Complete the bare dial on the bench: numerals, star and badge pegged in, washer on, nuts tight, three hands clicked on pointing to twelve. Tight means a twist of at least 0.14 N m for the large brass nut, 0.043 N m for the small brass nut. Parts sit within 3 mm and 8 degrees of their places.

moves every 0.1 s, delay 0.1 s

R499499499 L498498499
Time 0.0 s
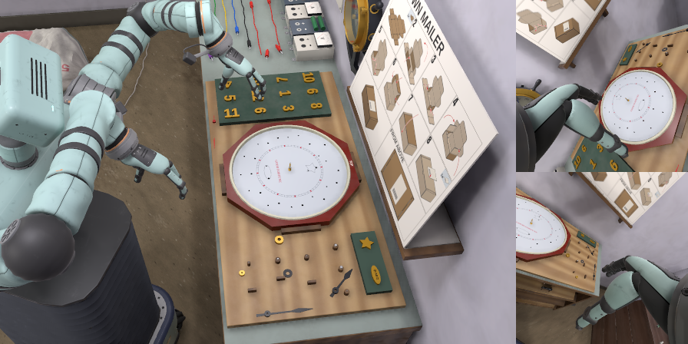C552 R454708406500600500595500470080t513490603i518589604m503590605e427654339 L492717485500600500405500531081t513510603i518411604m503410605e426706542

Re506507500
Re514517499
Re518522499
Re519525500
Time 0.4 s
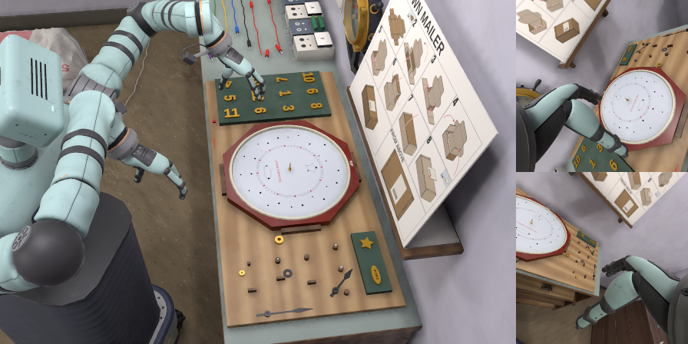C552 R454708405500600500595500470080t513490603i518589604m503590605e430657338 L492717485500600500405500531081t513510603i518411604m503410605e426706542

Re515521501
R498499500
hold
hold
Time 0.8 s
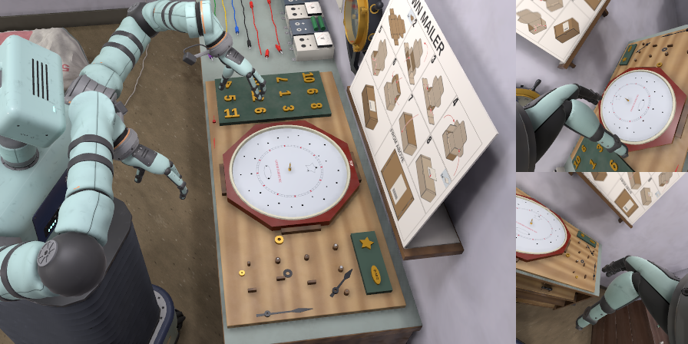C552 R454708406500600500595500470080t513490603i518589604m503590605e436665338 L492717485500600500405500531081t513510603i518411604m503410605e426707542

hold
hold
B503505503
B509518509
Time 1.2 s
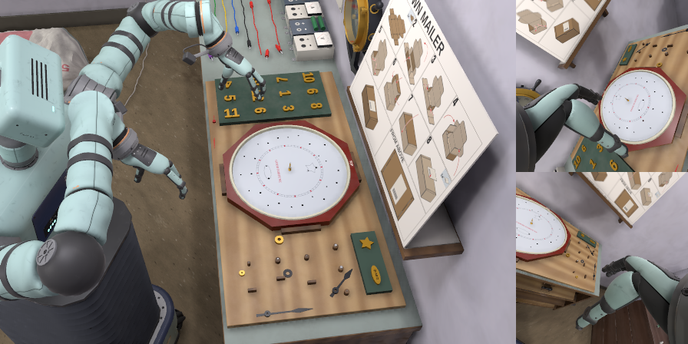C552 R454708406500600500595500470080t513490603i518589604m503590605e435665338 L492717485500600500405500530081t513510603i518411604m503410605e426706541

L501500502 B515532516
R504500506 B519541520
B520544522
B519540520
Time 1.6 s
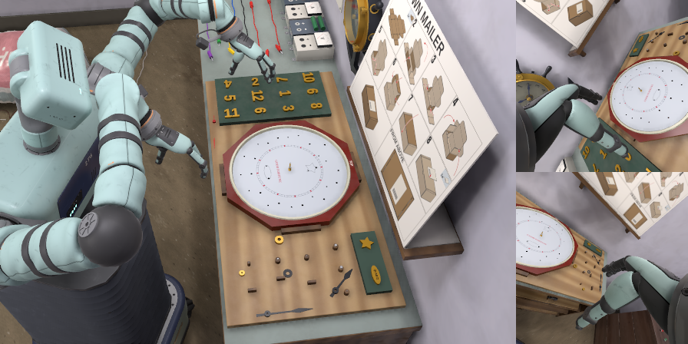C552 R465708422500600500597500474080t513490603i518589604m503590605e448665351 L500717503500600500403500526081t513510603i518411604m503410605e430707554

B514529515
B506514507
hold
hold
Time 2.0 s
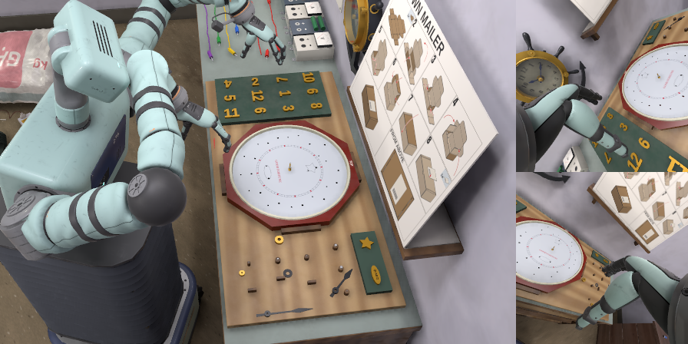C552 R473708435499600499598500478080t513490603i518589604m503590605e460664364 L504718517500600500402500522081t513510603i518411604m503410605e433706567

hold
hold
hold
hold
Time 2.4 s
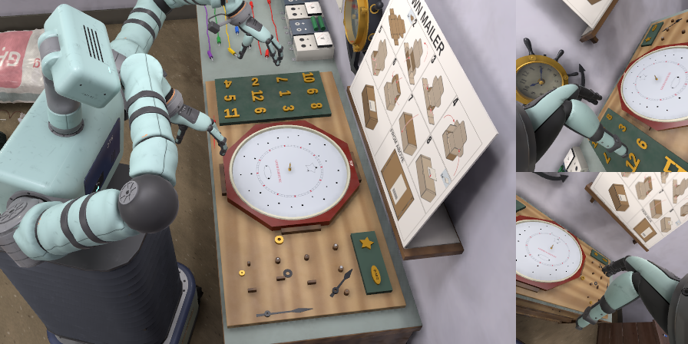C552 R472708433500600500598500478080t513490603i518589604m503590605e460665365 L503717516500600500402500522081t513510603i518411604m503410605e433707567

hold
hold
hold
hold
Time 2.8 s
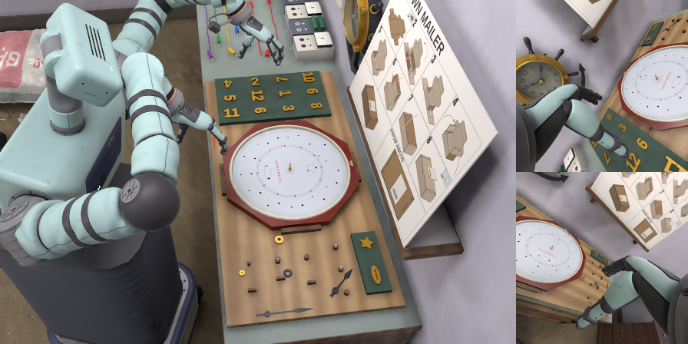C552 R472708433500600500598500478080t513490603i518589604m503590605e460664365 L503717515500600500403500522081t513510603i518411604m503410605e433706567

R499495501e494489500 L499495501e499495500
R497487500500500499500e484472499 L498487500e497486501
R496479499e478461499 L496478499500500499500e494475501
R496474499e477458500 L495473499e494469501
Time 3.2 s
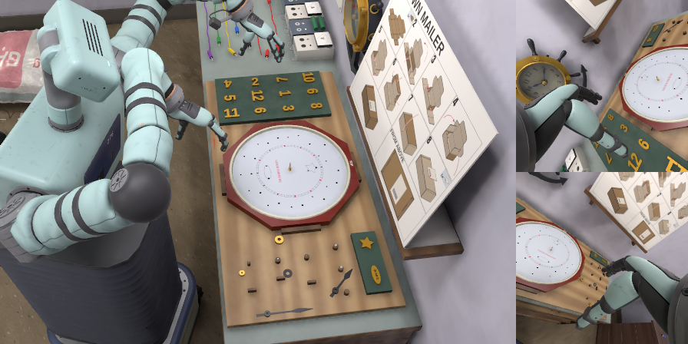C552 R472704434500600500598499478080t513490603i518589604m503590605e456658365 L504714516500600500403500522081t513510603i518411604m503410605e432704567

R497470499e477459500 L496470499e495466500
R499473499e482466501 L499473499e496468500
R500479499e487472501 L501479499e497473500
R501481499e488474502 L501481499e496474500
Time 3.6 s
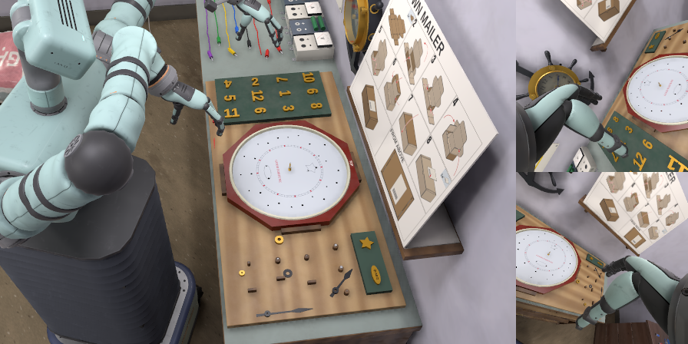C552 R471692434501600500598499478080t513490603i518589604m503590605e446641365 L502702516501600500403501522081t513510603i518411604m503410605e430690567

R500481499e490476502 L500481499e496476500
R499481498e490476502 L499481499e497476500
R499481498e490475502 L499480499e497475500
R500484499e492476503 L499484499e497476500
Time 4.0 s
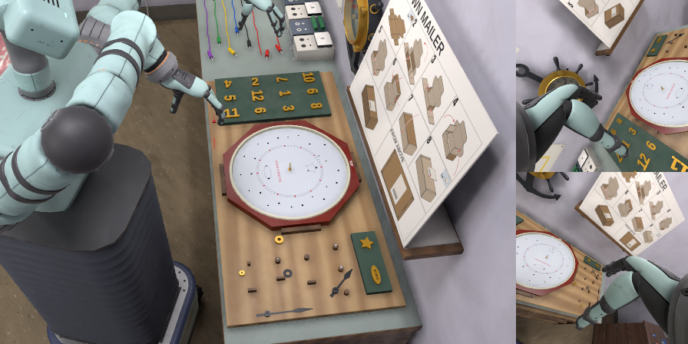C552 R472684434500600500598500478080t513490603i518589604m503590605e441629365 L503694516500600500402500522081t513510603i518411604m503410605e429678567

R500491499e494482504 L499491499500500500500e498483500
R500498499500500501500e497492503 Le500494500
L500499499
L500498499500500500500
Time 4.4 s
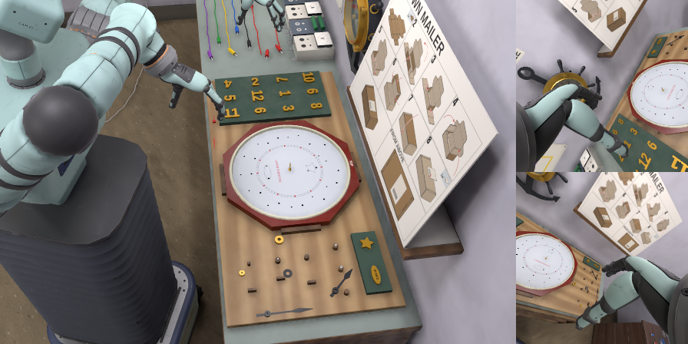C552 R472682434499600500598500478080t513490603i518589604m503590605e438622366 L503691516500600500402500522081t513510603i518411604m503410605e428671567

hold
L498497499
Lm500501500
Li498500500m500513500
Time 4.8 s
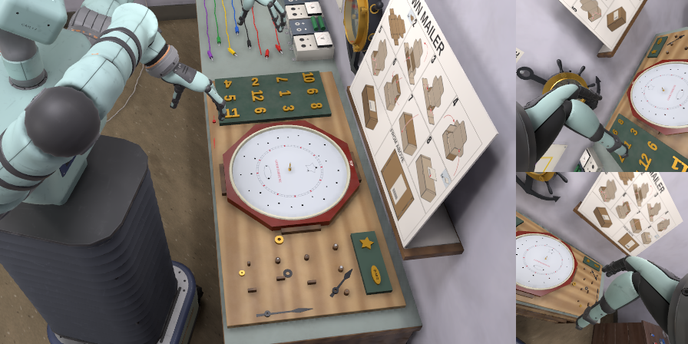C552 R472682434500600500598500478080t513490603i518589604m503590605e438622366 L504691516500600500403500522081t513510603i518411604m503410605e428671567

Li497500500m500540488
Li496500500m501547471
Li497500500m502537460
Li498500500m502517468
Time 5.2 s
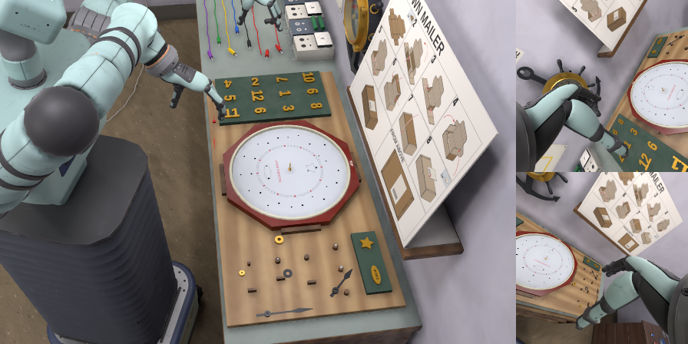C552 R472682434500600500598500478080t513490603i518589604m503590605e438622366 L504691516500600500402500522065t513510603i515411604m504454587e428671567

hold
hold
hold
R500498483500497500500 L495512500500498500500t500495501i500505501m500500499
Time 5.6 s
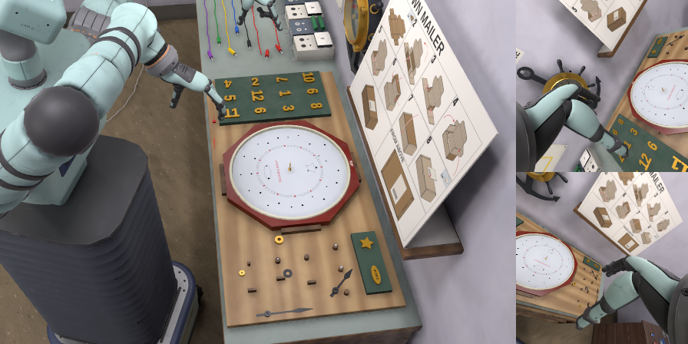C552 R472682434500600500598500478080t513490603i518589604m503590605e438622366 L504691516500600500403500522061t513510603i513411604m505463563e428671567

R503498467500493499500 L492527502500496500500t500491500i499510498
R504499457500491499500 L490533501500496500500t500488495i500511496
R504499451500490500500 L490533501500496500500t500487489i500512489
R504498449500490500500 L490535503500495500500t500488487i500511488
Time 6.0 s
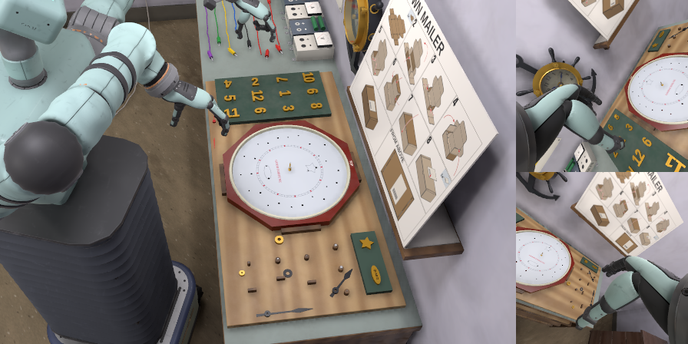C552 R474682419500600500599500488080t513490603i518589604m503590605e435624352 L501703517500600500401500517044t513500602i513423602m505463563e425678568

R504498450500490500500 L490535503501495500500t500491491i500508492
R504499452500490500500 L490535503501496500500t500492498i500506499m500500499
R505499453500490500500 L491535504500496500500t500501500i500499499m499500500
R504498458499491500500 L491535503500495500500t500498498i500501498m499500500
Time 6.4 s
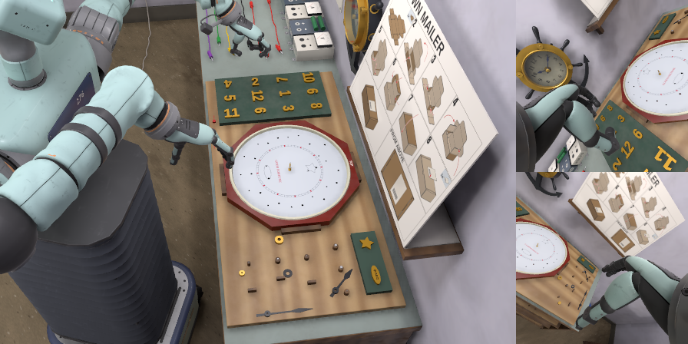C552 R477682398500600501600500504080t513490603i518589604m503590605e424632330 L497720518500600500401500510027t513488592i513433593m505463562e420687570

R503498467499493500500 L490535503500495500500t501489496i502510495m500500499e489523498
R501499481 L490535503500495500500t500501498i500501499m501500500
L491535503500495500500t500501500
L491535504500496500500m500500501
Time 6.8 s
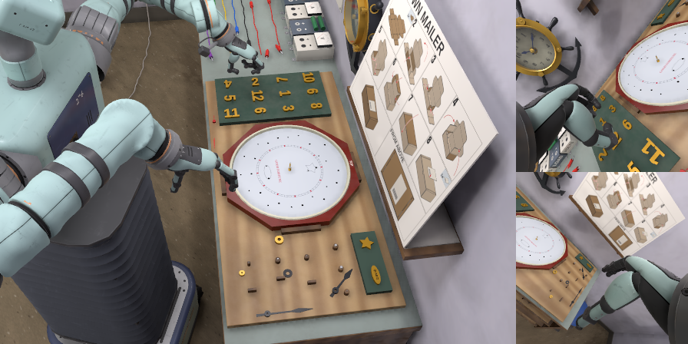C552 R478682386500600500599500513080t513490603i518589604m503590605e415638320 L493736520500600500400500503021t514485590i514438590m505463562e414697569

L491535504500496500500
L490535503500495500500
L490535503501495500500
L489533503501495500500
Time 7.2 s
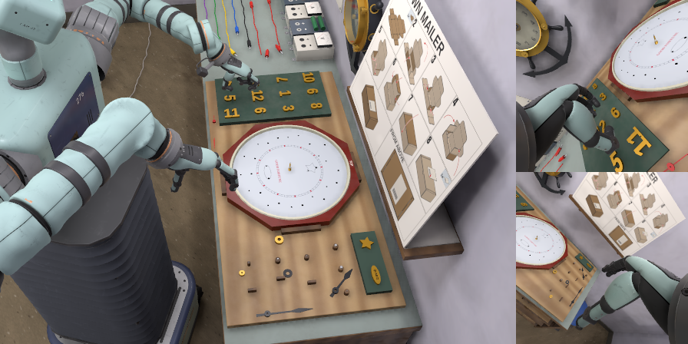C552 R478682386500600500599500512080t513490603i518589604m503590605e415638320 L490753521500600500400500496026t513487591i513434591m505463563e408707567

L487532504500496500500
L485530506500496500500
L484525506500496499500
L489517504
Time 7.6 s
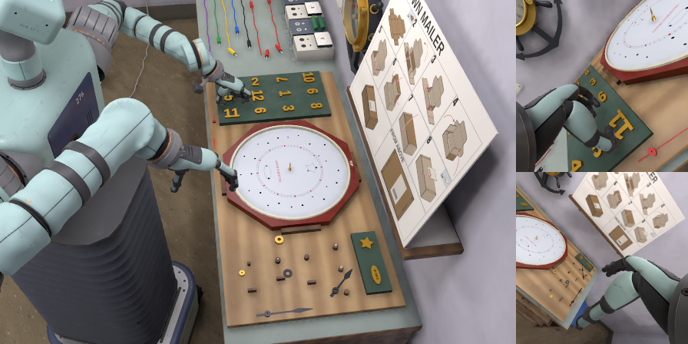C552 R478682386500600500599500512080t513490603i518589604m503590605e415638320 L484767524500600500401500489026t513487591i513434591m505463563e400716562

L496509501500499500500
L499504500
L500501500
hold
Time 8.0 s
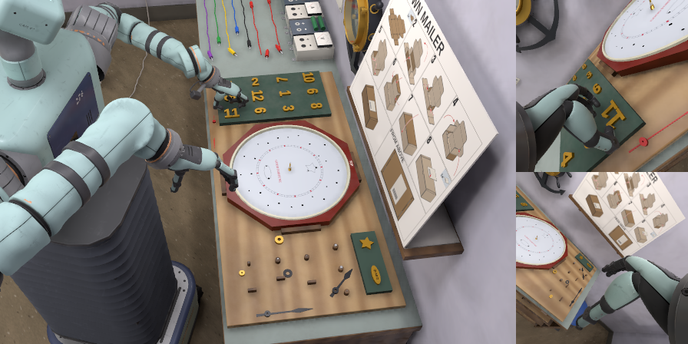C552 R478682386500600500599500512080t513490603i518589604m503590605e415638320 L482772524500600500401500488026t513487591i513434591m505463563e396720560

hold
hold
hold
hold
R498497499 L499497499
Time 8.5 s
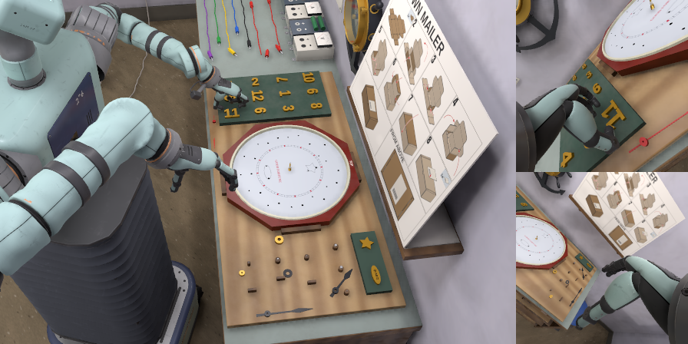C552 R478682386500600500599500512080t513490603i518589604m503590605e415638320 L483772524500600500401500488026t513487591i513434591m505463563e396720560

hold
hold
L498498500
hold
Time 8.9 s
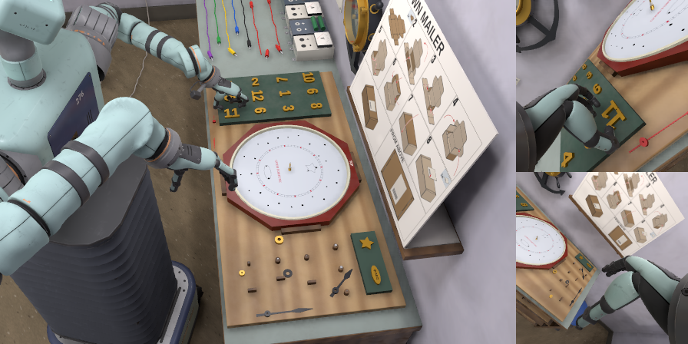C552 R478681386500600500599500512080t513490603i518589604m503590605e415638320 L482771524500600500401500488026t513487591i513434591m505463563e396719560

L499499500
L500501500
L500502500
L499504500
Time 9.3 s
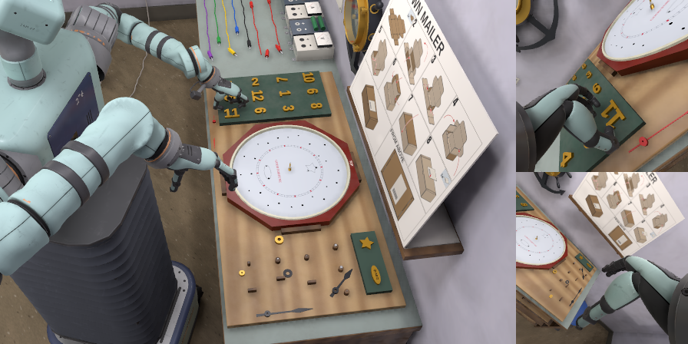C552 R478681386500600500599500512080t513490603i518589604m503590605e415638320 L483772524500600500401500488026t513487591i513434591m505463563e396720560

L498505500
L499506500
L499506499500500499500
hold
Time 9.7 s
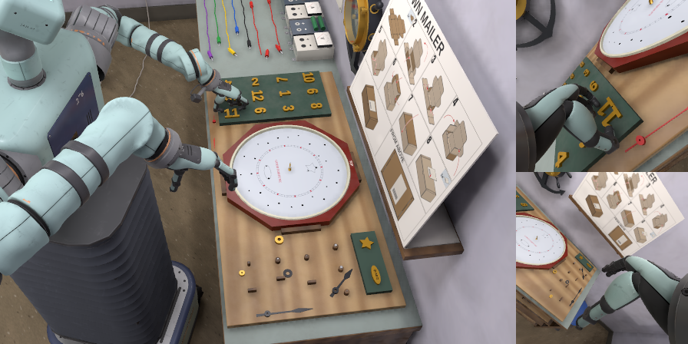C552 R478681386500600500599500512080t513490603i518589604m503590605e415638320 L482775524500600500401500488026t513487591i513434591m505463563e395721559

L499500500
Lt500501500
hold
Lt500497500i500502500
Lt501496500i501505500
hold
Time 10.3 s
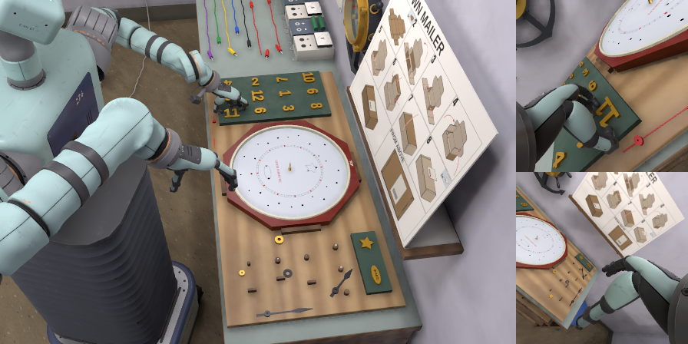C552 R478681386500600500599500512080t513490603i518589604m503590605e415638320 L482776524501600500401501488025t513487590i513434591m505463563e395722559

L499499500i501505500
Lt500502500i500504500
Lt500501500i500501500m500500499
Lt500498500i500502500m500500497
hold
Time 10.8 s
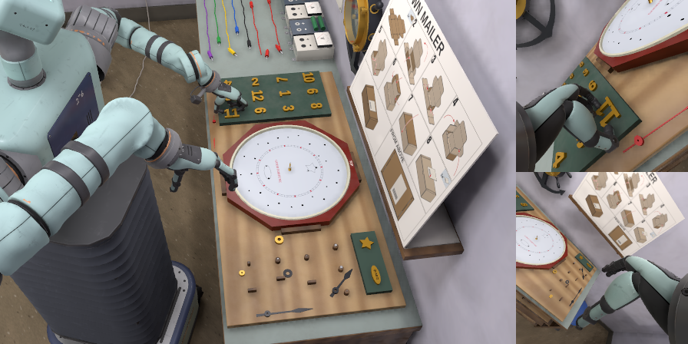C552 R478681386500600500599500512080t513490603i518589604m503590605e415638320 L483776524501600500401501488022t514486590i514439591m505463562e395722559

Lt500495500i500503500m500500497
Lt500496499i501504499m500500497
Lt500496499
Li501505499m500500497
hold
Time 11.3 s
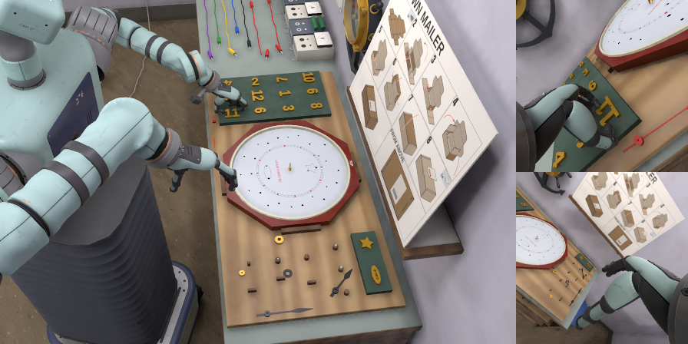C552 R478681386500600500599500512080t513490603i518589604m503590605e415638320 L482776524501600500401501487020t514484590i514439591m505463557e395722559

hold
L499497500m500500498
L499495500
L499492500
L499490500
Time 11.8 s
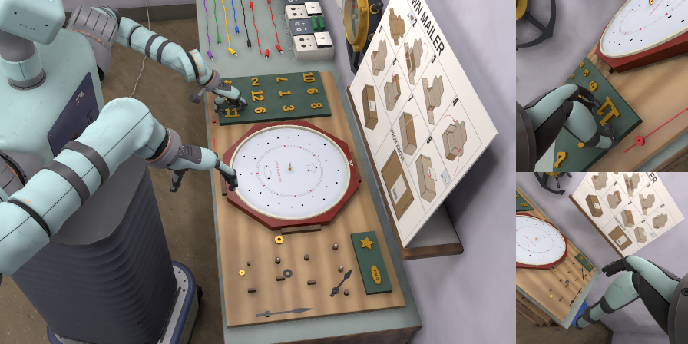C552 R478681386500600500599500512080t513490603i518589604m503590605e415638320 L482775524501600500401501487020t514483590i514439591m505463555e395721559

L499490499
L500489499500501500500
L506485496500506500500
L512482492500512500500
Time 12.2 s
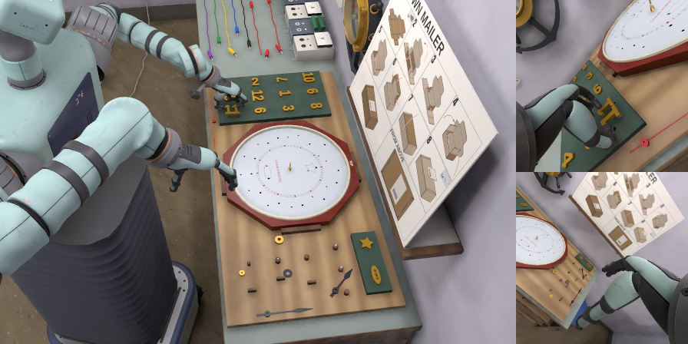C552 R478681386500600500599500512080t513490603i518589604m503590605e415638320 L483770524501600500401501489020t514483590i514439592m505463554e396719560

L518484489500516500500
L522488487500517500500
L524492485500517500500
L525495485500518500500
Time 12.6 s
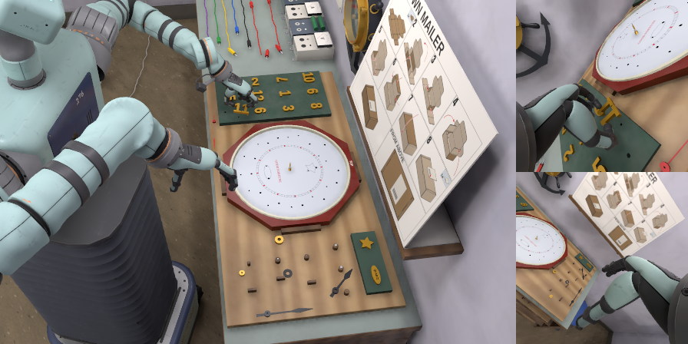C552 R478681386500600500599500512080t513490603i518589604m503590605e415638320 L492765519500600500401500513020t514483590i514439592m505463554e407712565

L526497485500518500500
L526498484500518499500
L526498484500518499500e531501494
L526498484500517500500e531504491
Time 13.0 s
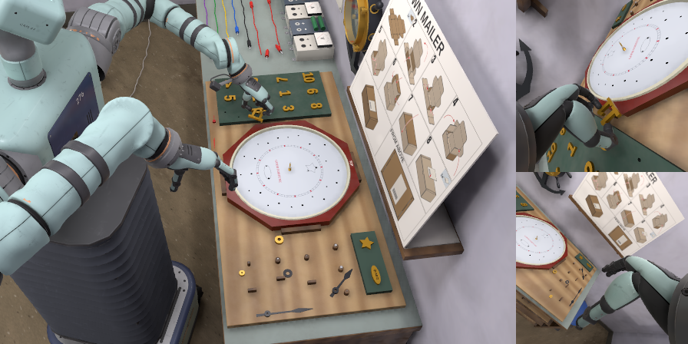C552 R478681386500600500599500512080t513490603i518589604m503590605e415638320 L504765512501600501408500540020t514483590i514439592m505463554e422709565

L526498484499517500500
L526498484499518500500
L526498484500518499500
L526498484500518499500
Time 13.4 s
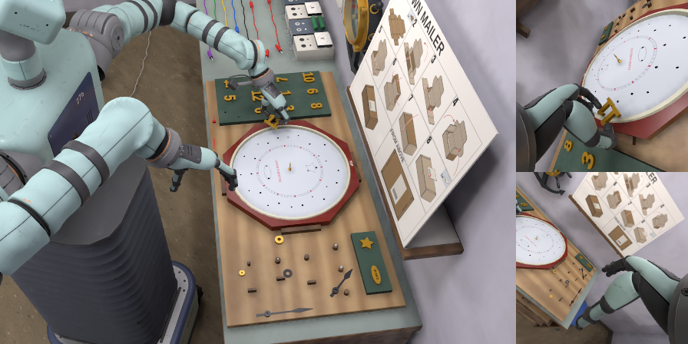C552 R478681386500600500599500512080t513490603i518589604m503590605e415638320 L516765506500600500422500563020t514483590i514439592m505463554e436710560

L525498484500517500500
L525497484500517500500
L526497484501518499500
L526498484501518499500
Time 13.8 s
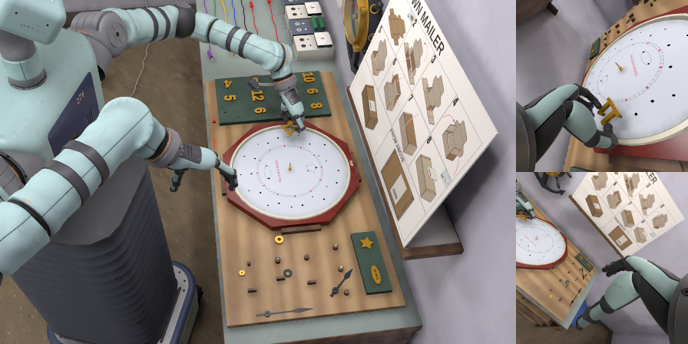C552 R478681386500600500599500512080t513490603i518589604m503590605e415638320 L528764499500600500442500581020t514483590i514439592m505463554e449714552

L526498484500517499500
L526498484500517499500
L526499484501518499500
L525500484501517500500
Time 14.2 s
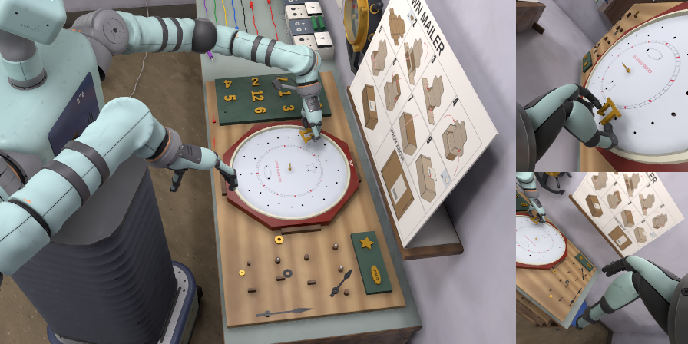C552 R478681386500600500599500512080t513490603i518589604m503590605e415638320 L540765492500600500466500594020t514483590i514439592m505463554e463716538

L523501486500515500500
L518503489500513499500
L509504493501507499500
L501503498
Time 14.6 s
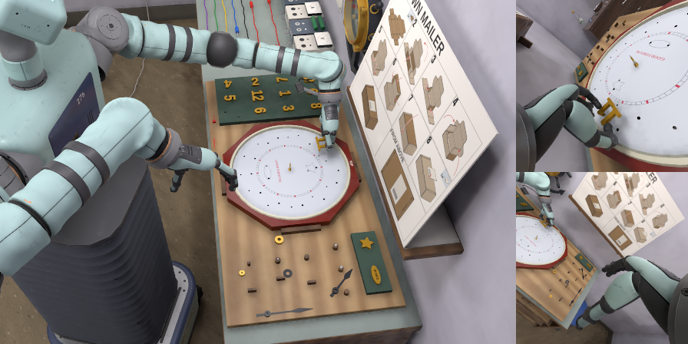C552 R478681386500600500599500512080t513490603i518589604m503590605e415638320 L550766486500600499487501599020t514483590i514439592m505463554e477713519

L498503501
L498502502
L499501501
L499500500
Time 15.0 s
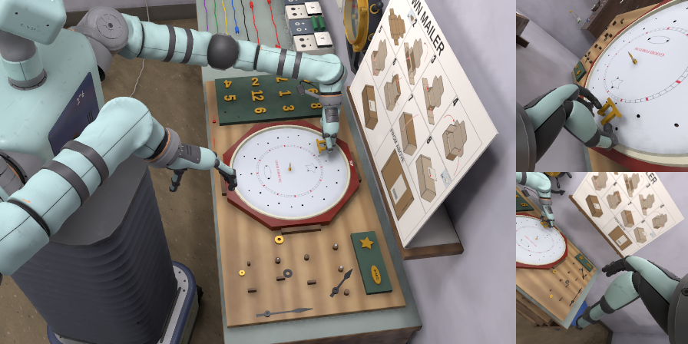C552 R478681386500600500599500512080t513490603i518589604m503590605e414638320 L550768487501600500487500599020t514483590i514439592m505463554e478713517

hold
hold
hold
hold
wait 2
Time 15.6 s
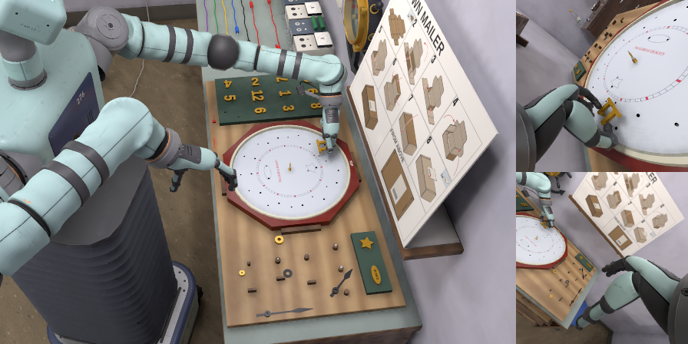C552 R478681386500600500599500512080t513490603i518589604m503590605e414638320 L550768487501600500487500599020t514483590i514439592m505463554e478713517

L498499500
hold
L498498500
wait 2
L498499499500501500500
L497500499500502500500
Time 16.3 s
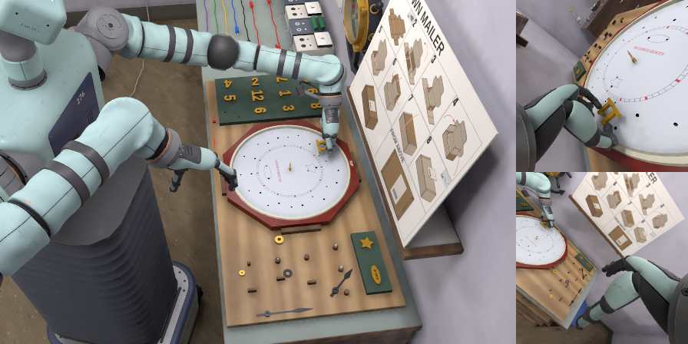C552 R478681386500600500599500512080t513490603i518589604m503590605e414638320 L550768487501600500487500599020t514483590i514439592m505463554e478713517

L497501499
L498502499
L499502500
L499502500
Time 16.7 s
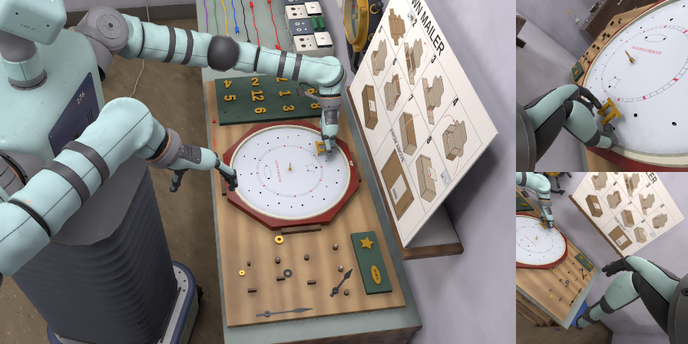C552 R478681386500600500599500512080t513490603i518589604m503590605e414638320 L549770486500600500489500599020t514483590i514439592m505463554e478713516

L498502500
L498502500
L498503500
L498503500
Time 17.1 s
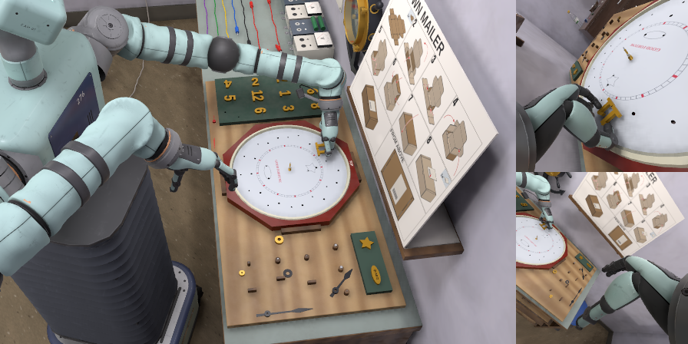C552 R478681386500600500599500512080t513490603i518589604m503590605e414638320 L549772486501600500489500599020t514483590i514439592m505463554e478713515

hold
hold
hold
Lt500498500i500504499
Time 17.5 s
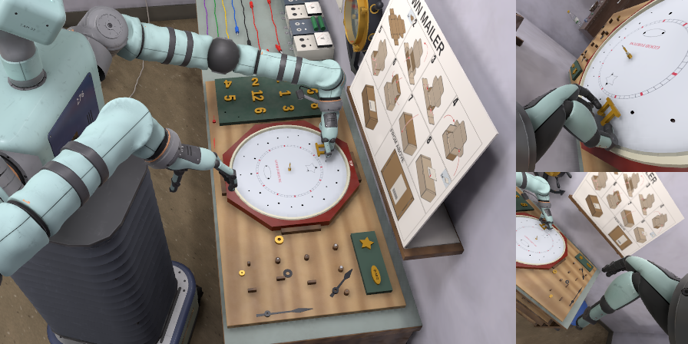C552 R478681386500600500599500512080t513490603i518589604m503590605e414638320 L549772486501600500489500599020t514483591i514439591m505463554e479713514

Lt500499500i500501500
Lt500501500i500499500
Li500498500
Lt500502499i500497500
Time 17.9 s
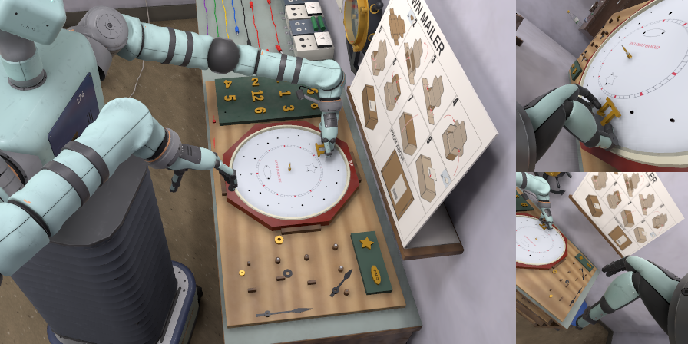C552 R478681386500600500599500512080t513490603i518589604m503590605e415638320 L549773486501600500489500599021t513484591i514439591m505463554e479713514

Lt500503499i500497500
Lt500504500i500497500
Lt500502500m500500503
Li499498500m500500505
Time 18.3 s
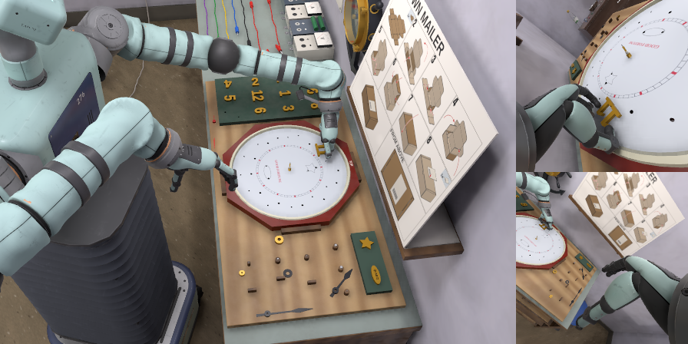C552 R478681386500600500599500512080t513490603i518589604m503590605e414638320 L549773486501600500489500599026t514488590i514435591m505463554e479714514

L499495499m500500505
L499493499m500500505
L498491500
L497490501500501500500t500499500m500500503
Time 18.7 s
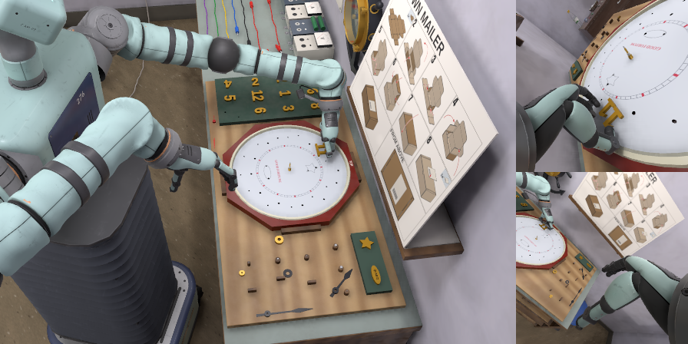C552 R478681386500600500599500512080t513490603i518589604m503590605e414638320 L549771486501600500489500599027t514488590i513434591m505463561e479713514

L493488505500506500500t499498500i500503500m500500501
L487487509500512500500t500499500i500501500
L482488512500516500500t500498500i500502500
L479489514500517500500t501500500i500499500
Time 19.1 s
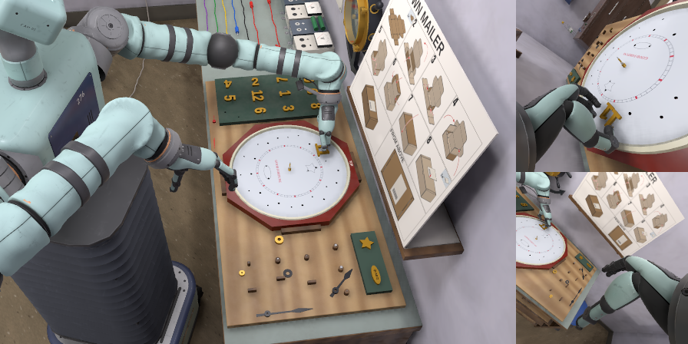C552 R478681386500600500599500512080t513490603i518589604m503590605e414638320 L546767489501600500501500600025t513487590i513435591m505463562e478713518

L480493515500517500500t500500501
L482497517500517501500t500501500
L482498516500518501500
L480498516500518500500
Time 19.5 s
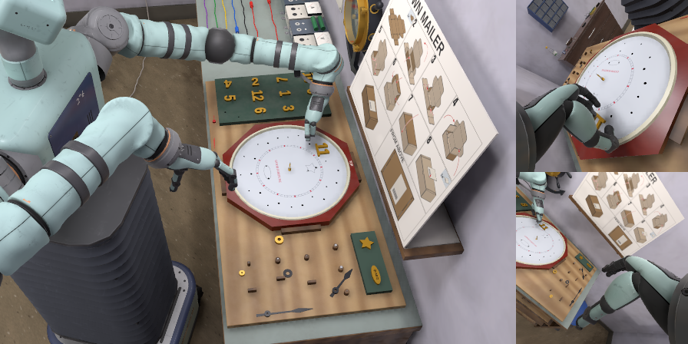C552 R478681386500600500599500512080t513490603i518589604m503590605e414638320 L538765496501600500527500596025t513486591i513435591m505463562e475713523

L479498517500518500500
L479498517500517501500
L479498516500517501500
L479499516500518501500
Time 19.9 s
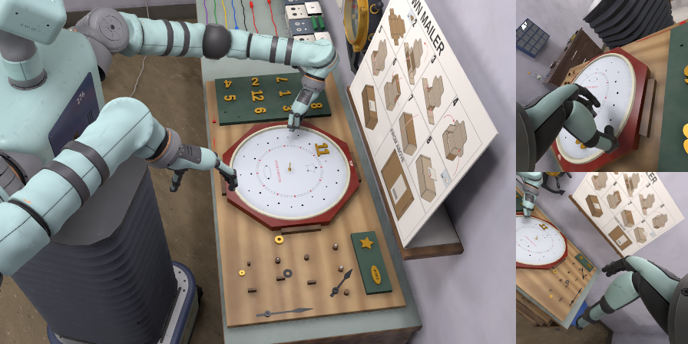C552 R478681386500600500599500512080t513490603i518589604m503590605e414638320 L529765503501600500552500586025t513487590i513434591m505463562e473713528

L479498516501518500500
L479498516501517500500
L479498516500517501500
L479499516500517501500
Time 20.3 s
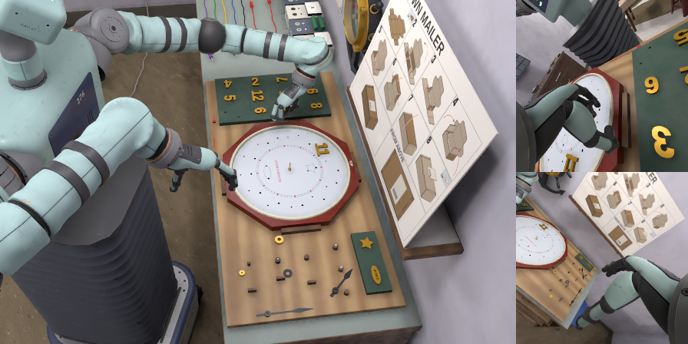C552 R478681386500600500599500512080t513490603i518589604m503590605e414638320 L521765511501600500573499569025t513487590i513434591m505463562e469713534

L480499516500517500500
L480499516500518500500
L480501516500518501500
L482504514500517501500e494494510
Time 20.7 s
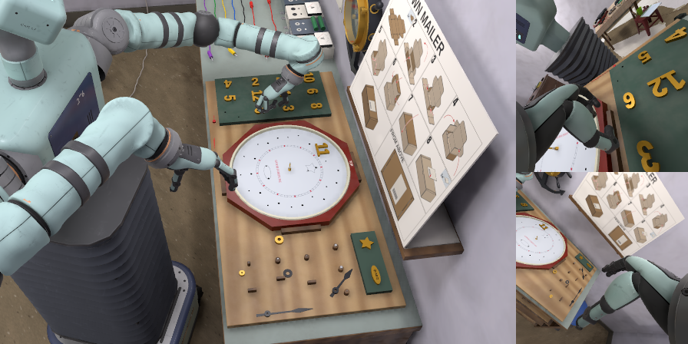C552 R478681386500600500599500512080t513490603i518589604m503590605e415638320 L512765518501600500589499546025t513487590i513434591m505463562e465712540

L484510512501517500500e496495508
L486513511501517500500e496499504
L488514509500515500500e497502502
L490513507500512500500e498502501
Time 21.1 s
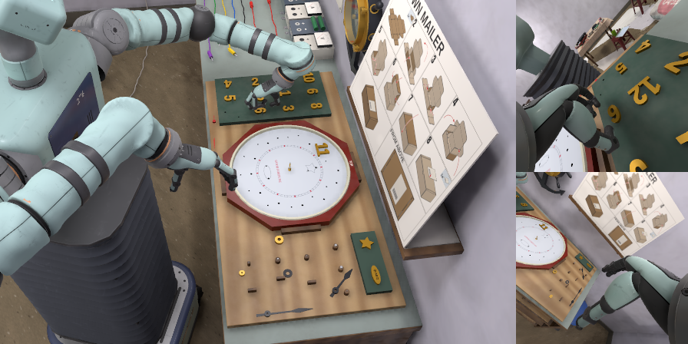C552 R478681386500600500599500512080t513490603i518589604m503590605e415638320 L506770524500600500598499522025t513487590i513434591m505463562e462710544

L494510504500507500500e500503499
L498505501
L499503499
L499502499
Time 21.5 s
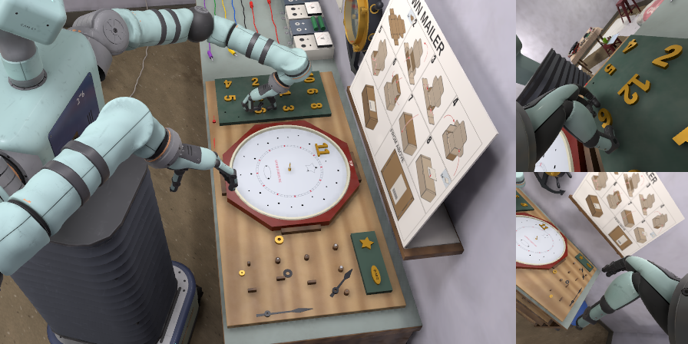C552 R478681386500600500599500512080t513490603i518589604m503590605e415638320 L504775525500600500599500513025t513487590i513434591m505463562e461711544

L499501499
L499500500
L499500500i500500501
R499499500 Lt500499500
hold
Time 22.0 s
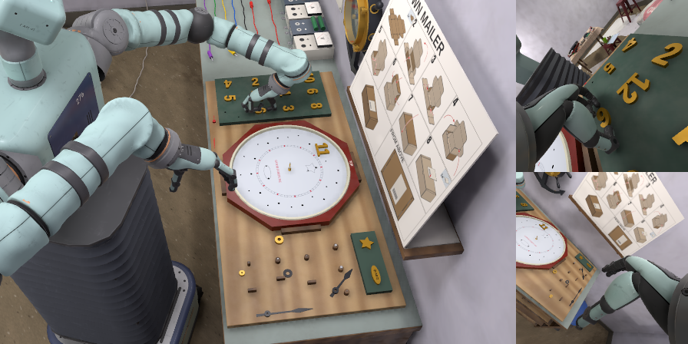C552 R478681386500600500599500512080t513490603i518589604m503590605e415638320 L504776525500600500599500513025t513487590i513435591m505463562e461712544

hold
Lt500496500i500505501
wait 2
Lt500503500i501505500
Lt500503500i501505501
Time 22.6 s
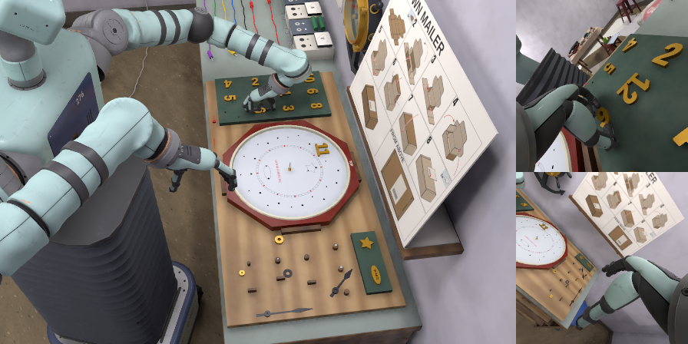C552 R478681386500600500599500512080t513490603i518589604m503590605e415638320 L504776525500600500599500513020t513484590i514438591m505463562e461712544

Lt500501500i500501500
Lt500497500i500501500m500500498
Li500502499m500500497
Lt500496500i500503500
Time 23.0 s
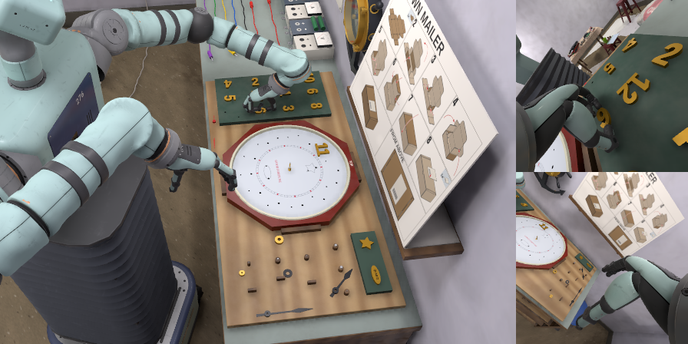C552 R478681386500600500599500512080t513490603i518589604m503590605e415638320 L504776525500600500599500513020t513485590i514440591m505463561e461712544

Lt500497500m500500497
Li500504500
Lm500500497
Lt501497499
L499499499
L499498499m500500498
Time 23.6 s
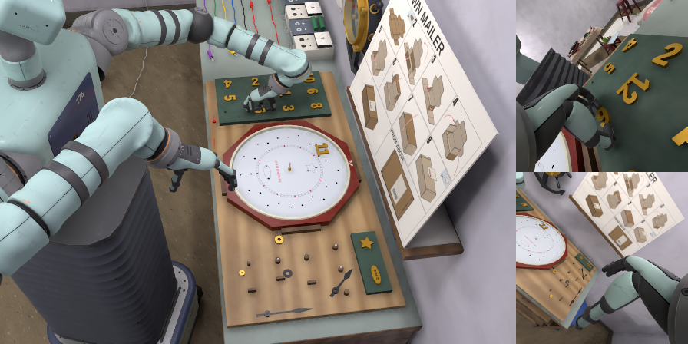C552 R478681386500600500599500512080t513490603i518589604m503590605e415638320 L504776525500600500599500513018t513483591i514440591m505463557e461712544

L499495499
L499492500
L499490500t499498499i501505498m500499499
L499488499
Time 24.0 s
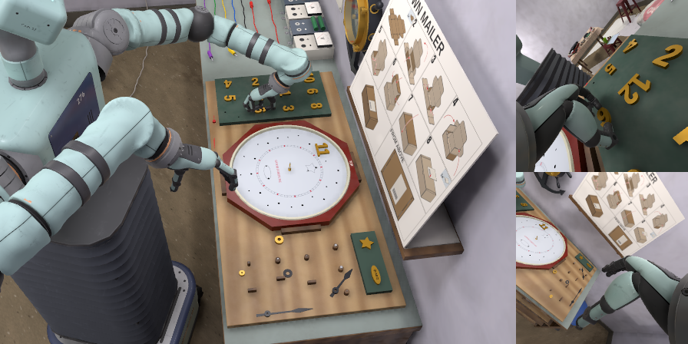C552 R478681386500600500599500512080t513490603i518589604m503590605e415638320 L504774525500600500599500513018t514482590i514440592m505463555e461711544

L499489498500497500500
L500492498500491500500
L501494497500486500500
L501494496500484500500
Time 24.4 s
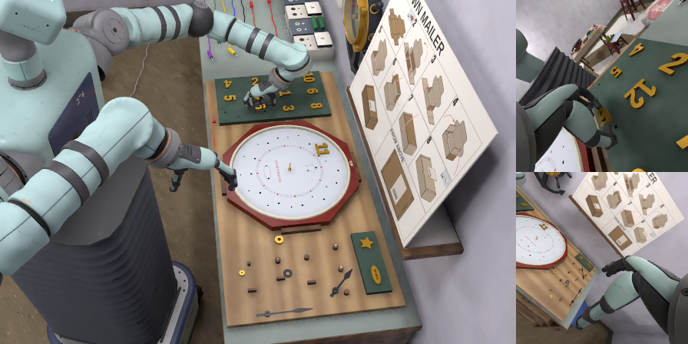C552 R478681386500600500599500512080t513490603i518589604m503590605e415638320 L504770524500600500598499519018t514482591i514441591m505462554e461708546

L501494495500482500500
L501494495500482500500
L502493495500482500500
L502493495499482500500
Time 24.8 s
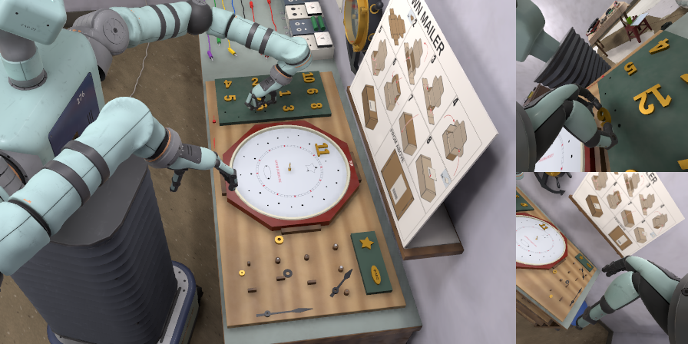C552 R478681386500600500599500512080t513490603i518589604m503590605e415638320 L505769523500600501590500544018t514482591i514441591m505462554e460707547

L502494495499482500500
L501495495500482500500
L502495495500482500500
L502495495500482499500
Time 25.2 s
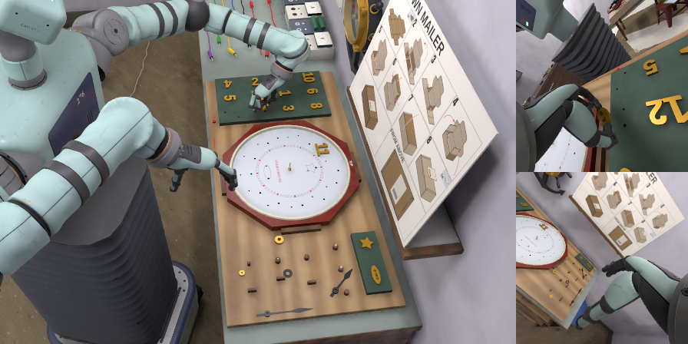C552 R478681386500600500599500512080t513490603i518589604m503590605e415638320 L507767521500600500574500567018t514482591i514441591m505462554e457706549

L502495494500482499500
L502496494500482500500
L502497494499482500500
L502498494500482500500
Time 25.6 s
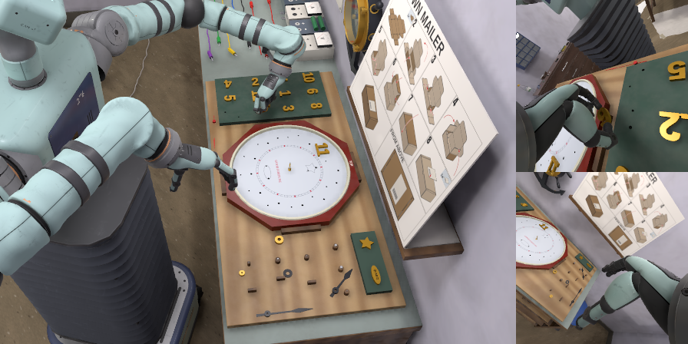C552 R478681386500600500599500512080t513490603i518589604m503590605e415638320 L508765518500600501553499585018t514482591i514441591m505462554e454706552

L502497494500482500500
L502498494500482500500
L502498493499482499500
L502498493499482499500
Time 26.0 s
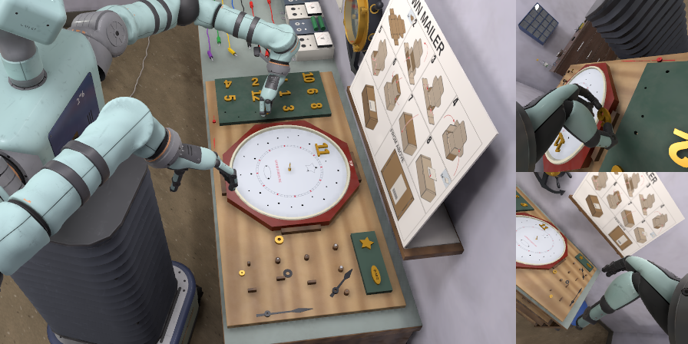C552 R478681386500600500599500512080t513490603i518589604m503590605e415638320 L509765516500600501527499596018t514482591i514441591m505462554e450706555

L502498494500482500500
L502499494500482500500
L503498493500482499500
L503498493500482499500
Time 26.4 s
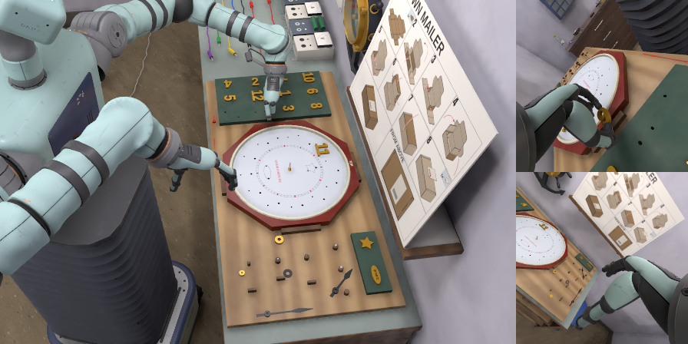C552 R478681386500600500599500512080t513490603i518589604m503590605e415638320 L511765513500600500500500600018t514482591i514441591m505462554e446705557

L502498494500482500500
L502498494499482500500
L502499493499482500500
L503499493500482500500
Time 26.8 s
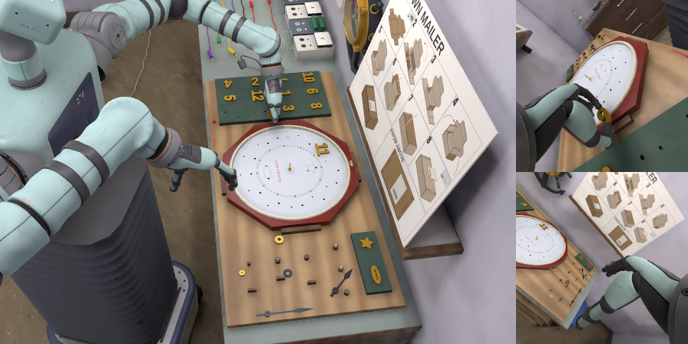C552 R478681386500600500599500512080t513490603i518589604m503590605e415638320 L513765511500600500472500596018t514482591i514441591m505462554e443704560

L503498494501482500500
L502498494500482499500
L502498493500482499500
L502498493500482500500
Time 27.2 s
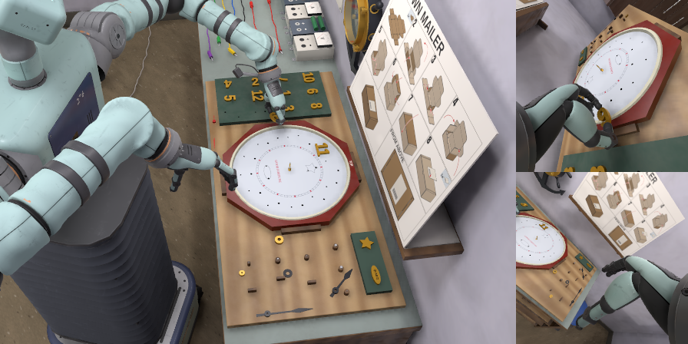C552 R478681386500600500599500512080t513490603i518589604m503590605e415638320 L514765508500600500447500585018t514482591i514441591m505462554e442701561

L502498494500482500500
L503499494500482500500
L503499493500482500500
L502498493500481499500
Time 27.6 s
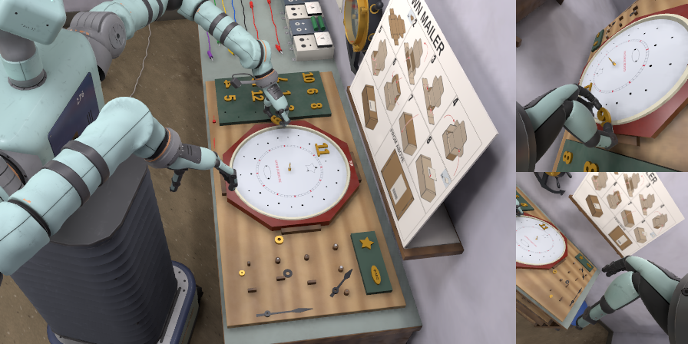C552 R478681386500600500599500512080t513490603i518589604m503590605e415638320 L516765505500600501426499567018t514482591i514441591m505462554e442699561

L502499493500481499500
L503500494500482500500
L503500494500482500500
L503500494500481500500
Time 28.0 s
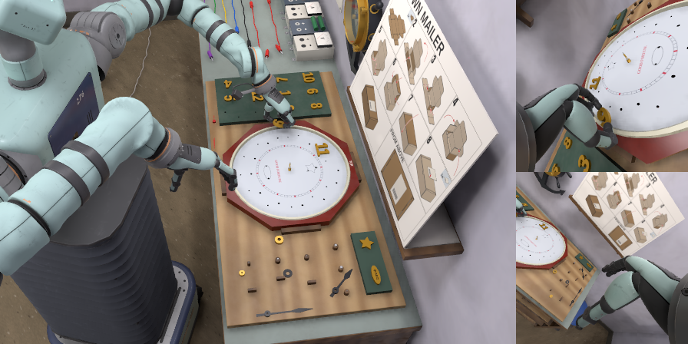C552 R478681386500600500599500512080t513490603i518589604m503590605e415638320 L517766502500600500410500544018t514482591i514441591m505462554e443703560

L502500494500481500500
L502500494500482499500
L502501494500482499500
L502501494500482500500
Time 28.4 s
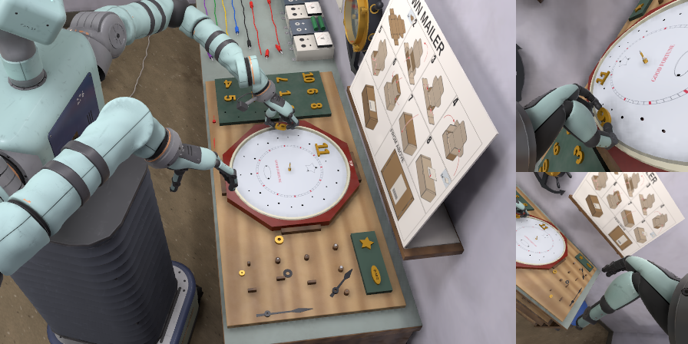C552 R478681386500600500599500512080t513490603i518589604m503590605e415638320 L519766500500600500401500517018t514482591i514441591m505462554e444710556

L502501494500483500500
L502501494500485500500
L501502496500490500500
L500503498
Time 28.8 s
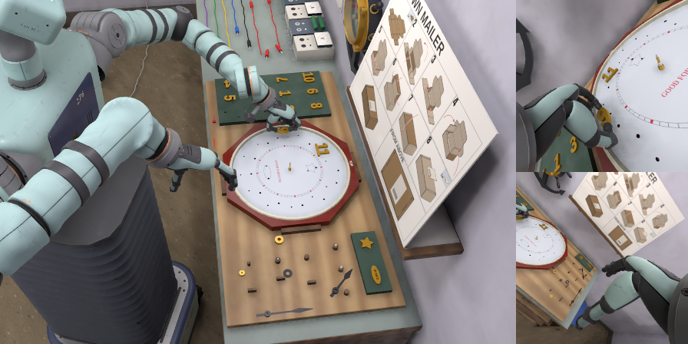C552 R478681386500600500599500512080t513490603i518589604m503590605e415638320 L520767498500600500400500491018t514482591i514441591m505462554e447718551

L499503500501499499500
L498502500
L498501500500500500500
L499501500
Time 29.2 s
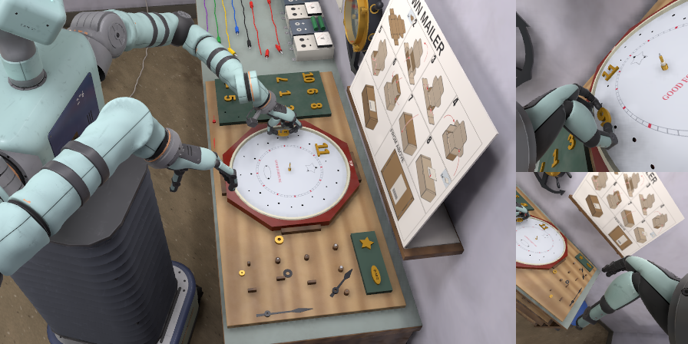C552 R478681386500600500599500512080t513490603i518589604m503590605e415638320 L521769497501600501401501487018t514482591i514441591m505462554e447720550

hold
hold
hold
L499499499
L499500499500499500500
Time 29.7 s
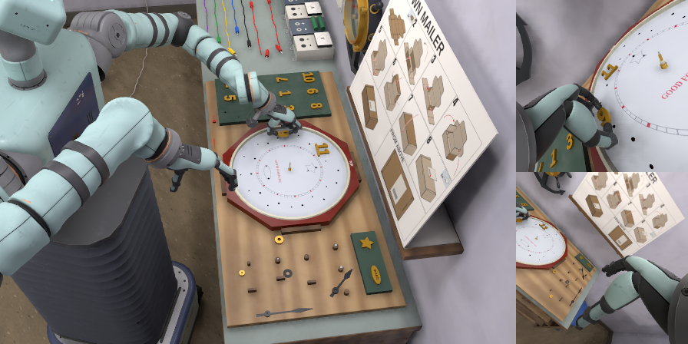C552 R478681386500600500599500512080t513490603i518589604m503590605e415638320 L521770497500600500401500487018t514482591i514441591m505462554e447720550

L499502499
L499503500
L499503500
L499503500
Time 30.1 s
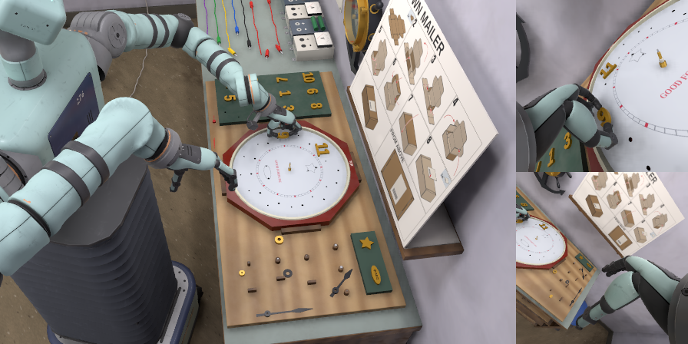C552 R478681386500600500599500512080t513490603i518589604m503590605e415638320 L521772497500600500401500487018t514482591i514441591m505462554e447721549

L499503499
L499503499
hold
L499499500
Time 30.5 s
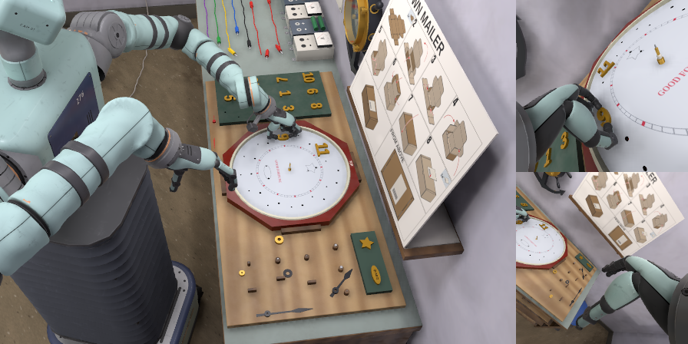C552 R478681386500600500599500512080t513490603i518589604m503590605e415638320 L521773497500600500401500487018t514482591i514441591m505462554e447722549

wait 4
L500499500
hold
hold
Lt499499499i500503499
Lt500499500i500501500
Lt500501500i500499500
Lt500502500i500499500
Lt500503500i500498500
Lt500503500i500498500
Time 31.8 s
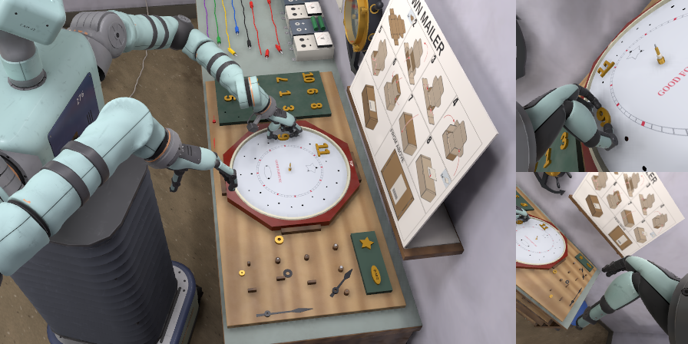C552 R478681386500600500599500512080t513490603i518589604m503590605e415638320 L521773497500600500401500487020t513484591i514439591m505462554e447722549

Lt500503500i500497500
Li500497500
Lt499502500
L499496500i499498500
L499494500
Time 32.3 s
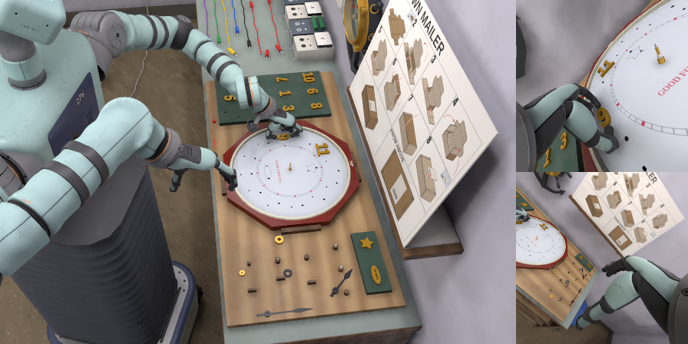C552 R478681386500600500599500512080t513490603i518589604m503590605e415638320 L521774497500600500401500487025t513487591i514436591m505462554e447722549

L499492499t500499500m500501503
L498490501m500500505
L494484512m500501506
L489480525t501499500m500500505
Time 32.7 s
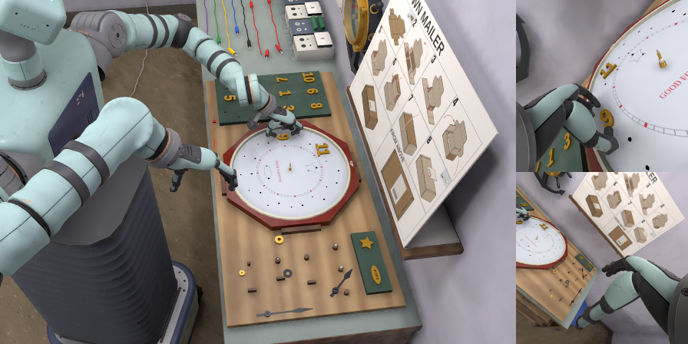C552 R478681386500600500599500512080t513490603i518589604m503590605e415638320 L521771497500600500401500487025t513487591i513435591m505463557e447721549

L485485536
L482492543m500500502
L481496545
L481498545
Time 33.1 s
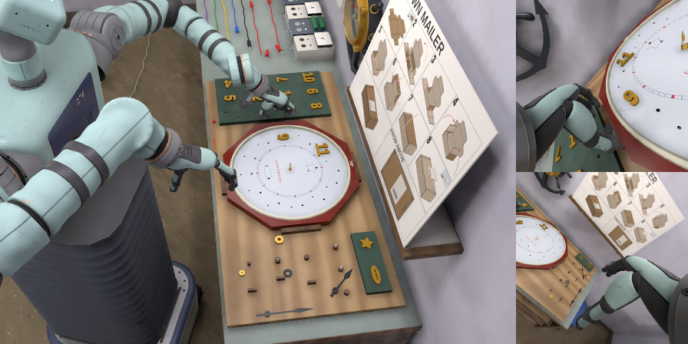C552 R478681386500600500599500512080t513490603i518589604m503590605e415638320 L515765512500600500401500487025t513486591i513435591m505463561e438709560

L482499545
L482500543
L484505538
L487511531
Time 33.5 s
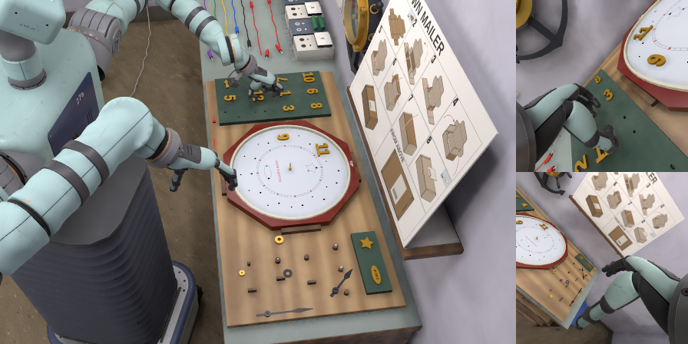C552 R478681386500600500599500512080t513490603i518589604m503590605e415638320 L507765532500600500401500487024t513486591i513435591m505463562e427693568

L490517524
L492520517
L495514509
L498507502
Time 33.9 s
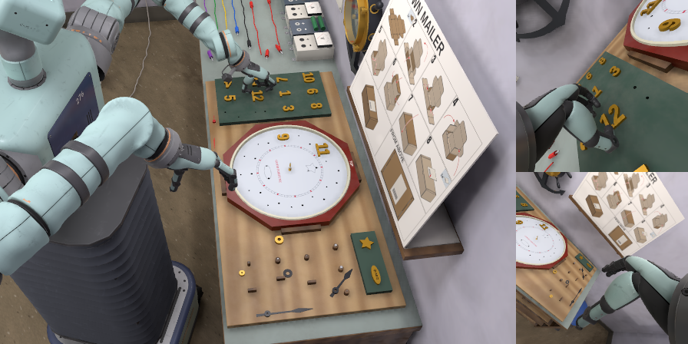C552 R478681386500600500599500512080t513490603i518589604m503590605e415638320 L503773543500600500401500487024t513486591i513435591m505463562e422692569

L499503499
L499501499
L499501500
hold
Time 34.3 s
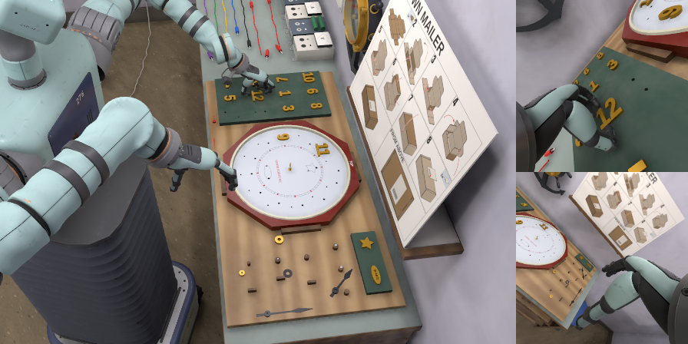C552 R478681386500600500599500512080t513490603i518589604m503590605e415638320 L502776544500600500401500487024t513486590i513435591m505463562e421694569

Li500500501
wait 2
Lt500496500i500505501
hold
L498501499t500496500
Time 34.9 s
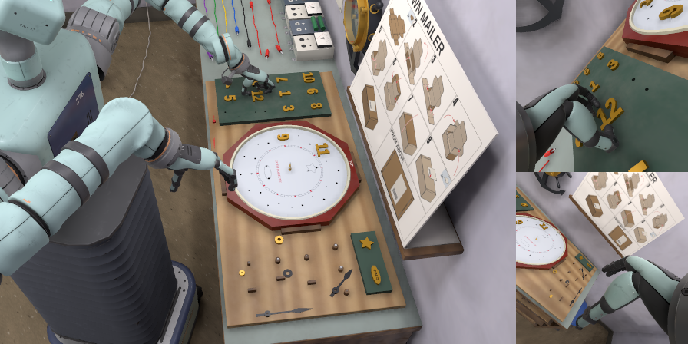C552 R478681386500600500599500512080t513490603i518589604m503590605e415638320 L502776544501600500401501487022t514485590i514437591m505463562e421695569

Lt500502500i501505500
hold
Lt500500499i500502500
Lt500497500i500502500m500500497
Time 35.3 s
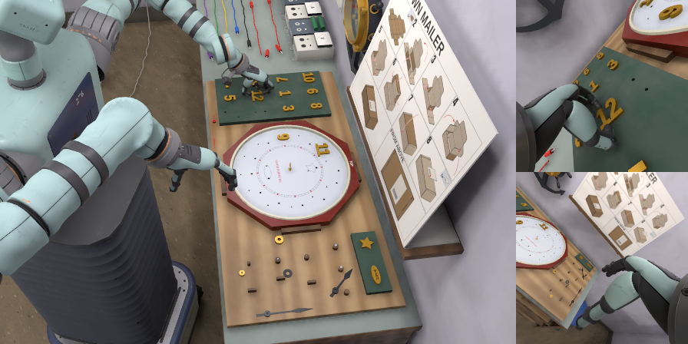C552 R478681386500600500599500512080t513490603i518589604m503590605e415638320 L502776544501600500401501487020t513485590i514441591m505463562e421695569

Lt500496500i500501500
Lt500496500i500502500
Lt500496500i500504500m500500497
hold
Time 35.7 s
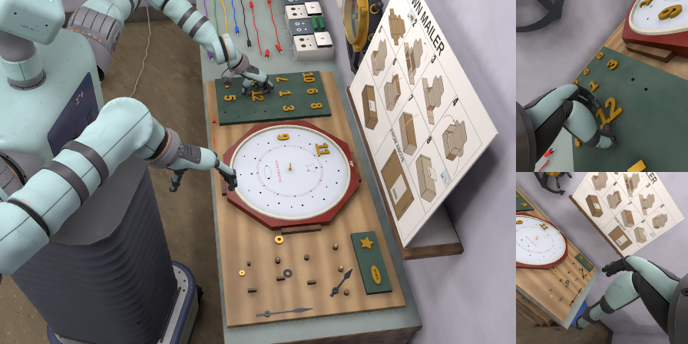C552 R478681386500600500599500512080t513490603i518589604m503590605e415638320 L502776544501600500401501487018t513483590i514440591m505463559e421695569

Lm500500497
hold
L498500500t501497499m500500498
L498498500
L499495500
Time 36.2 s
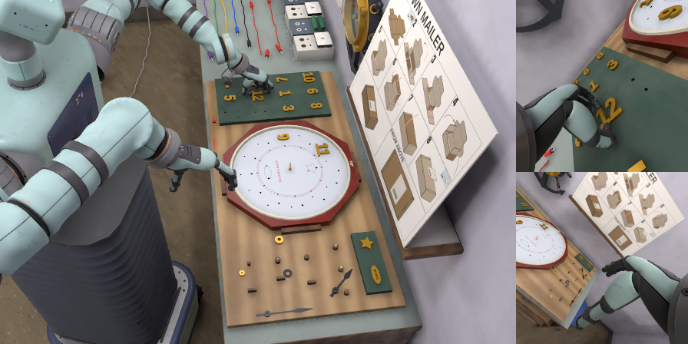C552 R478681386500600500599500512080t513490603i518589604m503590605e415638320 L502776544500600500401500487018t513482591i514441591m505463556e421695569

L499492500
L499490499
L499488499
L503484493
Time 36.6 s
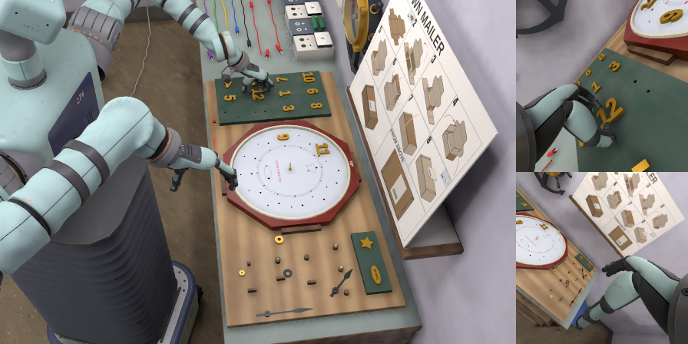C552 R478681386500600500599500512080t513490603i518589604m503590605e415638320 L502773544500600500401500487018t514482591i514440592m505463555e421692569

L512478481
L521479469
L527488461
L530495457
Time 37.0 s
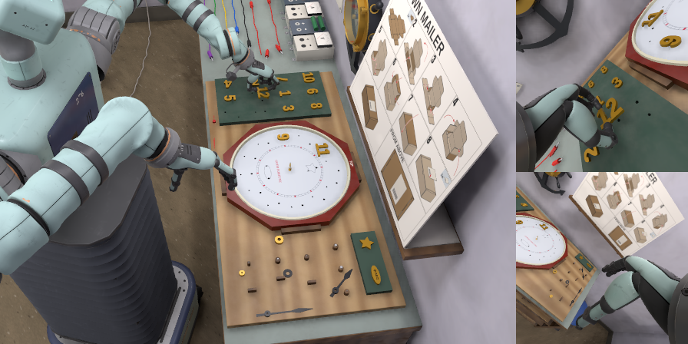C552 R478681386500600500599500512080t513490603i518589604m503590605e415638320 L508766536500600500401500487018t514482591i514440592m505463555e426691568

L531498456
L530498455
L530497455
L530497455
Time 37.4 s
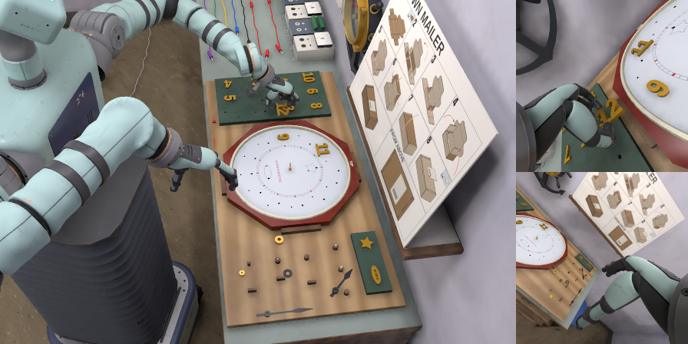C552 R478681386500600500599500512080t513490603i518589604m503590605e415638320 L522765518500600501401500487018t514482591i514440592m505463555e440707560

L530498455500501499500
L530498456
L530498456
L530498457t499498499i501505498m500499499
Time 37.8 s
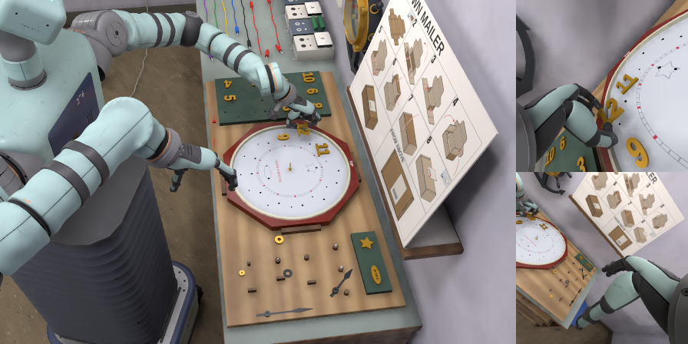C552 R478681386500600500599500512080t513490603i518589604m503590605e415638320 L536765498500600501401500487018t514482591i514440592m505463555e456718544

L530499457
L526500461
L522503468
L515505479
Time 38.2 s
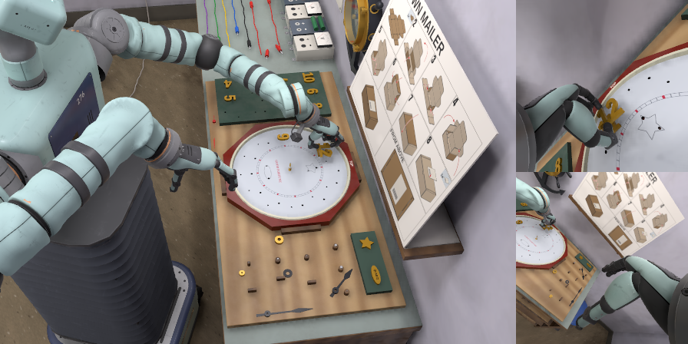C552 R478681386500600500599500512080t513490603i518589604m503590605e415638320 L549765479500600501401500487018t514482591i514441592m505462554e469721525

L505505492
L500504500
L499503502
L499502502
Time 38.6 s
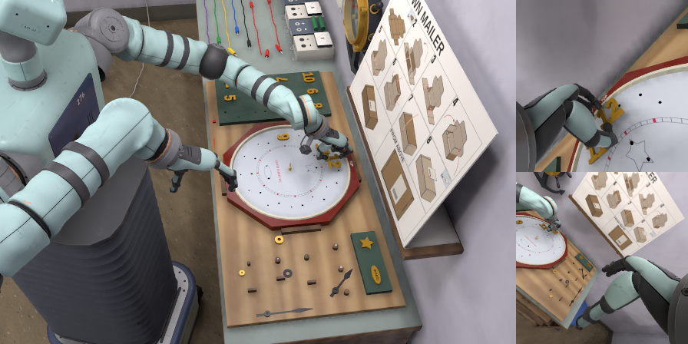C552 R478681386500600500599500512080t513490603i518589604m503590605e414638320 L553768474500600501401500487018t514482591i514441592m505462554e472722519

L499501501
L499500500
hold
hold
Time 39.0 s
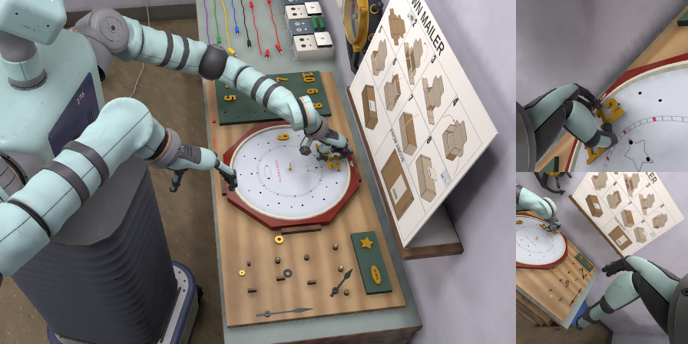C552 R478681386500600500599500512080t513490603i518589604m503590605e414638320 L553769474500600501401500487018t514482591i514441592m505462554e472722518

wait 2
L498499501500499500500
L498500501500498500500
L499502501
L499503500
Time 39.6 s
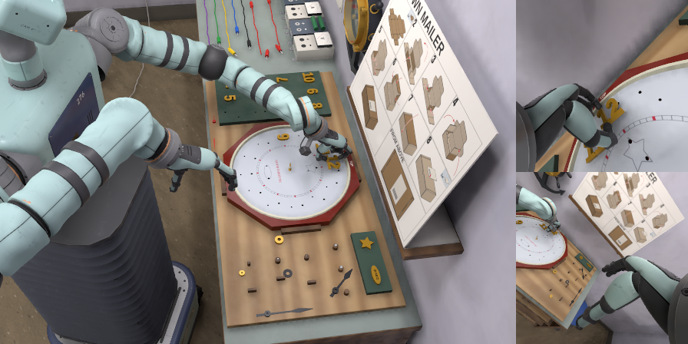C552 R478681386500600500599500512080t513490603i518589604m503590605e414638320 L553769474500600500401500486018t514482591i514441592m505462554e472723518

L499504500
L499504500
L499504500
L499503500
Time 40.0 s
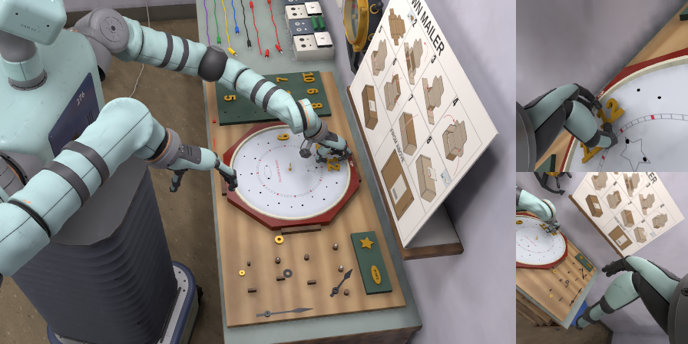C552 R478681386500600500599500512080t513490603i518589604m503590605e415638320 L553772474500600500401500486018t514482591i514441592m505462554e471724518

L498502500
hold
hold
hold
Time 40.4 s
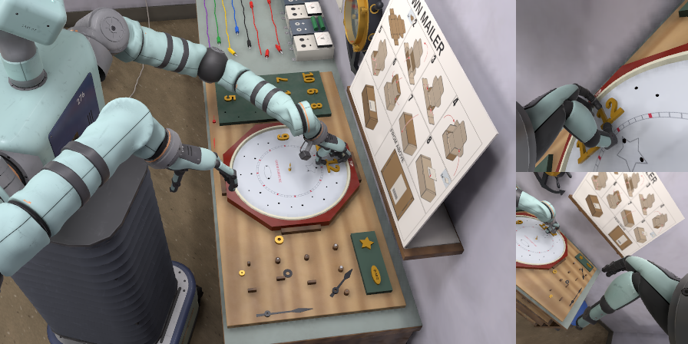C552 R478681386500600500599500512080t513490603i518589604m503590605e414638320 L553773474500600501401500486018t513482591i514440592m505462554e471724518

Lt500499500i500503499
Lt499500500i500501500
Lt500501500i500499500
Lt500502500i500498500
Lt500503500i500498500
Lt500503500i500497500
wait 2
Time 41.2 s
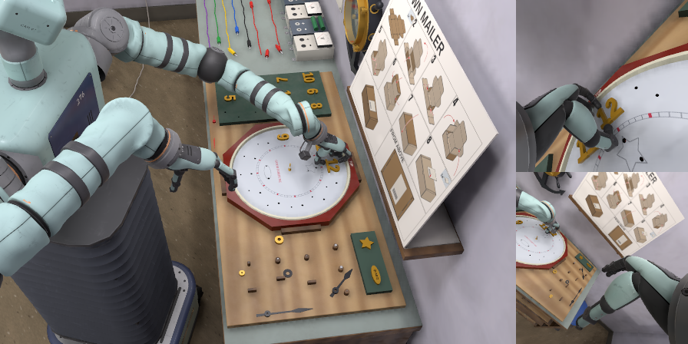C552 R478681386500600500599500512080t513490603i518589604m503590605e414638320 L553773474500600501401500486022t513485591i514438592m505462554e471724518

L499497500
L499494500
L500492500m500501503
L499491501m500500505
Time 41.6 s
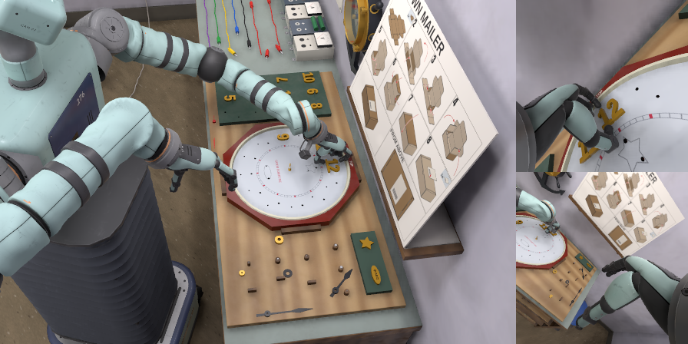C552 R478681386500600500599500512080t513490603i518589604m503590605e415638320 L553772474500600500401501486024t513486591i514436592m505462554e471724518

L495488506500497500500i499499500m500501506
L490483514500491500500m500500505
L485483523500486500500e493499516
L480489530500483500500m500500502e489501520
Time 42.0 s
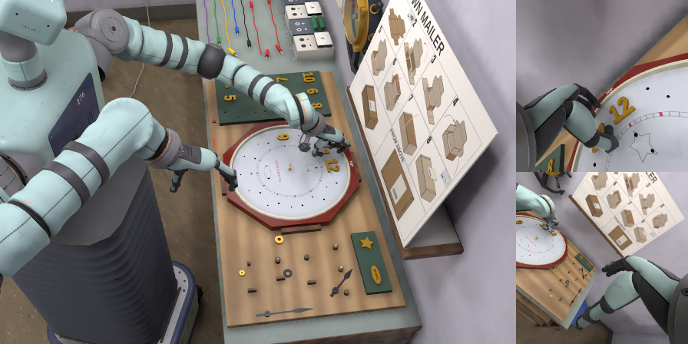C552 R478681386500600500599500512080t513490603i518589604m503590605e414638320 L550767478501600501403501477024t513486591i513435592m505463561e470723521

L478494534500482500500
L477497535500482500500
L477499535500482501500
L477499535500482501500
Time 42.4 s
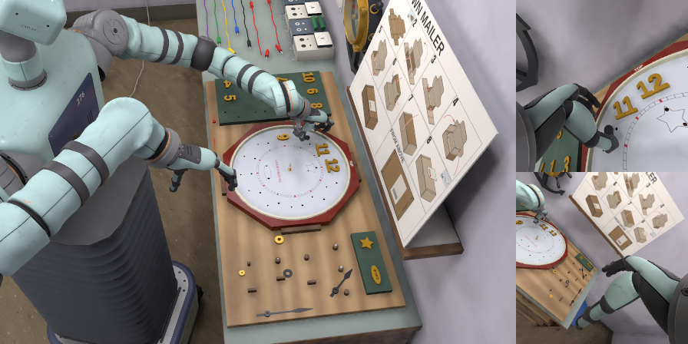C552 R478681386500600500599500512080t513490603i518589604m503590605e414638320 L541765493501600500412501452024t513486591i513435592m505463562e464725530

L477499535500482500500
L477499536501482500500
L477499536501482501500
L477499535500482501500e484501514
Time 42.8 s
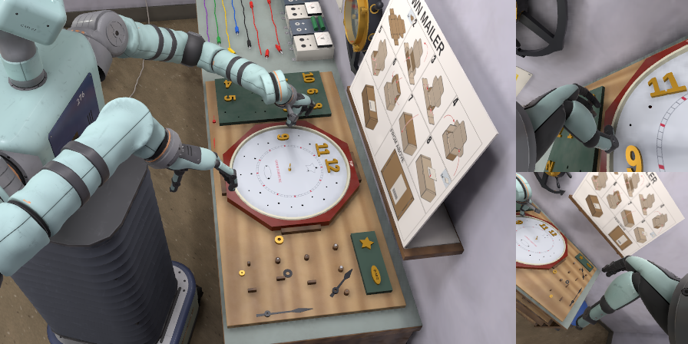C552 R478681386500600500599500512080t513490603i518589604m503590605e415638320 L531765508501600500428501430024t513486591i513435592m505463562e456727537

L477499535500482500500e483500514
L477499535501482500500e483501512
L477499535501481500500
L477499535500482501500
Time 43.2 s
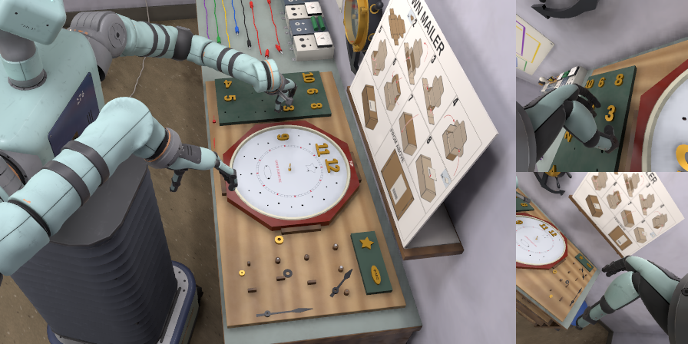C552 R478681386500600500599500512080t513490603i518589604m503590605e415638320 L521765524501600500449500414024t513486591i513435592m505463562e447727544

L477499535500482501500
L476499535501482500500
L477499535501482500500
L477499535500482500500
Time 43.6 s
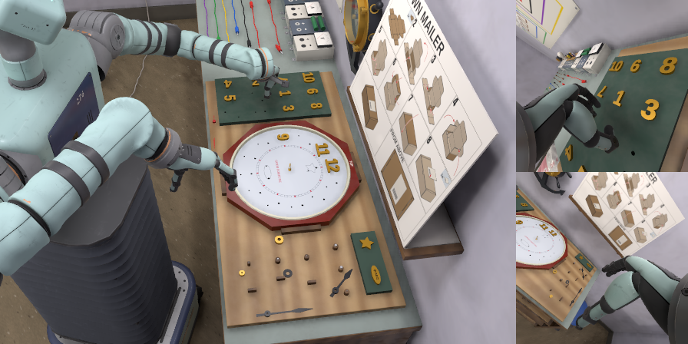C552 R478681386500600500599500512080t513490603i518589604m503590605e415638320 L511765539501600500475500403024t513486591i513435592m505463562e439728549

L478503532500482501500e486498508
L480509529501483501500
L484515524501484500500
L488519518500486500500
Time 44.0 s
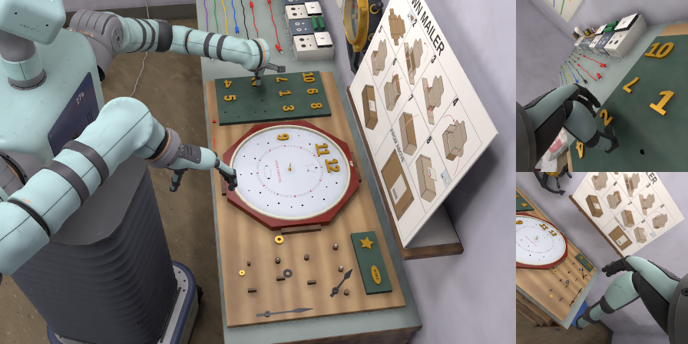C552 R478681386500600500599500512080t513490603i518589604m503590605e415638320 L503768553500600500501500400024t513486591i513435592m505463562e432727552

L492517511500490500500
L496510504
L498505500
L499502499
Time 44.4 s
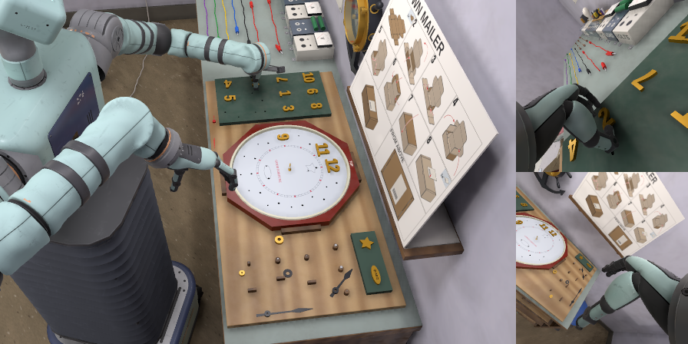C552 R478681386500600500599500512080t513490603i518589604m503590605e415638320 L500775557500600500513500401024t513486591i513435592m505463562e430729551

L499501500
L499501500
L499501499
hold
hold
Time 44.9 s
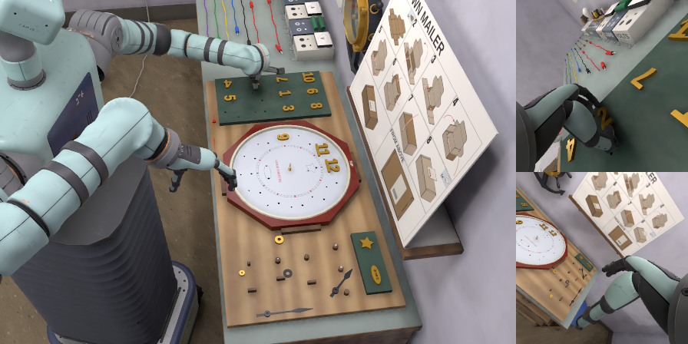C552 R478681386500600500599500512080t513490603i518589604m503590605e415638320 L500775557500600500513500401024t513486591i513435591m505463562e430729551

Lt501495500i501505501
hold
hold
Lt500502500i501505500
Lt500502500i500501500
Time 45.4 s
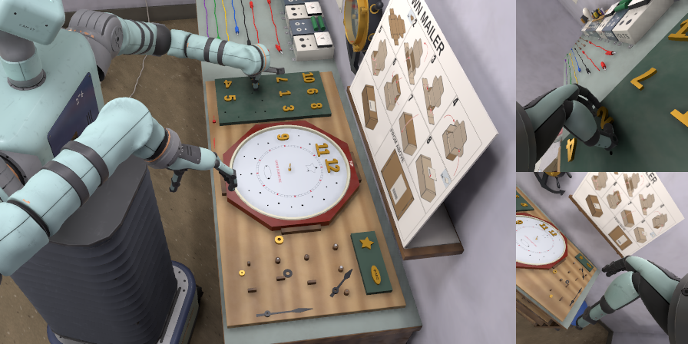C552 R478681386500600500599500512080t513490603i518589604m503590605e415638320 L500775557500600501513500401020t514483591i514439591m505463562e430730551

Lt500499499i500503499m500500499
Lt500497499m500500497
Lt500496500i500503500
Li500503500m500500497
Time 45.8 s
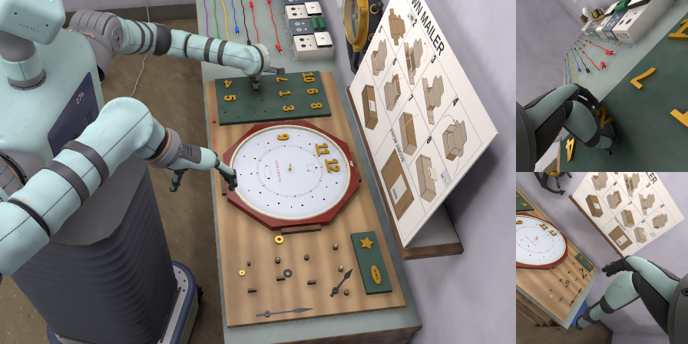C552 R478681386500600500599500512080t513490603i518589604m503590605e415638320 L500776557500600500513500401019t514483590i514440590m505463560e430730551

Lt500497500i500504500m500500497
hold
L499499500
L499497500m500500497
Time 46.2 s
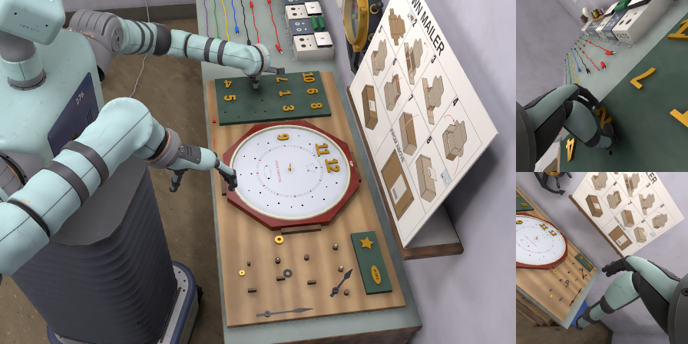C552 R478681386500600500599500512080t513490603i518589604m503590605e415638320 L500776557500600500513500401018t514483590i514440591m505463557e430730551

L499495499
L499492499
L499490500
L499488500
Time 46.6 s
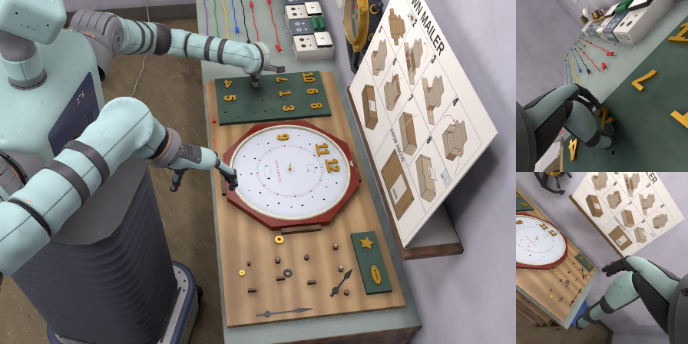C552 R478681386500600500599500512080t513490603i518589604m503590605e415638320 L500774557500600500513500401018t514483591i514440591m505463554e430729551

L500481495500503500500
L504471487500509500500
L508469477500514500500
L511475466500517500500
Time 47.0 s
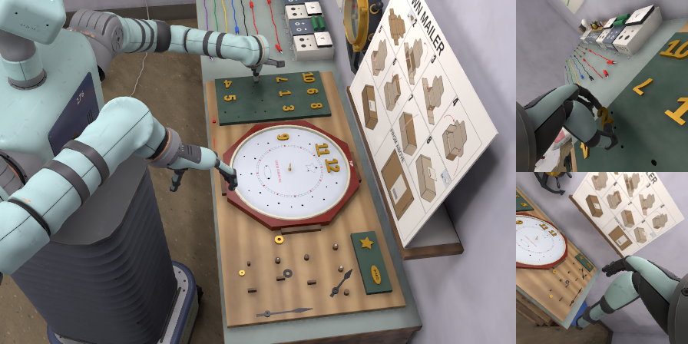C552 R478681386500600500599500512080t513490603i518589604m503590605e415638320 L502764553500600500504500400018t514483591i514440591m505463554e431728552

L514484458500518500500
L516492453500518500500
L517497451500518500500
L517498450500518500500
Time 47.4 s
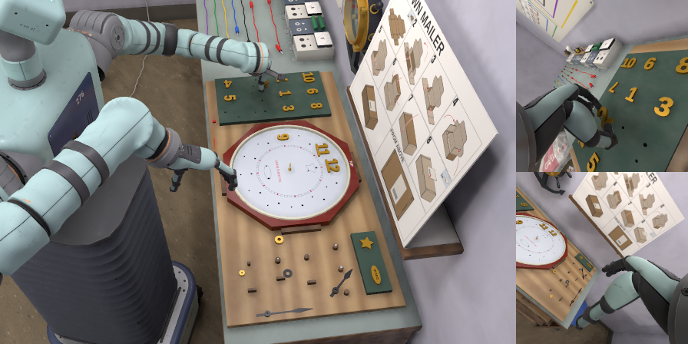C552 R478681386500600500599500512080t513490603i518589604m503590605e415638320 L508759535500600501476501403018t514483591i514440591m505463554e437728549

L517498450499518500500
L517498450499519500500
L516498450499519500500
L516499450499518500500
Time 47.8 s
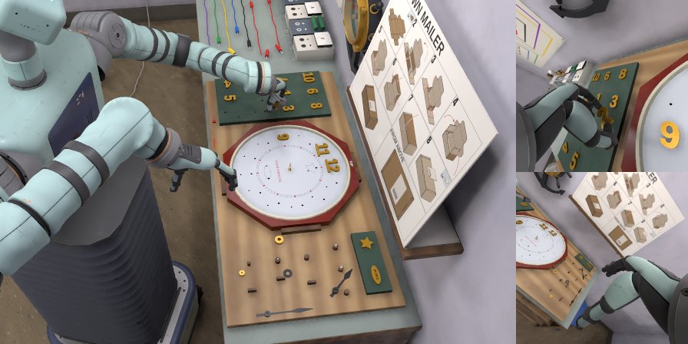C552 R478681386500600500599500512080t513490603i518589604m503590605e415638320 L517759513500600501450500413018t514483591i514440591m505463554e447731540

L517499450499518499500
L517498451499518499500
L517498451500518500500
L517499451500518500500
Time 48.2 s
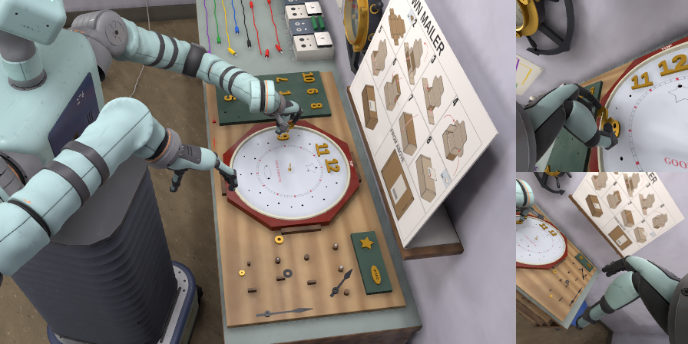C552 R478681386500600500599500512080t513490603i518589604m503590605e415638320 L525759491500600501429501430018t514483591i514440591m505463554e457731530

L517499451499519500500e523490478
L517498451499519500500e522488477
L518498451499518499500e520489474
L518498450499518499500
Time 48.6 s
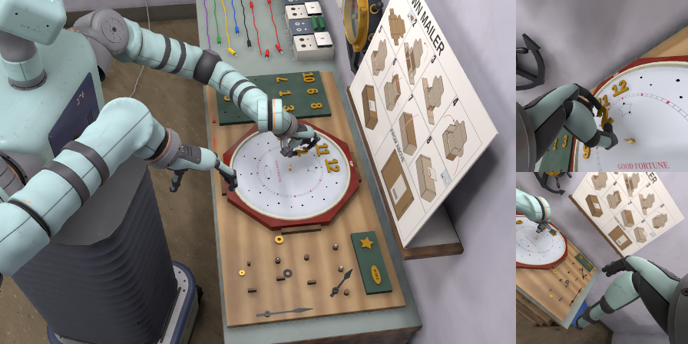C552 R478681386500600500599500512080t513490603i518589604m503590605e415638320 L533759469500600501412500453018t514483591i514440591m505463554e467728519

L516502454499518500500
L514507459499517500500
L512513467498515500500
L509519476498513499500
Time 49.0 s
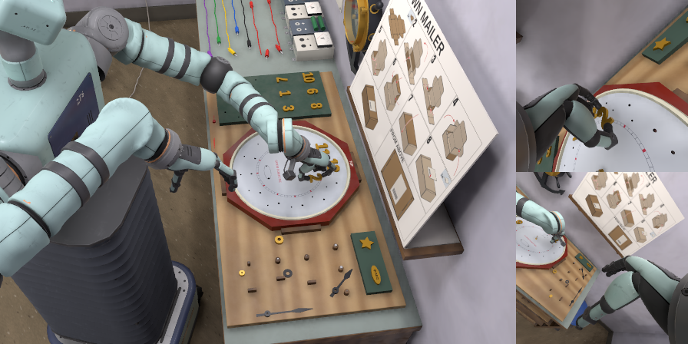C552 R478681386500600500599500512080t513490603i518589604m503590605e415638320 L540762450500600501403500477018t514483591i514440591m505463554e475724507

L505519485499510499500
L501512495
L500506500
L499504502
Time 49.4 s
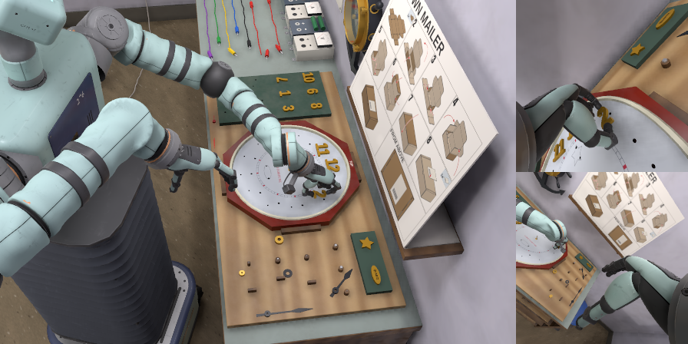C552 R478681386500600500599500512080t513490603i518589604m503590605e414638320 L542769444500600501401500488018t514483591i514440591m505463554e475724503

L499502501
L499501501
hold
hold
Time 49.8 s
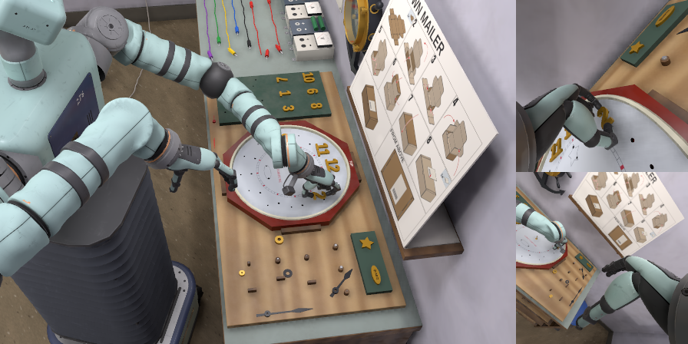C552 R478681386500600500599500512080t513490603i518589604m503590605e414638320 L542770444500600500401500488018t514483591i514440591m505463554e475724503

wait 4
L499498501
hold
hold
L499499501500501500500
L499500502500502500500
L499502501
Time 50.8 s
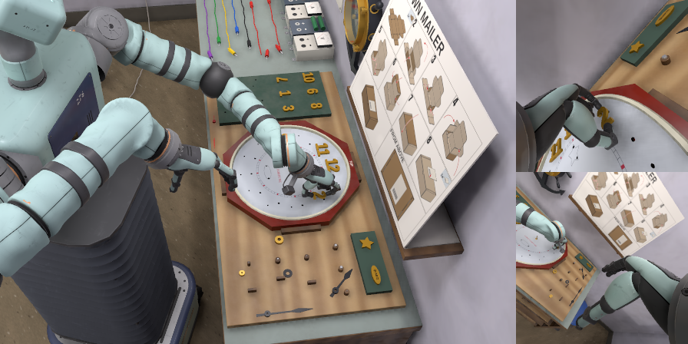C552 R478681386500600500599500512080t513490603i518589604m503590605e414638320 L542770445500600500401500489018t514483591i514440591m505463554e475724503

L499502501
L499502501
L499503500
L499503500
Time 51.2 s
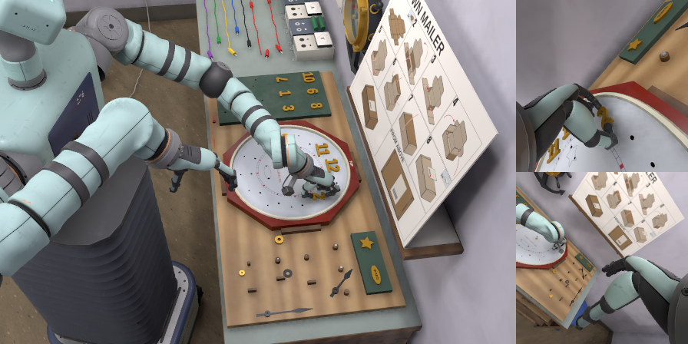C552 R478681386500600500599500512080t513490603i518589604m503590605e414638320 L542772445500600501401500490018t514483591i514440591m505463554e475725503

L499503500
L499502501
hold
hold
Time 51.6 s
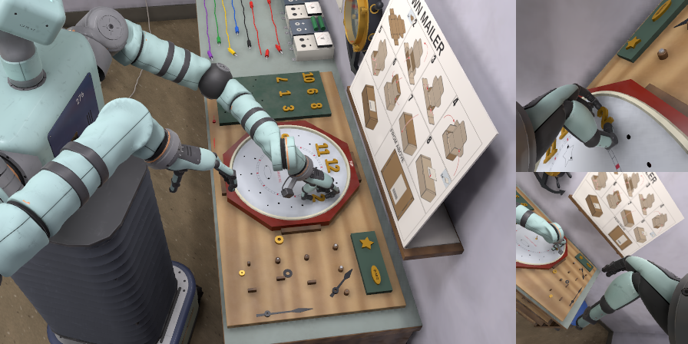C552 R478681386500600500599500512080t513490603i518589604m503590605e415638320 L542773445500600500401500490018t514483591i514440592m505463554e474725503

hold
hold
Lt500499500i500501500
Lt500501500i500499500
Lt500502500
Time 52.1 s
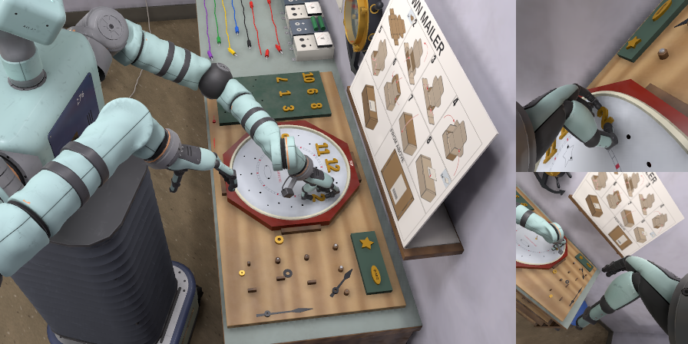C552 R478681386500600500599500512080t513490603i518589604m503590605e414638320 L542773445500600500401500490019t514483591i514440592m505463554e474725503

Lt500502500i500498500
Lt500503500i500497500
Lt499503500i499496500
hold
Lt500501500
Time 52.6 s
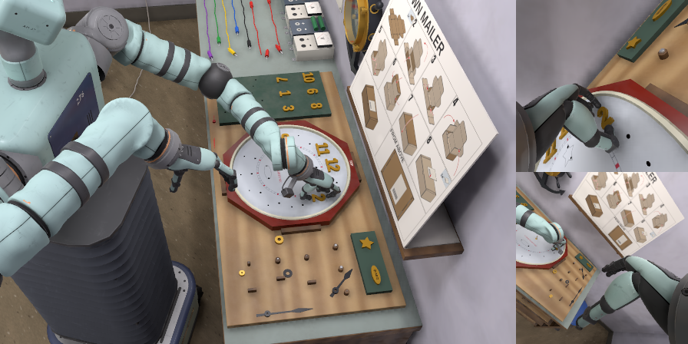C552 R478681386500600500599500512080t513490603i518589604m503590605e415638320 L542773445500600500401500490024t513487591i513436591m505463554e474725503

L499496500
L499494500i500499500
L499492500t500499500m500500503
L499489502m500500505
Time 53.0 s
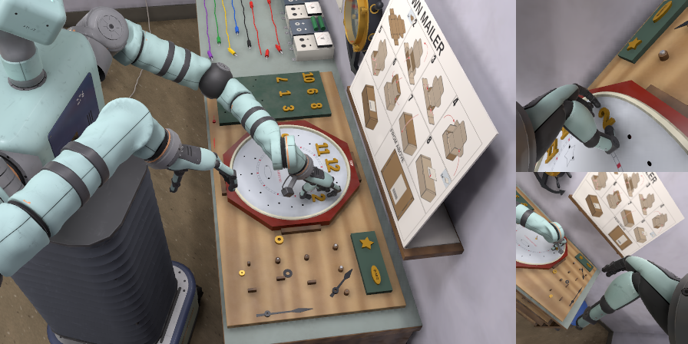C552 R478681386500600500599500512080t513490603i518589604m503590605e415638320 L542772445500600500401500490026t514487591i513435592m505463554e474725503

L500478512m500500505e504491513
L501470524i500501500m500500505
L501475538
L501485549500499500500
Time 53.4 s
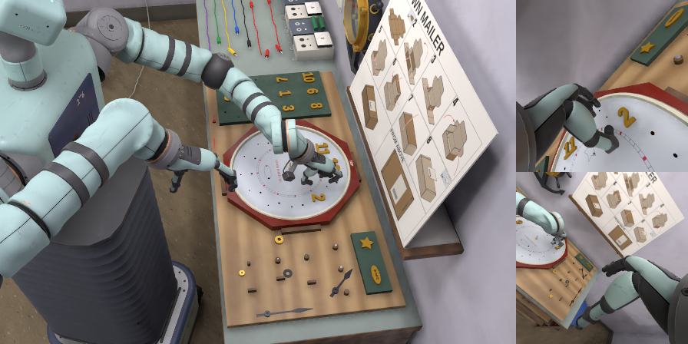C552 R478681386500600500599500512080t513490603i518589604m503590605e414638320 L543763452501600500401501490025t513486591i513435592m505464560e475722509

L502493554m500500501
L502498554m500500501
L502499554
L503498554e486486534
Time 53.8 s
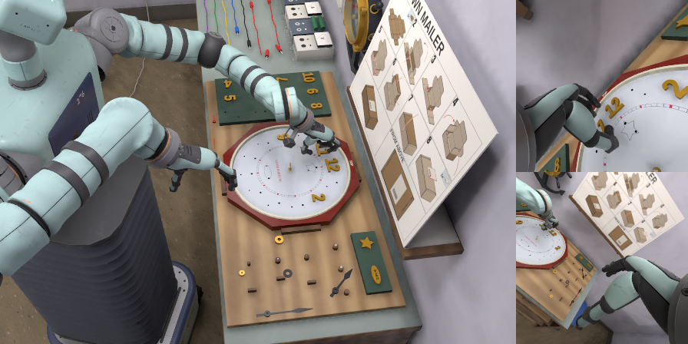C552 R478681386500600500599500512080t513490603i518589604m503590605e414638320 L544761475501600500401501489024t513486591i513435592m505464562e470719526

L502498554
L502498554500499500500
L502499553
L502499553
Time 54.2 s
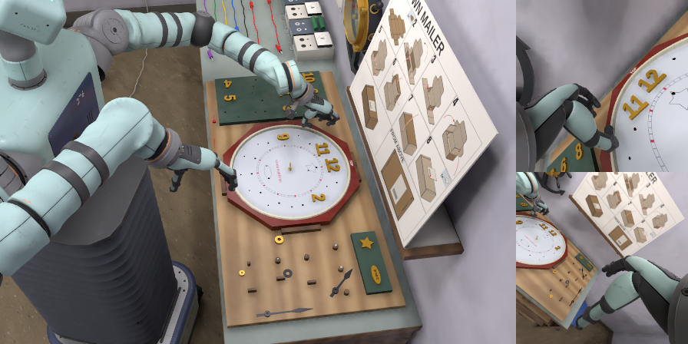C552 R478681386500600500599500512080t513490603i518589604m503590605e415638320 L545761499501600500401501488024t513486591i513435592m505464562e463713541

L503499554
L502502551
L501511541
L500520529500499500500
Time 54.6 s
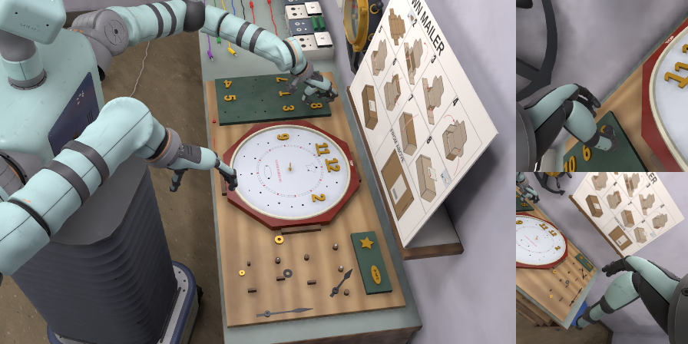C552 R478681386500600500599500512080t513490603i518589604m503590605e415638320 L546762522501600500401500488024t513486591i513435592m505464562e456708550

L500525520
L500526514
L500517507
L499508502
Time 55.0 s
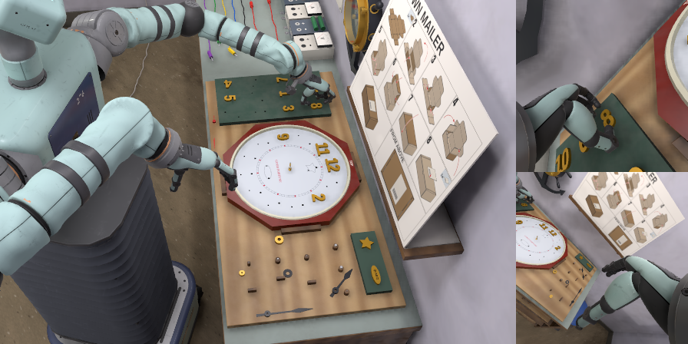C552 R478681386500600500599500512080t513490603i518589604m503590605e415638320 L547773531500600500401500488024t513486591i513435592m505464562e454711550

L498503499
L498501499
L499501500
hold
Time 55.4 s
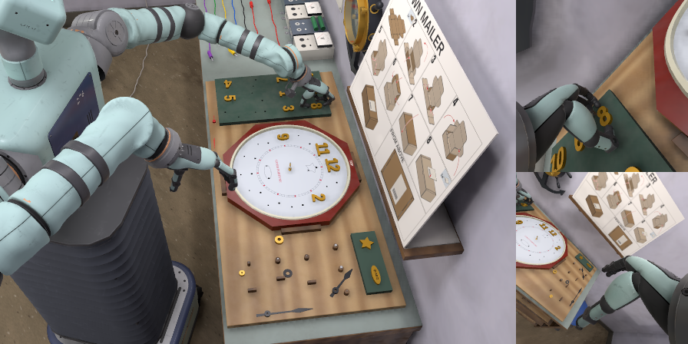C552 R478681386500600500599500512080t513490603i518589604m503590605e415638320 L546775531500600500401500488024t513486591i513436591m505464562e454713549

L499500500
Li500499500
hold
hold
Lt500495500i500505501
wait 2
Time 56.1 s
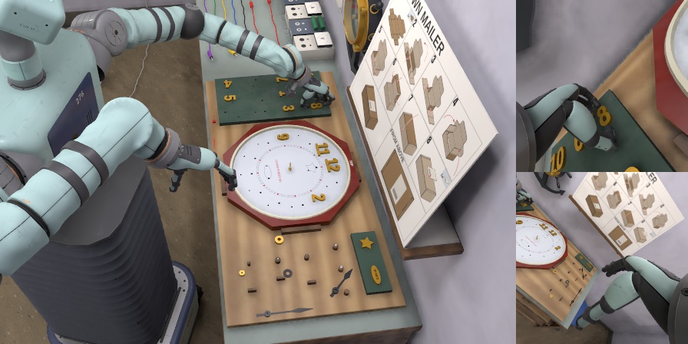C552 R478681386500600500599500512080t513490603i518589604m503590605e415638320 L546775531500600500401500487023t513486591i513436591m505464562e454713549

Lt500499500i500505500
Lt500501500i500501500
Lt500499499i500503499m500500498
Lt500498499m500500497
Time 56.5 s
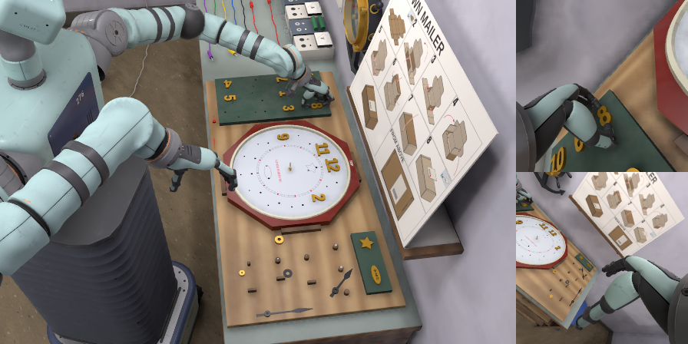C552 R478681386500600500599500512080t513490603i518589604m503590605e415638320 L547775531501600500401501487020t513484591i514440591m505464562e454713549

Lt501496499i501504499
Lm500500497
Lm500500497
Li500504500
L499498499m500500497
L499497499
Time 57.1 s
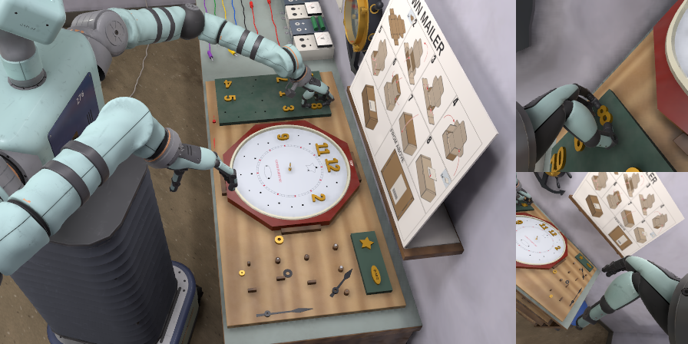C552 R478681386500600500599500512080t513490603i518589604m503590605e415638320 L547776531501600500401501487018t514482590i514440591m505463557e454713549

L499494499
L499491499t500497499m500499498
L499489500t499499500m500499499
L498489499i500503499m500500501
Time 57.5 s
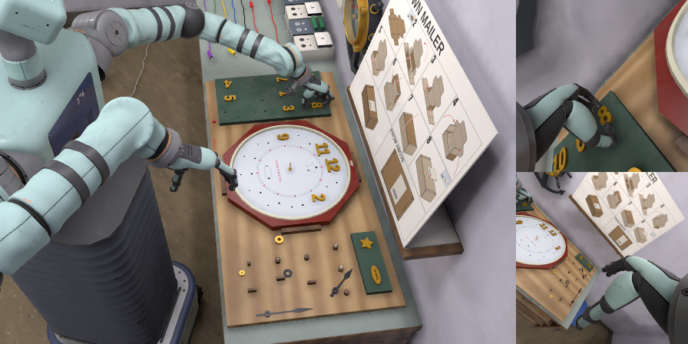C552 R478681386500600500599500512080t513490603i518589604m503590605e415638320 L547774531500600500401500487018t514482590i514440592m505463555e454712549

L493485494
L484479486
L475479477t500499499m500500501
L469487470
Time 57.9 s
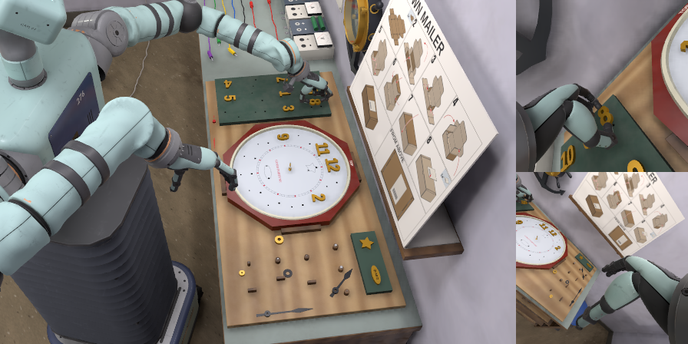C552 R478681386500600500599500512080t513490603i518589604m503590605e415638320 L544768528501600500401501487018t514482591i514440592m505463556e452709552

L465494466
L463498465t500498499
L463499465500500501500i501504498e494502503
L463499465m500500499
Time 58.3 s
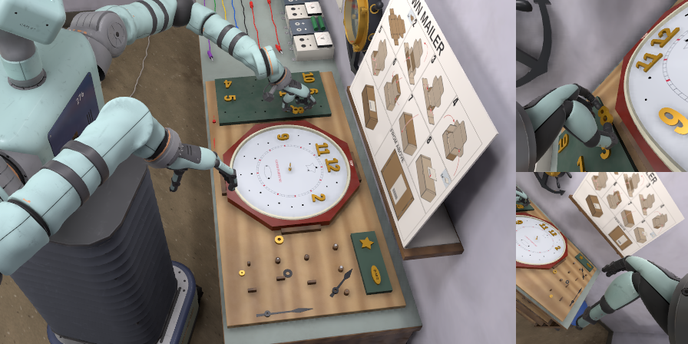C552 R478681386500600500599500512080t513490603i518589604m503590605e415638320 L529765514501600500401501487018t514482590i514440592m505463556e447708556

L463499466t500497499i501506498
L464500467m500500498
L468503470
L474506475
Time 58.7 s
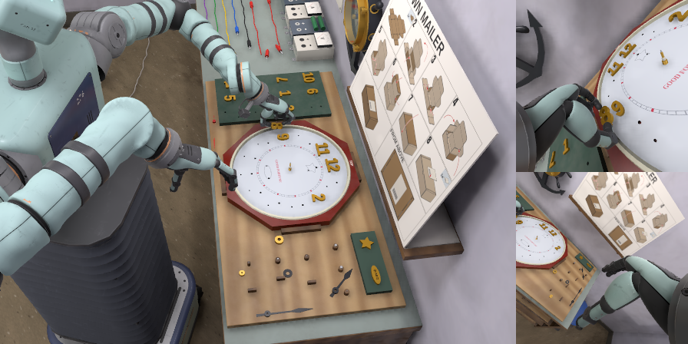C552 R478681386500600500599500512080t513490603i518589604m503590605e415638320 L514765499501600500401501487017t514482590i514441591m505463555e445711556

L483507483i500504499
L492507492t500498499i500503499m500500501
L498505498
L499503500t500499500m500500502
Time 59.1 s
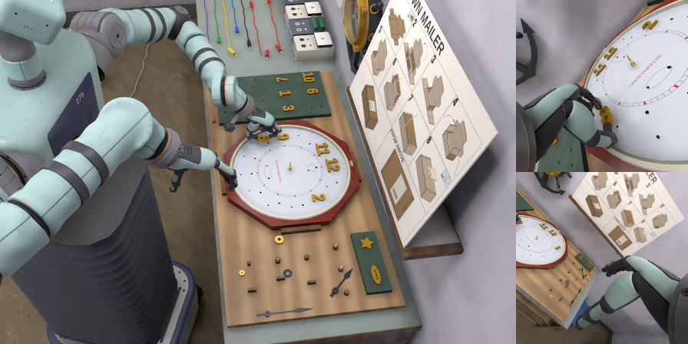C552 R478681386500600500599500512080t513490603i518589604m503590605e415638320 L506768492500600500401500487017t514482590i514441592m505463555e444717553

L499502501
hold
L499500500
hold
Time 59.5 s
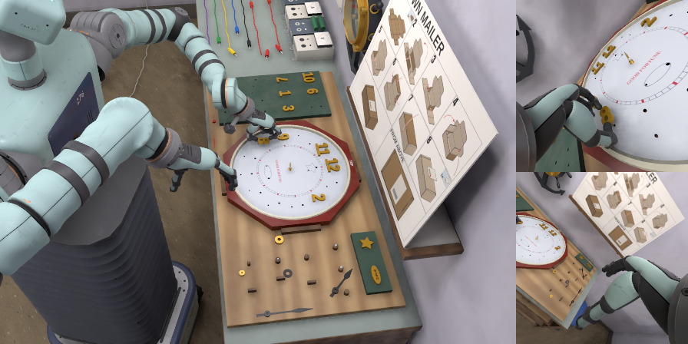C552 R478681386500600500599500512080t513490603i518589604m503590605e415638320 L506770492500600500401500487017t514482591i514441592m505463556e444718553

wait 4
L499498499
hold
hold
hold
L499499501500498500500
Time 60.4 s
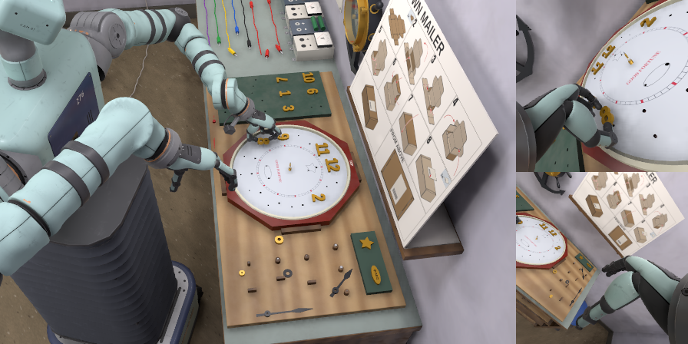C552 R478681386500600500599500512080t513490603i518589604m503590605e415638320 L506770492500600500401500487017t514482591i514441592m505463556e444718553

L499500501500497500500
L499502501
L499503500
L499504500
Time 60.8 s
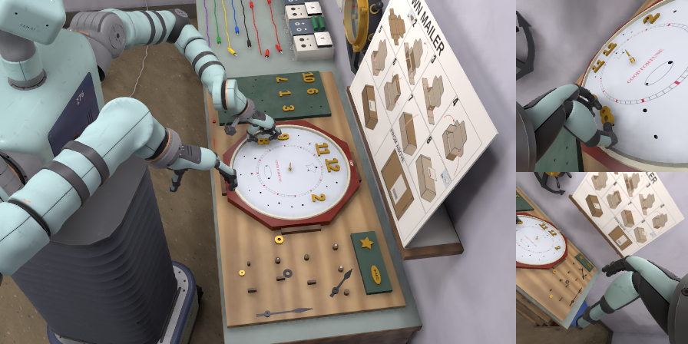C552 R478681386500600500599500512080t513490603i518589604m503590605e415638320 L506771492500600500401500485017t514482591i514441592m505463556e444719552

L499504500
hold
hold
hold
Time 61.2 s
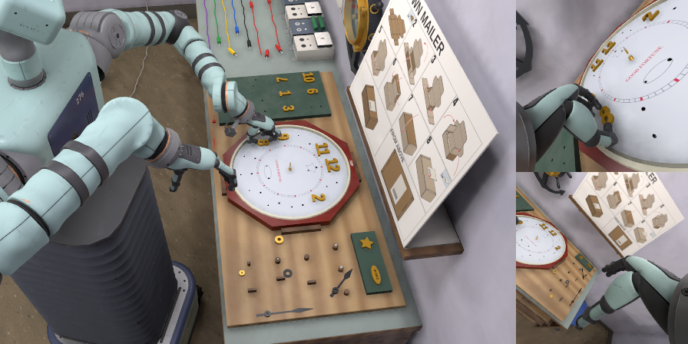C552 R478681386500600500599500512080t513490603i518589604m503590605e415638320 L506773492500600500401500485017t514482591i514441591m505463556e443720552

Li500501500
Lt501500500i500500501
Lt500501500i500499500
Lt500502500i500498500
Lt500503500i500497500
Lt499504500i499496500
hold
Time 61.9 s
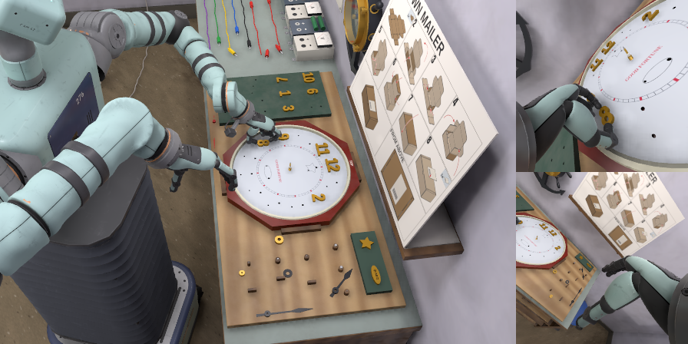C552 R478681386500600500599500512080t513490603i518589604m503590605e415638320 L506773492500600500401500485020t514484591i514439591m505463556e443720552

Lm500500503
Lm500500504
Li500499501m500500504
L499497499m500500503
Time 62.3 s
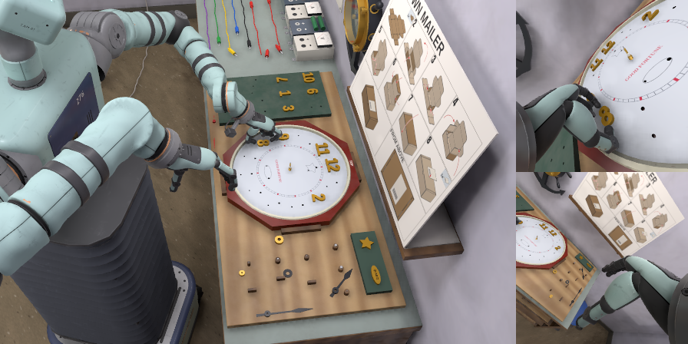C552 R478681386500600500599500512080t513490603i518589604m503590605e415638320 L506773492500600500401500485024t513487591i513436591m505463559e443720552

L499495499i500499500m500500502
L499493500
L499491500m500500501
L501488508
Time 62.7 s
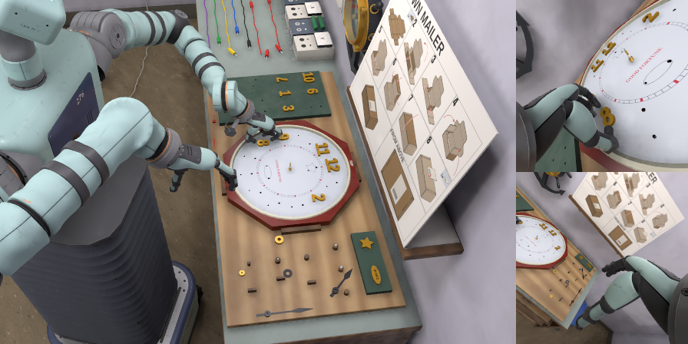C552 R478681386500600500599500512080t513490603i518589604m503590605e415638320 L506771492500600500401500485025t513487591i513435591m505463562e444719552

L505483524
L508483538
L510490547
L511496551500501500500e486464518
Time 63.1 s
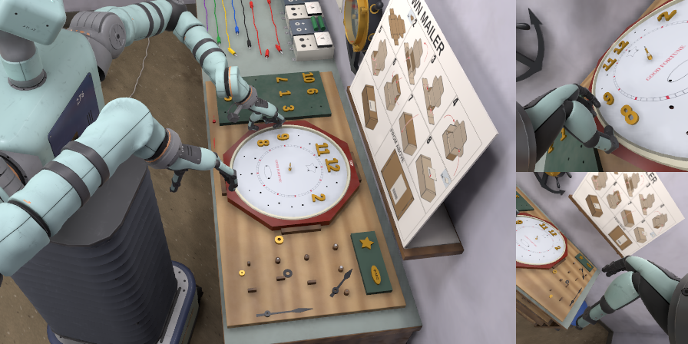C552 R478681386500600500599500512080t513490603i518589604m503590605e415638320 L509766502500600500401500485025t513487591i513435591m505463562e441710558

L511498552e487465515
L511498551500501499500e489470511
L511499551e493473507
L511498551e494476505
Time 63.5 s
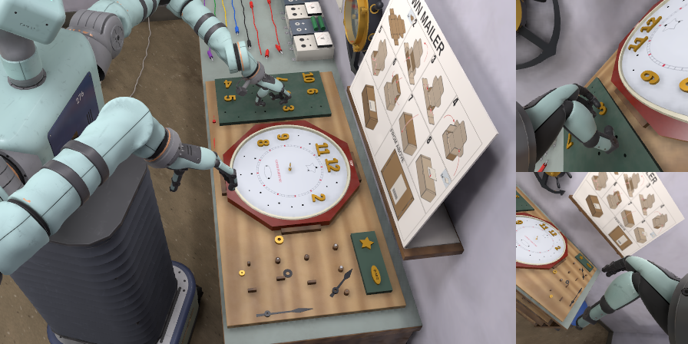C552 R478681386500600500599500512080t513490603i518589604m503590605e415638320 L514765524500600500401500486025t513487591i513435591m505463562e435695565

L511498551501501500500e496481503
L510501549e499491501
L509506543e500500500
L507513534e504508498
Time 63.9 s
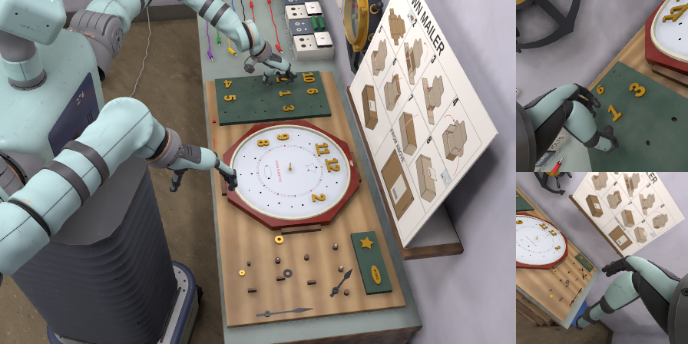C552 R478681386500600500599500512080t513490603i518589604m503590605e415638320 L519766547500600500401500488025t513487591i513435591m505463562e434687566

L505520525500501499500e505517497
L503518515e503519497
L500511506
L499505501501500500500
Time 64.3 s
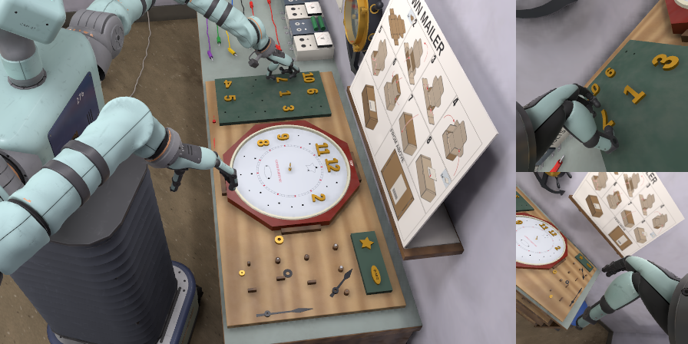C552 R478681386500600500599500512080t513490603i518589604m503590605e415638320 L522774559500600499401500489025t513487591i513435591m505463562e435692565

L499502499
L499501499
L499501499
hold
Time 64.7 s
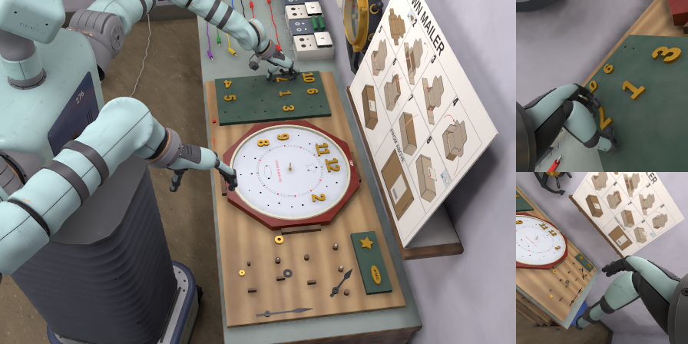C552 R478681386500600500599500512080t513490603i518589604m503590605e415638320 L522775559500600500401500489025t513487591i513435591m505463562e435694565

Lt501500500
Li500500501
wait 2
Lt501496500i500504501
hold
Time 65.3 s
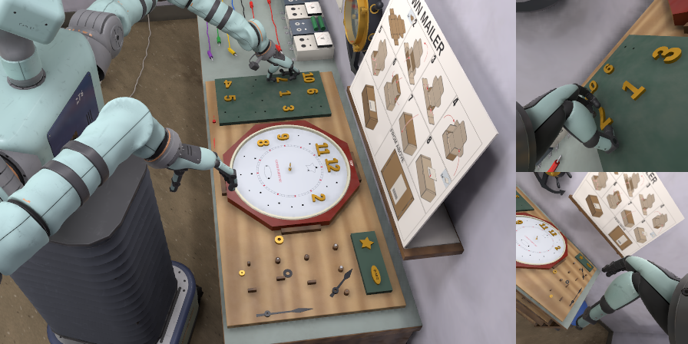C552 R478681386500600500599500512080t513490603i518589604m503590605e415638320 L522776559501600500401501489024t513486590i513436591m505463562e435694565

Li501505500
Lt500501500i501505500
Lt500502500
Lt500501500i500501500
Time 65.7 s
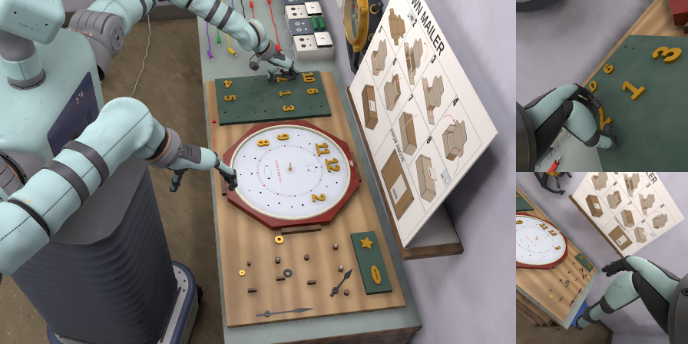C552 R478681386500600500599500512080t513490603i518589604m503590605e415638320 L522776559501600500401501489020t514484590i514440591m505463562e435694565

Lt500497500i500502500m500500498
Lm500500497
Lt500496500i500503500
Lt500496500i500504500m500500497
Lm500500497
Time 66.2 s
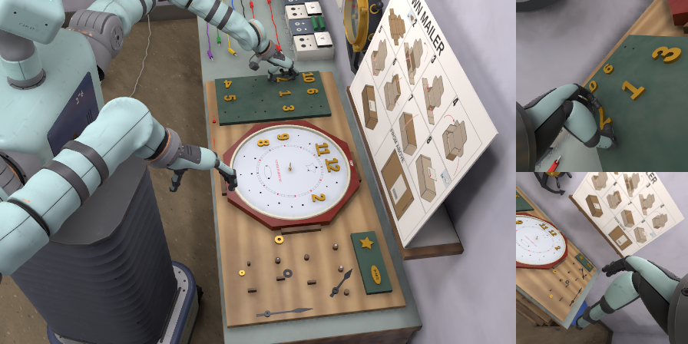C552 R478681386500600500599500512080t513490603i518589604m503590605e415638320 L522776559501600500401501489019t514483590i514440591m505463560e435694565

hold
hold
L498499499m500500497
L498497499
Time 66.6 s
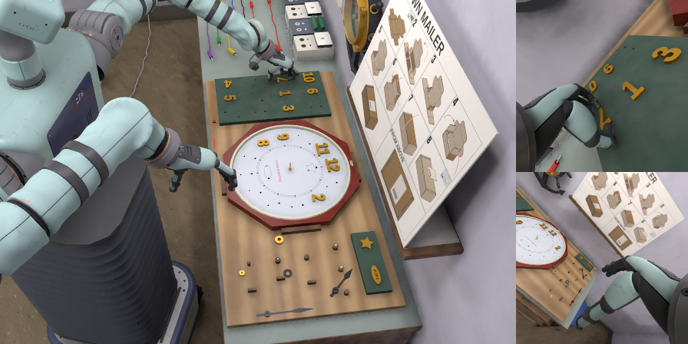C552 R478681386500600500599500512080t513490603i518589604m503590605e415638320 L522775559501600500401501489018t513483591i514440591m505463557e435694565

L499494500
L499491500
L498488499
L498487498500501500500
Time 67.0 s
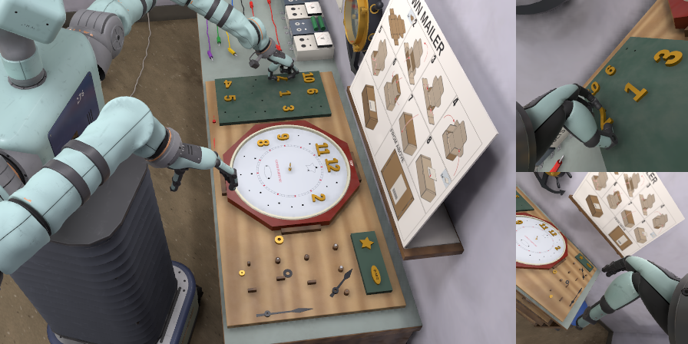C552 R478681386500600500599500512080t513490603i518589604m503590605e415638320 L522773559500600500401500489018t513483591i514441592m505463554e435693565

L497488495500506500500
L497488491500512500500
L496488488500516500500
L495488488500518500500
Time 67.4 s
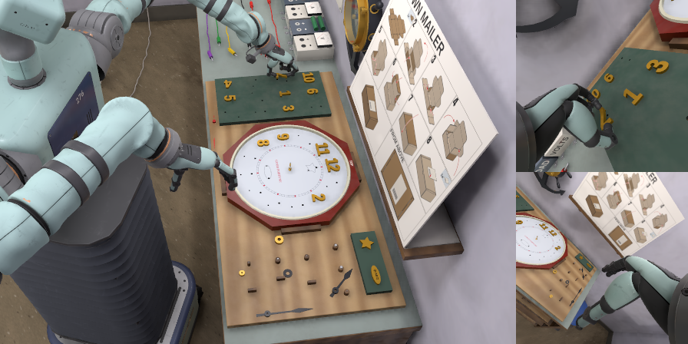C552 R478681386500600500599500512080t513490603i518589604m503590605e415638320 L521769557500600500400500501018t513483591i514441592m505463554e435688566

L494490487500518500500
L494492485500518500500
L494494483500518500500
L494496483500519500500
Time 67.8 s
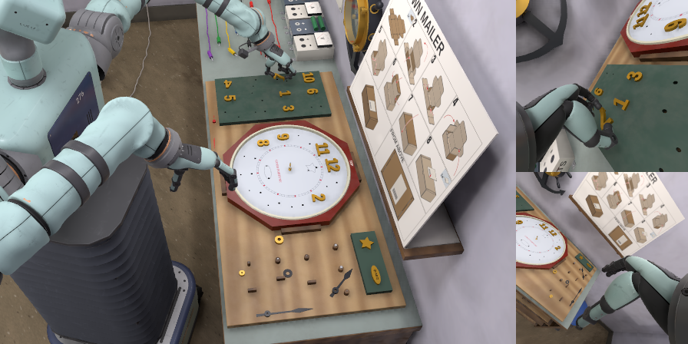C552 R478681386500600500599500512080t513490603i518589604m503590605e415638320 L519765551500600501404500528018t513483591i514441592m505463554e435684566

L494498483500519500500
L493498483500518500500
L493498483499518500500
L494498483500518500500
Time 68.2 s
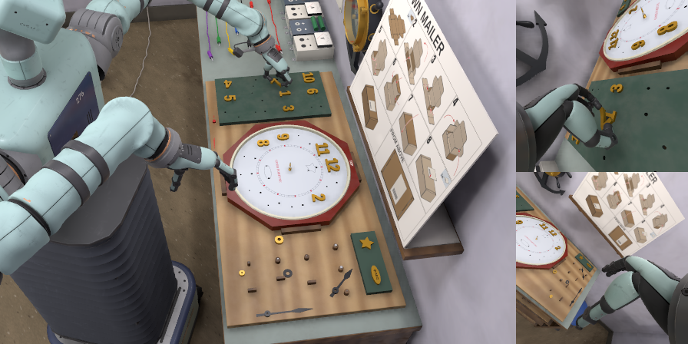C552 R478681386500600500599500512080t513490603i518589604m503590605e415638320 L517765544500600500415500553018t513483591i514441592m505463554e433688566

L494498483500518500500
L493498483500518500500
L494498483500518500500
L494499483500518500500
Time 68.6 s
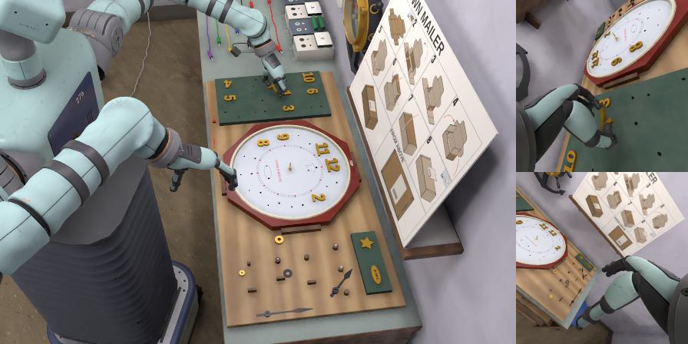C552 R478681386500600500599500512080t513490603i518589604m503590605e415638320 L514765536501600500433500575018t513483591i514441592m505463554e433694566

L494498483500518500500
L494498483500518500500
L493499483500518501500
L493498483500518501500
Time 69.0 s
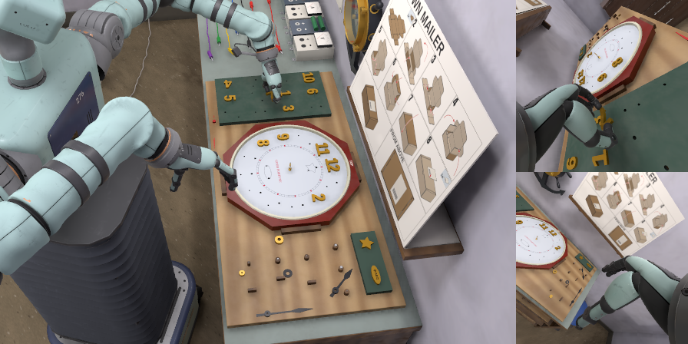C552 R478681386500600500599500512080t513490603i518589604m503590605e415638320 L512765529501600500457500590018t513483591i514441592m505463554e436698564

L494498482500518500500
L494498483500518500500
L493498483500518500500
L493498483500518500500
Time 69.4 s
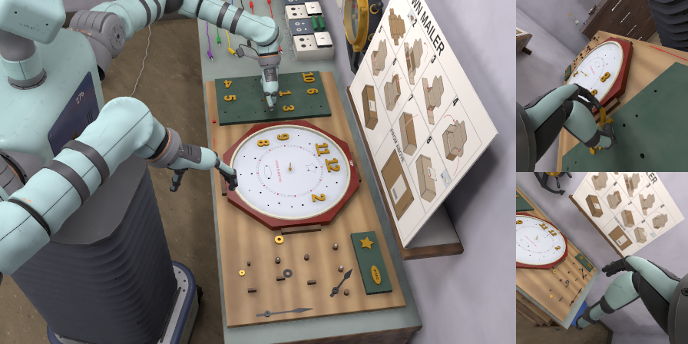C552 R478681386500600500599500512080t513490603i518589604m503590605e415638320 L510765522500600500483500599018t513483591i514441592m505463554e440702561

L494498483500518500500
L494498482500518500500
L494498483500518500500
L493498483500518500500
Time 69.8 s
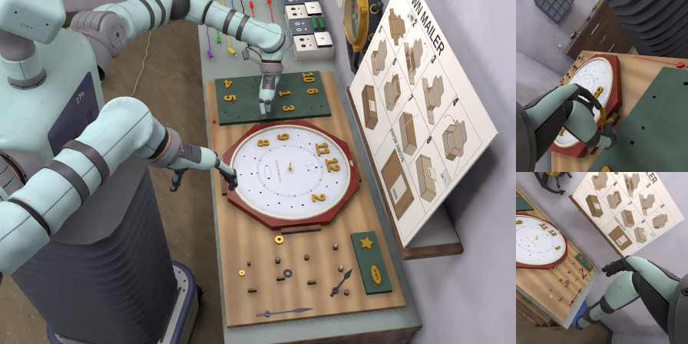C552 R478681386500600500599500512080t513490603i518589604m503590605e415638320 L508765514501600500511500599018t513483591i514441592m505463554e445704558

L493499483500518500500
L494499483500518501500
L494498483500517501500
L493498483500517500500
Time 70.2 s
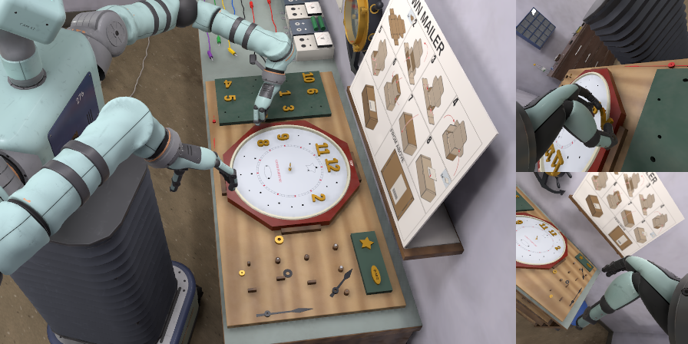C552 R478681386500600500599500512080t513490603i518589604m503590605e415638320 L505765507500600500538500593018t513483591i514441592m505463554e450707554

L493498483500518500500
L494498483500518500500
L494498483500518500500
L493498483500518500500
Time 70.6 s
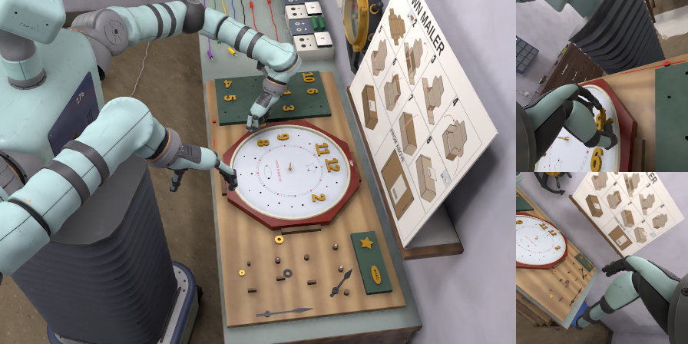C552 R478681386500600500599500512080t513490603i518589604m503590605e415638320 L503765500500600500561500579018t513483591i514441592m505463554e456709550

L494498483500518500500
L494499483500518500500
L493499483500518500500
L493498483500518500500
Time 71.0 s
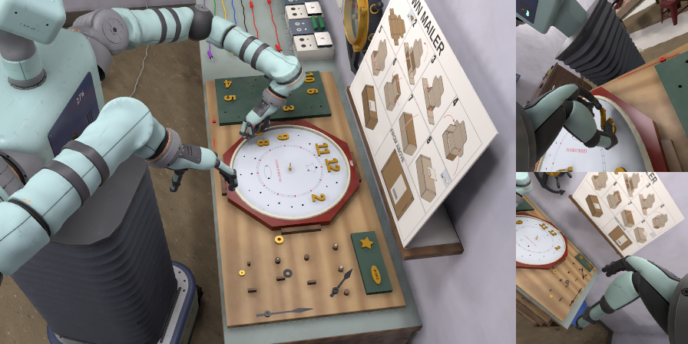C552 R478681386500600500599500512080t513490603i518589604m503590605e415638320 L501765492500600500581500559018t513483591i514441592m505463554e461710544

L494499483500518500500
L494500484501517500500
L494501484500517500500
L494503484500518500500
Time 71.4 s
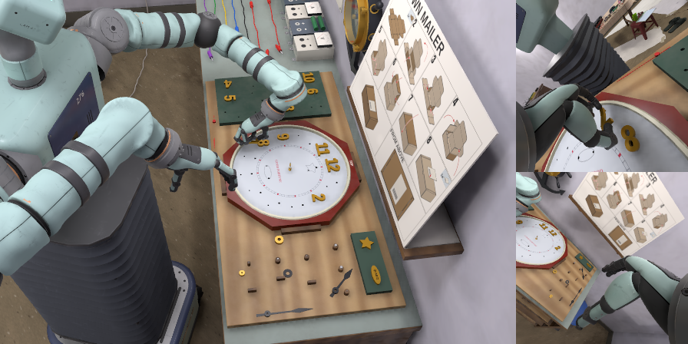C552 R478681386500600500599500512080t513490603i518589604m503590605e415638320 L498766485500600501594500535018t513483591i514441592m505463554e467711538

L494504486500516500500
L495503489500513500500
L497503494500508500500
L498504498
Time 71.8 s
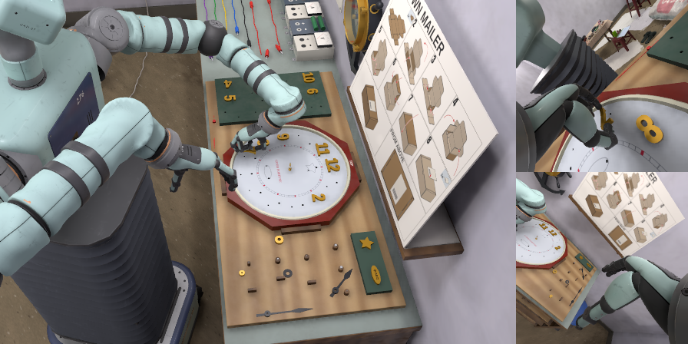C552 R478681386500600500599500512080t513490603i518589604m503590605e415638320 L496768479500600500599500513018t513483591i514441592m505463554e471713531

L499503500
L499502500
L499501500
L499501500
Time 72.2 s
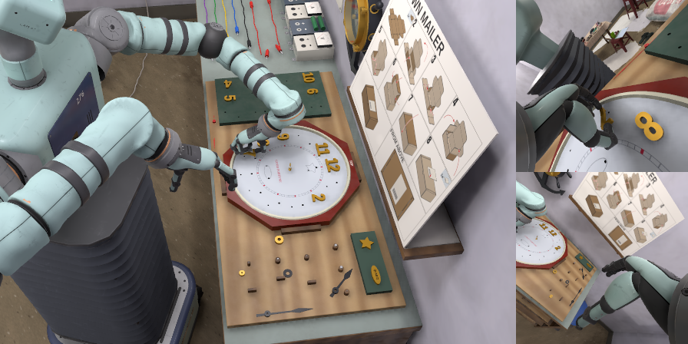C552 R478681386500600500599500512080t513490603i518589604m503590605e415638320 L496770479500600500599500512018t513483591i514441592m505463554e471714530

Lt501497499
hold
hold
hold
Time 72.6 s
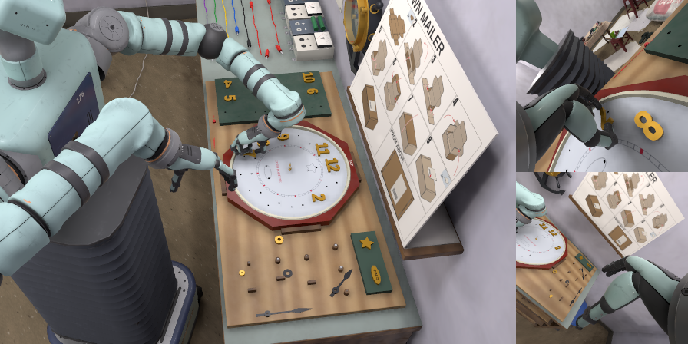C552 R478681386500600500599500512080t513490603i518589604m503590605e415638320 L496770479500600500599500512018t514482591i514440592m505463554e471714530

L500500500
L500502500
L499502500
L499502500
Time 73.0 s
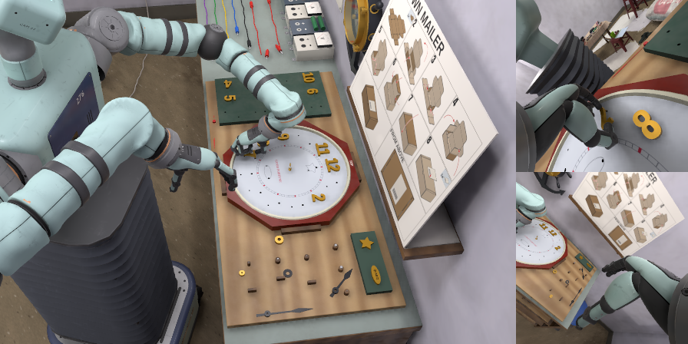C552 R478681386500600500599500512080t513490603i518589604m503590605e415638320 L497771479500600500599500512018t514482591i514440592m505463554e471715529

L499503500
L499503500
L499502500
Li501505498
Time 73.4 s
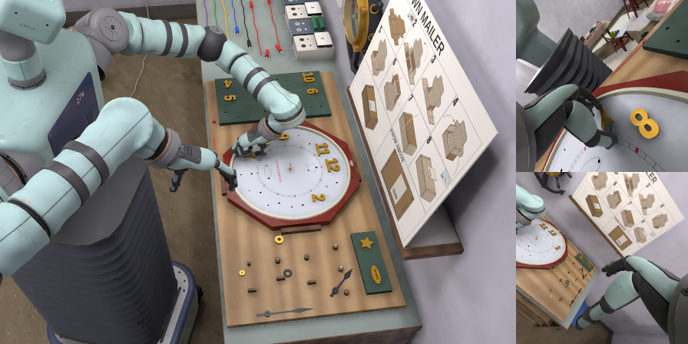C552 R478681386500600500599500512080t513490603i518589604m503590605e415638320 L497773479500600500599500512018t514482591i514440592m505463554e470716529

L499499500
hold
hold
Lt500498499i500502499
Lt500500499i500500501
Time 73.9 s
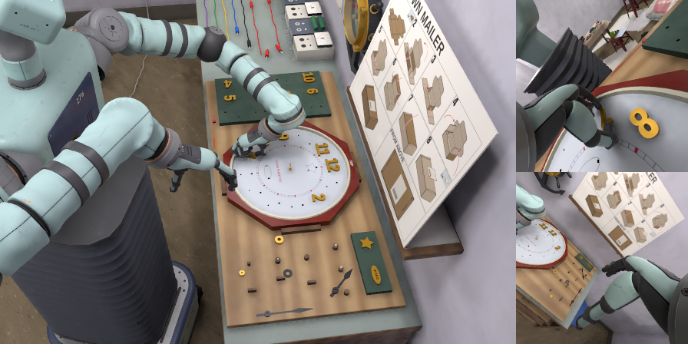C552 R478681386500600500599500512080t513490603i518589604m503590605e415638320 L497773479500600500599500512018t514483591i514441591m505463554e470716529

Lt500501500i500499500
Lt500502500i500499500
Lt500503500i500498499
Lt500503500i500497500
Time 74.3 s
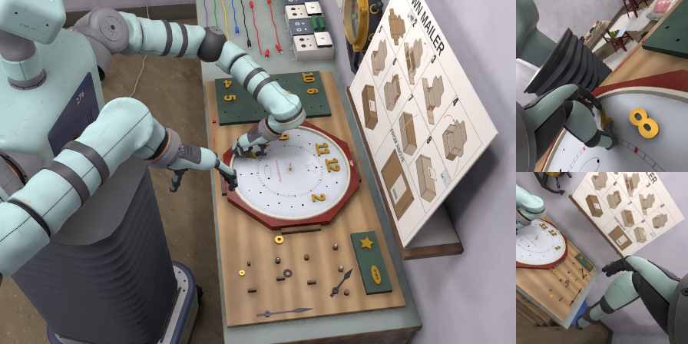C552 R478681386500600500599500512080t513490603i518589604m503590605e415638320 L497773479500600500599500512020t514484591i514439592m505463554e470716529

Lt499503500
Lt499501500i499497500m500500503
L499497500m500500505
L499495500m500501506
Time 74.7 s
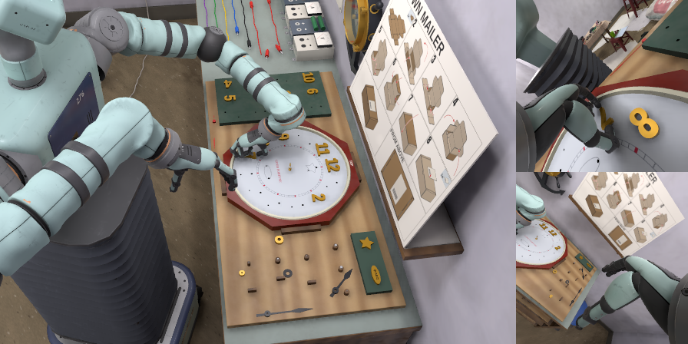C552 R478681386500600500599500512080t513490603i518589604m503590605e415638320 L497773479500600500599500512024t514487591i514436592m505463555e470716529

L499493500m500500505
L499492500
L497488507
L493482520m500500501
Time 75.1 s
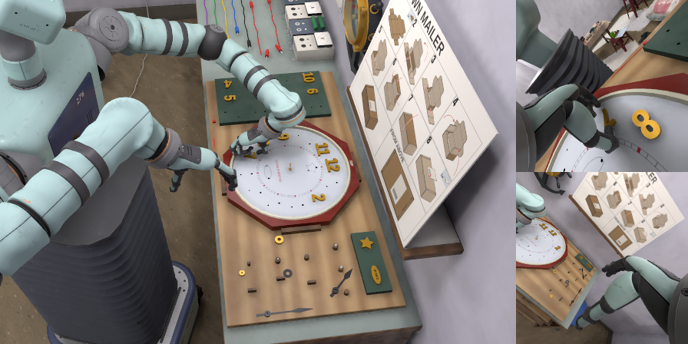C552 R478681386500600500599500512080t513490603i518589604m503590605e415638320 L497771479500600500599500512025t513487591i513435591m505464561e471715529

L490483533
L488490542
L488495546
L487498547
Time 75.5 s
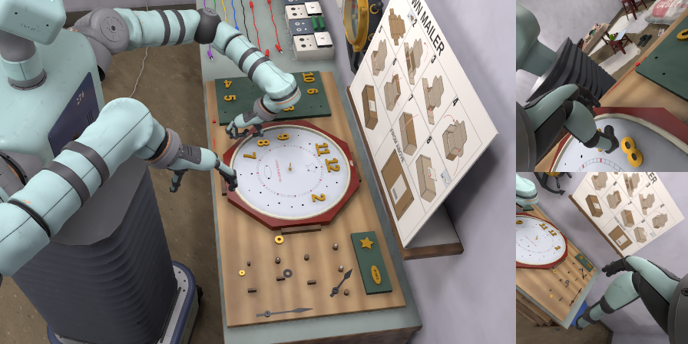C552 R478681386500600500599500512080t513490603i518589604m503590605e414638320 L493765492500600500599500512025t513487591i513435591m505464562e465708541

L487499546
L487499546
L487498547
L487498546e477489519
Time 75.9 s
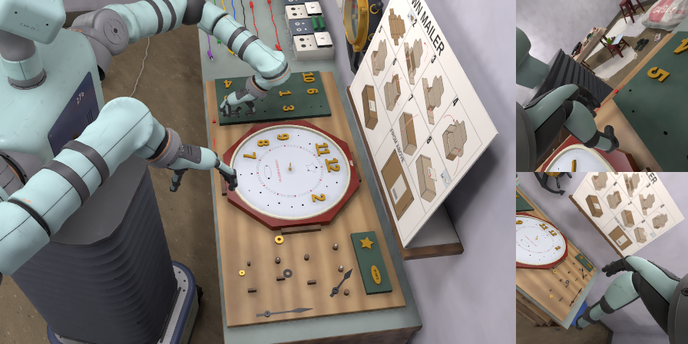C552 R478681386500600500599500512080t513490603i518589604m503590605e415638320 L488765513500600500599500512025t513487591i513435591m505464562e455703553

L488502542
L490509537
L492514529
L493519521
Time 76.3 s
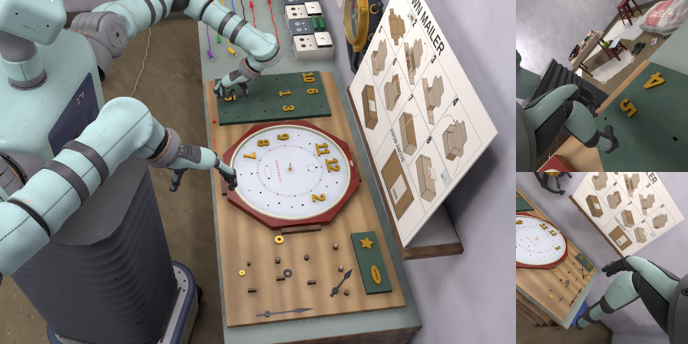C552 R478681386500600500599500512080t513490603i518589604m503590605e415638320 L483767532500600500599500512025t513487591i513435591m505464562e445699560

L495518513
L498511505
L499505500
L499502499500501499500
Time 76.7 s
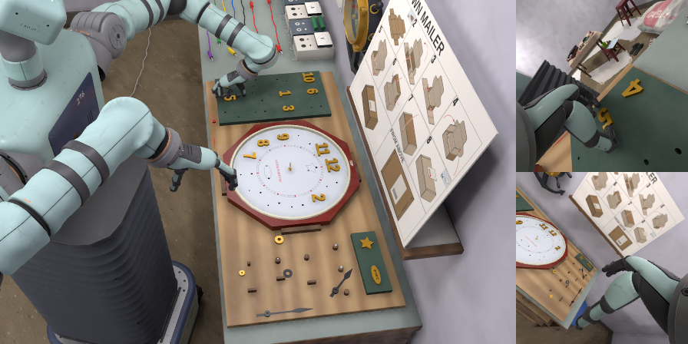C552 R478681386500600500599500512080t513490603i518589604m503590605e415638320 L481775538500600500599500512025t513487591i513435591m505464562e443703560

L499501499
L499501499
hold
hold
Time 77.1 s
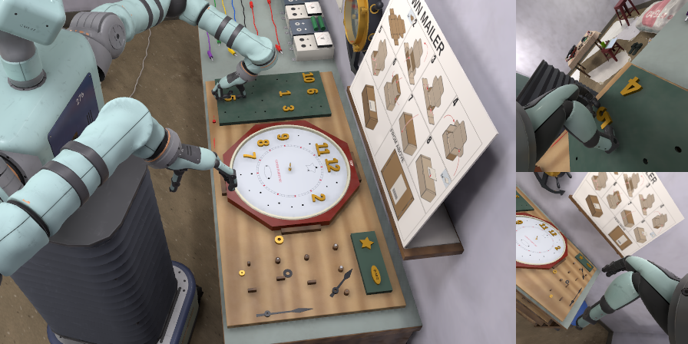C552 R478681386500600500599500512080t513490603i518589604m503590605e415638320 L481776538500600500599500512025t513486591i513435591m505464562e442703560

Lt500495500i500504501
hold
hold
Li500505501
Lt500503500
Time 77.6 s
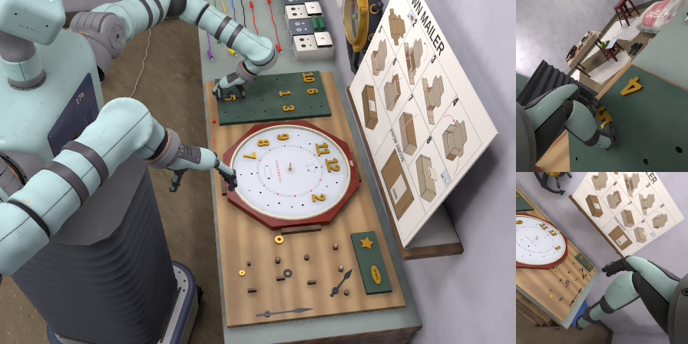C552 R478681386500600500599500512080t513490603i518589604m503590605e415638320 L481776538500600500599500512020t513483591i514438591m505464562e442704560

Li500502501
Lt500500499i500501500
Lt500497499i500503499m500500497
L500501500t500496499
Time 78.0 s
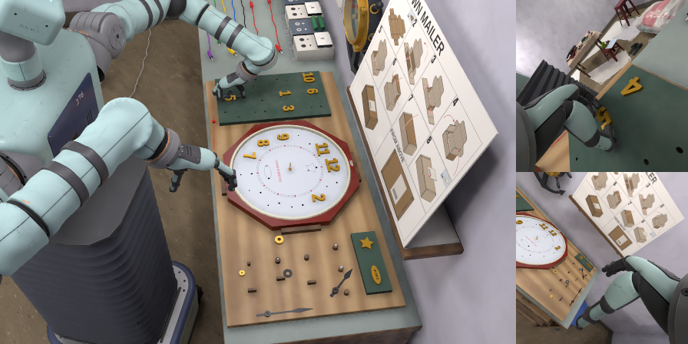C552 R478681386500600500599500512080t513490603i518589604m503590605e415638320 L481776538500600500599500512021t513485590i514440591m505464562e442704560

Lt500496500
Li500503500m500500497
hold
Lm500500497
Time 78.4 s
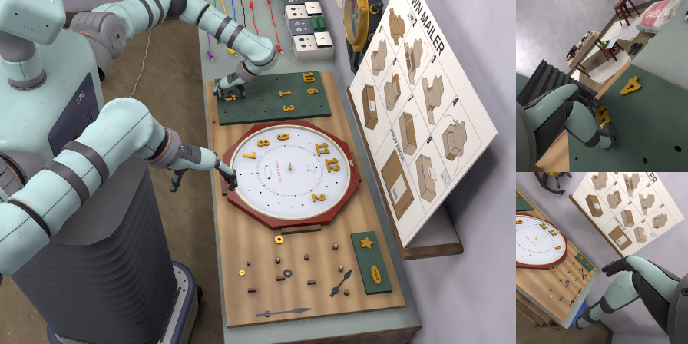C552 R478681386500600500599500512080t513490603i518589604m503590605e415638320 L481776538500600500599500512018t513483590i514440590m505464559e442704560

L499499499i501504500m500500497
L499497499
L499495500
L499492500
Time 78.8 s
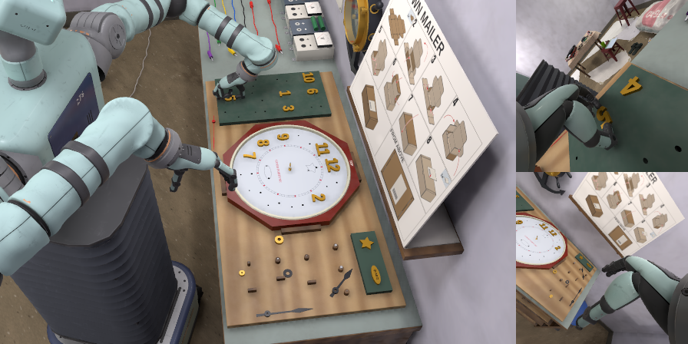C552 R478681386500600500599500512080t513490603i518589604m503590605e415638320 L481775538500600500599500512018t513483591i514440591m505463555e442703560

L499490499
L499489499
L500485492
L503478479
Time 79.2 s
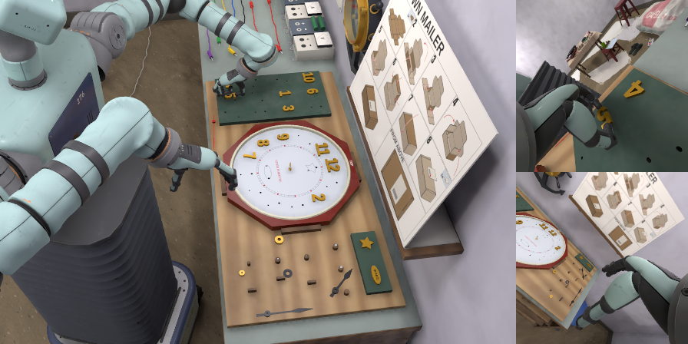C552 R478681386500600500599500512080t513490603i518589604m503590605e415638320 L481772538500600500599500512018t513483591i515440591m505464555e442701561

L506480466
L508488457
L509495452
L509497451
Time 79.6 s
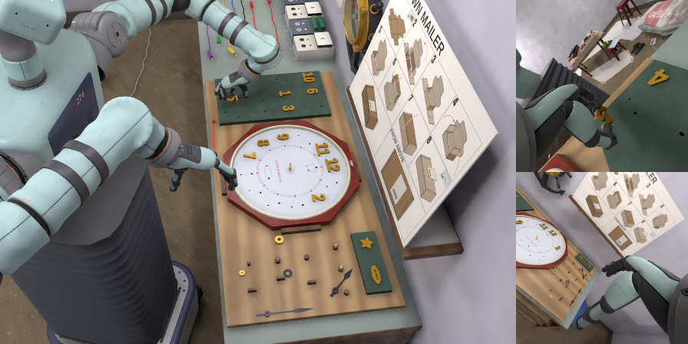C552 R478681386500600500599500512080t513490603i518589604m503590605e415638320 L484765525501600500599499512018t513483591i515440591m505464555e448699558

L509498450
L509499450
L509498451
L509498451e524515469
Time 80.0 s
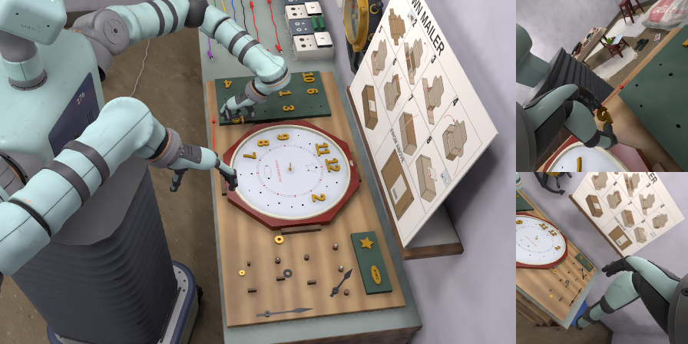C552 R478681386500600500599500512080t513490603i518589604m503590605e415638320 L489765503500600500599500511018t513483591i515440591m505464555e459705549

L509499451e523515466
L509499451t501497499i500504499m500499499e522512464
L509498451e522509462
L509498451500499500500e520508460
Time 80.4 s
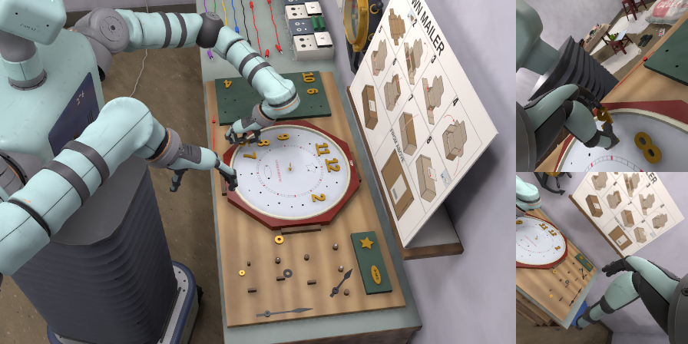C552 R478681386500600500599500512080t513490603i518589604m503590605e415638320 L493765482500600500599500511018t513483591i514440591m505463555e470711534

L509499452
L509499453
L508501458
L506505466
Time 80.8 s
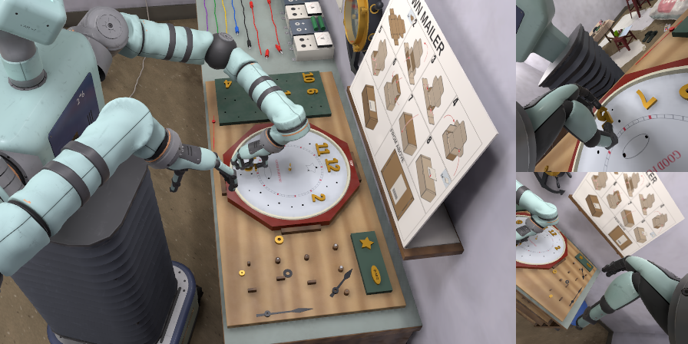C552 R478681386500600500599500512080t513490603i518589604m503590605e415638320 L498765460499600501599501512018t514482591i514440591m505463554e478713516

L503507477
L501507491
L500504499
L499503502
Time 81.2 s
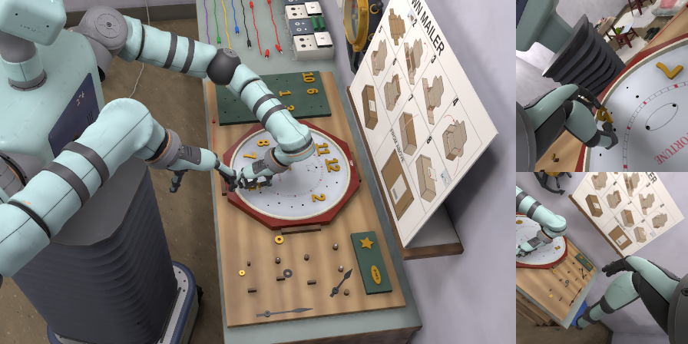C552 R478681386500600500599500512080t513490603i518589604m503590605e414638320 L500769450500600501599500512018t514482591i514440591m505463554e480715505

L499502501
L499501501
hold
L499499500
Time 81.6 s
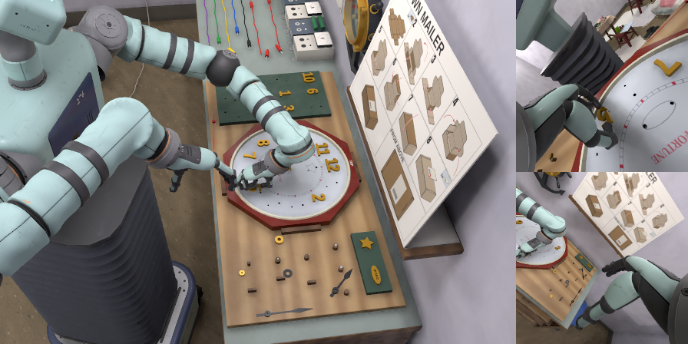C552 R478681386500600500599500512080t513490603i518589604m503590605e414638320 L500770450500600500599500512018t514482591i514440591m505463554e479716505

hold
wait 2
L499499501500501500500
L499500501
L499501500
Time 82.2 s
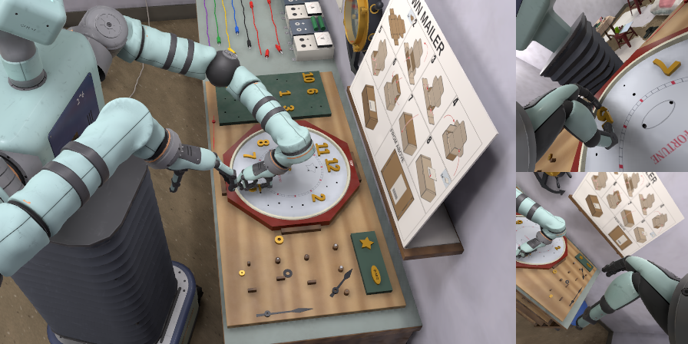C552 R478681386500600500599500512080t513490603i518589604m503590605e414638320 L500770450500600500599500512018t514482591i514440591m505463554e479716505

L499502500
L499503500
L499503501
L499502501
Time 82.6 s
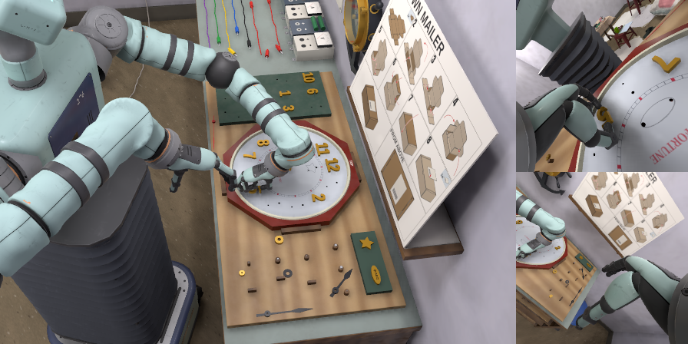C552 R478681386500600500599500512080t513490603i518589604m503590605e414638320 L500772450500600500599500511018t514482591i514440591m505463554e479717504

L499502501
L499502500
hold
hold
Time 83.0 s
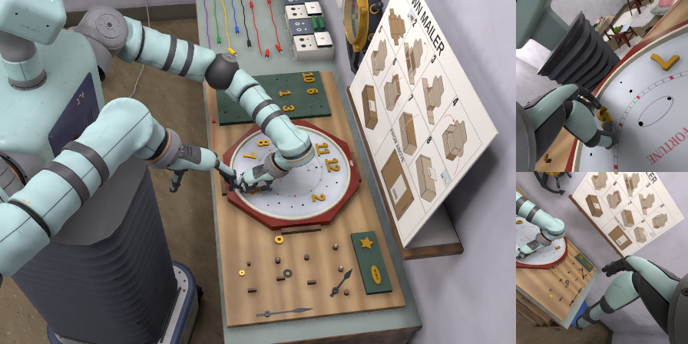C552 R478681386500600500599500512080t513490603i518589604m503590605e414638320 L500773450500600500599500512018t514482591i514440591m505463554e479718504

hold
Lt499499500i500502500
Lt500500499i500501500
Lt500501500i500499500
Lt500502500i500498500
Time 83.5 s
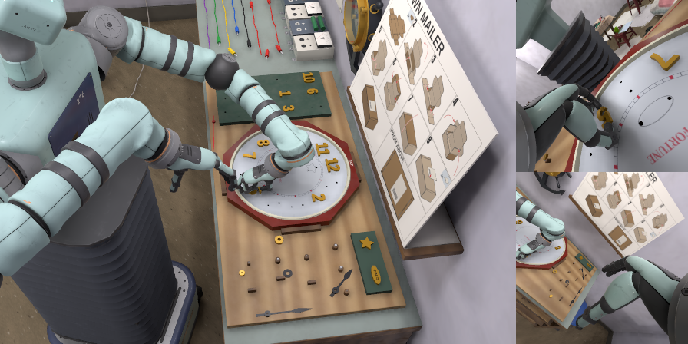C552 R478681386500600500599500512080t513490603i518589604m503590605e414638320 L500773450500600500599500512019t514483591i514440592m505463554e479718504

Lt500503500i500497500
Lt500503500i500497500
hold
Lt499501500m500501503
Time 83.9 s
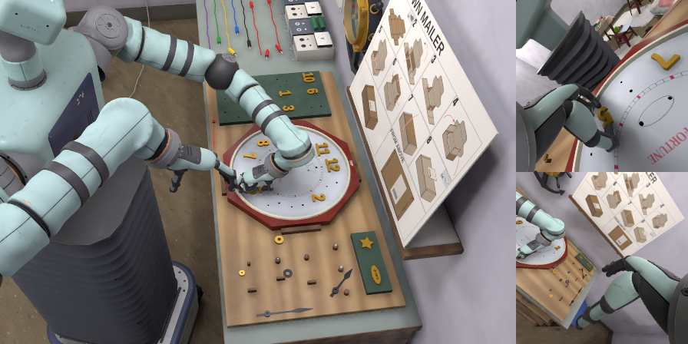C552 R478681386500600500599500512080t513490603i518589604m503590605e414638320 L500773450500600500599500512024t514486591i514436592m505463554e479718504

L499497501m500500505
L499495501i499499500m500500505
L499493501m500500505
L499491501m500500504
L498487508t501495500i501505500
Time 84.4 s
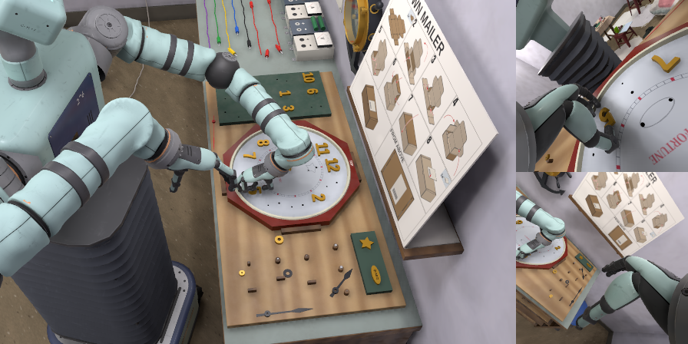C552 R478681386500600500599500512080t513490603i518589604m503590605e414638320 L500772450500600500599500511025t513487591i513435592m505463559e479717504

L495482521m500500502
L492483535t500496500
L490490545t499501500i500501500
L490496549t499499499i500503499m500500498
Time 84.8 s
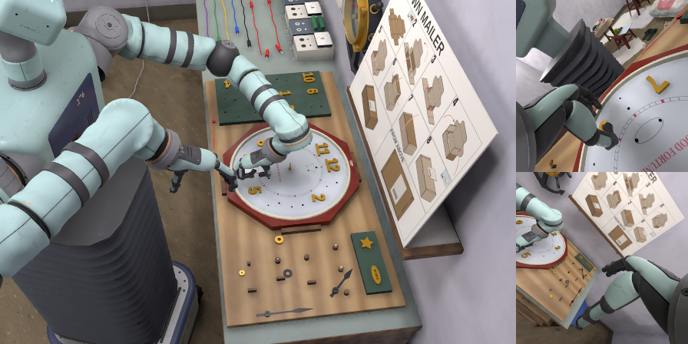C552 R478681386500600500599500512080t513490603i518589604m503590605e414638320 L499766458500600500599499512018t514482591i514440592m505463562e478713515

L490499550t500499500i499500500m500501500
L490499550t500500499i500502499m500500499e480496537
L490499549t501499500i500499500m500500501
L489499549i500499500
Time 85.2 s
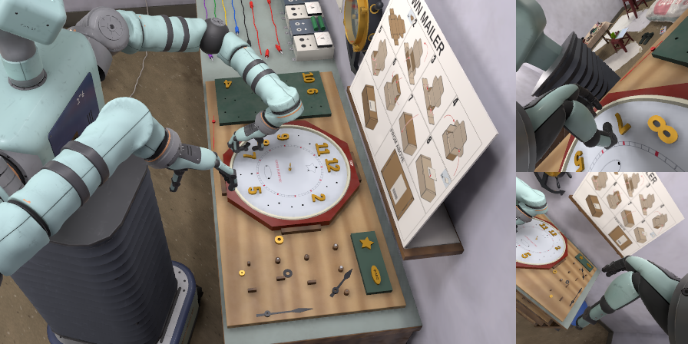C552 R478681386500600500599500512080t513490603i518589604m503590605e414638320 L494765480500600500599500512017t513482590i514441591m505464562e471711533

L489499549
L489499549
L490499549
L490498549
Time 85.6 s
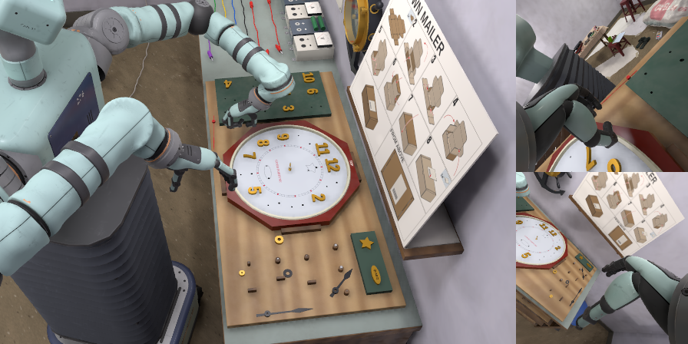C552 R478681386500600500599500512080t513490603i518589604m503590605e415638320 L490765502500600500599500512017t514481590i514440591m505463562e460706547

L489498549
L489499549
L490499548
L490499548e479490514
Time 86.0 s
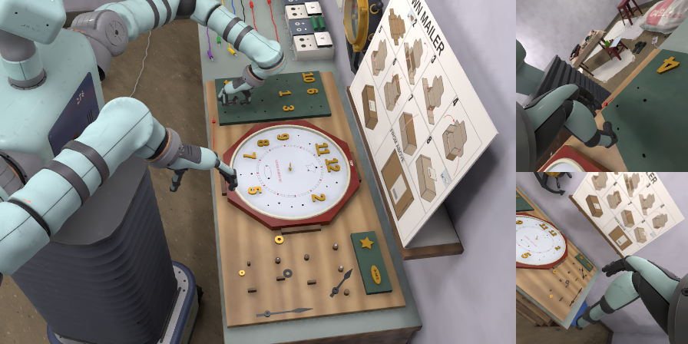C552 R478681386500600500599500512080t513490603i518589604m503590605e415638320 L485765524500600500599500512017t514481590i514440591m505463562e450699557

L489498549e480491512
L490502545500499500500
L491508539
L493514530
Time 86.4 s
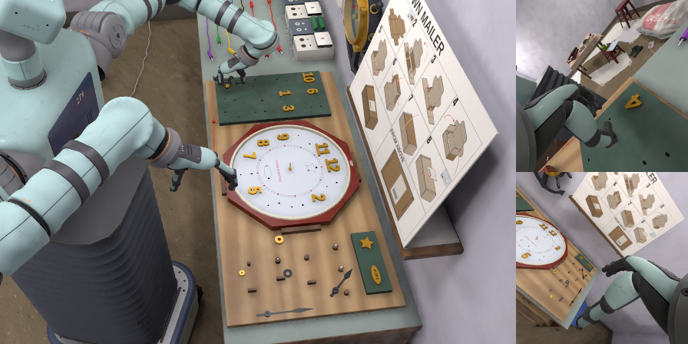C552 R478681386500600500599500512080t513490603i518589604m503590605e415638320 L481766545500600499599500512017t514481590i514440591m505463562e441695563

L495519522
L496518514
L498511505
L499505500
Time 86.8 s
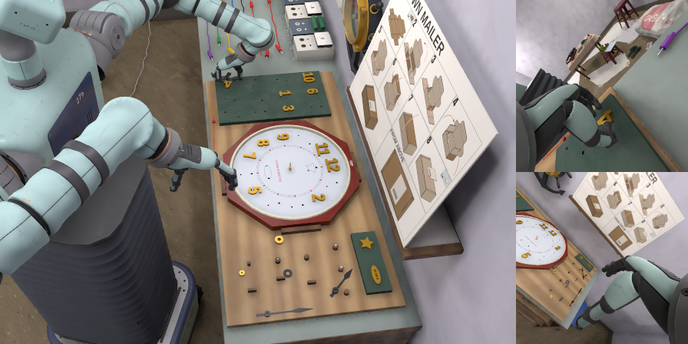C552 R478681386500600500599500512080t513490603i518589604m503590605e415638320 L479774556500600499599500513017t514481590i514440591m505463562e438699563

L499502499
L498501499
L499501499
hold
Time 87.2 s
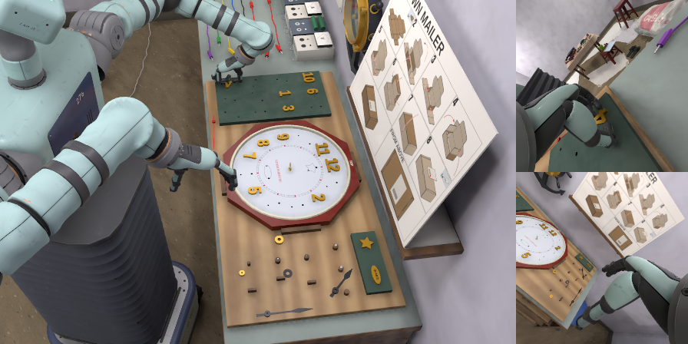C552 R478681386500600500599500512080t513490603i518589604m503590605e415638320 L479776556500600500599500512016t514481590i514441591m505463562e438701562

hold
hold
Lt500496500i500504501
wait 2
Lt500497501i500504501
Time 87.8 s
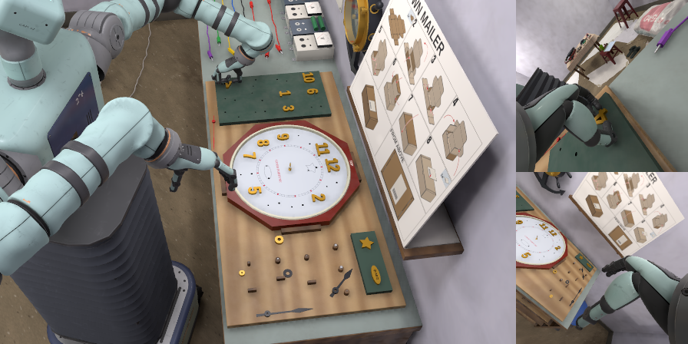C552 R478681386500600500599500512080t513490603i518589604m503590605e415638320 L479776556500600500599500512013t514479590i514443591m505463562e438701562

Lt500502500i500500501
Lt500499499i500502499m500500499
Li500503499m500500497
Lt500497499
Lm500500497
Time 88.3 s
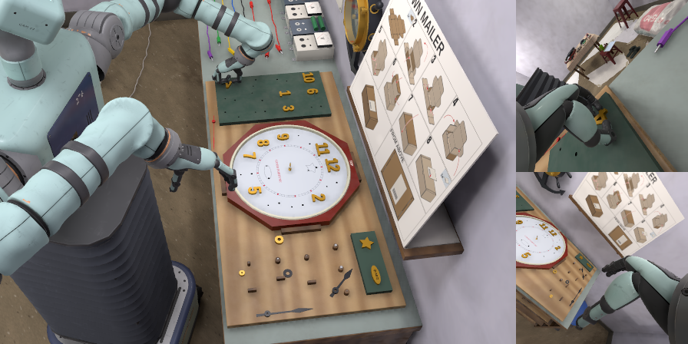C552 R478681386500600500599500512080t513490603i518589604m503590605e415638320 L479776556500600500599500512011t514478590i515444590m505463561e438701562

Lt500497500i500503500m500500497
hold
Lm500500497
hold
L499499500
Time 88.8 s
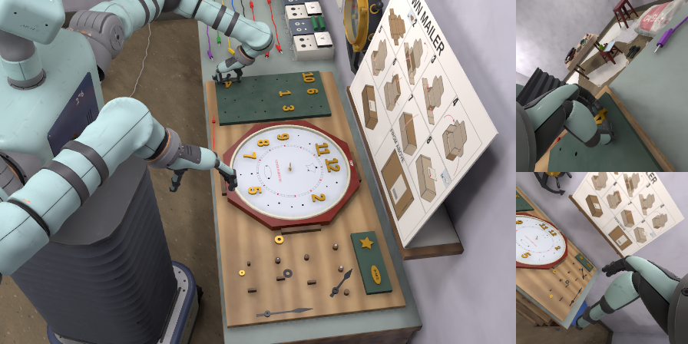C552 R478681386500600500599500512080t513490603i518589604m503590605e415638320 L479776556500600500599500512011t514477590i515445591m505463556e438701562

L499497500i500504499m500499498
L499495499
L499492499
L498490499
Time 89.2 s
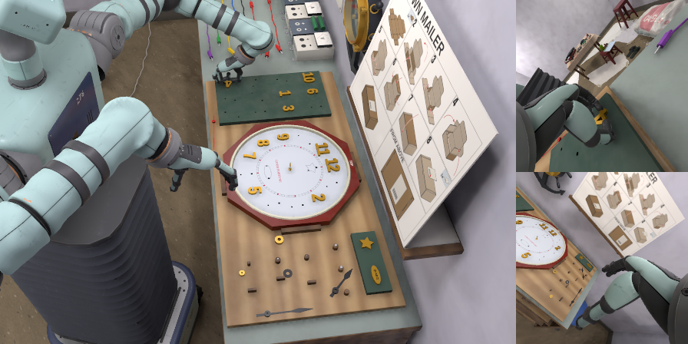C552 R478681386500600500599500512080t513490603i518589604m503590605e415638320 L479775556500600500599500512011t514477590i515445591m505462554e438701563

L498489499
L500482495500497500500
L503471487500491500500
L506468477500486500500
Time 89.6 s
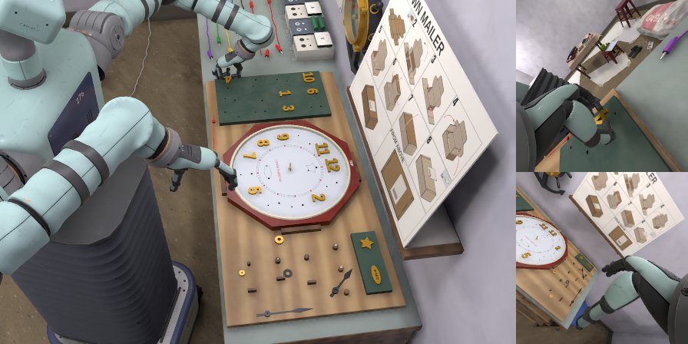C552 R478681386500600500599500512080t513490603i518589604m503590605e415638320 L479768554500600500599500516011t514477590i515445591m505462554e438696564

L508474466500483500500
L510483458500482500500
L512492452499481500500
L512497449499481500500
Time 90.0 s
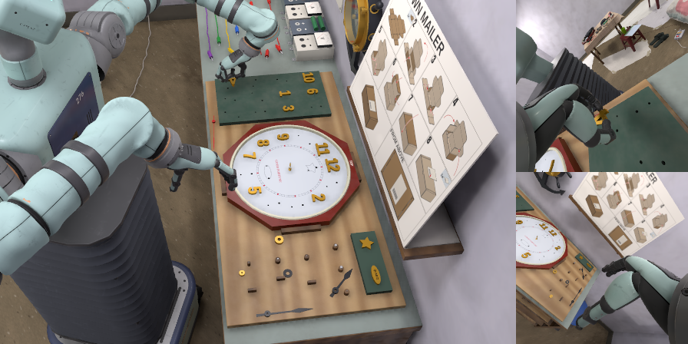C552 R478681386500600500599500512080t513490603i518589604m503590605e415638320 L484759539500600501591499540011t514477590i515445591m505462554e441690563

L513499448500482500500
L513499448499482500500
L513498448499481500500
L513498448499481499500t501496498
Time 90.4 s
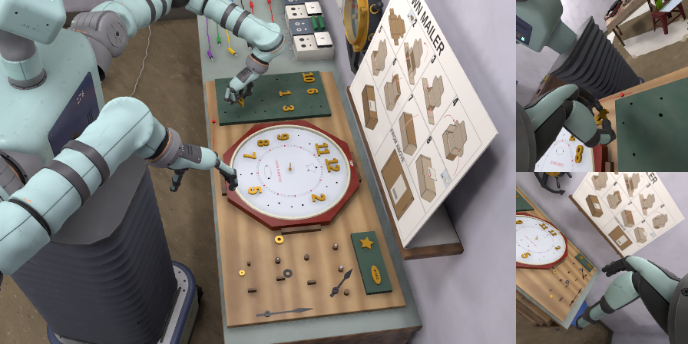C552 R478681386500600500599500512080t513490603i518589604m503590605e415638320 L490759517500600501577500564011t514477590i515445591m505462554e446696560

L513499448499482499500
L513499447499482500500
L513498447499481500500
L513498448499481499500
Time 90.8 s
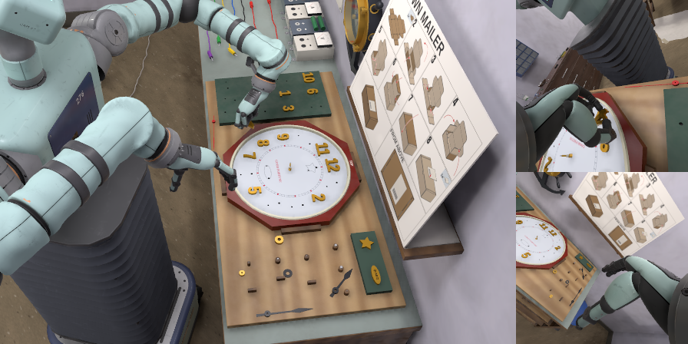C552 R478681386500600500599500512080t513490603i518589604m503590605e415638320 L496759495499600500556500583011t515477590i514445591m505462554e453703554

L513498448500481499500
L513498448500482499500
L513498448499482499500
L513498448499481499500
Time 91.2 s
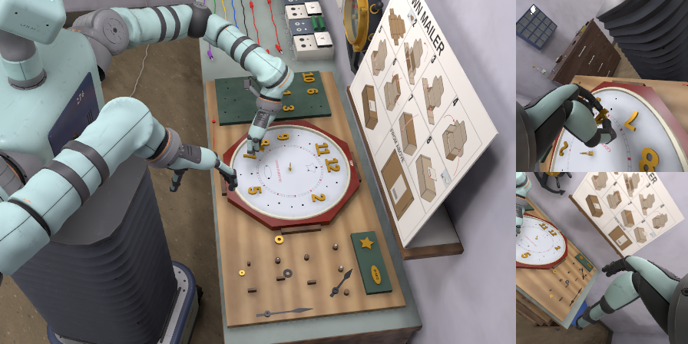C552 R478681386500600500599500512080t513490603i518589604m503590605e415638320 L502759473499600501532499595011t515477590i514445591m505462554e460709545

L513499448499481499500
L512501450499482499500
L511505455499483499500
L509511463500485499500e508517473
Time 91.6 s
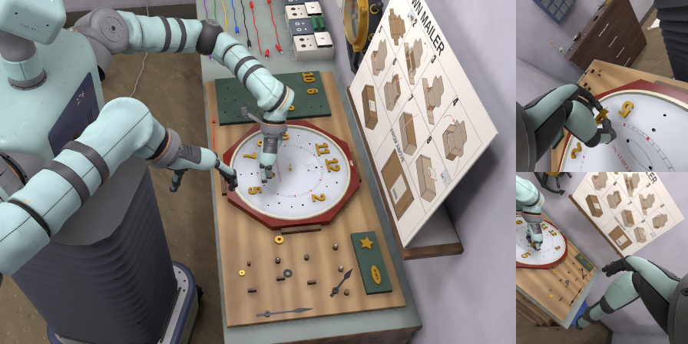C552 R478681386500600500599500512080t513490603i518589604m503590605e415638320 L508760451499600500505500600011t515477590i514445591m505462554e468714534

L506518471500487499500
L504518482499490499500
L501511492
L499506498500499499500
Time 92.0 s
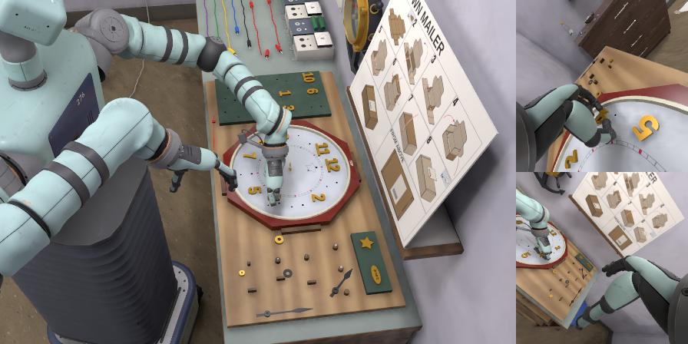C552 R478681386500600500599500512080t513490603i518589604m503590605e415638320 L511767440499600500488500599011t515477590i514445591m505462554e470721524

L499503500
L499502500
L499501500
hold
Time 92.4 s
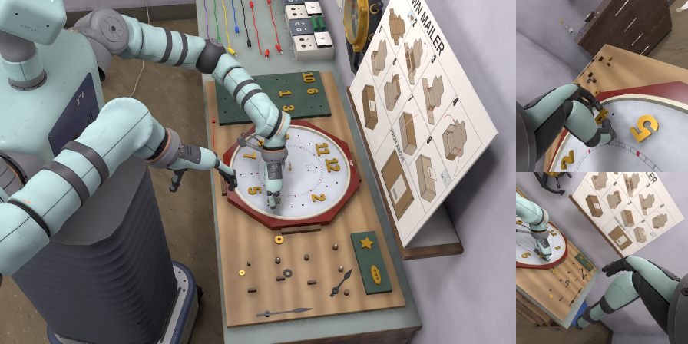C552 R478681386500600500599500512080t513490603i518589604m503590605e414638320 L511769440500600500488500599011t515477590i514445591m505462554e470722524

Lt500497499i501504499
hold
hold
L499500501500501500500
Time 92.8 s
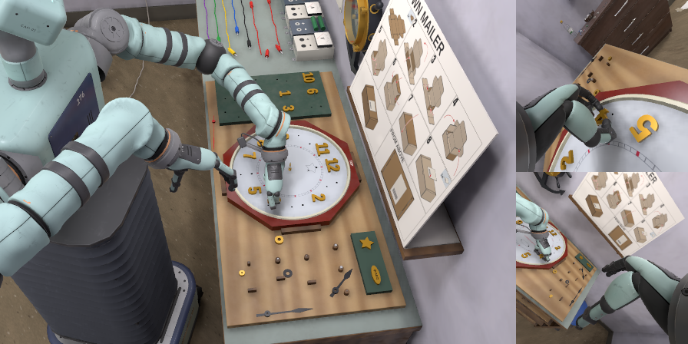C552 R478681386500600500599500512080t513490603i518589604m503590605e415638320 L511769440500600500488500599011t515477590i515445591m505462554e470722524

L499501501500503500500
L499502501
L500503501
L499504500
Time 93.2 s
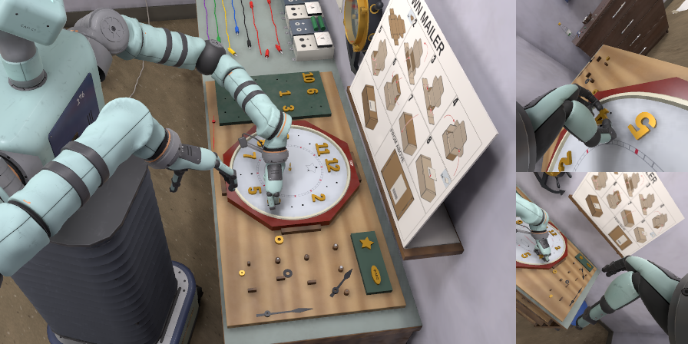C552 R478681386500600500599500512080t513490603i518589604m503590605e415638320 L511771441500600500490500600011t515477590i515445591m505462554e470722523

L499504500
L499504500
L499503500
L499502500
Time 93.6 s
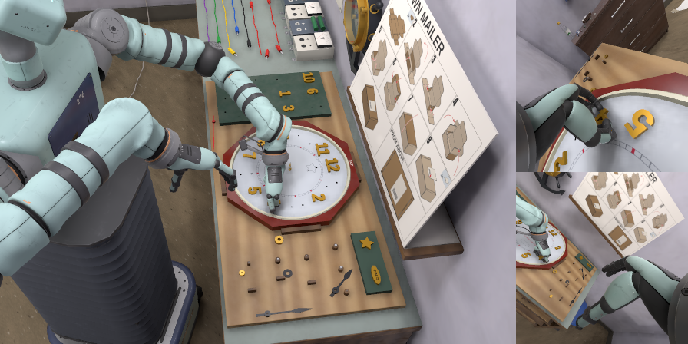C552 R478681386500600500599500512080t513490603i518589604m503590605e415638320 L511773441500600500490500600011t515477590i515445591m505462554e469723523

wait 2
Lt499498499i500503499
Lt500499500i500501500
Lt500501500i500499500
Lt500502500
Lt500502500i500498500
Lt500503500i500497500
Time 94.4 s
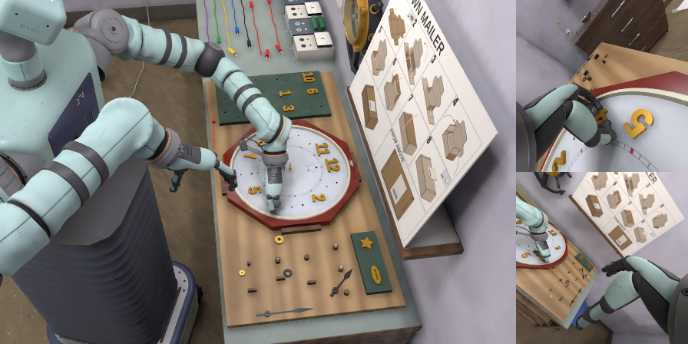C552 R478681386500600500599500512080t513490603i518589604m503590605e415638320 L511774441500600500490500600013t515478590i515444591m505462554e469724523

hold
Li500497500
L499498500
L499496500
L499494500
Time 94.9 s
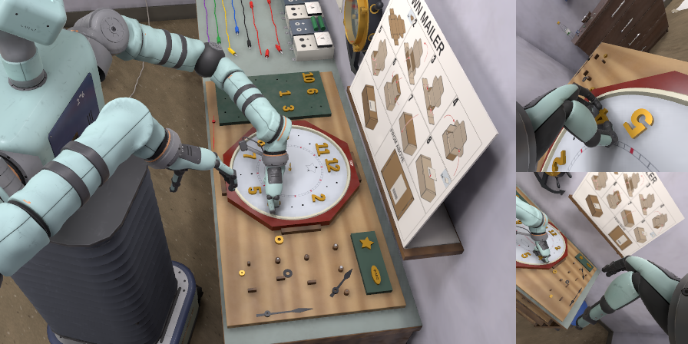C552 R478681386500600500599500512080t513490603i518589604m503590605e415638320 L511774441500600500490500600017t515481590i515441591m505462554e469724523

L499492500i499500500m500501503
L499489502500499500500t499503500i499497500m500501505
L502479511500494500500t499505500i499495500m500501506
L505470522500489500500m500500505
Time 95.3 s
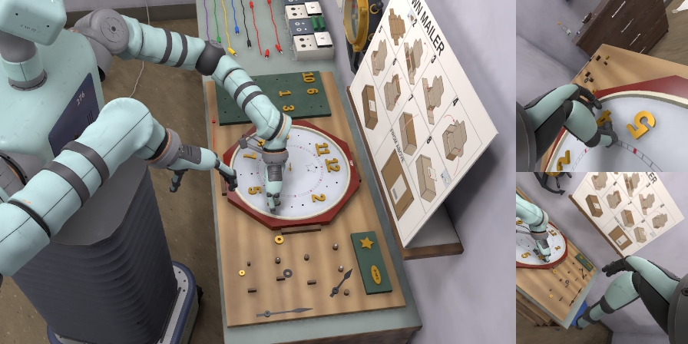C552 R478681386500600500599500512080t513490603i518589604m503590605e415638320 L511771441500600500490500599017t515481590i514440591m505463557e469722524

L507475534500485500500t499503500
L510485543500483500500m500500502
L512493549500483500500
L512497550500483500500
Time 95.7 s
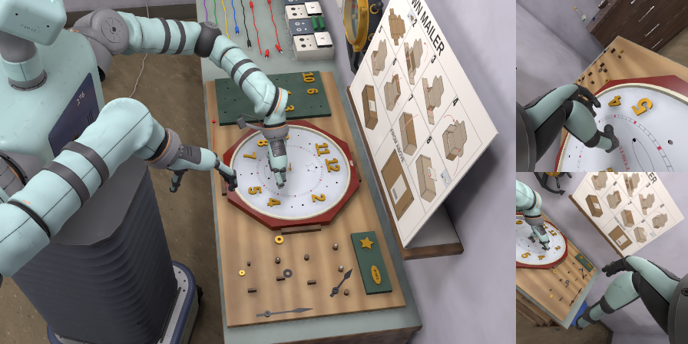C552 R478681386500600500599500512080t513490603i518589604m503590605e414638320 L515761455500600500469500595024t513486590i514435591m505463561e466715536

L512499551500483500500
L512499550500483500500
L512499550500483500500
L512499550501483500500
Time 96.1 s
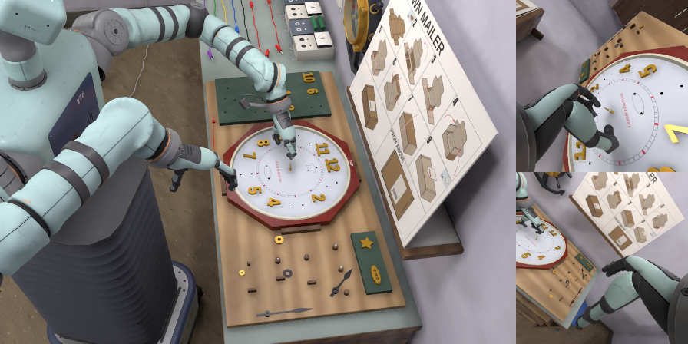C552 R478681386500600500599500512080t513490603i518589604m503590605e415638320 L520761477500600500445500584024t513486590i514435591m505464562e457710548

L512499551501483500500
L512498550500483499500
L512498550500483499500
L512499550501483500500
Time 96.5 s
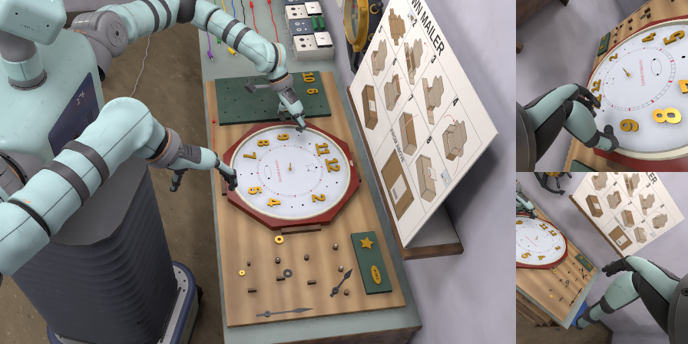C552 R478681386500600500599500512080t513490603i518589604m503590605e415638320 L526761500500600499426501567024t513486590i514435591m505464562e450704556

L512499550501483500500
L512498550501483500500
L512498550501483500500
L512498550500483500500
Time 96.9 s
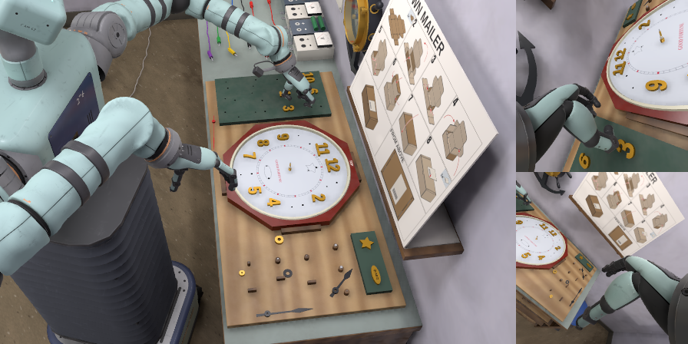C552 R478681386500600500599500512080t513490603i518589604m503590605e415638320 L532761522500600500411500545024t513486590i514435591m505464562e445699560

L512498550500483499500
L512499550501483499500
L512500549501483500500
L511503545501483500500
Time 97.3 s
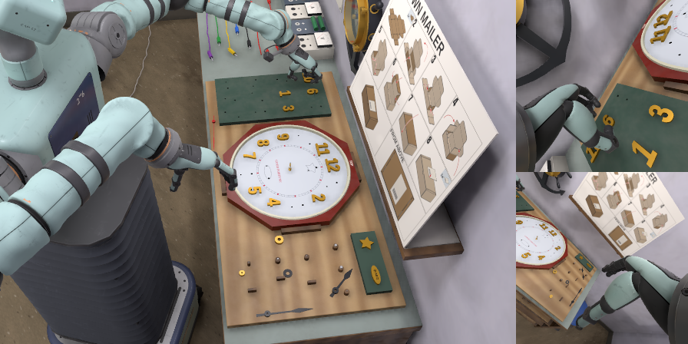C552 R478681386500600500599500512080t513490603i518589604m503590605e415638320 L537761545500600499402500521024t513486590i514435591m505464562e445698560

L509511536501485500500
L506520525501487500500
L504525517501488499500
L502526512501489499500
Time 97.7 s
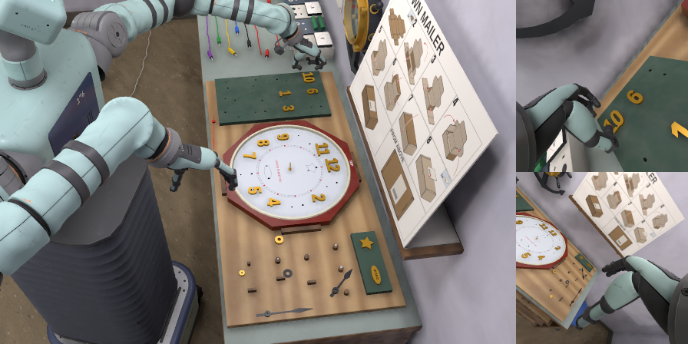C552 R478681386500600500599500512080t513490603i518589604m503590605e415638320 L542766561500600499400499498024t513486590i514435591m505464562e448702557

L501518506
L500508501
L499503499
L499502498
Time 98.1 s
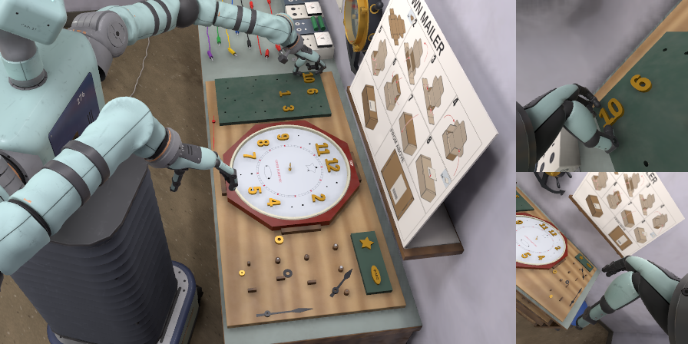C552 R478681386500600500599500512080t513490603i518589604m503590605e415638320 L542775565500600500401500488024t513486590i514435591m505464562e450708554

L499501498
hold
L499500499
Li499500501
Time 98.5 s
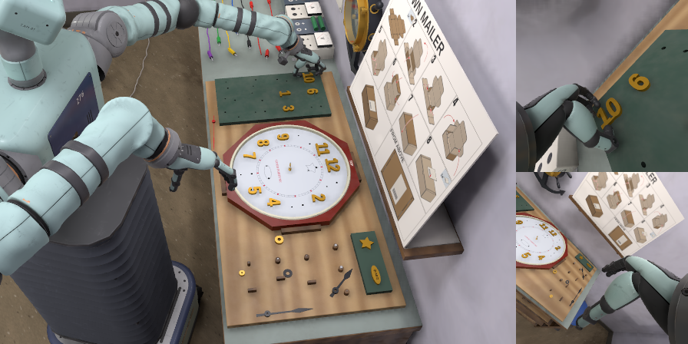C552 R478681386500600500599500512080t513490603i518589604m503590605e415638320 L543776565501600500401501488024t513486590i514435591m505464562e450708554

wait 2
Lt501496500i500504501
hold
Li501505500
L498501499t500502500i501505500
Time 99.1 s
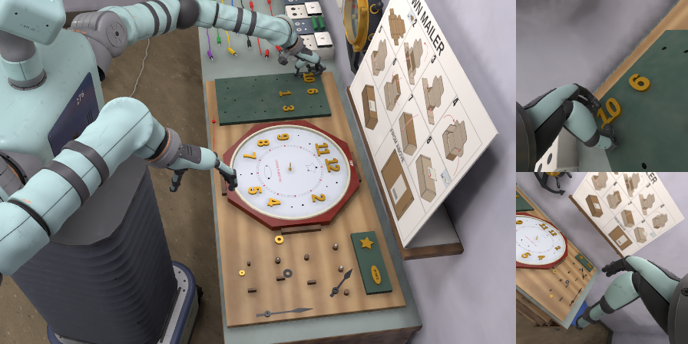C552 R478681386500600500599500512080t513490603i518589604m503590605e415638320 L543776565501600500401501488021t514484590i514438591m505464562e450708554

hold
Lt500501500i500500501
Lt500497500i500501500m500500499
Lt500496500i500501500m500500497
Lt500496500i500503500
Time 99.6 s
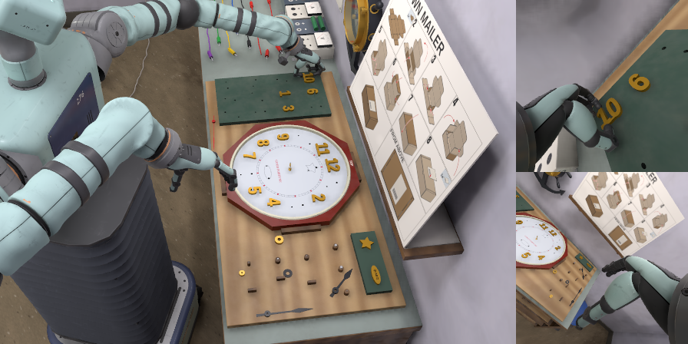C552 R478681386500600500599500512080t513490603i518589604m503590605e415638320 L543776565501600500401501488020t513485590i514441591m505464562e450708554

Lt500496500m500500497
Li500504500m500500497
hold
hold
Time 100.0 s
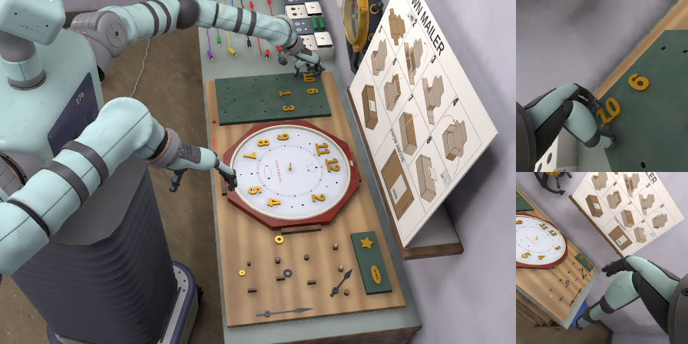C552 R478681386500600500599500512080t513490603i518589604m503590605e415638320 L543776565501600500401501488018t513483590i514441591m505463558e450708554

L499499500t501497499m500500497
L499497500
L499494499
L499490499
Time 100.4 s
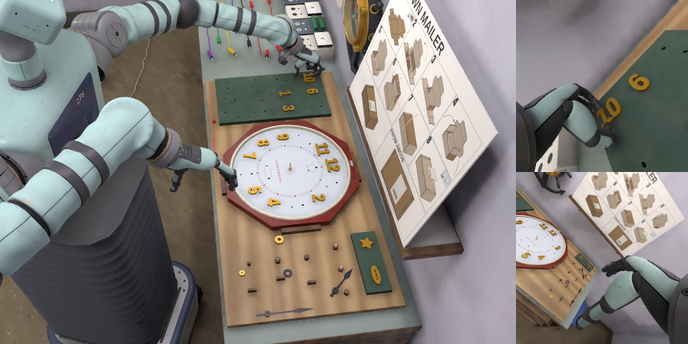C552 R478681386500600500599500512080t513490603i518589604m503590605e415638320 L543775565500600500401500488018t514482591i514441592m505463555e450708554

L499488499
L498487497
L497481486500499500500
L496477473
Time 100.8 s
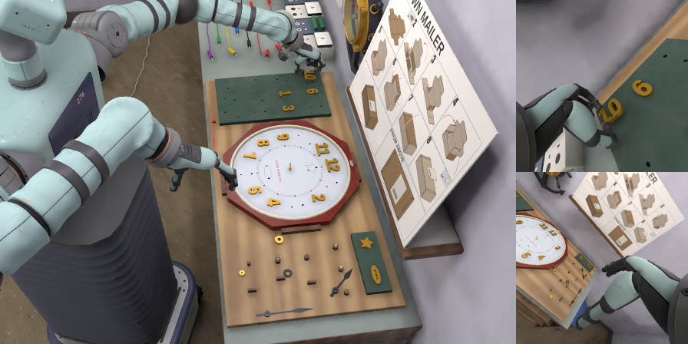C552 R478681386500600500599500512080t513490603i518589604m503590605e415638320 L542771564500600500401500488017t514482590i514441592m505463554e449705556

L495483461t499498499i501505498m500499500
L493491453
L493496450
L494498450
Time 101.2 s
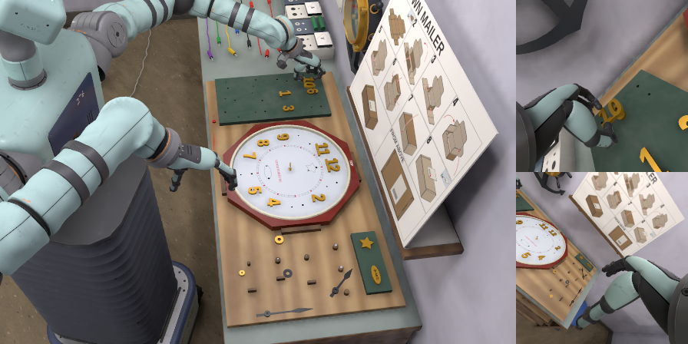C552 R478681386500600500599500512080t513490603i518589604m503590605e415638320 L540765546500600501401500487017t514482591i514441592m505463554e447701558

L494498450
L494498450
L493498451
L493498451
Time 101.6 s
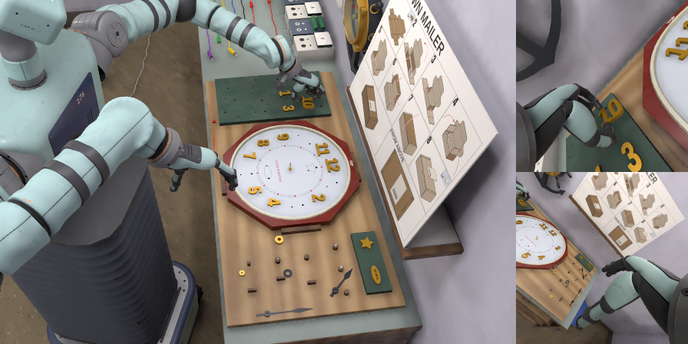C552 R478681386500600500599500512080t513490603i518589604m503590605e415638320 L538765525500600500401500487017t514482591i514441592m505463554e450704556

L494499451
L494500453
L495502460
L496503469
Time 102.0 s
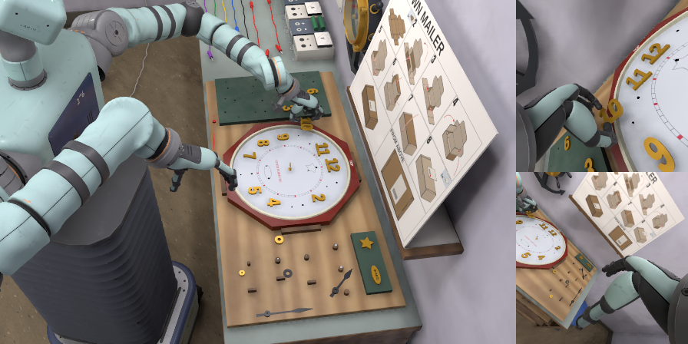C552 R478681386500600500599500512080t513490603i518589604m503590605e415638320 L536765504500600500401500487017t514482591i514441592m505463554e455711549

L497505483
L498504495
L498503500
L499502501
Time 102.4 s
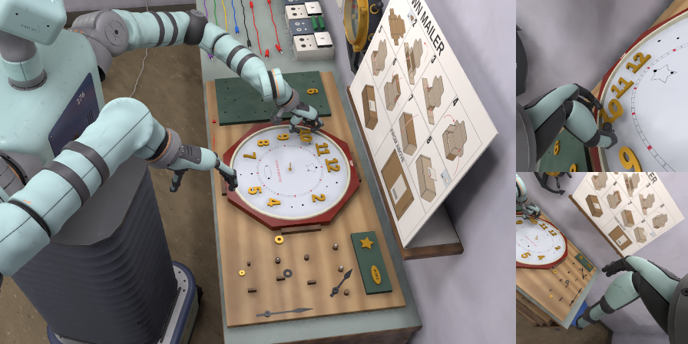C552 R478681386500600500599500512080t513490603i518589604m503590605e415638320 L536768498500600500401500487017t514482591i514441592m505463554e457715545

L499501500
L499501500
hold
hold
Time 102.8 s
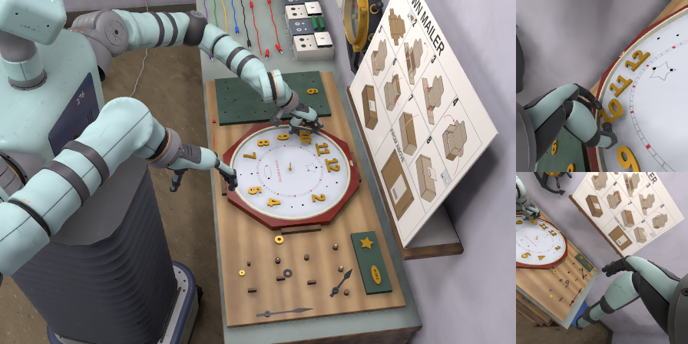C552 R478681386500600500599500512080t513490603i518589604m503590605e415638320 L536769498500600500401500487017t514482591i514441592m505463554e457716545

hold
L499498500500497500500
L498499501500494500500
L498501500
L499503500
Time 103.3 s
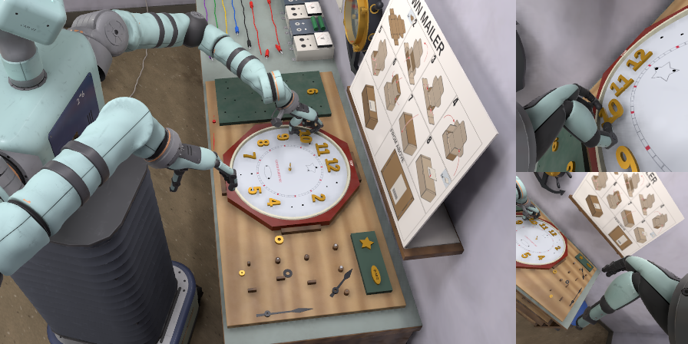C552 R478681386500600500599500512080t513490603i518589604m503590605e415638320 L535769498500600500401500483017t514482591i514441592m505463554e457716545

L499503500
L499503499
L499503499
L499503500
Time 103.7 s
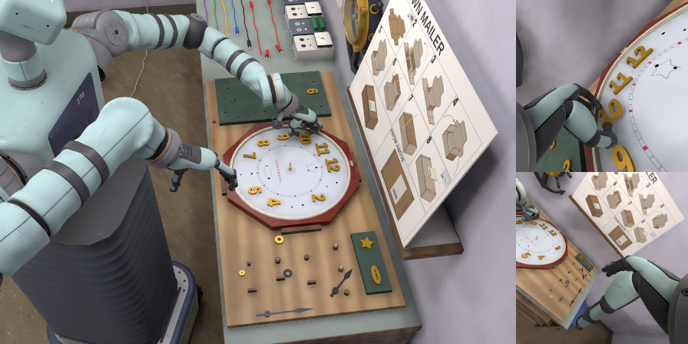C552 R478681386500600500599500512080t513490603i518589604m503590605e415638320 L535771498500600500402500482017t514482591i514441592m505463554e457717544

hold
hold
hold
Lt500499500i500503499
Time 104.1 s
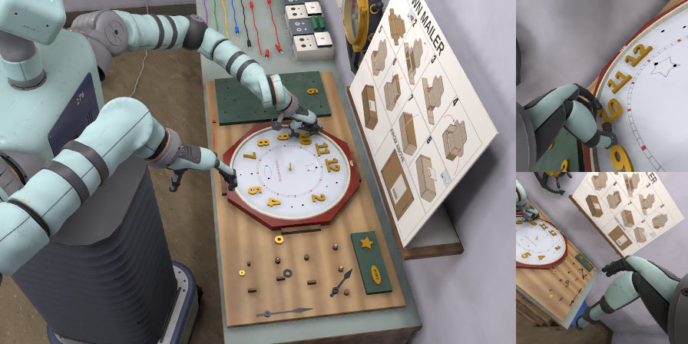C552 R478681386500600500599500512080t513490603i518589604m503590605e415638320 L535772498500600500402500482017t513482591i514441592m505463554e457718544

Lt501500500i500500501
Lt500501500i500499500
Lt500502500i500498500
L499500500t500503500i500497500
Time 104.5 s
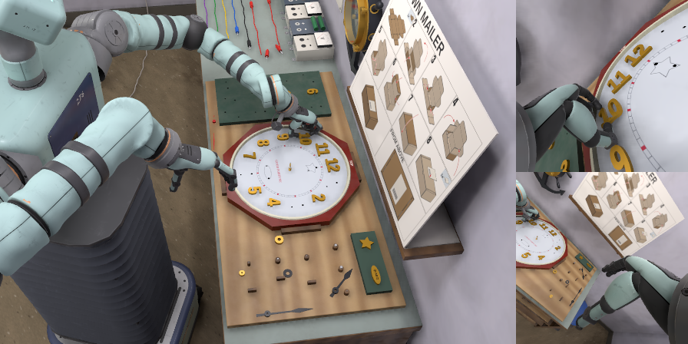C552 R478681386500600500599500512080t513490603i518589604m503590605e415638320 L535772498500600500402500482018t513482591i514440592m505463554e457718544

Lt500504500i500496500
Lm500500501
Lt500501500m500501504
L499497500m500500505
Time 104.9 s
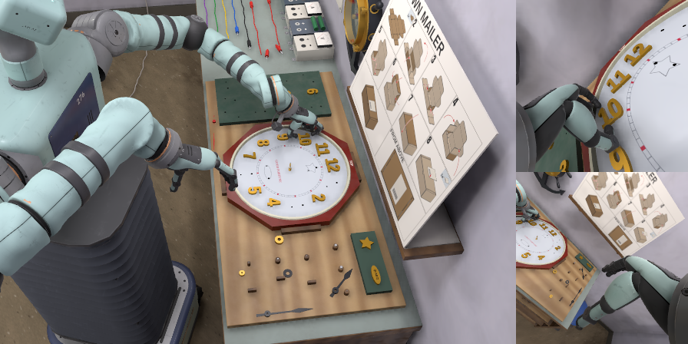C552 R478681386500600500599500512080t513490603i518589604m503590605e415638320 L536773498500600500402500482024t513486591i514436592m505463555e457718544

L499494500i499499500m500500505
L499492499m500500504
L499491500
L497488507t500501500m500500502
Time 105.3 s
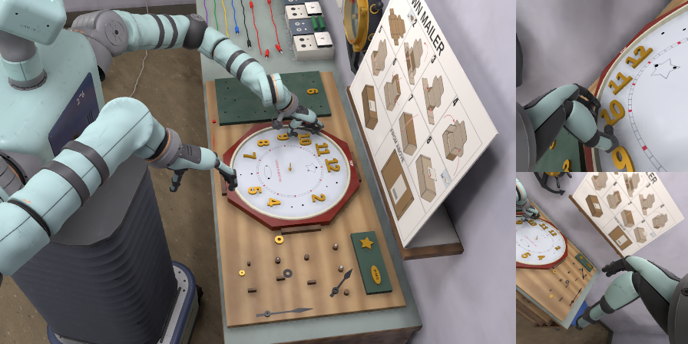C552 R478681386500600500599500512080t513490603i518589604m503590605e415638320 L535771498500600500402500482024t513486591i513435592m505463561e457717544

L494483519m500500501
L491485531500501500500
L489491540
L488496544500501500500
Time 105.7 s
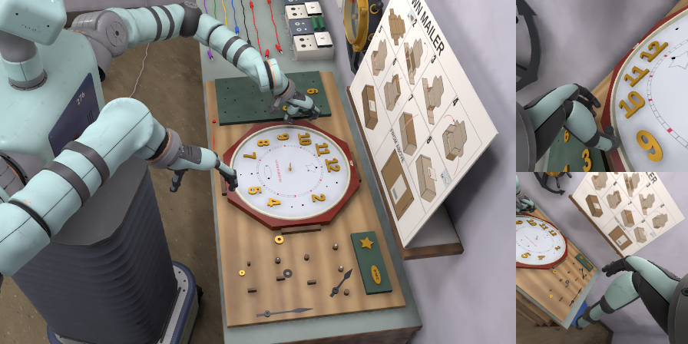C552 R478681386500600500599500512080t513490603i518589604m503590605e415638320 L533766508500600500401500483025t513487591i513435592m505463562e453712550

L488498544500502500500
L488499544
L488499544500501500500
L489502540500501500500
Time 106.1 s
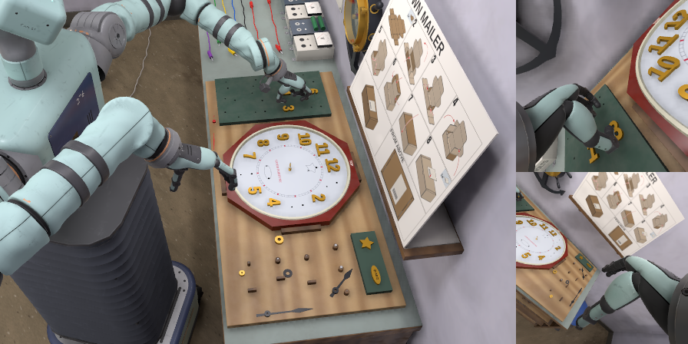C552 R478681386500600500599500512080t513490603i518589604m503590605e415638320 L528766528500600500401500485025t513487591i513435592m505463562e443702560

L490508533500501500500
L492514525
L494519520501501500500
L496517513
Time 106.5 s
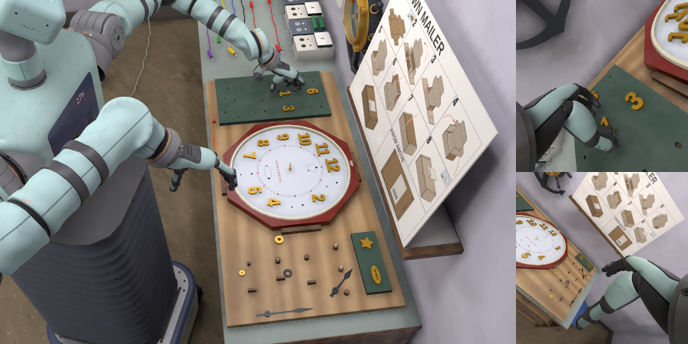C552 R478681386500600500599500512080t513490603i518589604m503590605e415638320 L524771542500600500401500487025t513487591i513435592m505463562e437697564

L498510505
L499505500
L499502499
L498501499
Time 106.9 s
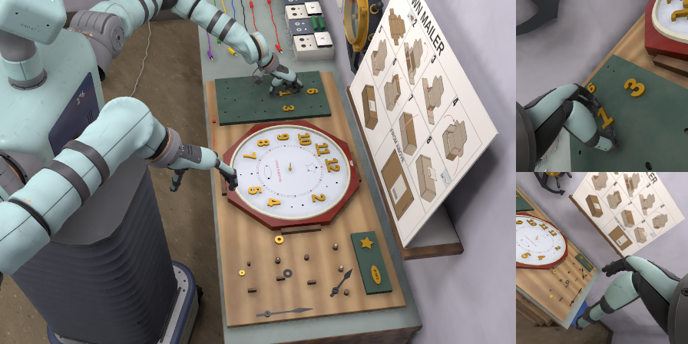C552 R478681386500600500599500512080t513490603i518589604m503590605e415638320 L524775544500600500401500487025t513487591i513435591m505463562e437700563

L498502499
hold
hold
Lt500495500i500505501
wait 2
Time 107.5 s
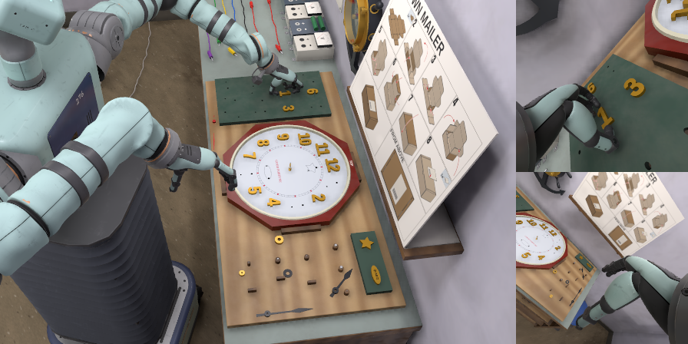C552 R478681386500600500599500512080t513490603i518589604m503590605e415638320 L524776544501600500401501487024t513486590i513435591m505463562e437700563

Lt500502500i500505500
hold
Lt500501500i500501500
Lt500497500i500502500m500500498
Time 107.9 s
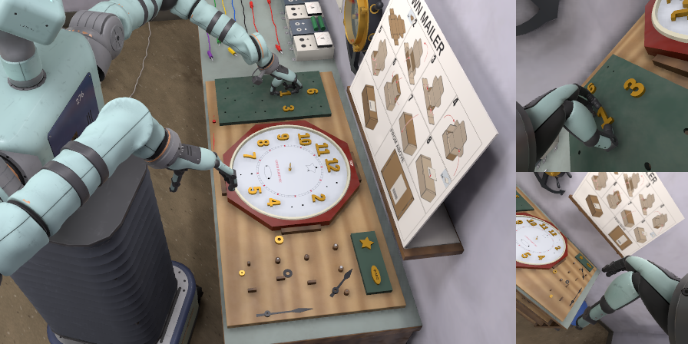C552 R478681386500600500599500512080t513490603i518589604m503590605e415638320 L524776544501600500401501487020t513485590i514440591m505463562e437701563

Lm500500497
Lt500496500i500503500
Lt501496500i501504500m500500497
hold
hold
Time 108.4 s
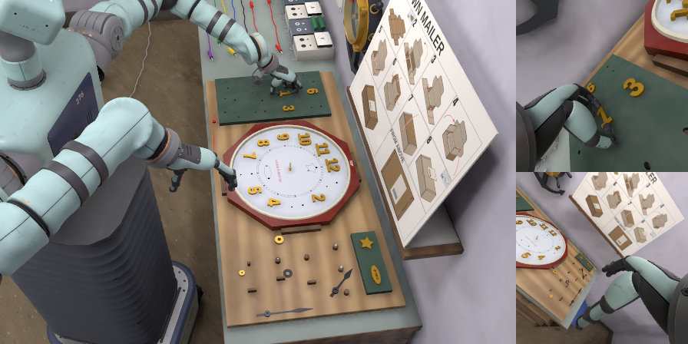C552 R478681386500600500599500512080t513490603i518589604m503590605e415638320 L524776544500600500401501487019t513483590i514440591m505463558e437701563

L499500499m500500497
L499497499
L499494499
L499491499
L498489499
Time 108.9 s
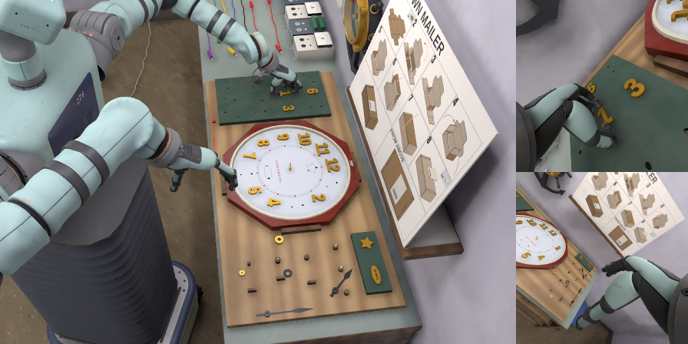C552 R478681386500600500599500512080t513490603i518589604m503590605e415638320 L524775544500600500401500487018t514483591i514440592m505463555e437700563

L499487497
L503481486
L508477473
L511483461
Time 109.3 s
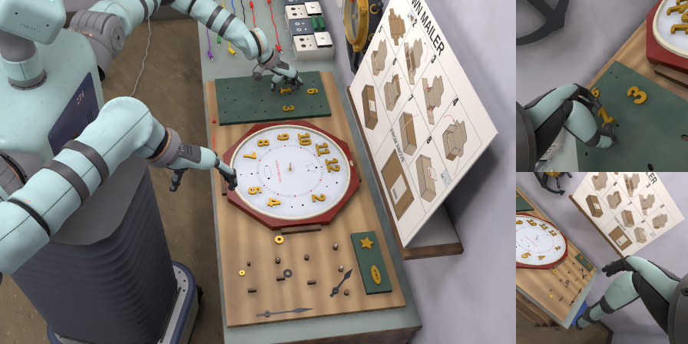C552 R478681386500600500599500512080t513490603i518589604m503590605e415638320 L524769542500600500401500487018t514483591i515440592m505463555e437697564

L513492454
L514496451
L514498451
L514498451
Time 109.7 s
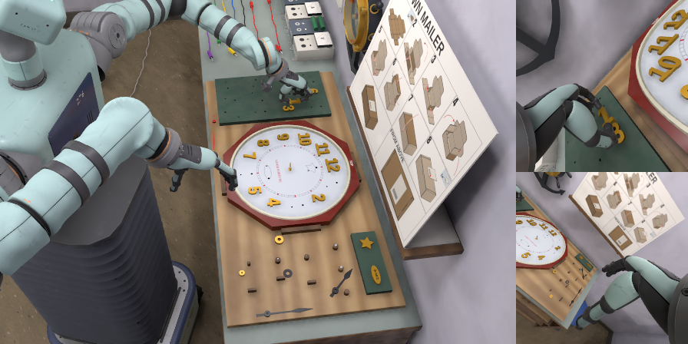C552 R478681386500600500599500512080t513490603i518589604m503590605e415638320 L530765523500600500401500487018t514483591i515440592m505463555e445704558

L514498451
L514498451
L515498451
L514498451
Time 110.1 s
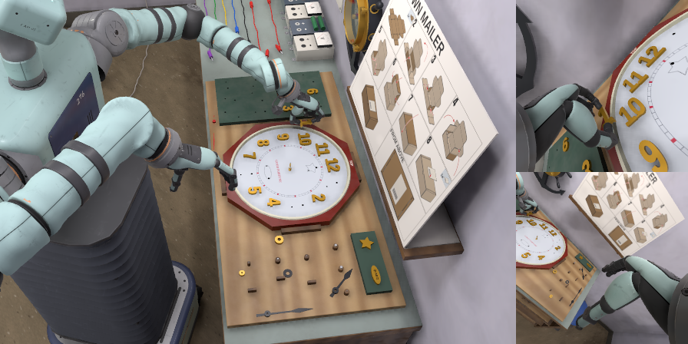C552 R478681386500600500599500512080t513490603i518589604m503590605e415638320 L537765502500600500401500487018t514483591i515440592m505463555e457714546

L514498451e525510463
L514498452e524507461
L514498452e522506459
L513499452
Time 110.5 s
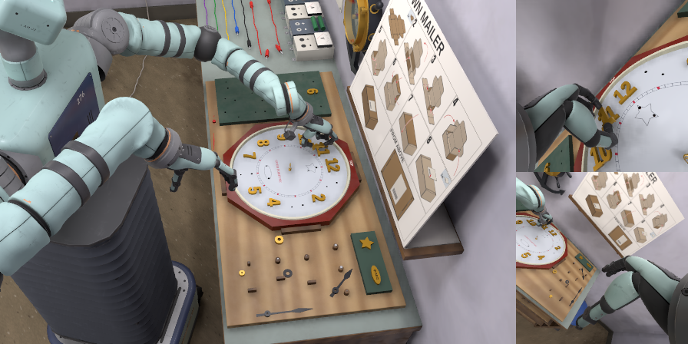C552 R478681386500600500599500512080t513490603i518589604m503590605e415638320 L544765480500600501401500487018t514483591i515440592m505463555e468719530

L512500455
L510503462
L508506471
L504507484
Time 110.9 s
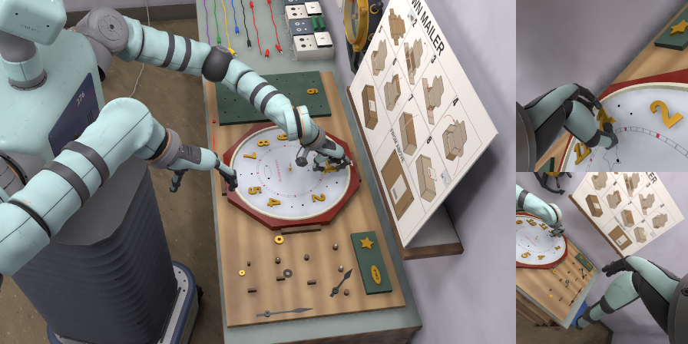C552 R478681386500600500599500512080t513490603i518589604m503590605e415638320 L550766461500600501401500487018t514483591i515440592m505463555e475720512

L501505496
L499503501
L498502502
L499501501
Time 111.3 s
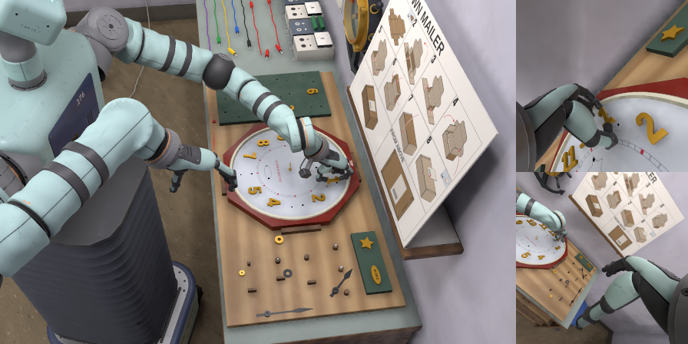C552 R478681386500600500599500512080t513490603i518589604m503590605e414638320 L552769457500600500401500487018t514483591i515440592m505463555e476721507

L499500500
hold
hold
L499499501
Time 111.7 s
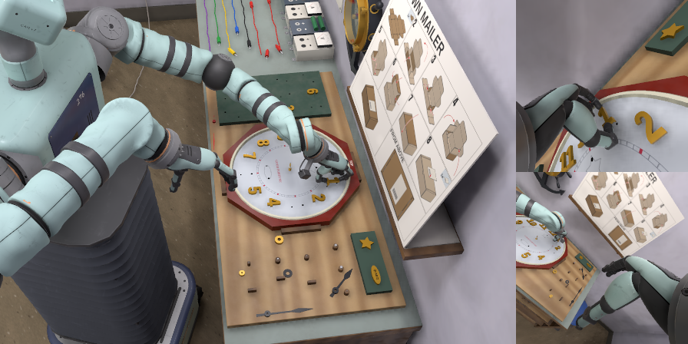C552 R478681386500600500599500512080t513490603i518589604m503590605e414638320 L552770456500600500401500487018t514483591i515440592m505463555e476721507

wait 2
L498499502
L498500503
L498501502
L498502501
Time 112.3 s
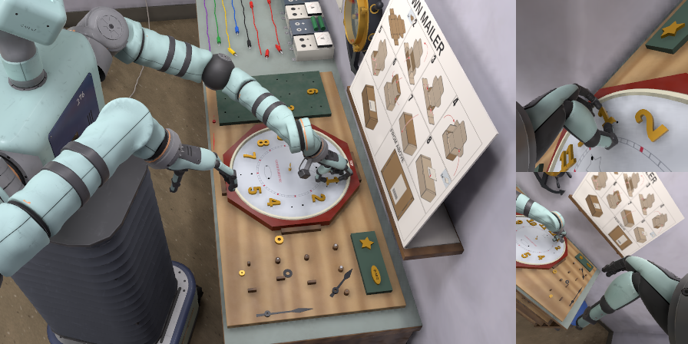C552 R478681386500600500599500512080t513490603i518589604m503590605e414638320 L552771457500600500401500487018t514483591i515440592m505463555e476722508

L499503500
L499503500
L499502500
L499502500
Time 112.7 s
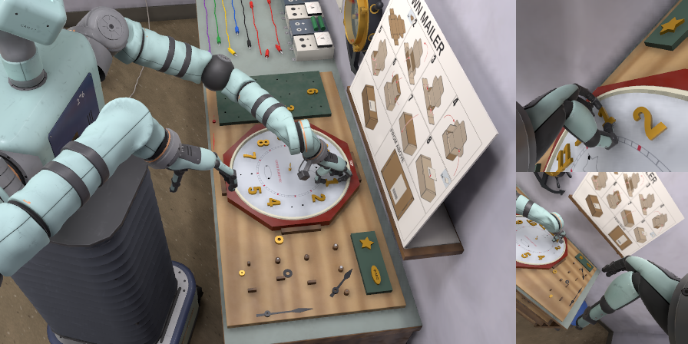C552 R478681386500600500599500512080t513490603i518589604m503590605e414638320 L551773457500600500401500487018t514483591i515440592m505463555e475722508

hold
L499499501
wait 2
Lt500498499i500503499m500500499
Lt500499500i500501500
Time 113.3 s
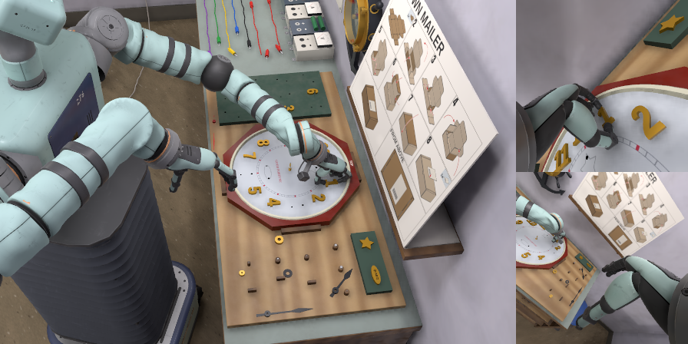C552 R478681386500600500599500512080t513490603i518589604m503590605e414638320 L551773457500600500401500487018t514483591i515441592m505463555e475723508

Lt500501500i500499500m500500501
Lt500502500i500499500m500500501
Lt500503500i500498500
Lt500503500i500497500
Lt499504500i499496500
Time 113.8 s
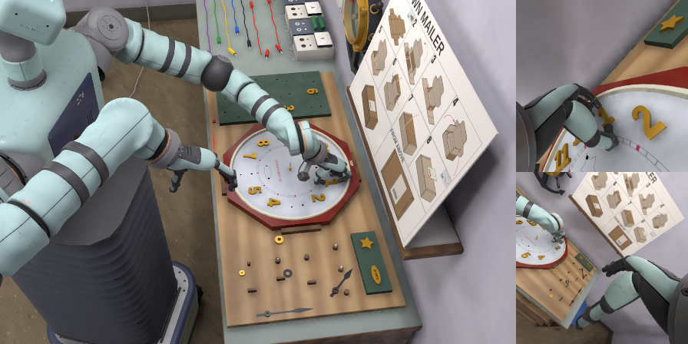C552 R478681386500600500599500512080t513490603i518589604m503590605e415638320 L551773457500600500401500487021t514485591i514439591m505463555e475723508

hold
Lt499503500i499497500
L499497500i500498500
L499494500
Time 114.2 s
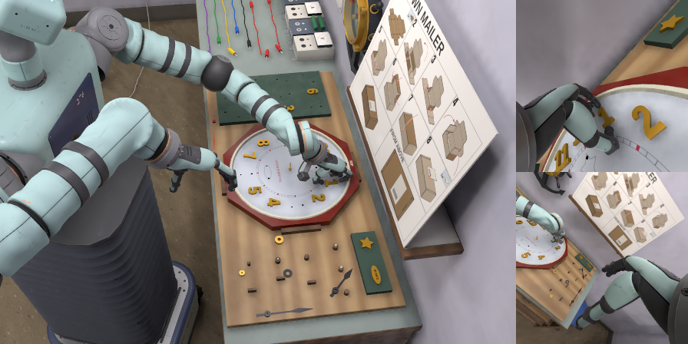C552 R478681386500600500599500512080t513490603i518589604m503590605e415638320 L551773457500600500401500487026t513488591i514435591m505463555e475723508

L499492501t500499500m500500502
L499489503i500501500m500500507
L498484515t500496499i500503499m500500505
L497480530t500499500i499501500m500500505e497491528
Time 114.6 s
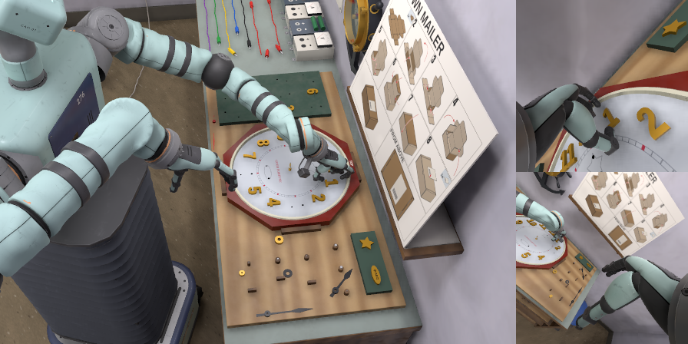C552 R478681386500600500599500512080t513490603i518589604m503590605e414638320 L551770459500600500401500487026t513488591i514435591m505463559e475722509

L496485543t500499500i499499500
L495493550
L496497552
L496499552
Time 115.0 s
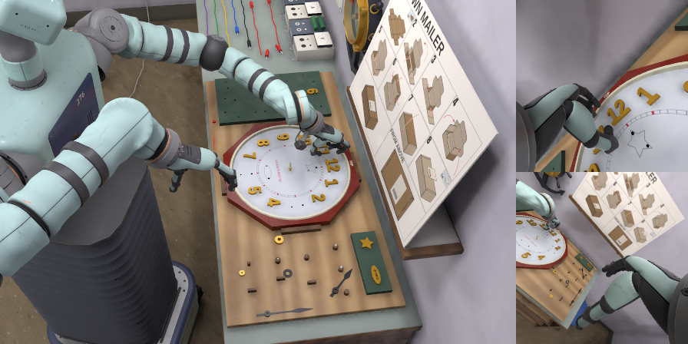C552 R478681386500600500599500512080t513490603i518589604m503590605e414638320 L550765478500600500401500487025t513486591i513435591m505463562e472719523

L495499552
L495498552
L496498552
L496499551
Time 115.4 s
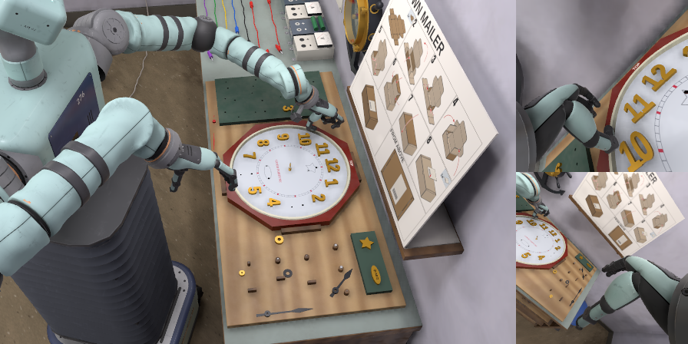C552 R478681386500600500599500512080t513490603i518589604m503590605e414638320 L548765501500600500401500487025t513486591i513435591m505463562e464715538

L495499551e485484523
L495498552
L495498552
L496499550
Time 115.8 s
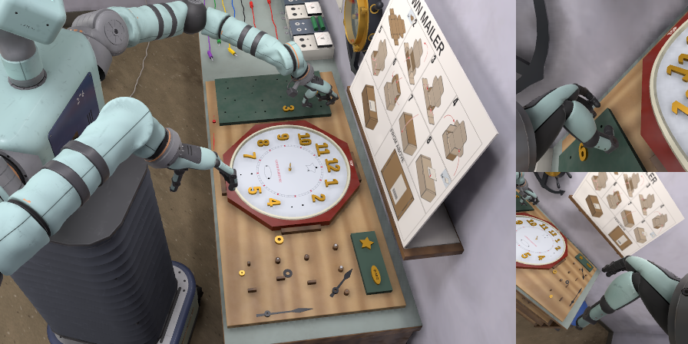C552 R478681386500600500599500512080t513490603i518589604m503590605e415638320 L546765524500600500401500487025t513486591i513435591m505463562e457708549

L496504545
L496510539
L497517529
L498520520
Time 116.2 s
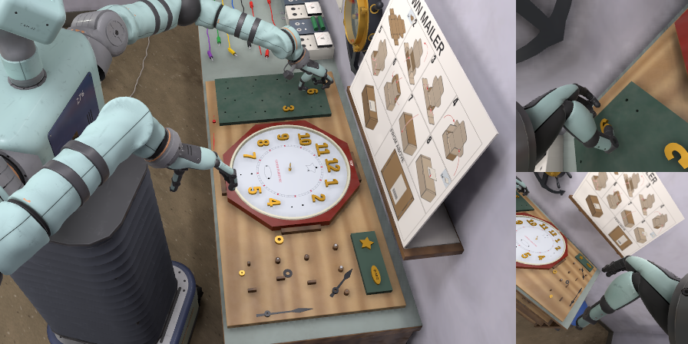C552 R478681386500600500599500512080t513490603i518589604m503590605e415638320 L545769543500600500401500487025t513486591i513435591m505463562e452705554

L498515510
L498507502
L498503499
L499502499
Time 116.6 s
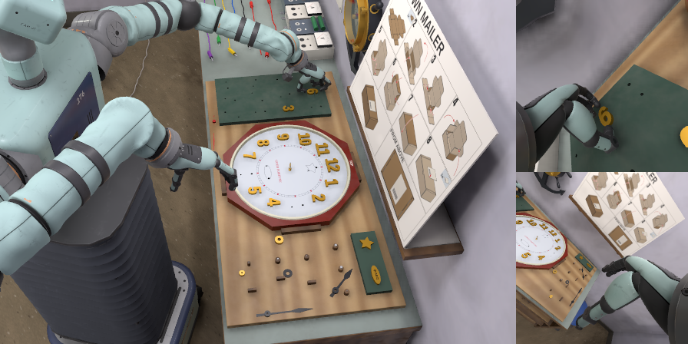C552 R478681386500600500599500512080t513490603i518589604m503590605e415638320 L545775547500600500401500487025t513486591i513435591m505463562e452709553

L499501499
L499502499i500500501
Lt501500500
hold
Li500501501
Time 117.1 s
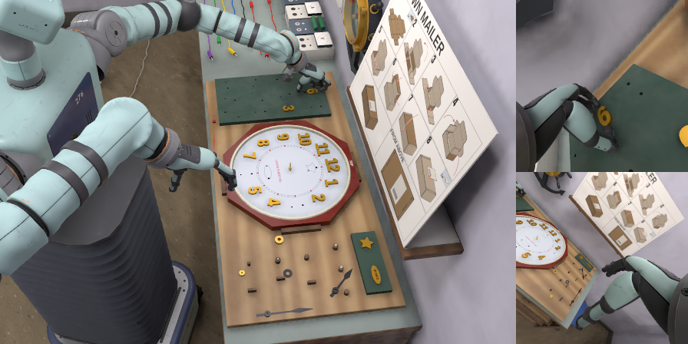C552 R478681386500600500599500512080t513490603i518589604m503590605e415638320 L545776547501600500401501487025t513486590i513435591m505463562e452709552

hold
Lt500498500i500502501
Lt501496501i501504501
Lt500501501
Li501505501
Lt500502500i500504500
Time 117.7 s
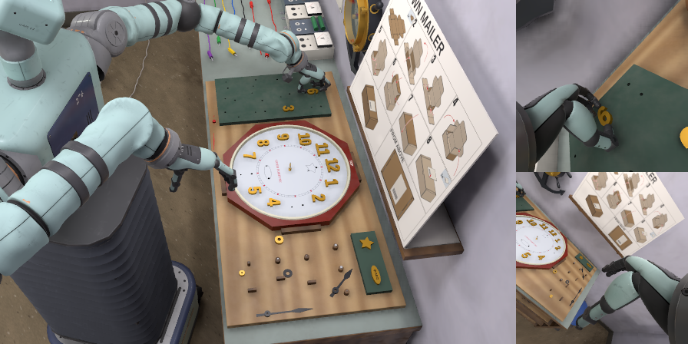C552 R478681386500600500599500512080t513490603i518589604m503590605e415638320 L545776547501600500401501487022t513485590i514438591m505463562e452709552

Li500505500
Lt501500500i500501500
Lt500497500i500502500m500500498
Lm500500497
Lt500496500i500503500
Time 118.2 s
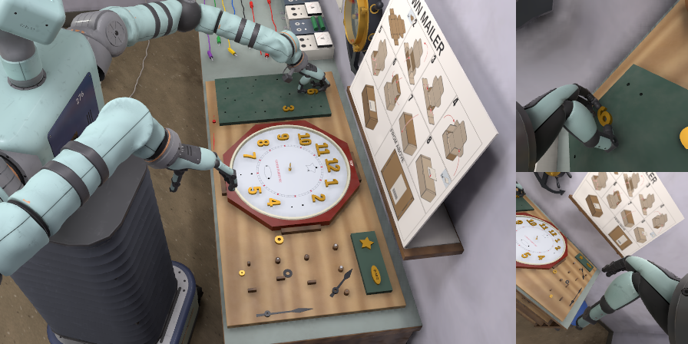C552 R478681386500600500599500512080t513490603i518589604m503590605e415638320 L545776547500600500401500487020t513484590i514441590m505463562e452709552

Lt501497500m500500497
Li501504500m500500497
hold
L499501500
L499499500m500500497
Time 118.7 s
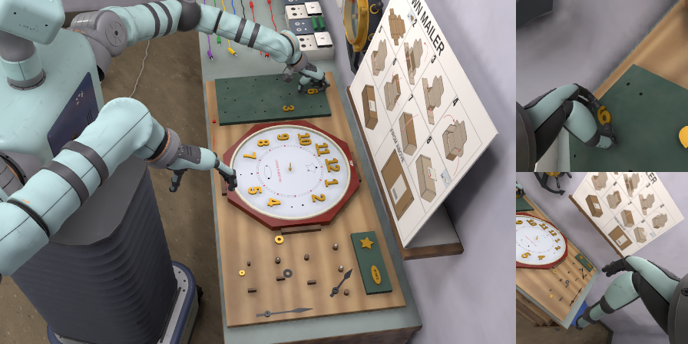C552 R478681386500600500599500512080t513490603i518589604m503590605e415638320 L545776547500600500401500487018t514483590i514440591m505463557e452709552

L499497500
L499494499
L498491499
L498489499
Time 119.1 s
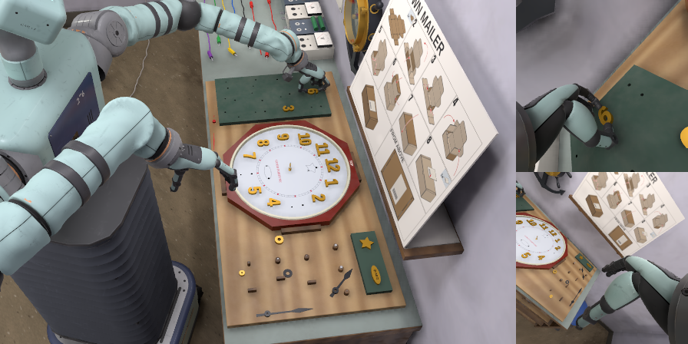C552 R478681386500600500599500512080t513490603i518589604m503590605e415638320 L545775547500600500401500487018t514483591i515441592m505463555e452709553

L497487497
L491481487
L484477474
L477482464
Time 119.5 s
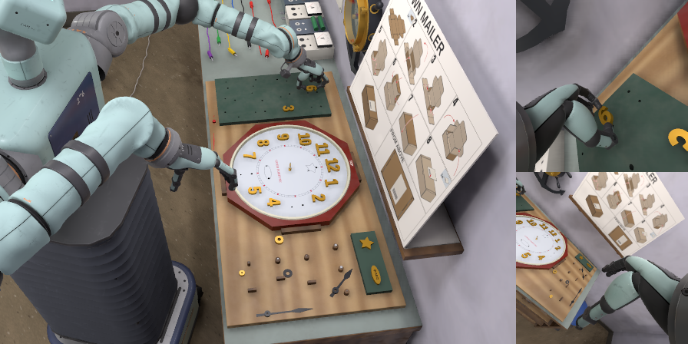C552 R478681386500600500599500512080t513490603i518589604m503590605e415638320 L542768543500600500401500487018t514483591i515441592m505463555e450705555

L473491457
L472497454
L471498453
L471498454
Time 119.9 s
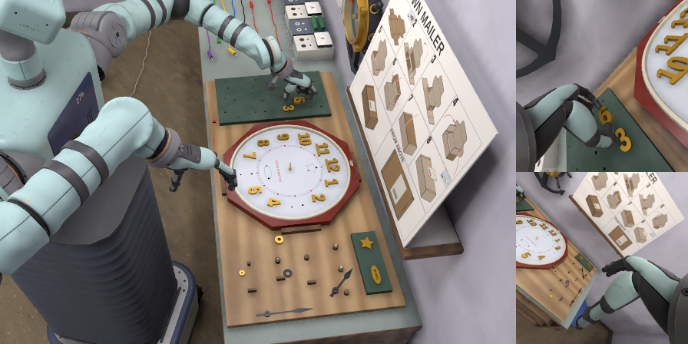C552 R478681386500600500599500512080t513490603i518589604m503590605e415638320 L531765524501600501401501487018t514482591i515441592m505463555e446703558

L471499454
L471499454
L471498454
L472498454
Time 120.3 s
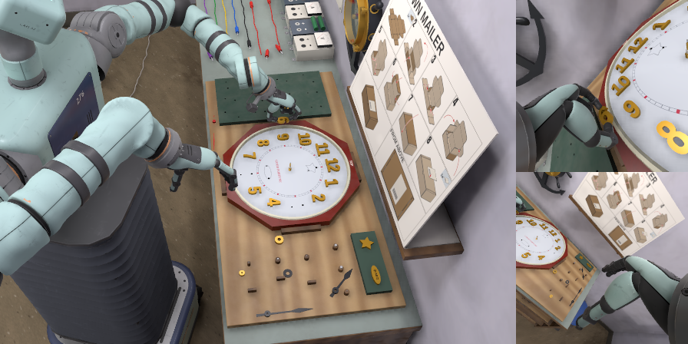C552 R478681386500600500599500512080t513490603i518589604m503590605e415638320 L519765504501600501401501487018t514482591i515441592m505463555e445708557

L472499454
L472499454e511523480
L471499454
L472499456
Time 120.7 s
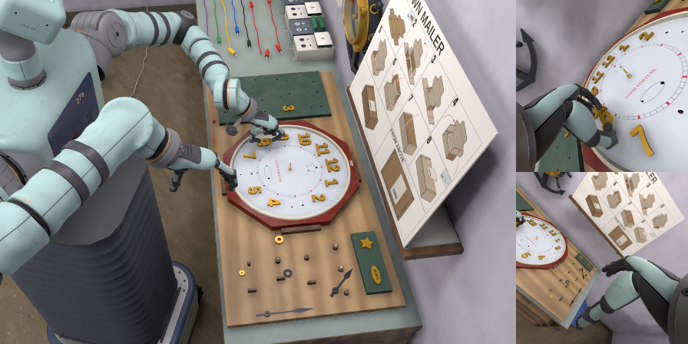C552 R478681386500600500599500512080t513490603i518589604m503590605e415638320 L507765484501600500401501487018t514482591i515441592m505463555e449718549

L473500458
L477504464
L482507472
L490507485t499497499i500506498m500499499
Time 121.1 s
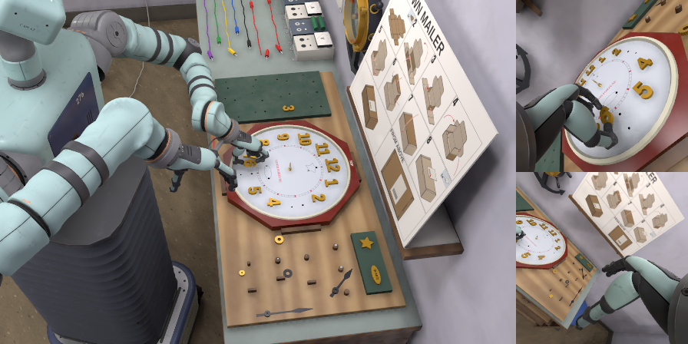C552 R478681386500600500599500512080t513490603i518589604m503590605e415638320 L497767467500600500401500487017t514482591i515441592m505463555e452731537

L497505496
L499504500
L499503501i501505498
L499502501t500497499
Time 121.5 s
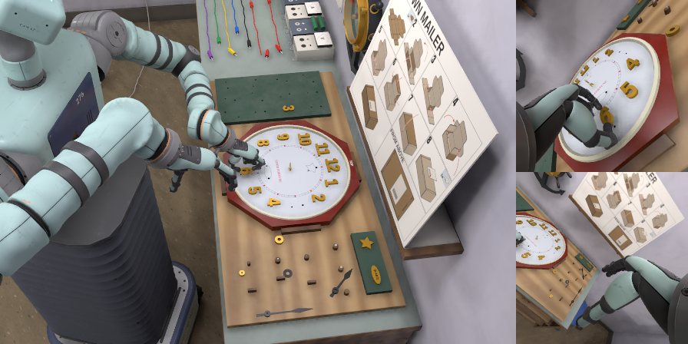C552 R478681386500600500599500512080t513490603i518589604m503590605e415638320 L495770464500600500401500487018t513482591i514441592m505462554e451734533

hold
hold
L499499500
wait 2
L500499502
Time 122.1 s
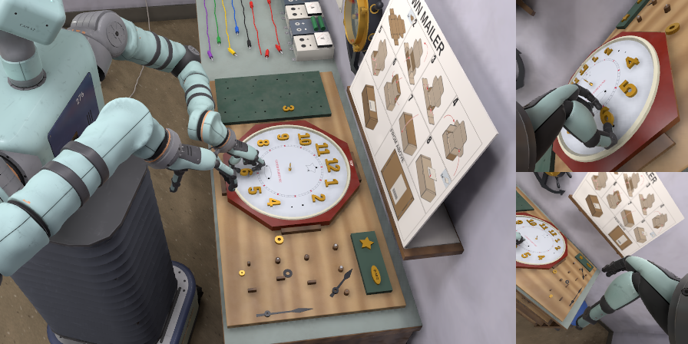C552 R478681386500600500599500512080t513490603i518589604m503590605e415638320 L495770464500600500401500487018t513482591i514441592m505462554e451734533

L500500503500499500500
L500502502
L499503500
L499503500
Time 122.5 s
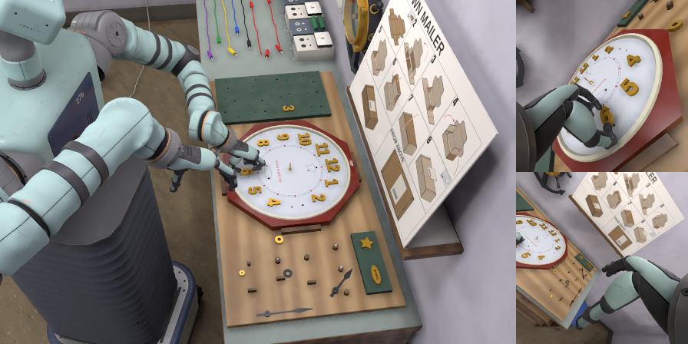C552 R478681386500600500599500512080t513490603i518589604m503590605e415638320 L495771465500600500401500486018t513482591i514441591m505462554e450734534

L499504500
Lm500500501
Lt500498499i501504499
Lt500497499
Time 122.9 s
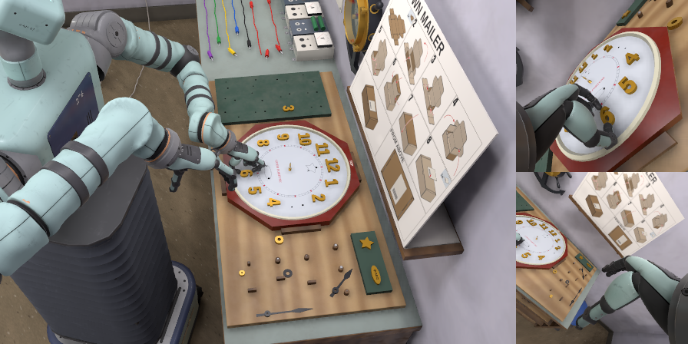C552 R478681386500600500599500512080t513490603i518589604m503590605e415638320 L495773465500600500401500486018t513482591i514442591m505462554e450735534

Li501505499
hold
hold
L499499500
hold
hold
hold
L499499500
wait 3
Li500503500
Lt500499500i500501500
Lt500501500i500499500
Lt500502500i500498500
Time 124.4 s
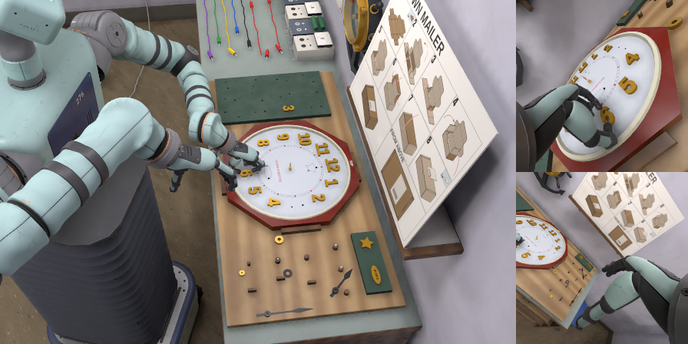C552 R478681386500600500599500512080t513490603i518589604m503590605e415638320 L495772465500600500401500486017t513482591i514442591m505462555e450735534

Lt500503500i500497500
Lt500503500i500497500
L499498500t500503500i500496500m500501502
Li499496500m500501504
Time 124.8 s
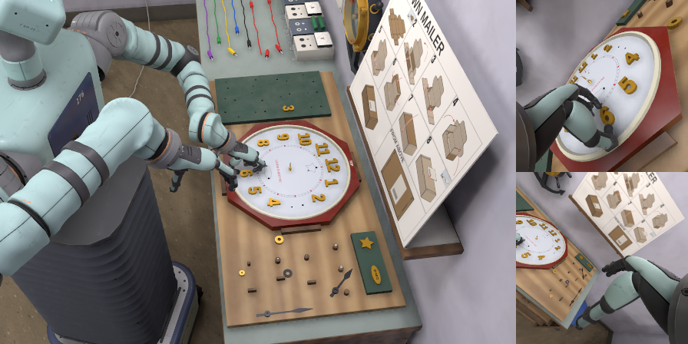C552 R478681386500600500599500512080t513490603i518589604m503590605e415638320 L495773465500600500401500486022t513485591i514439591m505462555e450735534

Lt500501499m500501506
Lt500500499m500500505
Lm500500504
L500497500
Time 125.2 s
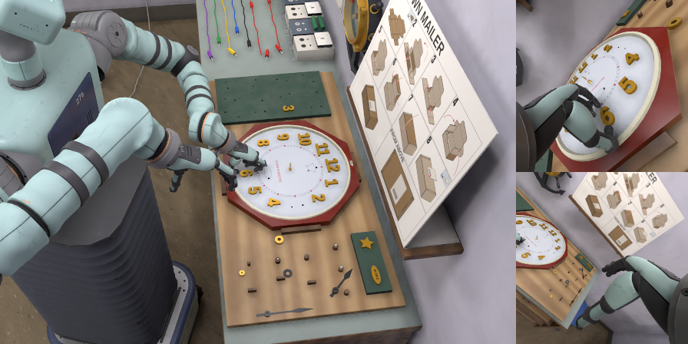C552 R478681386500600500599500512080t513490603i518589604m503590605e415638320 L495772465500600500401500486024t513486590i513435591m505463561e450735534

L500495500
L499493500
L501490504
L507485517
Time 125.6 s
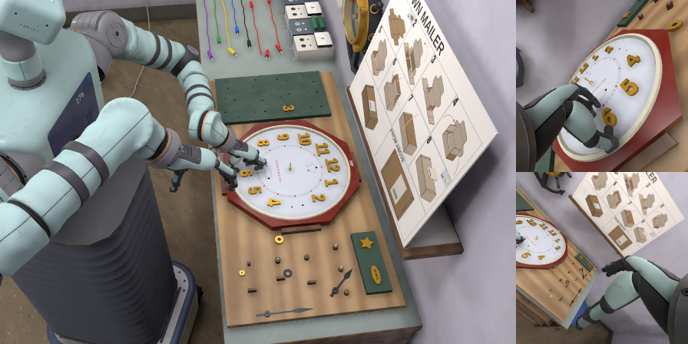C552 R478681386500600500599500512080t513490603i518589604m503590605e415638320 L495771465500600500401500487024t513486590i513435591m505463562e450735533

L514482531
L519488541
L522495547
L523498549e490464533
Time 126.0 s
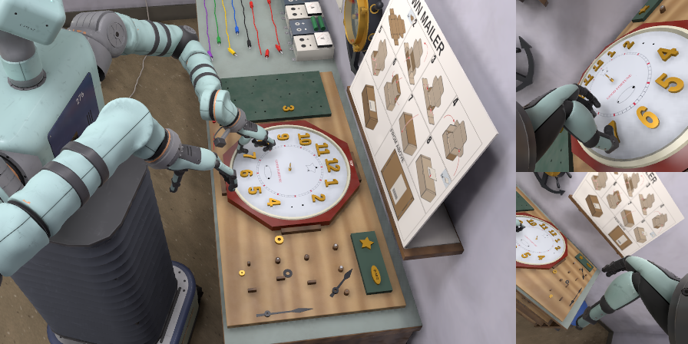C552 R478681386500600500599500512080t513490603i518589604m503590605e415638320 L502766480500600500401500487024t513486590i513435591m505463562e449726543

L523498549
L523498548500501500500
L523499548
L523498548
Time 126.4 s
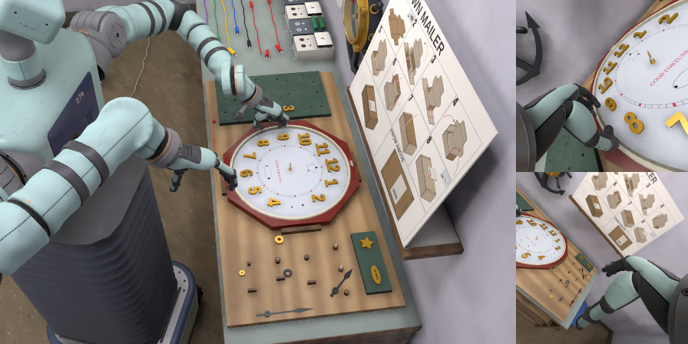C552 R478681386500600500599500512080t513490603i518589604m503590605e415638320 L513765501500600500401500488024t513486590i513435591m505463562e444711556

L522499547
L519504542
L517510536
L513517528
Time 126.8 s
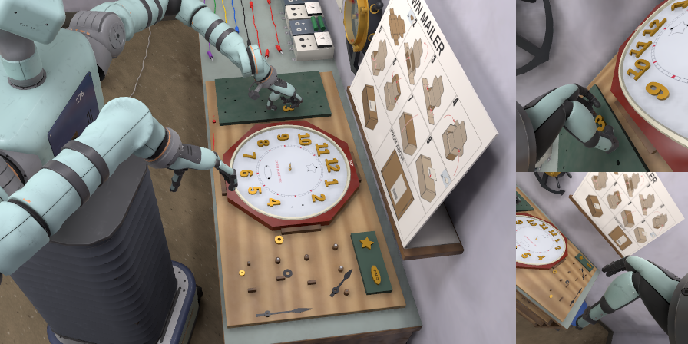C552 R478681386500600500599500512080t513490603i518589604m503590605e415638320 L522767521499600500401499488024t513486590i513435591m505463562e441703561

L508521519
L503515509
L500507501
L498503499
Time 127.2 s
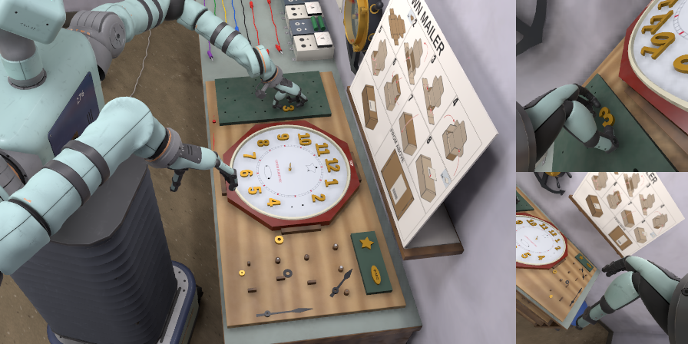C552 R478681386500600500599500512080t513490603i518589604m503590605e415638320 L526775528500600500401500488024t513486590i513435591m505463562e441706560

L498502499
L499502499
L499502499
hold
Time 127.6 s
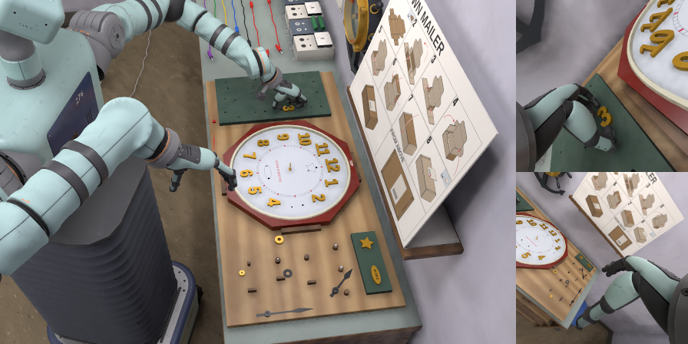C552 R478681386500600500599500512080t513490603i518589604m503590605e415638320 L526776528500600500401500487024t513486590i513435591m505463562e441707559

Li500500501
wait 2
Lt500498500i500502501
Lt501496500i501504501
hold
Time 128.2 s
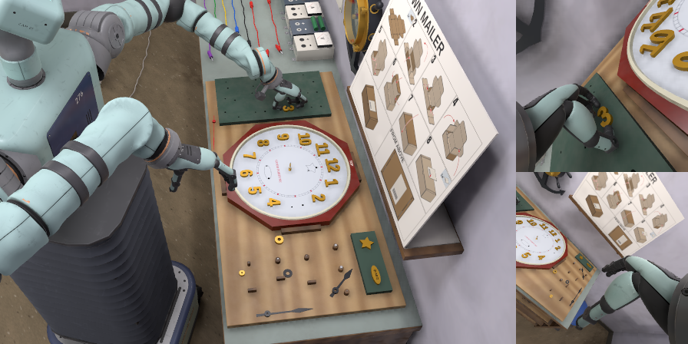C552 R478681386500600500599500512080t513490603i518589604m503590605e415638320 L526776528500600500401500487024t513486590i513435591m505463562e441707559

Lt500499501i500504501
Lt500502501i500504501
Li500504501
Lt500501500i500500501
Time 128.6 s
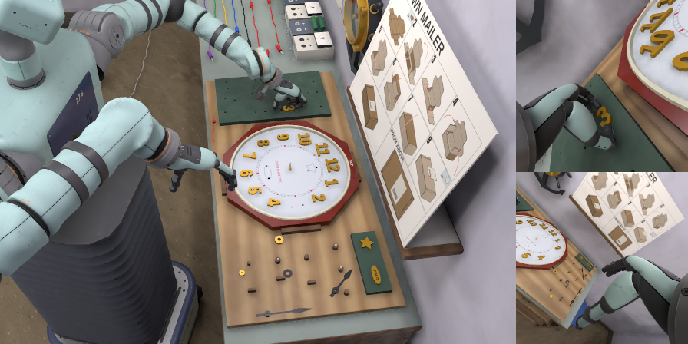C552 R478681386500600500599500512080t513490603i518589604m503590605e415638320 L526776528500600500401500487021t513485590i514439591m505463562e441707559

Lt500498500i500501500m500500499
Lt500496500i500502500m500500497
Li500502500
Lt501496500i501504500m500500497
Lm500500497
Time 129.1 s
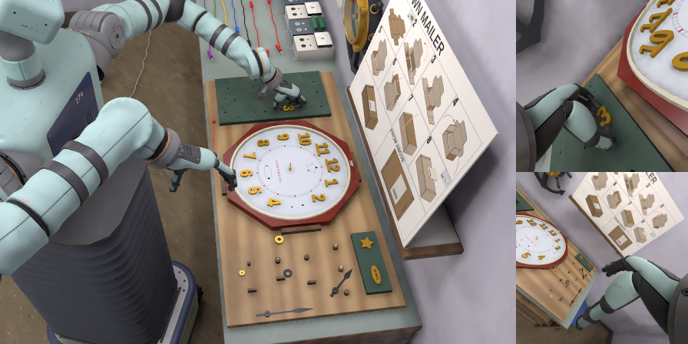C552 R478681386500600500599500512080t513490603i518589604m503590605e415638320 L526776528500600500401500488019t513484590i514440591m505463560e441707559

hold
hold
L498500500m500500497
L499497500
L499494499
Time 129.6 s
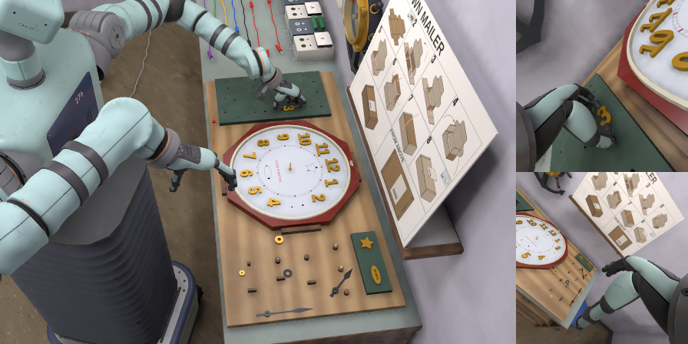C552 R478681386500600500599500512080t513490603i518589604m503590605e415638320 L526776528500600500401500488018t513483590i515440591m505463556e441707559

L499491499
L498489500
L499485497
L499475489
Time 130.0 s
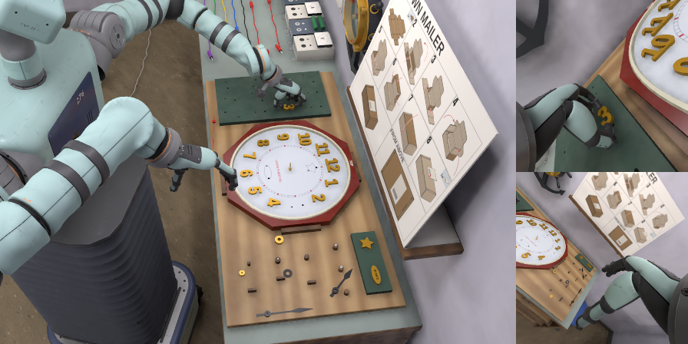C552 R478681386500600500599500512080t513490603i518589604m503590605e415638320 L526773528500600500401500488018t514483591i515441592m505463554e441705560

L499467478
L500471465
L500481454
L501490448
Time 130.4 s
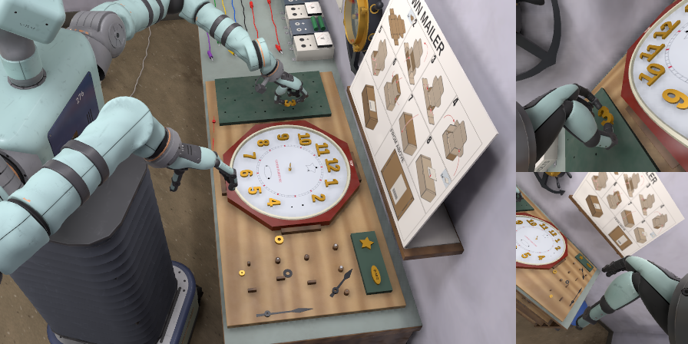C552 R478681386500600500599500512080t513490603i518589604m503590605e415638320 L526762519500600500401500487018t514483591i515441592m505463554e444702560

L501495446
L500498445
L500498445
L500498446
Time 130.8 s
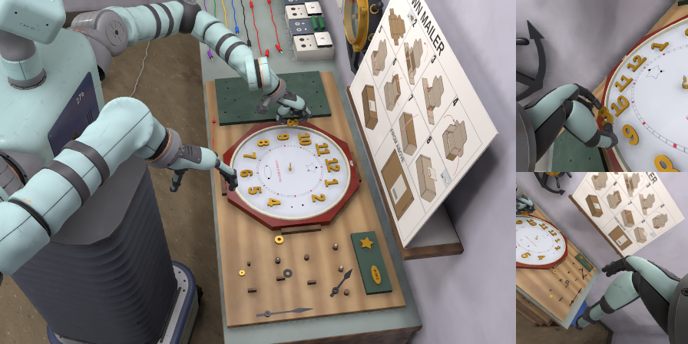C552 R478681386500600500599500512080t513490603i518589604m503590605e415638320 L527760496500600500401500487018t514483591i515441592m505463554e454711549

L500498446e525517463
L500499446e524514460
L500499446e522514457
L500498446e519512455
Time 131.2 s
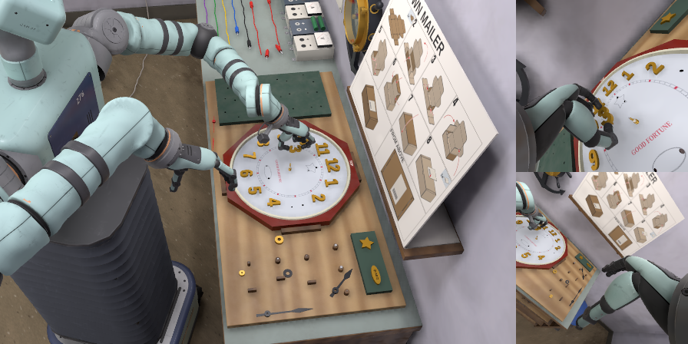C552 R478681386500600500599500512080t513490603i518589604m503590605e415638320 L527760472500600500401500487018t514483591i515441592m505463554e465719533

L499499447e517510454
L499504452e512507457
L500510459e508507462
L500516469e503507470
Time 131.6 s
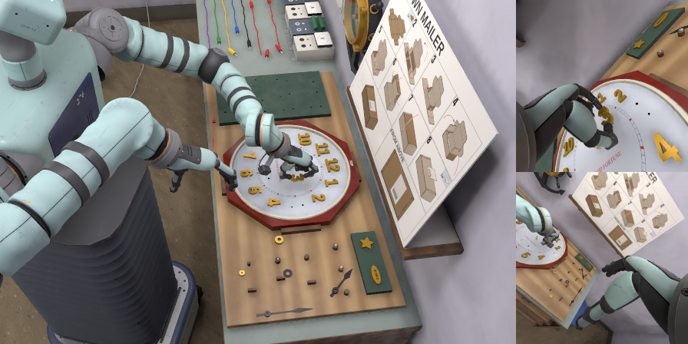C552 R478681386500600500599500512080t513490603i518589604m503590605e415638320 L528761449499600501401500487018t514483591i515441592m505463554e473724514

L499520479e500507479
L499514490
L499507498
L499504501
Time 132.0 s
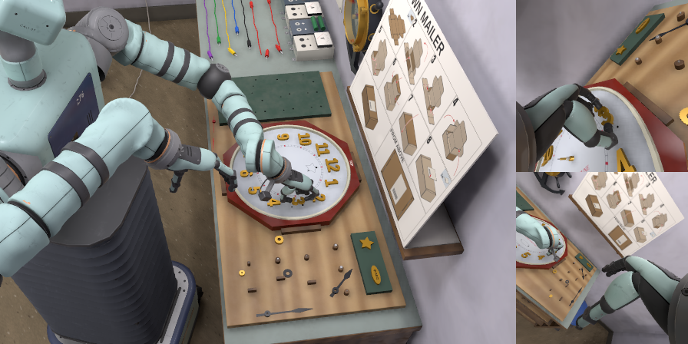C552 R478681386500600500599500512080t513490603i518589604m503590605e415638320 L528768439500600500401500487018t514483591i515441592m505463554e473726504

L499502501
L499501501
hold
hold
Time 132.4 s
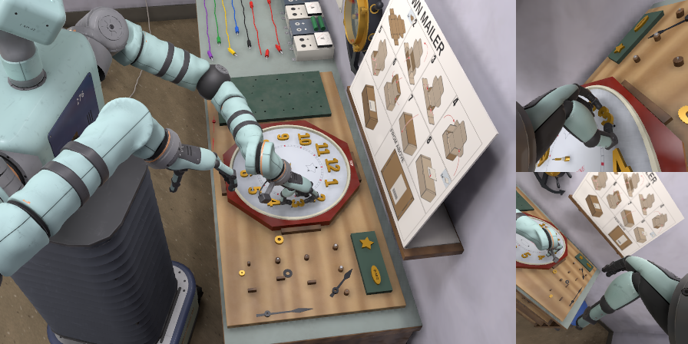C552 R478681386500600500599500512080t513490603i518589604m503590605e414638320 L528770439500600500401500487018t514483591i515441592m505463554e473727504

L499499501
hold
hold
L499499501
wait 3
L499499502500501500500
L499500502500503500500
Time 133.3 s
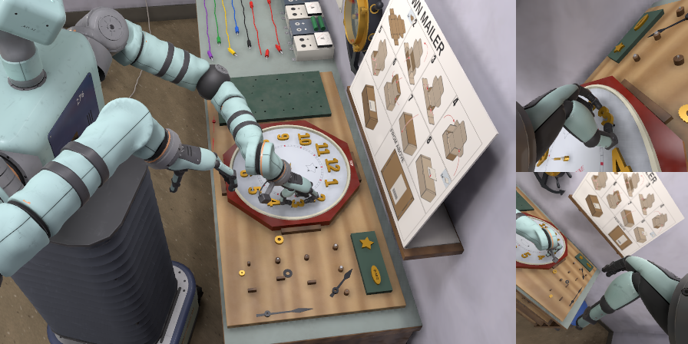C552 R478681386500600500599500512080t513490603i518589604m503590605e415638320 L528771439500600500401500487018t514483591i515441592m505463554e473727504

L499502502
L499503501
L499504500
L499504500
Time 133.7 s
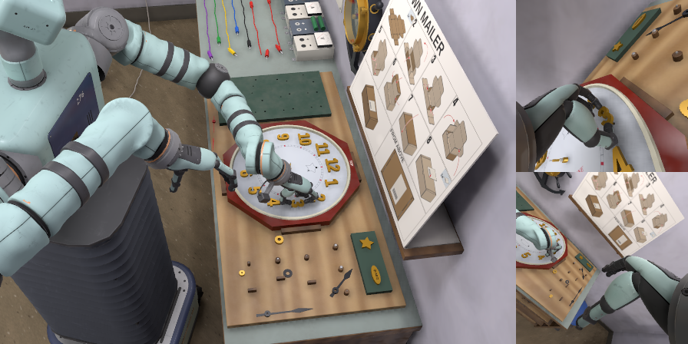C552 R478681386500600500599500512080t513490603i518589604m503590605e415638320 L528772440500600500400500490018t514483591i515441592m505463554e472727505

hold
hold
hold
Lt500499499i500502499
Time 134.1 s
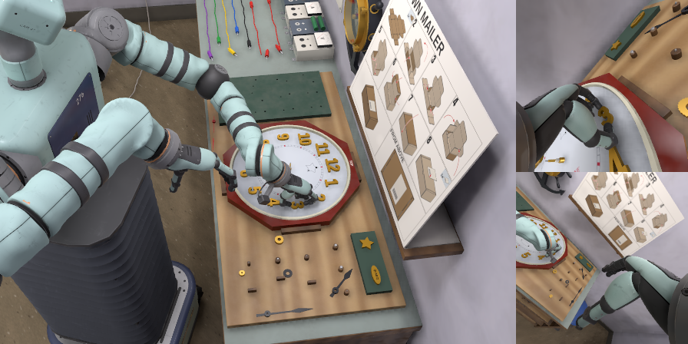C552 R478681386500600500599500512080t513490603i518589604m503590605e415638320 L528773439500600500400500490018t514483591i515441592m505463554e472728505

Lt499500500i500501500
Lt500501500i500499500
Lt500502500i500498500
Lt500503500i500497500
Lt500503500i500497500
Lt500503500i500497500
Lt499501500i499498500m500500504
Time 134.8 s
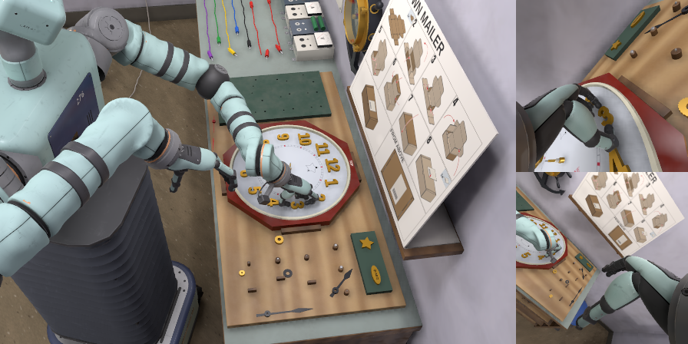C552 R478681386500600500599500512080t513490603i518589604m503590605e415638320 L528773439500600500401500490023t514486591i514437592m505463554e472728505

L499497500
L499495500t500499500
L499493501m500500503
L499491501m500500503
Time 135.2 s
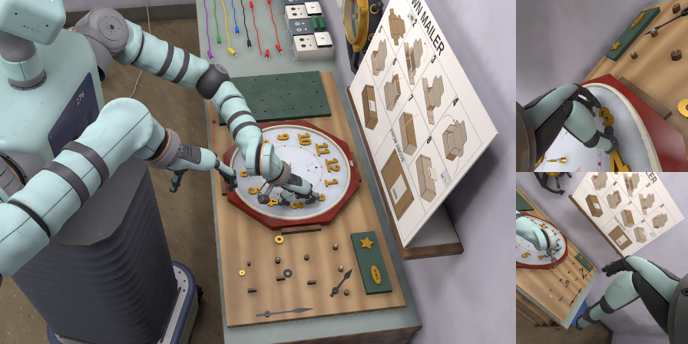C552 R478681386500600500599500512080t513490603i518589604m503590605e415638320 L528772439500600500400500490025t513487591i513436592m505463558e472727505

L499483500m500500503
L499468500
L496461509m500500502e507488510
L491464523m500500501
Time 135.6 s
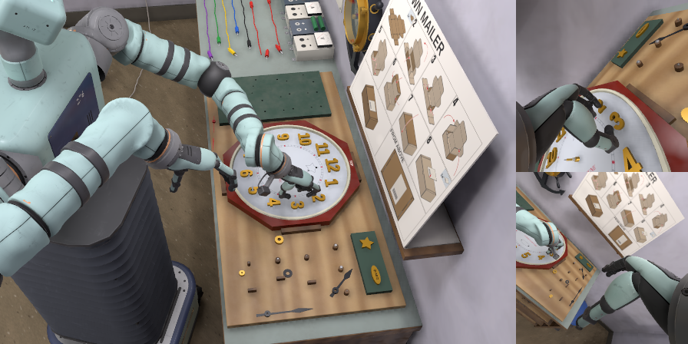C552 R478681386500600500599500512080t513490603i518589604m503590605e415638320 L528762440500600500400500490024t513486591i513436592m505464561e473726505

L486473536
L483484545
L481491550
L480494551
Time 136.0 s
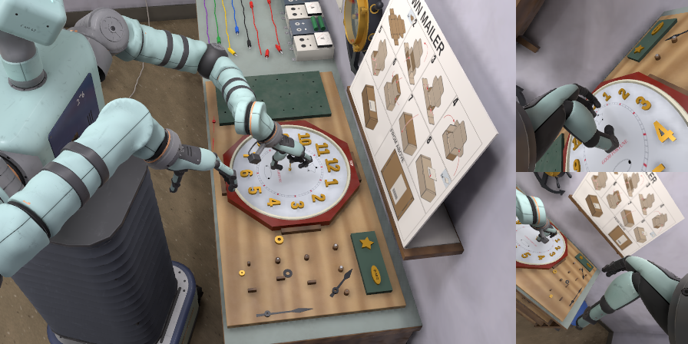C552 R478681386500600500599500512080t513490603i518589604m503590605e414638320 L522753456500600500400500490024t513486591i513436592m505464562e471723520

L480494550
L480493550
L481493550
L481494550e468471545
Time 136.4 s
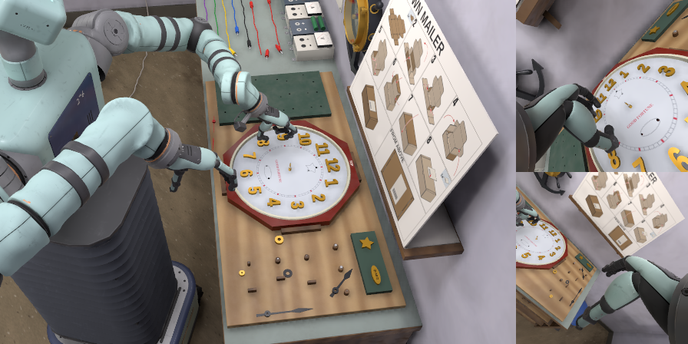C552 R478681386500600500599500512080t513490603i518589604m503590605e415638320 L514750478500600500400500490024t513486591i513436592m505464562e460718541

L480494550500499500500
L480493550
L481493550
L481493550
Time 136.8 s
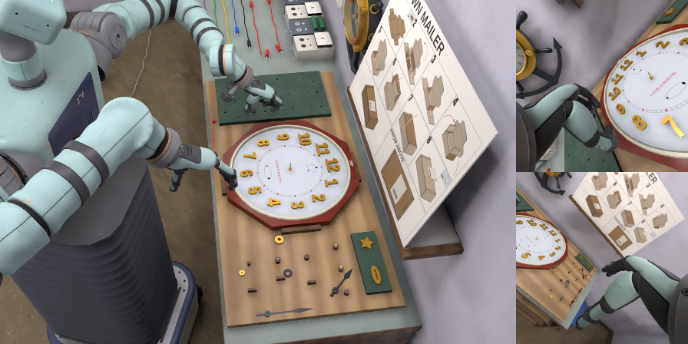C552 R478681386500600500599500512080t513490603i518589604m503590605e415638320 L505748500501600499401501489024t513486591i513436592m505464562e444703559

L482492546
L484493539e471443508
L485495532e469479506
L484495535e456513509
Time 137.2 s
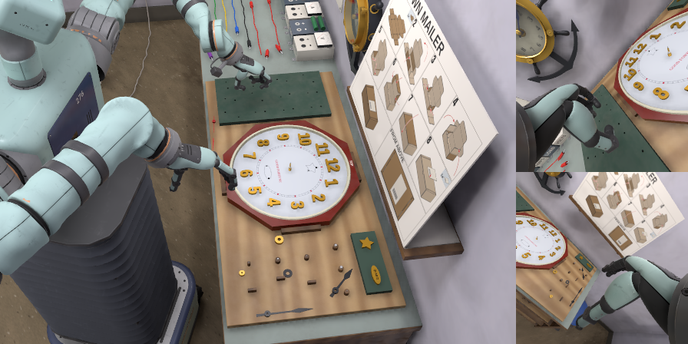C552 R478681386500600500599500512080t513490603i518589604m503590605e415638320 L498745518500600499400500490024t513486591i513436592m505464562e428677567

L482494545
L482494545
L486495536501499500500
L491496521
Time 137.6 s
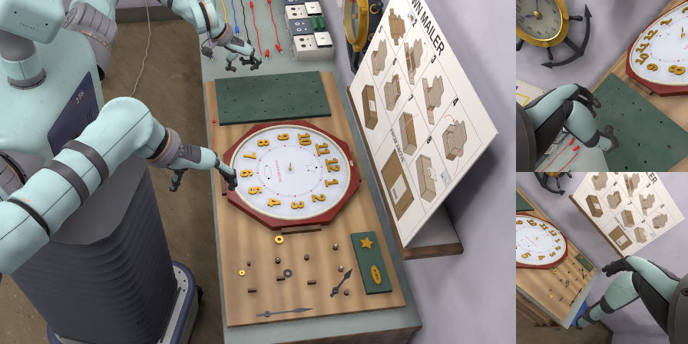C552 R478681386500600500599500512080t513490603i518589604m503590605e415638320 L491743536500600499401500490024t513486591i513436592m505464562e407683571

hold
hold
hold
hold
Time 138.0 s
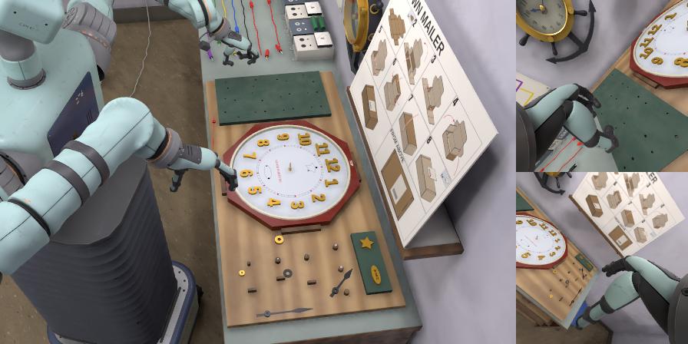C552 R478682386500600500599500512080t513490603i518589604m503590605e415638320 L490743540500600500401500489024t513486591i513436592m505464562e402684570

L498498500
B500500501
B500500509
B500500522
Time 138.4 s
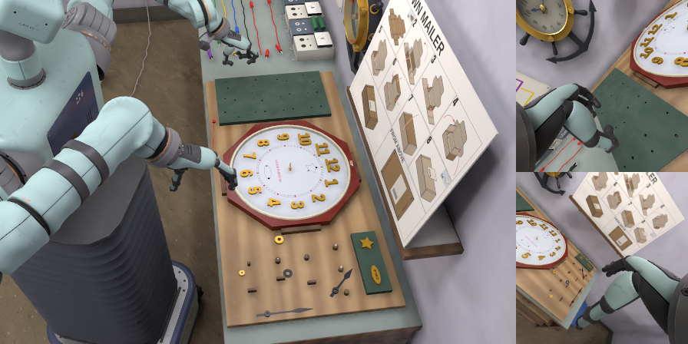C552 R478681387500600500599500513080t513490603i518589604m503590605e415638320 L489743540500600500401500489024t513486591i513436592m505464562e401684571

B500500536
B500500548
B500500558
B500500566
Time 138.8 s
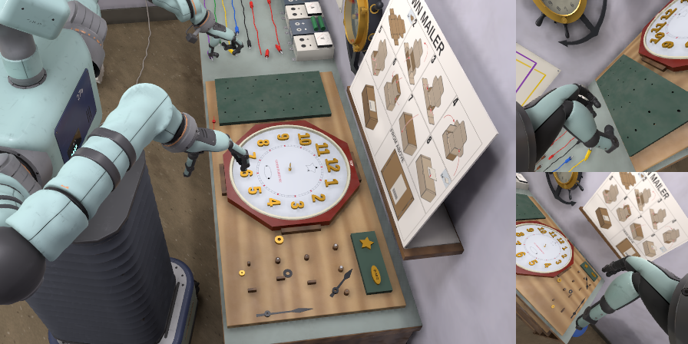C552 R484681398500600500597500525080t513490603i518589604m503590605e427638323 L476743552500600500403500477024t513486591i513436592m505464562e388684571

B500500571
B500500572
B500500570
B500500565
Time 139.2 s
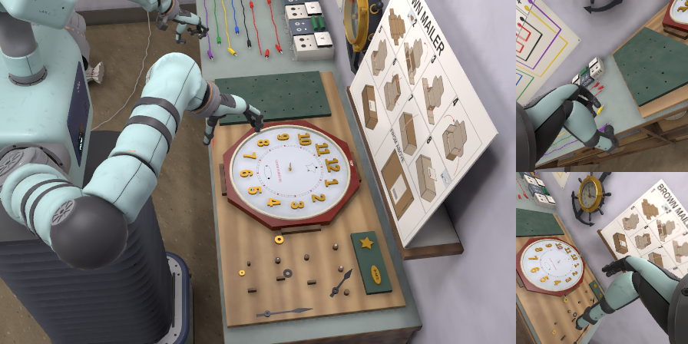C552 R490681420500600500589500545080t513490603i518589604m503590605e450638334 L450743568500600500410500456024t513486591i513436592m505464562e360684569

B500500557
B500500546
B500500534
B500500520
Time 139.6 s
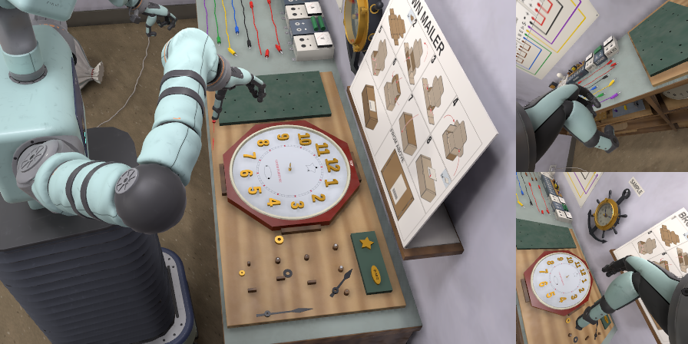C552 R492681437500600500581500559080t513490603i518589604m503590605e467638347 L428743577500600500418500443024t513486591i513436592m505464562e337684562

hold
hold
hold
hold
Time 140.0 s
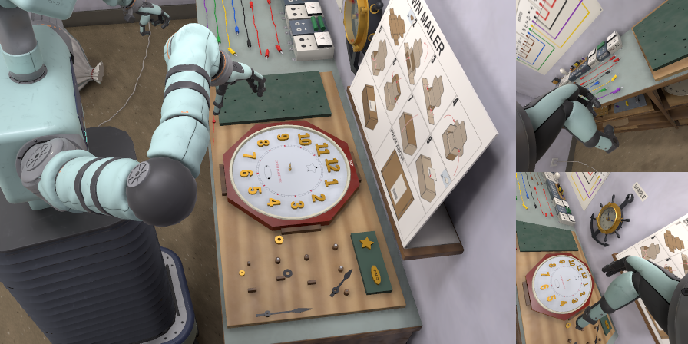C552 R492681439500600500580500561080t513490603i518589604m503590605e471638350 L425743578500600500420500441024t513486591i513436592m505464562e333684560

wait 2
Ri499500500m500489500
Ri497500500m500467492
Ri496500500m501452473
Ri496500500m502459461
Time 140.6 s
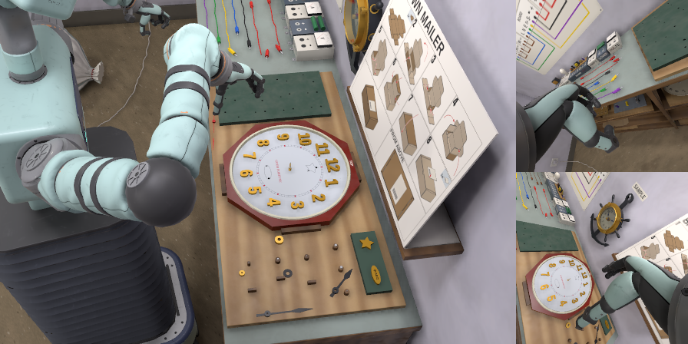C552 R492681439500600500580500561080t513490603i517589604m503577605e470638350 L425743578500600500419500441024t513486591i513436592m505464562e333684560

Rm502478465
hold
Rm500499493
Rm500500498
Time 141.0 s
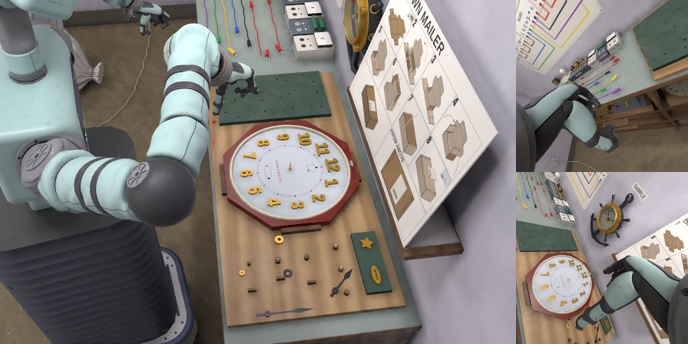C552 R492681439500600500580500561060t513489603i513588604m505537565e470638350 L425743578500600500419500441024t513486591i513436592m505464562e333684560

R502502497500501500500t500504501i500495501
R510511494500503500500t500508500i500490497
R519521491500505500500t500511496i500488492
R527529488500507500500t500513490i500491489
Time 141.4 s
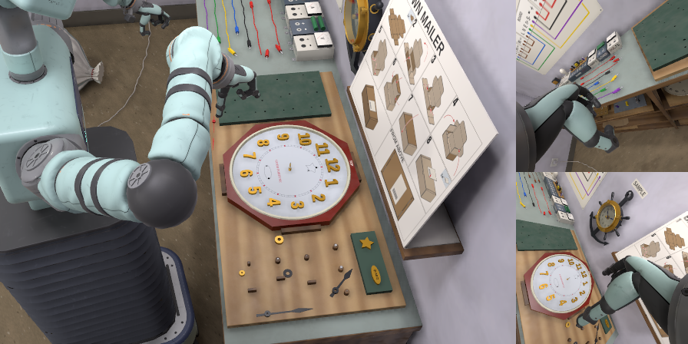C552 R494684438500600500581500559054t513493604i513582606m505537563e471639349 L425743578500600500419500441024t513486591i513436592m505464562e333684560

R530533486500508500500t500513487i500491488
R531534485500508499500t500511490i500490493
R531534485500508499500t501511494i501490496
R531534485501509499500t500504499i500500499
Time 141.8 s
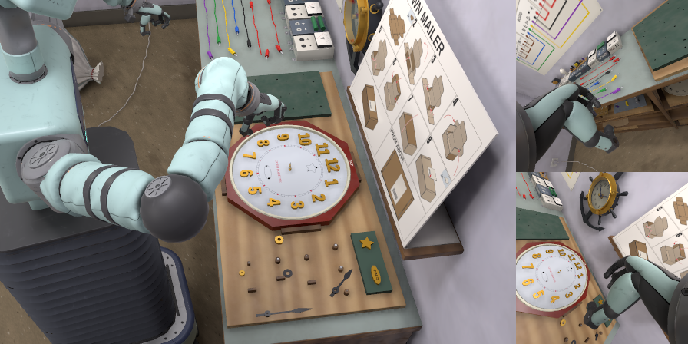C552 R507698433500600500587501550030t513509593i513568593m505537563e474646348 L425743578500600500419500441024t513486591i513436592m505464562e333684560

R531535486501509499500t501511497i502491497m500500498
R532535486500508499500t500502500i500497500m500500499
R532535486500508500500t500502499m500500501
R531534486500509500500m500500501
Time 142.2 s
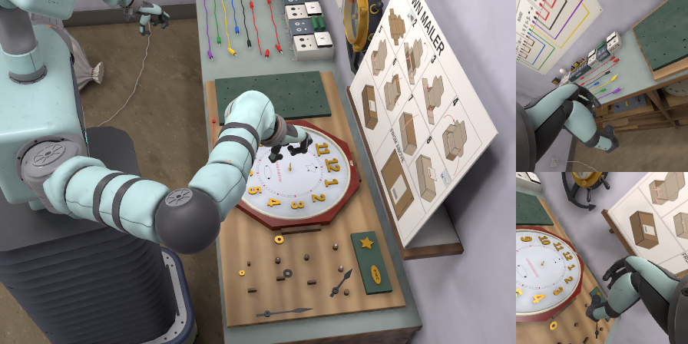C552 R521714427500600500592500538017t514519590i514560590m505537561e478653348 L425743578500600500419500441024t513486591i513436592m505464562e333684560

R531535486500509499500t500507498i501491497m500500499
R532534486500508499500t500500501i500501500m500500499
R532534486500508499500t500499501m500500501
R531535486500509499500t500497501m500500501
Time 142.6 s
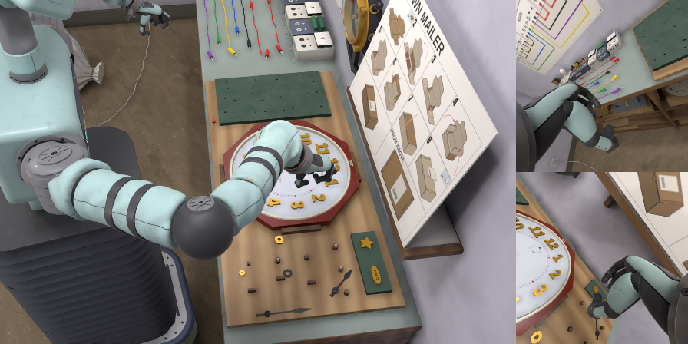C552 R535730422499600500597501526012t514521589i515556590m505537561e483662351 L425743578500600500419500441024t513486591i513436592m505464562e333684560

R531535486500509499500
R532534486501508499500
R532534486501508499500
R532534486500509499500
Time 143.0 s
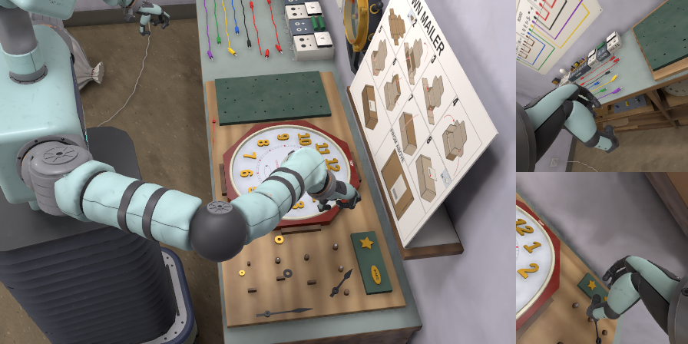C552 R549746416499600500599501514018t514518591i514561591m505536563e487672356 L425743578500600500419500441024t513486591i513436592m505464562e333684560

R530533487500508499500
R526530489500507499500
R522527491500507498500
R519525492500506498500
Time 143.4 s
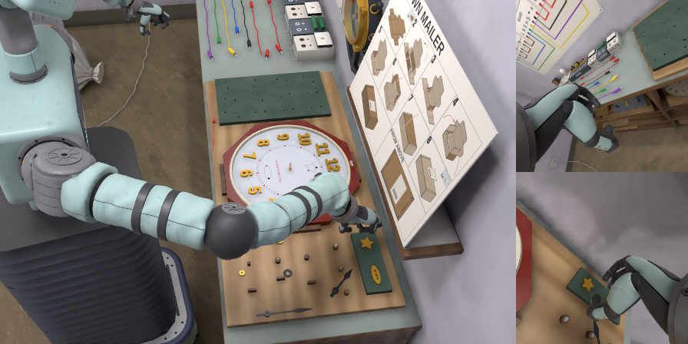C552 R563761410499600500600501502018t514518591i514561591m505536562e490684364 L425743578500600500419500441024t513486591i513436592m505464562e333684560

R515520494500505499500
R508512497
R502506499
R499503500
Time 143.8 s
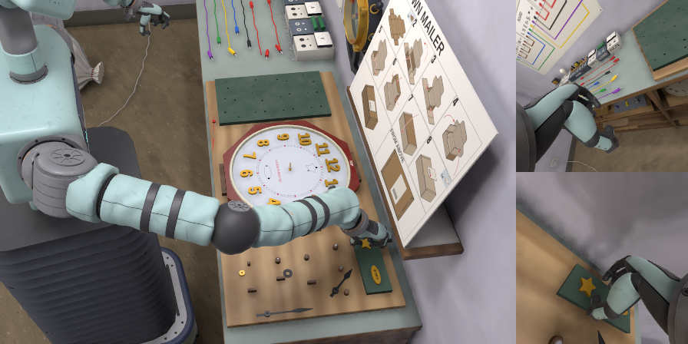C552 R569771408499600500600500495018t514518591i514561591m505536562e491693371 L425743578500600500419500441024t513486591i513436592m505464562e333684560

hold
R499500499
hold
hold
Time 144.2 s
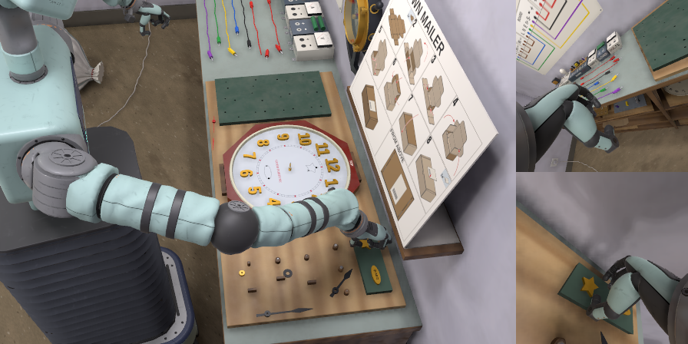C552 R569772408500600500600500495018t514518591i514561591m505536562e491694372 L425743578500600500419500441024t513486591i513436592m505464562e333684560

hold
R499500501
R498502501
R498504501
R499505500
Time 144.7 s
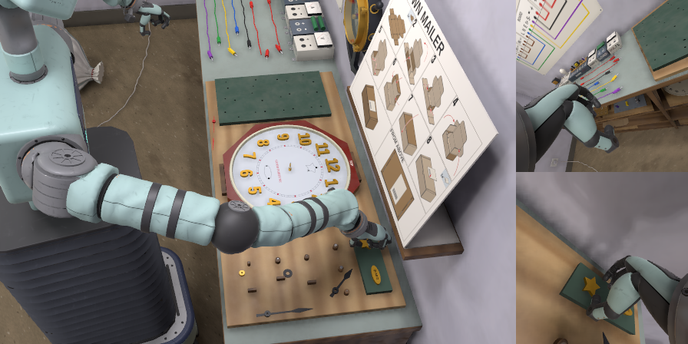C552 R569773408500600500600500495018t514518591i514561591m505536562e491694372 L425743578500600500419500441024t513486591i513436592m505464562e333684560

R500505500
R500505499
R499502499
hold
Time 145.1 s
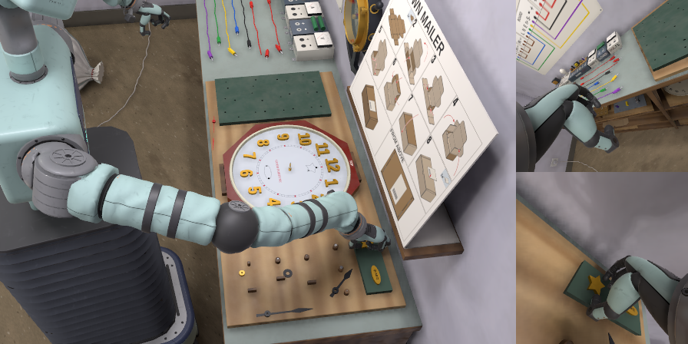C552 R569776409500600500600500495018t514518591i514561591m505536562e491696374 L425743578500600500419500441024t513486591i513436592m505464562e333684560

Ri500500501
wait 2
R499501499
Rt501503500i500497501
Rt501505500i500495501
hold
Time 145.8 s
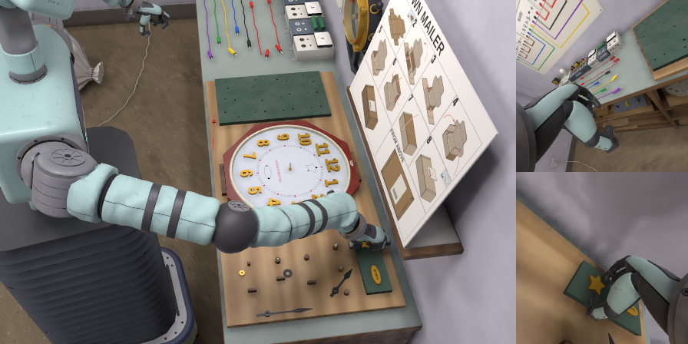C552 R569776409501600500600499495017t514519590i514560591m505536562e491696374 L425743578500600500419500441024t513486591i513436592m505464562e333684560

Rt500499500i501495500
Ri501495500
Rt500500499i500499499
Rt500503499i500498499m500500497
hold
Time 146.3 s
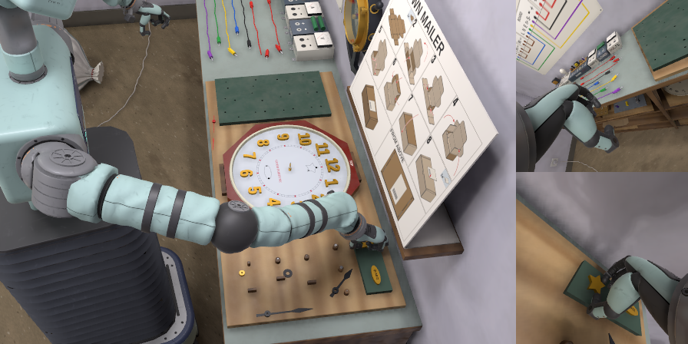C552 R569776409500600500600500495013t514520590i515554591m505536562e491697374 L425743578500600500419500441024t513486591i513436592m505464562e333684560

Rt500504500i500498500
Ri500497500m500500497
hold
Rm500500497
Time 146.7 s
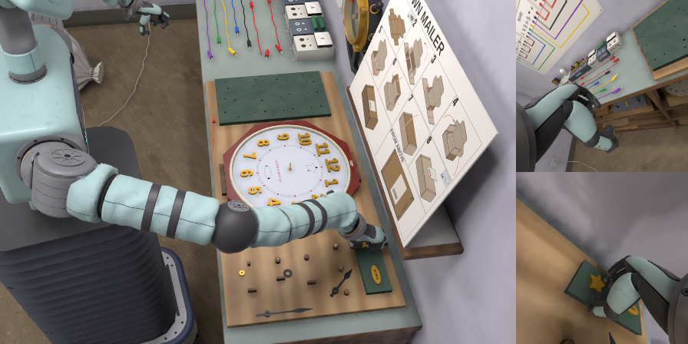C552 R569776409500600500600500495011t514522590i515554591m505537559e491697374 L425743578500600500419500441024t513486591i513436592m505464562e333684560

Rm500500497
hold
R500499498
R500497498
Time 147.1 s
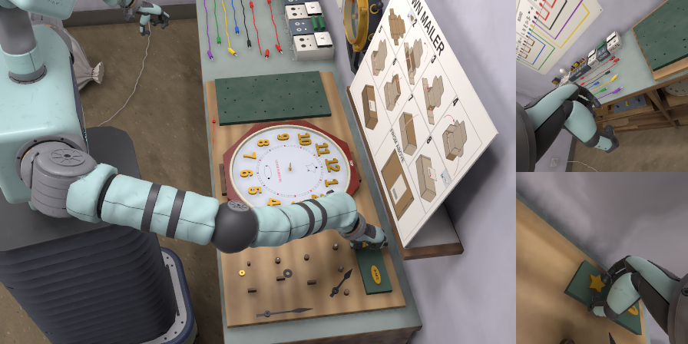C552 R569776409500600500600500495010t514522590i515554591m505537556e491697374 L425743578500600500419500441024t513486591i513436592m505464562e333684560

R500494499
R499491499m500501499
R499489499
R498486501t501503499i501496499
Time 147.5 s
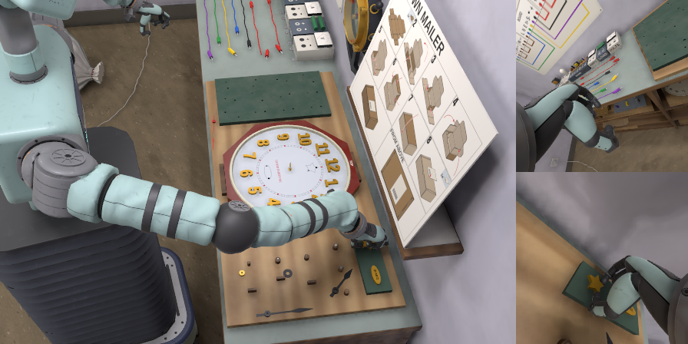C552 R569774409500600500600500495010t514523591i515554591m505537555e491695373 L425743578500600500419500441024t513486591i513436592m505464562e333684560

R495476507t500502499m500500501
R491467516
R484470529m500499502
R479479538i500497498
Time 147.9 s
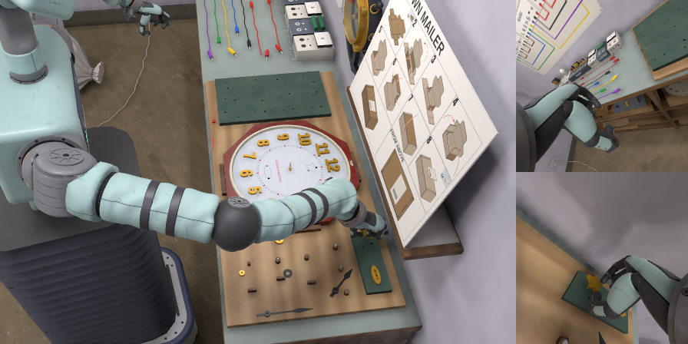C552 R567765413500600500600500495010t514523591i515554592m505537555e492688371 L425743578500600500419500441024t513486591i513436592m505464562e333684560

R477489544
R476496546
R476498547
R475498547
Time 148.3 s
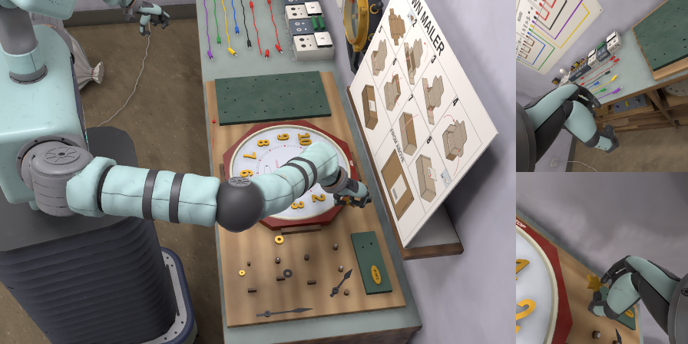C552 R557759431500600500600500495010t514523591i515554592m505537556e493683378 L425743578500600500419500441024t513486591i513436592m505464562e333684560

R475499547
R476499546
R478503542
R480507537
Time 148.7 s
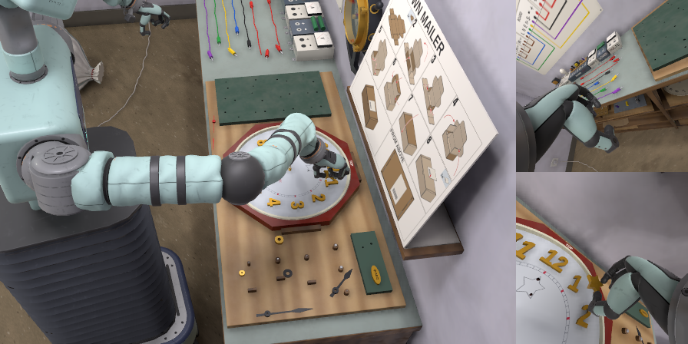C552 R547759452500600500600500495010t514523591i515554592m505537556e493683392 L425743578500600500419500441024t513486591i513436592m505464562e333684560

R484514529
R488519521
R493515510501500500500
R498508502
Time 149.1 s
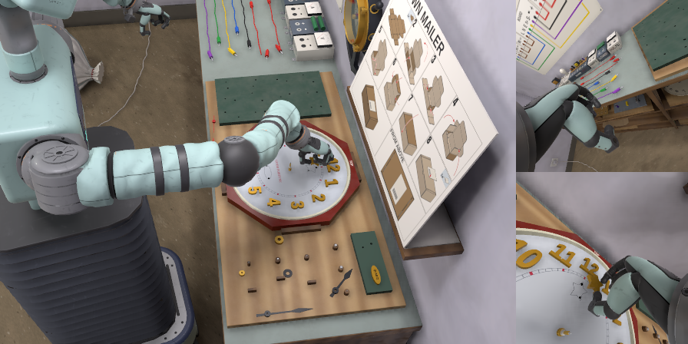C552 R540766466500600500600500495010t514523591i515554592m505537556e491688405 L425743578500600500419500441024t513486591i513436592m505464562e333684560

R500504498
R499502498
R499501499
hold
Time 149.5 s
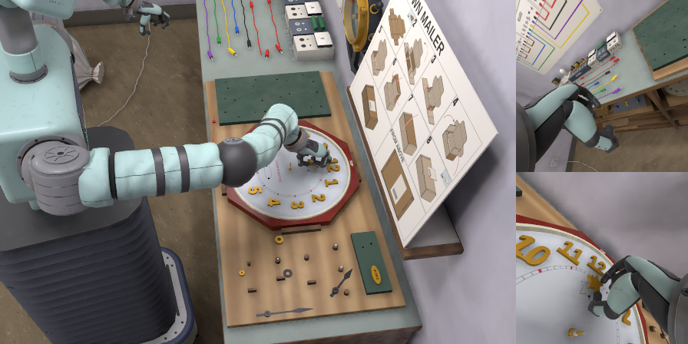C552 R539769467500600500600500495010t514523591i515554592m505537556e490690406 L425743578500600500419500441024t513486591i513436592m505464562e333684560

hold
hold
R499500497500501500500
R499501497500502500500
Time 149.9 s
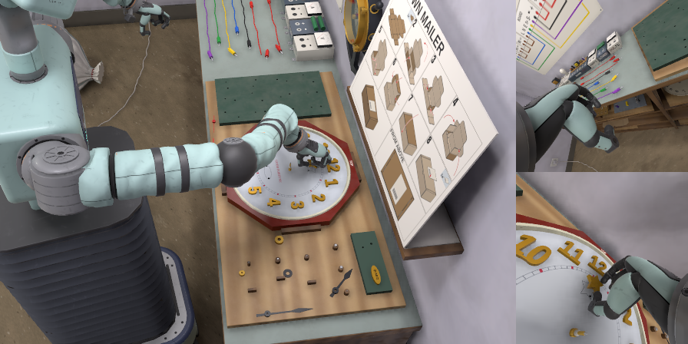C552 R539769467500600500600500495010t514523591i515554592m505537556e490691406 L425743578500600500419500441024t513486591i513436592m505464562e333684560

R499501498
R499502498
R499503498
R499503499
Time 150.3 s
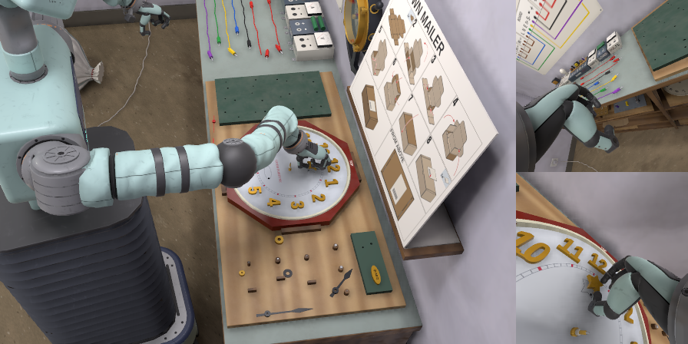C552 R539771466500600500600500493010t514523591i515554592m505537556e490692406 L425743578500600500419500441024t513486591i513436592m505464562e333684560

R499503499
R499503499
R500504499
R500504500
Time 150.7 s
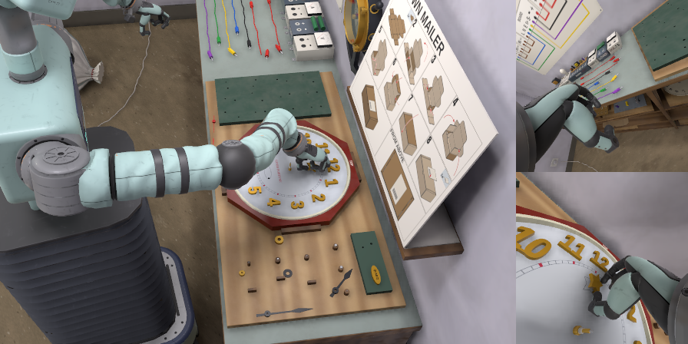C552 R539772466500600500600500493010t514523591i515554591m505537556e490693407 L425743578500600500419500441024t513486591i513436592m505464562e333684560

Ri501496499
Rt500503499
Rm500501499
Rt500504498
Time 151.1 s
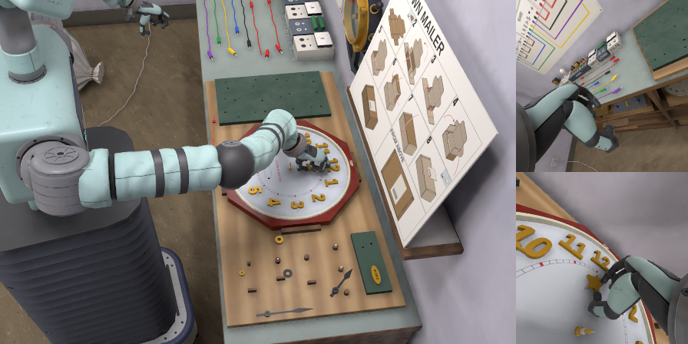C552 R539773466500600500600500493010t514522591i515553590m505537556e490694407 L425743578500600500419500441024t513486591i513436592m505464562e333684560

Rm500501498
hold
R500499499
hold
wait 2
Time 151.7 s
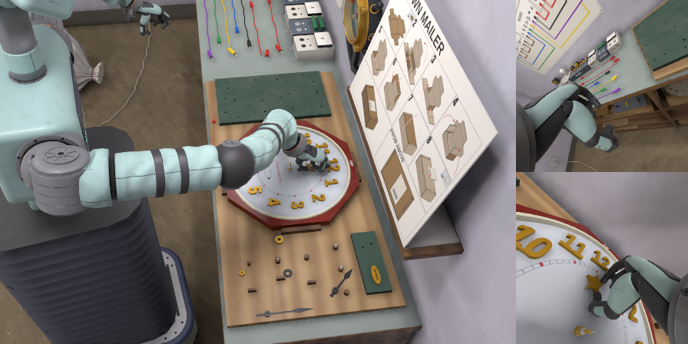C552 R539773466500600500600500493010t514522591i515553590m505538554e490694407 L425743578500600500419500441024t513486591i513436592m505464562e333684560

R500499499
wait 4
Rt500502499i500498500
Rt500499500i500500501
Ri500501500
Rt500498500i500502500
Rt500497500i500503500
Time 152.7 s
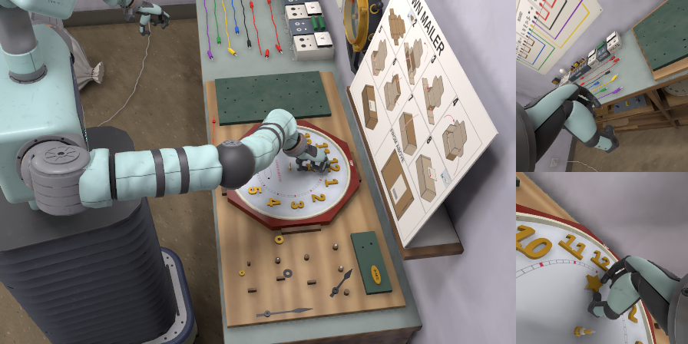C552 R539773466500600500600500493011t514522591i515554591m505538554e490693407 L425743578500600500419500441024t513486591i513436592m505464562e333684560

Rt499496500i499504500
Rt499496500
Rt500499500i500503500m500500502
Ri500502500m500499504
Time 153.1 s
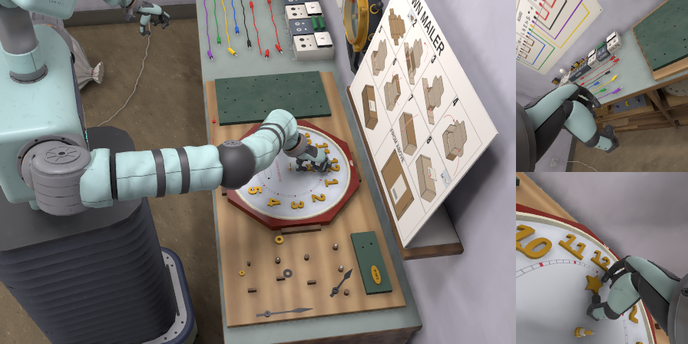C552 R539773466500600500600500493017t513518591i514557591m505538554e490694407 L425743578500600500419500441024t513486591i513436592m505464562e333684560

R499498499t501501499m500500505
R499497499m500500505
R499496499i499501501m500500504
R499494499
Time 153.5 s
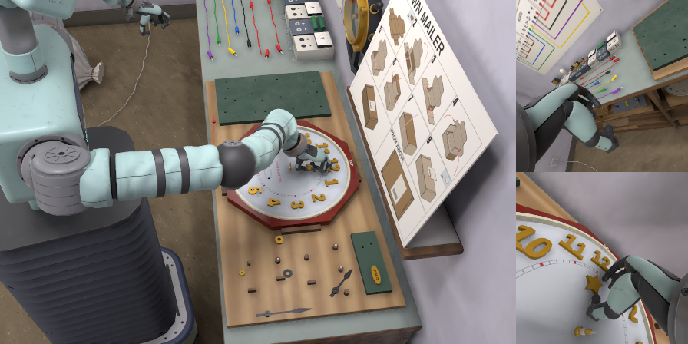C552 R539773466500600500600500493018t514518591i514559591m505537559e490693407 L425743578500600500419500441024t513486591i513436592m505464562e333684560

R500492499
R500482499m500500501
R499467499
R497458491
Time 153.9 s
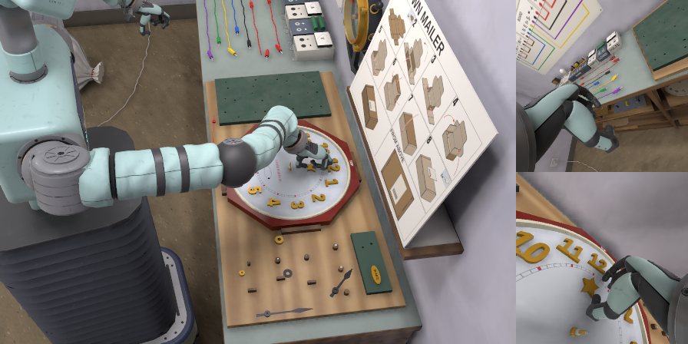C552 R539769467500600500600500493018t514518590i514560592m505537562e490690406 L425743578500600500419500441024t513486591i513436592m505464562e333684560

R494457479500499500500
R492462466500497500500
R491468457500496501500
R490473452500497501500
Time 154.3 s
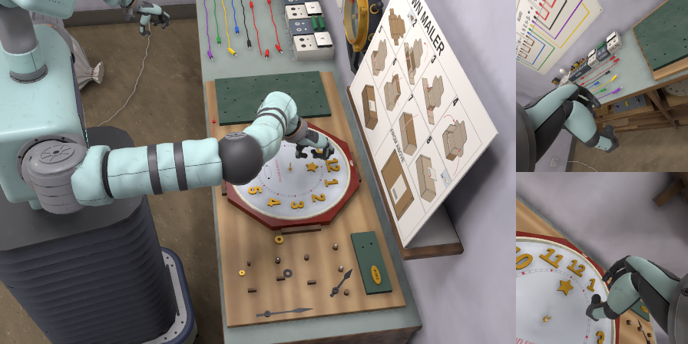C552 R537752459501600500600499495018t514518590i514560592m505537562e493675394 L425743578500600500419500441024t513486591i513436592m505464562e333684560

R489475451499497501500
R489475452499496501500
R489474452499496500500
R489474451500497500500
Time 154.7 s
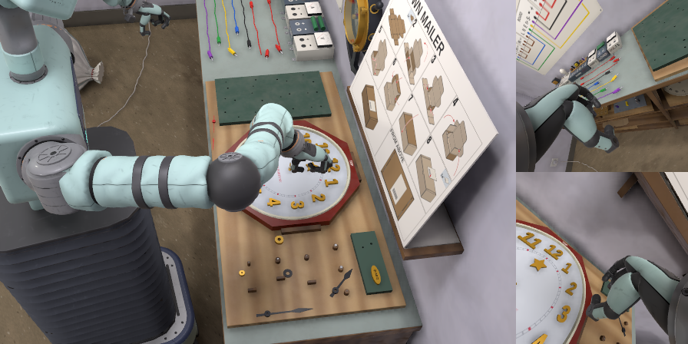C552 R533740438500600500600500501018t514518590i514560592m505537562e491664372 L425743578500600500419500441024t513486591i513436592m505464562e333684560

R489475451500497501500
R490475451499496501500
R490475451499496501500
R489475451500497501500
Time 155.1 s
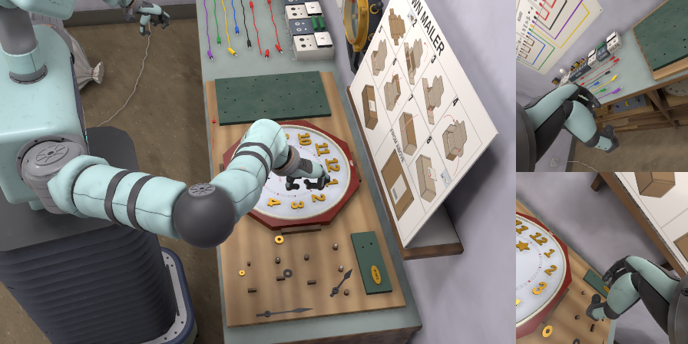C552 R529729418501600500600499506018t514518590i514560592m505537562e481657351 L425743578500600500419500441024t513486591i513436592m505464562e333684560

R489475452500497501500
R491478457499497501500
R493481465499497500500
R495488478
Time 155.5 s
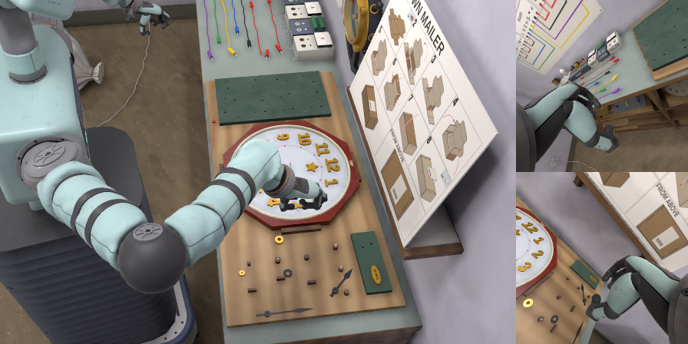C552 R525719398500600500599500511018t514518590i514560592m505537562e465654333 L425743578500600500419500441024t513486591i513436592m505464562e333684560

R498495491
R499498498
hold
hold
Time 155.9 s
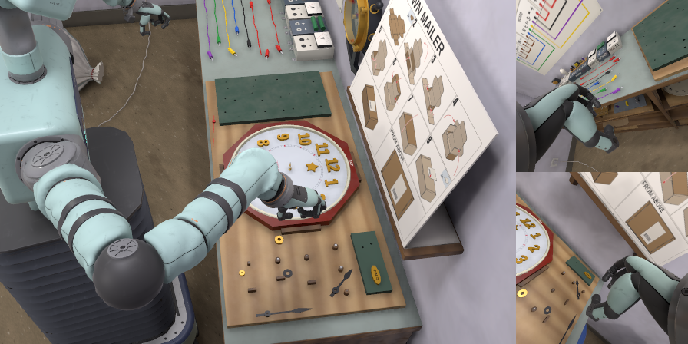C552 R524716392500600500599500513018t514518590i514560592m505537562e460654329 L425743578500600500419500441024t513486591i513436592m505464562e333684560

R499499499
R499501499e501506499 L499497499
R500505499e501512498 Le499504499
R500508499e501515497
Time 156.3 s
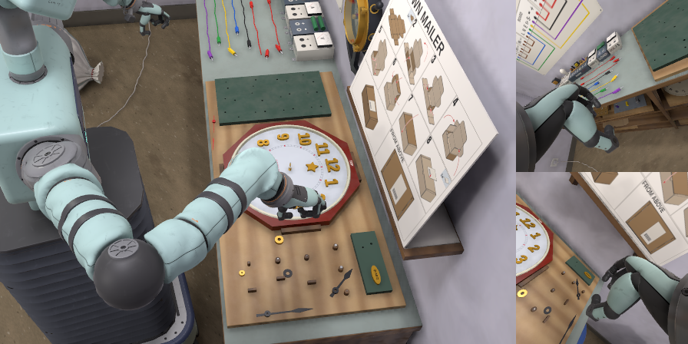C552 R524717392500600500599500513018t514518590i514560592m505537562e460655329 L425743578500600500419500441024t513486591i513436592m505464562e333684560

R500509500e501516498 Le498508498
R499511500e501517498 Le498510497
R498513499e502520497 Le498512497
R499514499e502520497 L499497499e498511497
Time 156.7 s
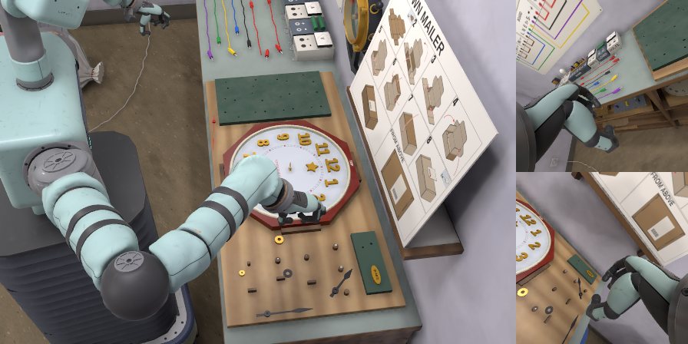C552 R524722392500600500599500513018t514518590i514560592m505537562e461662328 L425743578500600500419500441024t513486591i513436592m505464562e333688559

R499517499501500501500e502521499 L498497499e499512497
R499519499e502525498 Le499516496
R500518500500500500500e502525498 Le499516496
R500519499e502524499 Le500516496
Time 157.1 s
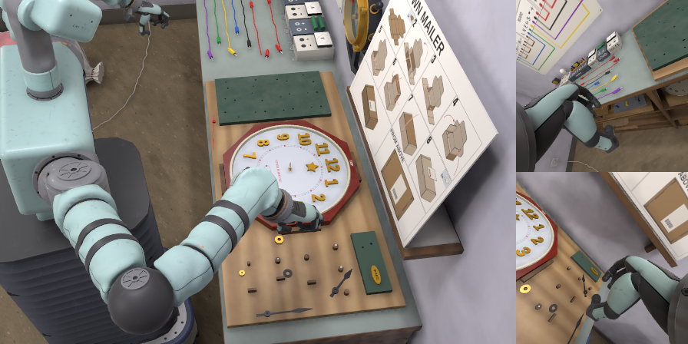C552 R524730392499600500599501513018t514518590i514560592m505537562e462672327 L425743577500600500419500441024t513486591i513436592m505464562e332694558

R499520500e502526498 Le500518496
R498520500e502525498 Le501517496
R499519499e502523499 Le502517497
R499519499e502523499 Le502516497
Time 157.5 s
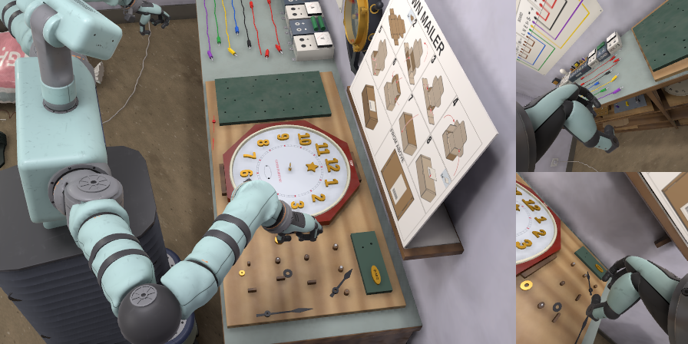C552 R524740392499600500599501513018t514518590i514560592m505537562e463683326 L425743577500600500419500441024t513486591i513436592m505464562e332701556

R499519499e502522499 Le502515497
R499518500e502520500 L499499500e503515497
R499516499e501520500 Le503515497
R499514499e500520500 Le504515497
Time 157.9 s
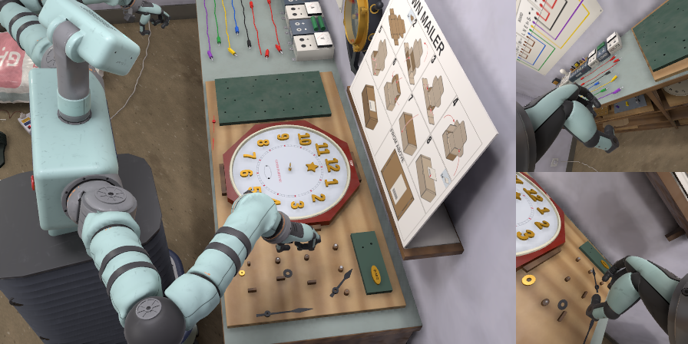C552 R524749392499600500599501513018t514518590i514560592m505537562e463692326 L425743577500600500419500441024t513486591i513436592m505464562e333708554

R499512499e499518500 L499499500e504515497
R499509500e499514501 Le504513498
R498507500e500510501 Le503509499
R498506499e500506501 L499500499
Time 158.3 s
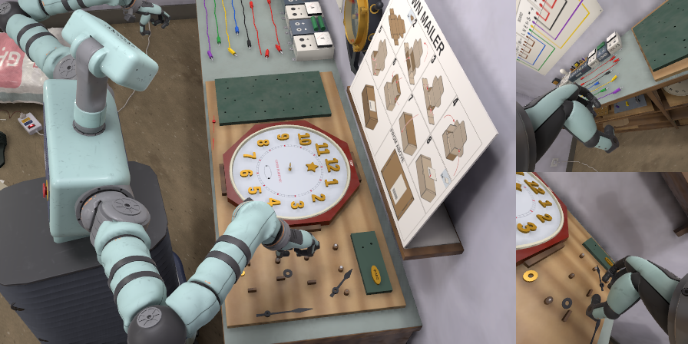C552 R524755392500600500599501513018t514518590i514560592m505537562e462700326 L425743578500600500419500441024t513486591i513436592m505464562e334715553

Re500504501
R499501499
hold
hold
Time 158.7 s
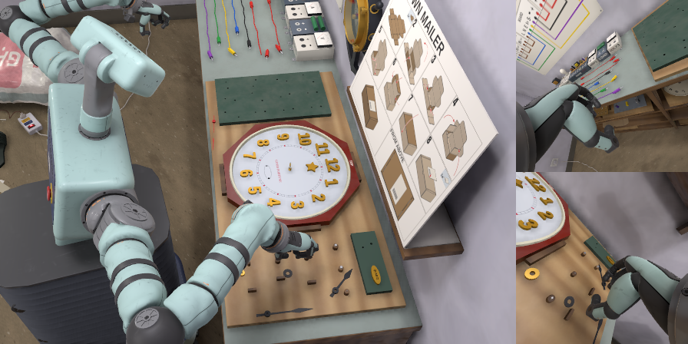C552 R524756392500600500599500513018t514518590i514560592m505537562e462701326 L425743577500600500419500441024t513486591i513436592m505464562e335717552

hold
hold
R505499499501500500500
R518499499503501501500
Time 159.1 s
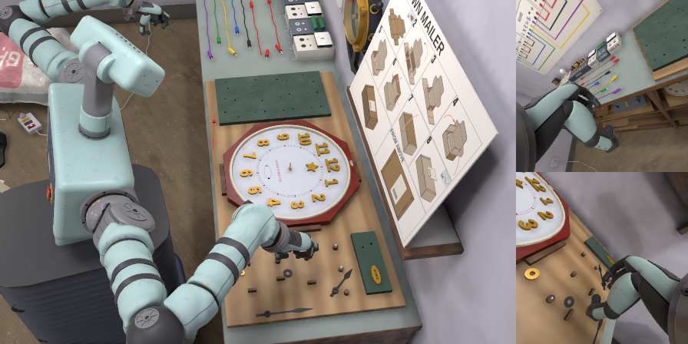C552 R524756392500600500599500513018t514518590i514560592m505537562e462701326 L425743577500600500419500441024t513486591i513436592m505464562e335717552

R534501498505501502500
R547503498505501502500e528514509 L500499500
R556504499504501502500e534509516
R560501499501500501500e537505522
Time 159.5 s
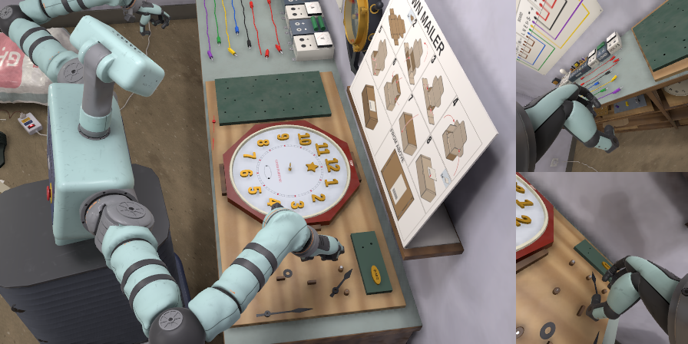C552 R541757392496600507599503511018t514518590i514560592m505537562e469706328 L425743577500600500419500441024t513486591i513436592m505464562e335717552

R559498498498499499500e536500527
R553493497496499497500e530495527
R544488495495500495500e524490526
R530487495495500495500e517491520
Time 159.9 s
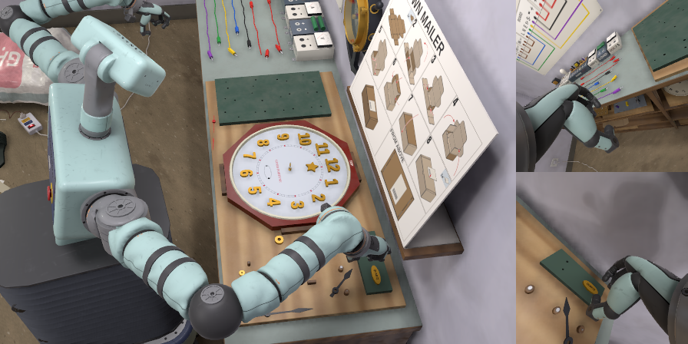C552 R565757391496600504599504512018t514518590i514560592m505537562e484706338 L425743578500600500419500441024t513486591i513436592m505464562e335717552

R515490497e508494511
R505496498498500498500e504499505
hold
hold
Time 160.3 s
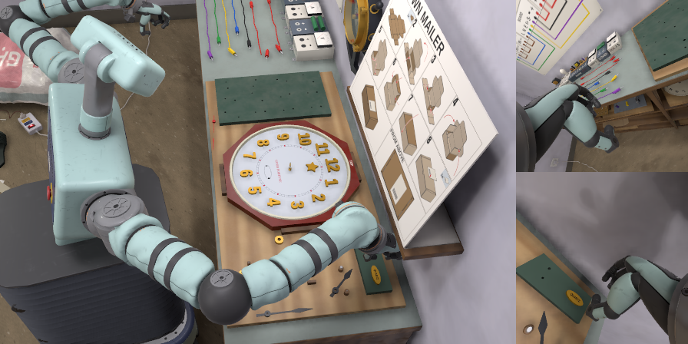C552 R572754390500600500599500513018t514518590i514560592m505537562e488703344 L425743578500600500419500441024t513486591i513436592m505464562e335717552

hold
R498512500t500504500i500497500
R498526500t500502500i500497499
R499532499i500498500
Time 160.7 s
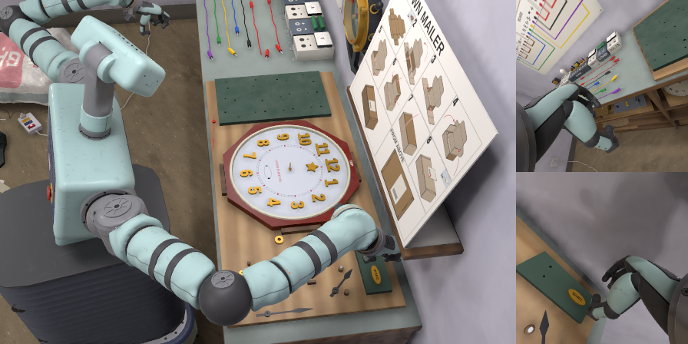C552 R572758390500600500599500512016t514519590i514559592m505537562e488704343 L425743578500600500419500441024t513486591i513436592m505464562e335717552

R500531499i500499500
R499528500t500503499i500497499m500500498
R499524500t500499500i500499500m500499500
R499515500t500502500i500497499m500500499
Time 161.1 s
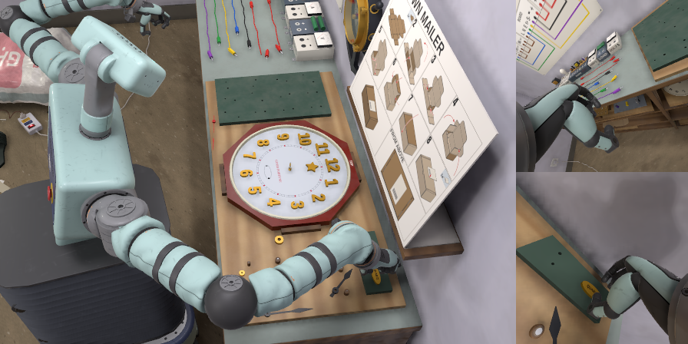C552 R572771390500600500599500512013t514521590i514556591m505537561e490709344 L425743578500600500419500441024t513486591i513436592m505464562e335717552

R499507499t500500501i500501501m500500501
R499503499i500501500
R499503500
hold
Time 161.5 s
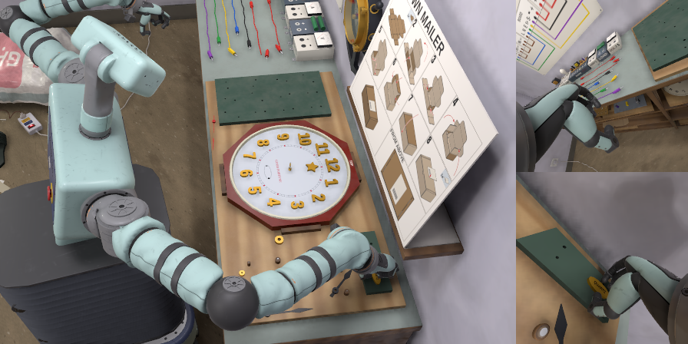C552 R572775390500600500599500512012t514522591i514557592m505537562e491710344 L425743578500600500419500441024t513486591i513436592m505464562e335717552

R499500500
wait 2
Rt501505500i501496501
hold
Ri500496501
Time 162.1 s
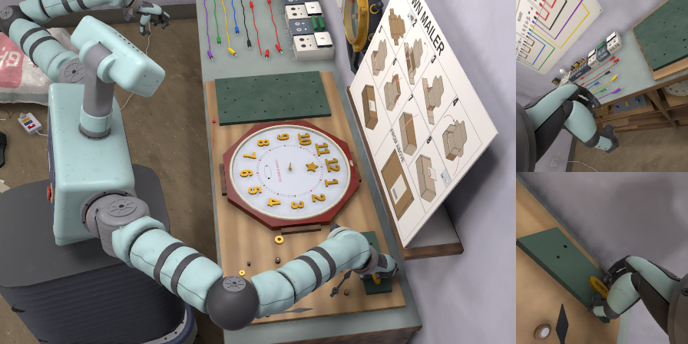C552 R572776390500600500599500512010t514523591i515555591m505537562e491711344 L425743578500600500419500441024t513486591i513436592m505464562e335717552

R499500499t500499500i500495500
Rt500498500i500499500
Rt500500499i500498499m500500499
Rt500503498i500498499m500500497
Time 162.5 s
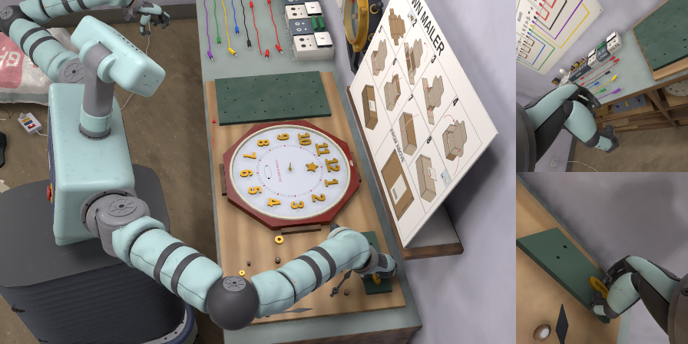C552 R572776390500600500599500512008t514524591i515552591m505537562e491711344 L425743578500600500419500441024t513486591i513436592m505464562e335717552

hold
Rt500504499i500497499m500500497
Rm500500497
hold
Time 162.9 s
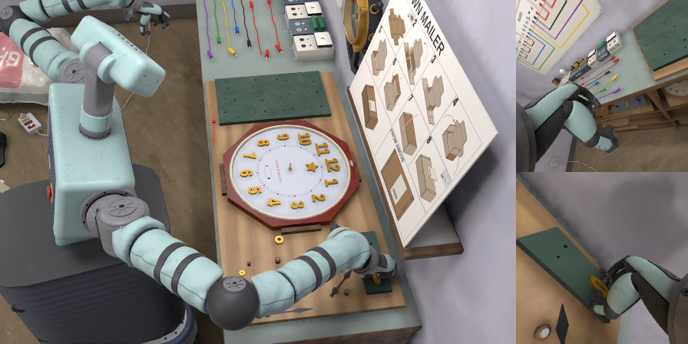C552 R572776390500600500599500512007t514525590i515552591m505537559e491711344 L425743578500600500419500441024t513486591i513436592m505464562e335717552

Rm500500497
hold
hold
R499497499
R499494499
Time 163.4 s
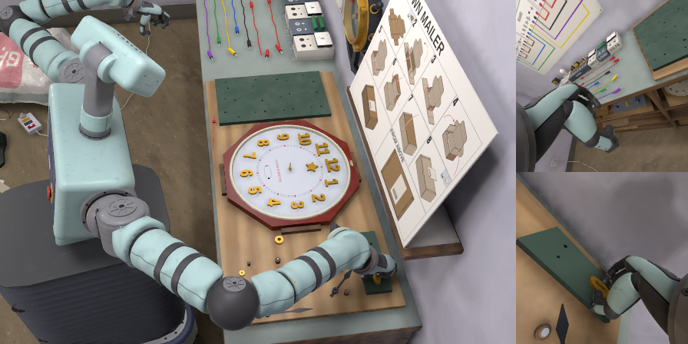C552 R572776390500600500599500512007t514525590i515552591m505537555e491711344 L425743578500600500419500441024t513486591i513436592m505464562e335717552

R499491500
R499490500
R499489500
R496482504
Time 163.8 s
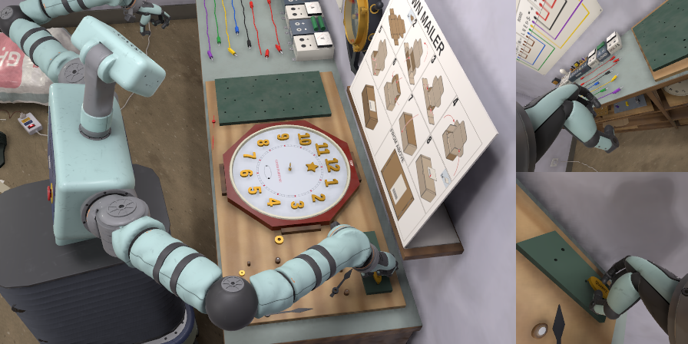C552 R572773390500600500599500512007t514525590i515552591m505537555e491710344 L425743578500600500419500441024t513486591i513436592m505464562e335717552

R491470510
R483468519
R474475530
R469485537
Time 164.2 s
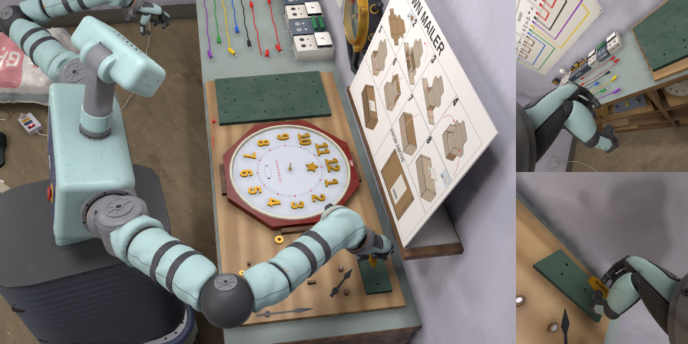C552 R566762396500600500599500512007t514525590i515552591m505537555e489706343 L425743578500600500419500441024t513486591i513436592m505464562e335717552

R467493540e505490510
R467498541
R466499541
R465499541
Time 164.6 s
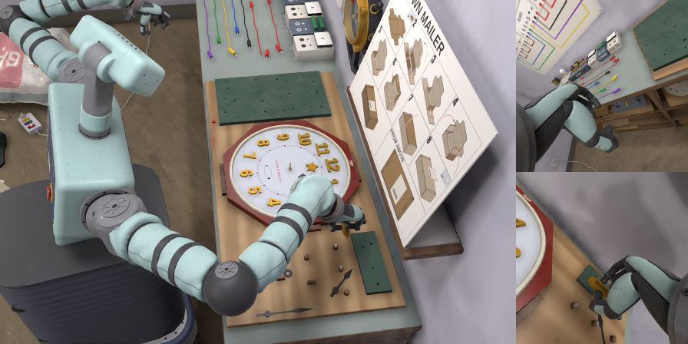C552 R552759414501600499599500512007t514525590i515552591m505537555e490702347 L425743578500600500419500441024t513486591i513436592m505464562e335717552

R466499541
R466499541
R466499541
R466498541
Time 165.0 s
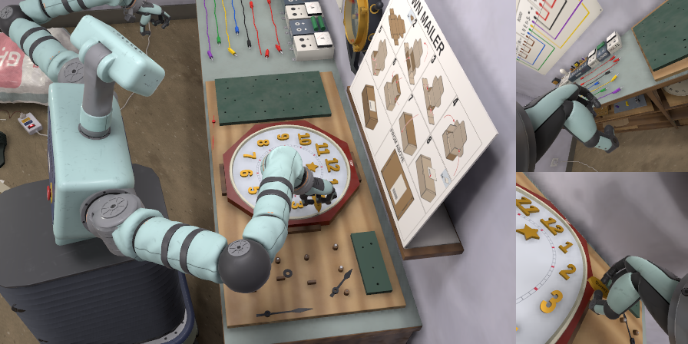C552 R537759432500600499599500512007t514525590i515552591m505537555e496700356 L425743578500600500419500441024t513486591i513436592m505464562e335717552

R465498541
R465498541
R466499540
R467500539
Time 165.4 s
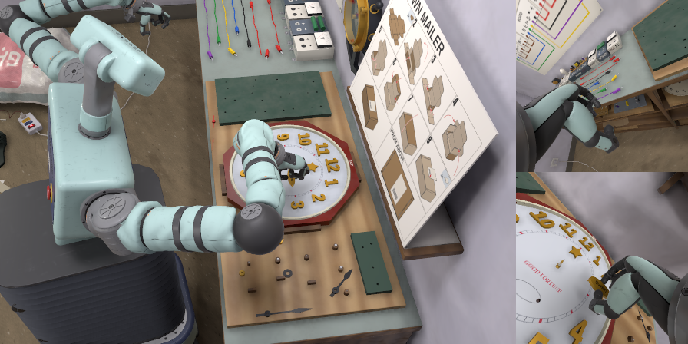C552 R522759451500600499599500512007t514525590i515552591m505537555e502697373 L425743578500600500419500441024t513486591i513436592m505464562e335717552

R468503537
R476510528
R488521514
R496523503
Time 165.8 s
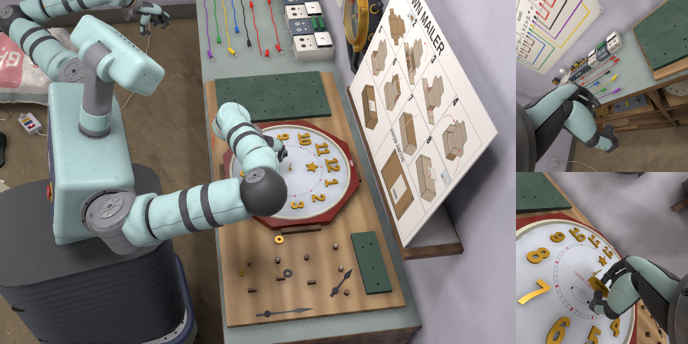C552 R510763465500600499599500512007t514525590i515552591m505537555e504696392 L425743578500600500419500441024t513486591i513436592m505464562e335717552

R499514499
R499506498
R499503499
R499502499
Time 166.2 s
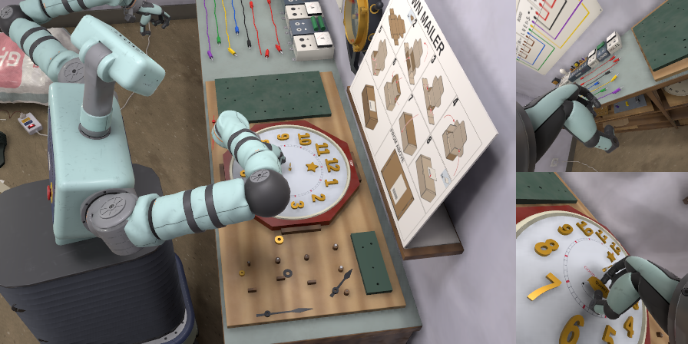C552 R510769466500600500599500512007t514525590i515552591m505537555e506700395 L425743578500600500419500441024t513486591i513436592m505464562e335717552

hold
R500500499
hold
hold
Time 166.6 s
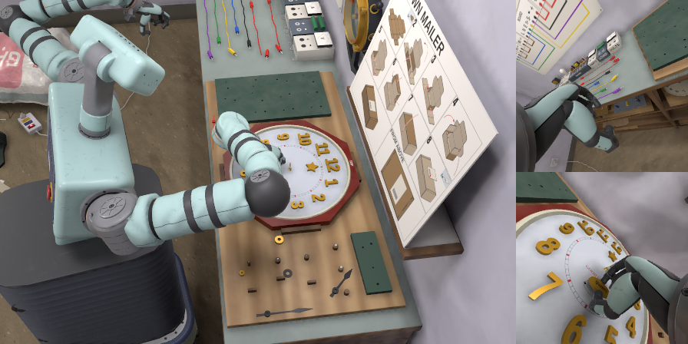C552 R510770466500600500599500512007t514525590i515552591m505537555e506701395 L425743578500600500419500441024t513486591i513436592m505464562e335717552

hold
R499499498
R499500497
R499501498
R500502499
R500503499
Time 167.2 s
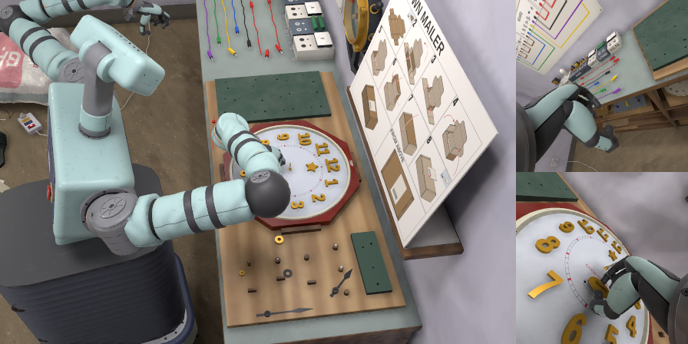C552 R510771465500600500599500513007t514525590i515552591m505537555e506701395 L425743578500600500419500441024t513486591i513436592m505464562e335717552

R499503499
R499503499
R499503499
hold
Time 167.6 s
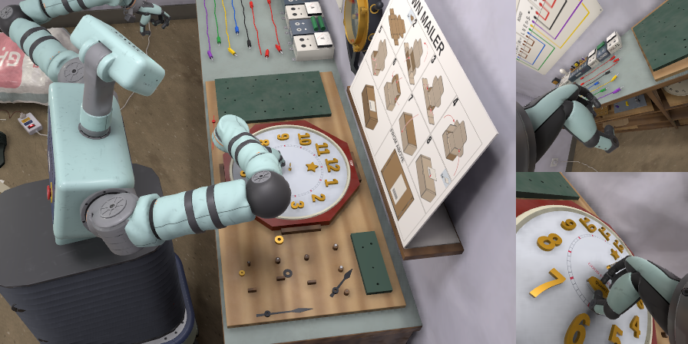C552 R510773466500600500599500513006t514525590i515552591m505537555e506702396 L425743578500600500419500441024t513486591i513436592m505464562e335717552

hold
hold
Rt500502500i500498500m500500499
Rt500499500i500499500m500500501
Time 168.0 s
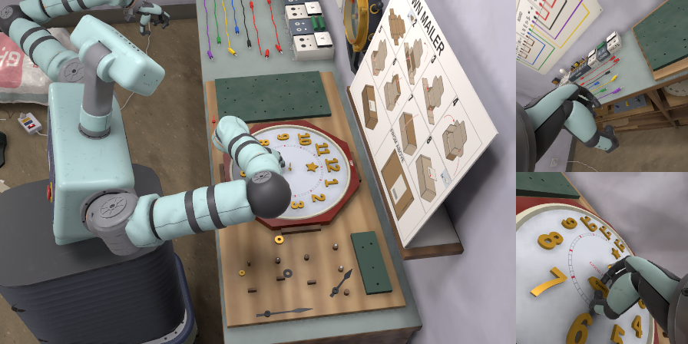C552 R510773466500600500599500512006t514525590i515552591m505537555e506703396 L425743578500600500419500441024t513486591i513436592m505464562e335717552

Ri500501500m500500501
Rt500498500i500502500m500500501
Rt500498500i500503500
Rt500498500m500500499
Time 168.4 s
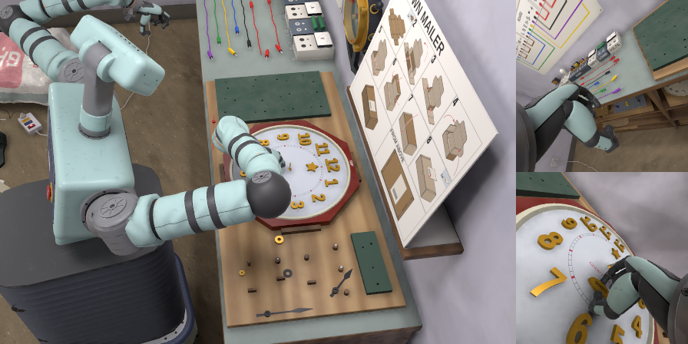C552 R510773466500600500599500512008t514524590i515553591m505537556e506702396 L425743578500600500419500441024t513486591i513436592m505464562e335717552

Ri500502500m500500501
Ri500502500m500500504
R500497498m500500505
R500495498m500500505
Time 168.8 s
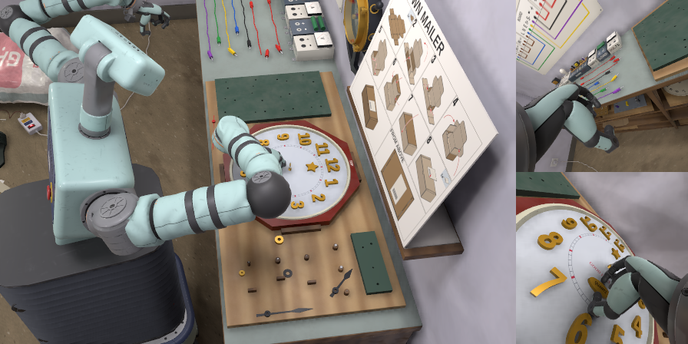C552 R510773465500600500599500512012t514522590i515556591m505537558e506702396 L425743578500600500419500441024t513486591i513436592m505464562e335717552

R499493499
R499492499
R500490497500504500500t500497500i499504500m500500501
R500488494501510500500
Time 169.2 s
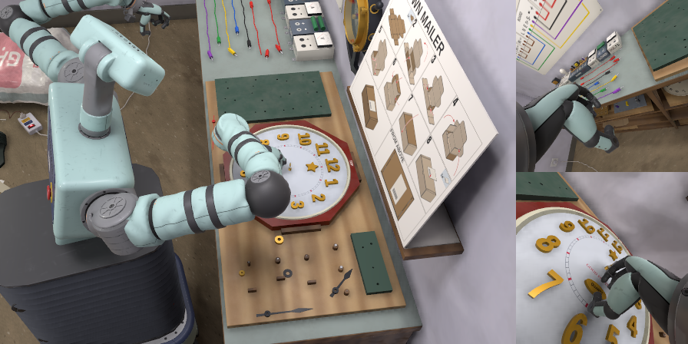C552 R510771465500600499599500512012t514522590i515557592m505537562e506701395 L425743578500600500419500441024t513486591i513436592m505464562e335717552

R500487492501514500500i499503500
R500486491500516500500
R501486490499518500500t500499500
R501487489499518500500
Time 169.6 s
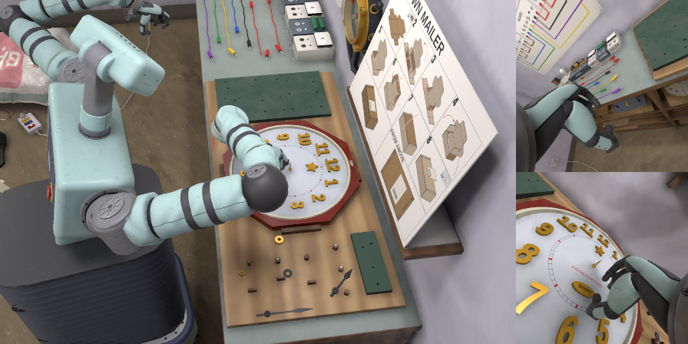C552 R510765462500600500599500490017t514519590i514560592m505537562e505697396 L425743578500600500419500441024t513486591i513436592m505464562e335717552

R501489488500518500500
R501491486500518500500
R501493484500518500500
R502495484500518500500
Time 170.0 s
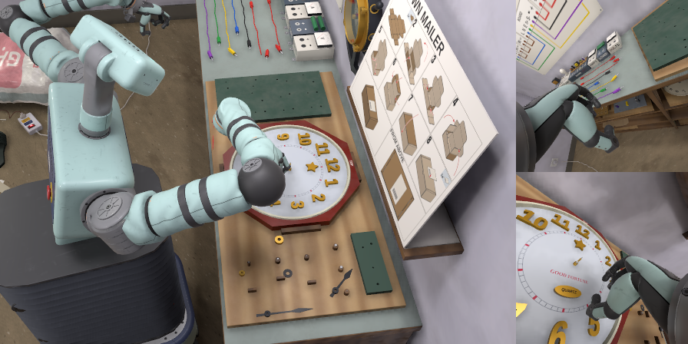C552 R511761457500600500593500463017t514518590i514560592m505537562e503694396 L425743578500600500419500441024t513486591i513436592m505464562e335717552

R502497484499518500500
R501498483499518500500
R501499482500518500500
R502499482500518500500
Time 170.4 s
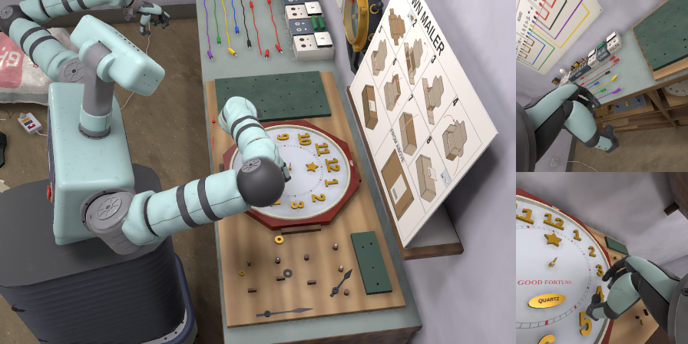C552 R512761450500600500579500439017t514518590i514560592m505537562e503692395 L425743578500600500419500441024t513486591i513436592m505464562e335717552

R502499482500518500500
R502499482500518500500
R502499482500518500500
R502499483499518500500
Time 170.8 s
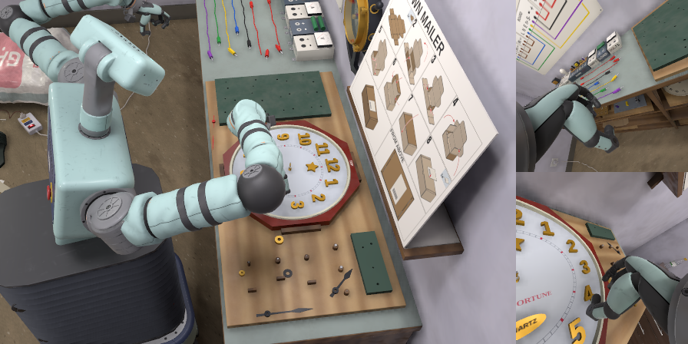C552 R513761442500600501559501419017t514518590i514560592m505537562e503693392 L425743578500600500419500441024t513486591i513436592m505464562e335717552

R502499483499518500500e502505493
R501498482500518500500e502506490
R502498482500518500500e502506490
R502499482500518500500
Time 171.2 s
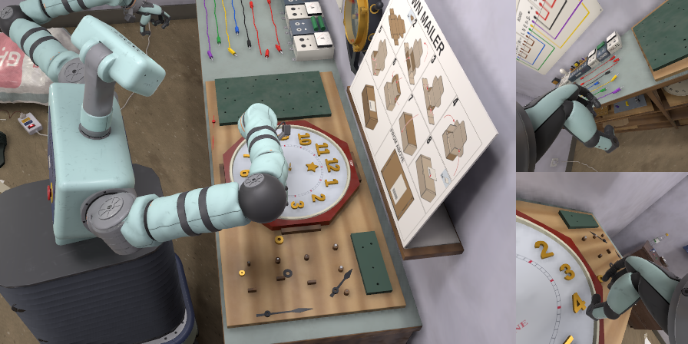C552 R514761435500600500535500406017t514518590i514560592m505537562e504695388 L425743578500600500419500441024t513486591i513436592m505464562e335717552

R501499482500518500500
R501499483500518500500
R502499483500518500500
R502499482499518500500
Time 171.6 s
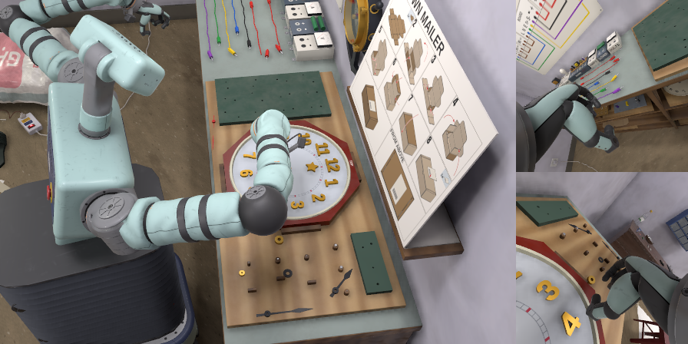C552 R515761428500600501507501400017t514518590i514560592m505537562e504697383 L425743578500600500419500441024t513486591i513436592m505464562e335717552

R502499482499518500500
R501499482500518500500
R501499482500517500500
R502498482500518500500
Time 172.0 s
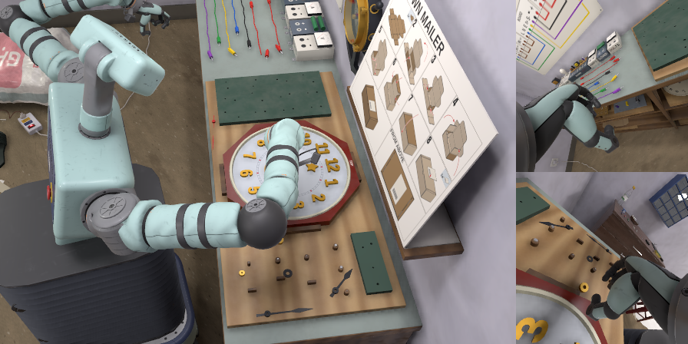C552 R516761420500600500480500402017t514518590i514560592m505537562e504698377 L425743578500600500419500441024t513486591i513436592m505464562e335717552

R502499483500518500500
R502499483500518500500e498501488
R502499482500518500500
R502499482500518500500
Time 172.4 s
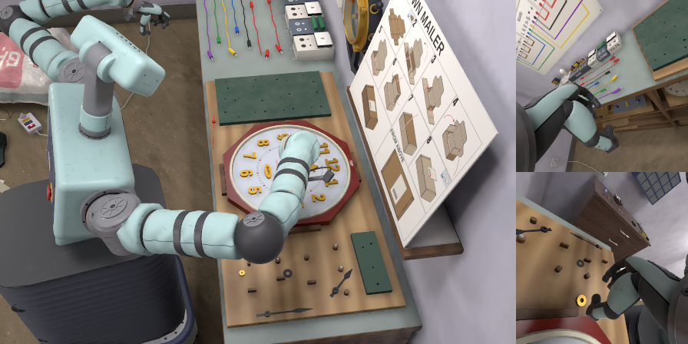C552 R518761413500600500454500411017t514518590i514560592m505537562e502700370 L425743578500600500419500441024t513486591i513436592m505464562e335717552

R501499482500518500500
R501499483500518500500
R502499483499518500500
R502500484499517500500
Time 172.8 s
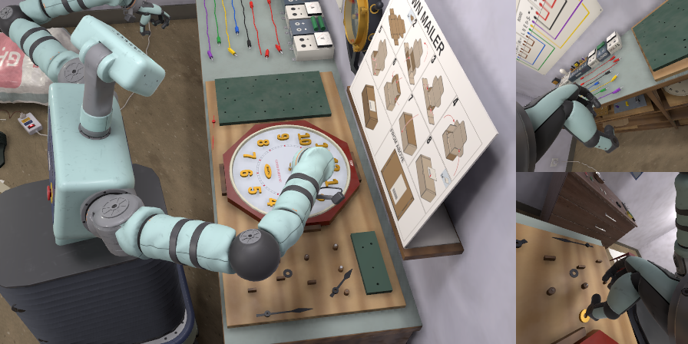C552 R519761406500600500431500428017t514518590i514560592m505537562e500702363 L425743578500600500419500441024t513486591i513436592m505464562e335717552

R501503485500517500500
R501505486500518500500
R501507487500518500500
R501509488500518500500
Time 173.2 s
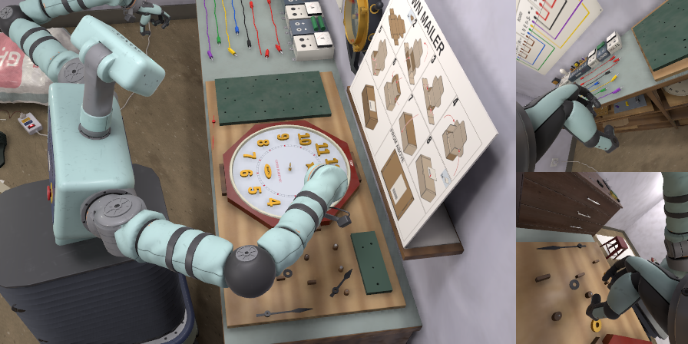C552 R520763399499600500414499449017t514518590i514560592m505537562e498706357 L425743578500600500419500441024t513486591i513436592m505464562e335717552

R501511489500518499500
R500513490500518499500
R500512491500517500500
R500510493500515500500
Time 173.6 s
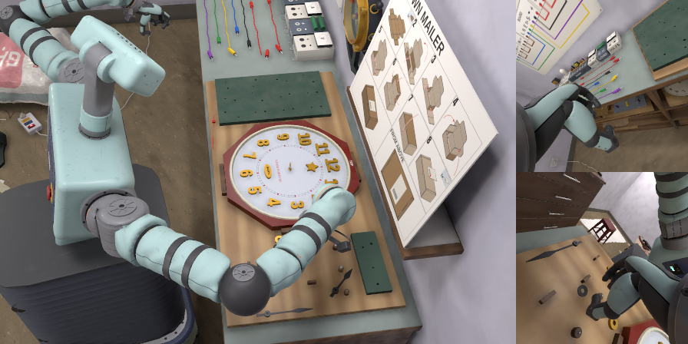C552 R520768395500600500403500475017t514518590i514560592m505537562e496711351 L425743578500600500419500441024t513486591i513436592m505464562e335717552

R500509495500510500500
R499507497
R499505499500501500500
R499502500
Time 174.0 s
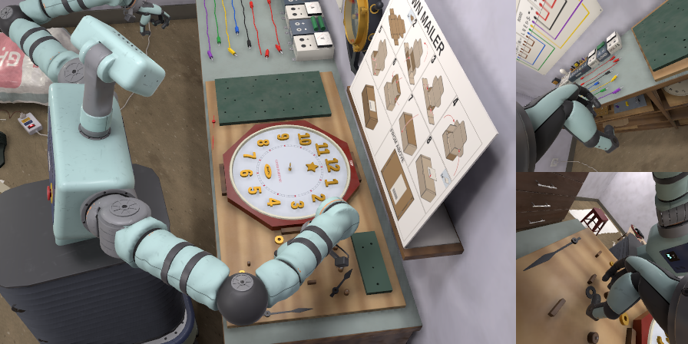C552 R520773393500600500401500487017t514518590i514560592m505537562e495715348 L425743578500600500419500441024t513486591i513436592m505464562e335717552

hold
R499500499
hold
hold
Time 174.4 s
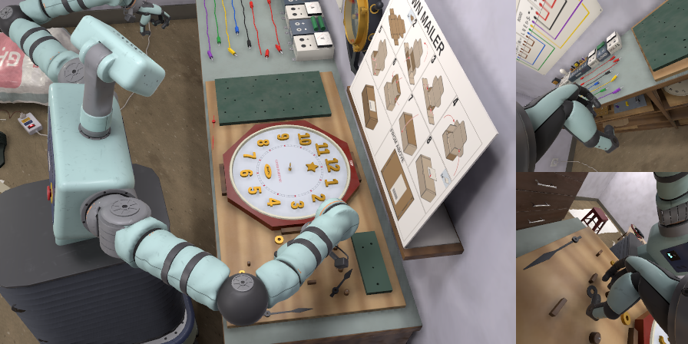C552 R520773393500600500401500487017t514518590i514560592m505537562e495715348 L425743578500600500419500441024t513486591i513436592m505464562e335717552

hold
R499499500
R499501501
R500502501
R500503500
R499503499
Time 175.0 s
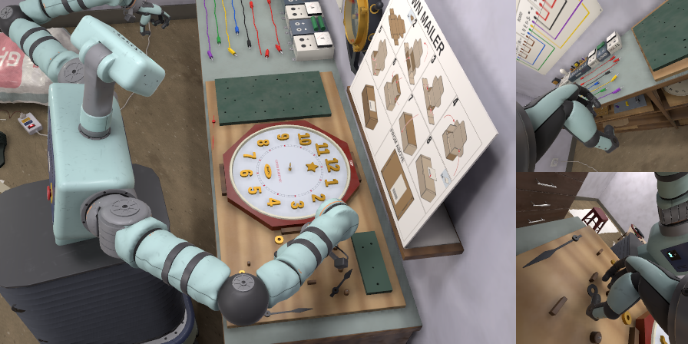C552 R521774394500600500401500487017t514518590i514560592m505537562e495716348 L425743578500600500419500441024t513486591i513436592m505464562e335717552

R499503499
R499503499
R499503500
R499504500
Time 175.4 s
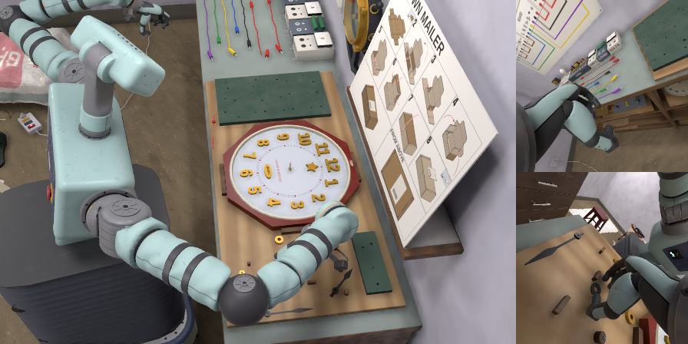C552 R521776393500600500401500487017t514518590i514560592m505537562e496717348 L425743578500600500419500441024t513486591i513436592m505464562e335717552

R499504499
R499503499
R499503500
R499502500
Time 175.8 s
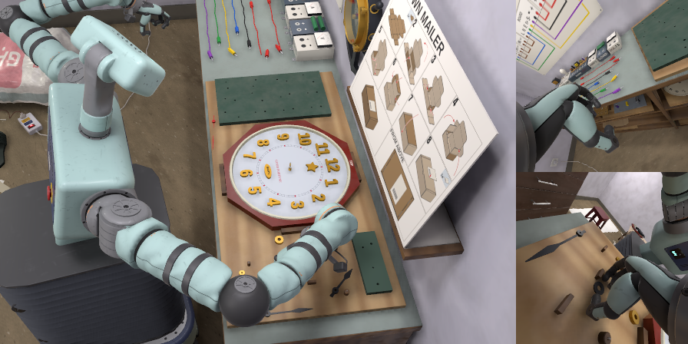C552 R520778393500600500401500487017t514518590i514560592m505537562e496718349 L425743578500600500419500441024t513486591i513436592m505464562e335717552

R499499500
hold
R500499499
hold
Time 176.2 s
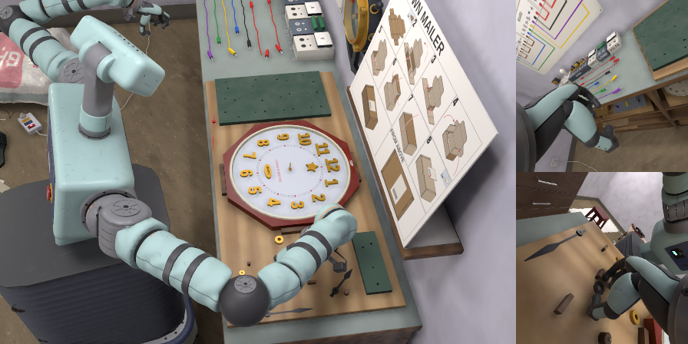C552 R520779394500600500401499487017t514518590i514560591m505537562e496718349 L425743578500600500419500441024t513486591i513436592m505464562e335717552

hold
Ri500500501
Rt500501500
Rt500505500i500495500
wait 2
R500499500i500495500
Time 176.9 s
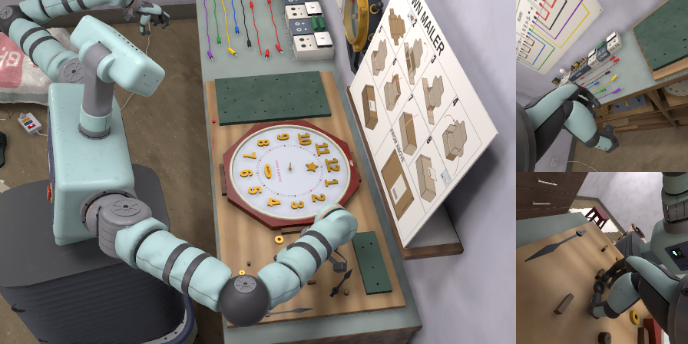C552 R520779393500600500401500487013t514521590i514558591m505537562e496718349 L425743578500600500419500441024t513486591i513436592m505464562e335717552

Rt500501500
Rt500502500i500495500
Rt501503500i501495500
Rt500501500i500499500
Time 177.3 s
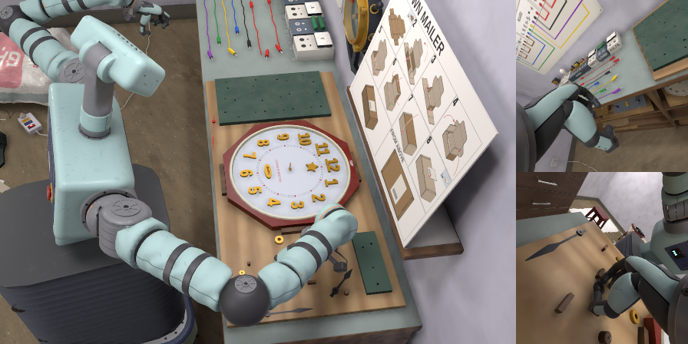C552 R521779394500600500401500487009t514524590i515553591m505537562e496718349 L425743578500600500419500441024t513486591i513436592m505464562e335717552

Rt500501499i500498499
Rt500503498i500497498m500500497
hold
Rt501504498i501495498
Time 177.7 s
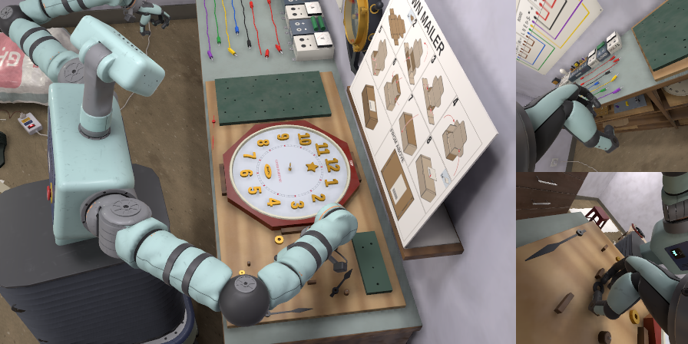C552 R521779394500600500401500487008t514524590i515553591m505537562e496718349 L425743578500600500419500441024t513486591i513436592m505464562e335717552

Rm500500497
Rt501504498
R499499499t500503499i500496499m500500497
R499497499t500502499i500497499
R499494499
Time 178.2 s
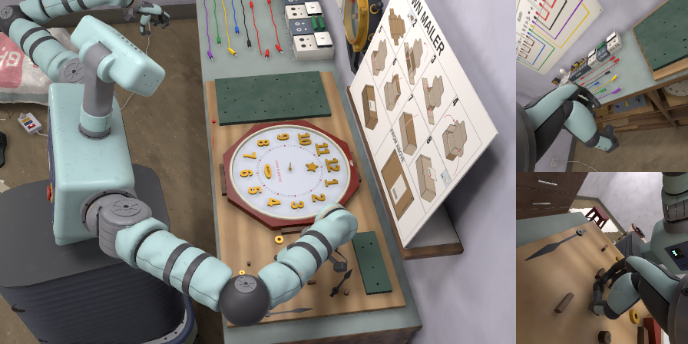C552 R521779394500600500401500487008t514524590i515553591m505537557e496718349 L425743578500600500419500441024t513486591i513436592m505464562e335717552

R499492499
R499490500m500500501
R499488500
R499486499
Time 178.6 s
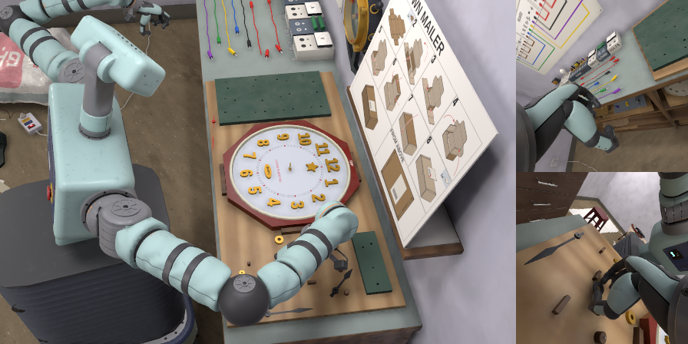C552 R521776394500600500401500487008t514524591i515553592m505537556e496717348 L425743578500600500419500441024t513486591i513436592m505464562e335717552

R499483502500496500500
R499480507500490500500
R500478512500485500500
R500476514500483500500
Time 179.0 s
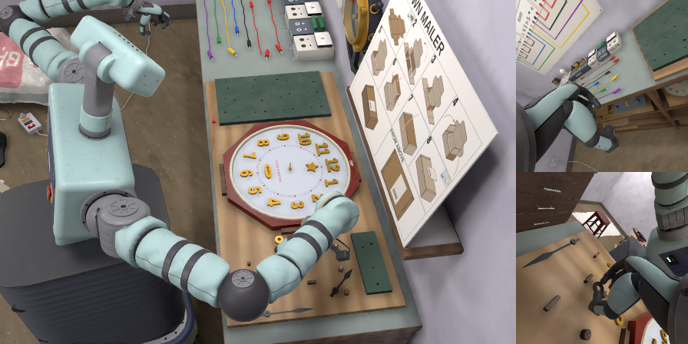C552 R521769395500600500402500480008t514524591i515553592m505537557e496713350 L425743578500600500419500441024t513486591i513436592m505464562e335717552

R500479517500482500500
R500485520500482500500
R500491524500482500500
R501496527500482500500
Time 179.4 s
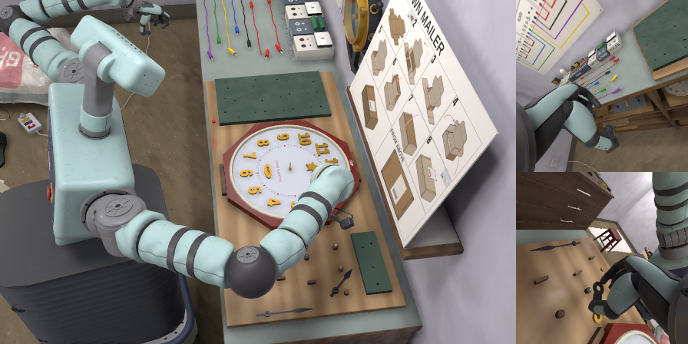C552 R521761403500600500411500454008t514524591i515553592m505537557e499706358 L425743578500600500419500441024t513486591i513436592m505464562e335717552

R501498528500482500500
R501499529501482500500
R501499528501482500500
R501499528500482500500
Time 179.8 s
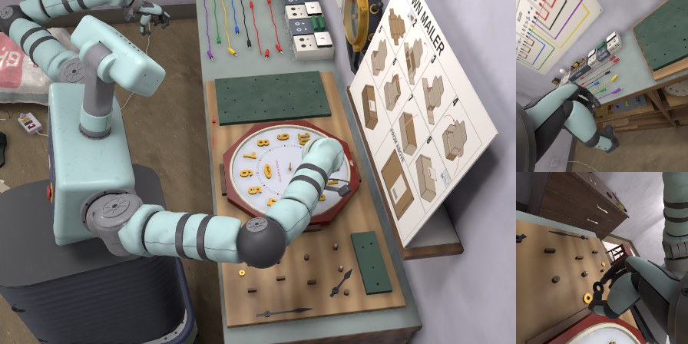C552 R522760415500600500427499431008t514524591i515553592m505537557e504703371 L425743578500600500419500441024t513486591i513436592m505464562e335717552

R500499528500483499500
R500498529501483499500
R501498528501482500500
R501499528500482500500
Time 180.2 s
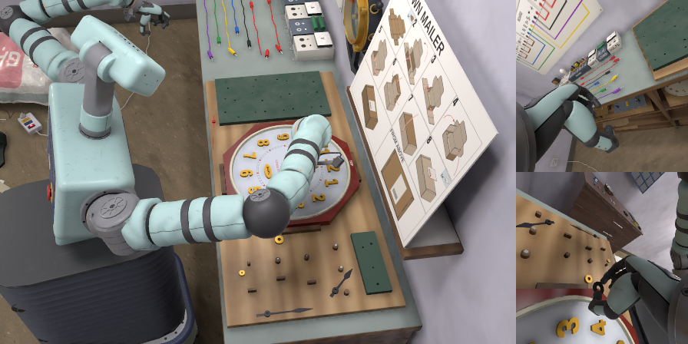C552 R522760429500600500448500415008t514524591i515553592m505537557e505700385 L425743578500600500419500441024t513486591i513436592m505464562e335717552

R501499528501482500500
R501499528501482500500
R500498528501482499500
R501498528501482499500
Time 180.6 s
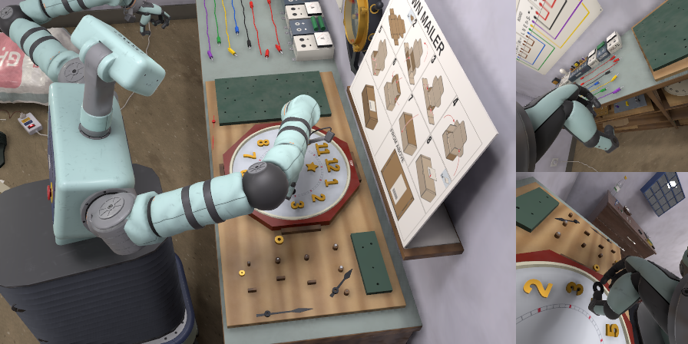C552 R523760442499600500474499403008t514524591i515553592m505537557e505698399 L425743578500600500419500441024t513486591i513436592m505464562e335717552

R501499528500482500500
R501499528500482500500
R501499528501483499500
R501500527501483499500t500503499i501496499
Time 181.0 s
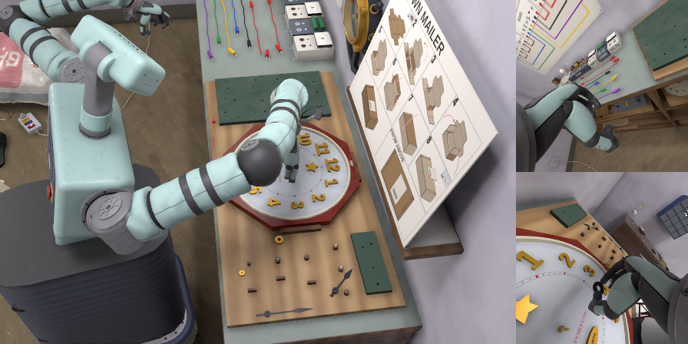C552 R524760455499600499501499400008t514524591i515553592m505537557e502696412 L425743578500600500419500441024t513486591i513436592m505464562e335717552

R500502524501483500500i501496498m500500499e495506520
R500503521501485500500t500504498i501495498m500500498e496507518
R500504514501491499500e497506512
R500505505t500505498m500500498e500507506
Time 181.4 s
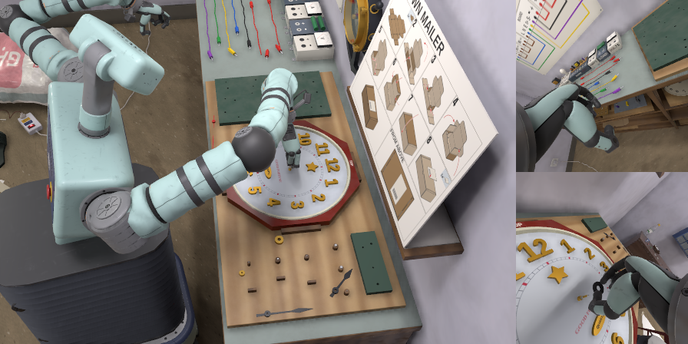C552 R524761466499600500526500403008t514524591i515552592m505537556e499697421 L425743578500600500419500441024t513486591i513436592m505464562e335716552

R500503499500499500500m500501498e501505502
R499502498
hold
R499500499
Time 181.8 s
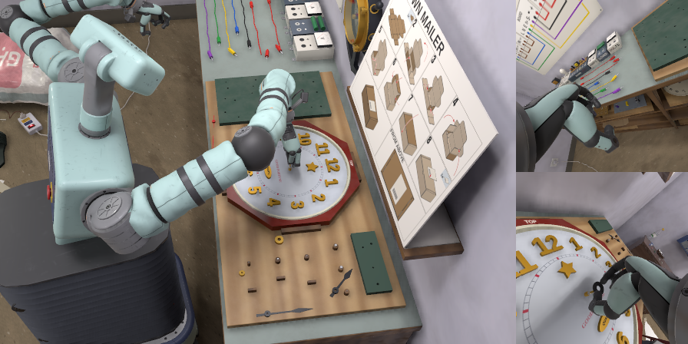C552 R524763468500600500529500404008t514524591i515552592m505538554e499699422 L425743578500600500419500441024t513486591i513436592m505464562e335716552

hold
hold
hold
R499498498
R498499497
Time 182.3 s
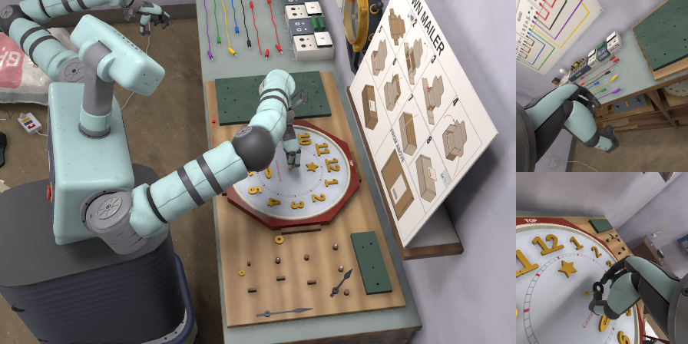C552 R524764468500600500529500404008t514524591i515552592m505538554e499699422 L425743578500600500419500441024t513486591i513436592m505464562e335716552

R498501497
R498503498
R499504499
R499504499
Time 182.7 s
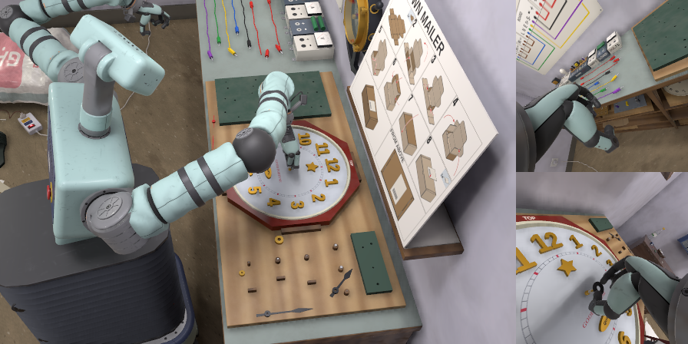C552 R524765467500600500529500404008t514524591i515552592m505538554e500700421 L425743578500600500419500441024t513486591i513436592m505464562e335716552

R499504499
R499504499
R500504498
R500504498
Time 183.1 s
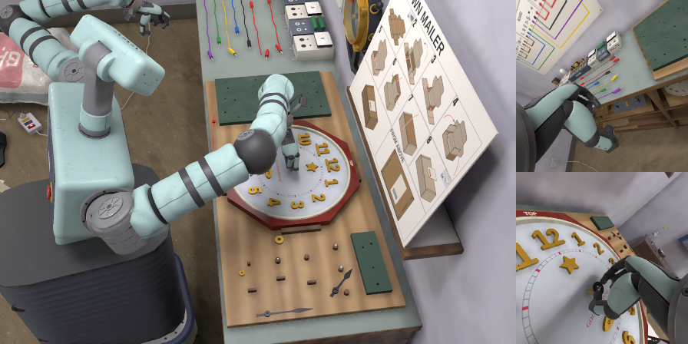C552 R524768467500600500529500404008t514524591i515552592m505538554e500701422 L425743578500600500419500441024t513486591i513436592m505464562e335716552

R499504499
R499504499
R499504499
R499505499
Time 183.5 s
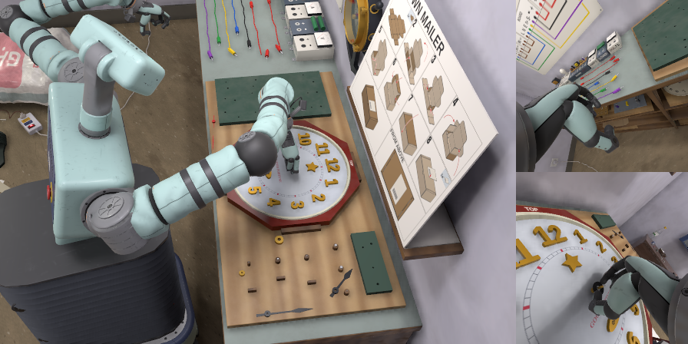C552 R524770467500600500529500404008t514524591i515552592m505538554e500703422 L425743578500600500419500441024t513486591i513436592m505464562e335716552

R499505498
R500504498
R500504499
R499504499
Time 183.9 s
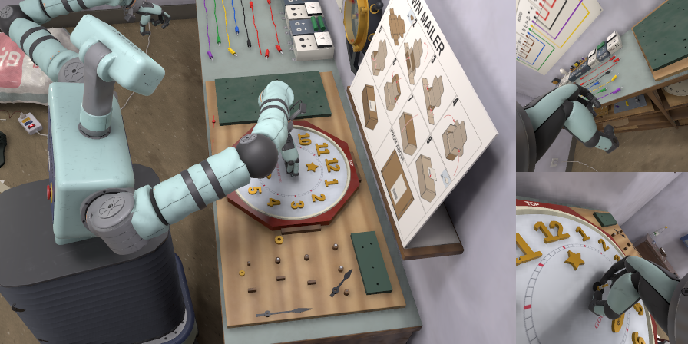C552 R524773467500600500529500404008t514524591i515552592m505538554e501705422 L425743578500600500419500441024t513486591i513436592m505464562e335716552

R499502499
hold
hold
Rt500503499i500497499m500500499
Rt500501500i500499500m500500499
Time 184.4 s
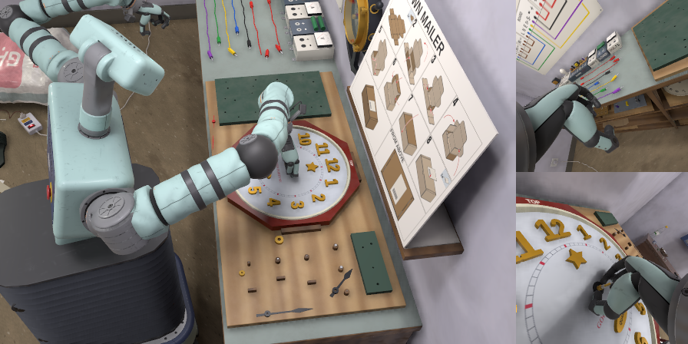C552 R524773467500600500529500404008t514524591i515552592m505538554e501706422 L425743578500600500419500441024t513486591i513436592m505464562e335716552

Rt500499500i500501500m500500501
Rt500498500i500502500m500500501
Rt500497500i500503500
Rt500496500i500504500
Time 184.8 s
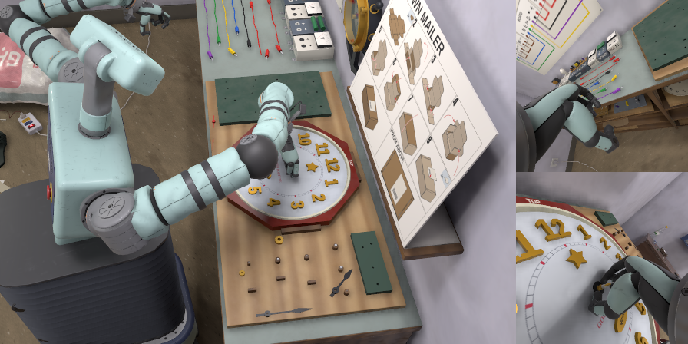C552 R524774467500600500529500404010t514523590i515553591m505538554e501706422 L425743578500600500419500441024t513486591i513436592m505464562e335716552

Rt499495500i499506500
Rt499495501i499505501
Rt499496501i499505501
hold
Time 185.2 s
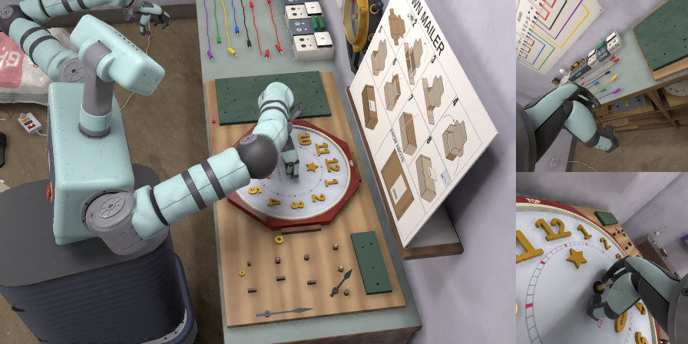C552 R524774467500600500529500404017t513518590i514558591m505538554e501706422 L425743578500600500419500441024t513486591i513436592m505464562e335716552

Rt500498500
Rm500499502
Rt501501499i500499500m500499508
Rt501505499i500497499m500499506
Rt501506499i501495499m500500501
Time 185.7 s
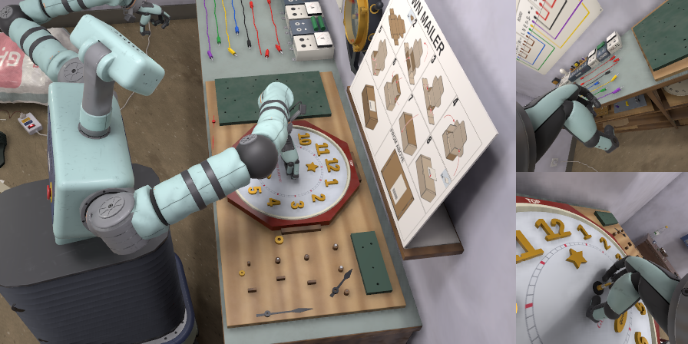C552 R524774467500600500529500404018t513517590i514559591m506536558e501706422 L425743578500600500419500441024t513486591i513436592m505464562e335716552

hold
R499496499t500499501i499502502m500500503
R499493499t500498501i499504501
R499491498
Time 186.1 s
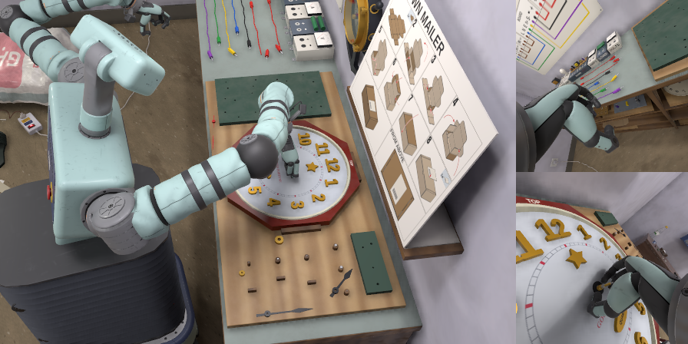C552 R524773467500600500529500404013t514521590i514557591m506536560e501706422 L425743578500600500419500441024t513486591i513436592m505464562e335716552

R499487495500498500500t500498500i500502500
R498476486500494500500
R495470474501489500500
R493476460501486500500e506478454
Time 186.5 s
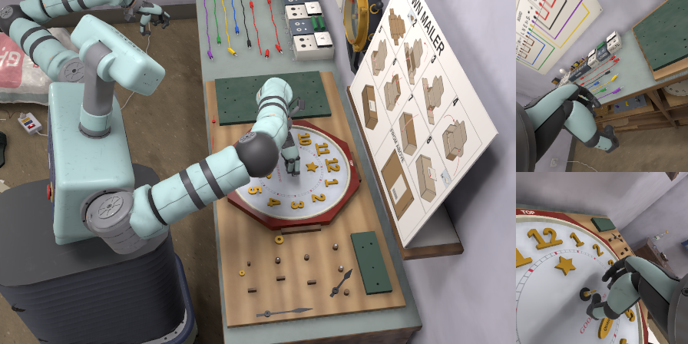C552 R523766463500600500535500406016t514519590i514560591m505537562e501700419 L425743578500600500419500441024t513486591i513436592m505464562e335716552

R492486450500485500500e505485448
R492494446499485500500e502489446
R491498445499485500500e498492445
R491499445499485501500e494495443
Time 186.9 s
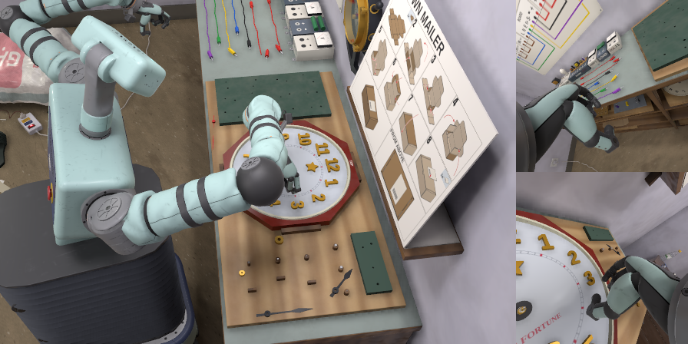C552 R520761442501600501556500417017t514519590i514560591m505537563e503692396 L425743578500600500419500441024t513486591i513436592m505464562e335717552

R491501447499486501500
R493509454499487500500
R494517463500488500500
R495523473500489501500
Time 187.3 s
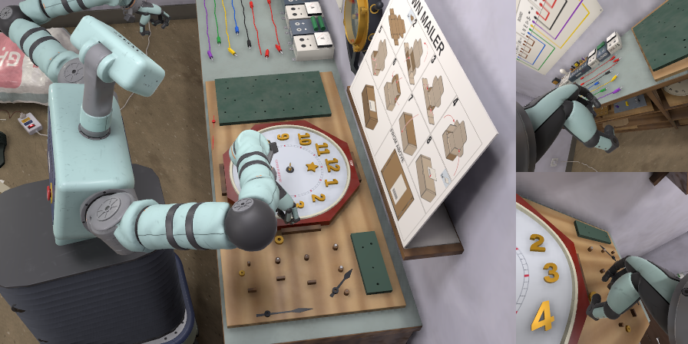C552 R517764421501600500572500431017t514519590i514560591m505537563e499691371 L425743578500600500419500441024t513486591i513436592m505464562e335717552

R496523482499491501500
R498516491
R499508497
R499503500
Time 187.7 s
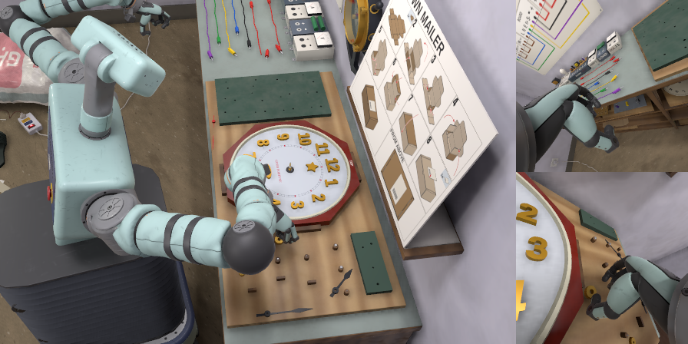C552 R516772415500600500579500438017t514519590i514560591m505537563e498696363 L425743578500600500419500441024t513486591i513436592m505464562e335717552

R500501500
R500500499
hold
hold
R499499499
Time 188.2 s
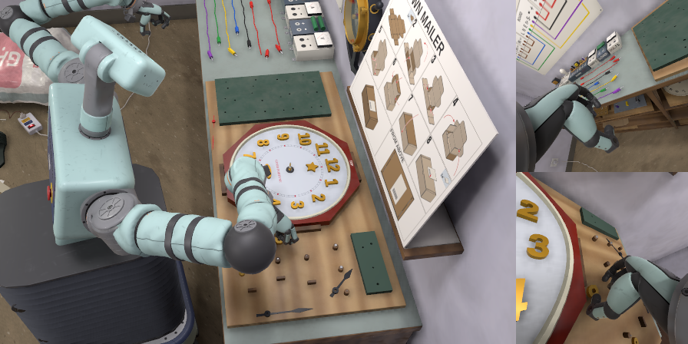C552 R516773415500600500579500438017t514519590i514560591m505537563e498696363 L425743578500600500419500441024t513486591i513436592m505464562e335717552

R499501499
R499502500
R500503500
R500503499
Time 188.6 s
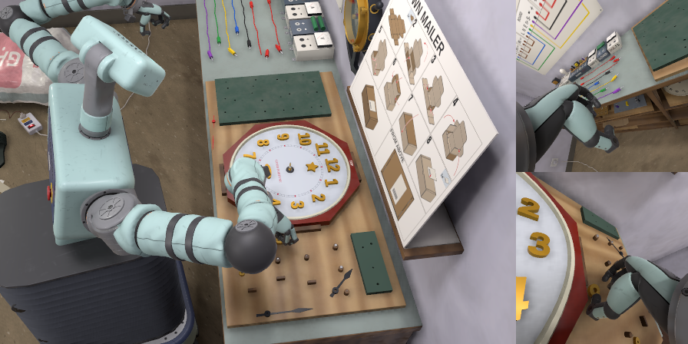C552 R516774415500600500579500438017t514519590i514560591m505537563e499697364 L425743578500600500419500441024t513486591i513436592m505464562e335717552

R499504499
R499504499
R499503499
R499503499
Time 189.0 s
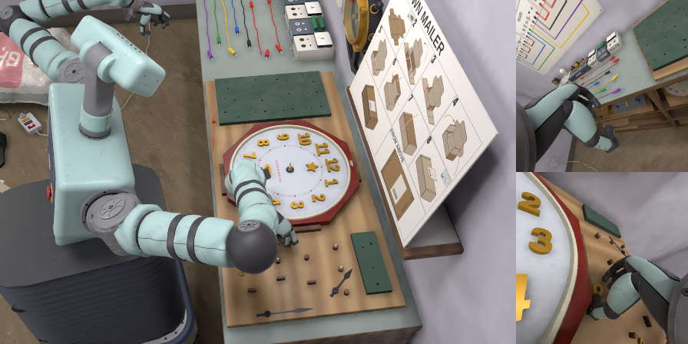C552 R516777415500600500579500438017t514519590i514560591m505537563e499698364 L425743578500600500419500441024t513486591i513436592m505464562e335717552

R499504499
R500504499
R500503499
R499502499
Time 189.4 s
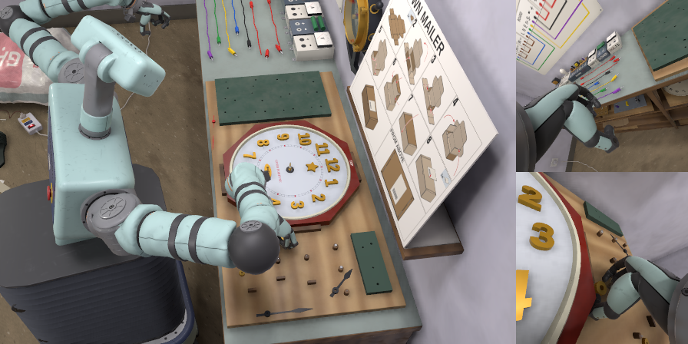C552 R516779415500600500579500438017t514519590i514559591m505537563e500699365 L425743578500600500419500441024t513486591i513436592m505464562e335717552

R499502499
R500499499
hold
Ri500501501
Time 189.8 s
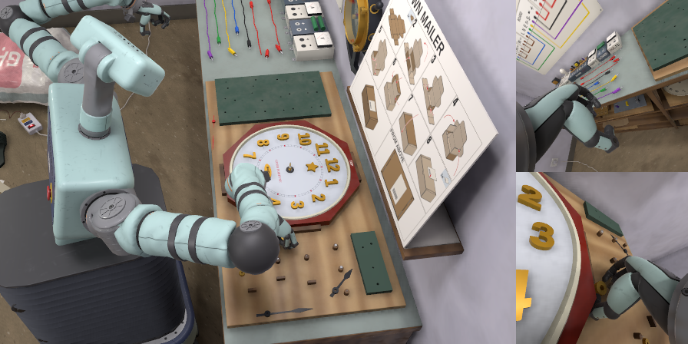C552 R516779415500600500579500438016t514519590i514559591m505537563e500699365 L425743578500600500419500441024t513486591i513436592m505464562e335717552

Ri499502501
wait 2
R499499499t500501500i500500501
Rt500505500i500496501
hold
Ri501495500
Ri501495500
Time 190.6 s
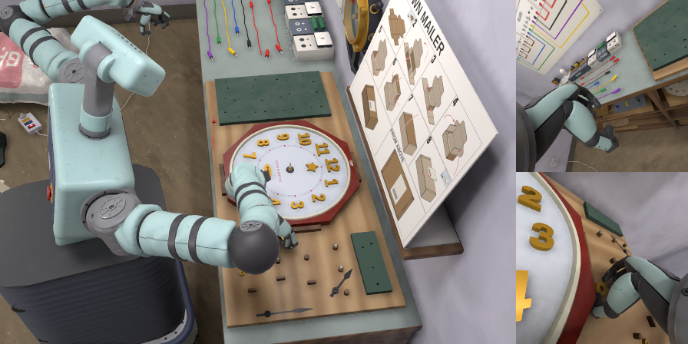C552 R516778415500600500579500438013t514522590i514558592m505537563e500699365 L425743578500600500419500441024t513486591i513436592m505464562e335717552

Rt501502500i501495500
Rt500501500i500499500
R499499500t500499499i500498499m500500499
Rt500502498i500496498m500500497
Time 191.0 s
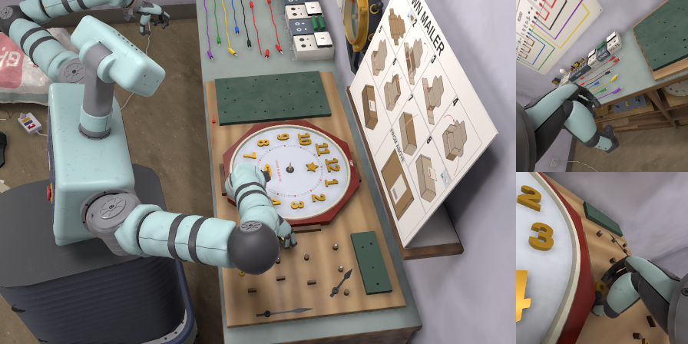C552 R516778415500600500579500438009t514524591i515555592m505537563e500699365 L425743578500600500419500441024t513486591i513436592m505464562e335717552

hold
Rt501504499i501496499m500500497
Ri501496499m500500497
Rt500504499i501495499
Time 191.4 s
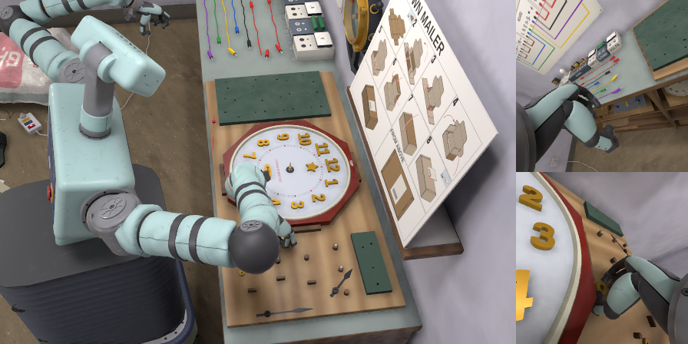C552 R516779415500600500579500438009t514524590i515554591m506537560e500699365 L425743578500600500419500441024t513486591i513436592m505464562e335717552

Rm500500497
R500497499
R499494499
R499491499m500500498
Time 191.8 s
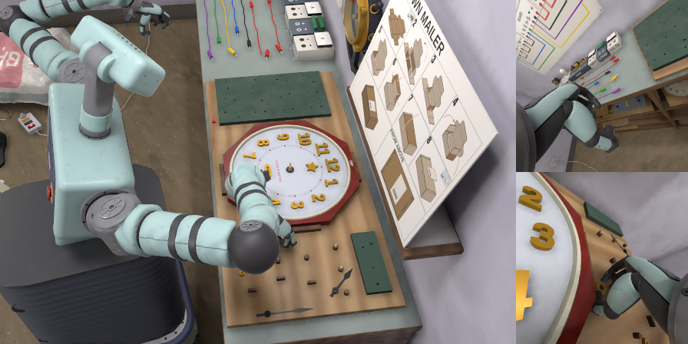C552 R516778415500600500579500438009t514524590i515554592m506537556e500699365 L425743578500600500419500441024t513486591i513436592m505464562e335717552

R499490499
R499489499
R500486499m500501498
R501478505500497500500
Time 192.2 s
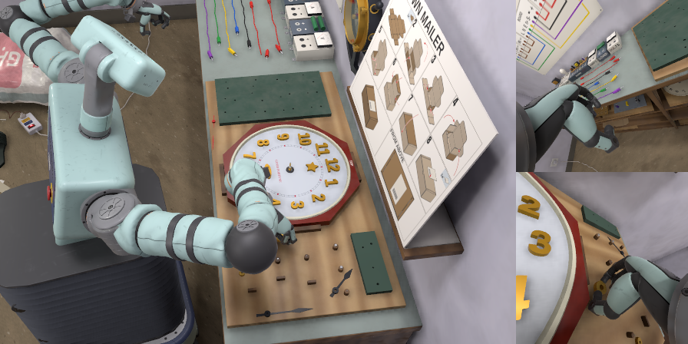C552 R516774415500600500579500438008t514524590i515554592m506537554e499697364 L425743578500600500419500441024t513486591i513436592m505464562e335717552

R502469513500492500500
R503469524500489500500
R505475535500487500500
R507485543500487500500
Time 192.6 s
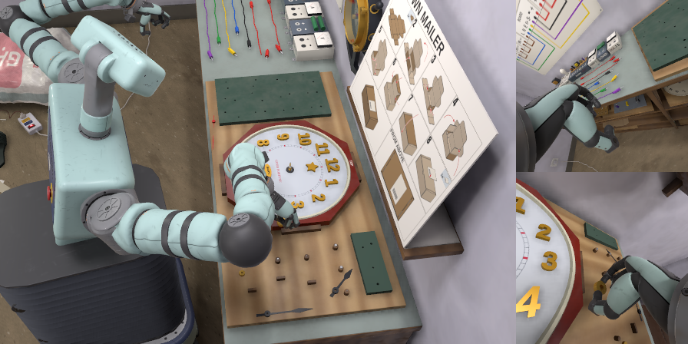C552 R517763421500600500585500447009t514524590i515554592m506538553e497691365 L425743578500600500419500441024t513486591i513436592m505464562e335717552

R508494547501487500500
R508498549501487500500
R507499548501488499500
R507499547501488499500
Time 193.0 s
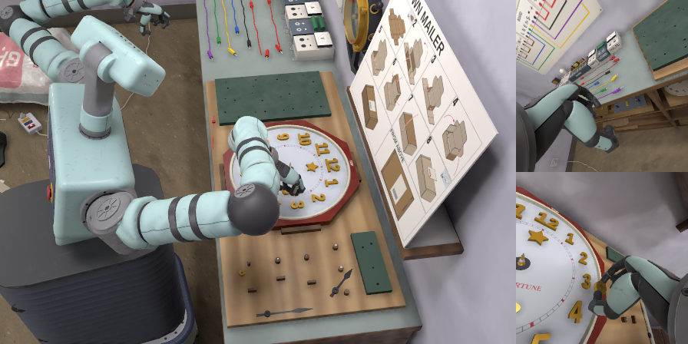C552 R520760442499600499593500464009t514524590i515554592m506538553e500690380 L425743578500600500419500441024t513486591i513436592m505464562e335717552

R507499547501487500500
R507502541501489500500
R505506533501491499500
R503506520501494499500
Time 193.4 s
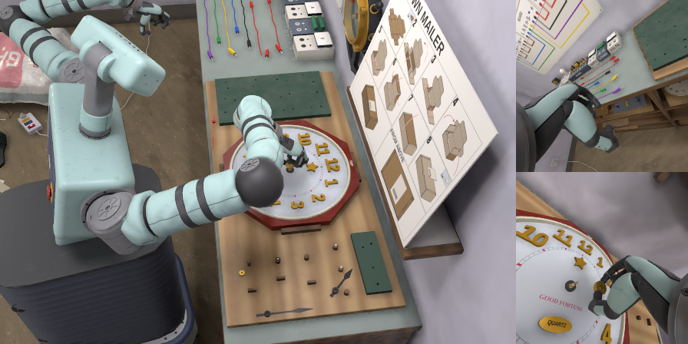C552 R524760462499600499598500481009t514524590i515554592m506538553e502692396 L425743578500600500419500441024t513486591i513436592m505464562e335717552

R501505506
R500503499
R500502498
R499501499501500500500
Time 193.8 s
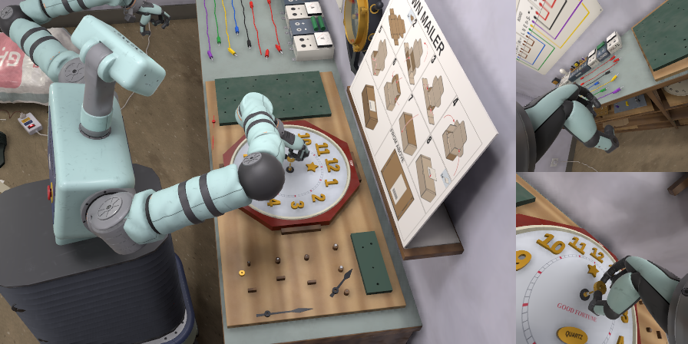C552 R524763468500600500599500486009t514524590i515554592m506538553e503694400 L425743578500600500419500441024t513486591i513436592m505464562e335717552

R499500499
hold
hold
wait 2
R499499498
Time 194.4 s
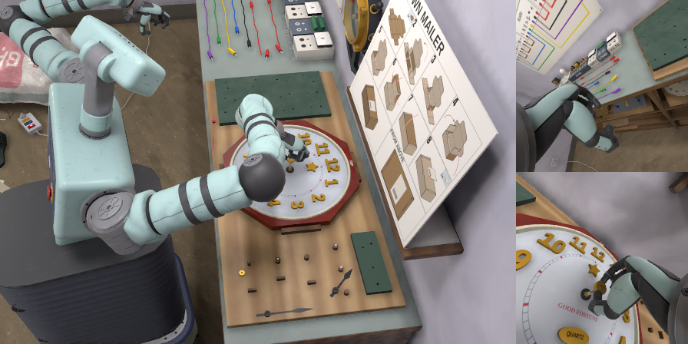C552 R524763468500600500599500486009t514524590i515554592m506538553e503695400 L425743578500600500419500441024t513486591i513436592m505464562e335717552

R499500498
R499501498
R499503498
R499504498
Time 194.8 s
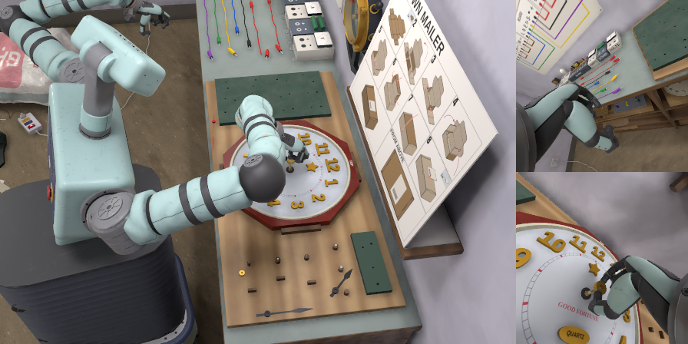C552 R524764467500600500599500486009t514524590i515554592m506538553e504695400 L425743578500600500419500441024t513486591i513436592m505464562e335717552

R499504499
R500503499
R500503499
R499504499
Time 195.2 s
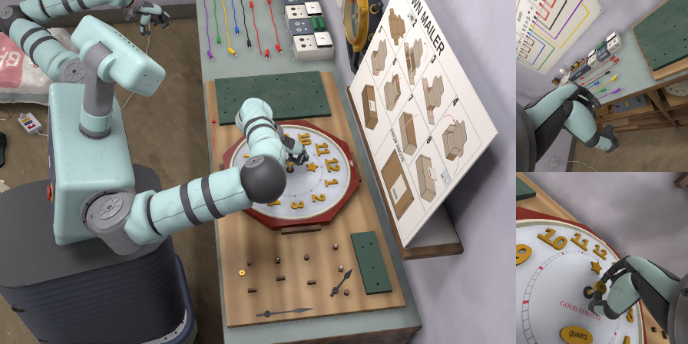C552 R524767467500600500599500486009t514524590i515554592m506538553e504696400 L425743578500600500419500441024t513486591i513436592m505464562e335717552

R499504499
R499504499
R499504499
R500504499
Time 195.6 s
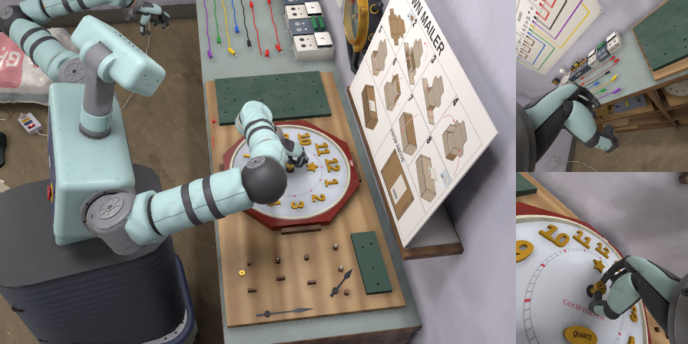C552 R524769467500600500599500486009t514524590i515554592m506538553e504697400 L425743578500600500419500441024t513486591i513436592m505464562e335717552

R500503499
R499503498
R499504498
R499504499
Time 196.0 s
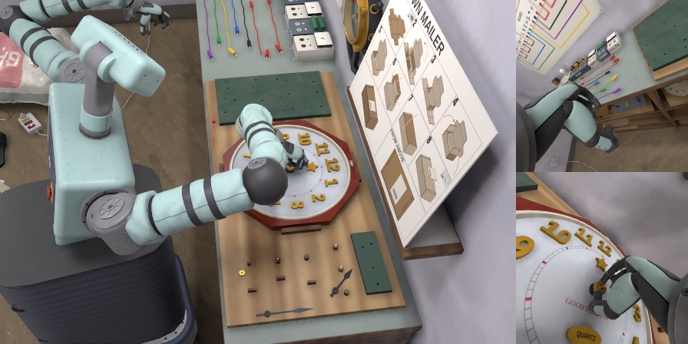C552 R524771467500600500599500486009t514524590i515554592m506538553e505699401 L425743578500600500419500441024t513486591i513436592m505464562e335717552

R500504499
R500502499i501495497
Rt500503499
hold
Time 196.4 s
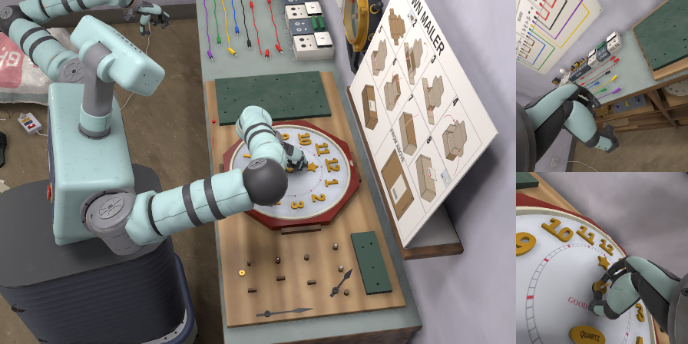C552 R524773467500600500599500486009t514524590i515554591m506538553e505700401 L425743578500600500419500441024t513486591i513436592m505464562e335717552

hold
R500499499
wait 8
Rt500502499i500497499
Rt500501500i500499500
Rt500499500i500501500
Rt500498500i500502500
Rt500497500i500502500
Ri500502500
hold
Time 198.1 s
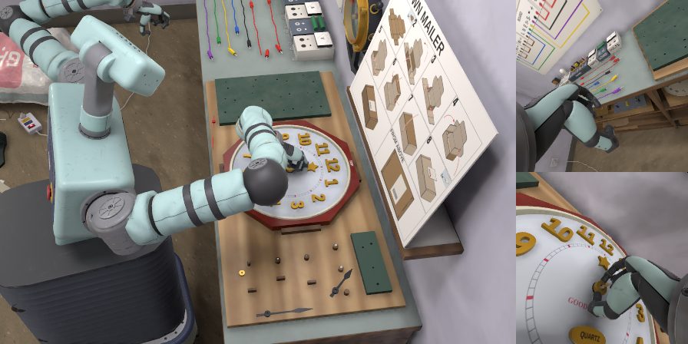C552 R524773467500600500599500486012t514522590i515555591m506538553e505700401 L425743578500600500419500441024t513486591i513436592m505464562e335717552

hold
Ri500501500m500500501
R499499498m500499504
Ri499501500m500498506
Rm500499506
Rm500500505
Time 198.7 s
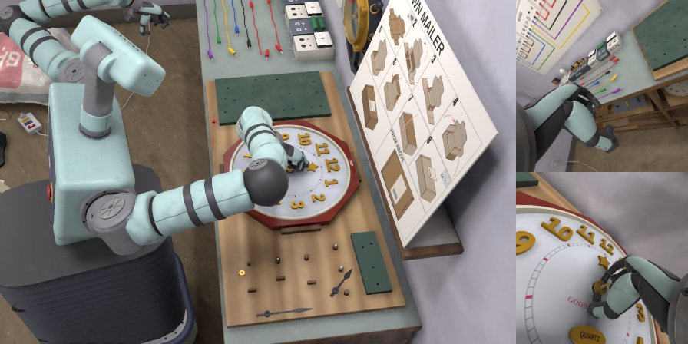C552 R524773467500600500599500486014t514520590i515557591m506537556e505700401 L425743578500600500419500441024t513486591i513436592m505464562e335717552

Rm500501504
hold
Rt500505500i500496500
hold
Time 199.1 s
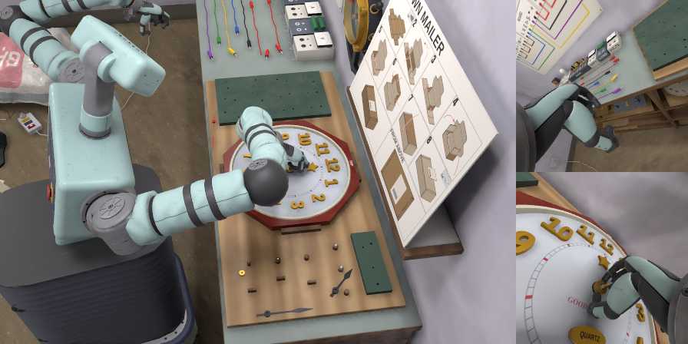C552 R524773467500600500599500486014t514520590i514558591m506537562e505700401 L425743578500600500419500441024t513486591i513436592m505464562e335717552

Ri500496500
Rt500498500i501495501
Rt500500499i500499500
Rt500502498i500497498m500500499
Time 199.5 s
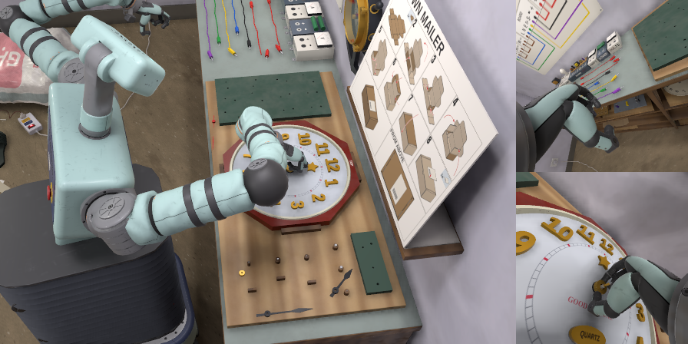C552 R524773467500600500599500486010t514522591i515553592m506537562e505700401 L425743578500600500419500441024t513486591i513436592m505464562e335717552

Rt500505498i500497497m500500497
hold
Rt501505499i501496499m500500497
Rm500500497
hold
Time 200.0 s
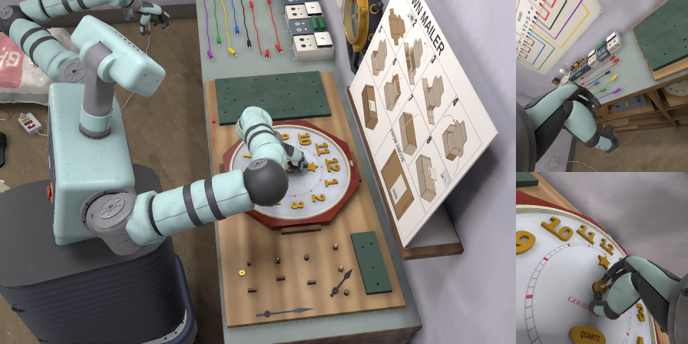C552 R524773467500600500599500486009t514523590i515553591m506537559e505700401 L425743578500600500419500441024t513486591i513436592m505464562e335717552

Rm500500497
hold
hold
Rm500500498
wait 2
Rm500501498
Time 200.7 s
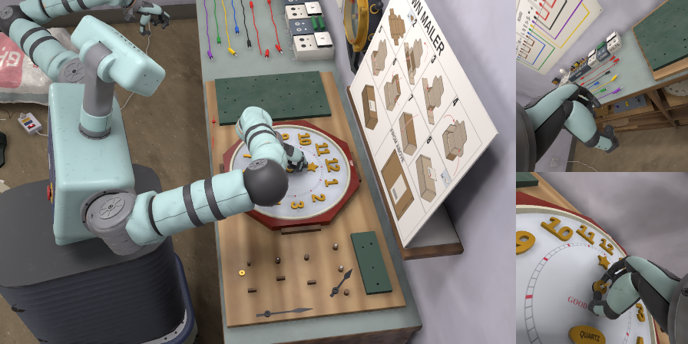C552 R524773467500600500599500486009t515523591i515553591m506537554e505700401 L425743578500600500419500441024t513486591i513436592m505464562e335717552

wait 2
Rt500504499i500497499m500499501
Rt500499500i500504500m500499503
Rt500497500i501505500
Rt497498500i504504500m500500503
Rt493499500i508500500
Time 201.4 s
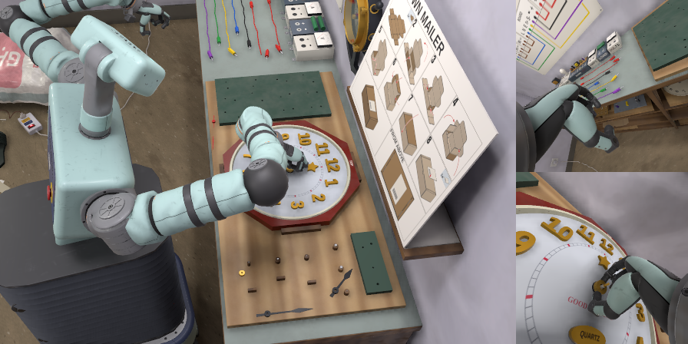C552 R524773467500600500599500486011t514522591i515556591m506537555e505700401 L425743578500600500419500441024t513486591i513436592m505464562e335717552

Rt490501500i509497500m500500502
Rt491503500i507496500
Rt496504499i503495499
Rt501507499i498493499m500500501
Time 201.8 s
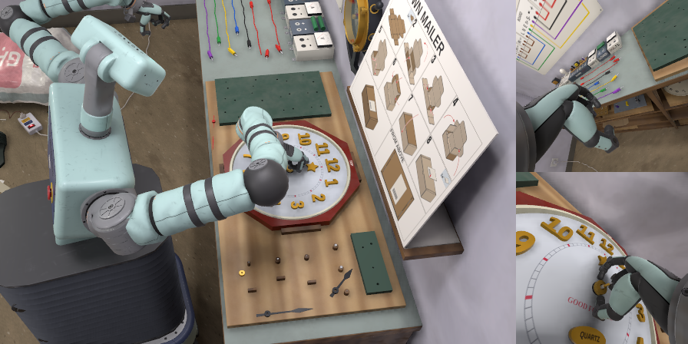C552 R524773467500600500599500486011t505522591i525555592m506537557e505700401 L425743578500600500419500441024t513486591i513436592m505464562e335717552

Rt505508499i496492498
Rt506506499i496494498m500500501
hold
Rt505504498i496496498m500500501
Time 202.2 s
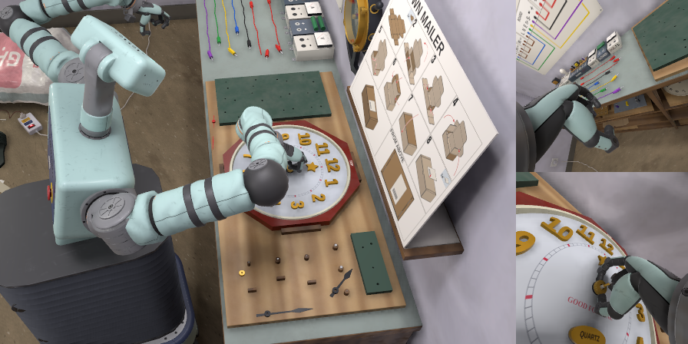C552 R524773467500600500599500486004t506526591i523550591m506537558e505700401 L425743578500600500419500441024t513486591i513436592m505464562e335717552

Rt506504498
Rt507504498i496496498
Rt507505498i496496498
Rt507505498i495496498
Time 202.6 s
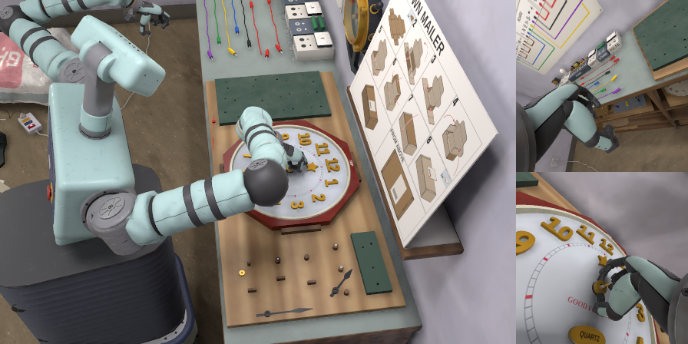C552 R524773467500600500599500486006t509525591i520551592m506537559e505700401 L425743578500600500419500441024t513486591i513436592m505464562e335717552

Rt507505498
hold
Rt503499499i499501499
Rt502498499i499504500
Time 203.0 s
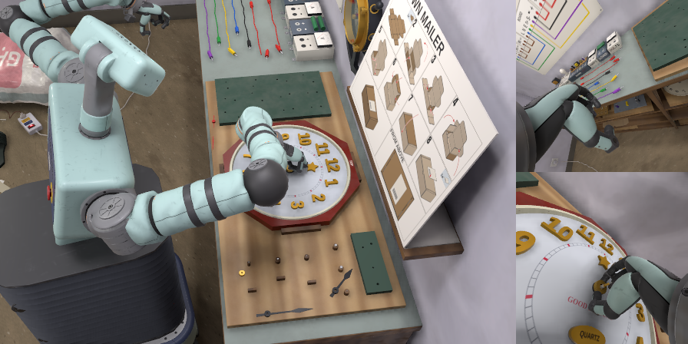C552 R524773467500600500599500486008t515524591i515553592m506537559e505700401 L425743578500600500419500441024t513486591i513436592m505464562e335717552

Rt501497499i499505500
Rt499498500i501503500
Rt494499500i506501500
Rt490501500i510498500
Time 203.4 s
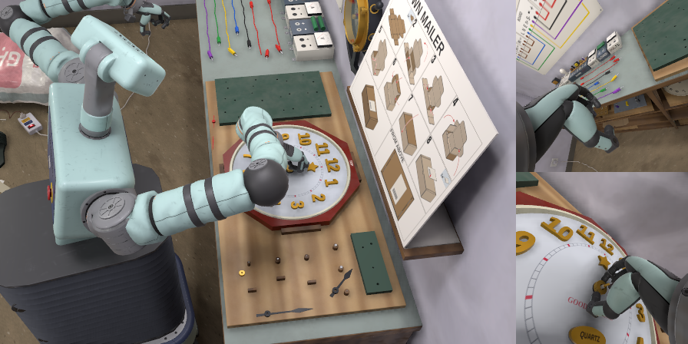C552 R524773467500600500599500486014t515521591i515557592m506537559e505700401 L425743578500600500419500441024t513486591i513436592m505464562e335717552

Rt489502500i510497500
Rt493503500i506495500
Rt499506500i500494499
Rt503508499i496492498
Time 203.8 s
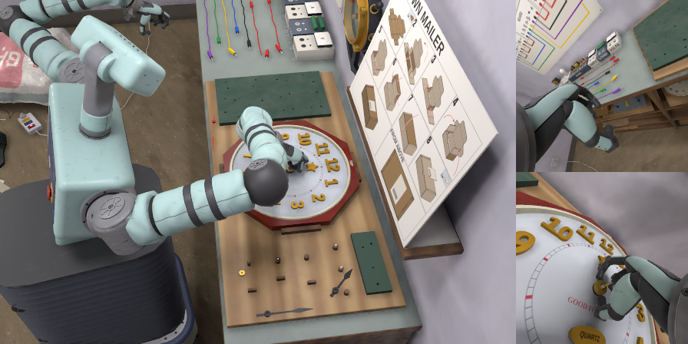C552 R524773467500600500599500486010t504523591i526554592m506537559e505700401 L425743578500600500419500441024t513486591i513436592m505464562e335717552

Rt505509498i496492497
Rt505505498i496495498
Rt505505498
Rt506504498i496496498
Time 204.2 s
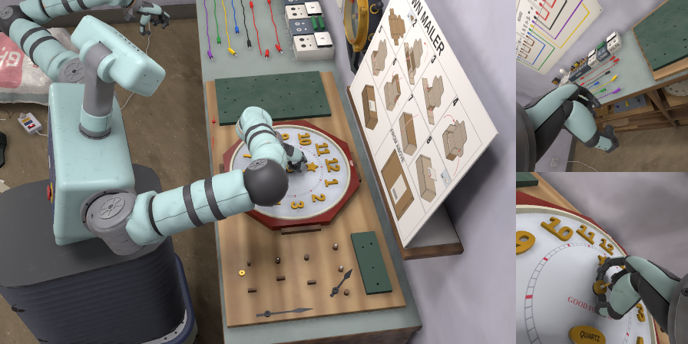C552 R524773467500600500599500486005t506526591i523550591m506537559e505700401 L425743578500600500419500441024t513486591i513436592m505464562e335717552

Rt506504498i496496498
Rt507504498i496496498
Rt507505498i495496498
Rt507505497
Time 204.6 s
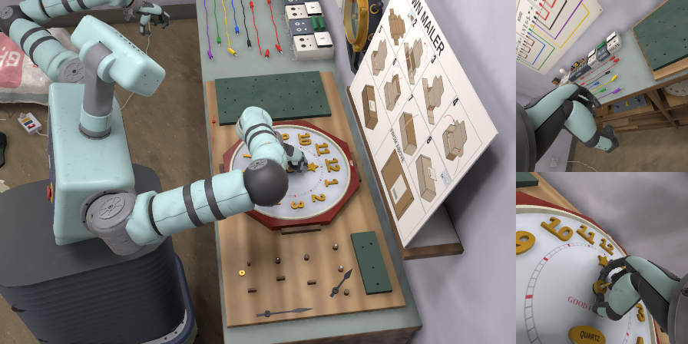C552 R524773467500600500599500486007t510525591i519552592m506537559e505700401 L425743578500600500419500441024t513486591i513436592m505464562e335717552

Rt506506497
Rt505506497
Rt502499499i499502499
Rt502497500i499505500
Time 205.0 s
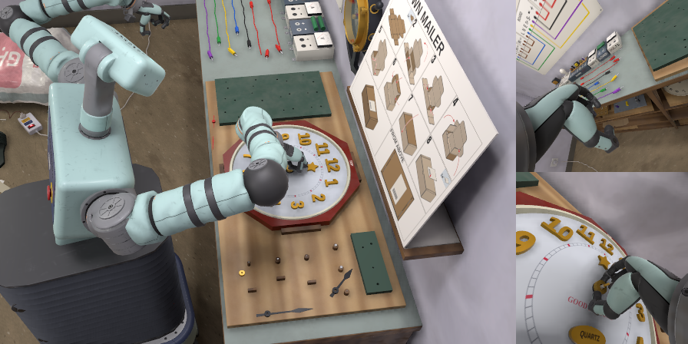C552 R524773467500600500599500486008t515524591i515553592m506537559e505700401 L425743578500600500419500441024t513486591i513436592m505464562e335717552

Rt500497500
Rt496498500i504503500
Rt491500500i508500500
Rt489502500i511497500
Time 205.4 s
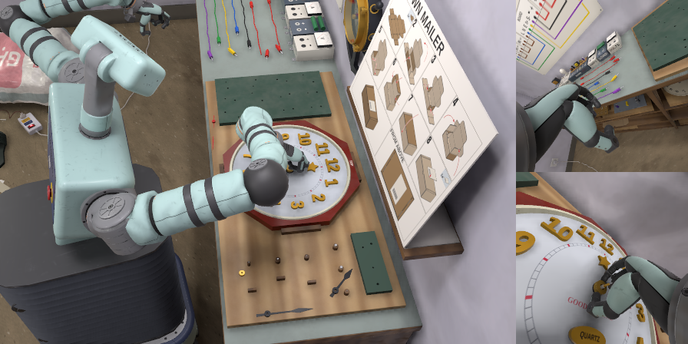C552 R524773467500600500599500486014t514521591i517558592m506537559e505700401 L425743578500600500419500441024t513486591i513436592m505464562e335717552

Rt491503500i508496500
Rt497505499i503494499
Rt502507499i498492498
Rt504509498i495492497
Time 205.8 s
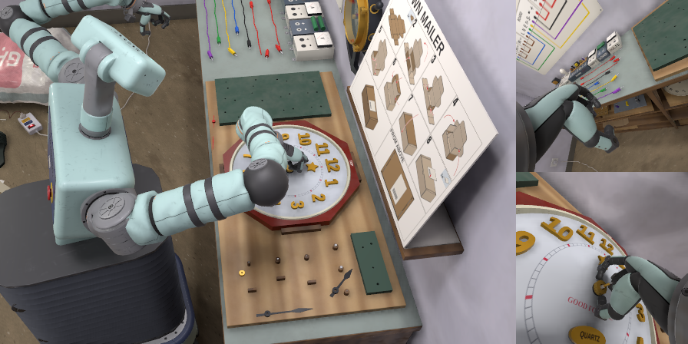C552 R524773467500600500599500486008t505524591i526553591m506537559e505700401 L425743578500600500419500441024t513486591i513436592m505464562e335717552

Rt505506499i496494498
Rt505505499
Rt506504498i497496498
Rt506504498i496496498
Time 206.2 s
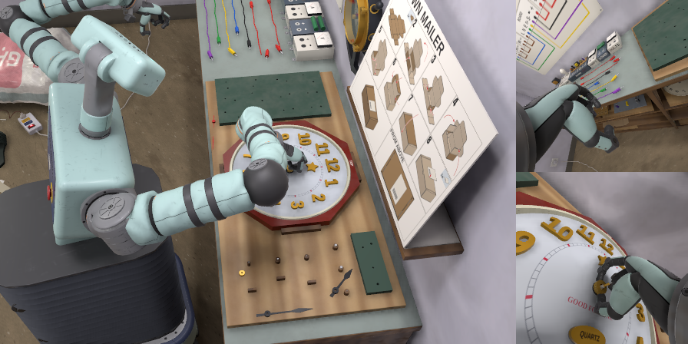C552 R524773467500600500599500486005t507526591i523550591m506537559e505700401 L425743578500600500419500441024t513486591i513436592m505464562e335717552

Rt507504498i495496498
Rt507505498i495496498
Rt507505498i495496498
Rt506506497
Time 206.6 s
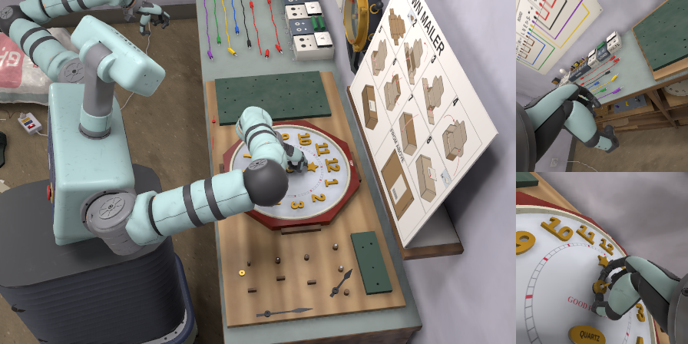C552 R524773467500600500599500486007t511524592i519552592m506537559e505700401 L425743578500600500419500441024t513486591i513436592m505464562e335717552

Rt505506497
Rt503499499i499501500
Rt502498499i499504500
Rt501497500i499505500
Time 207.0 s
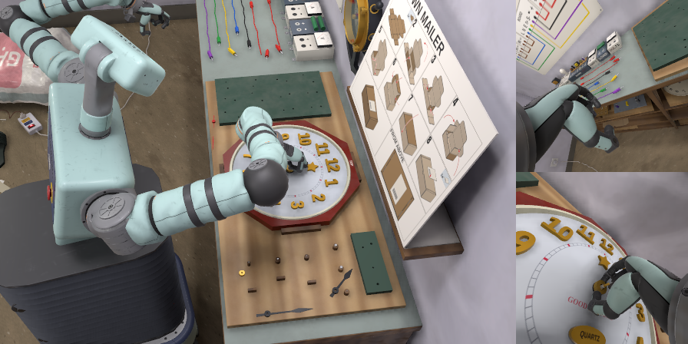C552 R524773467500600500599500486010t515523591i515554592m506537559e505700401 L425743578500600500419500441024t513486591i513436592m505464562e335717552

Rt498498500i502503500
Rt493500500i507501500
Rt489502500i510498500
Rt489502500i510496500
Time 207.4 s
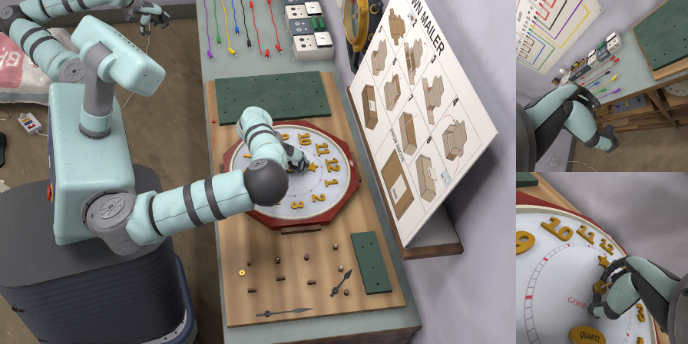C552 R524773467500600500599500486013t512521591i519557592m506537559e505700401 L425743578500600500419500441024t513486591i513436592m505464562e335717552

Rt494503499i505495499
Rt500506499i499493498
Rt504508499i495492498
Rt506507499
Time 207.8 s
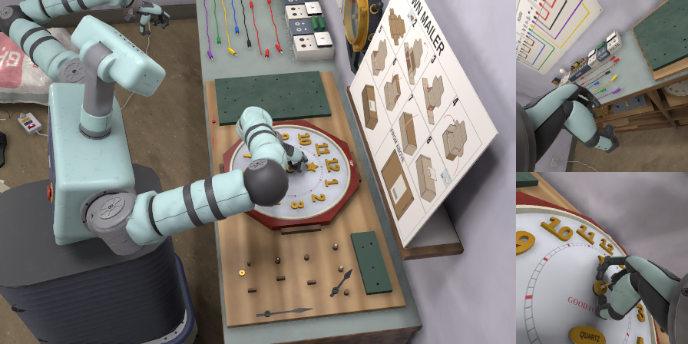C552 R524773467500600500599500486006t505525590i525551591m506537559e505700401 L425743578500600500419500441024t513486591i513436592m505464562e335717552

hold
Rt506505498i497496498
Rt506504498
Rt506504498i496496498
Rt507505498i496496498
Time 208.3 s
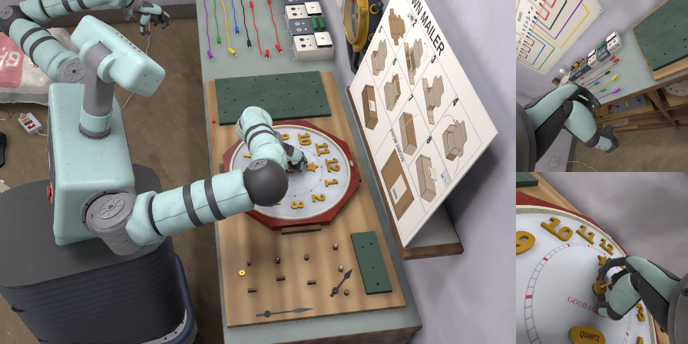C552 R524773467500600500599500486006t508526591i522551592m506537559e505700401 L425743578500600500419500441024t513486591i513436592m505464562e335717552

Rt507505497i495496497
Rt507505497i496495497
hold
Rt503499500i498500500
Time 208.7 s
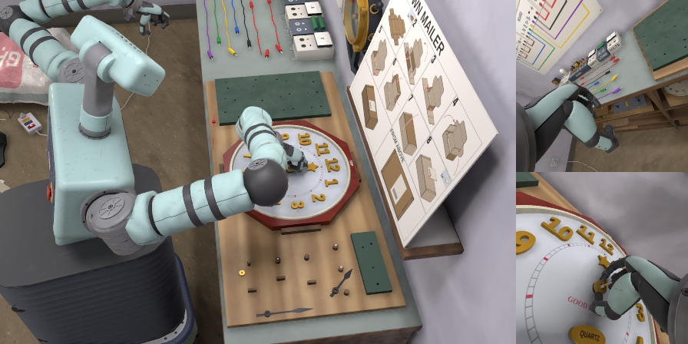C552 R524773467500600500599500486008t513524591i517553592m506537559e505700401 L425743578500600500419500441024t513486591i513436592m505464562e335717552

Rt502498500i499503500
Rt501497500i499505500
Rt499498499i500504499
Rt495499500i505502500
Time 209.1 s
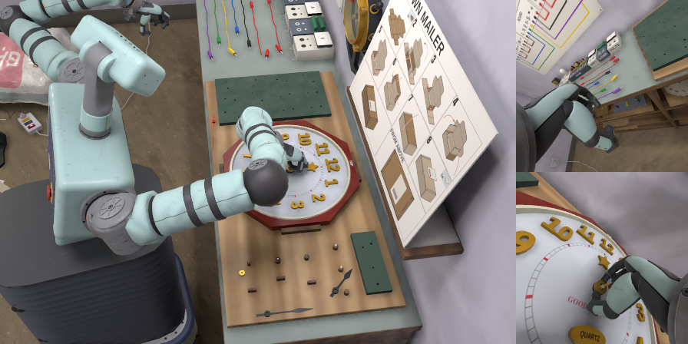C552 R524773467500600500599500486011t516522591i515555592m506537559e505700401 L425743578500600500419500441024t513486591i513436592m505464562e335717552

Rt490501500i509499500
Rt489502500i511496500
Rt492503500i507495500
Rt498505499i501494499
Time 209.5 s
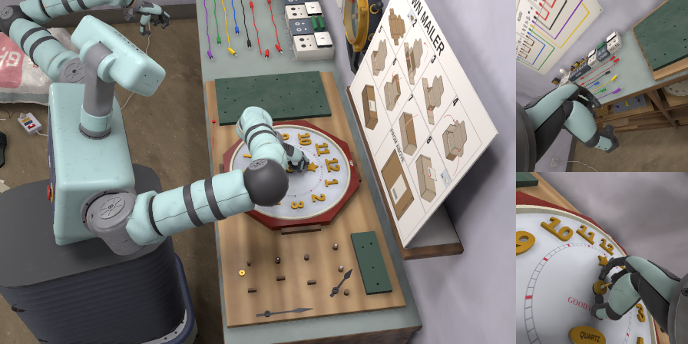C552 R524773467500600500599500486012t507522591i523556592m506537559e505700401 L425743578500600500419500441024t513486591i513436592m505464562e335717552

Rt503508498i497492498
Rt505509498i495492498
Rt505506499
Rt505504499i496496498
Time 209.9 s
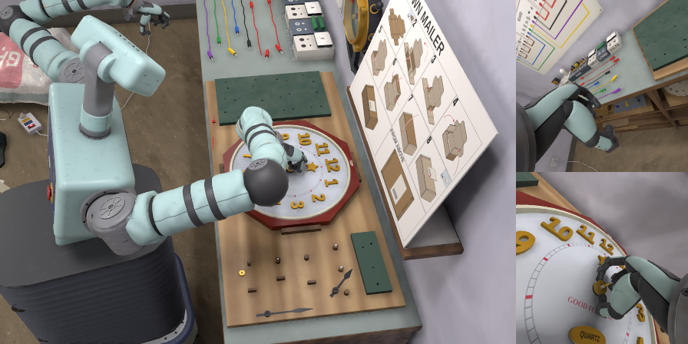C552 R524773467500600500599500486004t505526590i524550591m506537559e505700401 L425743578500600500419500441024t513486591i513436592m505464562e335717552

Rt506504498
Rt507504498i496496498
Rt507505498i496496498
Rt508505498i496496498
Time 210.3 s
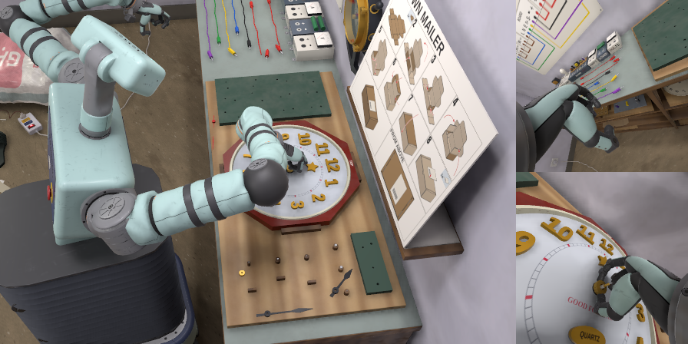C552 R524773467500600500599500486006t508525591i521551592m506537559e505700401 L425743578500600500419500441024t513486591i513436592m505464562e335717552

Ri496495497
Rt506506497
Rt505506497
Rt503499499i499502500
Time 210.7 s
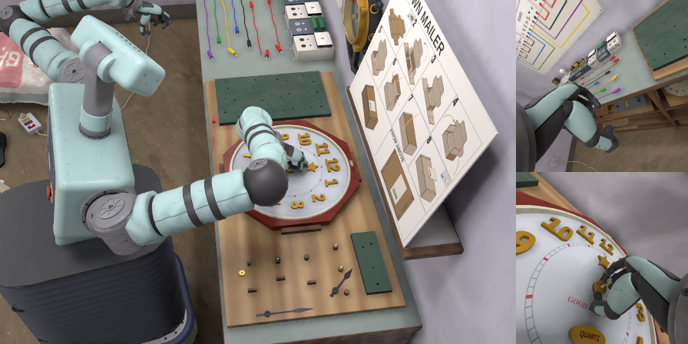C552 R524773467500600500599500486008t514524592i516553592m506537559e505700401 L425743578500600500419500441024t513486591i513436592m505464562e335717552

Rt502498499i499505500
Rt500497500
Rt496498500i503503500
Rt492500500i508500500
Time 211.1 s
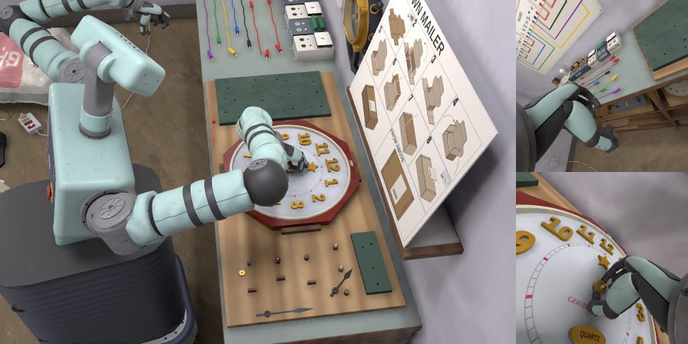C552 R524773467500600500599500486012t516522591i514556592m506537559e505700401 L425743578500600500419500441024t513486591i513436592m505464562e335717552

Rt489502500i511497500
Rt491503500i509496500
Rt495504499i503495499
Rt501507499i498493498
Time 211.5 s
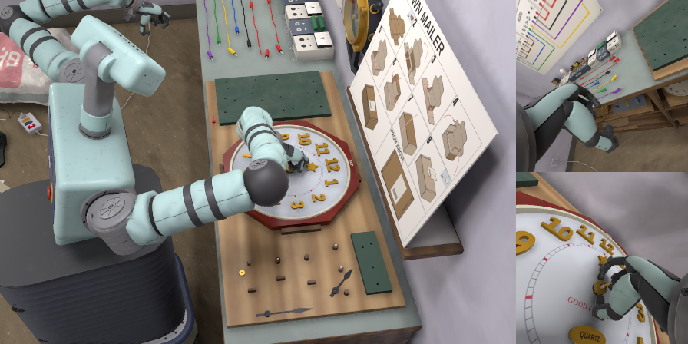C552 R524773467500600500599500486011t506522591i525555592m506537559e505700401 L425743578500600500419500441024t513486591i513436592m505464562e335717552

Rt504508499i495492498
Rt505506499
Rt505505499
Rt506504498i497496498
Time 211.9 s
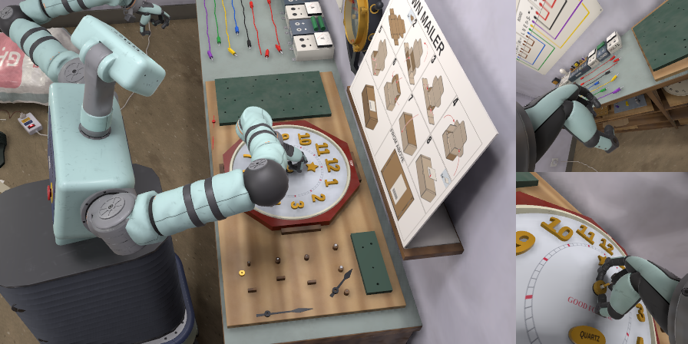C552 R524773467500600500599500486005t506526591i523550591m506537559e505700401 L425743578500600500419500441024t513486591i513436592m505464562e335717552

Rt506504498i496496498
Rt507504498
Rt507505498i496496498
Rt507505497i496496497
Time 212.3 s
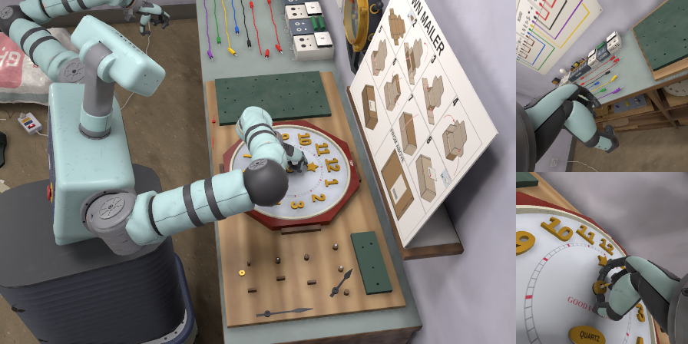C552 R524773467500600500599500486007t509525591i520551592m506537559e505700401 L425743578500600500419500441024t513486591i513436592m505464562e335717552

Rt506505497i496495497
Rt506506497
Rt503499500i499500500
Rt502498500i499503500
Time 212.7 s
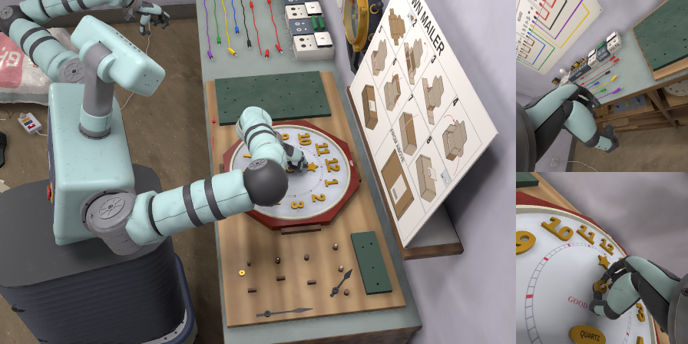C552 R524773467500600500599500486008t515524591i515553592m506537559e505700401 L425743578500600500419500441024t513486591i513436592m505464562e335717552

Rt501497499i500505500
Rt498498499i501504500
Rt494499500i506502500
Rt489501500i509498500
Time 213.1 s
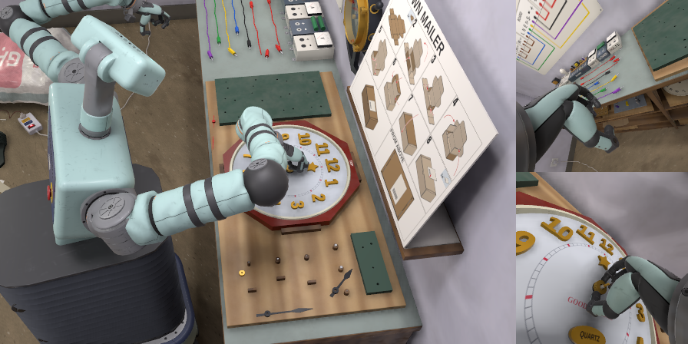C552 R524773467500600500599500486013t516521591i515557592m506537559e505700401 L425743578500600500419500441024t513486591i513436592m505464562e335717552

Rt489502500i510496500
Rt493503500i506495500
Rt499506500i501494499
Rt504508499i497492498
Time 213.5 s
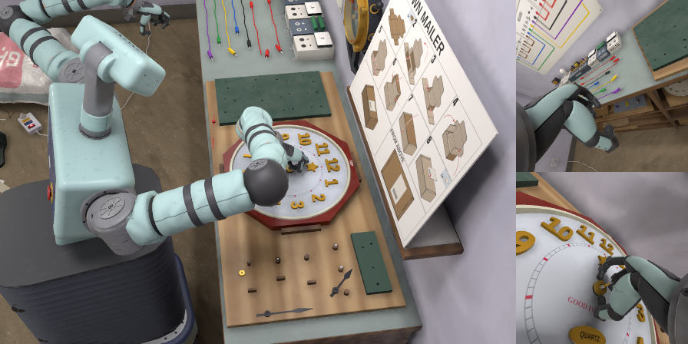C552 R524773467500600500599500486010t504522591i525554592m506537559e505700401 L425743578500600500419500441024t513486591i513436592m505464562e335717552

Rt505508498i496492497
Rt505505499i496495498
Rt505505498
Rt506504498i495496498
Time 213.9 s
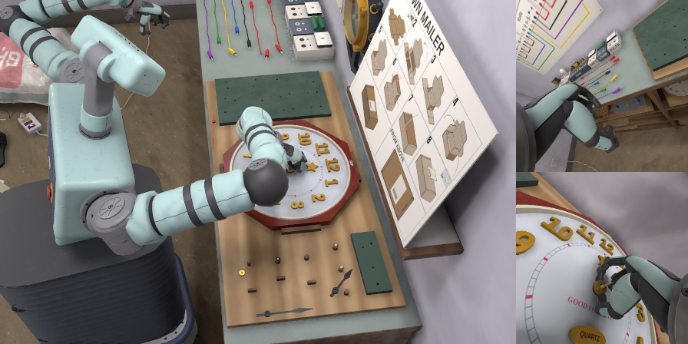C552 R524773467500600500599500486004t506526591i524550591m506537559e505700401 L425743578500600500419500441024t513486591i513436592m505464562e335717552

Rt507504498
Rt507505498i495496498
Rt507505498
Rt507505497i496495497
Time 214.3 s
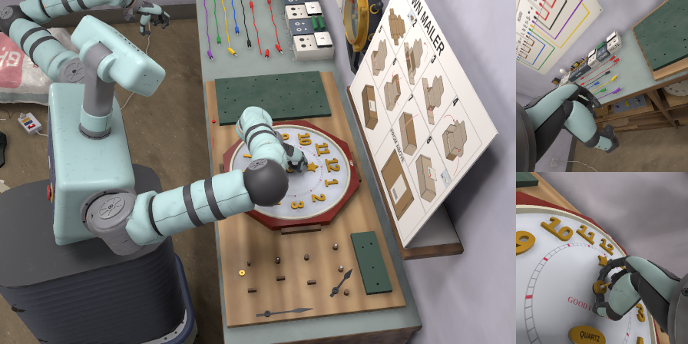C552 R524773467500600500599500486007t509525591i520552592m506537559e505700401 L425743578500600500419500441024t513486591i513436592m505464562e335717552

Rt506506497
hold
Rt502499499i499502500
Rt501497499i499505500
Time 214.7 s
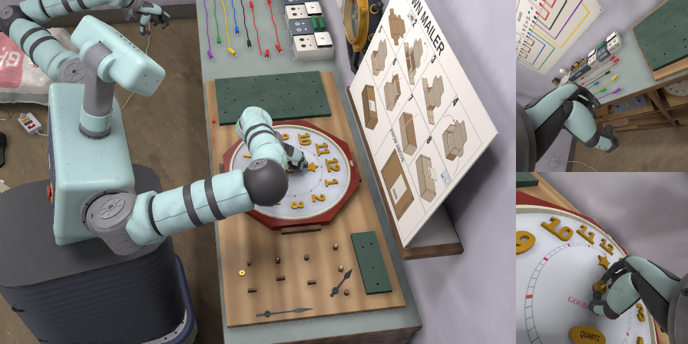C552 R524773467500600500599500486008t515524591i515553592m506537559e505700401 L425743578500600500419500441024t513486591i513436592m505464562e335717552

Rt500497500i500505500
Rt496499500i504503500
Rt491501500i508500500
Rt488502500i510497500
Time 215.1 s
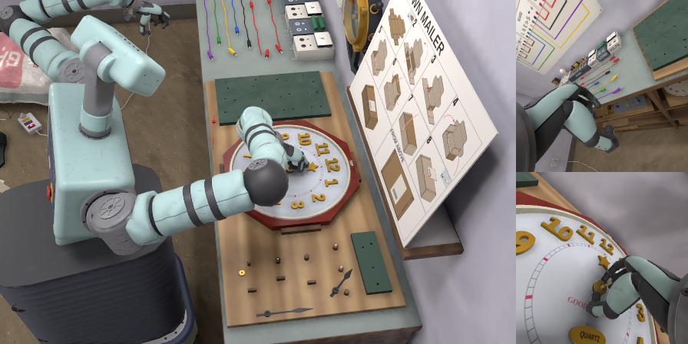C552 R524773467500600500599500486014t515521591i515557592m506537559e505700401 L425743578500600500419500441024t513486591i513436592m505464562e335717552

Rt491503500i508496500
Rt497504499i503494499
Rt503507499i498492498
Rt505508498i496491497
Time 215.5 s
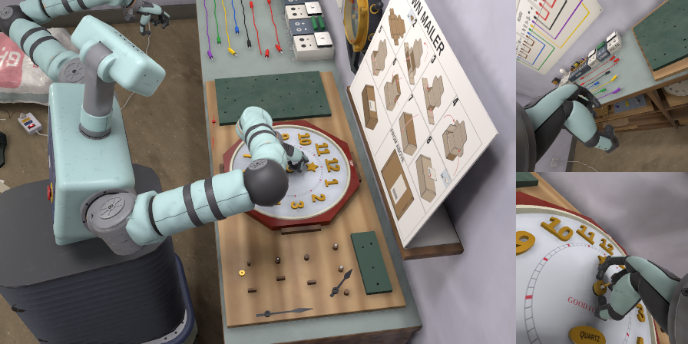C552 R524773467500600500599500486009t504524591i526554592m506537559e505700401 L425743578500600500419500441024t513486591i513436592m505464562e335717552

Rt505506499i496494498
Rt505505499
Rt506504498i496496498
Rt506504498i495496498
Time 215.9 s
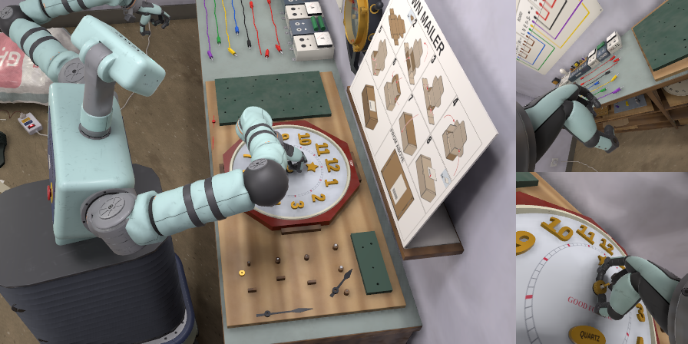C552 R524773467500600500599500486005t506526591i524550591m506537559e505700401 L425743578500600500419500441024t513486591i513436592m505464562e335717552

Rt507505498i495496498
Rt507505498i495496498
Rt507505498i496495498
Rt506505497
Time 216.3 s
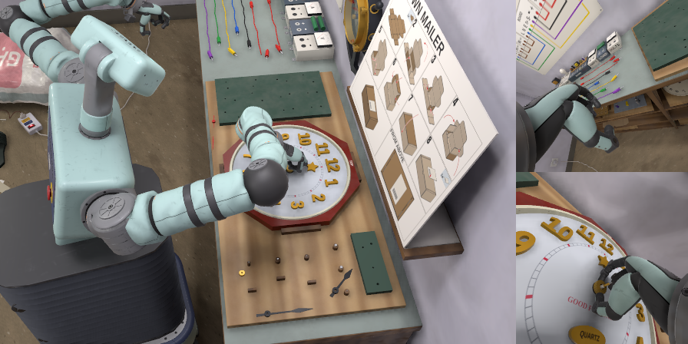C552 R524773467500600500599500486007t510525591i519552592m506537559e505700401 L425743578500600500419500441024t513486591i513436592m505464562e335717552

Rt505506497
Rt503499499i499501499
Rt502498499i499504499
Rt501497499i499505499
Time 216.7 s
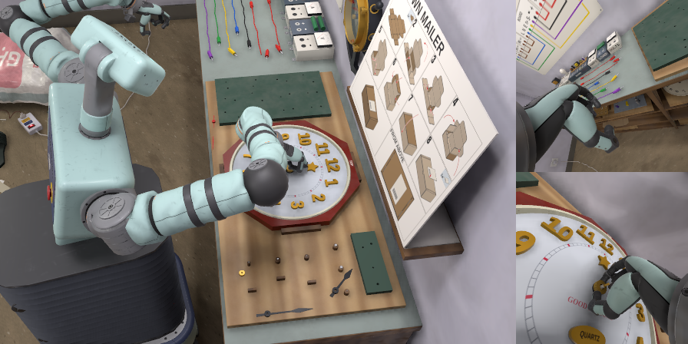C552 R524773467500600500599500486009t515523591i515553592m506537559e505700401 L425743578500600500419500441024t513486591i513436592m505464562e335717552

Rt498498500i502503500
Rt493500500i507501500
Rt489502500i510498500
Rt489502500i510497500
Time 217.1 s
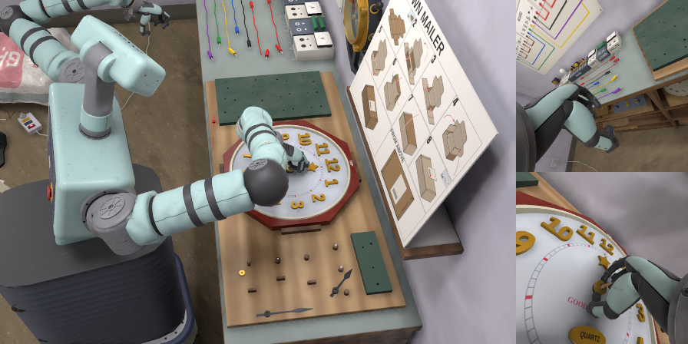C552 R524773467500600500599500486014t514521591i517557591m506537559e505700401 L425743578500600500419500441024t513486591i513436592m505464562e335717552

Rt494503500i505495500
Rt500506499i499493499
Rt504508499i495491498
Rt505507499
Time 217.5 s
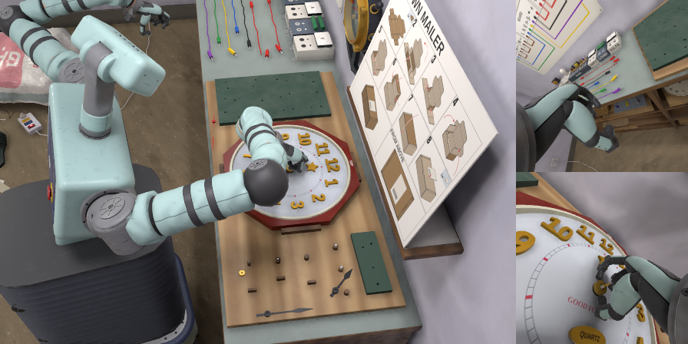C552 R524773467500600500599500486008t504524591i526552591m506537559e505700401 L425743578500600500419500441024t513486591i513436592m505464562e335717552

Rt505505499
Rt506505499i497496498
Rt506504498i496496498
Rt506504498i495496498
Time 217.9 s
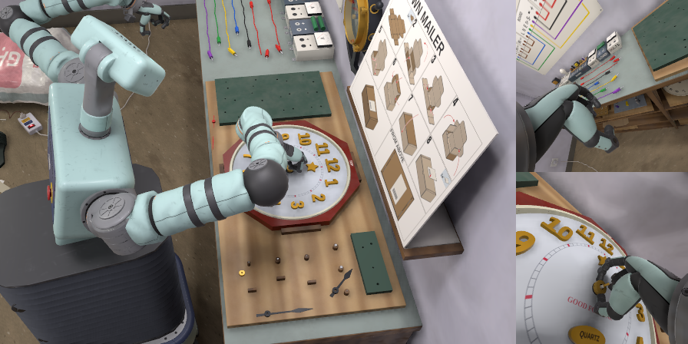C552 R524773467500600500599500486005t507526591i523551592m506537559e505700401 L425743578500600500419500441024t513486591i513436592m505464562e335717552

Rt507505497i495496497
Rt507505497i496496497
Rt507505497i497495497
hold
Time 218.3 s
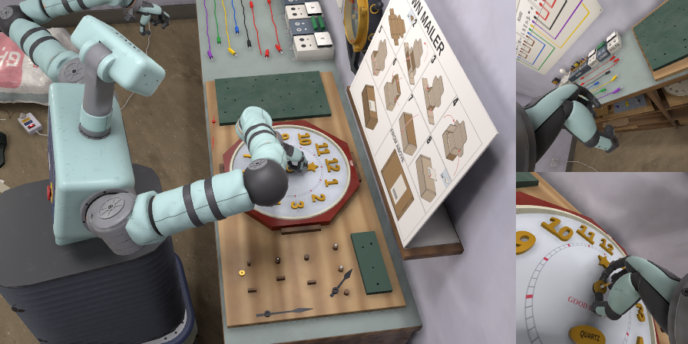C552 R524773467500600500599500486008t512524591i517553592m506537559e505700401 L425743578500600500419500441024t513486591i513436592m505464562e335717552

Rt503499500i498500500
Rt502498500i499503500
Rt501497500i498505500
Rt499498499i500504500
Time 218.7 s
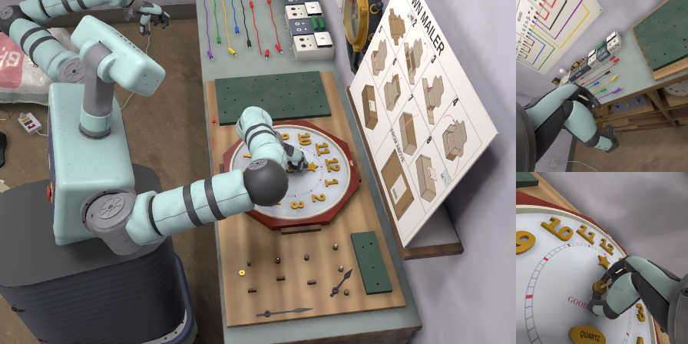C552 R524773467500600500599500486011t516522591i515555592m506537559e505700401 L425743578500600500419500441024t513486591i513436592m505464562e335717552

Rt495499500i505502500
Rt490501500i509499500
Rt489502500i511496500
Rt492503500i507495500
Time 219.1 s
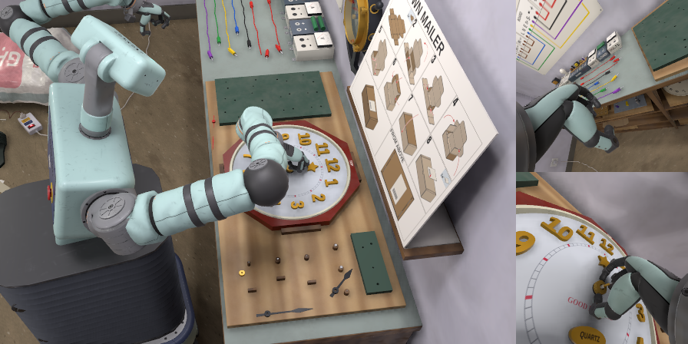C552 R524773467500600500599500486013t509521591i521557592m506537559e505700401 L425743578500600500419500441024t513486591i513436592m505464562e335717552

Rt498505499i502494499
Rt503508499i497492498
Rt505509498i495492497
Rt505506499
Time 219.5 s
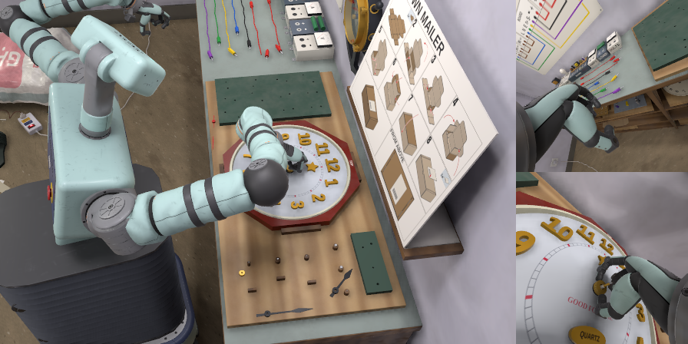C552 R524773467500600500599500486005t505526591i524550591m506537559e505700401 L425743578500600500419500441024t513486591i513436592m505464562e335717552

Rt505505498i496496498
Rt506504498
Rt507504498i496496498
Rt507504498i496496498
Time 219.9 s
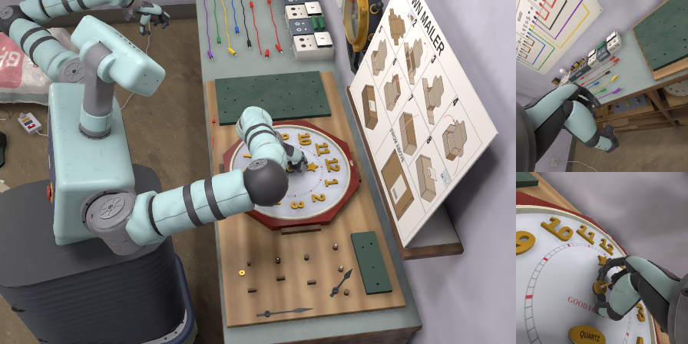C552 R524773467500600500599500486006t507525591i522551591m506537559e505700401 L425743578500600500419500441024t513486591i513436592m505464562e335717552

Rt507505498i495496498
Rt507505498
Rt506506497
Rt505506497i499495498
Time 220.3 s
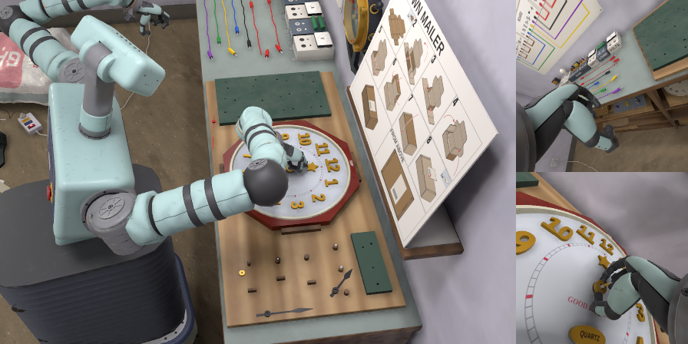C552 R524773467500600500599500486008t513524592i516553592m506537559e505700401 L425743578500600500419500441024t513486591i513436592m505464562e335717552

Rt502499499i498502500
Rt502497500i499505500
Rt500497500
Rt497498500i503503500
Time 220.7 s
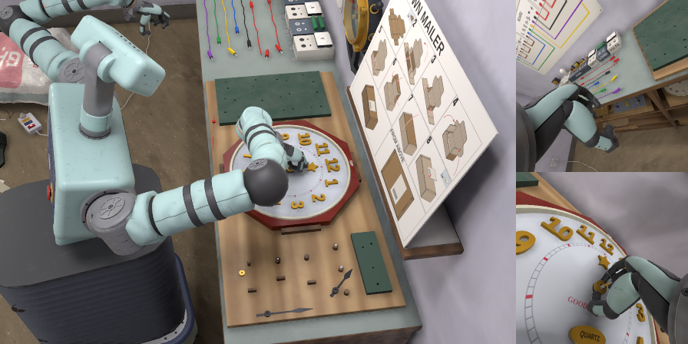C552 R524773467500600500599500486012t516522591i515556592m506537559e505700401 L425743578500600500419500441024t513486591i513436592m505464562e335717552

Rt492500500i507500500
Rt489502500i510497500
Rt490503499i508496499
Rt496504499i504495499
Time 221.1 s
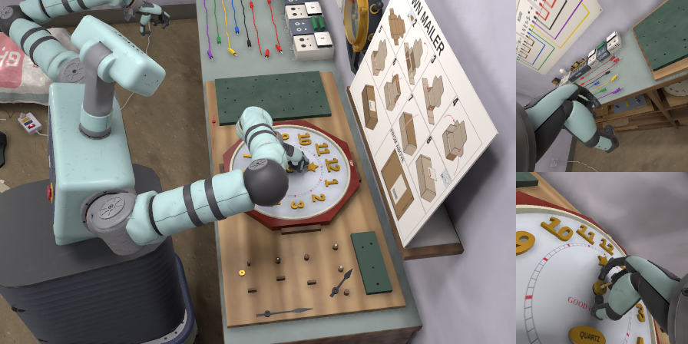C552 R524773467500600500599500486012t507522591i523556592m506537559e505700401 L425743578500600500419500441024t513486591i513436592m505464562e335717552

Rt501507499i499493499
Rt505509499i496492498
Rt505506499
Rt505505499i496495498
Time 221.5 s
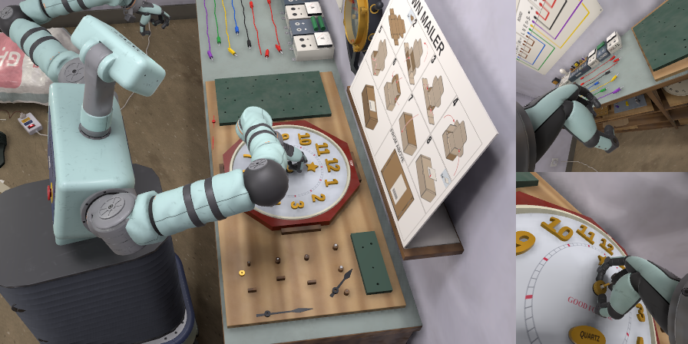C552 R524773467500600500599500486005t506526591i524550591m506537559e505700401 L425743578500600500419500441024t513486591i513436592m505464562e335717552

Rt505504498
Rt506504498i496496498
Rt507504498i496496498
Rt507505498i495496498
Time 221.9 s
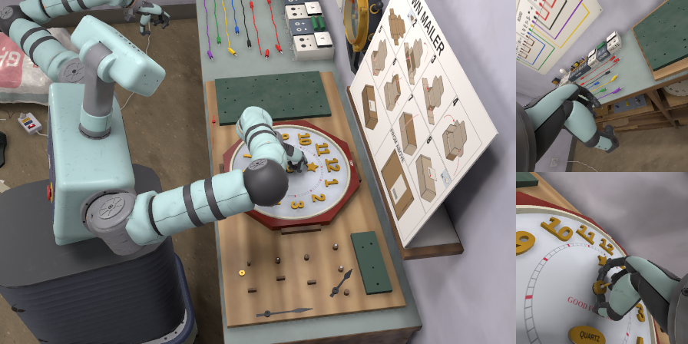C552 R524773467500600500599500486006t508525591i521551592m506537559e505700401 L425743578500600500419500441024t513486591i513436592m505464562e335717552

Rt507505498
Rt506505497i496495497
Rt505506497
Rt503499499i498501499
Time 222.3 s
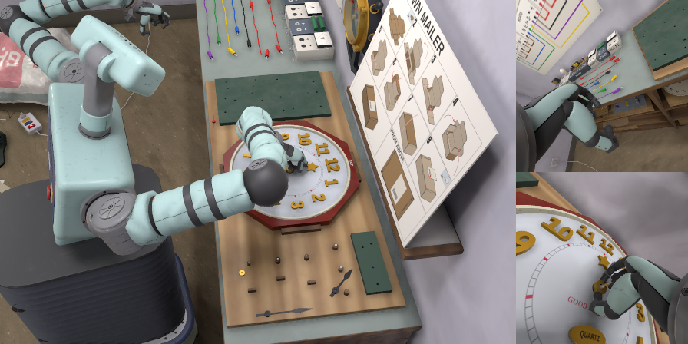C552 R524773467500600500599500486008t514524591i516553592m506537559e505700401 L425743578500600500419500441024t513486591i513436592m505464562e335717552

Rt502498499i500504500
Rt501497500i499505500
Rt499498500i502503500
Rt494499500i506501500
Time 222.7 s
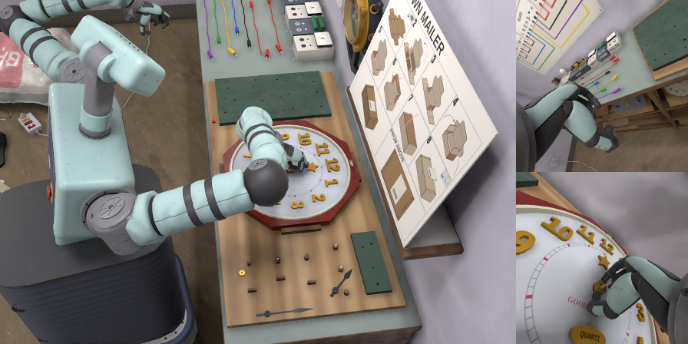C552 R524773467500600500599500486013t516521591i514557592m506537559e505700401 L425743578500600500419500441024t513486591i513436592m505464562e335717552

Rt490501500i510498500
Rt489502500i510497500
Rt493504500i506495500
Rt499506499i500494499
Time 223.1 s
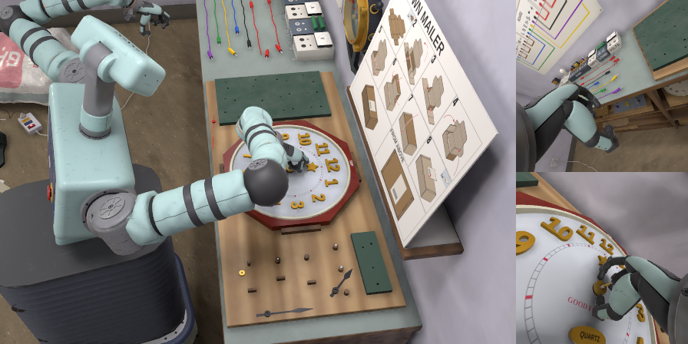C552 R524773467500600500599500486011t506522591i525555592m506537559e505700401 L425743578500600500419500441024t513486591i513436592m505464562e335717552

Rt503508499i496492498
Rt505508498i496492497
Rt505505499i496495498
Rt505504498
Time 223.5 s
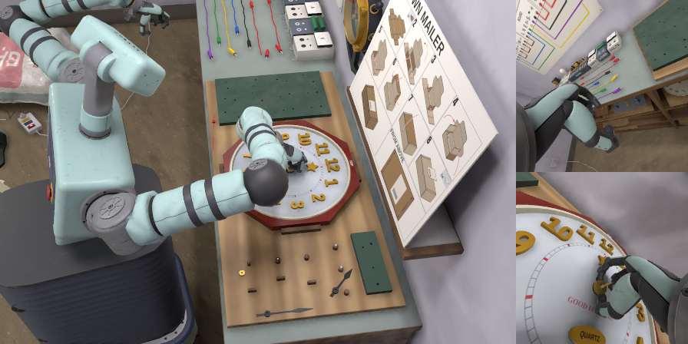C552 R524773467500600500599500486004t506527591i524550591m506537559e505700401 L425743578500600500419500441024t513486591i513436592m505464562e335717552

Rt506504498i496496498
Rt506504498i496496498
Rt507505498i496496498
Rt507505498i495496498
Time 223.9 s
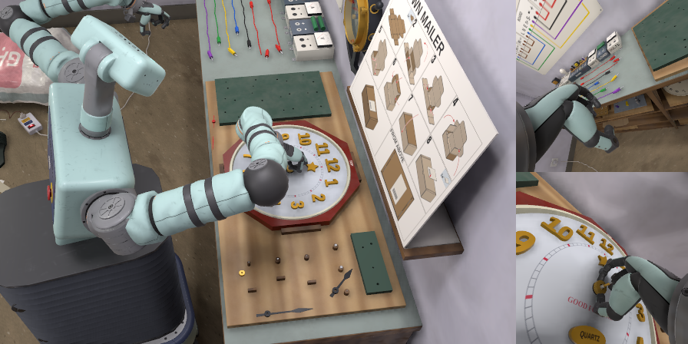C552 R524773467500600500599500486006t508525591i521551592m506537559e505700401 L425743578500600500419500441024t513486591i513436592m505464562e335717552

Rt507505498
Rt506506497
Rt505506497
Rt502503498i499497498
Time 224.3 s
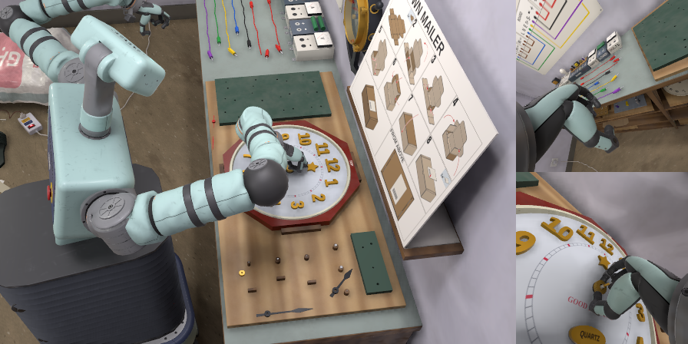C552 R524773467500600500599500486008t514524591i516553592m506537559e505700401 L425743578500600500419500441024t513486591i513436592m505464562e335717552

Rt502500499i499502499
Rt501497500i499505500
hold
hold
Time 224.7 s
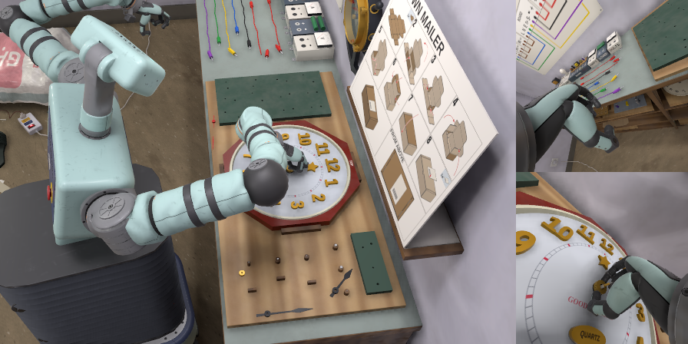C552 R524773467500600500599500486012t516522591i515556591m506537559e505700401 L425743578500600500419500441024t513486591i513436592m505464562e335717552

Rt499499500
Ri501500500
Rt500501500i500501500
Rt499500500m500500502
Rt499499500m500500504
hold
Rt500505499i500495500
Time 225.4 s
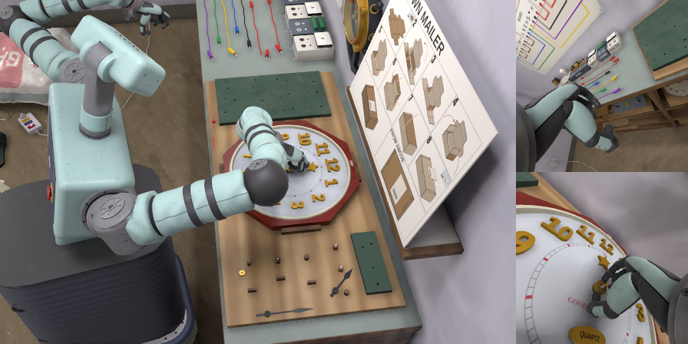C552 R524773467500600500599500486014t515521591i514558592m506537561e505700401 L425743578500600500419500441024t513486591i513436592m505464562e335717552

hold
Ri500495500
Rt500498500i501495500
Rt499499499i500499499
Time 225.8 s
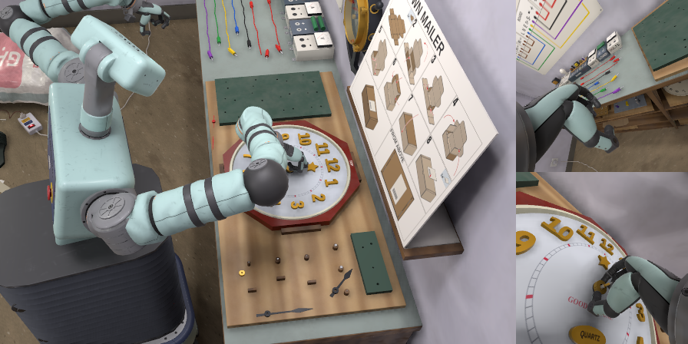C552 R524773467500600500599500486010t515523591i514554592m506537563e505700401 L425743578500600500419500441024t513486591i513436592m505464562e335717552

Rt500502498i501497498m500500498
Rt500505498i501497498m500500497
hold
Rt500505499i500496499m500500497
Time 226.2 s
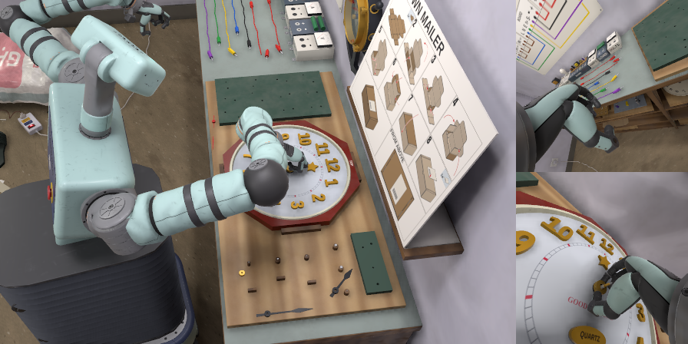C552 R524773467500600500599500486009t515523590i515553591m506537561e505700401 L425743578500600500419500441024t513486591i513436592m505464562e335717552

Rm500500497
hold
Ri501495498m500500497
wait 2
Rm500500498
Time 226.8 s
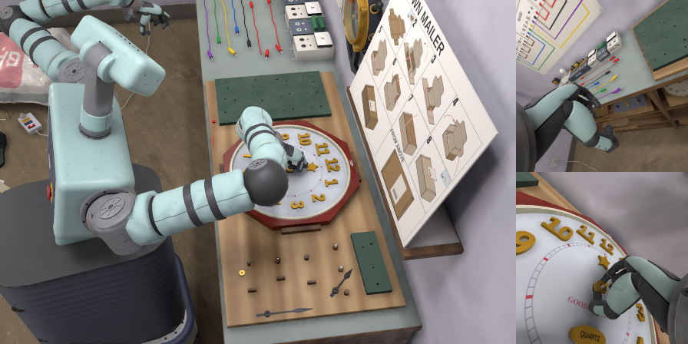C552 R524773467500600500599500486009t515523591i515553592m506537556e505700401 L425743578500600500419500441024t513486591i513436592m505464562e335717552

hold
hold
Rm500501498
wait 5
Rt500503499i500498499m500500501
Rt500498500i500504500m500500502
Rt499497500i501505500
Rt495498500i505503500m500500502
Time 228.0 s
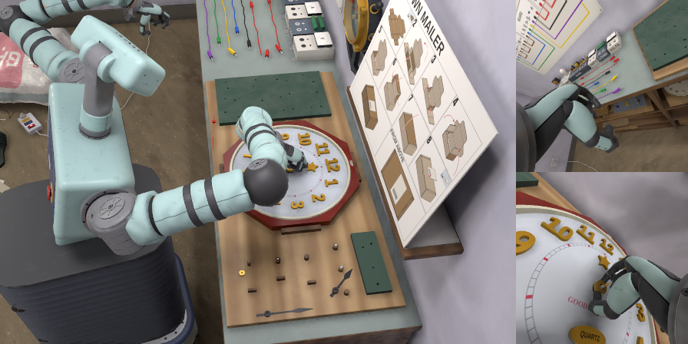C552 R524773467500600500599500486010t515523591i515554592m506538554e505700401 L425743578500600500419500441024t513486591i513436592m505464562e335717552

Rt491500500i509500500m500500502
Rt489502500i511496500
Rt492503500i507496500m500500502
Rt497505499i502494499
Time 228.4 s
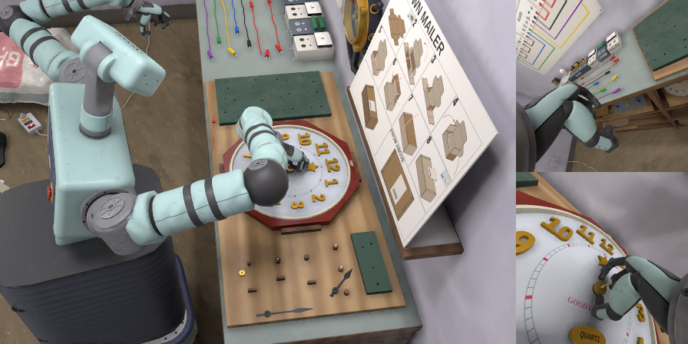C552 R524773467500600500599500486013t507522591i523556592m506538556e505700401 L425743578500600500419500441024t513486591i513436592m505464562e335717552

Rt502507499i497493498
Rt505509499i495492498
Rt506506499m500500501
hold
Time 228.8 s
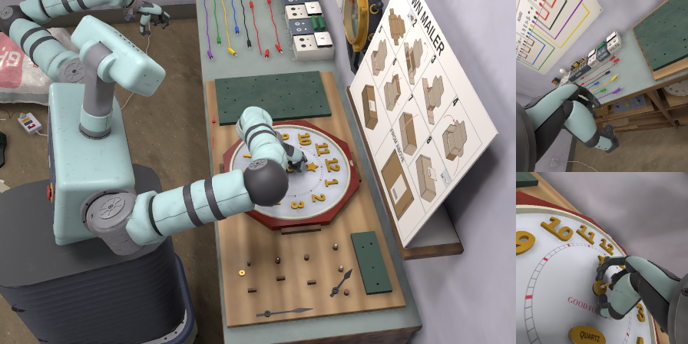C552 R524773467500600500599500486004t504527590i524550591m506538557e505700401 L425743578500600500419500441024t513486591i513436592m505464562e335717552

Rt506504499i496496498
Rt507503498
Rt508503498i495496497
Rt508504497i495496497
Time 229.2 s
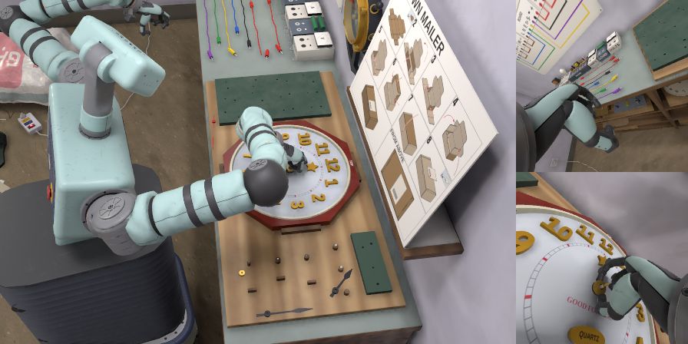C552 R524773467500600500599500486005t506526591i522551592m506538558e505700401 L425743578500600500419500441024t513486591i513436592m505464562e335717552

Rt508505497i495496497
Rt508505498
Ri498494498
Rt504499500i499501500
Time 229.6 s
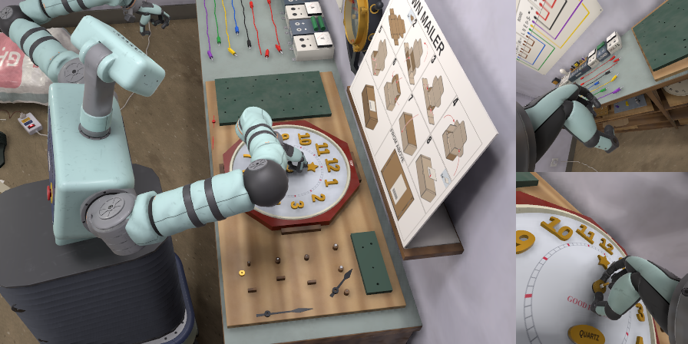C552 R524773467500600500599500486008t512525591i516553592m506538558e505700401 L425743578500600500419500441024t513486591i513436592m505464562e335717552

Rt503497499i499504500
Rt502497499i500505500
Rt498498500i503503500
Rt492500500i507500500
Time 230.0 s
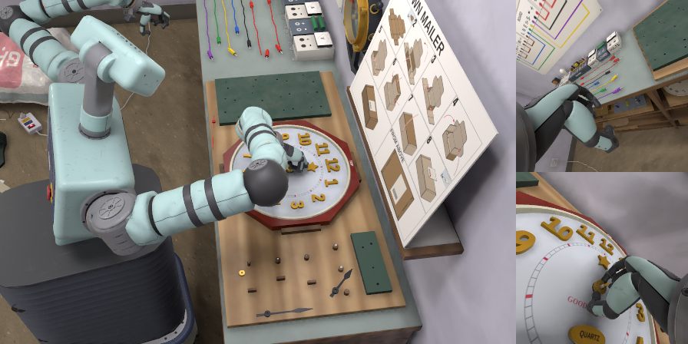C552 R524773467500600500599500486013t516522591i514556592m506538558e505700401 L425743578500600500419500441024t513486591i513436592m505464562e335717552

Rt488502500i511497500
Rt488503500i509496500
Rt494504500i505495500
Rt500506499i499493498
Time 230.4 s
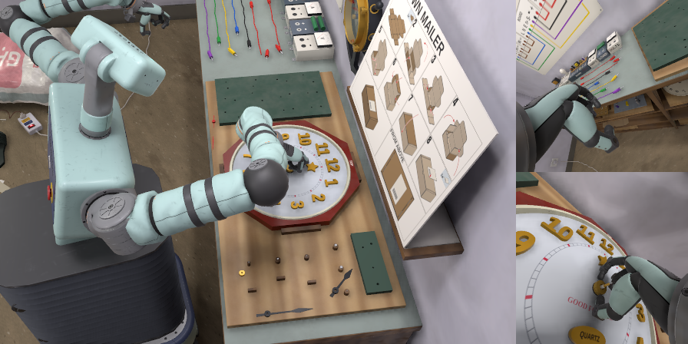C552 R524773467500600500599500486011t505522591i525555592m506538558e505700401 L425743578500600500419500441024t513486591i513436592m505464562e335717552

Rt505508499i496491498
Rt506506499i496493498
Ri496495498
Rt505504498i496496498
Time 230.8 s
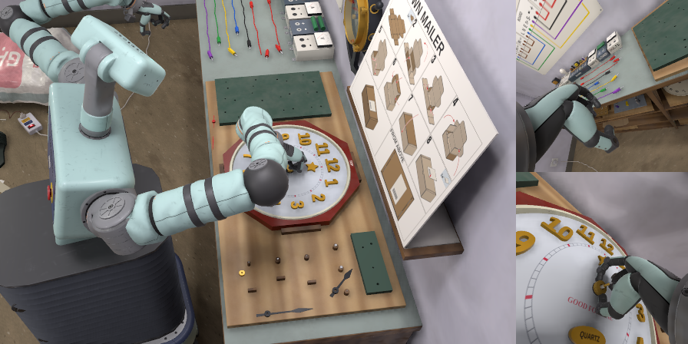C552 R524773467500600500599500486004t505527591i524549591m506538558e505700401 L425743578500600500419500441024t513486591i513436592m505464562e335717552

Rt506504498i496496498
Rt507504498i495497498
Rt508504498
Rt508505497i495496497
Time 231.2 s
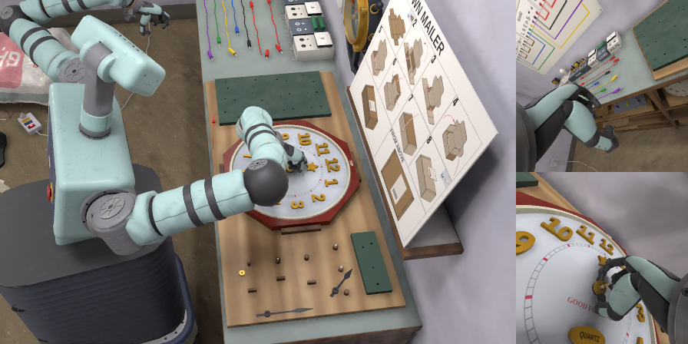C552 R524773467500600500599500486006t508525591i521551592m506538558e505700401 L425743578500600500419500441024t513486591i513436592m505464562e335717552

Rt507505497i496495497
Rt506505497
Rt503499500i498500500
Rt502498499i499503500
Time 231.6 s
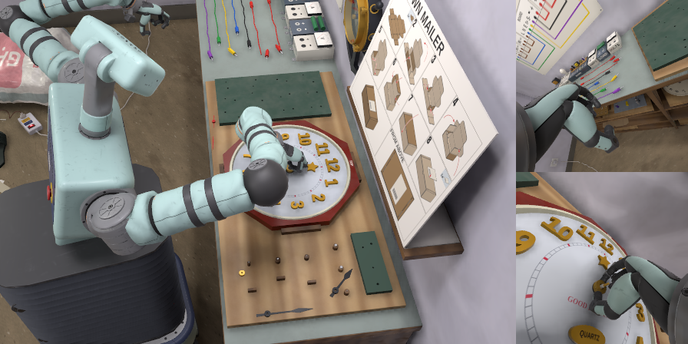C552 R524773467500600500599500486008t514524591i515553592m506538558e505700401 L425743578500600500419500441024t513486591i513436592m505464562e335717552

Rt501497499i499505500
Rt500498499i501504499
Rt494499500i505502500
Rt490501500i510498500
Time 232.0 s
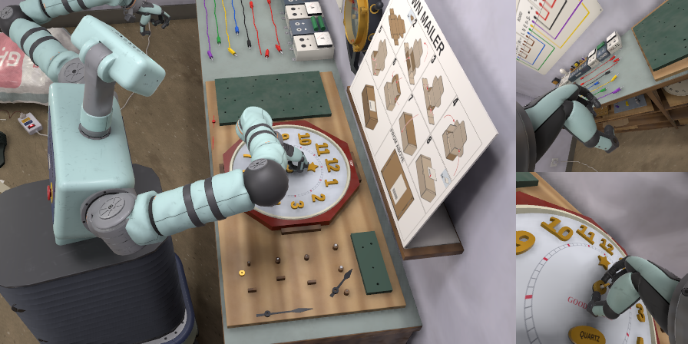C552 R524773467500600500599500486014t516521590i514557592m506538558e505700401 L425743578500600500419500441024t513486591i513436592m505464562e335717552

Rt488502500i511496500
Rt492504500i507495500
Rt497506500i501494499
Rt503508499i497492498
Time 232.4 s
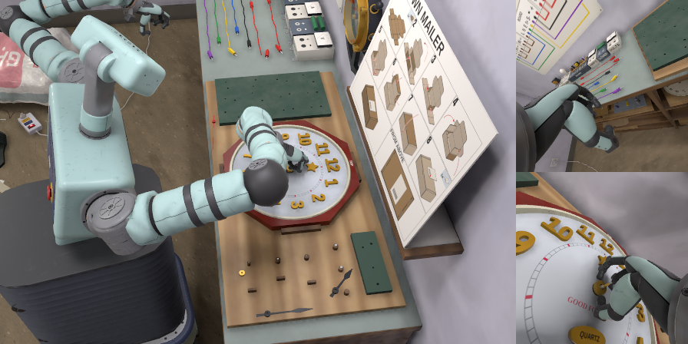C552 R524773467500600500599500486011t504523591i526554592m506538558e505700401 L425743578500600500419500441024t513486591i513436592m505464562e335717552

Rt505508499i495492498
Rt505505499
Rt505504498i496496498
Rt506504498
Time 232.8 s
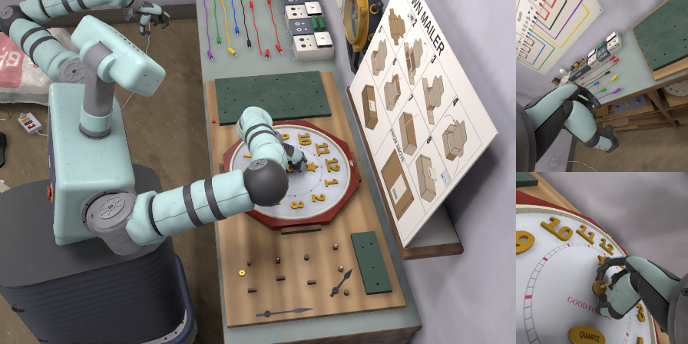C552 R524773467500600500599500486004t505527591i524550592m506538558e505700401 L425743578500600500419500441024t513486591i513436592m505464562e335717552

Rt507504498i496496497
Rt508504498i495496498
Rt508504498i495496498
Rt508505498i495496498
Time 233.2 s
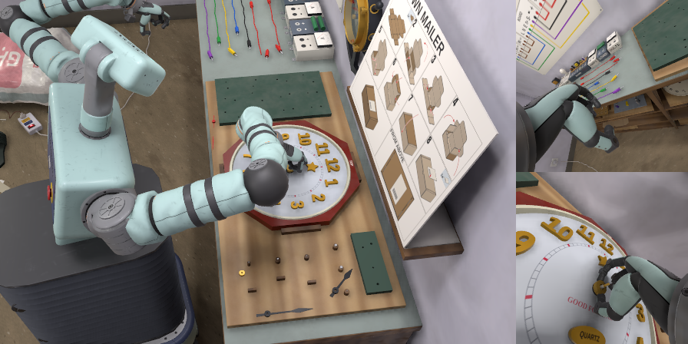C552 R524773467500600500599500486007t508525591i521551592m506538558e505700401 L425743578500600500419500441024t513486591i513436592m505464562e335717552

Rt507505497
Rt506506497
Rt503499499i499501500
Rt502497499i499505500
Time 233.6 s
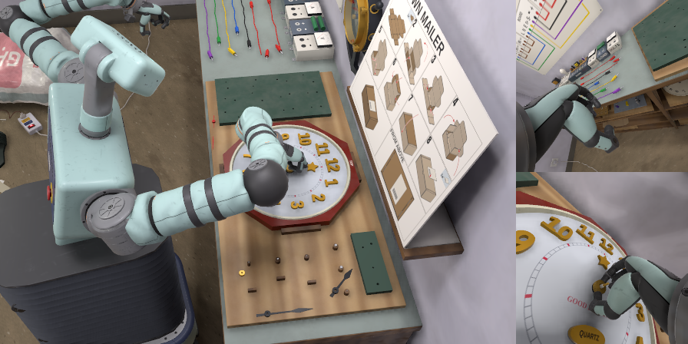C552 R524773467500600500599500486009t514524591i515553592m506538558e505700401 L425743578500600500419500441024t513486591i513436592m505464562e335717552

hold
Rt497498499i503503499
Rt491500500i508500500
Rt488502500i512497500
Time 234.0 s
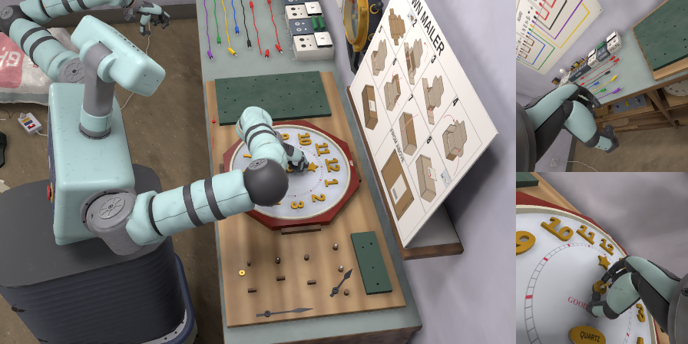C552 R524773467500600500599500486014t515521590i515557592m506538558e505700401 L425743578500600500419500441024t513486591i513436592m505464562e335717552

Rt490504500i509495500
Rt495505500i504494499
Rt501507499i498493498
Rt505508499i496492498
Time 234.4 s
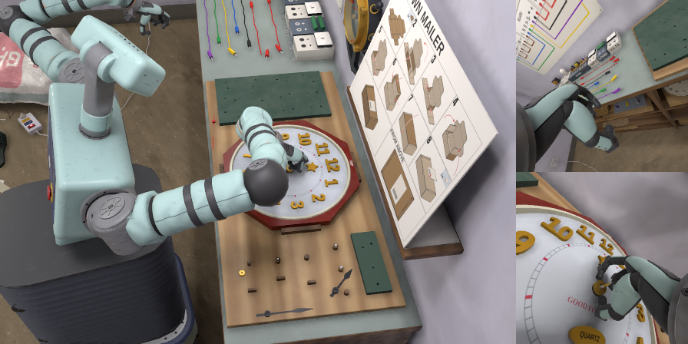C552 R524773467500600500599500486009t503524590i526553592m506538558e505700401 L425743578500600500419500441024t513486591i513436592m505464562e335717552

Rt506506499i496494498
hold
Rt506504499i496496498
Rt506503498i495496498
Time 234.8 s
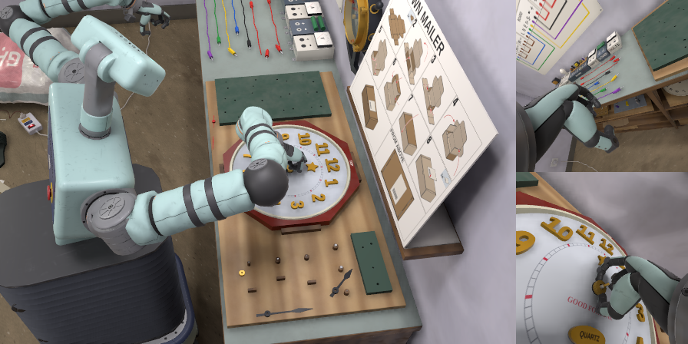C552 R524773467500600500599500486004t505527591i524550591m506538558e505700401 L425743578500600500419500441024t513486591i513436592m505464562e335717552

Rt507503498i495497498
Rt508504498i495496498
Rt508505498i496496498
Rt507505497i496495497
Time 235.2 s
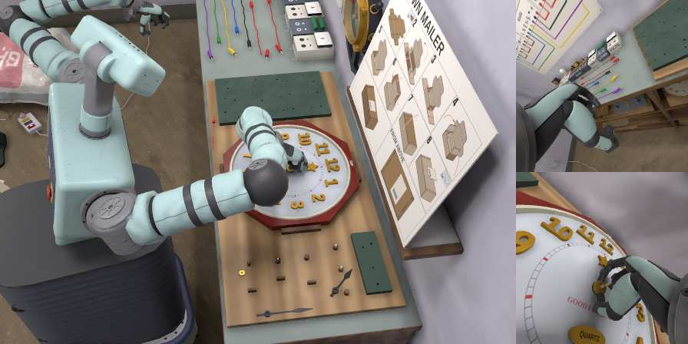C552 R524773467500600500599500486007t509525591i520552592m506538558e505700401 L425743578500600500419500441024t513486591i513436592m505464562e335717552

Rt506506497
Rt503499499i498501500
Rt502498499i499504500
Rt502497499i500505500
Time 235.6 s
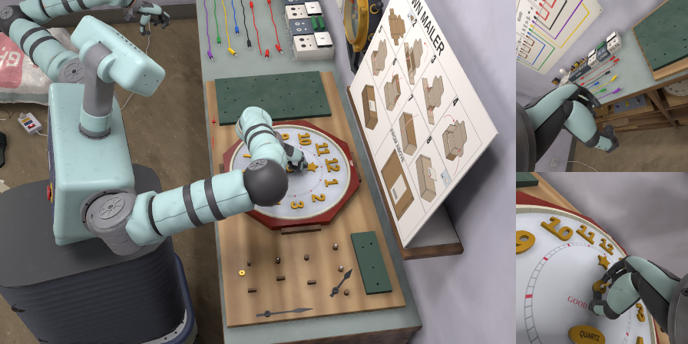C552 R524773467500600500599500486009t515524591i515553592m506538558e505700401 L425743578500600500419500441024t513486591i513436592m505464562e335717552

Rt499498500i502503500
Rt493499500i506501500
Rt488501500i510498500
Rt488503500i510496500
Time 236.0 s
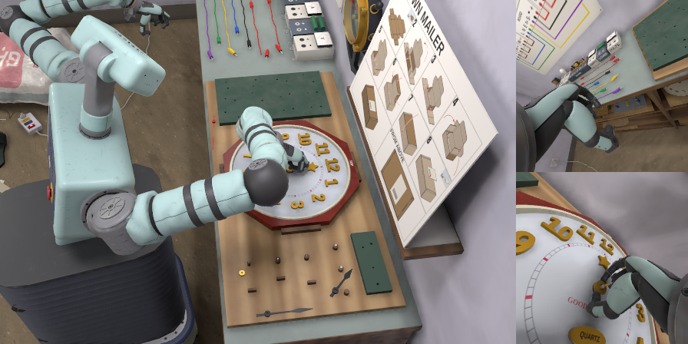C552 R524773467500600500599500486014t514521591i517557592m506538558e505700401 L425743578500600500419500441024t513486591i513436592m505464562e335717552

Rt493504500i506495500
Rt499506500i500493499
Rt504508499i496492498
Rt505508498i495492497
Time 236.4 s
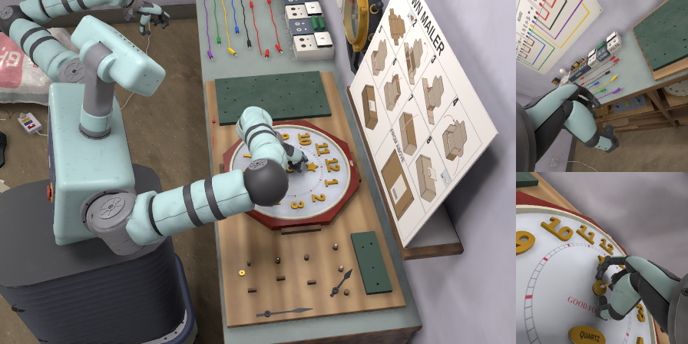C552 R524773467500600500599500486008t503525591i526552592m506538558e505700401 L425743578500600500419500441024t513486591i513436592m505464562e335717552

Rt506505499i497495498
Ri497496498
Rt506504498i496496498
Rt507504498i495496498
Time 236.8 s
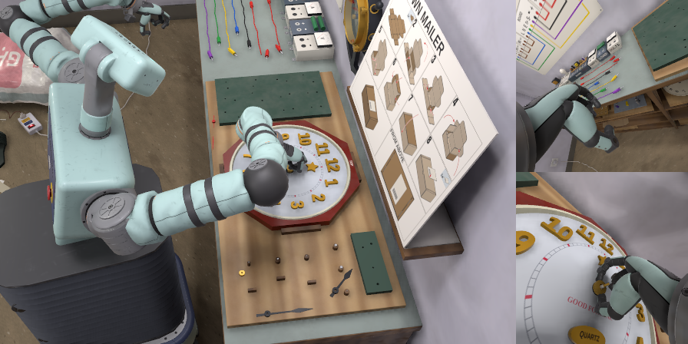C552 R524773467500600500599500486005t506526591i523550592m506538558e505700401 L425743578500600500419500441024t513486591i513436592m505464562e335717552

Rt508504497i495496497
Rt508504497i495496497
Rt508505497i496495497
hold
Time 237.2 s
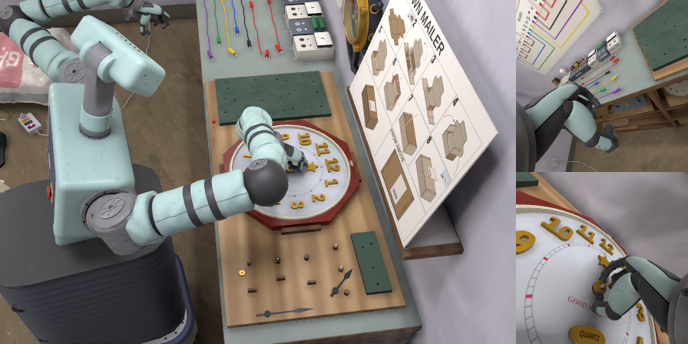C552 R524773467500600500599500486008t511525591i518553592m506538558e505700401 L425743578500600500419500441024t513486591i513436592m505464562e335717552

Ri499494498
Rt502499500i499502500
Rt502497500i499505500
Rt500497500
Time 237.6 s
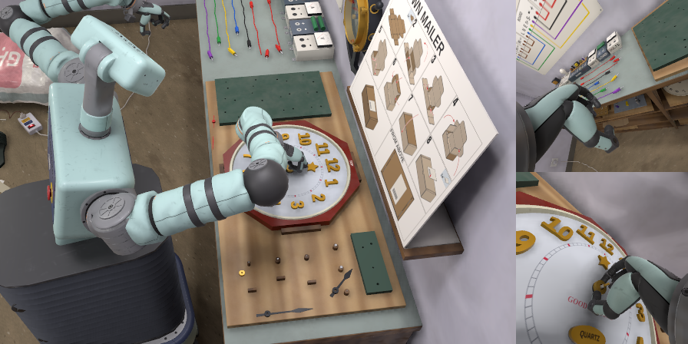C552 R524773467500600500599500486010t515523591i515554592m506538558e505700401 L425743578500600500419500441024t513486591i513436592m505464562e335717552

Rt495498499i504503499
Rt490500500i509499500
Rt488502500i512496500
Rt491504500i508495500
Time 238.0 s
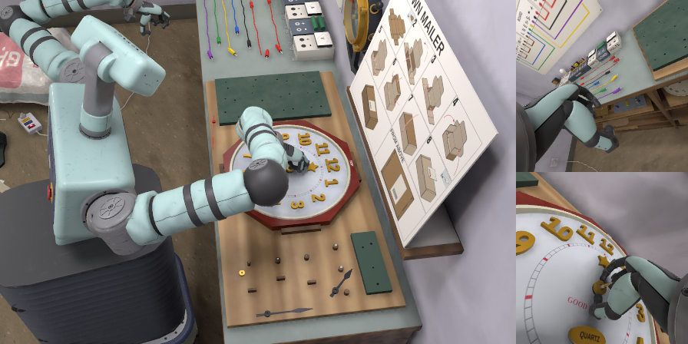C552 R524773467500600500599500486014t510521591i520557592m506538558e505700401 L425743578500600500419500441024t513486591i513436592m505464562e335717552

Rt496505499i502494499
Rt502508499i497493498
Rt505508499i496492498
Rt505506499i496494498
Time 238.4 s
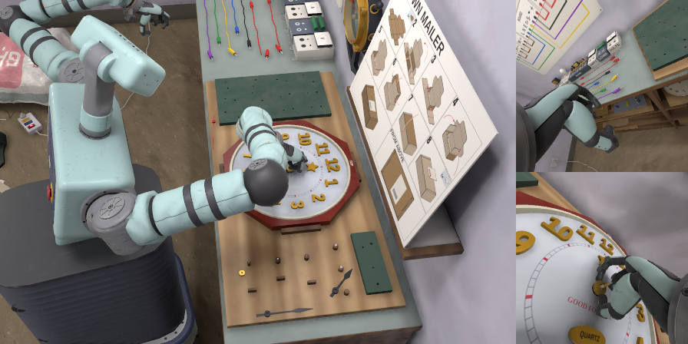C552 R524773467500600500599500486005t504527591i524550591m506538558e505700401 L425743578500600500419500441024t513486591i513436592m505464562e335717552

Rt505504499
Rt506503498i496496498
Rt507503498i496496498
Rt508503498i495496498
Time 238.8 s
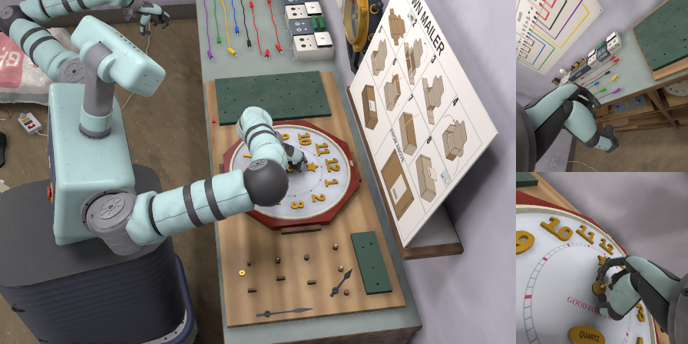C552 R524773467500600500599500486005t506526591i523550592m506538558e505700401 L425743578500600500419500441024t513486591i513436592m505464562e335717552

Rt508504498i495496498
Rt508505498i495496498
Rt507505497
Rt506505497
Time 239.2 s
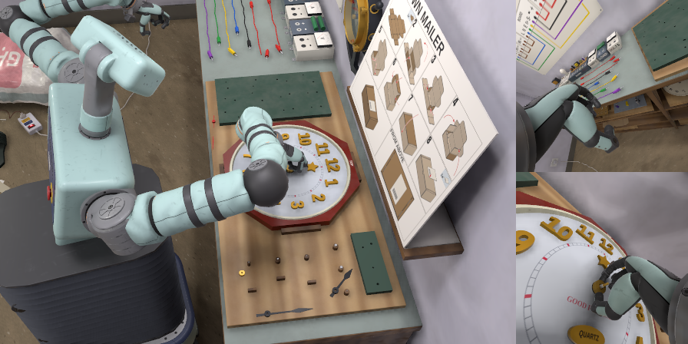C552 R524773467500600500599500486008t512525591i517553592m506538558e505700401 L425743578500600500419500441024t513486591i513436592m505464562e335717552

Rt504499500i499501500
Rt503497500i498504500
Rt502497499i499504499
Rt498498499i502503499
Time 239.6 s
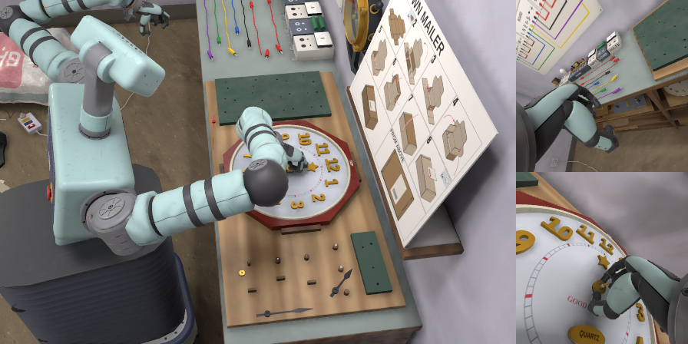C552 R524773467500600500599500486012t515522591i515555592m506538558e505700401 L425743578500600500419500441024t513486591i513436592m505464562e335717552

Rt492500500i507500500
Rt488502500i511497500
Rt489503500i510496500
Rt494504500i505495500
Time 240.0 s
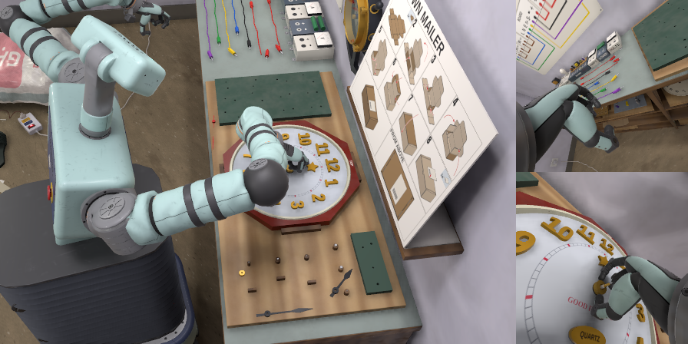C552 R524773467500600500599500486012t507522591i523556592m506538558e505700401 L425743578500600500419500441024t513486591i513436592m505464562e335717552

Rt500506499i499493499
Rt505508499i496492498
Rt506506499i495493498
hold
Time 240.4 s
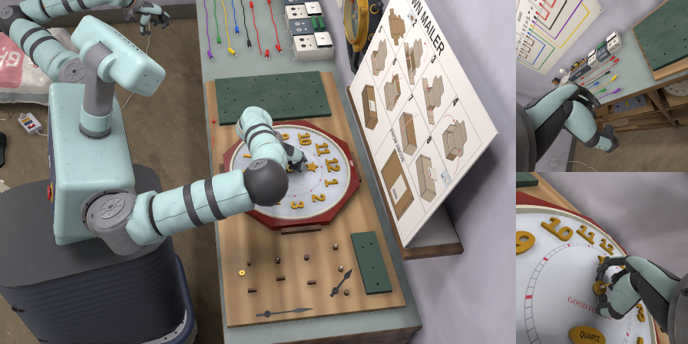C552 R524773467500600500599500486004t505527591i524549591m506538558e505700401 L425743578500600500419500441024t513486591i513436592m505464562e335717552

Rt505504499i496496498
Rt506504498
Rt507504497i495496497
Rt508504497i495496497
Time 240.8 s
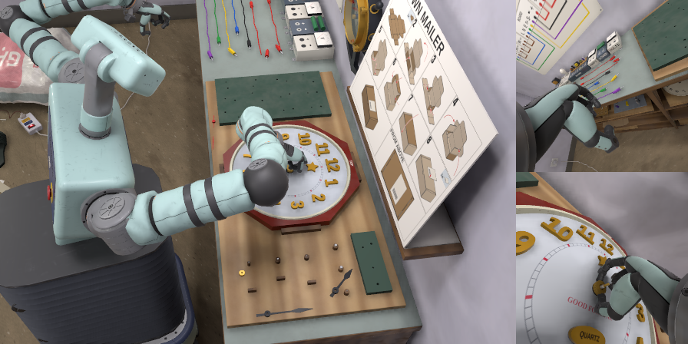C552 R524773467500600500599500486005t507526591i522550592m506538558e505700401 L425743578500600500419500441024t513486591i513436592m505464562e335717552

Rt508504497i495496497
Rt507505498i496495498
Rt506505498
Rt503499500i498500500
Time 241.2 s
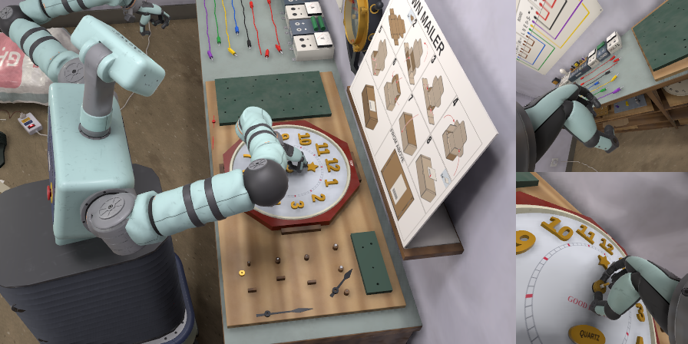C552 R524773467500600500599500486008t513524591i516553592m506538558e505700401 L425743578500600500419500441024t513486591i513436592m505464562e335717552

Rt502498499i499503499
Rt502497499i500505499
Rt500498499
Rt494499500i505502500
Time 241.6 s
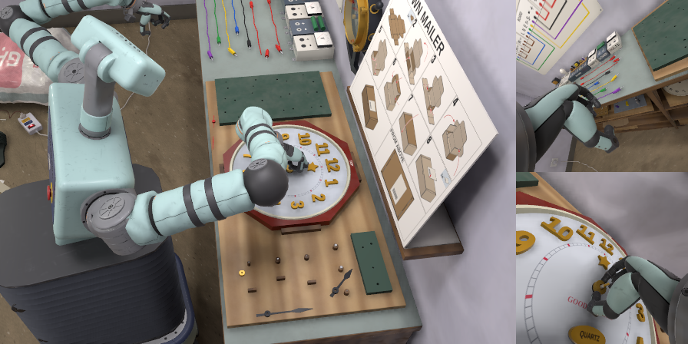C552 R524773467500600500599500486013t516521591i514556591m506538558e505700401 L425743578500600500419500441024t513486591i513436592m505464562e335717552

Rt489501500i510498500
Rt487502500i511496500
Rt492504500i507495500
Rt498506500i501494500
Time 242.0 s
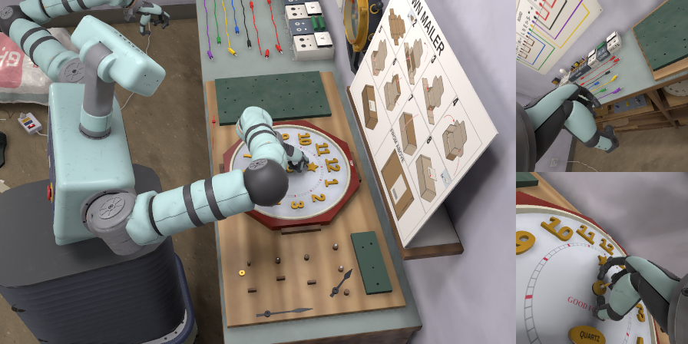C552 R524773467500600500599500486012t505522591i525555591m506538558e505700401 L425743578500600500419500441024t513486591i513436592m505464562e335717552

Rt504508499i497492499
Rt505508499i495492498
Rt505505499
Rt505504499
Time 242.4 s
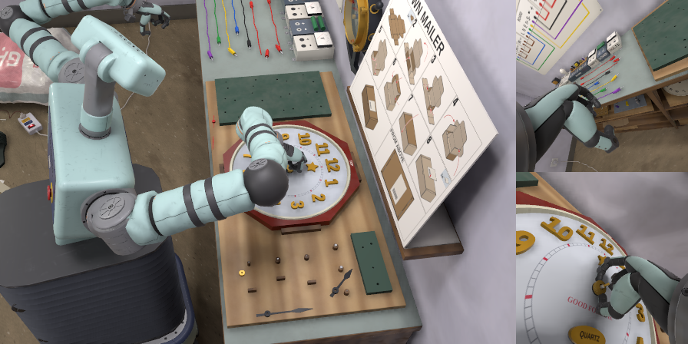C552 R524773467500600500599500486004t505527591i524550592m506538558e505700401 L425743578500600500419500441024t513486591i513436592m505464562e335717552

Rt506504498i496496497
Rt507504497i496496497
Rt508504497i495496497
Rt508504497i495496497
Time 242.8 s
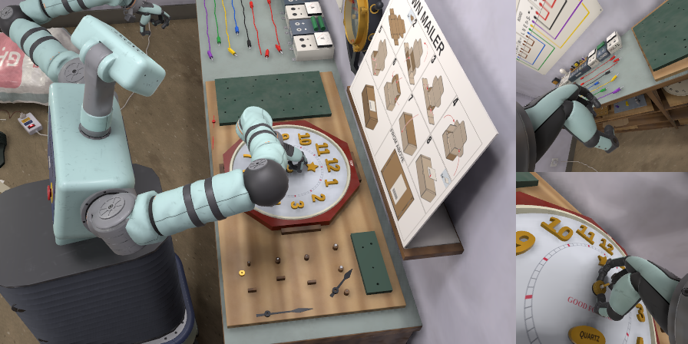C552 R524773467500600500599500486006t507525591i521551592m506538558e505700401 L425743578500600500419500441024t513486591i513436592m505464562e335717552

Rt507505498i495495498
Rt507505498
Ri499494498
Rt503499499i499501499
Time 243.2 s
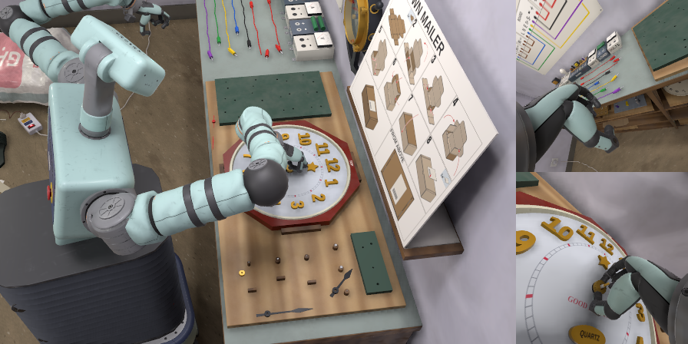C552 R524773467500600500599500486009t514524592i515553592m506538558e505700401 L425743578500600500419500441024t513486591i513436592m505464562e335717552

Rt502498499i499504499
Rt501497499i500505499
Rt497498500i503503500
Rt491500500i508500500
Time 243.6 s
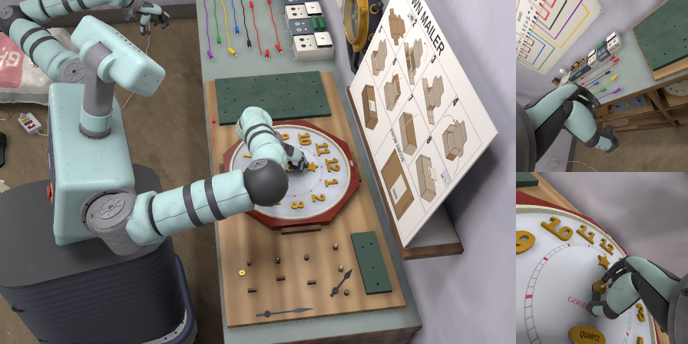C552 R524773467500600500599500486014t516521591i514557591m506538558e505700401 L425743578500600500419500441024t513486591i513436592m505464562e335717552

Rt487502500i511497500
Rt490504500i509495500
Rt496505500i504494500
Rt502507499i499493499
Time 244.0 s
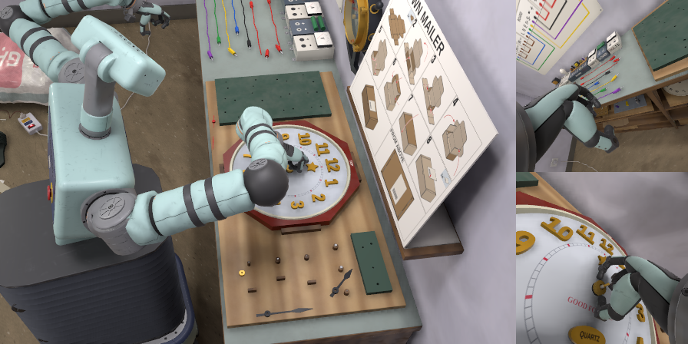C552 R524773467500600500599500486010t504523591i526554592m506538558e505700401 L425743578500600500419500441024t513486591i513436592m505464562e335717552

Rt505508499i496492498
Rt506506499i496494498
hold
Rt506504498i496496497
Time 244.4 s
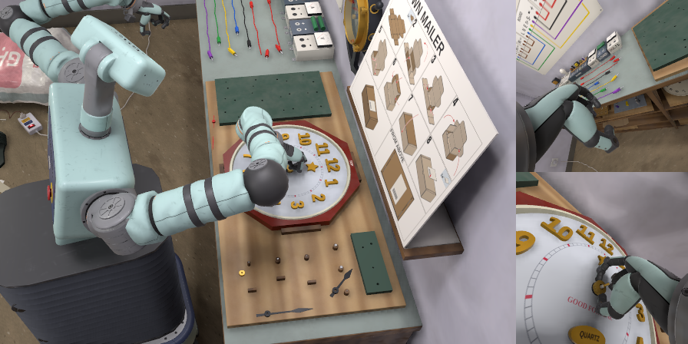C552 R524773467500600500599500486004t505527591i524550592m506538558e505700401 L425743578500600500419500441024t513486591i513436592m505464562e335717552

Ri495496497
Rt507503497i494496497
Rt508504497
Rt508505498i495496498
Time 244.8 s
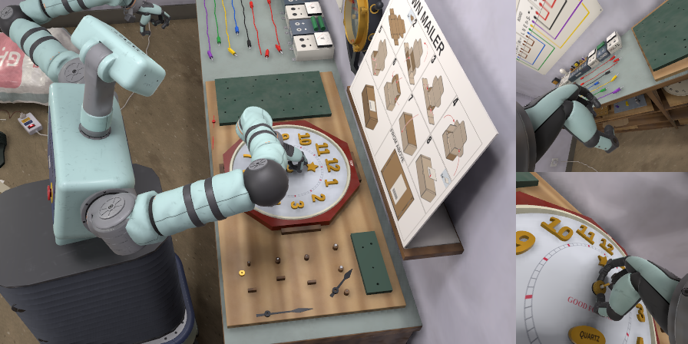C552 R524773467500600500599500486007t508525591i520552592m506538558e505700401 L425743578500600500419500441024t513486591i513436592m505464562e335717552

Rt507505498
Rt506505498
Rt503499499i498501500
Rt503498499i499504500
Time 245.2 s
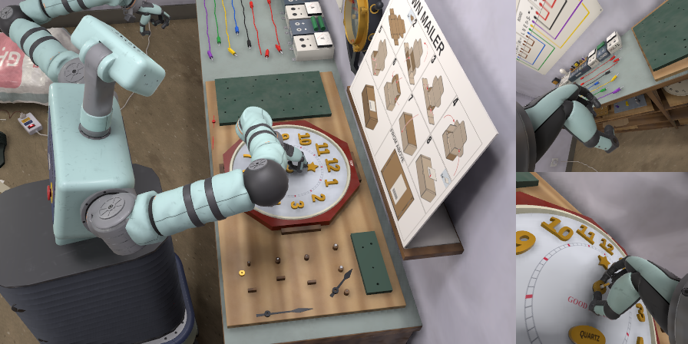C552 R524773467500600500599500486009t514524591i516553592m506538558e505700401 L425743578500600500419500441024t513486591i513436592m505464562e335717552

Rt502497499i499505500
Rt499498500i501503500
Rt493499500i506501500
Rt488501500i510498500
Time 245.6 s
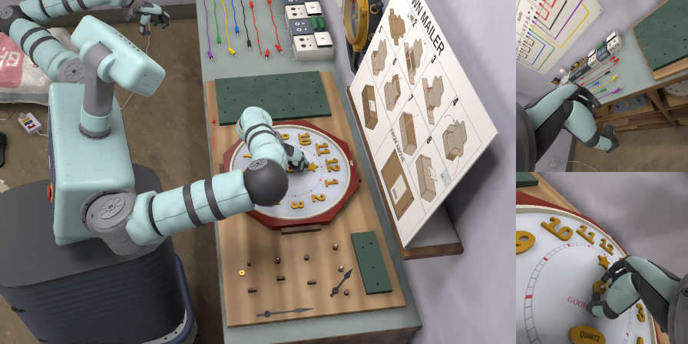C552 R524773467500600500599500486014t515521591i515557592m506538558e505700401 L425743578500600500419500441024t513486591i513436592m505464562e335717552

Rt487503500i510496500
Rt493504500i506495500
Rt499506500i500494499
Rt505508499i497492498
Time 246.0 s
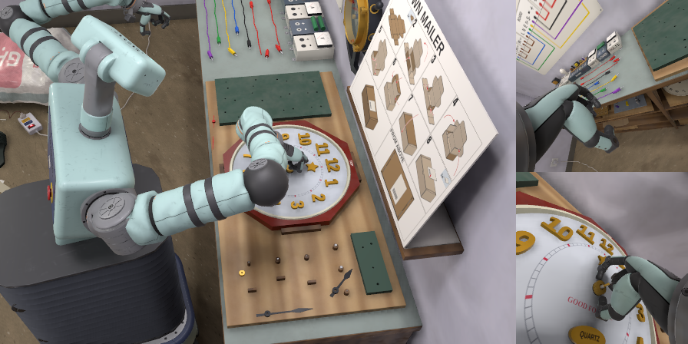C552 R524773467500600500599500486009t503524591i526553592m506538558e505700401 L425743578500600500419500441024t513486591i513436592m505464562e335717552

Rt506508498i496492497
Rt505505499i496495498
Rt505504499
Rt506504498i496496498
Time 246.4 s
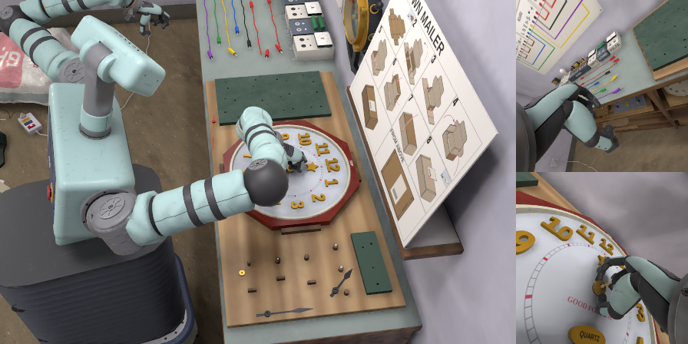C552 R524773467500600500599500486004t506527591i524550592m506538558e505700401 L425743578500600500419500441024t513486591i513436592m505464562e335717552

Rt507504498i496496498
Rt508504497i495496497
Rt508504497i495496497
Rt507505497i495496497
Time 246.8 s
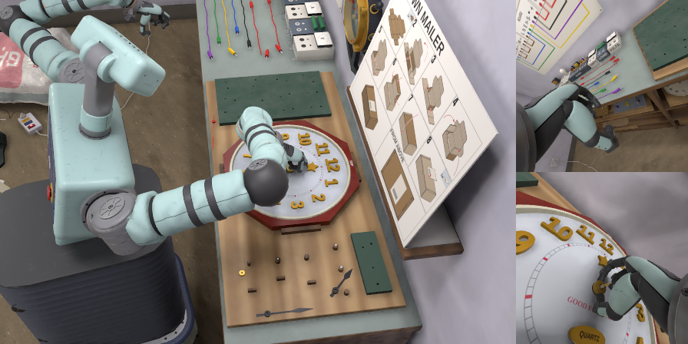C552 R524773467500600500599500486007t510525591i519552592m506538558e505700401 L425743578500600500419500441024t513486591i513436592m505464562e335717552

Rt506505497
Ri499494498
Rt503498500i500502500
Rt502497500i499505500
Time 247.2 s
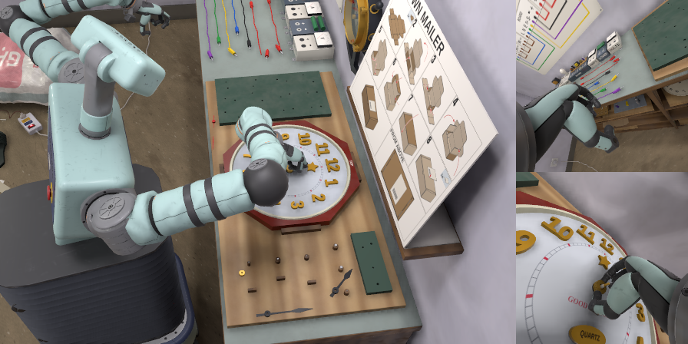C552 R524773467500600500599500486009t515524591i515553592m506538558e505700401 L425743578500600500419500441024t513486591i513436592m505464562e335717552

Rt500497500i500505500
Rt495499500i504502500
Rt490500500i509499500
Rt487502500i511496500
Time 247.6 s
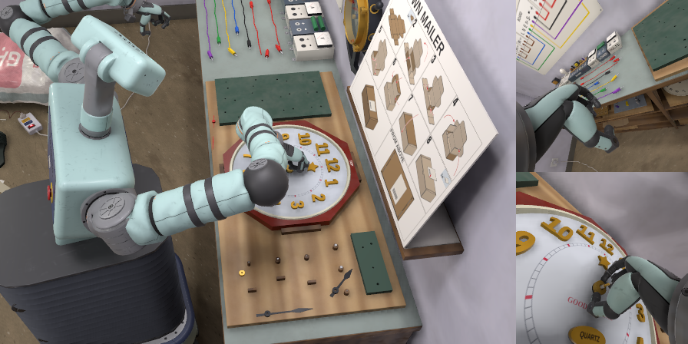C552 R524773467500600500599500486014t513521591i517557592m506538558e505700401 L425743578500600500419500441024t513486591i513436592m505464562e335717552

Rt491503499i508495499
Rt497505499i503494499
Rt503508499i498493498
Rt505509499i495492498
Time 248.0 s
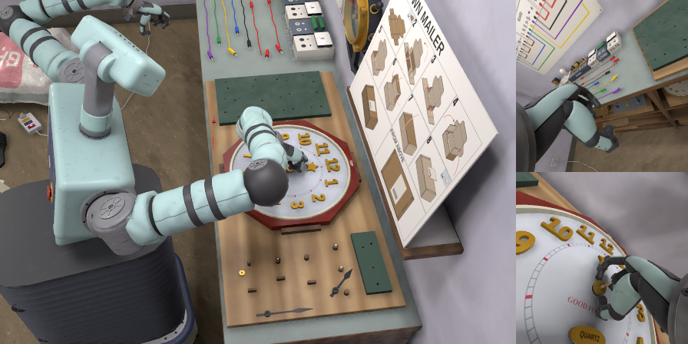C552 R524773467500600500599500486007t503525590i526552591m506538558e505700401 L425743578500600500419500441024t513486591i513436592m505464562e335717552

Rt505506499
Rt505504499
Rt506504498i496496497
Rt507504498i495496497
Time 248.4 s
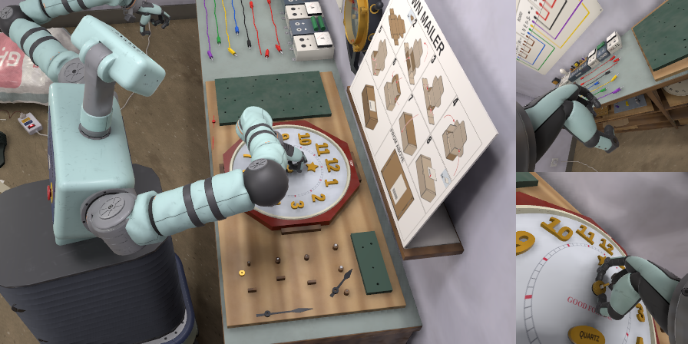C552 R524773467500600500599500486005t505527591i524550592m506538558e505700401 L425743578500600500419500441024t513486591i513436592m505464562e335717552

Rt508504498
Rt508504498i495496498
Rt508505497i495495497
Rt507505497
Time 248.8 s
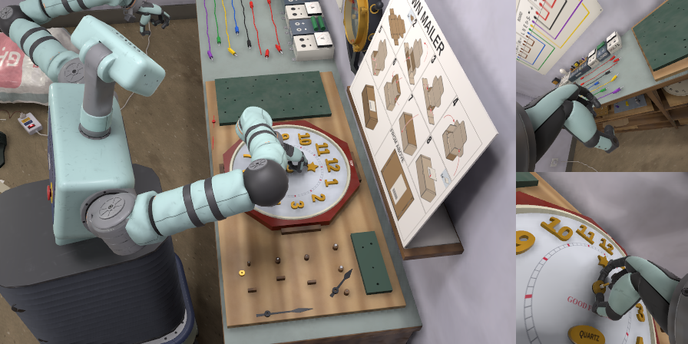C552 R524773467500600500599500486008t510525591i519553592m506538558e505700401 L425743578500600500419500441024t513486591i513436592m505464562e335717552

hold
Rt503499500i499501500
Rt502497500i499504500
Ri499505500
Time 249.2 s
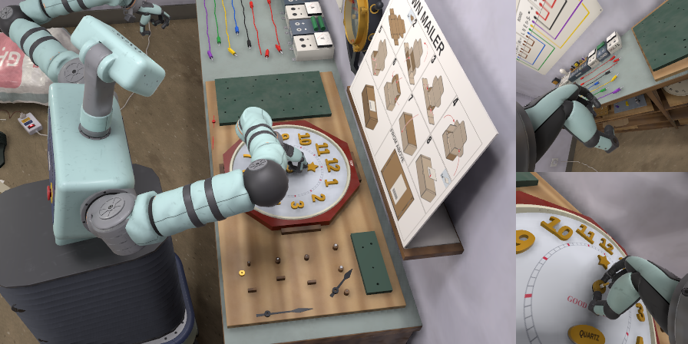C552 R524773467500600500599500486010t515523591i515554592m506538558e505700401 L425743578500600500419500441024t513486591i513436592m505464562e335717552

Rt498498499i502503499
Rt492500500i507500500
Rt488501500i511497500
Rt489503500i510496500
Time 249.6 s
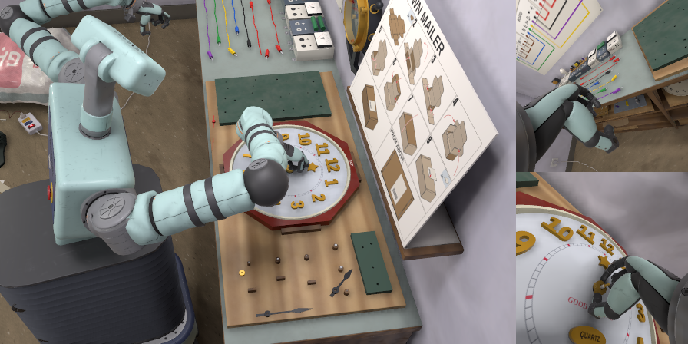C552 R524773467500600500599500486014t511521591i519557592m506538558e505700401 L425743578500600500419500441024t513486591i513436592m505464562e335717552

Rt494504500i505495500
Rt501507499i500493499
Rt505508498i496492498
Rt506506499i495493498
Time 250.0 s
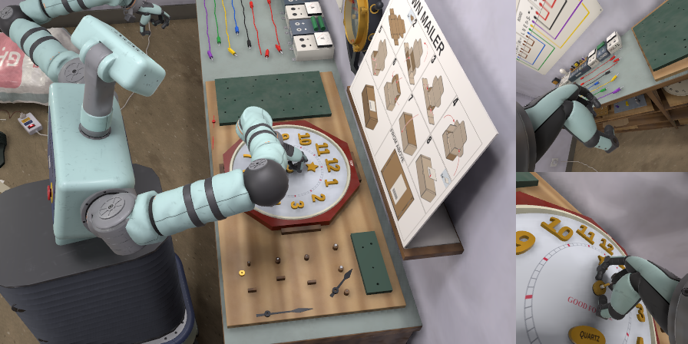C552 R524773467500600500599500486005t504526591i525551591m506538558e505700401 L425743578500600500419500441024t513486591i513436592m505464562e335717552

hold
Rt505504499i496496498
Rt506504498
Rt507504498i496496497
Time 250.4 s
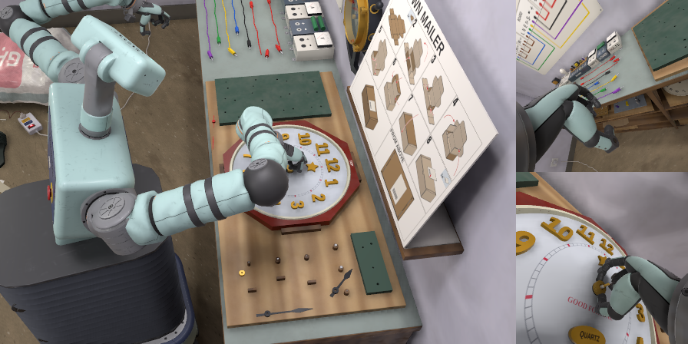C552 R524773467500600500599500486005t506526591i523550592m506538558e505700401 L425743578500600500419500441024t513486591i513436592m505464562e335717552

Rt507504497i495496497
Rt508504497i495496497
Rt508505497i496495497
Ri498495498
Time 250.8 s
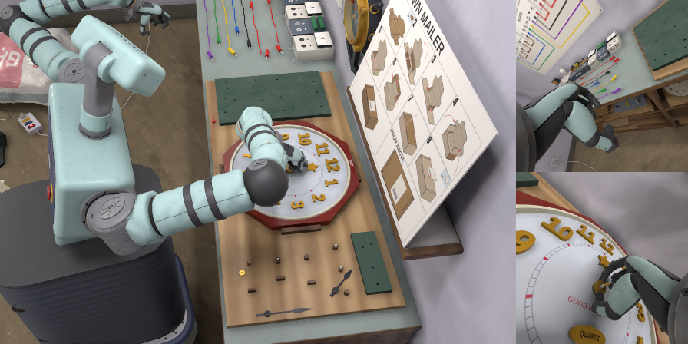C552 R524773467500600500599500486008t512525591i517553592m506538558e505700401 L425743578500600500419500441024t513486591i513436592m505464562e335717552

Rt503505498
Rt502502499i500498499
Rt502499499i499503499
Rt502497500i499505500
hold
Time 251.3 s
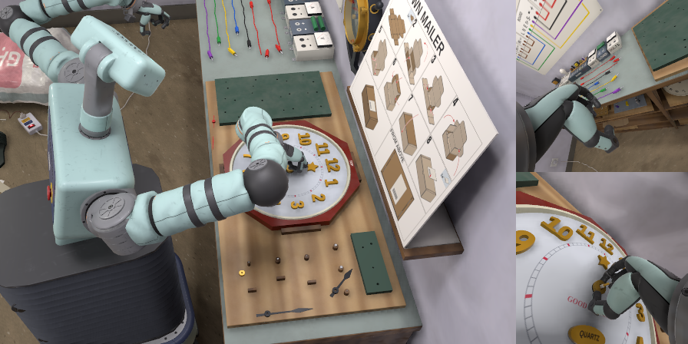C552 R524773467500600500599500486010t515523591i515554592m506538558e505700401 L425743578500600500419500441024t513486591i513436592m505464562e335717552

Rt500498500
Ri500501500
Rt498500500
Rt499500500
Rt499499500i500501500m500499503
Rt499499500m500499504
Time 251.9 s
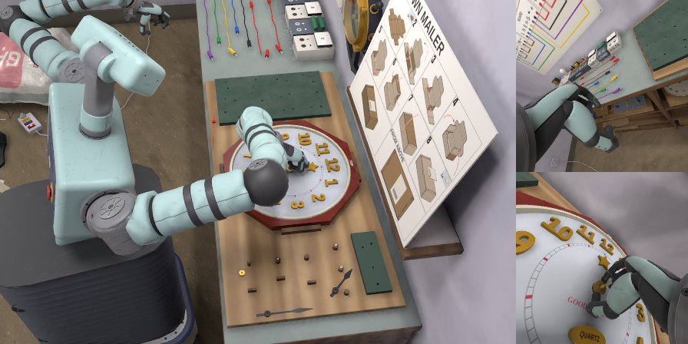C552 R524773467500600500599500486014t515521591i515558592m506538558e505700401 L425743578500600500419500441024t513486591i513436592m505464562e335717552

Rt499502500i500498500
Rt500505500i500495500
Ri500495500
Rt500503500i500495500
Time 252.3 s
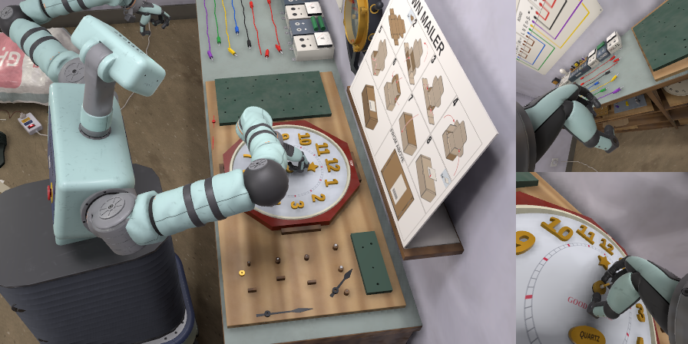C552 R524773467500600500599500486012t514522591i514557592m506537562e505700401 L425743578500600500419500441024t513486591i513436592m505464562e335717552

Rt500498500i501495500
Rt500500499i501498499
Rt500503498i501496498m500500498
Rt500505497i500497497m500500497
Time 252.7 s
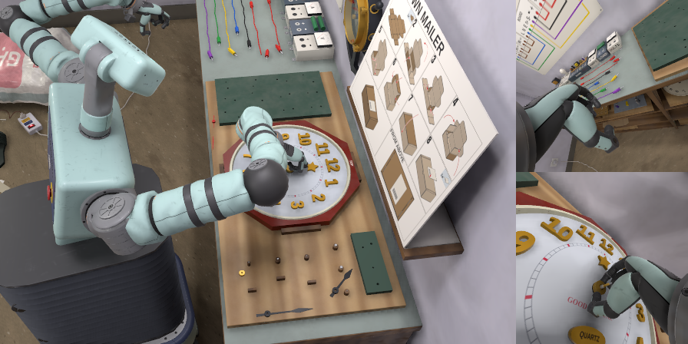C552 R525773467500600500599500486011t514522591i515553592m506537562e505700401 L425743578500600500419500441024t513486591i513436592m505464562e335717552

Rt500506498i500495498
Rm500500497
Rm500500497
hold
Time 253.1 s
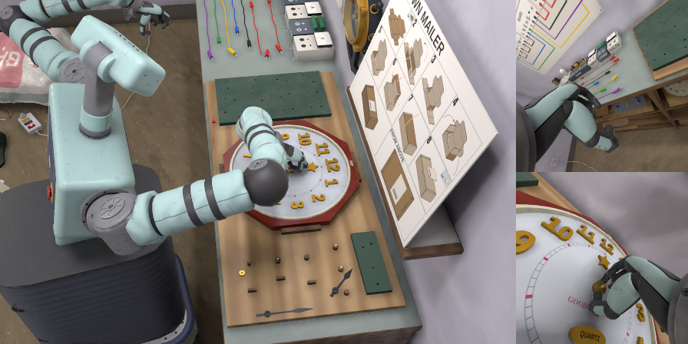C552 R524773467500600500599500486009t514523590i515553592m506537559e505700401 L425743578500600500419500441024t513486591i513436592m505464562e335717552

Rm500500497
hold
hold
Rt501504498m500500498
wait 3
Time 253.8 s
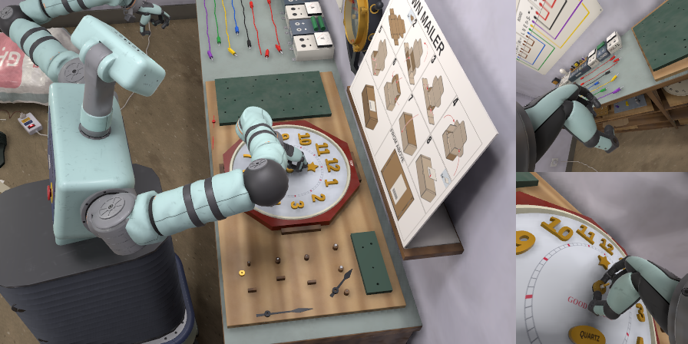C552 R524773467500600500599500486009t515524591i515553592m506537553e505700401 L425743578500600500419500441024t513486591i513436592m505464562e335717552

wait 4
Rt500504499i500496499m500500501
Rt500499500i500503500m500500502
Rt500497500i501505500
Rt497498500i504504500m500500502
Rt493499500i508501500m500500502
Rt489502500i510497500m500500502
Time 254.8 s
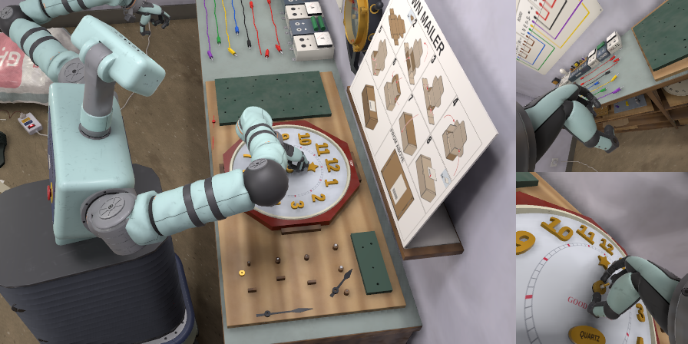C552 R524773467500600500599500486013t513521591i517557592m506537556e505700401 L425743578500600500419500441024t513486591i513436592m505464562e335717552

Rt489503500i508496500m500500502
Rt495504499i504495499
Rt501506499i499493499
Rt505508499i495492498m500500501
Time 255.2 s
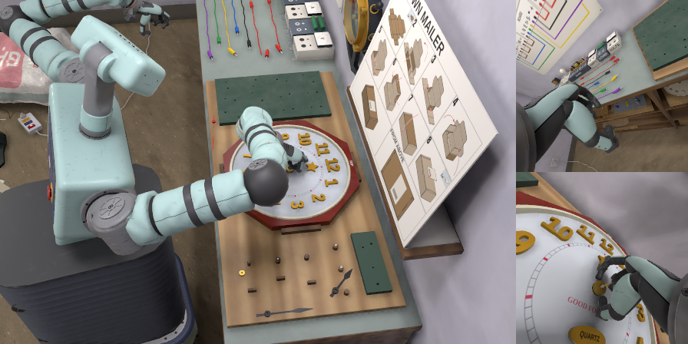C552 R524773467500600500599500486008t503524590i526553592m506537558e505700401 L425743578500600500419500441024t513486591i513436592m505464562e335717552

Rt506506499i495493498
Ri496495498
Rt506504499i497496498
Rt506504498i496496497
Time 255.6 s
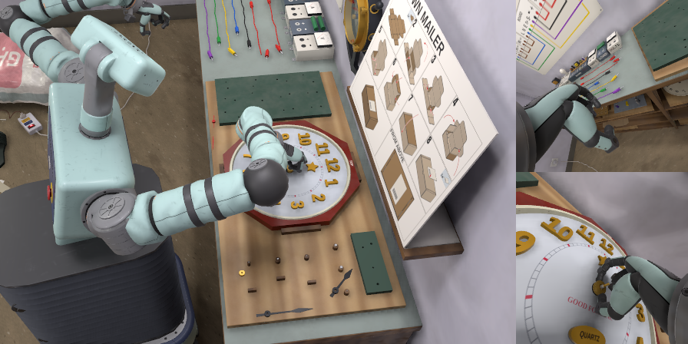C552 R524773467500600500599500486004t506527591i523550592m506537558e505700401 L425743578500600500419500441024t513486591i513436592m505464562e335717552

Rt507504498i495496497
Rt507504497i495496497m500500501
Rt508505498i496496498
Ri496495498
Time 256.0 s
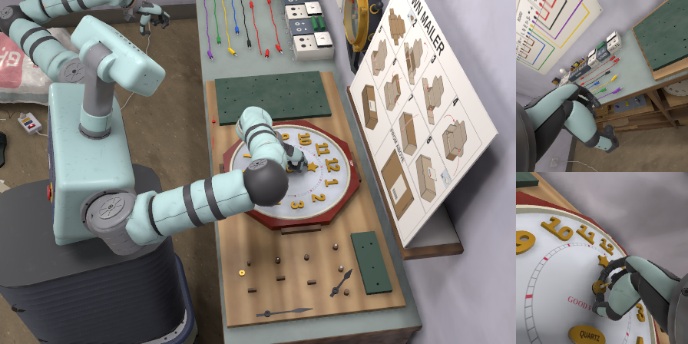C552 R524773467500600500599500486007t510525591i518552592m506537559e505700401 L425743578500600500419500441024t513486591i513436592m505464562e335717552

Rt506505498i498494498
Rt503499499i498500499
Rt502498499i499503500
Rt502497499i500505499
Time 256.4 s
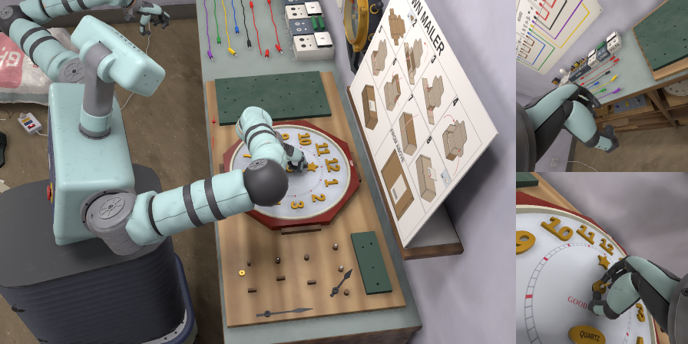C552 R524773467500600500599500486009t515523591i515553592m506537559e505700401 L425743578500600500419500441024t513486591i513436592m505464562e335717552

Rt499498500i501504500
Rt494499500i506502500
Rt489501500i510498500
Rt488503500i511496500
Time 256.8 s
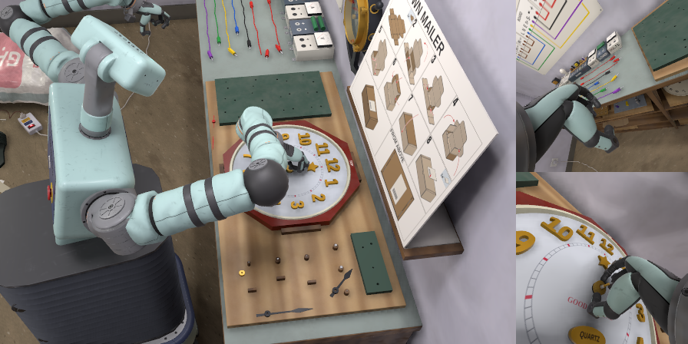C552 R524773467500600500599500486014t513521591i518558592m506537559e505700401 L425743578500600500419500441024t513486591i513436592m505464562e335717552

Rt492504500i506495500
Rt498506499i500493499
Rt503508499i496492498
Rt505508498i495492497
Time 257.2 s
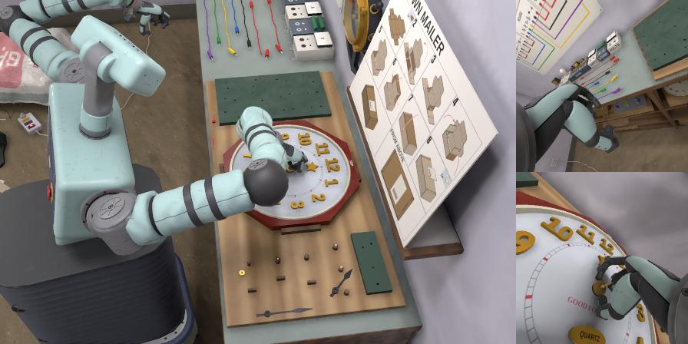C552 R524773467500600500599500486006t504526590i525551592m506537559e505700401 L425743578500600500419500441024t513486591i513436592m505464562e335717552

Rt506505499i497495498
Ri497495498
Rt506503499i496496498
Rt507503498i495496497
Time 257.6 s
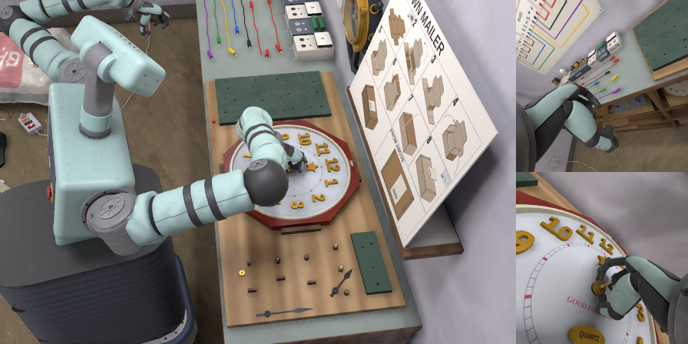C552 R524773467500600500599500486004t506527591i523550592m506537559e505700401 L425743578500600500419500441024t513486591i513436592m505464562e335717552

Rt508503498i495496498
Rt508504498i495496498
Rt508505498i496495498
Rt507505497
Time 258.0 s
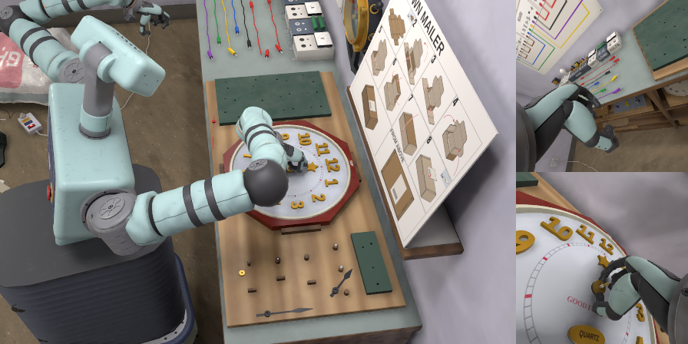C552 R524773467500600500599500486007t511525591i518553593m506537559e505700401 L425743578500600500419500441024t513486591i513436592m505464562e335717552

Rt506506497
Rt504499499i499502499
Rt503497499i499505499
Rt501497500
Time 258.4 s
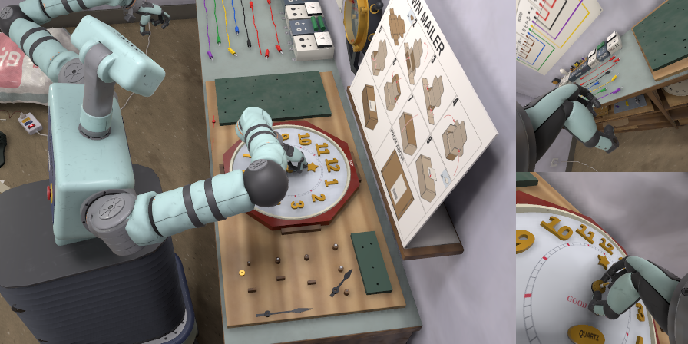C552 R524773467500600500599500486010t515523591i515554592m506537559e505700401 L425743578500600500419500441024t513486591i513436592m505464562e335717552

Rt496498500i503502500
Rt490500500i508499500
Rt487502500i511496500
Rt490503500
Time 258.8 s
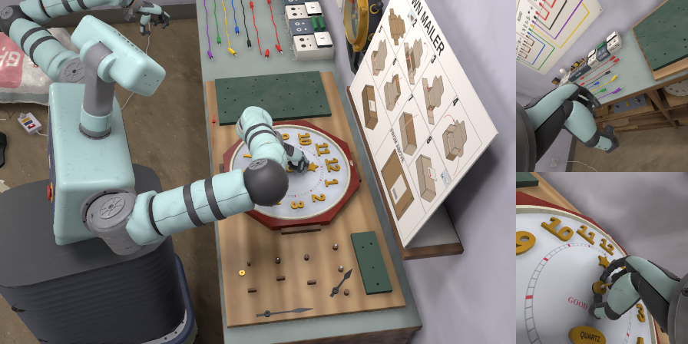C552 R524773467500600500599500486013t510521591i520557592m506537559e505700401 L425743578500600500419500441024t513486591i513436592m505464562e335717552

Rt496505500i503495500
Rt502507499i498493499
Rt505509498i496491498
Rt506506499i496494498
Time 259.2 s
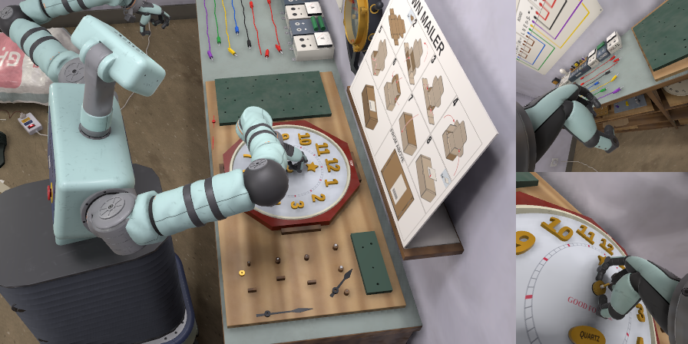C552 R524773467500600500599500486004t504527591i524550592m506537559e505700401 L425743578500600500419500441024t513486591i513436592m505464562e335717552

hold
Rt506504499i496496498
Rt507503498i496496497
Rt508504497i496496497
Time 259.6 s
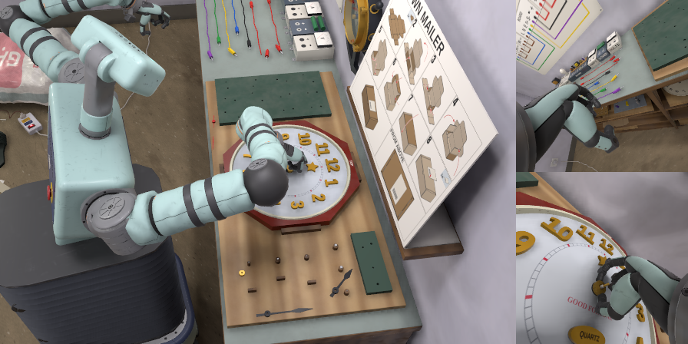C552 R524773467500600500599500486005t506526591i522551592m506537559e505700401 L425743578500600500419500441024t513486591i513436592m505464562e335717552

Rt508504497i495496497
Rt508505497i495495497
Rt507505497
Ri498494498
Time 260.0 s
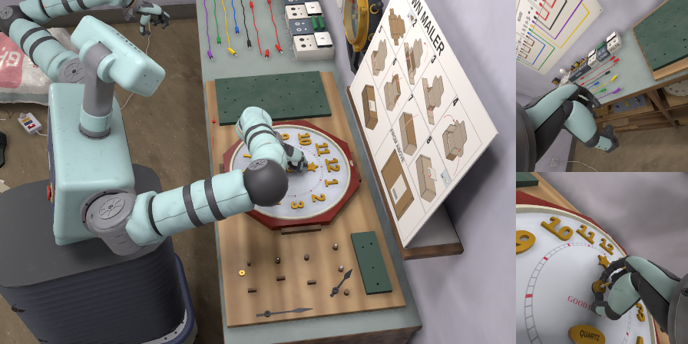C552 R524773467500600500599500486008t512525591i516553592m506537559e505700401 L425743578500600500419500441024t513486591i513436592m505464562e335717552

Rt503499500i499501500
Rt502498500i499504500
Rt502497500i500505500
Rt498498499i502503499
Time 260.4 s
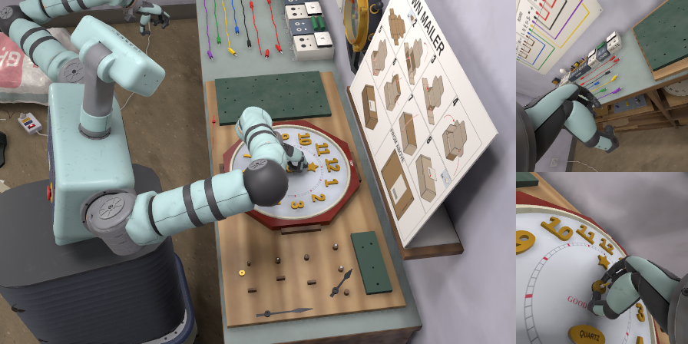C552 R524773467500600500599500486011t516523591i514555592m506537559e505700401 L425743578500600500419500441024t513486591i513436592m505464562e335717552

Rt493499500i507501500
Rt488501500i510497500
Rt488503500i510496500
Rt493504500i505495500
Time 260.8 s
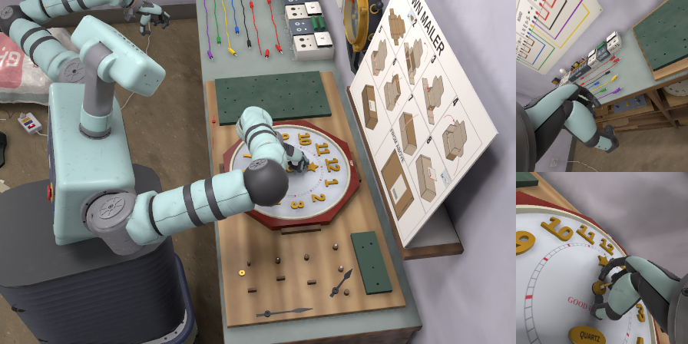C552 R524773467500600500599500486012t508522591i522556592m506537559e505700401 L425743578500600500419500441024t513486591i513436592m505464562e335717552

Rt500506499i500493499
Rt504508499i496492498
Rt506507499i495493498
hold
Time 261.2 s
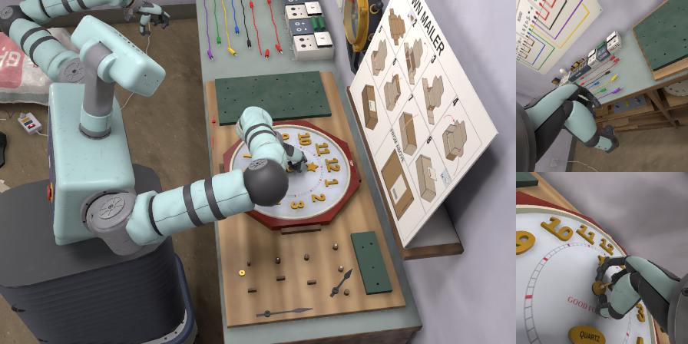C552 R524773467500600500599500486004t505527591i524550592m506537559e505700401 L425743578500600500419500441024t513486591i513436592m505464562e335717552

Rt506504498
Rt506504498i496496498
Rt507504497i496496497
Rt507504498i495496497
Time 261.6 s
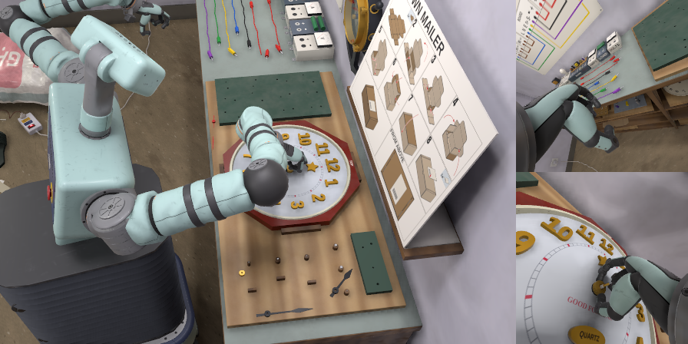C552 R524773467500600500599500486006t507526591i522551593m506537559e505700401 L425743578500600500419500441024t513486591i513436592m505464562e335717552

Rt508505497i496495497
Rt508505497i496495497
hold
Rt504499500i498500500
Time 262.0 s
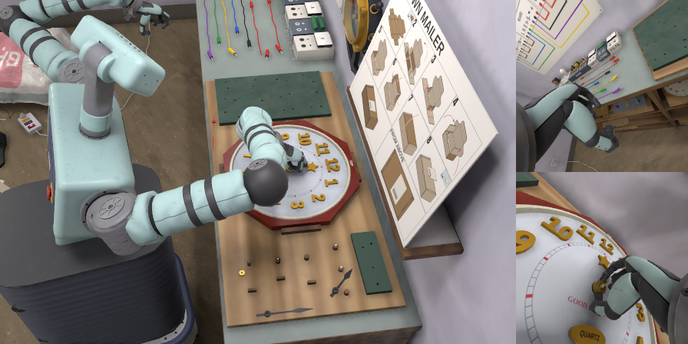C552 R524773467500600500599500486008t514524591i516553592m506537559e505700401 L425743578500600500419500441024t513486591i513436592m505464562e335717552

Rt502498500i499502500
Rt501497500i499505500
Rt499498499i500504499
Rt495499499i505502499
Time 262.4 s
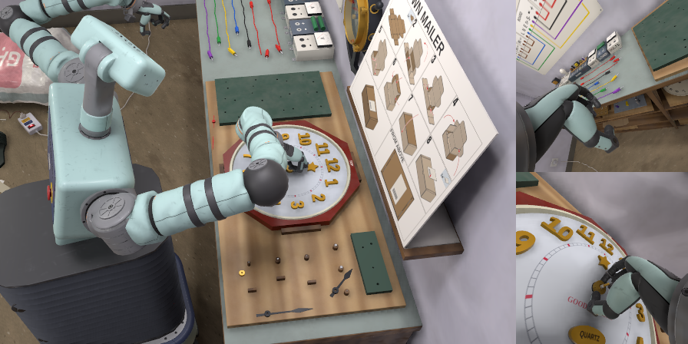C552 R524773467500600500599500486012t516522591i514556592m506537559e505700401 L425743578500600500419500441024t513486591i513436592m505464562e335717552

Rt490501500i509499500
Rt487502500i511496500
Rt491503500i507495500
Rt497505499i502494499
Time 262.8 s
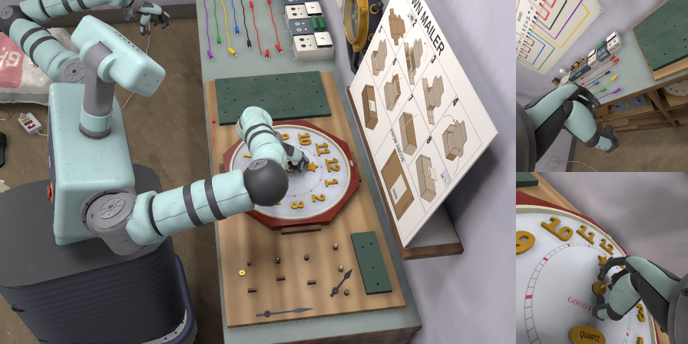C552 R524773467500600500599500486011t505522591i524555592m506537559e505700401 L425743578500600500419500441024t513486591i513436592m505464562e335717552

Rt503508499i497492499
Rt505509499i495492498
Rt505506499
Rt506504499
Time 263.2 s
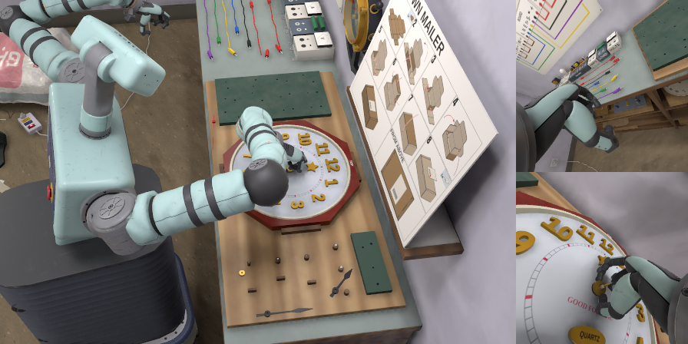C552 R524773467500600500599500486004t505527591i524550592m506537559e505700401 L425743578500600500419500441024t513486591i513436592m505464562e335717552

Ri496496497
Rt507503498
Rt508504498i495496497
Rt508504497i495496497
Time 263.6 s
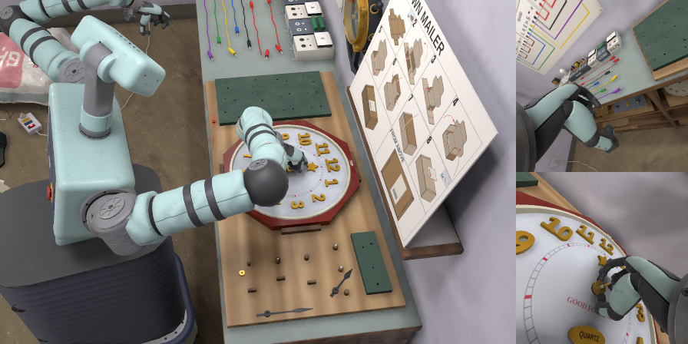C552 R524773467500600500599500486006t507526591i521551592m506537559e505700401 L425743578500600500419500441024t513486591i513436592m505464562e335717552

Rt508505498
Rt507505498i497494498
Rt507505497i499494498
Rt505499499i499501500
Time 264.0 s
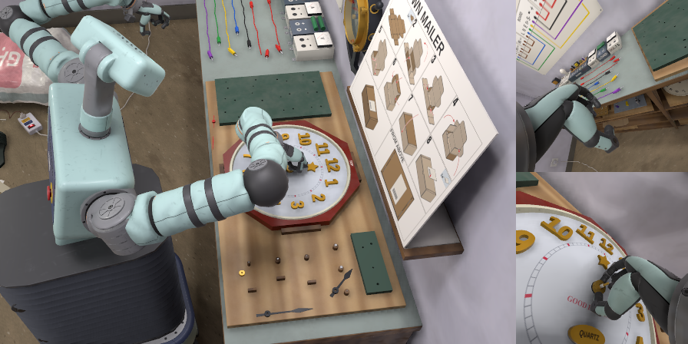C552 R524773467500600500599500487008t512524591i515553592m506537559e505700401 L425743578500600500419500441024t513486591i513436592m505464562e335717552

Rt504497499i499504500
Rt502497500i499505500
Rt497498500i502503500
Rt492500500i508500500
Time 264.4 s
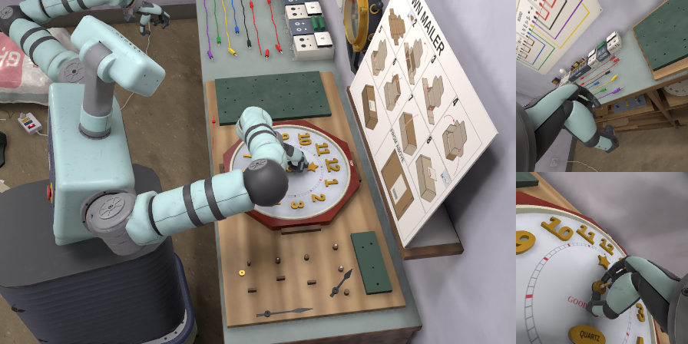C552 R524773467500600500599500486013t516521591i514557592m506537559e505700401 L425743578500600500419500441024t513486591i513436592m505464562e335717552

Rt488502500i511497500
Rt489503500i510496500
Rt494504500i504495499
Rt501507499i499493498
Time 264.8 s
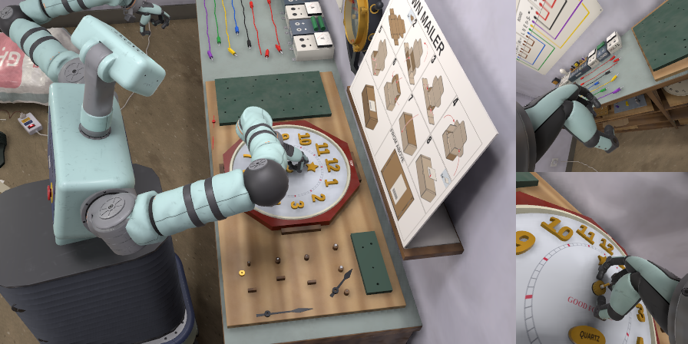C552 R524773467500600500599500486010t504523591i526554592m506537559e505700401 L425743578500600500419500441024t513486591i513436592m505464562e335717552

Rt505508498i496491497
Rt506506499i496493498
hold
Rt506504499i496496498
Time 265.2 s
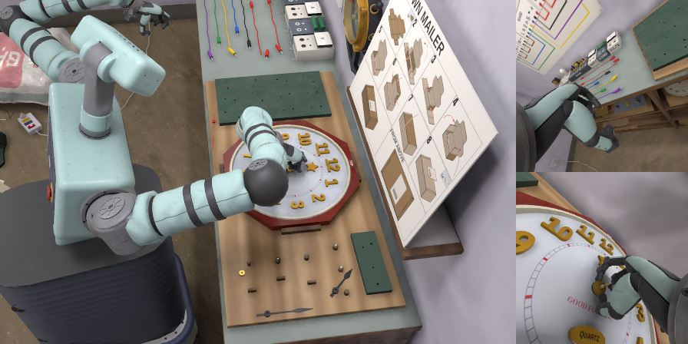C552 R524773467500600500599500486004t505527591i525550592m506537559e505700401 L425743578500600500419500441024t513486591i513436592m505464562e335717552

Rt507504498i495496498
Rt507504498i494496498
Rt508504497
Rt508505497i495495497
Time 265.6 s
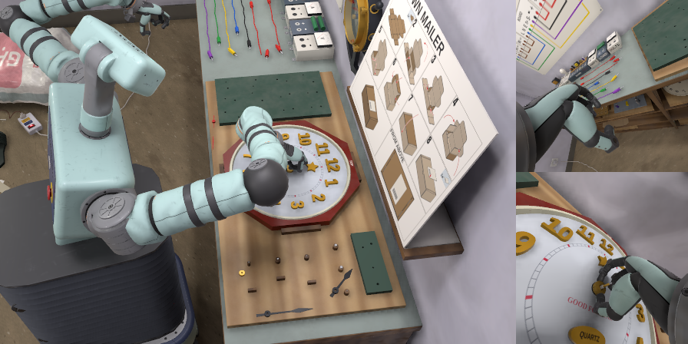C552 R524773467500600500599500487007t508525591i520552592m506537559e505700401 L425743578500600500419500441024t513486591i513436592m505464562e335717552

Rt507505497
Rt507505497i497494497
Rt505499500i498500500
Rt505498500i499503500
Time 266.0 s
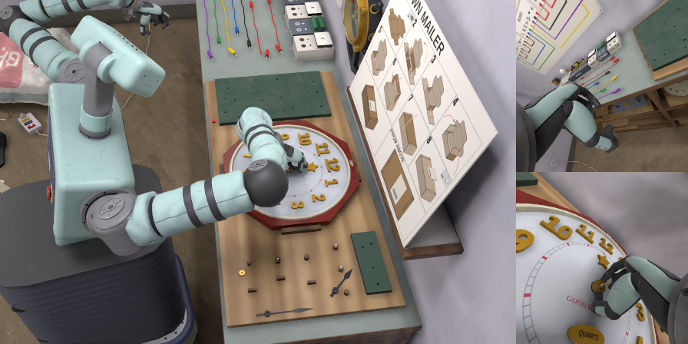C552 R524773467500600500599500486008t512524591i515553592m506537559e505700401 L425743578500600500419500441024t513486591i513436592m505464562e335717552

Rt504497500i499505500
Rt501498499i501504499
Rt494499499i506502499
Rt489501500i510498500
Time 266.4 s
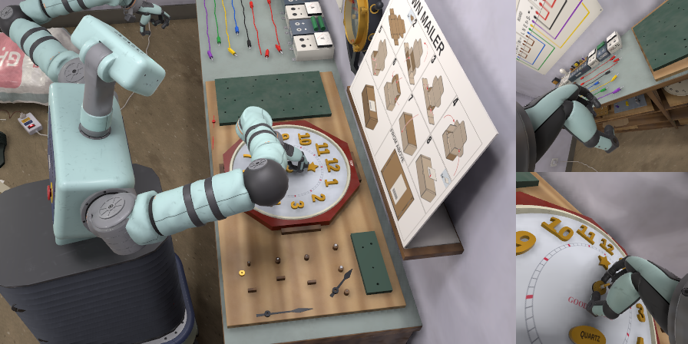C552 R524773467500600500599500486013t516521591i515557592m506537559e505700401 L425743578500600500419500441024t513486591i513436592m505464562e335717552

Rt488502500i511496500
Rt492503500i506495500
Rt498506499i501494499
Rt503508499i496492499
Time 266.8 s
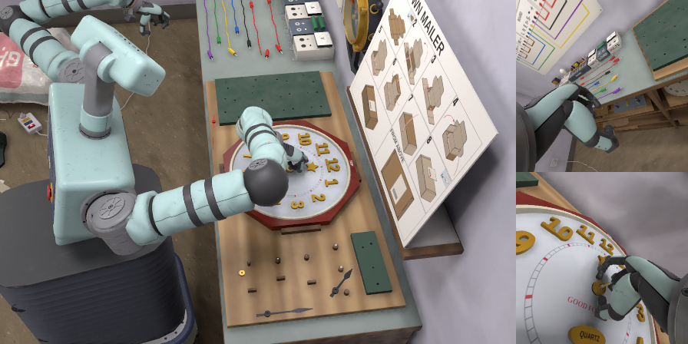C552 R524773467500600500599500486009t504523591i526553592m506537559e505700401 L425743578500600500419500441024t513486591i513436592m505464562e335717552

Rt505508499i495492498
Rt505505499
Rt506504499i497495498
Rt506504498i496495497
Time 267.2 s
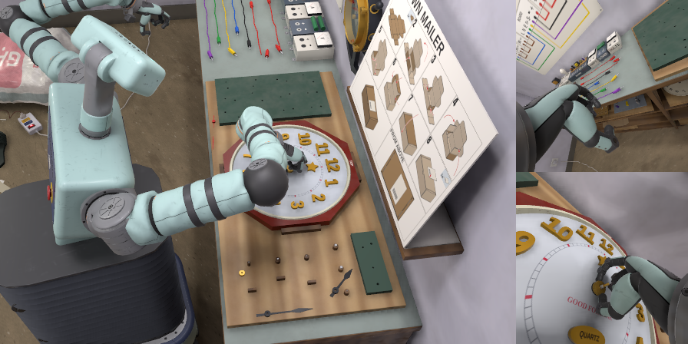C552 R524773467500600500599500486004t505527591i523550592m506537559e505700401 L425743578500600500419500441024t513486591i513436592m505464562e335717552

Rt507504498i496496497
Rt508504498i495496497
Rt509504498
Ri496495498
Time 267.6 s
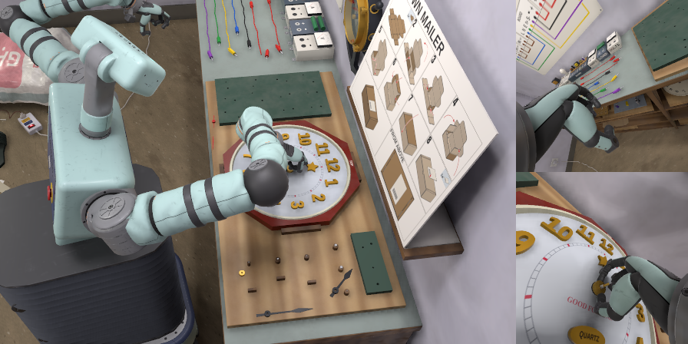C552 R524773467500600500599500487006t508525591i520552592m506537559e505700401 L425743578500600500419500441024t513486591i513436592m505464562e335717552

Rt507505497i496494497
Ri497494497
Rt503498499i498501499
Rt503497499i500504499
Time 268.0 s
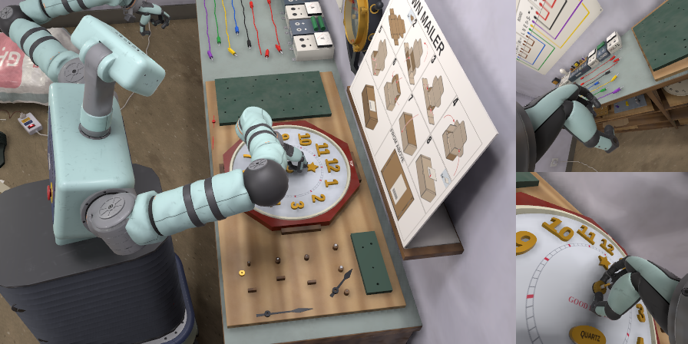C552 R524773467500600500599500487008t512524591i515553592m506537559e505700401 L425743578500600500419500441024t513486591i513436592m505464562e335717552

Rt501497500i501504500
Rt497499500i504503500
Rt492500500i508499500
Rt490502500i510497500
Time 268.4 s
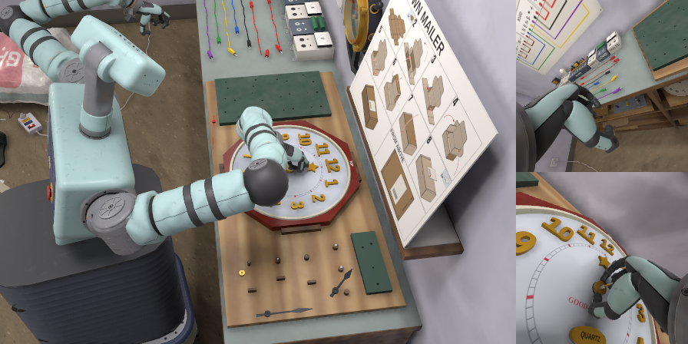C552 R524773467500600500599500486013t512521591i517557592m506537559e505700401 L425743578500600500419500441024t513486591i513436592m505464562e335717552

Rt492503500i507496500
Rt497505500i503495500
Rt502507499i498493498
Rt505508499i496491498
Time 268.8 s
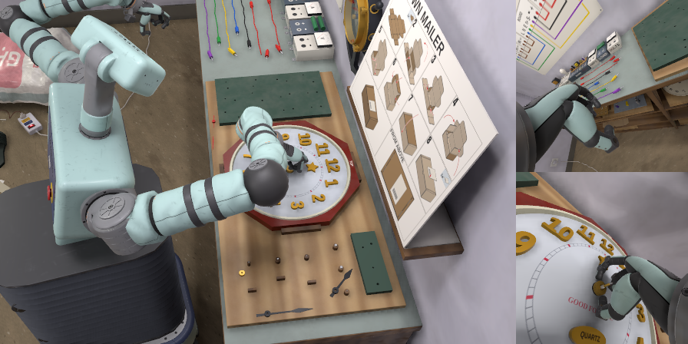C552 R524773467500600500599500486007t503525591i526552592m506537559e505700401 L425743578500600500419500441024t513486591i513436592m505464562e335717552

Rt506506499i496494498
hold
Ri496496498
Rt505504498
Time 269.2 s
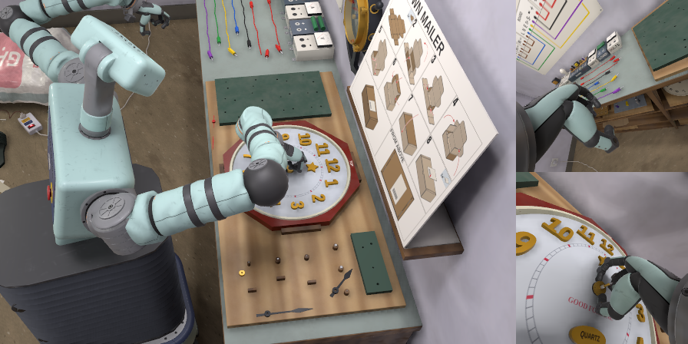C552 R524773467500600500599500486004t505527591i524550592m506537559e505700401 L425743578500600500419500441024t513486591i513436592m505464562e335717552

hold
Rt506504498i497495497
hold
Rt506505498i496496497
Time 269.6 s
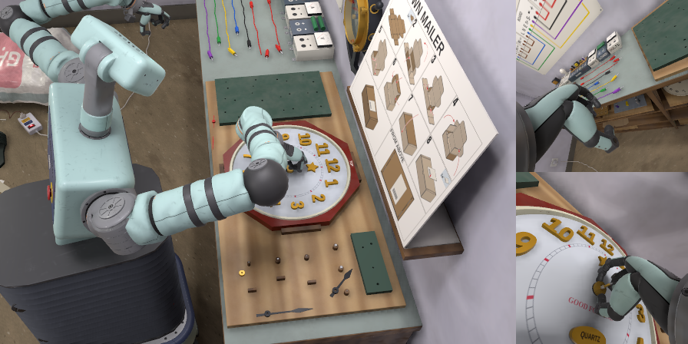C552 R524773467500600500599500487006t506525591i523551592m506537559e505700401 L425743578500600500419500441024t513486591i513436592m505464562e335717552

hold
Rt502499499i499501499
Rt500498499i501503499
Rt499497500i502504500
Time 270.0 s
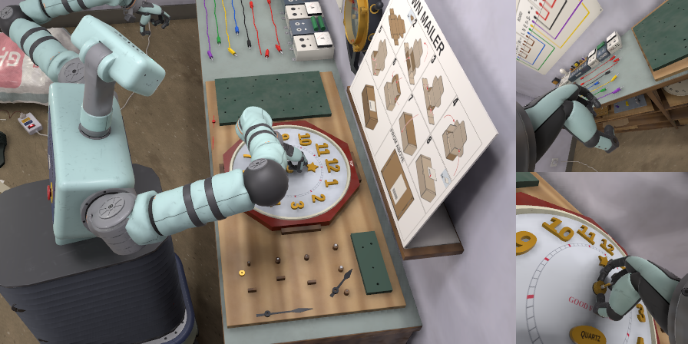C552 R524773467500600500599500487008t508524591i521553592m506537559e505700401 L425743578500600500419500441024t513486591i513436592m505464562e335717552

Rt498498500i502502500
Rt497500500i504500500
Rt496501500i505498500
Rt496501500
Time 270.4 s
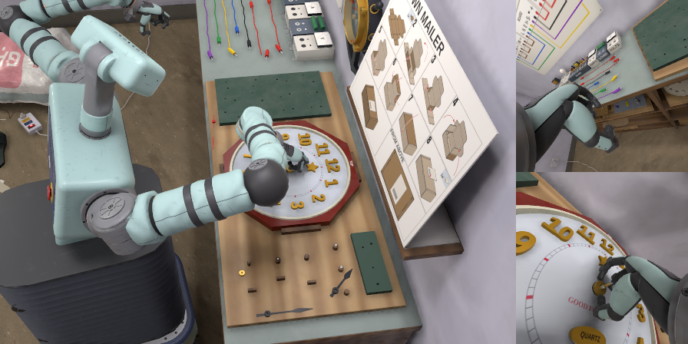C552 R524773467500600500599500486011t505523591i524555592m506537559e505700401 L425743578500600500419500441024t513486591i513436592m505464562e335717552

Rt498503500i500497500
Rt502505499i497495499
Rt505508499i495492498
Rt507507499i496493498
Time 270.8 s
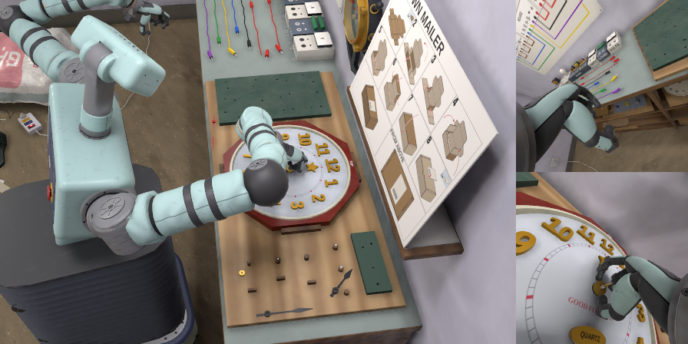C552 R524773467500600500599500486005t504526590i525551591m506537559e505700401 L425743578500600500419500441024t513486591i513436592m505464562e335717552

Rt505505499
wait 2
Rt505504498i497496498
hold
Ri496496498
hold
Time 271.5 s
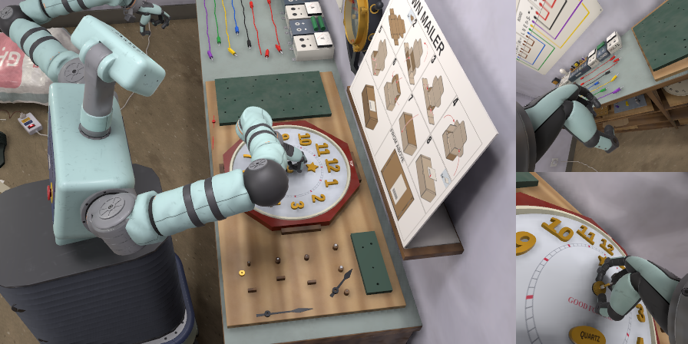C552 R524773467500600500599500486005t506526591i523550592m506537559e505700401 L425743578500600500419500441024t513486591i513436592m505464562e335717552

hold
Rt504506498
Rt502503499i500497498
Rt500499499i502502499
Rt499497500i503504500
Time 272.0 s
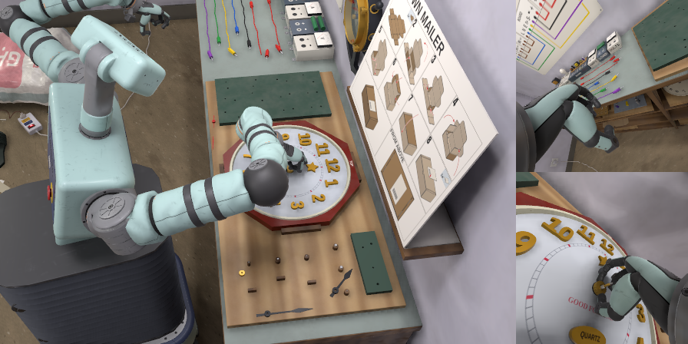C552 R524773467500600500599500487005t506526591i522551592m506537559e505700401 L425743578500600500419500441024t513486591i513436592m505464562e335717552

Rt500497500i501505500
Rt504497500i497505500
Rt507497500i493504500
Rt509498500i492502500
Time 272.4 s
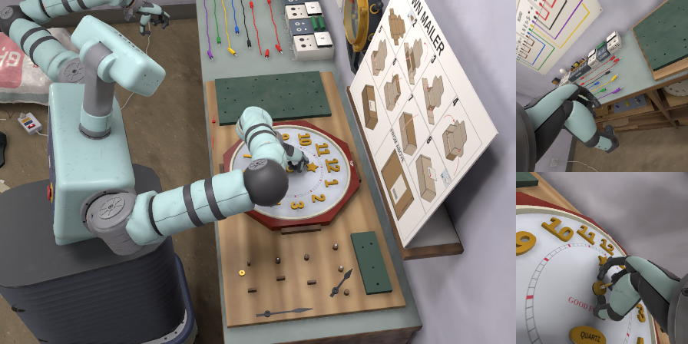C552 R524773467500600500599500486011t507522590i522556592m506537559e505700401 L425743578500600500419500441024t513486591i513436592m505464562e335717552

Rt499500500i501500500
Rt501499500i498501500m500500502
Rt501499500i497501500m500500503
Rt504499500
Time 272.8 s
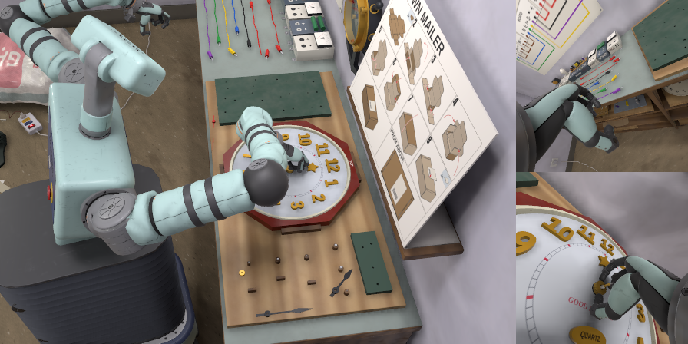C552 R524773467500600500599500486014t511521590i518558592m506537560e505700401 L425743578500600500419500441024t513486591i513436592m505464562e335717552

hold
R499498500i499499500
Rt501505500i500495500
hold
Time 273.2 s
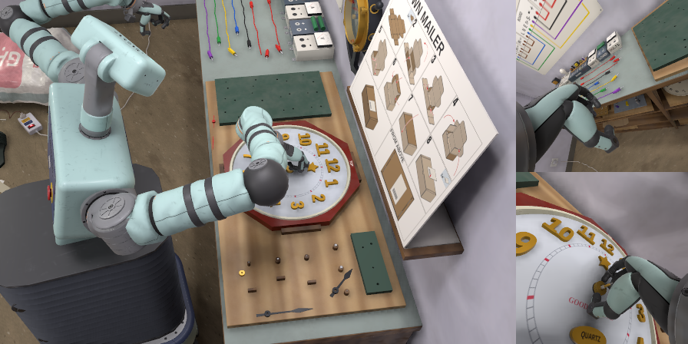C552 R524773467500600500599500486014t514520591i514558592m506537562e505700401 L425743578500600500419500441024t513486591i513436592m505464562e335717552

Ri500495500
Rt500498500i501494500
Rt500502499i501496498
Rt500509496i502491495m500500497
Rt501516493i503487491
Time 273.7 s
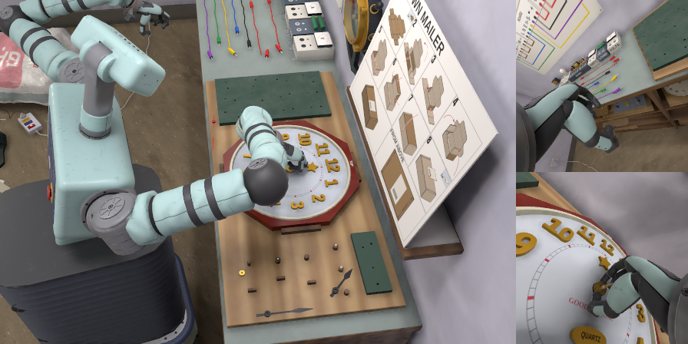C552 R524773467500600500599500486010t515522591i515553593m506537562e505700401 L425743578500600500419500441024t513486591i513436592m505464562e335717552

Ri502486492
R499498499500502500500t502516492i502484491m500500497
R499498499500506500500
R499498499500509500500m500500497
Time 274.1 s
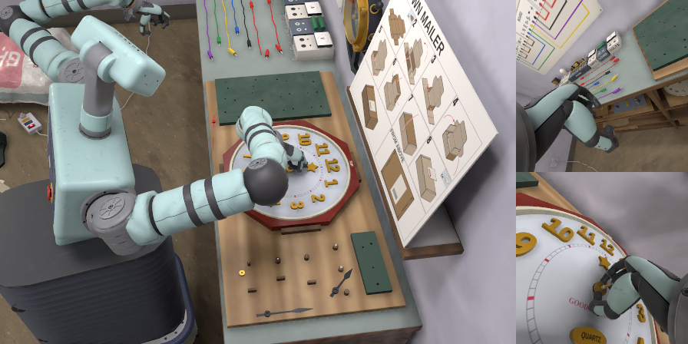C552 R524773467500600500599500485009t514524591i515553592m506537559e505700402 L425743578500600500419500441024t513486591i513436592m505464562e335717552

R499499499500510500500t503516492m500500497
R500499499500511500500
R500499499500511500500
R499499499500511500500m500500498
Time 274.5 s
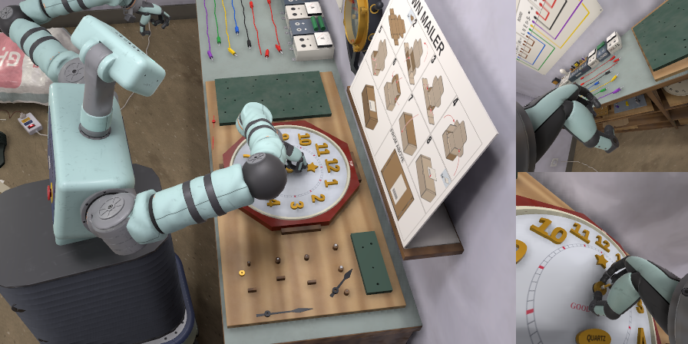C552 R524773467500600500596500471008t514524591i516553592m506537555e505700405 L425743578500600500419500441024t513486591i513436592m505464562e335717552

R499499499500511500500
R499499499500511500500
R499499499500511500500
R499499499500511500500
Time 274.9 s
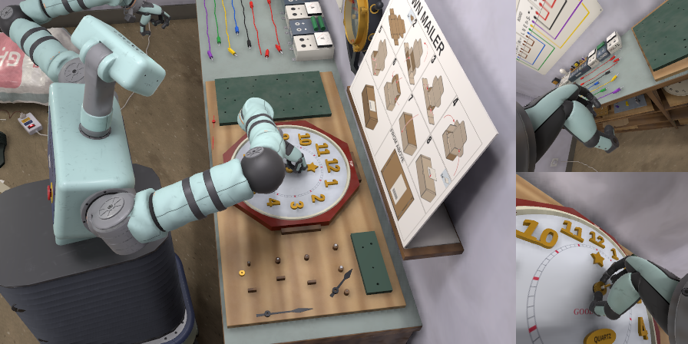C552 R524773467500600500590500456008t513524591i516553592m506537554e504700409 L425743578500600500419500441024t513486591i513436592m505464562e335717552

R499499499500511500500
R499499499500511500500
R499499499501511500500
R499499499501511500500
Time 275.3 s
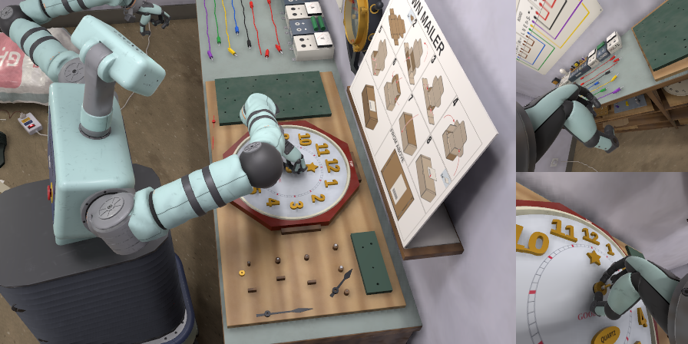C552 R524773468500600500581499442008t512524591i516553592m506537554e503700413 L425743578500600500419500441024t513486591i513436592m505464562e335717552

R499499499500511500500
R499499499500511501500
R499499498500511501500t506516492m500501499
R498499498500511500500
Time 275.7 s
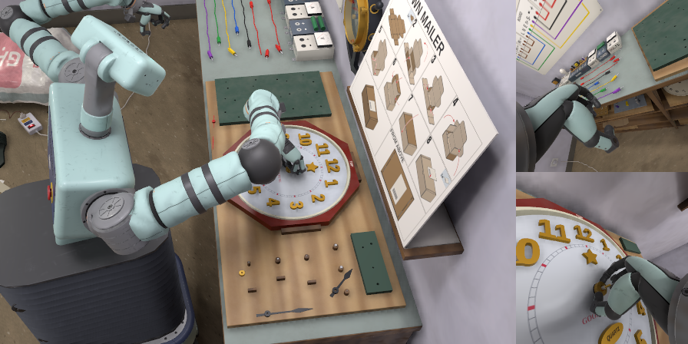C552 R524773468500600500571500429008t512524591i516553592m506537553e502701415 L425743578500600500419500441024t513486591i513436592m505464562e335717552

R498499499500512500500
R498499498500512500500
R498499498500511500500
R498499499500510500500t507517491
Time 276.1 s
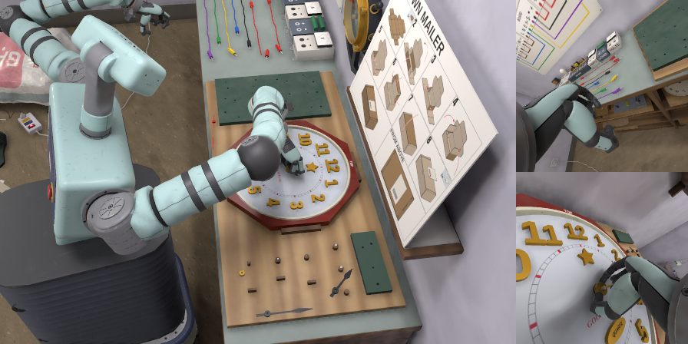C552 R524773468500600500558500419009t512524591i516553592m506538553e502702418 L425743578500600500419500441024t513486591i513436592m505464562e335717552

R498499499500509500500
R498499498500506500500
hold
hold
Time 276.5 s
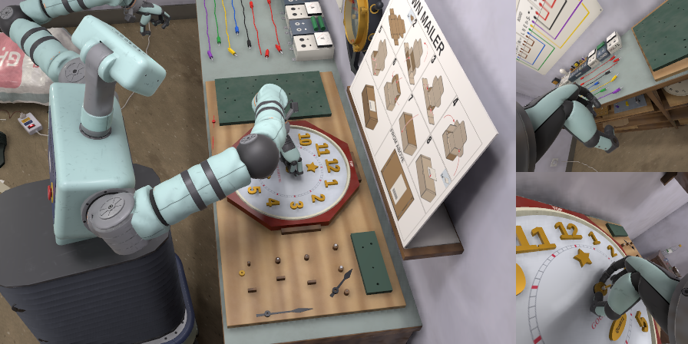C552 R524773468500600500548500412009t512524591i516553592m506538552e501703420 L425743578500600500419500441024t513486591i513436592m505464562e335717552

hold
hold
Rt508517491
hold
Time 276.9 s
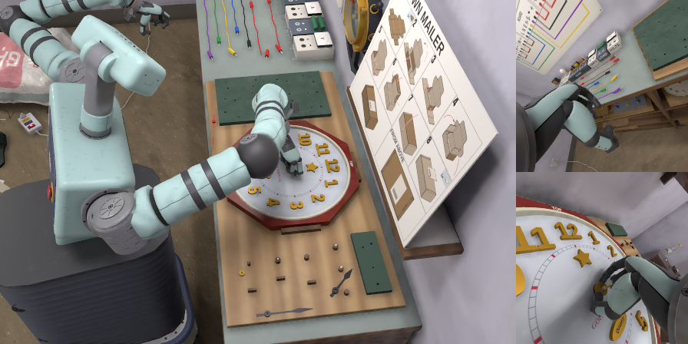C552 R524773468500600500548500412009t512524591i516553592m506538552e501703420 L425743578500600500419500441024t513486591i513436592m505464562e335717552

hold
hold
hold
hold
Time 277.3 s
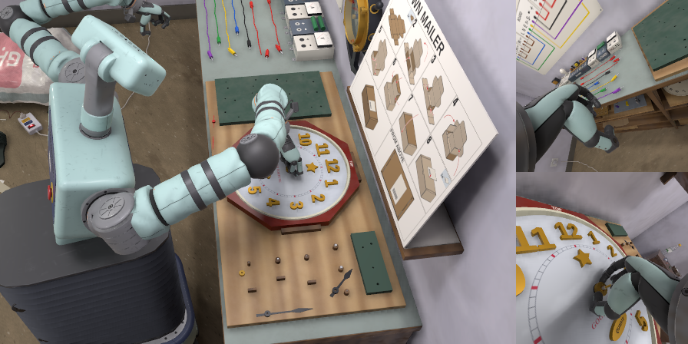C552 R524773468500600500548500412009t513524591i516553592m506538552e501703420 L425743578500600500419500441024t513486591i513436592m505464562e335717552

R499498499500500500500
Rt509517491
hold
hold
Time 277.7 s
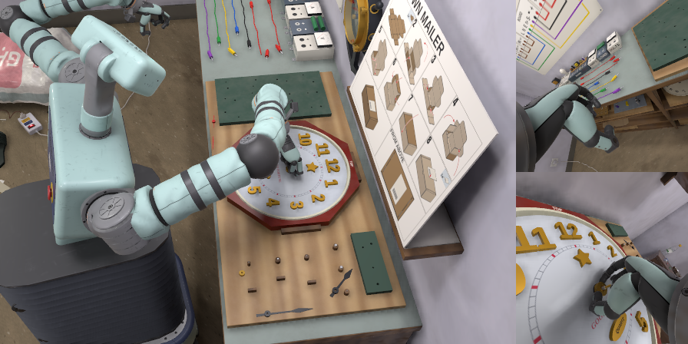C552 R525773468500600500548500412009t515524591i516553592m506538552e501703420 L425743578500600500419500441024t513486591i513436592m505464562e335717552

R499498499500500500500
Rt503516492
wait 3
Rt501509496i500490495
Rt500501500i500499500
Rt500499500i500501500
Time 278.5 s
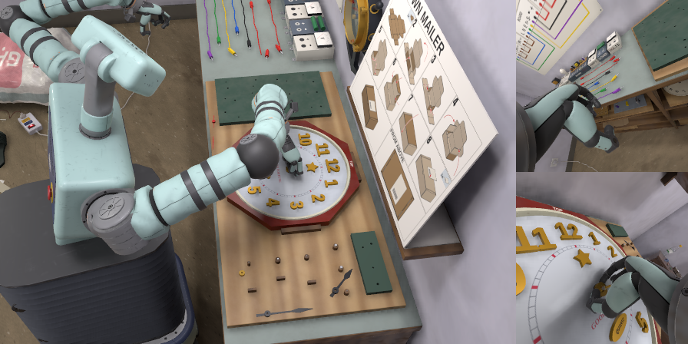C552 R525773468501600500549500413009t518524591i516553592m506538552e501703420 L425743578500600500419500441024t513486591i513436592m505464562e335717552

Rt500498500i501502500
Rt500497500i501503500
Rt500497500i500503500
Rt500497500i500504500
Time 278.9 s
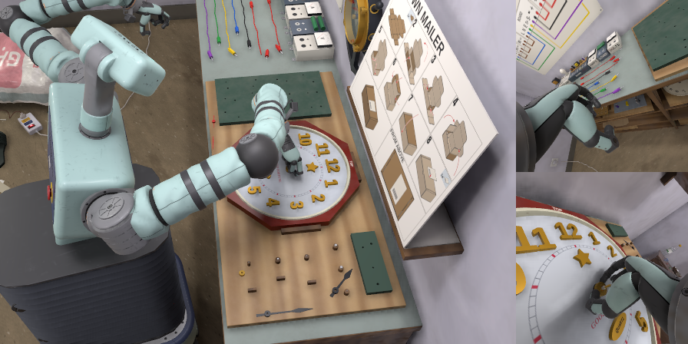C552 R524773468500600500548499413011t518523591i516555593m506538552e501703420 L425743578500600500419500441024t513486591i513436592m505464562e335717552

Ri500502500
Rt500499500
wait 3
R499497499
R498494498500501500500
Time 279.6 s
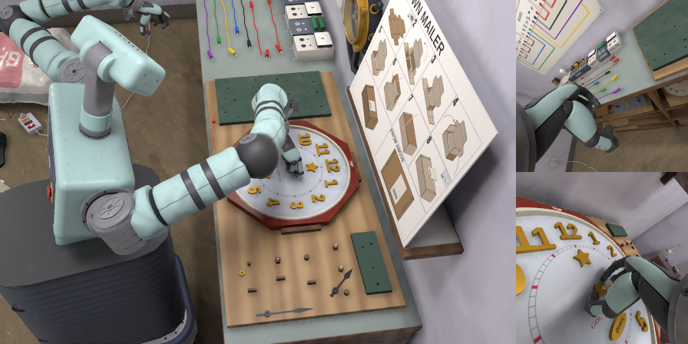C552 R524773468500600500548499412015t518520591i516558593m506538552e501703420 L425743578500600500419500441024t513486591i513436592m505464562e335717552

R498492498
R499489497501501501500t496501500i498498499m500498510
R502480488t496502500i498499499m500499507
R506471475500501500500
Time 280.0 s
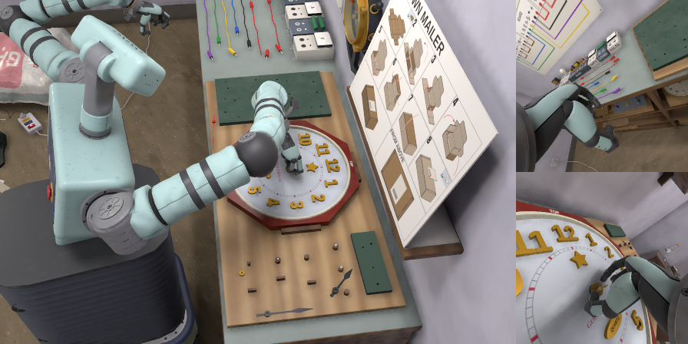C552 R524770467500600500547500412015t518520591i516558593m506537554e501701419 L425743578500600500419500441024t513486591i513436592m505464562e335717552

R510476462500502500500m499500504
R512486452500502500500
R513494447499502500500
R514498447499502500500
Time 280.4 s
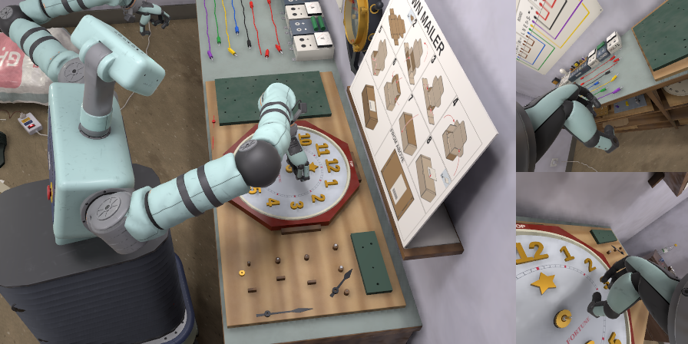C552 R528761452500600501546501411012t514522591i514557592m505536562e502693405 L425743578500600500419500441024t513486591i513436592m505464562e335717552

R514499447500502500500e501500456
R513498447500502500500e498501455
R513499447499502500500
R513499447499502500500
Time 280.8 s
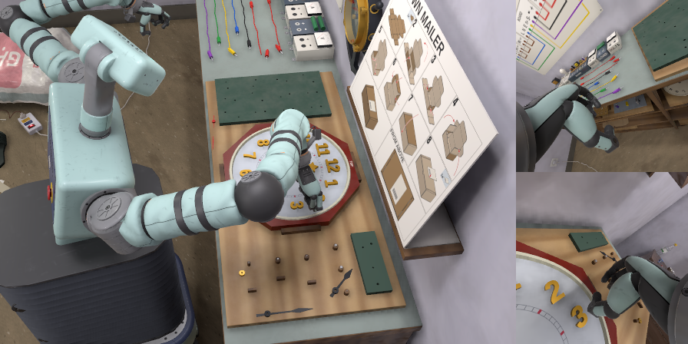C552 R535761429500600501543501410012t514522591i514557592m505536563e502691384 L425743578500600500419500441024t513486591i513436592m505464562e335717552

R513498447499502500500
R513499447500502500500
R513499447500502500500
R513500449499503500500
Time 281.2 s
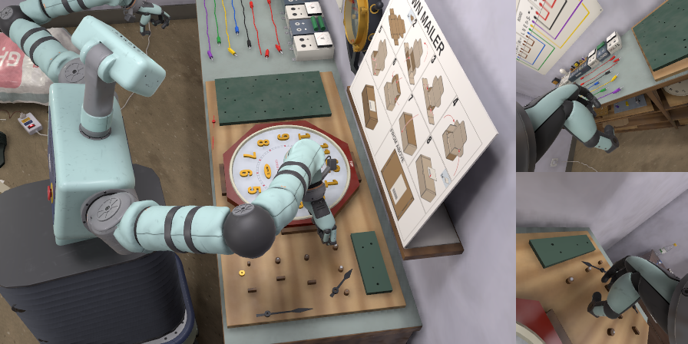C552 R541761406500600501540501409012t514522591i514557592m505536563e497691366 L425743578500600500419500441024t513486591i513436592m505464562e335717552

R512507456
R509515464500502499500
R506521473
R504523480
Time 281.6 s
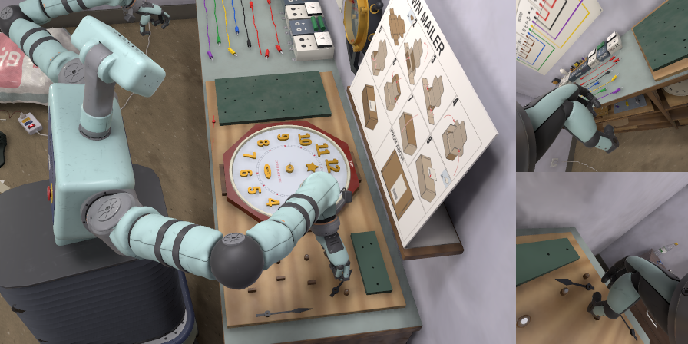C552 R546764387500600501537501407012t514522591i514557592m505536563e493695354 L425743578500600500419500441024t513486591i513436592m505464562e335717552

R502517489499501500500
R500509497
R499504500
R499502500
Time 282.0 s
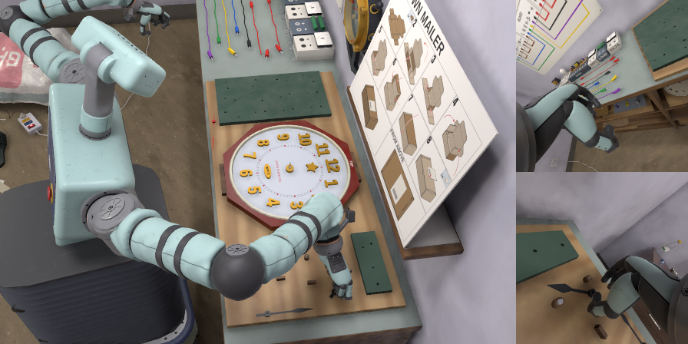C552 R548773382500600500536500407012t514522591i514557592m505536563e493699353 L425743578500600500419500441024t513486591i513436592m505464562e335717552

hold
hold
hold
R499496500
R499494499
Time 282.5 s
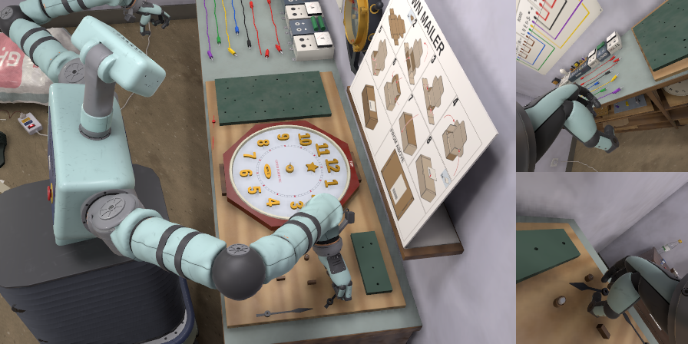C552 R548773382500600500536500407012t514522591i514557592m505536563e494699353 L425743578500600500419500441024t513486591i513436592m505464562e335717552

R499492499
R499490499
R497485496
R494481492500501500500
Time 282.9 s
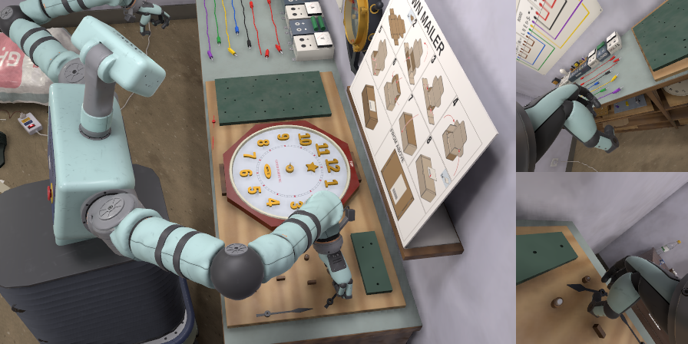C552 R548771382500600500536500407012t514522591i514557592m505536563e493698352 L425743578500600500419500441024t513486591i513436592m505464562e335717552

R492488488
R491499487500501500500
R493510489
R495516493500501500500
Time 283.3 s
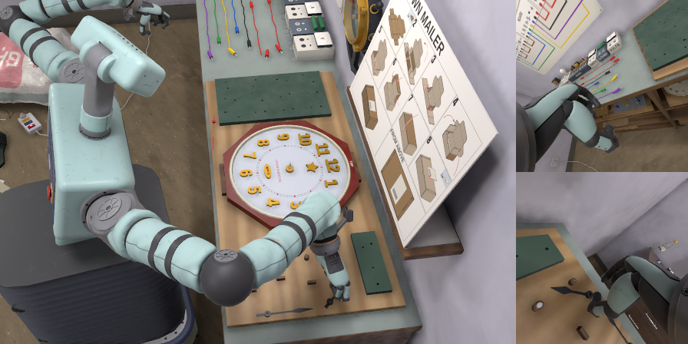C552 R545766377500600500535500406012t514522591i514557592m505536563e489696348 L425743578500600500419500441024t513486591i513436592m505464562e335717552

R497514496
R499508498
R499503499
R499501500
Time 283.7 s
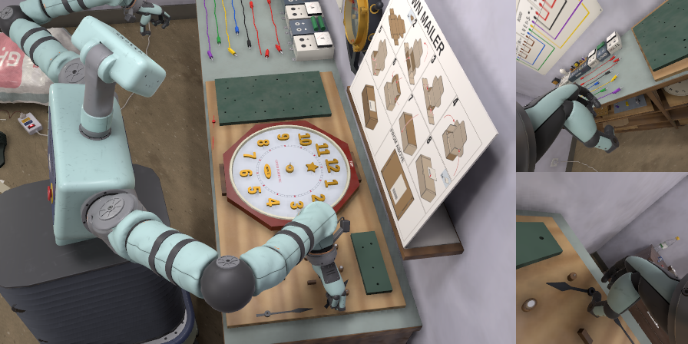C552 R544773375500600500534500406012t514522591i514557592m505536563e489699347 L425743578500600500419500441024t513486591i513436592m505464562e335717552

hold
hold
hold
R499500499
R499501500
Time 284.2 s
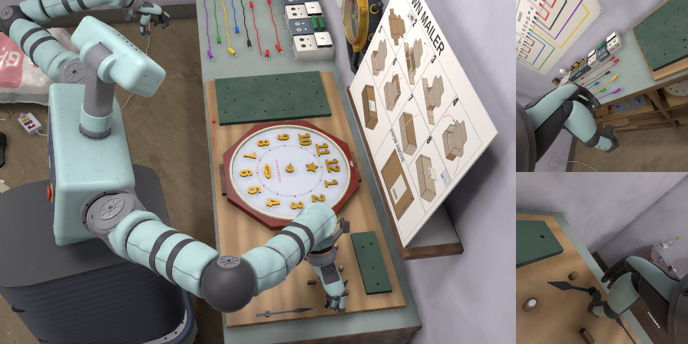C552 R544773376500600500534500406012t514522591i514557592m505536563e490699347 L425743578500600500419500441024t513486591i513436592m505464562e335717552

R499502500
R499503500
R499504499
R499503499
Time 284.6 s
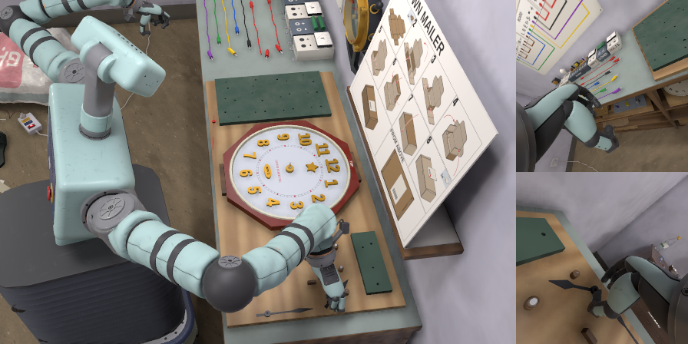C552 R544775376500600500534500406012t514522591i514557592m505536563e490699348 L425743578500600500419500441024t513486591i513436592m505464562e335717552

R499503500
R499503500
R500503499
R500503499
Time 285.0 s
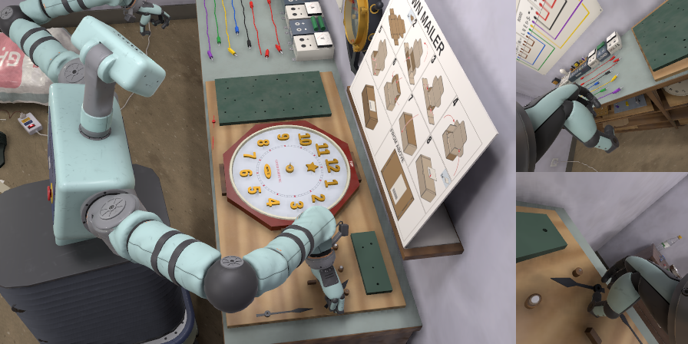C552 R544777376500600500534500406012t514522591i514557592m505536563e491700348 L425743578500600500419500441024t513486591i513436592m505464562e335717552

R499504500
R499504500
R499502499
R499499499
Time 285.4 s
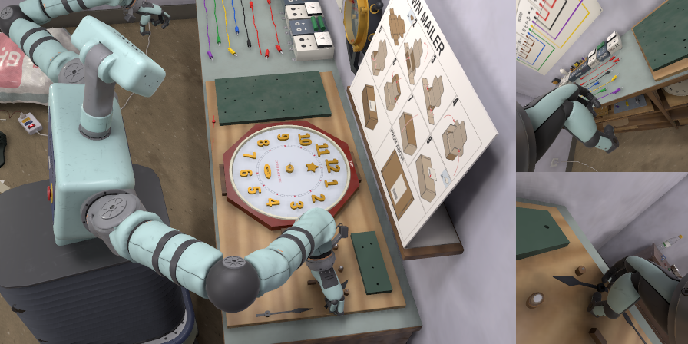C552 R544779376500600500534500406012t514522591i514557591m505536563e491701348 L425743578500600500419500441024t513486591i513436592m505464562e335717552

hold
hold
Ri500499501
hold
hold
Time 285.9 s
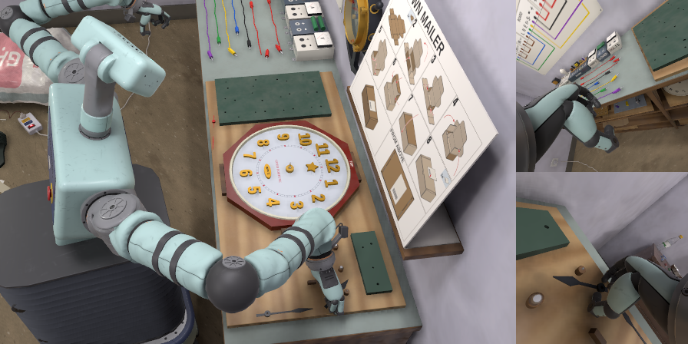C552 R544779376500600500534500406012t514522591i514557592m505536563e491701348 L425743578500600500419500441024t513486591i513436592m505464562e335717552

Rt500501500i500498500
Rt500505500i500495500
hold
R499499500i501495500
Ri501495500
Ri500495500
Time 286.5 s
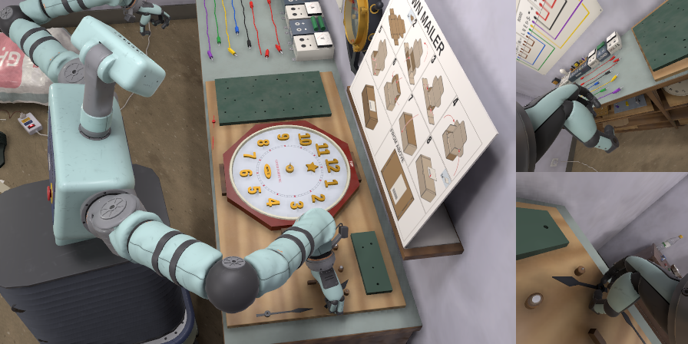C552 R544779376500600500534500406006t514526591i515553592m505536563e491701348 L425743578500600500419500441024t513486591i513436592m505464562e335717552

Rt500501500i500495500
Rt500498499i500499499
Rt501501498i501497498m500500498
Rt501503498i501497498m501500497
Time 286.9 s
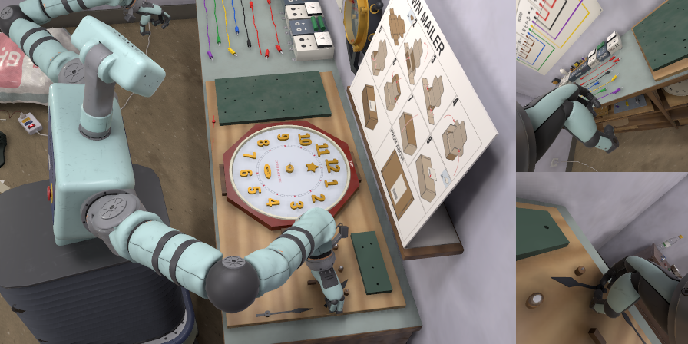C552 R544778376500600500534500406004t514526591i515550592m505536563e491701348 L425743578500600500419500441024t513486591i513436592m505464562e335717552

hold
Rt500504499i500496499m500500497
R499499499m500500497
Rt500504499
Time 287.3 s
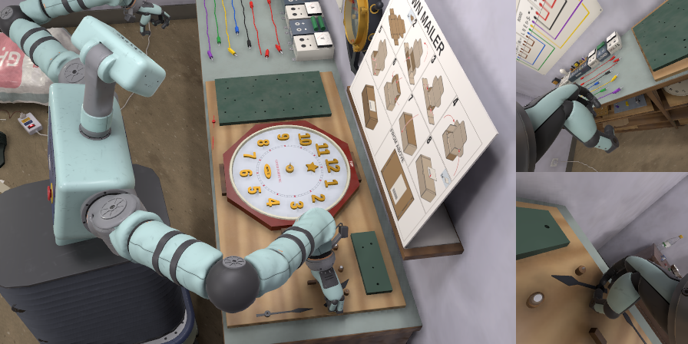C552 R544779376500600500534500406003t515527590i515550591m506536559e491701348 L425743578500600500419500441024t513486591i513436592m505464562e335717552

R499500499i501495498m500500497
hold
Rm500500497
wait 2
R499497499m500501499
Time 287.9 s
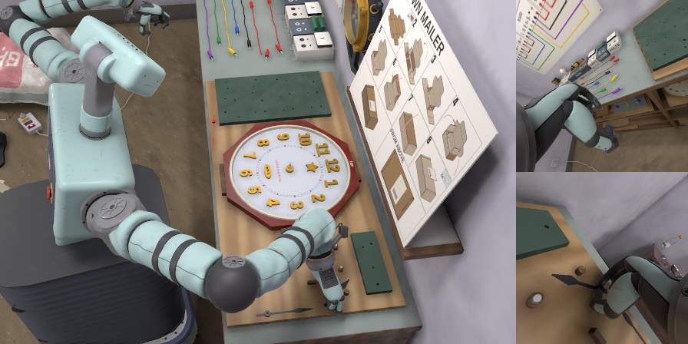C552 R544779376500600500534500406003t515527590i515549592m505536554e491701348 L425743578500600500419500441024t513486591i513436592m505464562e335717552

R499494499
R499491500
R499489500
R499487500
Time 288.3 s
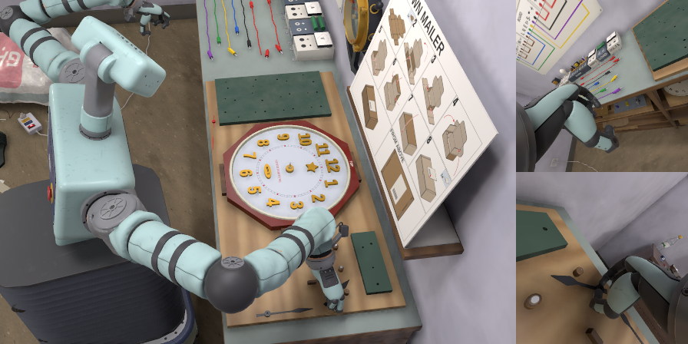C552 R544777376500600500534500406004t515527590i515549592m505537553e490700348 L425743578500600500419500441024t513486591i513436592m505464562e335717552

R499484501
R498474508500504500500
R496466518500508500500
R493470531500511500500
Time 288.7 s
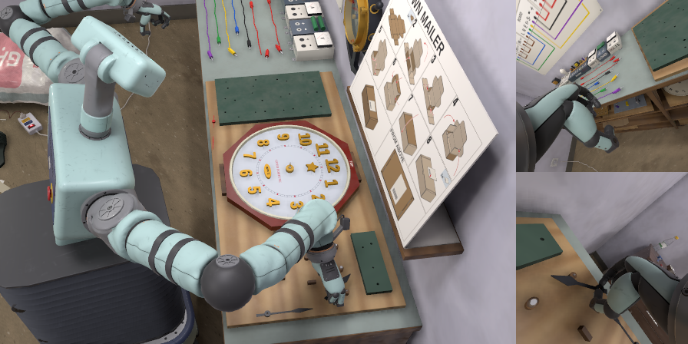C552 R543769377500600500532500405004t515527590i515549592m505537553e489697348 L425743578500600500419500441024t513486591i513436592m505464562e335717552

R490479543500512500500
R489489549500512500500
R488495552500512500500
R488498552500512501500
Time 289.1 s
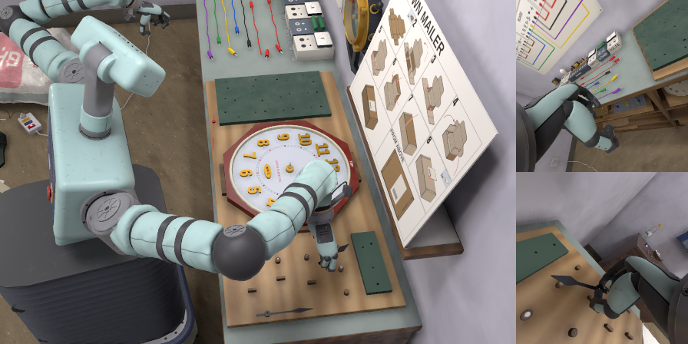C552 R540760395501600500515500401004t515527590i515549592m505537553e495692361 L425743578500600500419500441024t513486591i513436592m505464562e335717552

R488499552501512501500
R488499552501512500500
R488499551501511500500
R488499551501511500500
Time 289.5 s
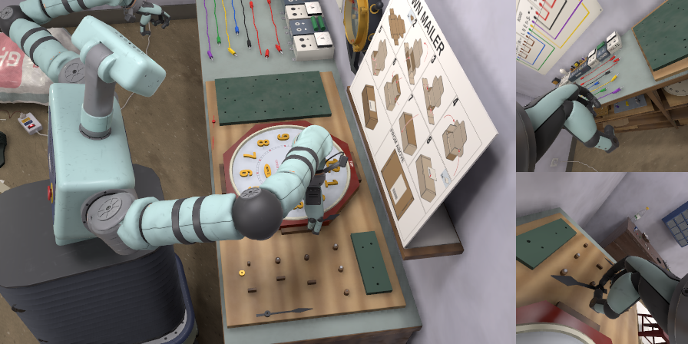C552 R535760418500600500496500400004t515527590i515549592m505537553e502693381 L425743578500600500419500441024t513486591i513436592m505464562e335717552

R488499551500512500500
R488499551500512500500
R489499551501511500500
R489499551501511500500
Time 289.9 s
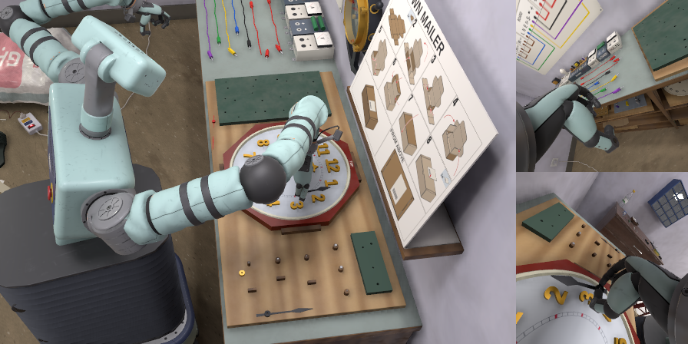C552 R529760441500600499479499402004t515527590i515549592m505537553e504696402 L425743578500600500419500441024t513486591i513436592m505464562e335717552

R489500548501511500500
R490502541501509499500
R493505532501507499500
R496506517501504500500
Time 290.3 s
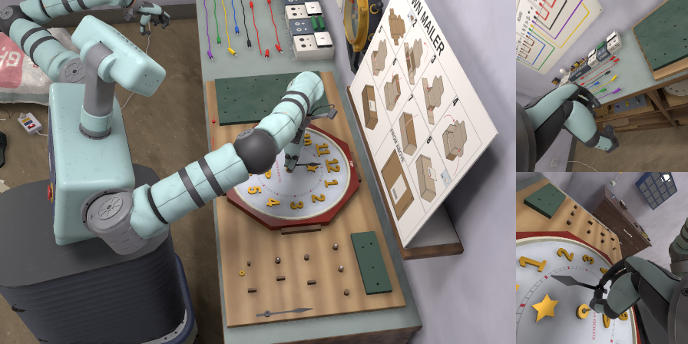C552 R525761463500600499463499407004t515527590i515549592m505537553e499701423 L425743578500600500419500441024t513486591i513436592m505464562e335717552

R499504503
R500502498
R499502498
hold
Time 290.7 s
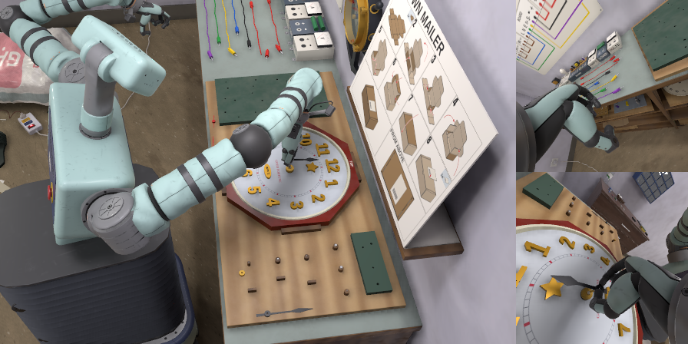C552 R524763468499600500460500408004t515527590i515549592m505537553e498704428 L425743578500600500419500441024t513486591i513436592m505464562e335717552

hold
hold
hold
hold
R499499498
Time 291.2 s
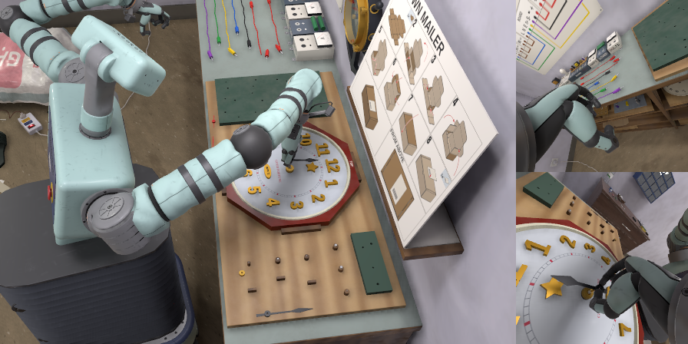C552 R524764468500600500460500408004t515527590i515549592m505537553e498705428 L425743578500600500419500441024t513486591i513436592m505464562e335717552

R499499497500499500500
R499500496500496500500
R499501496500495499500
R498502498
R498503499
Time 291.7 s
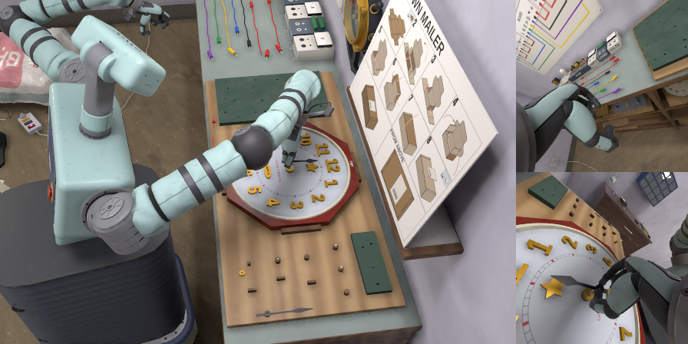C552 R524764467500600500464500407004t515527590i515549592m505537553e498704427 L425743578500600500419500441024t513486591i513436592m505464562e335717552

R499504499
R499504498
R499504498
R499504498
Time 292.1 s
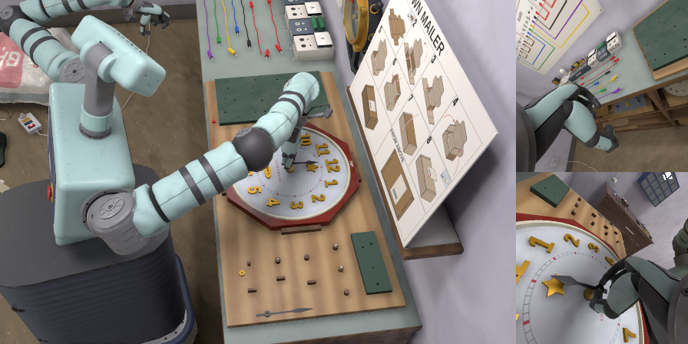C552 R524766467500600500465500406004t515527590i515549592m505537553e499706427 L425743578500600500419500441024t513486591i513436592m505464562e335717552

R499504499e502510501
R499503499e502509501
R499503498e500504502
R499504498e500505502
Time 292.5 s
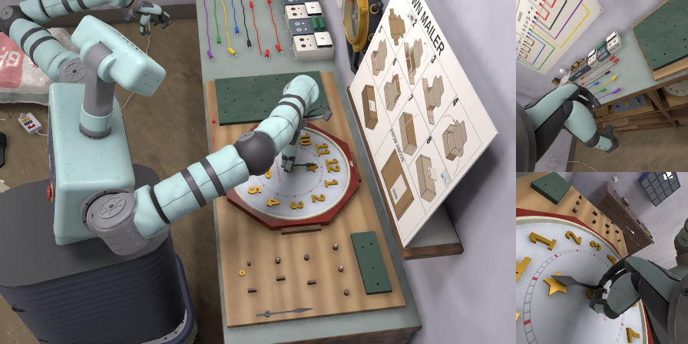C552 R524769467500600500465500406004t515527590i515549592m505537553e500708426 L425743578500600500419500441024t513486591i513436592m505464562e335717552

R499504499
R499503498
R499499498
hold
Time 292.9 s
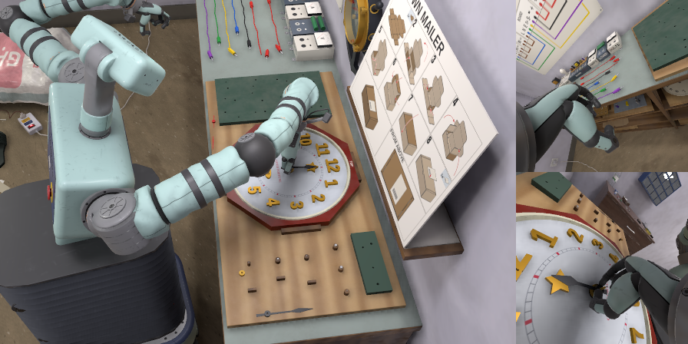C552 R524770467500600500465500406004t515526590i515549592m505537553e500709426 L425743578500600500419500441024t513486591i513436592m505464562e335717552

hold
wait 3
Rt500504499m500501499
Rt500502500i500498499
Rt500499500i500501500m500499500
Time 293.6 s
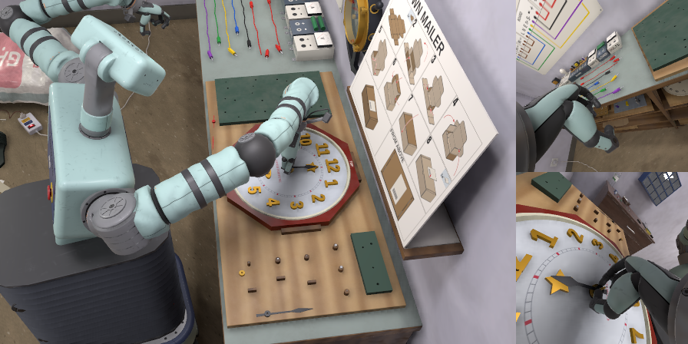C552 R524770467500600500465500406004t515526590i515549592m505538553e500709426 L425743578500600500419500441024t513486591i513436592m505464562e335717552

Rm500499501
Rt500498500i500502500
Rt500497500i500503500
Rt500496500i500504500
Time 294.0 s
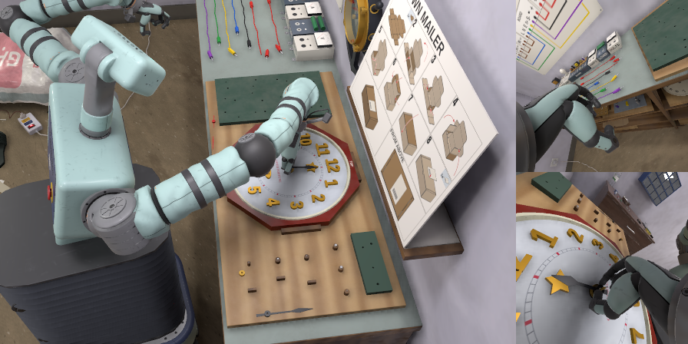C552 R524770467500600500465500406006t514525590i515550592m505537554e500709426 L425743578500600500419500441024t513486591i513436592m505464562e335717552

hold
Rt500500501i499503500m500500503
R499498499t500502500m500500505
R499497501t500502500m500499506
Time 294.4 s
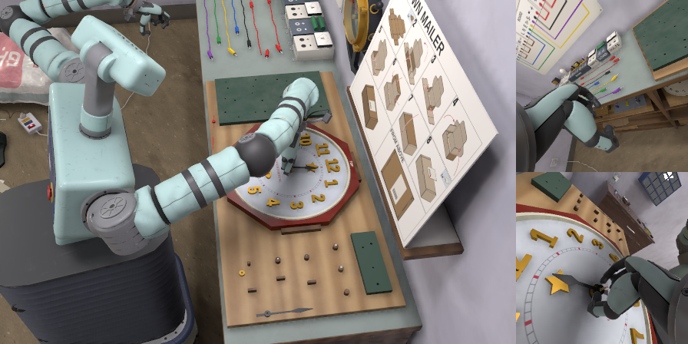C552 R524770467500600500465500406010t514522591i515554592m505537555e500709426 L425743578500600500419500441024t513486591i513436592m505464562e335717552

R498497501500505500500m500500505
R499498500500513500500m500500504
R500499499500517500500
R499499499501518500500
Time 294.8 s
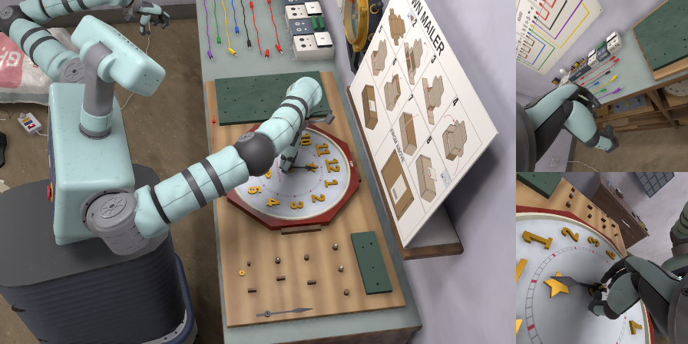C552 R524770468500600500453500412009t514524590i514555592m505536561e500710428 L425743578500600500419500441024t513486591i513436592m505464562e335717552

R498499499501518500500
R499498498500518500500
R499498498500518500500
R499499499500518500500
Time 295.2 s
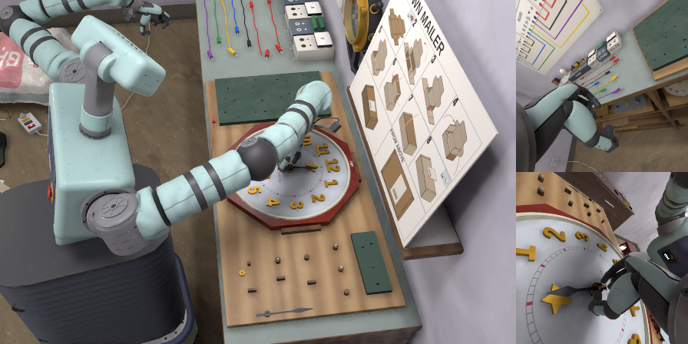C552 R524770468500600500431500428009t514524590i514555592m505536562e500713427 L425743578500600500419500441024t513486591i513436592m505464562e335717552

R499499499500518500500
R499499498500518501500
R499499498500518501500
R498499499501518500500
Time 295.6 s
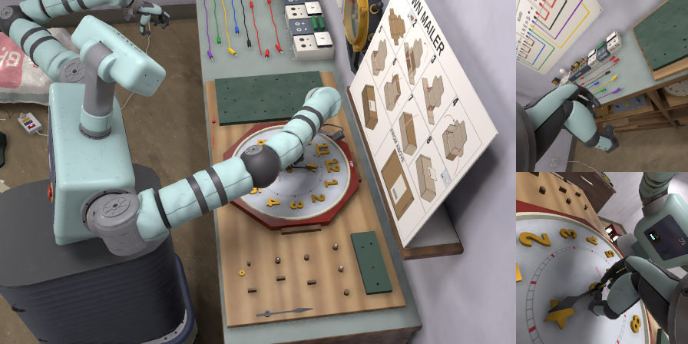C552 R524770468500600500414499450009t514524590i514555592m505536562e502716424 L425743578500600500419500441024t513486591i513436592m505464562e335717552

R498499499501513499500
hold
R499499498500501500500
hold
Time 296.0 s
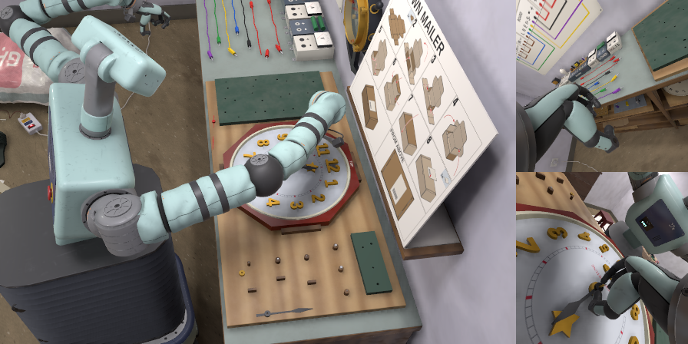C552 R524770468500600500407500463009t514524590i514555592m505536562e504719420 L425743578500600500419500441024t513486591i513436592m505464562e335717552

Rt500505500i500495500
hold
hold
Ri500499500
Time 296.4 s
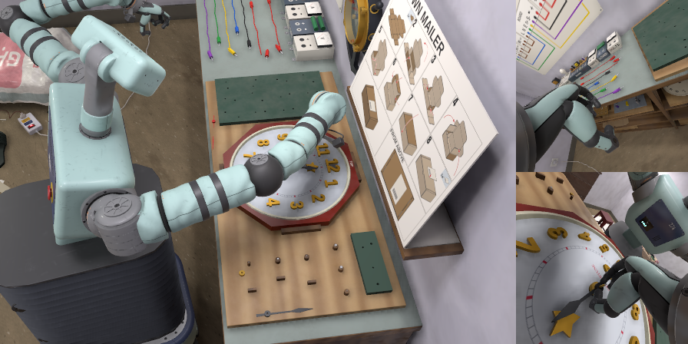C552 R524770468500600500407500463004t514527590i515552592m505536562e504719421 L425743578500600500419500441024t513486591i513436592m505464562e335717552

Rt500499500
Rt500498499i500497498
Rt501500499i501495498m500500498
Rm500500497
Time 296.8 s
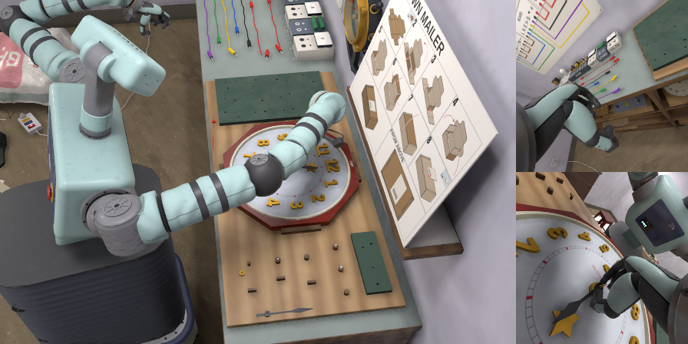C552 R524770468500600500407500463004t514527590i515551592m505536562e504719421 L425743578500600500419500441024t513486591i513436592m505464562e335717552

Rt501502499i501495498
Rt500503499i501495498m500500497
Ri501495498m500500497
hold
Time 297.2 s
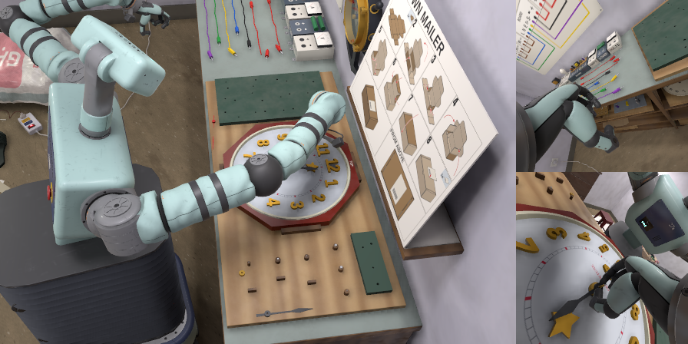C552 R524770468500600500407500463003t515528590i515550592m505536558e504719420 L425743578500600500419500441024t513486591i513436592m505464562e335717552

Rm500500497
Rt500502500i500497499m500500499
Rt500501500i500499500m500500501
Rt500499500i500501500
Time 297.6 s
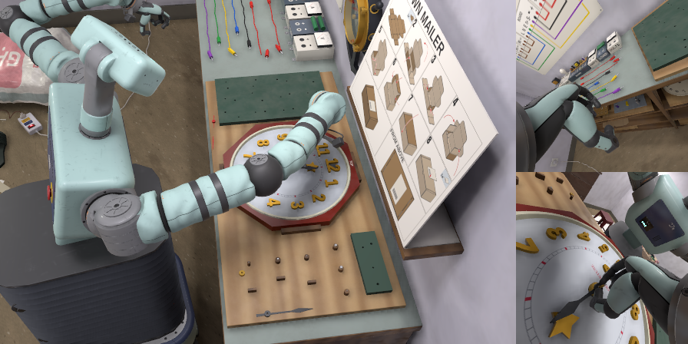C552 R524770468500600500407500463003t515528590i515550592m505537556e504719420 L425743578500600500419500441024t513486591i513436592m505464562e335717552

Rt500498500i500502500
Rt500497500i500503500
Rt500496500i500503500
Ri500503500
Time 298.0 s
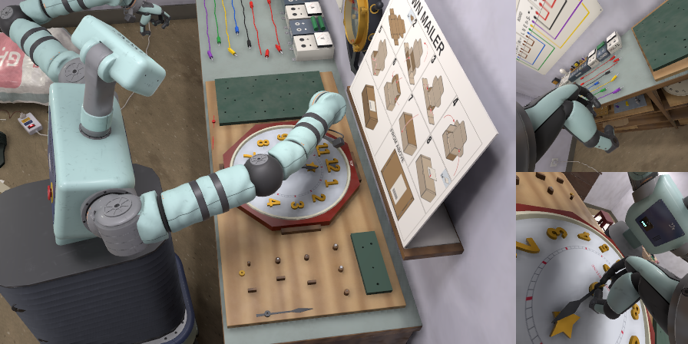C552 R524770468500600500407500463006t515526590i515552592m505536557e504719421 L425743578500600500419500441024t513486591i513436592m505464562e335717552

Ri500503499m500500502
Ri499502500m500500503
Rm500500504
R498498498t500500501
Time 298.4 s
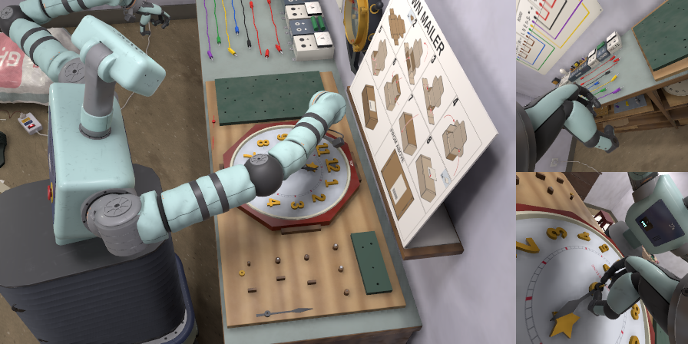C552 R524770468500600500407500463010t515524590i515556592m505536559e504719421 L425743578500600500419500441024t513486591i513436592m505464562e335717552

R498496498m500500502
R499494499
R499492499m500500501
R498491499
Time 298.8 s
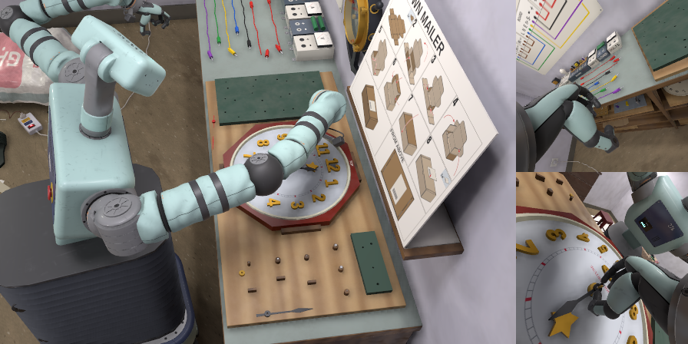C552 R524769468500600500407500463010t515523591i514556592m505536562e504718420 L425743578500600500419500441024t513486591i513436592m505464562e335717552

R498492498
R498494498
R499495498
R499496498
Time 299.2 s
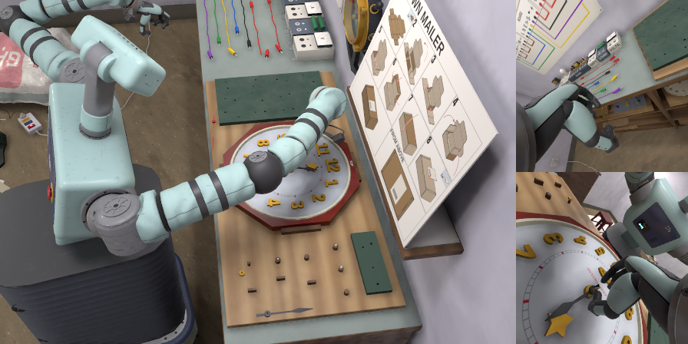C552 R524766468500600500407500463010t515523591i514556592m505536562e504716420 L425743578500600500419500441024t513486591i513436592m505464562e335717552

hold
R498497499
hold
hold
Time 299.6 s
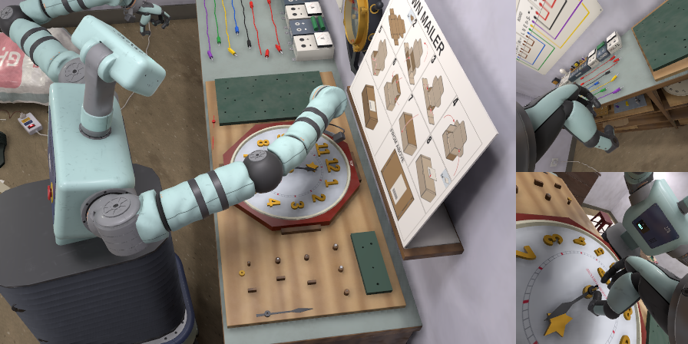C552 R524765468500600500407500463010t515523591i514556592m505536562e504716421 L425743578500600500419500441024t513486591i513436592m505464562e335717552

hold
R499499498
hold
R498502498500504500500
R498505498500509500500
R499506498500510500500
R499505498500510500500
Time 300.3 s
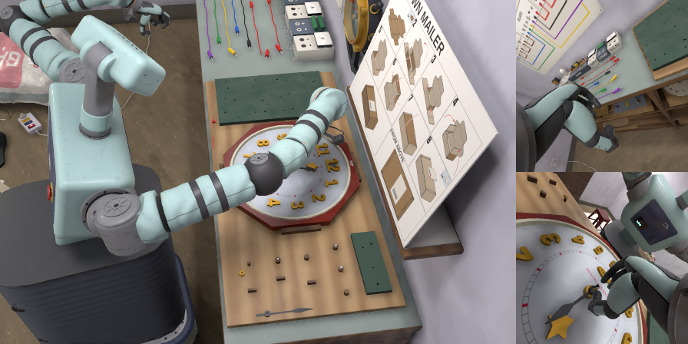C552 R524767468500600500405500469010t515523591i514556592m505536562e505717419 L425743578500600500419500441024t513486591i513436592m505464562e335717552

R499504499500507500500
R498504499
R498503499
R499501498
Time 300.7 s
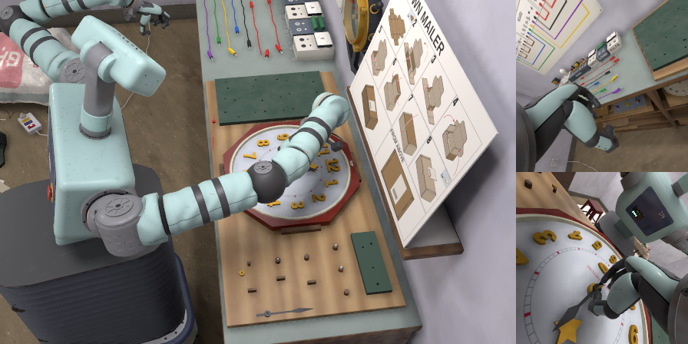C552 R524769468500600499402500479010t515523591i514556592m505536562e506721417 L425743578500600500419500441024t513486591i513436592m505464562e335717552

R499500498
R499500498
Rt500502500i500497500
Rt500505500i501494500
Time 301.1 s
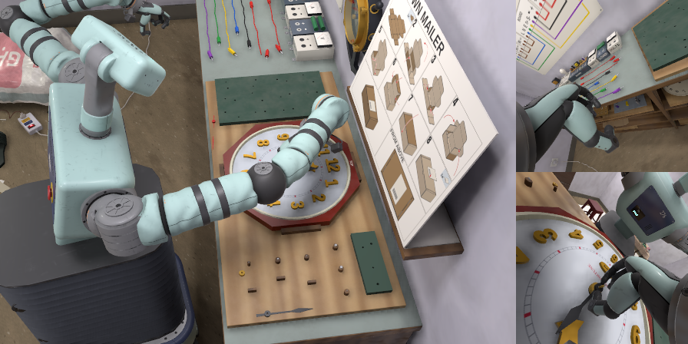C552 R524770468500600499402500479010t515523591i514556592m505536562e506721417 L425743578500600500419500441024t513486591i513436592m505464562e335717552

hold
Ri501494500
Rt500499500i501494500
Rt500499499i500498499
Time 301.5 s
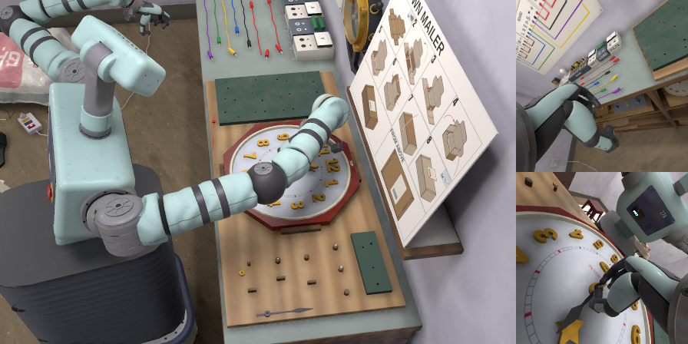C552 R524770468500600499402500479003t515527591i515551592m505536562e506721417 L425743578500600500419500441024t513486591i513436592m505464562e335717552

Rt500501498i500497497m500500498
Rm500500497
Rt501504499i501495498
Ri501494498m500500497
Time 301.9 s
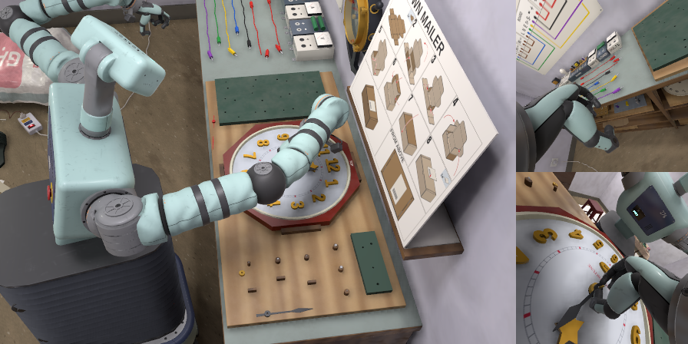C552 R524770468500600499402500479003t515527590i515550592m505536561e506721417 L425743578500600500419500441024t513486591i513436592m505464562e335717552

Rm500500497
R499499498501499500500
R499499498501495500500t500504498m500500497
R499499498500489500500
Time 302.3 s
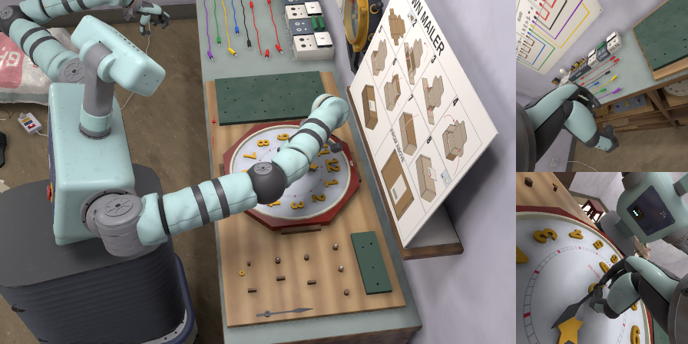C552 R524770468500600500402500478003t515527590i515549592m506536557e506721417 L425743578500600500419500441024t513486591i513436592m505464562e335717552

R499499498500486500500m500500497
R499499499500487500500
R499499499500491500500
R499499498
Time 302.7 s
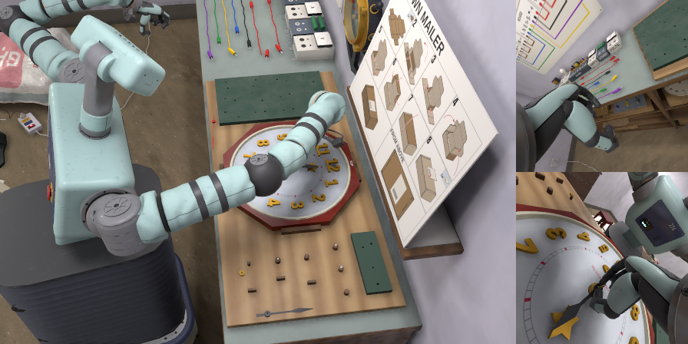C552 R524770468500600500408500461003t515527590i515549592m506536554e504718421 L425743578500600500419500441024t513486591i513436592m505464562e335717552

Rm500501499
hold
hold
R499499498500497500500
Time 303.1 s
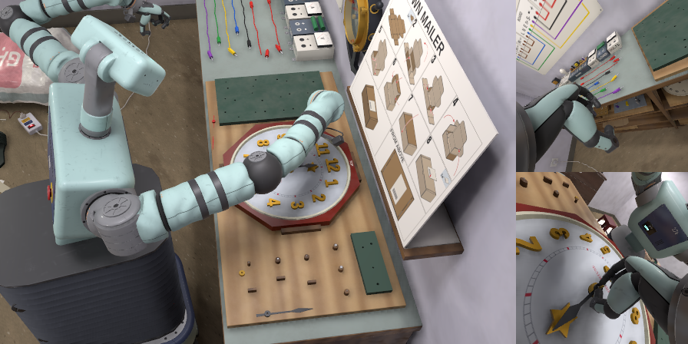C552 R524770468500600500409500458003t514527590i515549592m506537553e504718421 L425743578500600500419500441024t513486591i513436592m505464562e335717552

R499499498500495500500
hold
R499499499500499500500
hold
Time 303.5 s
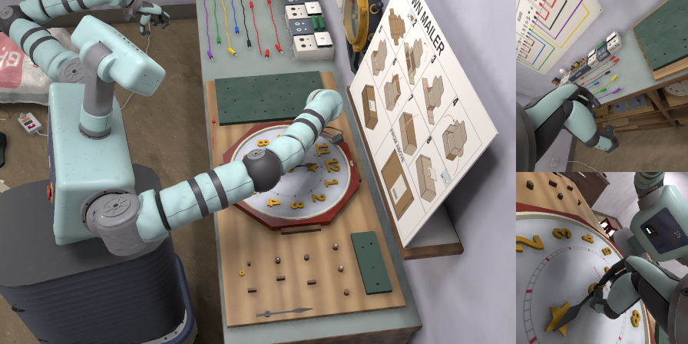C552 R524770468500600500411500454003t514527590i515549592m506537553e503717422 L425743578500600500419500441024t513486591i513436592m505464562e335717552

hold
hold
R499500498500502500500
R499500498500504500500
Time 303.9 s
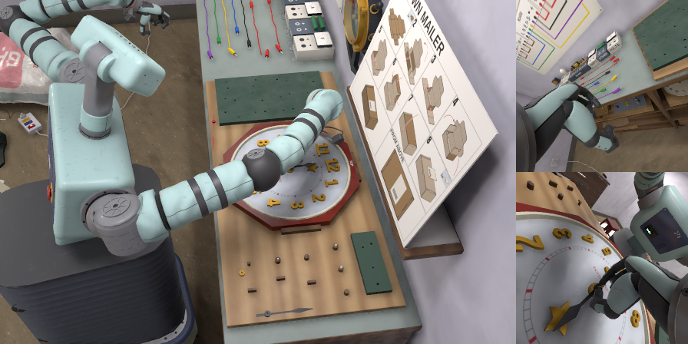C552 R524770468500600500411500454003t514527590i515549592m506537553e503717423 L425743578500600500419500441024t513486591i513436592m505464562e335717552

R499499499500504500500
hold
hold
hold
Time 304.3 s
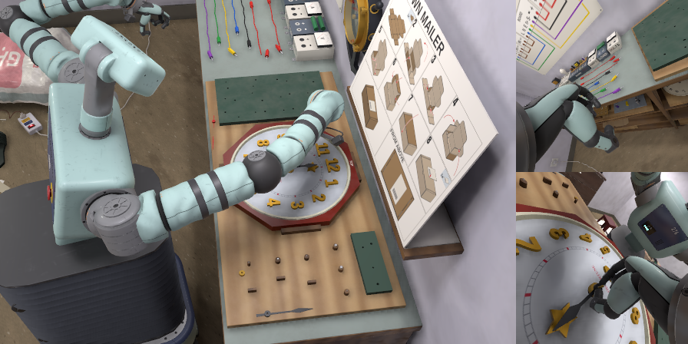C552 R524770468500600499409500458003t514527590i515549592m506537553e503718422 L425743578500600500419500441024t513486591i513436592m505464562e335717552

R499500498
R499500498501501500500
R499501498501502500500
hold
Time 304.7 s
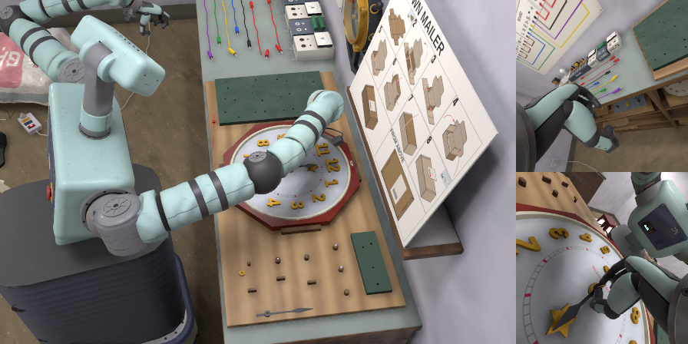C552 R524770468500600500409500459004t514527590i515549592m506537553e504718421 L425743578500600500419500441024t513486591i513436592m505464562e335717552

R500502498
hold
R499499499
hold
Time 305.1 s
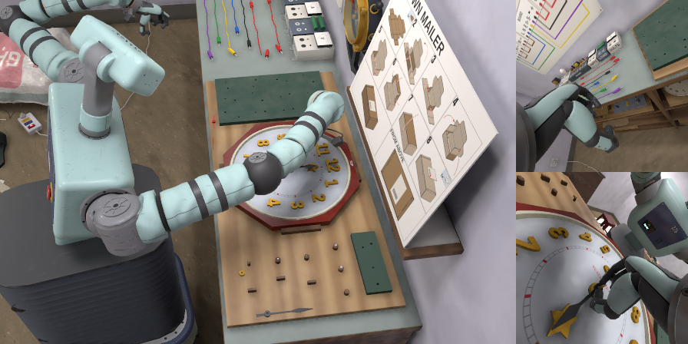C552 R524770468500600500409500460004t514527589i515549592m506537553e504718421 L425743578500600500419500441024t513486591i513436592m505464562e335717552

R499499498
hold
hold
hold
R499499498500497500500
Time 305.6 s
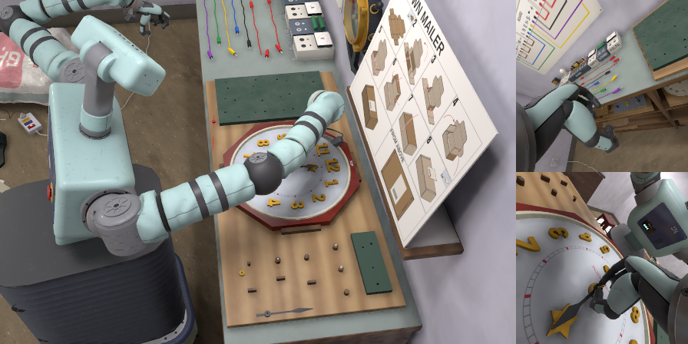C552 R524770468500600500409500460004t514527590i515549592m506537553e504718421 L425743578500600500419500441024t513486591i513436592m505464562e335717552

R499499498500495500500
hold
R499499498500499500500
hold
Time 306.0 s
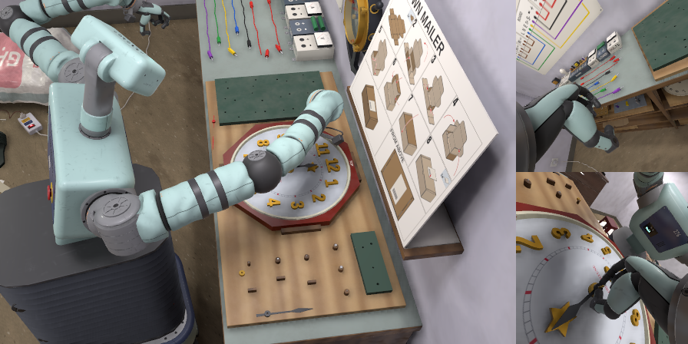C552 R524770468500600500410500456004t514527590i515549592m506537553e503717422 L425743578500600500419500441024t513486591i513436592m505464562e335717552

hold
hold
hold
R499500499t501504499i501494496
R499501499
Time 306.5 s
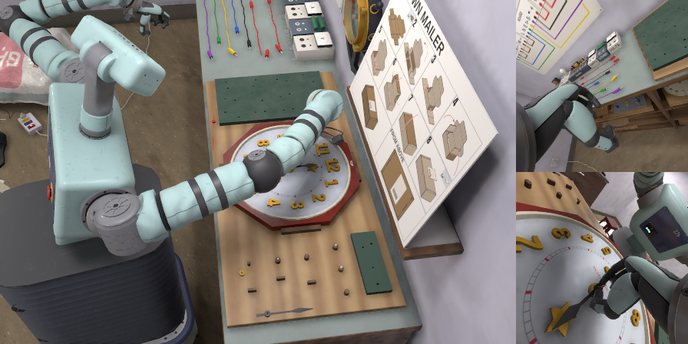C552 R524770468500600500411500455003t514527590i515549592m506537553e503717422 L425743578500600500419500441024t513486591i513436592m505464562e335717552

R499502498
hold
R500503498
hold
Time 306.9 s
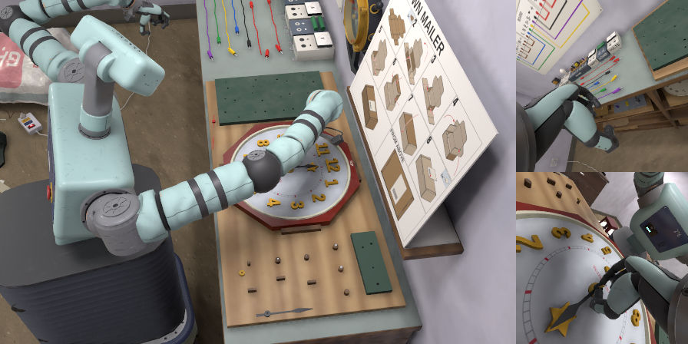C552 R524770468500600500411500455004t514527590i515549591m506537553e503718422 L425743578500600500419500441024t513486591i513436592m505464562e335717552

R500503498
hold
hold
R500500498
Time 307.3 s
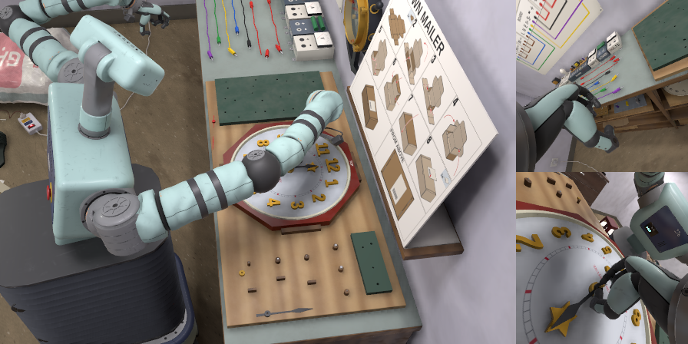C552 R524771468500600500410500455004t514527589i515549591m506537553e503718422 L425743578500600500419500441024t513486591i513436592m505464562e335717552

R500498498
R499497498
R499497498
hold
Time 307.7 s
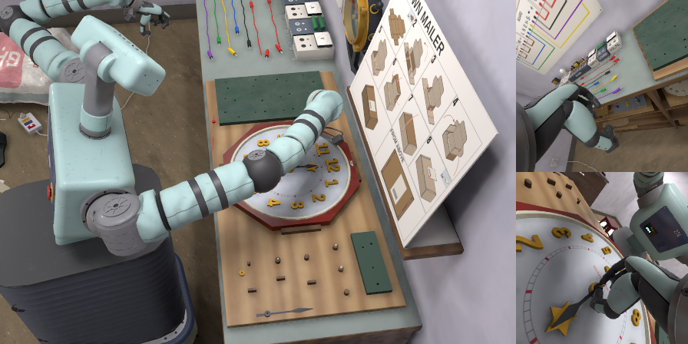C552 R524770468500600500411500455003t514527590i515549592m506537553e503718422 L425743578500600500419500441024t513486591i513436592m505464562e335717552

hold
hold
R499499498
hold
hold
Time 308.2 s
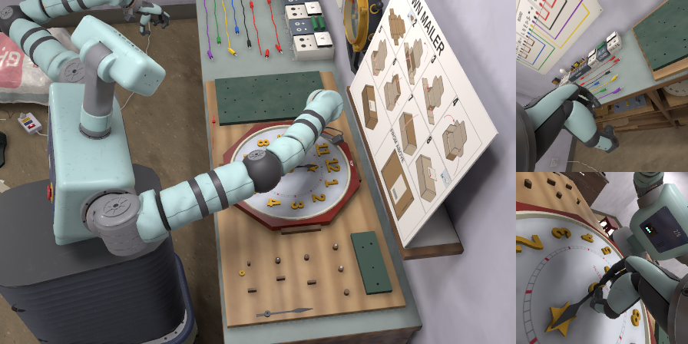C552 R524770468500600500411500455003t514527590i515549592m506537553e503717422 L425743578500600500419500441024t513486591i513436592m505464562e335717552

hold
hold
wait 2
Rt501502499i501495498
Rt500501500i500499500
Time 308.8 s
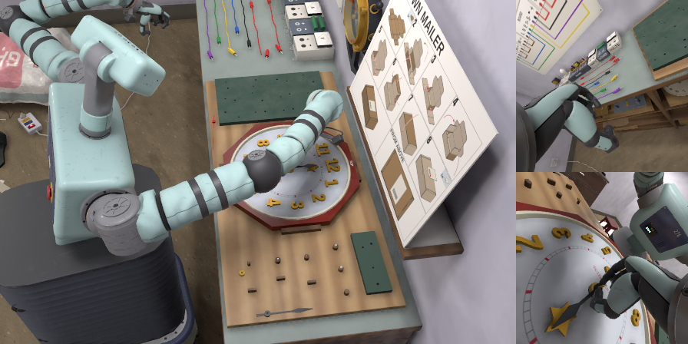C552 R524770468500600500411500455003t514527590i515549592m506537553e503717422 L425743578500600500419500441024t513486591i513436592m505464562e335717552

Rt500499500i500501500
Rt500498500i500502500
Rt500497500i500503500
Rt500497500i500503500
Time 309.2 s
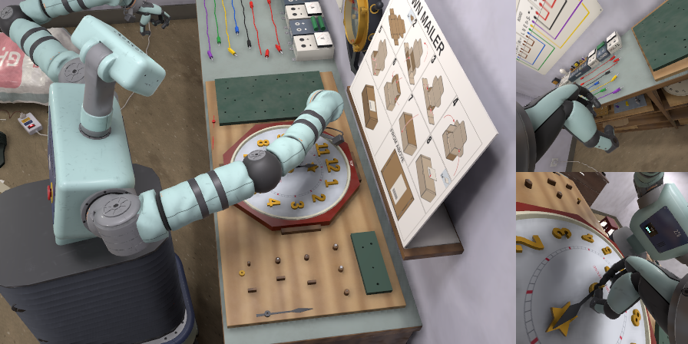C552 R524770468500600500411500455005t514526590i515551592m506537553e503717422 L425743578500600500419500441024t513486591i513436592m505464562e335717552

Rt500497500i500504500
R498498499m500499504
Ri499503500m500500505
Rm500500506
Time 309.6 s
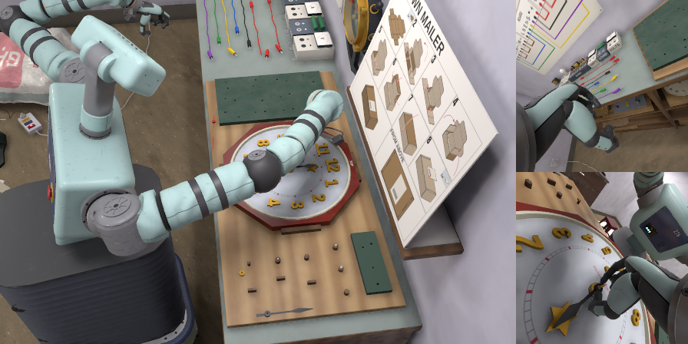C552 R524770468500600500411500455010t514523590i515555592m506537555e503717422 L425743578500600500419500441024t513486591i513436592m505464562e335717552

Rm500500505
R499496498m500500504
R499492498m500500503
R499491498
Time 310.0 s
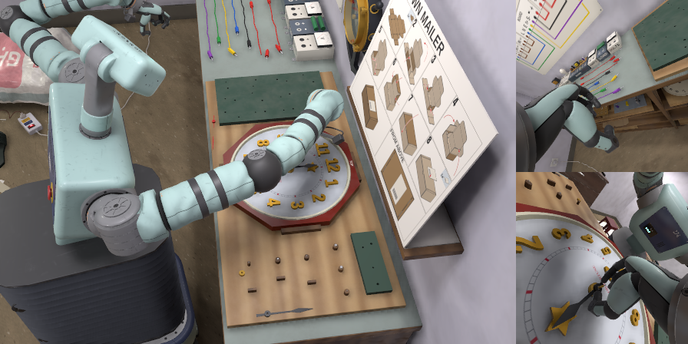C552 R524769468500600500411500455011t514523590i514556592m506537561e503717422 L425743578500600500419500441024t513486591i513436592m505464562e335717552

R497489497
R493481490
R490476480500499500500
R492484466
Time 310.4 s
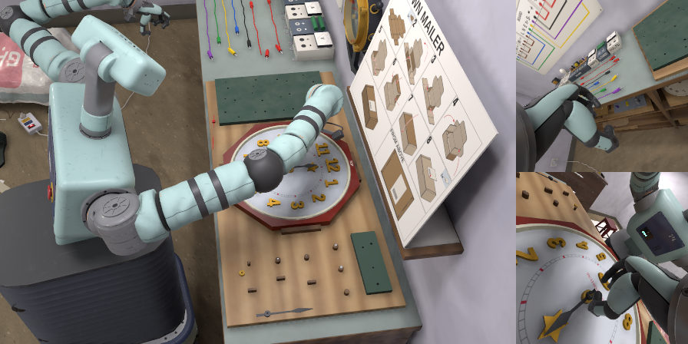C552 R522763466500600500411500455011t514523590i514556592m506537562e504713419 L425743578500600500419500441024t513486591i513436592m505464562e335717552

R496494455
R495499450500499501500
R492500449
R490499449
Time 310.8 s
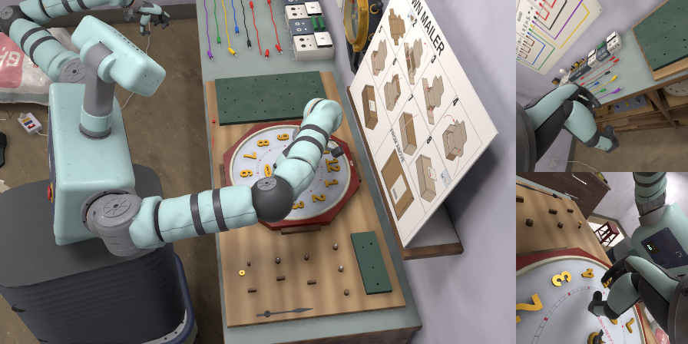C552 R520761447500600501411501454011t514523590i514556592m506537562e508710398 L425743578500600500419500441024t513486591i513436592m505464562e335717552

R489499449499499500500
R490499450
R490499449
R490500449500499501500
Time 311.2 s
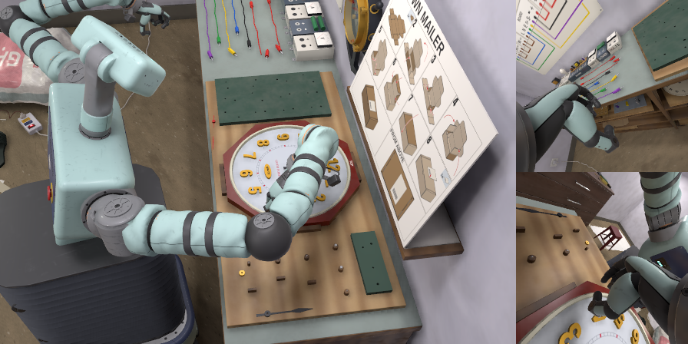C552 R516760425501600500412501453011t514523590i514556592m506537562e506708376 L425743578500600500419500441024t513486591i513436592m505464562e335717552

R491500449
R491499450499499501500
R490499450
R490499450
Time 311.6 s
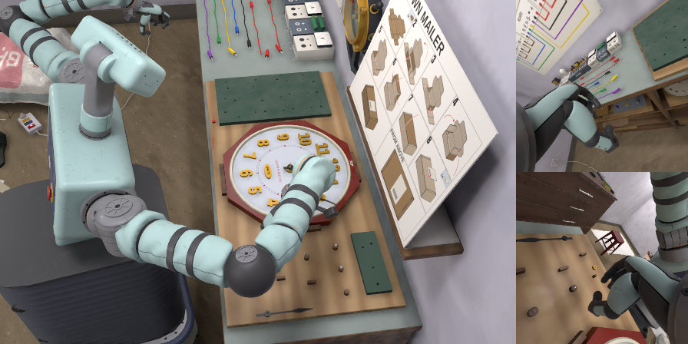C552 R512761403501600501413501452011t514523590i514556592m506537562e499706357 L425743578500600500419500441024t513486591i513436592m505464562e335717552

R490499450499499501500
R491500449
R491503451500499500500
R492509460500499500500
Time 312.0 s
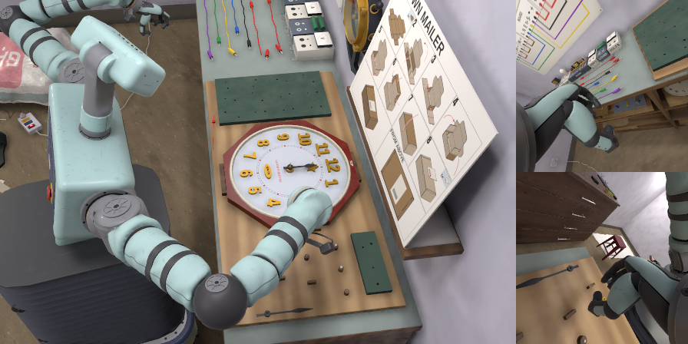C552 R509761382500600500413500451011t514523590i514556592m506537562e486703342 L425743578500600500419500441024t513486591i513436592m505464562e335717552

R494516469499499500500
R496522477
R497522484
R498516491
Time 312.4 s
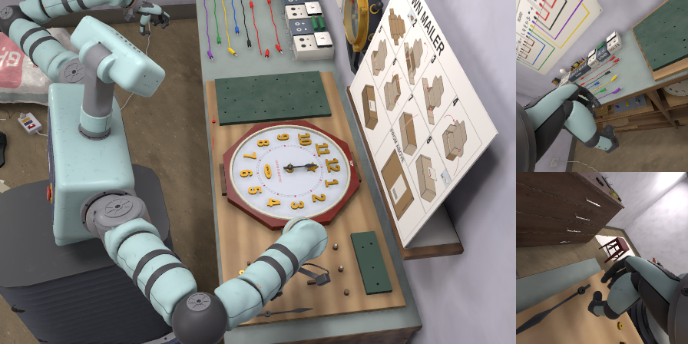C552 R506769369500600500413500450011t514523590i514556592m506537562e478705334 L425743578500600500419500441024t513486591i513436592m505464562e335717552

R499508497500499500500
R499503500
R499501500
R499500500
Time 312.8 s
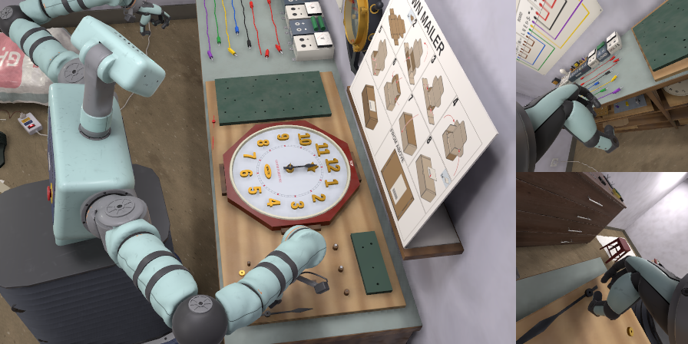C552 R506773368500600500414500449011t514523590i514556592m506537562e478706333 L425743578500600500419500441024t513486591i513436592m505464562e335717552

hold
hold
R500499499
R501500499
R503500500500499500500
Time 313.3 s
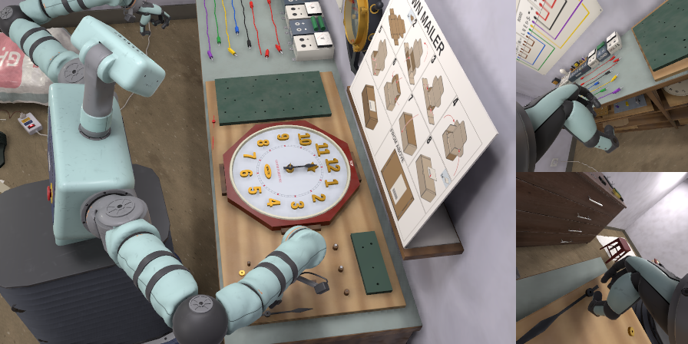C552 R506773368500600500414500449011t514523590i514556592m506537562e478706333 L425743578500600500419500441024t513486591i513436592m505464562e335717552

R504500500
R504501499500499500500
R501502499
R500503500
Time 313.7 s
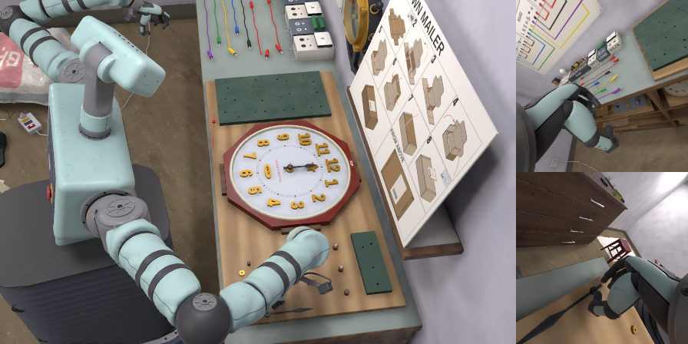C552 R508774368500600500415500448011t514523590i514556592m506537562e480706334 L425743578500600500419500441024t513486591i513436592m505464562e335717552

R499503500
R499503500
R499503499
R499504499
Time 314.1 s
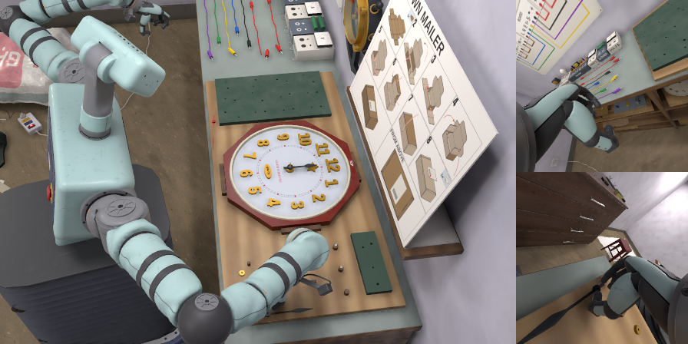C552 R508776368500600500415500448011t514523590i514556592m506537562e480707335 L425743578500600500419500441024t513486591i513436592m505464562e335717552

R499504500
R500503500
R500503499
R499503499
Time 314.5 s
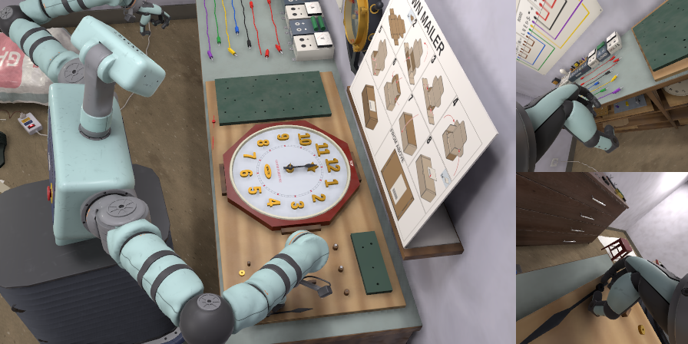C552 R508778368500600500415500448011t514523590i514556592m506537562e481708335 L425743578500600500419500441024t513486591i513436592m505464562e335717552

hold
R500499499t500499501
Ri500501501
hold
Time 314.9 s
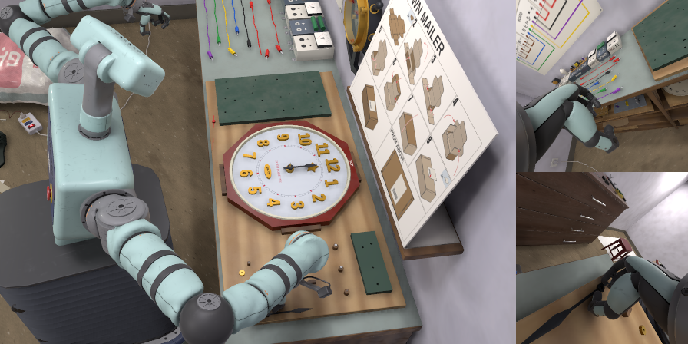C552 R508779368500600500415500448011t514523590i514556591m506537562e481708335 L425743578500600500419500441024t513486591i513436592m505464562e335717552

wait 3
R499499500
R499498500
R499497499
R498497499
R498499500
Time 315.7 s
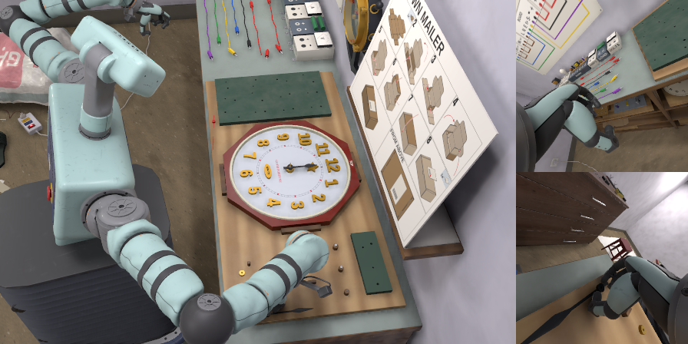C552 R508778368500600500415500448012t514522591i514556592m506537562e481708335 L425743578500600500419500441024t513486591i513436592m505464562e335717552

R499501500
R499503500
hold
R499499499
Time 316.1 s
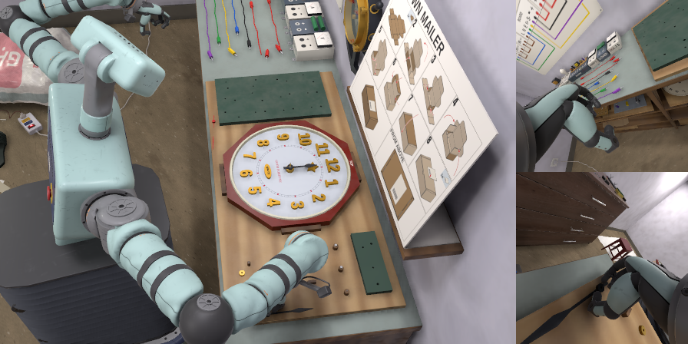C552 R508779368500600500415500448011t515522590i515556591m506537562e481708335 L425743578500600500419500441024t513486591i513436592m505464562e335717552

hold
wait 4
Rt500502500i500498500
Rt500505500i500495500
hold
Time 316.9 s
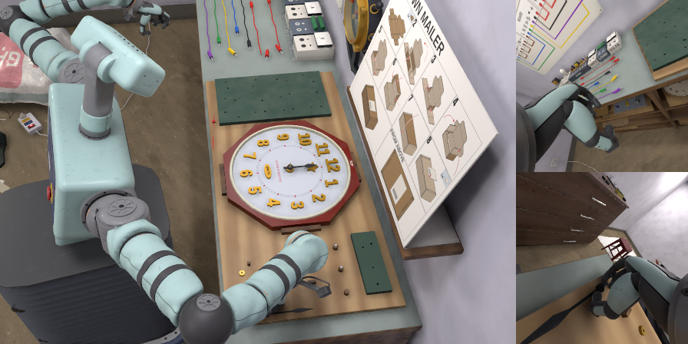C552 R508778368500600500415500448011t514523590i515556592m506537562e481708335 L425743578500600500419500441024t513486591i513436592m505464562e335717552

Ri500495500
Ri500495500
Ri501495500
Rt500502500i500500499
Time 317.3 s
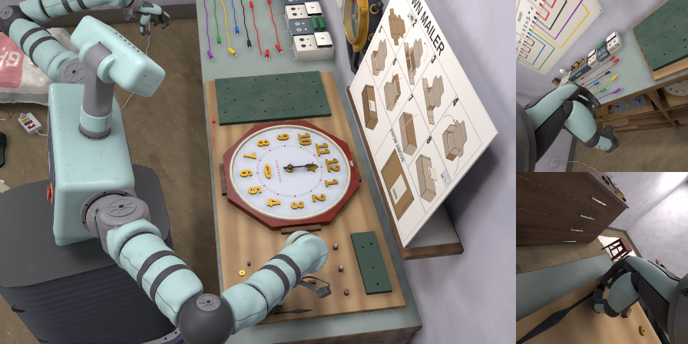C552 R508778368500600500415500448004t514527590i515551592m506537562e481708335 L425743578500600500419500441024t513486591i513436592m505464562e335717552

Rt500498500i500499499
Rt501501499i501497498m500500499
Rt501502499i501495498m500500497
hold
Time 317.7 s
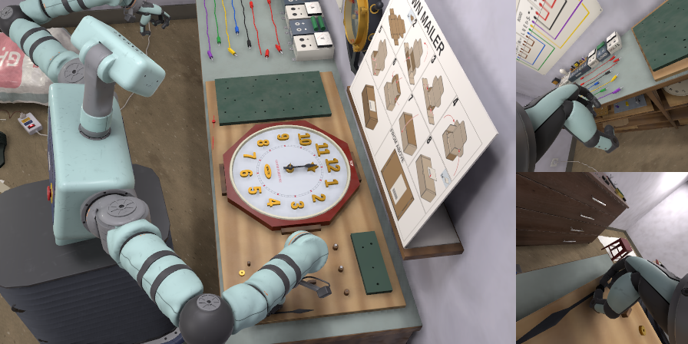C552 R508779368500600500415500448003t515527590i515549591m506537561e481708335 L425743578500600500419500441024t513486591i513436592m505464562e335717552

Rt500504499i500496499m500500497
R499500500m500500497
hold
Ri501495498m500500497
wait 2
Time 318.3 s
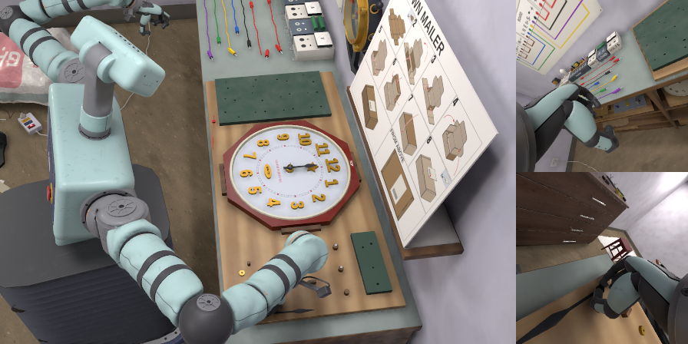C552 R508779368500600500415500448003t515527590i515549591m506537556e481708335 L425743578500600500419500441024t513486591i513436592m505464562e335717552

R499497500m500500498
R499494500
R500491500
R499489499t500504498m500501498
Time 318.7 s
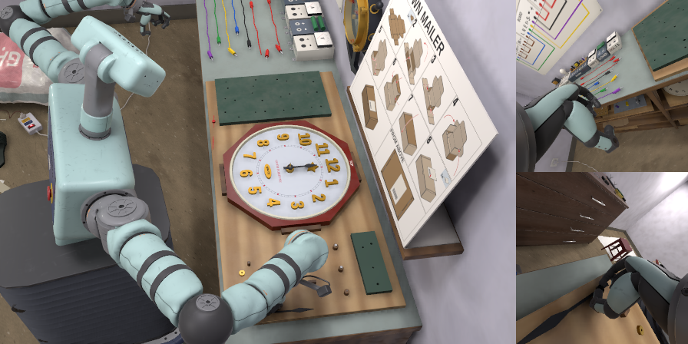C552 R508777368500600500415500448003t515527590i515548592m506537554e480708334 L425743578500600500419500441024t513486591i513436592m505464562e335717552

R499487499
R499484501
R501476508
R502468517
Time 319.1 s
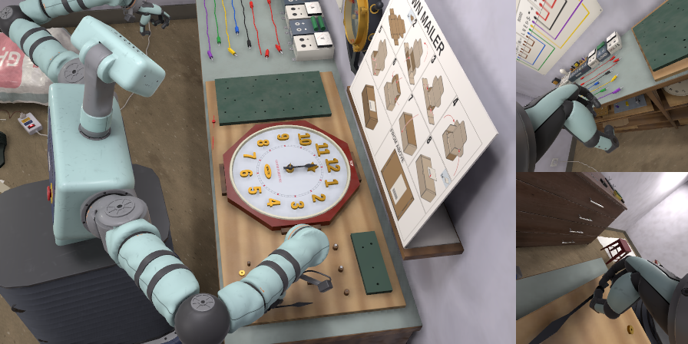C552 R508771369500600500415500448004t515527590i515548592m506538552e479706334 L425743578500600500419500441024t513486591i513436592m505464562e335717552

R504470530
R506478541
R507488547
R508495549
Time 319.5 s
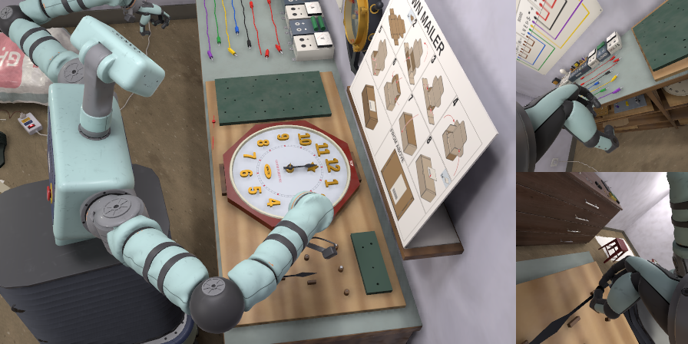C552 R510760383500600500415500448004t515527590i515548592m506538552e485703340 L425743578500600500419500441024t513486591i513436592m505464562e335717552

R508499550
R507499550
R507499550
R508499551
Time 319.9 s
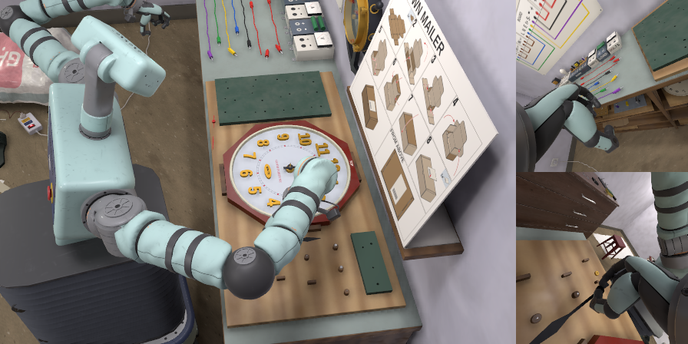C552 R514760406499600499415499448004t515527590i516548592m506538552e498705356 L425743578500600500419500441024t513486591i513436592m505464562e335717552

R508500551
R508500550501501499500
R508499550
R508499550
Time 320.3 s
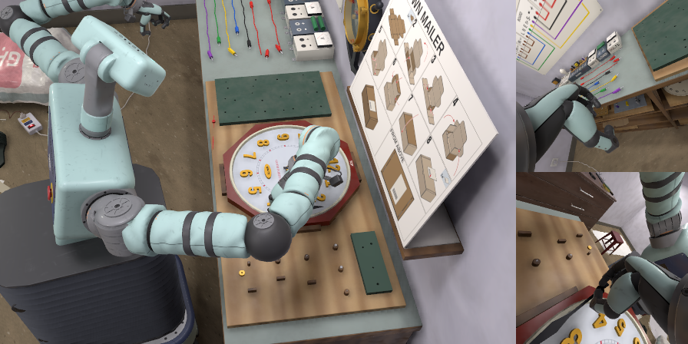C552 R518760428500600499414499448004t515527590i516548592m506538552e506708376 L425743578500600500419500441024t513486591i513436592m505464562e335717552

R508499550
R507499550
R505500549i501497499
R503501546
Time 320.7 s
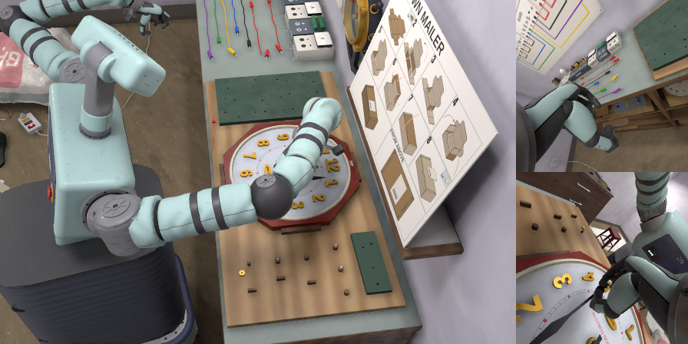C552 R521760451499600499414499449004t515527590i516548592m506538552e508709399 L425743578500600500419500441024t513486591i513436592m505464562e335717552

R506503539t501506497i501496498
R509506531
R507506517
R503505504
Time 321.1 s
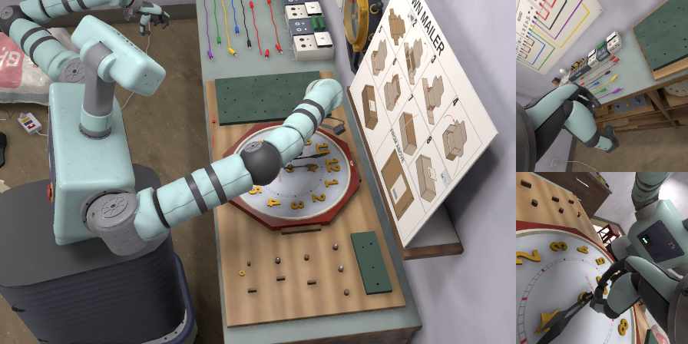C552 R523762467499600499414499449003t515527590i516548592m506538552e502710421 L425743578500600500419500441024t513486591i513436592m505464562e335717552

R500503498
R499502497
R499501498
hold
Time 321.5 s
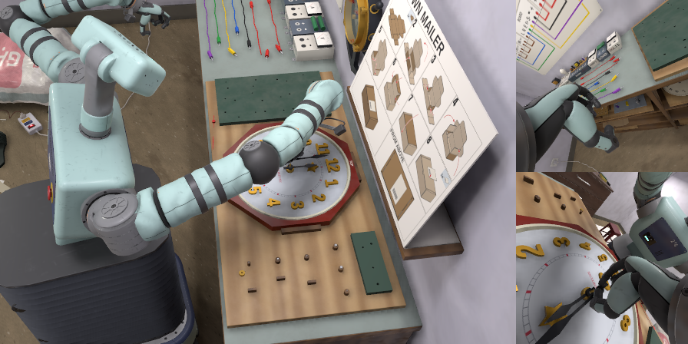C552 R524764468500600500414500449003t515527590i516548592m506538552e502712424 L425743578500600500419500441024t513486591i513436592m505464562e335717552

hold
hold
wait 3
R498499497
hold
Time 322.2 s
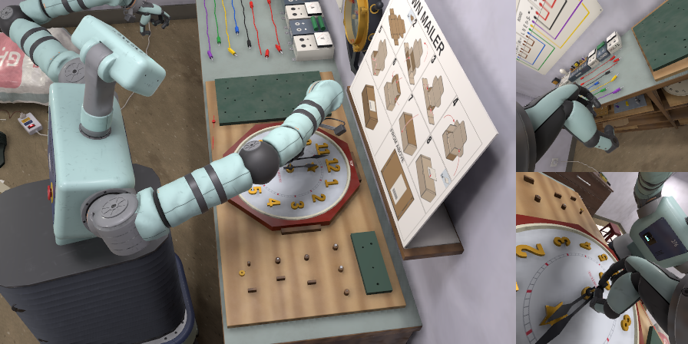C552 R524764468500600500414500449003t515527590i516548592m506538552e502712424 L425743578500600500419500441024t513486591i513436592m505464562e335717552

hold
hold
R498499498497501500500
R498500498491503499500
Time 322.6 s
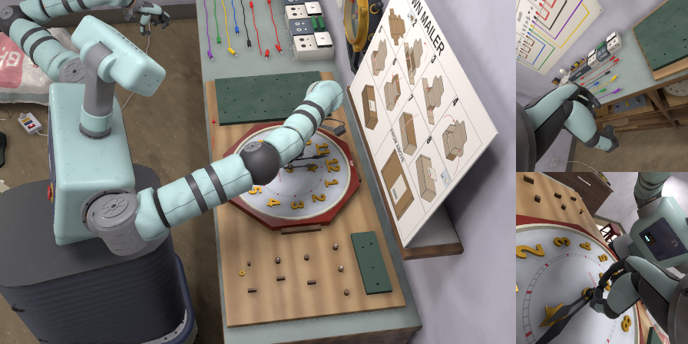C552 R524764468500600500414500449003t515527590i516548592m506538552e502712423 L425743578500600500419500441024t513486591i513436592m505464562e335717552

R498501498486504499500
R498500498487504500500e475502539
R498499499492503499500e478501531
R498500498495502498500e486503518
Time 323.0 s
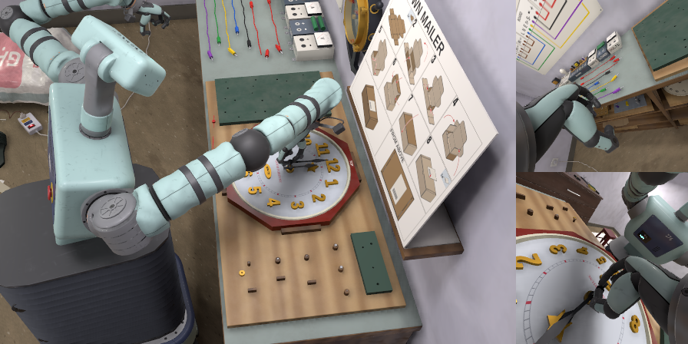C552 R524765467499599483412491454003t515527590i516548592m506538552e495712435 L425743578500600500419500441024t513486591i513436592m505464562e335717552

R497503495
R498504495499500499500
R498504497
R498504497
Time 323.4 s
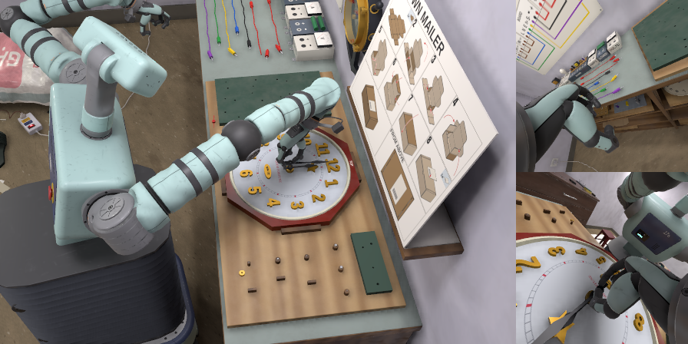C552 R524766467501598479411491456003t515527590i516548592m506538552e492712439 L425743578500600500419500441024t513486591i513436592m505464562e335717552

R498504497
R498504497
R498503497
hold
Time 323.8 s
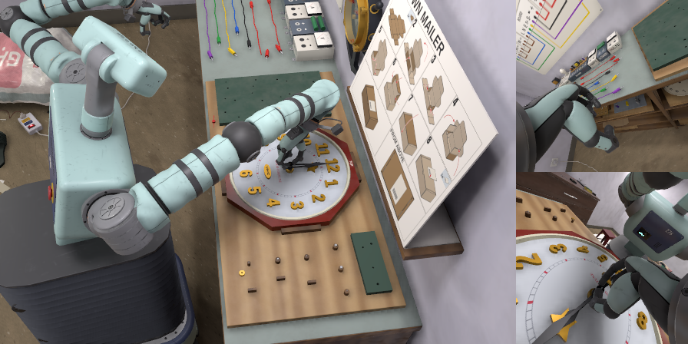C552 R524768467501598478411491456003t515527590i516548592m506538552e493714439 L425743578500600500419500441024t513486591i513436592m505464562e335717552

R498500497500500500500
R498499497
hold
hold
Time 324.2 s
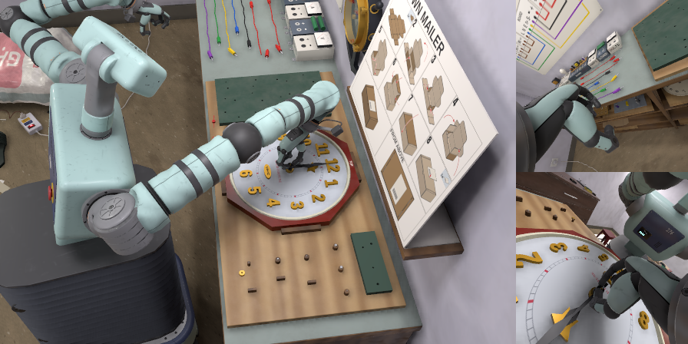C552 R524768467501598478411491456003t515527590i516548592m506538552e493714439 L425743578500600500419500441024t513486591i513436592m505464562e335717552

hold
hold
R498500497
R498501498
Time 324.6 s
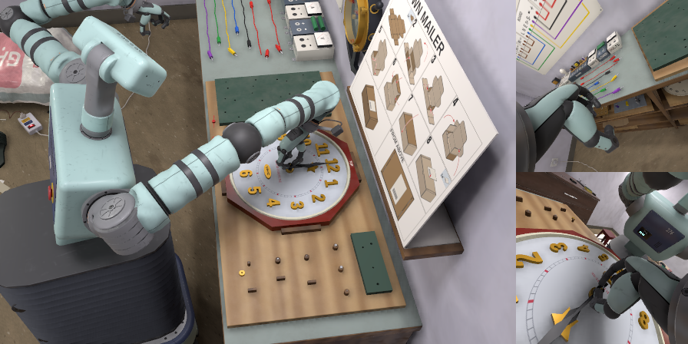C552 R524768467501598478411491456003t515527590i516549592m506538552e493714439 L425743578500600500419500441024t513486591i513436592m505464562e335717552

R498501498e498508504
R498502497e498507504
R498503497
R498499498t502505498i500495498
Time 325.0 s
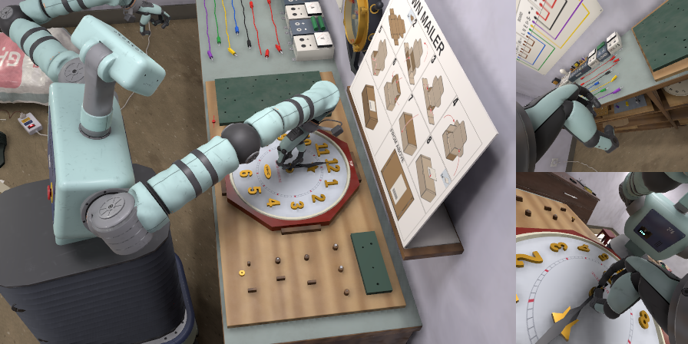C552 R524769467501598478411491456003t515527590i516549592m506538552e492716440 L425743578500600500419500441024t513486591i513436592m505464562e335717552

hold
R498499497
hold
hold
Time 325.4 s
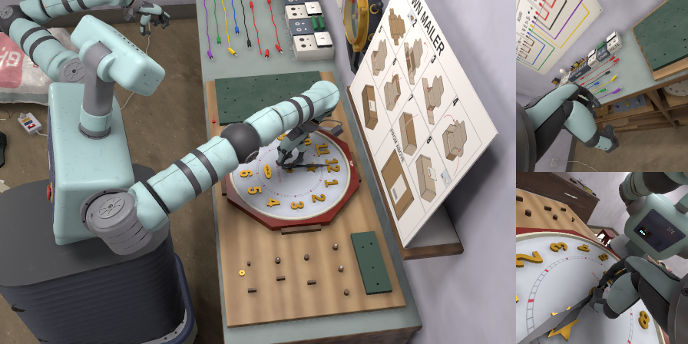C552 R524768467501598478411491456003t516527590i515549592m506538552e492715440 L425743578500600500419500441024t513486591i513436592m505464562e335717552

hold
R498499497500494500500
R499499498500491500500t500504499i500496499m500500501
R499499498500493500500t500503499i500497499m500499502
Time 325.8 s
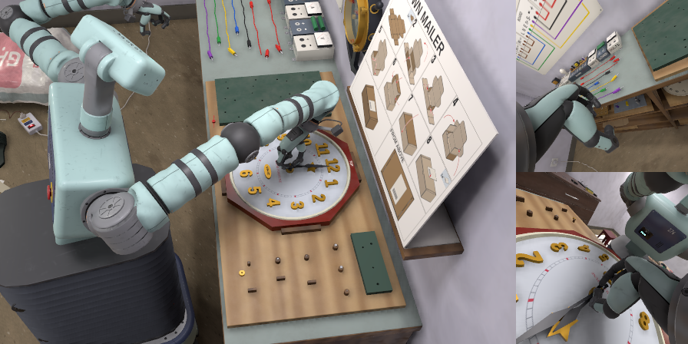C552 R524768467502598478413491452003t516527590i515549592m506538552e491715441 L425743578500600500419500441024t513486591i513436592m505464562e335717552

R498499498500496500500m500499503
R498500497500498500500m500499503
hold
Rm500500502
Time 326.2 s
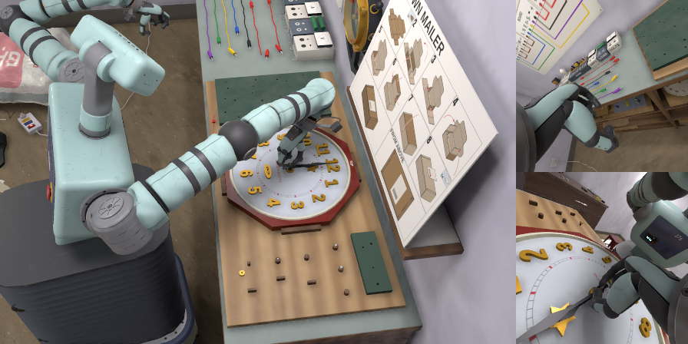C552 R524768467503598478416491446003t516527590i515549592m506537555e490715442 L425743578500600500419500441024t513486591i513436592m505464562e335717552

Rt500504499i501496499m500500501
hold
R498500498500498500500t500505498i501495498m500500498
R498500498500497500500
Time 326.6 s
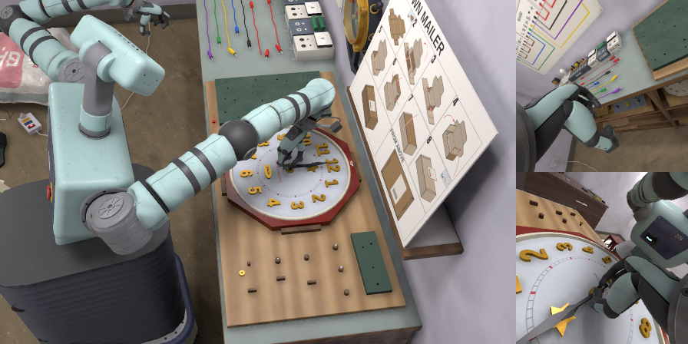C552 R524768467503598478416491446003t515527590i516549592m506537557e491715442 L425743578500600500419500441024t513486591i513436592m505464562e335717552

R498501498m500500498e503504498
R498502498m500501498
R498503497
R498504497
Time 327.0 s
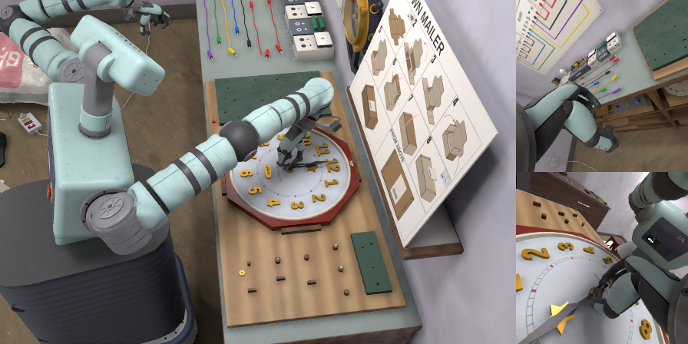C552 R524768467504597478418491444003t515527590i515549592m506537554e491715441 L425743578500600500419500441024t513486591i513436592m505464562e335717552

R499505498 L500498499
R499505498
hold
hold
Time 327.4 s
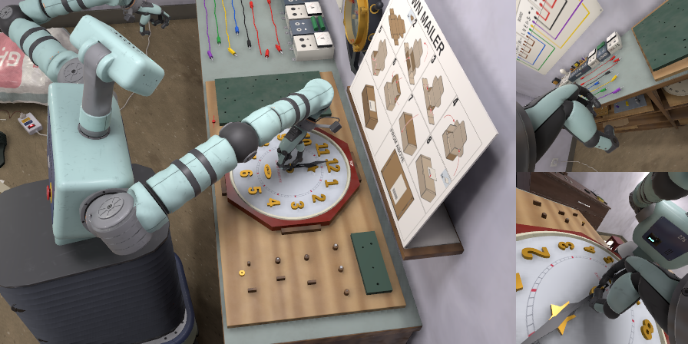C552 R524769467504598478418491444004t515527590i516549591m506538553e491716441 L425743578500600500419500441024t513486591i513436592m505464562e335717552

R499501498
R499498498
R498497498
R498497498
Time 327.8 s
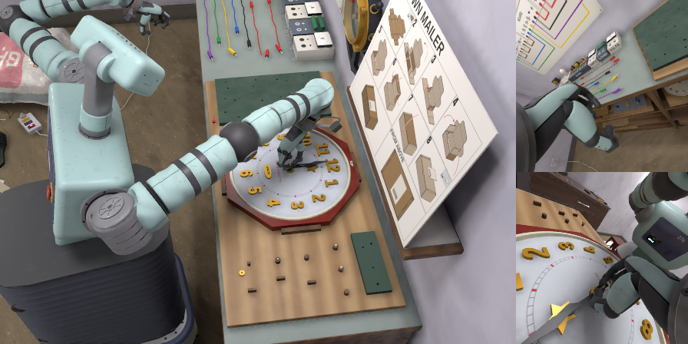C552 R524769467504597478418491444003t515528590i515549592m506538553e491716441 L425743578500600500419500441024t513486591i513436592m505464562e335717552

Ri501494497m500500499
hold
hold
Rt500503499i501495498
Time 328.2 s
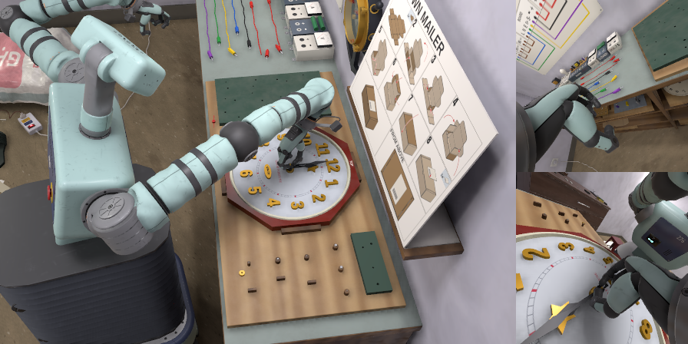C552 R524769467504597478418491444003t515528590i515549592m506538552e491715441 L425743578500600500419500441024t513486591i513436592m505464562e335717552

Rt500501499i500498499
Rt500499500i500501500
Rt500498500i500502500
Rt500497500i500503500
Rt499495500i499506499m500499503
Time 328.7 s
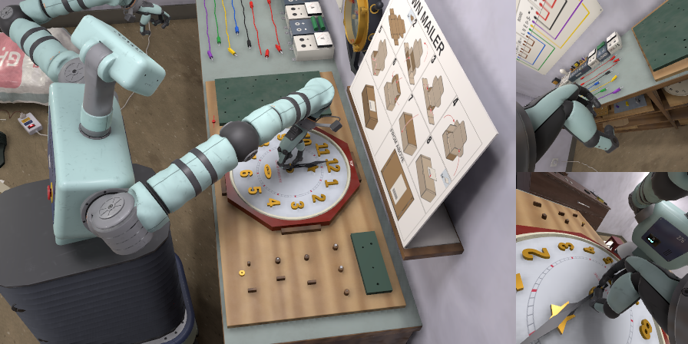C552 R524768467504597478418491444004t515528590i515550592m506538552e491715441 L425743578500600500419500441024t513486591i513436592m505464562e335717552

Rt499497500m500499506
Rm500498506
Ri500501500m500499506
R498497497m500500505
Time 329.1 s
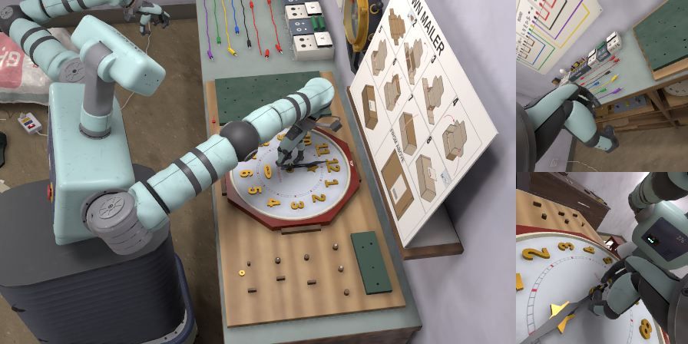C552 R524768467504597478418491444009t515524590i514555592m506536557e491715441 L425743578500600500419500441024t513486591i513436592m505464562e335717552

R498496497501500500500
R498495496503500501500
R498493496507500502500e510489484
R498490497510500502500e513486478
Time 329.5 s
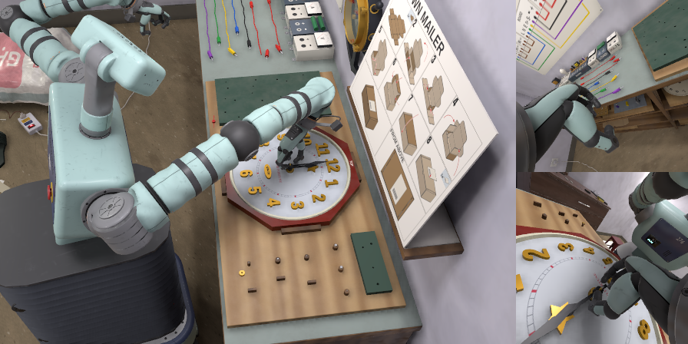C552 R524767467503598480418491444010t514524590i515556592m506536562e492713440 L425743578500600500419500441024t513486591i513436592m505464562e335717552

R499488498512500502500
R499486498511500502500
R498486496508501501500t500499501i500501500
R493491482505503501500
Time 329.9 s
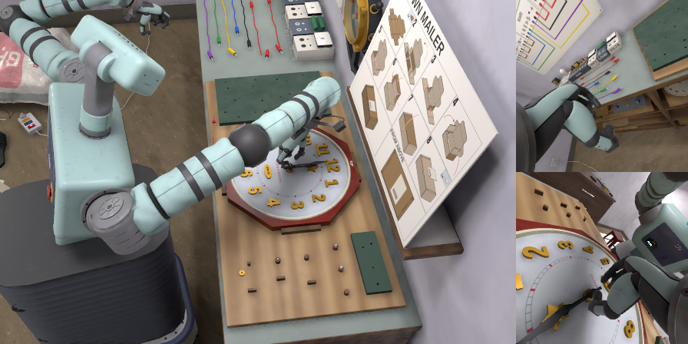C552 R524763467500600496418498443010t514524590i515556592m506536562e497706430 L425743578500600500419500441024t513486591i513436592m505464562e335717552

R487496467502505501500t500499500
R483498455500507500500
R481498449500508500500
R480498447500508501500
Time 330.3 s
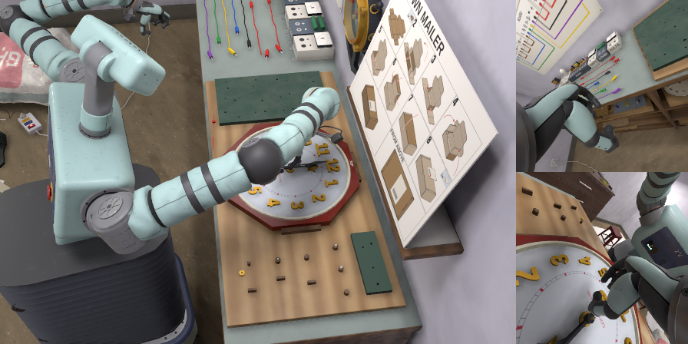C552 R520761455500600500414500448011t514523590i515556592m506536562e503698410 L425743578500600500419500441024t513486591i513436592m505464562e335717552

R480499447499508501500
R480500447499509501500
R480499447499509501500
R481499446499508501500
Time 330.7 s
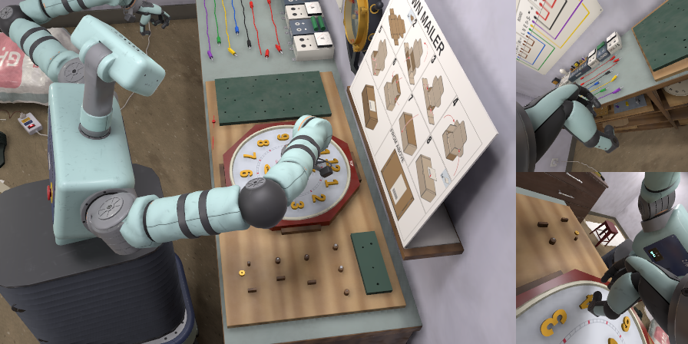C552 R512761433501600501409501459011t514523590i515557592m506536562e503695382 L425743578500600500419500441024t513486591i513436592m505464562e335717552

R481500446499508501500
R481500446499509501500e477499451
R481501448499509501500
R483507455499508502500
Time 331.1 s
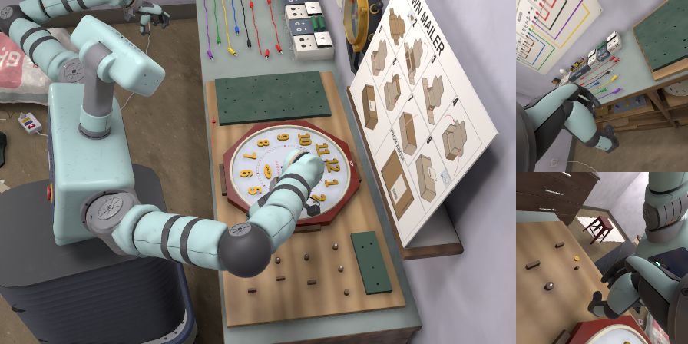C552 R504761410501600501404501472011t514523590i515557592m506536562e495694358 L425743578500600500419500441024t513486591i513436592m505464562e335717552

R486515462499507502500
R490522472499506501500
R493525480499505500500
R495518489
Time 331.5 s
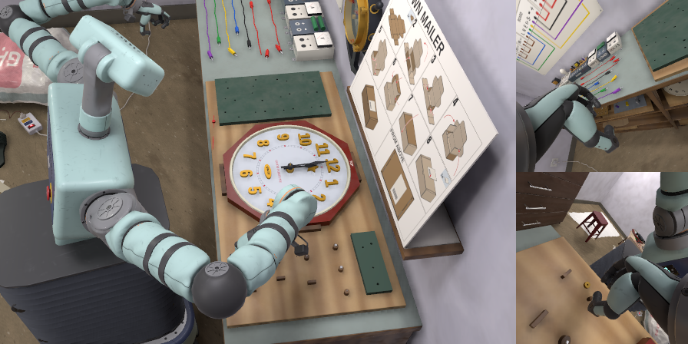C552 R498767394500600501402500482011t514523590i515557592m506536562e486698343 L425743578500600500419500441024t513486591i513436592m505464562e335716552

R498509497
R499504499
hold
R499500500
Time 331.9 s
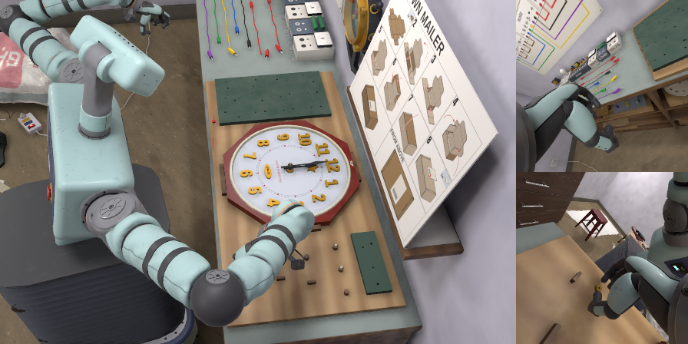C552 R497773391500600500401500485011t514523590i515557592m506536562e485700342 L425743578500600500419500441024t513486591i513436592m505464562e335716552

hold
hold
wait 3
R500499500
hold
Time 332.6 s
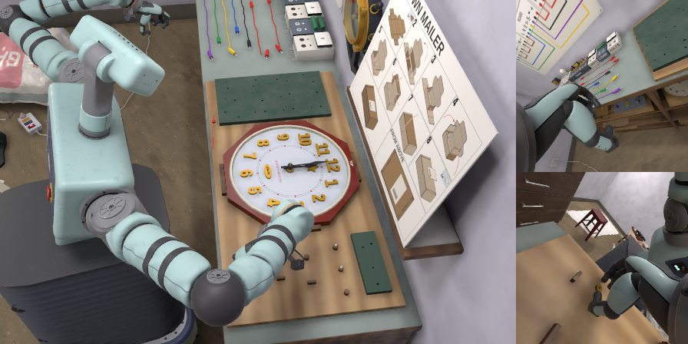C552 R497773391500600500401500485011t514523590i515557592m506536562e486700342 L425743578500600500419500441024t513486591i513436592m505464562e335716552

hold
hold
R498499500500501500500
R496499501
R494499502500502500500
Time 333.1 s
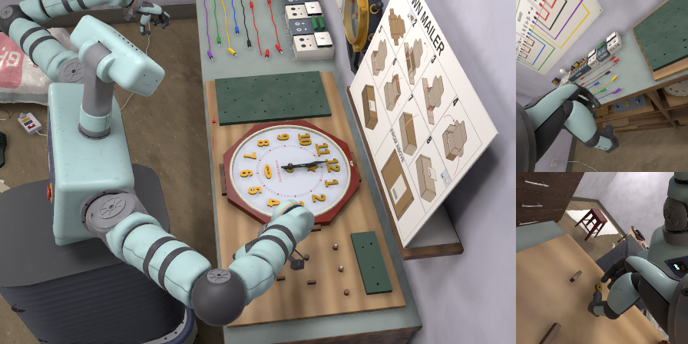C552 R497773392500600500401500485011t514523590i515557592m506536562e486700342 L425743578500600500419500441024t513486591i513436592m505464562e335716552

R494500502
R495500502501502500500
R494500502501502500500
R494500502500502500500
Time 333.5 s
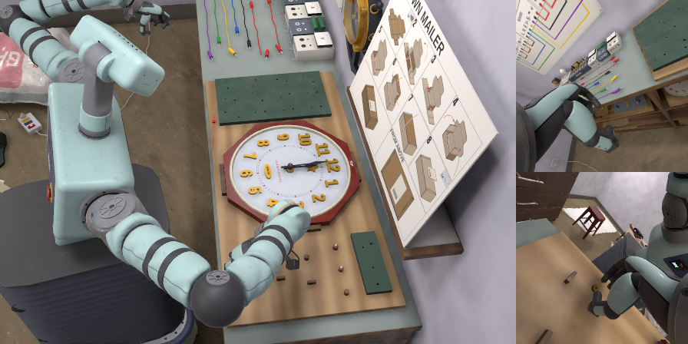C552 R495774393500600500401500488011t514523590i515557592m506536562e485701342 L425743578500600500419500441024t513486591i513436592m505464562e335716552

R496501501
R499502500
R499503499
R499504499
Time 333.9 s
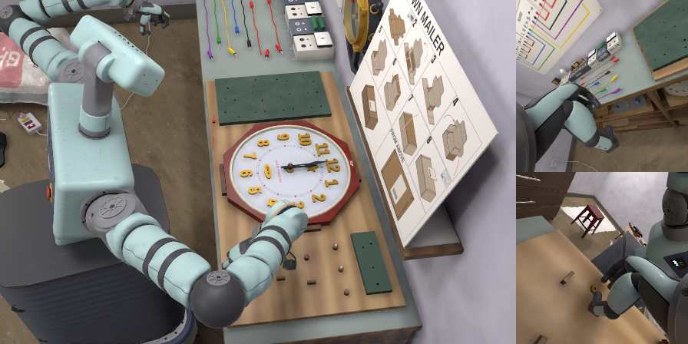C552 R494775394500600500401500490011t514523590i515557592m506536562e485701341 L425743578500600500419500441024t513486591i513436592m505464562e335716552

R499504499
R499503499
R499503500
R500503500
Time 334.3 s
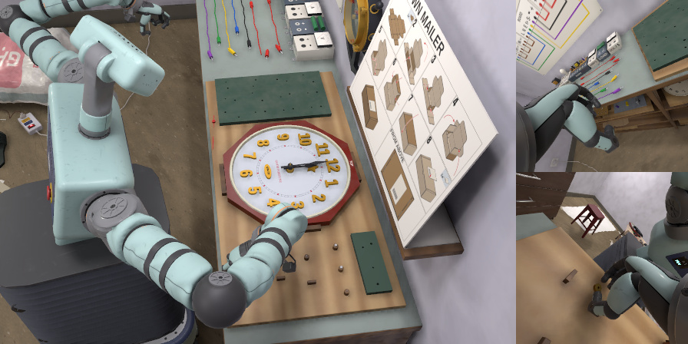C552 R493777393499600500401499490011t514523590i515557592m506536562e486702342 L425743578500600500419500441024t513486591i513436592m505464562e335716552

R500503500
R499503499
R499502499
hold
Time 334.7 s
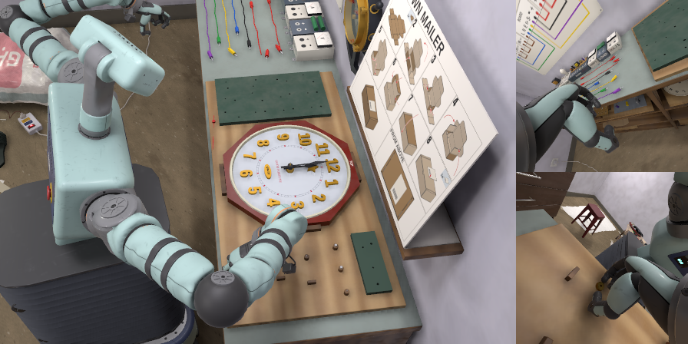C552 R494779394499600500401499490011t514523590i515556591m506536562e487703342 L425743578500600500419500441024t513486591i513436592m505464562e335716552

hold
Rt500502501i499499501
Rt500505501i500496501
R500501499
Ri501495500
R500502499i501495500
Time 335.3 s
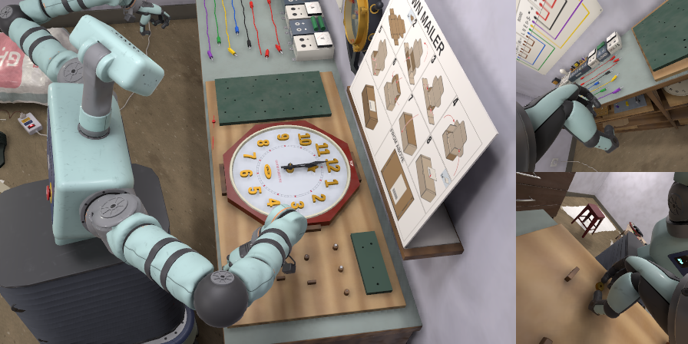C552 R493779394499600500401499490007t514525591i515555591m506536562e487703342 L425743578500600500419500441024t513486591i513436592m505464562e335716553

Ri500495500
Rt500497500i500496501
Rt500498500i500499500
Rt500499499m500500499
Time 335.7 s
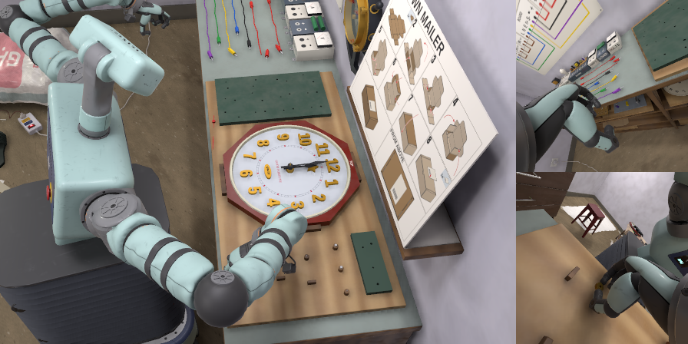C552 R494779394500600500401500490005t514526591i515551591m506536562e487703342 L425743578500600500419500441024t513486591i513436592m505464562e335716553

R500501499t500501500m500500498
hold
Rt500501500i500499500m500500498
hold
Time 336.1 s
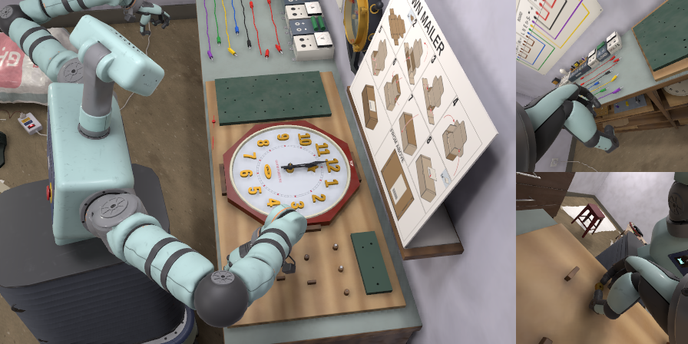C552 R493779394499600500401499490005t514526590i515551591m506536561e487703342 L425743578500600500419500441024t513486591i513436592m505464562e335716553

hold
R500497499
R500494499
R499492499t500501500m500500499
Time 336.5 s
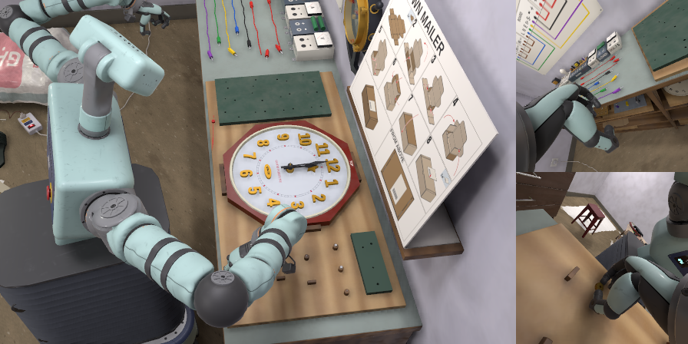C552 R494779394500600500401500490005t514526590i515550591m506536559e487703342 L425743578500600500419500441024t513486591i513436592m505464562e335716552

R499490499i500499500
R499487499
R500484501t500502500
R502475507500497500500
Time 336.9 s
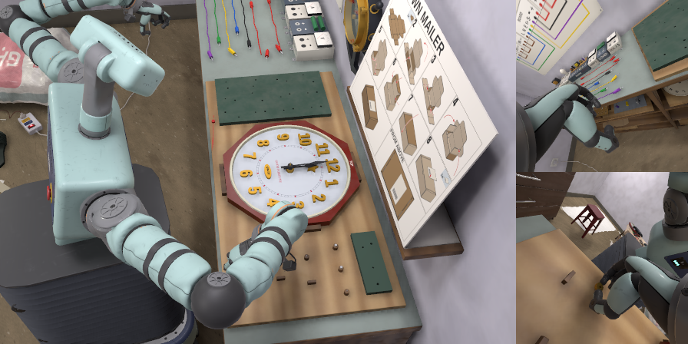C552 R494775393500600500401500490005t514526590i515550591m506536559e485701341 L425743578500600500419500441024t513486591i513436592m505464562e335716552

R506467516500494500500
R511470528500491500500i500498500
R516478539500490500500
R519488546500490500500
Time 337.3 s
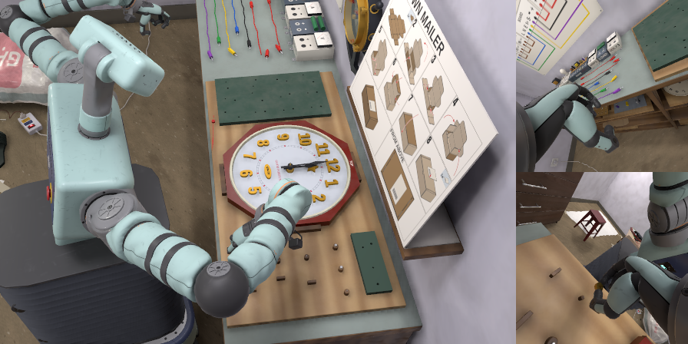C552 R497763401500600500402500481004t514527590i515550591m506536559e488697347 L425743577500600500419500441024t513486591i513436592m505464562e335716552

R519495549501491500500e527494553
R519498549501491500500
R519499548501491499500
R519499548501491499500
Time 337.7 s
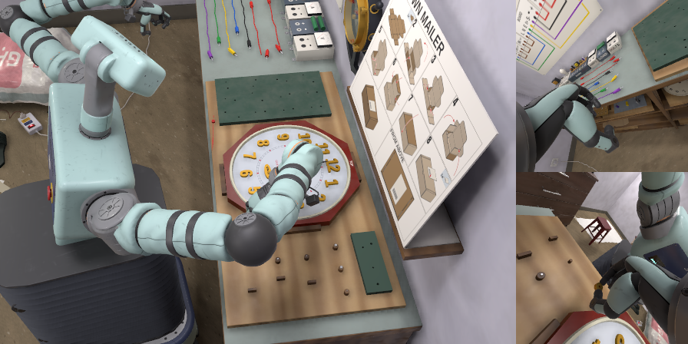C552 R505760422499600500405499467004t514527591i515550592m506536559e500695369 L425743578500600500419500441024t513486591i513436592m505464562e335717552

R520500548501491499500
R520500548501490499500
R520500548500490499500
R520500548500491499500
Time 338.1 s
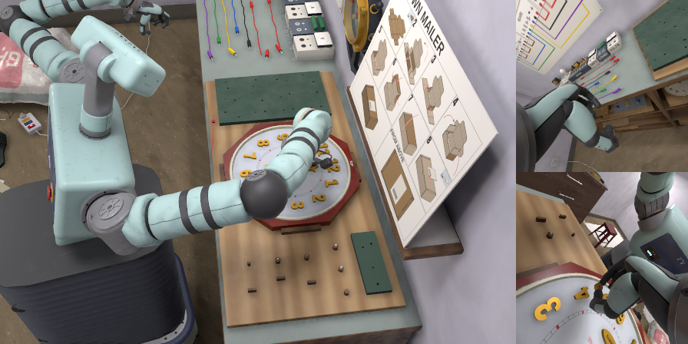C552 R514760444499600500411499454004t514527591i515550592m506536559e504696394 L425743578500600500419500441024t513486591i513436592m505464562e335717552

R520501546501491499500
R516503538501492499500
R512506529501494499500
R507507515
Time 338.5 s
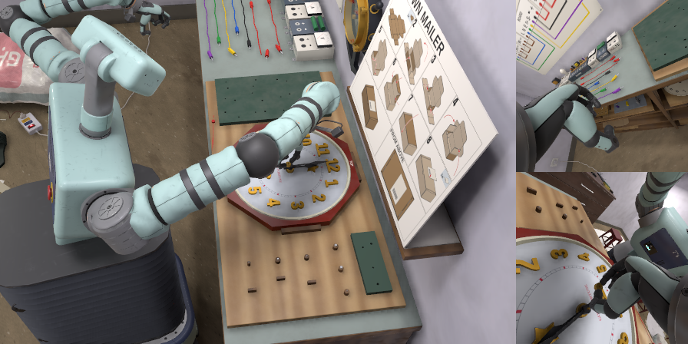C552 R522761464499600499418498443004t514527591i515550592m506536559e500702422 L425743578500600500419500441024t513486591i513436592m505464562e335717552

R502506503
R500504498
hold
R499500498500499499500
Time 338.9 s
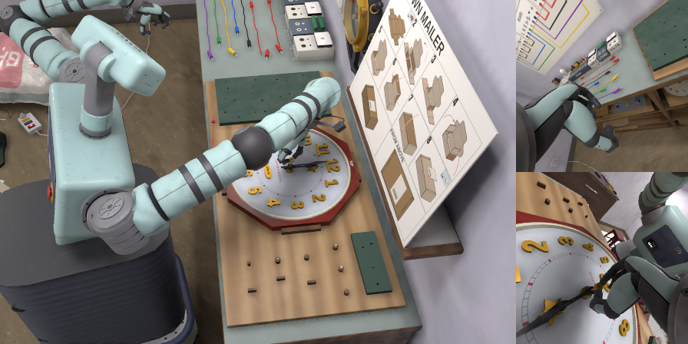C552 R524764468499600500419499441004t514527591i515550592m506536559e498706428 L425743578500600500419500441024t513486591i513436592m505464562e335717552

hold
hold
R499499498
hold
hold
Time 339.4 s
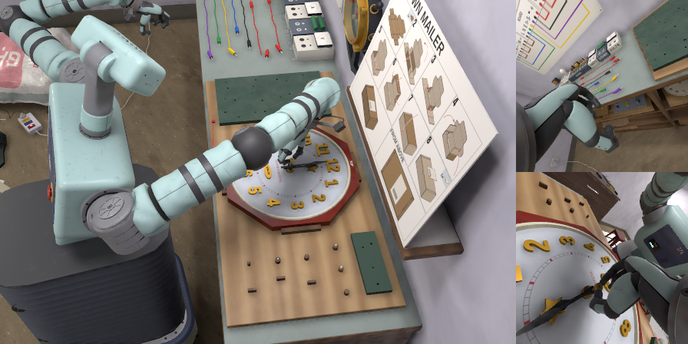C552 R524764468500600500420500440004t514527591i515550592m506536559e498706428 L425743578500600500419500441024t513486591i513436592m505464562e335717552

hold
hold
hold
R498499497
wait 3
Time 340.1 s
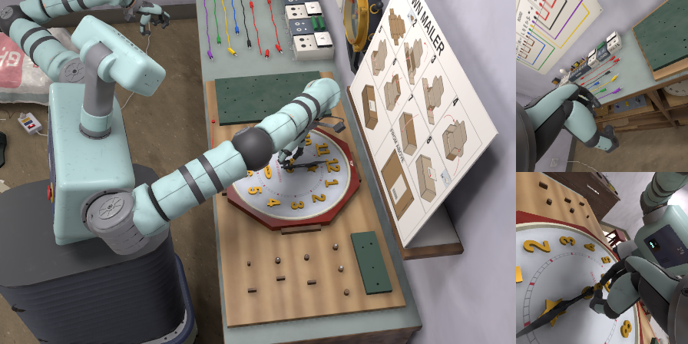C552 R524764468500600500420500440004t514527591i515550592m506536559e498706428 L425743578500600500419500441024t513486591i513436592m505464562e335717552

R498499498
R496499498
R496500498
R498502498
R499504498
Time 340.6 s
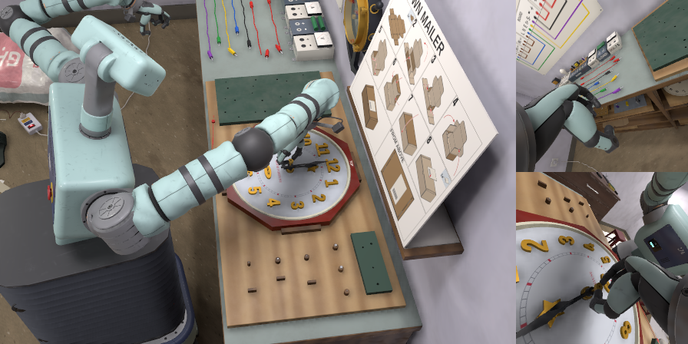C552 R523765468500600500420500440004t514527591i515550592m506536559e499706427 L425743578500600500419500441024t513486591i513436592m505464562e335717552

R499504499
R498503499
R498503498
R498502498
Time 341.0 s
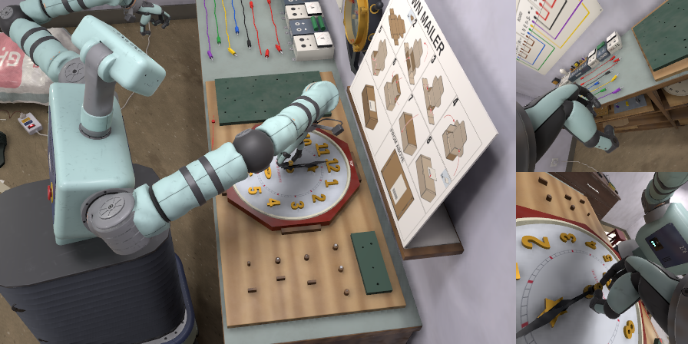C552 R523767468500600500420500440004t514527591i515550592m506536559e499707428 L425743578500600500419500441024t513486591i513436592m505464562e335717552

hold
R499499498
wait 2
Rt500501500
Rt501500500i500499500
Rt500499500i500501500
Rt500498500i500502500
Rt500497500i500503500
hold
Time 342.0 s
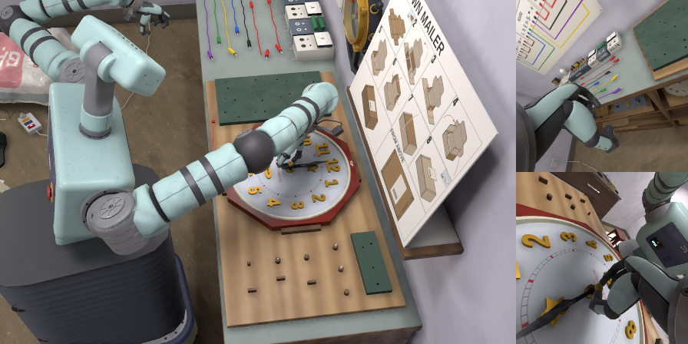C552 R523767468500600500420500440006t514525591i515550592m506536559e499708427 L425743578500600500419500441024t513486591i513436592m505464562e335717552

Rt500499500i499503500m500500501
Rt500501500m500500502
Rm500500503
R499499499
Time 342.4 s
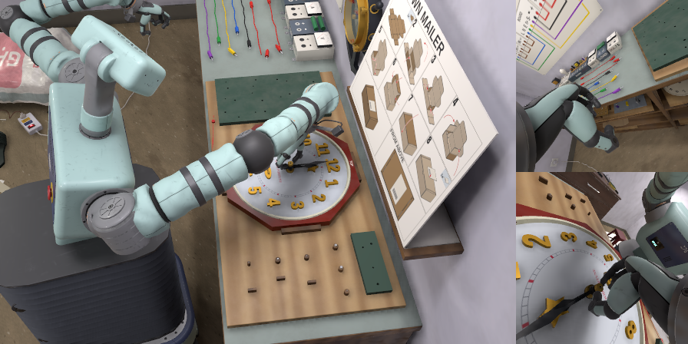C552 R523767468500600500420500440009t514523591i515554592m506536559e499708427 L425743578500600500419500441024t513486591i513436592m505464562e335717552

R500500499
Rm499500501
hold
R498498498
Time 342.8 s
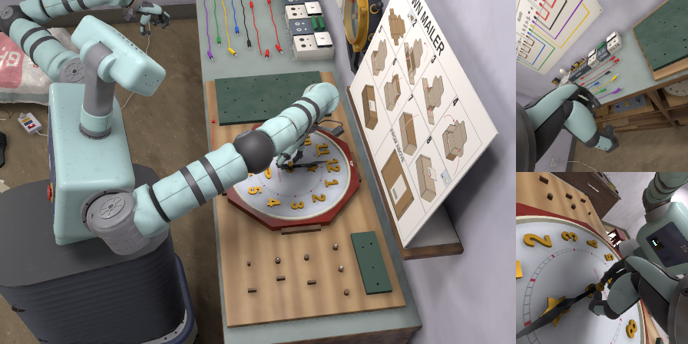C552 R524768468500600500420500440008t514524591i514554592m505536562e499708428 L425743578500600500419500441024t513486591i513436592m505464562e335717552

hold
hold
Rt501505500i501494500
hold
hold
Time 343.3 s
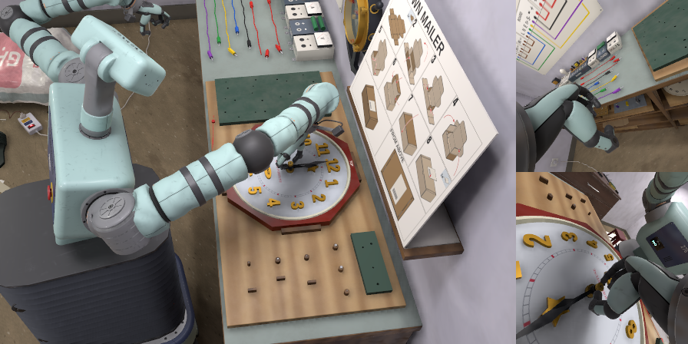C552 R524768468500600500420500440007t514525591i515554592m505536562e499708428 L425743578500600500419500441024t513486591i513436592m505464562e335717552

Rt500498499i500499499
Rt500500498i500497497
Rt500503497i501495496m500500497
Rt500505498i501494497
hold
Rt501504499i501494498m500500497
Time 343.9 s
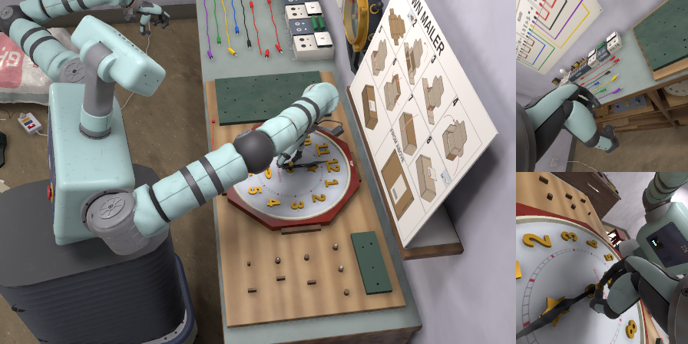C552 R524768468500600500420500440003t514527589i515550591m505536559e499708428 L425743578500600500419500441024t513486591i513436592m505464562e335717552

hold
Rm500500497
Rm500500497
hold
hold
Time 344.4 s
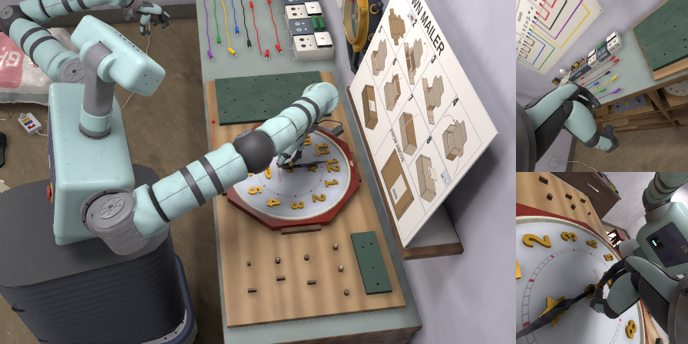C552 R524768468500600500420500440003t515527590i515549592m505536556e499708428 L425743578500600500419500441024t513486591i513436592m505464562e335717552

Rm500501498
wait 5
Rt500502499i500498499m500500501
Rt500498500i500504500m500500502
Rt499497500i501505500
Rt496498500i504503500m500500502
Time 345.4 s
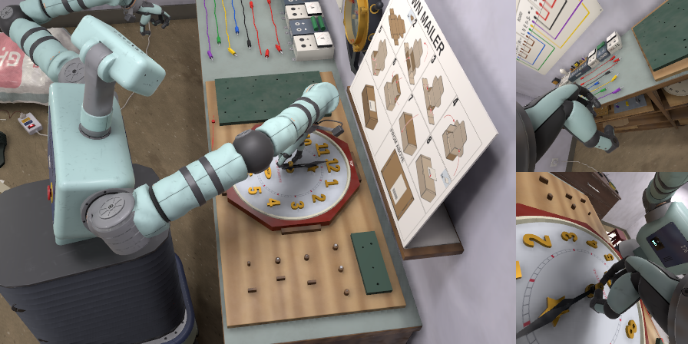C552 R524768468500600500420500440005t514527590i515552592m505537554e499708428 L425743578500600500419500441024t513486591i513436592m505464562e335717552

Rt493499500i507500500m500500502
Rt491501500i508497500m500500502
Rt493503500i506496500m500500502
Rt498505500i501494499
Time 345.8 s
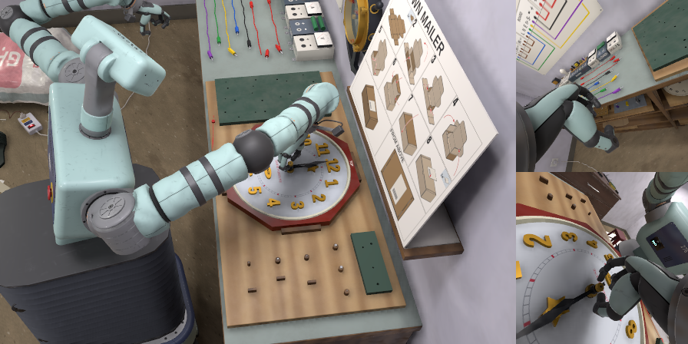C552 R524768468500600500420500440006t507526590i523552592m505537557e499708428 L425743578500600500419500441024t513486591i513436592m505464562e335717552

Rt504508499i497492498
Rt506509498i495491497m500500501
Rt506506498
hold
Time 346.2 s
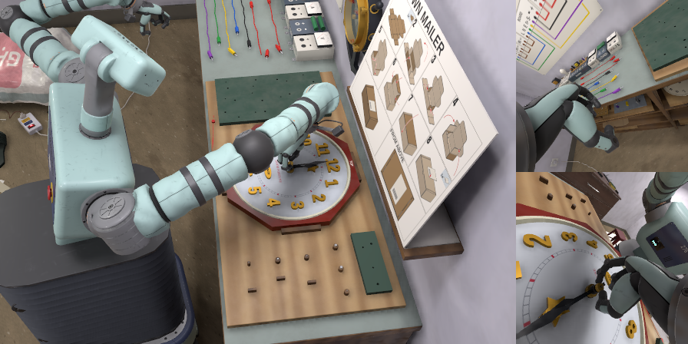C552 R524768468500600500420500440000t507531590i522547592m505537558e499708428 L425743578500600500419500441024t513486591i513436592m505464562e335717552

Rt506504498i496495497
Rt507504497i496495496
Ri496495496
Rt507506497
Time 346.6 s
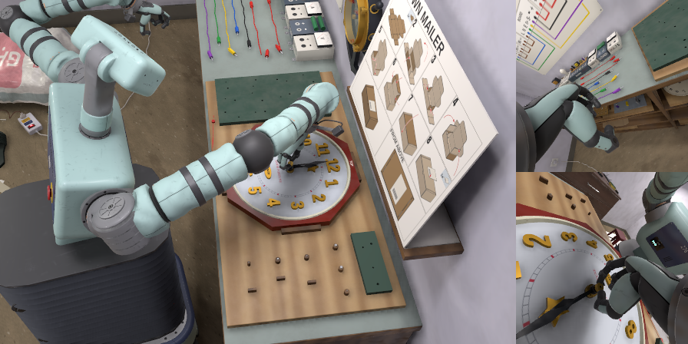C552 R524768468500600500420500440001t510529590i520548592m505537558e499708428 L425743578500600500419500441024t513486591i513436592m505464562e335717552

Ri497494497m500500501
Rt505507497
Rt505507497
Rt502498500i500501500
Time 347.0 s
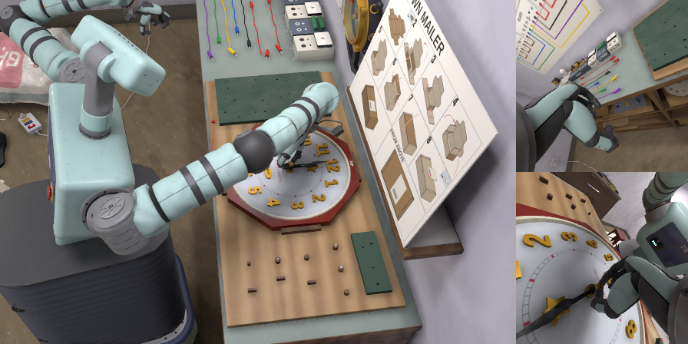C552 R524768468500600500420500440002t514528590i515549592m505537559e499708428 L425743578500600500419500441024t513486591i513436592m505464562e335717552

Rt502497499i500504499
Rt501496499i500505499
Rt498498499i502503499
Rt493499500i505501500
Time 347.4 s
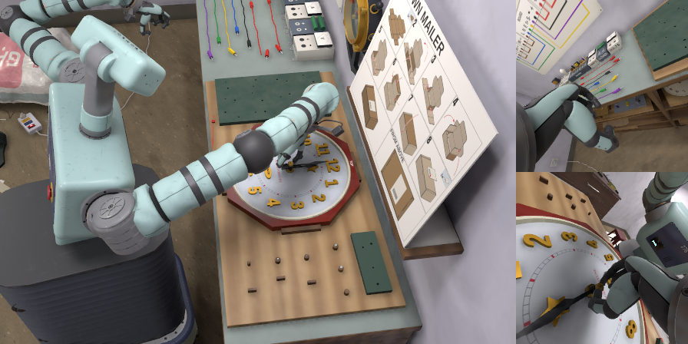C552 R524768468500600500420500440007t516525589i515553591m505537559e499708428 L425743578500600500419500441024t513486591i513436592m505464562e335717552

Rt490501501i509498500
Rt490502501i508497500
Rt495504500i504495500
Rt501507499i498493499
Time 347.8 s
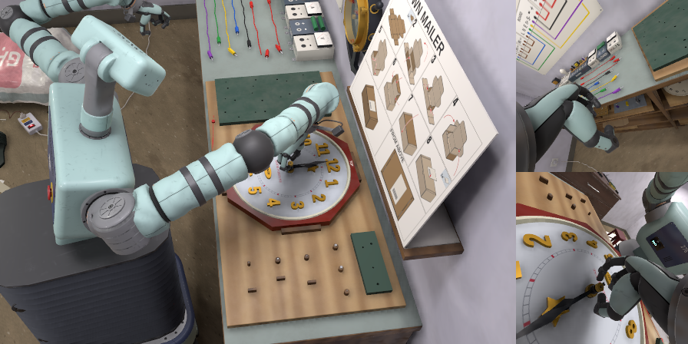C552 R524768468500600500420500440006t506526590i524552592m505537559e499708428 L425743578500600500419500441024t513486591i513436592m505464562e335717552

Rt506509498i495491497
Rt507507498i495492497
hold
Rt506505498i497494497
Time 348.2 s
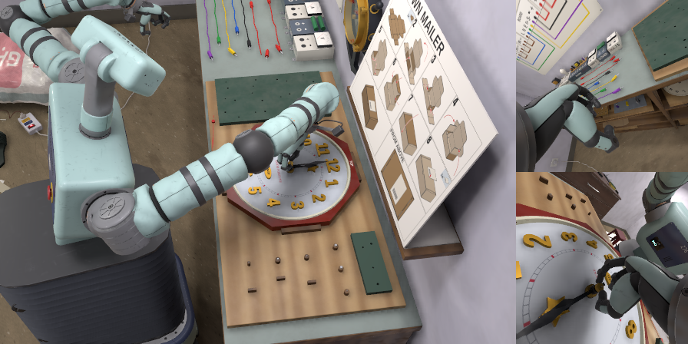C552 R524768468500600500420500440000t508530590i522548592m505537559e499708428 L425743578500600500419500441024t513486591i513436592m505464562e335717552

Ri497494496
Rt506505497i496494496
Rt507506497
Ri496494496
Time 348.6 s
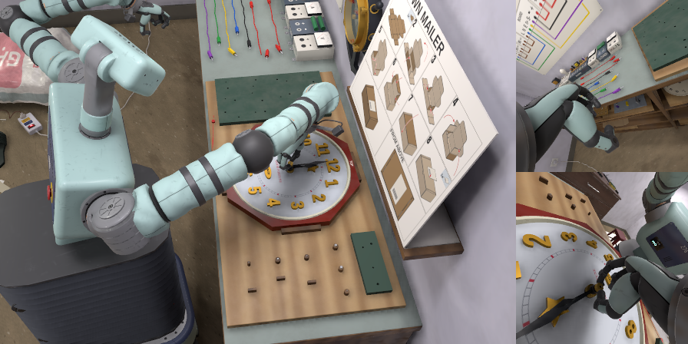C552 R524767468500600500420500440002t510529590i519549592m505537559e499708428 L425743578500600500419500441024t513486591i513436592m505464562e335717552

Rt506507496
hold
Rt501499499i499500499
Rt501498500i500503500
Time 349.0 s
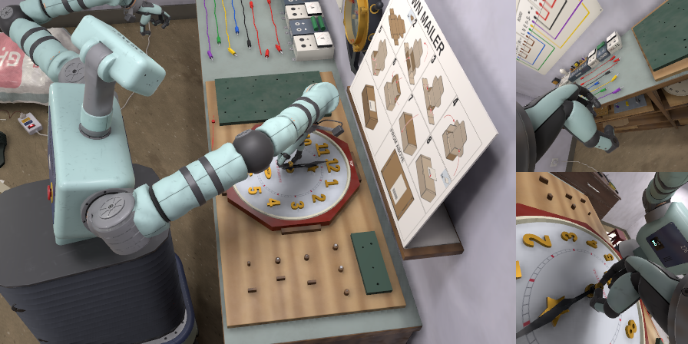C552 R524768468500600500420500440002t515528590i515550592m505537559e499708428 L425743578500600500419500441024t513486591i513436592m505464562e335717552

Rt501496500i500505500
Rt499497500
Rt495499500i504501500
Rt491501500i508498500
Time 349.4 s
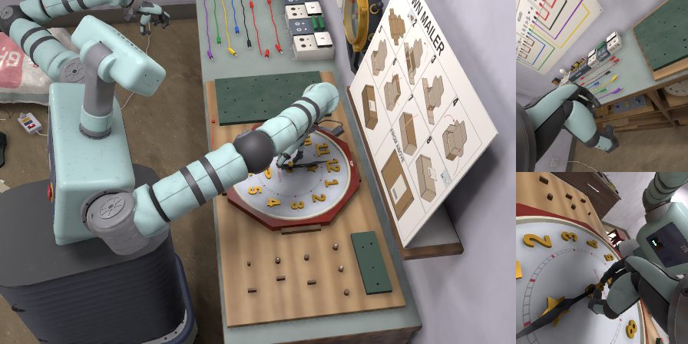C552 R524768468500600500420500440008t515525590i515554592m505537559e499708428 L425743578500600500419500441024t513486591i513436592m505464562e335717552

Rt490502500i509496500
Rt494503499i506496499
Rt499505499i500494498
Rt504508498i496492497
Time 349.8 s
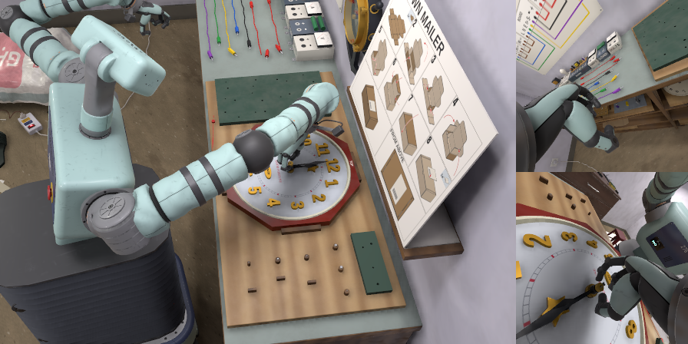C552 R524768468500600500420500440004t505527590i524550592m505537559e499708428 L425743578500600500419500441024t513486591i513436592m505464562e335717552

Rt506509498i495491497
Rt506505499i496494498
hold
Rt506505498
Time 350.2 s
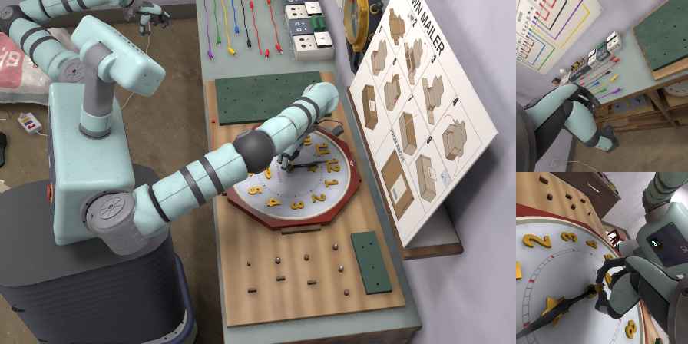C552 R524767468500600500420500440000t508530590i522548592m505537559e499708428 L425743578500600500419500441024t513486591i513436592m505464562e335717552

Rt506505497i497494496
Rt506506497i496494496
Rt506506497
Rt506507496
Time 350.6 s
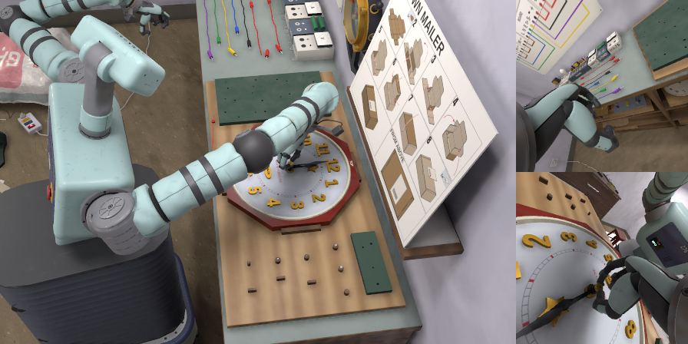C552 R524767468500600500420500440002t512528590i519549592m505537559e499708428 L425743578500600500419500441024t513486591i513436592m505464562e335717552

Ri499493496
hold
Rt501498500i498501500
Rt502497500i499504500
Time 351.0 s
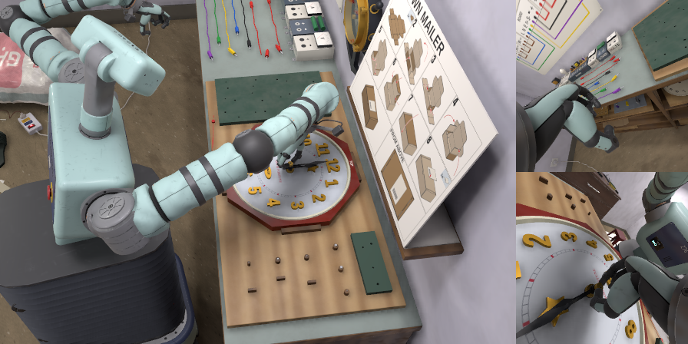C552 R524767468500600500420500440003t515528590i516550592m505537559e499708428 L425743578500600500419500441024t513486591i513436592m505464562e335717552

Rt500496500i499505500
Rt497498500i503503500
Rt492500500i506500500
Rt490501500i509497499
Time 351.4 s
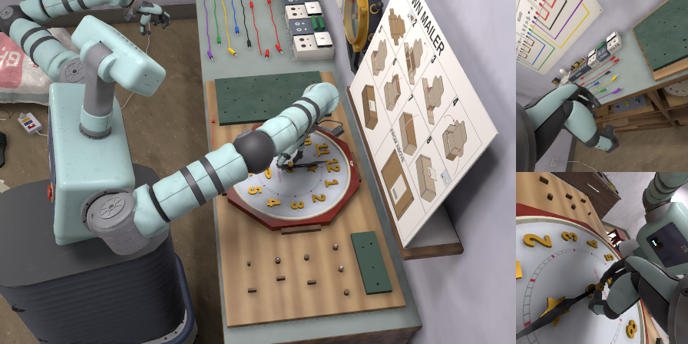C552 R524768468500600500420500440008t514525590i516554592m505537559e499708428 L425743578500600500419500441024t513486591i513436592m505464562e335717552

Rt492503500i507496499
Rt497504500i503495499
Rt503507498i498493498
Rt505509498i495491497
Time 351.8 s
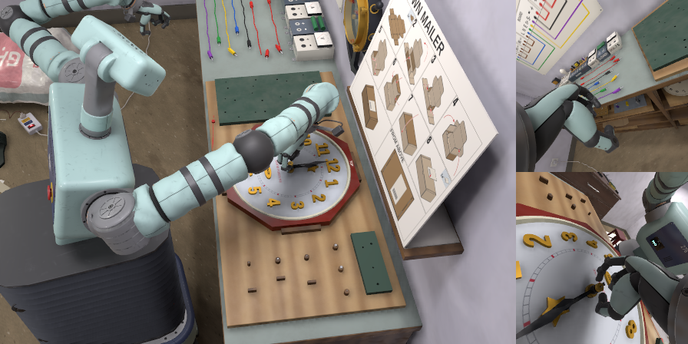C552 R524768468500600500420500440003t506528590i524549591m505537559e499708428 L425743578500600500419500441024t513486591i513436592m505464562e335717552

Rt506506498
hold
Rt506505498i496494497
Rt506505497
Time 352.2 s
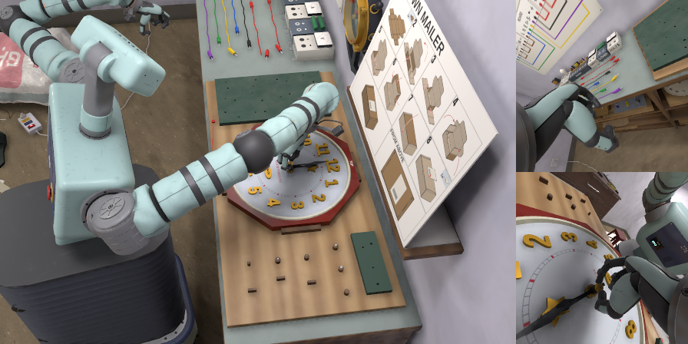C552 R524767468500600500420500440000t508530590i522547592m505537559e499708428 L425743578500600500419500441024t513486591i513436592m505464562e335717552

Rt506505497i496494496
Rt506506497i496494496
Rt506507496
hold
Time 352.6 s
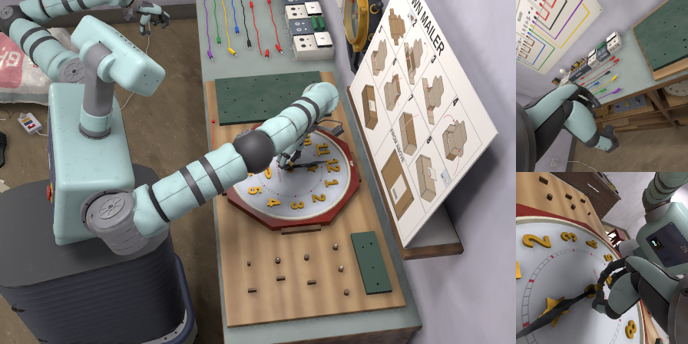C552 R524767468500600500420500440002t512528590i517549592m505537559e499708428 L425743578500600500419500441024t513486591i513436592m505464562e335717552

Rt504507497
Rt501499500i499500500
Rt501497500i499503500
Rt501496500i499505500
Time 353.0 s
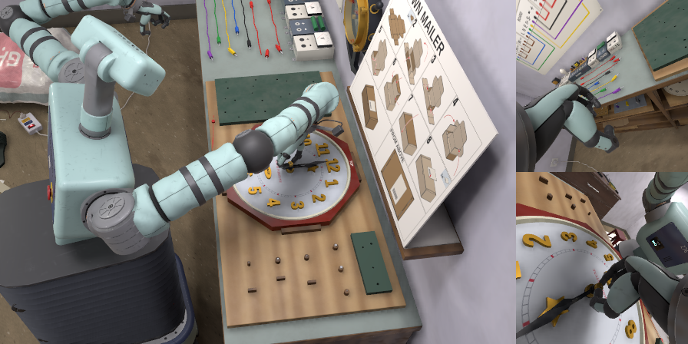C552 R524768468500600500420500440003t515527590i515550592m505537559e499708428 L425743578500600500419500441024t513486591i513436592m505464562e335717552

Rt498498499i501504499
Rt494499500i505501500
Rt491501500i509498500
Rt491502500i509496500
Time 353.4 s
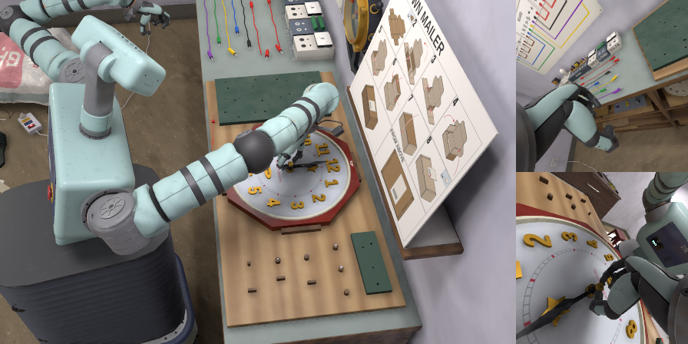C552 R524768468500600500420500440008t512525590i518554592m505537559e499708428 L425743578500600500419500441024t513486591i513436592m505464562e335717552

Rt495503500i505495499
Rt500506499i499494498
Rt504509498i495492497
Rt506509498i495492497
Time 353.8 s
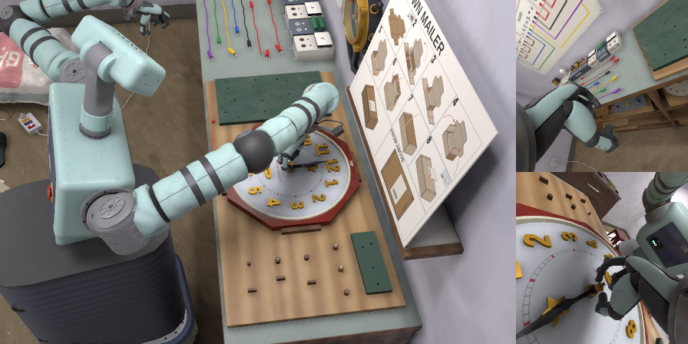C552 R524768468500600500420500440001t506529589i523548591m505537559e499708428 L425743578500600500419500441024t513486591i513436592m505464562e335717552

Rt505505499i496494498
Rt506505498
hold
Rt506505497
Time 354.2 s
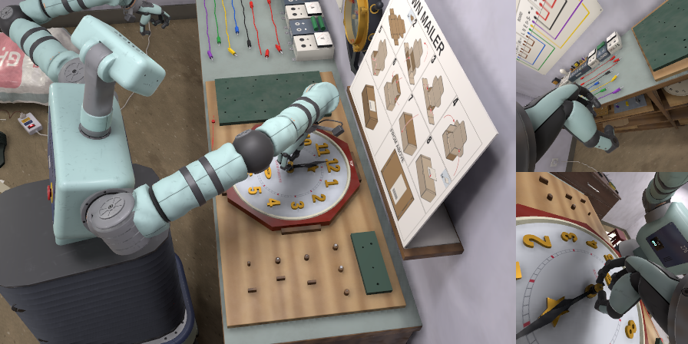C552 R524767468500600500420500440000t508530590i521548592m505537559e499708428 L425743578500600500419500441024t513486591i513436592m505464562e335717552

Rt506506497i496494496
Rt507506496
hold
Rt505507496
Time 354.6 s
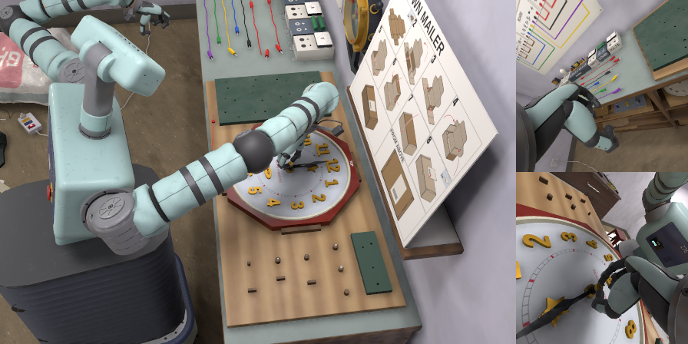C552 R524767468500600500420500440002t513528590i517549592m505537559e499708428 L425743578500600500419500441024t513486591i513436592m505464562e335717552

hold
Rt502498500i499502500
Rt501497500i498505500
Rt500496500i499505500
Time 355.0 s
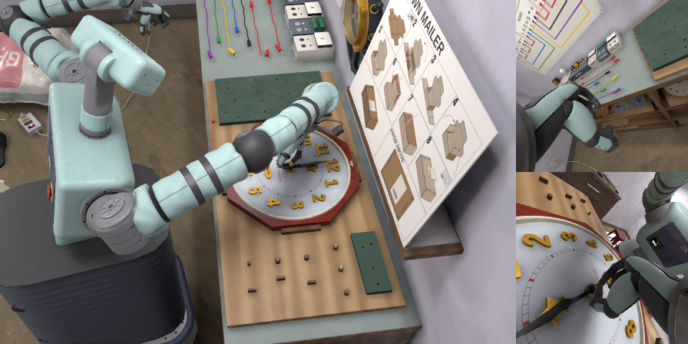C552 R524768468500600500420500440004t516527590i516550592m505537559e499708428 L425743578500600500419500441024t513486591i513436592m505464562e335717552

Rt496498500i503503500
Rt492500500i508499500
Rt489502500i509497499
Rt492503500i506495499
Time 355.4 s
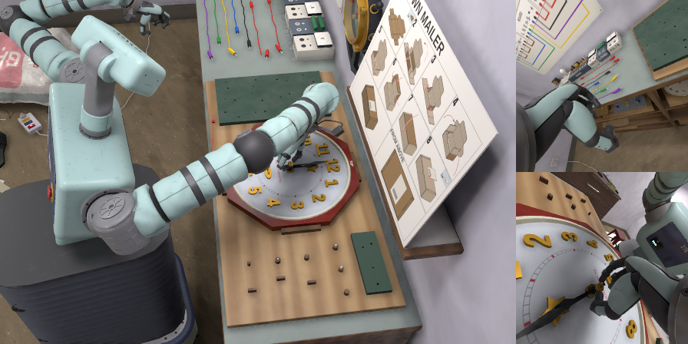C552 R524768468500600500420500440007t511525590i520554592m505537559e499708428 L425743578500600500419500441024t513486591i513436592m505464562e335717552

Rt498505500i502494499
Rt504507499i497492498
Rt506509498i495491497
Rt506506498
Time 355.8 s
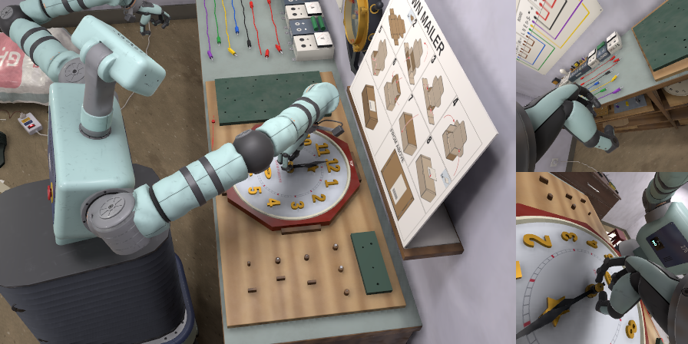C552 R524768468500600500420500440000t507530590i523547591m505537559e499708428 L425743578500600500419500441024t513486591i513436592m505464562e335717552

Ri496494497
Rt506505497
Rt506505497i496494496
Rt506505496i496494496
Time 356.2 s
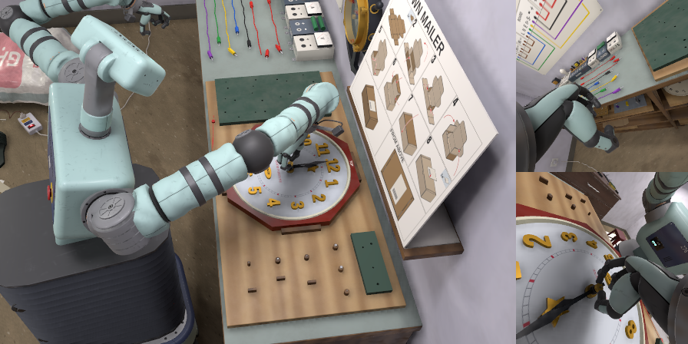C552 R524767468500600500420500440001t509529591i521548592m505537559e499708428 L425743578500600500419500441024t513486591i513436592m505464562e335717552

Rt506506496i496494496
Rt506507496i497494496
hold
Rt504507497
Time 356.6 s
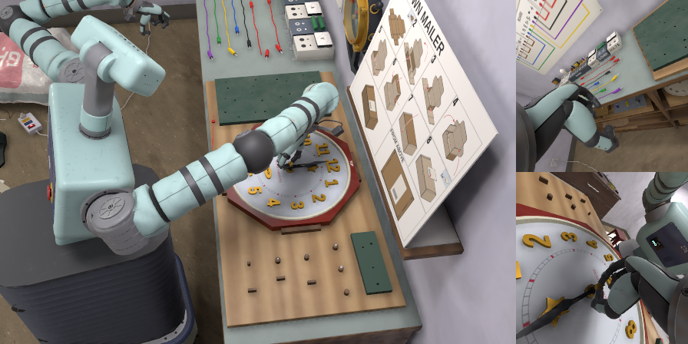C552 R524768468500600500420500440002t514528590i517549592m505537559e499708428 L425743578500600500419500441024t513486591i513436592m505464562e335717552

Rt502499500i499501500
Rt502497500i499504500
Rt501496500i499505500
Rt498498499i502503499
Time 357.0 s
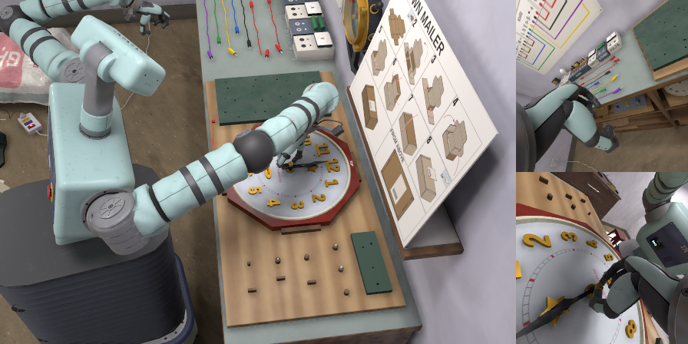C552 R524768468500600500420500440005t516526590i515552592m505537559e499708428 L425743578500600500419500441024t513486591i513436592m505464562e335717552

Rt493499500i505501500
Rt490501500i509498500
Rt490502500i508496500
Rt495504500i504495499
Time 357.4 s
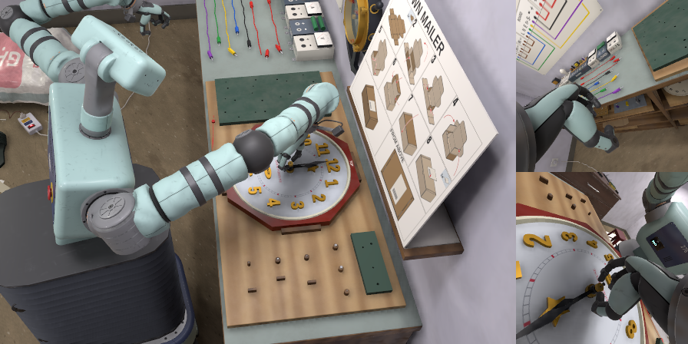C552 R524768468500600500420500440007t508525590i522553592m505537559e499708428 L425743578500600500419500441024t513486591i513436592m505464562e335717552

Rt501507499i498493498
Rt506509498i495491497
Rt507507498
Ri496494498
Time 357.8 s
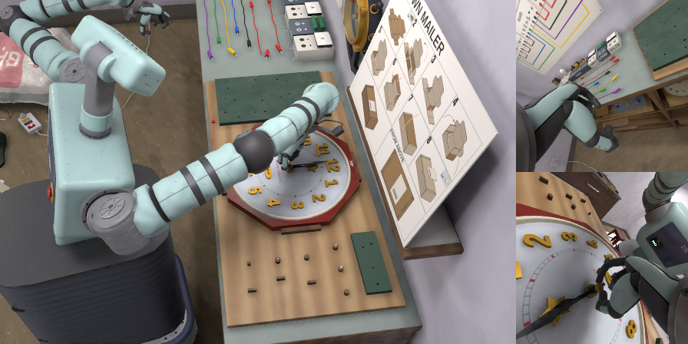C552 R524768468500600500420500440000t507531590i523547591m505537559e499708428 L425743578500600500419500441024t513486591i513436592m505464562e335717552

Rt506505498i496494497
hold
Rt506505497i496494496
Rt506506497
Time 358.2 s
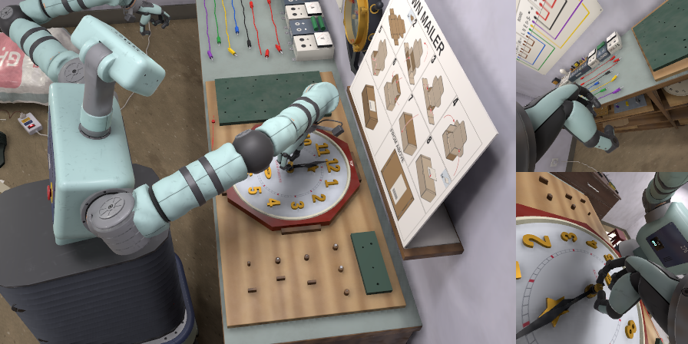C552 R524767468500600500420500440001t509529591i521548592m505537559e499708428 L425743578500600500419500441024t513486591i513436592m505464562e335717552

Rt507506496i497494496
Ri498493496
Rt505507496
Rt502499500i499500500
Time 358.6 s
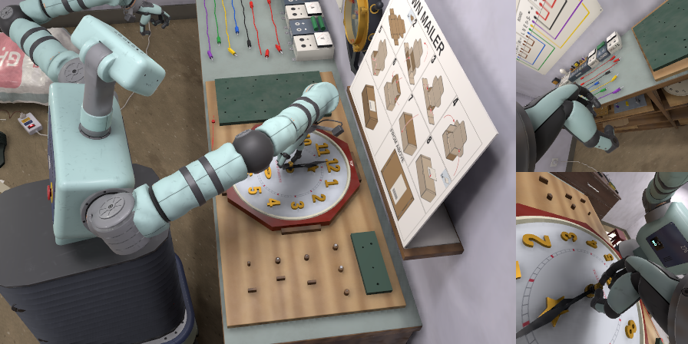C552 R524768468500600500420500440002t514528590i516549592m505537559e499708428 L425743578500600500419500441024t513486591i513436592m505464562e335717552

Rt501498500i500503500
Rt501496500i500505500
Rt499497499
Rt495499500i504502500
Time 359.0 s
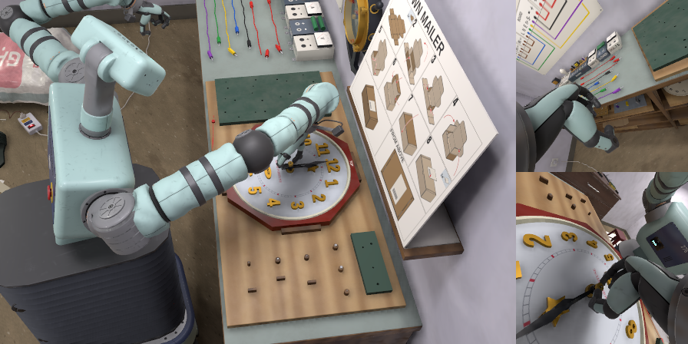C552 R524768468500600500420500440007t516526590i515553592m505537559e499708428 L425743578500600500419500441024t513486591i513436592m505464562e335717552

Rt491501500i508499499
Rt490502500i509496499
Rt493503500i506495499
Rt499505499i500494499
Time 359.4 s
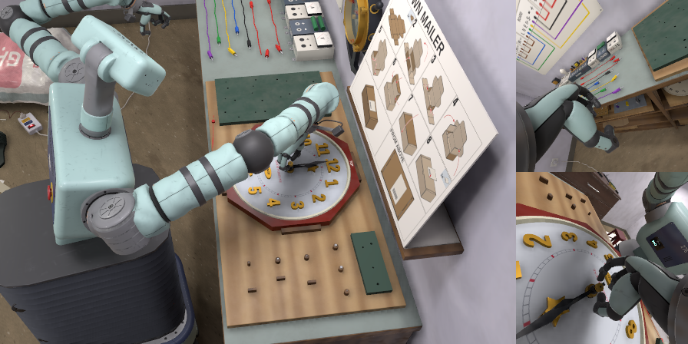C552 R524768468500600500420500440006t507526590i523552591m505537559e499708428 L425743578500600500419500441024t513486591i513436592m505464562e335717552

Rt504508499i496492498
Rt506509498i495491497
Rt506505499i496494498
hold
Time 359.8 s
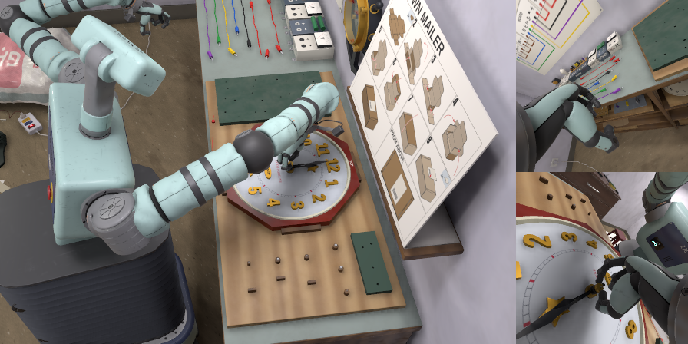C552 R524767468500600500420500440000t507530590i523547592m505537559e499708428 L425743578500600500419500441024t513486591i513436592m505464562e335717552

Rt506505498
Rt506505497i496494496
Rt506506497
Rt506506496
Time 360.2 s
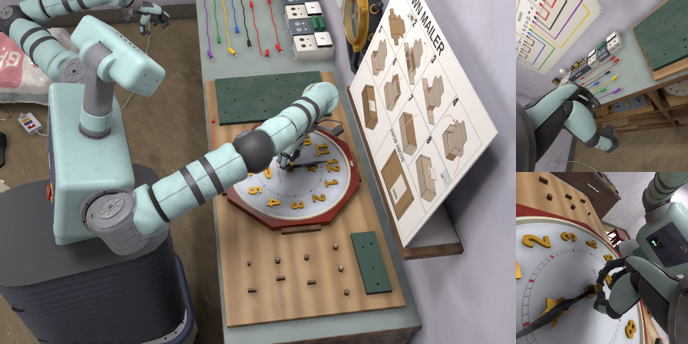C552 R524767468500600500420500440002t510529591i520549592m505537559e499708428 L425743578500600500419500441024t513486591i513436592m505464562e335717552

Rt506507496i498493496
hold
hold
Rt502498500i499502500
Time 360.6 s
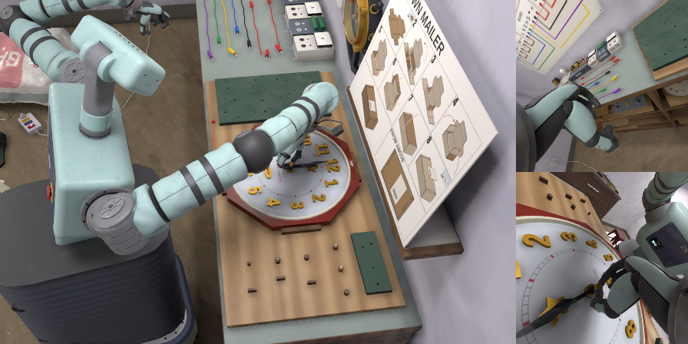C552 R524767468500600500420500440002t514528590i516549592m505537559e499708428 L425743578500600500419500441024t513486591i513436592m505464562e335717552

Rt502497499i499505499
Rt501496500
Rt497498500i502503500
Rt492500500i506500500
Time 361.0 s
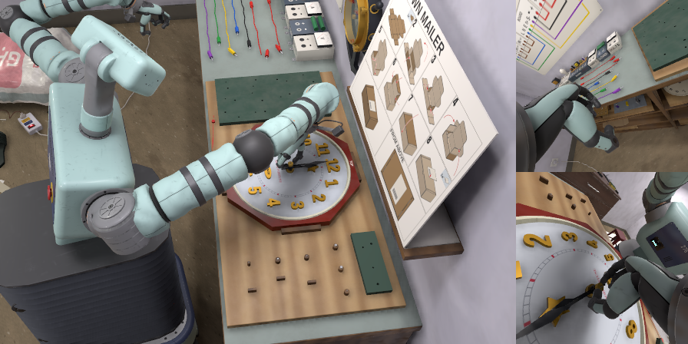C552 R524768468500600500420500440008t516525590i515554591m505537559e499708428 L425743578500600500419500441024t513486591i513436592m505464562e335717552

Rt489501500i509497500
Rt491503500i507496500
Rt497504500i503494500
Rt503507499i498492498
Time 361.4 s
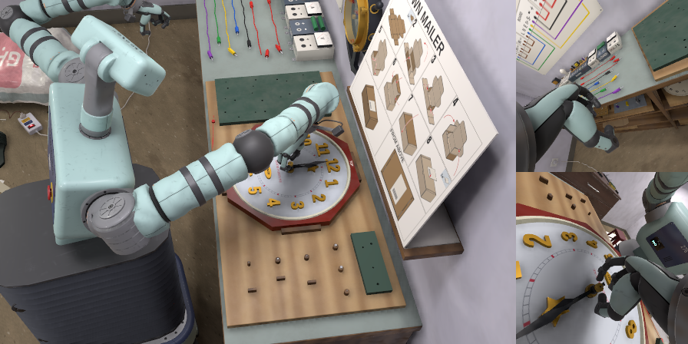C552 R524768468500600500420500440005t505527590i524551592m505537559e499708428 L425743578500600500419500441024t513486591i513436592m505464562e335717552

Rt506509498i495491497
Rt506506498
hold
Rt506505498
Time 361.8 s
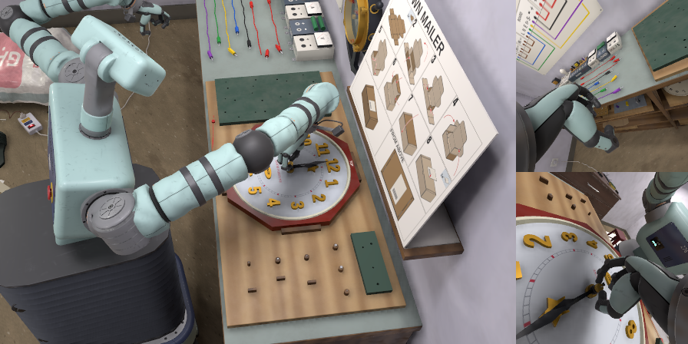C552 R524767468500600500420500440000t508530590i522547592m505537559e499708428 L425743578500600500419500441024t513486591i513436592m505464562e335717552

Rt506505497i496494496
hold
Rt506506497i496494496
Rt506506497i497494496
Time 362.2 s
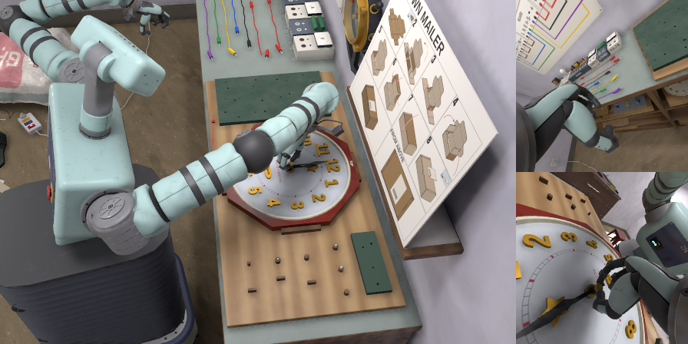C552 R524767468500600500420500440002t511529590i520549592m505537559e499708428 L425743578500600500419500441024t513486591i513436592m505464562e335717552

hold
Ri498493496
Rt502499499i498500499
Rt501497499i498503499
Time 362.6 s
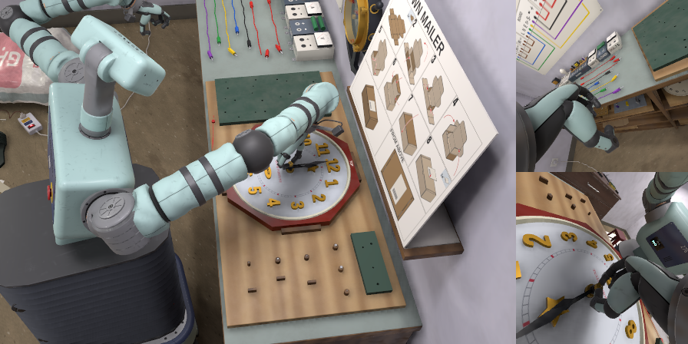C552 R524768468500600500420500440003t515528590i515549592m505537559e499708428 L425743578500600500419500441024t513486591i513436592m505464562e335717552

Rt501496500i500505500
Rt498497500i501504500
Rt494499500i505501500
Rt490501500i508498500
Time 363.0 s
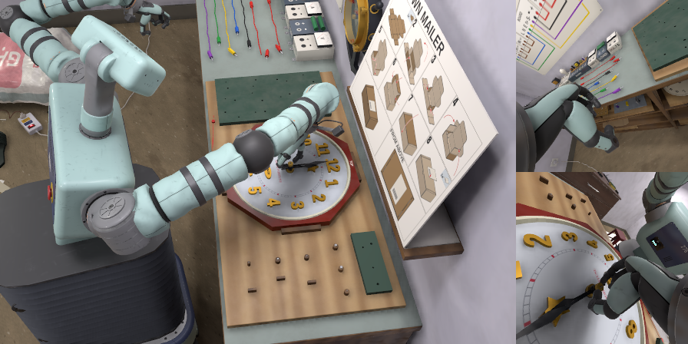C552 R524768468500600500420500440008t515525590i516554592m505537559e499708428 L425743578500600500419500441024t513486591i513436592m505464562e335717552

Rt491502500i509496500
Rt495504500i505495499
Rt501506499i500494498
Rt505509498i496492497
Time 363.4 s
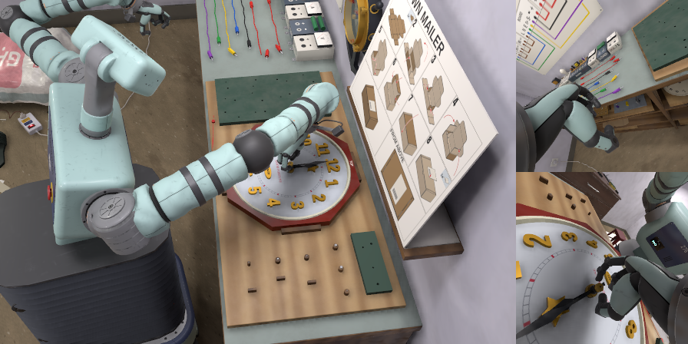C552 R524768468500600500420500440004t505527590i525550592m505537559e499708428 L425743578500600500419500441024t513486591i513436592m505464562e335717552

Rt506509498i495492497
Rt505505499i496494498
Rt506505498
Ri496494497
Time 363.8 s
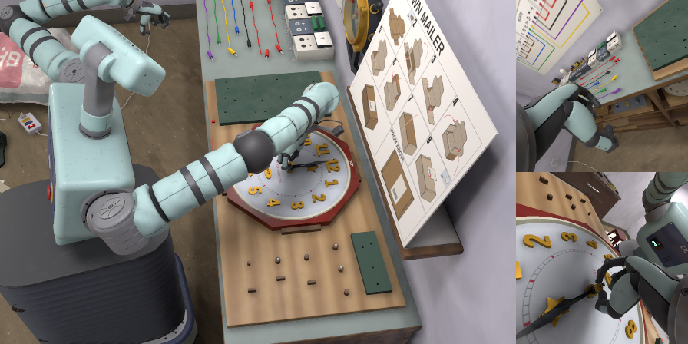C552 R524767468500600500420500440000t508530590i522547592m505537559e499708428 L425743578500600500419500441024t513486591i513436592m505464562e335717552

Rt506505497i495494496
Rt506506497
Rt506506496i496494496
Rt505507496
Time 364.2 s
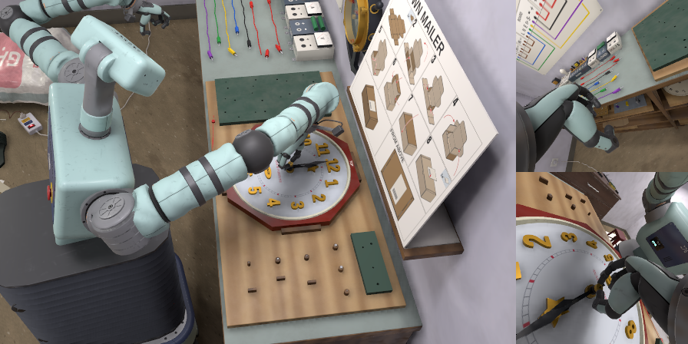C552 R524767468500600500420500440002t512528591i518549592m505537559e499708428 L425743578500600500419500441024t513486591i513436592m505464562e335717552

Rt505507496
hold
Rt501498500i499502500
Rt501497500i499505500
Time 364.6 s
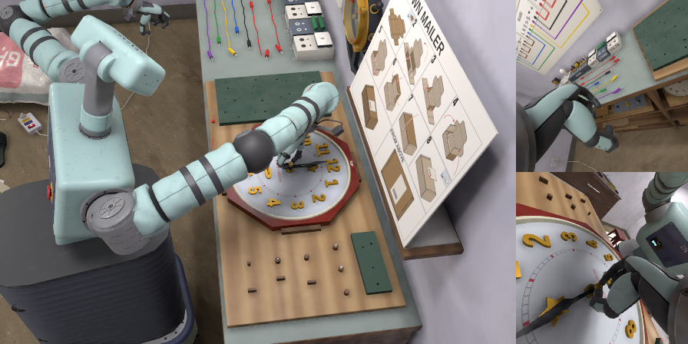C552 R524767468500600500420500440003t515528590i515549592m505537559e499708428 L425743578500600500419500441024t513486591i513436592m505464562e335717552

Rt500496500i500505500
Rt496498500i504503500
Rt492500500i508499500
Rt489502500i509497500
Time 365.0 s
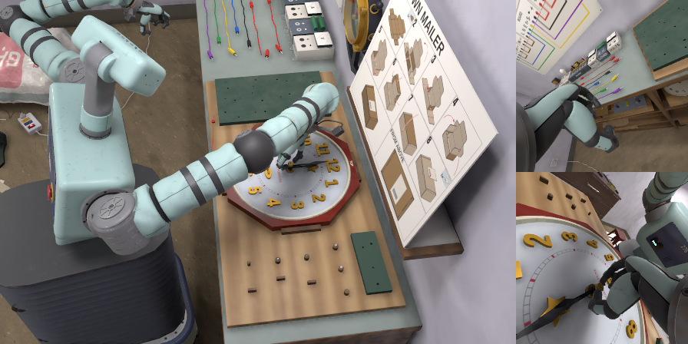C552 R524768468500600500420500440008t514525590i517554592m505537559e499708428 L425743578500600500419500441024t513486591i513436592m505464562e335717552

Rt492503500i506496499
Rt498505500i501494499
Rt504508499i497492498
Rt506509498i495491497
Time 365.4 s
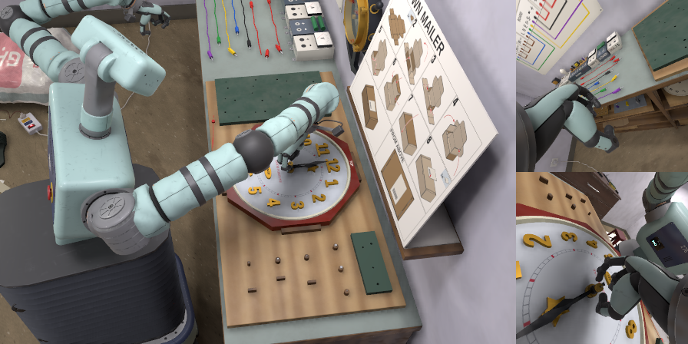C552 R524768468500600500420500440002t506529590i524549591m505537559e499708428 L425743578500600500419500441024t513486591i513436592m505464562e335717552

Rt506506498
Ri496494497
Rt506505497
Rt506505497i496494496
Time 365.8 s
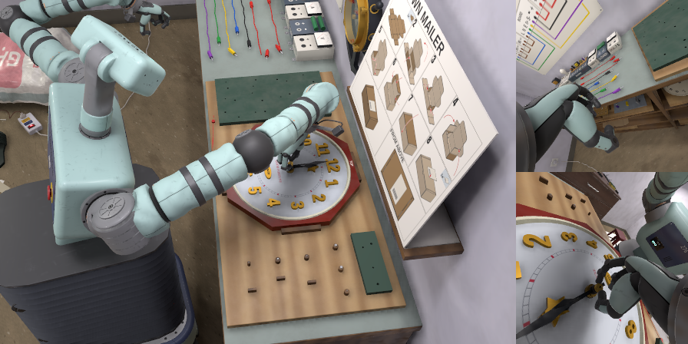C552 R524767468500600500420500440000t508530591i522548592m505537559e499708428 L425743578500600500419500441024t513486591i513436592m505464562e335717552

Rt507505497i496494496
Ri496494496
Rt506506496i497494496
Rt505507496
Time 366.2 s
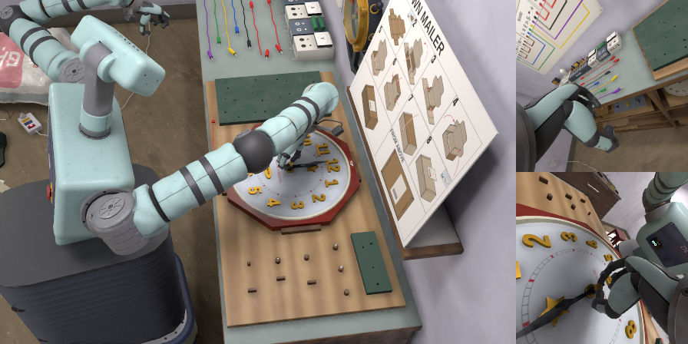C552 R524767468500600500420500440002t513528591i518549592m505537559e499708428 L425743578500600500419500441024t513486591i513436592m505464562e335717552

hold
Rt502499500i499501500
Rt501497500i498504500
Rt501496500i499505500
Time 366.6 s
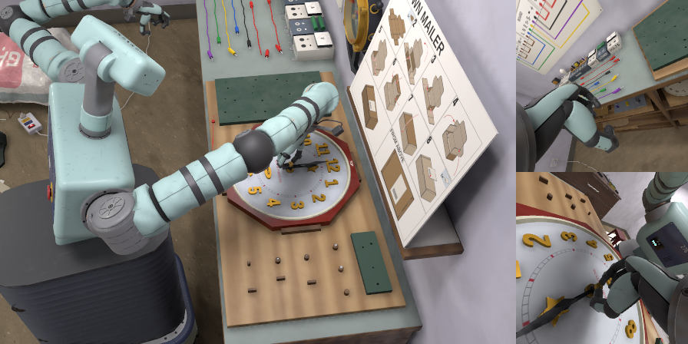C552 R524768468500600500420500440003t515528590i516550592m505537559e499708428 L425743578500600500419500441024t513486591i513436592m505464562e335717552

Rt498497499i502503499
Rt494499500i506501500
Rt490501500i509498500
Rt490502500i508496500
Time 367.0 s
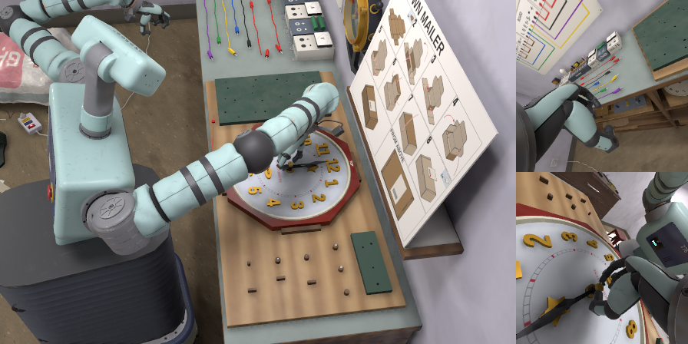C552 R524768468500600500420500440008t512525590i519554592m505537559e499708428 L425743578500600500419500441024t513486591i513436592m505464562e335717552

Rt495504500i503495499
Rt501507499i498493498
Rt506509498i495491497
Rt507507498
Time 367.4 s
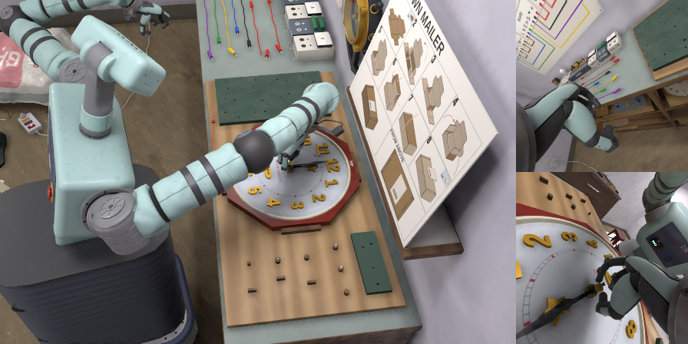C552 R524768468500600500420500440000t506530590i523548591m505537559e499708428 L425743578500600500419500441024t513486591i513436592m505464562e335717552

hold
Rt506505498i496494497
Rt506505497
Rt506505497i496494496
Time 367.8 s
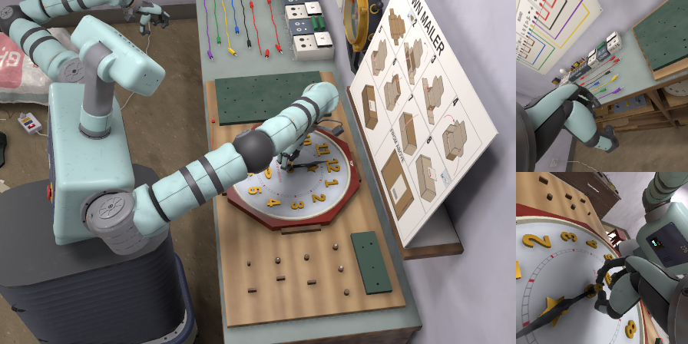C552 R524767468500600500420500440001t509530590i521548592m505537559e499708428 L425743578500600500419500441024t513486591i513436592m505464562e335717552

Rt506506496i496494496
Rt506506496
Rt506507496
hold
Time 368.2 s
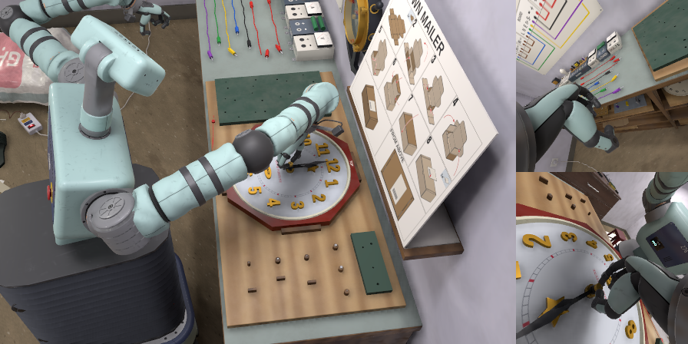C552 R524767468500600500420500440002t513528590i516549592m505537559e499708428 L425743578500600500419500441024t513486591i513436592m505464562e335717552

Rt502507497
Rt501503498i500497498
Rt501499499i499503499
Rt502496500i499505500
hold
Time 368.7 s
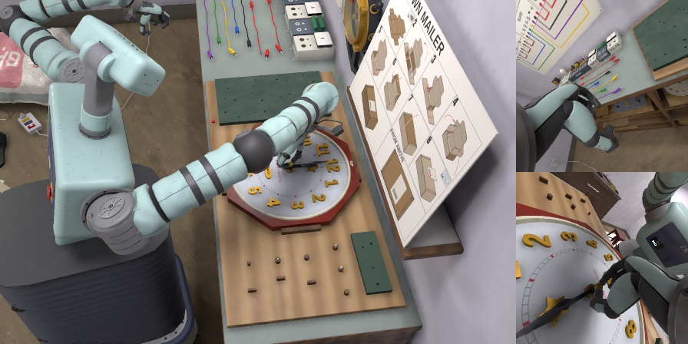C552 R524768468500600500420500440003t515528590i515550592m505537559e499708428 L425743578500600500419500441024t513486591i513436592m505464562e335717552

Rt500497500
Rt499499500
hold
Rt500500501
Rt500499501i500501500m500500502
Rt499499501
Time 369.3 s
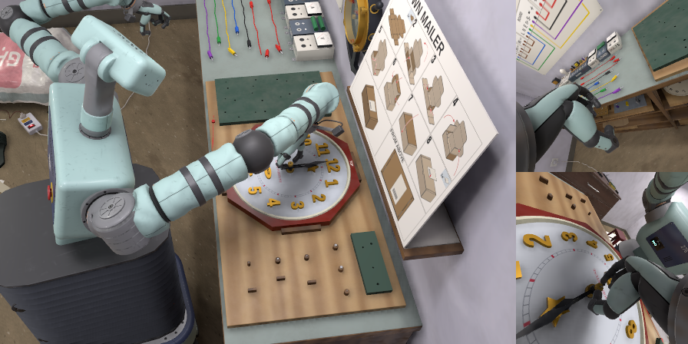C552 R524768468500600500420500440009t515524590i515555592m505537560e499708428 L425743578500600500419500441024t513486591i513436592m505464562e335717552

Rt499501501i500498500m500499503
Rt499505500i500495500
Rt500505500
Ri501494500
Rt500497500i501494500
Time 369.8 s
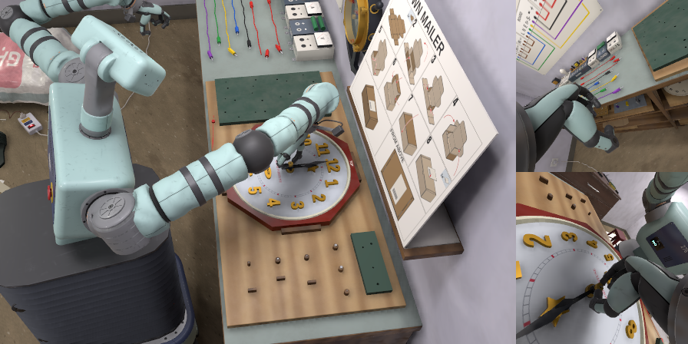C552 R524768468500600500420500440004t514527591i515551592m505536562e499708428 L425743578500600500419500441024t513486591i513436592m505464562e335717552

Rt500499499i500498498
Rt500502498i500496497m500500498
Rt501505498i501495496m500500497
hold
Rt500505498i501494497m500500497
Rm500500497
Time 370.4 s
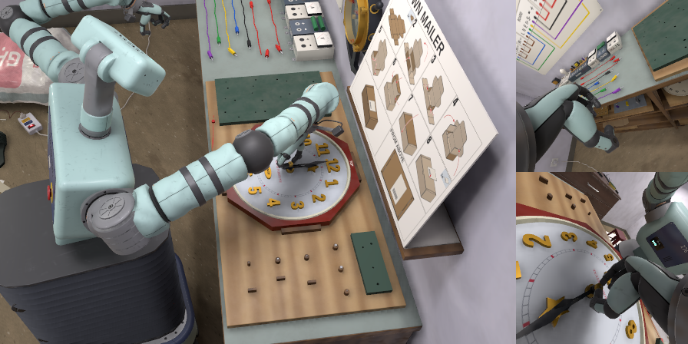C552 R524768468500600500420500440003t515527590i515549591m505536560e499708428 L425743578500600500419500441024t513486591i513436592m505464562e335717552

hold
Rm500500497
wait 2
Rm500500498
hold
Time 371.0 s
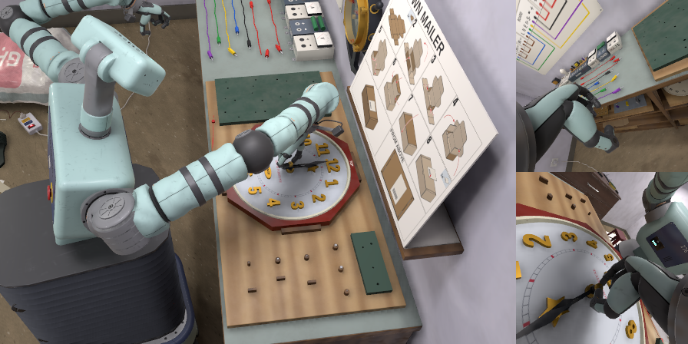C552 R524768468500600500420500440002t514528590i515549592m505536555e499708428 L425743578500600500419500441024t513486591i513436592m505464562e335717552

hold
Rm500501499
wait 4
Ri501496498m500500501
Rt500499500i500503500m500500502
Rt500497500i501505500
Rt497497500i503504500m500500502
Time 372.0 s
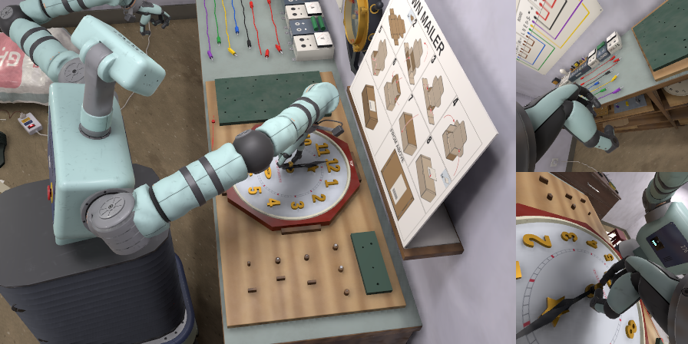C552 R524768468500600500420500440004t514527590i515551592m505537554e499708428 L425743578500600500419500441024t513486591i513436592m505464562e335717552

Rt494499500i506501500m500500502
Rt491501500i508498500m500500502
Rt492502500i507497500
Rt497504500i503495500m500500501
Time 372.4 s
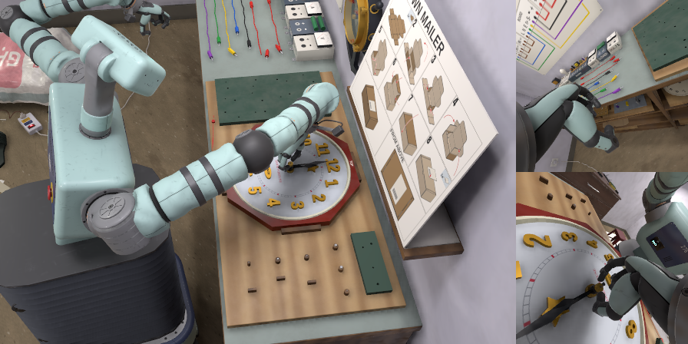C552 R524768468500600500420500440006t508526590i522553592m505537557e499708428 L425743578500600500419500441024t513486591i513436592m505464562e335717552

Rt502507499i498493498m500500501
Rt506509498i495491497
Rt506506498m500500501
Rt506505498i496494497
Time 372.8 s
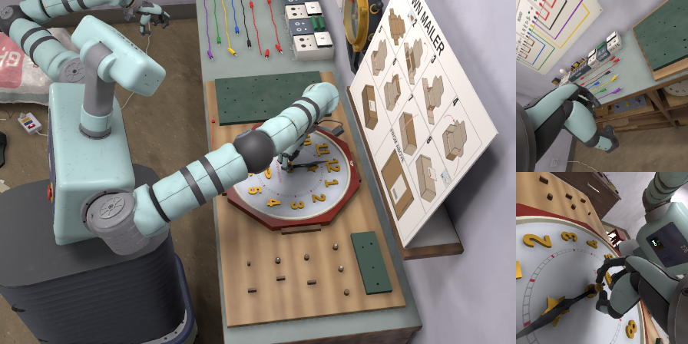C552 R524768468500600500420500440000t507531590i523547591m505537558e499708428 L425743578500600500419500441024t513486591i513436592m505464562e335717552

Rm500500501
Rt506505497
Rt506506497i496494496
Rt507506496
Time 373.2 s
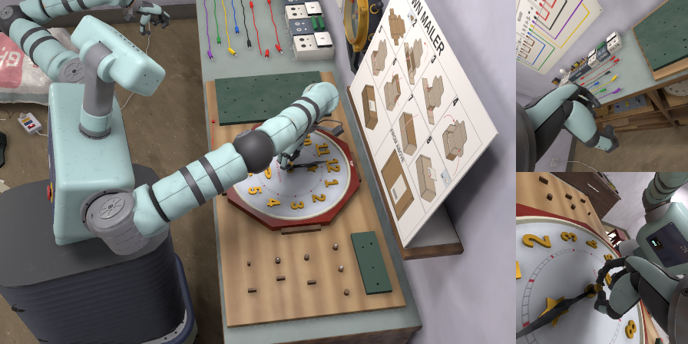C552 R524767468500600500420500440001t509529590i521548592m505537559e499708428 L425743578500600500419500441024t513486591i513436592m505464562e335717552

Ri496494496
Rt506507496
hold
Rt502499500i499500500
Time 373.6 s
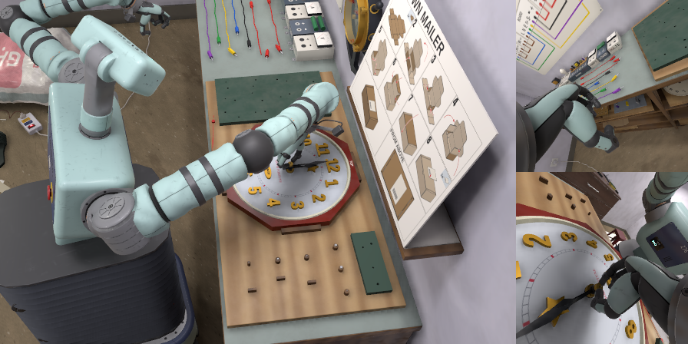C552 R524768468500600500420500440002t514528590i516550592m505537559e499708428 L425743578500600500419500441024t513486591i513436592m505464562e335717552

Rt501498500i499503500
Rt501497500i499505500
Rt499497500i501504500
Rt495499500i505501500
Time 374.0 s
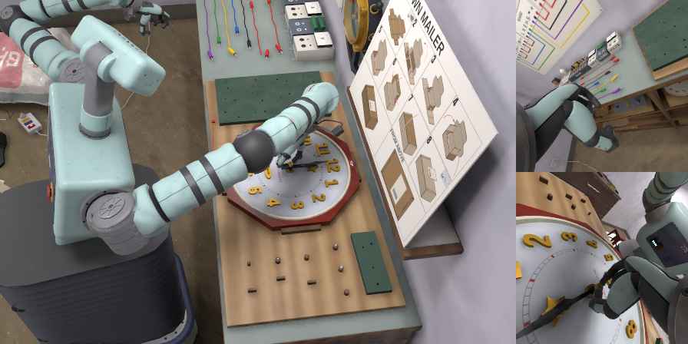C552 R524768468500600500420500440006t515526590i515553592m505537559e499708428 L425743578500600500419500441024t513486591i513436592m505464562e335717552

Rt491500500i508498500
Rt490502500i509496500
Rt494503500i505496499
Rt500506499i500494498
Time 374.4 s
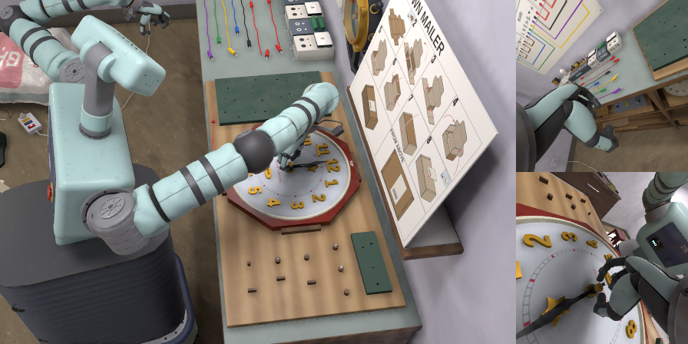C552 R524768468500600500420500440005t506526590i524551592m505537559e499708428 L425743578500600500419500441024t513486591i513436592m505464562e335717552

Rt505508498i496492497
Rt506509498i495491497
Rt506505499i496494498
Rt506505498
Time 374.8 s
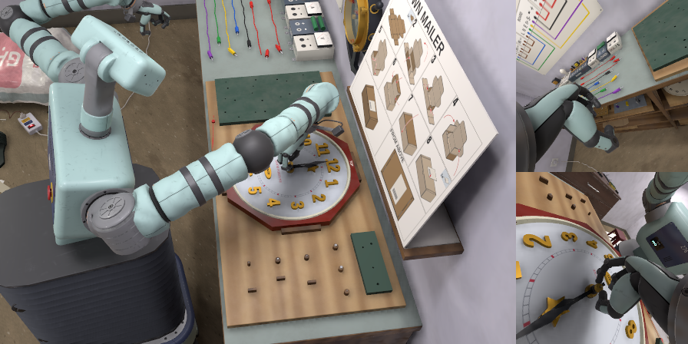C552 R524767468500600500420500440000t507530590i523547592m505537559e499708428 L425743578500600500419500441024t513486591i513436592m505464562e335717552

Rt506505497i496494496
Rt506505497i496494496
Rt506506496i496494496
Rt506506496i496494496
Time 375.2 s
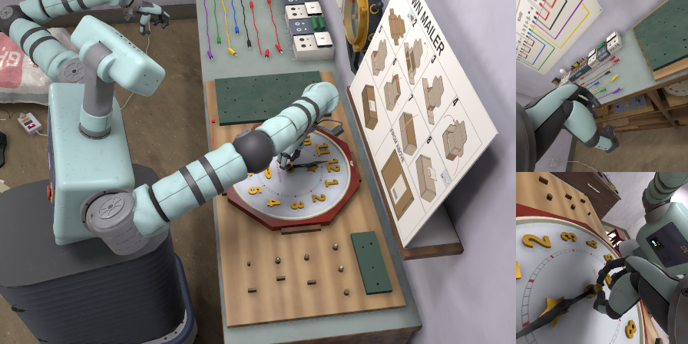C552 R524767468500600500420500440001t510529590i520549592m505537559e499708428 L425743578500600500419500441024t513486591i513436592m505464562e335717552

Rt505507496
Rt505507496
Rt504507497
Rt501498500i499502500
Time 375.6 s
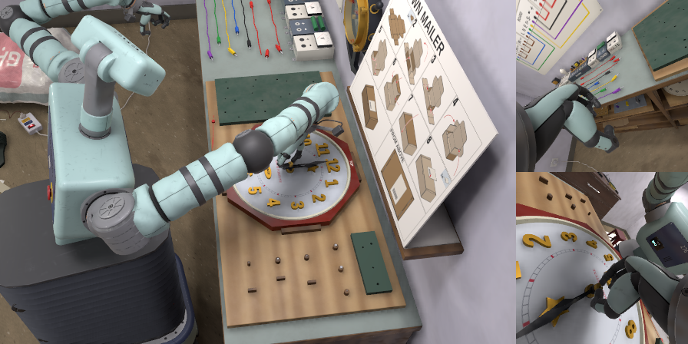C552 R524767468500600500420500440002t514528590i516549592m505537559e499708428 L425743578500600500419500441024t513486591i513436592m505464562e335717552

Rt501497500i499505500
Rt500497500
Rt497498500i503503500
Rt492500500i507499500
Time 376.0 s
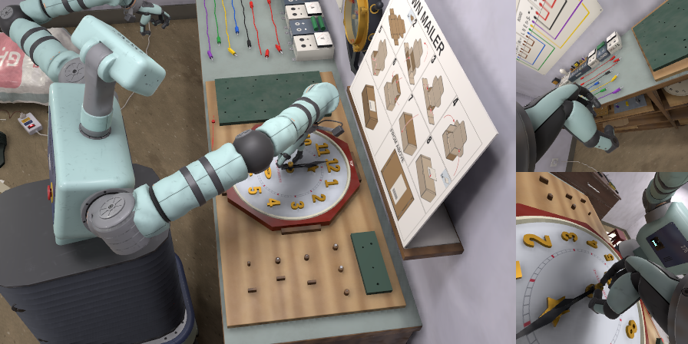C552 R524768468500600500420500440007t515526590i515554592m505537559e499708428 L425743578500600500419500441024t513486591i513436592m505464562e335717552

Rt490501500i509497500
Rt492503500i507496499
Rt497504500i502495499
Rt503507499i497492498
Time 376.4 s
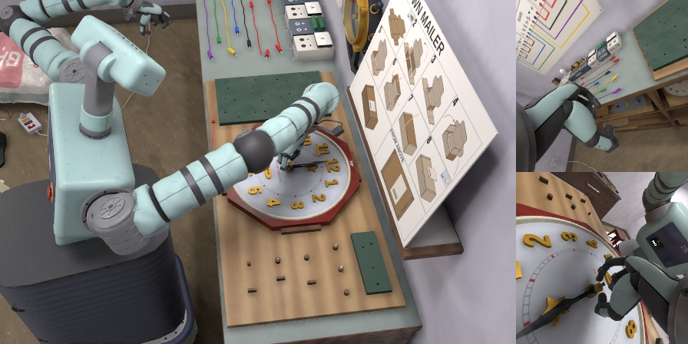C552 R524768468500600500420500440004t505527590i524551592m505537559e499708428 L425743578500600500419500441024t513486591i513436592m505464562e335717552

Rt506509498i495491497
Rt507506498
hold
hold
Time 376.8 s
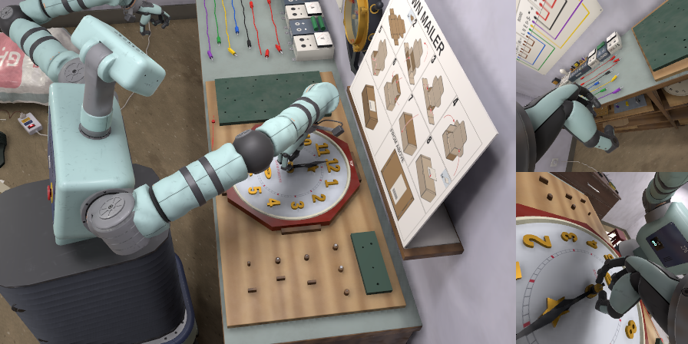C552 R524767468500600500420500440000t508530590i522548592m505537559e499708428 L425743578500600500419500441024t513486591i513436592m505464562e335717552

Rt506505497i496494496
Rt506506497
Rt507506496i496494496
Ri497494496
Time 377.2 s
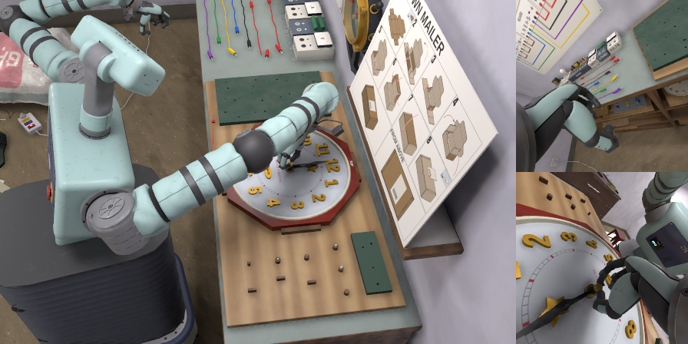C552 R524767468500600500420500440001t511529590i519549592m505537559e499708428 L425743578500600500419500441024t513486591i513436592m505464562e335717552

Rt505507496
hold
Rt502499500i499501500
Rt502497500i499504500
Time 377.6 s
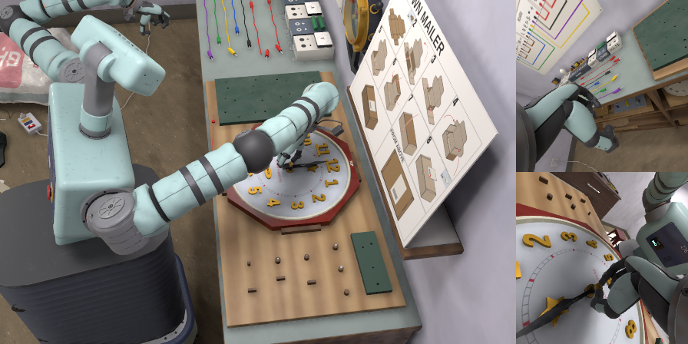C552 R524768468500600500420500440002t514528590i516550592m505537559e499708428 L425743578500600500419500441024t513486591i513436592m505464562e335717552

Ri499505500
R499499498501501500500t499497500i501503500
Rt494499500i505501500
Rt490501500i508498500
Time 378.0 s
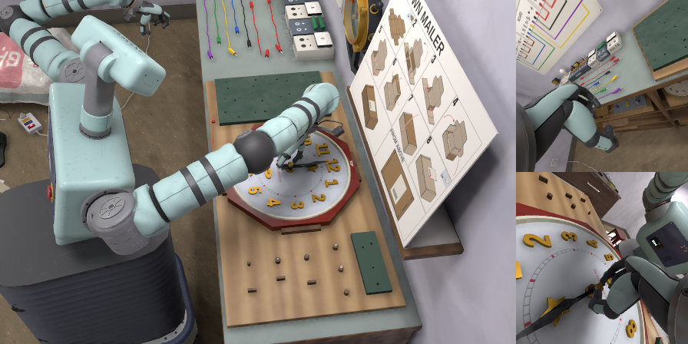C552 R524768468500600501419500441008t515525590i516554592m505537559e499708427 L425743578500600500419500441024t513486591i513436592m505464562e335717552

Rt490502500i508496500
Rt495504499i504495499
Rt501506499i499493498
Rt506509498i496491497
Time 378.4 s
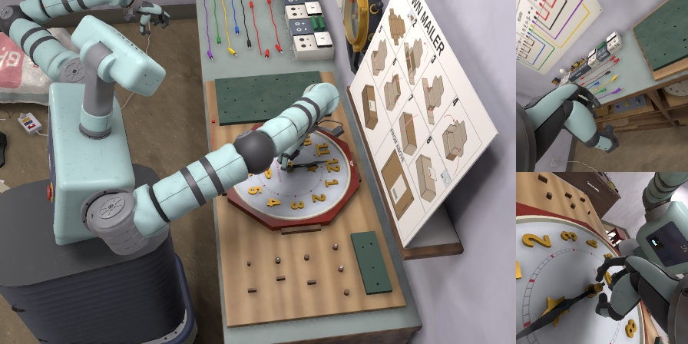C552 R524768468500600501419500441003t505528590i524550592m505537559e499708427 L425743578500600500419500441024t513486591i513436592m505464562e335717552

Rt507507498i495493497
hold
Rt506505498
hold
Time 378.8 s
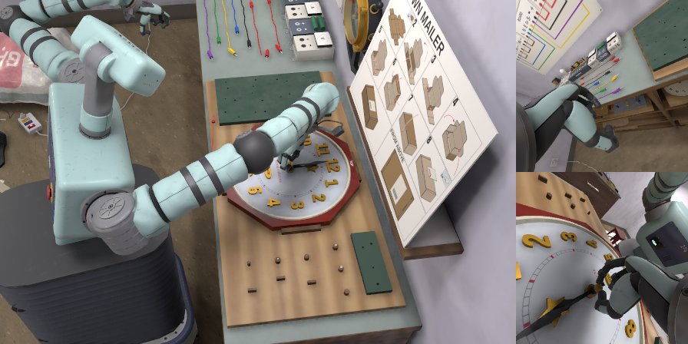C552 R524767468500600501419500441001t508530590i521548592m505537559e499708427 L425743578500600500419500441024t513486591i513436592m505464562e335717552

Rt506506497i497494496
hold
Rt506506496i497493496
Ri498493496
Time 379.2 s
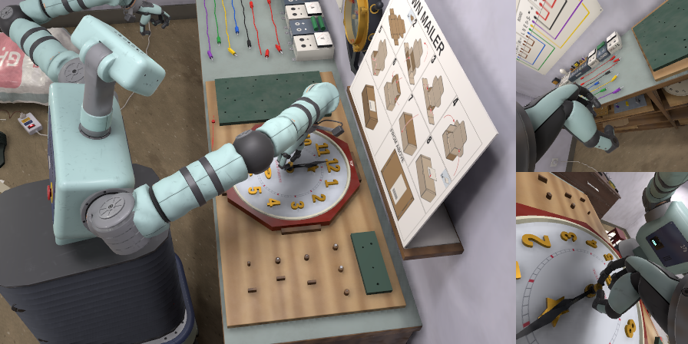C552 R524767468500600501419500441002t512529590i518549592m505537559e499708427 L425743578500600500419500441024t513486591i513436592m505464562e335717552

Rt505507496
Rt502500500i498500500
Rt502498500i499502500
Rt502497499i499505499
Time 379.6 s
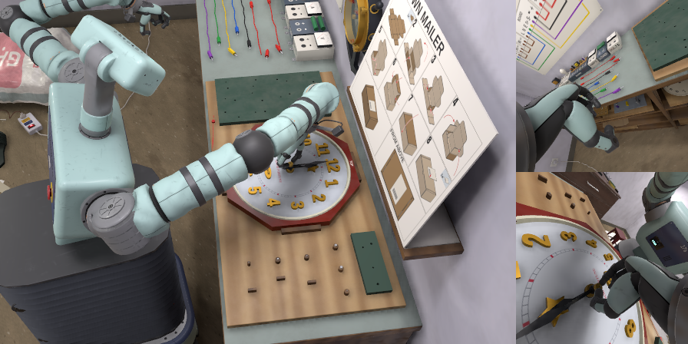C552 R524767468500600501419500441003t514528590i515550592m505537559e499708427 L425743578500600500419500441024t513486591i513436592m505464562e335717552

Rt500497500i500504499
Rt496498500i504502500
Rt491500500i507499500
Rt490502500i509497500
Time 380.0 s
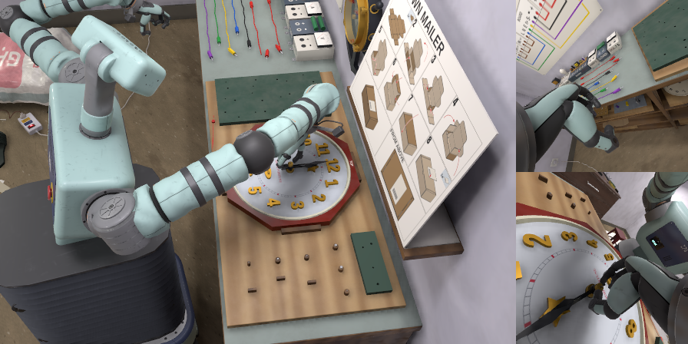C552 R524768468500600501419500441008t513525590i517554592m505537559e499708427 L425743578500600500419500441024t513486591i513436592m505464562e335717552

Rt493503500i506496500
Rt498505500i501494499
Rt504508499i497492498
Rt506509498i495491497
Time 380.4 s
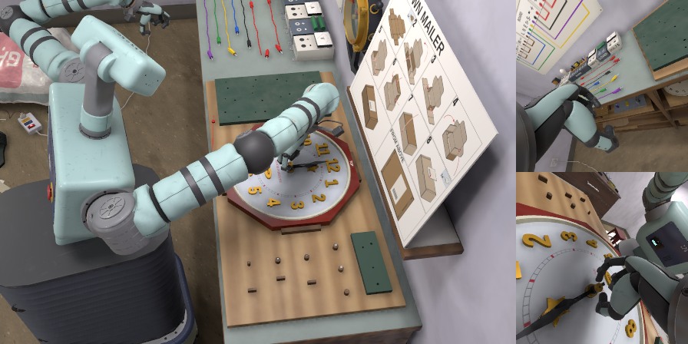C552 R524768468500600501419500441001t506529590i523549591m505537559e499708427 L425743578500600500419500441024t513486591i513436592m505464562e335717552

Rt506505498
Rt506505498i496494497
hold
Rt506505497i496494496
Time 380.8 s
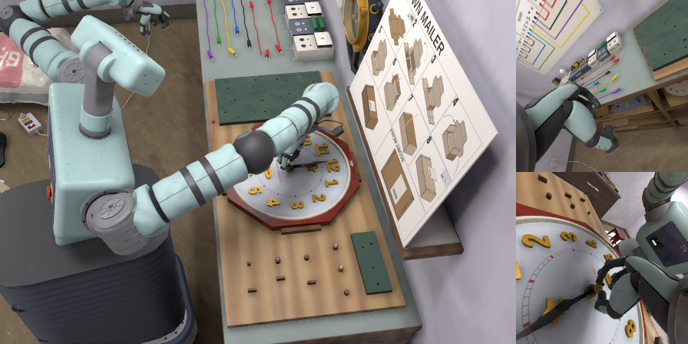C552 R524767468500600501419500441000t509530590i521548592m505537559e499708427 L425743578500600500419500441024t513486591i513436592m505464562e335717552

Rt506506496
Rt506506496i497494496
Rt506507496i498493496
hold
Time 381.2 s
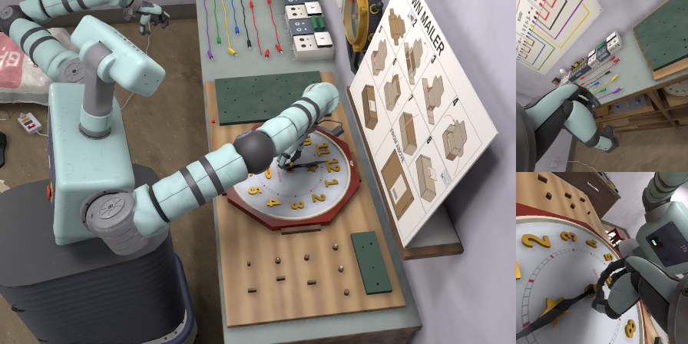C552 R524767468500600501419500441002t513528590i518549592m505537559e499708427 L425743578500600500419500441024t513486591i513436592m505464562e335717552

hold
Rt502499499i499501499
Rt502497499i499504499
Rt501497499i499505499
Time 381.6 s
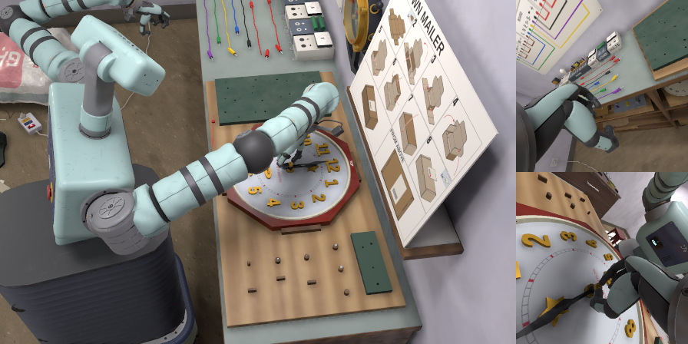C552 R524767468500600501419500441003t515528590i515550592m505537559e499708427 L425743578500600500419500441024t513486591i513436592m505464562e335717552

Rt497497500i502503500
Rt493499500i506500500
Rt490501501i509497500
Rt491502500i508497500
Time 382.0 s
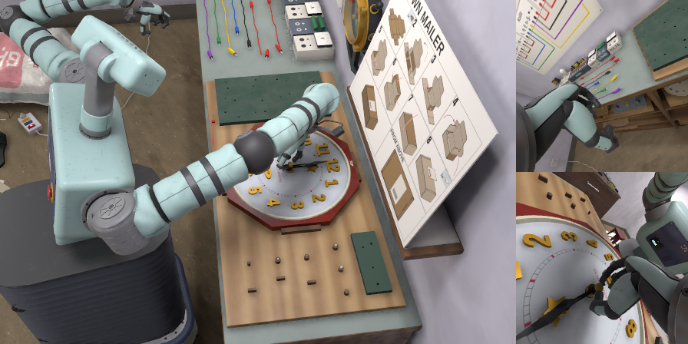C552 R524768468500600501419500441007t511525589i519553592m505537559e499708427 L425743578500600500419500441024t513486591i513436592m505464562e335717552

Rt496504500i503495499
Rt502507499i498493498
Rt506509498i495491497
Rt506507499
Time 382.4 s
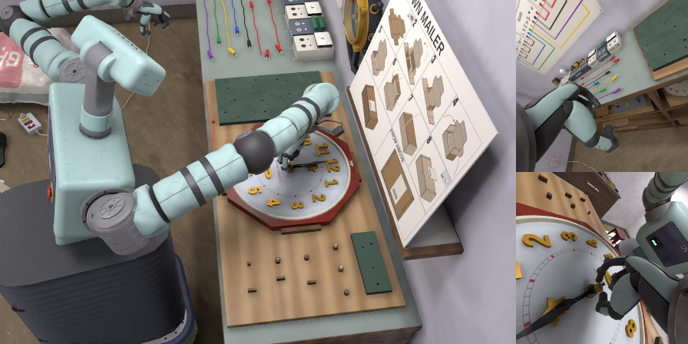C552 R524768468500600501419500441000t507530589i523548591m505537559e499708427 L425743578500600500419500441024t513486591i513436592m505464562e335717552

Ri496494498
Rt506505498i496494497
Rt506505497
Rt506505496i496494496
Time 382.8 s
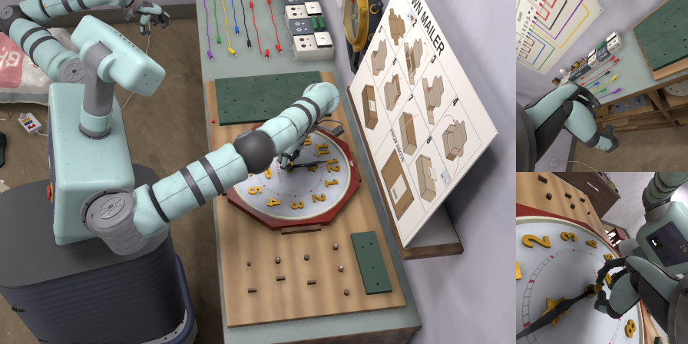C552 R524767468500600501419500441001t509530591i521548592m505537559e499708427 L425743578500600500419500441024t513486591i513436592m505464562e335717552

Rt506506496
Rt506506496i497494496
Ri498493496
Rt505507497
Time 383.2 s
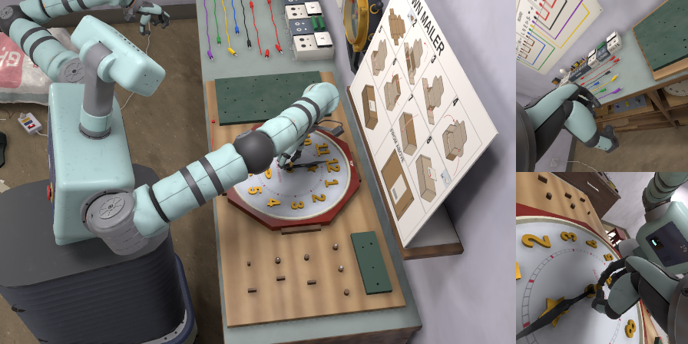C552 R524767468500600501419500441002t513528590i517549592m505537559e499708427 L425743578500600500419500441024t513486591i513436592m505464562e335717552

Rt503499500i499500500
Rt502498500i499503500
Rt502497500i499505500
Rt499497500i500504500
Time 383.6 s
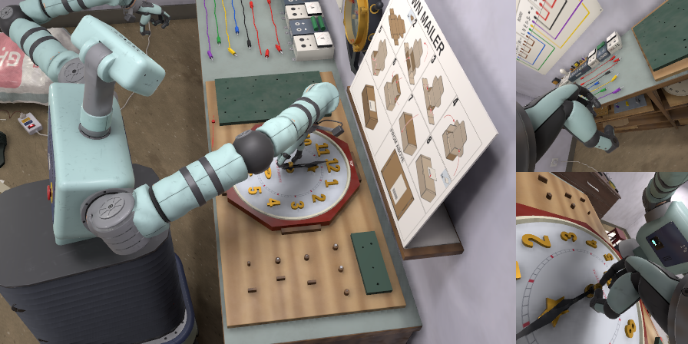C552 R524767468500600501419500441004t515527590i515551592m505537559e499708427 L425743578500600500419500441024t513486591i513436592m505464562e335717552

Rt495498500i504502500
Rt491500500i508499500
Rt490502500i509497500
Rt494503500i506495499
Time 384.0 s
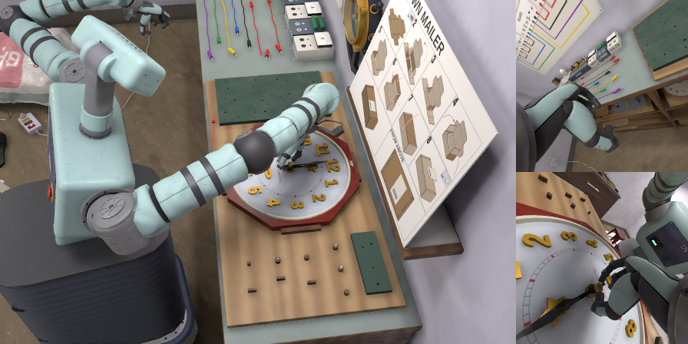C552 R524768468500600501419500441007t509525590i520553592m505537559e499708427 L425743578500600500419500441024t513486591i513436592m505464562e335717552

Rt500506499i500493498
Rt505509498i496491497
Rt506509498i495491497
Rt506505499i496494498
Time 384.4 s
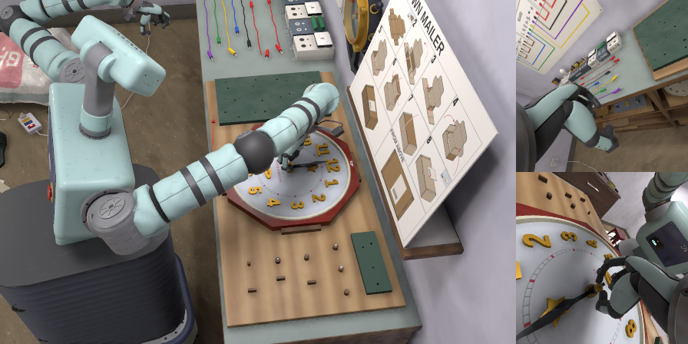C552 R524768468500600501419500441000t507531589i523547591m505537559e499708427 L425743578500600500419500441024t513486591i513436592m505464562e335717552

hold
hold
Rt507505497i496494496
Rt508505497
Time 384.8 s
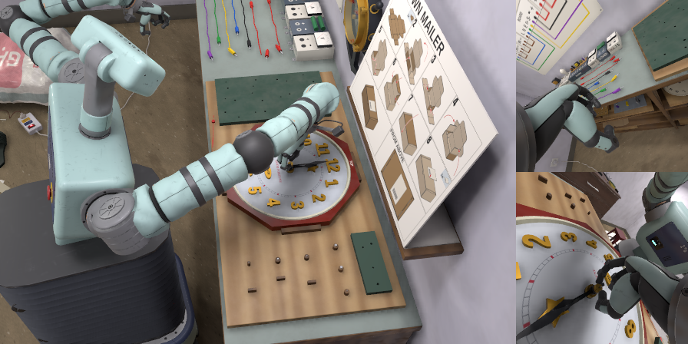C552 R524767468500600501419500441000t507530590i521548592m505537559e499708427 L425743578500600500419500441024t513486591i513436592m505464562e335717552

Ri496494496
Rt508506497i497494496
Rt508506496
hold
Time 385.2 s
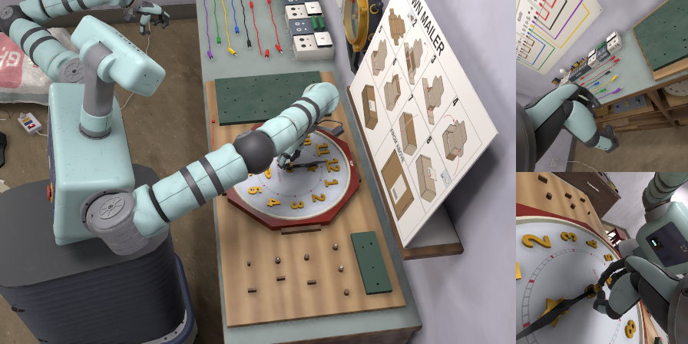C552 R524767468500600501420500441002t510529590i517549592m505537559e499708427 L425743578500600500419500441024t513486591i513436592m505464562e335717552

Rt505498499i499502499
Rt504497499i498505499
Rt503496500i499505500
Rt497497500i502503500
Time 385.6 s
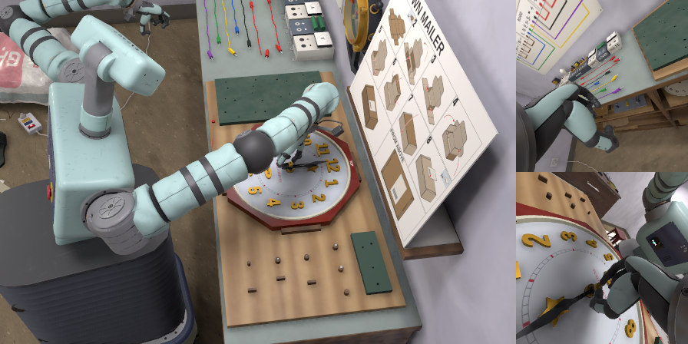C552 R524768468500600501419500441005t515527589i515552591m505537559e499708427 L425743578500600500419500441024t513486591i513436592m505464562e335717552

Rt492499500i507500500
Rt490502500i509497500
Rt492503500i507496500
Rt497505500i502494500
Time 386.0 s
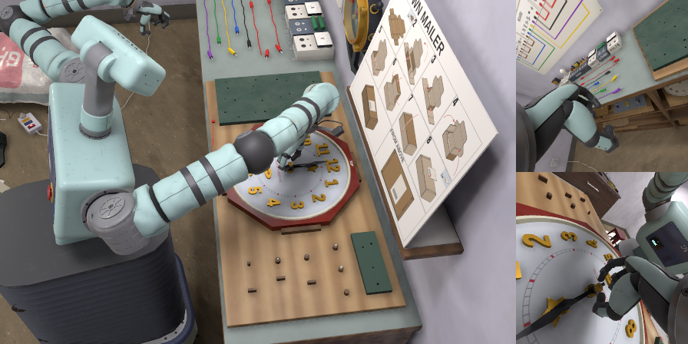C552 R524768468500600501419500441006t507526589i522552591m505537559e499708427 L425743578500600500419500441024t513486591i513436592m505464562e335717552

Rt503507499i497492498
Rt506509498i495491497
Rt507506498
Ri496494497
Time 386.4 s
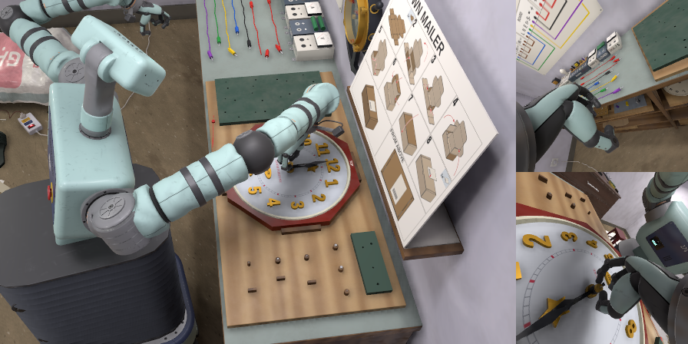C552 R524767468500600501419500441000t507530590i522547592m505537559e499708427 L425743578500600500419500441024t513486591i513436592m505464562e335717552

hold
Rt507505497
Rt507505497i496494496
Rt508505497
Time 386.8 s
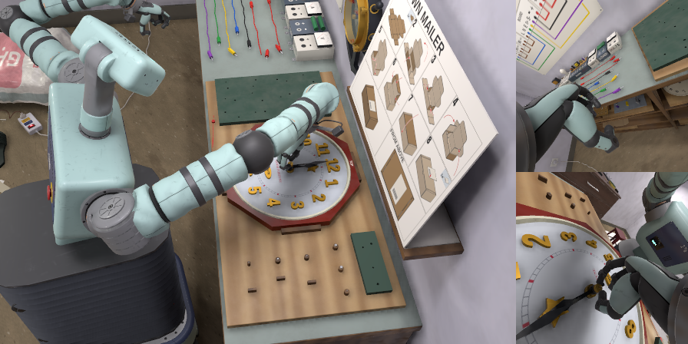C552 R524767468500600501419500441000t508530590i520548592m505537559e499708427 L425743578500600500419500441024t513486591i513436592m505464562e335717552

hold
Rt509506497
Ri500494497
Rt506505497i500495497
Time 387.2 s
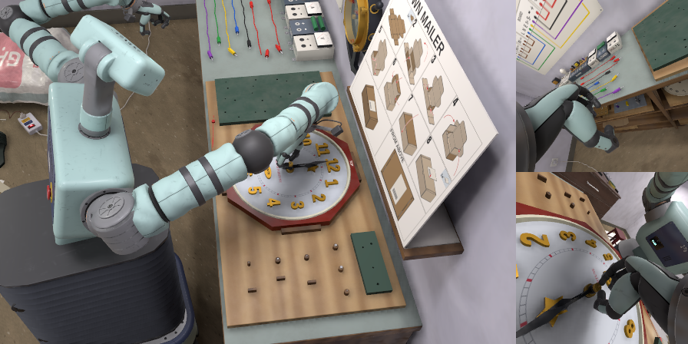C552 R523767468500600501420500441001t510529590i516549592m505537559e499708427 L425743578500600500419500441024t513486591i513436592m505464562e335717552

Rt505500498i499500498
Rt506496500i499505500
Rt506495500i499505500
hold
Rt500498500i500502500
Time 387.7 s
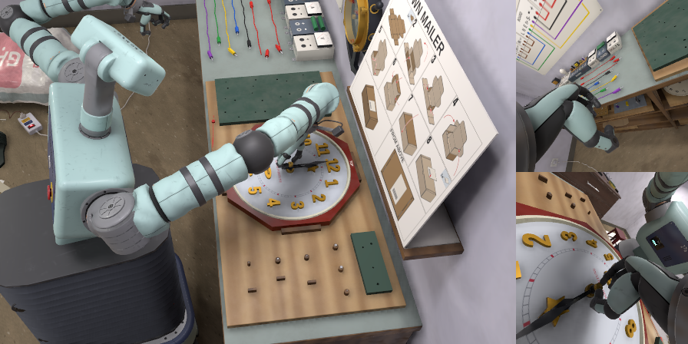C552 R524768468500600501419500441005t515526589i515552591m505537559e499708427 L425743578500600500419500441024t513486591i513436592m505464562e335717552

hold
hold
Rm500500501
Rt499499501i499501500m500500503
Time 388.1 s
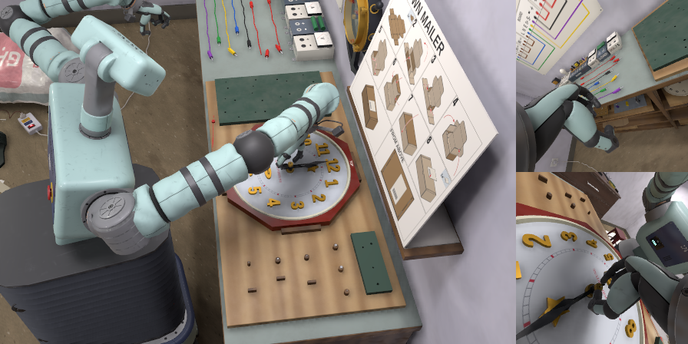C552 R524768468500600501419500441008t515525589i515554591m505537559e499708427 L425743578500600500419500441024t513486591i513436592m505464562e335717552

Rm500500504
hold
L499499498
L501502497499502500500
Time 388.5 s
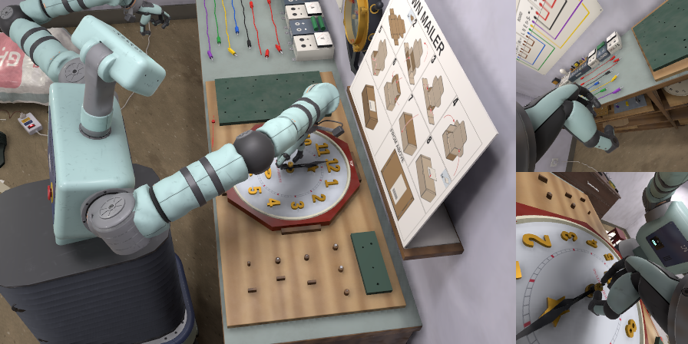C552 R524768468500600501419500441009t514524590i514555592m505537562e499708427 L425743578500600500419500441024t513486591i513436592m505464562e335717552

L503506495497505499500e506512507
L506510493495507499500e507519510
L509513490494509499500e511522512
L512515486493512499500e513526513
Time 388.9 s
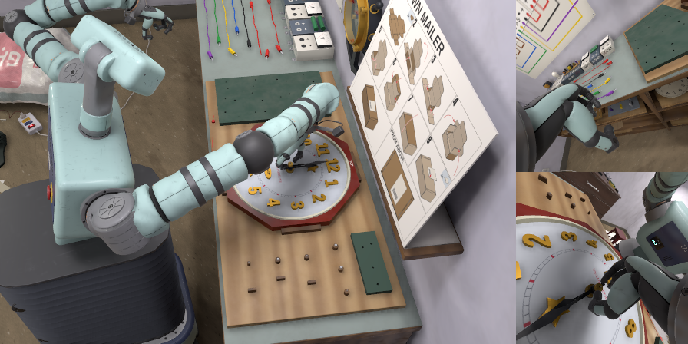C552 R524768468500600501419500441009t514524590i514555592m505537563e499708427 L427747575501600494415498448024t513486591i513436592m505464562e336721554

L516517483492516498500e518531515
L521518479492519497500e521533516
Re499502502 L524517474492522497500e528533518
L527515470493525497500e533533518
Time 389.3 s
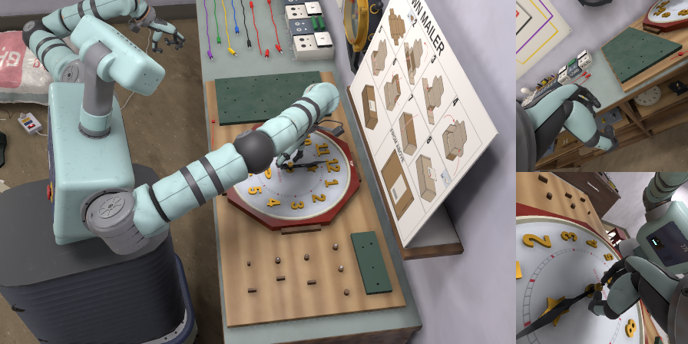C552 R524768468500600501419500441009t514524590i514555592m505537563e499708427 L436756567501598482404496472024t513486591i513436592m505464562e343735560

L530511467494528496500e541530519
L531508463496531495500e545528518
L531505461497532495500e549524517
L530500459499533494500e552518515
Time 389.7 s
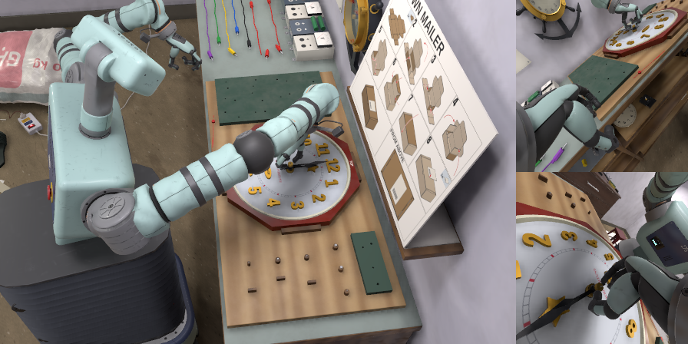C552 R524768468500600501419500441009t514524590i514555592m505537563e499708427 L449761552496597475401500516024t513486591i513436592m505464562e359748568

L527497459500534493500e553513513
L524494460502534493500e554507511
L521492462503533493500e553501508
L517490465504531493500e550496506
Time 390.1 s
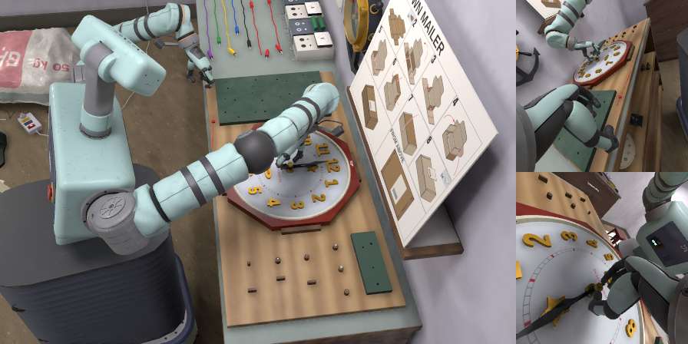C552 R524768468500600501419500441009t514524590i514555592m505537563e499708427 L461760535493598480422507563024t513486591i513436592m505464562e382753574

L513490470505529493500
L511490474506526494500
L509490477505523495500e536487501
L506491481505520496500e529486500
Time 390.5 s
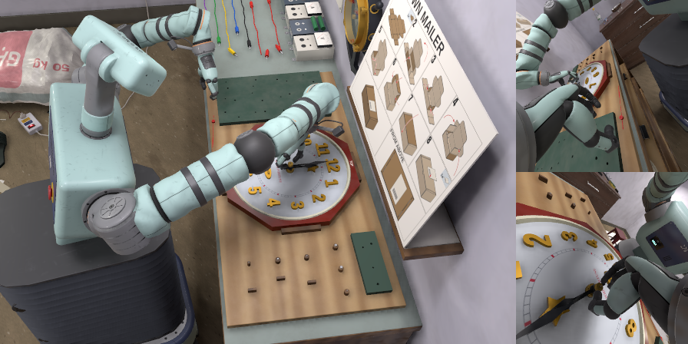C552 R524768468500600501419500441009t514524590i514555592m505537563e499708427 L467757523496600491456506590024t513486591i513436592m505464562e402749576

L504492485505517496500e524488499
L502493488504513497500e519491498
L502494492502509498500e514493499
L501495495501506498500
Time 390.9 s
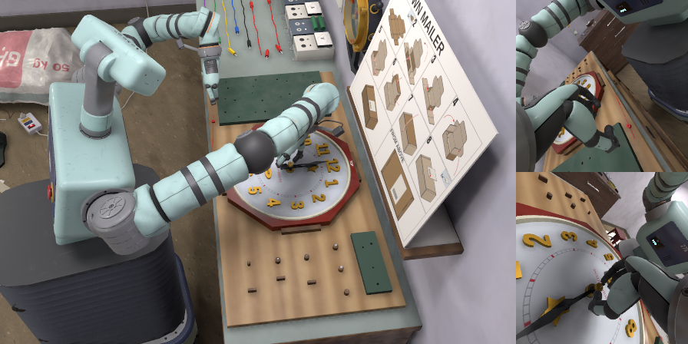C552 R524768468500600501419500441009t514524590i514555592m505537563e499708427 L469754518499600499479501598024t513486591i513436592m505464562e412743576

L500497497501503499500
hold
hold
hold
hold
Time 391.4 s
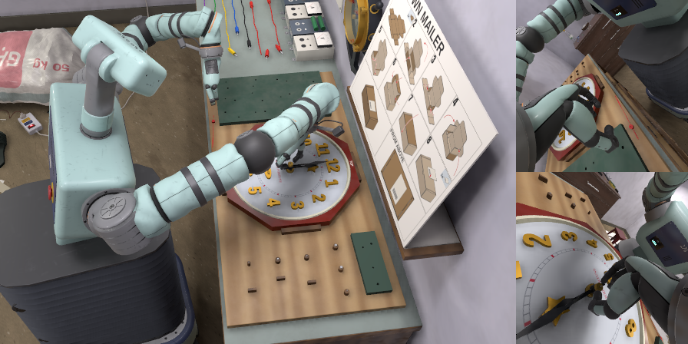C552 R524768468500600501419500441009t514524590i514555592m505537563e499708427 L470754517500600500483500598024t513486591i513436592m505464562e414741576

L500499498
hold
R498499498 L499498498
hold
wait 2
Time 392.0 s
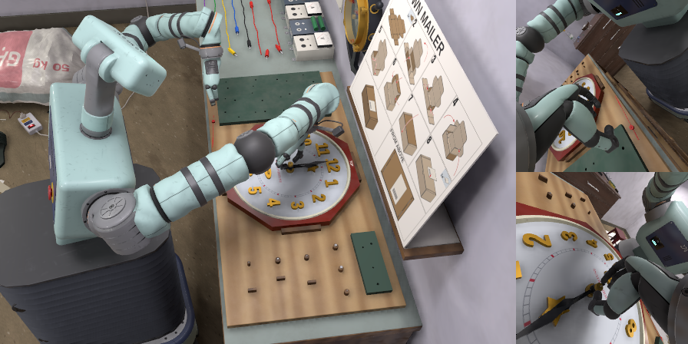C552 R524768468500600501419500441009t514524590i514555592m505537563e499708427 L470754517500600500483500598024t513486591i513436592m505464562e415742576

R498496498 L500510499t501495500i501506500
R498494498 L500521499t501489500i501510500
R498492498 L499524499t500498499i500502499
R498489497 L498524499i500501500
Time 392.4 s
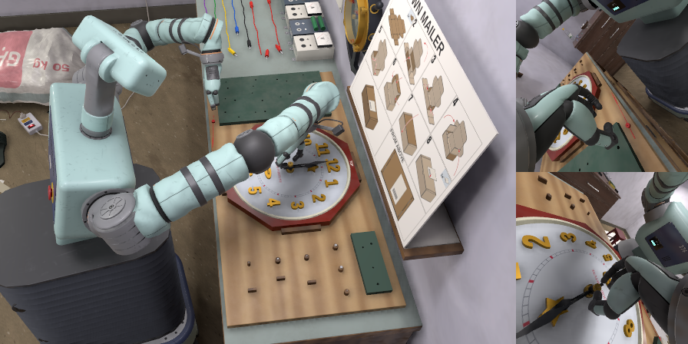C552 R524766468500600501419500441009t514524590i514555592m505537563e499707427 L470760517500600500483500598015t514480591i514442592m505464562e414745576

R498476494 L498524498t500499499i500503500
R497465488 L499523498t500498500
R493471471 L499515499t500497500
R489482455 L499508499t500496500
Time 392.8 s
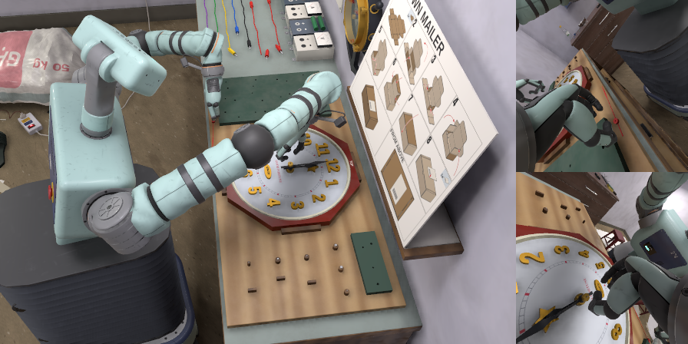C552 R523756465500600501419501441009t514524590i514555592m505537563e498700425 L470771517500600500483500598013t514480590i514444592m505464562e411752574

R488489446 L500503498t501496500i500501500
R489491445 L500501498t500500499i500502500
R489491446 Lt501499499i501504498m500500498
R488491446 L499499500t500501500i500501500m500500501
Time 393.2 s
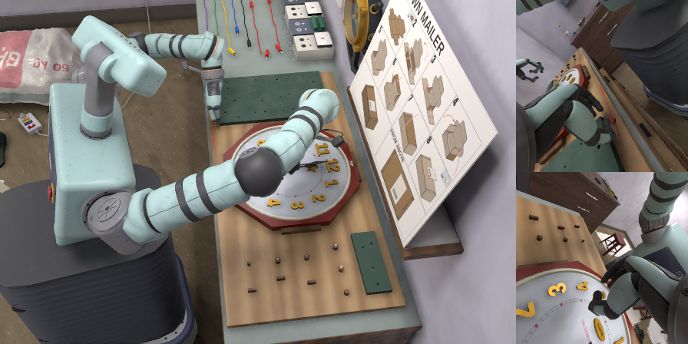C552 R519751442501600501419501441009t514524590i514555592m505537563e501690400 L470773517500600500483500598010t514477590i515446592m505464562e410754574

R488491446 Lt500498500i500502499m500500499
R489491446 Li500498501m500500501
R489492446 Lt500499500
R489491446
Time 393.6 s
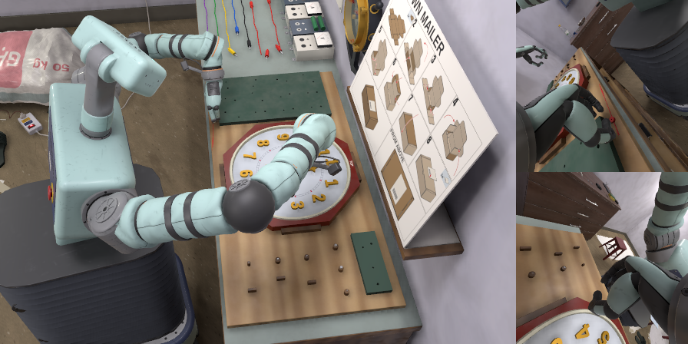C552 R514747419500600502419501441010t514524590i514555592m505537563e497685377 L470773517500600500483500598008t514476590i515447591m505464562e410755574

R489491446 Lt500500501
R489491448
R491493456
R493494466
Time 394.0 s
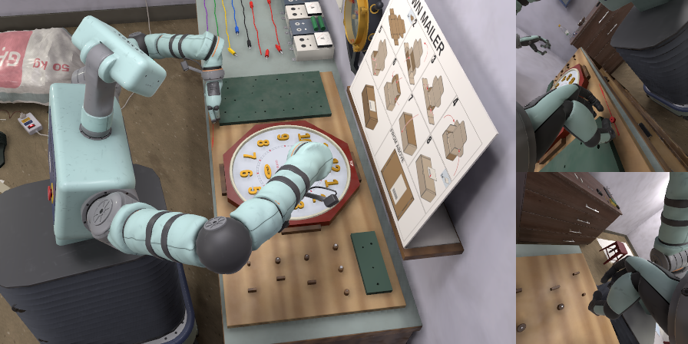C552 R510744397500600502419501441010t514524590i514555592m505537563e488683357 L470773517500600500483500598008t514476591i515446592m505464562e410755574

R496496481
R498498493
R499499499
L499499500
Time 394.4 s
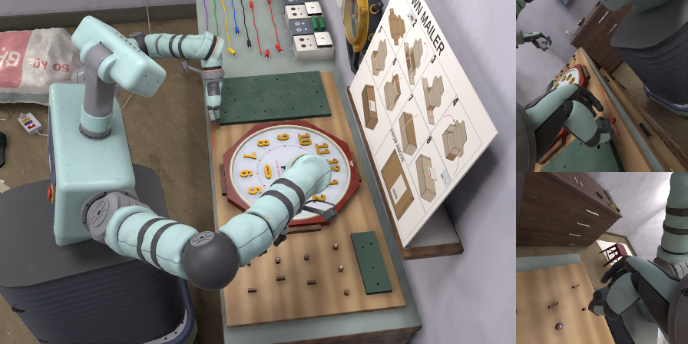C552 R509743390500600501419501441010t514524590i514555592m505537563e483684350 L470773517500600500483500598008t514476591i515446592m505464562e410755574

hold
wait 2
R500498500
hold
hold
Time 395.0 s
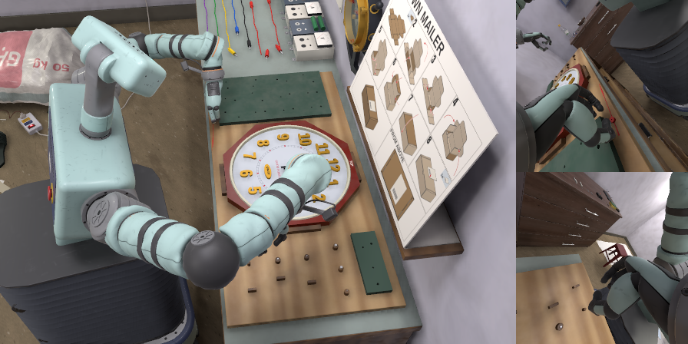C552 R509743390500600501419500441010t514524590i514555592m505537563e483684350 L470773517500600500483500598008t514476591i515446592m505464562e410755574

hold
L499499500
L499501500
L499502501e501507497
L499503500
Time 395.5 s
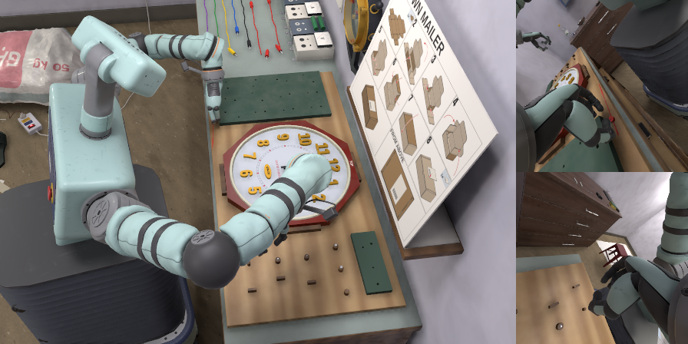C552 R509743390500600501419500441010t514524590i514555592m505537563e483684350 L470774517500600500483500598008t514476591i515446592m505464562e410755574

L499503499
L499503500
L499503500
L499503500
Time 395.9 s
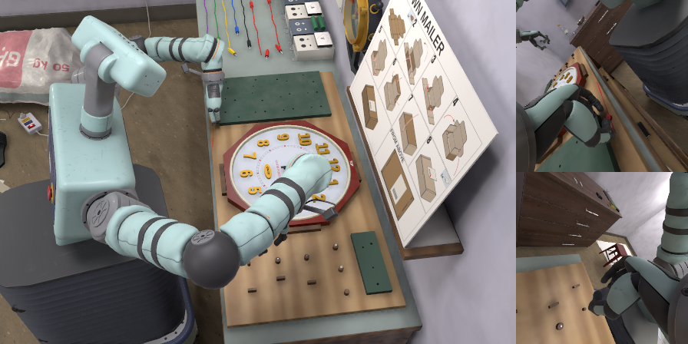C552 R509743390500600501419500441010t514524590i514555592m505537563e483684350 L470776517500600500483500598008t514476591i515446592m505464562e409757573

L499504499
L499504499
L499503500
L499503500
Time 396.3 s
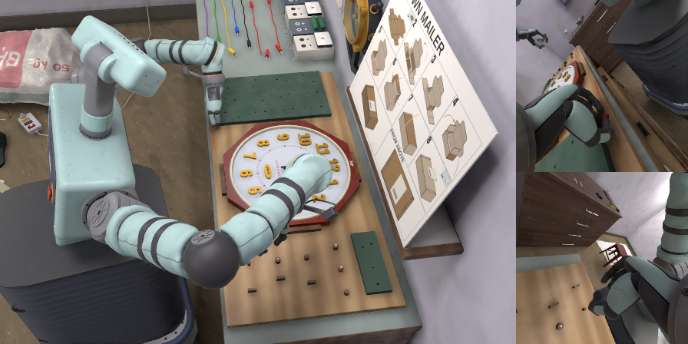C552 R509743390500600501419500441010t514524590i514555592m505537563e483684350 L470778517500600500483500598008t514476591i515446592m505464562e409759572

L499502500
L499498500i499500500
hold
hold
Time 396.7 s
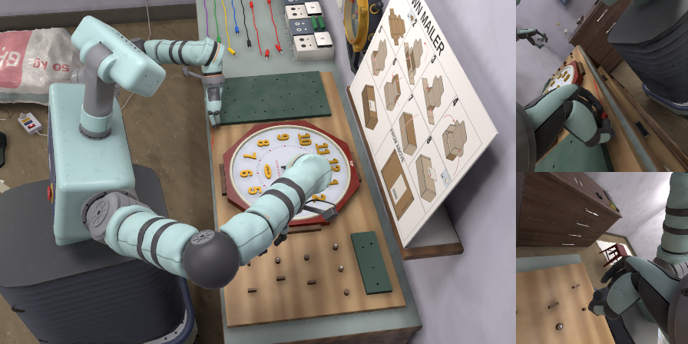C552 R509743390500600501419500441010t514524590i514555592m505537563e483684350 L470778517500600500483500598008t514476591i515446591m505464562e408759572

hold
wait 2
Lt500497500i500503500
Lt500495500i500505501
L499499499
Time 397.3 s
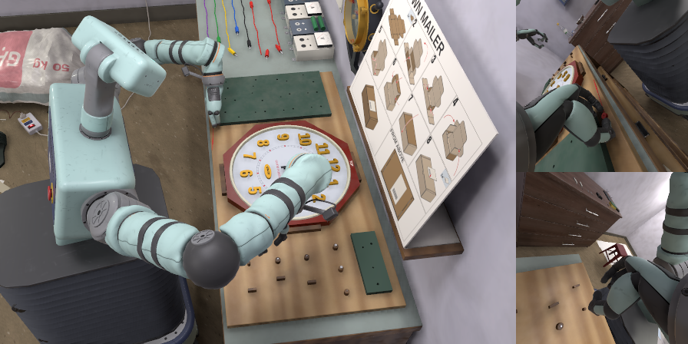C552 R509743390500600501419500441010t514524590i514555592m505537563e483684350 L470778517500600500483500598006t514474591i515447592m505464562e408759572

Li500505500
L499499500i501506500
Lt500504500
Lt500501499i500501499
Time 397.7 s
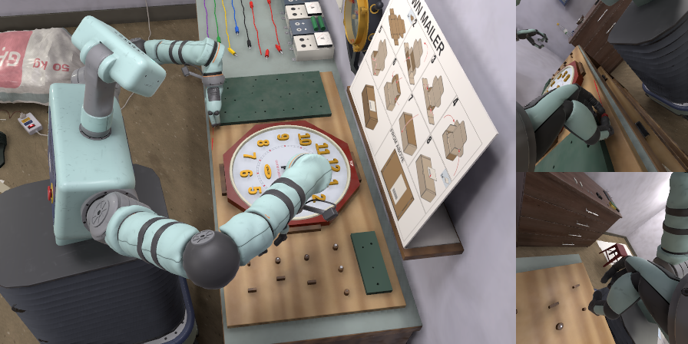C552 R509743390500600501419500441010t514524590i514555592m505537563e483684350 L470778517500600500483500598001t514471591i515453592m505464562e408759572

Lt500497498i500501498m500500499
L499498500t501495497i500501498m500500497
Lt501495498i501503499
Lm500500497
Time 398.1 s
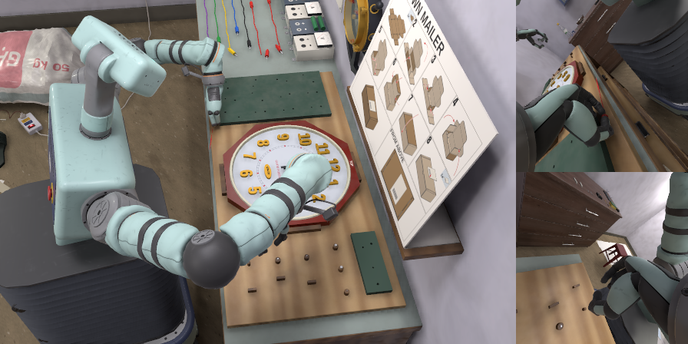C552 R509743390500600501419500441010t514524590i514555592m505537563e483684350 L470778517500600500483500598001t514472590i516453591m505464560e408759572

Lm500500497
Lt500497499i500502499
Lt500498499m500500498
L499496500
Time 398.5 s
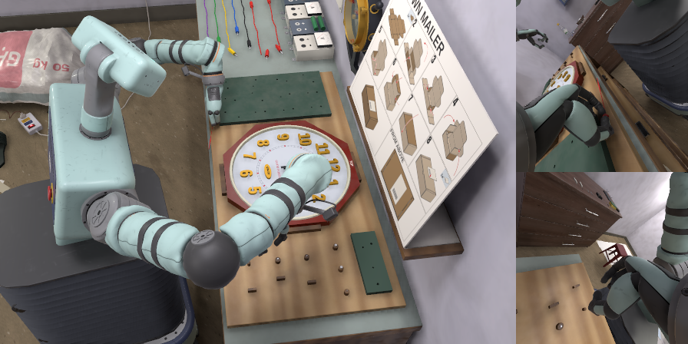C552 R509743390500600501419500441010t514524590i514555592m505537563e483684350 L470778517500600500483500598000t515472590i516454591m505463557e408759572

L499493500i500501500
L499491499i500502500
L499489499
L499487500m500500501
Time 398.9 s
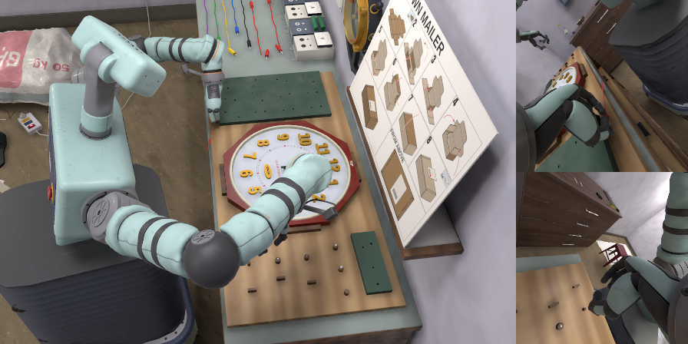C552 R509743390500600501419500441010t514524590i514555592m505537563e483684350 L470775517500600500483500598000t515471590i516454592m505463556e409757573

L500485499500499500500t501497500
L503482496500494500500
L506479493499488500500i501503499
L509477492500485500500
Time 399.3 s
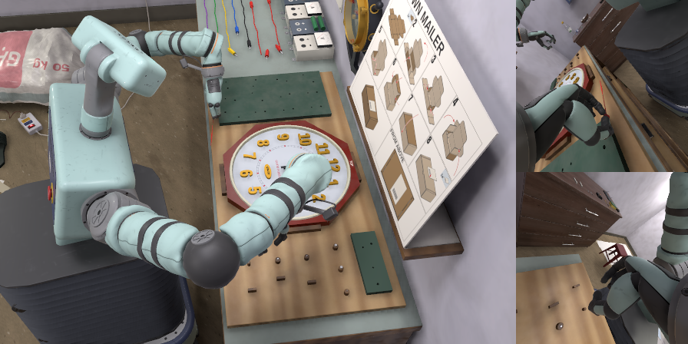C552 R509743390500600501419500441010t514524590i514555592m505537563e483684350 L471769516500600500476500597000t515471591i515454592m506464557e411753574

L510477490500483500500
L513481487500482500500e516492498
L516487485500483499500
L518493482500483499500
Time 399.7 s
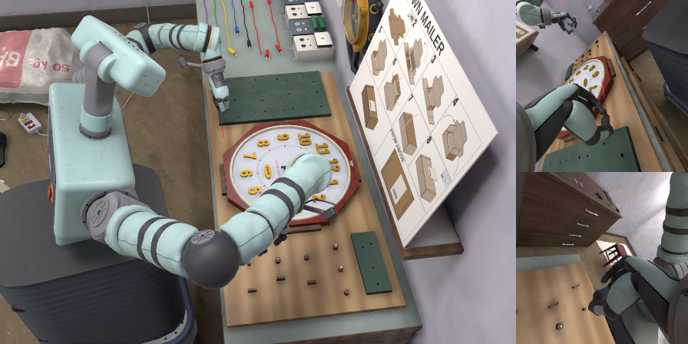C552 R509743390500600501419500441010t514524590i514555592m505537563e483683350 L477760511500600500452499588000t515471591i516454592m505463557e416747575

L519497481499483500500
L520498481499483500500t500496498i500503497m500500499
L521499480500482499500i500504497
L521499480500482499500t501495498m500499498
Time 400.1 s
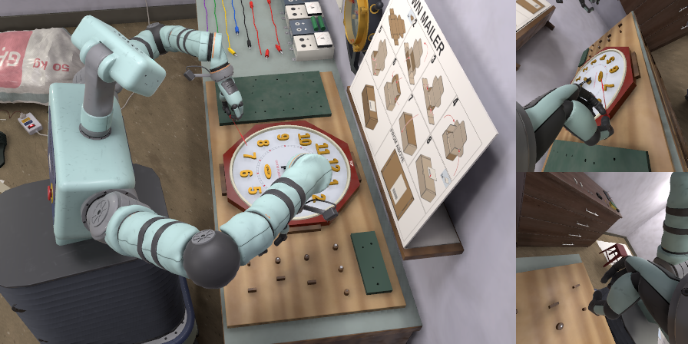C552 R509743390500600501419500441010t514524590i514555592m505537563e483683350 L486759503499600500431500572000t515471591i516454592m506463557e426745572

L521498480500483499500e529500485
L521498480500483499500i501505497m500500498e530500483
L521499480500482499500m500500498
L520499480500482500500m500500498
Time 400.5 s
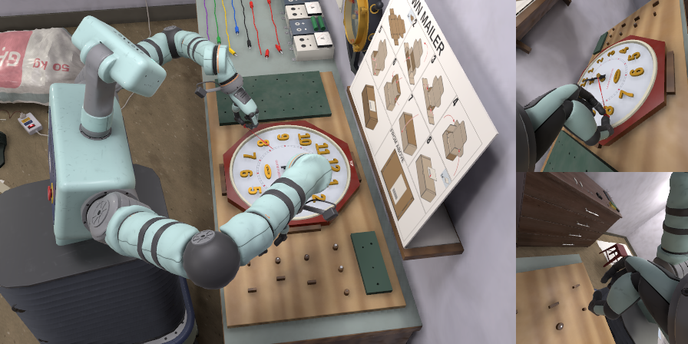C552 R509743390500600501419500441010t514524590i514555592m505537563e483684350 L496759494500600500414500551000t515471591i516454592m506463555e439743566

L520499480500483500500
L520499481500483499500
L520498481500483499500
L520498480500483499500
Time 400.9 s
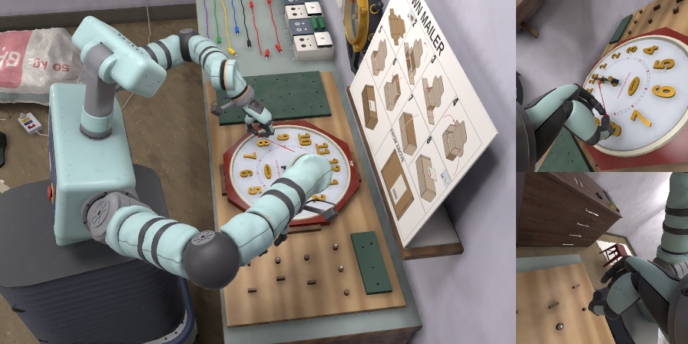C552 R509743390500600501419500441010t514524590i514555592m505537563e483684350 L505759486500600500404500527000t515471591i516454592m506463553e451739557

L520499480500483500500
L520499481500483500500
L520499481500482499500e521493469
L520500481500482499500e520494467
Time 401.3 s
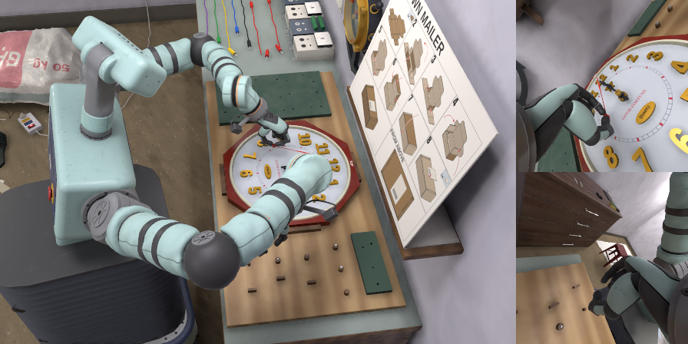C552 R509743390500600501419500441010t514524590i514555592m505537563e483684350 L515759477499600500400499501000t515471591i516454592m506463553e461734546

L519501481500483499500e517494468
L517502483500485499500
L513503487500488500500
L506504493500493500500
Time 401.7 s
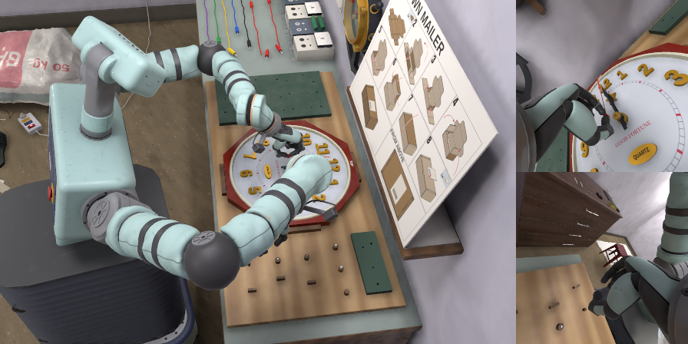C552 R509743390500600501419500441010t514524590i514555592m505537563e483683350 L524761469500600500403500476000t515471591i516454592m506463553e469730532

L501504499t501495497i501504498
L499502501t501496498i501502499m500500501
L498501501i500502499m500500502
Lt501497498m500500503
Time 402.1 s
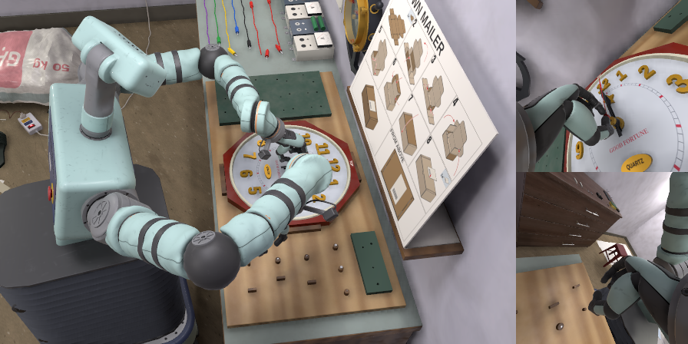C552 R509743390500600501419500441010t514524590i514555592m505537563e483683350 L525763468500600500404500472000t515471591i516454592m506463554e471730528

L499499501
L499499501
hold
hold
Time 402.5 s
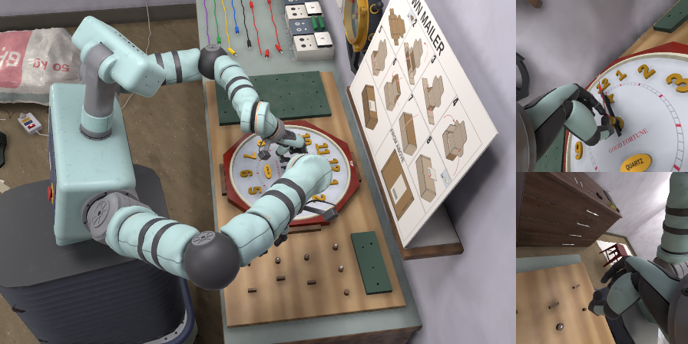C552 R509743390500600501419500441010t514524590i514555592m505537563e483683350 L525763468500600500404500473000t515471590i515454592m506463556e470731529

hold
hold
hold
L498498502
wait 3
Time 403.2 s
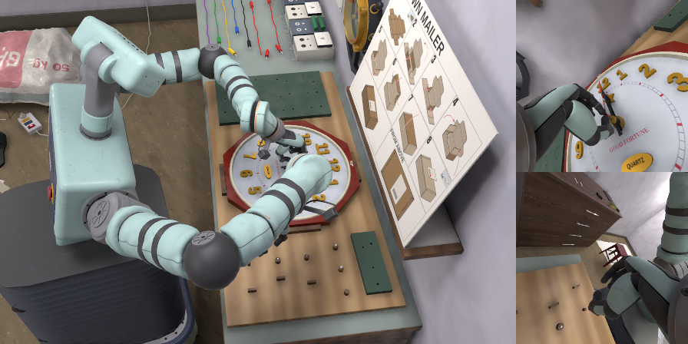C552 R509743390500600501419500441010t514524590i514555592m505537563e483683350 L525763468500600500404500473000t515471590i515454592m506463556e470731529

L498498500498499499500
L497499501496497497500
L497499502495496495500
L497499502494495495500
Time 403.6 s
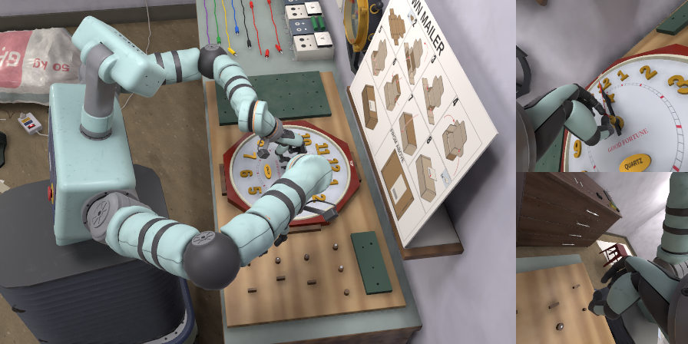C552 R509743390500600501419500441010t514524590i514555592m505537563e483683350 L525763468503600497405502470000t515471590i515454592m506463556e470731530

L498500502495496496500
L498501501
L498503500
L499503500
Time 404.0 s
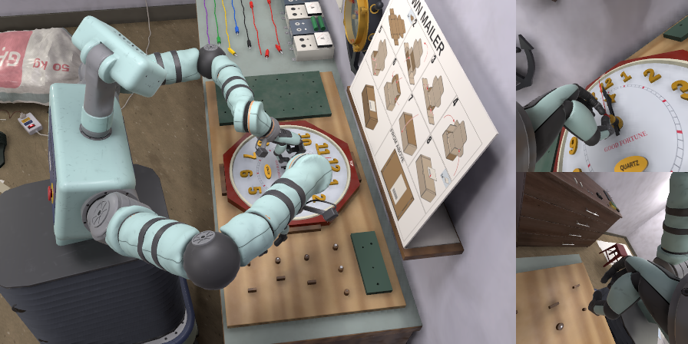C552 R509743390500600501419500441010t514524590i514555592m505537563e483683350 L524764469508599491406504466000t515471590i515454592m506463556e469733532

hold
hold
hold
hold
L498496501
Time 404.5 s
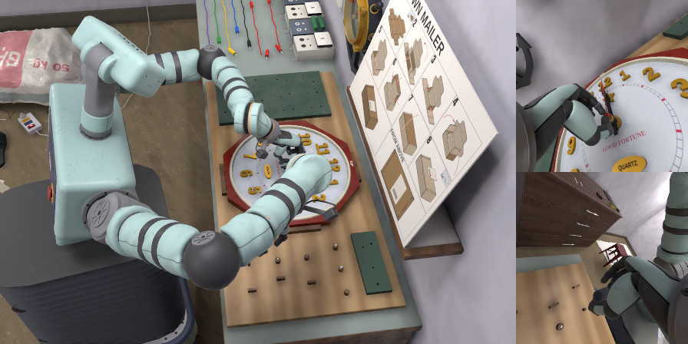C552 R509743390500600501419500441010t514524590i514555592m505537563e483683350 L524765469508599491406504466000t515471590i515454592m506463556e469734532

hold
L499496500t499498499m500500501
L499497500
hold
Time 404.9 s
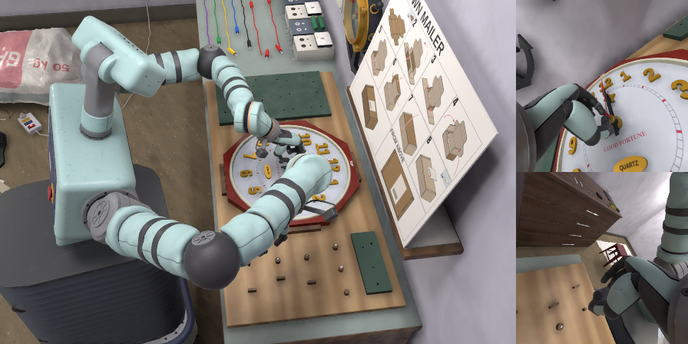C552 R509743390500600501419500441010t514524590i514555592m505537563e483683350 L524764469508599491406504466000t515471590i515454592m506463557e469734532

hold
L498499501500498500500
L498499500500495500500
L499500500500495500500
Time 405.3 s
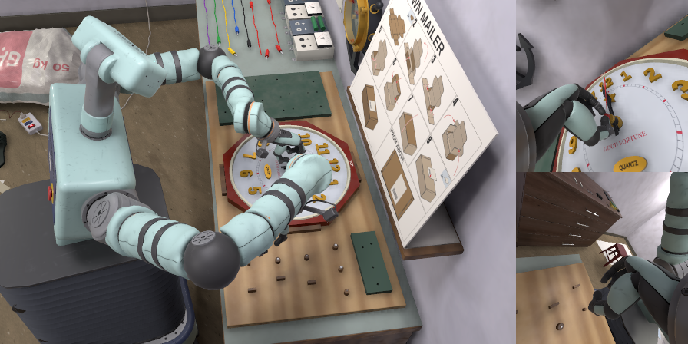C552 R509743390500600501419500441010t514524590i514555592m505537563e483683350 L524764469508599492407504463000t514471590i515454592m506463557e469733532

L499501501
L498501501
hold
hold
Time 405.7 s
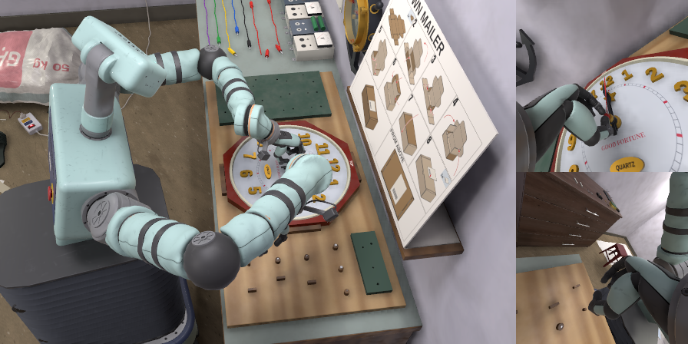C552 R509743390500600501419500441010t514524590i514555592m505537563e483683350 L524765469508599492408504460000t514471590i515454592m506463557e469733531

hold
Lt500499500i500502499
Lt501500500i500501500
Lt500501500i500499500
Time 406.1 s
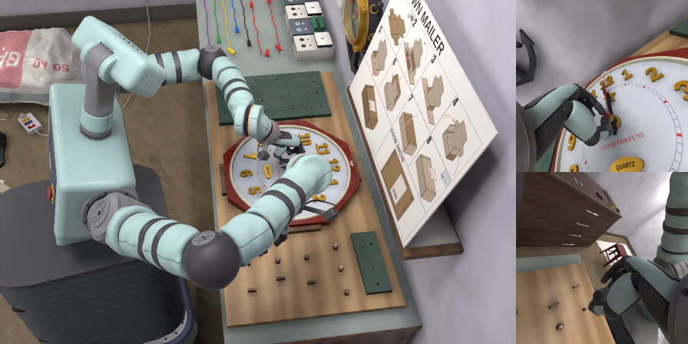C552 R509743390500600501419500441010t514524590i514555592m505537563e483683350 L524765469508599492408504460000t514471590i515454592m506463557e469733531

Lt500502500i500498500
Lt500503500i500497500
Lt500504500i499494500m500500501
Lt500501500m500501503
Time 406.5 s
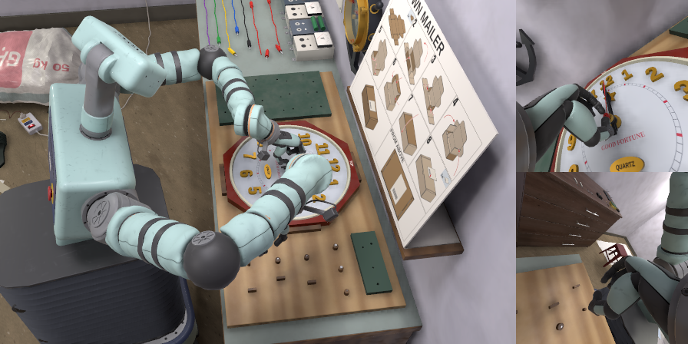C552 R509743390500600501419500441010t514524590i514555592m505537563e483683350 L524765469508599492408504460003t515473590i515452592m506463557e469733531

Lm500501504
L499499500502500502500i500499500
L499499499507500506500m500500502
L500499499508503507500
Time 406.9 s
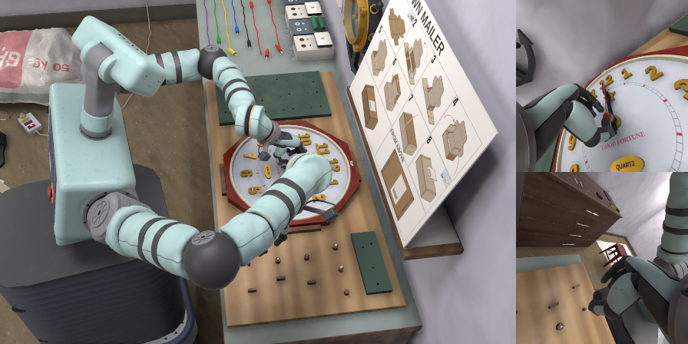C552 R509743390500600501419500441010t514524590i514555592m505537563e483683350 L524766469505600495408503461006t515474590i515447592m506464561e470733530

L499498499504509504500m500500501
L498498500501510501500
L499499502
hold
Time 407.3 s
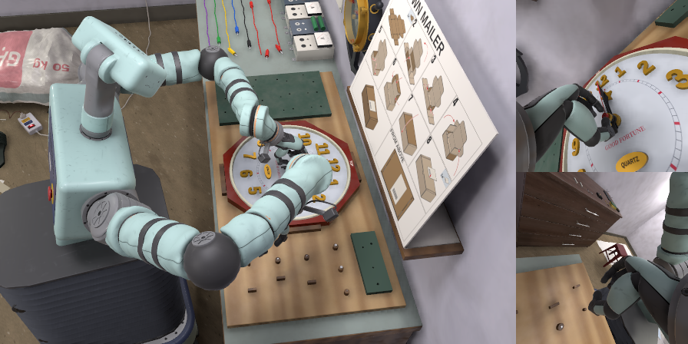C552 R509743390500600501419500441010t514524590i514555592m505537563e483683350 L524766468500600501404500471005t515474590i515447592m506464562e470732529

L498499500499501500500
Lt500498500i500503500
L499498501500500500500t500496500i500505500
L499498501i501505500
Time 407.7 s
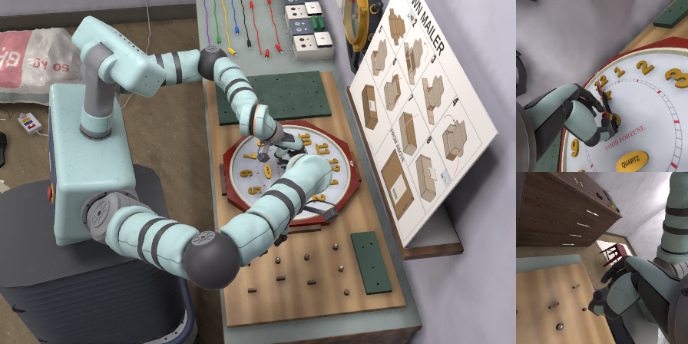C552 R509743390500600501419500441010t514524590i514555592m505537563e483683350 L524766468500600500404500472004t515473590i515448592m506464562e470732529

Lt500497500i501505500
Lt500502500i501505500
Lt500501499i500501499
Lt500498498i500502498m500500499
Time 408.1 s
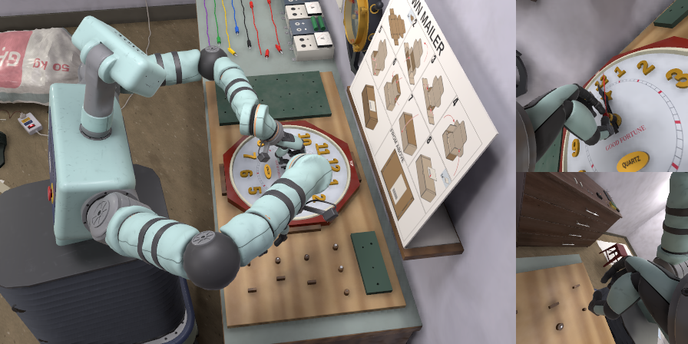C552 R509743390500600501419500441010t514524590i514555592m505537563e483683350 L524766469500600500404500471001t514472591i516453592m506464562e470732529

Li500503497m500500497
Lt501496499
Lm500500497
Lm500500497
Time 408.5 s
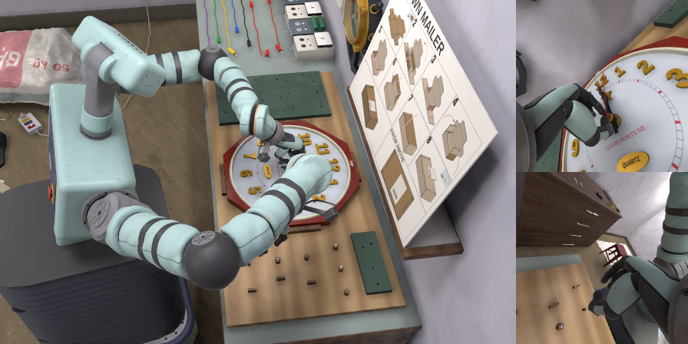C552 R509743390500600501419500441010t514524590i514555592m505537563e483683350 L524766468500600500404500471000t514471590i516453591m506464559e470732529

hold
Lm500500498
L498499500500499500500t500497499m500499498
L498499500500495499500
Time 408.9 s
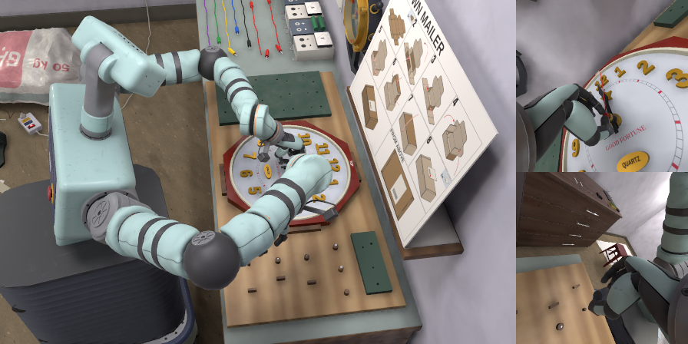C552 R509743390500600501419500441010t514524590i514555592m505537563e483683350 L524766468500600500404500471000t515471590i516453591m506464557e470732529

L499499500500490499500
L499499500500488500500
L498499501500488500500
L498499501500488500500
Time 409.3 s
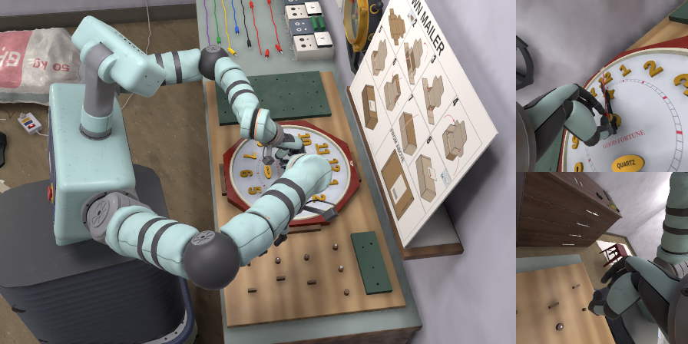C552 R509743390500600501419500441010t514524590i514555592m505537563e483683350 L524766468500600500409500457000t514471590i515453591m506463555e471730527

L499499501500488500500
hold
L498499500500498500500
hold
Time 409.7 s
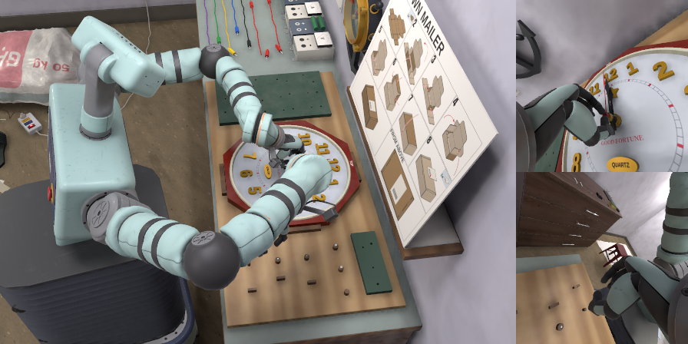C552 R509743390500600501419500441010t514524590i514555592m505537563e483683350 L524766469500600500416500446000t514471590i516453591m506463555e472726524

hold
hold
L499499501500499500500
hold
L499500500500499500500
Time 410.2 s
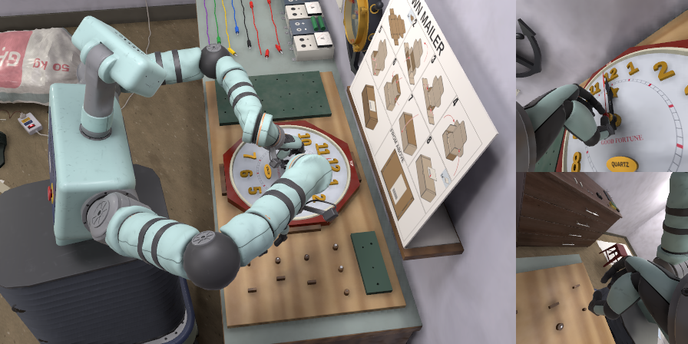C552 R509743390500600501419500441010t514524590i514555592m505537563e483683350 L524766469500600500416500445000t514471590i516453591m506463555e472726523

L499501500
hold
L498502501
hold
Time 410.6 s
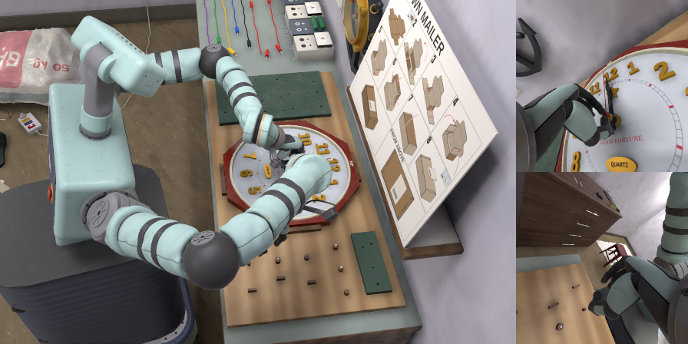C552 R509743390500600501419500441010t514524590i514555592m505537563e483683350 L524766468500600500417500444000t514471590i516453591m506463555e472726523

hold
L499499501
hold
L499499500
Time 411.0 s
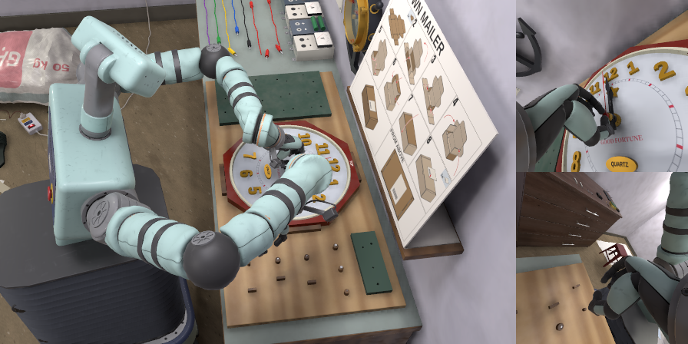C552 R509743390500600501419500441010t514524590i514555592m505537563e483683350 L524766469500600500417500444000t514471590i516453591m506463555e472726523

hold
hold
hold
hold
L498499501500502500500
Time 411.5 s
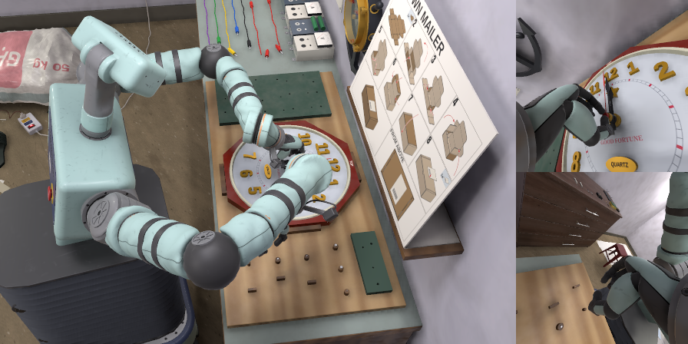C552 R509743390500600501419500441010t514524590i514555592m505537563e483683350 L524766468500600500417500444000t514471590i516453591m506463555e472726523

L498500501
L499502500
L499503500
hold
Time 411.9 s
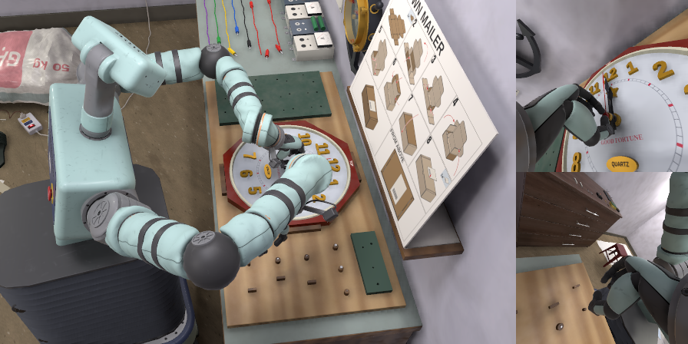C552 R509743390500600501419500441010t514524590i514555592m505537563e483683350 L524766468500600500416500446000t514471589i516453591m506463555e472726523

L499504501
hold
hold
hold
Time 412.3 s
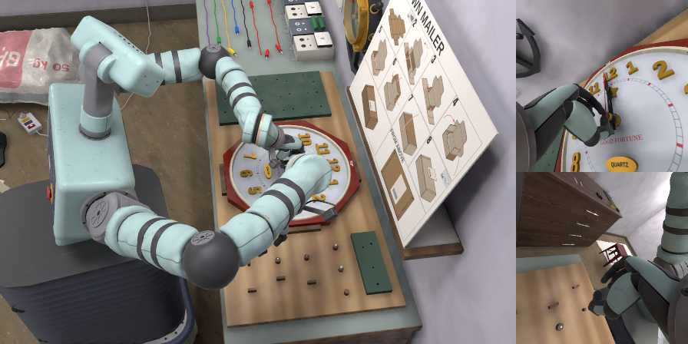C552 R509743390500600501419500441010t514524590i514555592m505537563e483683350 L524766469500600500416500446000t514471589i516453590m506463555e472726524

Lt501496499i501504500m500500498
hold
L499503500
L499504500
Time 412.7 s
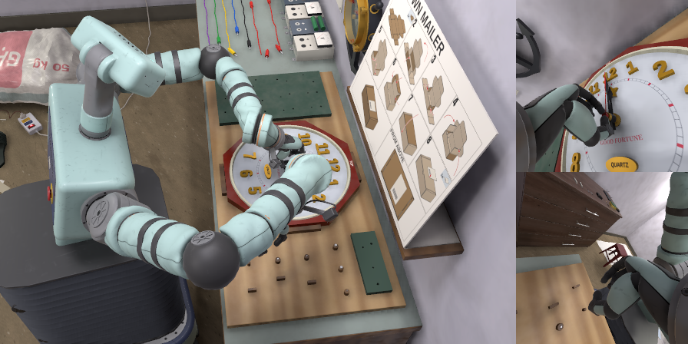C552 R509743390500600501419500441010t514524590i514555592m505537563e483683350 L524766469500600500416500446000t514471589i516453591m506463554e472726524

hold
hold
L498501500
L498498500
L499496499
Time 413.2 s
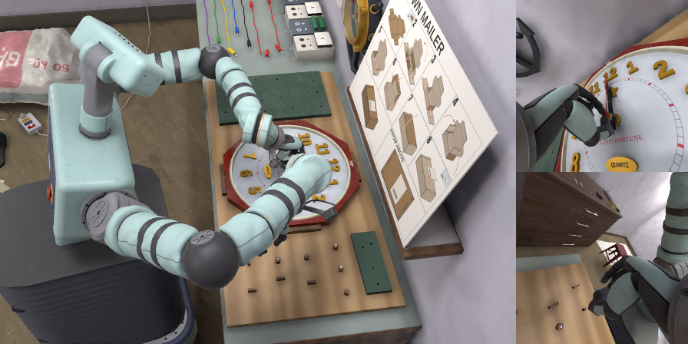C552 R509743390500600501419500441010t514524590i514555592m505537563e483684350 L524766469500600500416500446000t514471589i516453591m506463553e472727524

hold
L498497500
Lt501495498i500505497m500499499
hold
hold
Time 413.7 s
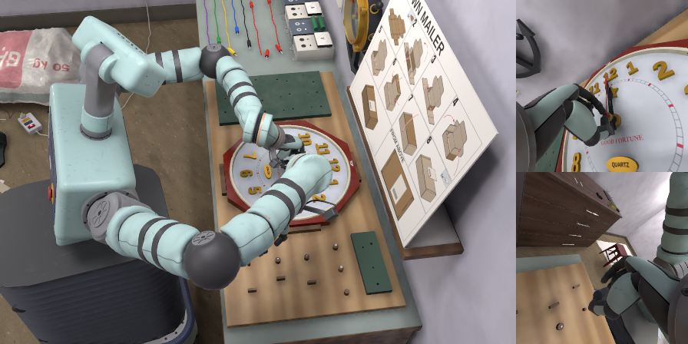C552 R509743390500600501419500441010t514524590i514555592m505537563e483683350 L524766468500600500416500446000t514471590i516453592m506462553e472726523

Lt501498499i501503499
Lt501500500i501500500m500501501
Lt500501500i500499500
Lt500502500i500498500
Lt500503500i500497500
Lt500504500i500497500
Lt500503500i499495500m500500502
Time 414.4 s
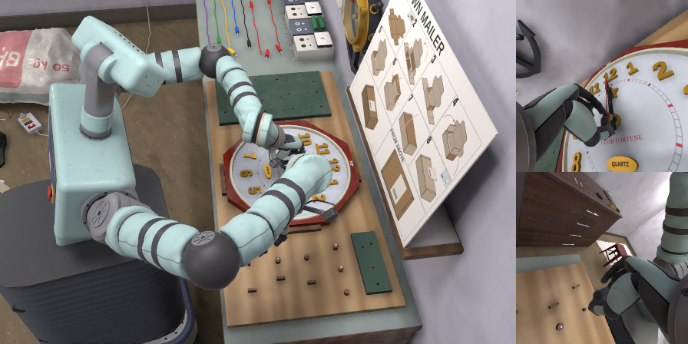C552 R509743390500600501419500441010t514524590i514555592m505537563e483683350 L524766468500600500416500446002t514472590i516452592m506463553e472726523

Lt500501500m500500505
hold
Lm500500505
L499497501i500500499m499500504
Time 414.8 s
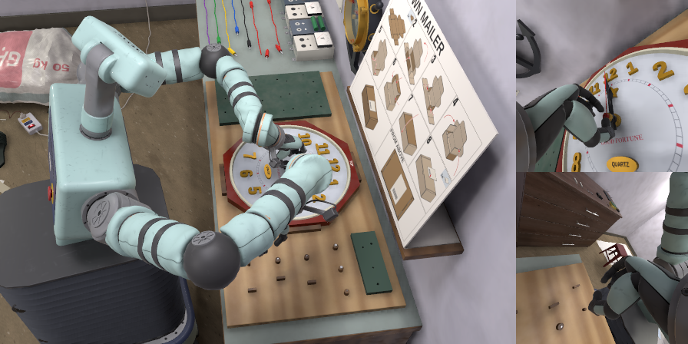C552 R509743390500600501419500441010t514524590i514555592m505537563e483683350 L524766468500600500416500446007t514474590i515447592m506463557e472726523

L499495501m499500504
L498492500
L498491500t500500501m500500501
L498484503500501499500t500506501i499494500
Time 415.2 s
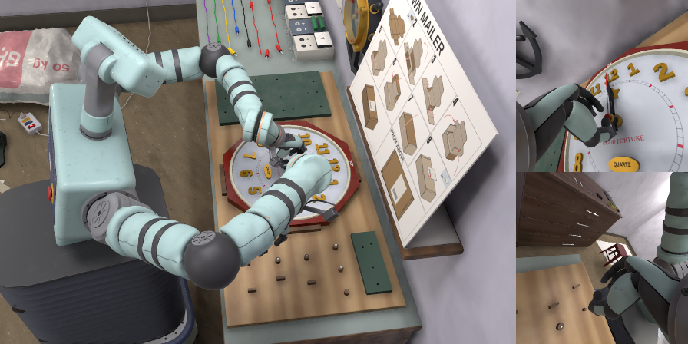C552 R509743390500600501419500441010t514524590i514555592m505537563e483683350 L524764468500600500416500446007t514474590i515447591m505463562e472725523

L497473509500502499500t499511500i498489500
L493471521500503500500t498515501i498484501
L489480536500506500500t499517506i499483506e487500535
L487488546500508500500t499513506i499487506e481511544
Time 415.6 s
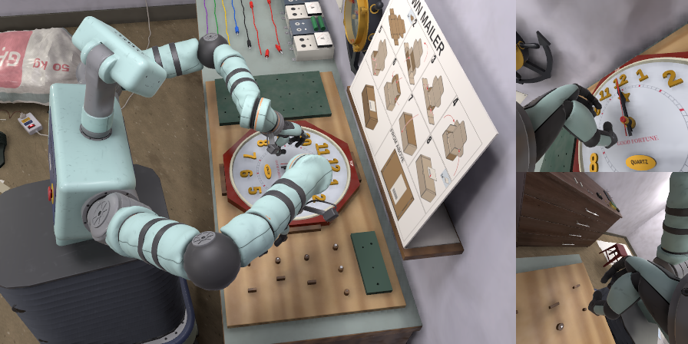C552 R509743389500600501419500441010t514524590i514555592m505537563e483683350 L523755473500600500414500448021t514484591i513437592m505463562e471719528

L486490549500508501500i500493505e477512545
L486490549500508501500t500504502
L486491549500508500500
L486491549501508500500
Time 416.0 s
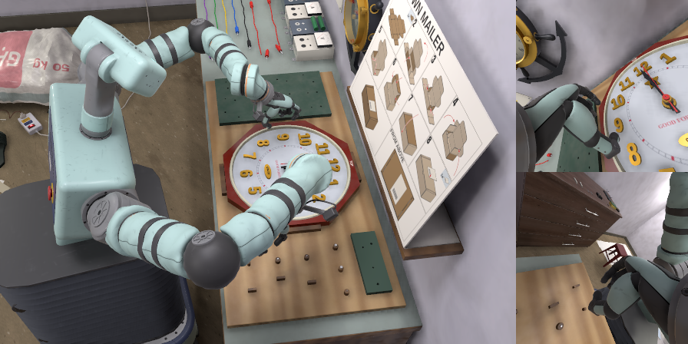C552 R509743390500600501419500441010t514524590i514555592m505537563e483684350 L517751493500600499409500459040t513496597i513424598m505463562e460723548

L486491548501509501500
L486490548500509501500e465512530
L487490548500508500500e465512526
L487491548500508500500e464509523
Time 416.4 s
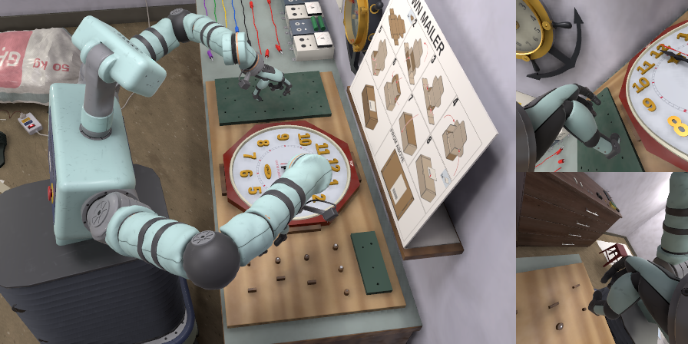C552 R509743390500600501419500441010t514524590i514555592m505537563e483683350 L512747515500600500404500472041t513497597i513424599m505463562e444726564

L486491548500508500500e464506520
L487491543501507500500
L490493535501506500500
L494495523500504501500
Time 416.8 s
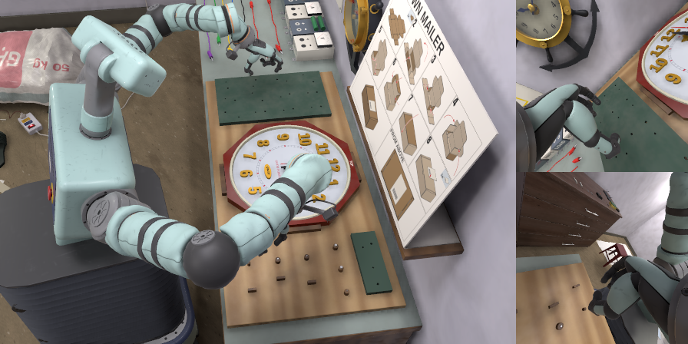C552 R509743390500600501419500441010t514524590i514555592m505537563e483684350 L506743535501600500401501484041t513497597i513424599m505463562e428729573

L497497509
L499498501501500500500
hold
L499499499
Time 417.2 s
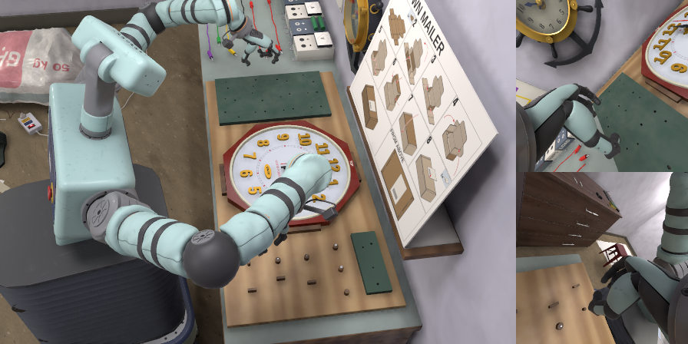C552 R509743390500600501419500441010t514524590i514555592m505537563e483684350 L505742541500600500401500487041t513497597i513424599m505463562e424729575

hold
hold
hold
hold
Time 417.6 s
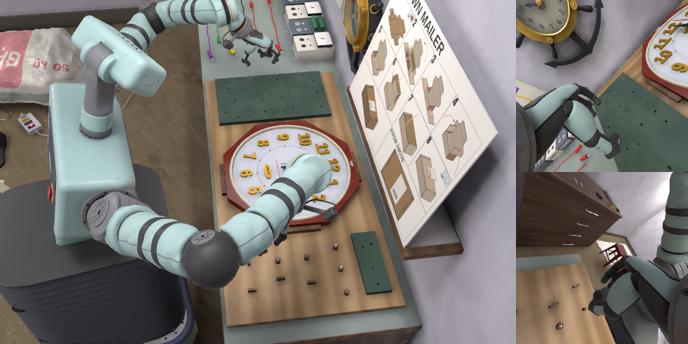C552 R509743390500600501419500441010t514524590i514555592m505537563e483684350 L505743541500600500401500487041t513497597i513424599m505463562e424729575

hold
hold
hold
hold
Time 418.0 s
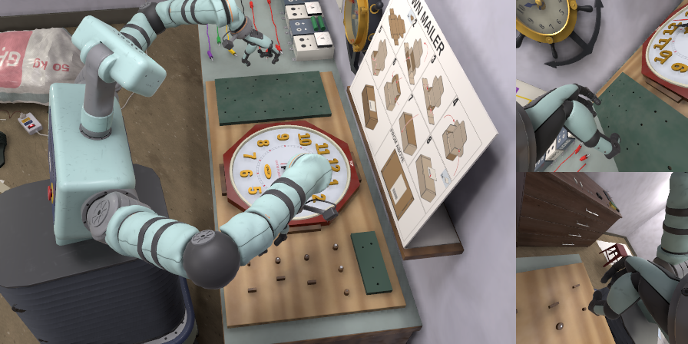C552 R509743390500600501419500441010t514524590i514555592m505537563e483684350 L505743541500600500401500487041t513497597i513424599m505463562e424729575

done
